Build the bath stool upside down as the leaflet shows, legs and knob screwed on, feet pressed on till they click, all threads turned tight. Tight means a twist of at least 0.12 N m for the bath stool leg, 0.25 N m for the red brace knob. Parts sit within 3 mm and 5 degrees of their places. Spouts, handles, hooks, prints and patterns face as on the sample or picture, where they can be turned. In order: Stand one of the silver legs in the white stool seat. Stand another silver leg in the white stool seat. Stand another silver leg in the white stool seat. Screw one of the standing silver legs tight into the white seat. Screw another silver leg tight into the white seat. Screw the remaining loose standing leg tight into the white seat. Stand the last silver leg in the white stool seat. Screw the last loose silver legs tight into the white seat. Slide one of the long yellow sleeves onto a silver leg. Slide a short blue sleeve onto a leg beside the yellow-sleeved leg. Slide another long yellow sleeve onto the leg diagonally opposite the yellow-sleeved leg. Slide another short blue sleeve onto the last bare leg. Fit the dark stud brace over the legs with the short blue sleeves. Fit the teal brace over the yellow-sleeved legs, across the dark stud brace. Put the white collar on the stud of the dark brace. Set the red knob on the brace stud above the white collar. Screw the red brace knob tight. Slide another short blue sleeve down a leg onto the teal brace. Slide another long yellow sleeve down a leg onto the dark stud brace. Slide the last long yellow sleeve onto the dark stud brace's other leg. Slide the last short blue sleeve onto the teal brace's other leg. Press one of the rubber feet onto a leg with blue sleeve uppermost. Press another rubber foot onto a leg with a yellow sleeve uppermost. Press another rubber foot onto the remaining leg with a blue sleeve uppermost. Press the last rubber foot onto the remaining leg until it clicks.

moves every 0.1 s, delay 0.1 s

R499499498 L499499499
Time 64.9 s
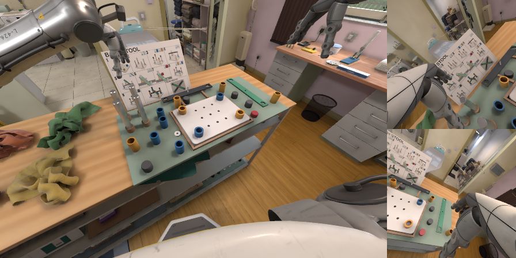C550 R586537368500600500478500598104t509490633i525612635m507613635r489613631e634497265 L435556375500600500522500402104t509510633i525388635m506387635r489387631e375541300

R500498498 L499498499
R500494498e500495502 L499494498e500496501
R499488498e500489502 L499489498e500490500
R499483497e500484502 L499484498e500485500
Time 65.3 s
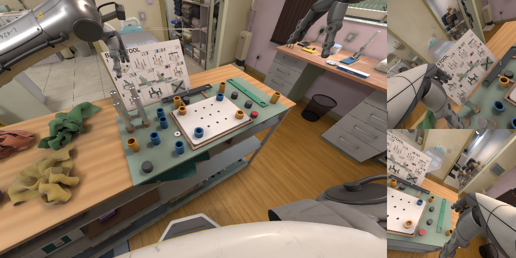C550 R586537368500600500478500598104t509490633i525612635m507613635r489613631e634497265 L435556375500600500522500402104t509510633i525388635m506387635r489387631e375540300

R500480497e500482503 L499480498e501482501
R500475498e500480503 L500475499e502479501
R499473499e500480504 L500473499e502477502
R499476498e500480503 L499476499e501479501
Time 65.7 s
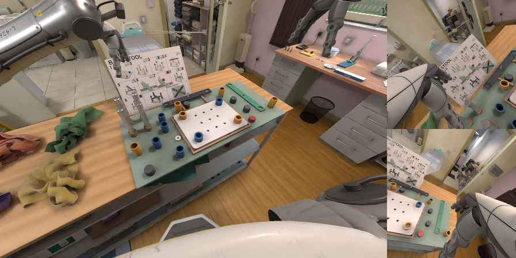C550 R586536367500600500478500598104t509490633i525612635m507613635r489613631e634498265 L435555375500600500522500402104t509510633i525388635m506387635r489387631e375541300

R499479498e500480502 L499479498e500480500
R499479498e500480502 L499480498e500481500
R500478498e500480502 L499479499e501480501
R500478498e500480502 L499478499e501480501
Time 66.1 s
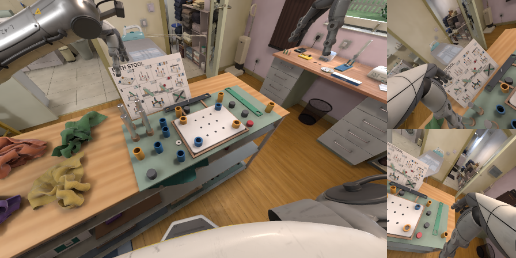C550 R586535368500600500478500598104t509490633i525612635m507613635r489613631e634497265 L435555375500600500522500402104t509510633i525388635m506387635r489387631e375540300

R499480498e500481502 L499479498e501481501
R499481498e500481503 L499480498e500482501
R499479497e500481502 L499480498e501481501
R499479497e500481502 L499480499e501482501
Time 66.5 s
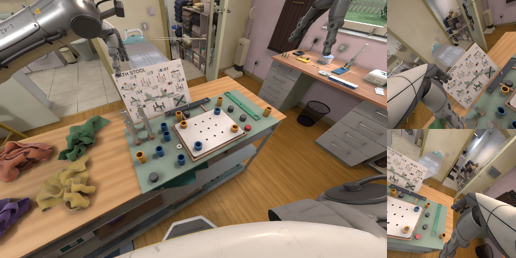C550 R586535368500600500478500598104t509490633i525612635m507613635r489613631e634498265 L435555375500600500522500402104t509510633i525388635m506387635r489387631e375541300

R500479498e500481503 L499480499e501481501
R500479498e500480503 L499479498e501481501
R499480498e500480503 L499479498e500480501
R499479498e500480503 L500479498e501480501
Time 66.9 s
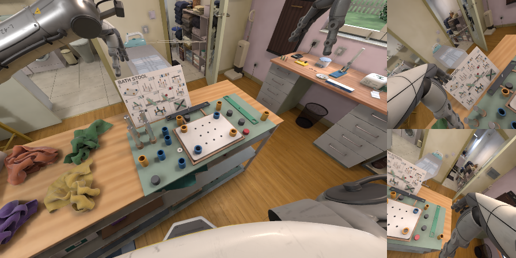C550 R586535367500600500478500598104t509490633i525612635m507613635r489613631e634498265 L435555375500600500522500402104t509510633i525388635m506387635r489387631e375541300

R499478498e500480502 L499478498e501480501
R500479497e500480502 L499479499e501481501
R500479497e500480502 L499479499e501481501
R499479498e500480503 L499480498e500481501
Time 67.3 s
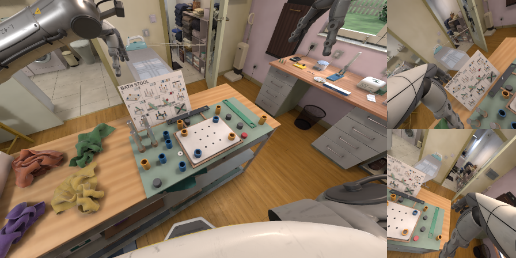C550 R586535367500600500478500598104t509490633i525612635m507613635r489613631e634497265 L435555375500600500522500402104t509510633i525388635m506387635r489387631e375540300

R499482498e500480503 L499482498e500482500
R499486498e500482502 L499486498e500485500
R499491497e500489502 L499492498e500491500
hold
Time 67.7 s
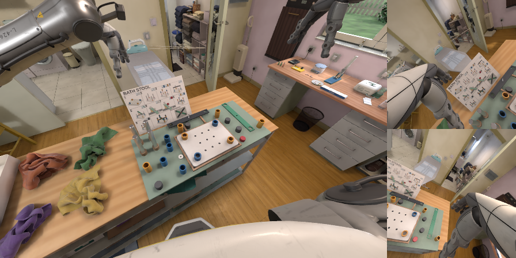C550 R586537368500600500478500598104t509490633i525612635m507613635r489613631e634497265 L435556375500600500522500402104t509510633i525388635m506387635r489387631e375541300

L499499499
hold
hold
hold
B500499500
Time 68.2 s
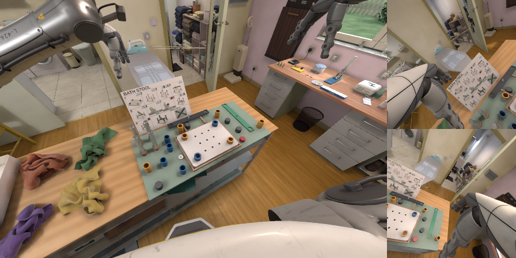C550 R586537367500600500478500598104t509490633i525612635m507613635r489613631e634497264 L435557375500600500522500402104t509510633i525388635m506387635r489387631e375541299

B500494503
R500499498 B499486507
B498477511
B497468515
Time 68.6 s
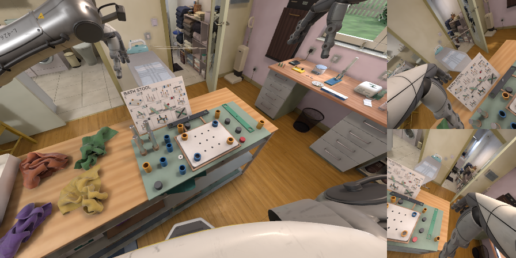C550 R586537367500600500478500598104t509490633i525612635m507613635r489613631e635497265 L435557375500600500522500402104t509510633i525388635m506387635r489387631e376541300

B497460518
B497453521
B497448524
B497443527
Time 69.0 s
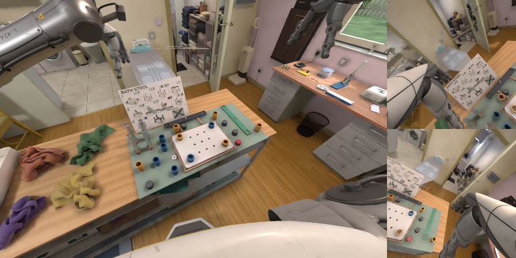C550 R586537367500600500478500598104t509490633i525612635m507613635r489613631e637497267 L435556375500600500522500402104t509510633i525388635m506387635r489387631e377541299

B497440528
B497438529
R501499498 B497438529
B496438529
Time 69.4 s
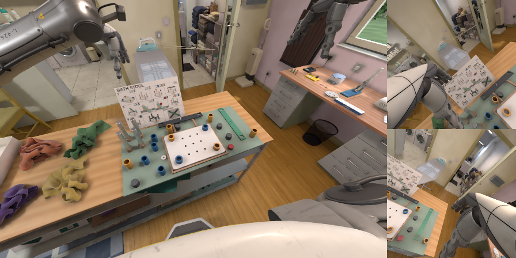C550 R586537367500600500478500598104t509490633i525612635m507613635r489613631e634497265 L435556375500600500522500402104t509510633i525388635m506387635r489387631e375541300

B496440528
B497444526
B497448524
B497454522
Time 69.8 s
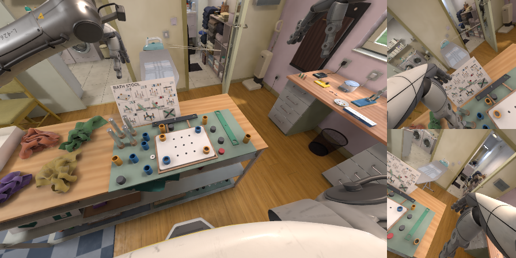C550 R586537367500600500478500598104t509490633i525612635m507613635r489613631e635497266 L435556375500600500522500402104t509510633i525388635m506387635r489387631e376541299

B497461519
B498469515
B499477511
B499485507
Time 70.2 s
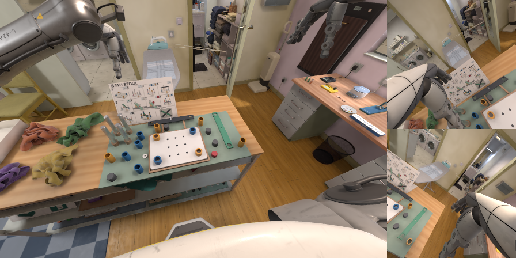C550 R585537367500600500478500598104t509490633i525612635m507613635r489613631e633497264 L434556375500600500522500402104t509510633i525388635m506387635r489387631e373541299

hold
hold
hold
hold
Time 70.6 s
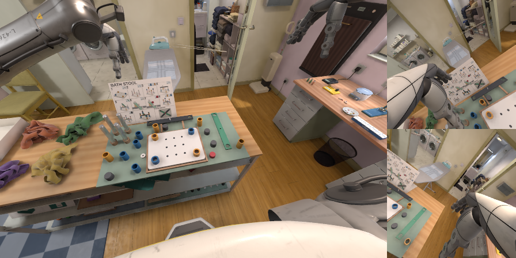C550 R585537367500600500478500598104t509490633i525612635m507613635r489613631e633497264 L434556375500600500522500402104t509510633i525388635m506387635r489387631e373541299

hold
hold
R502501499
R503508502e504508507
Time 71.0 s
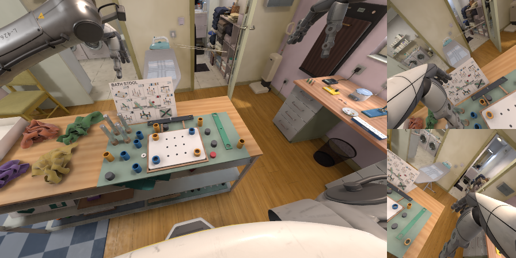C550 R586537367500600500478500598104t509490633i525612635m507613635r489613631e634497265 L435556375500600500522500402104t509510633i525388635m506387635r489387631e374541300

R507522507e510519513
R510539514500499500500e516531519
R509556519500497500500e519542526
R502569521500495500500e519552532
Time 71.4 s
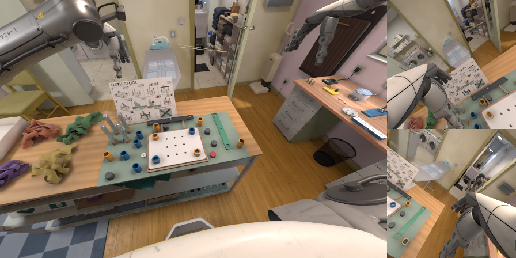C550 R590550373500600500477500597104t509490633i525612635m507613635r489613631e640508272 L435556375500600500522500402104t509510633i525388635m506387635r489387631e375540300

R489577519500493500500e515558537
R474580515500490500500e510562539
R460576510500488500500e503561541
R452567503501487499500e496554539
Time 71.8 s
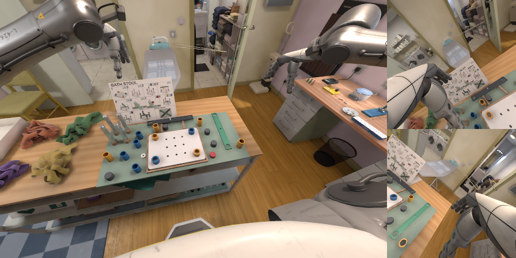C550 R585580380499600498467501594104t509490633i525612635m507613635r489613631e643527283 L435556375500600500522500402104t509510633i525388635m506387635r489387631e374540299

R451555498502487500500e492544533
R459539496502489500500e491534526
R473523495501493500500
R487509496
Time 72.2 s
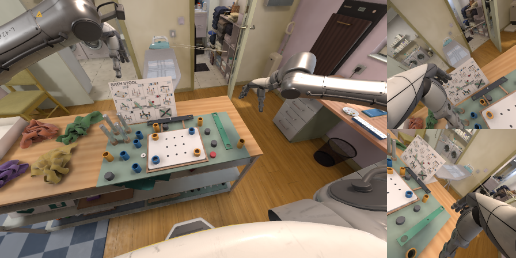C550 R566604381501600499451501587104t509490633i525612635m507613635r489613631e642545296 L435556375500600500522500402104t509510633i525388635m506387635r489387631e375540299

hold
hold
hold
hold
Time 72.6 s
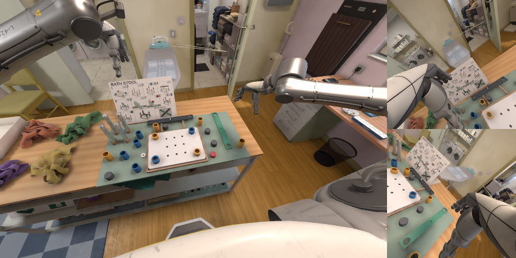C550 R563606381500600500449501586104t509490633i525612635m507613635r489613631e641547298 L435555375500600500522500402104t509510633i525388635m506387635r489387631e375540299

hold
hold
R499498498
hold
R499498498
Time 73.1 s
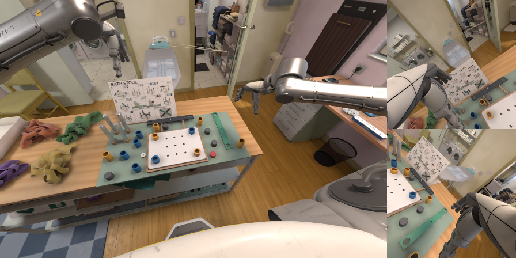C550 R563606381500600500449501586104t509490633i525612635m507613635r489613631e641547298 L435555375500600500522500402104t509510633i525388635m506387635r489387631e375540299

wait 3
Lr500504501
Lr499525499
R499499498 Li501500500r499561478
Lr500564450
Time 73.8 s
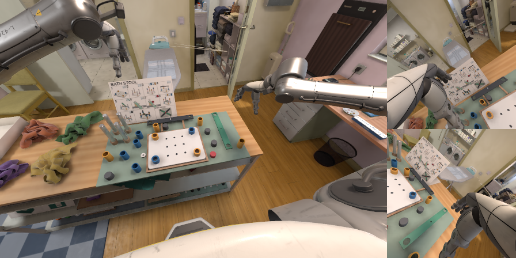C550 R563606381500600500449501586104t509490633i525612635m507613635r489613631e641547298 L435555375500600500522500402104t509510633i525388635m506387635r488402632e375540299

Lr502541444
Lr502512461
hold
Lr500500495
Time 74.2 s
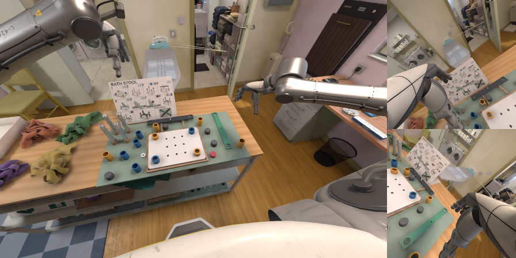C550 R563606381500600500449501586104t509490633i525612635m507613635r489613631e641547298 L435555375500600500522500402104t509510633i526388635m506387635r489457573e375540299

L496500498t501496501i500503501m500502500
L489503498t501492501i500507501m500506500
L483509498t502490500i500510500m500509500
L477522498500501500500t502489500i500510500m500511500
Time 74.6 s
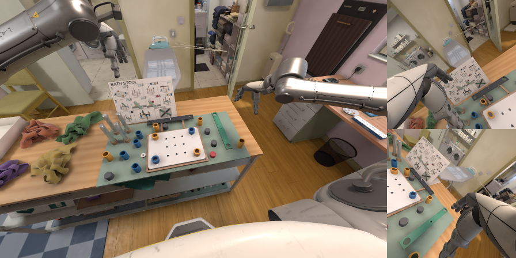C550 R563606381500600500449501586104t509490633i525612635m507613635r489613631e641547298 L432556375500600500522500402096t510504634i526393636m506391635r489457571e373540298

L474534498500502500500t502490500i500509499m500511500
L475542498t502490500i500509500m500511500
L476545498500501500500t502490500i500510500m500511500
L477547498500502500500t502490500i500511500m500511500
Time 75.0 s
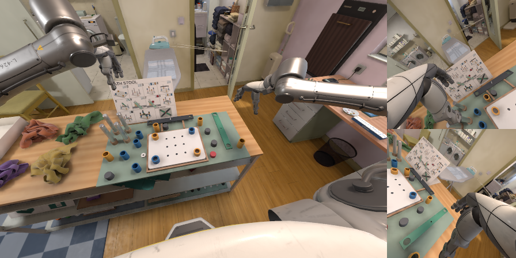C550 R563606381500600500449501586104t509490633i525612635m507613635r489613631e641547298 L421575375500600499519499402067t512490634i526407636m506407635r489457571e365552289

L477547498t502490500i500511500m500511500
L478547498501501500500t501495500i500507500e489523481
L478546498501501500500t501488499i499505500m500506499r500500499
L478546498t500501500i500501500m500501500r500499500
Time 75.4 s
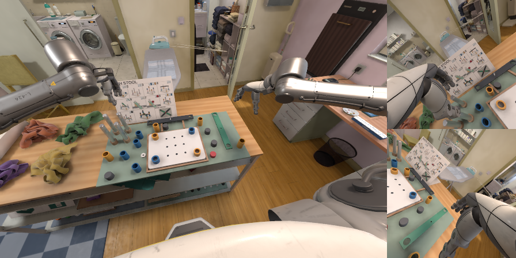C550 R563606381500600500449501586104t509490633i525612635m507613635r489613631e641547298 L412593374500600500517500401049t513482634i526417636m506417635r489457571e361560283

L477546498500501500500t500499500i500504500m500503500r500500501
L476546498500502500500t499500500i500502500m500501500r500500501
L476544498501502500500t501482497i499509498m500508498r500500498
L478538498t500499500i500501500m500501500r500500499
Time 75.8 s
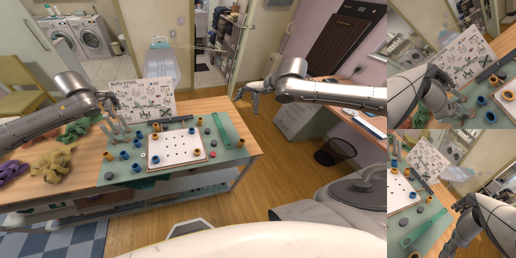C550 R563606381500600500449501586104t509490633i525612635m507613635r489613631e641547298 L401616374500600500515500401039t514476633i525421635m506421635r489457571e357572273

L481530498i500499500
L488521498500501500500t499508501i501497501r500500501
L495513498
R500499499 L498506499
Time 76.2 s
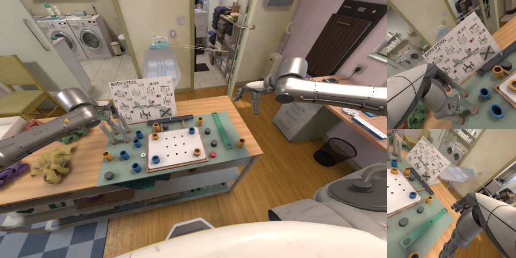C550 R563606381500600500449501586104t509490633i525612635m507613635r489613631e641547298 L396626374500600500513500401041t514478634i525421635m506421635r489457571e357576269

hold
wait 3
L500498498
hold
L500498498
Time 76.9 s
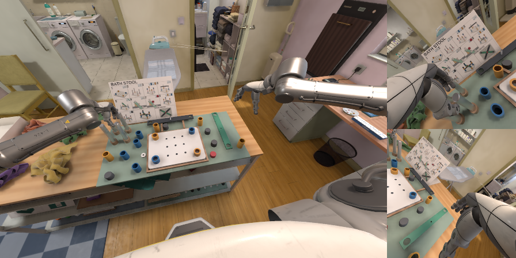C550 R563606381500600500449501586104t509490633i525612635m507613635r489613631e641547298 L395627374500600500513500401040t514477634i526421635m506421635r489456571e357577269

hold
hold
L499510499i500501500e502503502
L498520499t500497501i500504500m500504500
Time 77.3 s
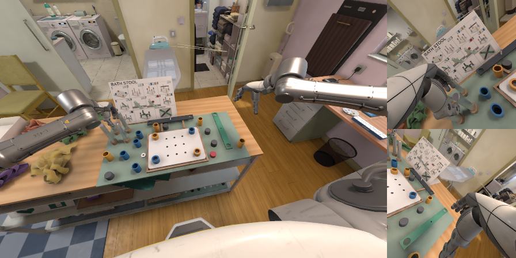C550 R563606381500600500449501586104t509490633i525612635m507613635r489613631e641547298 L395627374500600500513500401040t514477634i526421635m506421635r489456571e357577269

L498522499t501496501i500505500
L499519499i500505500m500505500
L500512499t501495500i500505500m500504500
L500507499t501495500i500505500m500504500
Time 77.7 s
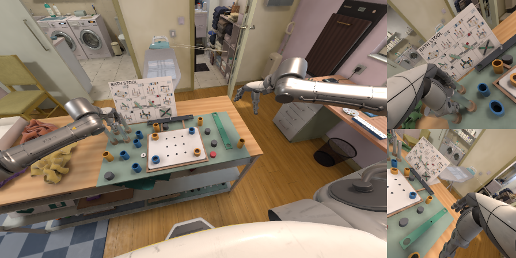C550 R563606381500600500449501586104t509490633i525612635m507613635r489613631e641547298 L395636374500600500513500401032t515474634i526426635m506425635r489456571e358581268

L500503499t501495500i500505500m500504500
L500501498t501495500i500505500m500504500
Lt501495500i500505500m500504500
Lt501495500i500503500m500504500
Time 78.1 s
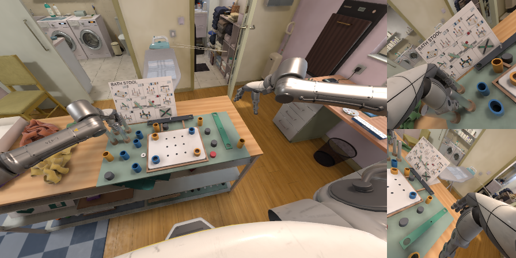C550 R563606381500600500449501586104t509490633i525612635m507613635r489613631e641547298 L395638374500600500513500401021t515468635i526432636m506430635r489456571e358582268

Lt500500499i500500499m500504500
Lt500501499m500502500
L499498499t501492498i499505499m500502499
L500490499t502486497i499508499m500503498r500500497
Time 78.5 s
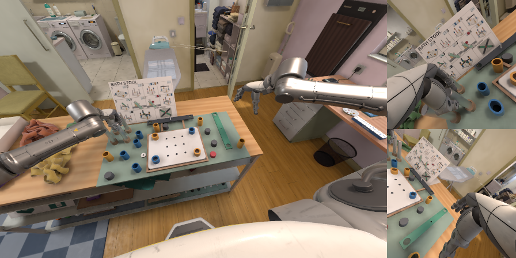C550 R563606381500600500449501586104t509490633i525612635m507613635r489613631e641547298 L395638374500600500513500401021t515469634i526432635m506433635r489456571e358582268

L501479499t501489498i499506499m500501499
L506470500500502500500t501490497i499506498m500503498r500500497
L514465501500505500500t501489497i498507498m500505498r500500497
L529470503500507500500t501488497i498508498r500500497e504486516
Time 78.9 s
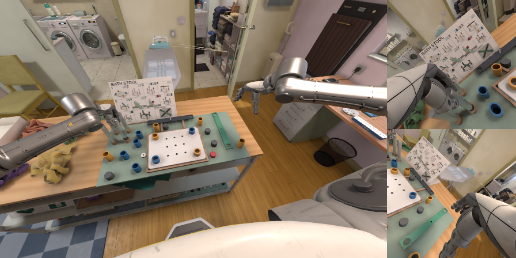C550 R563606381500600500449501586104t509490633i525612635m507613635r489613631e641547298 L397628374500600500511500401018t516466634i526433636m506432635r489456568e358578269

L544480505500509500500t501488497r500500497
L551487506500511500500t501487497r500499497
L552491506500511499500t501486496i499509497r500499497
L552494506500511499500t501486496m500505498r500499497
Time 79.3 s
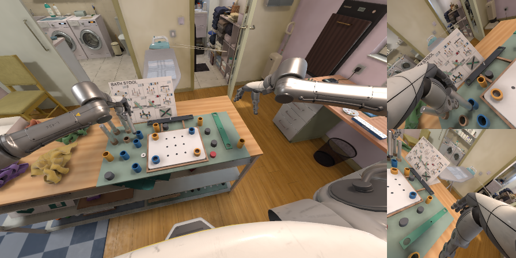C550 R563606381500600499449501586104t509490633i525612635m507613635r489613631e641547298 L418620377500600500495500400017t516466634i526433636m506432635r489456564e363576280

L552495506500511500500t501486496r500499497
L552496505500510500500t501486496e524502529
L552497505500510499500t501485496i498509497m500506498r500499499e525501528
L552497506500511499500t501485496r500499499e527503527
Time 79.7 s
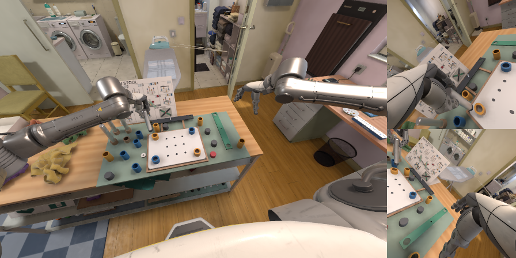C550 R563606381500600500449501586104t509490633i525612635m507613635r489613631e641547298 L442619380500600500479500402017t516466634i526434636m507432635r489454561e373577293

L552498506501511500500t501484496i498510497e530503527
L552499506501510500500t501484495e531502526
L551499505500510499500t501484495
L551499505500511499500t501484495
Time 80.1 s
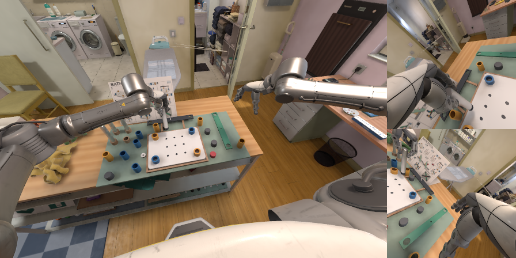C550 R563606381500600500449501586104t509490633i525612635m507613635r489613631e641547298 L462619383500600500465500406017t516466634i526434636m507433635r489454560e383577301

L551500505501511500500t501484495
L550501505501510500500t501484495
L547501505501509499500t501484495
L540503504500508499500t501484495
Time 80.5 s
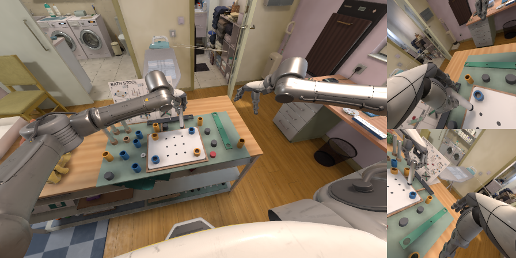C550 R563606380500600500449501586104t509490633i525612635m507613635r489613631e641547298 L485619386499600500451500413017t516466634i526433636m507432635r489454560e398578311

L531505502500507499500t501484495
L518507501501504499500t501484495
L506507500t501484495
L500504498t501484495i498511496
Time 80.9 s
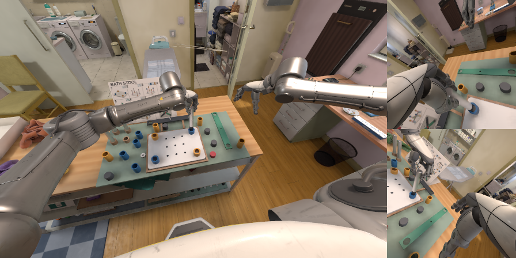C550 R562606380500600500449501586104t509490633i525612635m507613635r489613631e640547298 L496623388500600500444500417017t516466634i526433636m507432635r489454560e409579315

L499501498t501484495
Lt501484495
Lt501484495
Lt501484495
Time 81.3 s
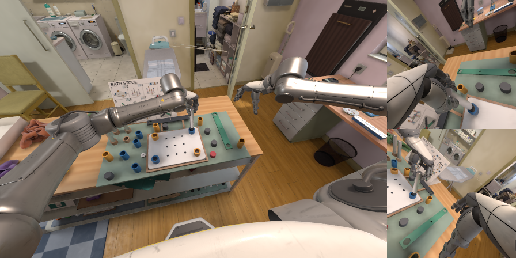C550 R563606380500600500449501586104t509490633i525612635m507613635r489613631e641547298 L497623388500600500444500417017t516466634i527434636m507433635r489454560e409580315

L498500497t501484495e500497501
L497502496t501484495
L497503497t501484495
L498504498500501500500t501484495
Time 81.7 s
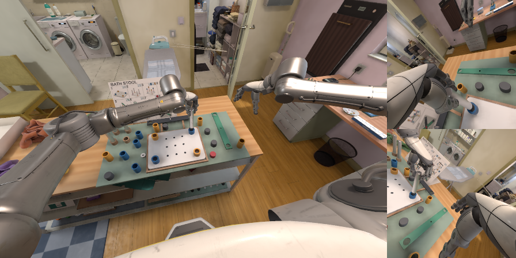C550 R563606380500600500449501586104t509490633i525612635m507613635r489613631e641547298 L496624387500600500444500417017t516466634i527434636m507433635r489454560e408579315

L499503499t501484495
L500503499t501484495
L500502498t501484495
L499502498t501484495
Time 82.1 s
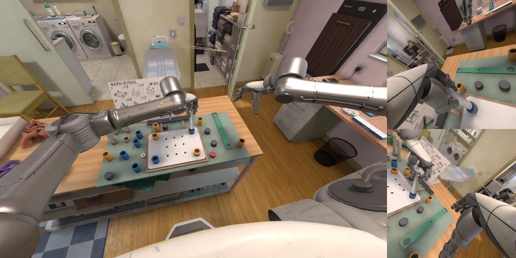C550 R563606380500600500449501586104t509490633i525612635m507613635r489613631e641547298 L496626387500600500443500418017t516466634i527434636m507433635r489454560e409580315

Lt501484495
Lt501484495
Lt501484495
Lt501484495
L500500499t501484495
L500504499t501484495
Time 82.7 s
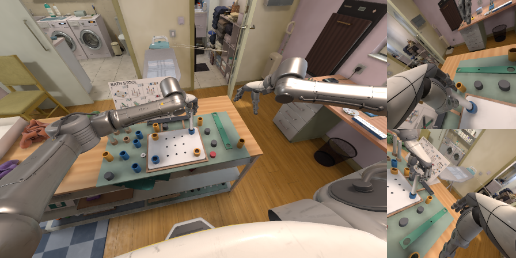C550 R563606380500600500449501586104t509490633i525612635m507613635r489613631e641547298 L496627387500600500443500418017t516466634i527434636m507433635r489454560e409581315

L499507500t502484496
L498508500t502484496
L499508499t502484495
L499504499t502484495
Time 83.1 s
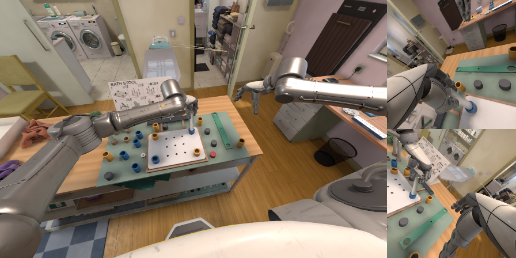C550 R563606380500600500449501586104t509490633i525612635m507613635r489613631e641547298 L496630388500600500443500418017t516466635i527434636m507433635r489454560e409583314

Lt502484495
Lt502484496
Lt502484496
Lt501488497i498508498m500504499
L500501498t500496499i499503499m500501499
Lt500500499i500499500m500499500
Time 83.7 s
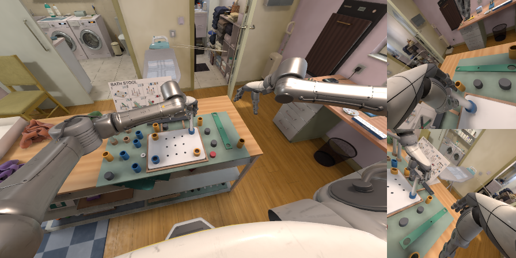C550 R563606381500600500449501586104t509490633i525612635m507613635r489613631e641547298 L496631388500600500443500418017t516467635i526434636m507432635r489454560e409583314

Lt500501500
L499498499i500499500m500499500
L499488499t500501500i500499500m500499500
L498478498t500502500i500497500m500497500
L491469498500498500500t499506499i500493500m500493500r500501503
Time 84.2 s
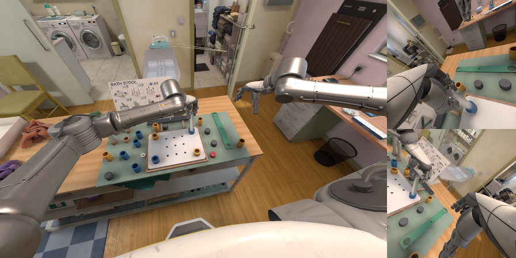C550 R563606380500600499449501586104t509490633i525612635m507613635r489613631e641547298 L496628388500600500443500418022t515469635i527432636m507431635r489454560e409582314

L480467500500495500500t499508499i499490499m500490500r500501506
L465477501500493500500t499508499i499491499r500501507
L453488501500492500500i499495500m500496500r500501506e471492490
L448496501500492500500t500502500r500501505e469495486
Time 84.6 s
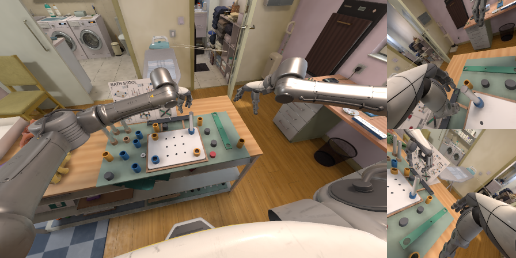C550 R562606380500600500449501586104t509490633i525612635m507613635r489613631e640547298 L482617389500600500451501413041t514478634i526420635m507421635r489455567e398576312

L447499502500491500500r500501504e471497485
L448500502500491500500
L448502501499491501500
L448502501500491501500
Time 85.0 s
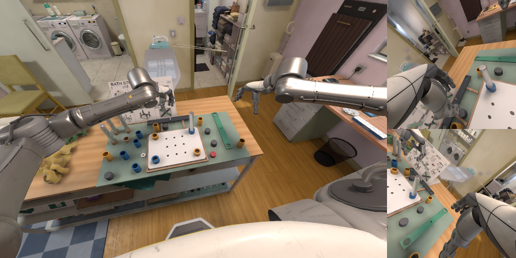C550 R563606380500600500449501586104t509490633i525612635m507613635r489613631e641547298 L459617390500600500464500407041t514478634i525421636m507421635r489456571e386575304

L448503502500491500500
L448504502500492500500
L447504502500492500500
L448504501500491500500
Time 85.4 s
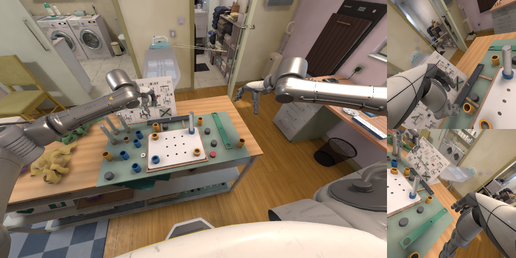C550 R563606381500600500449501586104t509490633i525612635m507613635r489613631e641547298 L439619391500600500474500403041t514478634i525421636m507421635r489456571e378575298

L449505501500491500500e484496485
L448505502500491501500
L448505501500491501500
L448505501500491500500
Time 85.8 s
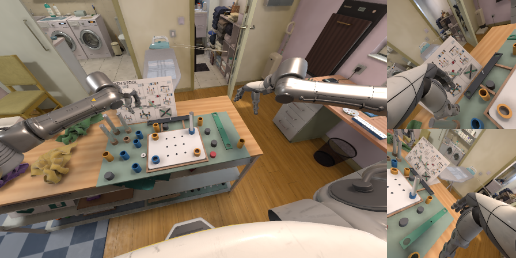C550 R563606381500600500449501586104t509490633i525612635m507613635r489613631e641547298 L417621392500600500488500401041t514478634i525421636m507421635r489456571e370574290

L449505502500491500500
L455506501500492500500
L463506501501493500500
L475507500501495501500
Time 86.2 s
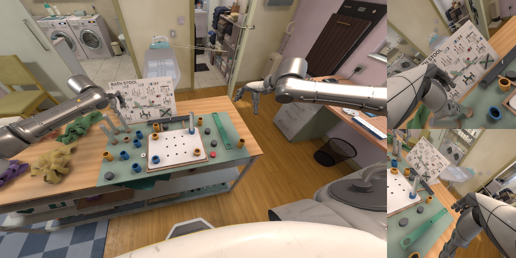C550 R563606381500600500449501586104t509490633i525612635m507613635r489613631e641547298 L396624393501600500501500400041t514478634i525421636m507421635r489456571e365574284

L488509499
L496506499
L499501499
hold
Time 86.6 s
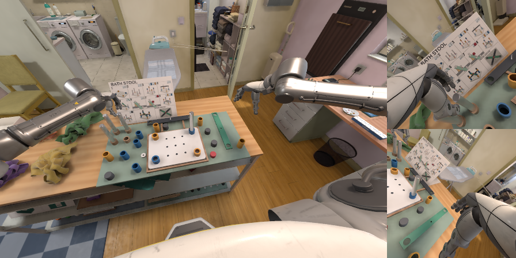C550 R563606381500600500449501586104t509490633i525612635m507613635r489613631e641547298 L391627393500600500504500400041t514478634i525421636m507421635r489456571e364576282

hold
L499509499t500497500i500504500m500503500
L499519499t501496500i500505500m500505500e504506503
L499522499i500505500e505509503
L499518499t501497500i500505500m500505500
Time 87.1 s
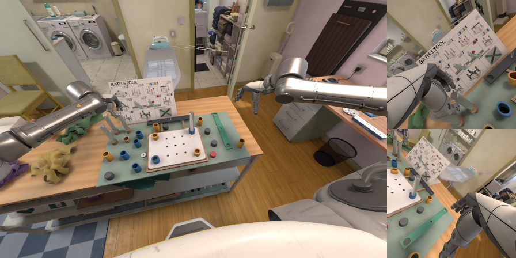C550 R563606381500600500449501586104t509490633i525612635m507613635r489613631e641547298 L391631394500600500503500400036t514476634i525424636m507423635r489456571e365577283

L500513498t500497500i500505500m500505500
L500507498i500505500m500505500
L500503499t500497501i500506500m500505500
Lt500497500i500506500m500505500
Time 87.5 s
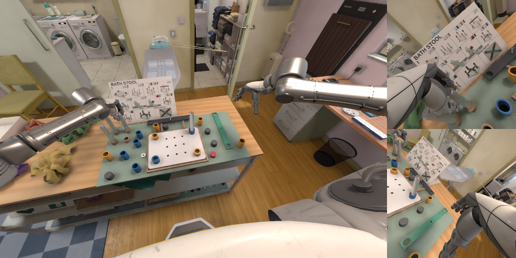C550 R563606381500600500449501586104t509490633i525612635m507613635r489613631e641547298 L390638394500600500504500400027t515473634i525430636m507429635r489456571e366580282

Lt501496500i500506500m500505500
Lt501495500i500506500m500505500
Lt500499500i500501499m500505500
Lt500496499i499503499m500501499
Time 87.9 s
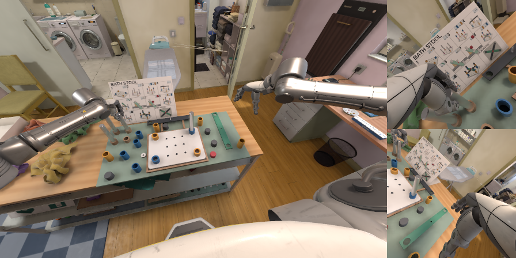C550 R563606381500600500449501586104t509490633i525612635m507613635r489613631e641547298 L390638394500600500504500400019t515471635i526435636m507435636r489456571e366580282

L500498498t501489497i499505498m500503498r500500498
L500490498t502484496i499507498m500504497r500500497
L500480498t501488497r500500497
L505471497500502500500t501488497r500500497
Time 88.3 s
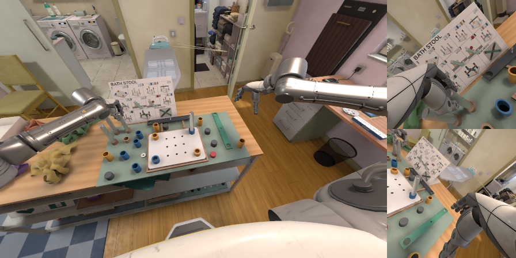C550 R563606381500600500449501586104t509490633i525612635m507613635r489613631e641547298 L391636394500600500504500400018t515470634i526435636m507435635r489456569e366580282

L512466494500504500500t501489497r500500497
L526471488499506500500t501489497r500500497
L539480484499508500500t501488497i498508498m499506498r500499497
L546487481500509500500t501486497r500499497e501496503
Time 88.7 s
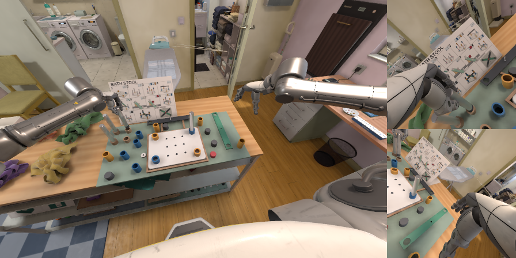C550 R563606381500600500449501586104t509490633i525612635m507613635r489613631e641547298 L397624391500600500498500400018t515469634i526436636m507435635r489456566e364574282

L548491480500510499500t501485496i498509497m499507497r500499497
L547494480500510499500t501484495m500507497r500499497
L547496480499509500500t501484495
L548497480499509500500t501484496r500499498
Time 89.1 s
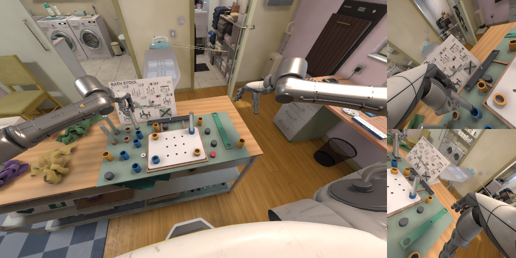C550 R563606381500600499449501586104t509490633i525612635m507613635r489613631e641547298 L417620383500600501484501401017t515469634i526436636m506436635r489455562e364574283

L548497480500510499500t501484496
L548497480500510499500t501484496i498509497
L548498480499509499500t501484495
L547498480499509500500t501484495e515503516
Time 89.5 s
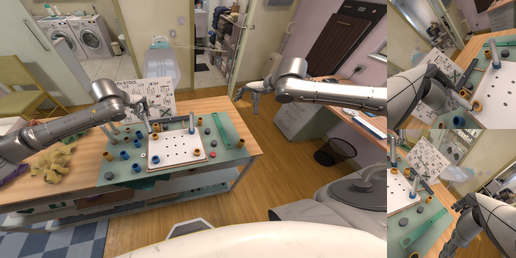C550 R563606381500600499449501586104t509490633i525612635m507613635r489613631e641547298 L442619374500600501468500405017t515469634i526436636m507436635r489454560e370577289

L547498480500510500500t501484496e516502517
L548499480500510499500t501484496
L547499480500509499500t501484496
L547499480500509500500t501484496
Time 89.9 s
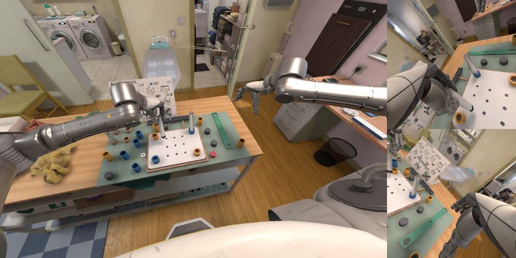C550 R563606381500600499449501586104t509490633i525612635m507613635r489613631e641547298 L460619367500600500456500410017t515469634i525436636m507436635r489454560e375578294

L547500479500510500500t501484496
L547500480500510499500t501484495
L547500480500509499500t501484495
L545502480499509500500t501484495i499509497
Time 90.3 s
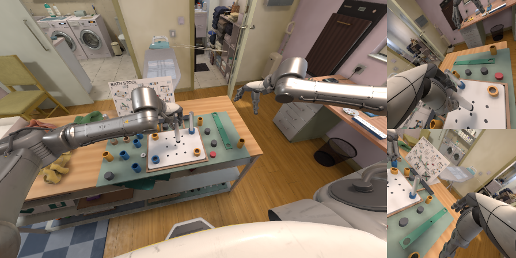C550 R563606381500600500449501586104t509490633i525612635m507613635r489613631e641547298 L484619357500600501442500418017t515469634i525436636m507436635r489454560e389583304

L542502482500509500500t501484496
L536503484500507499500t501484496e525502513
L528505487500505499500t501484496e520503509
L516507492500504499500t501484495e513505504
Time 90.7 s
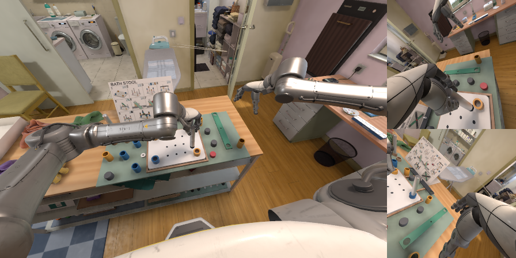C550 R563606381500600499449501586104t509490633i525612635m507613635r489613631e640547298 L500620351500600500434500425017t515469634i526436636m507436635r489454560e398584309

L506507496t501484495e506506500
L500505497t501484495e502506498
L499501498t500484496
L499499499t500484496
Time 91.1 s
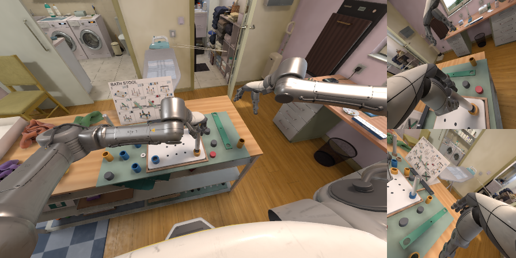C550 R562606381500600500449501586104t509490633i525612635m507613635r489613631e641547298 L505623349500600500431500427017t515469634i526436636m507436635r489454560e401587309

Lt500484496
Lt501484496
Lt501484496
Lt501484496
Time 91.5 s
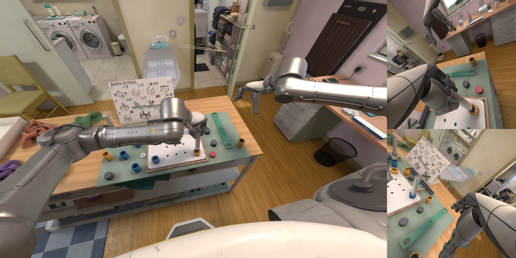C550 R563606381500600500449501586104t509490633i525612635m507613635r489613631e640547298 L505623349500600500431500427017t515469634i526436636m507436635r489454560e401587309

L498499499t501484495
Lt501484495
Lt500484495
L499499498t500484496
Lt500484496m500506498
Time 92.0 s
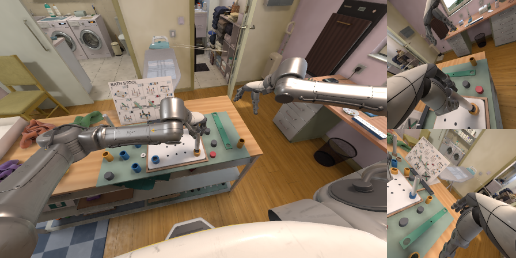C550 R563606381500600500449501586104t509490633i525612635m507613635r489613631e641547298 L505623349501600500431500427017t515469634i526436636m507436635r489454560e401587309

L499500498t500484496
L500502497t500484496
L500503497t500484495
L499504498t500484495
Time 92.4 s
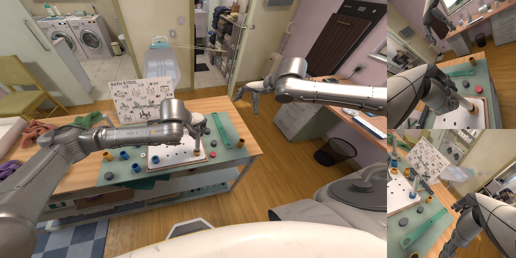C550 R563606381500600500449501586104t509490633i525612635m507613635r489613631e641547298 L505624349500600500431500427017t515469634i526436636m507435635r489454560e401587309

L499504498t500484495
L499503498t500484495m499507497
L499502499t500484496
L499503499t500484496
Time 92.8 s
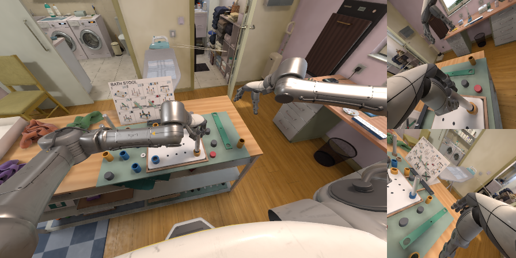C550 R563606381500600500449501586104t509490633i525612635m507613635r489613631e641547298 L505626349500600500431500427017t515469634i526436636m507435635r489454560e401589308

Lt500484495
Lt501484495
Lt500484495
Lt500484495
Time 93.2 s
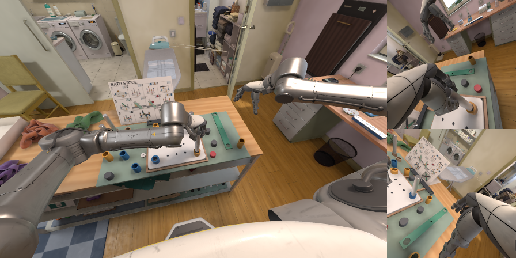C550 R563606381500600500449501586104t509490633i525612635m507613635r489613631e641547298 L505627349500600500431500427017t515469634i526436636m506436635r489454560e401589308

Lt500484496
L499502499t500484496
L500507499t500484496
L500509500t500484495
L499509500t500484495
L499506500t500484495
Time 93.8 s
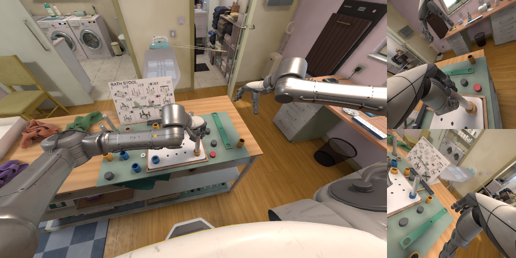C550 R563606381500600500449501586104t509490633i525612635m507613635r489613631e641547298 L505630349500600500431500427017t515469634i526436636m506436635r489454560e402591307

Lt500484496
Lt500484496i498509497
Lt500484496
Lt500484496
Lt500484496
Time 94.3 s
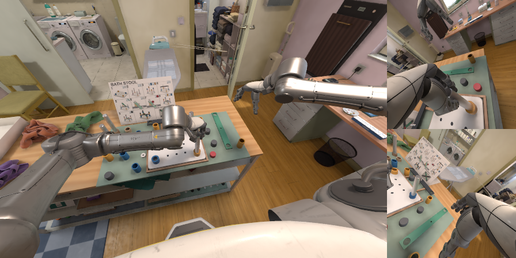C550 R563606381500600500449501586104t509490633i525612635m507613635r489613631e641547299 L505631350501600500431500427017t515469634i526436636m506436635r489454560e402592307

Rr500491501 Lt500484495
Rr499460495 Lt500483495
Ri501500500r500434467 Lt500483495
Rr500443446 Lt500484496
Rr502470450 Lt500484496
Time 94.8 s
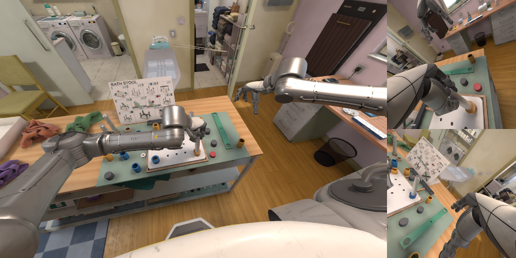C550 R563606381500600500449501586104t509490633i525612635m507613635r487558615e641547299 L505631350501600500431500427017t515469634i526436636m506436635r489454560e402592307

Lt500484496
Rr501498491 Lt500483496
Rr500501494 Lt500483495
R494497499501498500500t501505501i500496501m500497500r500501496 L499501498t500492498i499505499m500503499
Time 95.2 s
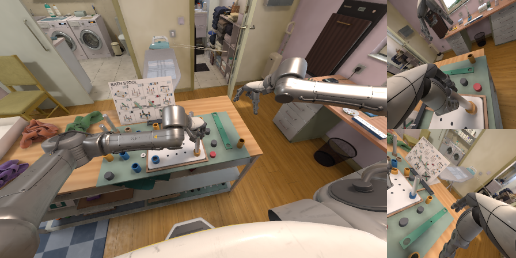C550 R563606381500600500449501586104t509490633i526612635m507613635r489542575e641547299 L505631350501600500431500427017t515469634i526436636m506436635r489454560e402592307

R484494500501494500500t501509501i500493501m500493500 L499502498t500500499i500501500m500501500
R472495502500490500500t502511500i500490500m500490500 Lt500501500i500499500m500499500
R460500504500486500500t502511500i500490500m500489500 L499500499
R452505505500483500500t502509500i500491499m500489500 L499494499t500501500i500499500m500499500
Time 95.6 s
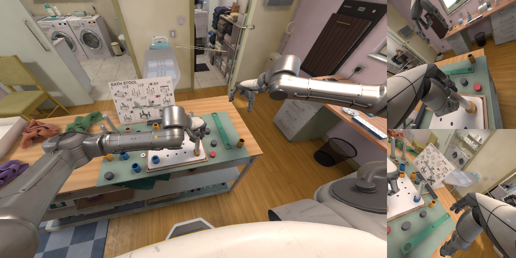C550 R551605382500600500437500577084t511502634i526601636m506603635r489543572e636553306 L505631350500600500431500427020t515471634i526435636m506435635r489454560e401592307

R448508505500482500500t502510500i500491500m500489500 L499484498i500498500m500498500
R447510504500482500500t502510500i500490500m500489500 L494475499500499500500t499504500i500495500m500495500r500500501
R447511504500482501500t502511500i500489500m500489500 L484471501500497500500t499507500i500489499m500490500r500502505
R447512504500482501500t502510500i500489500m500489500 L471477503500494500500t499508500i500487499m500488500r500501506
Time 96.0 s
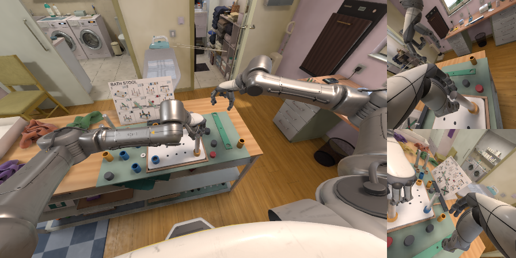C550 R531609384501600499420501560063t512512634i526591636m506591635r489543572e626561318 L503624350500600500432500426026t515473634i527430636m506431635r489454560e401588308

R447513504501482500500t502510500i500489500m500489500 L457487505500491500500t499505500i499490499r500501506
R448514504501482500500t500501500i500498500m500498500 L449495506500490500500t500501500i499496500r500501506e466492482
R449513504501482501500t501516498i499491499m500492498r500500498 L448498507500490500500t500499500r500501505e465492479
R456512504501485501500t500499500i500498500m500498500r500500499 L449500507500489501500r500501504
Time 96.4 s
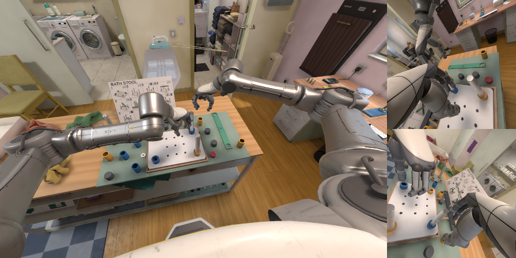C550 R509616387501600499406501535044t514521634i526581636m506581635r489543572e610569332 L484619352501600500443501418043t514479634i526420635m506421635r489456568e389584303

R467512502500488500500t500502500i500496500m500496500r500500501 L449500507500489501500t500499500i500501500
R481509501500480500500t500505500i500497500m500497500r500500501 L449500507500489500500
R493503500501464500500t502521495i499489498m500491497r500501497 L449500507500489500500
R499500499500453501500t500499500i500499500m501500500r500500499 L449501507500490501500
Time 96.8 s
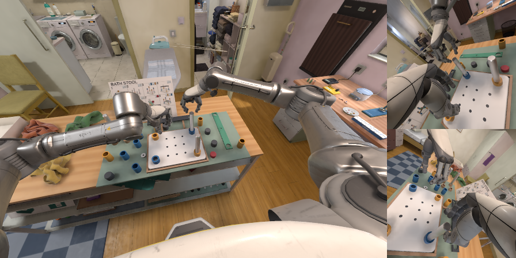C550 R497621388501600500400501506032t515528634i525575635m506576635r489543571e595572339 L462619356501600500457501410041t514478634i525421635m506421635r489456571e375582292

R499498499500449501500t499493501i501503500r500500501 L449502508500490501500
R499498499500448500500i501507501m500505502 L449502508500489500500e479490477
R500498499500448500500 L448502507500489500500
R500498498500448499500 L448501507500490501500
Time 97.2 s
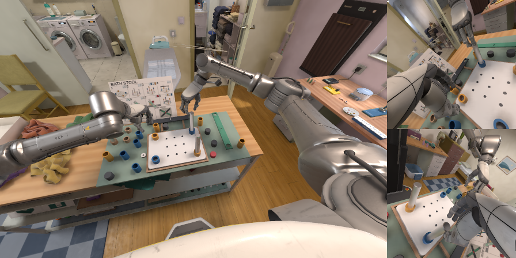C550 R496621388499600501425500434035t514526634i526576635m507576635r489544571e578570346 L439620360500600500472500404041t514478634i525421635m506421635r489456571e364578280

R501498498500449499500e438482510 L450501507500490501500
R501498498500460499500e450480507 L450501507501489500500
R502497499500481498500 L450502507501489500500
L451502507500489501500
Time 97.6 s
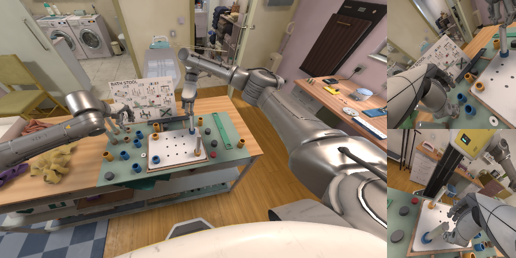C550 R496621388499600500480499402036t514525634i526577635m507577635r489544572e557564350 L417621363501600500488500401041t514478634i525421635m506421635r489456571e358574270

L452502507500489501500
L451502508500490501500
L450503508500490500500
L453504507501490500500e497495495
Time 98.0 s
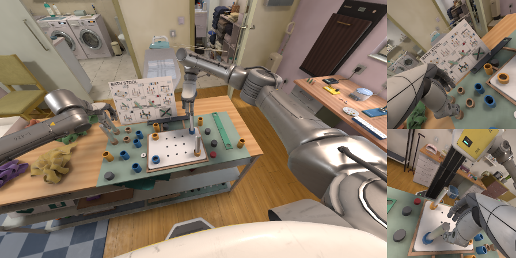C550 R497620388500600500481500402036t514525634i526577635m507577635r489544572e555563350 L394623367500600500504500400041t514478634i525421635m506421635r489456571e353572263

R501499498 L460504505501491501500
L471504503500493501500
L484507502500496501500
L494506501501498501500
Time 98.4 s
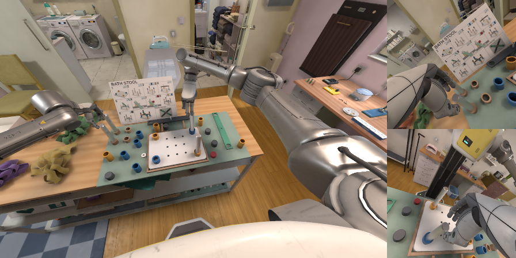C550 R497621388500600500480500402036t514525634i526577635m507577635r489544572e556563350 L378626369501600500516500401041t514478634i525421635m506421635r489456571e352570260

hold
hold
hold
L501499499
hold
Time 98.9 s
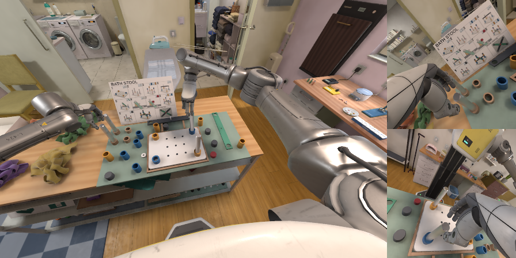C550 R497621388500600500480500402036t514525634i526577635m507577635r489544572e556563350 L377627370500600500517500401041t514478634i525421635m506421635r489456571e352571259

R503500498
R504500498
hold
hold
hold
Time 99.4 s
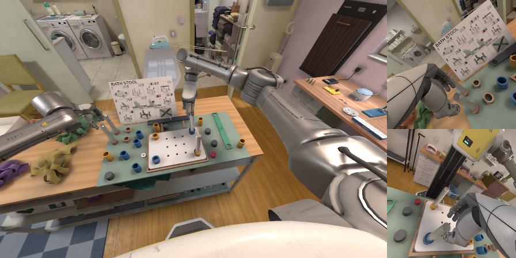C550 R497621388500600500480500402036t514525634i526577635m507577635r489544572e556563350 L377627370500600500517500401041t514478634i525421635m506421635r489456571e352571259

R501499499 L501509499t500497500i500502500m500503500
L502519499t501495500i500505500m500505500
L502521500
L502518500500500500500t501496500i500505500m500505500
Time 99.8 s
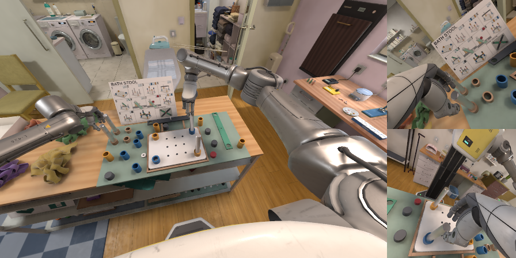C550 R497621388500600500480500402036t514525634i526577635m507577635r489544572e556563350 L377632370500600500517500401037t514476634i525423635m506423635r489456571e353574259

L501512499t501496500i500505500m500505500
L501506498i500505500m500505500
L502502499t501496500i500505500m500505500
L502501499t501496500i500505500m500505500
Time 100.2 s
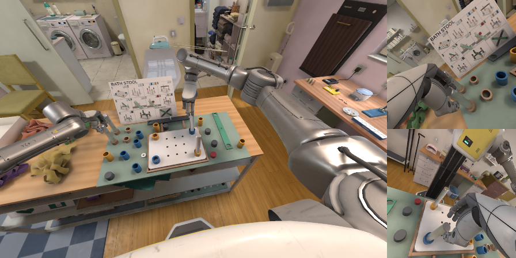C550 R497621388500600500480500402036t514525634i526577635m507577635r489544572e556563350 L377638370500600500517500401026t515471634i525429635m506429635r489456571e354577259

Li500505500m500505500
Lt500501500i500501500m500505500
Lt500497499i500501499m500501499
Lt501490497i499503498m500502498r500500498
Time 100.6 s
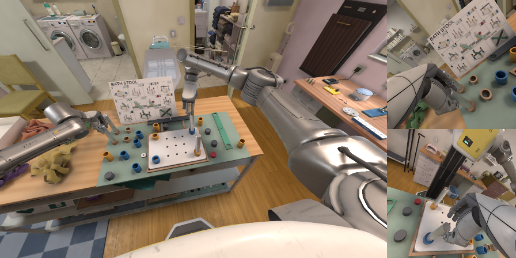C550 R497621388500600500480500402036t514525634i526577635m507577635r489544572e556563350 L377638370500600500517500401020t515470634i526433635m506435636r489456571e354578260

Lt502484496i499506498m500504497r500500497
Lt501489497i499505499m500504498r500500497
L502498499t500491498i499506499r500500497
L503498499t500491498r500500497
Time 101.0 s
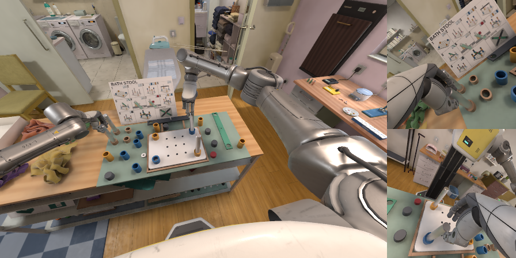C550 R497621388500600500480500402036t514525634i526577635m507577635r489544572e556563350 L377638370500600500517500401018t516467634i526433635m506434635r489456568e354578259

L503498499t500490497m500505498r500500497
Lt501489497r500500497
Lt501489497i499506498r500499497
Lt500489497r500499497
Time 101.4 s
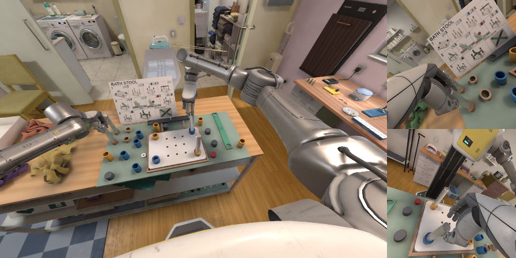C550 R497621388500600500480500402036t514525634i526577635m507577635r489544572e556563350 L377638370500600500517500401018t516467634i525433635m507434635r489456565e354578260

R501501498t500503500i500498500m500498500 L502496499t501488497i499507498r500499497
R501509499t501505500i500495500m500495500 L502487499t501488497r500499498
R501515499t501505500 L504478498t501488497r500499498
R501516498t501504500i500495500m500495500 L511474495t501488497m500506498r500499499
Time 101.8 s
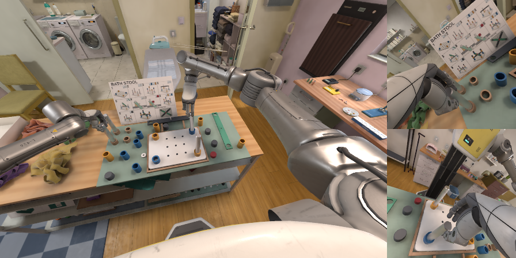C550 R497624388500600500480500402030t515528634i526574635m507574635r489544572e556564350 L378635370500600500517500401017t516467634i526433635m507434635r489455561e354577260

R502515498t501504500i500495500m500495500 L521475490500501500500t501487497r500499499
R503512498i500495500m500495500 L535481484t501487496i499508498
R502508498t500499500i500495500m500495500 L544487480499502500500t501486496e501500504
R501505498i500495500m500495500 L548491478499502500500t501486496e503502507
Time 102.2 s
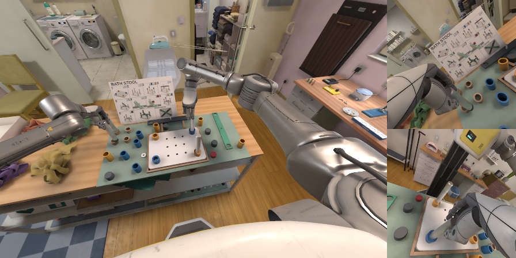C550 R497630388500600500480500402021t515531634i526568635m507568635r489544572e555568349 L389626365500600501516501401017t516467634i526433635m507434635r489454560e353573259

R501503499500506500500i500495500m501500500 L548492478500502500500t501487496i498508497e505506509
R501501499501525500500t500503500i500499500m500500499e522502499 L549492478500502500500t501487496e506508511
R502500499501542501500t501509498i499497498m500497498r500500498 L549493478499502500500t501487496
R503500499500548501500t501515497i498495498m499494498r500500497 L550493478499502500500t501486496
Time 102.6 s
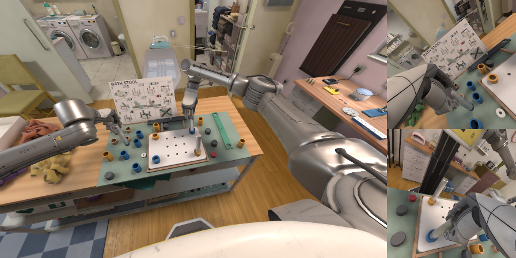C550 R497631388501600501448501414019t515530634i526566636m507566635r489544571e565570349 L412622354500600501513501401017t516467634i525433635m507434635r489454560e355576263

R503500499500549501500t501516495i498492497m500493497r500500497e551506490 L550494478499503500500t501486496
R502499499500550501500t501515496m500493498r500500497 L548494477t501486496
R502499498500550501500t501514496i499491497r500500497 L547495477499502499500t501486496
R502500498501550501500t501514496r500500497 L546497478500502499500t501486496
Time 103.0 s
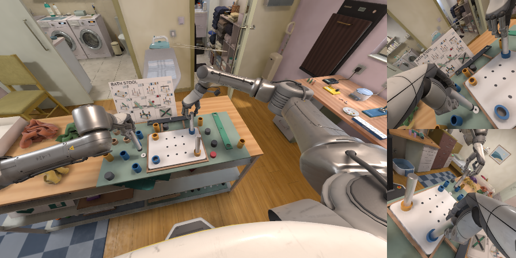C550 R497631388502600500404501472017t516532634i526566635m507565635r489544567e587571343 L433620345500600500510500400017t516467634i525433635m507434635r489454560e361582271

R502500498501550501500t501514496r500500497 L542499479500502500500t501486496
R502500498501548501500t501514496r500501497 L535501483t500486496
R501500497501547501500t500514496r500501497 L526504487499501500500t500486496e516509516
R500500497501548501500t500514496m499493497r500501497 L515507492t500486496
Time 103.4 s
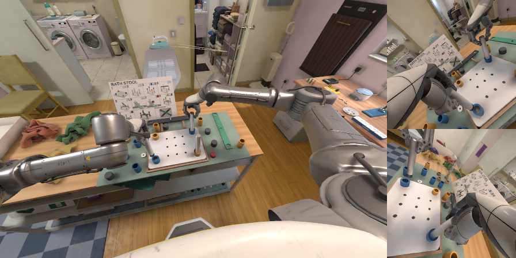C550 R497631388501600500410501544017t516532634i526566635m507565635r489545564e598574338 L448621338500600500508500400017t516467634i525433635m507434635r489454560e369589280

R499500498501549501500t500514496r500501497 L506508496t500486496
R499500498501550500500t500514496 L501505498500501500500t500486496
R499499498501550500500t500514496r500501499 Lt500486496
R499499498501550499500t500514496r500501499 L499500499t500486496
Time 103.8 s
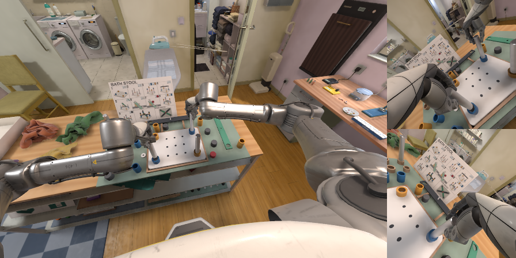C550 R497632388499600499464500593017t516532634i526565635m506565635r489546561e591588336 L450623337500600500507500400017t516467634i525433635m507434635r489454560e370591280

R499499498500545499500t500514496e460519506 Lt500486496
R499499498501527499500t500514496 Lt500486496
R499499498501509499500t500514496 Lt500486496
Rt500514496i498492498 Lt500486496
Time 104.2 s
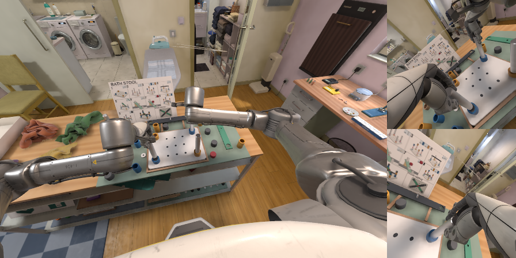C550 R497632388500600500506500600017t516532634i526565635m506565635r489546560e582593337 L450624337500600500507500400017t516467634i525433635m507434635r489454560e370591280

Rt500514496 Lt500486496
Rt500514496 Lt500486496
Rt499514496 Lt500486496
Rt499514496 L499499499t500486496
Rt499514496 L498500499t500486496
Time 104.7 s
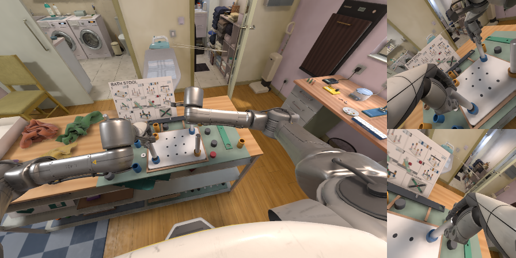C550 R497632388500600500506500600017t516532634i526566636m506565635r489546560e581593337 L450623337500600500507500400017t516467634i525433635m507434635r489454560e370591280

Rt499514496 Lt500486496
Rt499514496 Lt500486496
Rt499514496 Lt500486496
Rt499514496 Lt500486496
Rt499514496 L500500498t500486496
Rt498514496 L500502498t500486496
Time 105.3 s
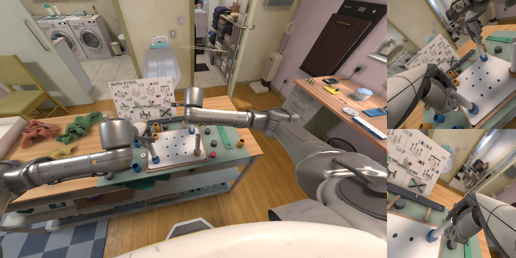C550 R497632388500600500506500600017t516532634i526566636m506565635r489546560e581593337 L449624337500600500507500400017t516467634i525433635m507434635r489454560e369591279

Rt498514496 L500503499t500486496
Rt498514496 L500504499t500486496
Rt498514496 L500504498t500486496
Rt498514496 L500503498t500486496
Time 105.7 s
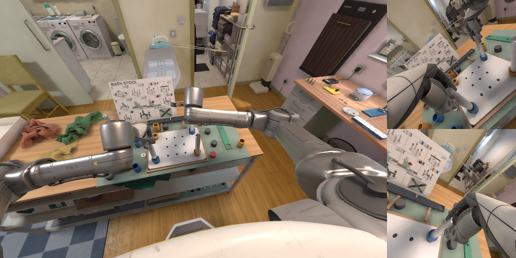C550 R497632388500600500506500600017t516532634i526566636m506565635r489546560e581593337 L449626337500600500507500400017t516467634i525433635m507434635r489454560e369592278

Rt498514496 L500502499t500486496
Rt498514496 L500503499t500486496
Rt497514496 L500502499t500486496
Rt497514496 Lt500486496
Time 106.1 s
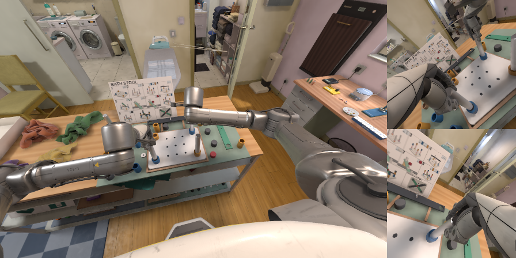C550 R497632388500600500506500600017t516532634i526566636m506565635r489546560e581593337 L449627337500600500507500400017t516467634i525433635m507434635r489454560e369593278

Rt497514496m500493497 Lt500486496
Rt497514496 Lt500486496
Rt497513496 Lt500486496
R500499498500501500500t498506499i499496499m500497499 L500502499t500486496
R501499498500503500500t500499500i500501500m499500500 L500507499t500486496
Rm500501500 L499509499t500486496
R501500498500500500500i500501500 L499509499t500486496
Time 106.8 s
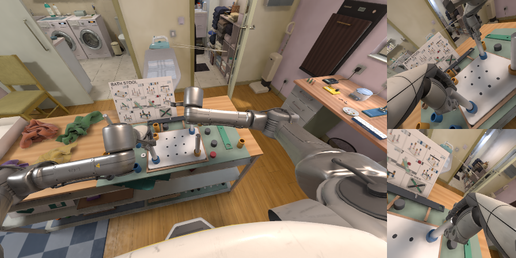C550 R497631388500600500508500600018t515531634i526566636m506565635r489546560e580593337 L449629337500600500507500400017t516467634i525433635m507434635r489454560e370594277

R501500498500493500500t500499500m500501500 L500506498500513500500t500486496
R501499499500484500500t500498500i500501500m500502500 L501502499500533500500t500486496i499507498e475473485
R500499499500471500500t499495500i500506500m500506500r500499501 L501501498500546500500t500487496
R500499499500457500500i500508499m501508500r500498505e533479497 L501501498500549499500t500487496
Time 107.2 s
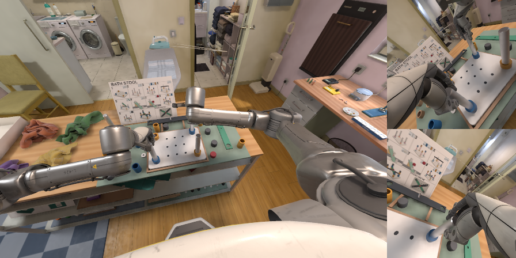C550 R497631388500600500491500600022t515530634i526569636m506568635r489546560e587591336 L449631337499600500475500403017t516467634i525433635m507434635r489454560e362585272

R502499499499448500500t500498500m501507500r500499507 L501501498500550499500t499487496i499508498
R503499499499446501500i500502500m501503500r500500507 L501501498499550499500t499487496
R502498500500448502500r500499506 L501501498499548499500t499487497
R502497500500452502500r500499504e503457512 L500501498499545499500t499487496
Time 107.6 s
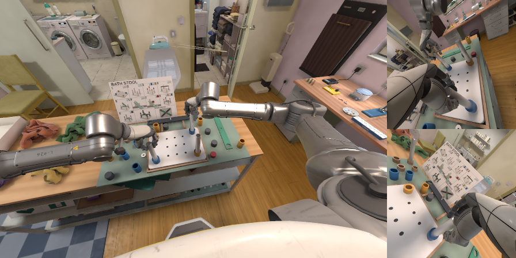C550 R497632388502600499431502572033t515527634i526576635m507575635r489545566e597581336 L449632337499600500420499439017t516467634i526433635m507434635r489454560e357568273

R501497500499454501500r500499503 L499501498499543499500t500486496i499507498
R501497501499455501500 L500501498500542500500t500486496
R499497500499455501500 L500500498500542500500t499487496
R498496499500452501500 L500500498499545500500t499487496
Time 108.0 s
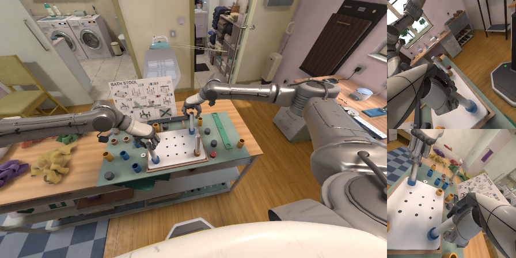C550 R498632388501600500400501501032t515527634i526575636m507575635r489544571e592566342 L448632337500600501400499509017t516467634i526433635m507434635r489454560e363556286

R498497498499448501500 L501501498498548500500t499487497
R499497498499446500500 L501501498499550500500t499487497
R499498498499446499500 L500500498500550501500t499487496e535504534
R499498498499446499500e430491512 L500500497500550501500t500486496
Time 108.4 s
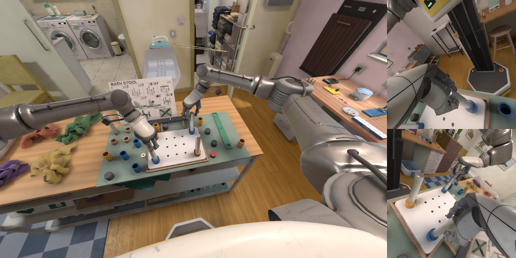C550 R498632388499600501421500438032t515527634i526575636m507575635r489544571e577568346 L449632337501600501424500565017t516467634i526434635m507434635r489454560e372560296

R499498497500449499500 L500500498499548501500t500486496
R499496497500466499500 L500500498499531501500t500486496
L500500498500512501500t500487496
R500498498 Lt500486496
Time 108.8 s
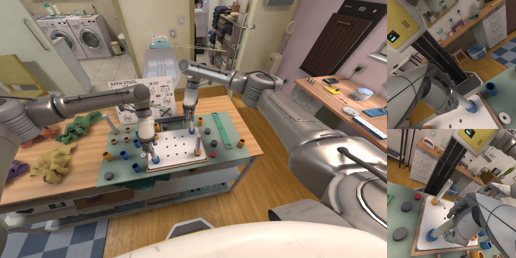C550 R497631388499600500478500402032t515527634i526575636m507575635r489544571e556566349 L449631337501600500478500597017t516467634i526434635m507434635r489454560e385560306

Lt500486496
Rt500501500i500498500m500499500 Lt500489497i499506498m500504498
Rt501504500i500494500m500496500 L500499498500502501500t500496499i500502499m500502499
R500499498500501500500m500496500 L500498498500503500500t500501500i500499500m500499500
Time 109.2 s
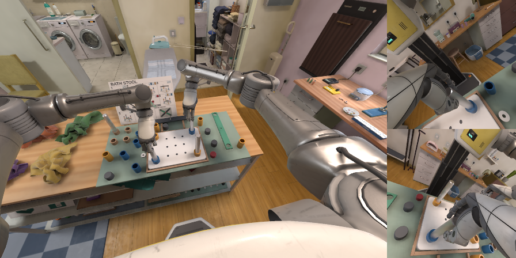C550 R497631388500600500480500402031t515527634i526574636m507575635r489544571e554566349 L449631337500600500480500598017t516467634i526434635m507434635r489454560e385560307

R500499498500502500500t501504500i500494499m500495500
R500499498500503500500t501504500i500494499m500495500 L500498498500498500500i500499500m500499500
R500499498500504500500i500495500m500495500 L500499498500490500500t500501500i500499500m500499500
R500499498500508500500t500499500i499500500m500495500 L500499499500481500500t500502500i500497500m500497500
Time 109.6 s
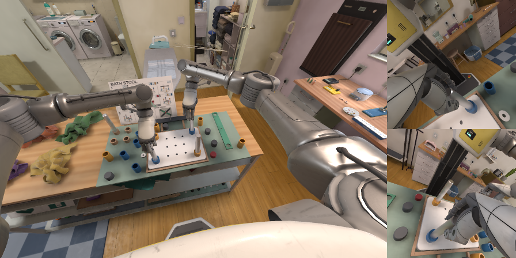C550 R497631388500600500477500403020t515531634i526567635m507568635r489544571e556566349 L449631336500600500479500598021t515470634i526432635m507433635r489454560e384560306

R501499498501525500500t500502500i499499500m500499500e523499499 L499499499500467500500t499505500i500494500m500493500r500501503e480499486
R501500498501544500500t501508498i499496499m500497499r500500499 L499499498500454500500r500501506
R502499498500553500500t501515496i499493498m499496498r500500497 L500499498500447500500t500502500r500501507
R502499499500555501500t501516495i499492497m499494497e554500489 L501499499500446499500i499498500r500501506e466496467
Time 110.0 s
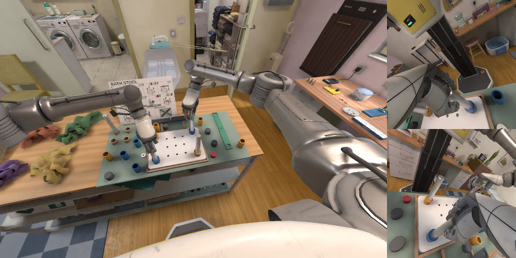C550 R497632388501600501443501418020t515531634i526567636m507567636r489544571e568566348 L449631336499600500438500579030t515474634i526427635m507427635r489455563e377559300

R502499499500554501500t501517495i499491497m499492497r500500497 L500499499501447499500t500499500r500501505
R502499499501553501500t501516496m500493497r500500497 L499499499501449500500r500501504
R501499498501550501500t501515496r500500497 L499500498501452499500
R501499498501545502500t501514496i498490497r500500497 L501499498501456499500
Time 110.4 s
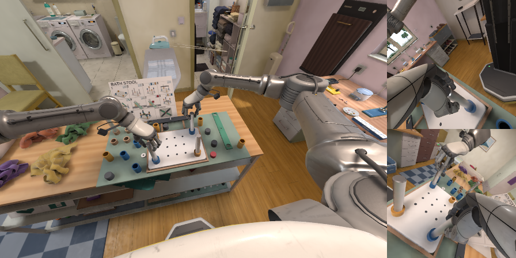C550 R497632388502600500401502485017t516534634i527567635m506566635r489544567e590563343 L449631337498600499401499510032t515473634i525426635m507426635r489456570e363556286

R500500497500543501500t501514496r500501497e518524487 L502499498501458499500e486531472
R500500497500546501500t501514496r500501497e510549485 L502500498501455499500e492558469
R500499498501551501500t501515495r500501497 L501500498501450500500
R500499498502554500500t501515495 L501499498502448500500
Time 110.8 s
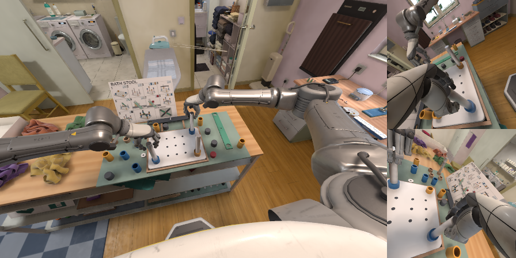C550 R497632388501600498414502551017t516534634i527566635m507566635r489545563e598571338 L449631337499600498416499446031t515473634i525425635m507426635r489456571e357567273

R500499498502555500500t501515495r500501498 L501499499502447500500
R500499498501555500500t500514496 L500499500502446501500
R500499499501550499500t500514496r500501499e459517509 L501499500502451501500
R500499499501530499500t500514496 L501499499501470501500
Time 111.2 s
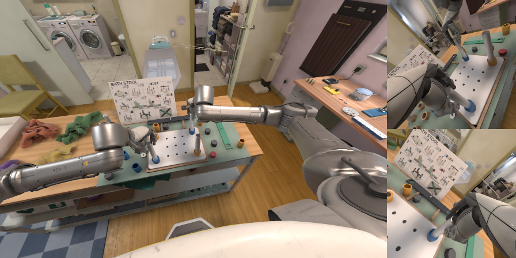C550 R497632388499600499479501598017t516534634i527567636m507567635r489546561e589587337 L449631337501600499480499402031t515473634i525425635m507426635r489456571e364590272

R500499499501510499500t500515496 L501499499
Rt500515496
Rt500510497i498493498m500496499
Rt500510497
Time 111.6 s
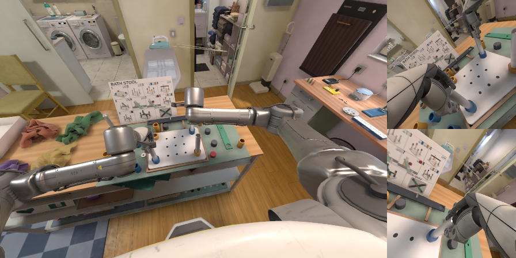C550 R497632388499600500506500600017t516533634i527566635m507566635r489546560e582589339 L449631337500600500506500400031t515473634i525425635m507426635r489456571e370596276

Rt500510497
R500499499t500510497
R499499499t500511497
Rt500511497
Rt500511497
Rt500512497i498492498m500495498
Rt500510497i499493498m500496498
R500499499500501500500t500505499i499497499m500498499 Lt501496500i500503500m500503500
R500499499500503500500t500500499i501500500m500501500 L500499499500501500500t501495500i500504500m500505500
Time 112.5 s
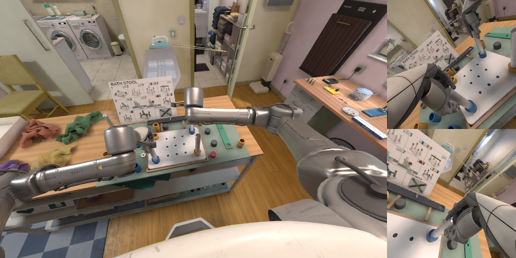C550 R497632388500600500506500600017t516533634i526566636m507566635r489546560e582589339 L449631337500600500506500400031t515473634i525425635m507426635r489456571e370596276

Rt500499500i500501500 L500499499500502500500i500504500
R500499499500500500500i500501500m500501500 L500500499500503500500t501496500i500504500m500505500
R500499499500493500500i499501500m500501500 L501500498501504500500t501496500i500504500m500505500
R500499499500484500500t500499500i500502500m500502500e513490500 L501499498501505500500t500501500i500504500
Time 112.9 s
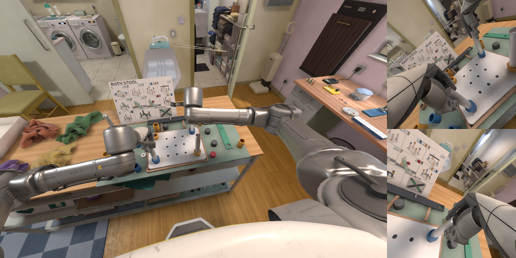C550 R497632388500600500506500600021t515531634i526567636m507568635r489546560e582589339 L449631337500600500503500400021t515468634i525430635m507432635r489456571e369596275

R500499499500471500500t499495500i500506500m500506500r500500501 L501499499500519500500t500499500i500501500m500501500
R501499499500457500500i500507500m500508500r500498505 L501500499499539500500t500494498i500503499m500503498r500500499
R502499498500448500500m500505500r500497507 L500500498500551500500t501486496i499504498m500505497r500500497
R502498499500446501500t500499500r500497507e526466500 L500499498500555499500t501484495i499506498m500507497
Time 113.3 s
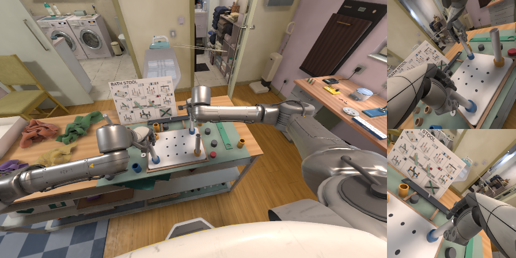C550 R497632388501600500466501594030t515527634i526572636m507573635r489546562e591584338 L449631337499600500472499404020t515468634i525432635m507433635r489456571e363589272

R502498500499450502500t500501500r500499506 L500499499499552499500t501485496r500500497
R502498500499454502500e502459509 L500499500499547498500t501486496i499507498r500500497e497444520
R502498500500456501500 L500498500499545498500t501487496r500500497
R501497501500458501500i500499500r500500501 L500498499500544499500t501486496r500500497
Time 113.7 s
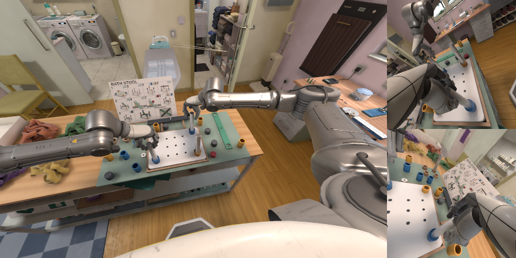C550 R497632388501600500407501536032t515527634i526575636m507575635r489543570e597564341 L449632337499600500409499459017t516466634i525432635m507433635r489456567e358561277

R500498500499458501500 L500498499500543500500t501486496r500499497
R499497499499454501500r500500501 L501498499499546500500t501486496r500499497
R499497498499450500500 L501498499499551500500t501487496r500499497
R499498497499447500500 L501498499499555500500t501487496r500499497e535508540
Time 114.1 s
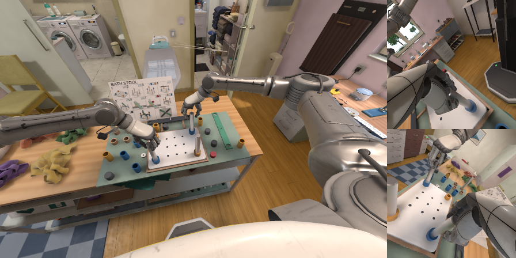C550 R497632389500600501402501480032t515527634i526574636m507575635r489543571e589564344 L448632337499600501401499517017t516466634i525432635m507433635r489455563e363558286

R499499497499446500500 L501498498499556500500t501486496
R500498497499446500500e431497512 L501498498499555501500t501486496r500499499e541503539
R500498497500446499500 L501498498499555501500t501486496e541494536
R500497497500460499500 L501498498499541501500t501486496
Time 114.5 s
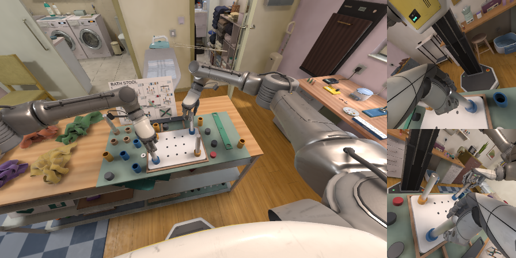C550 R497632388499600500447499415031t515527634i526574636m507575635r489543571e566565349 L449632336501600501445500584017t516466634i525432635m507433635r489454561e378560300

R500497497499482498500 L501498498500519502500t501486496
R501498497500495498500 Lt501486496
R501499497 Lt500486496
Lt501486496
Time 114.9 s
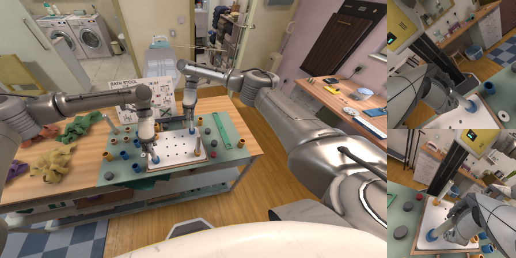C550 R497631388500600500481500402031t515527634i526574636m507575635r489543571e554564350 L449631337500600500480500598017t516467634i525433635m507433635r489454561e385558307

Lt501486496i499506499
Lt501486496
R501499497 Lt500486495i499506498
Lt500486496
Lt500486496
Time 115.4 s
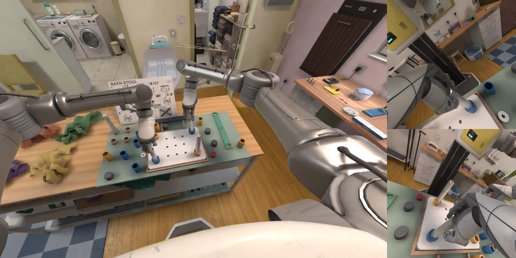C550 R497631388500600500481500402031t515527634i526574636m507575635r489543571e554564350 L449631337500600500480500598017t516467634i525433635m507433635r489454561e386558307

Lt500486496
Lt500486496
Rt500502500i500496500m500498500 Lt500490497i499504499m500505498
R500499498500501500500t501505500i500493500m500495500 L500498498500502500500t500497500i500501500m500501500
R500499497500502500500m500495500 L500498498500503500500t500501500i500499500m500499500
R501499497500503500500t501504500i500493500m500495500
R501499498500503500500t500499500i500493500m500495500 L501499498500497500500i500499500m500499500
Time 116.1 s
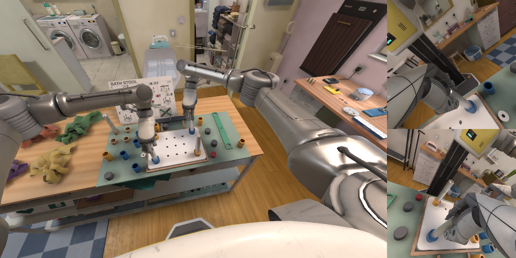C550 R497631387500600500479500402022t515530634i526568636m507570635r489543571e555564350 L449631336500600500482500598020t515469634i525432635m507432635r489454561e386558307

R500499498500504500500i500493500m500495500e497498499 L501499498500488500500t500500499i500499500m500499500
R500499498501511500500i499498499m500495500e506499500 L500499499500478500500t500502500i500496500m500496500
R501499499501529500500m500495500 L500499499500464500500t499504500i500496500e478498483
R501500499500546501500t500503499i499494498m500499499 L500499499500452499500
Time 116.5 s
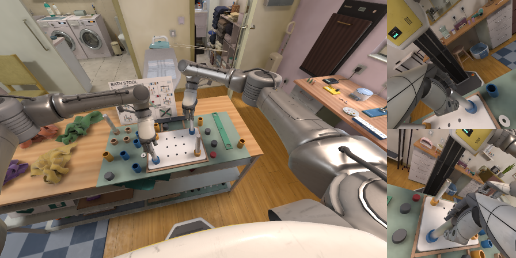C550 R497632387501600500470500405020t515529634i527564637m507566636r489543571e557564350 L449632337500600500465500594023t515470634i525431635m507431635r489454561e383559305

R502499500500554501500t501509498i499491498m500497498r500500499e556499492 L500499499501447499500t500502500m500498500r500500501
R502499500500555501500t501515496i498489497m500495497r500500497 L500499499501446500500i500499500m500498500r500502505
R502499499501554501500t501517496i497488497m500492497 L500499499500447499500i500499500m500498500r500501506e470489467
R502499500501553501500t501516496i497488496r500500497 L499499499501449499500i500498500r500501506
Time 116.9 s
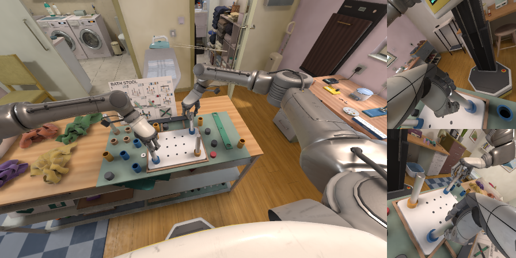C550 R497632388502600500408501460017t515531634i527563636m507565635r489543570e586561345 L449632337499600500406499534030t515473634i525427635m507427635r489455563e366555289

R503499500501548501500t501515496r500500497 L499499499501454500500r500501506
R503500498501542501500t501515496r500500497e514493496 L501499498501460499500e484506476
R501500497500540501500t501515496r500500497e518521489 L503499498501461499500r500501503e486533473
R501500497501544501500t501515496r500501497e514548486 L502499498501457499500e490557469
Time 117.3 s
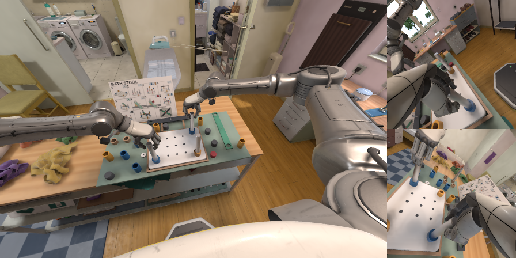C550 R497632388502600499404502528017t515531634i526563636m507565635r489543566e597561341 L449632337499600499405499469031t515473634i525426635m507426635r489456570e358558278

R501500497501549501500t501515496r500501497 L501499498502453500500r500500501
R501499497501552501500t501515496r500501497 L501499498502449500500
R501500497501554500500t501514496 L501499499502447500500
R501500497501555499500t501514496r500501498 L501499500502446500500
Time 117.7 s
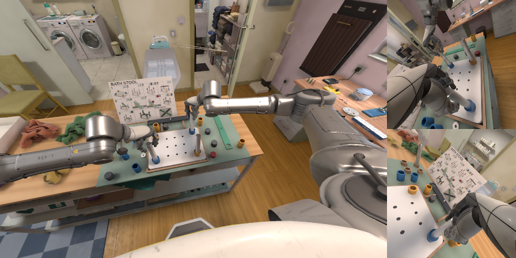C550 R497632388500600499440501580017t515532634i527564637m507565636r489544563e597575338 L449632336500600499441499419031t515473634i525425635m507426635r489456571e358577270

R500499497501552499500t501514496i497487495m499491496 L501499500501450501500
R500499497501532499500t501513496r500501499 L501499499501469501500
R500499497501512499500t501514496r500502499e487501504 L501498498501488501500
Rt501514496m500492497
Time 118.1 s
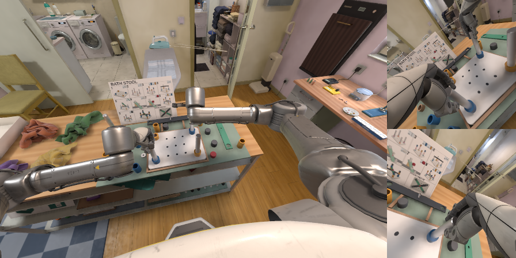C550 R497632388499600500504500600017t515532634i527564636m506565635r489545561e584586339 L449632337501600500504500400031t515473634i525425635m507426635r489456571e369595275

Rt501514496
Rt501514496 L501499499
Rt501514496
Rt501514496 L501499499
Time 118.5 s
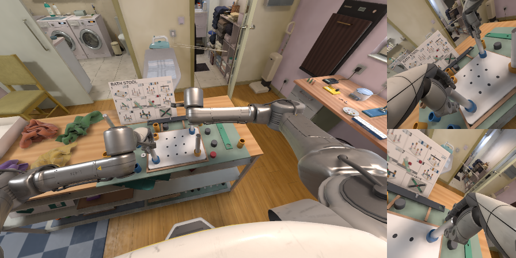C550 R497632388500600501506499600017t516532634i527564636m507565636r489547560e583585340 L449631337501600500507500400031t515473634i525425635m507426635r489456571e370595275

Rt501514496 L502499499
Rt501514496i497486495
Rt501514496
Rt501514496
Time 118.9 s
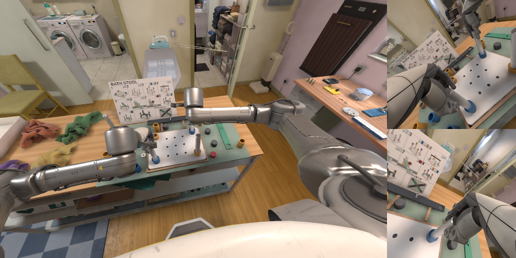C550 R497632388500600501506499600017t516532634i527564636m507565636r489547560e583585340 L449631337500600500507500400031t515473634i525425635m507426635r489456571e370596276

Rt501514496
Rt500507498i498493498m500496498 L500499498500501501500t500497500i500502500m500503500
R500499498499502500500t500501500i499500500m500499500 L499499498t501496500i500504500m500505500
R500499498499503500500t500499500i500501500m500501500 L499499498500502500500
R500499498500501500500 L500499499500503500500t501496500i500504500m500505500
R500499498500494500500t500499500i500500499m500501500 L501499499500504500500i500504500m500505500
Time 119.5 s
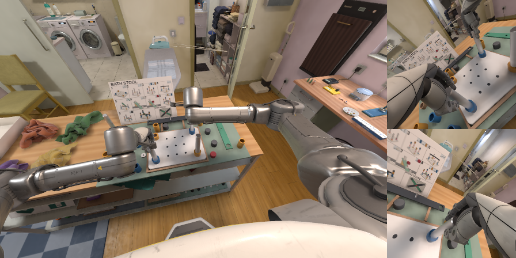C550 R497632388500600500508500600019t515531634i527566637m507567636r489547560e582585340 L449631337500600500505500400024t515470634i525429635m507430635r489456571e369595276

R501499499500484500500t500499500i500500499 L501499499500505500500t500497500i500504500m500505500
R501499499500472500500t499495500i499504499m500505499 L501499499500517500500t500502500i500504500m500499500e485484492
R501499498500458500500t499493500i500510499m500509499r500498505 L501500498500537500500t500498500i500501500m500502499
R501498498500449501500t499495500i499510499m500508499 L501500498500550499500t501491498i499502499m500505498r500500498
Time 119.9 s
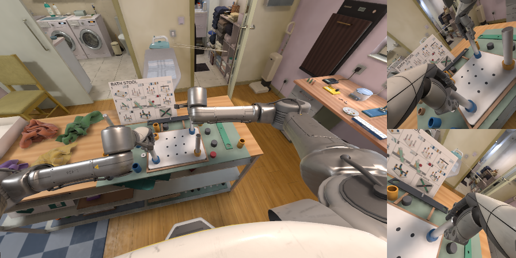C550 R497632388501600500476501597025t515528634i527568636m507570636r489547560e591581338 L449632337499600500483500402021t515469634i526432636m507432636r489456571e363587272

R501498499500447501500t500498500i499505500m500503500r500499506 L500500498500554499500t501485496i499505498m500508497r500500497
R501498500500449501500t500501500r500499506e513463504 L500499498500552499500t501485496i499507498m500509497r500500497
R501498500499454502500t500502500r500499505e501455510 L500499499499547498500t501486496m500510497r500500497
R502498501499458502500i500499500m500499500r500498504 L500499500499543498500t501486496r500500497e505446526
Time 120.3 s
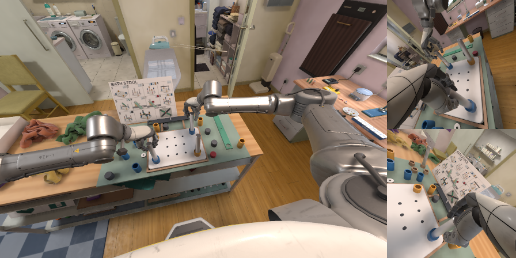C550 R497633388502600500415501553034t514525634i526575636m507575635r489545568e598565340 L449632337499600500418499443017t516466634i525433635m507433635r489456568e357565274

R502497502500460501500 L499499500499541499500t501486496r500500497
R501497500500461501500t500501500 L499499499500540500500t501485495r500500497
R499497499499459500500r500500501e470504512 L500499499500542500500t501486496m499509496r500499497
R498497498499453500500 L501499499499548500500t501485496r500499497
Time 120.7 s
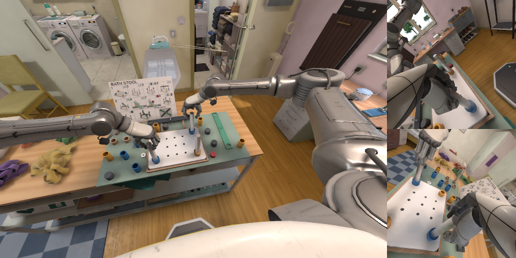C550 R497632388500600501400500502032t515526634i526575636m507575635r489543571e593559343 L449632337500600501400500494017t516467634i526433635m507433636r489456565e360554283

R498497498499448500500 L501499499499553500500t501486496r500499497
R499499498499447500500e441508514 L501498499499555501500t501485496
R499498498499446500500 L501498498499555501500t501485496r500499498
R500497497500445499500 L501499498499556501500t501485495e541501536
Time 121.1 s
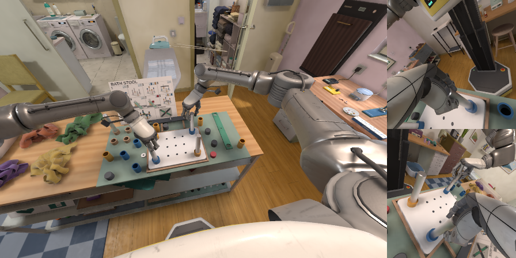C550 R497632388500600501425500434032t515527634i526575636m507574635r489543571e575563348 L449632337501600501424500565017t516467634i526433635m506433636r489455562e372558296

R500497496500453499500 L501498498500549502500t501485495r500498499e539493532
R500497497499473498500 L501498498500528502500t501485495
Lt501485495
L501498498t500486496i499505498m500508497
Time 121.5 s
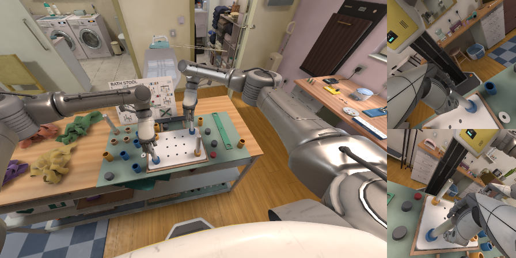C550 R497632388499600500479499402032t515527634i526575636m507574635r489543571e555563349 L449632336501600500479500598017t516467634i526433635m506433635r489453560e385557307

Lt500486496
R501499498t500502500i500497500m500498500 Lt500490498i499503499m500505498
R501499498500501500500t501504500i500495500m500495500 L501498499500502500500t500498499i500501500m500501499
R501499498501502500500t501504500i500495500 L501498499500504500500t500501500i500499500m500499500
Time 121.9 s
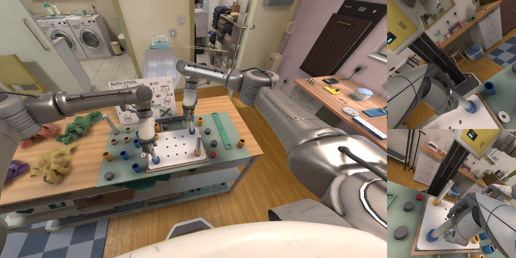C550 R497632388500600500480500402030t515528634i526573636m507574635r489543571e554563350 L449632336500600500480500598018t516467634i525433635m507433636r489453560e386557307

R502499498501502500500t501504500i500495500m500495500 L501499499500501501500
R501499498500503500500t501504500i500495500m500495500 L501499498500496501500i500499500m500499500
R500499498500505500500i500495500m500495500 L501499498500488500500t500501500i500499500m500499500
R500499498500512500500t500499500i500494500m500499500 L500499499500477500500t500503500i500496500m500496500e488501491
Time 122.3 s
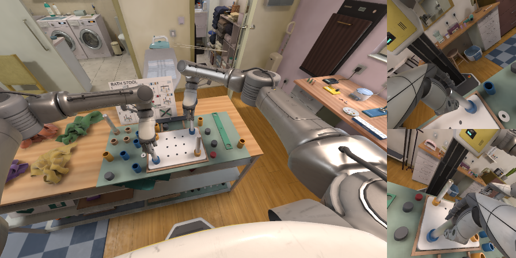C550 R497632388500600500477500403021t515531634i526568636m507568635r489543571e555563350 L449632336500600500480500598021t515469634i526432635m507432636r489453560e386557308

R501499498500531500500t500504499i499497499m500498499r500500499 L499499499500462500500t499505500i500494500m500494500r500502504
R501500498500547501500t501511497i499496498m500496498r500500497e550501495 L500499499501451500500r500503507e468498474
R502499499501554501500t502518495i498494497m500493497 L500499498501447500500t500501500r500503507
R502499499500556501500t501516495r500500497 L500499498500446499500r500501506e466493466
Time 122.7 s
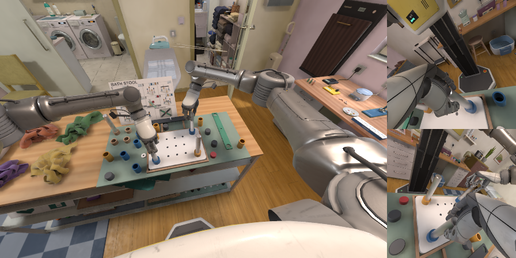C550 R497632388501600500439501421019t515531634i526566636m507567635r489543570e569563349 L449632337499600500433499575031t515474634i526427635m507427636r489455564e376557300

R501499499500556501500t501515496i499492498r500500497 L499500499501446499500t500499500r500500504
R501499499501553501500t501515496r500500497e537477490 L499500499501448499500r500500503
R501499498501546501500t501514496m499493497r500500497 L499499498501455499500r500500502
R501500498501539501500t501515496r500501497 L500499498501462499500
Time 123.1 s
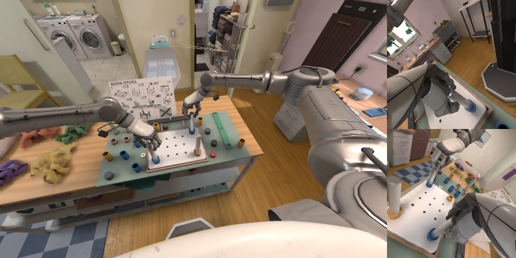C550 R497632388502600500400502492017t516533634i526566636m507567635r489543566e590557344 L449632337499600499400499503031t515473634i526426635m507426636r489456570e363551286

R500500497500537501500t501514496r500501497e517519491 L502500498501464499500e486533474
R500500497501541501500t501514496r500501497e516551487 L502500497501460499500e489558470
R500500498501546501500t501515495i498492497r500501497 L500500498501454500500
R500499498501551500500t501515495 L500499498502450500500
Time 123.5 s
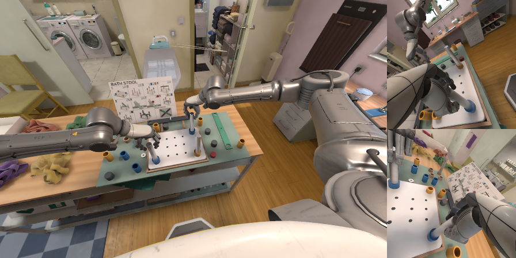C550 R497632388501600499418501558017t516533634i526566636m506566635r489545562e598568339 L449632336499600498420499440031t515473634i526426635m507426636r489456571e357568272

R500499498501554500500t501514496r500501499 L501499499502448500500
R500499499502555500500t501514496i498491497r500502499 L500499500502446500500
R500499499501553499500t501514496 L501499500501448501500
R500499499501534499500t501514496 L501499499501466501500
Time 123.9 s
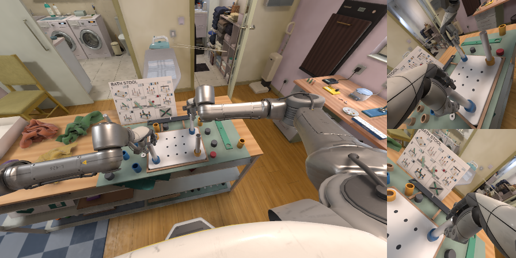C550 R497632388499600499475501597017t516534634i526567635m506567635r489546561e591579339 L449632337501600499477499403031t515473634i526426635m507426636r489456571e363585273

R500499499501513499500t501514496
Rt501514496m500494498
Rt501514496
Rt500514496
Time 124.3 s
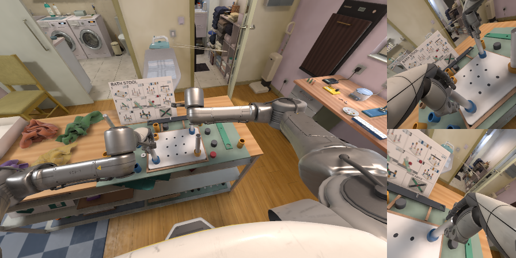C550 R497632388499600500506500600017t516533634i526567635m506566635r489547560e583583341 L449632337501600500506500400031t515473634i526426635m507426636r489456571e369593277

Rt500514496
Rt500514496
Rt500514496
Rt500514496
Rt500514496
Rt500514496
Rt500514496
Rt500508498i499495499m500496499 Lt501497500i500502500m500504500
R500499499500502500500t500501500i500499500m500499500 L500499499500501500500t501495500i500504500m500506500
R501499499500503500500t500499500i500501500m500501500 L500499499500502500500t501495500
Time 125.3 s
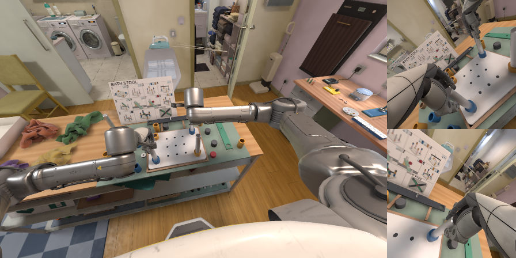C550 R497632388500600500507500600018t516533634i526567636m506567635r489547560e583584341 L449632337500600500505500400026t515471634i526428635m507429636r489456571e369593277

L500499499500502500500t501496500i500504500m500506499
R500499499500495499500t500499500i500501500m500501500 L501500499500503500500t501496500i500504500m500506499
R500499499500485500500i500501500m500501500 L501499499500505500500t500501500i500504500m500505500
R501499499500473500500t499496500i500505500m500505500e522488497 L501499499500516500500i500504500m500499500
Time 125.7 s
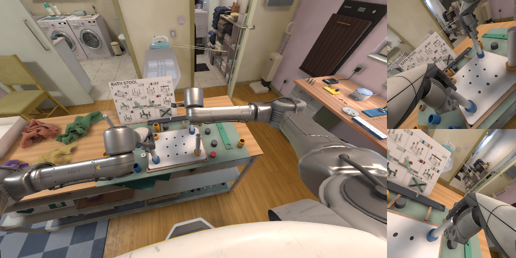C550 R497632388500600500502500600021t515531634i526568636m506568635r489547560e583583341 L449632337500600500501500400020t515468635i526432635m507433635r489456571e368592276

R501499499500460500500t499494500i500506500m500508500r500498505 L501500499500535500500t500495499i500501500m500502499
R501498499500450501500t499496500m500506500r500497507e532475495 L500500498500549500500t501488497i499502499m500504498r500500498e474455486
R501498498500446501500t500499500r500497508 L500500498500555499500t502482495i499504498m500508497r500500497
R501498499499449501500r500499506 L500499499500553499500t501484496i499506498r500500497
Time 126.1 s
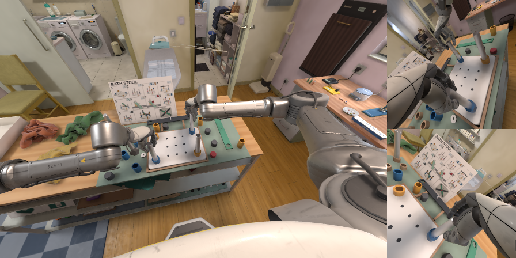C550 R497633388502600500442501581032t515526634i526574636m506575635r489544565e595576339 L449632337498600500447499415018t516467634i526432635m507433635r489456570e360581272

R501498500499455502500m500499500r500499504e501458508 L500499499500546498500t501485496m500509496r500500497
R502498501499459502500r500500503 L500499499499541498500t501485496r500500497
R502497501500461501500 L500498500499539499500t501485495r500500497e513459529
R500497499500462501500 L500498500500539500500t501485495r500500497
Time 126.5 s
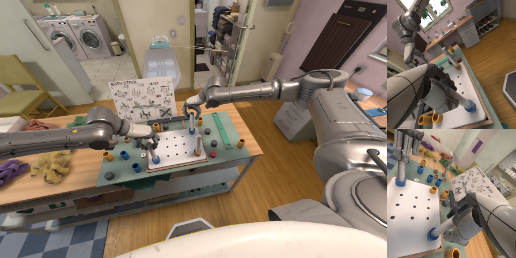C550 R498633388501600500404501527031t515527634i526574636m506574635r489543571e597559341 L449632337500600500405500468017t516466634i526433635m507433635r489456566e358559277

R499497498499461501500e474503510 L501498499500540500500t501485496r500499497e518501527
R499498498499456500500 L501498499499545500500t501486496i499507498r500499497
R498498498499450500500 L501498499499552500500t501486496r500499497
R498499497499446500500e444515513 L501499498499555500500t501486496r500499498
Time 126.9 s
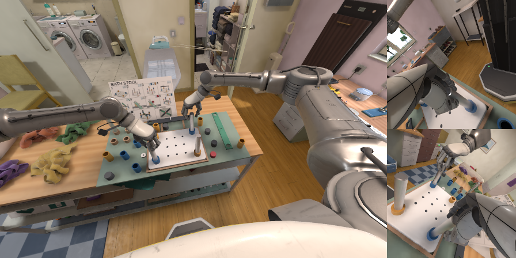C550 R498633388500600501410501456031t515527634i526574636m506574635r489544571e583561346 L449632337501600501409500542017t516466634i526433635m507433635r489455562e368557292

R499498497499446500500 L501498498500555501500t501486496e539508538
R499497497499446499500 L501498498500555501500t501485496i498506498r500498499
R499497497499448499500 L501499498500553501500t501485496e539502532
R500498496499466499500 L501498498499535502500t501485496
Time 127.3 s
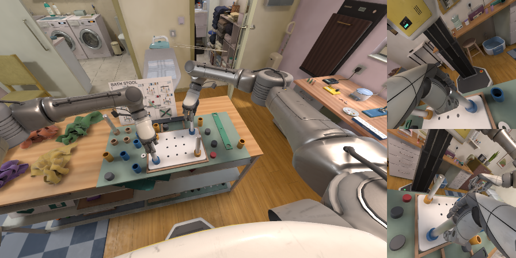C550 R497633388499600500461500408031t515527634i526574636m506574635r489544571e564563349 L449633336502600500459500591017t516467634i526433635m507433635r489454561e379559302

L501498498499513502500t501485495i499506498
Lt501485495
R500499497500499499500 Lt501485495
Lt501485495
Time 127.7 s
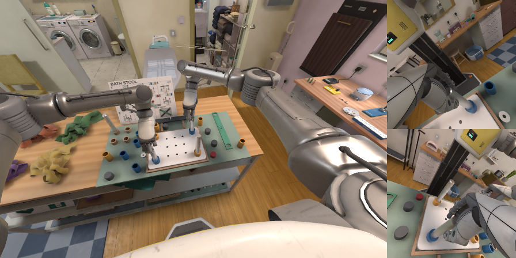C550 R497632388500600500480499402031t515527634i526574636m506574635r489544571e554563350 L449632336501600499479501598017t516467634i525433635m507434635r489453560e385558307

Lt501484495m499508497
Lt501485496
Lt501485496
R502498498 Lt501485496
R502498497 Lt501484496
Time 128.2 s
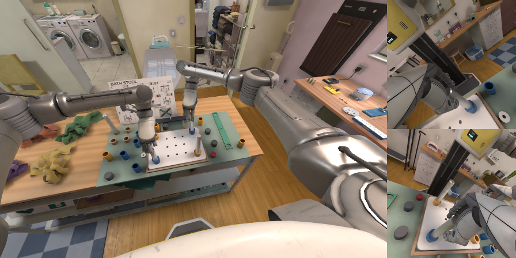C550 R497632388500600499481499402031t515527634i526574636m506574635r489544571e554563350 L449632336500600499479501598017t516467634i525433635m506434635r489453560e386558307

Lt501484496
Lt501484496
Lt501485495
Lt501485495
R500499498501501500500t501503500i500496500m501497500 L500498498500501500500t500491498i500503499m500504498
R500499498501502500500t501505500i500494500m501495500 L501498498500503500500t500499500i500501500m500501500
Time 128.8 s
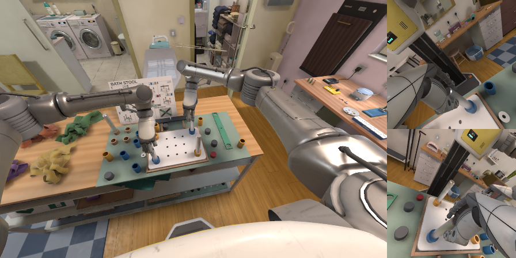C550 R497632387500600500480500402030t515528634i526574636m506574635r489544571e555563350 L449632336500600499480501598017t516467634i526433635m506434635r489453560e386558307

R501499498500502500500t501505500i500494500m500495500 L501498498500503500500t500501500i500499500m500499500
R501499498500502500500t501504500i500494500m500495500
R500499498500503500500t500499500i500494500m500495500 L500499499500495500500t500500499i500498500m500499500
R501498498500505500500i500494500m500495500 L501499499500485500500i500498500m500498500
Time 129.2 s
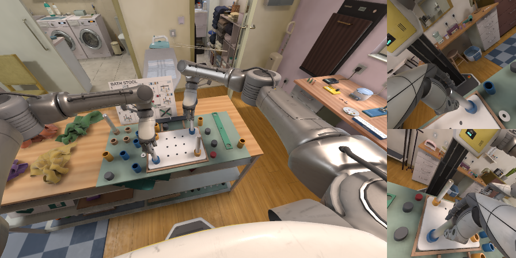C550 R497632387500600500477500403021t515531634i526567636m507568636r489544571e555563350 L449632336500600499482501598021t515469635i526432635m506433635r489453560e386558308

R501499498500515500500t500502499i499498499m500499499e511499499 L500499499500473500500t499504500i500495500m500495500
R501499499501535500500t501509498i499497498m500498498r500500499 L499499499501459500500t499505500i500494500m500494500r500502505
R501499499501550500500t502515496i499495497m499495497r500500497e551499495 L500499499501450500500i500496500r500503507e468497473
R502499499500555501500t502518495i499492497m499493497 L500499498500447500500t500501500r500503507
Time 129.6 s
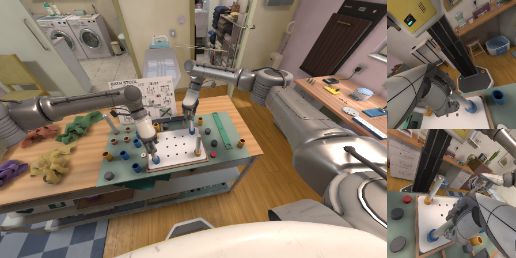C550 R497632387502600501435502424018t516532634i526566635m507567635r489544570e570562349 L449632336500600500430500571031t515474634i526426635m506427636r489455564e375558299

R502499499500555502500t501516496r500500497e554492488 L500499499500447500500r500501506
R501499499501555501500t501515496i498492498m500492497r500500497 L499500499501446500500m501499500r500501504
R501499499501552501500t501514496r500500497e533473491 L499499499501450499500r500500503
R501499499501543502500t501514496i498491497r500500497 L500499499502459498500
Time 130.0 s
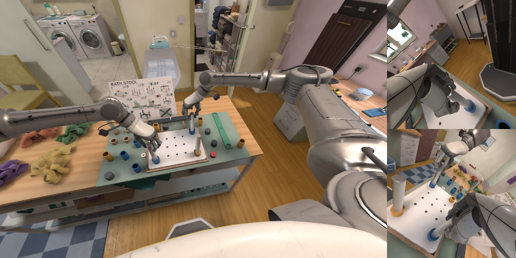C550 R497632388502600500400502495017t516533634i526566636m507567635r489544566e590554345 L449632337499600499400499501031t515473634i526426635m507426636r489457570e362554285

R501499499500537502500t501514496i498491497r500501497 L501499499501464499500r500500501
R501499498500535501500t501514496r500501497e517518492 L502500498501465499500e488532475
R501500497501539500500t501514496r500501497e518551488 L502500498501462500500e491556471
R501499498501544500500t501514496r500501497 L501499498501457500500
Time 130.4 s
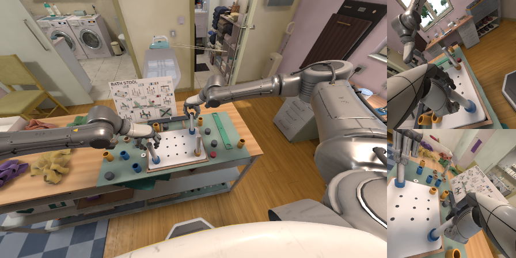C550 R497632388501600499409502542017t516533634i526566635m507567635r489545563e596553342 L449632337499600499411499454031t515473634i526426635m507425636r489457571e358559277

R501499498501550501500t501514496 L501499498502452500500
R501499498502553500500t500514496r500501499 L501499499502449500500
R501499499501555500500t500514496r500501499 L501499499502447500500
R501499499501554500500t500513496 L501499500501447501500
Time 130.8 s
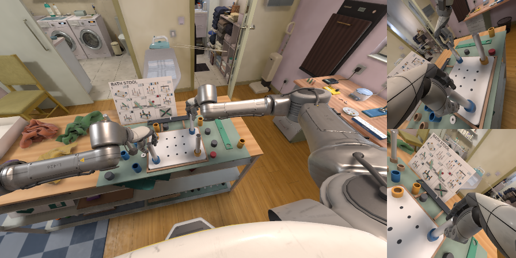C550 R497632388500600499463501593017t516534634i526566636m507568635r489546561e595573340 L449632337501600499464499407031t515473634i526426635m507425636r489457571e360582270

R501499499501537499500t500513496 L501499499501463501500
R501499498501515499500t500513496 L501498499
Rt500514496
Rt500514496
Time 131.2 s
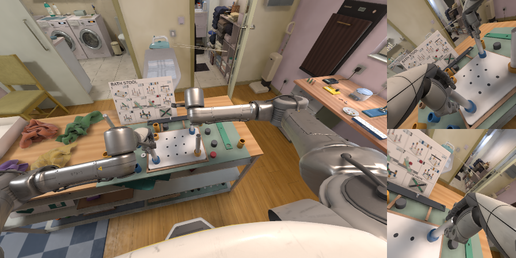C550 R497633388499600500506500600017t516533634i526566635m507567635r489546560e584581341 L449632337501600500506500400031t515473634i526426635m507425636r489457571e370596275

Rt500514496 L501499498500500501500
Rt500514496
Rt500508498i499494498m500495498 L501499499t500497500i500502500m500503500
R501498498500502499500t500501500i500499500m500499500 L501499499500501500500t501495500i500504500m500506500
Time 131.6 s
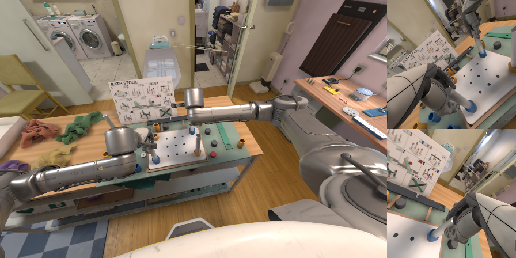C550 R497633388500600500506500600017t516534634i526566635m507567635r489546560e584581341 L449632337500600500506500400031t515473634i526426635m507425636r489457571e370596275

R501499498500503499500t500499500i500501500m500501500 L501499499500502500500
R501499499500501500500 L501499499500502500500t501496500i500504500m500506499e497495501
R501499499500496500500t500499500i499501500m500500499 L501499499500503500500t501496500i500504500m500506499
R501499499500487500500t500499500m500501500e511492499 L501499499500505500500t500501500i500504500m500506500
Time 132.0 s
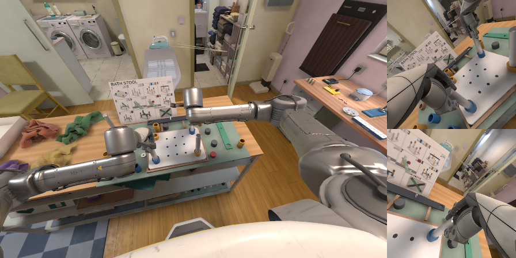C550 R497632388500600500506500600021t515532634i526568636m507569636r489546560e583581342 L449632337500600500503500400020t515468634i526431635m507432635r489457571e369594276

R501499499500475500500t499496500i500504500m500504500 L501499499500514500500i500504500m499500500
R501499499500460500500t499494500i500508499m500506500r500498504 L501500499500533500500t500499499i500499500m500501499
R501499498499450501500t499495500i500507499r500497507e532476494 L501500498500549500500t501492498i499501499m500503498r500500499
R501498498499447501500t500498500i500503500m500502500r500497507 L500499498500554499500t501486497i499504499m500507498r500500497
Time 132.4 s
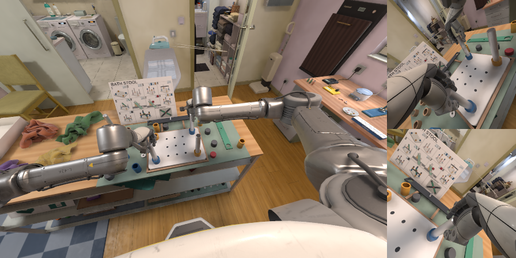C550 R497633388501600500462501592030t515528634i526573635m507574635r489545562e591577340 L449632337499600499468499405020t515469634i526433635m507433635r489457571e364589273

R501498499500449501500r500499506 L500499499500552498500t501483496i499507498m499509497
R501498500500455502500r500500505e502460506 L500499499500545498500t501485496m499510496r500500497
R501498501499461502500 L500498499500540499500t501485496r500500497e503448523
R502497501500463501500 L500499500500538499500t501485495r500500497
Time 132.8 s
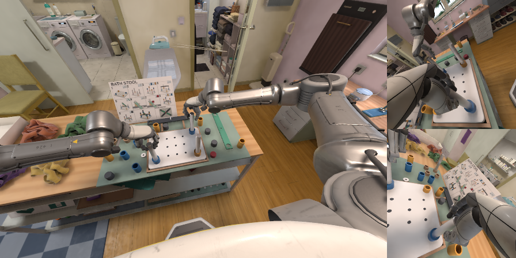C550 R497633388501600500410501544032t515527634i526575636m507575635r489543570e598562341 L449632337499600500413499451017t516467634i526434635m506433635r489457568e357568273

R501497501500464501500e482492509 L500499500499537499500t501485495r500500497
R499497499500464501500e481519507 L500498500499537500500t501485496r500499497
R499498498499459500500 L501498500500542500500t501485496r500499497
R499498498499452500500 L501498499500549500500t500486496r500499497
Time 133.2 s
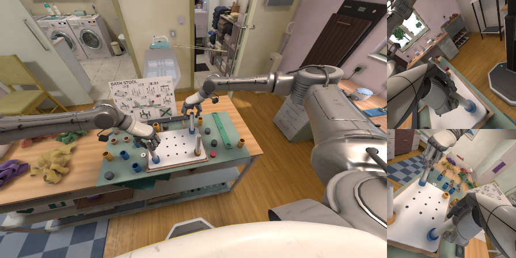C550 R498633388501600501402501481032t515527634i526574636m507574635r489543571e589560345 L449632337500600501401500515017t516467634i526434635m506433635r489456564e364555287

R498498498499447500500 L501498499499554500500t500485496
R499499498499446500500 L502498499499556500500t500485495r500499498e539508540
R499498498499446500500 L502498499499556501500t500485495
R500498497500446499500e430496508 L502498498499555501500t500485496r500499499e542498536
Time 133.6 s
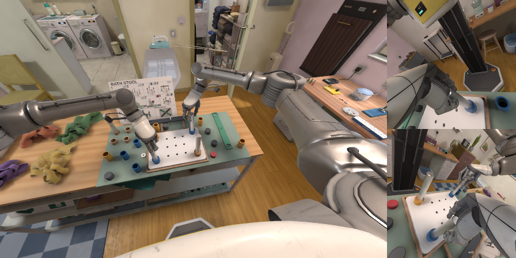C550 R498633388499600501437500422032t515527634i526574636m507574635r489543571e574564348 L449632337501600501436500577017t516466634i526434635m506433635r489455561e374559297

R500498496500458499500 L502498498499543501500t500486496r500499499e535493528
R500497497500480499500 L502498498500521501500t500485496
Lt500485495
R501498498500499499500 Lt500485495
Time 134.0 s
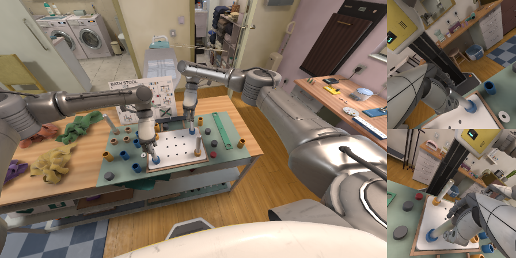C550 R497632387499600500480500402032t515527634i526574636m507574635r489543571e555563350 L449632336501600500479500598017t516467634i526434635m506433635r489454560e386557307

Lt500485495
Lt500485496
Rt501503500i499496500m500496500 L502498499500502500500t500492498i499503499m500504498
R501499498500502500500t501505500i499494500m500495500 L502498499500503500500t500501500i500501500m500501500
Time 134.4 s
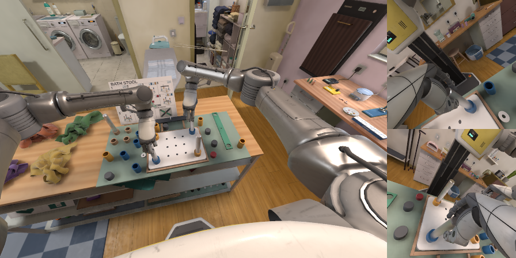C550 R497632387500600500481500402031t515527634i526574636m507574635r489543571e554563350 L449632337500600500480500598017t516467634i526434635m506433635r489454560e386557308

Rm500495500 L501498499500503500500i500499500m500499500
R501499498500502500500t501504500i500494500m500495500 L501498499500500500500t500501500
R501499498500504500500t500499500i500494500m500495500 L501498499500493500500i500499500m500499500
R501499498500505500500i500494500m500495500 L501499498500485500500t500501500i500499500m500499500
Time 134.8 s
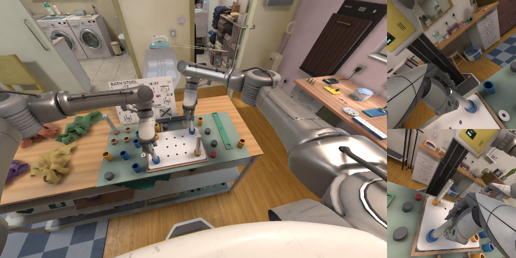C550 R497632387500600500477500403021t515530634i525567636m507568636r489543571e555563350 L449632337500600500481500598021t515469634i526432635m506432636r489454560e386557308

R501499498501517500500i500499500m500494500 L501499498500473500500t499505500i500495500m500495500r500500501
R501499499501537500500t501505499i500497499m500499499e536500498 L500499499500458500500t499505500i500494500m500494500r500502505e475500481
R502499499500550500500t501511498i499494498m500496498r500500498 L500499499500449500500r500501506
R502499499500555500500t501516496i499491497m500494496r500500497e556496491 L500499499500447500500t500501500r500501506e466495467
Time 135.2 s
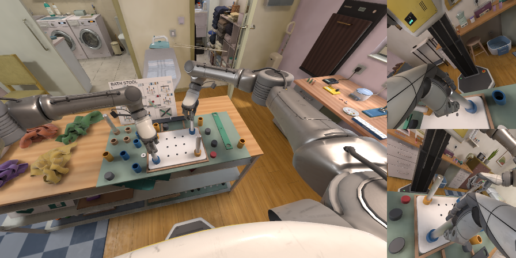C550 R497632387501600500442501418020t515530634i526565636m507565636r489543571e565563349 L449632337500600500436500577030t515473634i526427635m506427636r489455563e379557302

R502499499500556501500t501516496i498491497m499492496r500500497 L500500498501446500500t500499500r500501506
R502499499501555501500t501516496i498490497m499491497r500500497e546482488 L499500499501446500500r500501505e470487467
R502499499501551501500t501515496r500500497e533473491 L499499498501451499500r500501504
R502499499501542502500t501515496m500492497r500500497 L500498498501460498500
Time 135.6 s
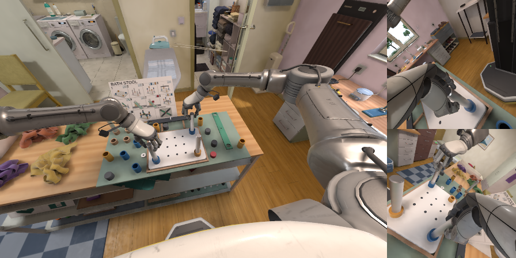C550 R497632388502600500400502496017t515532634i526565636m506565636r489544567e590554345 L449632337498600499400498499031t515473634i526426635m506426636r489456570e363551286

R502500498500536502500t501515496r500501497 L501499498501465499500
R501500497500536501500t501515496r500501497e506497497 L502500498501465499500e486537474
R501500496500540500500t501515496r500501497e517552487 L502500498501461499500e489561470
R501500497501544500500t501515496r500501497e512572486 L499500498501456500500
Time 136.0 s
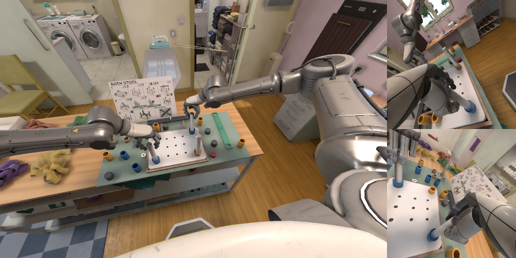C550 R497632388502600499410502543017t515532634i526565636m507565636r489544563e594550343 L449632337500600499412499453031t515473634i526426635m506426636r489456571e358557278

R503500498501550501500t501515495 L501499498501452500500
R501500497502554500500t500514496m500491496r500501498 L502499498502448500500
R501500498501555500500t500514496i498489496r500502499e467530506 L501500499502446501500
R501500498501553500500t500513496 L500499500501448501500
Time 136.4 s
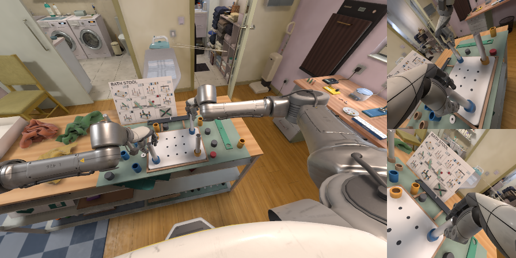C550 R497632388500600499465501594017t516533634i526566636m507566636r489546560e595574339 L449632337501600499467499406031t515473634i526426635m506426636r489456571e360580271

R501499498501534499500t500514496m499490496 L501498500501466501500
R500499497500513499500t500514496
R500499497500503499500t500514496m499491496
Rt500514496
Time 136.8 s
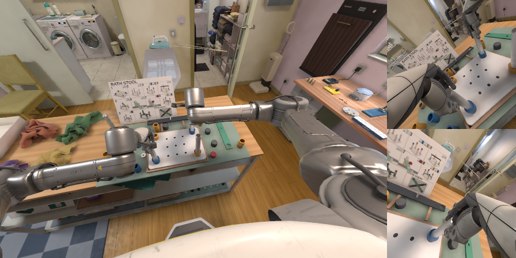C550 R497632388499600500506500600017t516532634i526565636m507566636r489547560e584581341 L449632337501600500506500400031t515473634i526426635m506426636r489456571e369593276

Rt500514496
Rt500514496
Rt500508498i499494498m500495498 L500500498t501497500i500502500m500504499
R501499498500502500500t500501500i500499500m500499500 L500500498500501500500t501495500i500504500m500506499
R501499498500503500500t500499500i500501500m500501500 L500499498500502500500i500504500
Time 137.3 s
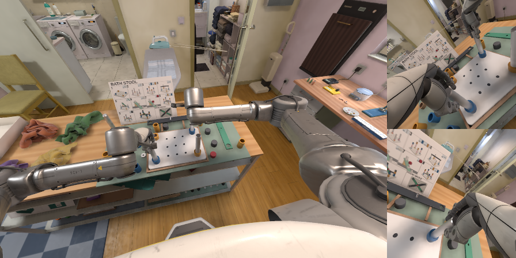C550 R497632388499600500507500600018t515532634i527565636m507566636r489547560e583581341 L449632337500600500505500400026t515471634i526428635m506429635r489456571e369593276

R500499498500501499500 L500499499500502500500t501496500i500504500m501504500
R500500498500495499500t500499500i499501500m500501500 L500499499500503500500t501496500i500504500m501504500
R501500499500486500500t500499500 L500499499500505500500t500501500i500504500
R501499499500474500500t499496499i500504499m500504499e521487497 L501499499500516500500i500505500m500499500
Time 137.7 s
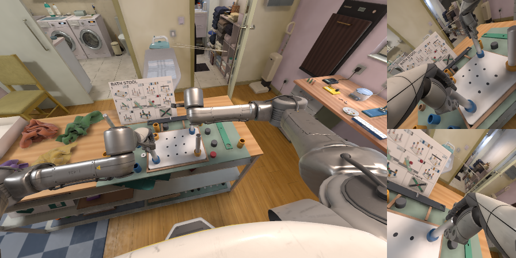C550 R497633388500600500498500600021t515531634i526568636m507568636r489547560e585581341 L449632337500600500500500400020t515468635i526432635m507433635r489456571e368592276

R501499498500460500500t499494500i500509499m500508499r500498505 L501500499500535500500t500496499i499501499m499501499
R500499498499451501500t499495500i499509499r500497507 L500500498500549500500t501489498i499502499m499504499r500500498
R501499499499448501500t500498501i499505500m500504500r500497507e525470497 L500499498500555499500t502483496i499504499m500507498r500500497e478445495
R501498500500450502500t500501500i499500500m501500500r500499506 L500499499500553499500t501484495i499507498m500508497r500500497
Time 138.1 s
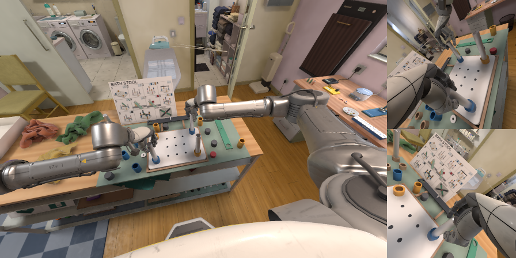C550 R497633388502600499443502582034t514526634i526576635m507575635r489545565e594574340 L449633337498600500447499415018t516467634i525432635m506432635r489456570e360582272

R501498500500455502500i500498500m500499500r500499504e503459506 L500499500500546498500t501485496i499508498m500509497r500500497
R502498500499460501500r500500503 L500499500499542498500t501485496r500500497
R502497501500463501500 L500498500499539499500t501485495r500500497e512458528
R501497501500463501500r500500501 L500498500500538500500t501484495r500500497
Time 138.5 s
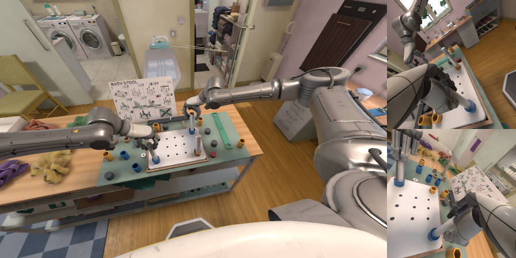C550 R498633388501600500405501530032t515527634i525575635m507575635r489544570e596558342 L449633337500600500405500469017t516466634i526433635m507433635r489456566e358559278

R499497500499462500500e476503510 L500499499500540500500t501485496r500499497e518501525
R498497498499457500500 L501499499499546500500t501485496r500499497
R498497498499451500500 L501498499499552500500t501485496r500499497
R499498498499448500500e447516514 L502498499499555500500t501485495
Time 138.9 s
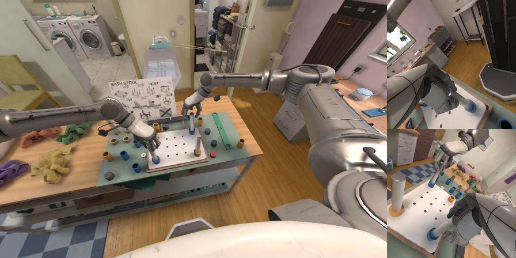C550 R498633388500600501408501460032t515527634i526574635m507575635r489543571e583560346 L449633337500600501409500542017t516466634i526433635m507433636r489455562e368557292

R499498497499447500500 L502499498499555501500t501485495m500509496r500499498e540508539
R499497497499447500500 L501498498500555501500t500485495
R500498497499450499500 L501498498500553501500t500485496r500498499e539500532
R500498497499467499500 L501498498499534501500t500484496
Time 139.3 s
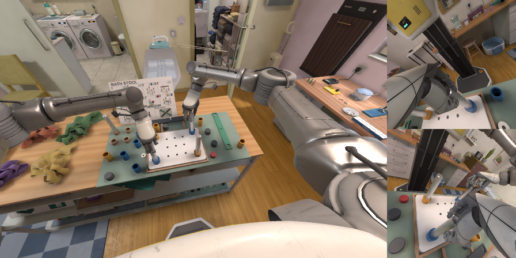C550 R497633388499600500455500411032t515527634i526574635m507575635r489543571e566562349 L449633336502600501460500592017t516467634i526433635m507433635r489454560e379559302

L501498498499513502500t500484495
R500497497 Lt500486496i499505498m499507497
Lt500489497i499504499m499506498
Ri500499500m500499500 Lt500491497i499503499m500505498
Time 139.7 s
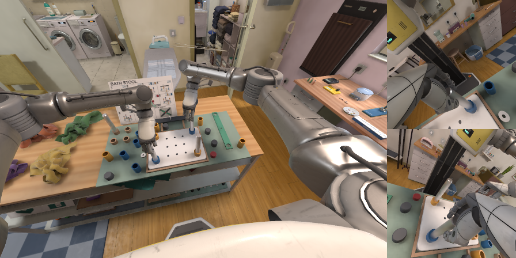C550 R497632387499600499473499404032t515527634i526574635m507575635r489543571e556562350 L449632336500600500480500598017t516467634i526434635m507433635r489453560e386558307

R500499498t501504500i500495500m500495500 L501498499500502500500t500496499i500501500m500502499
R500499498501502499500 L501498499500503500500t500499500i501500500m501500500
Ri500495500m500495500 Lt500501500i500499500m500499500
R501499498500502500500t501503500i500495500m500495500 L500499498500499500500
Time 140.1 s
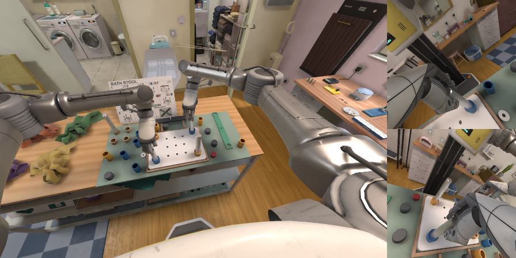C550 R497632387501600500472500404024t515530634i526570635m507570635r489543571e556562350 L449632337500600500482500598020t515468635i526433636m507432636r489453560e386558308

R501499498500504501500t501503500i500495500m500495500 L500499498500490500500t500501500i499499500m500499500
R501499498500508500500t500499500i500495500m500495500 L500499499500480500500t500502500i500497500m500497500
R500499498500522500500t500501500i500499500m500499500e519499498 L500499499500466500500t499505500i500494500m500494500r500501503
R500500499500538500500t501510498i499496499m500496498r500500499 L499500498500454500500r500501505
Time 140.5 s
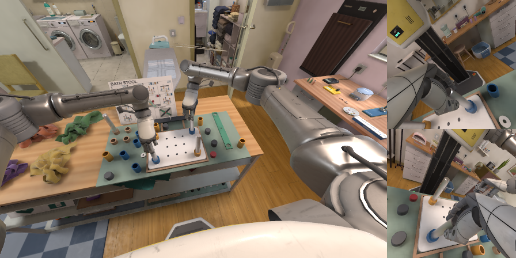C550 R497632387501600500455500410020t515530634i526566636m507566636r489543571e562562350 L449632337500600500454500589026t515471635i526429635m507429636r489453561e381558304

R502499499500546500500t502520494i498492497m500493496r500500497e547497494 L500499498501448500500t500503500r500501506e467497469
R502499498500547501500t503526491i498488495m499489494 L500499499501446500500r500501506
R502499498501547501500t502524491r500500497e545490490 L500499499501446499500t500499500r500501505e469491466
R501499498501547501500t502525491i498487495m499488495r500500497 L499500498501447499500r500502504
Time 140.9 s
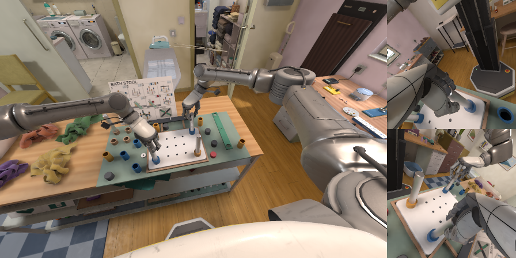C550 R497633388502600500408501460016t516533634i526566635m506565635r489543568e583559346 L449633337499600500404499528032t515474635i526426635m507426636r489455568e366555289

R501499498501543501500t502524492r500500497e528480492 L499499498501452499500r500502503
R501499498501538501500t502524492r500500497 L501499498501457499500r500501502e484504476
R501499498500536501500t502524491r500501497e514488495 L502499498501461499500e486532473
R501500497500535501500t502524491r500501497e518517491 L502500498501461499500e490552472
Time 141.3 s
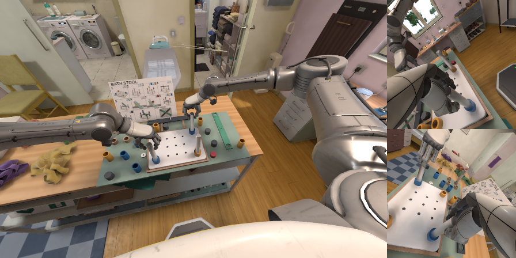C550 R497633388502600500401502512016t516534634i526566635m506565635r489544565e591551344 L449633337499600499405499469031t515473635i526426635m507426636r489457571e360554281

R500499497500534501500t502524491r500501497e518539489 L500500498501460499500
R501499497501538501500t502524492m500488495 L501499498502457500500
R501500498501544500500t502524491r500501498 L502499499501452501500
R501499499501537501500t501523492m500485494 L501499499501448501500
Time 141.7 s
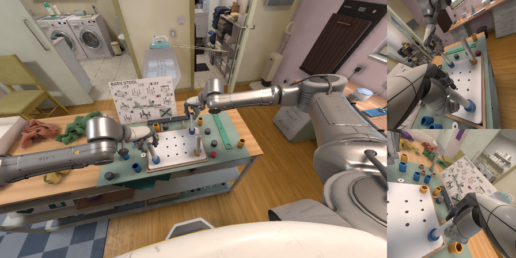C550 R497633387501600499422501563016t516534634i526564635m506568636r489545562e598562340 L449632337500600499442499419031t515473635i526426635m507426636r489456571e357574271

R502499501501519501500t501522492i498490497m500483493r500502499 L501500500502446501500
Rt501522492i498491497m499482492 L502499500502458501500
Rt501522492i498492497 L502499500501479501500
R503499501501501499500t501522492
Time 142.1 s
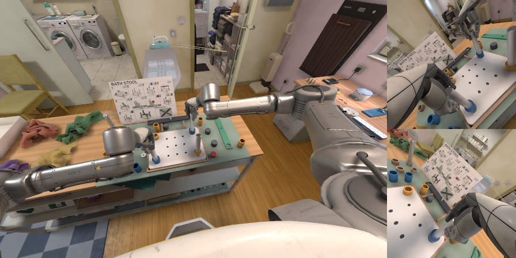C550 R497633387499600499440500580014t516535634i526562635m507569636r489547560e597570340 L449632337501600500505500400031t515473635i526426635m507426636r489456571e368594275

Rt501522492
Rt501522492i498493497
Rt500512497i499496499m500491497 Lt501495500i500504500m500504500
R504500501t500501500i501500500m500499500 L502499499500502500500t501494500i500505500m500506500
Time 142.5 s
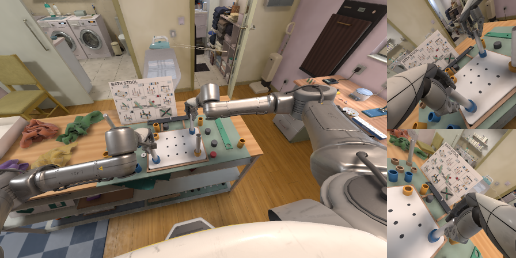C550 R497633388500600500440500580014t516534634i526562634m506568636r489547560e597570340 L449632337500600500506500400031t515473635i526426635m507426636r489456571e370595276

Rt500499500i500501500m500501500 Lt501494500i500505500
R503499501 L501499499500502501500t501494500i500505500m500506500
R503499501500490500500t500499500i499501500m500500499 L501499500500504501500t500499500i500505500m500506500
R503499500500471500500i499501500m500501500 L501499500500505500500t500498499i500501499m500501499
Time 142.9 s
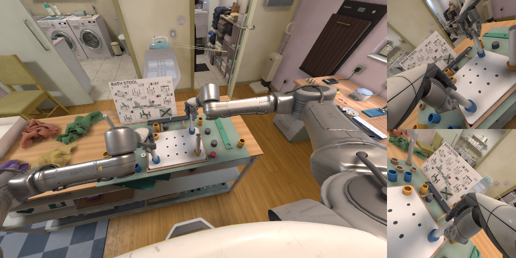C550 R497633388500600500438500579019t516532634i526564635m507570636r489547560e597570340 L449632337500600500503500400020t515468635i526431636m507432636r489456571e369595276

R503499500500460500500t499496500i500505500m500505500 L501499499500513500500t501488496i499504498m500504497r500500499
R502499500500461500500t499491500i500512500m500508500r500498505e491457510 L501500498500525500500t503477493i498508497m499507496r500500497
R501498500500465500500i499513499m500506499r500497507 L500499499500532499500t503472490i498512497m499511495
R500489500500477500500t499495500i499510500r500497507 L500499499500538499500t503473490r500500497
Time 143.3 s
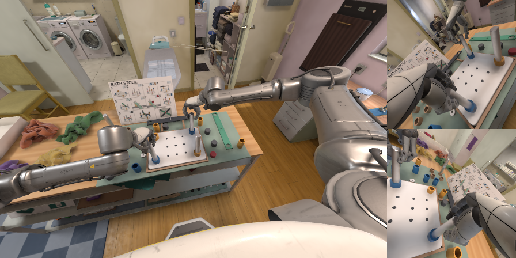C550 R497633388501600500406501535032t515527634i526572635m507576636r489546563e597557341 L449633337499600500476500403017t516466634i525433635m506433635r489456569e364590273

R500480499500490501500t500499500i499502500r500499506 L500499499500544499500t503474490i499511496m500511495r500500497
R502473493500496500500t500501500 L500499499500546499500t502474490i498511496r500500497
R504469486500495500500m500499500r500500503e506481497 L501499500500546499500t502475491r500500497e494472505
R507476473500491500500e511483494 L501499500499546499500t502475490r500499497e505449527
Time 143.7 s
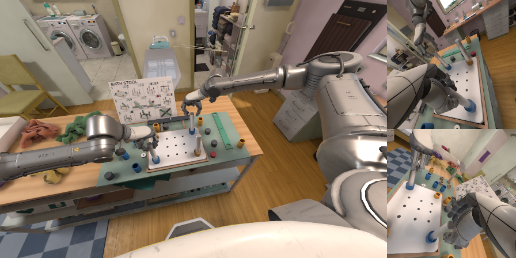C550 R498624386500600500402500519037t514524634i525577635m507578635r489544570e596548342 L449633337499600500421499438016t516465634i526433635m506433635r489456566e357573271

R510487461499488500500e516490491 L500499500499545500500t502475490r500499497
R512493455499486500500e516496491 L500499500500545500500t502475491m500511496r500499497
R512495452499485500500e517495490 L502499499499547500500t502476491i498513496r500499497
R511497452499486500500e514496491 L502499498499548500500t501477492
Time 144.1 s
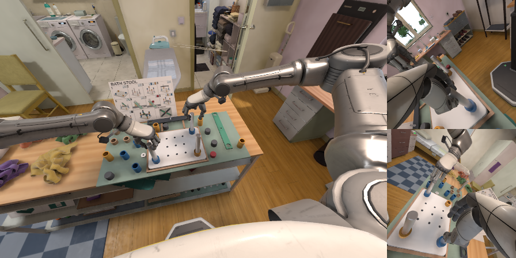C550 R501618369500600501400500500036t514525634i525577635m507577635r489543571e603542338 L448633337500600501400500502016t516464634i525431635m506434635r489455562e360557282

R510500453499486500500e512499492 L502499496499547500500t501476491i499516495m500508496r500499499
R508503461499488499500 L502498495499534500500t501476492m500506497r499499499
R506507470500490499500 L501498494498515501500t501477491m500503498
R503507482500480499500e494514505 L500498494499505501500t501477491i498517494
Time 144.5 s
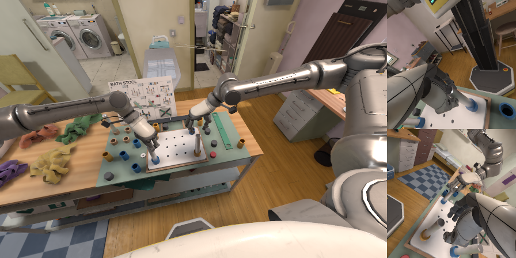C550 R506619351500600500402500481036t514525634i525577635m507577635r489543571e609540333 L449633337501600501416501554013t516464634i526430636m506439633r489454560e370558293

R500503492499463500500e479518515 Lt501477491
R498500497499452500500e467517521 L499499495t501477491e503499503
R498498498499449500500 Lt500477492i497518494e502505501
R498499498499448499500 Lt500477491m501502499
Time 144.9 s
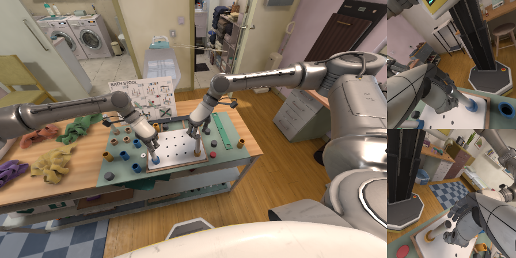C550 R506621349500600501435500424036t514525634i525577635m507577635r489543571e599548340 L449633337501600501417500555013t516464634i526430636m506439633r488454560e371559294

R498498498500448499500 Lt500477491
R499498497500448499500e453509518 Lt500477491
R499498498500448499500e453503516 Lt500477491m501501499
R499499498500462499500 Lt500477491e503501503
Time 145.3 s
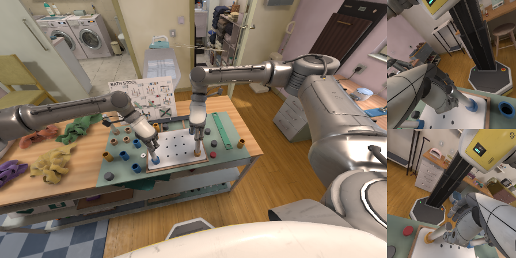C550 R506620348499600500498500400036t514525634i525577635m507577635r489543571e585550345 L449632337501600501417500555013t516464634i525430636m506439633r488454560e371559294

R499498498500483499500 Lt500477491
R500499498500496499500 Lt499478491
Lt499478491
Lt499478492
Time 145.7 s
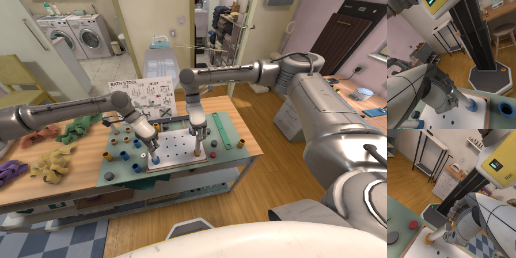C550 R506621348500600500522500403036t514525634i525577635m507577635r489543571e577550348 L449633337501600501417500555013t516463633i525430636m506439633r488454560e371559294

Lt499478492m500501500
Lt499478492i498519493
R499499499 Lt499478492
Lt499478492
Lt498477492
Lt498477492m501500500
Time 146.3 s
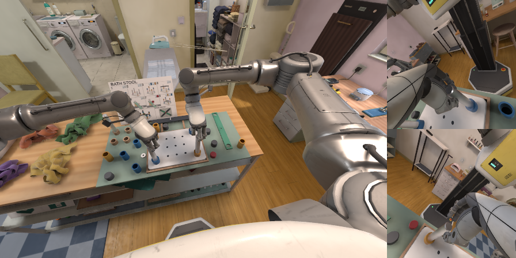C550 R506621349500600500522500402036t514525634i525577635m507577635r489543571e576550348 L449633337501600501417500555013t516464634i525430636m506439634r488454560e371559294

Lt498477492
R499500497t500501500i500499500m500498500 Lt498484494i499513496
R498507496t501504500i500496500m500495500 Lt499495499i500504499m500500499
R498515496 Lt500501500i500499500m500499500
R499517497t501504500i500496500m500495500
R499515497t501503500i500496500m500495500 L500498495499497501500t500500499i499499500m500499500
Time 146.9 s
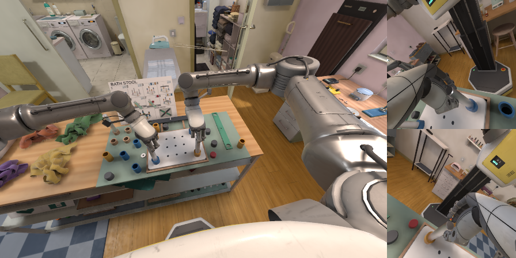C550 R505626348500600499522500402029t515528634i525574635m507572635r489543571e576553348 L449633337501600501417500556016t516466634i526429636m506439634r488454560e371559294

R500512498t501503500m500495500 L500498495499481501500i500499500m500498500
R500508498t501503500i500496500m500495500 L499499495499466500500t500501499i500496500m500496500
R500504498t501504500i500496500m500495500 L498499496500460500500t499505500i500493500m500488501r500501504e479493475
R500503498501505500500t500499500m500495500 L499500497500458500500t498510500i500491500m501483501r501503507e482491477
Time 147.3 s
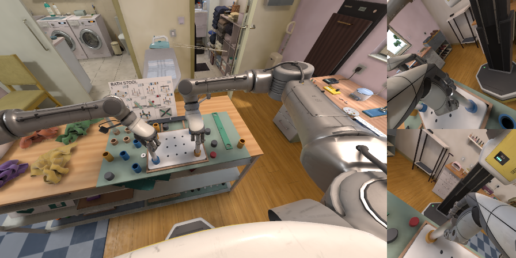C550 R505631348500600500522500402022t515530634i525569635m507567635r489543571e575556348 L449632337500600500403500524022t515469634i525427636m506435634r488454560e366558289

R501502499500523500500i500496500m500501500 L500500498500458500500m501481500r501503507
R501501499500540500500i500496501 L501500498500459500500t499506500i500497499m501492500r500501506
R502500500500548500500i500496500e537498489 L503500497500459499500i500501499m500499500r500500505
R502499500500549501500t501505499i500500499m500496499 L504497497501462499500m500504501
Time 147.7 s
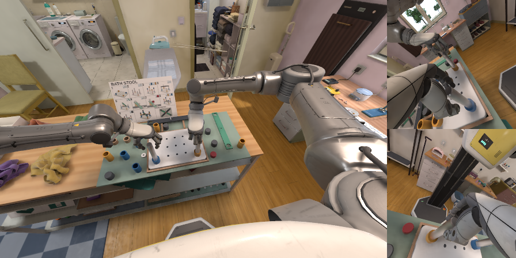C550 R505631348501600500481500402021t515528634i525565636m507567635r489543571e582557347 L449632337499600499407499463043t514478634i525420635m507417635r489457568e359556279

R501499499500549501500t501511498i499497498m500493498r500500498 L502488498501477499500i500501500
R501499499500550501500t501516496i499495498m500490497r500500497e539490482 L499479500501491499500t500499500
R502500500501550501500t501516496i499494498r500500497 L492474505501497500500
R502500500501549501500t501515496i499494498m499490496r500500497 L484475511500497500500
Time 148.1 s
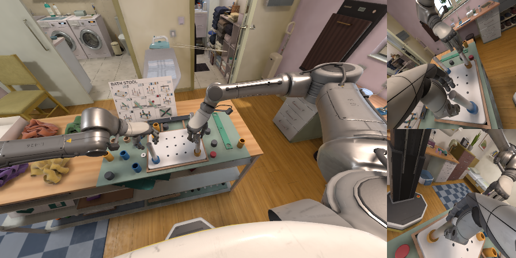C550 R505631349501600500419501442018t516532634i525565635m507566636r489544569e600554340 L448626338501600500422501437041t514478634i525421635m507421635r489457571e356562273

R501499499500546501500t501514497i499493498r500500497e529508481 L474484517500496500500
R501499498500544501500t501513496m499489495r500500497e528539477 L467493523500495501500
R501499498501546501500t501513496r500500497e523556475 L463498526500494501500
R501500498501548501500t501514496r500501497 L461499528500493500500
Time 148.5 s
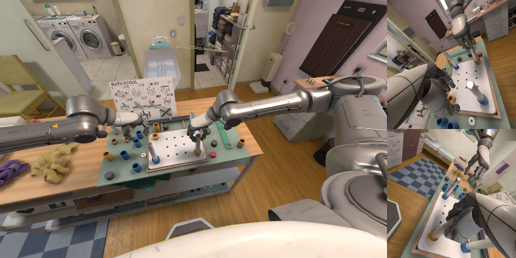C550 R505632349501600499401501516017t516532634i526565635m507566636r489544565e615565329 L433621348500600500427500432040t514478634i525421635m507421636r489456571e354552270

R501499498501549501500t500513496r500501497 L460499527500493500500
R501499498501550500500t500513497r500501497 L458500527500493501500
R501499498501550500500t500513496r500501498 L459500527501493501500
R501499499501549500500t500513496 L460501528501493500500
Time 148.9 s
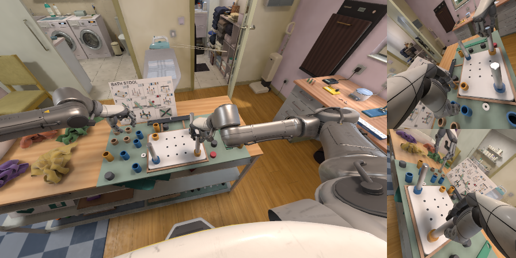C550 R505632349500600499431501572017t516533634i526565635m507567636r489545562e613581325 L417621359500600499434500425040t514478634i525421635m507421635r489456571e353550269

R501499498501534499500t500513496r500502499 L459501528501493500500
Rt500513496 L460501527500493501500
R502499498501503499500t500513496 L460501527500493501500
Rt500513496 L461502527501493501500
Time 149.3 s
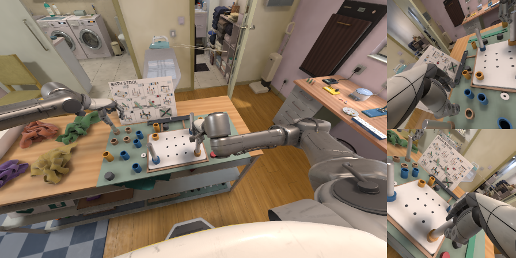C550 R505632349500600500464500593017t516532634i526565635m507566636r489547560e604594326 L399622372501600499442500419040t514478634i525421635m507421636r489456571e354550271

Rt500513496 L461502527501493501500
Rt500513496 L461503527500493501500
Rt500513496 L465504524500494501500
Rt500513496 L471505520501495501500
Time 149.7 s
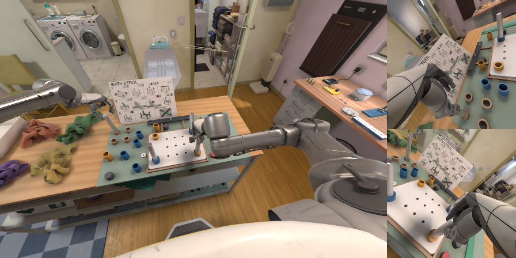C550 R505632349500600500465500594017t516532634i526565635m507566636r489547560e603594326 L379624385501600499451500413040t514478634i525421635m507421635r489456571e359555278

Rt500513496 L480507513501496501500
Rt500513496 L490507506
Rt500513496 L497505502
Rt500513496 L501501500500499501500
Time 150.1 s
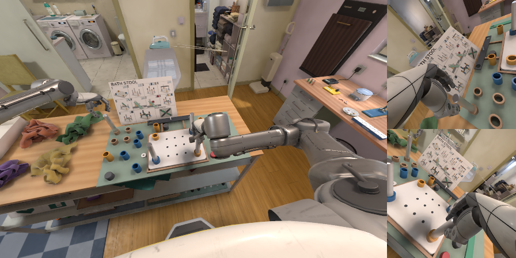C550 R505632348500600500465500594017t516532634i526565635m507566636r489547560e603594326 L373627389501600500454500411040t514478634i525421635m507421636r489456571e361557281

Rt500513496
Rt500513496 L502498498
Rt499513496
Rt499513496
Rt499513496m500488495
Rt499513496 L502497498
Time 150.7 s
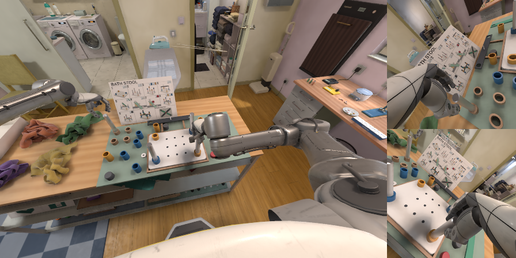C550 R505632349500600500465500594017t516532634i526565635m507566636r489547560e603594326 L373628389500600500455500411040t514478634i525421635m507421636r489456571e361558282

Rt499513496
Rt499513496
Rt499513496
Rt499513496
Rt499513496 L502502499t500498500i500501500m500503500
Rt499513497 L501512499t501496500i500504500m500505500e505507506
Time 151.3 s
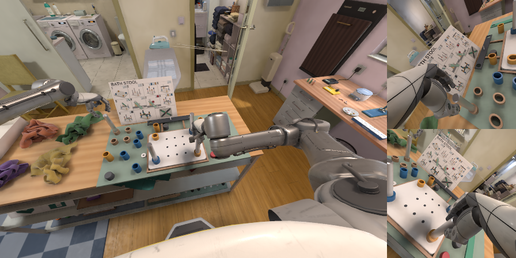C550 R505632349500600500465500594017t516532634i526565635m508566636r489547560e603594326 L373627389500600500455500411040t514478634i525421635m507421636r489456571e361557282

Rt499513497 L500519499m500505499e506510507
Rt499513497i499494498e500496502 L501519499t501496500i500504500m500505499e507512507
Rt499513496 L501516499t501497500i500504500m500505500
Rt499513496 L501510498t501497500
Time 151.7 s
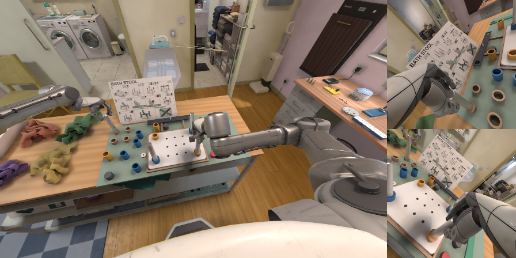C550 R505631348500600500465500594017t516532634i526565635m508566636r489547560e603594326 L373635390501600500455500411031t515473634i525425635m507427635r489456571e362560283

Rt499513496 L502505498t501497500i500504500m500504500
Rt499513496 L501501499t501497500i500504500m500505500
Rt499513496 Lt501497500m500505500
Rt499513496 L501499498t501497500i500504500m500505500
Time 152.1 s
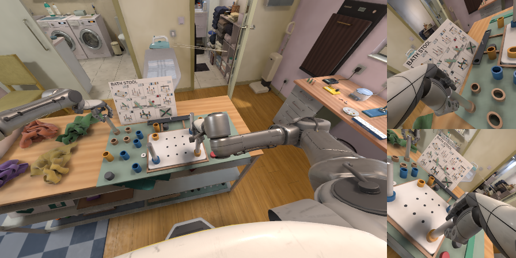C550 R505631349500600500465500594017t516532634i526565635m508567636r489547560e603593326 L373638390500600500455500411022t515470634i525431635m507433635r489456571e363563283

Rt499513496 Lt500501500i500504500m500499500
Rt499513497
Rt499513497 Li500504500
R501499498t500508498i499496499m499492497 Li500504500
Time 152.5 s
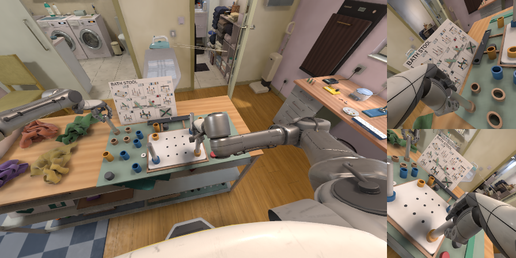C550 R505631349500600500465500594017t516532634i526565635m508567636r489547560e603593326 L373638390500600500455500411022t515471634i525434635m507432635r489456571e363563283

R500499498500502500500t500501500i500499500m500499500 Lt500498500i500499500m500501500
R500499498500503500500t500499500i500501500m500501500 L502494498t501492498i500501499m500504498r500500499
R500499498500501500500 L501486499t501491498r500500497
R500499498500495500500t500499500i500501500m500500499 L502477499501499500500t501492499i499504499
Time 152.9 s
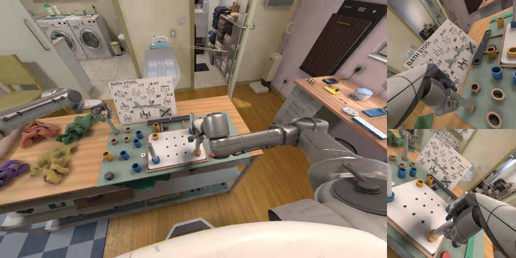C550 R505631348500600500467500594021t515531634i526567635m508569636r489547560e602594327 L373636390500600500455500411019t515469634i526434635m507433635r489456570e362561283

R501499498500486500500i500501500m500500499 L505469498500496500500t500492499i499505499m500504499r500500497
R501499498500475500500t499496500i500504500m500504500 L513467496500492500500t500491498i499506498r500500497
R501500499500461500500t499495500i500507500m500508500r500498504 L527471493500487500500t501489497i499506498m500505498r500500497
R501499499500451500500m500507499r500497507e529453500 L540478490500484500500t501488497i499507498m500506498r500500497
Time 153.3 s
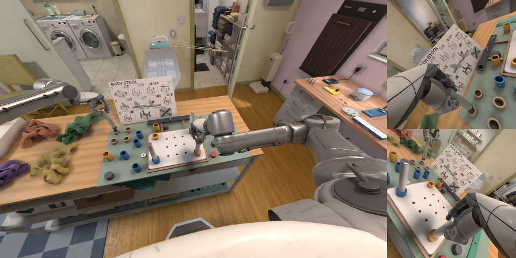C550 R505632348501600500441501581025t515529634i526569635m507571636r489547560e607590326 L377625389500600500464500407018t515469634i526435635m507434635r489456566e360555280

R502499499499447501500t500499500m499503499r500498508 L546485490500483500500t501486496m499507497r500499497
R502499500499448501500i499502500m499499500r500499506 L546492490500483500500t501486496r500499497
R501498501499452502500r500500504 L543496491500484499500t501485495i498509497m499508497r500499497
R500497501499455501500m500499500 L540497491500485499500t501485496r500499498
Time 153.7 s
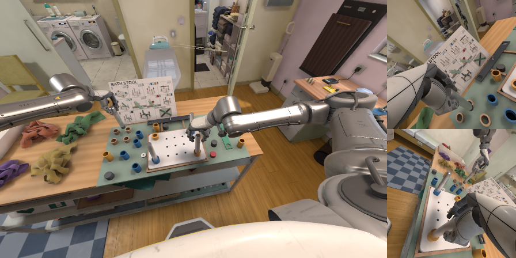C550 R505632348501600501401501516032t515527634i526574635m507575635r489544569e615568328 L395619385499600500488500401017t516468634i526435635m506434635r489455563e358552279

R500497501499455500500r500500502e475470522 L540498491500485500500t501486496r500499498e510508514
R500498500499454500500 L540498490500485500500t501485496r500499499
R499497498499451501500 L543499490500484500500t501485496m500507498r500499499
R499497497499448500500 L546500490500483500500t501485496
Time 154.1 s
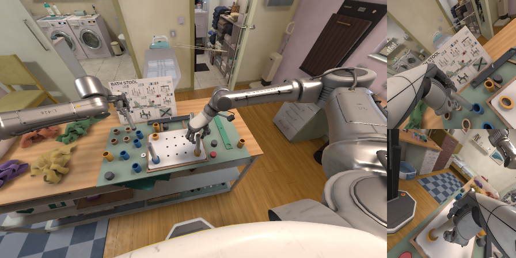C550 R505632349500600501414501450032t515527634i525575635m507575635r489544571e606555336 L413618381500600500511500401017t516468634i525435635m506435635r489454561e362555283

R500498497499447499500e453509522 L547501489500483500500t500485496
R500499498499446499500 L545501489499484500500t500485496
R499499498499446499500e449505518 L538503491499486500500t500485496e527508527
R499498498500446499500 L532505492500488500500t500485496
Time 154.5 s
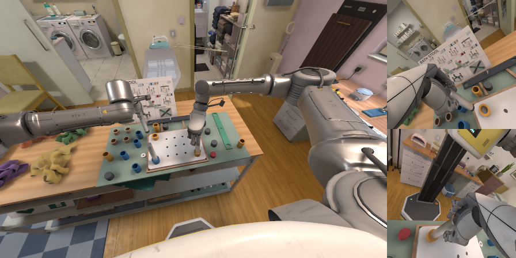C550 R505632348499600500476500403032t515527634i525575635m507575635r489544571e589559344 L433619377500600500536500407017t515468634i525435635m506435635r489454560e371562294

R499498498500460499500 L521507494500492500500t500485496
R500498498500482498500 L510509496499496500500t500485496
L503507498t500485496
Lt500485496
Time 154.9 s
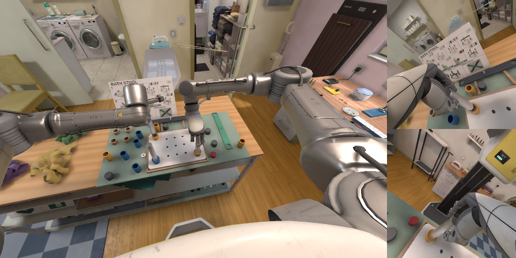C550 R505631348500600500522500402032t515527634i525575635m507575635r489544571e576559348 L441623375500600500546500411017t515468634i525435635m506435635r489454560e379565301

Lt500485496
Lt500485496
Lt500485496
Lt500485496
Lt500485496
L500499499t499485496
Lt499485496
Lt499485496
L500499499t499485496
Lt499485496
Lt499485496
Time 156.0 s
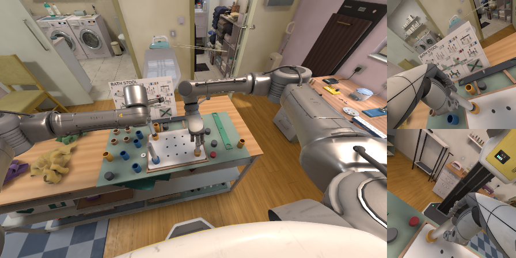C550 R505631348500600500522500402032t515527634i525575635m507575635r489544571e575559348 L440623376500600500545500411017t515468634i525435635m506435635r489454560e379566301

L501501500t499485496
L501503500t499485496
L501504500t499485496
L500504500t499485496
L500503499t499485496
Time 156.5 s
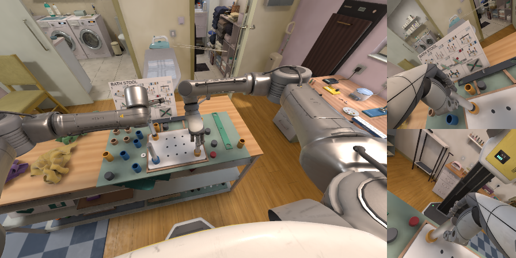C550 R505631348500600500522500402032t515527634i525575635m507575635r489544571e575559348 L440625376500600500545500411017t515468634i525435635m506435635r489454560e379567301

L500502498t499485496
L500503498t498485496
L500503499t498485496
Lt498485496
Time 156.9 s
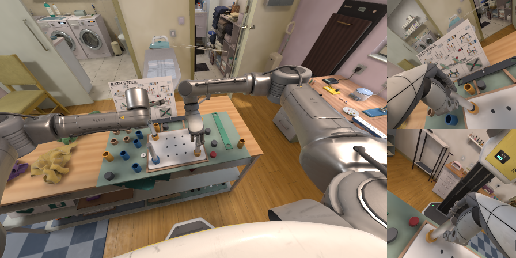C550 R505631348500600500522500402032t515527634i525575635m507575635r489544571e575559348 L440627376500600500545500411017t515468634i525435635m506435635r489454560e379568301

Lt498485496i499508498
Lt498485496
Lt498485496
Rt500502500i500498500m500498500 L501500498t498485496
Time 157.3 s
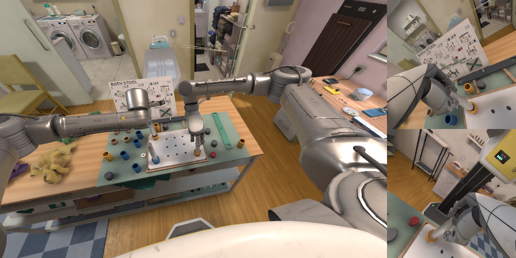C550 R505631348500600500522500402032t515527634i525575635m507575635r489544571e575559348 L440627376500600500545500411017t515468634i526435636m506435635r489454560e379568301

R500500500t501505500i500495500m500495500 L501504498t498485496
R500500500500502500500t501505500 L501508498t498485496
Rt501505500i500495500m500495500 L500508498t498485495
R501499499500503500500t501504500i500495500m500495500 L500506499501504500500t498485495
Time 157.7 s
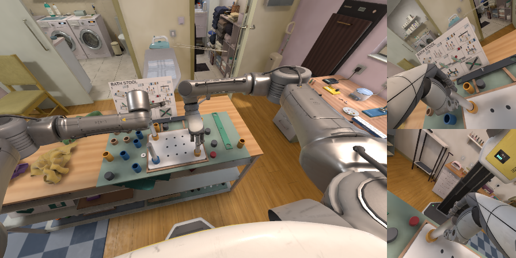C550 R505632349500600500521500402024t515530634i525571635m507571635r489544571e575560348 L441629376500600500545500411017t515468634i526435636m506435635r489454560e380570301

R501499498500505500500t500499500i500495500m500495500 L501503499500522500500t498485495e487494490
R501499498500511500500i500499500m500495500 L500501498500541500500t498485496m500507497
R500499498500529500500t500504499i500498499m500499499e521498495 L500501497500549499500t498485496e475481480
R500500499501546500500t501512498i500497499m500498499r500500498 L500501498500550499500t497485496
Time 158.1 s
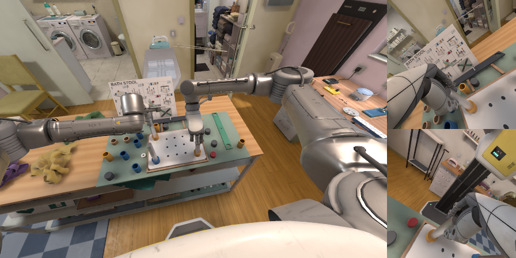C550 R505632348500600500505500400021t515530635i526567636m507565636r489544571e581559347 L441631376499600500505500400017t516468634i526435636m506435635r489454560e372565294

R502500500501553500500t502518496i499493498m500497498r500500497 L500501498500549500500t497486496i498509497
R503499499500553501500t502519495i499492498m500494498r500500497e544495483 L501501497500548499500t497486496e500457504
R502499498499545502500t502517495m500494497r500500497 L500501498499540499500t497486496
R501499498500537502500t502517495i498491497m499493497r500500497 L498500498500533499500t497486496
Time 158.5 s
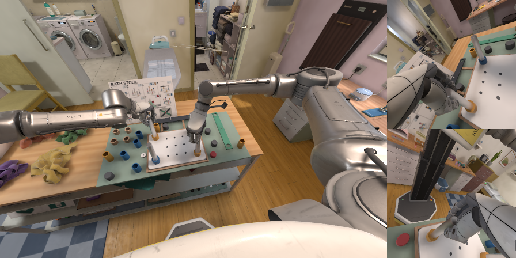C550 R505632349501600501441501419017t516533635i526567636m507565635r489544569e595557342 L441631376499600500444500417017t516468634i525435636m507435635r489454560e369553293

R501499498500534500500t502517495r500500497 L498500499500530500500t497485496e514488514
R501500498500538500500t502517495r500500497 L499500499500533501500t497486496
R501500497501543500500t502517495r500501497e526503483 L499500498499538500500t497486496e511539510
R500500496501545501500t501516495i499490497r500501497e527533477 L499500498499542499500t497486496
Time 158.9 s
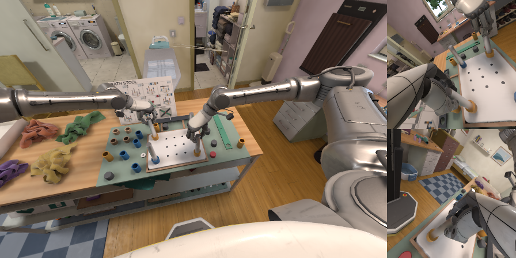C550 R505632349501600500404501471017t516534634i525568636m506565635r489544565e609555334 L440631376499600501408499461017t516468634i526435636m507435635r489454560e374551299

R499500496500547501500t501516495r500501497e522565472 L499500499499544499500t497486496
R500500496500550501500t501517495e511572473 L500500499500545500500t497486496
R500500497501553501500t501517495r500501498 L500500498500547500500t497486496
R498500497502555500500t501517495 L499500499499549501500t497486496
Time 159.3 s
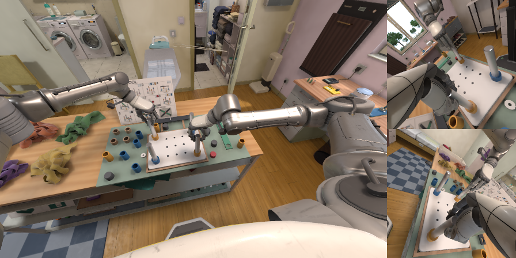C550 R505632349501600499406501533017t516533634i526567635m506565635r489545562e615575326 L440631376500600501402500518017t516468634i526435636m507435635r489454560e383559306

R498500497501555500500t501517495r499501499 L499500499499550501500t497486496e562501534
R498499497501549500500t501517495 L499500499499544501500t496486496
R498499497501528500500t501517495 L500500499500525501500t496486496
Rt501516495 Lt496486496
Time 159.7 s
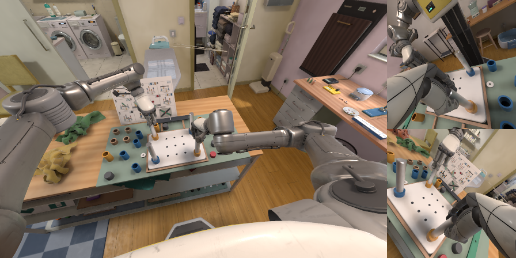C550 R505632349499600499457501590016t516533634i526567636m506565635r489546560e603597323 L440631376501600500437501577017t516468634i526435636m507434635r489454560e403560318

R497499498501501499500t501516495 Lt496487496
Rt501516495 Lt496486496
R498499498t501516495 Lt496486496
Rt500511497i499494498m500496498 Lt497491498i499506498m500505498
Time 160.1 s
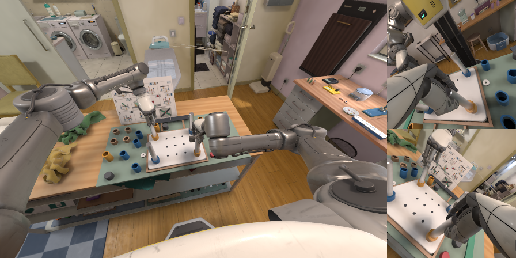C550 R505632349500600500465500594016t516533634i526567636m506565635r488546560e601599324 L440631376500600500442500582017t516468634i526435636m507435635r489454560e406560319

R498499498500502500500t500502500i500498500m500499500 L499499498500502500500t499498500i500501500m500501500
R499499498500503500500t500499500i500501500m500501500 L499498498500503500500t500501500i500499500m500499500
hold
R498499498500496499500t500499500i500501500m500501500 L500499499500496500500t500501500i500499500m500499500
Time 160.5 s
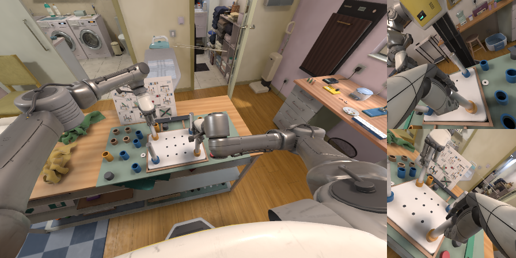C550 R505631349499600500467500595019t515532635i526568636m506566635r488546560e601600323 L440631376500600500444500583020t515469634i526433636m507433636r489454560e406560319

R499499498500487499500i500501500m500501500 L500499498500487500500i500499500m500499500
R499499499500476500500t499497500i500504500m500504500 L499499498500477500500t499504500i500496500m500496500e481498491
R499499499500462500500t499495500i500506500m500508500r500498504 L499499498501463500500t499505499i499492499m500493499r500502504
R500499498500451501500m501509500r501497507 L499499498501451500500t499504500r500503507e452495475
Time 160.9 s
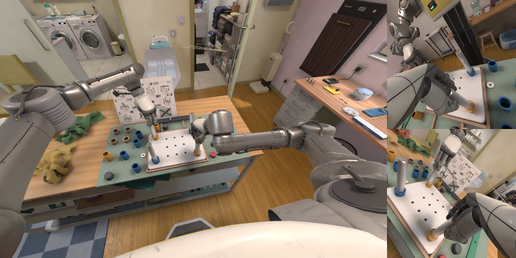C550 R505632348501600500436501577026t515529635i526572636m506570635r488546561e609592323 L440632376499600500419499558027t515472634i526429636m507429636r489454561e396559314

R500499498499447501500t500498499m501505500r501498508 L499498498500447499500t500501500i500496500m500496500r500503507
R500498499499447501500m501501500r501499506 L499498498501447499500r500501506e455486469
R500498500499449501500r500500504 L499499499501448499500r500500504
R500497501499453501500e494470515 L499499499501452499500i500501500r500500503e476471480
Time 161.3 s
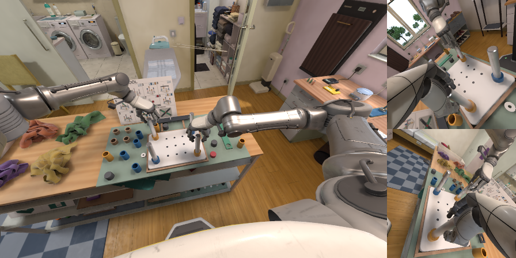C550 R505632348502600500401502517032t515527634i526575636m507575635r490543569e615574326 L440631376498600500400498492032t515474634i526425636m507425635r489457568e381555305

R500497501499461502500r500500502e482471519 L500499498501460499500r500500502
R500498499499468501500 L501498498502468499500
R500498500500472500500 L501499497501472499500e496486495
R499498499500471500500 L502499496500472499500e488516489
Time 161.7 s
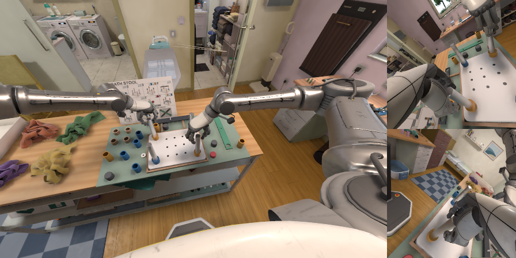C550 R505632349500600500408500462032t515527634i526575636m507575635r489543571e609561334 L440631376499600499421499439032t515473634i526425636m507425635r489457571e374542299

R499499498499465499500 L502501496501466500500
R499499498499458499500 L499500498501458500500e490554488
R499499499500453499500 L498498500502453500500
R500499499500449499500 L499499500502449500500
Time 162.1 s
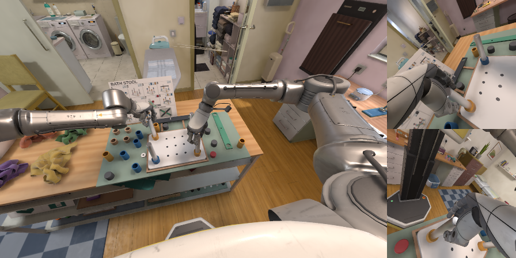C550 R505632349499600501450500413032t515527634i526575636m507575635r490543571e594563342 L440631376500600499474499404032t515473634i526425636m507425635r489457571e369559293

R500499498500447499500e450502518 L502500500501446500500e523527519
R500499499500447499500 L502499500501447501500
R501499499500462499500 L502498499501463502500
R500499499500484498500 L501499498500484502500
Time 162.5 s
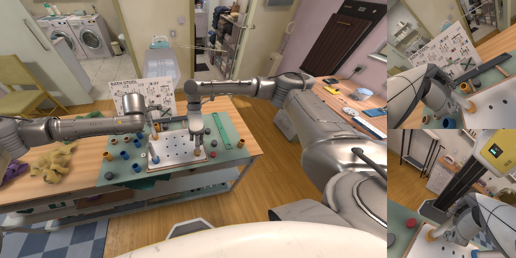C550 R505632348499600500515500401032t515527634i526575636m507575635r490543571e580564347 L441631376501600500539500408032t515473634i526425636m507425635r489457571e376567298

hold
hold
R501499499
hold
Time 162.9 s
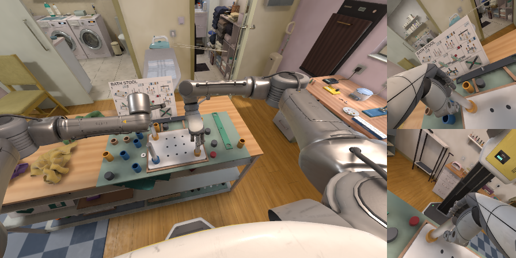C550 R505631349500600500522500402032t515527634i526575636m507575635r490543571e576564348 L440631376500600500546500411032t515473634i526425636m507425635r489457571e380569301

hold
R502500500 L501500499
hold
hold
L500499499
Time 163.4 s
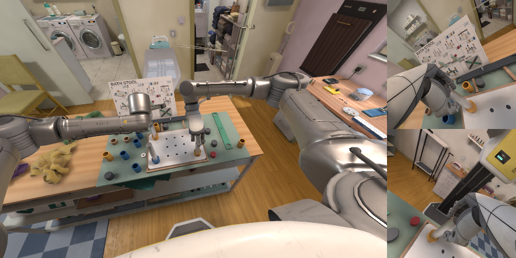C550 R505632349500600500522500402032t515527634i526575636m507575635r490543571e576564348 L441631376500600500546500411032t515473634i526426636m507425635r489457571e380569301

hold
Rt500501500i499496499m500498500 Lt500498500i500503500m500503500
R500499498500501501500t500503500i499493499m500496500 L500499499500501500500t501496500i500506500m500505500
R500499498500502501500 L500499499500502500500t501496500m500505500
R500499499500502500500t500503500i500496500m500496500 L500499499500502500500t501496500i500506500m500505500
R500499499500503500500t500503500i500497500m500496500 L500499499500503500500t501497501i500506500m500505500
R500499499500505500500i500497500m500496500 L500499499500505500500t500501500i500506500m500505500
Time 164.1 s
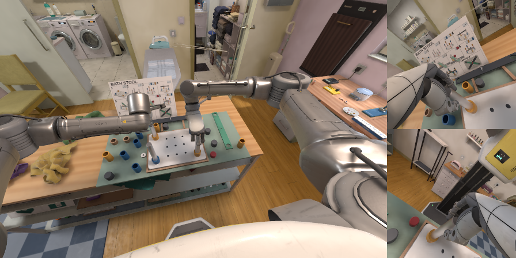C550 R505632349500600500520500402024t515530634i525568635m507571635r490543571e577564347 L440631376500600500544500410022t515470634i526432636m507431636r489457571e379569301

R500499499500512500500t500503500i500496500m500496500e506498499 L500499499500512500500i500501500m500506500e493494495
R500500498501530500500t500499500i500501500m500499500 L500500499500531500500i500500499m500503499
R500500498501547500500t500506499i499498499m500497499r500500499 L501500498500548499500t501491499i499505499e475481480
R501499499500554500500t501511497i499495498m499495498r500500497 L501499497500554499500t502485497i499508498m500502498r500499497
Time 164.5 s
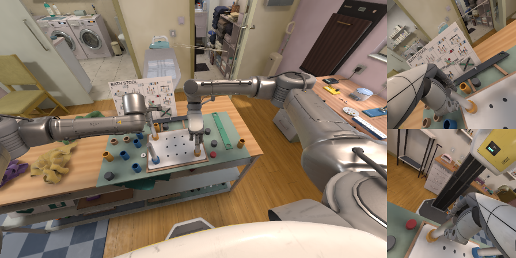C550 R505632349500600500495500400020t515531634i526567636m507568636r490543571e582563346 L440632376499600500521500402020t515471634i526434636m507436636r489457571e375566297

R501499500500552501500t501515496i499493498m499494497e544497482 L501498497500552499500t502481495i498511497m500506497r500500497
R501499499500543501500t501514496i499493498r500500497 L501499498500543499500t501484496i498512496m500508497r500500497
R501499498500534501500t501514496i499492498m500493497r500500497 L501499498500535498500t501486496m500509496r500500497
R501499499500531501500t501513497r500500497 L501499498500531499500t501486496r500500497
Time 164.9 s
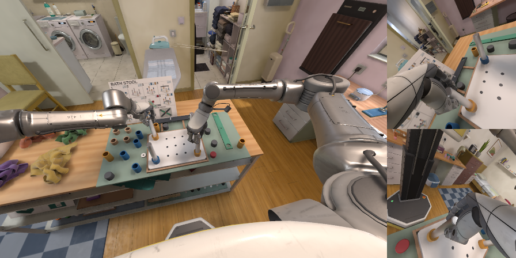C550 R505632349501600500429501430018t516533634i526567635m506567635r490543568e600562339 L440632376499600500449499414016t516467634i526434636m507435635r489457568e369554293

R501499499501530501500t501513497r500500497 L500498499500529500500t501485496m499508497r500500497e519465518
R501499498501529501500t501513496i498492497r500500497 L500498499500527500500t501485496r500499497e514491514
R501499498500528501500t500513496r500501497 L501498499500527500500t501485496r500499497e505524506
R500500498500527500500t500513496i498491497r500501497 L500498498500528500500t501485495m500506497r500499497e503539503
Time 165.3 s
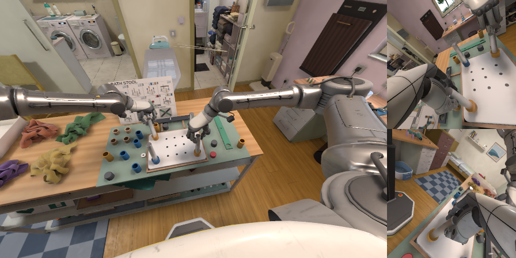C550 R505632349501600500405501468017t516534634i526567635m507567635r490543565e608561334 L440632376499600500417500444016t516468634i526434636m506436635r489456565e373543298

R500500498501533500500t500512496e515535481 L499499498500534500500t501484495r500499497
R500500498501543500500t500513496r500501498e513560474 L499499498499544500500t501485495
R501500498501551501500t500513496 L501498498499551500500t501486496m500507497r500499499
R501500498501555500500t500513496r499501499 L501498498500554500500t501486496r500499499
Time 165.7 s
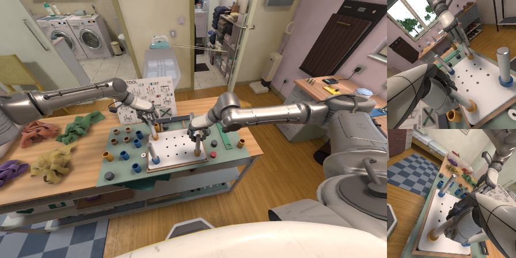C550 R505632349501600499404501529017t516533634i525567635m507567635r489545561e615581324 L440632376500600500400500504016t516467634i526434636m506435635r489455561e383559305

R500499498501555500500t500513497r499502499 L500499498500555501500t501485496
R500499498501555500500t500513497 L499499498500555501500t501485496e565501535
R500499498502543500500t500513496 L499498498499542501500t501485496
R500499498502521499500t500513496 L499498499499520502500t501485495
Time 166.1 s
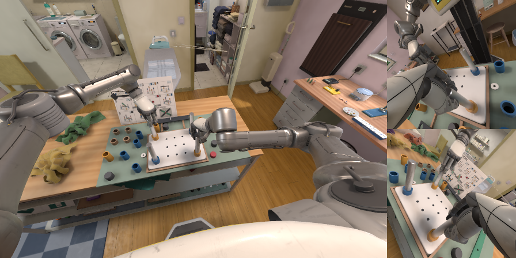C550 R505632349499600499448501585017t516533634i526567635m507567635r489547560e607597321 L441632376502600501428501570016t516468634i526434636m506436635r489454560e400561316

Rt500513496m500494498 Lt501485495
R500499499500501499500t500511497i499492498m500495498 L499498498501501502500t500490497i498509497m500504498
R500499499t500512497m500494498 Lt500489497i498510497
Rt500513496i498491497 Lt500489497i498509497
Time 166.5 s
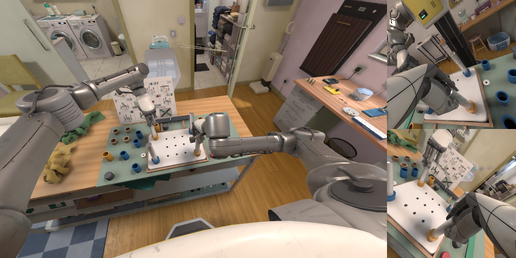C550 R505632349499600500465500594017t516533634i526567635m507567635r489547560e601602322 L441632376501600500442501582017t516468634i526434636m506436635r489454560e406561318

Rt500507498i499496499m500497499 L499498499500501500500t500494499i499505499m500502499
R500499499500503499500t500500499i499500500m499500500 L499498499500503500500t500499500i500501500m500501500
Rt500499500i500501500m500501500 Lt500501500i500499500m500499500
R500499499500500500500 L499499498500500501500
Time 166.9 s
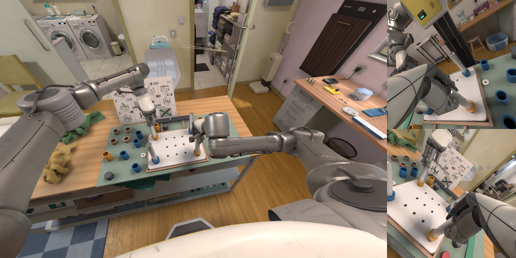C550 R505632349500600500466500594019t516533634i526567636m507567635r489547560e600603322 L441632376501600500444501583018t515468634i527433637m506435635r489454560e407561319

R500499499500493500500t500499500i500501500m500501500 L499499498500494500500t500501499i500500499
R500499499500485500500i500501500m500502500 L500499498500485500500t500502500i500500499m500499500
R499499499500472500500t499495500i500506500m500506500 L499499498500472500500t499505500i499496499m500495499r500500501e475498489
R499499498500458500500i500507499r500498505 L499499498501458500500t499506500i499491499m500491499r500502505
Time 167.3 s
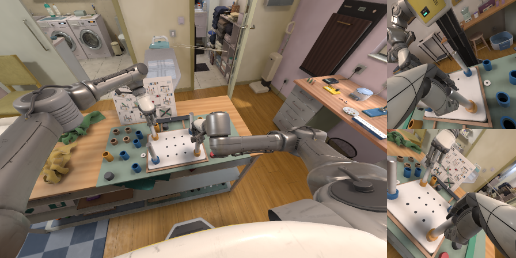C550 R505632349500600500457501590022t515531634i526569636m507569635r489547560e603600322 L440632376500600499436500576021t515470634i527432636m506433635r489454560e404561318

R500499498500449501500i500505500r500499505 L499498498501449500500t499504500m500493500r500501506e449495472
R500498498500446501500t500499500i500501500r500499506 L499498497501446499500t500501500i500496500r500501506
R500498500499448502500r501499506 L499498498501447499500t500499500i500501500r500501506e458486471
R500498500499450501500 L499500498501449499500r500501505
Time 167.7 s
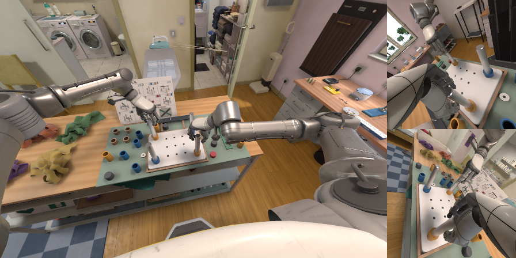C550 R505632348502600500408502539032t515527634i526575635m507574635r489546565e615582324 L440631376498600500401498516034t514475634i526424635m506425635r489455566e384557306

R501497501499454501500r500498504 L500499499501454498500r500501504e478471483
R500497500499463501500 L501498499502463498500e491465491
R499498499499470501500r500499502 L501499498501470499500
R500499498499473501500 L502500496500473499500e496489495
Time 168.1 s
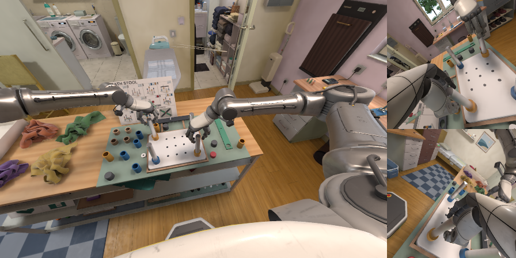C550 R505632349501600501405501469031t515527634i526574635m507574635r489543571e609564334 L440631377499600500416499445032t515474634i526425635m506425635r489457571e374541299

R500497499499470500500 L502499496501471500500e485528487
R499498499500463500500e483501511 L502500497501465500500e483556483
R497499499500458500500 L498500499501458500500
R498499499500453499500 L498500500501452500500
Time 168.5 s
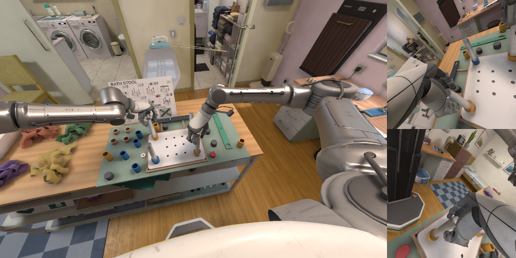C550 R505632349499600501426500433031t515527634i526574635m507574635r489543572e602565338 L441632376499600499445499416032t515474634i526426635m506425635r489457571e369553294

R499499499500448499500 L500500500502448500500
R500499499500446499500 L501499499501447501500e524527519
R500499498500449498500e454498515 L501499498500449501500
R500499499500467498500 L502499498501467501500
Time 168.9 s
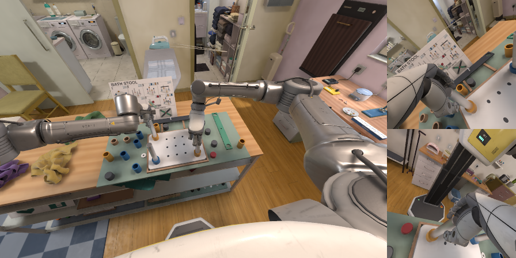C550 R505632349499600500502500400031t515527634i526574635m507574635r489543572e579566346 L440632376501600500527499404032t515474634i526426635m506425635r489457571e377569299

R500498499500487499500 L502499498500487502500
hold
hold
R501500499500501499500i500499500m500499500 L500499499500502500500m500501500
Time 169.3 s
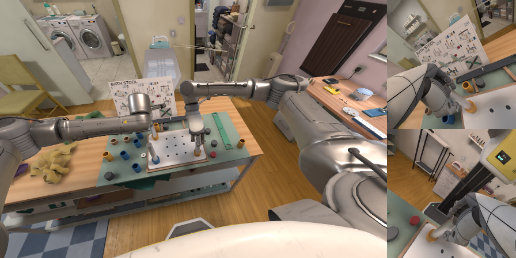C550 R505632349499600500522500403031t515527634i526574635m507574635r489543572e576566347 L441631376500600500547500412032t515474634i526426635m506425635r489457571e380570301

R500500499500502500500t501504500i500495500m500495500 Lt501496500i500504500m500505500
R500499499500503500500 L500499499500502500500
R501499499500503500500i500495500m500495500 L500499499500503500500i500504500m500505500
R501499498500504500500t500503500i500495500m500495500 L500499499500505500500t500497500i500504500m500505500
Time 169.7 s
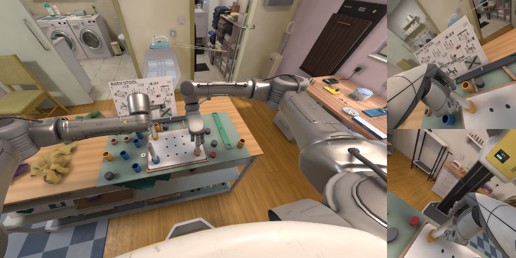C550 R505632349500600500520500402025t515530634i526571635m507570635r489543572e577566347 L441631376500600500544500410026t515471634i526428635m506429635r489457571e380570300

R500499498501509500500t500503500i500495500m500495500 L500499498500509500500t500497500i500504500m500505500
R500499499501527500500t500499500i500495500m500495500 L500499499500526500500t500502500i500504500m500505500e484490488
R500500499500545500500t500499500i500499500m500499500 L501500499500545500500i500505500m501500500
R501500499500553500500t500506499i499497499m500497498r500500499e543500485 L501499498500554500500i500505500m500499500e477478481
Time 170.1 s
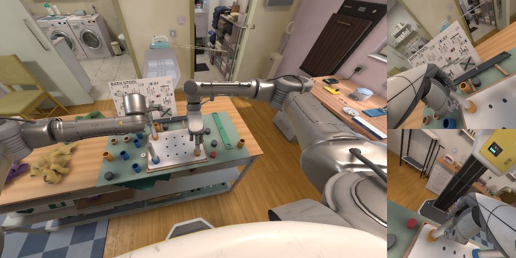C550 R505632349500600500499500400020t515530634i526566636m507567636r489543572e582566346 L441632376500600500525500403020t515470634i526433635m506434636r489457571e376568297

R501500500500553501500t501513497i499495498m500495497r500500497 L501499498500554499500t500497500i499501500m500501500e485469490
R501499500500545501500t501517495i498493497m500492496 L500500498500545498500t501491498i499503498m500506498r500500498
R501499500500536501500t501515496r500500497 L500499499500536498500t501485497i498506498m500509497r500500497e504461508
R501499499500532501500t501514496i498491497m499491496r500500497 L500499499500532499500t501485496i499508497m500509496r500500497
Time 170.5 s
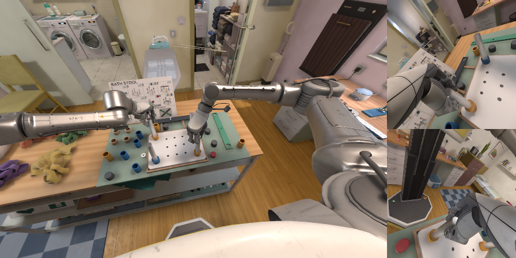C550 R505632349501600500426501432017t516533634i526566635m507567635r489543569e602565338 L440632376499600500445499416018t515468634i526434635m507434635r489457570e369551294

R502499499501531501500t501514497r500500497 L499498499500530500500t501486497r500500497
R501499499501530501500t501514497m499491497r500500497 L499498499500529500500t501486497r500500497e511495511
R501499499501529501500t500513496r500501497 L500498499500529500500t501487497r500500497
R500500499500529500500t500513496r500501497 L500499499499529500500t501487496r500500497e505540504
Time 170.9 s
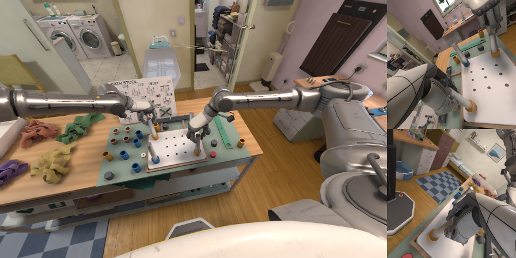C550 R505633349500600500404500472017t516533634i526566635m506567636r489543565e611565332 L440632376500600500414500449017t516467634i526434635m507434635r489456566e373547298

R500500498500536500500t500513496m500490496r500501497e514531482 L500499499499536500500t501487496r500499497
R501500498501545500500t500513496r500501497 L499498498499545500500t501487496r500499497
R502500499501551500500t500514496e502554479 L501498498500552500500t501488496m499509496r500499497
R501500498501554500500t500514496m500491496r500501499 L501499498500554500500t500488496r500499498
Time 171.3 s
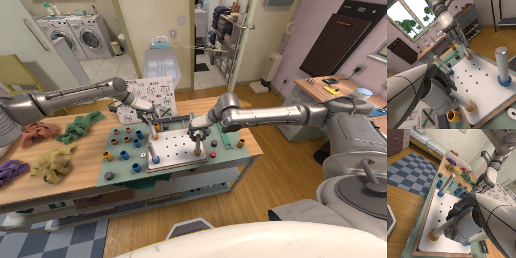C550 R505632349501600499402501522017t516533634i526565635m507566636r489545562e616575326 L441632376500600500400500496017t516467634i526434635m507434635r489456563e379558302

R501500498501556500500t500514496r500502499 L500499498499555501500t501487496r500499498e562508538
R500500499501556500500t500514496 L500499498499555501500t501487497m500509497r500498499e567500536
R500499498501541500500t500514496 L500498498499541501500t500487497
R500499498502518499500t500514496 L500497498499518502500t500487497
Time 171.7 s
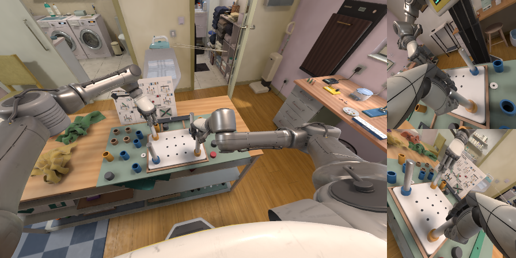C550 R505632349499600499456500590017t516533634i526565635m507566635r489547560e603601321 L441632376502600501435501576017t516467634i526434635m506435635r489454560e404561318

R500499498t500514496 L499498498t501487496
R500499498500501499500t500514496i499492498 Lt501487496
Rt499514496 Lt500492497i499505498m500506497
Rt499513496 Lt500492498i499505499
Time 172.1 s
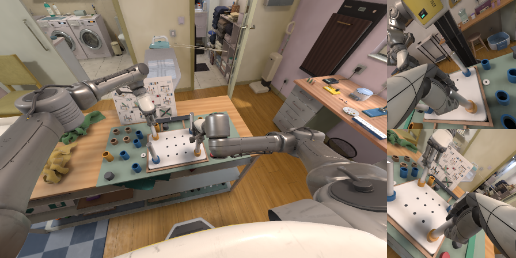C550 R505632349500600500465500594017t516533634i526565635m507566635r489547560e601602322 L441632376501600500442501581017t516467634i526434635m507435636r489453560e406561318

Rt500506499i499496499m500496499 L500498498500502501500t500496499i499502499m500503499
R501499499500503499500t500499500i499500500m499500500 L500498499500504500500t500499500i500501500m500500501
Ri499501500m500501500 Lt500501500i500499500m500499500
R501499499500500500500 L501499499500500500500
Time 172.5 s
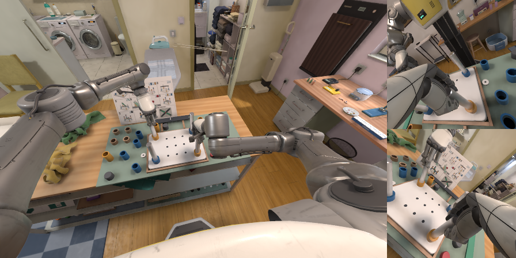C550 R505632349500600500467500594018t515532634i526566636m507567636r489547560e600603322 L441632376500600500444501583019t516468634i526433635m507434636r489453560e408561319

R501500499500492500500t500499500i500501500m500501500 L500499498500493501500t500501500i500499499m500499499
R501500499500483500500t500499500i500501500m500501500 L500499498500483500500t500502500m500499500
R500499499500471500500t499495499i500506499m500506499r500499501 L500499498501470500500t499505500i500494500m500494500r500501501e471499488
R500499498500457500500t499495500i500508499m500507500r500498505 L499499498501457500500t499505500i499493500m500493499r500502505
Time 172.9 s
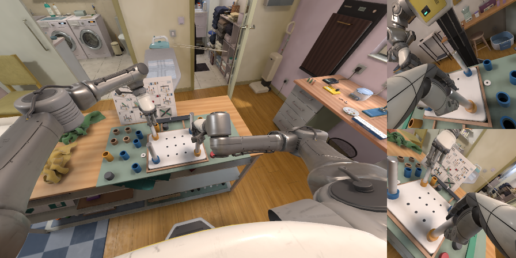C550 R505632349500600500456500590022t515530634i526568636m507568636r489547560e604600321 L441632376500600499435500576022t515469634i527431635m507432636r489453560e404561318

R500498498500448500500t499497500m500505500r500497507 L499499498500449499500t499503500m500494499r500501506e451496473
R500498499500446501500i500503500m500502500r500497507 L499498498500446499500i499498500r500501506
R500498500500448502500r500499506 L499499498501448499500t500499500r500501506e457486469
R500498501499450502500r500500504 L499500498501450499500
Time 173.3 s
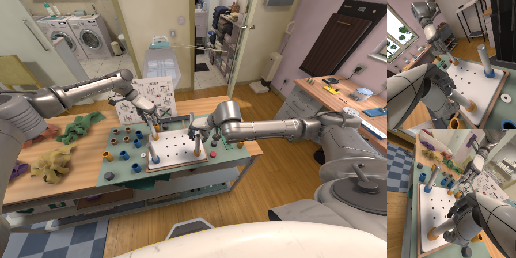C550 R505633349502600500408502538033t515526634i526576635m507574636r489544567e615581324 L441632377499600499401499514033t515474634i526425635m507425635r489455566e384558307

R500497501499455501500 L500499498501454499500i500501500r500501503e479468484
R499497500499464501500i500499500 L500499498502463499500
R500497499499469501500r500500501 L500498498502470499500
R500498499500471500500 L502499497501472499500r500500501e494498494
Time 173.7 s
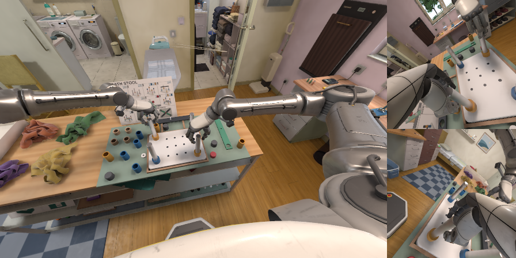C550 R506633349501600500404501473032t515526634i526575635m507575635r489544571e611565332 L440633377499600499414499449031t515473634i525426635m507425635r489456571e374546299

R499498499500467500500 L503500496500469499500m500501500
R498498498499461500500e482504512 L501501496500462500500e486557484
R498498499499455500500 L499499499501455500500
R498499499500450499500 L498499500502450500500
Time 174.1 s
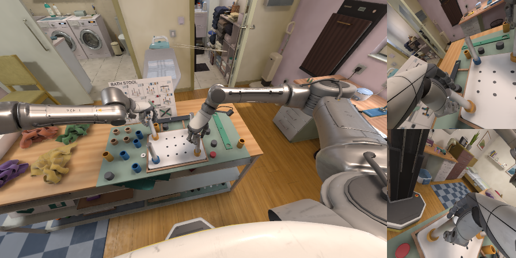C550 R506632349499600501435500424032t515526634i526574635m507575635r489544571e597565340 L441632376499600498456498410031t515473634i525426635m507426635r489456572e369560293

R499498499500447499500 L501499500502448500500
R500499499500446499500e449499518 L502500499501446501500e528525521
R500499499500453499500 L502499499501453501500
R500498499500473499500 L502498498501474502500
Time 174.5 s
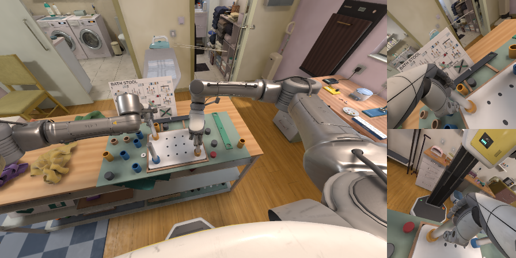C550 R506632349499600500498500400032t515526634i526574635m507575635r489544571e582566346 L441632376501600499524499403031t515473634i525426635m507426635r489456572e376569297

R500498498500491499500 L501499498500492502500
R500499498
hold
Rt500502500i500498500m500498500 Lt500499500i500501500m500502500
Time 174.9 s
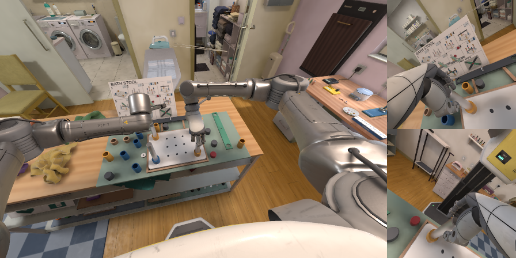C550 R505632349500600500522500403032t515526634i526574635m507575635r489544571e576566347 L441632376500600501546500411031t515473634i525426635m507426635r489456572e380572301

R500499499500501500500t501504500i500496500m500495500 L500500499500501500500t501496500i500504500m500504500
R500499499500502500500t501504500 L500499498500502500500m500504500
R500499499500503500500t501504500i500496500m500495500 L501499498500502500500i500504500m500504500
R500499498500503500500t501504500i500496500m500495500 L501499499500503500500t500497500i500504500m500504500
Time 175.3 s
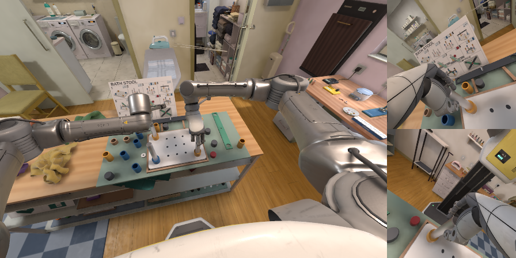C550 R505632349500600500521500402025t515530634i526571635m507571635r489544571e576566347 L441632376500600500545500410025t515470634i525429635m507429635r489456572e380572300

R501499498500504500500i500496500m500495500 L500499499500505500500t500497500i500504500m500504500
R501499499500512500500t500499500i500496500m500495500 L500499499500512500500t500500501i500504500m500504500
R500500499501531500500i500496500m500500499 L500499499500530500500t500502500i500504500m500499500e482488487
R501500499501547500500t500502500i499500500m500498499e538500488 L500500498500547500500i500504500m500499500
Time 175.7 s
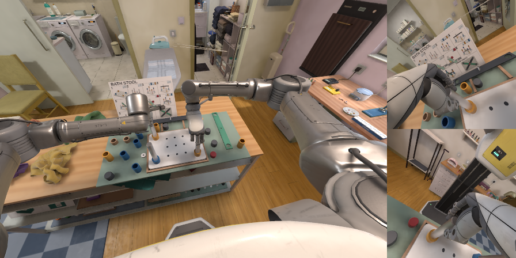C550 R505632349500600500510500401020t515531634i526567635m507567636r489544571e579566347 L441632376500600500535500406020t515469634i526433635m507433635r489456572e378571299

R501499499500554501500t501509498i499498499m500496498r500500499 L500500498500554499500t500497499i500499500m500501500
R501499500500552501500t501515496i499495498m499492497r500500497 L500499498499553499500t501490498i499503499m500505499r500500499
R501499500500544501500t501517495i499493497m499491496e536497483 L500498498500544499500t501485497i499506498m500507498r500500497e496462502
R501499499500537501500t501516496i499493498r500500497 L500498499500536498500t501483496i499509497m500508497
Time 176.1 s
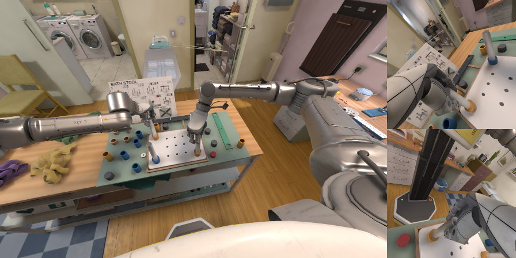C550 R505632349501600500440501420018t515532634i526566635m507567635r489544570e597566340 L441632376499600499461499408020t515469634i526433636m507433635r489456571e369560293

R501499499500534501500t501515496m500491497r500500497 L500498499500533499500t501484495r500500497
R501499499501533501500t501515496r500500497 L499498500501531500500t501485495m499509496r500500497
R501499499501531501500t501514496r500500497 L500498500500530500500t501485496r500500497e510504511
R500500499500530501500t500514496r500501497 L501497500500531500500t501485496r500500497e507532506
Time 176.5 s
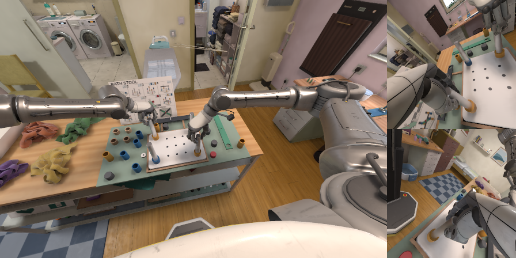C550 R505632349501600500406501467017t516533634i526566635m507567636r489544566e610564333 L440632377499600501417500444017t516467634i526434635m507433635r489456567e373547298

R500500499500534500500t500513496i498492497r500501497e515523483 L500497499499535500500t501485496r500499497e511541509
R500500498501542500500t500514496r500501497e514542478 L500498499499542500500t501484496m500508497r500499497
R501500498501550500500t500514496r500501497 L501498499499550500500t501485496r500499497
R501500498501554500500t500514496i499493498 L502498499499554500500t501485496r500499497
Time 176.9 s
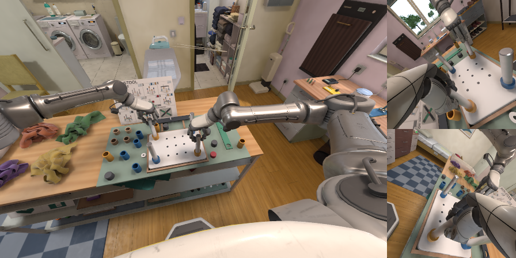C550 R506632349501600499401501514017t516533634i526566635m507566636r489545563e616573327 L441632377500600501401500489017t516467634i526434635m506433635r489455564e378559301

R501500499501555500500t500514496r500501499 L501498499499555500500t501485495e560508538
R500500499501555500500t500514496r500501499 L501498498499555501500t501485495r500499498e565498536
R500499498502549500500t500514496 L501498498499548501500t501485495r500499499
R500499498502528500500t500514496 L501497498499527501500t501485495
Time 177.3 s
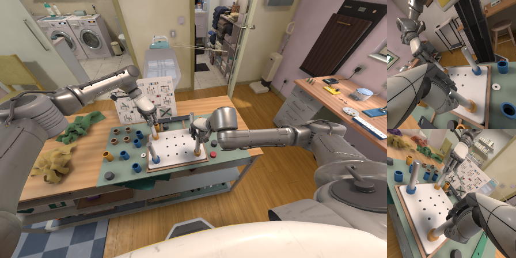C550 R505633349500600499442501582017t516533634i526566635m507566636r489546561e608595322 L441632377501600501424500565017t516467634i526434635m507433636r489454561e399562315

R500499498501509499500t500514496 L501497497499509502500t501485495
Rt500514496 Lt501485496
Rt499510497i499495498m500493497 L501497498500500501500t501485496
R501499499500500500500t499507498i499497499m500495498 L501497498500501501500t500490498i499505499m500505498
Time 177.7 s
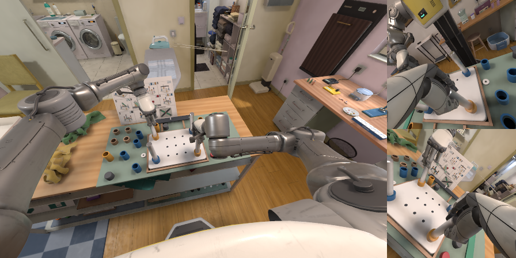C550 R505633349500600500465500594017t516533634i526566635m507566636r489546560e602602322 L441632376501600500442501581017t516467634i526434635m507434636r489454560e407562318

R501499499500502500500t500502500i500499500m500499500 L501498498500502501500t500498500i500501500m500501500
R501499499500503500500t500499500i500501500m500501500 L501498499500503500500t500501500i500499500m500499500
R500499499500501500500 L501498499500501500500
R500500499500496500500i500501500m500501500 L500498498500496501500t500501499i500499499m500499499
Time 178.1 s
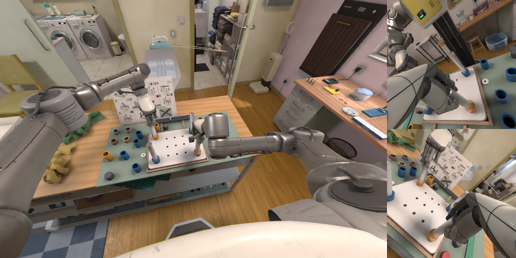C550 R505633349500600500467500594019t515532634i526567635m507567636r489546560e601602322 L441632377501600500444501583019t515468635i527433636m507433636r489454560e408562319

R500500499500488500500t500499500i500501500 L500499498500488501500m500499500
R500499499500477500500t499497500i500504500m500504500 L500499498500477500500t499504500i500497500m500496500e481499492
R500499499500462500500t499494500i499507500m500507500r500498504 L499499498500462500500t499505500i499493500m500493500r500502504
R500499498500451500500t499496500m500506499r500499506 L498499497500451500500i499494500m500494500r500501506e451497475
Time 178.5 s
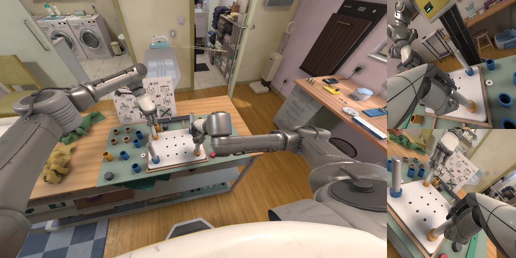C550 R505633349501600500443501582024t515529634i526570635m507570636r489546560e609594321 L441632377500600500424500565024t515471634i527430635m507430636r489454560e397562314

R500498498500447501500t500499500i499503500r500499507 L498499497500447499500t500502500r500501506
R500497499499447502500r500499506 L498499498501446499500r500501506e454489470
R500498500499448501500r500499505 L498499498501447499500t500499500r500501505
R500498501499451501500r500499504e485457524 L499499498501450499500r500501504e472470480
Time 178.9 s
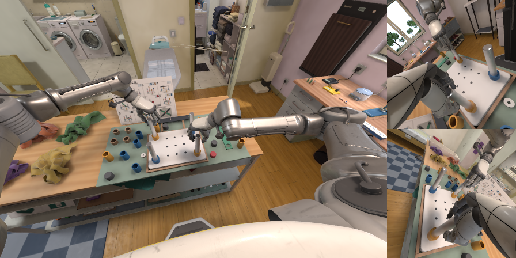C550 R505633349502600500401501517032t515527634i525574635m507575635r489544568e615571328 L441632377498600499400498492032t515474634i526425635m507425636r489456568e377555302

R500497501499459501500 L500499498501459499500
R500497500499466501500 L500498498501467499500
R500498499499469501500 L501499497501470499500r500500501e493493493
R499498498499467500500 L503500496501468500500
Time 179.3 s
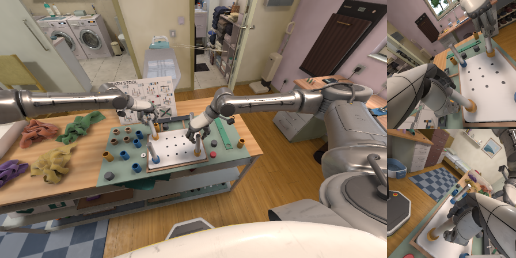C550 R506633349500600501409500459031t515527634i525574635m507575635r489544571e607564335 L440632377499600499422499437032t515473634i526425635m507425636r489456571e372545297

R498498498499461500500 L501501497501462500500e486557482
R498498499500456500500 L499500499501456500500
R498499499500451499500 L497500500502450500500
R500499499500448499500 L500499500502447500500
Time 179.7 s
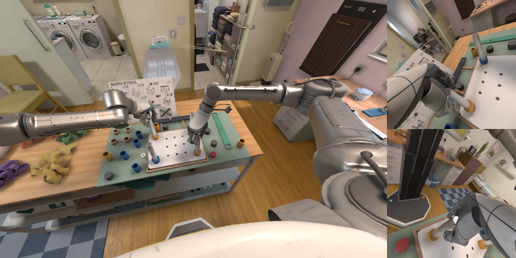C550 R506633349499600501448500414031t515527634i525574635m507575635r489544571e593566342 L441632377500600499471499404032t515473634i526425635m507425636r489456571e371566293

R501499498500446499500e450500518 L501499499501446501500e527528519
R500498499500451499500 L502499499501451502500
R500498499500471499500 L501499498501471502500e522509517
L501499498500490501500
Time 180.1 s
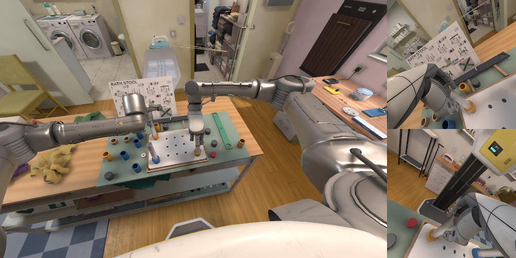C550 R505633349499600500514500401031t515527634i525574635m507575635r489544571e579566347 L441632377501600500538500408032t515473634i526425635m507425636r489456571e379574298

R500499498500498499500
hold
hold
hold
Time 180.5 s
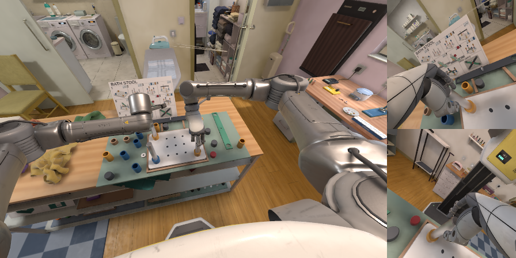C550 R505632349500600500523500403031t515527634i525574635m507575635r489544571e576566347 L441632376500600500546500411032t515473634i526425635m507425636r489456571e380574300

L500499499
R500499498
hold
hold
Lt500501500i500499500m500501499
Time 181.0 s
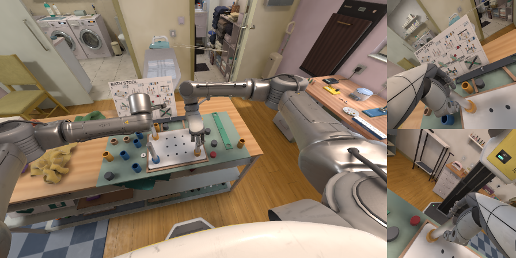C550 R505632349500600500522500403031t515527634i525574635m507575635r489544571e576566347 L441632376500600500546500411032t515473634i526425635m507425636r489456571e380574300

R500499499500501500500t501504500i500497500m500497500 L500499499500501500500t500497500i500503500m500504499
R500499499500502500500t501505500i500496500m500495500 L500499499500502500500t501496500i500504500m500505500
R500499499500503500500t501505500i500496500 L500499499500502500500
R501499499500503500500t501504500i500496500m500495500 L500499499500503500500t501497500i500504500m500504500
R501499499500504500500t500499500i500496500m500495500 L500499499500505500500t500497500i500504500m500505500
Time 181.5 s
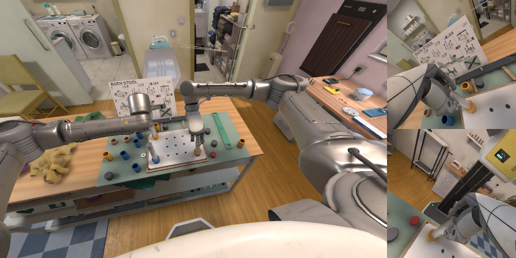C550 R505632349500600500520500402024t515531634i525571635m507571635r489544571e576566347 L441632377500600500544500410025t515470634i526428635m507430635r489456571e380573300

R501500498500509500500i500496500m500495500 L501499499500509500500t500501500i500504500m500505500
R500500498501527500500i500495500m500498500 L500499499500526500500t500502500i500504500m500505500
R500500499501545500500i500495500m500501500e534499490 L500500499500545500500i500504500m500499500e475483481
R501499500500553500500t500504499i500499499m500498499 L501500498500554499500i500504500
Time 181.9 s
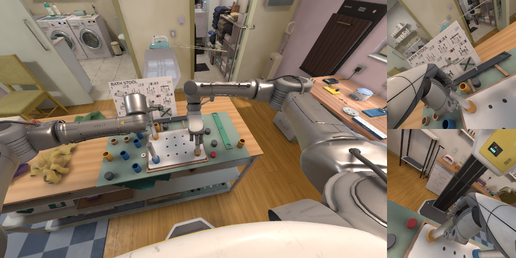C550 R505633349501600500489501401021t515530634i526566636m507567636r489544571e586566344 L441632377499600499515499401021t515471634i526433635m507435636r489456571e373569295

R501499500500553501500t501510498i499497499m500495499r500500498 L501499498500554499500t500497500i499501500m500502500
R501499500500547501500t501516496i499495498m499492497r500500497 L500498499501546499500t501491498i499503499m500506498r500500498e494463501
R501499499500539501500t501516496i499493498m499492497r500500497 L500498499500538498500t501485497i498506498m500509497r500500497
R501499499501535501500t501516495i499491497m499491496r500500497e525496486 L499498499500535499500t501485496i499507497m500509496r500500497
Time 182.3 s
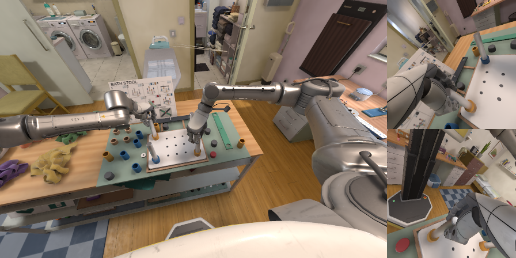C550 R505632349501600500425501434018t516532634i526566635m507566635r489544569e602565337 L441632377499600500444499417019t515469634i526434636m507434636r489456571e369554294

R501499499501534501500t501515496r500500497 L498498499500533499500t501485496i499508497m500510496r500500497
R501499499501533501500t501515496r500500497 L499498500500532500500t501486496r500500497e514493515
R501499499500532501500t501515496r500500497 L500498500500532500500t501487496m499510496r500500497e513510513
R500500498500535500500t501514496r500501497e517526482 L500498499499536500500t501486496r500500497
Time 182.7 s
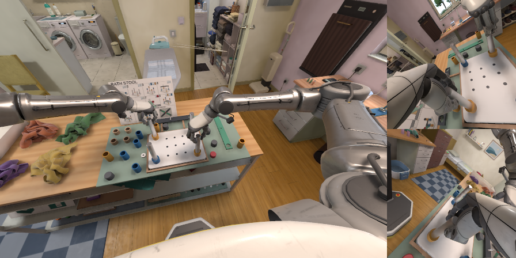C550 R505633349501600500404501472017t516533634i526566635m506566635r489544566e609564333 L440633377499600500414500449017t516468634i526434635m507434636r489456567e373548298

R500500498501544500500t501514496r500501497 L500498499499544500500t501486496r500499497
R500500498501551500500t501515496r500501497e506553477 L500498499499551500500t501487496r500499497
R500500498501553501500t501515496 L500497499499554500500t501487496r500499497
R500500499501555501500t500515496r500501498 L500498499499555500500t501487496e560512536
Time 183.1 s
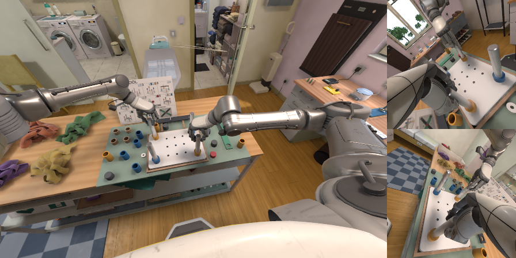C550 R505633349501600499406501535017t516533634i526566635m506566635r489545562e615579324 L441633377500600501401500511017t516467634i526434635m507434636r489455563e383557306

R500500498501556500500t500515496 L500498499500555500500t501487496r500499498
R500499498501547499500t500515496r499502499 L500497499500546501500t501487496
R499499498501525499500t500514496 L500497499499525502500t500487496r500499499
R499499498501508499500t500515495 Lt500487497
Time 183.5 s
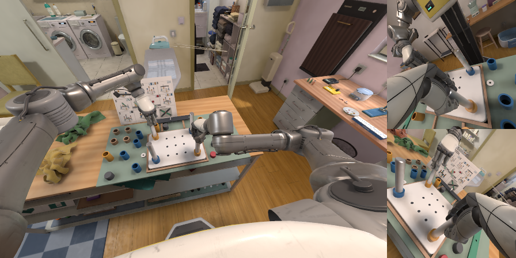C550 R505633349499600499462501592017t516533634i526566635m506566635r489546560e602602321 L441633377502600500440501580017t516467634i526434635m507434636r489454561e407561318

Rt500515496 Lt500487497
Rt500515496 Lt500487497
Rt500509498i499495499m500495498 L500497499500501500500t500492498i499505499m500506498
R500499499500502500500t500502500i500499500m500499500 L500498499500503500500t500499500i500501500m500501500
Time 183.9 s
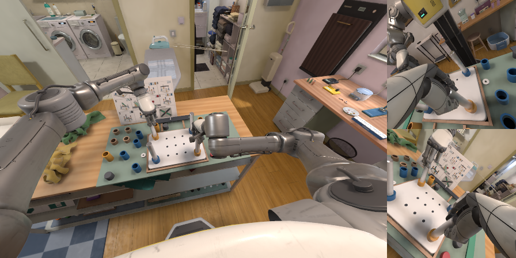C550 R505633349500600500465500594017t516533634i526566635m506566635r488547560e601603321 L441633377501600500442500581017t516467634i526434635m507434636r489454560e407561319

R500499499500503500500t500499500i500501500m500501500 L500498499500503501500t500501500i500499500m500499500
L500498498500500501500
R500499499501495499500t500499500i500501500m500501500 L500498498500495501500t500501499i500500499m500500499
R500499499501486500500i500501500 L500498498500487500500t500501499i500499499m500499499e492498497
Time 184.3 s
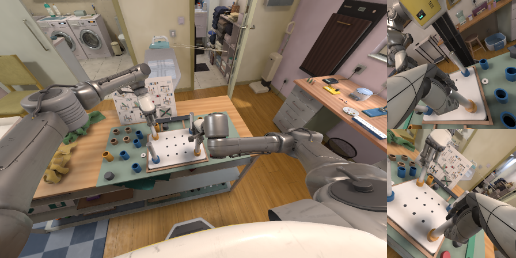C550 R505633349500600499467500594020t515531635i527567636m506568636r488547560e600603322 L441632377500600500444500583020t515469634i527432636m507432636r489454560e408561319

R500499499500475500500t499496500i500504500m500504500 L500499498500475500500t499504500i500496500m500496500
R500499498500462500500t499494499i499507499m500507499r500498504e531463501 L500499498500460500500t499505500i499493500m500493500r500502504
R500499498500452500500t499496500i499506500m500506500r501497507 L499499498501451500500r500501506
R500499499499448501500t500499500r501498508 L498498498501447499500t500502500i499497500r500501506e449491470
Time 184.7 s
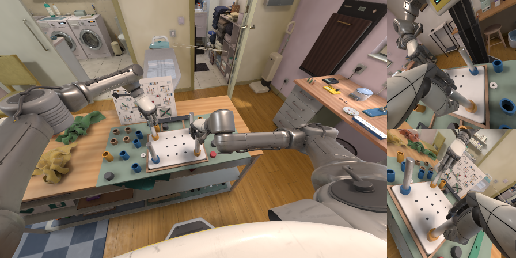C550 R505633349501600500435500576027t515528634i526571635m506571635r488547561e609594321 L441633377499600500417500556027t515472634i526428635m507429636r489454561e397560314

R500498499499448501500r501499507 L498498498501447499500r500501506
R500497500499450502500 L498499498501448499500r500501505e465480475
R500497501499455502500r500499503e488460521 L500499498501452499500r500501504
R500497501499463501500 L501498498501461498500e489466490
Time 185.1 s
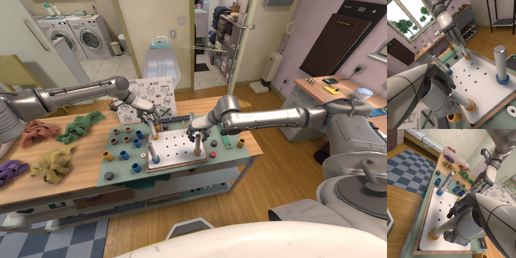C550 R505633349501600501400501500032t515527634i526575636m506575636r490544570e613567330 L440632377498600499404498472032t515474634i525425635m507425636r489456570e376549301

R500498499499470500500 L501498498501469499500
R500498499499473500500 L500499498501473500500
R500498499500472500500 L502500496501473499500e490513491
R499498499500467500500e487502510 L503500496501467499500e481552482
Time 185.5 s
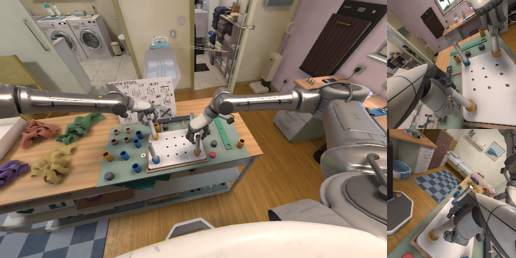C550 R505634349500600500408500460032t515527634i526575636m506575636r489543571e608564334 L440633377499600499424499435032t515474634i525425635m507425636r489457571e375540299

R498499499499461500500 L499500498501460500500e486562484
R497499499499455499500 L497499500501454500500
R499499499500451499500 L500500500501449500500
R500498499500449499500e451499519 L501499500501447501500e522527517
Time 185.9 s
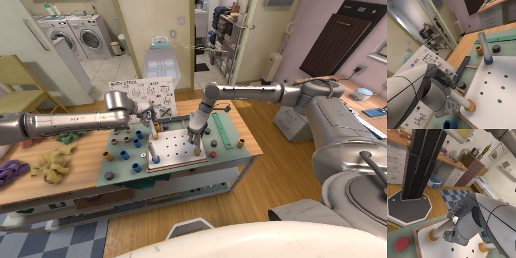C550 R505633349500600500445500417032t515527634i526575636m506575636r489543571e596566341 L441632376500600499472499404032t515474634i525425635m507425636r489457571e370560294

R501499499500448499500 L502499500501447501500
R501499499500461499500 L502498499501461502500
R500499499500482499500 L501499498501482502500
hold
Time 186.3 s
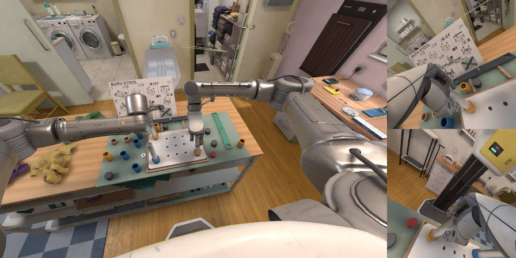C550 R505633349499600500512500401032t515527634i526575636m506575636r489543571e579566346 L441633377501600500543500409032t515474634i525425635m507425636r489457571e379570300

hold
R500499498
hold
Rt500503500i500497500m500497500 Li500501500m500503499
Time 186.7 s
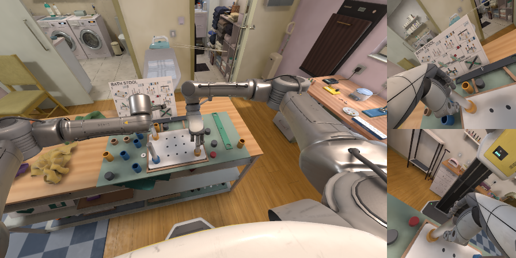C550 R505633349500600500515500401032t515527634i526575636m506575636r489543571e578566347 L441633377500600501546501411032t515474634i525425635m507425636r489457571e380571301

R500499499500501500500t501506500i500494500m500494500 L500499499500501500500t501497500i500504500m500506499
R500499499500502500500 L500498499500502500500
R501499499500503500500t501505500i500494500m500494500 L501498499500502500500i500504500m500505500
R501499499500503500500t500500499i500494500m500494500 L501499499500503500500t500497500i500504500m500504500
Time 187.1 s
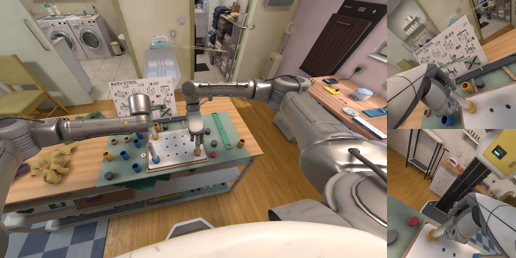C550 R505633349500600500513500401022t515531635i526569636m506569636r489543571e578566347 L441632377500600500544500410025t515471634i525429635m507431635r489457571e380571301

R501499498500504500500t500500499i500494500m500494500 L500499499500505500500i500504500m500504500e498495500
R500499498500510500500t501506498i499497499m500497498 L500499499500511500500t500497500i500504500m500504500
R500500499500525500500t502518496i499495498m500494497r500501498e518499495 L500499499500528500500t500502500i500505500m500499500
R501500500501540500500t503527492i498491496m500491495r500500497 L500500499500546500500i500505500
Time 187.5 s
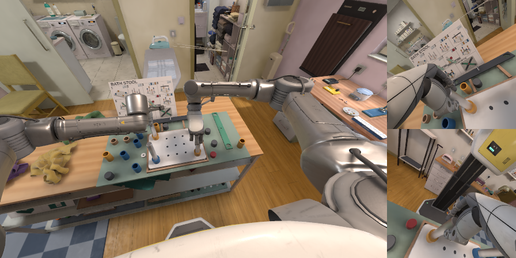C550 R505633349500600500493500400018t515532634i526566636m506566635r489543571e583566346 L441632377499600500523500403020t515470634i526434635m507434635r489457571e376567298

R501499499500546500500t503527491i498488496m500489495r500500497 L500500498500554499500i500505500
R501499499500545501500t503526490i498487495m500488494r500500497 L500499497500553499500t501493499i500501499m500504499e486469491
R501499498500537501500t503526491r500500497 L500498498500543499500t501483496i499507497m500509497r500500497
R501499498500530501500t502525491r500500497e523496489 L500498499500535499500t502475493i498511495m499513495e507459511
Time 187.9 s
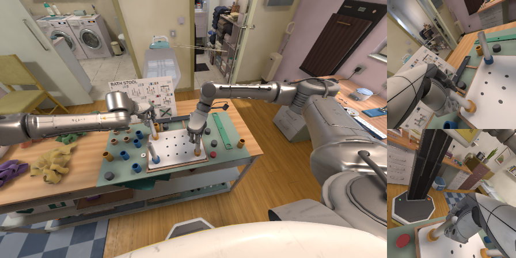C550 R505633349501600500439500421016t516534634i526566635m507566635r489544567e595566341 L441633376499600500456499410019t515470634i526435636m507433635r489457571e370559293

R501499498500527501500t503526491r500500497 L499498499500531499500t502476492i497512495r500500497
R501499498500526501500t503526491m499488495r500501497 L498498500500529499500t502476492i497512496m499512495r500500497
R501499498500525500500t503526491r500501497 L499497501500527500500t502477492r500500497e513495513
R501499498500524500500t503526491r500501497 L500497500500527500500t502477492i498513495m500512495r500500497e504526506
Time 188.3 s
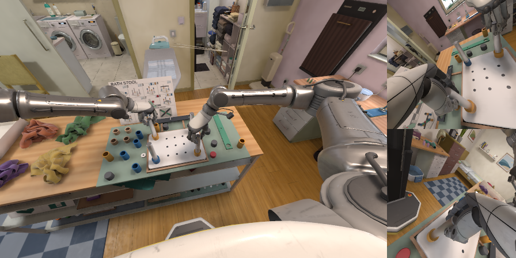C550 R505633350500600500410500456016t516534634i526566635m507566636r489544563e606564335 L440633377499600500417500444016t516468634i525435635m506435635r489456566e374543299

R500499498500523500500t503525491 L500498500500528500500t502477492r500499497e504540504
R500500498501529500500t503525491i497486495m499487494r500501498 L499498500500534500500t502477492i498513495r500499497
R501500498501538500500t503525491r499502499 L499498500499544500500t501477492r500499497
R501500498500544501500t503525491 L500498500499552500500t501477492
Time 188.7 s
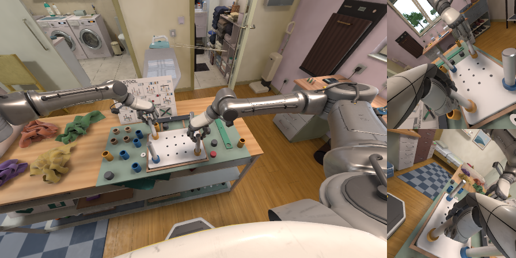C550 R506632350501600500400501492016t516534634i526566635m507566635r489545561e612563332 L441632377499600501401500484016t516467633i526435635m507434635r489456563e376554300

R500500498500547501500t503525491e506547480 L501498500499555500500t501478492m499513494r500499498
R500499498501537501500t503525491 L501498500499555500500t501478492
R500499499501518501500t503525491 L500498500499555500500t501478492r500499499e569501535
Rt503525491 L500498499499543501500t501478492r500499499
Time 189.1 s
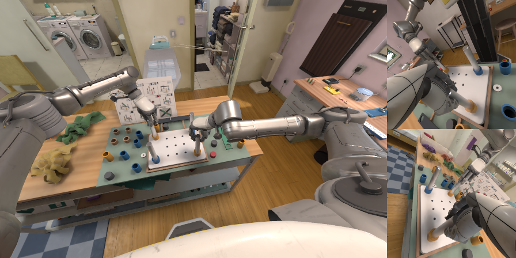C550 R505633349500600499412500548016t516534634i526566635m507566635r488547560e615580324 L441633377501600500421501562016t516467633i526435635m506434635r489455561e395562313

Rt503525491 L501497499500521502500t501478493
Rt503525491 Lt501478493
Rt503525491 Lt501478493
Rt503525491 Lt501478492
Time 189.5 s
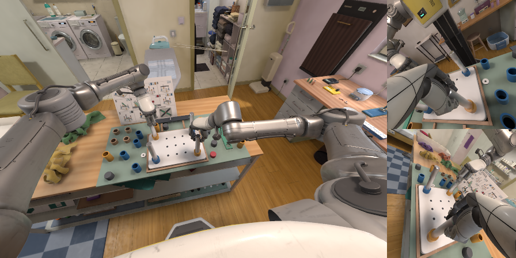C550 R505633349500600500413500549016t516534634i526566635m507566635r488547560e615581323 L441633377500600500442500582016t516467634i526435635m506434635r489454560e407561319

R500499499500510500500t503525491 Lt501478492
R499499498500526499500t503525491 Lt500478492
R499499498500537499500t503525491 Lt500478492
R500499499501541500500t503525491 Lt500478492
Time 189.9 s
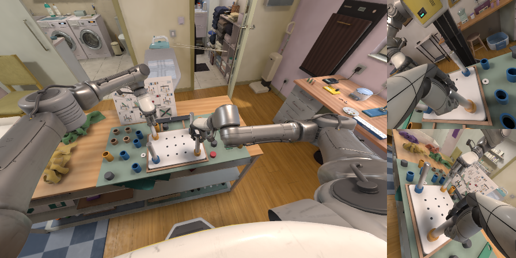C550 R505633349500600499433501575016t516534634i526566635m507566635r488547560e611590323 L440633377500600500442500581016t516467634i526435635m506434635r489454560e407561319

R500499499501532500500t503525491 Lt500478492
R499499499501516499500t502525491 Lt500478492
Rt503525491 Lt500478492
Rt503525491 Lt500478492
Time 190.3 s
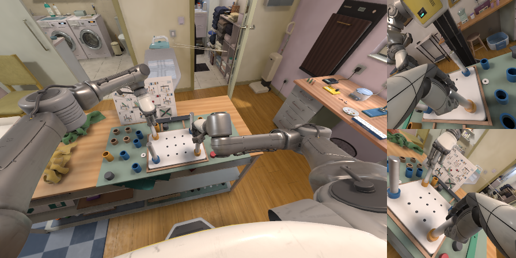C550 R505633349500600500458500591016t516534634i526566635m507566635r488547560e604598323 L441633377500600500442500582016t516467634i526435635m506434635r489454560e407561319

R500499499500500500500t503525491 Lt500478492
R500499499500501500500t501513496i499493498m500494497 L501497499500501500500t500489497i499507498m500507497
R500499499500503500500t500499500i500499500m500499500 L501498499500503500500t500501500i500501500m500501500
R500499499500504500500i500501500m500501500 Li500499500m500499500
R500499499500503500500 L500498499500500500500
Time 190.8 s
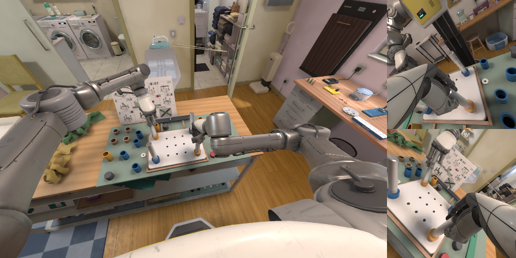C550 R505633349500600500460500592018t516533634i527566636m507567635r488547560e603599323 L441633377500600500444500583017t516467634i527434636m507434636r489454560e408561319

Rt500500499i499501500m500501500 L500498499500494500500t500501500i499500500m500499500
R500499499500498500500i500501500m500501500 L500498498500485500500i499500500
R499499498500492500500t499496500i500505500m500505500e507490502 L499499498500472500500t499505500i499496499m500495499r500500501e475499490
R499499498500484500500t499494500i500508499m500507499r500498505 L499499498500458500500t499505500i499493498m500493499r500502505
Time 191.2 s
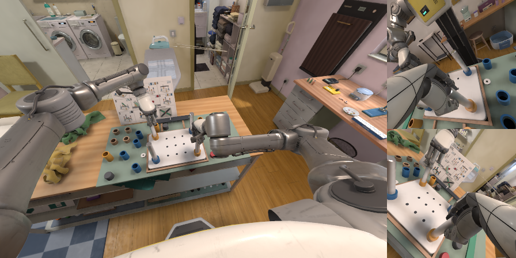C550 R505633349500600500461500592021t515531634i526568636m507568636r488547560e603599323 L441633377500600500436500577021t515469634i527431636m506432636r489454560e405561318

R500499499500473500500i499506500r500499505 L499499497500449500500i499493499m500494500r500503507e450495474
R500499499500461500500t500498500i499503500m500503500r500499506 L499499497500446499500t500501500i500496500r500503507
R500498498500455500500r501499506 L499498498501447499500i500500501r500501506e457486471
R501498499500455501500i500499500 L499499498501449499500r500500504
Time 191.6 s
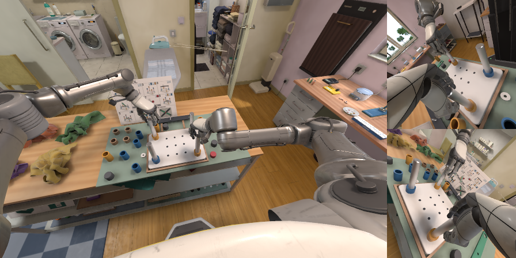C550 R505633349501600500422501563033t515526634i525575635m507575635r489545566e614583324 L441633377499600500400499506032t515473634i526424635m506425635r489457567e381556304

R501498500500459502500t500501500r501498504 L500499498501454499500e477472482
R500498501499467502500r500499502 L500499498501463499500r500500502e492465493
R500498501499473501500 L500499498501470499500r500500501
R501499500500475500500 L500500498501473499500e496489495
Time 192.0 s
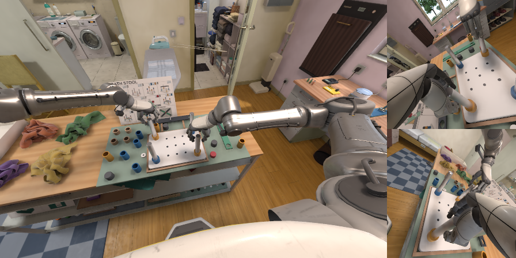C550 R505633349500600500401500511032t515527634i526574635m507575635r489543571e614568329 L440633377499600499416499445031t515473634i526425636m506425636r489457571e375542299

R500499499500480500500 L502501496500471499500e485532487
R499498499499490500500 L501500496500464500500e483557483
L498499498502457500500
R500499498500500500500 L499499499502453500500
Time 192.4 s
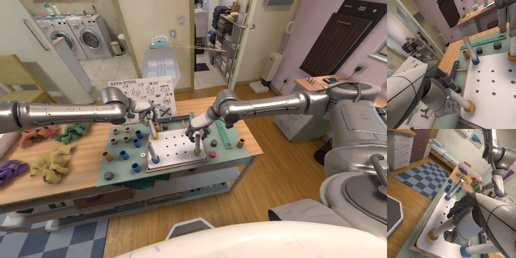C550 R505633349500600500401500488032t515527634i526574635m507575635r489543571e612563331 L441632376500600498445498416031t515473634i526425636m506425636r489457571e370553294

L501499500501449501500
L502500500501446501500e526526520
L501500500501448501500
L500499499500467502500
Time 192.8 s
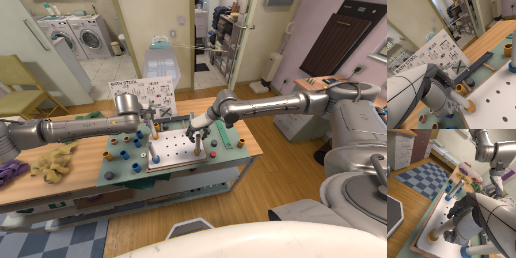C550 R505633349500600500401500488032t515527634i526574635m507575635r489543571e612563331 L441632377501600500518499402031t515473634i526425636m506425636r489457571e374568297

L500499498500487502500
L499499498
hold
hold
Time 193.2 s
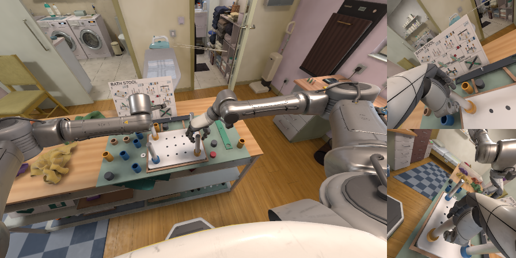C550 R505633349500600500401500488032t515527634i526574635m507575635r489543571e612563331 L441632377500600500547500411031t515473634i526425636m506425636r489457571e380571301

hold
R500499499500501500500t500502500i500497500m500497500
R499499499500502500500t501504500i500495500m500495500
R499499498500502500500i500495500m500495500
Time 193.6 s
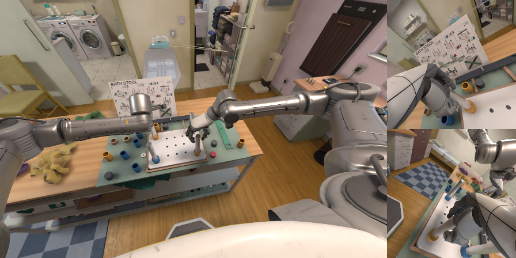C550 R505633349500600500401500489031t515527634i526574635m507574635r489543571e612563331 L441633377500600500546500411031t515473634i526425636m506425636r489457571e380571301

R500499498500503500500t501504500i500495500m500495500
R500499499500505500500t501503500i500495500m500495500
R500500499500508500500t500503500i500495500m500495500
R500500499500518499500t499500500i500499499m500499499
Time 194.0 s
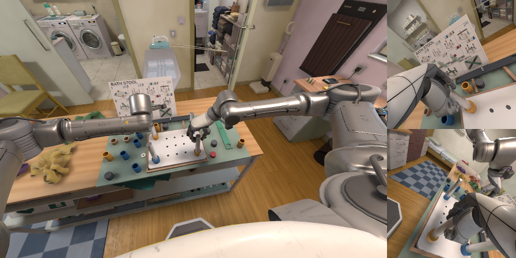C550 R505633349500600500400500494021t515531634i526568636m507568636r489543571e613564331 L441632377500600500546500411031t515473634i526425636m506425636r489457571e380571301

R500500498500529499500t501509497i499495498m500496497r500500499
R500500498501535500500t502519494i498491497m499491496r500500497
R500499499501534501500t502525491i498488496m499488494
R500499500501521501500t502523492m499487495r500500497
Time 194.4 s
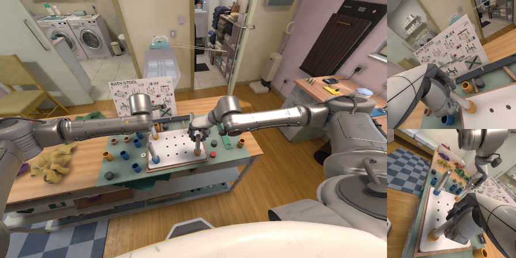C550 R505633349501600499405501532018t516533634i526566635m507568635r489543570e615573326 L441632377500600500546500411031t515473634i526425636m506425636r489457571e380571301

Rt502523492r500500497
Rt502523492r500500497
R500499500t502523492r500500497
R500499500500503500500t502523492r500501497
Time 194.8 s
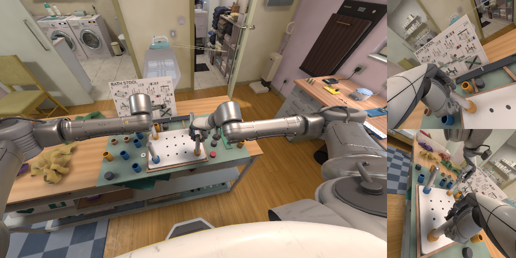C550 R505633349499600500413500548016t516534634i527565635m507567635r489543566e615579324 L441632377500600500546500411031t515473634i526425636m506425636r489457571e380571301

R500499500500518499500t502523492r500501497
R500499500500533499500t502523492r500501497
R500500500501540499500t502523492
R501500501501539499500t502523492i497492497m499486494r500501498
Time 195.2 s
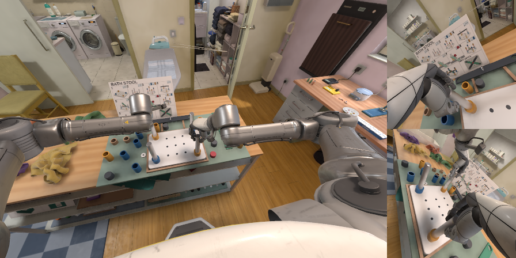C550 R505633349500600499427500569016t516534634i527563634m507568635r489544562e612586324 L441632377500600500546500411031t515473634i526425636m506425636r489457571e380571301

R502499501501525499500t502524492m499483494
R503499502501510499500t502524491i498494498m499482493r500502499
Rt502524492
Rt502524491
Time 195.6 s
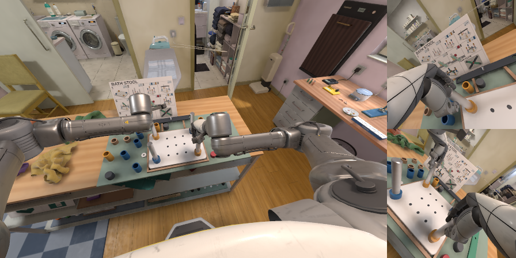C550 R505633349499600500458500591014t516534634i526561634m507568636r489546560e605597324 L441633377500600500546500411031t515473634i526425636m506425636r489457571e381571301

Rt501518494i499496499m499487495 Li500502500m500502500
R504500501t500506498i499499499m499495498 L501499499500501500500t500497501i500506500m500505500
R504501501t500499500i500501500m499500500 L501499499500502500500m500505500
R504500501m500501500 L502499500500502500500t501496501i500506500m500506500
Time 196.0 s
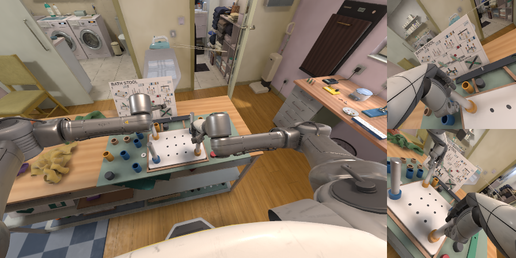C550 R505633349499600500458499591015t516534634i526561634m508569636r489547560e604597324 L441632377500600500546500411029t515473634i526427636m506427636r489457571e381571301

R504497501i500501500 L502499500500503500500t501495500i500506500m500506500
R503488501t500499500m500501500 L501499499500505500500t501494500i500506500m500506500
R503478502499500500500t500498499i499502499m500503499 L501499499500509500500t500499500i500506500m500506500
R502469507498500502500t499494499i499507499m500506499r500498503e504477511 L501499499500523500500t501493498i499503499m500503499
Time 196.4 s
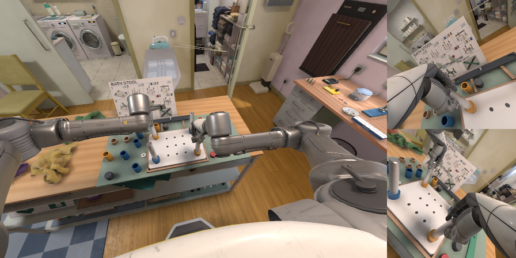C550 R505631349500600501458499591021t515531634i527565635m508570636r489547560e604596325 L441632377500600500541500409019t515469635i526434636m506434636r489457571e379571300

R502465515498499504500t499491500i499513500m500508500r500497507 L500500498500539500500t502482495i498507497m500506496r500499498
R503473530497499506500t498488500i499516501m500509500r500497507 L500500498500546499500t503473491i498510495m500510494r500500497e478481483
R505485544496500509500i500513501m499509500r500499506 L500499498500547499500t503472490i498513495m500512494r500500497
R507493550496500510500t499495500r500500505 L500499499500546499500t503474490r500500497
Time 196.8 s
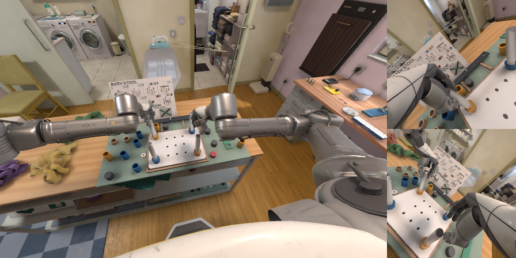C550 R506618357494600497458500591040t514522634i526577635m507578636r489544566e607586328 L441633377499600500491500400017t516467634i526435636m507434635r489456570e372565295

R508498550496500509500 L501499499500545499500t502475490r500500497e502459508
R507501543497500508500e501498500 L501499499500538499500t502475491r500500497e512451516
R506503535498500508500e500498500 L500499500500531499500t502474491r500500497
R505504531498500507500 L499498500500528500500t502474491r500499497e512493512
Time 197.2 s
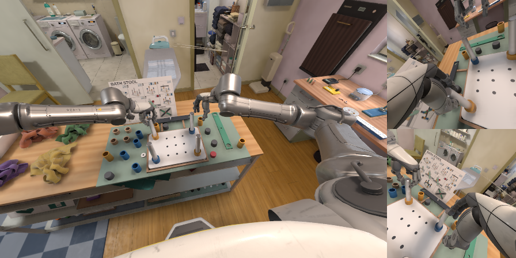C550 R508617380480597489458501591051t513517634i526584635m506584636r489544571e611582327 L441633377500600500428500430016t516467634i526435635m507435635r489456565e373544297

R505508534498500507500 L500499500500532501500t503474491r500499497e506531506
R504513540497500508500 L499499500500539500500t503474491r500499497e510547508
R505520542497500509500 L499499499499543499500t503474491r500499498
R507530539497500510500 L500499499499545500500t503474491r500499498
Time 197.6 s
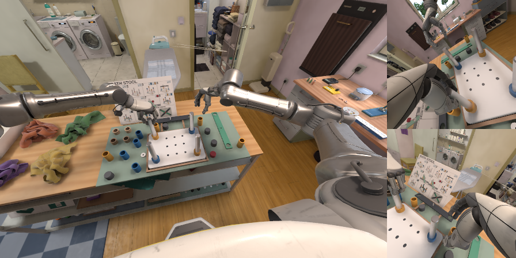C550 R509620394471594485457501590051t513517634i526584635m506584636r489544571e609582329 L440633377500600501405500468016t516467634i526435635m507435635r489455562e374554300

R507540532496500510500 L501498499499538500500t502475491r500499499
R506546523496500510500 L501498499499520500500t502475491r500499499
R504547514497500509500 Lt503474491
R502543506498501508500 Lt503474491
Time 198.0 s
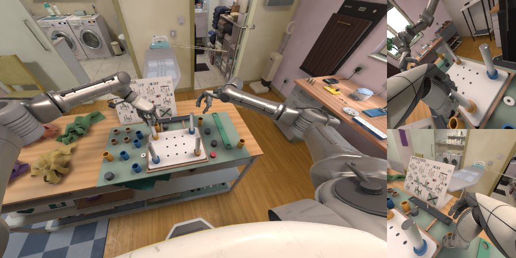C550 R511636408457588478456501590051t513517634i526584635m506584636r489544571e603589328 L441633376501600500402501518016t516467634i526435636m507435635r489454560e384562306

R501536502498501506500 Lt503474491
R501526500499500503500 Lt503474491
R501515499500500501500 Lt503474491
Lt503474491
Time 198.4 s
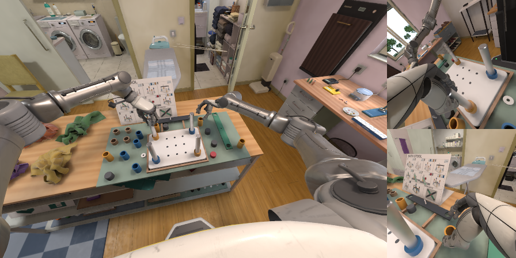C550 R512652410449582475456500590051t513517634i526584635m506584636r489544571e598597327 L441633377501600500402501519016t516467634i526435636m507435635r489454560e385562306

Lt503474491
R500499499500500500500 Lt503474491
Lt503474491
Lt503474491
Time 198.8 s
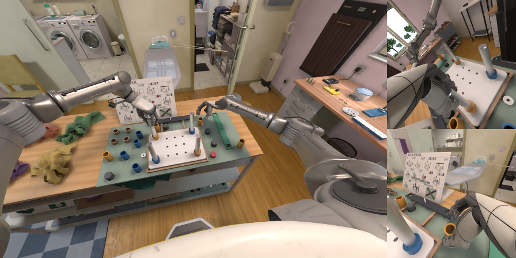C550 R512654410448582475456500590051t513517634i526584635m506584636r489544571e598597327 L441633377501600500402501519016t516467634i526435636m507435635r489454560e385562306

Lt503474491
Lt503474491
R499498498 Lt503474491
Lt503474491
Lt503474491
Lt503474491
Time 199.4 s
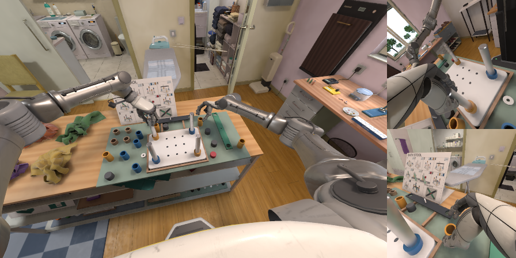C550 R511653410449582475456500590051t513517634i526584635m506584636r489544571e598597327 L441633377501600500402501519016t516467634i526435636m507435635r489454560e385562306

Lt503474491
L500498499500502501500t503474491
L500498499500516501500t503474491
L500499499500532501500t503474491
L500499499500540500500t503475491e547502527
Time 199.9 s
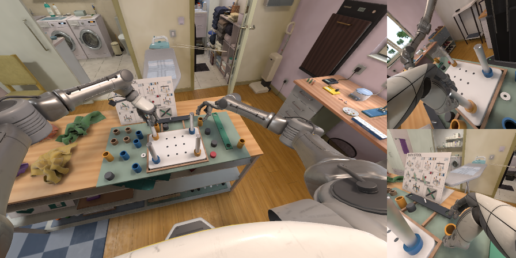C550 R511653410449582475456500590051t513517634i526584635m506584636r489544571e598597327 L441633377501600500409500542016t516467634i526435636m507435635r489454560e391563311

L500498499500539501500t503475491
L501498499500526501500t503475491
L500498499499510501500t503475491i497514495
Lt503475491
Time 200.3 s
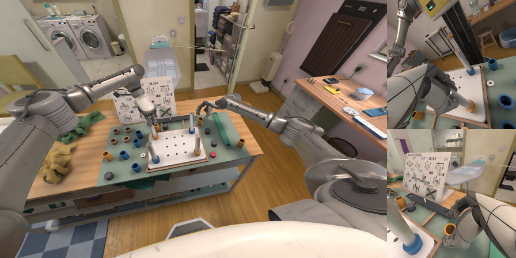C550 R511653410448582475456500590051t513517634i526584635m506584636r489544571e598597327 L441633377501600500431501572016t516467634i526435636m507435635r489454560e402562316

Lt503475491
R501500499t500502500i500499500m500498499 Lt503475491
R501508499t501505500i500496500m500495499 Lt503475491
R500517498t501505500m500495500 Lt503475491
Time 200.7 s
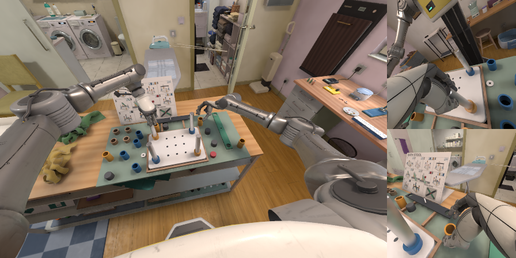C550 R512654410449582475456500590048t513519634i526583635m506583635r489544571e597598327 L441633377501600500431501573016t516467634i526435636m507435635r489454560e403563317

R500520498t501504500i500496500m500496500 Lt503475491
R500517499t501504500i500496500m500496500 Lt503475491
R500512499i500496500m500495500 Lt503475491
R500507498t500503500i500496500 Lt503475491
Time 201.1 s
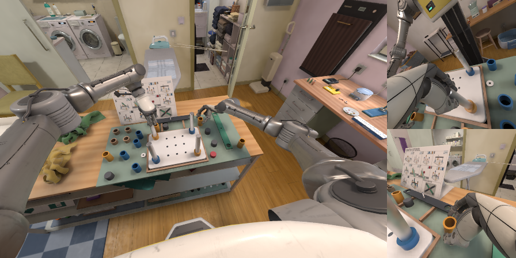C550 R512662410448582475456500590037t514524634i526578635m506577635r489544571e594601326 L441633377501600499431501573016t516467634i526435636m507435635r489454560e403562317

R500503499t500503500i500496500m500496500 Lt503475491
R500501499t501503500i500496500m500496500 Lt503475491
Rt500500501i500496500m500496500 Lt503475491
Rt500499500i500496500m500501500 Lt503475491
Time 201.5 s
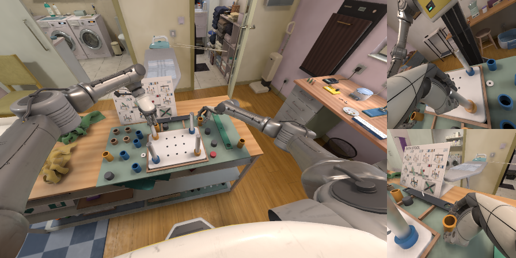C550 R512663410448582475456500590032t514525634i526574635m506574635r489544571e594602326 L441633377501600500431501573016t516467634i526435636m507435635r489454560e403562317

Ri500496500 Lt503475491
Ri500496500 Lt503475491
Rt501507499i499499500m500497500 L500498499500502501500t503475491
Rt501511498i499499499m500495499r500500497 L500498499501516501500t503475491
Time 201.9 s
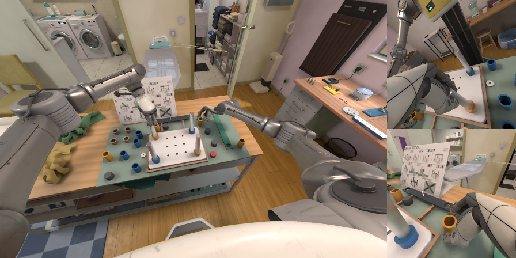C550 R512663410449582475456500590033t514523634i526570635m506575635r489544571e594602326 L441633377501600500432501573016t516467634i526435636m507435635r489454560e403562317

Rt501510498 L500499499501532501500t503475491
Rt501509499i500496499m500496499r500500497 L500499499500540501500t503476491m499513494
Rt500509499m500495499r500500497 L500498499500540501500t503476492e541499513
Rt500511498i499494499m500494498r500500497 L500498498500527501500t503477492i497516494
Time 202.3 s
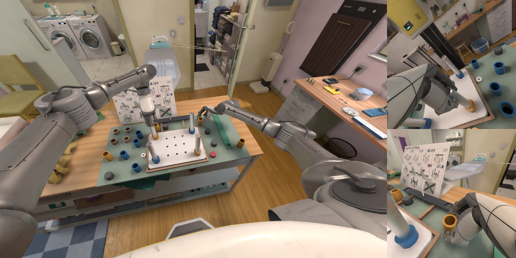C550 R511663410448582475456500590030t515526634i526572635m507573635r489544567e594602326 L441633377502600500478500598016t516466634i526432636m507435635r489454560e417562322

Rt501511498r500500497 Lt503477492i497518493
Rt501512498r500501497 Lt503477492i497519493m499510495
Rt500511498r500501497 L498498498500501502500t503477492
Rt500511497r500501497 L498498498t503477492m500510495
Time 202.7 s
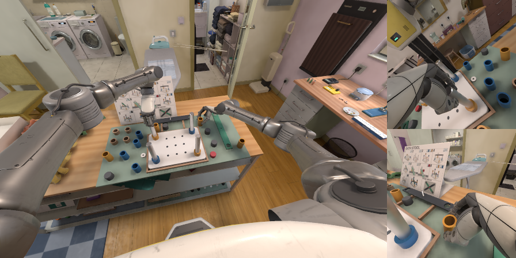C550 R511663410449582475456500590029t515526634i525571635m507573635r489544564e594602326 L441633377501600500487500599015t516465634i527432636m506436635r489454560e418562322

R500498499t500511497r500501497 Lt502482494i497515495m500508496
R499490498t500511497 L498499498t501493498i499506498m500503498
R499480498t500511498r500501499 Lt500501500i499500500m500499500
R499469498500498500500t500511498r500501499e506484507 Li500499500
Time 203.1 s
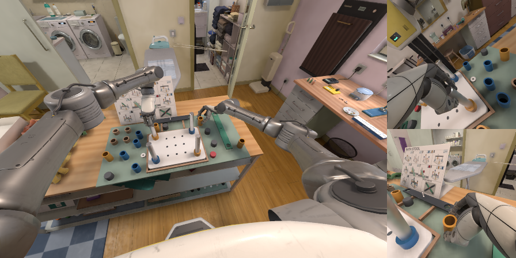C550 R511661410448582475456500590029t515526634i525571635m507573635r489546561e594601326 L441633377501600500487500599016t516465634i527431636m506436635r489454560e419562322

R498461497500497500500t500511498 L498498497500498501500t500501500
R498454494500496500500t500512497 L498498497500480500500t500501500m500499500
R498450490500495500500t500513497i500494498m500493498 L498498497500460500500t500503500i500499500m500498500
R497449484500495500500t500515496i499493498 L497498497500449500500t499507500i499495499m500492500r500501503e460501487
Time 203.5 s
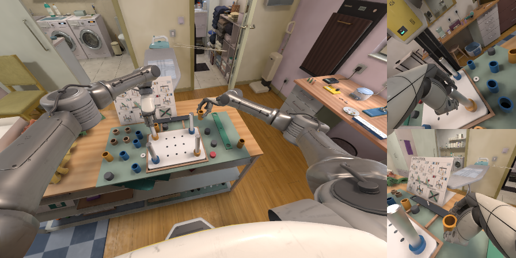C550 R511644408450582473452500588029t515527634i525571635m507573635r489546560e599594327 L441633377500600500467500594019t516467634i527430636m506434635r489454560e416563321

R496450478499495500500t500516496m500492497 L497499496500446500500t499509500i499491499m500489500r500501506
R496454471499495501500t500516496 L498498496500446499500t498510500i499490499m501488500r500501506e445500474
R496459466500495501500t500515496 L499498497501447499500t498511500i499490500m501489500r500501506e447498471
R496465461500495500500t500515496 L499498498501447499500m501492500r500501505
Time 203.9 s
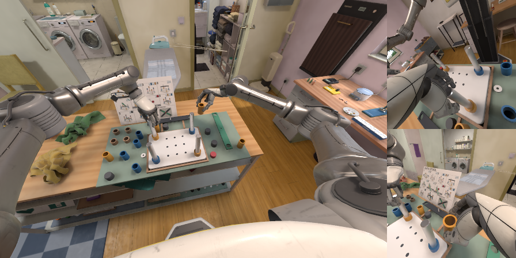C550 R510621396452582470446499584029t515527634i525571635m507572635r489546560e611583326 L441633377499600500406499533043t514479634i526419635m506420635r489455567e389561309

R496469457499494500500t500515496 L499497498501449498500t499504500r500501504e457491469
R495474454499494500500t500515496 L499490497500466498500r500501503
R494478452499495500500t500515496e515487492 L499480497
R495482451499495501500t500515496 L499470496498496499500
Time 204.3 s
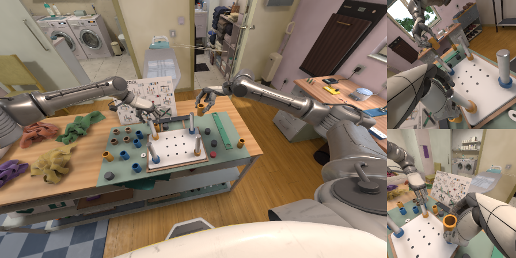C550 R509611380455583467440500580029t515527634i525571635m507572635r489546560e617578323 L441630377500600499401500484051t513483634i525416636m507416635r489456571e377557301

R495486450499495501500t500515496 L498464492496496498500
R494492450499495500500t500515497 L493477478493494496500e486488487
R494499452499495500500t500515497 L487496463490493495500e480494480
R494509462499495500500t500515497 L484513458488492495500
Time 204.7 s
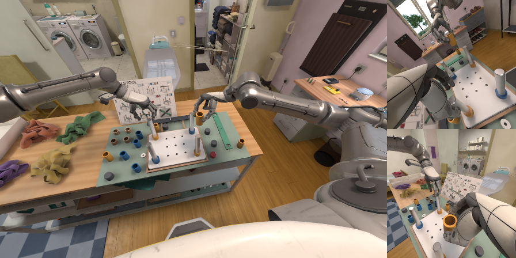C550 R506607356457582463435500576029t515527634i525571635m507572635r489546560e624575317 L438619367505599490403502475051t513483634i525416636m507416635r489457571e369550294

R496517475499496500500t500515496 L485524459487491495500
R498517488t499513497i500495499m499494498 L486529463487491495500
R500514495t499510498i500496499 L487531464488492495500
R500507498500499501500t499510498 L488532463488492495500
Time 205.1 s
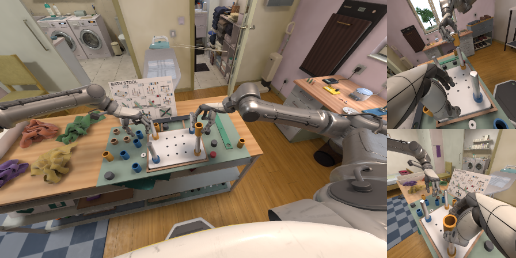C550 R506613350458582461432500573029t515527634i526571635m506573635r489546560e626579315 L433629352514596475407504463051t513483634i525416636m507416635r489457571e363553287

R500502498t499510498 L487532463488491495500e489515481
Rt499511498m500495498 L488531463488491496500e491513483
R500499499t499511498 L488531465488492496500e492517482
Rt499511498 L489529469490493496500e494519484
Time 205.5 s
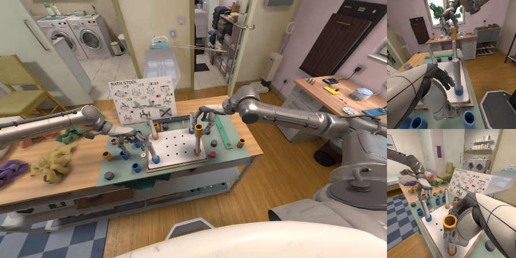C550 R506614350458582461431500573029t515526634i526571635m506573635r489546560e626580314 L427645334526587459414502449051t513483634i525416636m507416635r489457571e357562275

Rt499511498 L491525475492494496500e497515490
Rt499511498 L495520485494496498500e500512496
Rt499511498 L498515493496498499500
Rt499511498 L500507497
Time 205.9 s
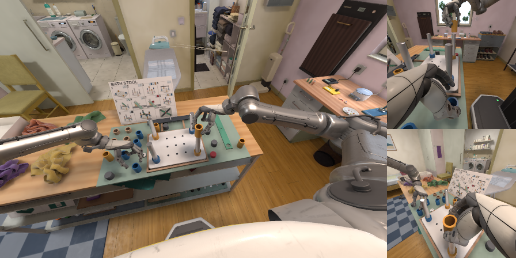C550 R506614350458582461431500573029t515526634i526571635m506573635r489546560e626580314 L425654327532582453417500444051t513483634i525416636m507416635r489457571e356566272

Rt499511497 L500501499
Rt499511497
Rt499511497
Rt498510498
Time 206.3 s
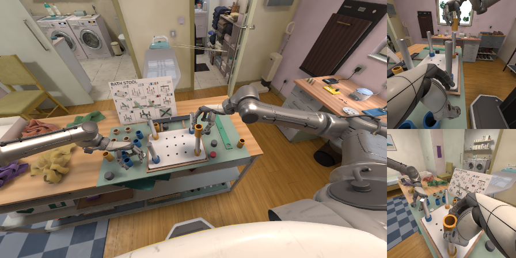C550 R506614350458582461431500573029t515527634i526571635m506573635r489546560e626580314 L425655327533582453417500444051t513483634i525416636m507416635r489457571e356568271

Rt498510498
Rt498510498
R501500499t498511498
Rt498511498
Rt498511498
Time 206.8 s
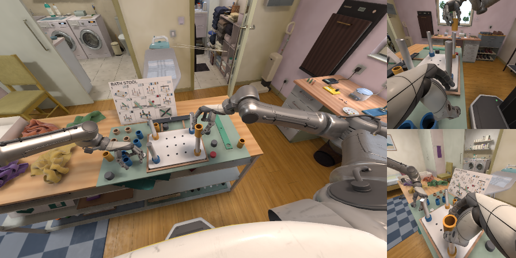C550 R506614350458582461431500573030t515526634i526571635m506573635r489546560e626580314 L425655327532582453417500444051t513483634i525416636m507416635r489457571e356568272

R500499499t498511498
Rt498511498
R500500499500500499500t498511498 L498498501500501500500
R499502500501500498500t498511498 L493493504500505500500
R499503500t498511498 L487491508500510500500
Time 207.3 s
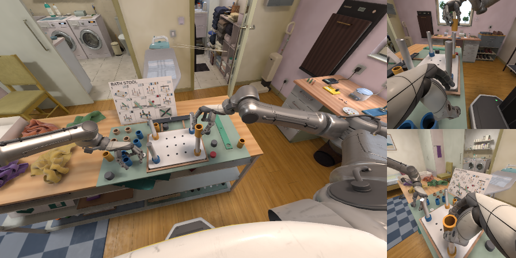C550 R506614350459582461432500573029t515526634i526571635m506573635r489546560e625580315 L424654327532582452416500445051t513483634i525416636m507416635r489457571e356568272

R500503500t498511497 L480493513500513500500
R500504499t498511497 L477497515500514500500
R500504499t498511497 L476500515500514500500
R500504499t498510498 L481503511500512501500
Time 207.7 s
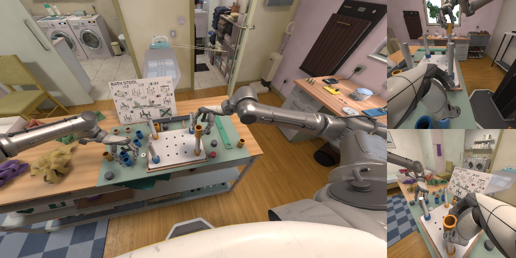C550 R505616350459583461431501573029t515526634i526571635m506573635r489546560e625581314 L415652333522582447408501462051t513483634i525416636m507416635r489457571e362571280

R500504498t498510498 L490506506500508501500
R501503498t498510498 L497506501500504500500
R501501498t498511498 L500503499
Rt498511498
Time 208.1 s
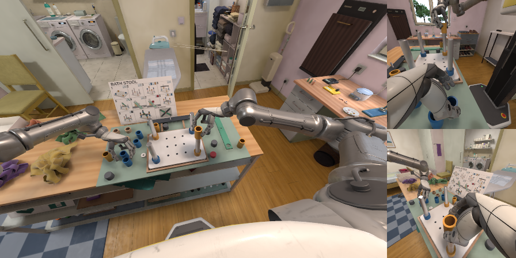C550 R505618350459583461432501573030t515526634i526571635m506573635r489546560e625582314 L410654335517582445404501471051t513483634i525416636m507416635r489457571e365573283

Rt497511498
Rt497511498
R500503499t497511498 L499504499t501497500i500504500m500503500e504501505
R500512499t497511498 L499513500t501495500i500505500m500505500
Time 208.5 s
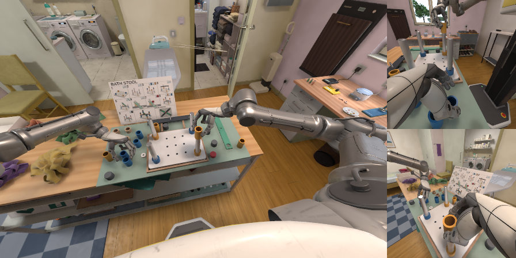C550 R505618350459583461432500573029t515526634i526571635m506573635r489546560e625582314 L410655335517582445404500472051t513483634i525416636m507416635r489457571e365573284

R500522499t497511497 L499518501t501495500i500505500m500505500
R500531499t497511497 L500519500t501496500i500506500m500505500
R500536499t497511497 L500515498t501496500i500506500m500505500
R500538499t497511497 L500509498i500506500m500505500
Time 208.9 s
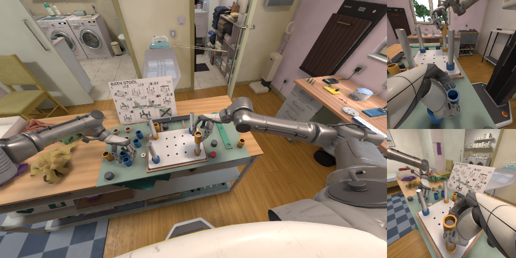C550 R505630350459583461431501573029t515526634i526571635m506573635r489546560e624588312 L410663336517581445404501471039t514477634i525422636m507422635r489457571e368577285

R500537499t497513497i499494499m500493498 L499505499t501497500i500506500m500505500
R500536498t497514497 L500505498t501496500i500506500m500505500
R499529499t497515496i499493498 Lt500499500i500506500m500505500
R499521499t497515497m500492498 L499504497499500500500t500498500i500502500m500501500
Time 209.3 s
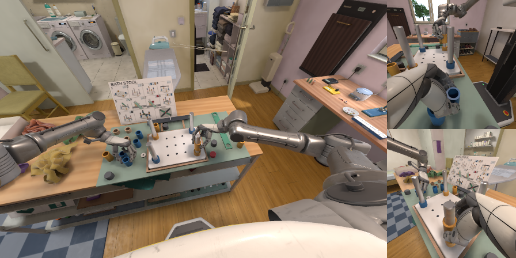C550 R505647350459583461431501573029t515527634i526571635m506573635r489546560e620598308 L410664336516582446404500472031t514475634i526429636m507427636r489457569e368579286

R500513500t497515496m500492497 Lt501491498i499504498m500503498r500500501
R500505499t497510498i499496499m500495498 Lt501485497i499506498m500505498r500500497
Rt497510498 Lt501484496i499507497m499507497r500500497
Rt497511498 Lt501485497i499509498m499508498r500500497
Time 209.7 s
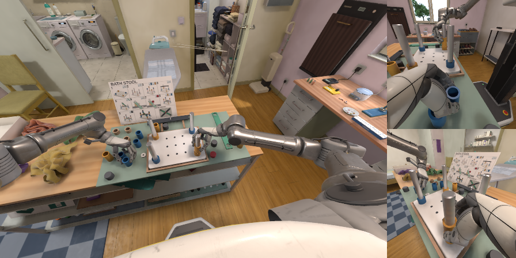C550 R505651350459583461431500573029t515526634i526571635m507572635r489546560e620600307 L410665336516582445404500472029t515474634i526429635m507427635r489456569e369579286

Rt497511498 Lt501485497r500500497
Rt497511498i500496499 Lt501485497
Rt498506498i500498499m500497499 L501496499t501484496r500500497
R500500499t500501500i500499500m500499500 L501487499t501484496r500499497
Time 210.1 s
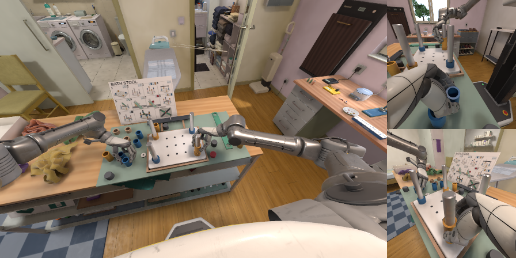C550 R505651350459583461431500573030t515526634i526571635m507572635r489546560e620600307 L410665336516582445404500472029t515474634i526430636m506428635r489456565e369579286

Rt500499500i500501500m500501500 L501477499500498500500t501486497i499506498m500506498
R500499499 L501468499500496500500t501489498i499505499m500505499r500499497e489479494
R500493498t500499500i500501500m500501500 L504462499500495500500t500489498r500499498e488474494
R500482498i500501500m500501500 L509457499500494500500t501488497i499506498m500506498e487473491
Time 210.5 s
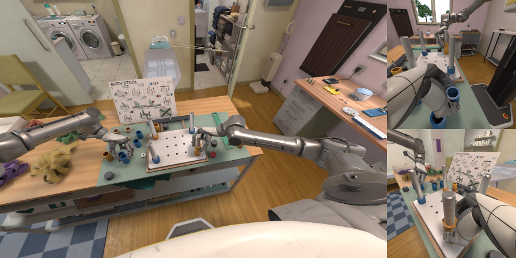C550 R505651350459583461431501573033t514524634i526572635m507574635r489546560e620600307 L410654336518582446405500468029t515474634i526430636m507428636r489455562e365574283

R501470499t499495500i500504500m500505500 L515454499500493500500t500489498i499506498m500506498r500499499e488474491
R500459499t499493499i500509500m500508500r500498505 L521455499500493500500t501487497i499507498r500499499e491476493
R502453500501500499500t499491499i500512500m500511500 L526459500500493499500t501486497m500507497e494478495
R504451501501501499500t499493499i500512500m500510500r500499507 L530462501500493499500t501484496i499508498e497479499
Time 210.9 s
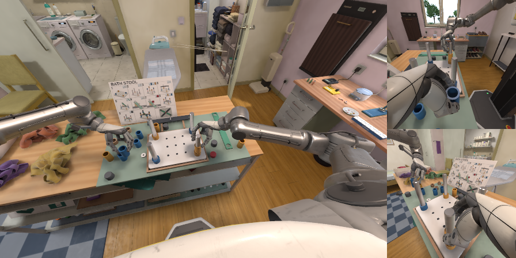C550 R506634350460583462432500573047t513518634i526580635m507582635r489545564e623591310 L419633336524582448410500457029t515474634i526430635m507428635r489454560e358558278

R513457506502502497500t499495500r500499506 L533464501500493499500t501484496
R529470513504504493500r500499506 L535466500500493499500t501484496
R541481518506506491500 L537470500500493500500t501484496
R545485520506506491500 L537474500500494500500t501484497
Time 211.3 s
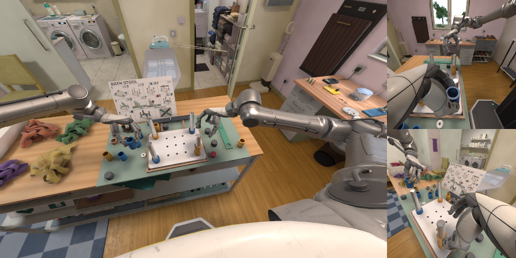C550 R517620356465589470437502577059t512513634i526588635m507588635r489543571e630577310 L435618337529582451414500448028t515474634i526430635m507428635r489454560e358550278

R545486521506506490500t500501500 L534480500500494499500t501484497e506488511
R544487522506507490500 L529490500500495499500t501487497i498507498
R544487522507507490500 L521499500500496499500t501485496
R544487521507507489500 L510506499t501487497m500506498
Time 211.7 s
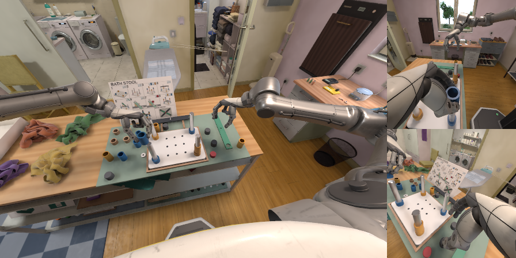C550 R535615365475595480444503583058t513513634i526588635m507588635r489543571e635567306 L447613338533582453418500443029t515474634i526430635m507428635r489454560e359546281

R544487521506507489500 L502507499t500489498i499505499m500505499
R544488521506506490500 Lt500489498
R543491520507506490500 Lt500489498
R541494519507507490500 Lt500489497
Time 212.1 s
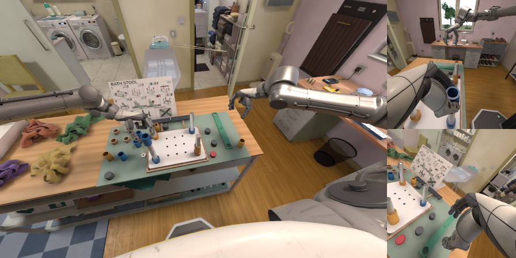C550 R557610377490599493454502589058t513514634i526588635m507588635r489543571e641554298 L448616338534582453419500442029t515474634i525429636m507428636r489454560e360547282

R536497517506506492500 Lt500489498
R527502513504504493500 Lt500489498
R517505508503503495500 Lt500489498m499506498
R507503502 Lt500489498
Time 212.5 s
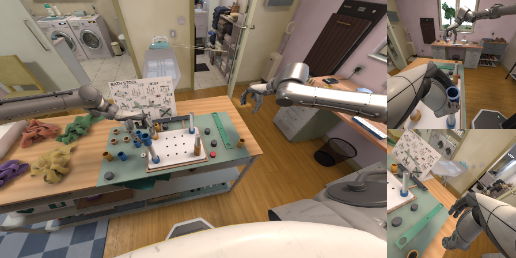C550 R570610383499600499460500592058t513514634i526588635m507588635r489543571e642552296 L448616338534582453419500442029t515474634i525429636m507428636r489454560e360547282

Lt500489498
Lt500489498
Lt500489497
Lt500489497
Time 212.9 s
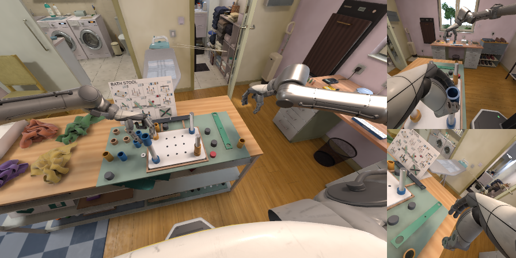C550 R571611384500600500461500592058t513514634i526588635m507588635r489543571e642552296 L448616338534582453419500442029t515474634i525429636m506428636r489454560e360547282

Lt500489497
R498499499 L499499498t500489498
Lt500489498
Lt500489498
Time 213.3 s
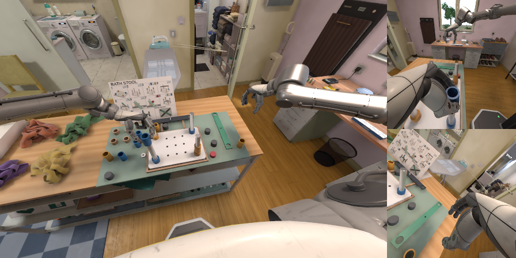C550 R570611384500600500461500592058t513514634i526588635m507588635r489543571e642552296 L448616338534582453419500442029t515474634i525429636m506428636r489454560e360547282

Lt500489498
Lt500489498
Lt500489498
L501501499502500501500t500489498
L502502499505500501500t499489498
L501503499t499489498
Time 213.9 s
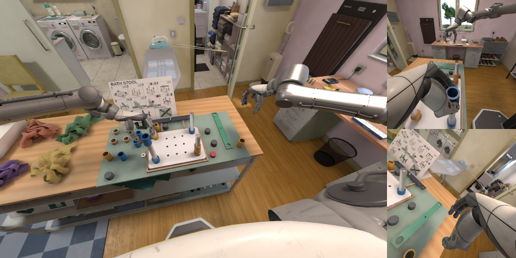C550 R570611384500600500461500592058t513514634i526588635m507588635r489543571e642552296 L449616338533583455419501442029t515474634i525430636m506428636r489454560e360547282

L499504499t499489498
L499505499t499489498
L499504499t499489498
L500504499t499489498
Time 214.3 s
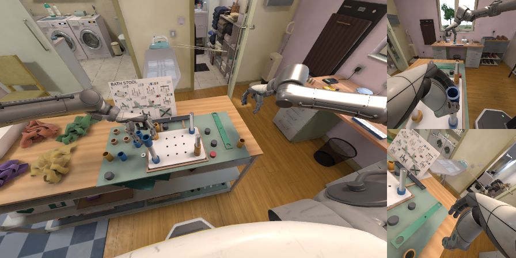C550 R570611384500600500461500592058t513514634i526588635m507588635r489543571e642552296 L449618338533584457419502442029t515474634i525430636m506428636r489454560e360548282

L500504498t499489497
R500498498 L499503498t499489497
Lt499489497
Lt499489498
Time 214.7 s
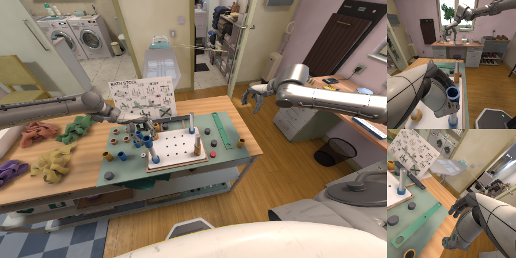C550 R571611384500600500461500592058t513514634i526588635m507588635r489543571e642552296 L449620338533584457419502442029t515474634i525430636m506428636r489454560e360549282

Lt499489498
L500500499t499489498
L500507499t499489498
L500517498t499489498
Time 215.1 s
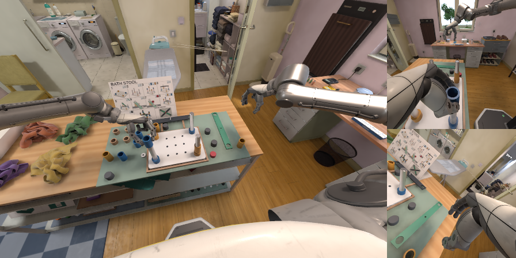C550 R571611384500600500461500592058t513514634i526588635m507588635r489543571e642552296 L449620338533584457419502442029t515474634i525430636m506428636r489454560e360549282

L499527498t499489498e504515505
L499533499t498489498e505518506
L500537499t498488497e506523506
L500538498501500501500t499486496i500507498m500506497e507525506
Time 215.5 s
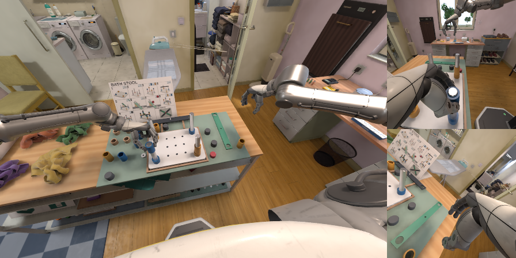C550 R571611384500600500461500592058t513514634i526588635m507588635r489543571e642552296 L449634338533584457419502442029t514474634i525430636m506428636r489454560e361555284

L499536499t499485496m500507497e507523505
L500533499t499484496i499508498m500508497e507523504
L500525498t499484496e506518503
L500517498t498487497i499506498m500506498e505512503
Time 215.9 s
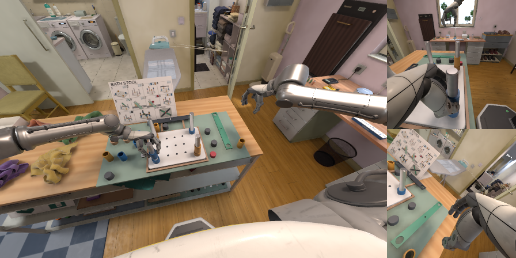C550 R571611384500600500461500592058t513514634i526588635m507588635r489543571e642552296 L449649338532584457419502442029t515474634i526430636m507428635r489454560e364566285

L499509499t498489497e503507502
Lt498489498i499505499m500505499e502503502
Lt498489498
Lt498489498
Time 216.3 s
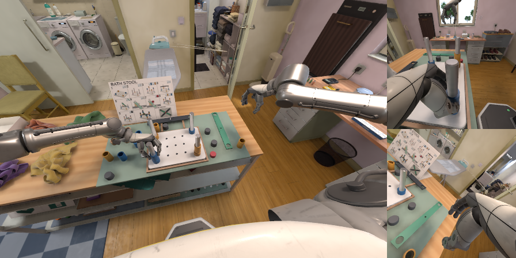C550 R570611384500600500461500592058t513514634i526588635m507588635r489543571e642552296 L449652338532584457419502442029t515474634i526430636m507428635r489454560e365569286

Lt498491498i499504499m500504498
L500500498t499497499i500502499m500502499
Lt500501500i501500500m500499500
L500499499i500499500
L499497499m500499500
L499488499t500501500i499498500m500499500
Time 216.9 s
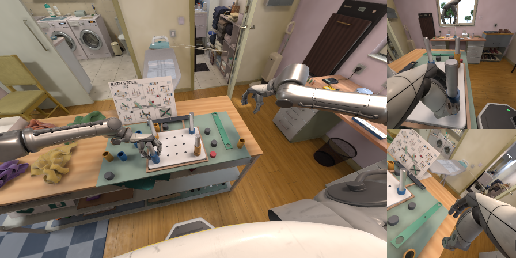C550 R570611384500600500461500592058t513514634i526588635m507588635r489543571e642552296 L449652338532585457419502442032t514476634i526429636m507426635r489454560e365568286

L500477499t500502500i500497500m500497500
L500466499t499506500i500492500m500493500r500501503
L499457498t499509500i500488500m500490500r500501506e493474496
L500451498t499507500r500501507e494469497
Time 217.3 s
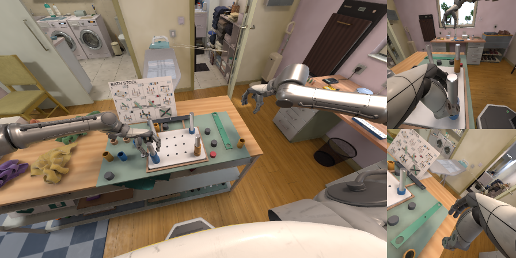C550 R571611384500600500461500592058t513514634i526588635m507588635r489543571e642552296 L449641338532585458419502442041t514479634i526423636m507422635r489454562e363563284

L498449499500499499500t500503500r500501506e494470495
Re499500504 L483461500499494499500r500501505
L464477501499488499500t500499500r500501504
L452494501499485499500
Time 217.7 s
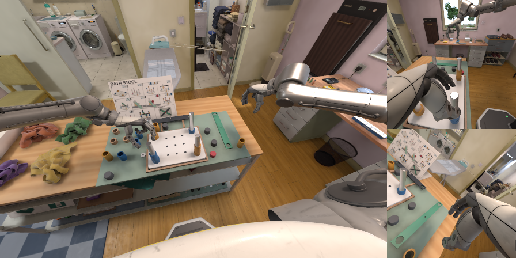C550 R570611384500600500461500592058t513514634i526588635m507588635r489543571e642552296 L444622338535585460423502436052t513484634i525415636m507415636r489456569e358549280

L448509500498485499500
L448515501499485499500
L451518501499484499500
L452520501499484500500e491505479
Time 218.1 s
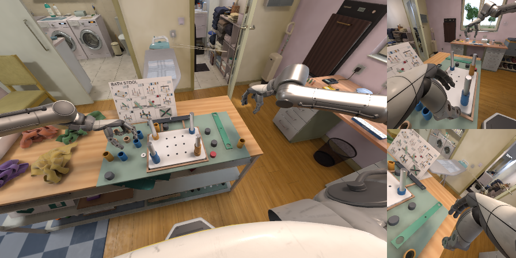C550 R571611384500600500461500592058t513514634i526588635m507588635r489543571e643551296 L422626340545583468440502420052t513483634i525415636m507415636r489456571e352549266

L452521501500485500500e494504483
L452521501500485500500
L453522501499484500500
L453523501499484500500
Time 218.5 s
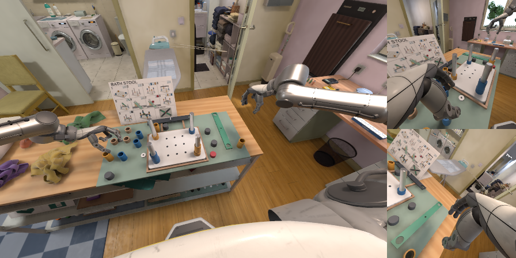C550 R571611384500600500461500592058t513514634i526588635m507588635r489543571e642551296 L401636341552583479461501408052t513483634i525415636m507415636r489456571e348551256

L455525500499485500500
L463526500500486500500
L472525500500488500500
L484521500500492500500e502511504
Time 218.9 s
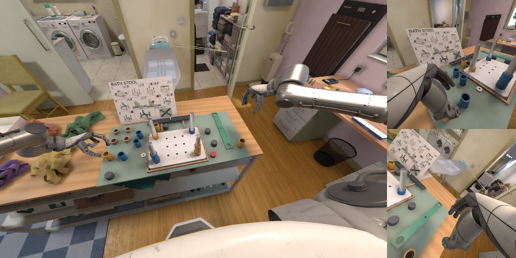C550 R571611384500600500461500592058t513514634i526588635m507588635r489543571e643551296 L382648342557582491484500401052t513483634i525415636m507415636r489456571e347559250

L495516500500495500500e502508505
L500508499
L501502498
hold
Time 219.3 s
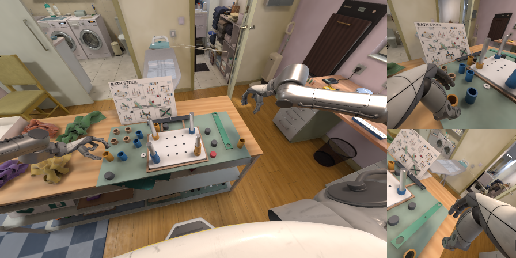C550 R571611384500600500461500592058t513514634i526588635m507588635r489543571e643552296 L381653342557582493488500401052t513483634i525415636m507415636r489456571e347561251

hold
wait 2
L501499500
hold
hold
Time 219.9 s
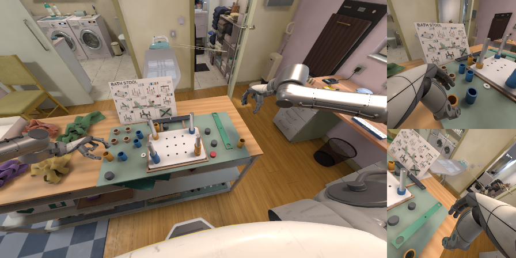C550 R571611384500600500461500592058t513514634i526588635m507588635r489543571e643551296 L381653343557582493488500401052t513483634i525415636m507415636r489456571e347561251

L501499499
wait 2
L499509500t501497500i500504500m500504500
L499518500t501495500i500506500m500505500
L499521499m500505500
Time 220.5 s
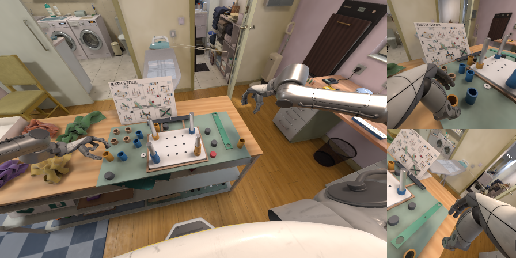C550 R571611384500600500461500592058t513514634i526588635m507588635r489543571e642551296 L381654343557582493488500401051t513483634i525416636m507416636r489456571e348562252

L500518499t501496500i500506500m500505500
L500512499t501496500i500506500m500505500e503514501
L501506499i500506500m500505500e502511499
L500502499t501496500i500507500m500505500
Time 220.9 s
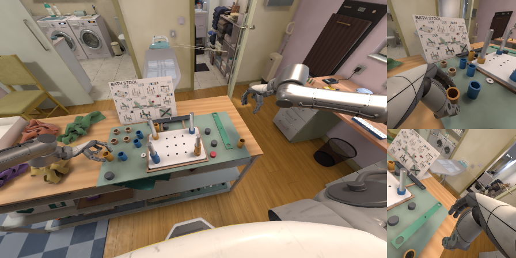C550 R571611384500600500461500592058t513514634i526588635m507588635r489543571e643551296 L381662343557582493488500401038t514477634i525424636m507423636r489456571e349569252

L500501499t501496500i500506500m500505500
L500500499i500507499m500501499
Li500503499m500502499
Lt501491498i499505498m500504498r500500498
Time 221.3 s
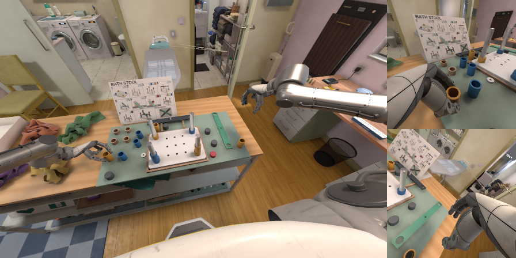C550 R571611384500600500461500592058t513514634i526588635m507588635r489543571e642551296 L380663343557582493488500401031t514475634i526430636m507427635r489456571e349570252

Lt501484496i499507498m500507498r500500497
L500498499t501486497i499506498r500500497
L501490499t501487497i499507498r500500497
L503480501500501500500t501487497i499508498m499507498r500500497
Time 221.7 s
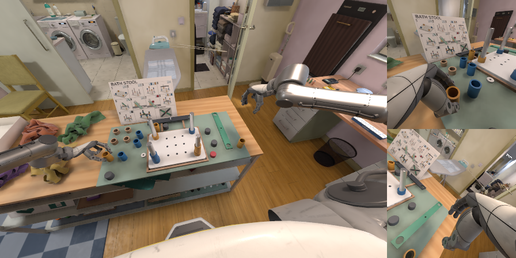C550 R571611384500600500461500592058t513514634i526588635m507588635r489543571e643551296 L381663343557582493488500401029t515474634i526430635m507427635r489456568e349570252

L510472505500503500500t501486497r500500497
L520469510500505500500t501486497r500500497
L528467516500506500500t501485497m500507498r500499497
L534467519500507500500t501484497i498508498r500499497e505481524
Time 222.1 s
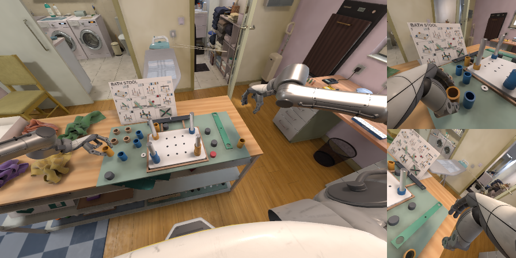C550 R571611384500600500461500592058t513514634i526588635m507588635r489543571e643551296 L386651346557582490483500401029t515474634i526430635m506428635r489456565e348563253

L537467520500507500500t501484496r500499497e506481524
L537466521500507500500t501484496m500508498e508486526
L536467520500507500500t501484496r500499498
L537467519500507500500t501485496
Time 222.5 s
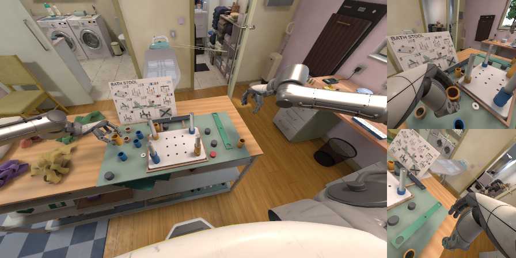C550 R571611384500600500461500592058t513514634i526588635m507588635r489543571e642552296 L402637355555582484472500404029t515474634i525430636m507427635r489455561e350555262

L537468520501507500500t501485496r499499499
L537469520500507500500t501485496e513490529
L537469521500507499500t501484496e517490531
L537470521500507499500t501484496
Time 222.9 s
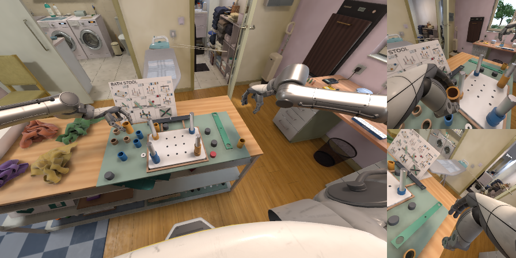C550 R571611384500600500461500592058t513514634i526588635m507588635r489543571e642551296 L420621366553582477461500408029t515474634i525430636m507428636r488454560e357549277

L538473520501506500500t501484496
L537477520501506500500t501484496
L533485517500505500500t501484496
L526494514500504500500t501484496
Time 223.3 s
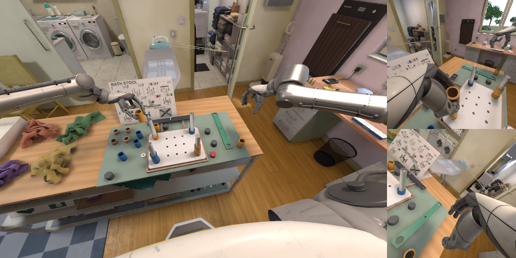C550 R571611384500600500461500592058t513514634i526588635m507588635r489543571e642551296 L434613374551582473453500412029t515474634i525430636m507428636r488454560e362547286

L515502508t501484496
L506507502501501499500t501484496e506505509
Lt501484496e503503504
Lt501484496
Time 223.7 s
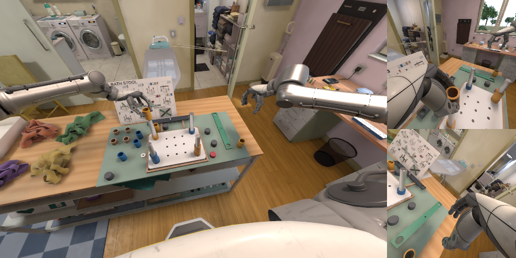C550 R570611384500600500461500592058t513514634i526588635m507588635r489543571e642551296 L440614377550582471450500413029t515474634i525430636m507428636r488454560e368548292

L499499498t501484496
Lt501484496
Lt501484496
Lt501484496
L498499498t501484496
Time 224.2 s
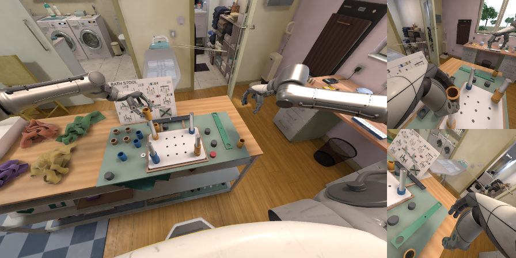C550 R571611384500600500461500592058t513514634i526588635m507588635r489543571e642551296 L440614377550582472450501413029t515474634i525430636m507428636r488454560e368549292

Lt501484496
Lt501484496
Lt501484496
L499500499500500501500t500484496
Lt500484496
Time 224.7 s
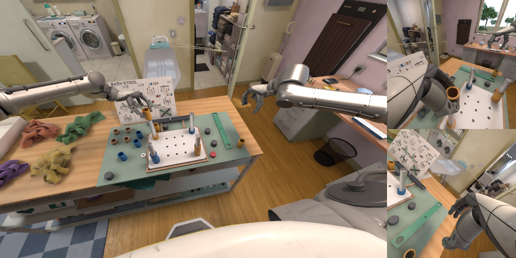C550 R571611384500600500461500592058t513514634i526588635m507588635r489543571e642551296 L440614377550582472450501413029t515474634i525430636m507428636r488454560e368549292

L500500499501500502500t500484496
L501501499503500504500t500484496
L501502499503500504500t500484496i499508498m499508497
L500503498502500503500t500484496
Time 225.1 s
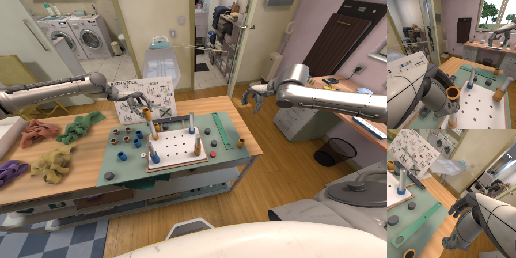C550 R571611384500600500461500592058t513514634i526588635m507588635r489543571e642551296 L440615377547584473450500413029t515474634i525430636m507428636r488454560e368547293

L500504498t500484496
L499504499t500484496
L499504499t500484496
L499504498t500484496
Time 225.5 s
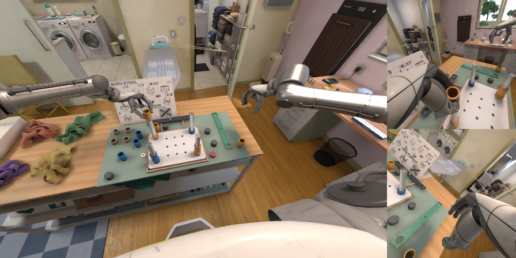C550 R571611384500600500461500592058t513514634i526588635m507588635r489543571e642551296 L440617377545586475450500413029t515474634i526430636m506428635r488454560e368547293

L499503498t500484496
Lt500484496
Lt500484496
Lt500484496
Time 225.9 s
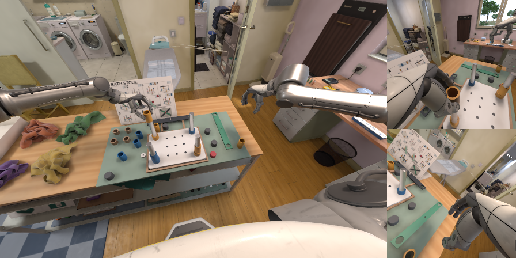C550 R571611384500600500461500592058t513514634i526588635m507588635r489543571e642551296 L440618377545586475450500413029t515474634i526430636m506428635r488454560e368548293

Lt500484496
L500504498t500484496
L500513498t500484496
L500523499t500484496
L500531499t500484496
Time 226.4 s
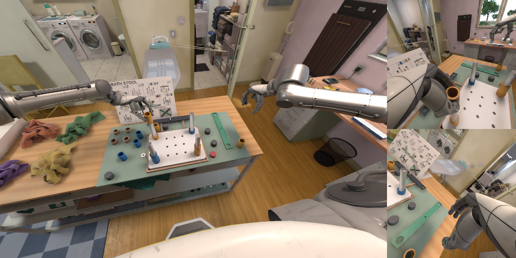C550 R571611384500600500461500592058t513514634i526588635m507588635r489543571e642551296 L440624377545586475450500413029t515474634i526430636m506428635r488454560e369552294

L499536498t500484496e506525504
L499538498501500499500t500484496e508526505
L500537498t499484496
L500534498t499484496
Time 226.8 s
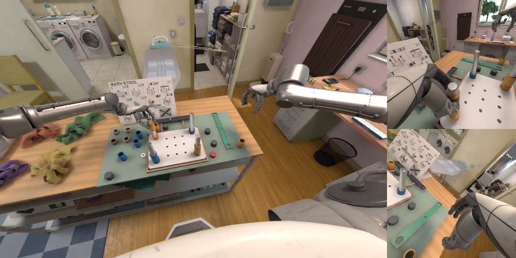C550 R571611384500600500461500592058t513514634i526588635m507588635r489543571e642552296 L440639377546585475450501413029t515474634i526430636m506428635r488454560e371560295

L500528498t499484496
L500520499t499484496
L499512499t499484496
L500504498t499484496
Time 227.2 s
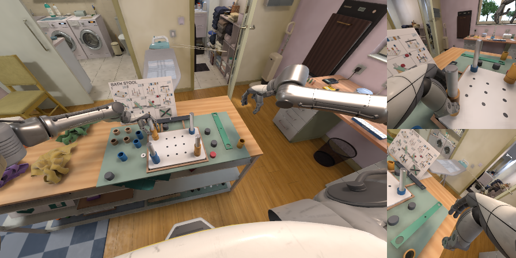C550 R571611384500600500461500592058t513514634i526588635m507588635r489543571e642552296 L440651377546585475450501413029t515474634i526430636m506428635r488454560e373570295

Lt499484496
Lt499484496
Lt499484496
Lt499492499i499504499m500504499
L499500499t500499500i500501500m500501500
Lt500501500i500499500m500499500
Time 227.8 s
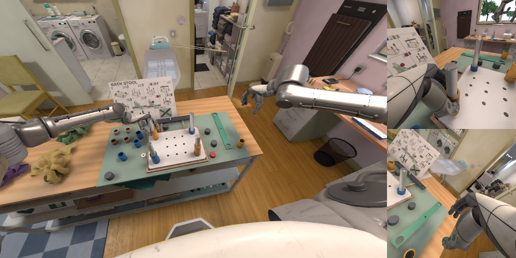C550 R571611384500600500461500592058t513514634i526588635m507588635r489543571e642552296 L440651377546585475450501413029t514475634i526430636m506428635r488454560e374571295

L500499498
L500492498t500500499i500499500m500499500
L499482499t500501500i500498500m500499500e498487502
L500469499t499504500i500494500m500494500r500500501
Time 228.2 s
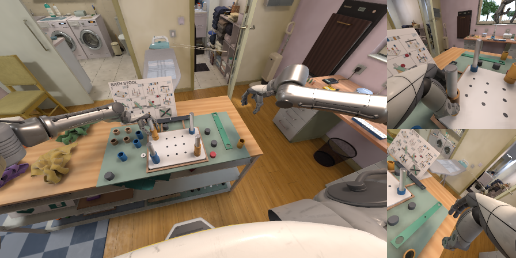C550 R571611384500600500461500592058t513514634i526588635m507588635r489543571e642552296 L440649377546585475450501413033t514476634i526429636m506426636r488454560e373570295

L500457499t499508500i500489500m500491500r500502505
L499450498t499508500i500488500m500490500r501501506
L499447498t499505500r501501506e493468496
L493453493499498499500t500501500r500501506e490468492
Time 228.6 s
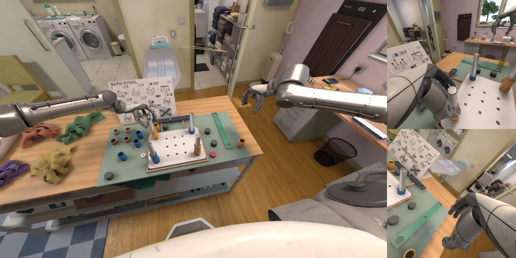C550 R571611384500600500461500592058t513514634i526588635m507588635r489543571e642551296 L440630377545586475450501413050t513484634i526417636m506417636r489455565e369558294

L481465483499496499500t500499500r500501505
L471484475499495498500
L465508471499495498500
L465526470499495498500
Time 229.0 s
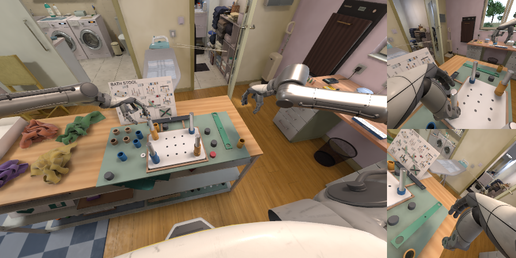C550 R570611384500600500461500592058t513514634i526588635m507588635r489543571e642551296 L429620368549585478457501410052t513483634i526415636m506415636r489456571e359547282

L467533472499495499500e484513475
L469535473499495499500e487515476
L470536474499495499500e489519477
L470536473499495499500e490519477
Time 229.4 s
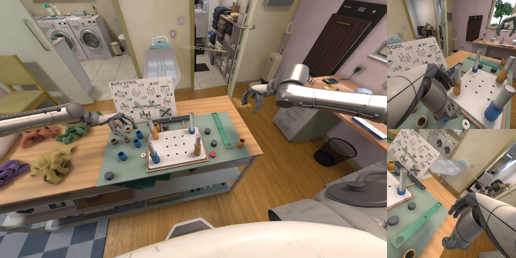C550 R571611384500600500461500592058t513514634i526588635m507588635r489543571e642551296 L417633358552583481463501407052t513483634i526415636m506415636r489456571e355551272

L469535473499494499500
L470533474499495499500
L473527477500496499500
L480522482500496499500
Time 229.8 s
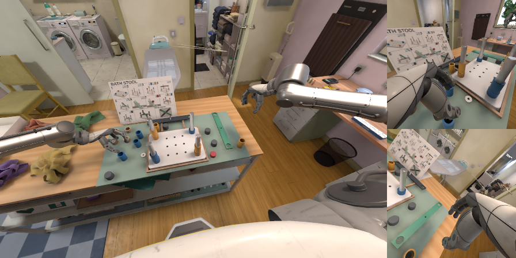C550 R571610384500600500461500592058t513514634i526588635m507588635r489543571e643551296 L403649346555582484472501404052t513483634i526415636m506415636r489456571e350561259

L489516490
L496510495499499500500
L499504498
hold
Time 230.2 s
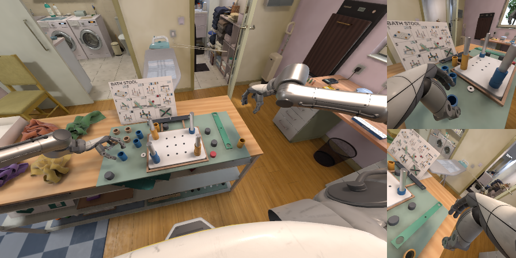C550 R571611384500600500461500592058t513514634i526588635m507588635r489543571e643551296 L400654343556582485474500403052t513483634i526415636m506415636r489456571e349564256

hold
hold
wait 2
L501499499
hold
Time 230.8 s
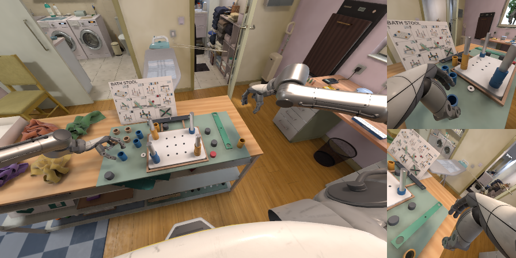C550 R571611384500600500461500592058t513514634i526588635m507588635r489543571e643551296 L400654343556582485474500403052t513483634i526415636m506415636r489456571e349564257

hold
hold
L500509500t501496500i500505499m500504499
L499518501t501495500i500506499m500506499
L499520500i500506500m500505500e505515506
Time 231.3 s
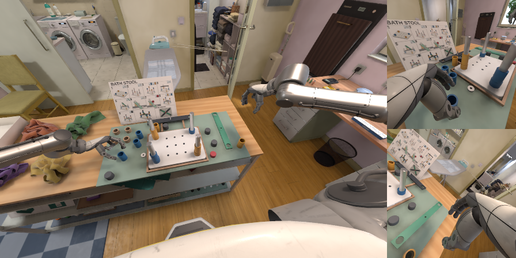C550 R571611384500600500461500592058t513514634i526588635m507588635r489543571e642551296 L400657344556582485474500403048t513482634i526417635m506417635r489456571e350567257

L500517500t501496500i500504500m500504500
L500511499t501497500i500504500m500504500
L501506498t501497500i500505500m500505500
L500502499t501497500m500504500
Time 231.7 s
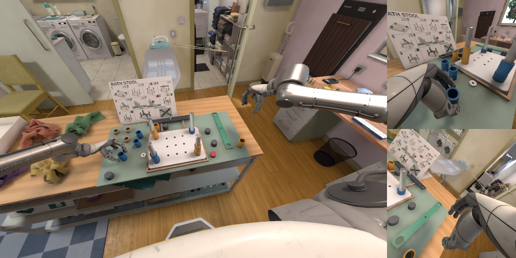C550 R571611384500600500461500592058t513514634i526588635m507588635r489543571e643551296 L400664343556582485474500403038t514477634i526423635m506423635r489456571e351572258

L500501499t501496500i500504500m501504500
Li500505500m501505500
Lt500501500i500505500m501500500
Lt500498500i500501500m500501500
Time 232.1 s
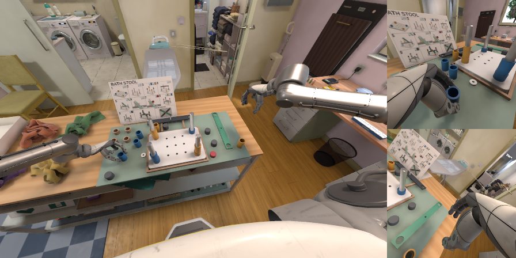C550 R571611384500600500461500592058t513514634i526588635m507588635r489543571e642551296 L400665344556582485474500403032t514475634i526428636m507427636r489456571e351572259

Lt501491498i499502499m499503498r500500499
L500498499t501486497i499503498m499505498r500500497
L500490499t501490498i499503499m500504499
L501479500500501500500t501490498i499505499m500505499r500500497
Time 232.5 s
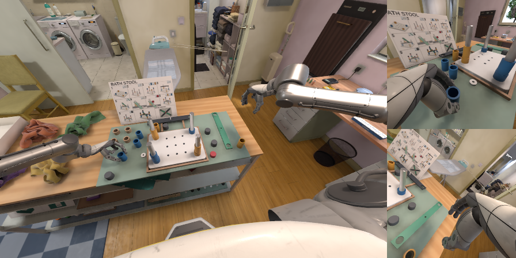C550 R571611384500600500461500592058t513514634i526588635m507588635r489543571e642551296 L400664344556582485474500403030t515473634i526428635m507427635r489456569e351571258

L502468500500503500500t500491498r500500497
L505461501500504500500t500490498m500506498r500500497e497476503
L509455504500505500500t500489498i499506499r500500497e498473505
L515452506500506500500t500487498m500507498r500499497e499475505
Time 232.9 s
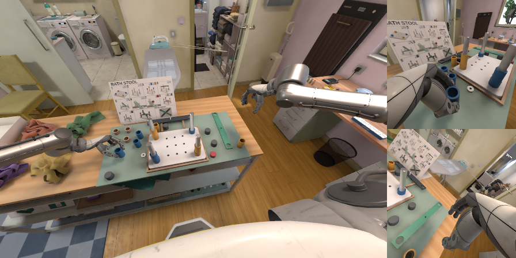C550 R571611384500600500461500592058t513514634i526588635m507588635r489543571e643551296 L401652344555582483471500404030t515473634i525428635m507427635r489456566e350563258

L522454510500506500500t501486497i499507498r500499497e502477511
L528458513500506500500t501485497r500499497e505482517
L535464515500506499500t501485496m500507497r500499498e508488522
L539470517500506499500t500485496r500499498e510490527
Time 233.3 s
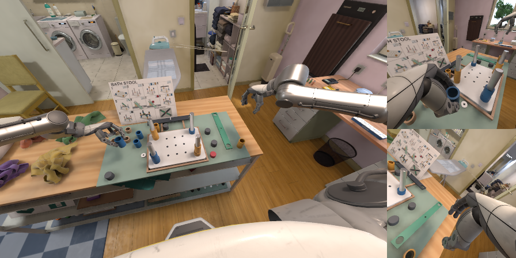C550 R571611384500600500461500592058t513514634i526588635m507588635r489543571e642551296 L410633349553582479463500407029t515473634i525429635m507427635r489455562e350552262

L541474519500506499500t500485496r500499499
L543479519500506500500t500485496
L545482520500506500500t500485497
Re499502503 L546485520501505500500t500485497e522498537
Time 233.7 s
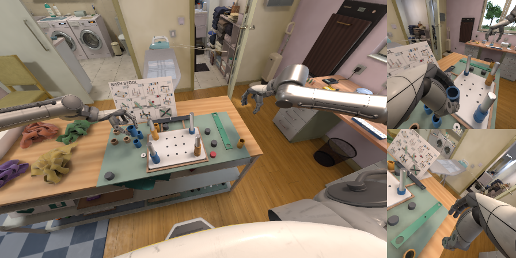C550 R571611384500600500461500592058t513514634i526588635m507588635r489543571e642552296 L430621358550582473453500412029t515473634i525428635m507427635r489454560e357549278

L546487520501505500500t500485497e524498536
L546489520500506500500t500485496e527502538
L547490521500506499500t500485496e531503539
L546492521501505499500t500485496
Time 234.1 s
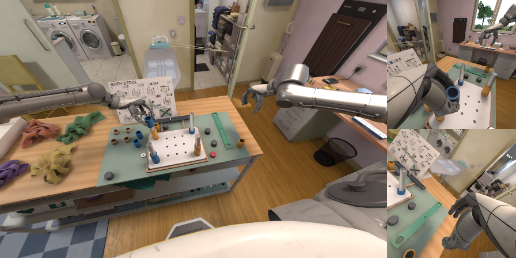C550 R571611384500600500461500592058t513514634i526588635m507588635r489543571e642551296 L448616366548582469446499416029t515473634i525429635m507427635r489454560e365548290

L546492521501505500500t500485496
L547493520501505500500t500485496
L547495520501505500500t500485496e541507532
L546496520501505500500t500485496e544507530
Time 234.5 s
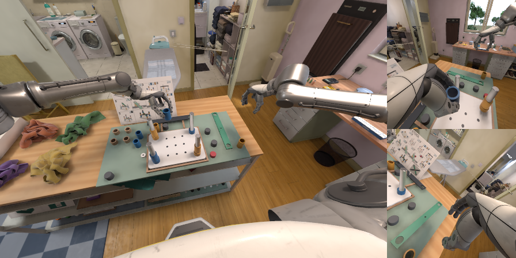C550 R571611384500600500461500592058t513514634i526588635m507588635r489543571e642551296 L471613377545582464438500421029t515473634i525428635m507427635r489454560e385550308

L545497520501505500500t499485496m499507498e545509527
L542500518501505500500t499485496e546512524
L535501515500504500500t499485496e543512519
L527502512501503500500t499486497e536511514
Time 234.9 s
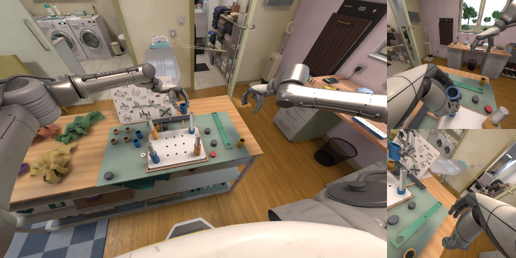C550 R570611383500600500461500592058t513514634i526588635m507588635r489543571e642550296 L490612386542582461432500427029t515473634i525428635m506427635r489454560e403553318

L516507506501502500500t499486497e525511508
L506507501t499486497e514509504
L500503499t499485496e506505501
L498502498t499485496e504503501
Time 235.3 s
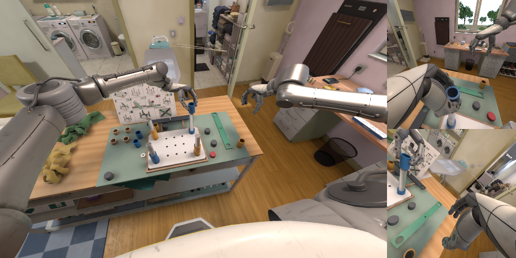C550 R570611383500600500461500592058t513514634i526588635m507588635r489543571e642551296 L496615389541582459430500429029t515473634i525428635m506427635r489454560e409557320

L499500498t499485496
Lt499485496
L499499498501500500500t498486496
L499500497503500502500t498486497
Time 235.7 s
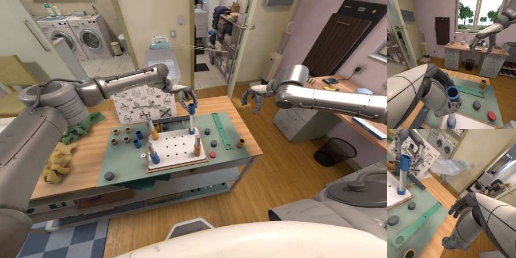C550 R570612383500600500461500592058t513514634i526588635m507588635r489543571e642551296 L497616389541582460430500429029t515473634i525428635m506427635r489454560e410557320

L499501496505500504500t498486497
L499501497t498485497
L499503498501500501500t498485496
L499504498t498485496
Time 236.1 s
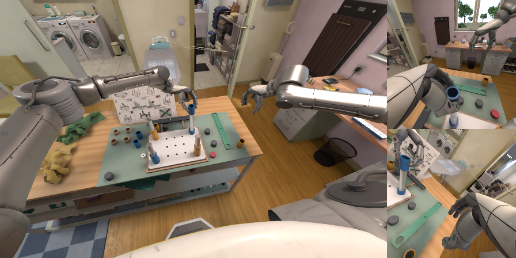C550 R570612383500600500461500592058t513514634i526588635m507588635r489543571e642551296 L496617389538585464430501429029t515473634i525428635m506427635r489454560e408556320

L499504498t498485496
L499503498t498485496
L500503498t497485496
Lt497485496
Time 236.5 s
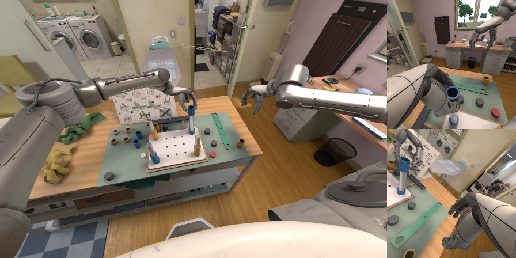C550 R570612383500600500461500592058t513514634i526588635m507588635r489543571e642551296 L496620389537585464430500429029t515473634i525428635m506427635r489454560e409557320

L499500498t497485496
Lt497485496
Lt497485496
Lt497485496
Lt497485496
Lt497485496
L498498498t496485496m501507498
Lt496485496
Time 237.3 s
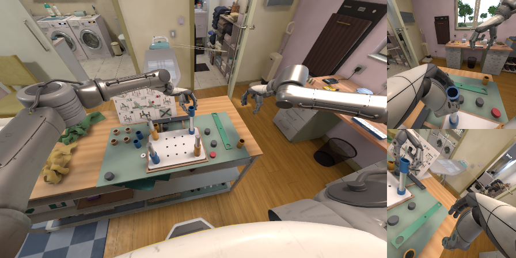C550 R570612383500600500461500592058t513514634i526588635m507588635r489543571e642551296 L496620389537585464430500429029t515473634i525428635m506427635r489454560e409557320

L499499498t496485496
Lt496485496
Lt496485496
L499504498t496485496
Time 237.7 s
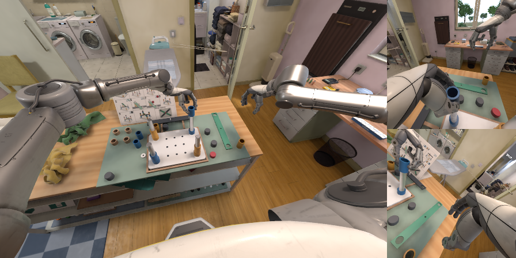C550 R570612383500600500461500592058t513514634i526588635m507588635r489543571e642551296 L496620388537585464430500429029t515473634i525428635m508427635r489454560e408557320

L499513498t496485496
L500523498t496485496
L500531498t496485496e511519501
L499536498501500501500t496485496
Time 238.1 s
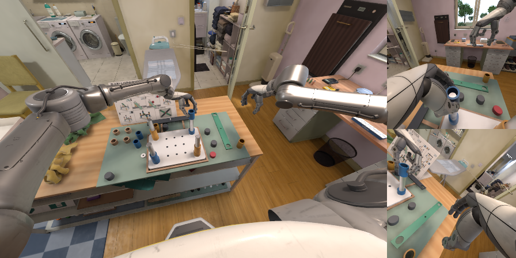C550 R570612384500600500461500592058t513514634i526588635m507588635r489543571e642551296 L496628388538585464430500429029t515473634i525428635m508427635r489454560e409562320

L499538498t496485496
L500536499t496485496
L500534498t496485496
L500529498t496485496m499507498
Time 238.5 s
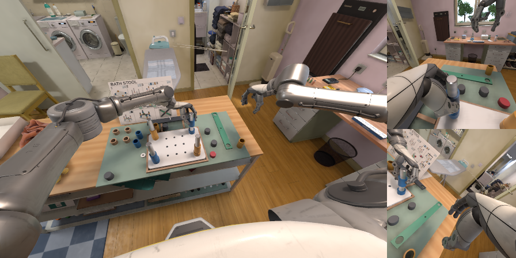C550 R570611383500600500461500592058t513514634i526588635m507588635r489543571e642551296 L496644388537586464430500429029t515473634i525428635m508427635r489454560e414571319

L499521498t496485496
L499511498501500501500t496485496
Lt496485496
Lt495485496
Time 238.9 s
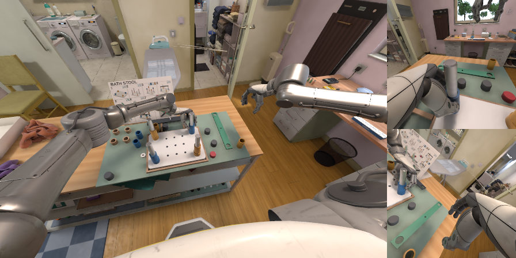C550 R570611383500600500461500592058t513514634i526588635m507588635r489543571e642551296 L496652388536586464430500429029t515473634i525428635m507427635r489454560e418578318

Lt495486496
Lt495486496i500506499
R498498499t500502500i500499500m500499500 L500500499t497493498i500503499m500504499
R496497499t500507500i499497500m500497500r500500499 Lt500499500i499500500m500500501
R493494500t500502500i500499500m500499500r500500501 L499500498t500501500i499499500m500499500
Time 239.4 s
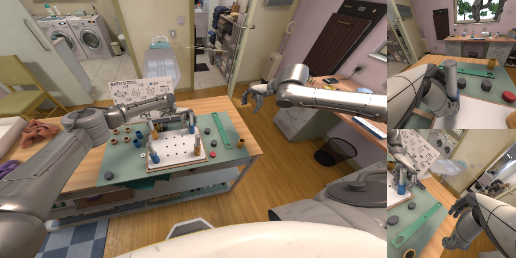C550 R570611384500600500461500592057t513514634i526588635m507588635r489543571e642551296 L496652389536586465430500429030t515474634i526429635m507427635r489454560e418578318

R490491502t500499500 L499499498m500499500
R480491505500501500500r500500501 L499492498i500499500m500499500e501493502
R466493509500502500500t500498500 L499481498t500501500i500498500m500498500
R456497512 L499468498t499504500i500494500m500494500
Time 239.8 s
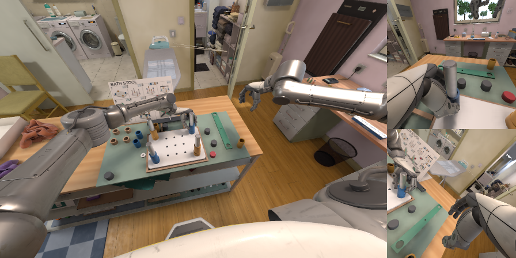C550 R565608385500600500462500592055t513515634i526587635m507587635r489543572e640553300 L496651389536586465430500429033t514475634i525427635m507426636r489454560e417577319

R451500513500502500500 L498457499t499509500i500490500m500490499r500502505
R450503513 L499450498t498510500i500488500m500489500r500501506e490468504
R450505513501502499500 L499446497500499500500t499509500i500490500m500491500r500501506e490464504
R451507512501502499500 L492448495500497502500t499504500r500501506e485461500
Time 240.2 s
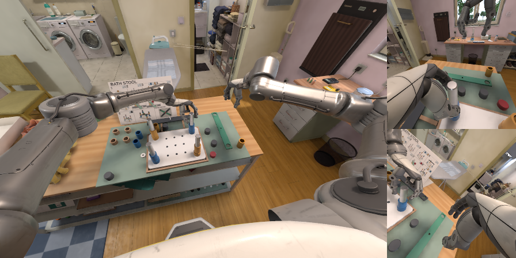C550 R545608391500600499464501593056t513515634i526587635m507587635r489543572e627566316 L496634388536587465430500429049t513482634i525417635m507416635r489455564e412565320

R451509512501502500500 L478455490501494504500r500501505e473458493
R451510513501502500500 L465465484502492505500r500501504e465458487
R450510513501502500500 L456476480502492505500e463460481
R451511513501502500500 L451484479502492505500e466464479
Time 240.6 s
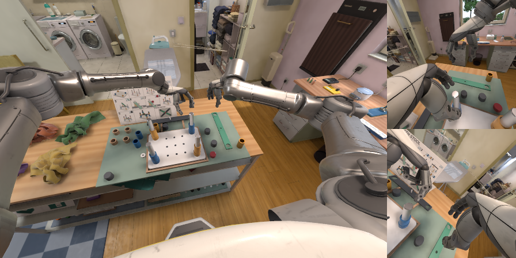C550 R524613397500600499467501595056t513515634i526587635m507587635r489543572e609575330 L488616385534589470436498423059t512487634i525412635m507411635r489456571e399545316

R452514513501502500500 L451489479502492506500e469467476
R453515513501502501500 L451491479502492506500e472470475
R454515513501502501500 L451493479502492506500e473474473
R454516513501502500500 L451494479502491506500e475479473
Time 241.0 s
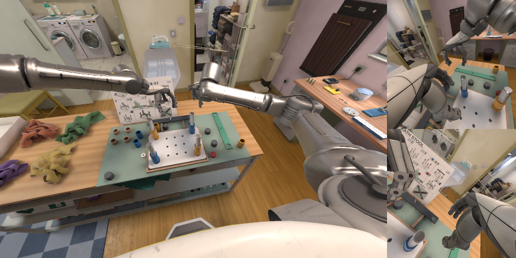C550 R500620405500600499471501596056t513515634i526587635m507587635r489543572e584582340 L464610376529593478449496414059t512487634i525412635m507411635r489457571e381524301

R454518512501502500500 L451496479502491506500e475483471
R456521512501502500500 L451497478502492506500e475489470
R457523513501502501500 L451497478501492506500
R459526512501502501500 L452497479501492506500
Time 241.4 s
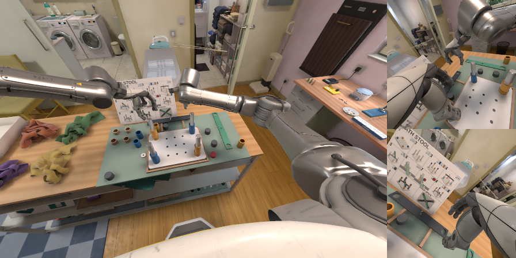C550 R480628411501600499474501596056t513515634i526587635m507587635r489543572e563586344 L442608367523596485461495408059t512487634i525412635m507411635r489457571e369518286

R463531511501503501500 L453498479502492506500
R468535510 L453499479502491506500
R475540508501502501500 L453499479502491506500e481500466
R483543505501502501500 L453498479502492506500
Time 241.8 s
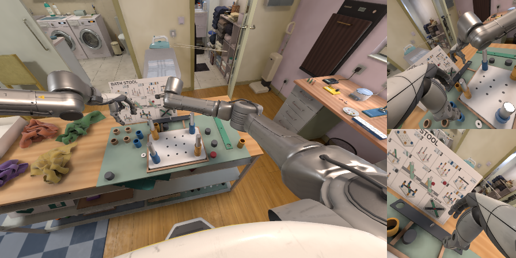C550 R464643416500600499477501597056t513515634i526587635m507587635r489543572e543590341 L420608359517598491474496403059t512487634i525412635m507411635r489457571e359519269

R492541503501502501500 L453499479502492506500
R498533501 L453500480502491506500
R501523501501501501500 L453500480502491506500
R503514500501501500500 L454501480502492506500
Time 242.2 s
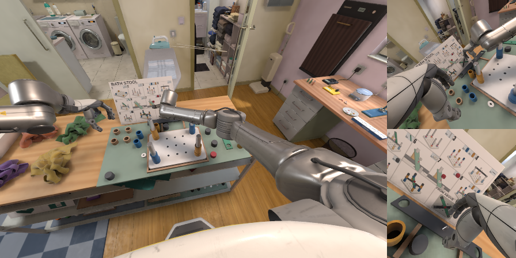C550 R459657417500600499479501598056t513515634i526587635m507587635r489543572e535595337 L400608351510599496486497401059t512487634i525412635m507411635r489457571e353521256

L456502481502492506500e494501473
L463503484501493505500
L472505488501495504500
L483505492501497503500
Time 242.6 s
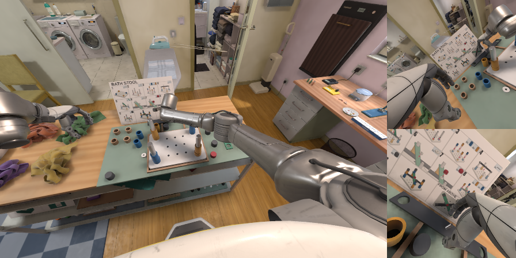C550 R459661417500600500479500598056t513515634i526587635m507587635r489543572e533596336 L379610343502600500499500400059t512487634i525412635m507411635r489457571e350522241

L494502496
hold
hold
hold
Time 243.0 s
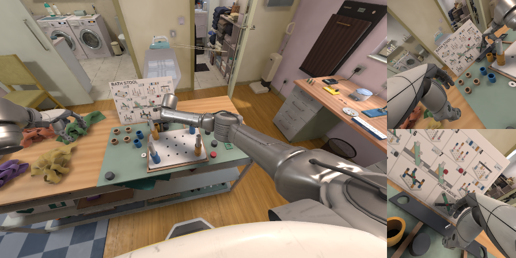C550 R459661417500600500479500598056t513515634i526587635m507587635r489543572e533596336 L376611342500600500501500400059t512487634i525412635m507411635r489457571e350523239

hold
R502499498 L502499500
R503499498 L504499500
hold
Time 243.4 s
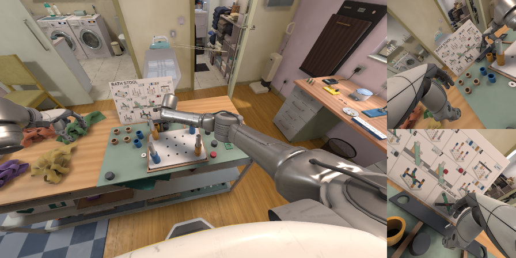C550 R460662417500600500479500598056t513515634i526587635m507587635r489543572e533596336 L376611342500600500501500400059t512487634i525412635m507411635r489457571e350523240

R502498499
Re498496501
hold
R502500499t500502500i500498500m500498500
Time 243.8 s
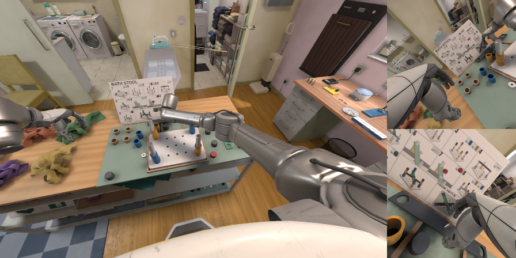C550 R460661417500600500479500598056t513515634i526587635m507587635r489543572e534596337 L376611342500600500501500400059t512487634i525412635m507411635r489457571e350523240

R502506499t501505500i500495500m500495500
R501511499
R501512499t501504500i500495500m500495500
R501510499t501504500i500495500m500495500
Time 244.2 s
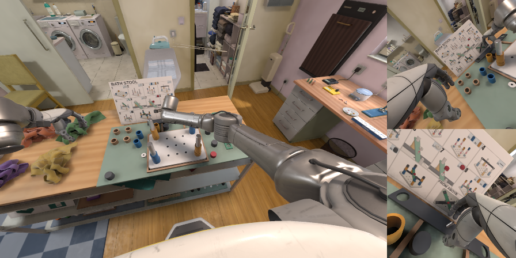C550 R460665417500600500479501598047t513519634i526582635m507583635r489543572e533596336 L376611342500600500501500400059t512487634i525412635m507411635r489457571e350523240

R502506499m500495500
R502503498t501503500i500495500m500495500
R501501498t501503500i500496500m500495500
Rt501503500i500496500m500495500
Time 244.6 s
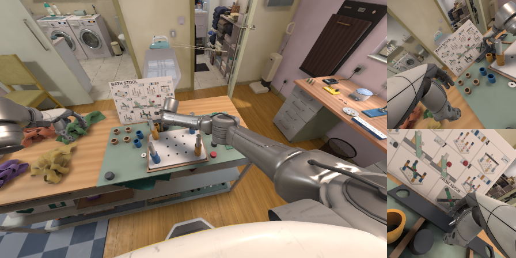C550 R460668418500600500479500598038t514522634i526577635m507576635r489543572e531598334 L376611342500600500501500400059t512487634i525412635m507411635r489457571e350523240

Rt500502500i499500500m500499500
Rt500509499i499498500m500498499r500500498
Rt501515497i499495499m500495498r500500497
Rt501516497i499493499m500494498r500500497
R502497499t501516496i499491498m500491497r500500497
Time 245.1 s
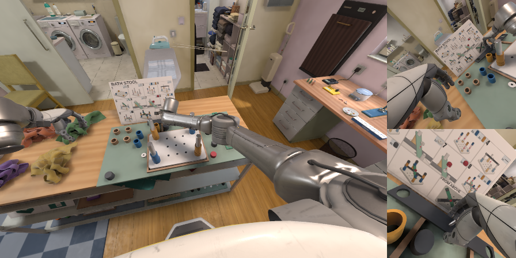C550 R460668418500600500479500598036t514524634i525576635m507576635r489544569e531598334 L376611342500600500501500400059t512487634i525412635m507411635r489457571e350523240

R502489499t501515497r500500497
R501479498500498500500t501515497r500500497
R501469497500495500500t501515497r500500497
R503461497500493500500t501515497r500501497
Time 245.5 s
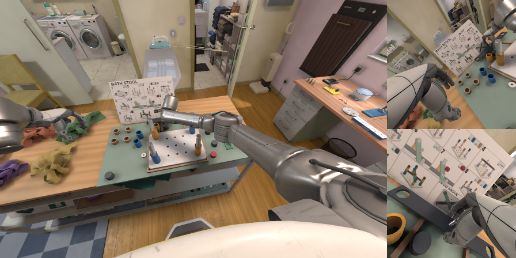C550 R460660417500600500476500597035t514524634i525576635m507575635r489544566e536596337 L376611342500600500501500400059t512487634i525412635m507411635r489457571e350523239

R503454496500492501500t501516497r500501497e520480515
R503450494500491500500t501516497r500501497
R503449491500491500500t501516497r500501497
R504450487499490500500t501516497
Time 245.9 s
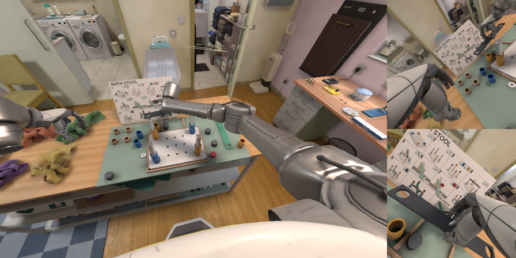C550 R460643415500600501466499594035t514524634i525575635m507575635r489545562e544590341 L376611342500600500501500400059t512487634i525412635m507411635r489457571e349523239

R505451482499490500500t501516497r500501499
R507455476499491500500t500516497r500501499e522481508
R509462468499491500500t500516496i500492498e525484506
R511469462499490500500t500516496e526490503
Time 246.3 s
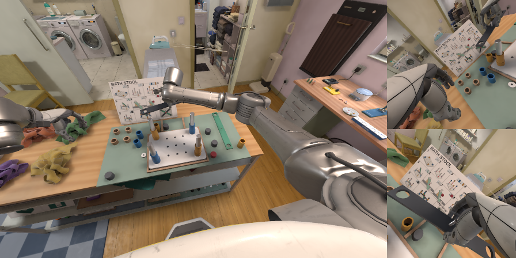C550 R462623407500600501453499588035t514524634i525575635m507575635r489546560e554582345 L376611342500600500501500400059t512487634i525412635m507411635r489457571e350523239

R512478456499490500500t500516496e526496500
R513487452499490500500t500516497m499492498e526499498
R513495451499490500500t500516497
R513499451499491500500t500516497
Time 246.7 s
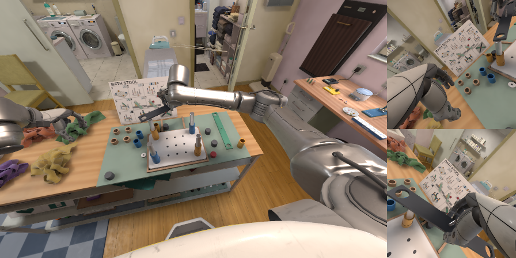C550 R467615388500600501440499580035t514524634i526575635m507575635r489546560e567580346 L376611342500600500501500400059t512487634i525412635m507411635r489457571e349523240

R513503453499491499500t500516497
R511505456499491499500t500517496i499493499
R510507464499493500500t500517496
R508508473499494500500t500517496
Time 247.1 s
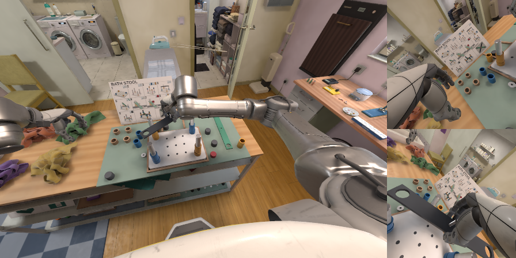C550 R472617369500600501430499572035t514524634i526575635m506575635r489546560e577584343 L376611342500600500501500400059t512487634i525412635m507411635r489457571e349523240

R505509484t500516496
R502509493t500516496i499492498
R501505498499499500500t500516496
Rt500516496
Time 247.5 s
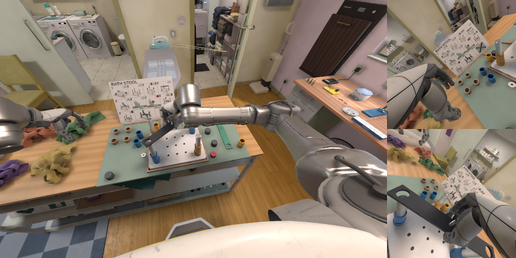C550 R473621363500600500427500569035t514524634i526575636m506575635r489546560e580587341 L376611342500600500501500400059t512487634i525412635m507411635r489457571e349523240

Rt500516496
Rt500516496
Rt500516496
R501501499t500516496
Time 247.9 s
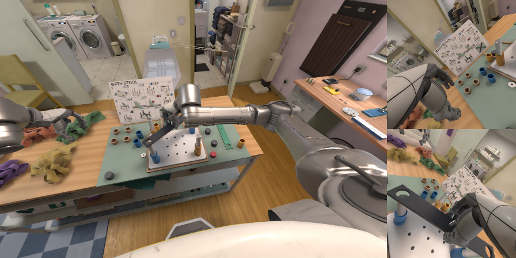C550 R473621363500600500427500568035t514524634i526575635m506575635r489546560e580587340 L376611342500600500501500400059t512487634i525412635m507411635r489457571e349523240

R501502500500501500500t500516496
R501503500t500516496
R501503500t500516496
R501503500501500499500t500516497
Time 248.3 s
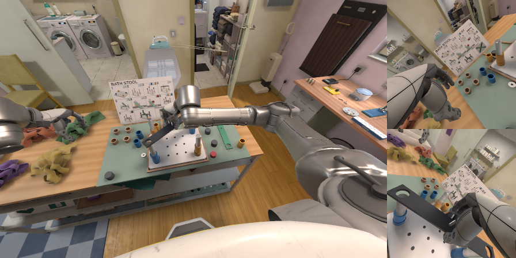C550 R473623363500600500428500569035t514524634i526575635m506575635r489546560e580588340 L376611342500600500501500400059t512487634i525412635m507411635r489457571e349523240

R501504499t500516497
R501504499500500500500t500516497
R501503499t500516496
R501503499t500516496
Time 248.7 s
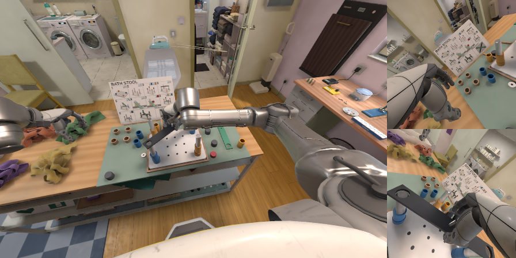C550 R473625364501600500428501569035t514524634i526575635m506575635r489546560e579589340 L376611342500600500501500400059t512487634i525412635m507411635r489457571e349523240

R502504499t500516496
Rt500516496
Rt499516497
Rt499516497
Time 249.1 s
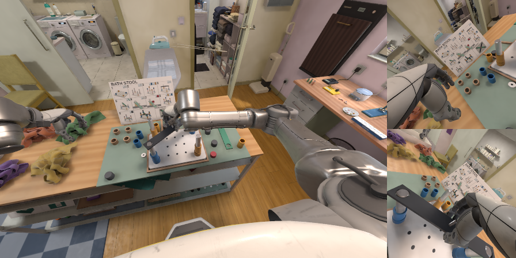C550 R473626364501600500428500569035t514524634i526575635m506575635r489546560e580590339 L376611342500600500501500400059t512487634i525412635m507411635r489457571e349523240

Rt499516497
R501501499t499516496
R501508499t499516496
R501516498t499516496e500508496
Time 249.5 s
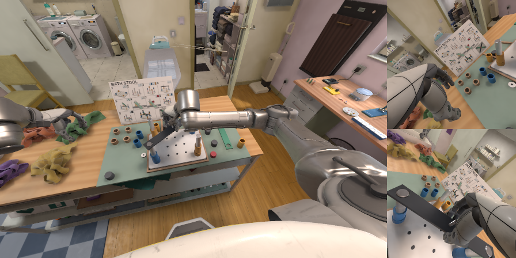C550 R473627364501600500428500569035t514524634i526575635m506575635r489546560e580590339 L376611342500600500501500400059t512487634i525412635m507411635r489457571e349523240

R501523499500500501500t499516496e501512494
R501526499t499516496e501515492
R501527499t499516496e501516491
R501525499t499516496e499514492
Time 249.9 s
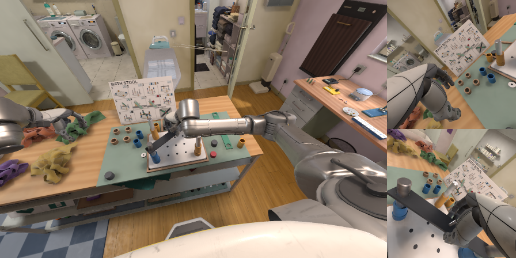C550 R473638363500600500427500569035t514524634i526575635m506575635r489546560e580595336 L376611342500600500501500400059t512487634i525412635m507411635r489457571e349523240

R501519499501500501500t499516497e499511494
R501513498t499516497
R501506498t499516497
Rt499516496
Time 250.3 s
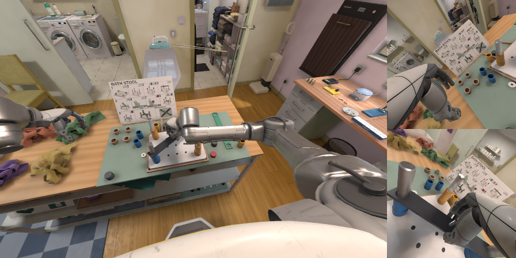C550 R473646363500600501427499569035t514524634i526575635m506575635r489546560e580600333 L376610342500600500501500400059t512487634i525412635m507411635r489457571e349523240

Rt499516496
Rt499516496
Rt499511498i499495499m500494498
R501499500t500503500i500499500m500498500
Rt500499500i500501500m500501500
hold
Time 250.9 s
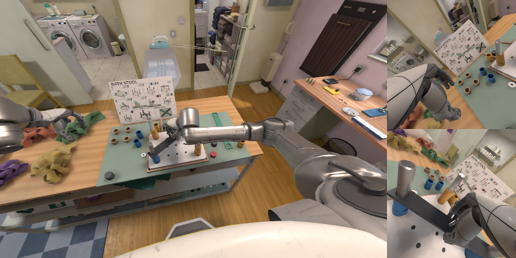C550 R473646364499600501427499569037t514523634i526575636m506575636r489546560e580601333 L376610342500600500501500400059t512487634i525412635m507411635r489457571e349523240

R502496499i500501500m500501500
R502490499t500499500i500501500m500501500
R501483499t500497500i500503500m500504500
R501476499t499493500i500508500m500508500r500499504
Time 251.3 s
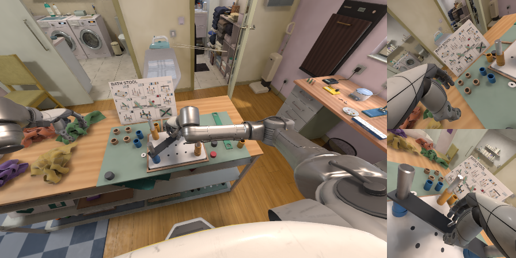C550 R473643364499600501428499569039t514522634i526577636m506577636r489546560e580600334 L376611342500600500501500400059t512487634i525412635m507411635r489457571e349523240

R501472499t499491500i500510500m500511500r500499506
R501474499i500509500r500499506
R501480499t500497500r500499506
R502489500r500499505
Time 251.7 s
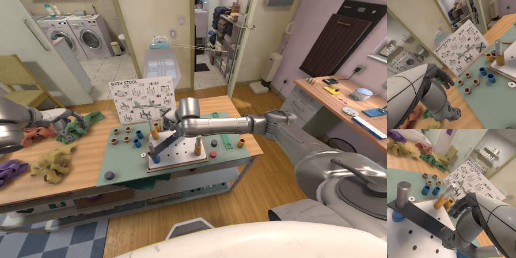C550 R473633363499600501428499569059t512513634i526587636m506588636r489545566e580595337 L376610342500600500501500400059t512487634i525412635m507411635r489457571e349523240

R502496499r500499504
hold
R501499499r500499501
hold
Rr500500501
R501499500
hold
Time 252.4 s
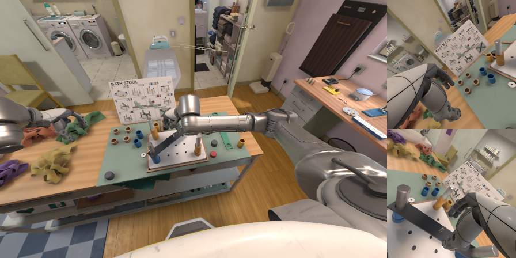C550 R473631363499600501427499569059t512513634i526589636m506589636r489543571e580593338 L376610342500600500501500400059t512487634i525412635m507411635r489457571e349523240

hold
R501500499
Rt500499500i499502500m500499499
Rt499494501i497508501m499485493
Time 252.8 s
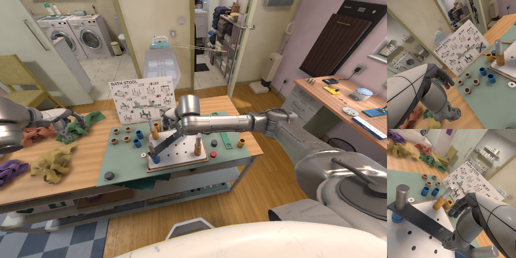C550 R473631364499600501427499569060t512513634i526589636m506588636r489544572e580593337 L376610342500600500501500400059t512487634i525412635m507411635r489457571e349523240

Rt497486501i494516501m499468477
Rt497480499i494519499m500463457
Rt497483498i493515497m501474455
Rm501490468
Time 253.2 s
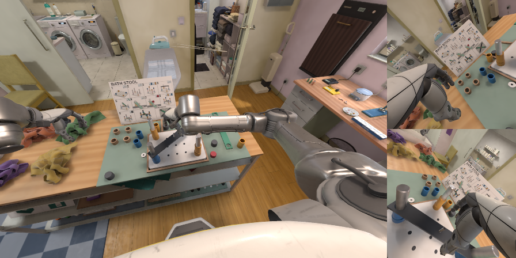C550 R473631364499600501427499569066t510497634i520607636m505552603r489544572e580593337 L376610342500600500501500400059t512487634i525412635m507411635r489457571e349523240

Rm501498486
hold
hold
Rm500500499
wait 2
R503489500500498500500t501506501i500491502
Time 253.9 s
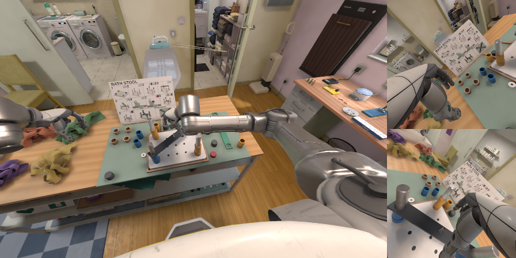C550 R473631364499600501427499569074t509490633i516612634m507547580r489544572e580593337 L376610342500600500501500400059t512487634i525412635m507411635r489457571e349523240

R507479502500495500500t501510501i500488502
R519475508500492500500t502512501i500486501e519473506
R531476513500490500500t502511500i500488498
R540481518500489500500t502510498i500490496
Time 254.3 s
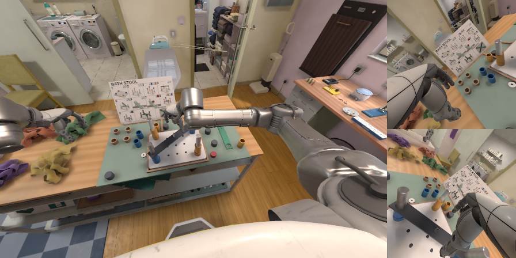C550 R477624366500600501423499564059t510499634i516600636m507547580r489544572e585587339 L376611342500600500501500400059t512487634i525412635m507411635r489457571e350523240

R545490520499488500500t502510494i500490492
R547496521499488500500t502510491i500491490
R547500522500488500500t502509491i500496495
R546504522500488500500t501504495i500497496
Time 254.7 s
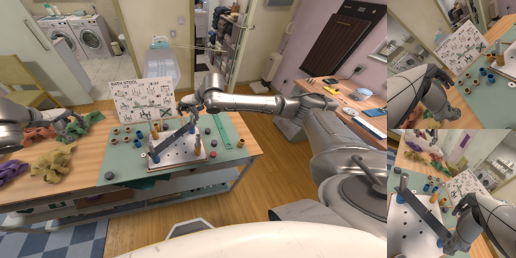C550 R497619376500600501412499547036t513514627i516585626m507547580r489544572e605573334 L376610342500600500501500400059t512487634i525412635m507411635r489457571e349523240

R546507521500488500500t501503496
R546510521500488500500t499500503i500496499r500500499
R545512521500488500500t500498502i500499499r500500499
R544515520500488500500t500501499r500499500
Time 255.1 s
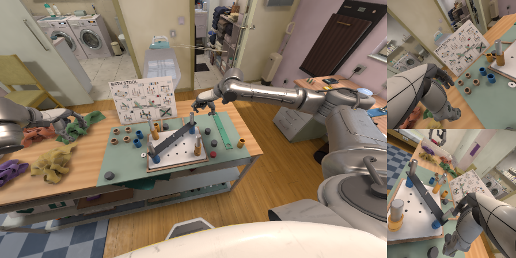C550 R515623384499600501405499532031t514518623i516583624m507547580r489544571e614567330 L376610342500600500501500400059t512487634i525412635m507411635r489457571e349523240

R543520519500488499500t500504499i500497499m500500499r500500499
R539526518500488499500t501502498i500501500m500499500r500500501
R536530517500488499500t500501498
R531536514500488499500m500500501r500500501
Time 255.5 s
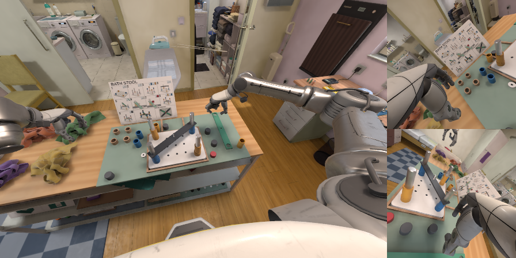C550 R533632393499600500401499514029t514519624i517580623m507547580r489543571e616568327 L376610342500600500501500400059t512487634i525412635m507411635r489457571e349523240

R525540511500488500500t500500499
R518544507500488500500e478522510
R513546504500488499500
R508542503501489499500
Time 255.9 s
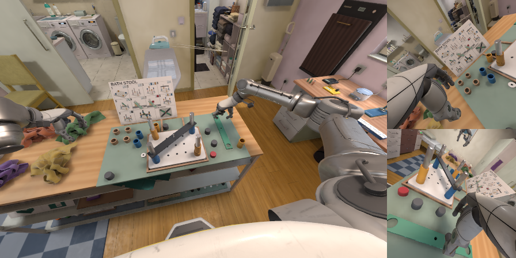C550 R544650399499600499400499496030t514519622i516583623m507547581r489543572e610577329 L376610342500600500501500400059t512487634i525412635m507411635r489457571e349523240

R504537501501491499500
R502527499501494499500
R501517499501496499500
R501507499
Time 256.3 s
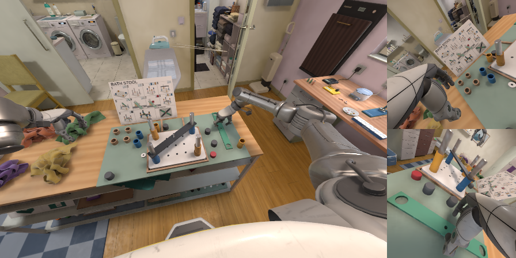C550 R547666400499600500402499482030t514519622i516583623m507547581r489543572e601586331 L376611342500600500501500400059t512487634i525412635m507411635r489457571e349523239

hold
R501499499
hold
R500500499
R500504498
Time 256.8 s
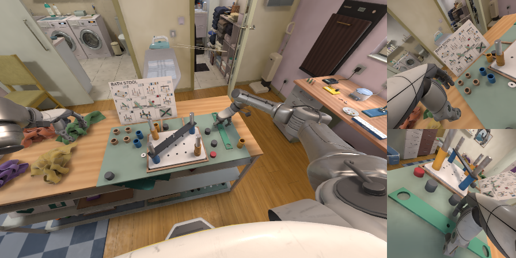C550 R547668400500600500402500480030t514519622i516583623m507547581r489543572e600587332 L376611342500600500501500400059t512487634i525412635m507411635r489457571e349523240

R500509497
R500510497
R500508498
R500505499
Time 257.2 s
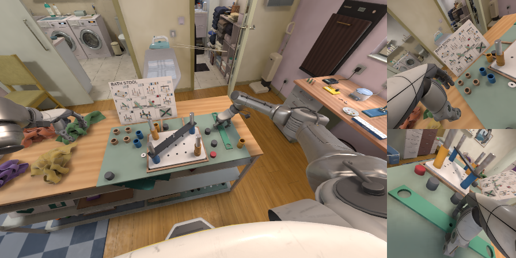C550 R547672399500600500402500481030t514519622i516583623m507547581r489543572e598590332 L376611342500600500501500400059t512487634i525412635m507411635r489457571e349523240

R500503499
hold
hold
hold
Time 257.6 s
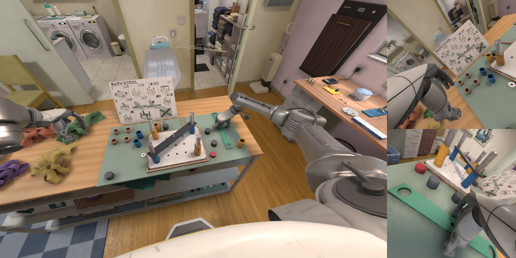C550 R547673400500600500402500481030t514519622i517582623m507547581r489543572e598590332 L376611342500600500501500400059t512487634i525412635m507411635r489457571e349523240

R501503499t500504500i500497500 L501499500
Rt501505500i501496500
hold
hold
Ri500496501
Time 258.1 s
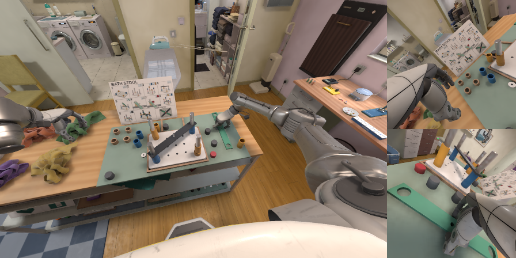C550 R546673400500600500402500481027t515521622i517581623m507547581r489543572e597590332 L376611342500600500501500400059t512487634i525412635m507411635r489457571e349523240

Rt501504501
R502503498i500496501
Rt500498500i500495500
R502502499
R502500499
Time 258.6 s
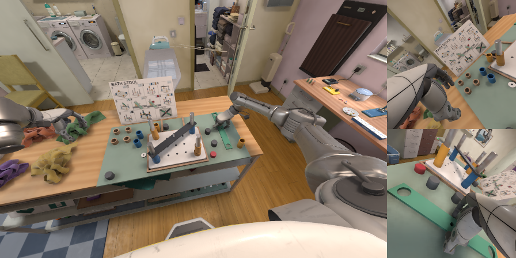C550 R546673400499600500402500480026t515522622i517580623m507547581r489543572e598590332 L376611342500600500501500400059t512487634i525412635m507411635r489457571e349523240

R503499499i501495500
R502498499i501496500
R502495498t500504500m500500499
R501493498t501512498i502490497m500500497r500500497
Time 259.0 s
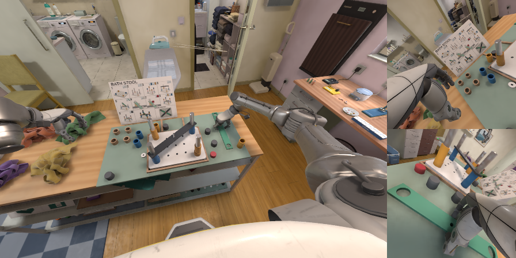C550 R546672399500600500402500481024t515521622i518575623m507547580r489543572e598590331 L376611342500600500501500400059t512487634i525412635m507411635r489457571e349523240

R500490499t502521495i503482493m500500496
R500486499t502522494i503481492r500500497
R500482499t502522494i503480491m500500497r500500497e504489503
R501479499t502522494i503479491m500500497r500500497
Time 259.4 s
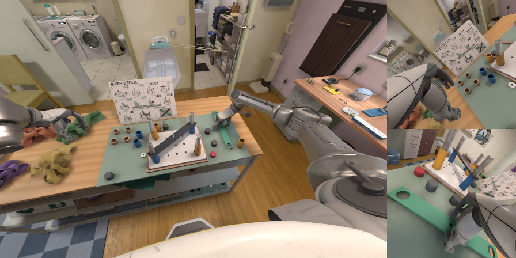C550 R547668399500600500402500481019t515525622i518573623m507547577r489543569e600588331 L376611342500600500501500400059t512487634i525412635m507411635r489457571e349523240

R500481499t502521494m500500497r500500497
R501485499t502522493m500500497r500500497
R500490499t502522493i503479490m500500497r500501497
R500493499t502522493m500500497r500501497
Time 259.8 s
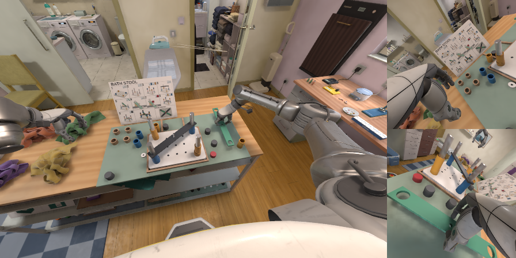C550 R547661399500600500402500481019t515525623i518573624m507547573r489544565e603583332 L376610342500600500501500400059t512487634i525412635m507411635r489457571e349523240

Rt502522493m500500497r500501497
Rt502522493m500500497r500501498
Rt502522493m500501497r500501498
Rt502522493r500501499
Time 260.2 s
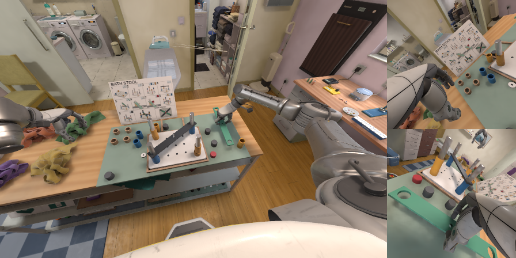C550 R546660399500600500402500481019t515525623i517573624m507547569r489545561e604583331 L376610342500600500501500400059t512487634i525412635m507411635r489457571e349523240

Rt502522493m500501499r500501499
Rt502522493
R500494499t502522493
R500485499500499500500t502522493
R500474498500496500500t502522493
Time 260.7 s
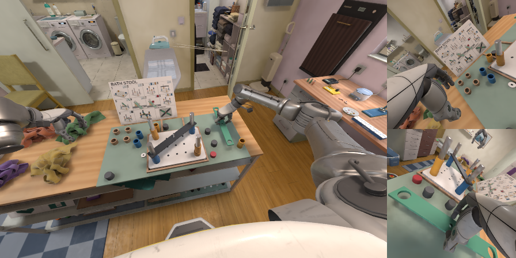C550 R546659399500600500402500480020t515525623i517573624m507548568r489546560e604581331 L376610342500600500501500400059t512487634i525412635m507411635r489457571e349523240

R498466497500492500500t502522493
R494460495499489500500t502522493e495481510
R488455493499488500500t501522493e493479512
R480455490499487499500t501522493e491480511
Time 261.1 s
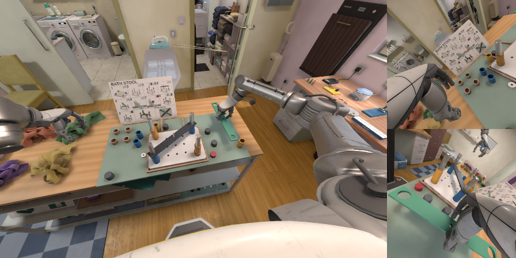C550 R544644398500600500405500468020t515525623i517573624m507548568r489546560e605573334 L376610342500600500501500400059t512487634i525412635m507411635r489457571e349523240

R474459486499486499500t501522493e488483511
R468464483499486500500t501522493e485488511
R463470480499486500500t501522493e482489512
R460476478499486500500t501522493
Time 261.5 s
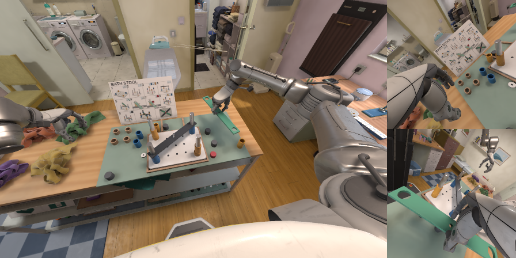C550 R534628393501600500413501451020t515525623i517573624m507548568r489546560e602568337 L376611342500600500501500400059t512487634i525412635m507411635r489457571e349523240

R458480478499487500500t501522493
R457483478499487500500t501522493
R457486477500486499500t501522493
R457488476500486500500t501522493
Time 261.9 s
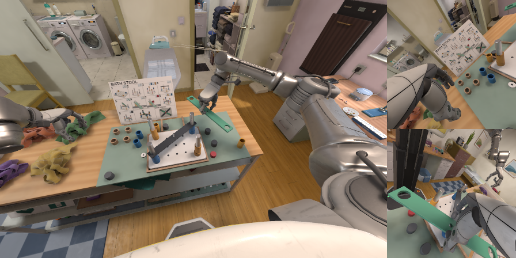C550 R513619383502600499426501432020t515525623i517573624m507548568r489546560e590565344 L376610342500600500501500400059t512487634i525412635m507411635r489457571e349523240

R457490476499487500500t501522493e463498513
R456492477499487500500t501522493e460497512
R456494477500487500500t501522493e459499510
R457497477500487500500t501522493e457502508
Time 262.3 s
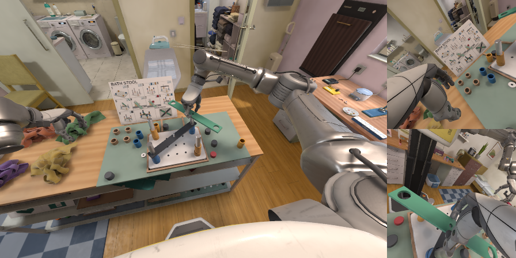C550 R496616374503600499440501420020t515525623i517573624m507548568r489546560e578565347 L376611342500600500501500400059t512487634i525412635m507411635r489457571e349523240

R460500477499487500500t501522493e457502506
R465504480499489501500t501522493
R473509485500491501500t501522493
R484511490500494500500t501522493
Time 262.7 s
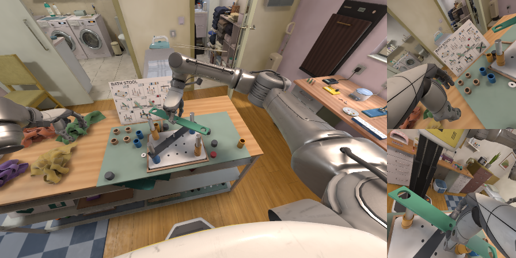C550 R477617364503600499458500409020t515525623i517573624m507548568r489546560e559566350 L376611342500600500501500400059t512487634i525412635m507411635r489457571e350523240

R494511495500497500500t501522493
R500508498t501522493
Rt501522493
Rt501522493
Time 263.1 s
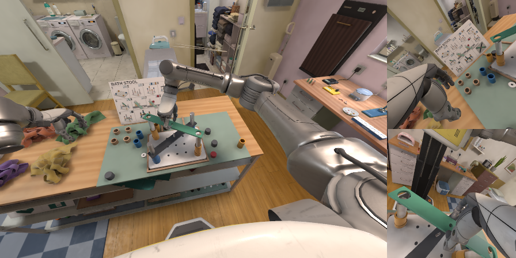C550 R474621362504600499462500408020t515525623i517573624m507548568r489546560e556568349 L376611342500600500501500400059t512487634i525412635m507411635r489457571e349523240

Rt501522493
Rt501522493
R502500499501499500500t500522493
R502502499t500522493
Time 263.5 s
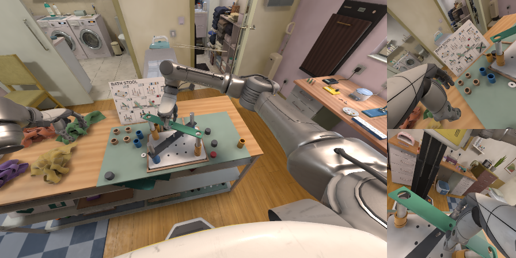C550 R474621362504600499462501408020t515525623i517573624m507548568r489546560e556568349 L376611342500600500501500400059t512487634i525412635m507411635r489457571e349523240

R502503500t500522493
R502503500501500501500t500522493
R501503499t500522493
R501503499501500500500t500522493
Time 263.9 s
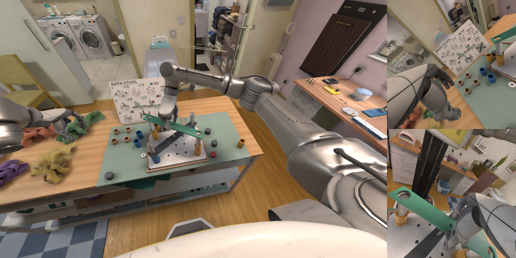C550 R474623363503600500463501407020t515525623i517573624m507548568r489546560e556569349 L376611342500600500501500400059t512487634i525412635m507411635r489457571e349523240

R501504499t500522493
R502504499t500522493
R502504499t500522493
R501504499t500522493
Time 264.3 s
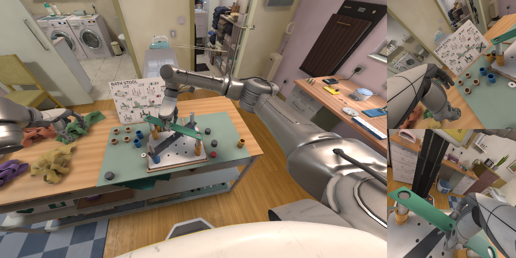C550 R474625363503600501463502407020t515525623i517573624m507548568r489546560e556570349 L376611342500600500501500400059t512487634i525412635m507411635r489457571e349523240

R501503499t500522493
Rt500522493
Rt500522493
Rt500522493
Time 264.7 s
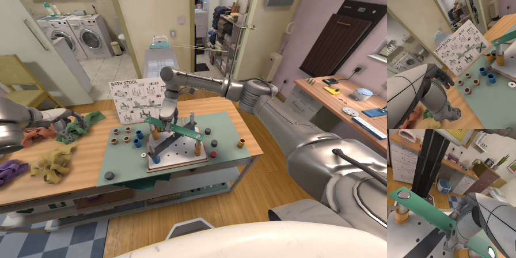C550 R474627363503600501463502407020t515525623i517573624m507548568r489546560e556571349 L376611342500600500501500400059t512487634i525412635m507411635r489457571e349523240

Rt500522493
R501504498t500522493
R501514498t500522493
R501520498t500522493
R501519498t500522493
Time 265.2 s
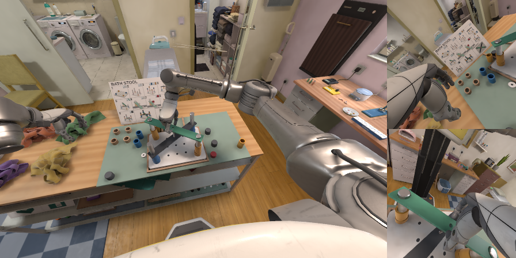C550 R474631363503600501462502407020t515525623i517573624m507548568r489546560e555574348 L376611342500600500501500400059t512487634i525412635m507411635r489457571e349523240

R502514499t500522493
R502508499500500500500t500522493
R501504498t500522493
R501503498t500522493
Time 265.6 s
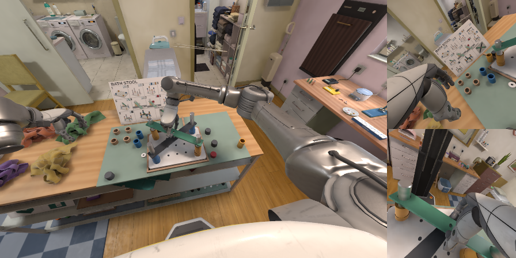C550 R474636362504600501462502407020t515525623i517573624m507548568r489546560e555577347 L376611342500600500501500400059t512487634i525412635m507411635r489457571e349523240

R501503499t500522493
R501503499t500522493e496499500
Rt499522493
Rt499522493
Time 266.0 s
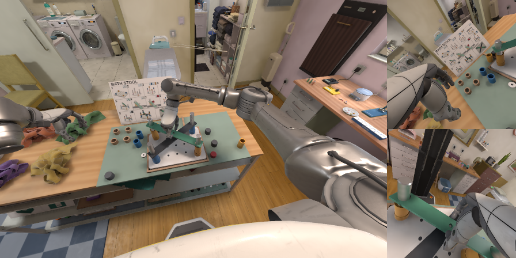C550 R474638362504600501462502407020t515525623i517573624m507548568r489546560e554577347 L376611342500600500501500400059t512487634i525412635m507411635r489457571e349523240

Rt499522493
Rt499522493
Rt499522492
R501503499500500499500t499522492
R501509499499500497500t499522493
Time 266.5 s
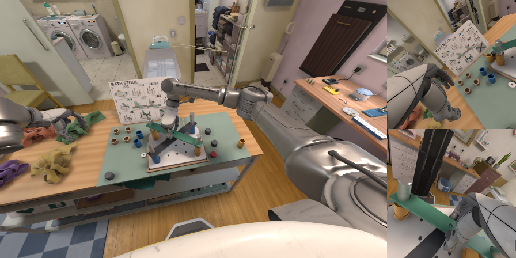C550 R474639362504600501462502407020t515525623i517573624m507548568r489546560e554577347 L376611342500600500501500400059t512487634i525412635m507411635r489457571e349523240

R501512499498500496500t499522493
R501511499498500496500t499522493
R501507499t499522493
Rt499522493
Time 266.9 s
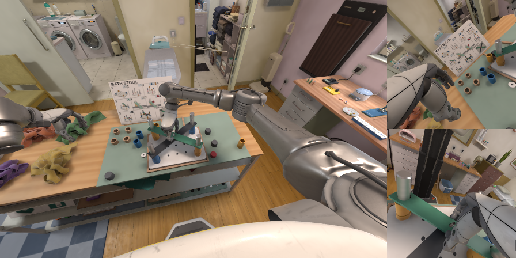C550 R474644362509600498462501407020t515525623i517573623m507548568r489546560e550579346 L376611342500600500501500400059t512487634i525412635m507411635r489457571e350523240

Rt499522493
Rt499522493
Rt499522493
Rt499522493 Lt500501500i500498500m500501500
Rt499522493 Lt499506501i498493501m499512495
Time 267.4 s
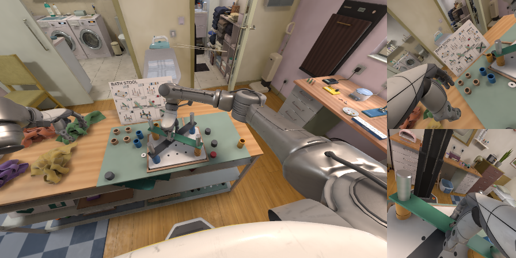C550 R474644362509600498462502407020t515525623i517573624m507548568r489546560e550579346 L376611342500600500501500400059t512487634i525411635m507412635r489457571e349523240

Rt499522493 Lt498514501i495484501m498532478
Rt499522492 Lt497520499i494483500m499538458
Rt499522492 Lt497517498i493484498m501527453
Rt499522493 Lm502511468
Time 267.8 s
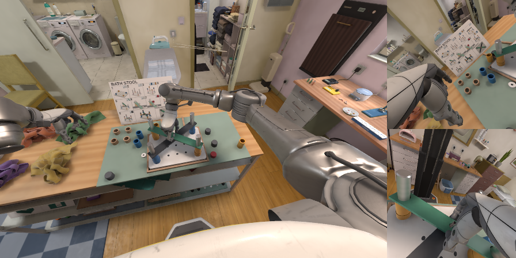C550 R474644362509600498462502407020t515525623i517573624m507548568r489546560e550579346 L376611342500600500501500400068t509505634i519392636m506451596r489457571e349523240

Rt499522493 Lt499505499
Rt499522493 Lm500501495
Rt499522493i504479490
R501500499t499511497i502489496 L506499499500499500500t501493501i500503501
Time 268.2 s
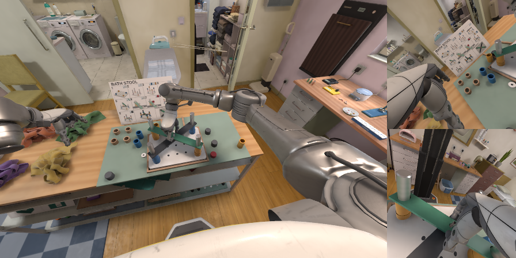C550 R474644362509600498462502407020t515525623i517573624m507548568r489546560e550579346 L376611342500600500501500400074t509510633i516388634m507453581r489457571e349523240

Rt500500499i500499500 L514499500t502490501i500507501
Rt500499500i500501500 L522505502500499500500t502488501i500510501
R502498499 L529517503500499500500t502489500i500510500
R501492499t500499500i500502500 L533528502500498500500t502490498i500510500
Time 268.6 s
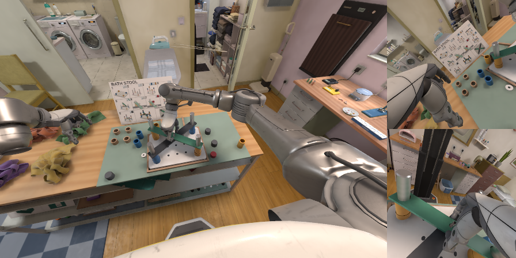C550 R474644362509600498462502407021t515524622i518573623m507548568r489546560e550580346 L383613343500600500502500400058t510499634i517397636m506453580r489457571e349524243

R501482499t499497500i499505500m500499503r500499503 L533534502t502490494i499510497
R501475499t499494500i499508500m500499507r500499506 L533537502500499500500t503490491i500511493e504525535
R501471499t498492504i499510503m500498508r500499506 L532538502500498500500t503490490i500510490
R501477499500503500500t498490507i500511506m500499508r500499506 L531538502501498500500t502490493i500510491
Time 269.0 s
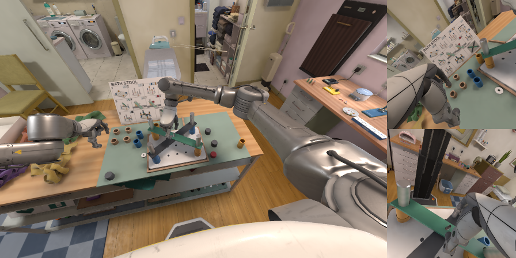C550 R474635362509600498462502407029t514519623i517581624m507547574r489545565e551575348 L399631345500600500505500400035t514484626i516413629m506453580r489457571e351537259

R502489499500510499500i500508506m500500506r500499505 L531539502501498500500t501497497i501509495
R502497499499516500500t499496502r500499504e512499501 L531538502t500500499i500504498
R502499500499517501500r500499503 L531538503500499500500i501503499
R502499499500517500500 L532537503500498500500e516537529
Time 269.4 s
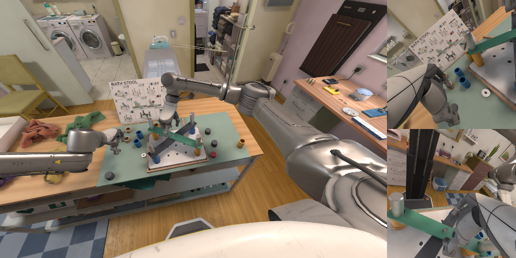C550 R474632362509600496447502415040t513512629i517589630m507547579r489544570e555574348 L410646346500600500507500400028t515481622i517420624m506453580r489457571e353549268

R501499499500517500500t500501500 L533537502t500498500e519536529
R501499499500517500500 L531533501501498500500t501496500i500501500e519533525
R502500499500516501500 L528527501t500498500i500502500e518530520
R502499499500516501500m500500501 L522521501500499500500t500495499i500506499m500500498r500500498
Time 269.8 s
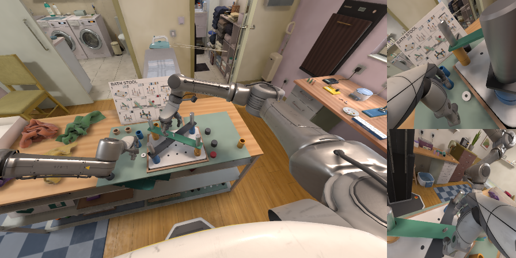C550 R474632362508599494425502433039t513513629i517589630m507547580r489543571e564575347 L425663347500600500510500401025t515478622i517422623m506453580r489457571e362567281

R502499499500517500500 L513515501t500499500i499500500m501500500r500500501
R501499499500517500500 L506509500t500499500r500500501
R501499499500517501500 L502503499m500500501r500500501
R501499498501516501500
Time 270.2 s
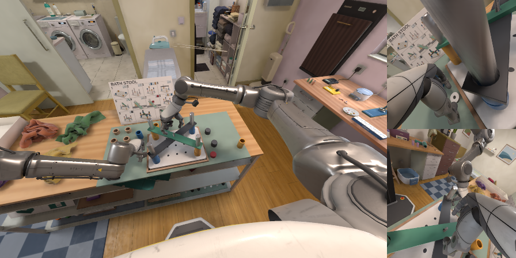C550 R473632362506599492411502455039t513513629i517589630m507547580r489543571e572576346 L428668348500600500511500401023t515477622i517422623m507453580r489457572e365572283

R502500499501516500500 Li500499500
R501500499500516500500
R501499499500517501500
R501499499500517500500
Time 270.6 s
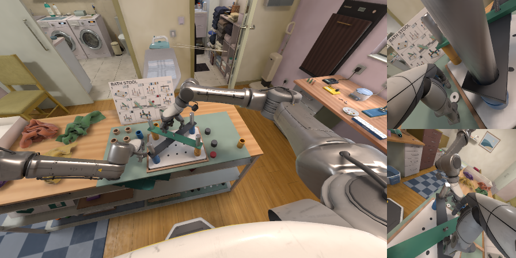C550 R474632362504599491403502476039t513513629i517589630m507547580r489543571e576576345 L428668348500600500511500401024t515477622i517422623m507453580r489457571e364572283

R501500499500517500500e508500498 L501499499
R501500499500516500500
R501499499500516500500
R502499499501517501500
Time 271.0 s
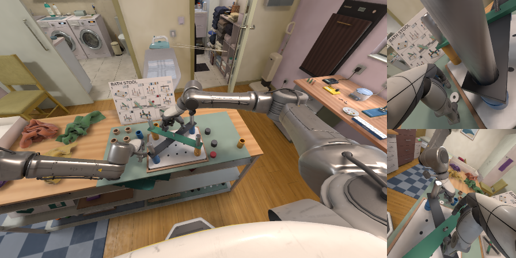C550 R474632362502599490400503501039t513513629i517589630m507547580r489543571e581577344 L428668348500600500511500401024t515477622i517421623m507453580r489457571e365572283

R501499498501517501500
R501499498500516500500
R501499499500516500500
R501500499500517500500
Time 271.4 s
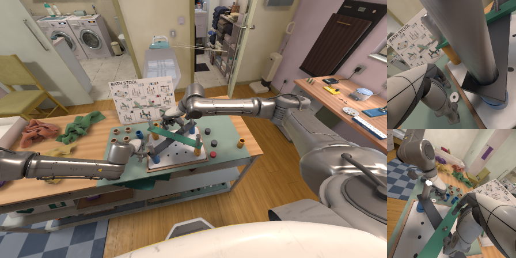C550 R474632363499600490404502526039t513513629i517589630m507547580r489543571e584580342 L428668348500600500511500401024t515477622i517421623m507453580r489457571e364572283

R500500498500517500500
R501500498500517500500
R501499499501516500500
R501499499501516500500
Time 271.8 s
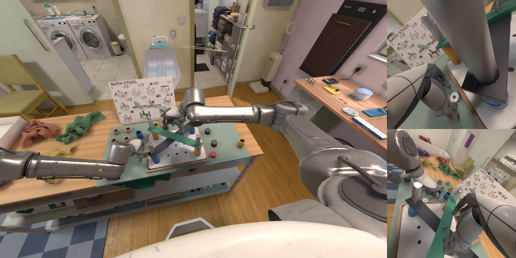C550 R474632362496600491415502553039t513513629i517589630m507547581r489543571e585588338 L428668348500600500511500401024t515477622i517421623m507453580r489457571e364572283

R500499499500516500500
R505498500500514500500
R515493502501508499500
R527489504501504499500
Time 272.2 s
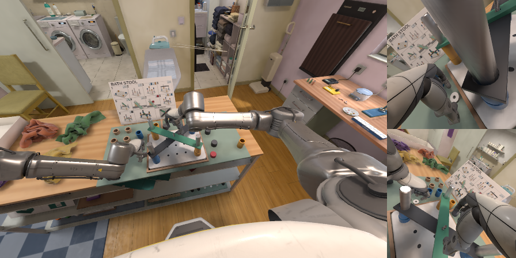C550 R475631363495599492427502568039t513513629i517589630m507547581r489543571e584591337 L428668348500600500511500401024t515477622i517421623m507453580r489457571e365572283

R539488506501505499500
R547488508501506499500
R550486509501506499500e539480488
R550486509500506499500
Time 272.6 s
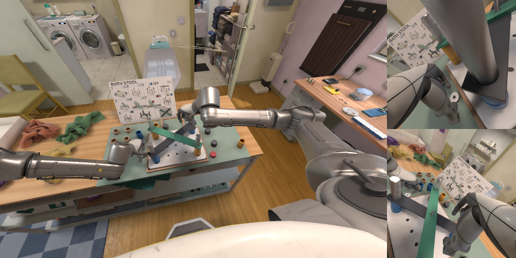C550 R495625367495600494433501575039t513513629i517589630m507547581r489543571e601585332 L428668348500600500511500401024t515477622i517421623m507453580r489457571e364572283

R550486510501506499500
R550486510501506498500
R551485510501506498500
R551486510501506499500
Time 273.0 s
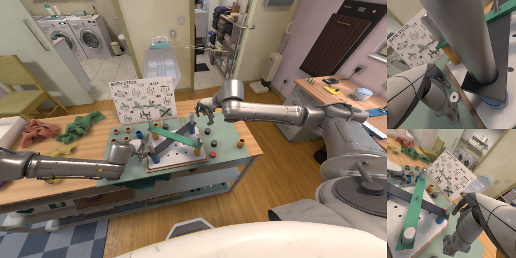C550 R515620371496600496440501580039t513513629i517589630m507547581r489543571e614578326 L428668348500600500511500401024t515477622i517421623m507453580r489457571e364572283

R550486509501507499500
R550486509501507498500e527471478
R550487510501506498500
R551488510501506499500
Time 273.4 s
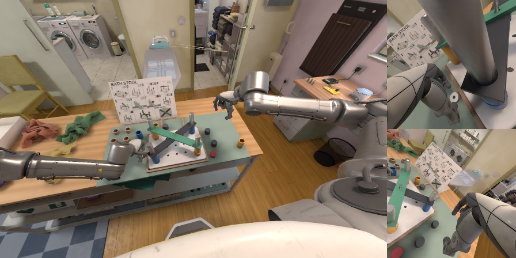C550 R540614377498600498449501586039t513513629i517589630m507547581r489543571e632563312 L428668348500600500511500401024t515477622i517421623m507453580r489457571e364572284

R551489510501507499500
R550490509501507499500
R548493509501506498500
R541497508501505498500
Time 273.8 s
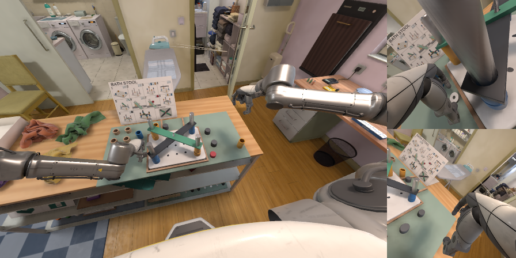C550 R559610381499600499457500590039t513513629i517589630m507547581r489543571e639554303 L428668348500600500511500401024t515477622i517421623m507453580r489457571e364572284

R530502505500504499500
R518504503500503500500
R507502501
R501499499
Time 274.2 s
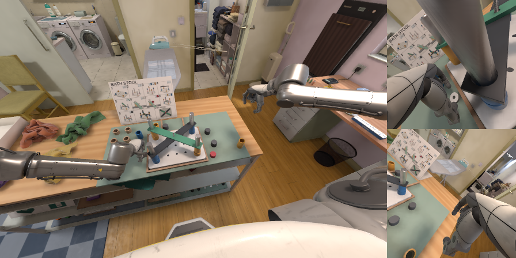C550 R571611384499600500461500592039t513513629i517589630m507547581r489543571e642548296 L428668348500600500511500401024t515477622i517421623m507453580r489457571e364572284

hold
hold
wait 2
R498499498 L498500499
L497500499
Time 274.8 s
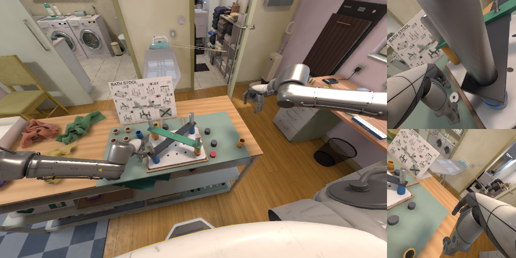C550 R571611384500600500462500592039t513513629i517589630m507547581r489543571e642548296 L428668348500600500511500401024t515477622i517421623m507453580r489457571e364572284

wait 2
R499499499
hold
L499504500
L498509500
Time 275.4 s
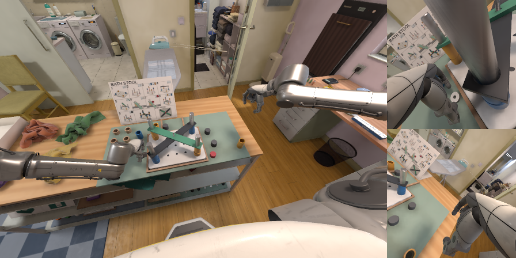C550 R571611384500600500461500592039t513513629i517589630m507547581r489543571e642548296 L427668348500600500511500401024t515477622i517421623m507453580r489457571e364572283

L498510500
L499509500
L500507499
L500504498
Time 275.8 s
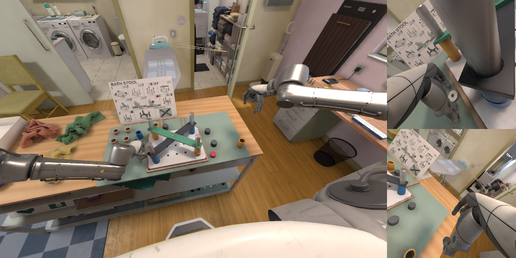C550 R571611384500600500461500592039t513513629i517589630m507547581r489543571e642548296 L427672349500600500511500401024t515477622i517421623m507453580r489457571e365575283

L500502499
hold
Li500500501
Lt500499500
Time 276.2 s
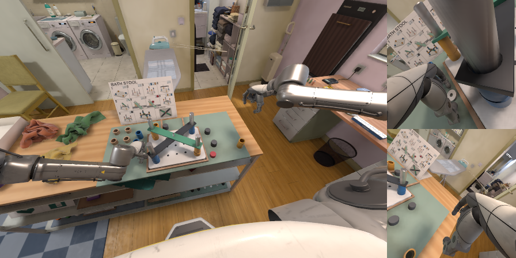C550 R571611384500600500461500592039t513513629i517589630m507547581r489543571e642548297 L427673349500600500511500401023t515477622i517422623m507453580r489457571e365576283

hold
Rt500498501i500502501m500500502
Rt498492504i502508505m499503519
Rt497484505i505514506m498521542
Rt497481503i507516504m499546548
Ri507514500m501561535 Li500500502
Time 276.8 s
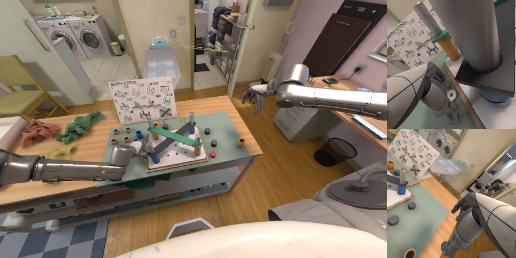C550 R571611384500600500461500592061t511501633i520601636m505555611r489543571e642548297 L427673349500600500511500401023t515477622i517422623m507453580r489457571e365576283

Rm502542514
Rt499496499m502524502
Rt500498500m501509500 Li500499501
Rm500506500
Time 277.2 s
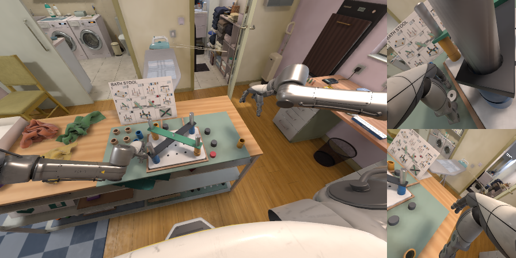C550 R571611384500600500461500592104t509491633i525612635m507609635r489543571e642548297 L427673349500600501511501401022t515477622i517423624m507453580r489457571e365576283

hold
R499499498t501504501i500497501m500499500 Lt500499500i500501500
R494498494t501507501i500494501m500495500 Lt501496500i501505500
R488498490t502510500i500491500m500491500 L500503498t501495500
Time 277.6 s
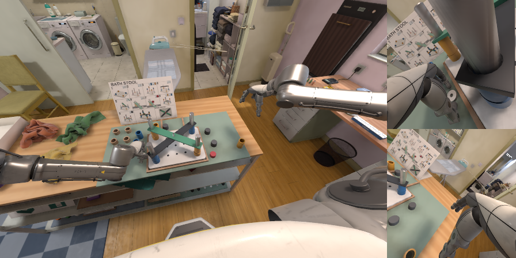C550 R570611383500600500462500592103t509492634i525611635m507612635r489543571e642548297 L427673349500600501511501401022t515476622i517423623m507453580r489457571e365576283

R481506484t502510500i500490500m500489500
R476517479t502510500i500490499m500489500 Lt501496500i501505500
R473526477500501500500t502510500i501490500m500489500 Lt501496500
R472531478t502511500i500490500m500489500 Lt501496500
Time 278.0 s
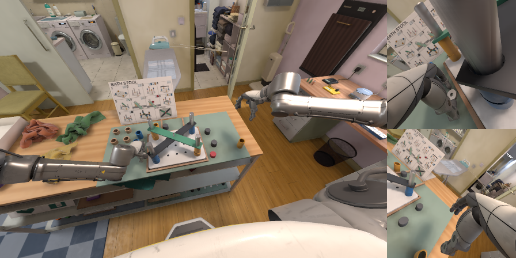C550 R562616376500600500462500592078t511504634i525598635m507599635r489543571e642552298 L427673349500600501511501401016t516471622i517424624m507453580r489457571e365577283

R473534478t502511500i500489500m500489500e491538509 Lt501496500i501505500
R474535478t501504500i500495500m500495500e490539507 Lt501496500
R474536478t501503500i500495500m500495500e488541506 Lt501496500
R474536478t500499500i500499500m500499500e485543505 Lt500501500i500501500
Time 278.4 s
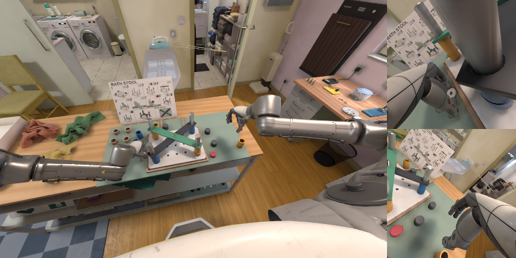C550 R550631367500600500463500593057t513515634i525587635m507588635r489543571e638568300 L427673349500600501511501401011t517466622i517425624m507453580r489457571e365577283

R474535479500501500500t500505500i500497500m500497500r500500498e484543503 L500501497t500498499i500504499m500500499r500500499
R475535479t500501500i500499500r499500500 L500499497t500496499i501507498m500500497r500500497
R474535478t500502500i500499500r499500500 L500496497t500495499m500500496
R474533478m500499500r500500501 L500493498t500494499r500500497
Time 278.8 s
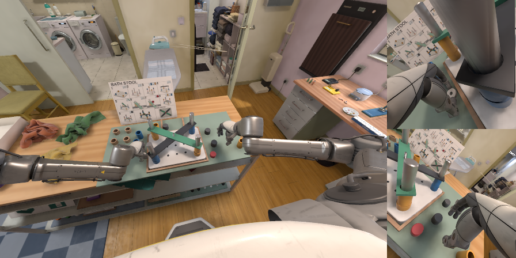C550 R537650357500600500463500593052t513517634i525585635m507585635r489543571e630592301 L427673348500600500511500401010t517466622i518427623m507453577r489457569e365576283

R476528479 L500491499m500500497r500500497e499491503
R479523482 L500490499i501505499m500500497r500500497
R485518487 L500493500t501494498m500500497r500500497
R492513493 Lm500500497r500499497
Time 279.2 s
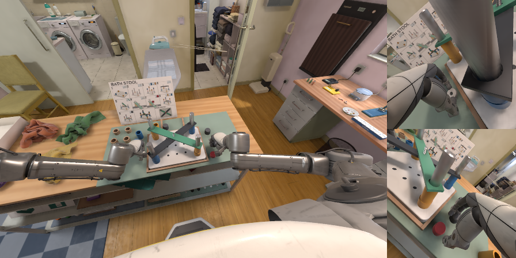C550 R529660350500600500463500593052t513517634i525585635m507585635r489543571e624603299 L427669349500600500511500401009t517465622i518427623m507453574r489456566e364573283

R498507496 L500499499i501506498m500500497r500499497
R500502498
Lm500500497r500499497
hold
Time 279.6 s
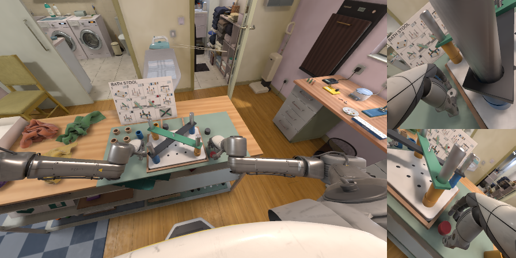C550 R528663349500600500463500593052t513517634i525585635m507585635r489543571e622607298 L427669349500600500511500401009t517465622i518427623m507453571r489456563e364573284

hold
Lm500499499r500498499
R500499500
R501499500
hold
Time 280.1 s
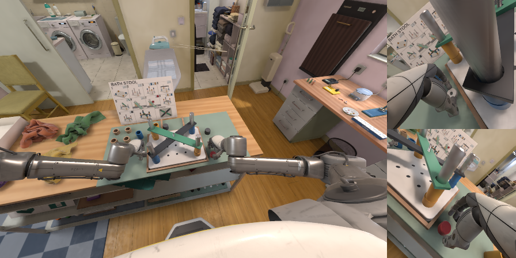C550 R528662349500600500463500593052t513517634i525585635m507585635r489543571e622606298 L427669349500600500511500401009t517465622i518427623m507452568r489453560e364573284

hold
R500506499t500501500i500499500m500499500
R499512499t501504500i500495500m500495500e496505500
R499513499t501505500e496505500
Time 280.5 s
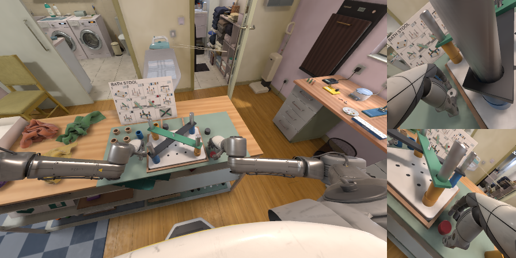C550 R528664349500600500463500593051t513517634i525584635m507584635r489543571e622607297 L427669349500600500511500401009t517465622i518427623m507452568r489453560e364573284

R500511499i500495500m500495500e497504499
R501508499t501504500i500495500m500495500
R500504499i500495500m500495500
Rt501503500i500495500m500495500
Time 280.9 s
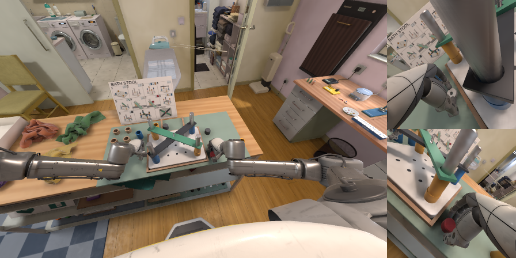C550 R528669349500600500463500593038t514523634i525577635m507577635r489543571e621609296 L427669349500600500511500401009t517465622i518427623m507452568r489453560e364573284

R500500499t501503500i500495500m500495500
Rt501503500i500495500m500495500
Rt501503500i500495500m500495500
Rt500501500i500499500m500499500
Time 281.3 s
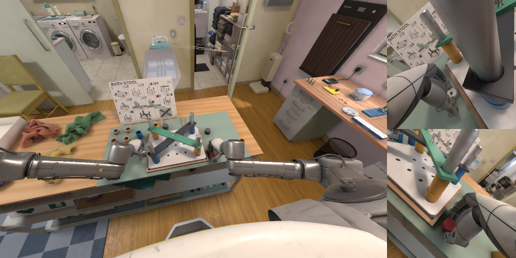C550 R528669349500600500463500593032t514524634i526572636m507572636r489543571e621609296 L427669349500600500511500401009t517465622i518427623m507452568r489453560e364573284

Rt500507499i500498499m500498499r500500499
Rt501513497i499495498m500495497r500500497 L500498499
Rt501517496i499493498m500493497 L500489499
Rt501515496r500500497 L500478499500502500500
Rt501515497i499491498m500492498r500500497 L501468499500505500500e494475500
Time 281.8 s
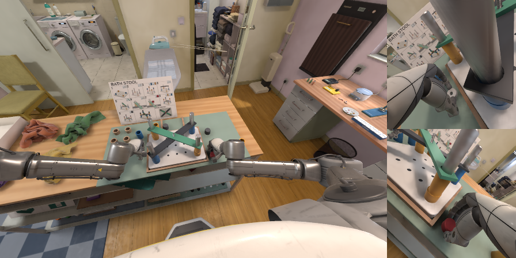C550 R528669349500600500463500593029t515527634i526571635m507572635r489543569e621609296 L427667349500600500511500401009t517465622i518427623m507452568r489453560e364572283

Rt501514497r500500497 L503459500500507500500e493466500
Rt501514497r500500497 L506453501500509500500e494461500
Rt501514497i499492498r500501497 L509449502500510500500e496461500
Rt501515497r500501497e499500502 L515450504500510500500e501461505
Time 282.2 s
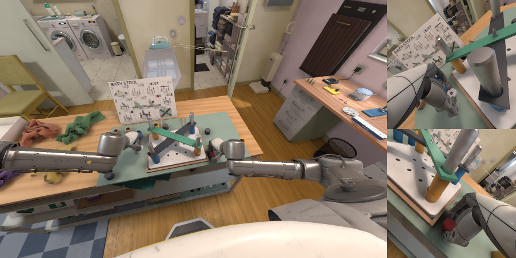C550 R528669349500600500463500593028t515527634i526571635m507571635r489543565e621609296 L428651349500600500501500400009t517465622i518427623m507452568r489453560e361558283

Rt501515497r500501497 L524454506500510500500e508464512
Rt501515497 L534464510500511500500e517474521
R501500499t501515497r500501498 L543476513500511500500e522484528
Rt501515496 L548488514500510500500e528494533
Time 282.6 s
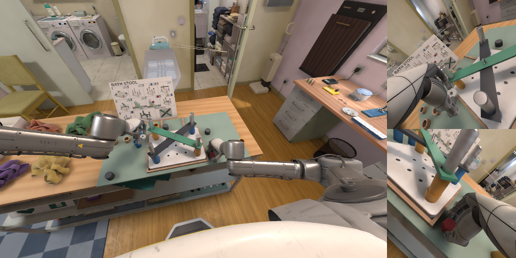C549 R528670349500600500463500593028t515527634i526571635m507571635r489545562e621609297 L438632352500600501485501401009t517465622i518427623m507452568r489453560e364544287

Rt501515496r500502499 L550497515500510500500e532500535
Rt501515496 L548505514500510500500
Rt501515497 L545508513500509500500
Rt501515497m499492497 L538509511501508499500
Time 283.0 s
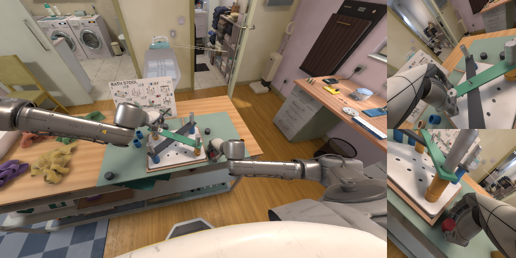C550 R528669349500600500463500593028t515527634i526571635m507571635r489547560e621609296 L462630360499600500468500405009t517465622i518427623m507452568r489453560e380544305

Rt501515497 L530510508501506499500e522512517
Rt501515496 L516511504501504499500e514509510
Rt501515496 L506510501e506508505
Rt501515496 Le501506502
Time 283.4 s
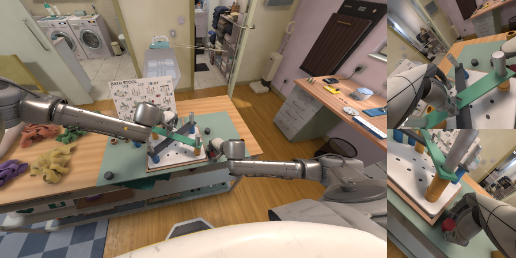C550 R528668349500600500463500593028t515527634i526571635m506571635r489547560e621608296 L473634363500600500460500408009t517465622i518427623m507452568r489453560e387546309

Rt501515496 L498502498500500500500
Rt501515497
Rt501514497 L499499499
Rt501514497
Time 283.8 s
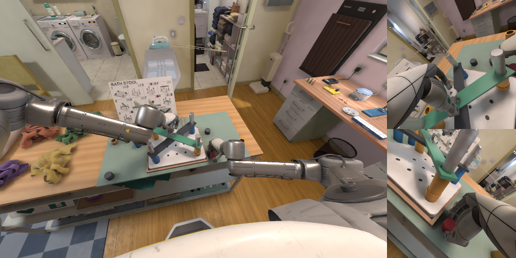C550 R528669349500600500463500593028t515527634i526571635m506571635r489547560e621609296 L473636363500600500460500408009t517465622i518427623m507452568r489453560e387548310

Rt501515496 L498501497498500502500
Rt501515496 L497503496497500503500
Rt501515496 L498503497498500502500
Rt501515497 L499503498
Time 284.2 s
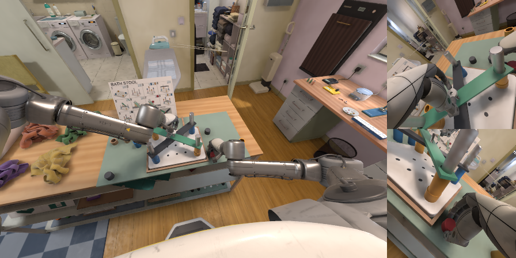C550 R528669349500600500463500593028t515527634i526571635m506571635r489547560e621609296 L472637362498600498460497408009t517465622i518427623m507452568r489453560e388547311

Rt501515497 L499503499
Rt501514497 L499503499
Rt501515496 L500503498
Rt501515496 L500503498
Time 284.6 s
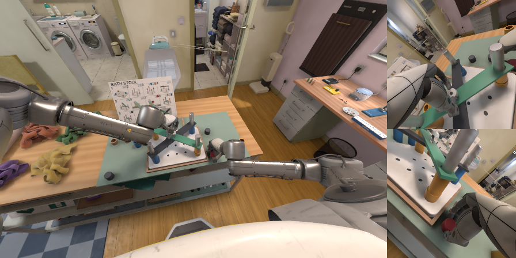C550 R528669349500600500463500593028t515527634i526571635m506571635r489547560e621609296 L472639362497600497460496408009t517465622i518427623m507452568r489453560e389548311

Rt501515496
Rt501515497i498492498
Rt501515497
Rt501515497
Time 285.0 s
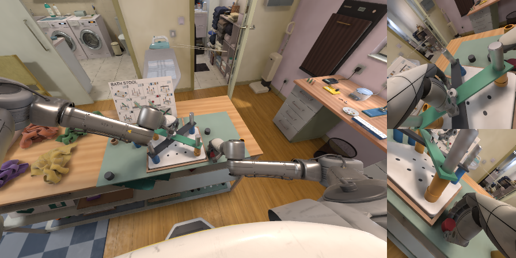C550 R528669349500600500463500593028t515527634i526571635m506571635r489547560e621609296 L472640362497600497460496408009t517465622i518427623m507452568r489453560e389549311

Rt501515497 L499500499
Rt500515496m500493497 L499504499
Rt500515496 L499508499500500501500
Rt500515496 L499508499
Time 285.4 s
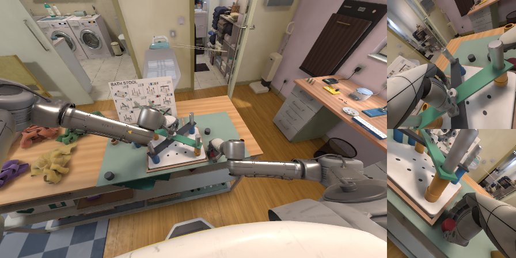C550 R528669349500600500463500593028t515527634i525571635m506571635r489547560e621609296 L472641362497600497460496408009t517465622i518427623m507452568r489453560e388550311

Rt500515497 L500506499
Rt500515497 L500503498
Rt500515497 Lt502494498i500505499m500499499
Rt500515496m500493498
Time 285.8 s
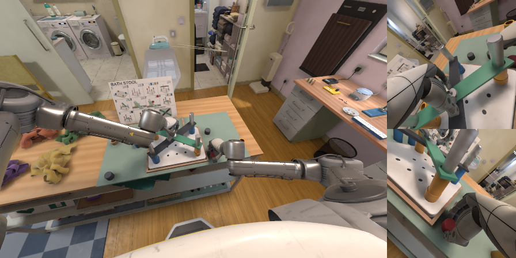C550 R528669349500600500463500593028t515527634i525571635m506571635r489547560e621609296 L472644362496600497460496408009t517465622i518427623m507452568r489453560e389552311

Rt500515496
R499498499t500515496 L499500499t502496499i501504499
R499490499t500515497 Lt500499500i500502500
R499480499500499500500t500514497 Lt500501500i500499500
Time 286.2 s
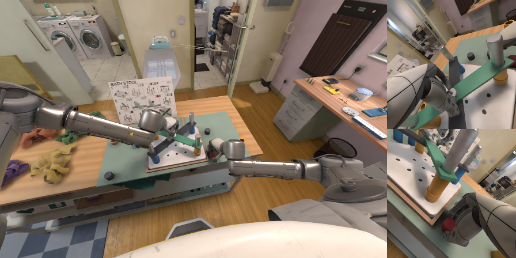C550 R528669349500600500463500593028t515527634i525571635m506571635r489547560e621609296 L472644362496600497460496408010t517465622i518427624m507451567r489453560e389552311

R499469500500496500500t500514496
R498461500500494499500t500515496 L500497499t500501500
R496455501500493499500t500515496 L500488499i500498500
R493451503500492500500t500514497e504468524 L497479498t500503500i500497500
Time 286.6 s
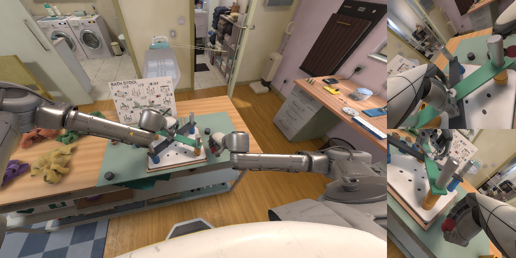C550 R527654349500600500458500591028t515527634i525571635m506571635r489547560e623602300 L472643362496600497460496408012t517467622i517425624m507451567r489453560e389552311

R490450506500492500500t499514497e501466527 L486473496500498500500t499509500i499493500m500501504r500502503
R486451508500492500500t499514497e495469528 L472472493500496499500t498513500i499491502m500501506r500503507
R479454511500492500500t499515497 L460476491500495499500t498514502i499490505m500500506r500503507
R472459515500492500500t499515497 L453481489500494500500i499494504m500500507r500502507e468483472
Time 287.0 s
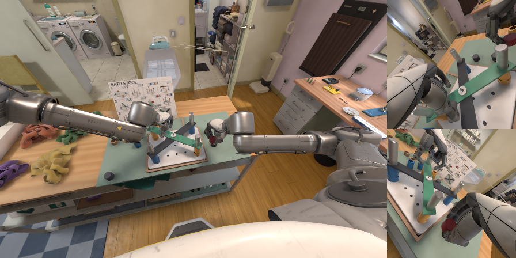C550 R522634353500600500447500585028t515527634i525571635m506571635r489547560e623589311 L464632360497600497464497407025t515476622i516417625m507452572r489456565e383543307

R466467518500492500500t499515497 L451484489500494500500t499505502i500498501m500500506r500501505e470483470
R461476520500492500500t499515496 L452484489501494500500i500502498m500501505e470483467
R456485518500492500500t499515496 L452484490501494500500m500501503e473483466
R453493515500492500500t499515496 L451484489500494500500
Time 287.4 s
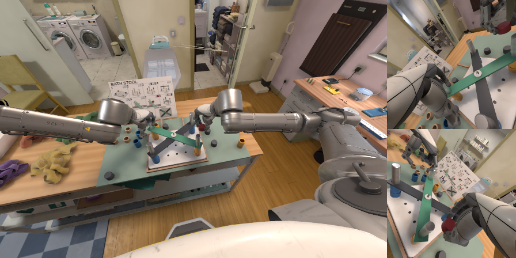C550 R507621361500600500437500577028t515527634i525571635m506571635r489547560e613582325 L443625356498600499472498404033t514483624i516415627m507453579r489457571e369536293

R452501510501492500500t499515496 L452484488500494500500m500500501
R451507505501492501500t499515496 L452485488500494500500
R453511499501492501500t499515496 L452485489500494500500
R458515494501492501500t499515497 L451485489500494500500e486484463
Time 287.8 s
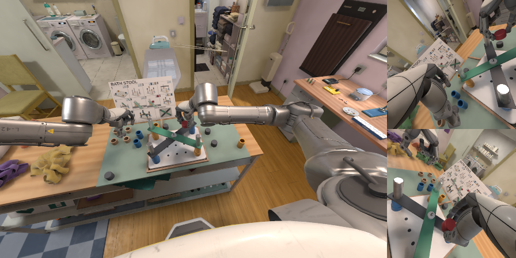C550 R486622365501600500428501569028t515527634i525571635m506571635r489547560e594584336 L422618352499600499481499402033t514484624i516415626m507453580r489457571e358530275

R468517493501493501500t499515497 L452485489500494500500e489486465
R479518493500494501500t499515497 L453486490500494500500e490488465
R490516495t499515496 L453487490501494500500e492489466
R498513498t499515496 L453489489501494500500
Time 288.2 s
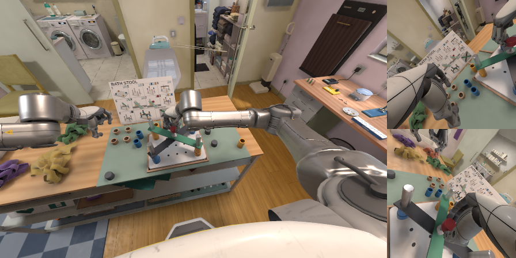C550 R473630363501600500421501561028t515527634i525571635m506571635r489547560e582589339 L400612347500600499490499400033t514484624i516415626m507453580r489457571e353524258

R501506499t499515496 L455491490500494500500
R502502499t499515496 L457495490500495500500
R502500499501499500500t498515496 L466499492500496500500
Rt498515496 L477503494500497500500
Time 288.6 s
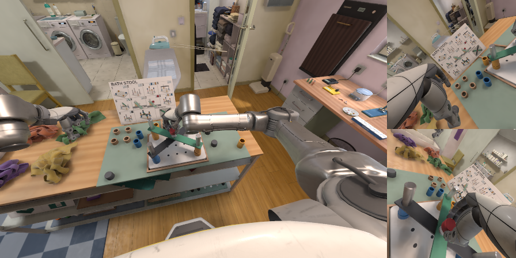C550 R473632363500600500421500561028t515527634i525571635m506571635r489547560e581592338 L380610343500600500498500400033t514484624i516415626m507453580r489457571e350522243

R502499500500500500500t498515497 L489502497500498501500
Rt498515497
Rt498515496
R501499499t498515496
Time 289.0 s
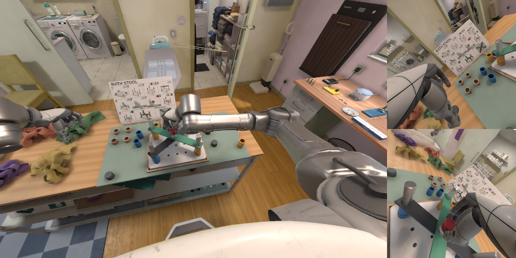C550 R473632363500600500421500561028t515527634i525571635m506571635r489547560e581592338 L375611342500600500501500400033t514484624i516415626m507453580r489457571e350522240

Rt498515496
Rt498515496
Rt498515496 L502499499
Rt498515496 L504499499
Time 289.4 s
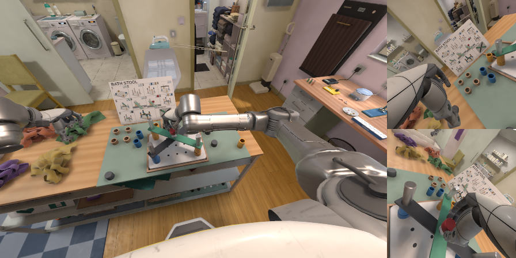C550 R473632363500600500421500561028t515527634i525571635m506571635r489547560e581592338 L376611342500600500501500400033t514484624i516415626m507453580r489457571e350522240

Rt498515496
Rt498514497
Rt498514497
Rt498515497
R502500499501500501500t498515496
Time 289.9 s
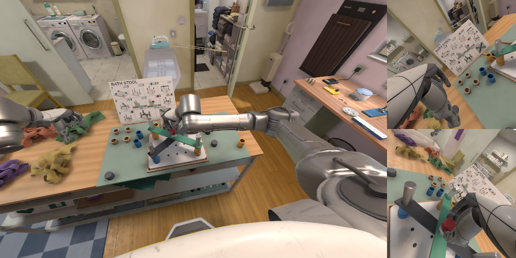C550 R473632363500600500421500561028t515527634i525571635m506571635r489547560e581592338 L376611342500600500501500400033t514484624i516415626m507453580r489457571e349522240

R503502499502500503500t498515496
R503503500502500504500t498515496
R502504499t497515496
R501504499t497515496
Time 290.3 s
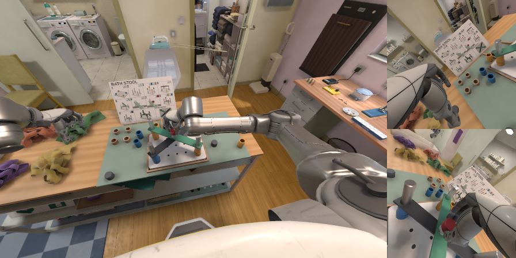C550 R473634363497600502421496561028t515527634i525571635m506571635r489547560e583594336 L376611342500600500501500400033t514484624i516415626m507453580r489457571e349522240

R500503499t497515496
R501502499t497515496
R502502499t497515496
R502502499t497515496
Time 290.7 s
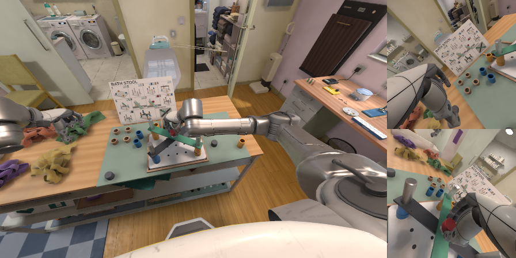C550 R473635363497600502421496561028t515527634i525571635m506571635r489547560e583595335 L376611342500600500501500400033t514484624i516415626m507453580r489457571e350522240

Rt497515496
Rt497514497
Rt497514497
Rt497514496
Rt497515496
Rt497515496
R502499499t497515497
Rt497514497
R502499499t497514497
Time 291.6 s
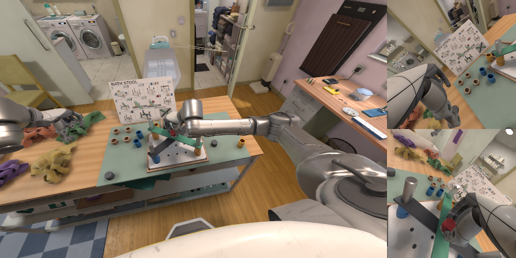C550 R473636363497600502421496561028t515527634i525571635m506571635r489547560e583596335 L376611342500600500501500400033t514484624i516415626m507453580r489457571e350522240

Rt497515496
Rt497515496
Rt497515496
Rt496515496
R501500499499497498500t496514496
R502500500498491496500t496514496
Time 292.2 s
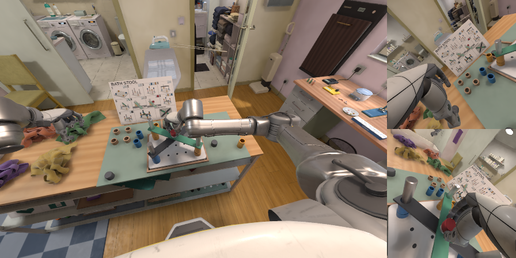C550 R473636363497600502420496560028t515527634i525571635m506571635r489547560e583596335 L376611342500600500501500400033t514484624i516415626m507453580r489457571e349522240

R502500500498475497500t496514496
R502499499499459499500t496514497
R502498499499452501500t496514497
R503498499499451501500t496514497
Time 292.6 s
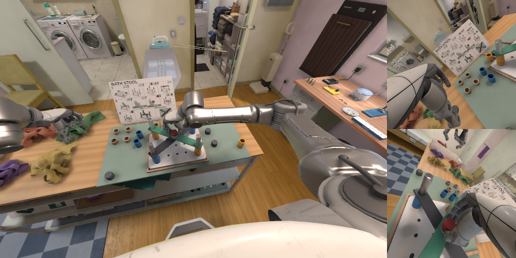C550 R474637363501600500402501519028t515527634i525571636m506571635r489547560e585585340 L376611342500600500501500400033t514484624i516415626m507453580r489457571e350522240

R502498500500451500500t496514496 L501499499
R501497500500450500500t496513497
R501497499499450501500t496513497
R501497499499450500500t496513497
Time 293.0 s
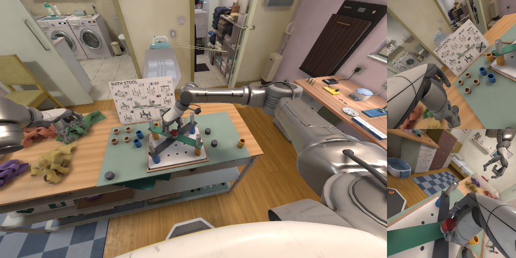C550 R474637364500600501415501448028t515528634i525571636m507572636r489547560e576572347 L376611342500600500501500400033t514484624i516415626m507453580r489457571e350522240

R501498499499449500500t496513497
R501498499499449499500t496513497
R500498499500449499500t495514497e442493500
R501499498500451499500t495514497
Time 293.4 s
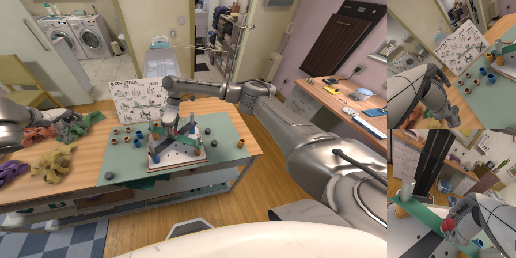C550 R474636363499600500475500403028t515527634i525571636m507572636r489547560e555572348 L376611342500600500501500400033t514484624i516415626m507453580r489457571e350522240

R501500498500468499500t495514496
R501503499500490499500t495514496
R502503499501516499500t495514496
R502501499501538499500t495515496e531504502
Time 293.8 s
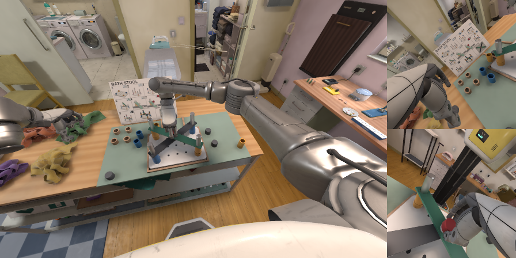C550 R474637363500600500508500400028t515526634i525570635m506571635r489547560e542571348 L377611342500600500501500400033t514484624i516415626m507453580r489457571e350522240

R503501499500548500500t495515496i499493498
R503500500500550501500t495516496
R502500499500550501500t495516496e550503497
R502501499500550500500t495515496
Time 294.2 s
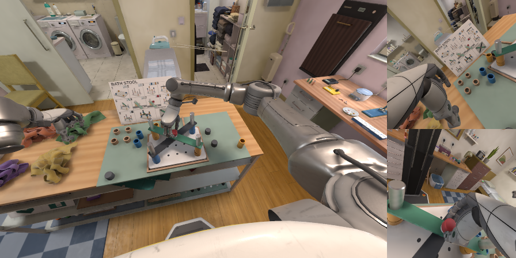C550 R473637363501600500441500419028t515526634i525570635m506571635r489547560e560573348 L376611342500600500501500400033t514484624i516415626m507453580r489457571e350522240

R503501500501550500500t495515496
R503501500501550501500t495515496
R503501499501549501500t495515496
R503501498500548501500t495515496e522523487
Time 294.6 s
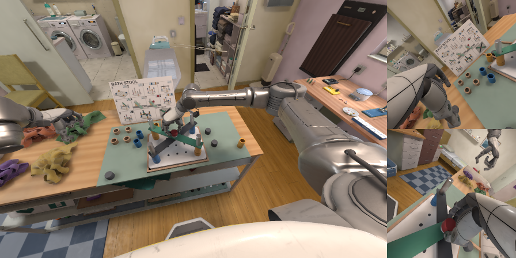C550 R474637364502600500402502481028t515527634i526571635m507571635r489547560e578571346 L376610342500600500501500400033t514484624i516415626m507453580r489457571e350522241

R502501498500548501500t495515496
R502501498501549501500t495515496
R501501498501550500500t495514496
R501501498501550500500t495514496
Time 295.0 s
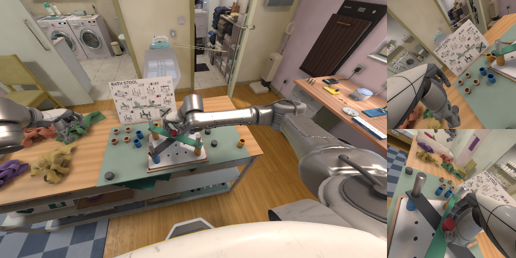C550 R473637363500600499419501559028t515527634i526571635m507571635r489547560e582590338 L376611342500600500501500400033t514484624i516415626m507453580r489457571e349522240

R501501498501549500500t495514496
R501501498501548500500t495514496
R501500497501533499500t495515496
R501500497500514499500t495515496
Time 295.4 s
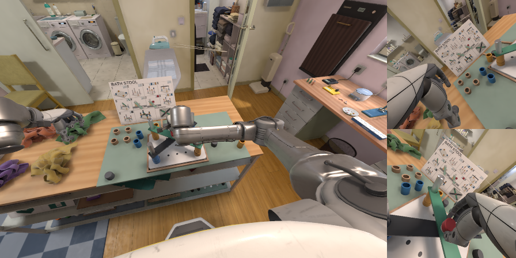C550 R474638363499600500468500595028t515527634i526571635m507571635r489547560e572601335 L376611342500600500501500400033t514484624i516415626m507453580r489457571e350522241

Rt495514496
Rt495514496
Rt495512497i499494498m501494498
R502500499500501500500t498505499i500497499m500498499
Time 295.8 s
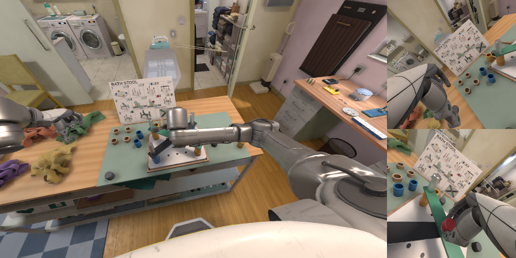C550 R474638363500600500474500596028t515527633i526571635m507571635r489547560e569603334 L376611342500600500501500400033t514484624i516415626m507453580r489457571e350522241

R502499499500503500500t500499500i499500500m499500500
R502498498i500501500m499501500
R502499499499499500500t500499500
R502499499500491500500i500501500m500501500
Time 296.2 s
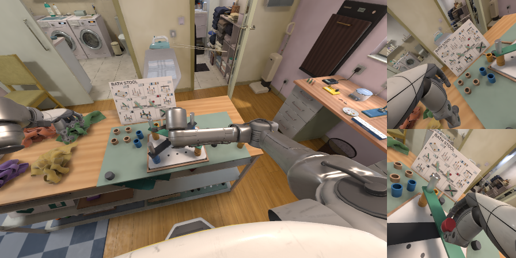C550 R474637363500600500475500597031t514525634i526573635m506573635r489547560e568604334 L376611342500600500501500400033t514484624i516415626m507453580r489457571e350522241

R502499499500482500500t500498500i500502500m500502500e516487505
R502499499500468500500t499497500i500504500m500504500
R501499499499454500500
R501499499499447501500i500504500m500504500r500498504
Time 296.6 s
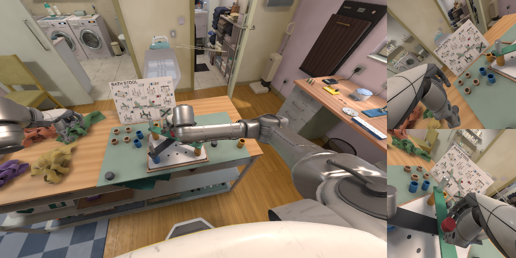C550 R474638363501600500442501582036t514523634i526575635m506575635r489547560e575599336 L376611342500600500501500400033t514484624i516415626m507453580r489457571e350522241

R501498499499447502500t500500501r500499506
R501497499499449502500t500501500r500499506
R502497500500452501500r500499506
R502498501500453501500m501500500r500498505
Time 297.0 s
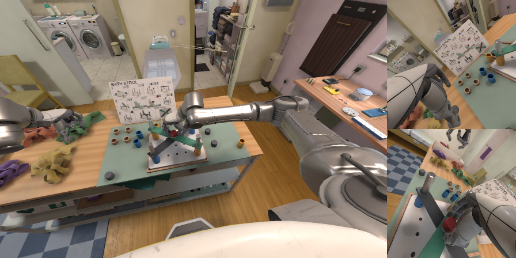C550 R474638363502600500401502517040t514523634i526578635m506578635r489545566e584581341 L376611342500600500501500400033t514484624i516415626m507453580r489457571e349522240

R501498501499454501500
R500497500499453501500
R500497498499450501500r500500501
R500497498499447500500
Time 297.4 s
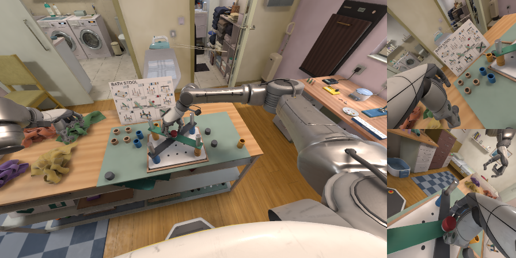C550 R474638363500600501414501448039t514523634i526579635m507578635r489543571e576569347 L376611342500600500501500400033t514484624i516415626m507453580r489457571e349522240

R500497498499446500500
R500498498499446499500
R500498498500446499500e437495500
R500498498500453499500
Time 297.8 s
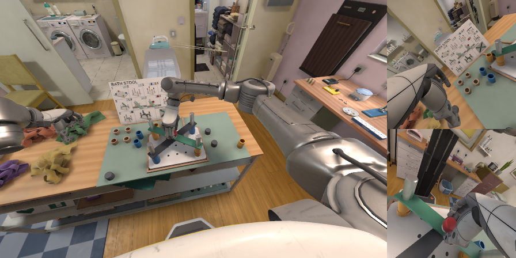C550 R474638363499600500489500401039t514523634i526579635m507578635r489543571e548570349 L376611342500600500501500400033t514484624i516415626m507453580r489457571e350522240

R501498498500473499500
hold
hold
hold
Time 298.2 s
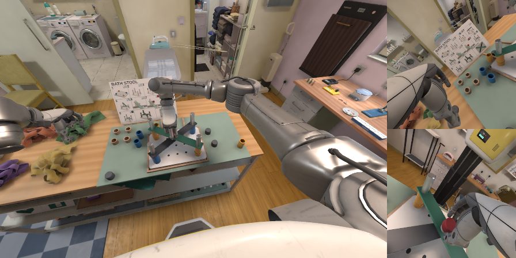C550 R474637363500600500512500401039t514523634i526579635m507578635r489543571e542569348 L376611342500600500501500400033t514484624i516415626m507453580r489457571e350522240

Rt500501500i500498500m500498500
R500499499500502500500t501504500i500495500m500495500
hold
R502499499500503500500i500495500m500495500
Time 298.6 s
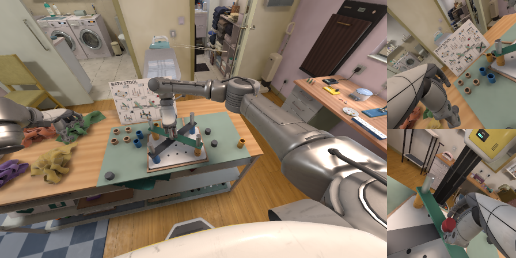C550 R474637363500600500511500401034t514525634i526576635m507576635r489543571e542569348 L376611342500600500501500400033t514484624i516415626m507453580r489457571e350522240

R502499499500505500500t500503500i500495500m499500500
R502499499500509500500t500498500i500495500
R502499499501527500500t500502500i499499500m500498499e521501503
R502500499501545500500t500508499i499497499m500495499r500500498
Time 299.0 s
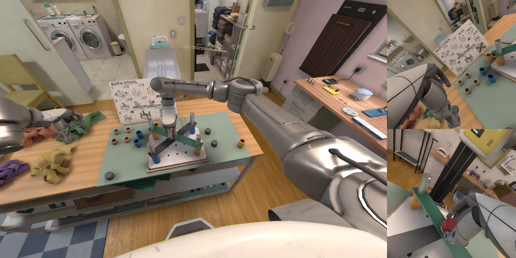C550 R474637363501600500489500401032t514525634i526571636m506574635r489543571e548569349 L376611342500600500501500400033t514484624i516415626m507453580r489457571e350522240

R502499500500553501500t501515497i499496499m500492498r500500497e552504500
R503499499500555501500t501516496i499494498m500493498r500500497
R502500499500555501500t501516496i499492498m500491497r500500497
R502500499500555501500t501515496r500500497e546494494
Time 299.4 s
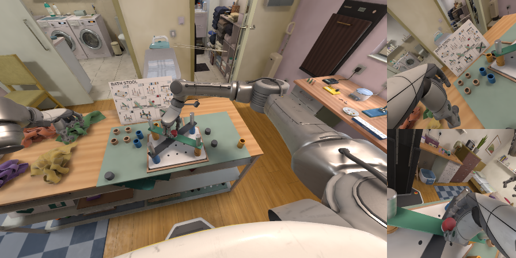C550 R474637363502600501427502432028t515528634i526572635m507572635r489543568e565570349 L376611342500600500501500400033t514484624i516415626m507453580r489457571e349522240

R502500499500552501500t501515496r500500497
R501500497500547502500t501515496r500500497e529520488
R501500497501547501500t501515496r500501497e522553479
R501499499501552501500t501515496r500501497
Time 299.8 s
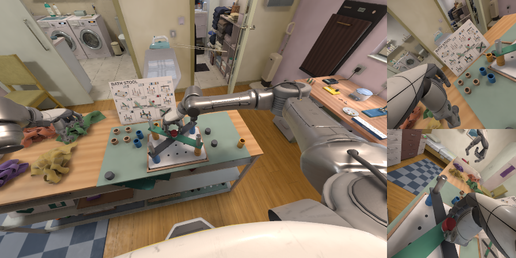C550 R474638363502600499401502510028t515528634i526571635m507572635r489544564e584578343 L376611342500600500501500400033t514484624i516415626m507453580r489457571e350522240

R501500499501555501500t501515496r500501497
R500500498502555501500t501515496r500501498
R500499499502555500500t501515496
R500499499501555500500t501515496r500502499e458533491
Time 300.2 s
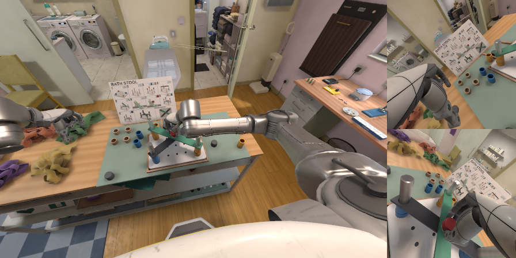C550 R474638363500600499440501580028t515528634i526571635m507572635r489545561e577598335 L376611342500600500501500400033t514484624i516415626m507453580r489457571e349522240

R500499499501541500500t501515496e464518497
R501499498501519499500t501515496
R502499499t501515496
Rt501515496
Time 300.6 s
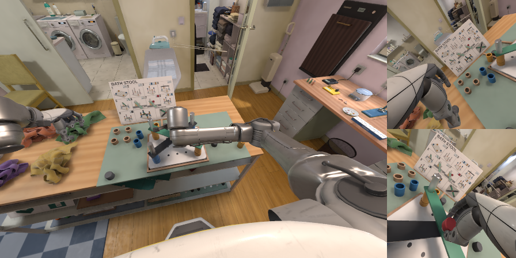C550 R474637363500600499474500596028t515528634i526571635m507572635r489547560e570603334 L376611342500600500501500400033t514484624i516415626m507453580r489457571e350522241

Rt501515496 L502498499
Rt501515497m499492498
R501499499501501500500t500507499i499497499m500496499
R502499499500503500500t500499500i500501500m501500500
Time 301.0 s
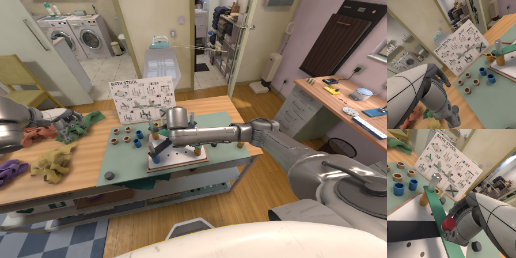C550 R474637363500600500474500596028t515528634i526571635m507572635r489547560e569603334 L376610342500600500501500400033t514484624i516415626m507453580r489457571e350522240

Rm500501500
R502499500500500500500i500501500
R502499500501493500500t500499500m500501500
R501499499500484500500t500499500i500502500m500502500
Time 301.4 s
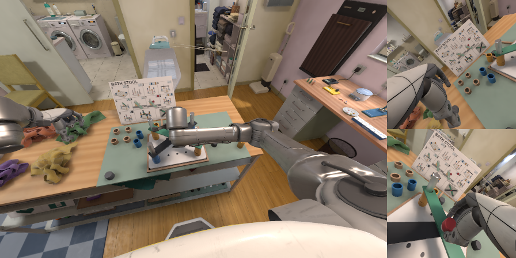C550 R474637363500600500472500596031t515526634i526573635m507573635r489547560e570603334 L376611342500600500501500400033t514484624i516415626m507453580r489457571e350522240

R501499499500471500500t499496500i500504500m500504500
R502499499500457500500e534472508
R502499499499449501500t500498500i500504500m500503500r500499503
R502498499499446501500r500499506
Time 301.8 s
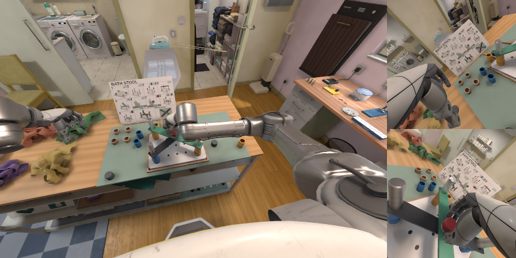C550 R474638363502600500430501571038t514522634i526577635m507577636r489547560e578596336 L376611342500600500501500400033t514484624i516415626m507453580r489457571e350522241

R501498499499448501500
R501498500499451501500m500501500r500499506
R501498501499453501500r500498505
R502497501499454501500r500498504
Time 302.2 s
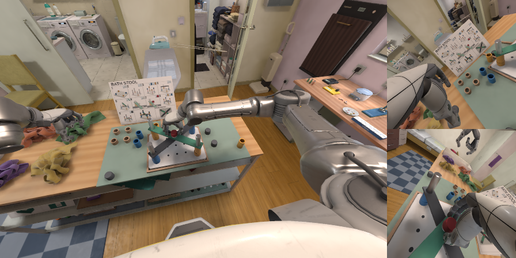C550 R474638363502600501400502502040t514523634i526579635m507578636r489545568e584577343 L376611342500600500501500400033t514484624i516415626m507453580r489457571e349522240

R501497500499454501500r500499503
R500497498498451501500
R500498497498447500500
R500498498499446500500
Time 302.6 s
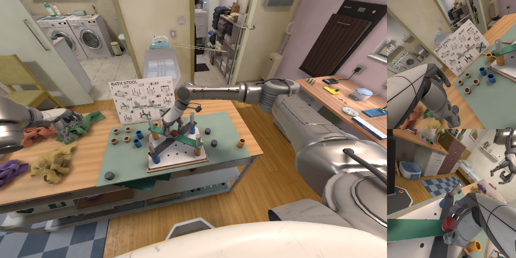C550 R474638364500600501424501435040t514523634i526579635m507579636r489544571e572569348 L376611342500600500501500400033t514484624i516415626m507453580r489457571e349522240

R500498498499446500500
R500498498500446499500e438495500
R500498498500450499500
R501498498500469499500
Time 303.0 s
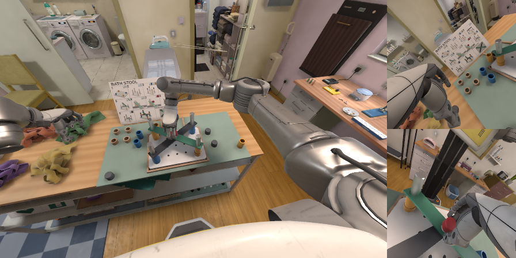C550 R474638363499600500502500400040t514523634i526579635m507579636r489544571e545569348 L376611342500600500501500400033t514484624i516415626m507453580r489457571e350522240

R502498498500488498500
hold
hold
R501500498500501500500t500501500i499498500m500498500
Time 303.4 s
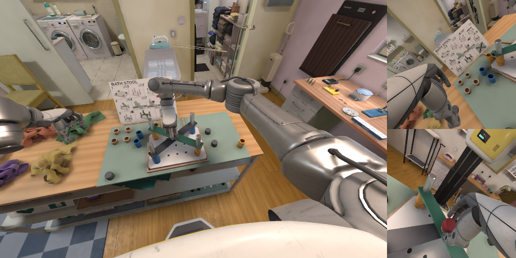C550 R474637363500600500513500401040t514523634i526579635m507579636r489544571e541569348 L376611342500600500501500400033t514484624i516415626m507453580r489457571e350522240

R500499498500502500500t501504500i499495500m500494500
R501499499500503500500i500495500
R502499499500503500500t501504500i500495500m500494500
R502499498500504500500t500499500i500495500m500494500
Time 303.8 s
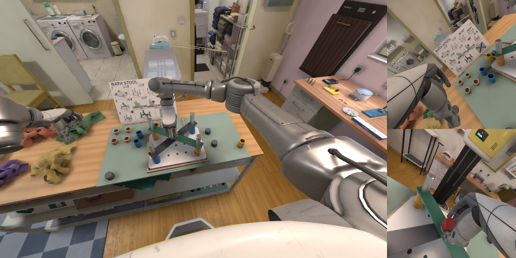C550 R474637363500600500510500400032t514525634i526574635m507574636r489544571e542569348 L376611342500600500501500400033t514484624i516415626m507453580r489457571e350522240

R502499499500509500500i500495500m500494500
R502500499501527501500t500501500i500499500m500499499e523501503
R502500499501545501500t501508499i500499499m500498498r500500499
R503499500500553500500t501515498i499497499m500496498r500500497
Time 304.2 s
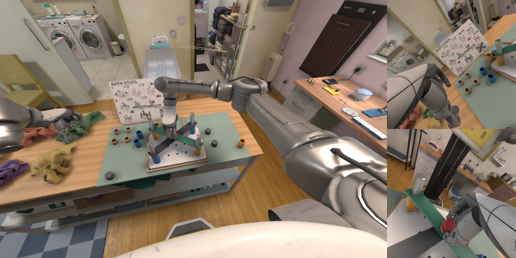C550 R474638363501600501480501402031t514524634i526570636m507571636r489544571e548569349 L376611342500600500501500400033t514484624i516415626m507453580r489457571e350522240

R503499500500555501500t502518496i499493498m499492497e554502497
R502499500500556501500t501515496r500500497
R502500499500555501500t501514497i499491498m499489497r500500497
R502500499501551501500t501514497r500500497
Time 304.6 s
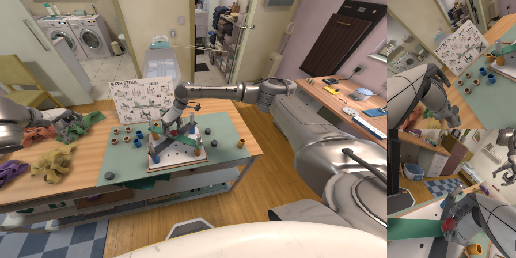C550 R474638363502600500410502457027t515528634i526571635m506572635r489544568e575569347 L376611342500600500501500400033t514484624i516415626m507453580r489457571e350522240

R502500498501547501500t501514497r500500497e529519488
R502500498500548501500t501514497r500501497e523551479
R502500499500552501500t501515496r500501497
R502500499501555501500t501515496r500501497e496556478
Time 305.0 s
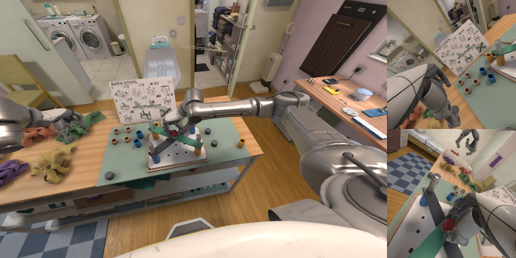C550 R474638363501600499405501530027t515527634i526570635m506571636r489545564e585584340 L376611342500600500501500400033t514484624i516415626m507453580r489457571e350522240

R502500499502556500500t501515496r500501497
R502500499502556500500t501515496
R502500499501555500500t500514496r500501498e459529493
R502499498501541499500t500514496r500501499
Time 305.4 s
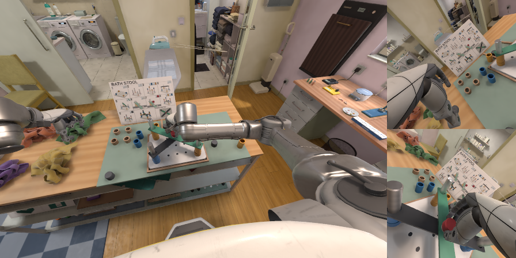C550 R474638363499600499458500591027t515528634i526570636m507572636r489546561e573602334 L376611342500600500501500400033t514484624i516415626m507453580r489457571e350522241

R502499498501519499500t500514496
Rt500514496
Rt500515496
Rt500514497m500491497
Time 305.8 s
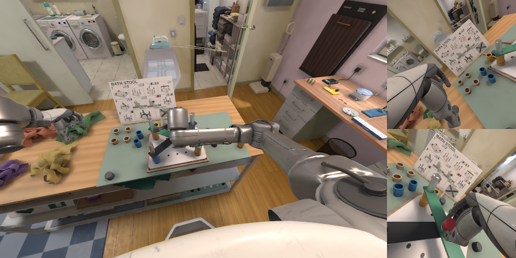C550 R474638363499600500474500597027t515528634i526570636m507571636r489546560e569604333 L376611342500600500501500400033t514484624i516415626m507453580r489457571e350522240

R502499498500501499500t500507499i499496499m500495499e498496503
R502499499500503499500t500499500i499500500m500499500
R503499499i500501500m500501500
R503499499499500500500
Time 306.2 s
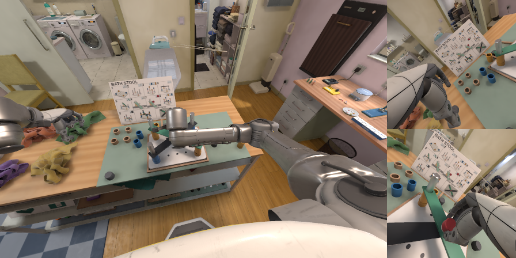C550 R474638363500600500476499597030t515526634i526571636m507573636r489546560e568604334 L376611342500600500501500400033t514484624i516415626m507453580r489457571e350522240

R502499499499493500500t500499500i500501500m500501500
R502499499500484500500i500501500m500501500
R502499499500470500500t499494500i500505500m499505500r500499501
R502500499500456500500t499495500i500507499m500506499r500498505e533473508
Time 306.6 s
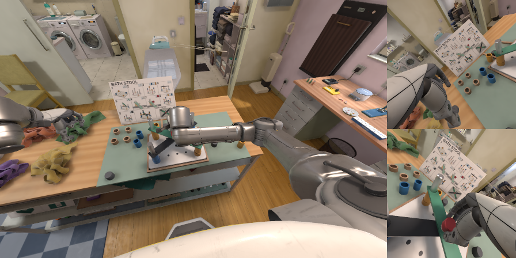C550 R474638363500600500460500591033t514525634i526573636m507574636r489546560e572602335 L376611342500600500501500400033t514484624i516415626m507453580r489457571e350522241

R502499499500449500500t499497500m500504499r500499506
R502498499500447501500i500502500r500499506
R501498500499448501500t500502500r500499506
R501498500499451501500r500499505
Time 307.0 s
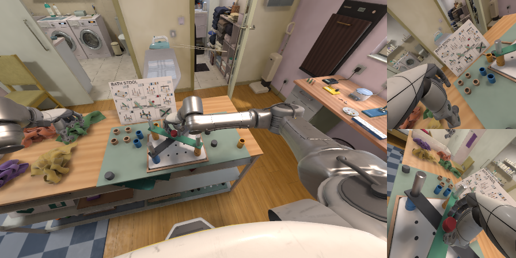C550 R474638363502600500408501538042t514521634i526579635m507579636r489545567e584588339 L376611342500600500501500400033t514484624i516415626m507453580r489457571e349522241

R501498501499453501500
R502498501499454501500r500500502
R501497500499453501500
R500497499499450501500
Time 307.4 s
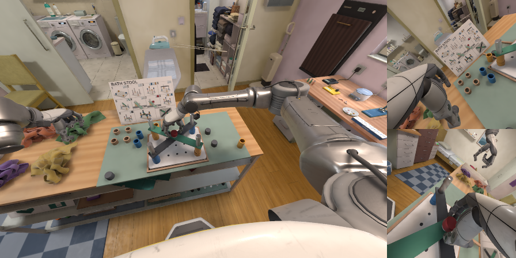C550 R475638364501600501405501469040t514523634i526579636m507579636r489544571e580570346 L376611342500600500501500400033t514484624i516415626m507453580r489457571e350522240

R500497498499447501500
R500497498499446500500
R500498498499446499500
R500498498500446499500e439495500
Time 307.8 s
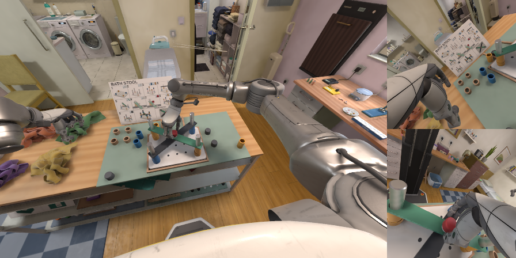C550 R474638363499600500455500410040t514523634i526579636m507579636r489544571e561571349 L376611342500600500501500400033t514484624i516415626m507453580r489457571e349522240

R500498498500449499500
R501498499500468499500
hold
hold
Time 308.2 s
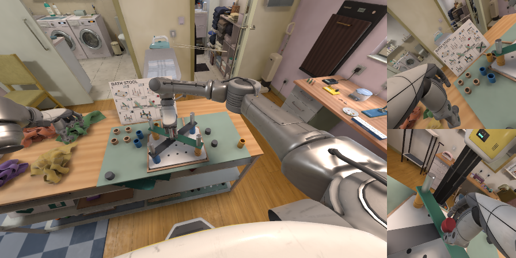C550 R475638363500600500512500401040t514523634i526579636m507579636r489544571e543569348 L376611342500600500501500400033t514484624i516415626m507453580r489457571e350522240

hold
Rt500501500i500497500m500498500
R500499498500501500500t501505500i500494500m500495500
R500499498500502500500m500495500
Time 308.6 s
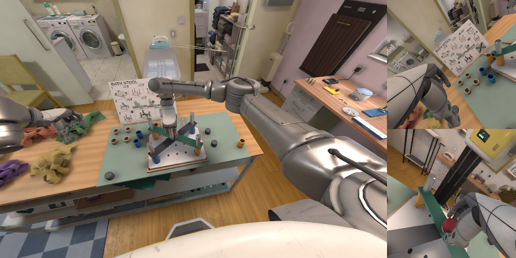C550 R474638363500600500512500401036t514524634i526576636m507577636r489544571e542569348 L376611342500600500501500400033t514484624i516415626m507453580r489457571e350522240

R502499499500503500500i500494500m500495500
R502499499500505500500t500499500i500494500m500495500
R502499499500509500500i499499500m500498500
R502499499501527500500t500506499i499497499m500498499r500500499e523501502
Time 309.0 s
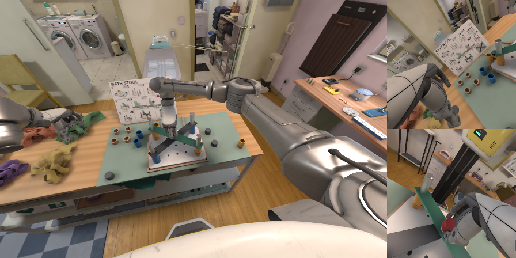C550 R474638363500600500505500400031t514525634i526571636m507572636r489544571e543569348 L376611342500600500501500400033t514484624i516415626m507453580r489457571e350522240

R502499499501545500500t501514497i499496498m500497498r500500497
R503499499500553501500t501518496i499492497m500494497e552504500
R503499499500555501500t501515497r500500497
R503499499500555501500t501514497i499490498m500492498r500500497
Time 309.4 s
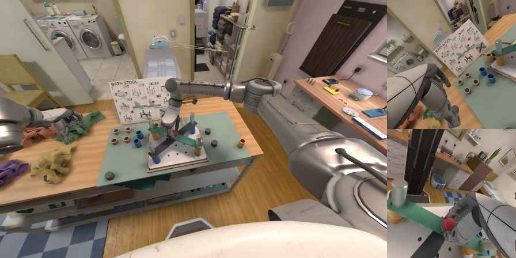C550 R474638363502600500434501424027t515528634i526571635m507572635r489544568e565570348 L376611342500600500501500400033t514484624i516415626m507453580r489457571e350522240

R502500499501555501500t501514497r500500497e546494494
R502500499501552501500t500514497r500500497
R502500498500547502500t500514496r500501497e531521487
R502500498500547502500t501514496r500501497e523554478
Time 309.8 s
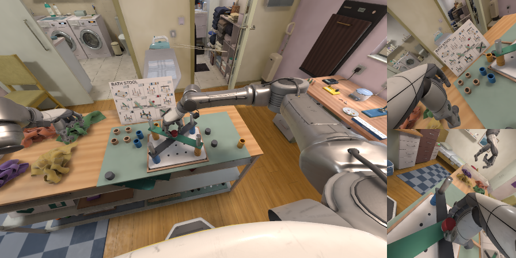C550 R474638364502600500401502484027t515528634i527571636m507571635r489544565e579568347 L376611342500600500501500400033t514484624i516415626m507453580r489457571e350522240

R502500498501552501500t501515496m499493497r500501497
R502500498501555501500t501514496r500501497
R501500498501555500500t500514496i498491497
R501500498501556500500t500514496r500501499
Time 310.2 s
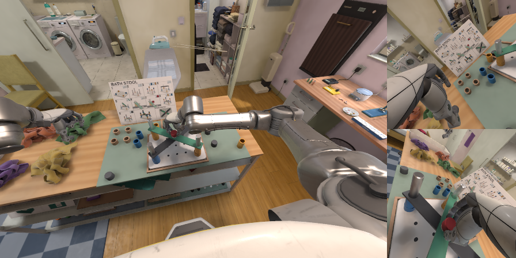C550 R474638363500600499418501558027t515528634i527571636m506571635r489545561e584590338 L376611342500600500501500400033t514484624i516415626m507453580r489457571e349522240

R501500498501555500500t500514496r500501499e458533491
R501499498501541499500t500514497
R502499498501518499500t500514497e481505500
R502499499501505499500t500514497m500494498
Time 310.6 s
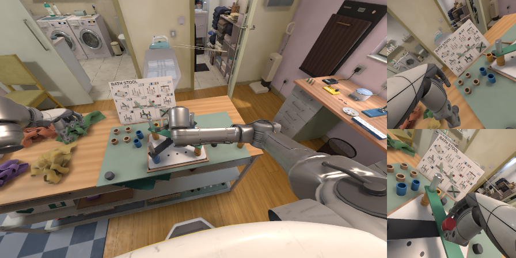C550 R474638363499600499473500596027t515528634i526571635m506571635r489546560e570604333 L376611342500600500501500400033t514484624i516415626m507453580r489457571e350522240

Rt500512497i498492498m500495498
Rt500513497
Rt500506499i499496499m500497499
R501499499500503500500t500499500i501500500m500499500
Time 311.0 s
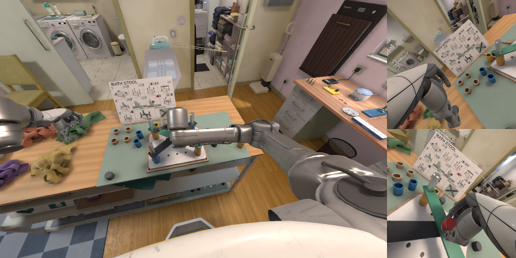C550 R474638363500600500474500597027t515528634i526571635m506571635r489546560e569604334 L376611342500600500501500400033t514484624i516415626m507453580r489457571e350522241

Rm500501500
R502499499500500500500i500501500
R502499499500492500500t500499500m500501500
R501499499500484500500i499502500m500501500
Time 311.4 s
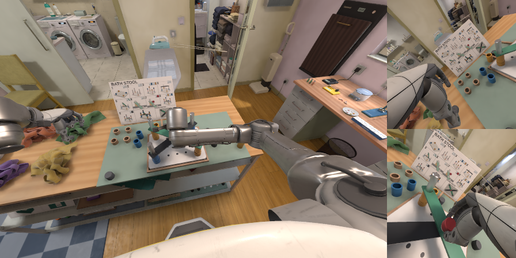C550 R474638363500600500472500596031t515526634i526573636m506573635r489546560e570604334 L376611342500600500501500400033t514484624i516415626m507453580r489457571e350522241

R501499499500471500500t499495500i500505500m500505500r500499501
R502499499500456500500t499496500i500507500m500506500r500498505e534472509
R502498499500449501500t500498500i500505500r500499507
R502498499499447501500i500501500r500500507
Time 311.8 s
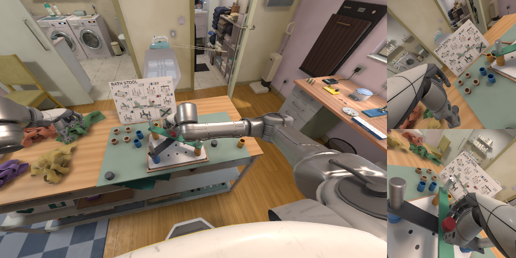C550 R474638363501600500423501564040t514522634i526580636m506578635r489545564e582593337 L376611342500600500501500400033t514484624i516415626m507453580r489457571e349522241

R502498499499448501500r500499506
R501498500499450501500r500499504
R501498501499452501500r500499503
R501497501499453501500
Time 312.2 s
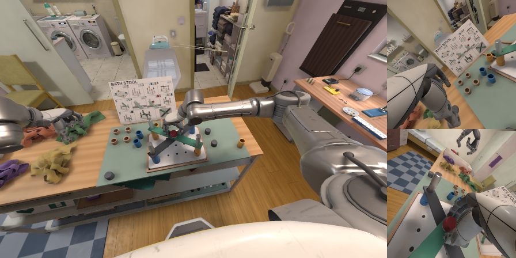C550 R474638363502600501400502501040t514523634i526579636m506579635r489544570e584577343 L376611342500600500501500400033t514484624i516415626m507453580r489457571e349522240

R501497500499452501500
R500497499499450501500
R500497498499447501500
R500498498499446500500
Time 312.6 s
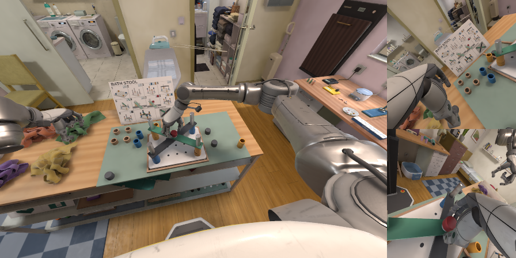C550 R474638364500600501425501434040t514523634i526579636m506579635r489544571e572570348 L376611342500600500501500400033t514484624i516415626m507453580r489457571e349522240

R500498498499446499500
R500498498499446499500e439494499
R501498498500452499500
R501498498500471499500
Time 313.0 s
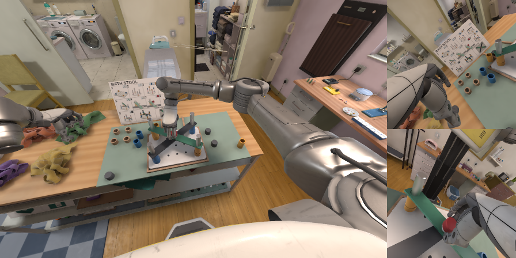C550 R474638363499600500496500400040t514523634i526579636m506579635r489544571e549570349 L376611342500600500501500400033t514484624i516415626m507453580r489457571e350522240

hold
hold
hold
Rt500502500i499497500m500498500
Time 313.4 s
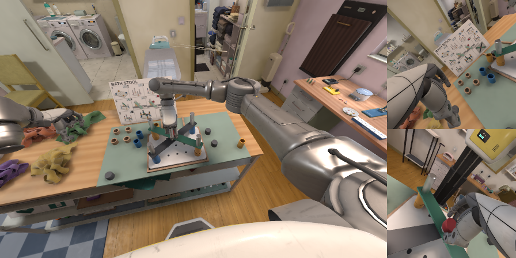C550 R474638363499600499512500401040t514523634i526579636m506579635r489544571e542569348 L376611342500600500501500400033t514484624i516415626m507453580r489457571e350522240

R501499499501501499500t501504500i499494500m500495500
R501499499501502500500t501504500
R501499499500503500500t501504500i500494500m500495500
R502499499500505500500t501504500i500494500m500495500
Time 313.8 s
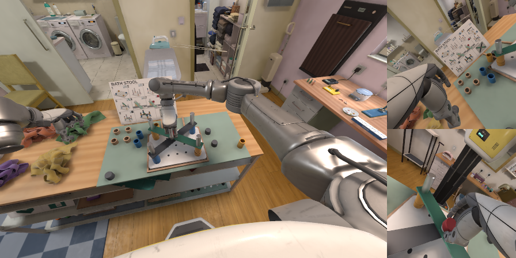C550 R474638363500600500510500401032t515526634i525573636m506575635r489544571e542569348 L376611342500600500501500400033t514484624i516415626m507453580r489457571e350522240

R502499499500509500500t500499500i500499500m501500500
R502500499500527500500t500506499i500497499m500498499r500500499e521502502
R502500499500545500500t501512497i499495498m500496498r500500497
R502499500500553501500t501516496i499493497m499493497
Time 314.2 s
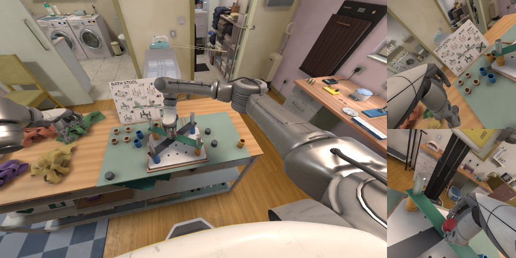C550 R474638363501600500480501402029t515527634i526571636m507574635r489544571e548570349 L376611342500600500501500400033t514484624i516415626m507453580r489457571e350522240

R503499500500555501500t501514497i499493498r500500497e555502497
R502499499501556501500t501514497i499492498m500491498r500500497
R502499499501555501500t501513497r500500497
R502499500500551501500t500513497r500500497
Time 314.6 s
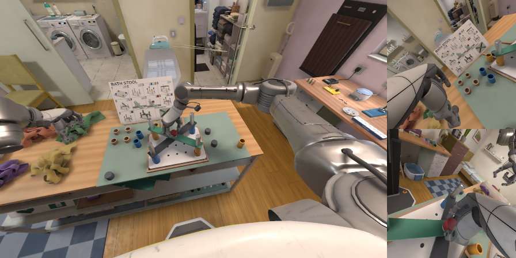C550 R474638363502600500410502457027t515530634i526570635m507574635r489544566e575569347 L376611342500600500501500400033t514484624i516415626m507453580r489457571e349522240

R502500499500547501500t500513497r500501497e530521487
R502500499501548501500t500513497m499491497r500501497e522551479
R502500499501552501500t500513497r500501497
R502500500501555501500t500513496e496555478
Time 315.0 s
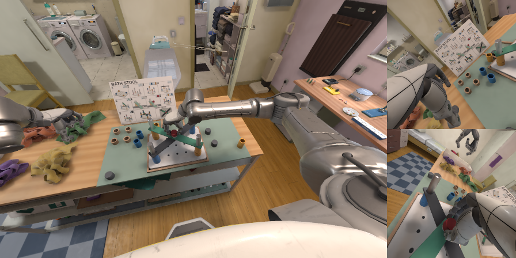C550 R474638363501600499404501530026t515529634i526570635m507573635r489545562e585585340 L376611342500600500501500400033t514484624i516415626m507453580r489457571e350522241

R502500500502556500500t500513497r500501498
R502500501502556499500t500513497
R503500501501555499500t500513497r500501499e459530492
R503499500501541500500t500514496e467514498
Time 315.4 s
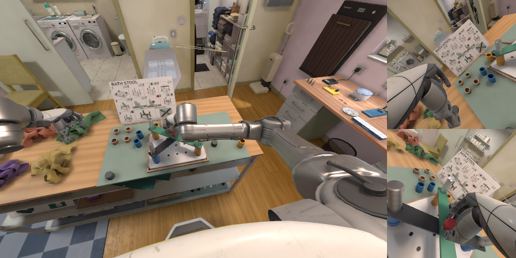C550 R474638363500600499449501586027t515529634i526570635m507573635r489546561e577600335 L376611342500600500501500400033t514484624i516415626m507453580r489457571e350522241

R503499500501518499500t500514496
R504499500501504499500t500514496m500492497
Rt500514496
Rt500513496i499493498
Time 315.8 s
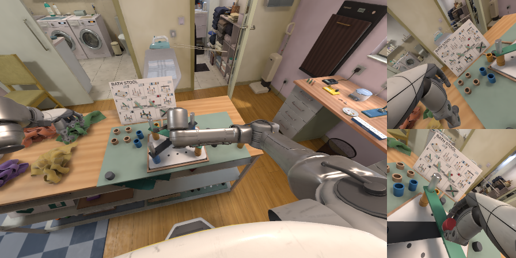C550 R474638363499600500474500597026t515529634i526570635m507573635r489546560e569604333 L377611342500600500501500400033t514484624i516415626m507453580r489457571e350522241

R504499500500501499500t500506499i499497499m500496499
R504499500500502499500t500500501i499500500m499500500
Rt500499500i500501500
Ri500501500m500501500
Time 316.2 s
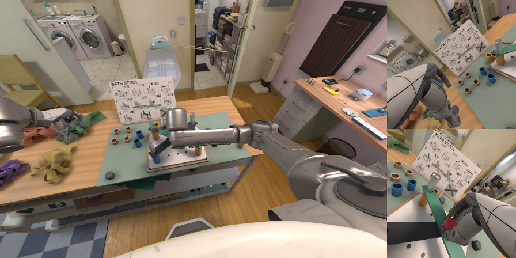C550 R474638363500600500476500597029t515527634i526571635m507574635r489546560e569605333 L377611342500600500501500400033t514484624i516415626m507453580r489457571e350522241

R503499500499493500500t500499500i500501500m500501500
R502499500499483500500t500499500i499501500m500502500
R502499500500469500500t499495500i499505500m500505500r500500501
R501499499500455500500i499507500m500504500r500498505e535472509
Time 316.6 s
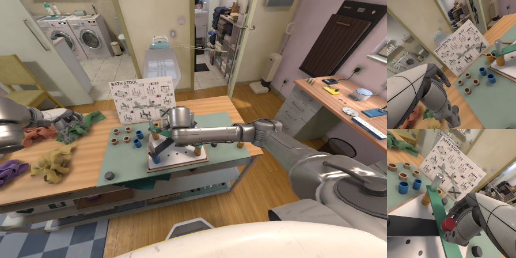C550 R474638364501600500460500592033t514526634i526573636m506575635r489546560e571603334 L376611342500600500501500400033t514484624i516415626m507453580r489457571e350522241

R501499498499448501500t500497500r500497507
R501498498499446501500i500502500r500497507
R501498499499447502500t500501500r500499506
R501498500499449502500
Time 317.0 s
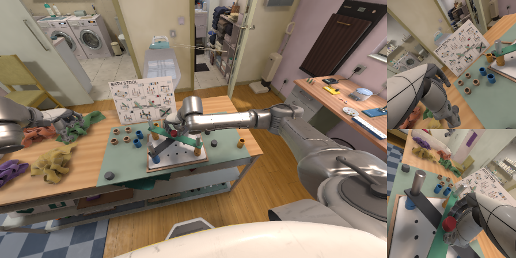C550 R474638363502600500408502539041t514522634i525579636m507579635r489543568e583589339 L376611342500600500501500400033t514484624i516415626m507453580r489457571e349522241

R501497501499451502500
R500496501499452502500r500500501
R500496500499452502500
R499496498499450501500r500500501
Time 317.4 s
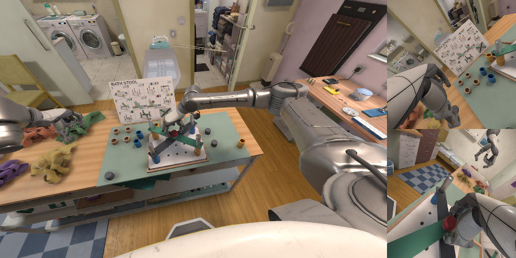C550 R475639364502600501406502467040t514523634i526579636m507579635r489543571e580571346 L376611342500600500501500400033t514484624i516415626m507453580r489457571e350522240

R499496498499447501500
R499497498499445501500
R499497498499446501500
R499497498499446500500e438493500
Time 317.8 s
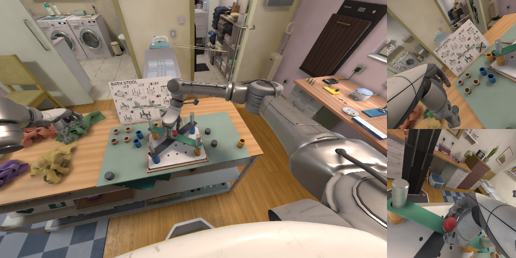C550 R475638363500600501458501409040t514523634i525579636m507579635r489543571e561571348 L376611342500600500501500400033t514484624i516415626m507453580r489457571e350522240

R500497498500451500500
R500497499500471500500
R500499499500490500500
R501499499500498500500
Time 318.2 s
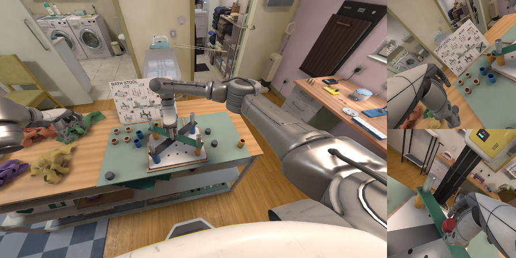C550 R475638363500600500512500401040t514523634i525579636m507579635r489543571e543570348 L376611342500600500501500400033t514484624i516415626m507453580r489457571e350522240

hold
Rt500502500i500497500m500498500
R500499498500501500500t501505500i500494500m500495500
R500499498500502500500m500495500
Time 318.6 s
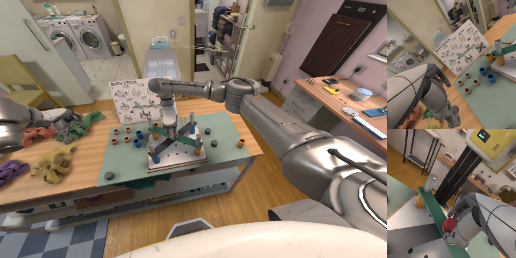C550 R474638363500600500512500401038t514524634i525577636m507578635r489543571e541569348 L376611342500600500501500400033t514484624i516415626m507453580r489457571e350522240

R501499499500502501500t501504500i500494500m500495500
R502499499500503501500t500499500i500494500m500495500
R502499499500505500500t500501500i500498500m500499500
R501499499500511500500t501508498i499497498m500497498r500500498
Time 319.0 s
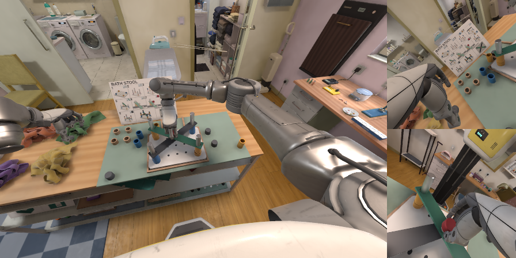C550 R474638363500600500507500400031t514525634i526571636m507573636r489543571e543570348 L376611342500600500501500400033t514484624i516415626m507453580r489457571e350522240

R501500499501529500500t502516496i499496498m500495497r500500497
R502500499501546500500t502518496i499494498m500493497r500500497e544503502
R503499499500553501500t501516496r500500497
R503499499500555501500t501515496i499493498r500500497
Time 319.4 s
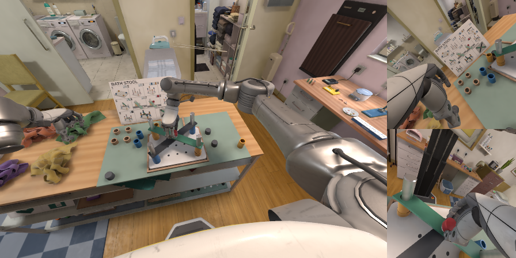C550 R474638363501600501459501409028t515528634i526572635m507573635r489543569e554571349 L376611342500600500501500400033t514484624i516415626m507453580r489457571e350522240

R503499499500555501500t501514496r500500497e551498495
R502500500501554501500t501514497r500500497
R502500500501551501500t501513497m500492498r500501497
R502499498500547501500t501513497i499492498r500501497e529525486
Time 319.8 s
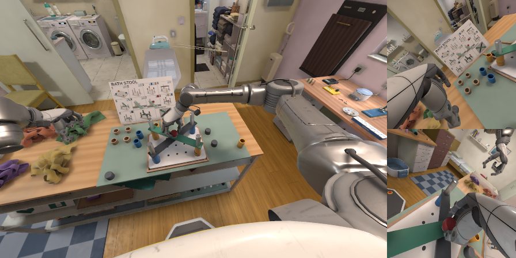C550 R474638364502600500403502477028t515529634i526573635m507573635r489544564e579569347 L376611342500600500501500400033t514484624i516415626m507453580r489457571e350522241

R502500498500548501500t501513497r500501497e521556477
R502500499501552501500t501514497r500501498
R502499499502555501500t501514497r500501498
R501499499502556500500t501513496r500501499
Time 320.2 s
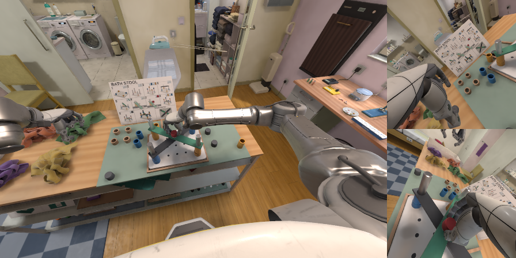C550 R474638363501600499409501541028t515529634i526572635m507574635r489545561e585586339 L376611342500600500501500400033t514484624i516415626m507453580r489457571e349522240

R501500499501556500500t501513496r500502499
R501500499501555499500t501513496e458530492
R502499499501538499500t501513496
R502499499501516499500t501513496
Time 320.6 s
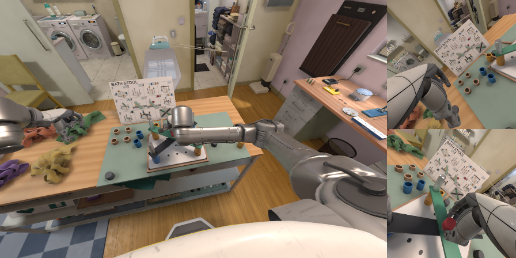C550 R474638363499600499466500594028t515529634i526572635m507573635r489547560e573604333 L376611342500600500501500400033t514484624i516415626m507453580r489457571e350522241

R502499499501504499500t501514497
Rt501514497
Rt501513498i498493499m500493498
R502499499500501499500t500506499i499497500m500497499
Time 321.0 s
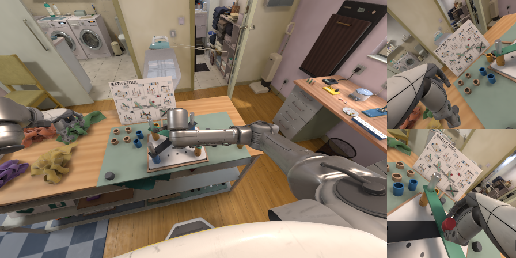C550 R474638363500600500474500597028t515529634i526572635m507573635r489547560e569606333 L376611342500600500501500400033t514484624i516415626m507453580r489457571e350522241

R502499499500503500500t500500499i500500499m500499500
Rt500499500i500500499m500501500
R502499499500499500500i500501500
R502498499500492500500t500499500i500501500m500501500
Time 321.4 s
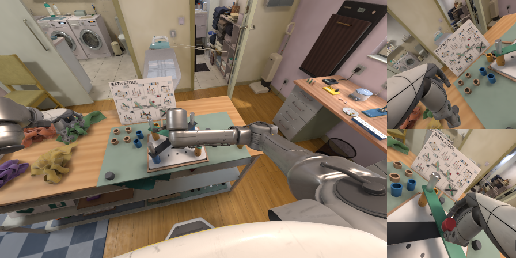C550 R474638363500600500475500597031t515527634i526574635m507575636r489547560e568606332 L376611342500600500501500400033t514484624i516415626m507453580r489457571e350522241

R502499499500483500500t500498500i500502500m500502500e515487506
R501499499499469500500t500497500i500503500m500503500
R501499500499455500500
R501498500500448501500i500502500m500502500r500498504
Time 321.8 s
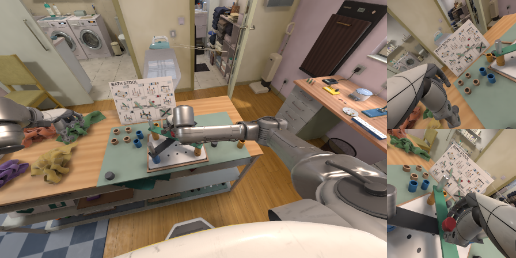C550 R474639363501600500436501577037t514524634i526577635m507577636r489547560e579598336 L376611342500600500501500400033t514484624i516415626m507453580r489457571e350522241

R502498499500447501500i499502500r500497507
R502498499499448501500t500499500r500497507
R501498500499450501500r500499506
R501497501499452501500r500500504
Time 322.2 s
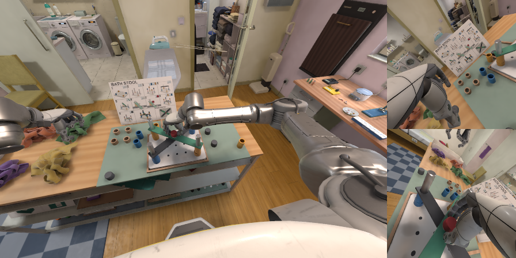C550 R474639363502600500402502518039t514524634i526578635m507578636r489544567e584583340 L376611342500600500501500400033t514484624i516415626m507453580r489457571e349522241

R501497501499453501500r500500503
R500497500499452501500
R499496498499449501500
R499497498499447501500r500500501
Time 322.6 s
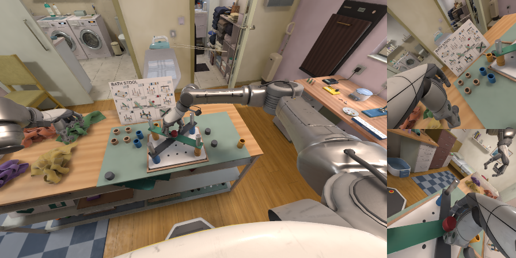C550 R474639364501600501415501448039t514523634i525578635m507578636r489544571e576571347 L376611342500600500501500400033t514484624i516415626m507453580r489457571e349522240

R500498498498446500500
R500498498499446499500
R500498498500446499500e438494500
R500498498500453499500
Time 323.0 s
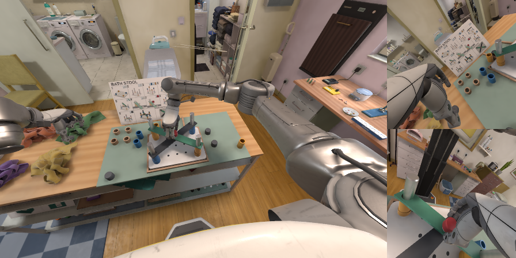C550 R474639363499600500479500402039t514523634i525578635m507578636r489544571e554572348 L376611342500600500501500400033t514484624i516415626m507453580r489457571e350522240

R501497498500473499500
R501498498500491499500
hold
hold
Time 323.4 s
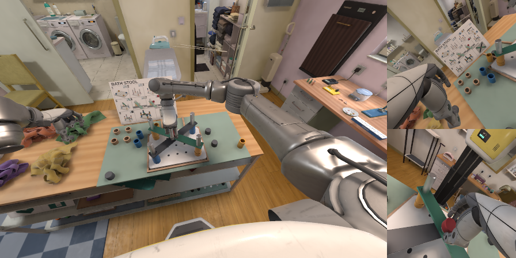C550 R474638363500600500513500401039t514523634i525578635m507578636r489544571e542570348 L376611342500600500501500400033t514484624i516415626m507453580r489457571e350522240

R501499499500501500500t500502500i500499500m500497500
R501499499500502500500t501504500i500496500m500494499
R501499499500502500500
R501499499500503500500t501504500i500496500m500495500
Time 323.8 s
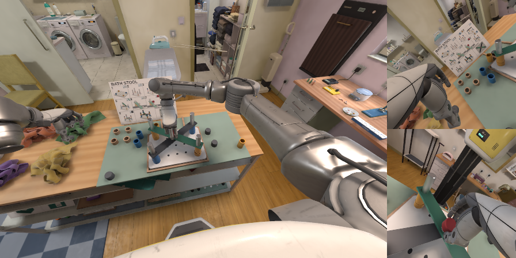C550 R474638363500600500511500401034t514526634i525576635m507574635r489544571e542570348 L376611342500600500501500400033t514484624i516415626m507453580r489457571e350522240

R502499499500505500500t500499500i500496500m499500500
R502499499500509501500i500496500m500501500
R502500499500526501500i500496500e523502502
R502500499501545500500t500503500i500499500m500498500
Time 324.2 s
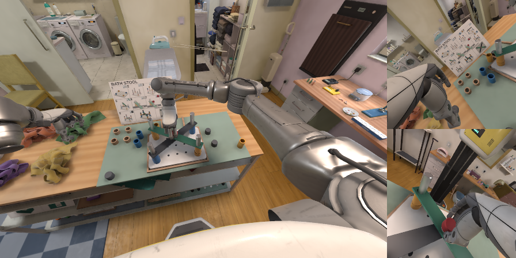C550 R474638363500600500498500400032t514525634i526572635m507574635r489544571e544570348 L376611342500600500501500400033t514484624i516415626m507453580r489457571e350522240

R503499499500554500500t501510499i499498500m500495499r500500498
R502499499500555501500t501515497i499496499m499492498r500500497e553503497
R502499500500555501500t501515496i499494498m500492497r500500497
R502499500501555501500t501515496i499492498m499489497r500500497
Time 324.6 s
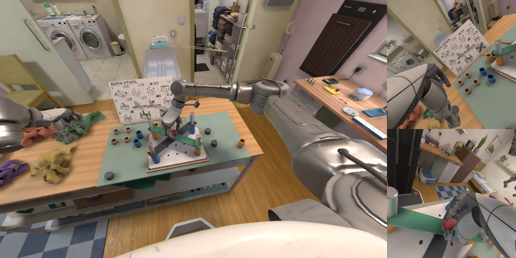C550 R474638363502600500420501440027t515530634i525571635m507574636r489544569e570571348 L376610342500600500501500400033t514484624i516415626m507453580r489457571e349522240

R502499500501552501500t501513497r500500497
R502500499500549502500t500512497r500500497e530524486
R502500499500550501500t500512497m500488496r500500497e522554477
R502499500501553501500t500513497m500489496r500501497
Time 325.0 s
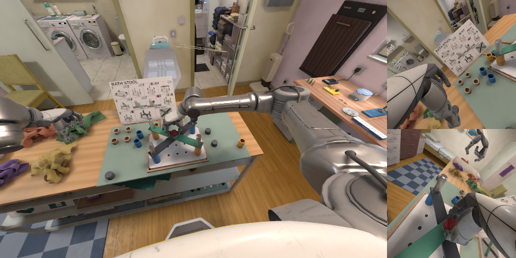C550 R474638363501600499400501502026t515530634i525571635m506574636r489544566e582574345 L376611342500600500501500400033t514484624i516415626m507453580r489457571e350522241

R502499500502555501500t500513497r500501497
R502499501502556500500t500513497r500501497
R503500501501556500500t500513497
R503500501501555499500t500514497r500501498e458532490
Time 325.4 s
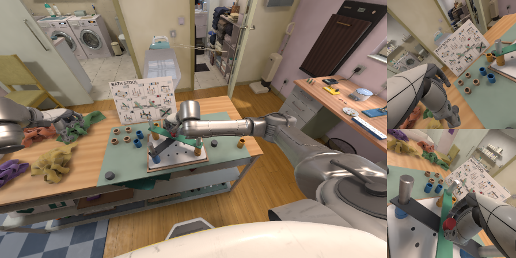C550 R474638363499600499442501582026t515529634i526571635m507573636r489545562e577601334 L376611342500600500501500400033t514484624i516415626m507453580r489457571e350522241

R503499500501538499500t500514497e467515498
R503499500501516499500t500514496r499501499
R504499500t500515496
Rt500515496i499494498m500491497
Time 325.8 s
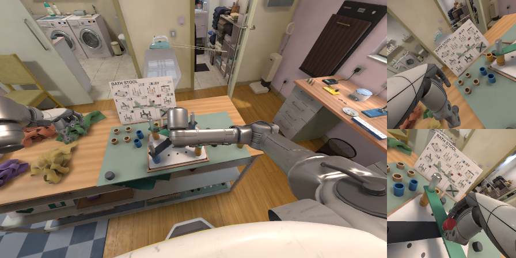C550 R474638363499600500474500597026t515529634i526570635m507572635r489546560e569605333 L377611342500600500501500400033t514484624i516415626m507453580r489457571e350522241

Rt500514496i499495498m500492497r500501500
R504499500500501499500t500506499i500498499m500496499
R504499500500502499500t500499500i500500501m499500500r501500500
Ri500501500m499500500r500499500
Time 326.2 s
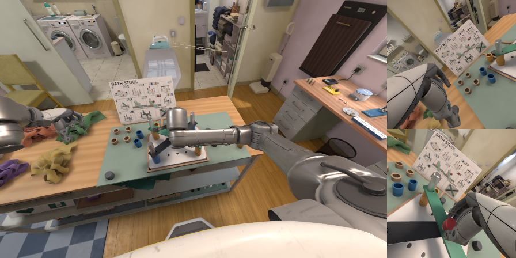C550 R474638363500600500476500597027t515528634i526570635m507573636r489547560e569606333 L376610342500600500501500400033t514484624i516415626m507453580r489457571e350522241

R503499500500499500500t500499500m500501500
R503499500500492500500i499501500
R502499499500482500500t500499500i499502500m500502500
R502499499500468500500t499495500i499506500m500505500r500499502e528480507
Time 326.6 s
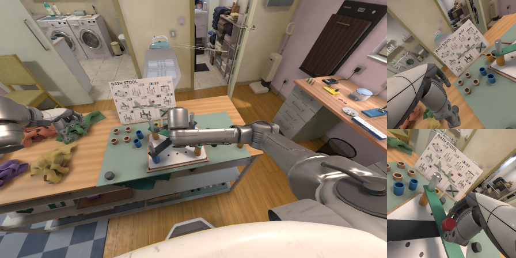C550 R474638364500600500469500595032t514526634i526573636m507574636r489546560e569605333 L376610342500600500501500400033t514484624i516415626m507453580r489457571e350522241

R502500499499454500500i499507499r500499506
R501499498499447501500i500505500r501498507
R501498498499445502500t500500499r501498507
R501498499499447502500i501500500r500499505
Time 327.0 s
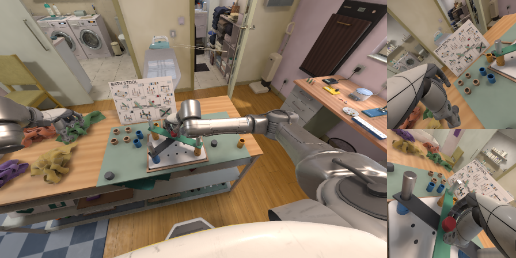C550 R474639363502600500416501554042t514521634i525579635m507579636r489544566e582594337 L376611342500600500501500400033t514484624i516415626m507453580r489457571e349522241

R501498500499449501500t500501500
R501497500499451501500i500499500r500500502
R500496500499452502500
R500496499499450502500
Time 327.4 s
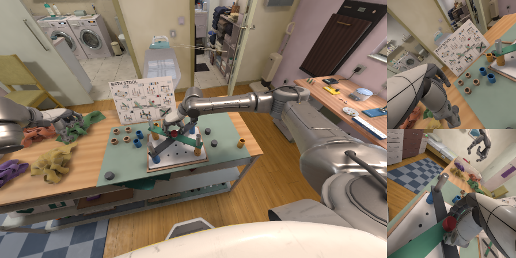C550 R475639364502600501402502482041t514522634i526579635m507579636r489543571e582574344 L376611342500600500501500400033t514484624i516415626m507453580r489457571e350522240

R499496498499448501500
R499496498499446501500
R499497498499445501500
R499498498499446501500
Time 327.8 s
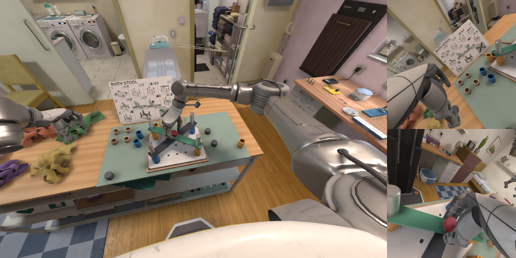C550 R475638364500600501444501417040t514522634i525578635m507579636r489543571e565572348 L376611342500600500501500400033t514484624i516415626m507453580r489457571e349522240

R499498498499446500500e439493499
R500497498499454500500
R500497498500475500500
hold
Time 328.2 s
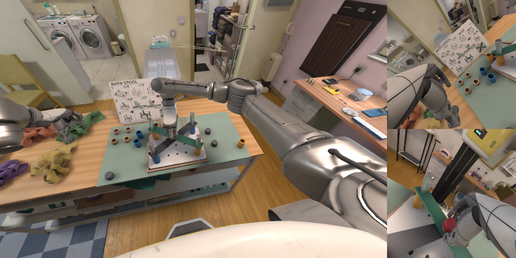C550 R475638363500600500512500401040t514522634i525578635m507579636r489543571e543570348 L376611342500600500501500400033t514484624i516415626m507453580r489457571e350522240

R501499499500499500500
hold
hold
hold
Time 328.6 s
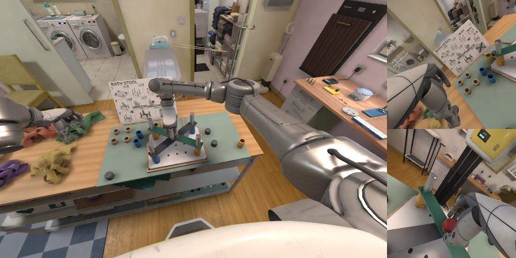C550 R474638363500600500513500401040t514522634i525578635m507579636r489543571e541570348 L376611342500600500501500400033t514484624i516415626m507453580r489457571e350522240

hold
R501499498
hold
R501499499
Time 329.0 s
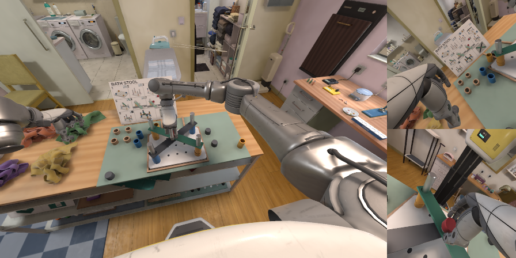C550 R474638363500600500513500401040t514522634i525578635m507579636r489543571e541570348 L376611342500600500501500400033t514484624i516415626m507453580r489457571e350522240

hold
hold
R501499499500501500500t500501500i500499500m500498499
R502499499500502500500t501505500i500496500m500494499
R502499498500502500500i500495500
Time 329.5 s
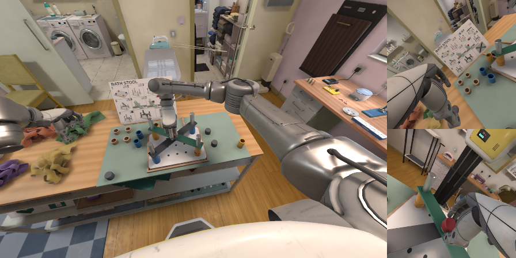C550 R474638363500600500512500401039t514523634i525578635m507578635r489543571e542570348 L376611342500600500501500400033t514484624i516415626m507453580r489457571e350522240

R502499498500502500500t501505500i500495500m500495500
R502499499500504500500t500501500i500495500m500496500
R501499499500510500500t500499500i500495500m500501500
R501499499501527500500t500503499i500499499m500499499e522502502
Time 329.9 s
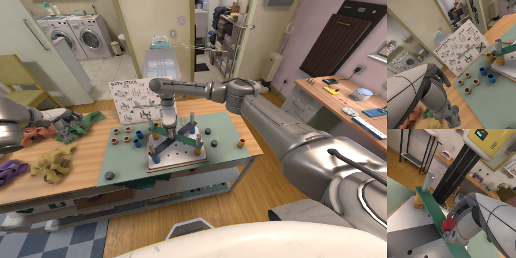C550 R474638363500600500508500400031t515526634i526573636m507573635r489543571e542570348 L376611342500600500501500400033t514484624i516415626m507453580r489457571e350522240

R502500499501545500500t501511498i499498499m499497499r500501498
R503500499500553501500t502518496i499496498m499493498r500500497e553504500
R503499499500555502500t501517496i499493498r500500497
R503499499500556501500t501515496i499492498m500493498r500500497
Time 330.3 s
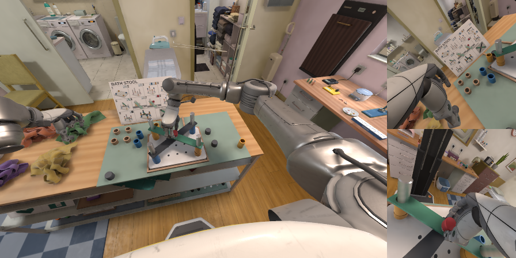C550 R474638363501600501452501412028t515528634i525572635m506572635r489544569e559571349 L376611342500600500501500400033t514484624i516415626m507453580r489457571e350522240

R502499499500555501500t501514496r500500497
R502500498500552501500t501514496i499491498r500500497
R502500497500549501500t501514496r500500497e530524486
R501500497501549501500t500514497r500501497e521547480
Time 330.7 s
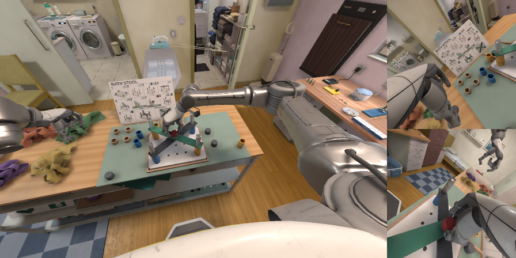C550 R474638364502600500401502484027t515529634i526572635m507572635r489543565e582574344 L376611342500600500501500400033t514484624i516415626m507453580r489457571e350522240

R501499498501551501500t500514497r500501497
R501499498501553501500t500514496i499492498
R501500498502554501500t500514496r500501498
R500499498502555500500t500514496
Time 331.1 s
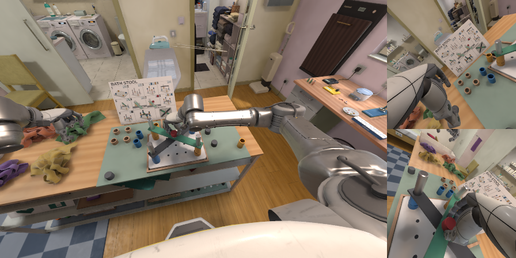C550 R474638363501600499413501549027t515529634i526572635m507572635r489544562e584590338 L376610342500600500501500400033t514484624i516415626m507453580r489457571e349522240

R500499499501555500500t500514496r500501499
R500499499501541500500t500514496r499502499
R501499498501519499500t500514496
Rt500514496
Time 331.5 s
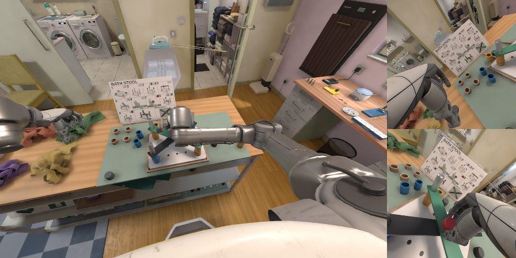C550 R474638363499600499469500595027t515529634i526572635m507571635r489546561e570606333 L376611342500600500501500400033t514484624i516415626m507453580r489457571e350522240

Rt500514496
Rt500514496
Rt500514496
Rt500510498i499494499m500495498
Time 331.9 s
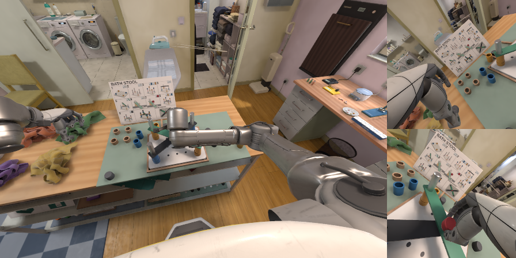C550 R474638363500600500473500596027t515529634i526572635m507571635r488547560e568606332 L376610342500600500501500400033t514484624i516415626m507453580r489457571e350522240

R501498500500502500500t500503500i500498500m500499500
R501498500500504500500t500499500i500501500m500501500
R501499499500502500500
R501499499500497500500i500501500m500501500
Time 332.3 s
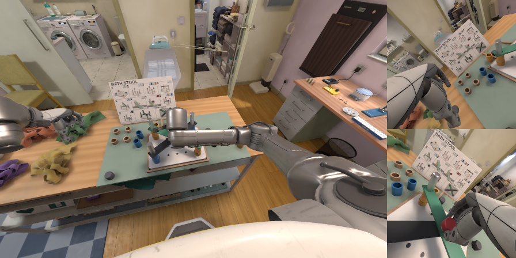C550 R474638363500600500477500597030t515527634i526573635m507572635r488547560e567606332 L376611342500600500501500400033t514484624i516415626m507453580r489457571e350522240

R501499499500488500500t500500499i500501500m500501500
R501499499500478500500t500497500i500504500m500503500
R502499499500463500500t499496500i500504500m500504500e531477508
R502499499500451501500
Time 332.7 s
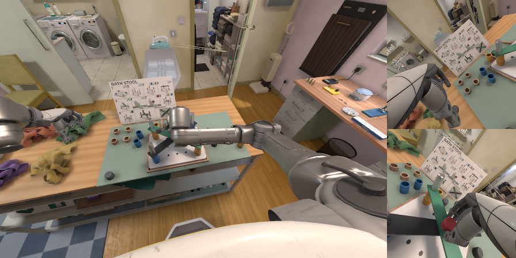C550 R474638363501600500460500591032t515526633i526575635m507574635r488547560e572604333 L376611342500600500501500400033t514484624i516415626m507453580r489457571e350522241

R502499499499447501500t500499500m500503500r500499502
R502499499499447501500r500498505
R501498500499449501500i499501500r500499505
R501498500499451501500t500499500r501499506
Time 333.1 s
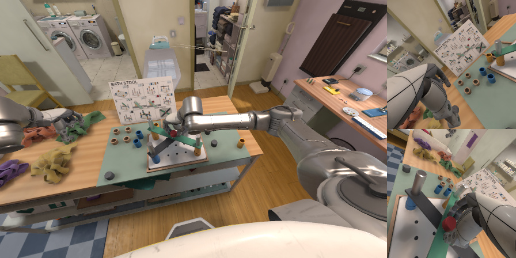C550 R474639363502600501407501537038t514523634i526578635m507578635r488546562e584588339 L376611342500600500501500400033t514484624i516415626m507453580r489457571e349522240

R502498501499452501500r501499505
R501497500499452501500r500499505
R500497499498450501500r500499504
R500497498498447500500
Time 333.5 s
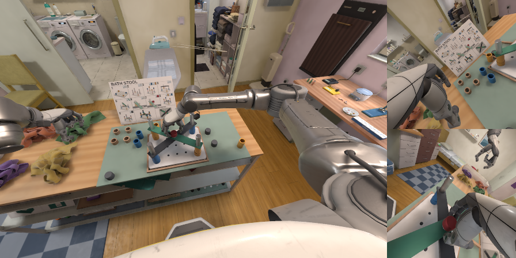C550 R474639364501600501406501466040t514523634i525579635m507578635r489544569e578572346 L376611342500600500501500400033t514484624i516415626m507453580r489457571e350522240

R500498498499446500500r500499501
R500498498499446500500
R501498498499446499500
R501499498500447499500e441492498
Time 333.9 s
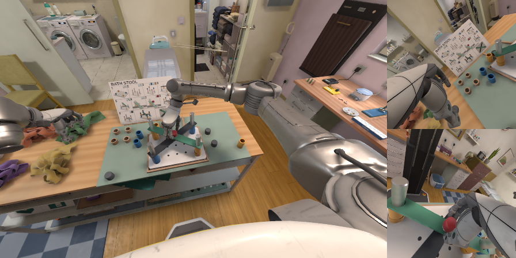C550 R474638363499600501460500409040t514523634i525579635m507578635r489543571e557572348 L376611342500600500501500400033t514484624i516415626m507453580r489457571e350522240

R501498498500462499500
R501498498500484499500
hold
hold
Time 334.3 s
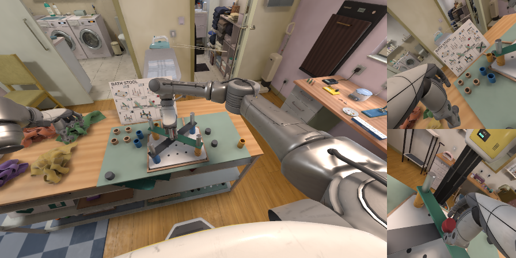C550 R474638363500600500512500401040t514523634i525579635m507578635r489543571e542570348 L376611342500600500501500400033t514484624i516415626m507453580r489457571e350522240

hold
hold
Rt500501500i500498500m500498500
R501499499500501500500t501504500i500495500m500495500
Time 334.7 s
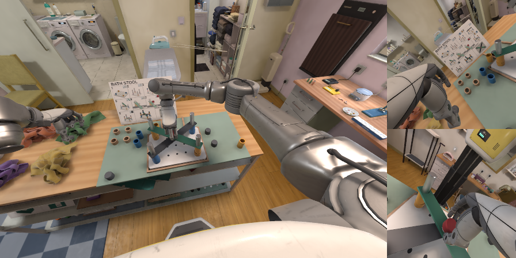C550 R474638363500600500512500401040t514523634i525579635m507578635r489543571e541570348 L376611342500600500501500400033t514484624i516415626m507453580r489457571e350522240

R502499499500502500500
R502499499500503500500i500495500m500495500
R502499499500505500500t500498500i500495500m500495500
R501499499500510500500i500495500m500498500
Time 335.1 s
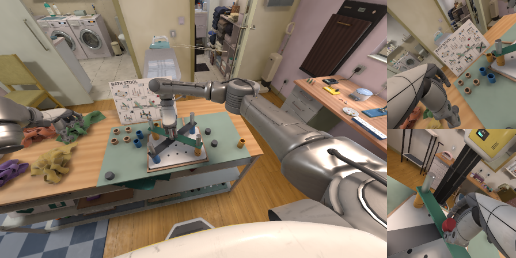C550 R474638363500600500509500400032t514526634i525573635m507573635r489543571e542570348 L376611342500600500501500400033t514484624i516415626m507453580r489457571e350522240

R501499499500527500500i500495500m500501500
R502499499500545500500i500497500e542505502
R503499499500553501500t500505500i500498499m500496499
R502500500501555501500t501511498i499496498m500493498r500500497
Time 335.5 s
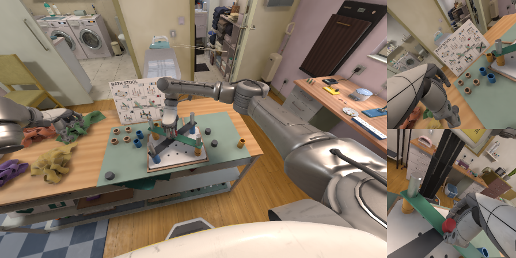C550 R474638363501600500470500405032t514523634i526569636m507574636r489543571e553571349 L376611342500600500501500400033t514484624i516415626m507453580r489457571e350522240

R501500500501555501500t501516497i499493498m500490497e553500494
R502500500500554501500t501513497r500500497
R502500500500552501500t500512497m499490497r500500497
R502500499501549501500t500511498i498493498r500500497e531525485
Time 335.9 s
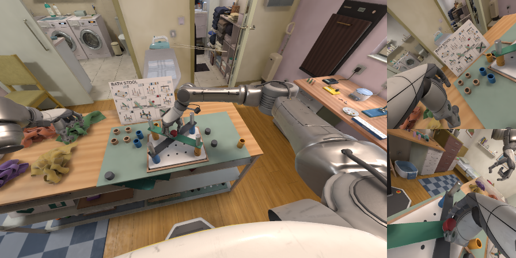C550 R474639363502600500406502466027t515528633i526569635m507573636r489543568e579571346 L376611342500600500501500400033t514484624i516415626m507453580r489457571e350522241

R502500499501549501500t500511498r500500497e522548479
R503500500501552501500t500511498r500501497
R503500500501554501500t500512497r500501497
R502500501501555501500t500511497r500501497
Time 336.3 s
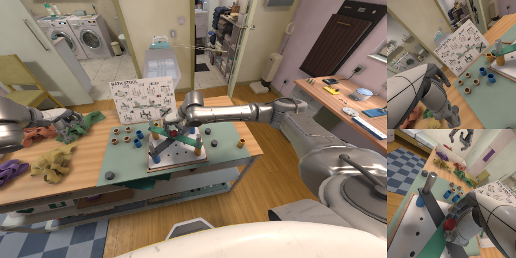C550 R474638363501600499405501531027t515528634i526569635m506573636r489544565e584586340 L376611342500600500501500400033t514484624i516415626m507453580r489457571e350522241

R502500501502555500500t500511497r500501497
R503500500501555499500t500511497
R503499500501541499500t500512497r500501499
R503499499501518499500t500511498r500502499
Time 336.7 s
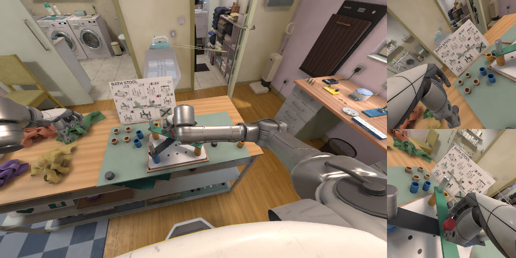C550 R474638363499600499459500591027t515528634i526569635m506573636r489545561e573605333 L376611342500600500501500400033t514484624i516415626m507453580r489457571e350522241

Rt500512497
R504499499t500512497
Rt499512497
Rt499512497 Lt500501501i500498501m500500501
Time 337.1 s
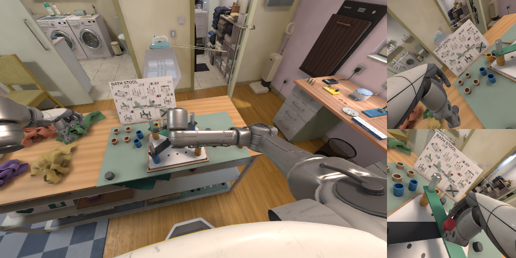C550 R474638363499600500474500597027t515528634i526569635m506572636r489547560e568607331 L377611342500600500501500400033t514484624i516415626m507453580r489457571e350522240

Rt499511497 Lt499506505i502491506m499499514
Rt499511497 Lt497515509i503481509m499488536
Rt499512497 Lt496521508i507481508m499456551
Rt499512497 Lt497519504i506483503m501443540
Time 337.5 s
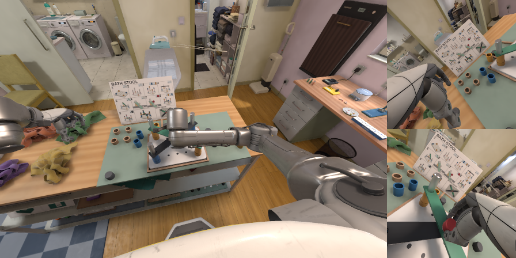C550 R474638363499600500474500597027t515528633i526569635m506572636r489547560e568607332 L376611342500600500501500400053t512493632i518400634m505449605r489457571e350522240

Rt499512497 Li504494501m501449519
Rt499512497 Lt499506499i503496499m501470503
Rt499512497
Rt499512497
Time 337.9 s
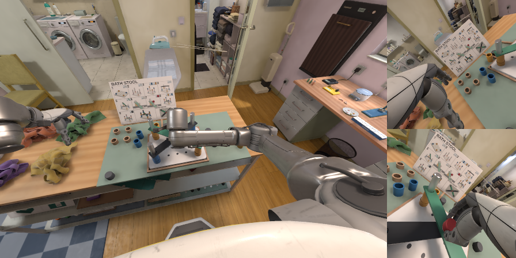C550 R474638363499600500474500597027t515528633i526569635m506572636r489547560e568607332 L376611342500600500501500400103t509509633i524391636m506390636r489457571e350522240

Rt499511497i499493498 Li501496499
Rt498511497 Le497509499
Rt498511497 Le495515496
Rt498512498 Le496516498
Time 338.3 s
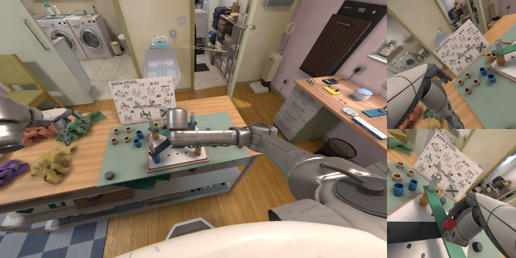C550 R474639363499600500474500597027t515528633i526569635m506572636r489547560e568607331 L377611342500600500501500400104t509510633i525389635m506388635r489457571e350524240

Rt498512498 Le496516498
Rt498511497 Le496516497
Rt498512497 Le497516499
Rt498511497 Le497518499
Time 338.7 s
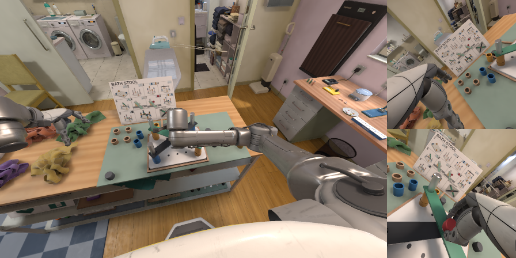C550 R474639363499600500474500597027t515528634i526569635m506572636r489547560e568607332 L376611342500600500501500400104t509510633i525388635m506388635r489457571e348532237

Rt498511497 Le497517498
Rt498511497 Le497519498
Rt498511497 Le497520498
Rt498511497 Le498520500
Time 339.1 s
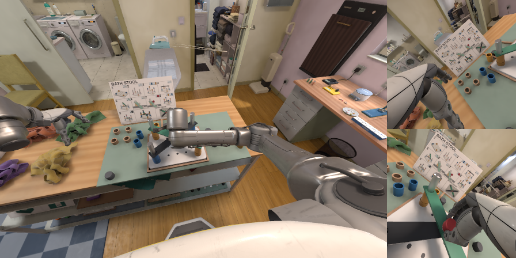C550 R474638363499600500474500597027t515528634i526569635m506572636r489547560e568607332 L376611342500600500501500400104t509510633i525388635m506388635r489457571e347537236

Rt498512497 Le498521499
Rt498511497 Le498520498
Rt498511497
Rt497511497
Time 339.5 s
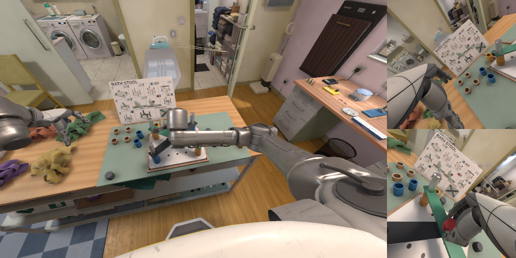C550 R474638363499600500474500597027t515528633i526569635m506572636r489547560e568607332 L376611342500600500501500400104t509510633i525388635m506388635r489457571e346546234

Rt497511497
Rt497511497
Rt497511497
R503499499500500499500t499506499i499497499m500495498 L506498503500501500500t501494501i500503501m500503500
R503499499500502499500t500500501i500500501m500499500 L512497509500504500500t501491501i500507501m500507500
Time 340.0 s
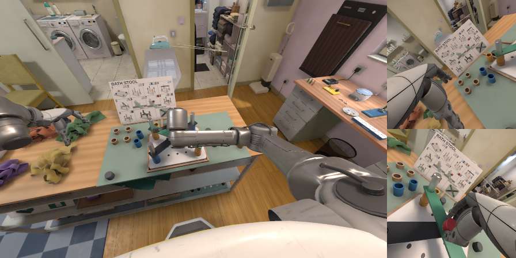C550 R474638363499600500474500597027t515527633i526569635m506572636r489547560e568607332 L376611342500600500501500400104t509510633i525388635m506388635r489457571e346546234

R504499499500502500500t500499500i500501500m500501500 L519504516500507500500t502489501i500510501m500510500
R503499499499500500500 L525515522500510500500t502490500i500510500m500511500
R503500499499493500500t500499499i500500499m500500499 L528524526500511500500t502490500i500509499m500511500
R502499499500484500500t500499500i499500500m500501500 L529531527501512500500t502490500i500509499m500511500
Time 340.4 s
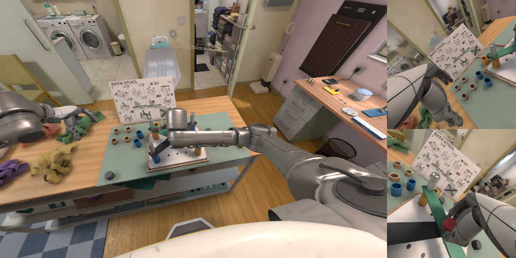C550 R474638364500600500477500597031t515526634i527571636m507574636r489547560e567608332 L383614349500600500491500400085t511499634i525398636m506397635r489457571e346552243

R502499499500472500500t499495500i499504500m500504500e524483507 L529534526501513501500t502490500i500509500m500511500
R501499499500460500500t499496500 L528535525501513501500t502490500i500510500m500511500
R501499499499453500500i500503499 L528535525501513500500t500497500i500505500m500505500
R501499498499450501500i500503499m500502499r500498504 L527536525501513500500t500498500i500504500m500504500
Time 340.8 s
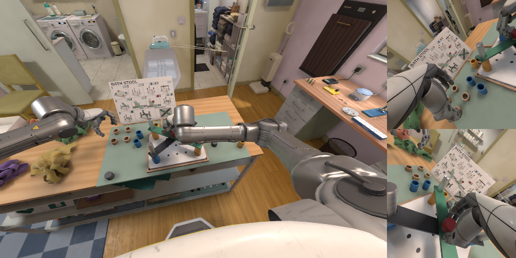C550 R474638363501600500441500581037t514522633i526574636m507577636r489547560e577601334 L395629361500600500472500404060t512487634i525410636m506411635r489457571e350566258

R501498499499450502500t500501501i500503500r500499505 L527536526501512500500i500501500
R501497500499451502500m500501500r500499506 L528535526501512500500t500495500i500503500m500503500r500499499
R501497500499451501500r500499506 L526531524501512500500t500499500m500501500r500500501
R501497500499451501500t500501500i500501500r500499505 L523526522501511500500t500498500m500502500r500500501
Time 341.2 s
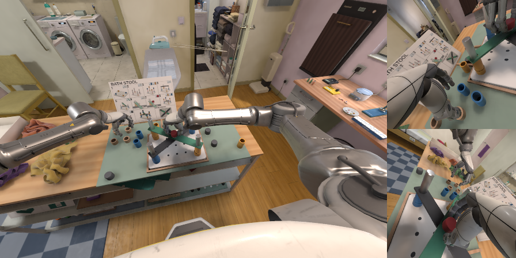C550 R474639363502600500402502520040t514522634i526578635m507579635r489546565e584584340 L407645373500600500454500411054t513484634i525414636m506415635r489457571e359577272

R500496500499451502500r500498504 L518520517501508500500t500501500m501500500
R500496498499451502500r500499503 L511515509501505500500
R499496497499451501500 L505509503
R498497498499451501500 Lm500499500
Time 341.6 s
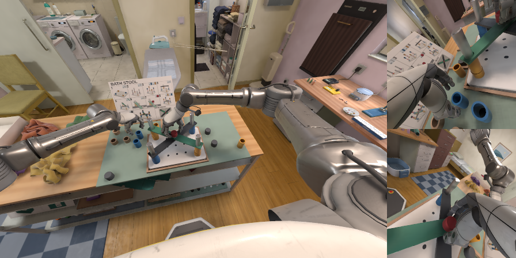C550 R474639363501600501414501449040t514523634i526579635m507579636r489544570e574573346 L414655381500600500442500418051t513483634i525415635m507416635r489457572e367582281

R498497498499451501500 L500500498
R499498498500451500500
R500497499500461500500e453493501
R500497499499481500500
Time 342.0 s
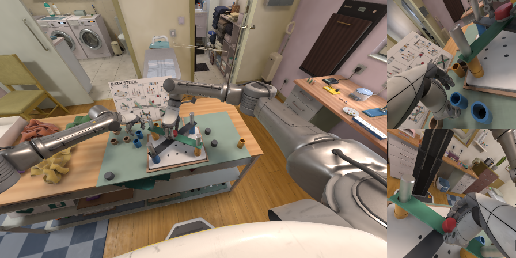C550 R474639363500600500477500403040t514523634i526579635m507579636r489544571e550572348 L415656381500600501442501418052t513483634i525415635m507415635r489457572e368582282

L502498499
hold
hold
hold
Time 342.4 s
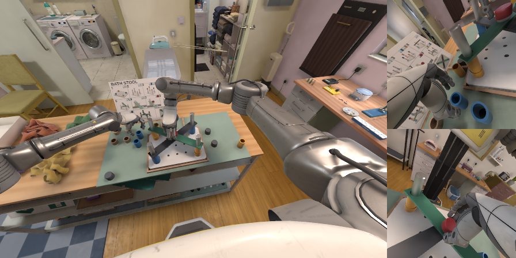C550 R474638363500600500487500401040t514523634i526579635m507579636r489544571e548572348 L415656381500600501442501418052t513483634i525415635m507415635r489457572e368583282

hold
L500499499
L500499499
hold
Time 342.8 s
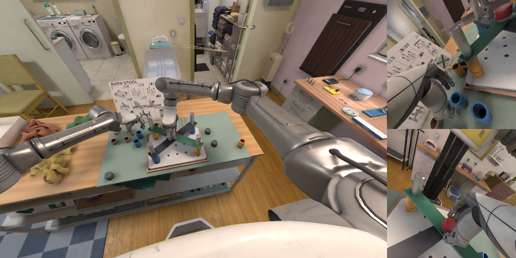C550 R474638363500600500487500401040t514523634i526579635m507579636r489544571e548572348 L415656381501600501442501418052t513483634i525415635m507415635r489457572e368583282

hold
hold
R501500499500501500500t501503500i500497500m500496500
R502500499500502500500t501505500i500495500m500494500
R502499499501502500500
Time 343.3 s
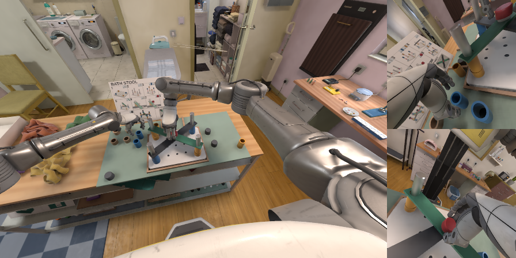C550 R474638363500600500486500401039t514523634i526578635m507579636r489544571e548572348 L415656381500600501442501418052t513483634i525415635m507415635r489457572e368583282

R502498499501503501500t501504500i500495500m500494500
R501499498500504500500t500499500i500495500m500494500
R501499498500509500500i500495500m500499500
R502499499500526500500t501507498i500498499m500497498
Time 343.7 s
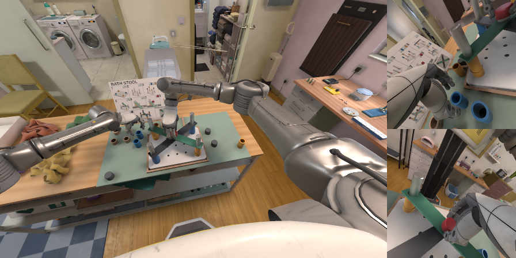C550 R474638363500600500482500402030t515526634i526573635m507572636r489544571e550572348 L415656381500600501442501418052t513483634i525415635m507415635r489457572e367583282

R503500500500542500500t502522494i499494498m500492496r500500497e541504499
R503500500500550501500t504534489i498489496m499485494
R502499499500552501500t504535488i497486496m499483493r500500497
R502499499501551501500t503533488i497485495r500500497
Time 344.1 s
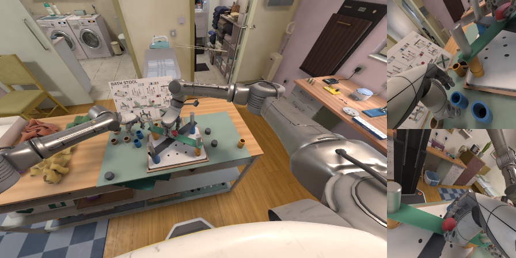C550 R474638363501600500433501426027t515528634i526571635m507572635r489544569e566573347 L415656381501600501442501418052t513483634i525415635m507415635r489457572e368582282

R502500499501550501500t503532488m500482492r500500497
R501500498500549501500t503532488r500500497e530521486
R501500498500549501500t503531488r500501497 L501499499
R501500499501550501500t503532488r500501497e509546480
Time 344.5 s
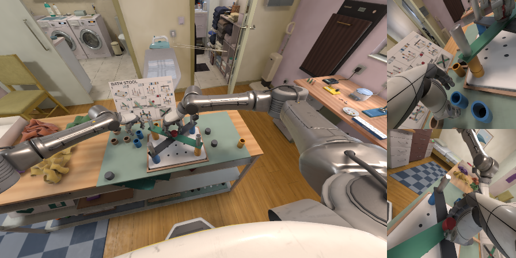C550 R474639363501600499400501501026t515529634i526571635m507572635r489544565e584580342 L414656381501600501442501418052t513483634i525415635m507415635r489457572e368582282

R501500499501550501500t503532488r500501497
R502499499501536501500t503532488r500501497
R502499500501516500500t503531488m498481492
Rt503531488m498480492r500501498
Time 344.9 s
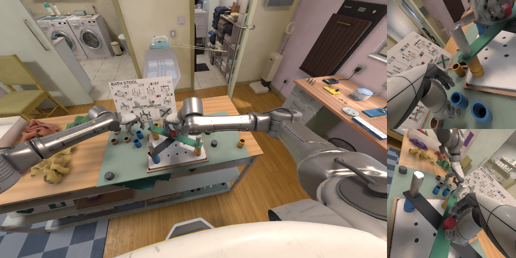C550 R474639363500600499415500553025t515530634i526570635m508573635r489545562e583593336 L414656381500600501442501418052t513483634i525415635m507415635r489457572e367583282

Rt503531488i497487496r500501499
Rt503531488 L502499499t500499500i500501500m500501500
Rt503531488 L501505499t501495500i500504500m500505500
Rt503531488 L501513500i500505500
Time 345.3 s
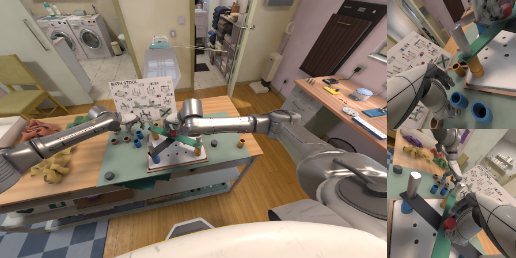C550 R474639363500600500417500555025t515530634i526570635m508573635r489546560e583594336 L414657381500600501442501418051t513483634i525416635m507416635r489457572e368583282

Rt503531488 L502516500t501495500i500505500m500505500
Rt503531488 L502515500t501496500i500505500m500505500
Rt503531488 L501510499t501496500i500505500m500505500
Rt503531488 L501505499t501496500i500505500m500505500
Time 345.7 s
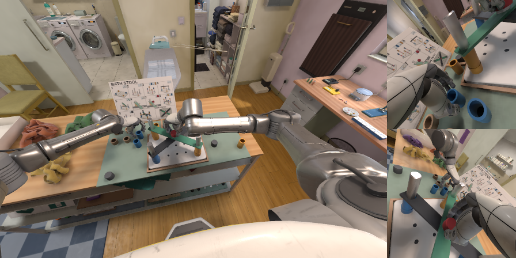C550 R474639363500600500417500555025t515530634i526570635m508573635r489546560e583594336 L414664382501600500442501418039t514477634i525422636m507422635r489457572e370587283

Rt503531488 L502502499t501496500i500505500m500505500
Rt503531488 L502501499t501496500i500505500m500505500
Rt503531488 Lt500499500i500505500m500505500
Rt503531488 Lt500498500i500501500m500501500
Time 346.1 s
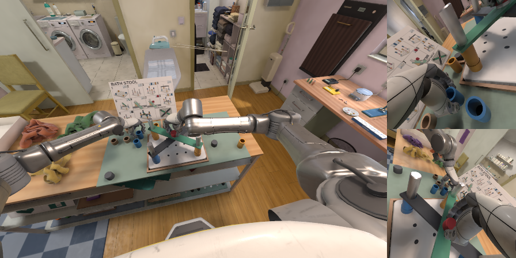C550 R474639363500600500417500555025t515530634i526570635m508573635r489546560e583594336 L415665382500600501442501418031t514474634i525427636m507427636r489457572e370587283

Rt503531488 Lt501491498i500503499m500503498r500500498
Rt503531488 Lt501484496i500505498m500505497r500500497
Rt503527491i498489497m498483494 L501499499t502482496i499507498m499507497r500500497
Rt501512497i499496499m499493498 L501492499t501484496r500500497
R502500500t500499500i500501500m500499500 L501482499500499500500t501484496i499508498m499508498r500500497e497489503
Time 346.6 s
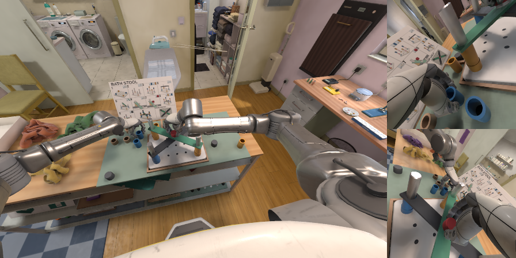C550 R474639363500600500417500555025t515530634i527570635m508573636r489546560e583594336 L414665382500600500442501418028t515472634i526428635m507428635r489457569e370587283

Rm500501500 L502470499500497500500t501485496r500500497
R503498500500503500500i499501500 L502462499500495501500t501485497r500500497
R503498500500520499500t500500499i499501500m500501500 L505455499499493500500t501485496m500508497r500499497
R502498501501540499500t500498500i499502500m500501500 L507450498499492500500t501485496r500499497
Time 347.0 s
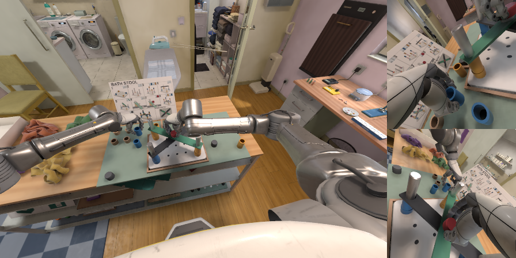C550 R474639363500600499420500560030t515528634i527572635m509576636r489546560e581596335 L415652381500600500447500415028t515472634i526428635m506428635r489457565e366580281

R502490501501535499500t499494500i499506500m499504499r500499502 L512449497500492500500t501484496r500499497
R502479499501515500500t498490500i499510500m499507499r500499506 L517451496500492500500t501484496
R506467499501505500500t498490500i499513499m499508499r500497507 L523453495500492500500t501484496r500499498
R512459499500504499500t499494500i500508500m499505500r500498507e502479513 L529456494500492500500t501485496e504485512
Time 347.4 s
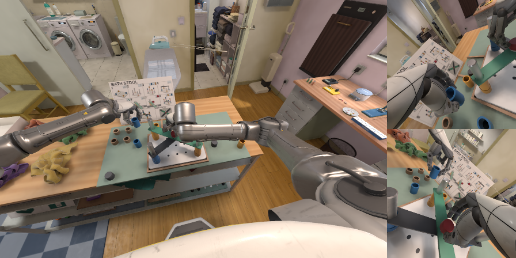C550 R474634363499600500448500586040t514523634i526578635m508580635r489545562e576601334 L419632381500600500457500410028t515472634i526428635m506428635r489455562e364574281

R524461500500505499500i500502500r500499505e513478510 L534462493499492500500t501485496r500498499
R537469500500505500500r500500504e527484501 L536468493499493500500t501485496
R548482500500505500500e539489492 L535479493500494500500t501484496
R553496500500505499500e545494485 L531490494500495500500t501484496
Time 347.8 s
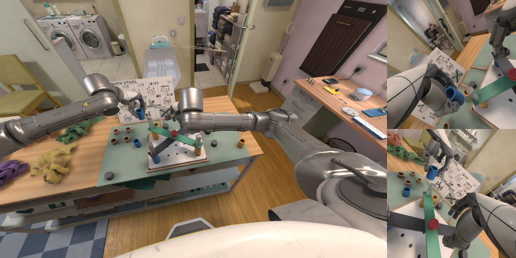C550 R484618363499600500455499589052t513517634i526585635m507585635r489544570e582593337 L433615378500600500468500405028t515472634i526428635m506428635r489454560e366569286

R554507500499505499500e547498479 L520501495500497500500t501484496
R552513500499506500500e546500475 L508507497t501484496i498508498
R550518500500506499500e544500472 L501507499500499500500t501484496
R549520500500506499500e542499470 Lt501484496
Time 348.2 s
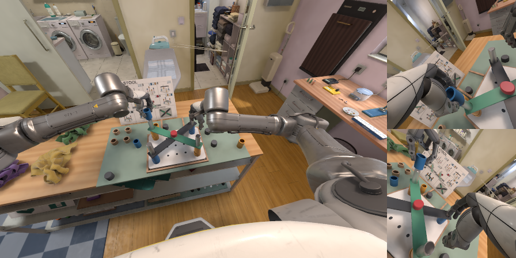C550 R506620364499600500463500593052t513517634i526584635m507585635r489544571e602592328 L441615377500600500473500404028t515472634i526428635m506428635r489453560e369571290

R548521499500505500500e540497468 Lt501484496
R548522499500505500500 Lt501484496
R548523500500506499500 Lt501484496
R548524500500506499500 Lt500484496
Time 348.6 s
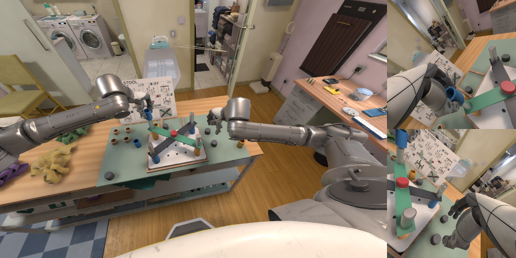C550 R528630364499600500470500595052t513517634i526584635m507585635r489544571e621591313 L441616377500600500474500403028t515472634i525428635m506428635r489453560e369571290

R548524500500506500500 Lt500484496
R547523500500506500500 Lt500484496
R547523500501506500500e523486471 Lt500484496
R547523499501506500500e520486473 Lt500484496
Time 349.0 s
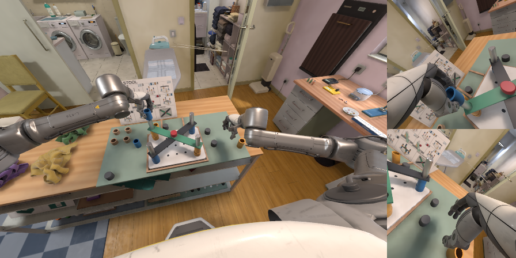C550 R549640365500600499479501598052t513517634i526584635m507585635r489544571e634587298 L441616377500600500474500403028t515472634i525428635m506428635r489453560e369571290

R543522499500505499500 Lt500484496
R536520500500505499500 Lt500485496
R523516500 Lt500485496
R510514499500502500500 Lt500484496
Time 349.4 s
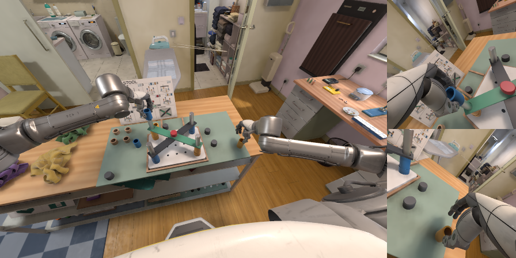C550 R568650366500600500487500599052t513517634i526584635m507585635r489544571e641581287 L441615377500600500474500403028t515473634i525428635m506428635r489453560e369571291

R503508499 Lt500484496
Lt500484496
Lt500484496
R499499498 Lt500484496
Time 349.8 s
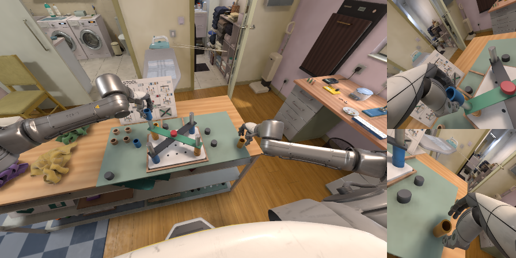C550 R571654366500600500489500599052t513517634i526584635m507585635r489544571e642583285 L441615377500600500474500403028t515473634i525428635m506428635r489453560e369571291

Lt500484496
Lt500484496
R499499499 L499499498t499484496
R498499499 L498499498t499484496
Lt499484496
Lt499484496
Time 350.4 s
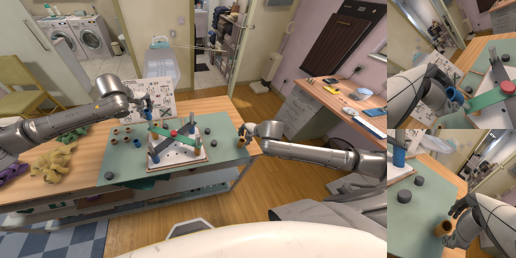C550 R571655365500600500489500599052t513517634i526584635m507585635r489544571e641583285 L441615377500600500474500403028t515473634i525428635m506428635r489453560e369571290

Lt499484496
Lt499484496
R500502499t500503500i500497500m500497500 L499500499t499484496
R500509499t501505500i500495500m500495500 L499502499t499484496
R499515499m500495500 L499503498t499484496
R499516499t501504500i500496500m500495500 L499504498501500500500t499484496
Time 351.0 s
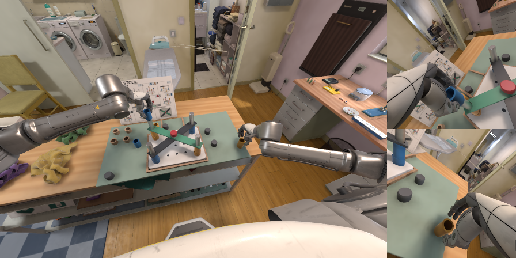C550 R571657366500600499489501599045t514520634i526581635m507581635r489544571e641585285 L440616377500600500474500403028t515473634i525428635m506428635r489453560e369572290

R499513499t501503500i500496500m500495500 L499504499t499484496
R499507499t500503500i500496500m500495500 L500503499t499484496
R500503499t501503500i500496500m500495500 L500503498t499484496
R500502499t501503500i500496500m500495500 L499504498t499484496
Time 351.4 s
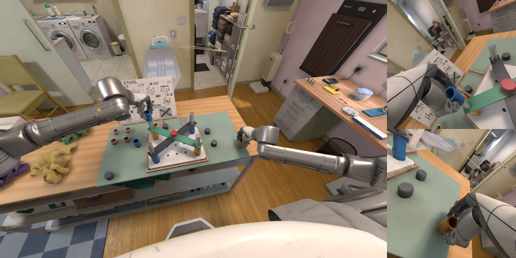C550 R571663366500600500489500599036t514523634i526576635m507575635r489544571e639589284 L441618377500600501474501403028t515473634i525428635m506428635r489453560e369573290

Rt501503500i500496500m500495500 L499504499t499484496
Rt501503500i500496500m500495500 Lt498484496
Rt500499500i500496500m500499500 Lt498484496
Rt500502500i499500500m500499499 Lt498484496m501507498
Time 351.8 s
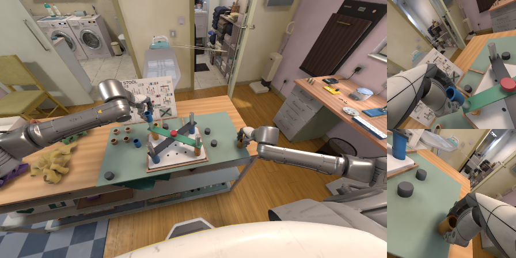C550 R571663366500600500489500599031t514525634i526572635m507571636r489544571e639590284 L440620377500600501474501403028t515473634i525428635m506428635r489453560e369574290

Rt501509498i499498499m500496498r500500498 Lt498484496
Rt501516497i499496499m500494498r500500497 L499503498t498484496
Rt501516496i500493498m500493497r500500497 L499512498t498484496
Rt501515496m499492497r500500497 L499521499t498485496
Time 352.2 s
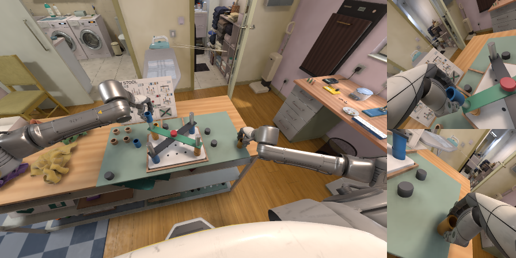C550 R571663366500600500489500599028t515527634i525572635m507571635r489544569e639590284 L440622377500600501474501403028t515473634i525428635m508428635r489453560e369576289

Rt501515497i499492498m499491497r500500497 L499528499t498485496
Rt501515497r500500497 L500529498t498484496
Rt501515497r500501497 L500523498t498484496
Rt501515496r500501497 L499514498t498484496
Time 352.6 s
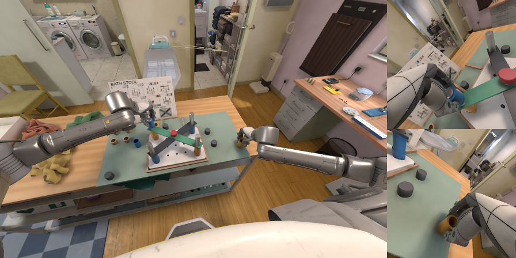C550 R571663366500600500489500599028t515527634i525572635m506570635r489544565e639590284 L441633377500600501474501403028t515473634i525428635m508428635r489453560e371582288

Rt501515496r500501497 L499506498t498484496
Rt501515496r500501497 L499501498500500501500t498484496
Rt501515496 L499499499t498484496
Rt501515496r500501498 L500499499500500500500t498485496
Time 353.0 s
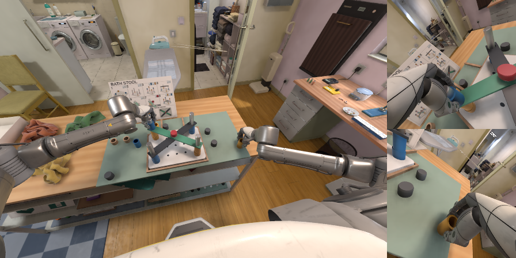C550 R571663366500600500489500599028t515527634i525572635m506570635r489545561e639590284 L440636377499600501474501403028t515473634i525428635m508428635r489453560e372584288

Rt500515496r500501499 Lt498484496
R499498499t500515496 Lt498487497i499507498m499506498
R498492499t500515496 L499500499t499494499i500503499m500503499
R495484500500499500500t500515496 Lt500501500i500499500m501500500
R485480503500497500500t500515497m500493498 Lm500499500
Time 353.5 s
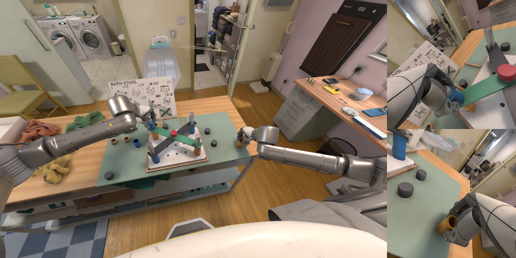C550 R570661366500600500489500599028t515527634i525572635m506570635r489546560e640588285 L440636377499600501474501403029t515473634i526428635m507428635r489453560e372584288

R474479507500494500500t500515497 L499498499i500499500m500499500
R466477510500492500500t500515496e488498527 L499490499t500501500i500499500m500499500
R462474511500492500500t500515496m500492497e484499531 L499481499t500502500i500497500m500497500
R460471511500492500500t500515496e483499532 L496471497500499500500t499506500i500493500m500492500r500501502
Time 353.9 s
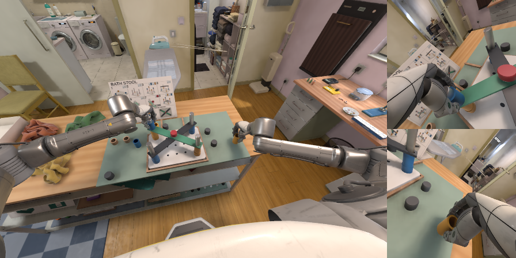C550 R561653369500600500481500598028t515527634i525572635m507570636r489546560e637587292 L440634377499600501474501403032t514475634i526426635m508426636r489453560e371583288

R461470510500491500500t500515497 L491463494500498500500t499508500i500491500m500490500r500501505
R461468510500491500500t500515497 L478469489500497500500i500492500m499492500r500501506e483476490
R461468510501491500500t500515496 L465481483500496500500i500495500r500501506
R461468510501491500500t500515496 L459499480500495499500r500501505
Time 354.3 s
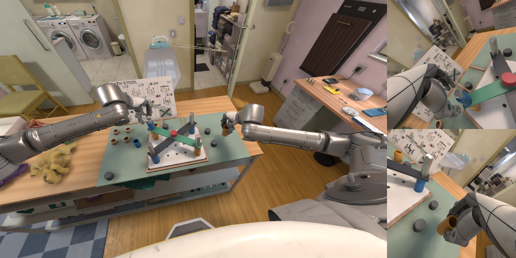C550 R543641374500600500468500595028t515527634i525572635m507570635r489546560e629586305 L436621374499600501477501403048t513482634i526418635m508417636r489455565e366575286

R462468511500492500500t500515496 L460516481499495499500r500502504
R462468512500492500500t500515496 L468531485499495500500r500501503
R462470512500491501500t499515496 L477540490500496500500
R462471511500491501500t499515496 L486545493500496500500r500500501
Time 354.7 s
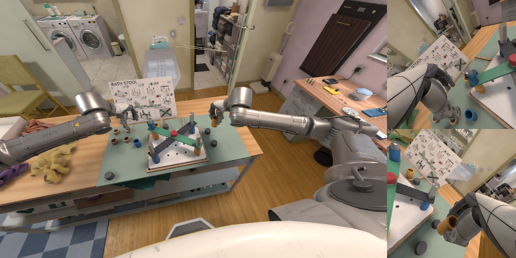C550 R527627380501600500456500590028t515527634i525572635m507570635r489546560e619584319 L420627367500600500484500401052t513483634i526416635m507416636r489456570e359575273

R461471511500492500500t499515496 L492547495500495500500
R461474511500492500500t499515496 L496543496500496500500
R462478511501492501500t499515496 L498537497500497501500e509521499
R466485509501493501500t499515496 L500527498500497500500
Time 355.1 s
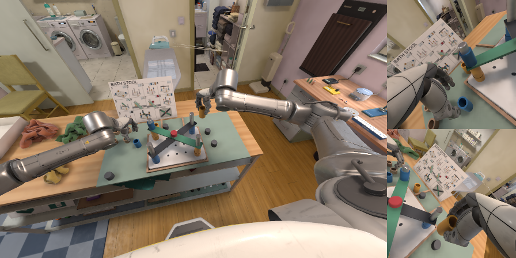C550 R510616385501600500445501583028t515527634i525572635m507570635r489546560e606580331 L415647365500600500490500400052t513483634i526416635m507416636r489456571e360587268

R473493507500495500500t499515496 L501517499
R483501505500497500500t499515496 L501509498
R493506501501498501500t499515496e493502503
R500506499t499515496
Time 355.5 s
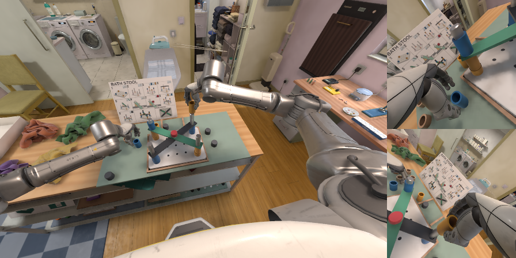C550 R497613388501600500438501578028t515527634i525572635m507570635r489546560e595579338 L415656365501600500493500400052t513483634i526416635m507416636r489456571e363592267

Rt499515497
R501499499t499515497
Rt499515496
Rt499515496
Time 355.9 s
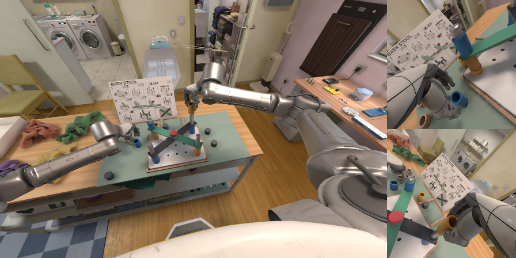C550 R497614388500600500437500578028t515527634i525572635m507570635r489546560e595579338 L415656365500600500493500400052t513483634i526416635m507416636r489456571e362592267

Rt499515496
R502499499t499515496 L501499499
Rt499515496 L502499500
R502499499t499515496
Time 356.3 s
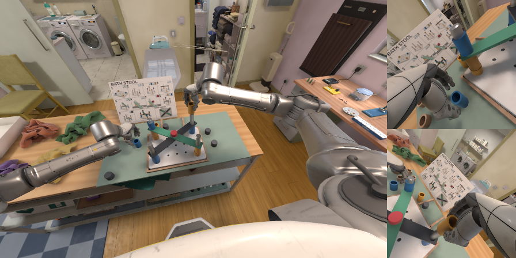C550 R497614389500600500437500578028t515527634i525572635m507570635r489546560e596579337 L415656365500600500493500400052t513483634i526416635m507416636r489456571e363592267

Rt499515496
Rt499515496
Rt498515496
R500500499t498515496 L501502499t501497500i500503500m500503500
R501502500t498515496 L500509499t501495500i500505500m500506500
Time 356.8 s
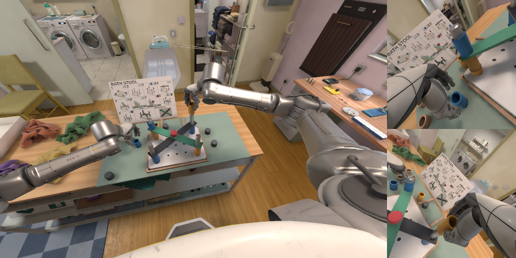C550 R497614389500600500437500578028t515527634i525572635m507570635r489546560e596579337 L415656365500600500493500400052t513483634i526416635m507416636r489456571e363592267

R501504500t498515496 L499515499t501495500i500505500
R501504500501500499500t498515496 L499516499t501495500i500505500m500506500
R501504499t498515496 L500513499t501496500i500505500m500506500
R500503499500500500500t498515496 L500509499t501496500i500505500m500506500
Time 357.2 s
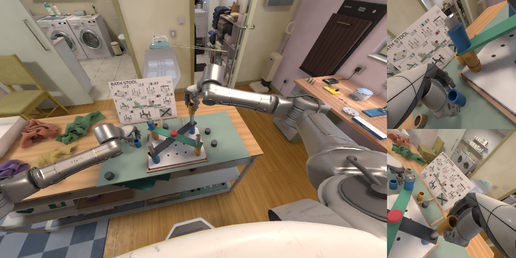C550 R497616389500600501437500578028t515527634i525572635m507570635r489546560e596580337 L415662365501600500493500400041t514478634i526421635m507422636r489456571e364595267

R500503499t498515496 L501504499t501496500i500505500m500506500
R501504499t498515496 L501501499t501496500i500505500m500506500
R501504498t498515496 Lt500501500i500505500m500503500
Rt498515496 L500500499t500501500i500505500m500500499
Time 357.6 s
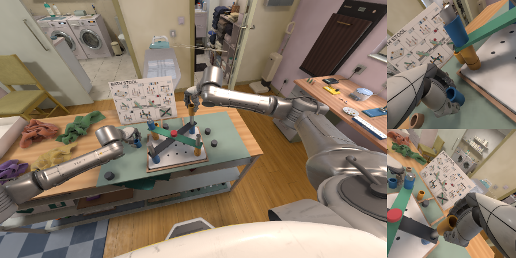C550 R497618389501600501437500578028t515527634i525572635m507570635r489546560e596581337 L415664365500600500493500400031t514475634i526427636m507429636r489456571e365597266

Rt498515496 Lt501495499i500501499m500503498
Rt498515496 Lt501487498i499502499m500505498r500500497
Rt498515496 Lt501487498
R500503499t498515496 Lt501488497i499504499m500506498r500500497
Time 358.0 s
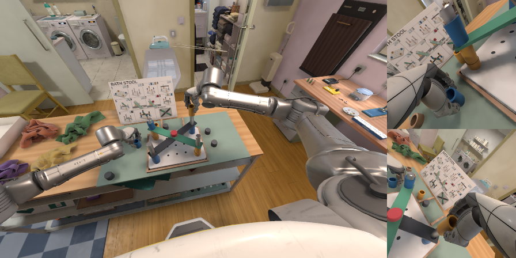C550 R497618389500600501437500578028t515527634i525572635m507570635r489546560e596581337 L415665365500600500493500400030t514475634i526429635m507429635r489456571e365597266

R501513499t498515496 Lt501489498i499505499m500507498r500500497
R501524499t498515496 L501500499t501489498r500500497
R500533499t498515496 Lt501489498r500500497
R500533500501500501500t498515496 Lt501488498r500499497
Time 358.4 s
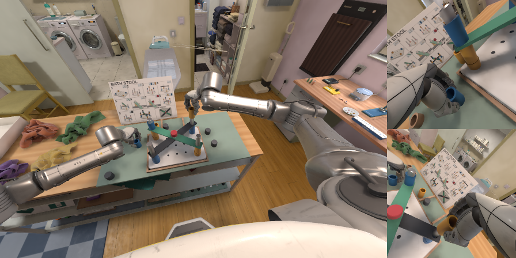C550 R497624389501600501437500578028t515527634i525572635m507570635r489546560e595584335 L415665365500600500493500400029t515474634i525428635m507430635r489456566e365597266

R501526500t498515496i500493498 Lt501486497i500506499m500507498r500499497
R501517499t498515496 Lt501485496i499507498m500508497r500499497
Rt497515496 Lt501484496r500499497
Rt497515496 Lt501484496
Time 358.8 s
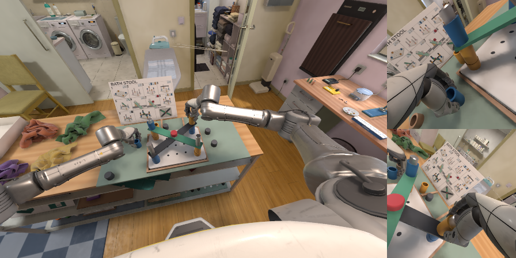C550 R497636389500600501437499578028t515527634i526571635m507570635r489546560e595592332 L415665365500600500493500400028t515474634i526429635m507430635r489455563e365597266

Rt497515496 Lt501484496r500499499
Rt497515496 Lt501484496r500499499
R501500499t498509498i499496499m500495498 Lt501484496
Rt500502500i500499500m500499500 Lt501484496
Rt500499500i500501500m500501500 Lt501484496
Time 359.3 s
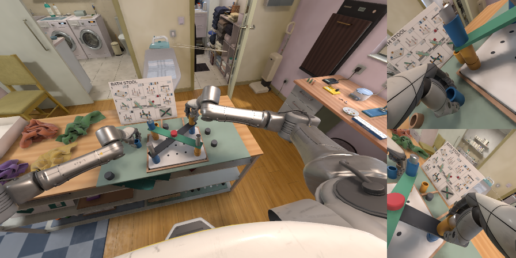C550 R497636389500600502437499578028t515526634i526571635m507570635r489546560e595592332 L415665365500600500493500400028t515474634i525429635m507430635r489454560e365597266

R500499499 Lt501484496
R500494499t500499500i500501500m500501500 Lt501484496
R500485499i500501500m500501500 Lt501484496
R498474499500499500500t499496500i500504500m500504500 Lt501484496m499509497
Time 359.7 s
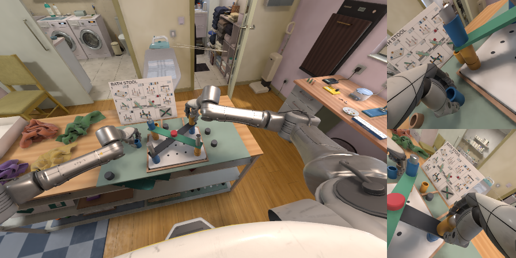C550 R497636389500600501437499578032t514524634i526573635m507571636r489546560e595591332 L415665365500600500493500400028t515474634i525429635m507430635r489454560e365597266

R493465499500497500500t499493500i500508500m500510500r500498504 Lt501484496
R483465501500495500500t499492500i499510500m500512500r500499506e487477516 Lt501484496
R467480503499494500500r500499507 Lt501484496
R456498505499493500500t500498500i499504500r500499506 Lt501484496m500508497
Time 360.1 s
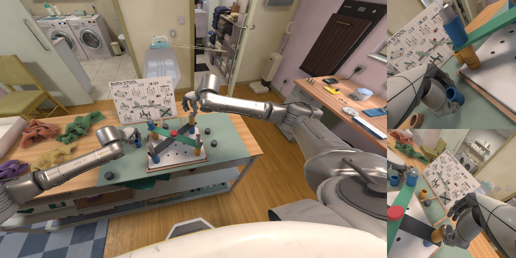C550 R493623390500600502434499575046t513518634i526580635m507580636r489545564e593584337 L415665365500600500493500400028t515474634i525429635m506430635r489454560e365597266

R453512505500493500500i500502500r500499505 Lt501484496
R454520504500493500500 Lt501484496
R457526504500493500500 Lt501484496
R458527504501493501500 Lt501484496
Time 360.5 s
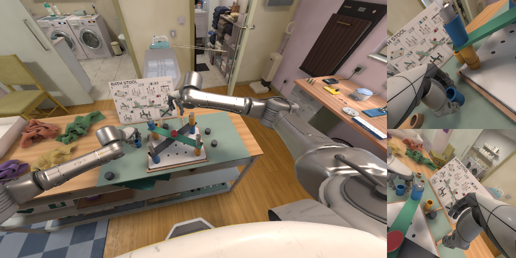C550 R471628392501600500426501567052t513516634i526584635m507584636r489544571e570586343 L415665365500600500493500400028t515474634i525429635m507430635r489454560e365597266

R459529504501493501500 Lt501484496
R459530504501493501500 Lt501484496
R459529504501493501500 Lt501484496
R462528504501493501500 Lt500484496
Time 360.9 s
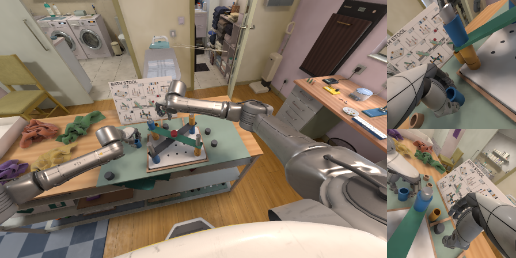C550 R455639394500600499419501559052t513516634i526585635m507584636r489544571e556589343 L415665365500600500493500400028t515474634i525429635m507430635r489454560e365597266

R467526502501494500500 Lt500484496
R476523502501496500500 Lt500484496
R488518501501497501500e479501495 Lt500484496
R498513500 Lt500484496
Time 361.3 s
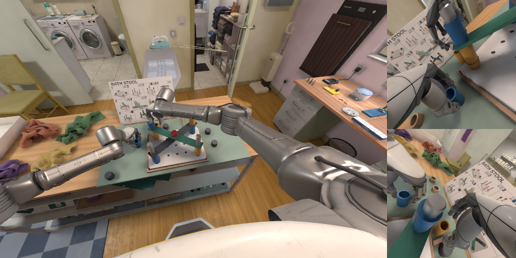C550 R440652396501600499414501551052t513516634i526585635m507584636r489544571e537591340 L415665365500600500493500400028t515474634i525429635m507430635r489454560e366597266

Lt500484496
R502501499 Lt500484496
Lt500484496i500506499
Lt500484496
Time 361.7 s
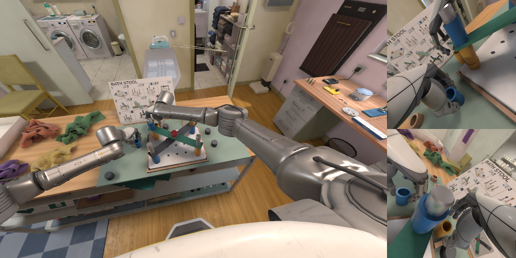C550 R439654396500600500414500551052t513516634i526585635m507584636r489544571e537592339 L415665365500600500493500400028t515474634i525429635m507430635r489454560e365597266

R501502498t500503500i500497500m500497499 Lt500484497
R501510498t501505500i500495500m500494499 Lt500484496m500509497
R501516498m500495500 Lt500484496
R501516499t501504500i500495500m500496500 Lt500484496
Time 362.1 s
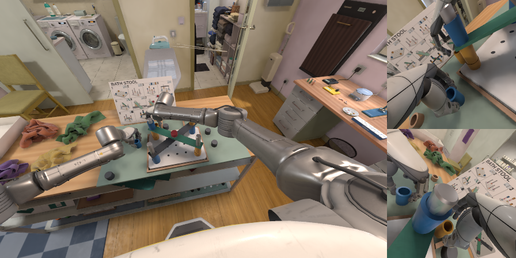C550 R439658396500600500414500551045t513520634i526581635m507581635r489544571e535594338 L415665365500600500493500400028t515474634i526429635m507430635r489454560e366597266

R501513499t501504500i500496500m500496500 Lt500484496
R501508499i500496500m500495500 Lt500484496
R502503499t501503500i500496500 Lt500484496
R502501499t501503500i500496500m500496500 Lt500484496
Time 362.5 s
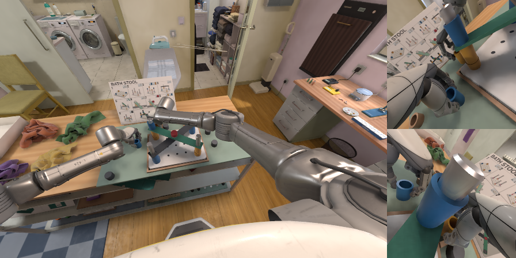C550 R439663396500600500414500551037t514523634i526577635m507576635r489544571e534595337 L415665365500600500493500400028t515473634i526429635m507430635r489454560e366597266

Rt501504500i500496500m500495500 Lt500484496
Ri500496500 Lt500484496
Rt500499500i500496500m500501500 Lt500484496
Ri500495500 Lt500484496
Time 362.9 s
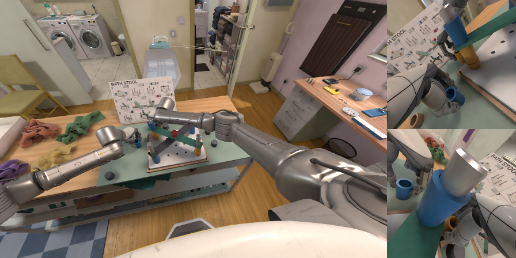C550 R439663396500600500414500551031t514525634i526571635m507573636r489544571e534595337 L415665365500600500493500400028t515473634i526429635m507430635r489454560e366597266

Rt500503500i500499500m500498500 Lt500484496
R501496498t501511498i499498499m499494498r500500499 Lt500484496
R501487498t501513498r500500497 Lt500484496
R501476499t501509498 Lt500484496
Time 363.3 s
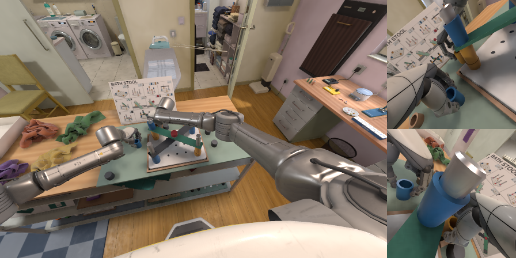C550 R439662396500600500414500550030t514526634i526571635m507572635r489544570e534595337 L415665365501600500493500400028t515473634i526429635m507430635r489454560e366597266

R502467499500499500500t501509498i499496499m500495499r500500497 Lt500484496
R501460498500498500500t501510498i499494499m500494499r500500497 Lt500484496
R502455497499498500500t501511497m500494498r500500497 Lt500484496
R502451495499498500500t501513497i500493498m500493497r500501497e507474513 Lt500484496
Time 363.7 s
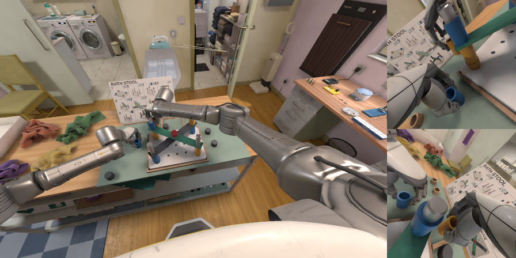C550 R439647395500600500413500549029t515527634i525571635m506572636r489544566e538590340 L415665365501600500493500400028t515473634i526429635m507430635r489454560e366597266

R502449493500498500500t501515497m500492497r500501497 Lt500484496
R502449491500498500500t501515497i499493498r500501497 Lt501484496
R503450488499498500500t501515496r500501497 Lt501484496
R504452483t500515496 Lt501484496i498506498
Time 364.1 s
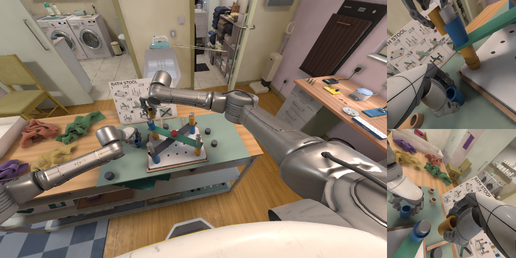C550 R439623392500600500411500546028t515527634i526571635m507571635r489545562e544578346 L415665365501600500493500400028t515473634i526429635m507430635r489454560e365597266

R505454478500498500500t500515496r500501498 Lt501484496
R506461471t500515496r500501499 Lt501484496
R508469462499498500500t500515496e513488504 Lt501484496
R509480456499498499500t500515496e514493502 Lt501484496
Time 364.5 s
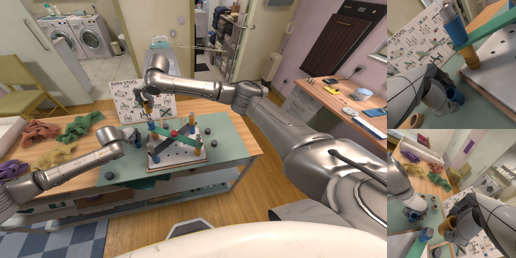C550 R441607382499600501410499545028t515527634i525571635m507572635r489546560e548572348 L415665365501600500493500400028t515473634i525429635m507430635r489454560e365597266

R510491452499498499500t500515497 Lt501484496
R510500450499498500500t500515497 Lt501484496
R509507450499498500500t500515497 Lt501484496
R509511451499498499500t500515496 Lt501484496
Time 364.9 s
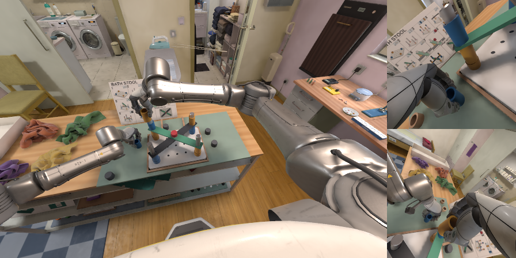C550 R445604361499600501409499542028t515527634i525571635m507572635r489547560e555573348 L415665365501600500493500400028t515473634i525429635m507430635r489454560e366597266

R509512453499498499500t500515496 Lt501484496
R508513458499498500500t500515496 Lt500484496
R507513465499498500500t500515496 Lt500484496
R505512475t499515496 Lt500484496
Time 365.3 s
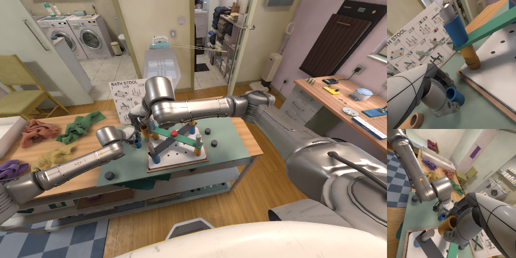C550 R448610342499600501408499540028t515527634i525571635m507572635r489547560e557580346 L415665365501600500493500400028t515473634i525429635m507430635r489454560e366597267

R503511487t499515496 Lt500484496
R502508495t499515496 Lt500484496
R501504498t499515496 Lt500484496
Rt499515497 Lt500484496
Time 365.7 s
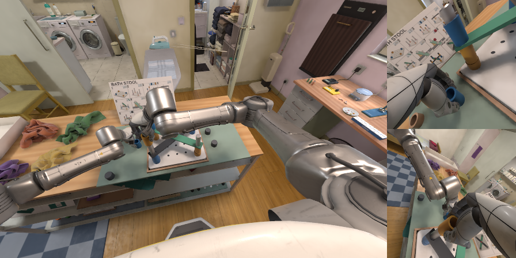C550 R449614337500600500408500539028t515527634i525571635m507572635r489547560e558585345 L415665365500600500493500400028t515473634i525429635m507430635r489454560e366597267

Rt499515497 Lt500484496
Rt499515497 Lt500484496
Rt499515496 Lt500484496m499509496
R501501500t499515496 Lt500484496
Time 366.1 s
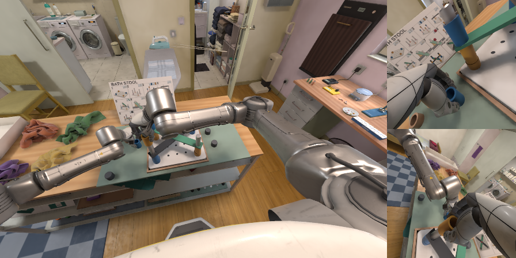C550 R449614337500600500408500539028t515527634i525571635m507572635r489547560e558585345 L415665365500600500493500400028t515473634i525429635m507430635r489454560e366597267

R501503501t499515496 Lt500484496
R502504500t499515496 Lt500484497
R502504499t499515496 Lt500484496i500506499m500509497
R501504499t498515496 Lt500484496
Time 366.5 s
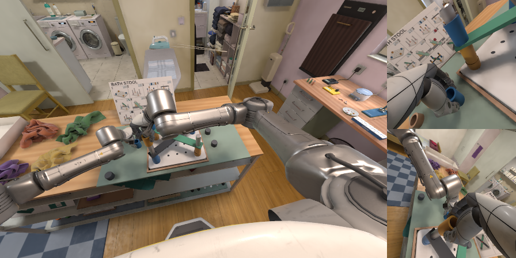C550 R449616338500600500408500539028t515527634i525571635m507572635r489547560e558586344 L415665365500600500493500400028t515474634i525429635m506430635r489454560e366597267

R501504499t498515496 Lt500484496
R501504499t498515496 Lt500485496
R501503499t498515496 Lt500485496
Rt498515496 Lt500485496
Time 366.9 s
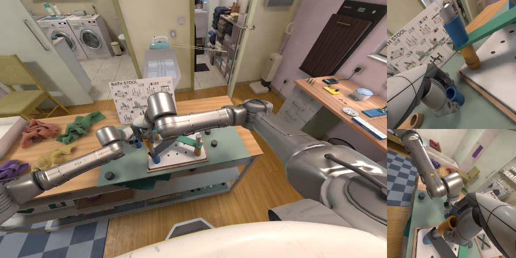C550 R449618338500600500408500539028t515527634i525571635m507572635r489547560e558587344 L415665365500600500493500400028t515473634i526429635m506430635r489454560e366597267

Rt498515496 Lt500485496
Rt498515496 Lt500484496
Rt498515497 Lt500484496
Rt498515497 L501495499t500484496
Rt498515496 L501486499t500484496
Rt498515496 L498475498t500485496
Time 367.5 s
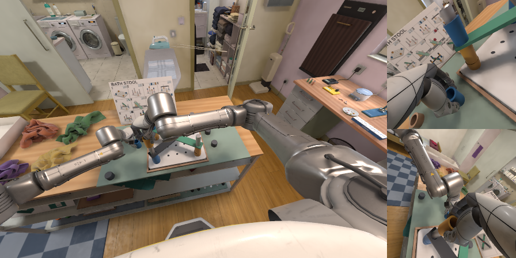C550 R449618338500600500408500539028t515527634i525571635m507572635r489547560e558587344 L415665365501600500493500400028t515474634i526429635m506430635r489454560e365597266

Rt498515496 L491466493t500485496
Rt498515496 L483461489500499501500t500485496e481471492
Rt497515496e501497501 L476461484500498500500t500485496e479467486
Rt497515496 L473460482500498500500t500485496
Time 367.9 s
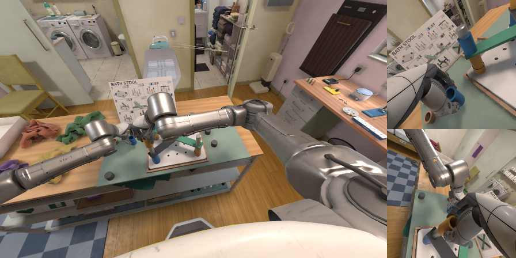C550 R449618338500600500408500539028t515527634i525571635m507572635r489547560e558586344 L409649362500600500494500400028t515473634i526429635m506430635r489454560e357584262

Rt497515496 L472459482t500485496
Rt497515496 L472459483499499500500t500485496
Rt497515496 L473458484499498500500t500485497
Rt497515496 L473457483t500485497
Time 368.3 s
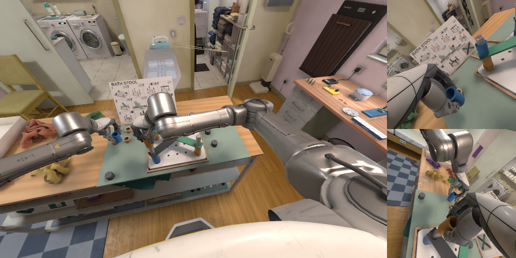C550 R449618338500600500408500539028t515527634i525571635m507572635r489547560e559587344 L397632354500600500496500400028t515473634i526429635m506430635r489454560e349568251

Rt497515496 L473459482500498500500t500485497
Rt497515496 L472462482t500485496
Rt497515496 L472466483499499500500t500484496
Rt497515496 L475475484499499500500t500484496
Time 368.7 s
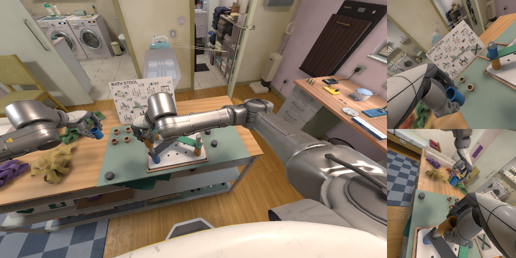C550 R449618338500600500408500539028t515527634i525571635m507572635r489547560e559587344 L386617348500600501499501400028t515474634i526429635m506430635r489454560e346556242

Rt497515496 L480488488t500485496
Rt497515496 L487498491500499500500t500485496i498506498
Rt496515496 L495500496t500485496
Rt496515496m500493498 Lt499485496
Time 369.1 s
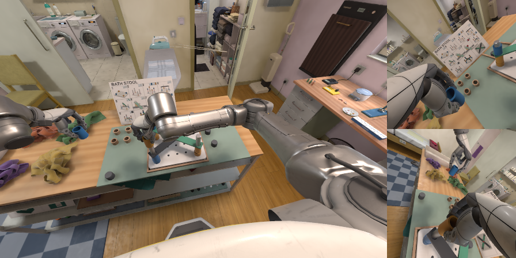C550 R449618338500600500408500539028t515527634i525571635m507572635r489547560e559587344 L376611342500600500500500400028t515474634i526429635m506430635r489454560e345546234

Rt496515496 Lt499485497
Rt496515496 Lt499485497
Rt496515496 Lt499485497
Rt496515496 Lt499484496
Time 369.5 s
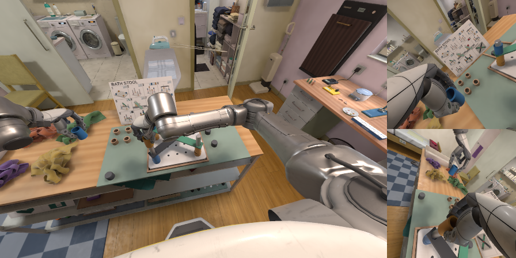C550 R449618338500600500408500539028t515527634i525571635m507572635r489547560e559587344 L376611342500600500500500400028t515474634i525429635m506430635r489454560e345546234

Rt496515496 Lt499484496
Rt496515496 L502499498t499484496
Rt496514496 Lt499484496
Rt496514496 Lt499484496
Rt496514496 Lt499484496
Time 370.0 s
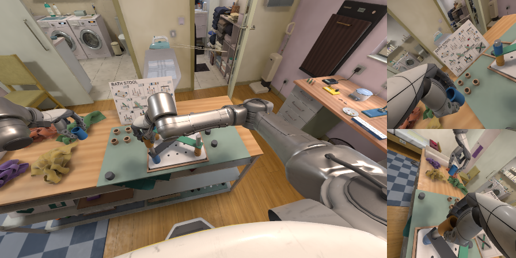C550 R449618338500600500408500539028t515527634i525571635m507572635r489547560e559587344 L376611342500600500500500400028t515474634i525429635m506430635r489454560e345546234

R502500499t496515496 Lt499484496
R502508499t496515496 Lt499484496
R501519499t495515496 Lt499484496
R501529499501500501500t495514496 Lt499484496
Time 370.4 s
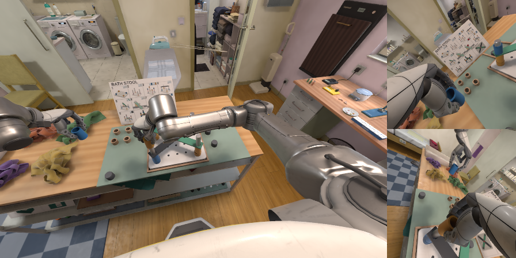C550 R449623338500600500408500539028t515527634i525571635m507572635r489547560e559589343 L376611342500600500500500400028t515474634i525429635m506430635r489454560e345546234

R501535499t495514496 Lt499484496
R502530498t495514496 Lt499484496
R502521499t495515497 Lt498484496
R501511499t495514497 Lt498484496
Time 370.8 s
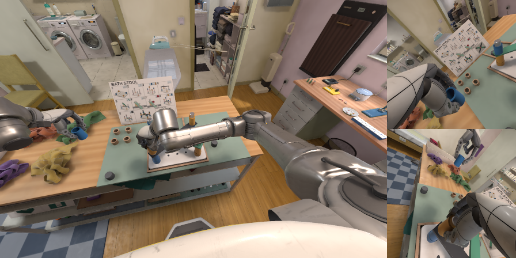C550 R449635338499600501408499539028t515527633i525571635m507572635r489547560e561596339 L376611342500600500500500400028t515474634i525429635m506430635r489454560e345546234

R501503499t495514497 Lt498484496
Rt495515496 Lt498484496
Rt495515496 Lt498484496
R502499499t495515496 Lt498484496
Rt495515496 Lt498484496
Rt495515496 Lt498484496
R502499499t495514496 Lt498484496
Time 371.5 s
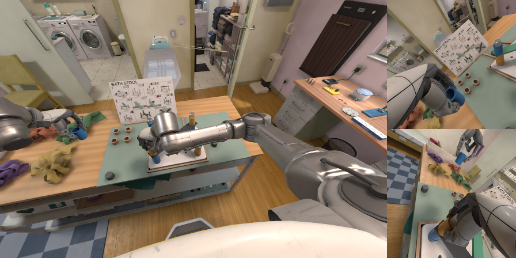C550 R450637338499600501408499539028t515527634i525571635m507572635r489547560e561598338 L376611342500600500500500400028t515474634i525429635m506430635r489454560e345546234

Rt494514496 Lt498484496
Rt494514496 Lt498484496
Rt494514496 Lt498484496m500509496
Rt494514496 Lt498484496
Rt494514496 Lt498484496
Rt494514497 Lt498484497i500506499
R502500499t496509498i500496499m500495498 L502495499t497484497
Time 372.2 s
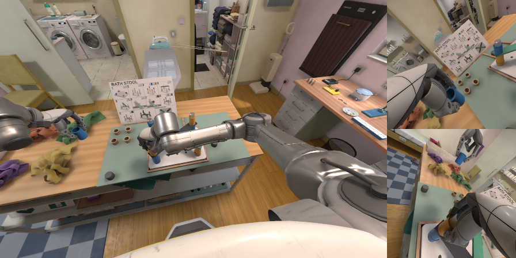C550 R450637338499600501408499539028t515527633i525571635m507572635r489547560e561598338 L376611342500600500500500400028t515474634i525429635m506430635r489454560e345546234

Rt499501500i500499500m500499500 L505488499500501500500t497484496
Rt500499500i500501500m500501500 L513485500500503500500t497484496
R502499499 L527488501500506500500t497484496e501500512
R502495499t500499500i500501500m500501500 L540493502500508500500t497484496e502506519
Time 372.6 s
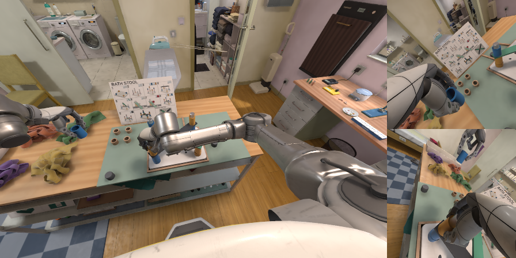C550 R450637338499600501408499539030t515526634i526572635m507573636r489547560e561598338 L379607342500600500498500400028t515474634i526429635m507430635r489454560e345545235

R501485499t500499500i500501500m500501500 L548496502500509500500t497484496
R503473500500501500500t499496500i500504500m500504500e498483509 L552497502500510500500t497484496
R507463502500503500500t499492500i499510500m500510499r500498504e501476511 L553498502500511500500t497484496
R516460504500506500500t498490500i499513499m500511499r500497507 L553500501500511500500t497484496
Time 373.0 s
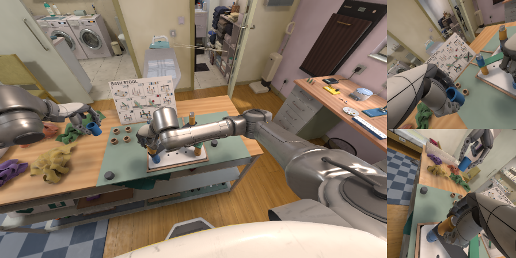C550 R450628338499600501408499540037t514523634i526576636m507576636r489546560e561592341 L401605344500600500483500402028t515474634i526429635m507430635r489454560e347550246

R529464509500507500500t498490500i499514499m500510500r500498508 L553501501500511500500t497484496
R539470513500508500500t499494500i500509499m500506500r500499506 L553501502500510500500t497484496
R545478516500508500500t500498500i500505500r500500504 L553501502500510499500t497484496
R548484517499508500500i500499500 L553501502500511499500t497484496
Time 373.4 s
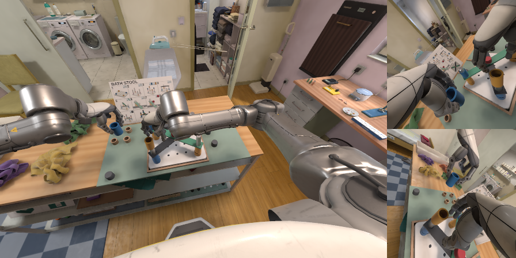C550 R463614343499600501414498550061t512513634i525591635m507588635r489544569e574585343 L424606345500600500467500406028t515474634i526429635m507430635r489454560e351559262

R549489517499509499500i500497501r500500502 L552502502500511500500t497484496
R549492517500508499500 L552502502500511500500t497484496
R549494517500508499500 L552502501500511500500t497484496
R549495517500508499500e545485484 L552502501500510499500t497484496e527511539
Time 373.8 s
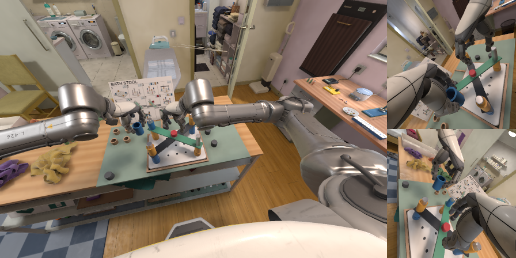C550 R482610350499600501420499559060t512513634i525589636m507588635r489544571e589581339 L443607346500600500454500411028t515474634i526429635m507430635r489454560e357564274

R549496517500508500500 L552502502500510499500t497484496e528509537
R549496517500509500500 L552502502501511500500t497484496
R550498517500509499500 L552503501501511500500t497484496
R549498517500508499500 L551503501500510499500t497484496
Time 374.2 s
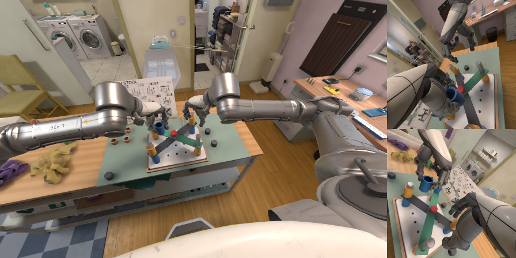C550 R506608359499600501429499571059t512513634i525589636m507588635r489544571e614574328 L469609348500600500438500421028t515474634i526429635m507430635r489454560e373570295

R548498517500508500500 L551502501500510499500t497484496m500508497
R548499517500509500500 L550503501500511499500t497484496
R548499517500509499500 L548504501501510500500t497484496
R548499517500508499500 L543504501501509500500t497484496
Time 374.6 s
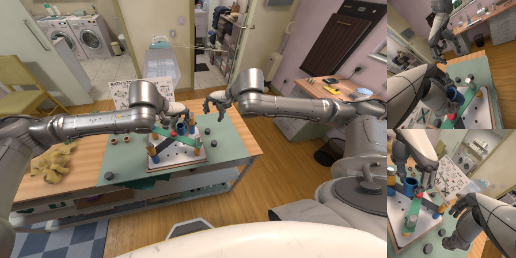C550 R527608367499600500439499579059t512513634i525589636m507588635r489544571e628566315 L491611349500600499426499432028t515474634i526429635m507430635r489454560e390573308

R548500517500508500500 L536504500501508499500t497484496
R547500517500509500500 L526505500500506499500t497484496
R547500516500509499500e517478477 L513507499500503499500t497484496
R546501516500508499500 L503507499t497484496
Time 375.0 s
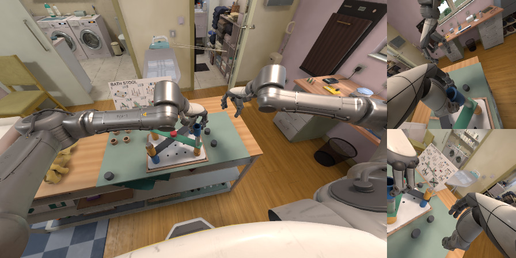C550 R548608375499600500450500586059t512513634i525589636m507589635r489544571e637556303 L505613350500600499420499441028t515474634i526429635m507430635r489454560e399575313

R544502515500508500500 L499504499t497484496
R539504514500507500500 Lt497484496
R530505510501505499500 Lt497484496
R520505506501504499500 Lt497484496
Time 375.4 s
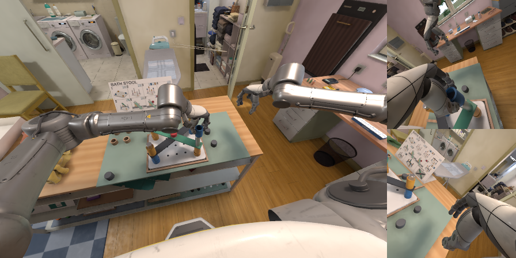C550 R566610382499600499458500591059t512513634i525589636m507589635r489544571e641551297 L506615350500600500419500441028t515474634i526429635m507430635r489454560e400576313

R509502502 Lt497484496
L498499498t497484496
Lt498484496
Lt498484496
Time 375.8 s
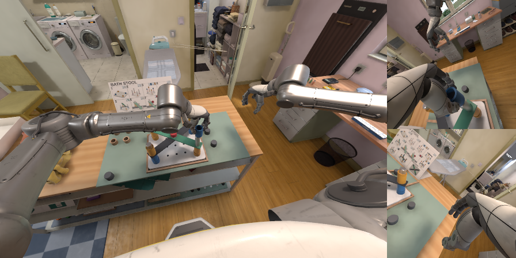C550 R571611384500600500462500592059t512513634i525589636m507589635r489544571e642550296 L506615350500600500420500441028t515474634i526429635m507430635r489454560e399576312

Lt498484496
Lt498484496
R498499499 L499499499t498484496
R496499498 L498499499t498484496
Lt498484496
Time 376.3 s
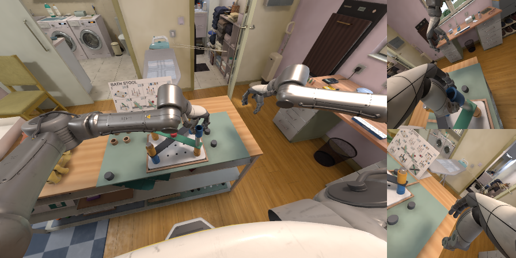C550 R571611384500600500461500592059t512513634i525589636m507589635r489544571e642551296 L506615350500600500420500441028t515474634i526429635m507430635r489454560e399576312

L498499498t498484496
Lt498484496
Lt498484496
L499500499t498484496
L497502499498500500500t498484496
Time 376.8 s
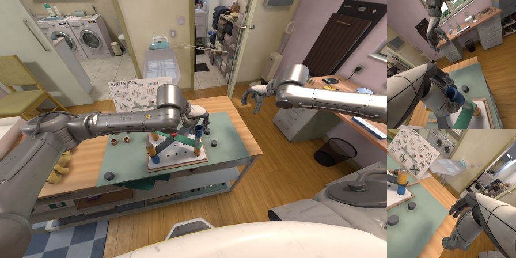C550 R570611384500600500461500592059t512513634i525589636m507589635r489544571e642551296 L505615350500600500420500441028t515474634i526429635m507430635r489454560e399576312

L497504499497500499500t498484496
L498504499t498484496
L499504499500500500500t498484496
L499504499t498484496
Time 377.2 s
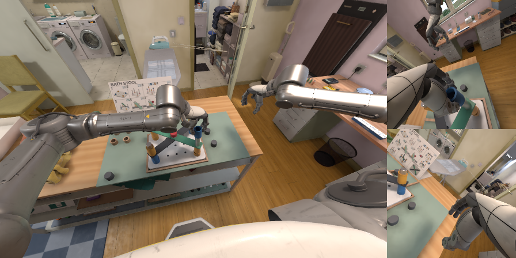C550 R570611384500600500462500592059t512513634i525589636m507589635r489544571e642551296 L505617350501600497420499441028t515474634i526429635m507430635r489454560e398577312

L499503499t498484496i498506498
L499504498t498484496
L499503498t498484496
Lt498484496
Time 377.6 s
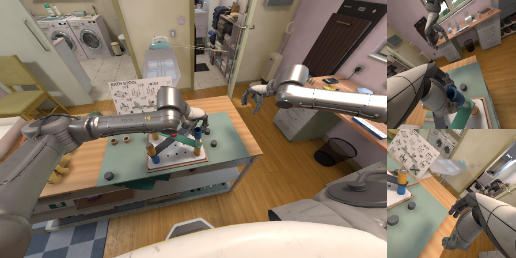C550 R570611384500600500461500592059t512513634i525589636m507589635r489544571e642551296 L505619350501600497420499441028t515474634i525429635m507430635r489454560e399578311

Lt498484496
Lt498484496
Lt498484496
L500505499t498484496
L500514499t498484496e501506499
L499523498t498484496
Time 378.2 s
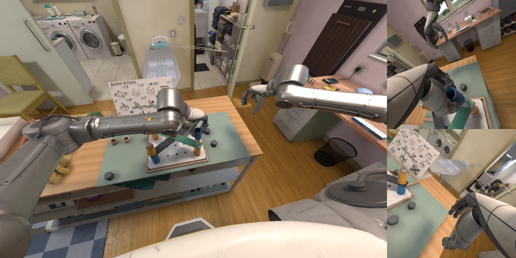C550 R570611384500600500462500592059t512513634i525589636m507589635r489544571e642551296 L505622350501600497419499441028t515474634i525429635m507430635r489454560e399580311

L499529499501500500500t497484495
L500529499t497484495
L500522498t497484496
L499512498t497484496
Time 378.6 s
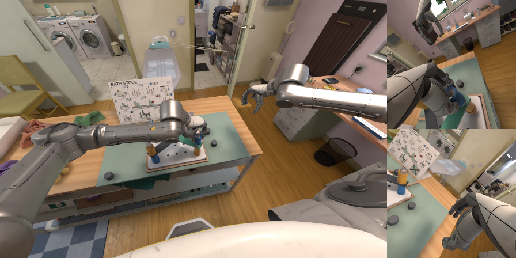C550 R570611384500600500461500592059t512513634i525589636m507589635r489544571e642551296 L505633350501600497419499441028t515474634i525429635m507430635r489454560e400587308

L499504498t497484496
Lt497484496
Lt497484496
Lt497484496
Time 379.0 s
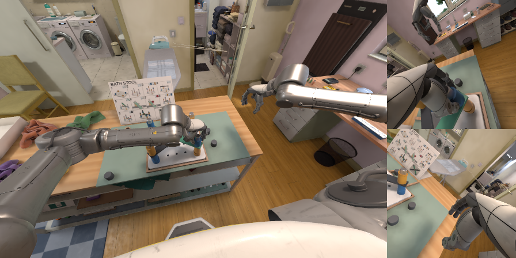C550 R570611384500600500461500592059t512513634i525589636m507589635r489544571e642551296 L505636350501600498419499441028t515474634i525429635m507430635r489454560e400588308

R494497500t500503500i500497500m500497500 L499500499t498492499i500503500m500504499
R485494501500499500500t500504500i500499500m500498500 Lt500499500i500501500m500501500
R472493503t500509500i500496500m500496500r500500498 Lt500501500i500499500m500499500
R460495505500498500500t500500501i501500500m500499500r501500500 L499499499
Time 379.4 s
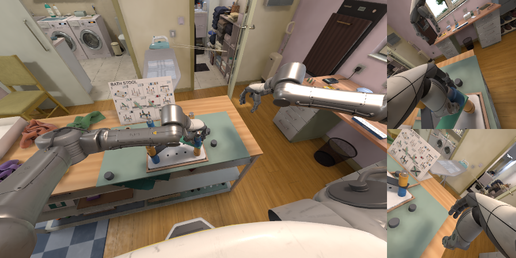C550 R566610384500600500461500592055t513516634i525587636m507587635r489544571e641552298 L505636350501600498419499441030t514475634i526429635m507430635r489454560e399588308

R452498506500498500500t500499500i500499500r500500501 L499493499t500500499i500498500m500499500
R448499506500498500500r500500501 L499482499t500501500m500498500
R447500506500498500500i500499500e468523537 L496470499500498500500t499504500i500494500m500494500r500500501
R447501506501497500500 L490461499500494501500t499508500i500491500m500488500r500502505
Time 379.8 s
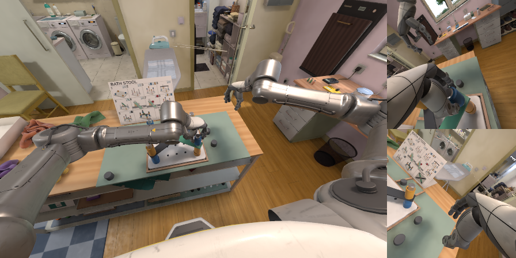C550 R545609387500600499458500591053t513516634i525586636m507586635r489544572e631563312 L505631350501600498420499440033t514477634i526427635m507428635r489454560e399586308

R447502506501497500500 L479460498500491501500t499509500i500489500m500487500r500501506
R447504506501498500500 L465467498500489500500t499505500i500492500m500491500r500501506
R446505506500498500500 L454476498500489500500t500501500r500501506
R446505506500497500500 L449486498500489500500r500501505
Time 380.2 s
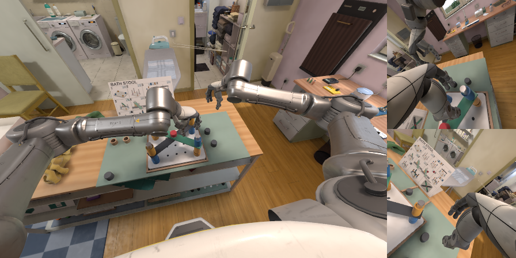C550 R522611391500600500455500589053t513516634i526585636m507586635r489544571e615572327 L493616350501600498429499429054t513485634i526415635m507414635r489455567e392578308

R447506506501497500500 L447493497500488500500r500501504
R449508506501498500500 L447498495500488501500e463492471
R449509506501498501500 L448500493500489501500
R450510506501498501500e454508516 L448503492500488501500
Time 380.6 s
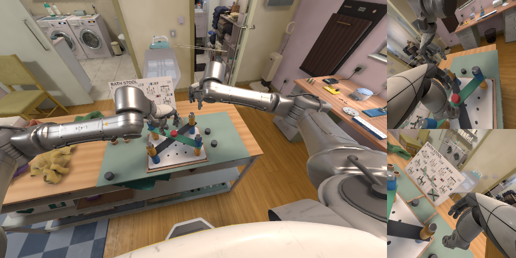C550 R496615394500600499451501587053t513516634i526585636m507586635r489544571e591580339 L468613348501600499444499417053t513484634i526415635m507414635r489456571e372573292

R450513506501498500500 L448506490500488501500
R450516506501498500500 L448507488500488500500
R452519506501497501500 L449509487500488500500
R455523506 L451510485500488501500
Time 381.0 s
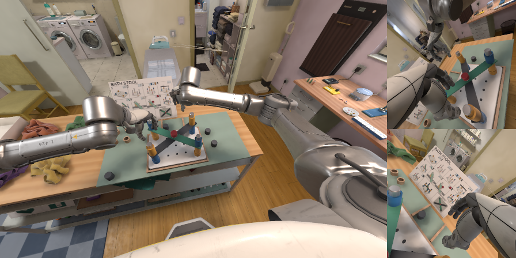C550 R477622397501600499448501586053t513516634i526585636m507586635r489544571e575582343 L448616344501600499459500409053t513484634i526415635m507414635r489456571e362573278

R459528506501498501500 L452511483500487501500
R463534505501497501500 L453513481500487501500
R470540504501498501500e465514495 L455515479500488501500
R478545503501498501500 L456516478500488501500e486490457
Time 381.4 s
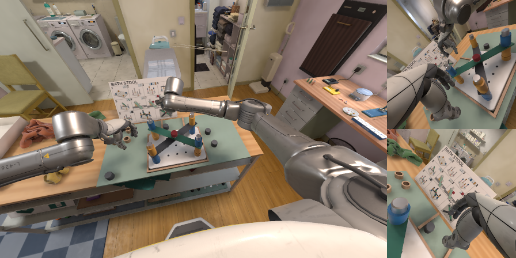C550 R457638400501600499445501583053t513516634i526585636m507586635r489544571e553589343 L424622336501600500479500402053t513484634i526415635m507414635r489456571e350570253

R485545503501498501500 L458519477500487501500e489489459
R493543502501498501500 L460521476500487500500e493493460
R499536500 L462525476500488500500e495497461
R502525499 L465529476500488501500e498500468
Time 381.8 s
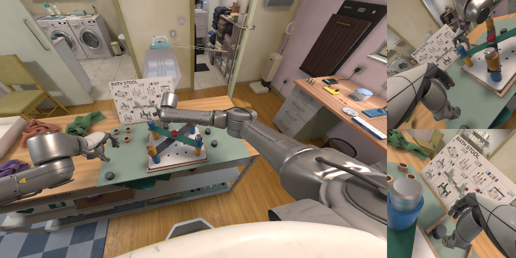C550 R452654401501600500442501582053t513516634i526585636m507586635r489544571e546594340 L407631327501600500496500400053t513484634i526415635m507414635r489456571e347567238

R503514500 L470534479500487501500
R502506500 L475540482500487501500
R502501500500500500500 L482542486500488501500
L490540491500490501500
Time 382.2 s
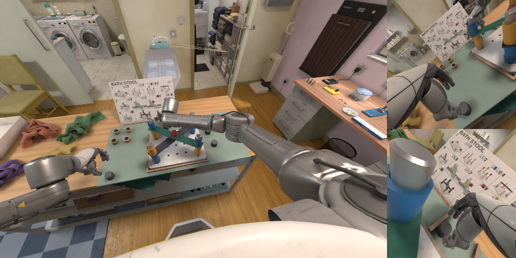C550 R452660401500600500442500582053t513516634i526585636m507586635r489544571e545598338 L394649318500600500518500402053t513484634i526415635m507414635r489456571e347573224

L496533495500492501500
L499523498500495500500
L501513499
L501505499501499501500
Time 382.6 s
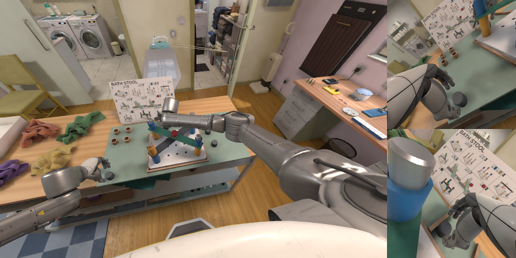C550 R452660401500600500442500582053t513516634i526585636m507586635r489544571e545598338 L392660317501600500525499403053t513484634i526415635m507414635r489456571e350582222

hold
L502498499500500500500
hold
hold
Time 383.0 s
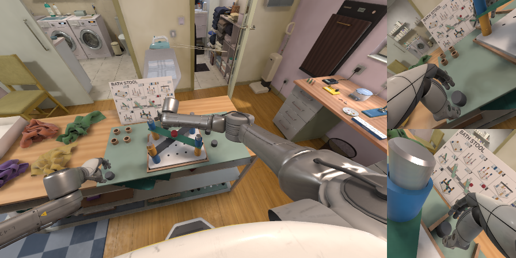C550 R452660401500600500442500582053t513516634i526585636m507586635r489544571e545598338 L392661317500600500526500403053t513484634i526415635m507414635r489456571e350583222

L501499500
hold
R503498499
hold
R503499500
hold
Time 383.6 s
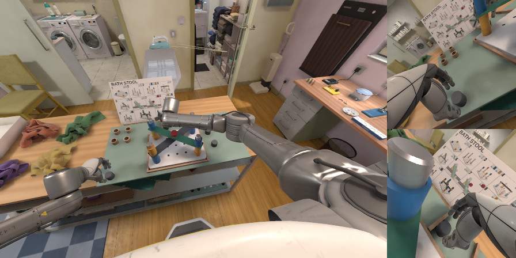C550 R453660401500600500442500582053t513516634i526585636m507586635r489544571e545598338 L392661317500600500526500403053t513484634i526415635m507414635r489456571e350583222

hold
R501506498t500502500i500498500m500498500 L501506500t500498500i500502500m500502500
R501512498t501505500i500495500m500495500 L501513501t501495500i500505500m500505500e503509504
R501514499i500494500 L501514500e503509504
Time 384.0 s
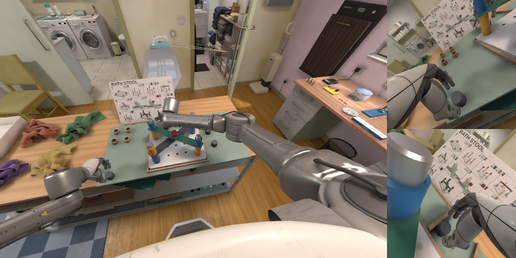C550 R453661402500600500442500582053t513516634i526585636m507585635r489544571e545598337 L392662317500600500526500403053t513484634i526415635m507414635r489456571e350584222

R501512499t501504500i500494500m500495500 L501512499t501496500i500505500m500505500
R501508498t501504500i500494500m500495500 L501508499t501496500i500505500m500505500
R501504499i500494500m500495500 L501504499i500505500m500505500
R501502499t501503500i500494500m500495500 Lt500497500i500505500m500505500
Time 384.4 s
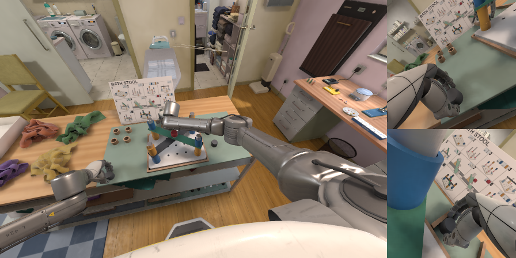C550 R453666401500600500442500582041t514522634i526578636m507579635r489544571e544601336 L392668317500600500526500403041t514478634i526421635m507421635r489456571e352588223

Rt501503500i500493499m500495500 L501500499t500497500i500505500m500505500
Rt501504500i500493499m500495500 L501500500t500497500i500505500m500505500
Ri500493499m500499500 Lt500501500i500505500m500505500
Rt500502500i500498500m500499500 Lt500497500i500501500m500501500
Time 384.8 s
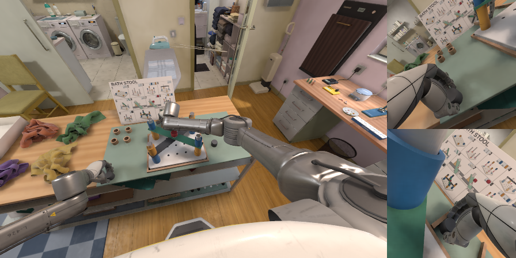C550 R452666402500600500442499582033t514524634i526573636m507574635r489544571e543601336 L392668317500600500526500403033t514476634i526427636m507426635r489456571e352588223

Rt501508499i499496499m500497499r500500498 Lt501490498i499503499m500502499r500500498
R502500498t501514497i499494498m500493498r500500497 L501498499t502482496i499504498m500504497r500500497
R503493498t501516496i499492498m500492497r500500497 L501491500t501483496i499506498m500506497r500500497
R505483498t501516496i499491498m500491497r500500497 L502481502500501500500t501484497i499509498m500508498r500500497
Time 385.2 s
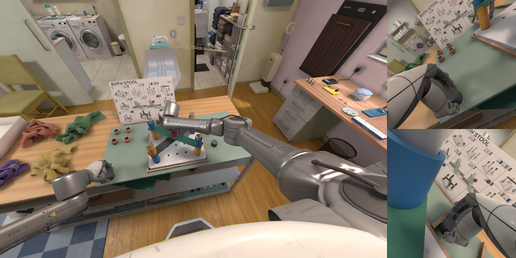C550 R453666402500600500442500582031t514526634i526572635m507573635r489544570e543601336 L392668317500600500526500403031t514474634i525427635m507427635r489456570e352588223

R512473497500499500500t501516496r500500497 L509473508500504500500t501486497r500500497
R521468493t501515497r500500497 L516470515500506500500t501486497r500500497
R528464492t501515497r500500497 L522470523500507500500t501485497r500500497
R531461491499499500500t501515497r500501497e536483509 L526470529500508501500t501485497r500499497
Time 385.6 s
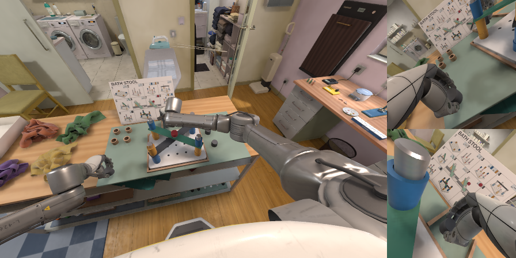C550 R458657400500600501442500581029t515526634i526571635m507572635r489544566e552598338 L395658321500600500521500402030t515474634i526428635m507428635r489456566e350583227

R531459491499498500500t501516496r500501497e536480508 L527470531500508501500t501485497m499507497r500499497
R531459491t501516496r500501497e534480506 L528470531500508500500t501485496r500499497
R531459490t501516496e533479505 L527470530500508499500t501485496
R531459490499499500500t501516496r500501498 L527470530500508500500t501485497r500499498
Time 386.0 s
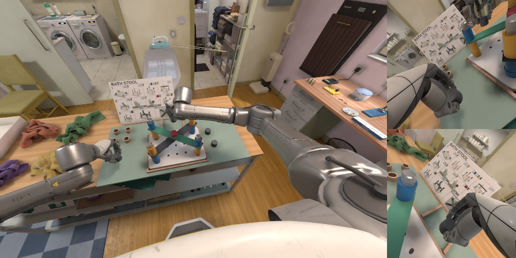C550 R470640396500600501441499580029t515526634i526571635m507572635r489545562e568591341 L406646334500600500509500400029t515474634i526428635m506428635r489455562e351583242

R532459490t501516496 L528470531501508500500t501485497e509493542
R533460490499499499500t501516496r500502499 L528471532501508500500t501485497r499498499
R534464490499498499500t501516496 L529471532500508500500t501485496
R534469490t501516496 L528472531500508500500t500485496
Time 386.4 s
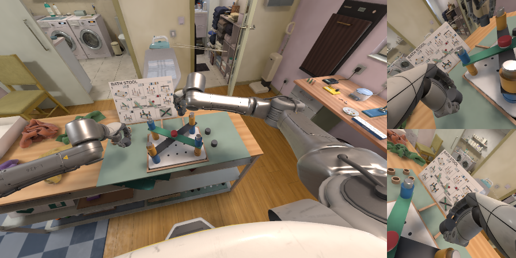C550 R484622392500600500440500580029t515526634i526571635m507572635r489546560e583582341 L418633349500600500497500400029t515474634i526428635m506428635r489454560e354579259

R531483491500499500500t501516496 L529473532501508500500t500485496
R525497492t501516496 L529474532501508500500t500485496
R514506495t501516496 L528477532500508500500t500485497
R505509498t501516496 L526482531500507500500t500485497
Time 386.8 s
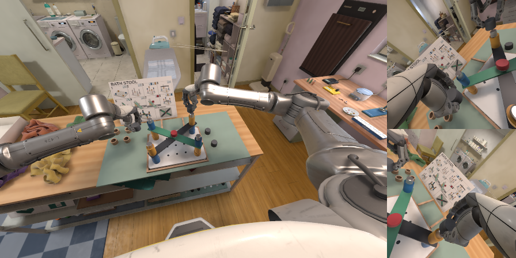C550 R496615389500600501438499579029t515526634i526571635m507572635r489547560e595577338 L430622363500600500484500401029t515474634i526428635m506428635r488453560e361576277

Rt501516496 L523489527501506499500t500485497
Rt501516496 L518496521501505499500t500485496e517497522
R500499498t501516496 L511502511501503500500t500485496
Rt501516496 L504506503t500485496
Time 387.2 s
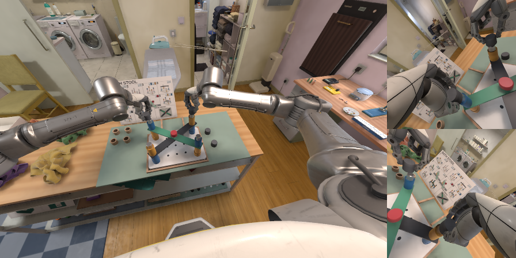C550 R497618388500600500438500579029t515526634i526571635m507572635r489547560e596578337 L440617375500600499475499403029t515474634i526428635m506428635r488453560e369573289

Rt501516496 Lt500485496
Rt501516496 Lt500485496
Rt501517496m499493498 Lt500485496
Rt501517496 L500500499t500485496
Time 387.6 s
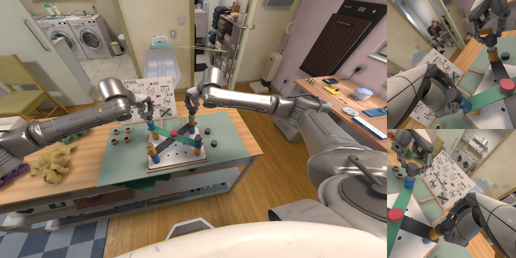C550 R497618388500600500438500579030t514526634i526571635m507572635r489547560e596579337 L441619377500600500474500404030t515474634i526428635m506428635r488453560e370574290

Rt501517496 Lt500484497
Rt501516496 Lt500484497
Rt501516496 Lt499484496
R499499498t501517496 Lt499484496
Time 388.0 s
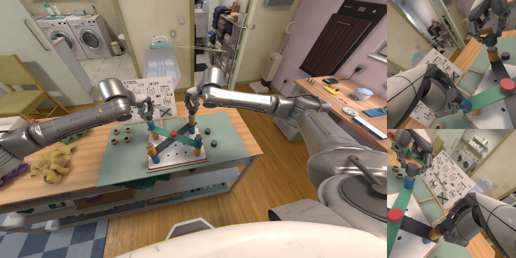C550 R497618388500600500438500579030t514526634i526571636m506572635r489547560e596578337 L441619377500600500474500403030t514474634i526428635m506428635r488453560e370574290

Rt501517496 Lt499484496
Rt501517496 Lt499484496
Rt501516496 Lt499484496m501506498
Rt501516496 Lt499484496
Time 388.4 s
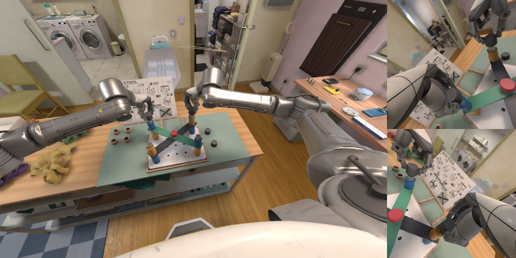C550 R497618388500600500438500579030t514526634i526571636m506572635r489547560e596579337 L441619377500600500474500403030t514474634i526428635m506428635r488453560e370574290

R500499499t501516496 L500500499500500499500t499484496
R499500500500500499500t501517496 L499501499499500498500t499484496
R499501500t501517496 L499502499t499484496
R499502500500500499500t501517496 L499504499t499484496
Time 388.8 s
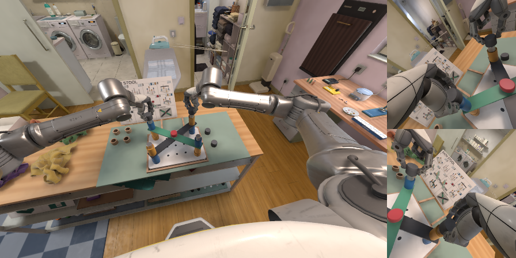C550 R497618388501600500438500579030t514526634i526571636m506572635r489547560e595579337 L441620377502600499474500403030t514474634i526428635m507427635r488453560e370575289

R500503499t501516496 L500504499t499484496
R501502499t501516496 L500503499t499484496
R501503499t501516496 L501503498t499484496
R500503499t501517496 L501503498t499484496
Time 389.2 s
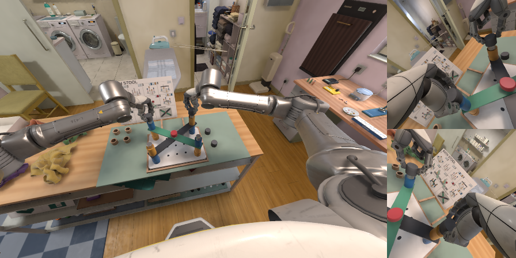C550 R497620389501600500438501579030t514526634i526571636m506572635r489547560e595579337 L441622377502600499474500404030t514474634i526428635m507427635r488453560e370576289

R500502498t501517496 L500502499t499484496
Rt501517496 L500501499t499484496
Rt501516496 Lt499484496
R500499499t500516496 Lt499484496
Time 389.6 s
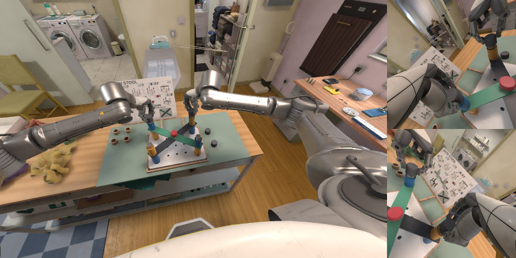C550 R497621388501600500438501579030t514526634i526571636m506572635r489547560e595580337 L441623377502600499474500403030t514474634i526428635m507427635r488453560e370577289

Rt500516496 Lt499484496
Rt500517496 Lt499484496
Rt500517496 Lt499484496
Rt500517496 Lt499484496
Rt500516496 L501499499t499484496
Rt500516496 Lt499484496m499507498
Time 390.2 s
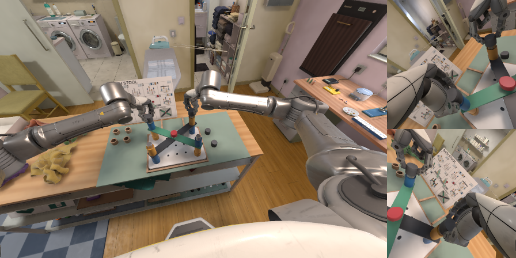C550 R497621389501600500438501579030t514526634i526571636m506572635r489547560e595580337 L441623377502600499474500403030t514474634i526428635m507427635r488453560e370577289

Rt500517496 Lt499484496
Rt500517496 Lt499484496
Rt501521494i498490497m500490496 Lt500480495i499510497m500509497
R501503499t503534488i497483494m500484493r500499501 L500502498t502466488i498517494m500515494r501501501
R501506498t504543481i497478492m499479490 L500506498500500499500t504457482i497522492m499520491
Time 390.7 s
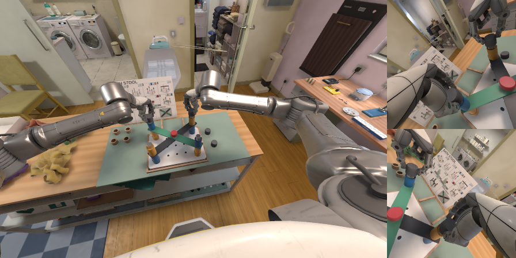C550 R497621389501600500438501579030t515526634i526571636m506572635r489547560e595580337 L441623377502600499474500403030t514474634i526428635m506428635r488453560e370577289

R500507498501500500500t504543481 L500507499t504457481
R500507499t504544481i497477492m499479491r500500499 L500506499501500499500t504457481i496523492m499521491
R500507499t504543481 L500506499t504457482r500499499
R500506498t504543481 L500506499t503458481
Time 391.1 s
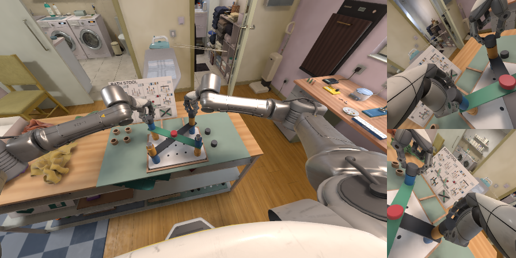C550 R497624389502600501438500579027t515528634i527571635m505571635r489546561e595582336 L441626377503600500474500404028t515473634i526428635m506428635r489454561e370579288

R500509499t504543481 L501507499t503457481
R500510499t504543481m500479491 L501510499t503457481
R500511499t504543481i495477491 L500511500t503458481
R500513499t504543481 L501511500t503458481
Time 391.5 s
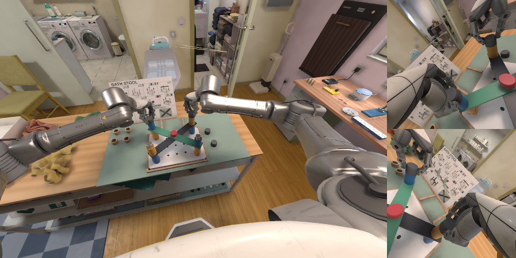C549 R497625390501600502438499579027t515527634i527571635m505571635r489546560e595583337 L441627378503600501474502403028t515472634i526429635m506428635r489453560e370580289

R500514499t505543481 L501512499t505457482
Rt505543481 L501513500t505457482
Rt505543481 Lt505458482
Rt505543481 Lt505457482
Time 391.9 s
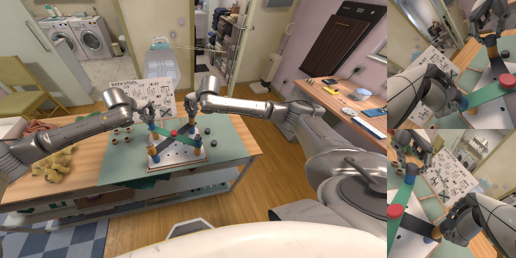C549 R496625390501600502438499579028t515527634i526571635m505571635r489546560e594583338 L440627379503600501474502403028t515473633i526429635m506428635r489453560e371581290

Rt505543481 Lt505457482
Rt505543482 Lt505457482
R500513499t505541484i496478493m501480492 L501511499t505460484i496521493m500520492
R500507499t504534488i497482494m501484494r500501500e501499500 L501505499t503467488i497517494m500516494
R501501499t503529491i497485496m500486495 L501499499t503472491i498515495m500514495
R500499499t502526493i498486496m499488496 L501497499t502475493i498513496m500512496
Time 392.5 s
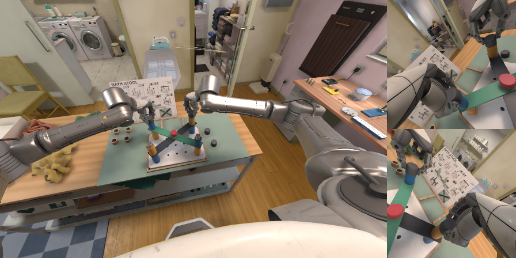C549 R496625390501600502438500579028t515527634i526571636m507571635r489546560e594582338 L440627378503600501474501403028t515473633i526429635m506428635r489453560e371580290

R500497498t502523493i498488496m500489496 L501495499t502477494i498512497m500511497
R501497498t502522494i498490497m500491497 L501495498t502478495i498510498m500509497
Rt502521495m500492497 Lt502479495
Rt502520495 Lt502480495i498509497
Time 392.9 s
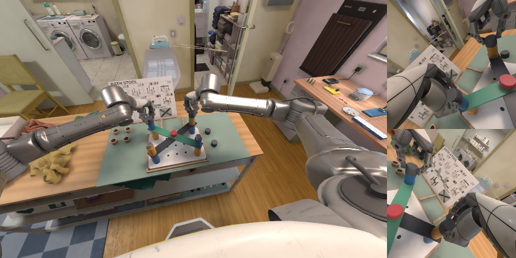C550 R497624389502600501438501579029t515526634i526571635m506571635r489547560e595581336 L441626377503600500474500403030t514474634i526429636m506428635r489453560e371579288

Rt502519495i499491497 Lt502481495i498509497m500508497
Rt501514497i499493498m500494498 Lt501486497i499507498m500506498
Rt500505499i500498499m500498499 Lt500495499i500502499m500502499
Rt500499500i499500500m500501500 L501497498t500501500i500500501m500500499
Ri500501500 Li500499500m500499500
R501496498t500499500 L501495499t500501500
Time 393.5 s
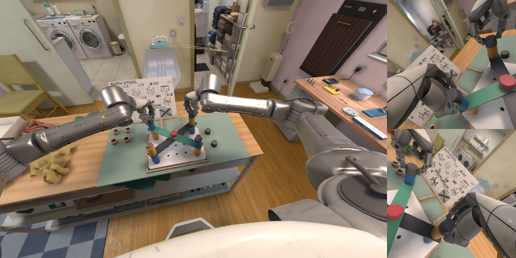C550 R497624388502600501438500579032t514524634i526572636m506572636r489547560e596581336 L441626376503600500474501403033t514476634i526427636m506427636r489453560e370579287

R501488498i500501500m500501500 L500488499i500499500m500499500
R503480499t500497500i500503500m500503500 L498481497t500502500i500497500m500498500
R514479501500501500500t499495500i499507500m500507500r500498503 L488478492500499500500t499505500i500492500m500494500r500501503
R527484502500503500500t499493500i500510500m500510500r500497507 L476480487500497500500t499507500i499490500m500491500r500503506
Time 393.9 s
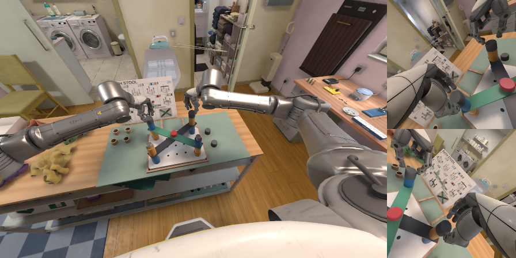C550 R499617389501600501439500579038t514522634i526575636m506576636r489547560e598577337 L439619375503600500474501403038t514478634i526424636m506424636r489453561e368575287

R537498502500503501500t499493500i500510500m501510500r500497507 L467485481499496501500t499508499i499489499m500490499r500503507e479483479
R541514503499504501500t499496500r500498507 L461489477499495501500t499504499i499494499r500502507e476483472
R537528503500504500500r500499505 L458491477500495501500m500496500r500501505
R529538502500504500500 L457492477500495501500r500500504
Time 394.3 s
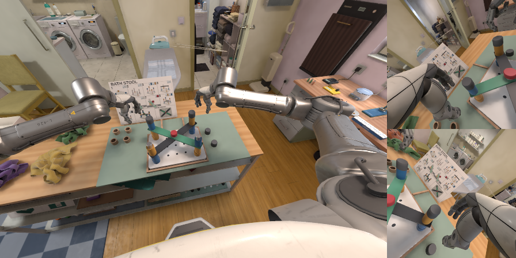C550 R516622391500600501443500582054t513516634i526585636m507585636r489543569e609577330 L422613367502600501481501402055t513485634i525414635m506414635r489457569e357568274

R520545501500504500500 L457493477499495500500
R513548501500504500500e501524488 L457493477499495500500
R508549500500504500500e496526490 L457494476500495501500
R505548499500504500500e492528491 L457494476500495501500
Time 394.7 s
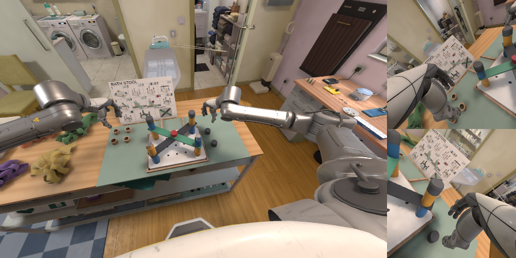C550 R522640392500600500448500585054t513515634i526585636m507586636r489543571e612585325 L406611358502600500488501401055t513485634i525414635m507413636r489456571e351563262

R503543498500504500500r500500501e491527492 L458494476499495501500
R501536499501503500500e491523493 L459495477499495501500
R500526499501502500500 L461497478500495501500
R501517499 L464499480500496501500
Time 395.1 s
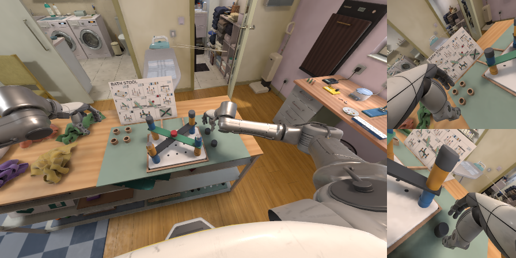C550 R523658392500600500452500588054t513515634i526585636m507586636r489543572e609596321 L387609348500600500496500400055t513485634i525414635m507413636r489456571e346553245

R501508499 L472503484500497500500
L481506489500497500500
L490504494
hold
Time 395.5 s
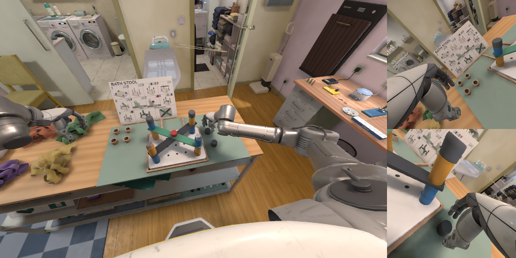C550 R523661392500600500452500588054t513515634i526585636m507586636r489543572e608599320 L376610343500600501500501400055t513485634i525414635m507413636r489456571e345547234

hold
hold
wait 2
L502499499
hold
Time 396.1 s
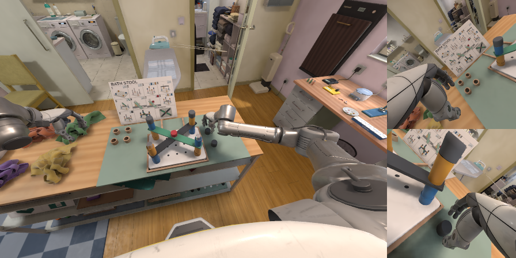C550 R523661392500600500452500588054t513515634i526585636m507586636r489543572e608599320 L376611342500600500500500400055t513485634i525414635m507413636r489456571e345547234

hold
hold
R500507499t501504500i500496500m500496500
R500513499t501505500i500495500m500495500
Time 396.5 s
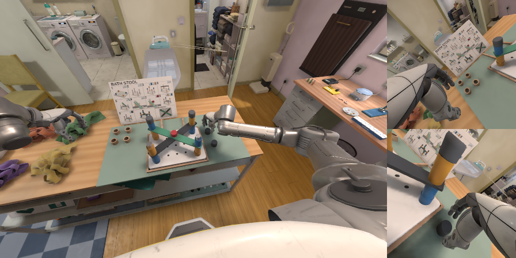C550 R523662392500600500452500588053t513516634i526585636m507585636r489543572e608599320 L376611342500600500500500400055t513485634i525414635m507413636r489456571e345547234

R501514499t501505500i500494500m500494500
R501512499t501505500i500494500m500494500
R501509499t501505500i500494500m500494500
R501505499i500494500m500494500
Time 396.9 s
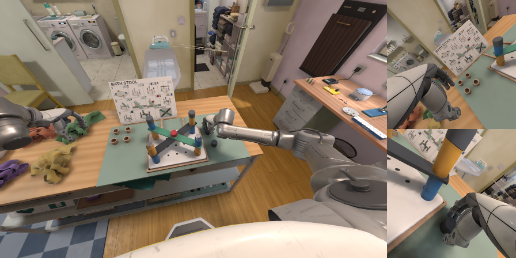C550 R523668392500600500452500588040t514522634i526578636m507578636r489543572e607602318 L376611342500600500500500400055t513485634i525414635m507413636r489456571e345547234

Rt501504500i500494500m500494500
R500500499t501504500i500494500m500494500
Rt500500499i500499500m500497500
Rt501507499i499497499m500498499r500500499
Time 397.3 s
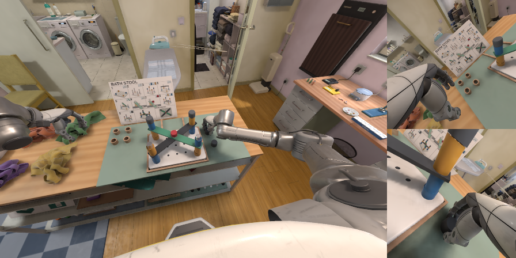C550 R523669392500600500452500588032t514524635i526572636m507572636r489543572e606603318 L376611342500600500500500400055t513485634i525414635m507413636r489456571e345547234

Rt501513497i499495498m500496498r500500497
Rt502518496i499492498m499494497
R501498499t501517496r500500497
R501490499500499500500t501516496i499491498m500492497r500500497
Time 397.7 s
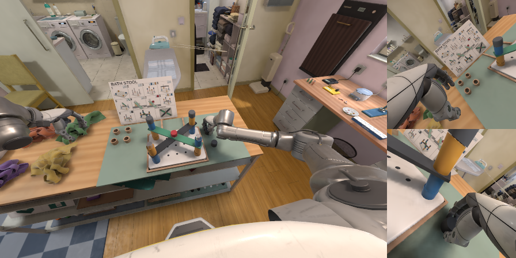C550 R523669392500600500452500588030t515526634i526572635m507572635r489543569e606603318 L376611342500600500500500400055t513485634i525414635m507413636r489456571e345547234

R501479499500497500500t501516497r500500497
R501469499500493500500t501515497r500500497
R501462498500489500500t501516497i498492498r500501497
R500455497500486500500t501516497r500501497
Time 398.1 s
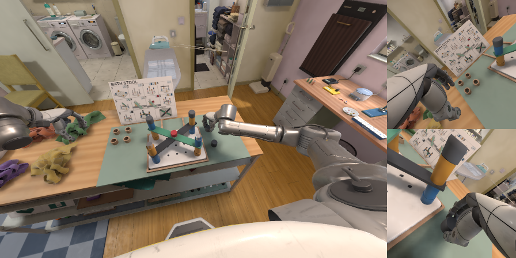C550 R523659392501600500446500584029t515526634i526571635m507571635r489543565e609598320 L376611342500600500500500400055t513485634i525414635m507413636r489456571e345547234

R499450495499484500500t501516496r500501497e512456514
R498448493499483501500t501516496r500501497e511453513
R496448490499483501500t501516496e509457510
R494451484499484500500t501516496r500501499e507460508
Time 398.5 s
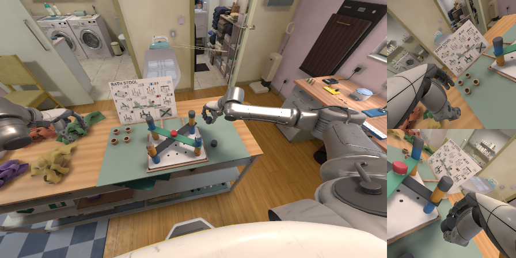C550 R522635389500600500425500566029t515526634i526571636m507571635r489545561e616576325 L376611342500600500500500400055t513485634i525414635m507413636r489456571e345547234

R492454478500484500500t501515496r500502499
R489460470500483500500t501515496
R486467463499483500500t501516496m499493498
R483478458499483500500t501516497
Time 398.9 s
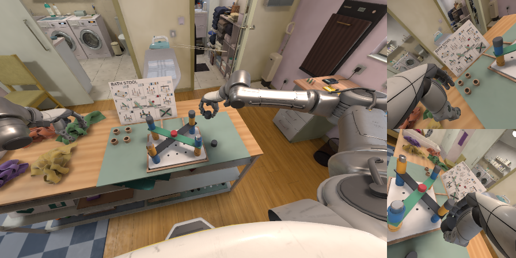C550 R518619379500600501413500549029t515526634i526571636m507571635r489547560e619565326 L376611342500600500500500400055t513485634i525414635m507413636r489456571e345547234

R482488455499483500500t500516497
R482496454499484500500t500515497
R482501456499485500500t500516496
R485505462499487500500t500516496
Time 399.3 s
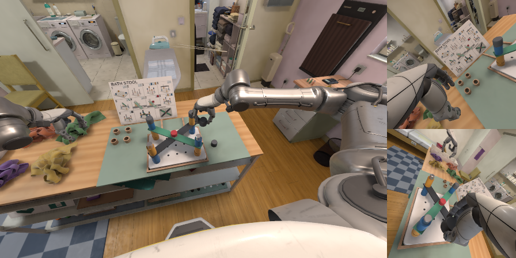C550 R509615358500600501403500523029t515526634i526571636m507571635r489547560e618562327 L376611342500600500500500400055t513485634i525414635m507413636r489456571e345547234

R489508471499489500500t500516496
R494510483499493501500t500515496
R498509492499497501500t500515496
R501506497t500515496
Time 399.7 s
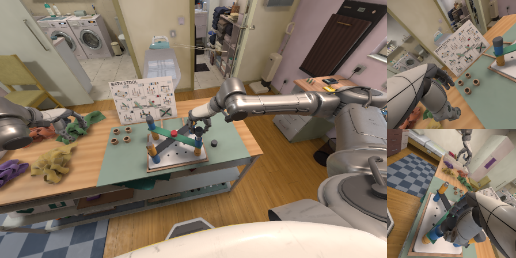C550 R505619350500600500401500513029t515526634i526572636m507571635r489547560e617565328 L376611342500600500500500400055t513485634i525414635m507413636r489456571e345547234

Rt500515496
Rt500515496
Rt500516496
Rt500516496
Rt499516496
Rt499516496
Rt499516496
Rt499516496
Rt499516496
Rt499516496
Rt499516496
R501500500t499516496
R500502500t499516496i499492498
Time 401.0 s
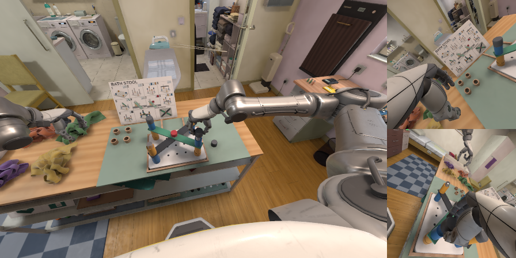C550 R506619350500600500401500513030t514526634i526572636m506572635r489547560e617565328 L376611342500600500500500400055t513485634i525414635m507413636r489456571e345547234

R500504500t499516496
R500504499t499516496
R501504499t499516496
R501504499t498516496
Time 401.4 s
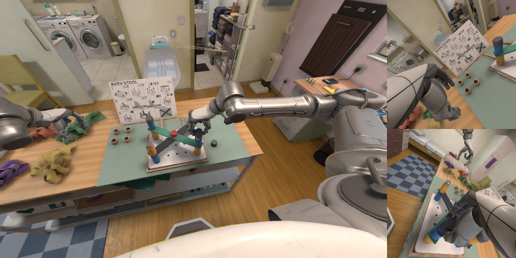C550 R505621350500600500401500513030t514526634i526572636m506572635r489547560e616567328 L376611342500600500500500400055t513485634i525414635m507413636r489456571e345547234

R501504499t498516496
R501503499t498516496
R501502499t498516496
R501501499t498516496
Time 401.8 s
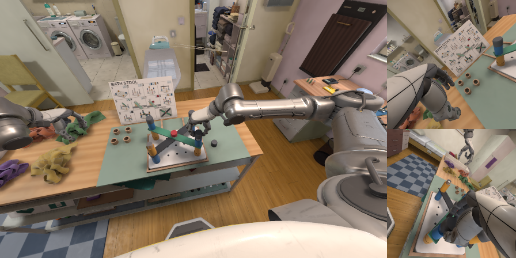C550 R505623350500600500401500513030t514526634i526572636m506572635r489547560e616568328 L376611342500600500500500400055t513485634i525414635m507413636r489456571e345547234

Rt498516496
Rt498516496
Rt498516496
R501501499t499527492i498486496m500488495r500499501
R501504499500500501500t502541484i497479493m499481492
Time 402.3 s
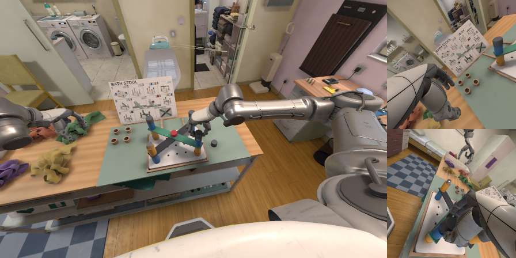C550 R505624350500600500401500513030t515526634i526572636m507571635r489547560e616568328 L376611342500600500500500400055t513485634i525414635m507413636r489456571e345547234

R501507499t503543482i497478492m499480491
R501507498t503544481i496477491m499479490
R501507498501500500500t503543481i496476491r500501499
R501507499t502543481
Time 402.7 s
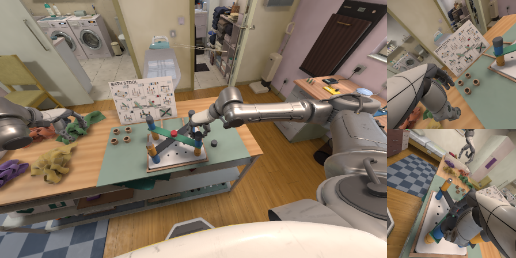C550 R505627350499600500401499513028t515527634i526571636m506571635r489546561e616571327 L376611342500600500500500400055t513485634i525414635m507413636r489456571e345547234

R501507499t502543481
R501509499t502543481m500479491
R501510499t502543481
R501511499t505544481m500479491
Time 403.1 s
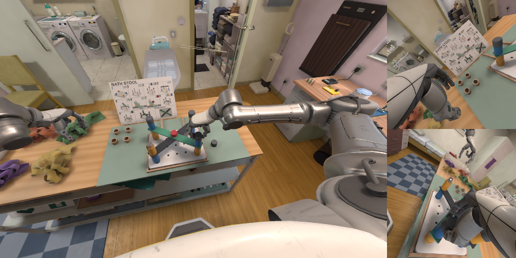C549 R505628351499600501401499513028t515527634i526571635m506570635r489547560e616572328 L376611343500600501500501400055t513485634i525414635m507413636r489456571e344547235

R501512499t505544481
Rt505544481i496477492
R501513499t505544481
Rt505544481
Rt506545481
Rt506545481
Rt506545481
R502509499t504538486i497481494m500483493
R502504499t503532489i498484495m500486494
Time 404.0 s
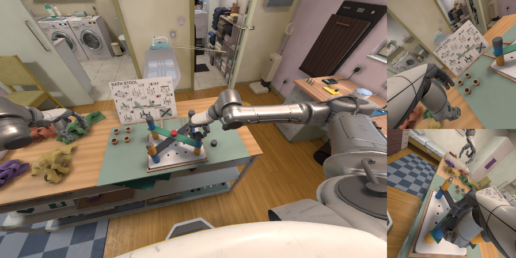C549 R505628351499600502401499513028t515526634i526570635m506570635r489547560e615572328 L376611343500600500500500400055t513485634i525414635m507413636r489456571e344548235

R502500499t503528492i498486496m500488496
R501498499t502525493i498487496m500489496
R501498499t502523494i498488497m500490496
Rt502522494i498489497m500490496
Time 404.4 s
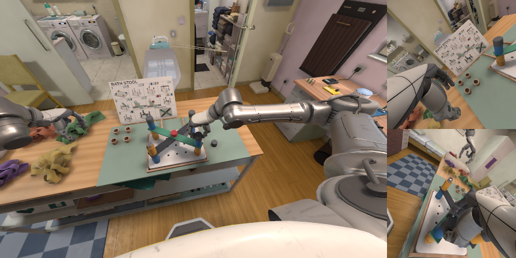C550 R505627350499600501401499513029t514526634i526571635m506570635r489547560e616571327 L376611343500600500500500400055t513485634i525414635m507413636r489456571e345547234

Rt502521495i498490497m500491497
R501498499t502520495
Rt502519496
R501499499t501510498i499495499m500495498
Rt500500499i500499500m500499500
Rt500499500i500501500m500501500
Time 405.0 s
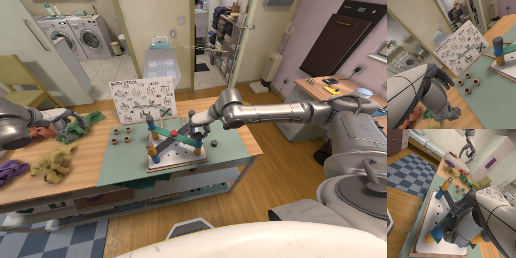C550 R505627350499600501401499513030t514525634i526571636m506571635r489547560e616571327 L376611342500600500500500400055t513485634i525414635m507413636r489456571e345547234

R501498499
R501492499i500501500m500501500
R501483499t500499500i500501500
R507477503500503500500t499496499i500505499m500505499r500500501
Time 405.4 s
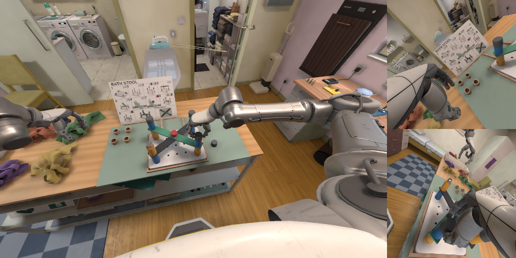C550 R505625350499600501401499513034t514523634i526573636m506573636r489547560e616570327 L376611342500600500500500400055t513485634i525414635m507413636r489456571e345547234

R516475509500509500500t499493499i500510499m500510499r500498505
R526485516499514500500t499491500i500512500m501512500
R535504522499517500500t499495500r500499506
R538520524500518500500t500499500i499504500r500499506e519503480
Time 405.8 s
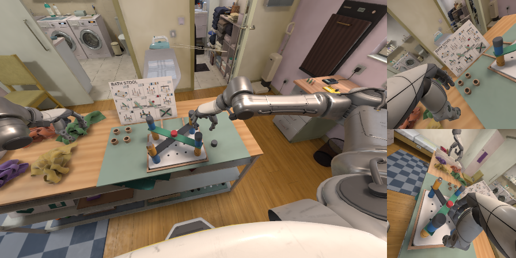C550 R513617356499600500404499528052t513516634i526584635m506583635r489545565e621563324 L376611342500600500500500400055t513485634i525414635m507413636r489456571e345547234

R535530522500518500500t500501500r500499505e514511482
R529537519500518500500r500499504
R523543515501519499500
R517547510501519499500
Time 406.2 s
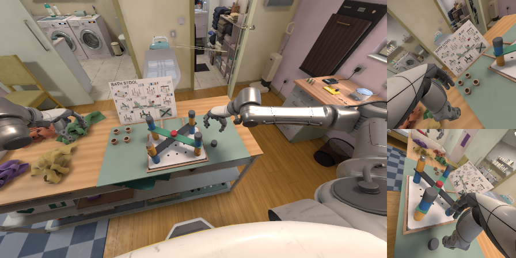C550 R527631365499600499415500553054t513516634i525586635m507585636r489544571e628568316 L376611343500600500500500400055t513485634i525414635m507413636r489456571e344547234

R511550506501518500500
R507549503501517500500
R503544500500515499500
R501534499500512499500
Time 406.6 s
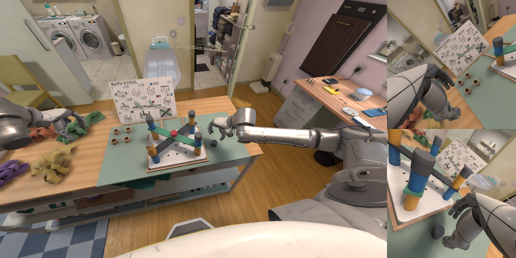C550 R532652368500600499433500574054t513516634i525586635m507585636r489544571e627586309 L376611343500600500500500400055t513485634i525414635m507413636r489456571e345547234

R500523499501508500500
R499514499
hold
hold
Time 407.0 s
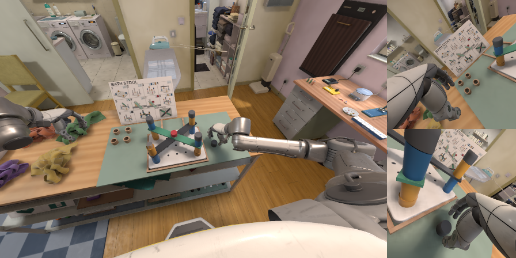C550 R532661368500600500440500580054t513516634i525586635m507585636r489544571e624597306 L376611343500600500500500400055t513485634i525414635m507413636r489456571e345547234

hold
hold
R500507498t500502500i500499500m500498499
R500513498t501505500i500495500m500495499
R500514498m500495500
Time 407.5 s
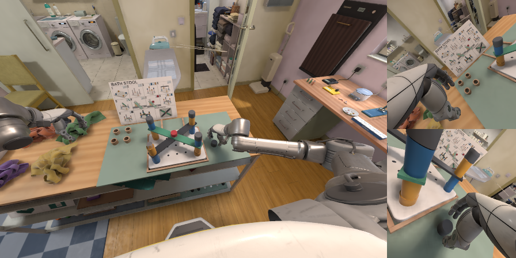C550 R531664368500600500440500580052t513517634i525585635m507584635r489544571e624598305 L376611343500600500500500400055t513485634i525414635m507413636r489456571e345547234

R501512499t501504500i500495500m500496500
R501508499t501503500i500496500m500496500
R501505500t500503500i500496500m500495500
Rt500503500i500496500
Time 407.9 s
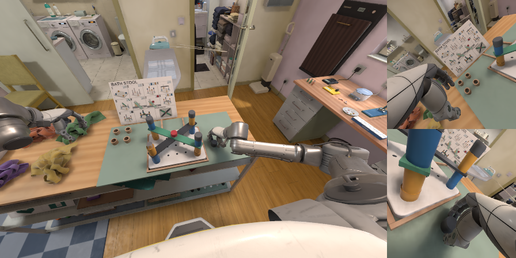C550 R532668368500600500440500580041t514522634i525579635m507579635r489544571e622601304 L376611343500600500500500400055t513485634i525414635m507413636r489456571e345547234

R500500499t500503500i500496500m500496500
Rt500503500i500496500m500495500
Rt500503500i500496500
Rt500500501i500496500m500495500
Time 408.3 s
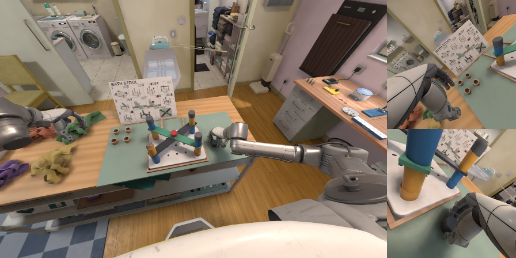C550 R531669368500600500440500580034t514524634i525575635m507573635r489544571e622601304 L376611343500600500500500400055t513485634i525414635m507413636r489456571e345547234

Ri500501500m500499500
R501498499t500506499i500499500m500498499r500500499
R501490499t501514497i500496499m500496498r500500497
R500480499500499500500t502517495i499493498m500493497e503486509
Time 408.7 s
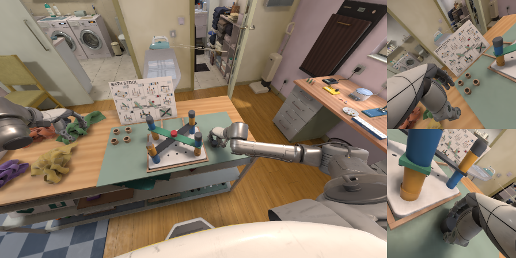C550 R532668368500600500440500580033t514525634i525574635m507572635r489544571e622601304 L376611343500600500500500400055t513485634i525414635m507413636r489456571e345547234

R500470499500498500500t501515496i499493498r500500497e506478512
R500462499500496500500t501515497i499491498m500491497r500500497
R498455498500495500500t501514497r500500497
R496451497500494500500t501514497r500500497
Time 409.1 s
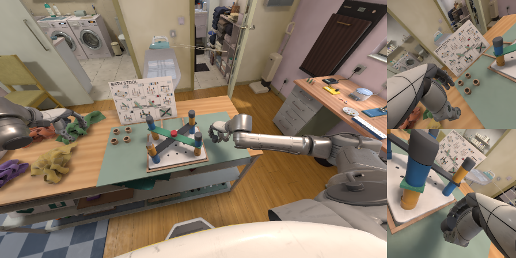C550 R531654368500600500436500577029t515527634i526573635m507572635r489544567e625593307 L376611343500600500500500400055t513485634i525414635m507413636r489456571e345547234

R493450497500494500500t501515497r500501497
R490450496499494500500t501515497r500501497
R486451494499494500500t501515497r500501497
R481452492500494500500t501516496i499493498r500501497
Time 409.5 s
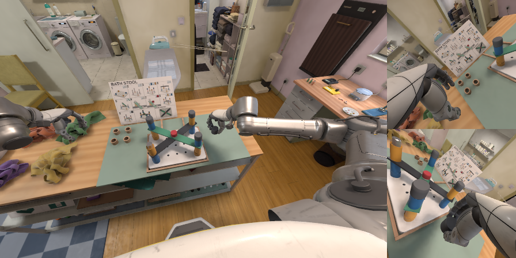C550 R526630366500600500429500570029t515526634i526572635m507571635r489545562e627576315 L376611343500600500500500400055t513485634i525414635m507413636r489456571e345547234

R475456490500494500500t501516496
R470462488499493500500t501516496r500501499
R464470486499494500500t501516497e475492527
R459477484500494500500t501516497e468497529
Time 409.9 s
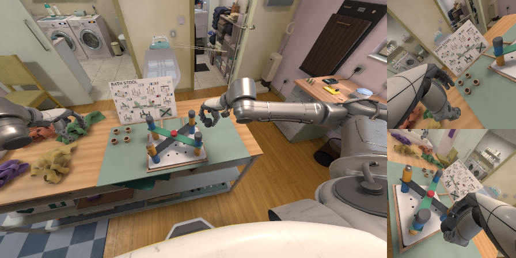C550 R513613361500600500423500564029t515526634i526572635m507571635r489546560e619570325 L376611343500600500500500400055t513485634i525414635m507413636r489456571e345547234

R455485483500494500500t501516497
R454491482500494500500t501516496
R453496481500494501500t501516496
R454500482500494501500t501516496
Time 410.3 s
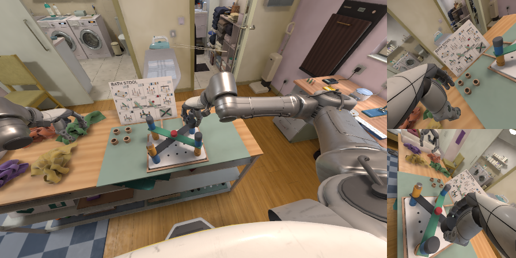C550 R495609355501600500418500557029t515526634i526572635m507571635r489546561e607572334 L376611342500600500500500400055t513485634i525414635m507413636r489456571e345547234

R454504482500494500500t501516496
R454506482500494501500t501516496
R454507481500494501500t501516496
R455507482500494501500t501516496
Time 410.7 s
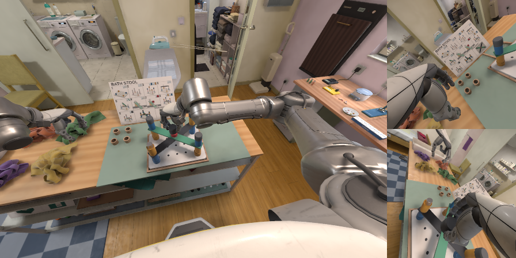C550 R474611347500600500413500549029t515527634i526572635m507571635r489546561e586578342 L376611342500600500500500400055t513485634i525414635m507413636r489456571e345547234

R457508483500494501500t501516496
R460509483500494501500t501516496e459505505
R467508486501495501500t501516496e466503503
R475508490501497501500t501516496e474506500
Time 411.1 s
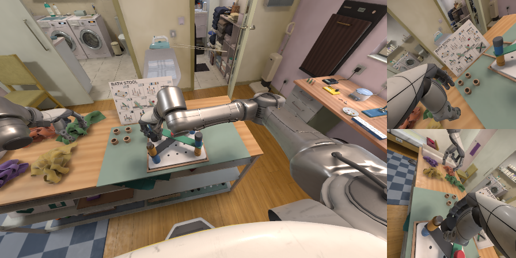C550 R454616339501600500409501540029t515527634i526572635m507571635r489546561e563582346 L376611342500600500500500400055t513485634i525414635m507413636r489456571e345547234

R486508494500498501500t501516496e485508498
R496508497t501516496
R501505498t501516496
R502501499t501516496m499493498
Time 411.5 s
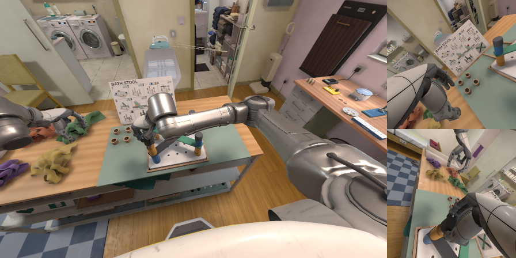C550 R450619338500600500408500539029t515527634i526572635m507571635r489546561e559584345 L376611342500600500500500400055t513485634i525414635m507413636r489456571e345547234

Rt501516496
Rt501516496
Rt501516496
R501501501499500500500t501516496
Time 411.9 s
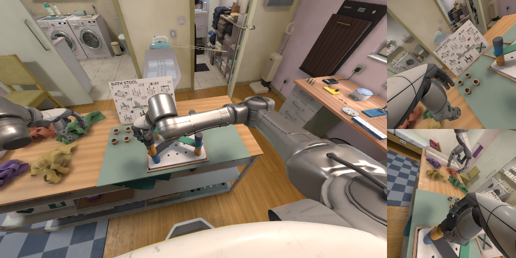C550 R449619338500600500408500539030t515526634i526573635m506572635r489546561e559585345 L376611342500600500500500400055t513485634i525414635m507413636r489456571e345547234

R501503502498500500500t501511497i499495499m500494498
R501504501t501511497
R501504499t501511497
R501503499t501512497
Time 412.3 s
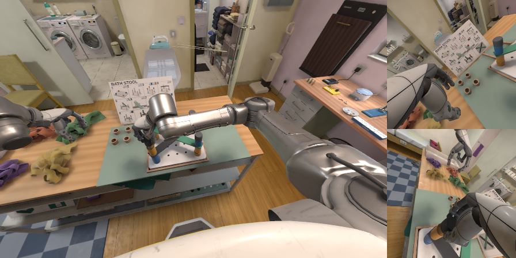C550 R449621338500600498408501539030t515526634i526573635m507572635r489546561e560585344 L376611342500600500500500400055t513485634i525414635m507413636r489456571e345547234

R501503499t501512497
R501504499t501512498
R501504499t501512498
Rt501512498
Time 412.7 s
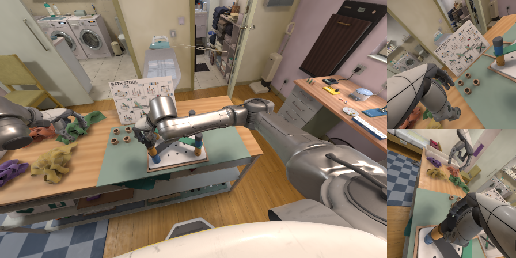C550 R449623338500600498408501539030t515526634i526573635m507572635r489546561e560586344 L376611342500600500500500400055t513485634i525414635m507413636r489456571e345547234

Rt501512497
Rt501512497
Rt501512497
R502499499t501516496i499492498m500492497
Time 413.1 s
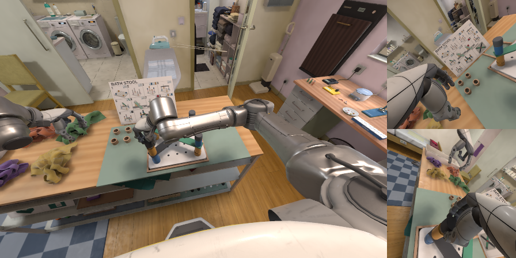C550 R449623338500600498408501539030t515526634i526573635m507572635r489546561e560587344 L376611342500600500500500400055t513485634i525414635m507413636r489456571e345547234

R502502499t502527492i498487496m500487495r500500501
R502506499501500501500t504536487i497482495m499483493
R502507499501500502500t504536487
R502506499t504536487m499482493r500500499
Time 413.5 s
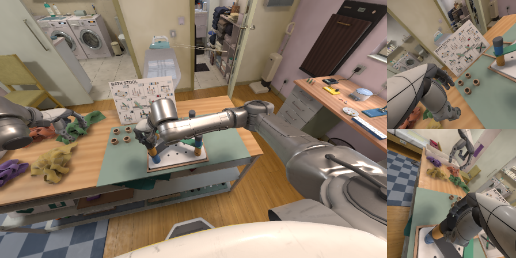C550 R449625338499600499408500539029t515527634i526572635m506571635r489546561e560588343 L376611342500600500500500400055t513485634i525414635m507413636r489456571e345547234

R502506499500500501500t504535487i498482494
R501506499t503531489i498484495m500484494
R501507499t503533488i498483495
R501509499t504538485i497481494m500482492
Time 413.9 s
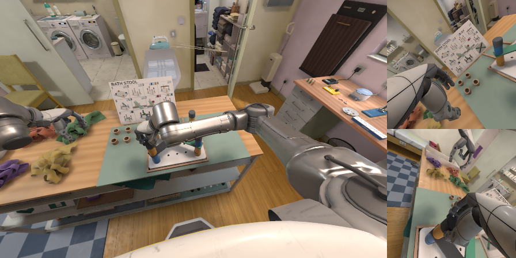C549 R449627339497600499408498539029t515527634i526572635m506571635r489546560e561590343 L376610343500600500500500400055t513485634i525414635m507413636r489456571e345547234

R501510499t504542482i497479493m500480491
R501511499t505543481i497478492m500479490
R501512500t505543481
Rt505543482
R502512499t505543482i497479493
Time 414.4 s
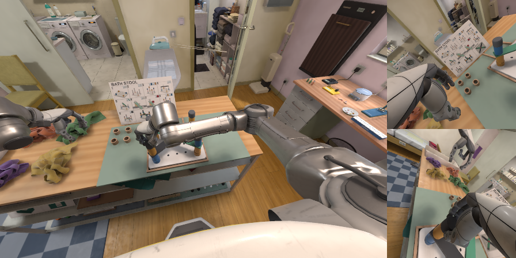C549 R449628339497600499408498539028t515526633i526571635m506570634r489546560e560591343 L376611343500600500500500400055t513485634i525414635m507413636r489456571e345547235

Rt505543482
Rt505543482
Rt505543482
R502511499t505541484i497481494m499481492
R502507499t503534488i498485495m499485494
R502502499t503529491i498487496m500487495
R502499499t502525493i498489497m500488496
R502498499t502523494i498490497m500489496
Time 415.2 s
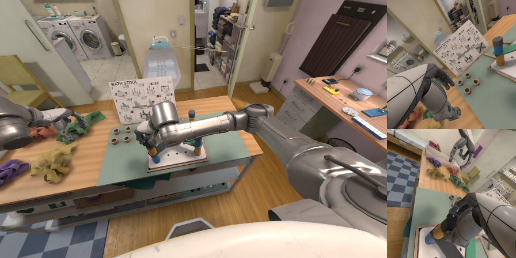C549 R449627339498600499408498539028t515526634i526571635m506570635r489546560e561591343 L376611343500600500500500400055t513485634i525414635m507413636r489456571e345547235

R502498499t502521495i498491498m500490497
Rt502520495m500491497
Rt502519496i499492498
Rt502518496
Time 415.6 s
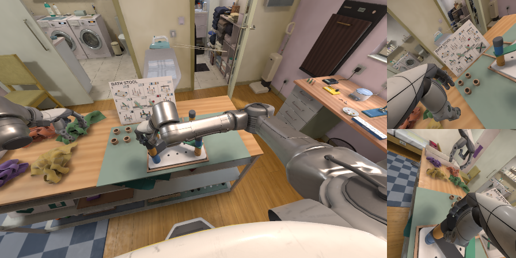C550 R449627338498600499408499539030t515526634i526572635m506571635r489546560e561590342 L376610342500600500500500400055t513485634i525414635m507413636r489456571e345547234

R501499499t501513497i499493498m500493497
Rt500505499i499498499m500498499
Rt500500499i500501500m500501500
Rt500499500i500501500
R501496499i500501500m500501500
R501487499t500499500m500501500
R504477500t500498500i500503500m500503500
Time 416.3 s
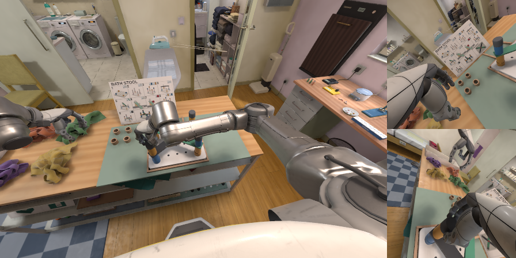C550 R449626338498600499408499539034t514524634i526574635m506573636r489546560e561590342 L376611342500600500500500400055t513485634i525414635m507413636r489456571e345547234

R516471502t499494500i500506500m500508500r500499503
R530470504t499492500i500509500m500511500r500498506
R540470507t498491500i500511500m501512500r500498508
R545472508t499495500r500498507e543474501
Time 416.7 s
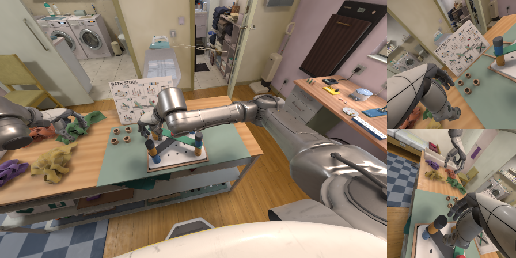C550 R460612340497600499408498539051t513516634i526583635m506584636r489544566e571581345 L376611342500600500500500400055t513485634i525414635m507413636r489456571e345547234

R546475509r500499505
R544480508
R535491506
R525501504r500500501
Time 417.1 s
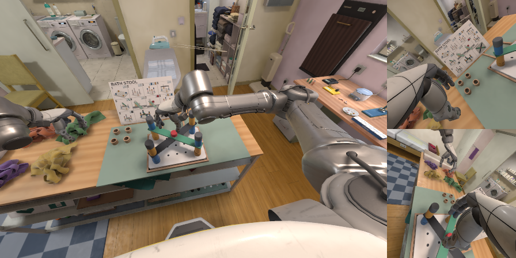C550 R476604344497600499408498539058t513514634i526588635m507588636r489543571e586573343 L376610342500600500500500400055t513485634i525414635m507413636r489456571e345547234

R514503502
hold
hold
hold
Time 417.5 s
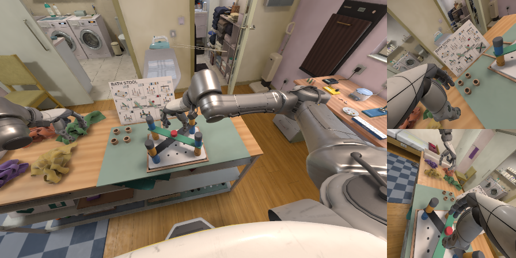C550 R481605345498600499408498539058t513514634i526588635m507588636r489543571e593572341 L376611342500600500500500400055t513485634i525414635m507413636r489456571e345547234

hold
hold
hold
hold
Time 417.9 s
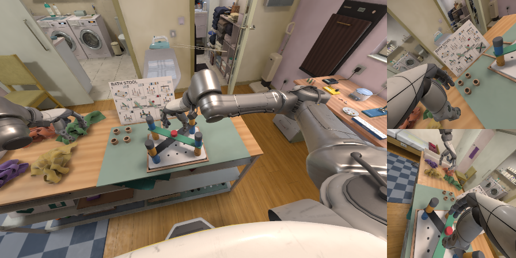C550 R481605345498600499408499539058t513514634i526588635m507588636r489543571e593572341 L376611342500600500500500400055t513485634i525414635m507413636r489456571e345547234

hold
hold
hold
hold
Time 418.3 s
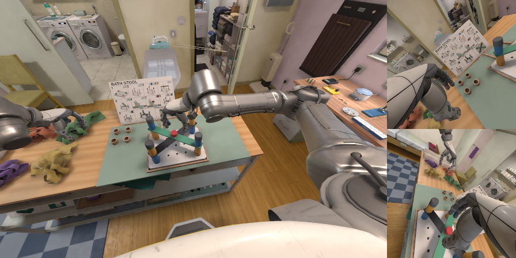C550 R481605345498600499408499539058t513514634i526588635m507588636r489543571e593572341 L376611342500600500500500400055t513485634i525414635m507413636r489456571e345547234

done
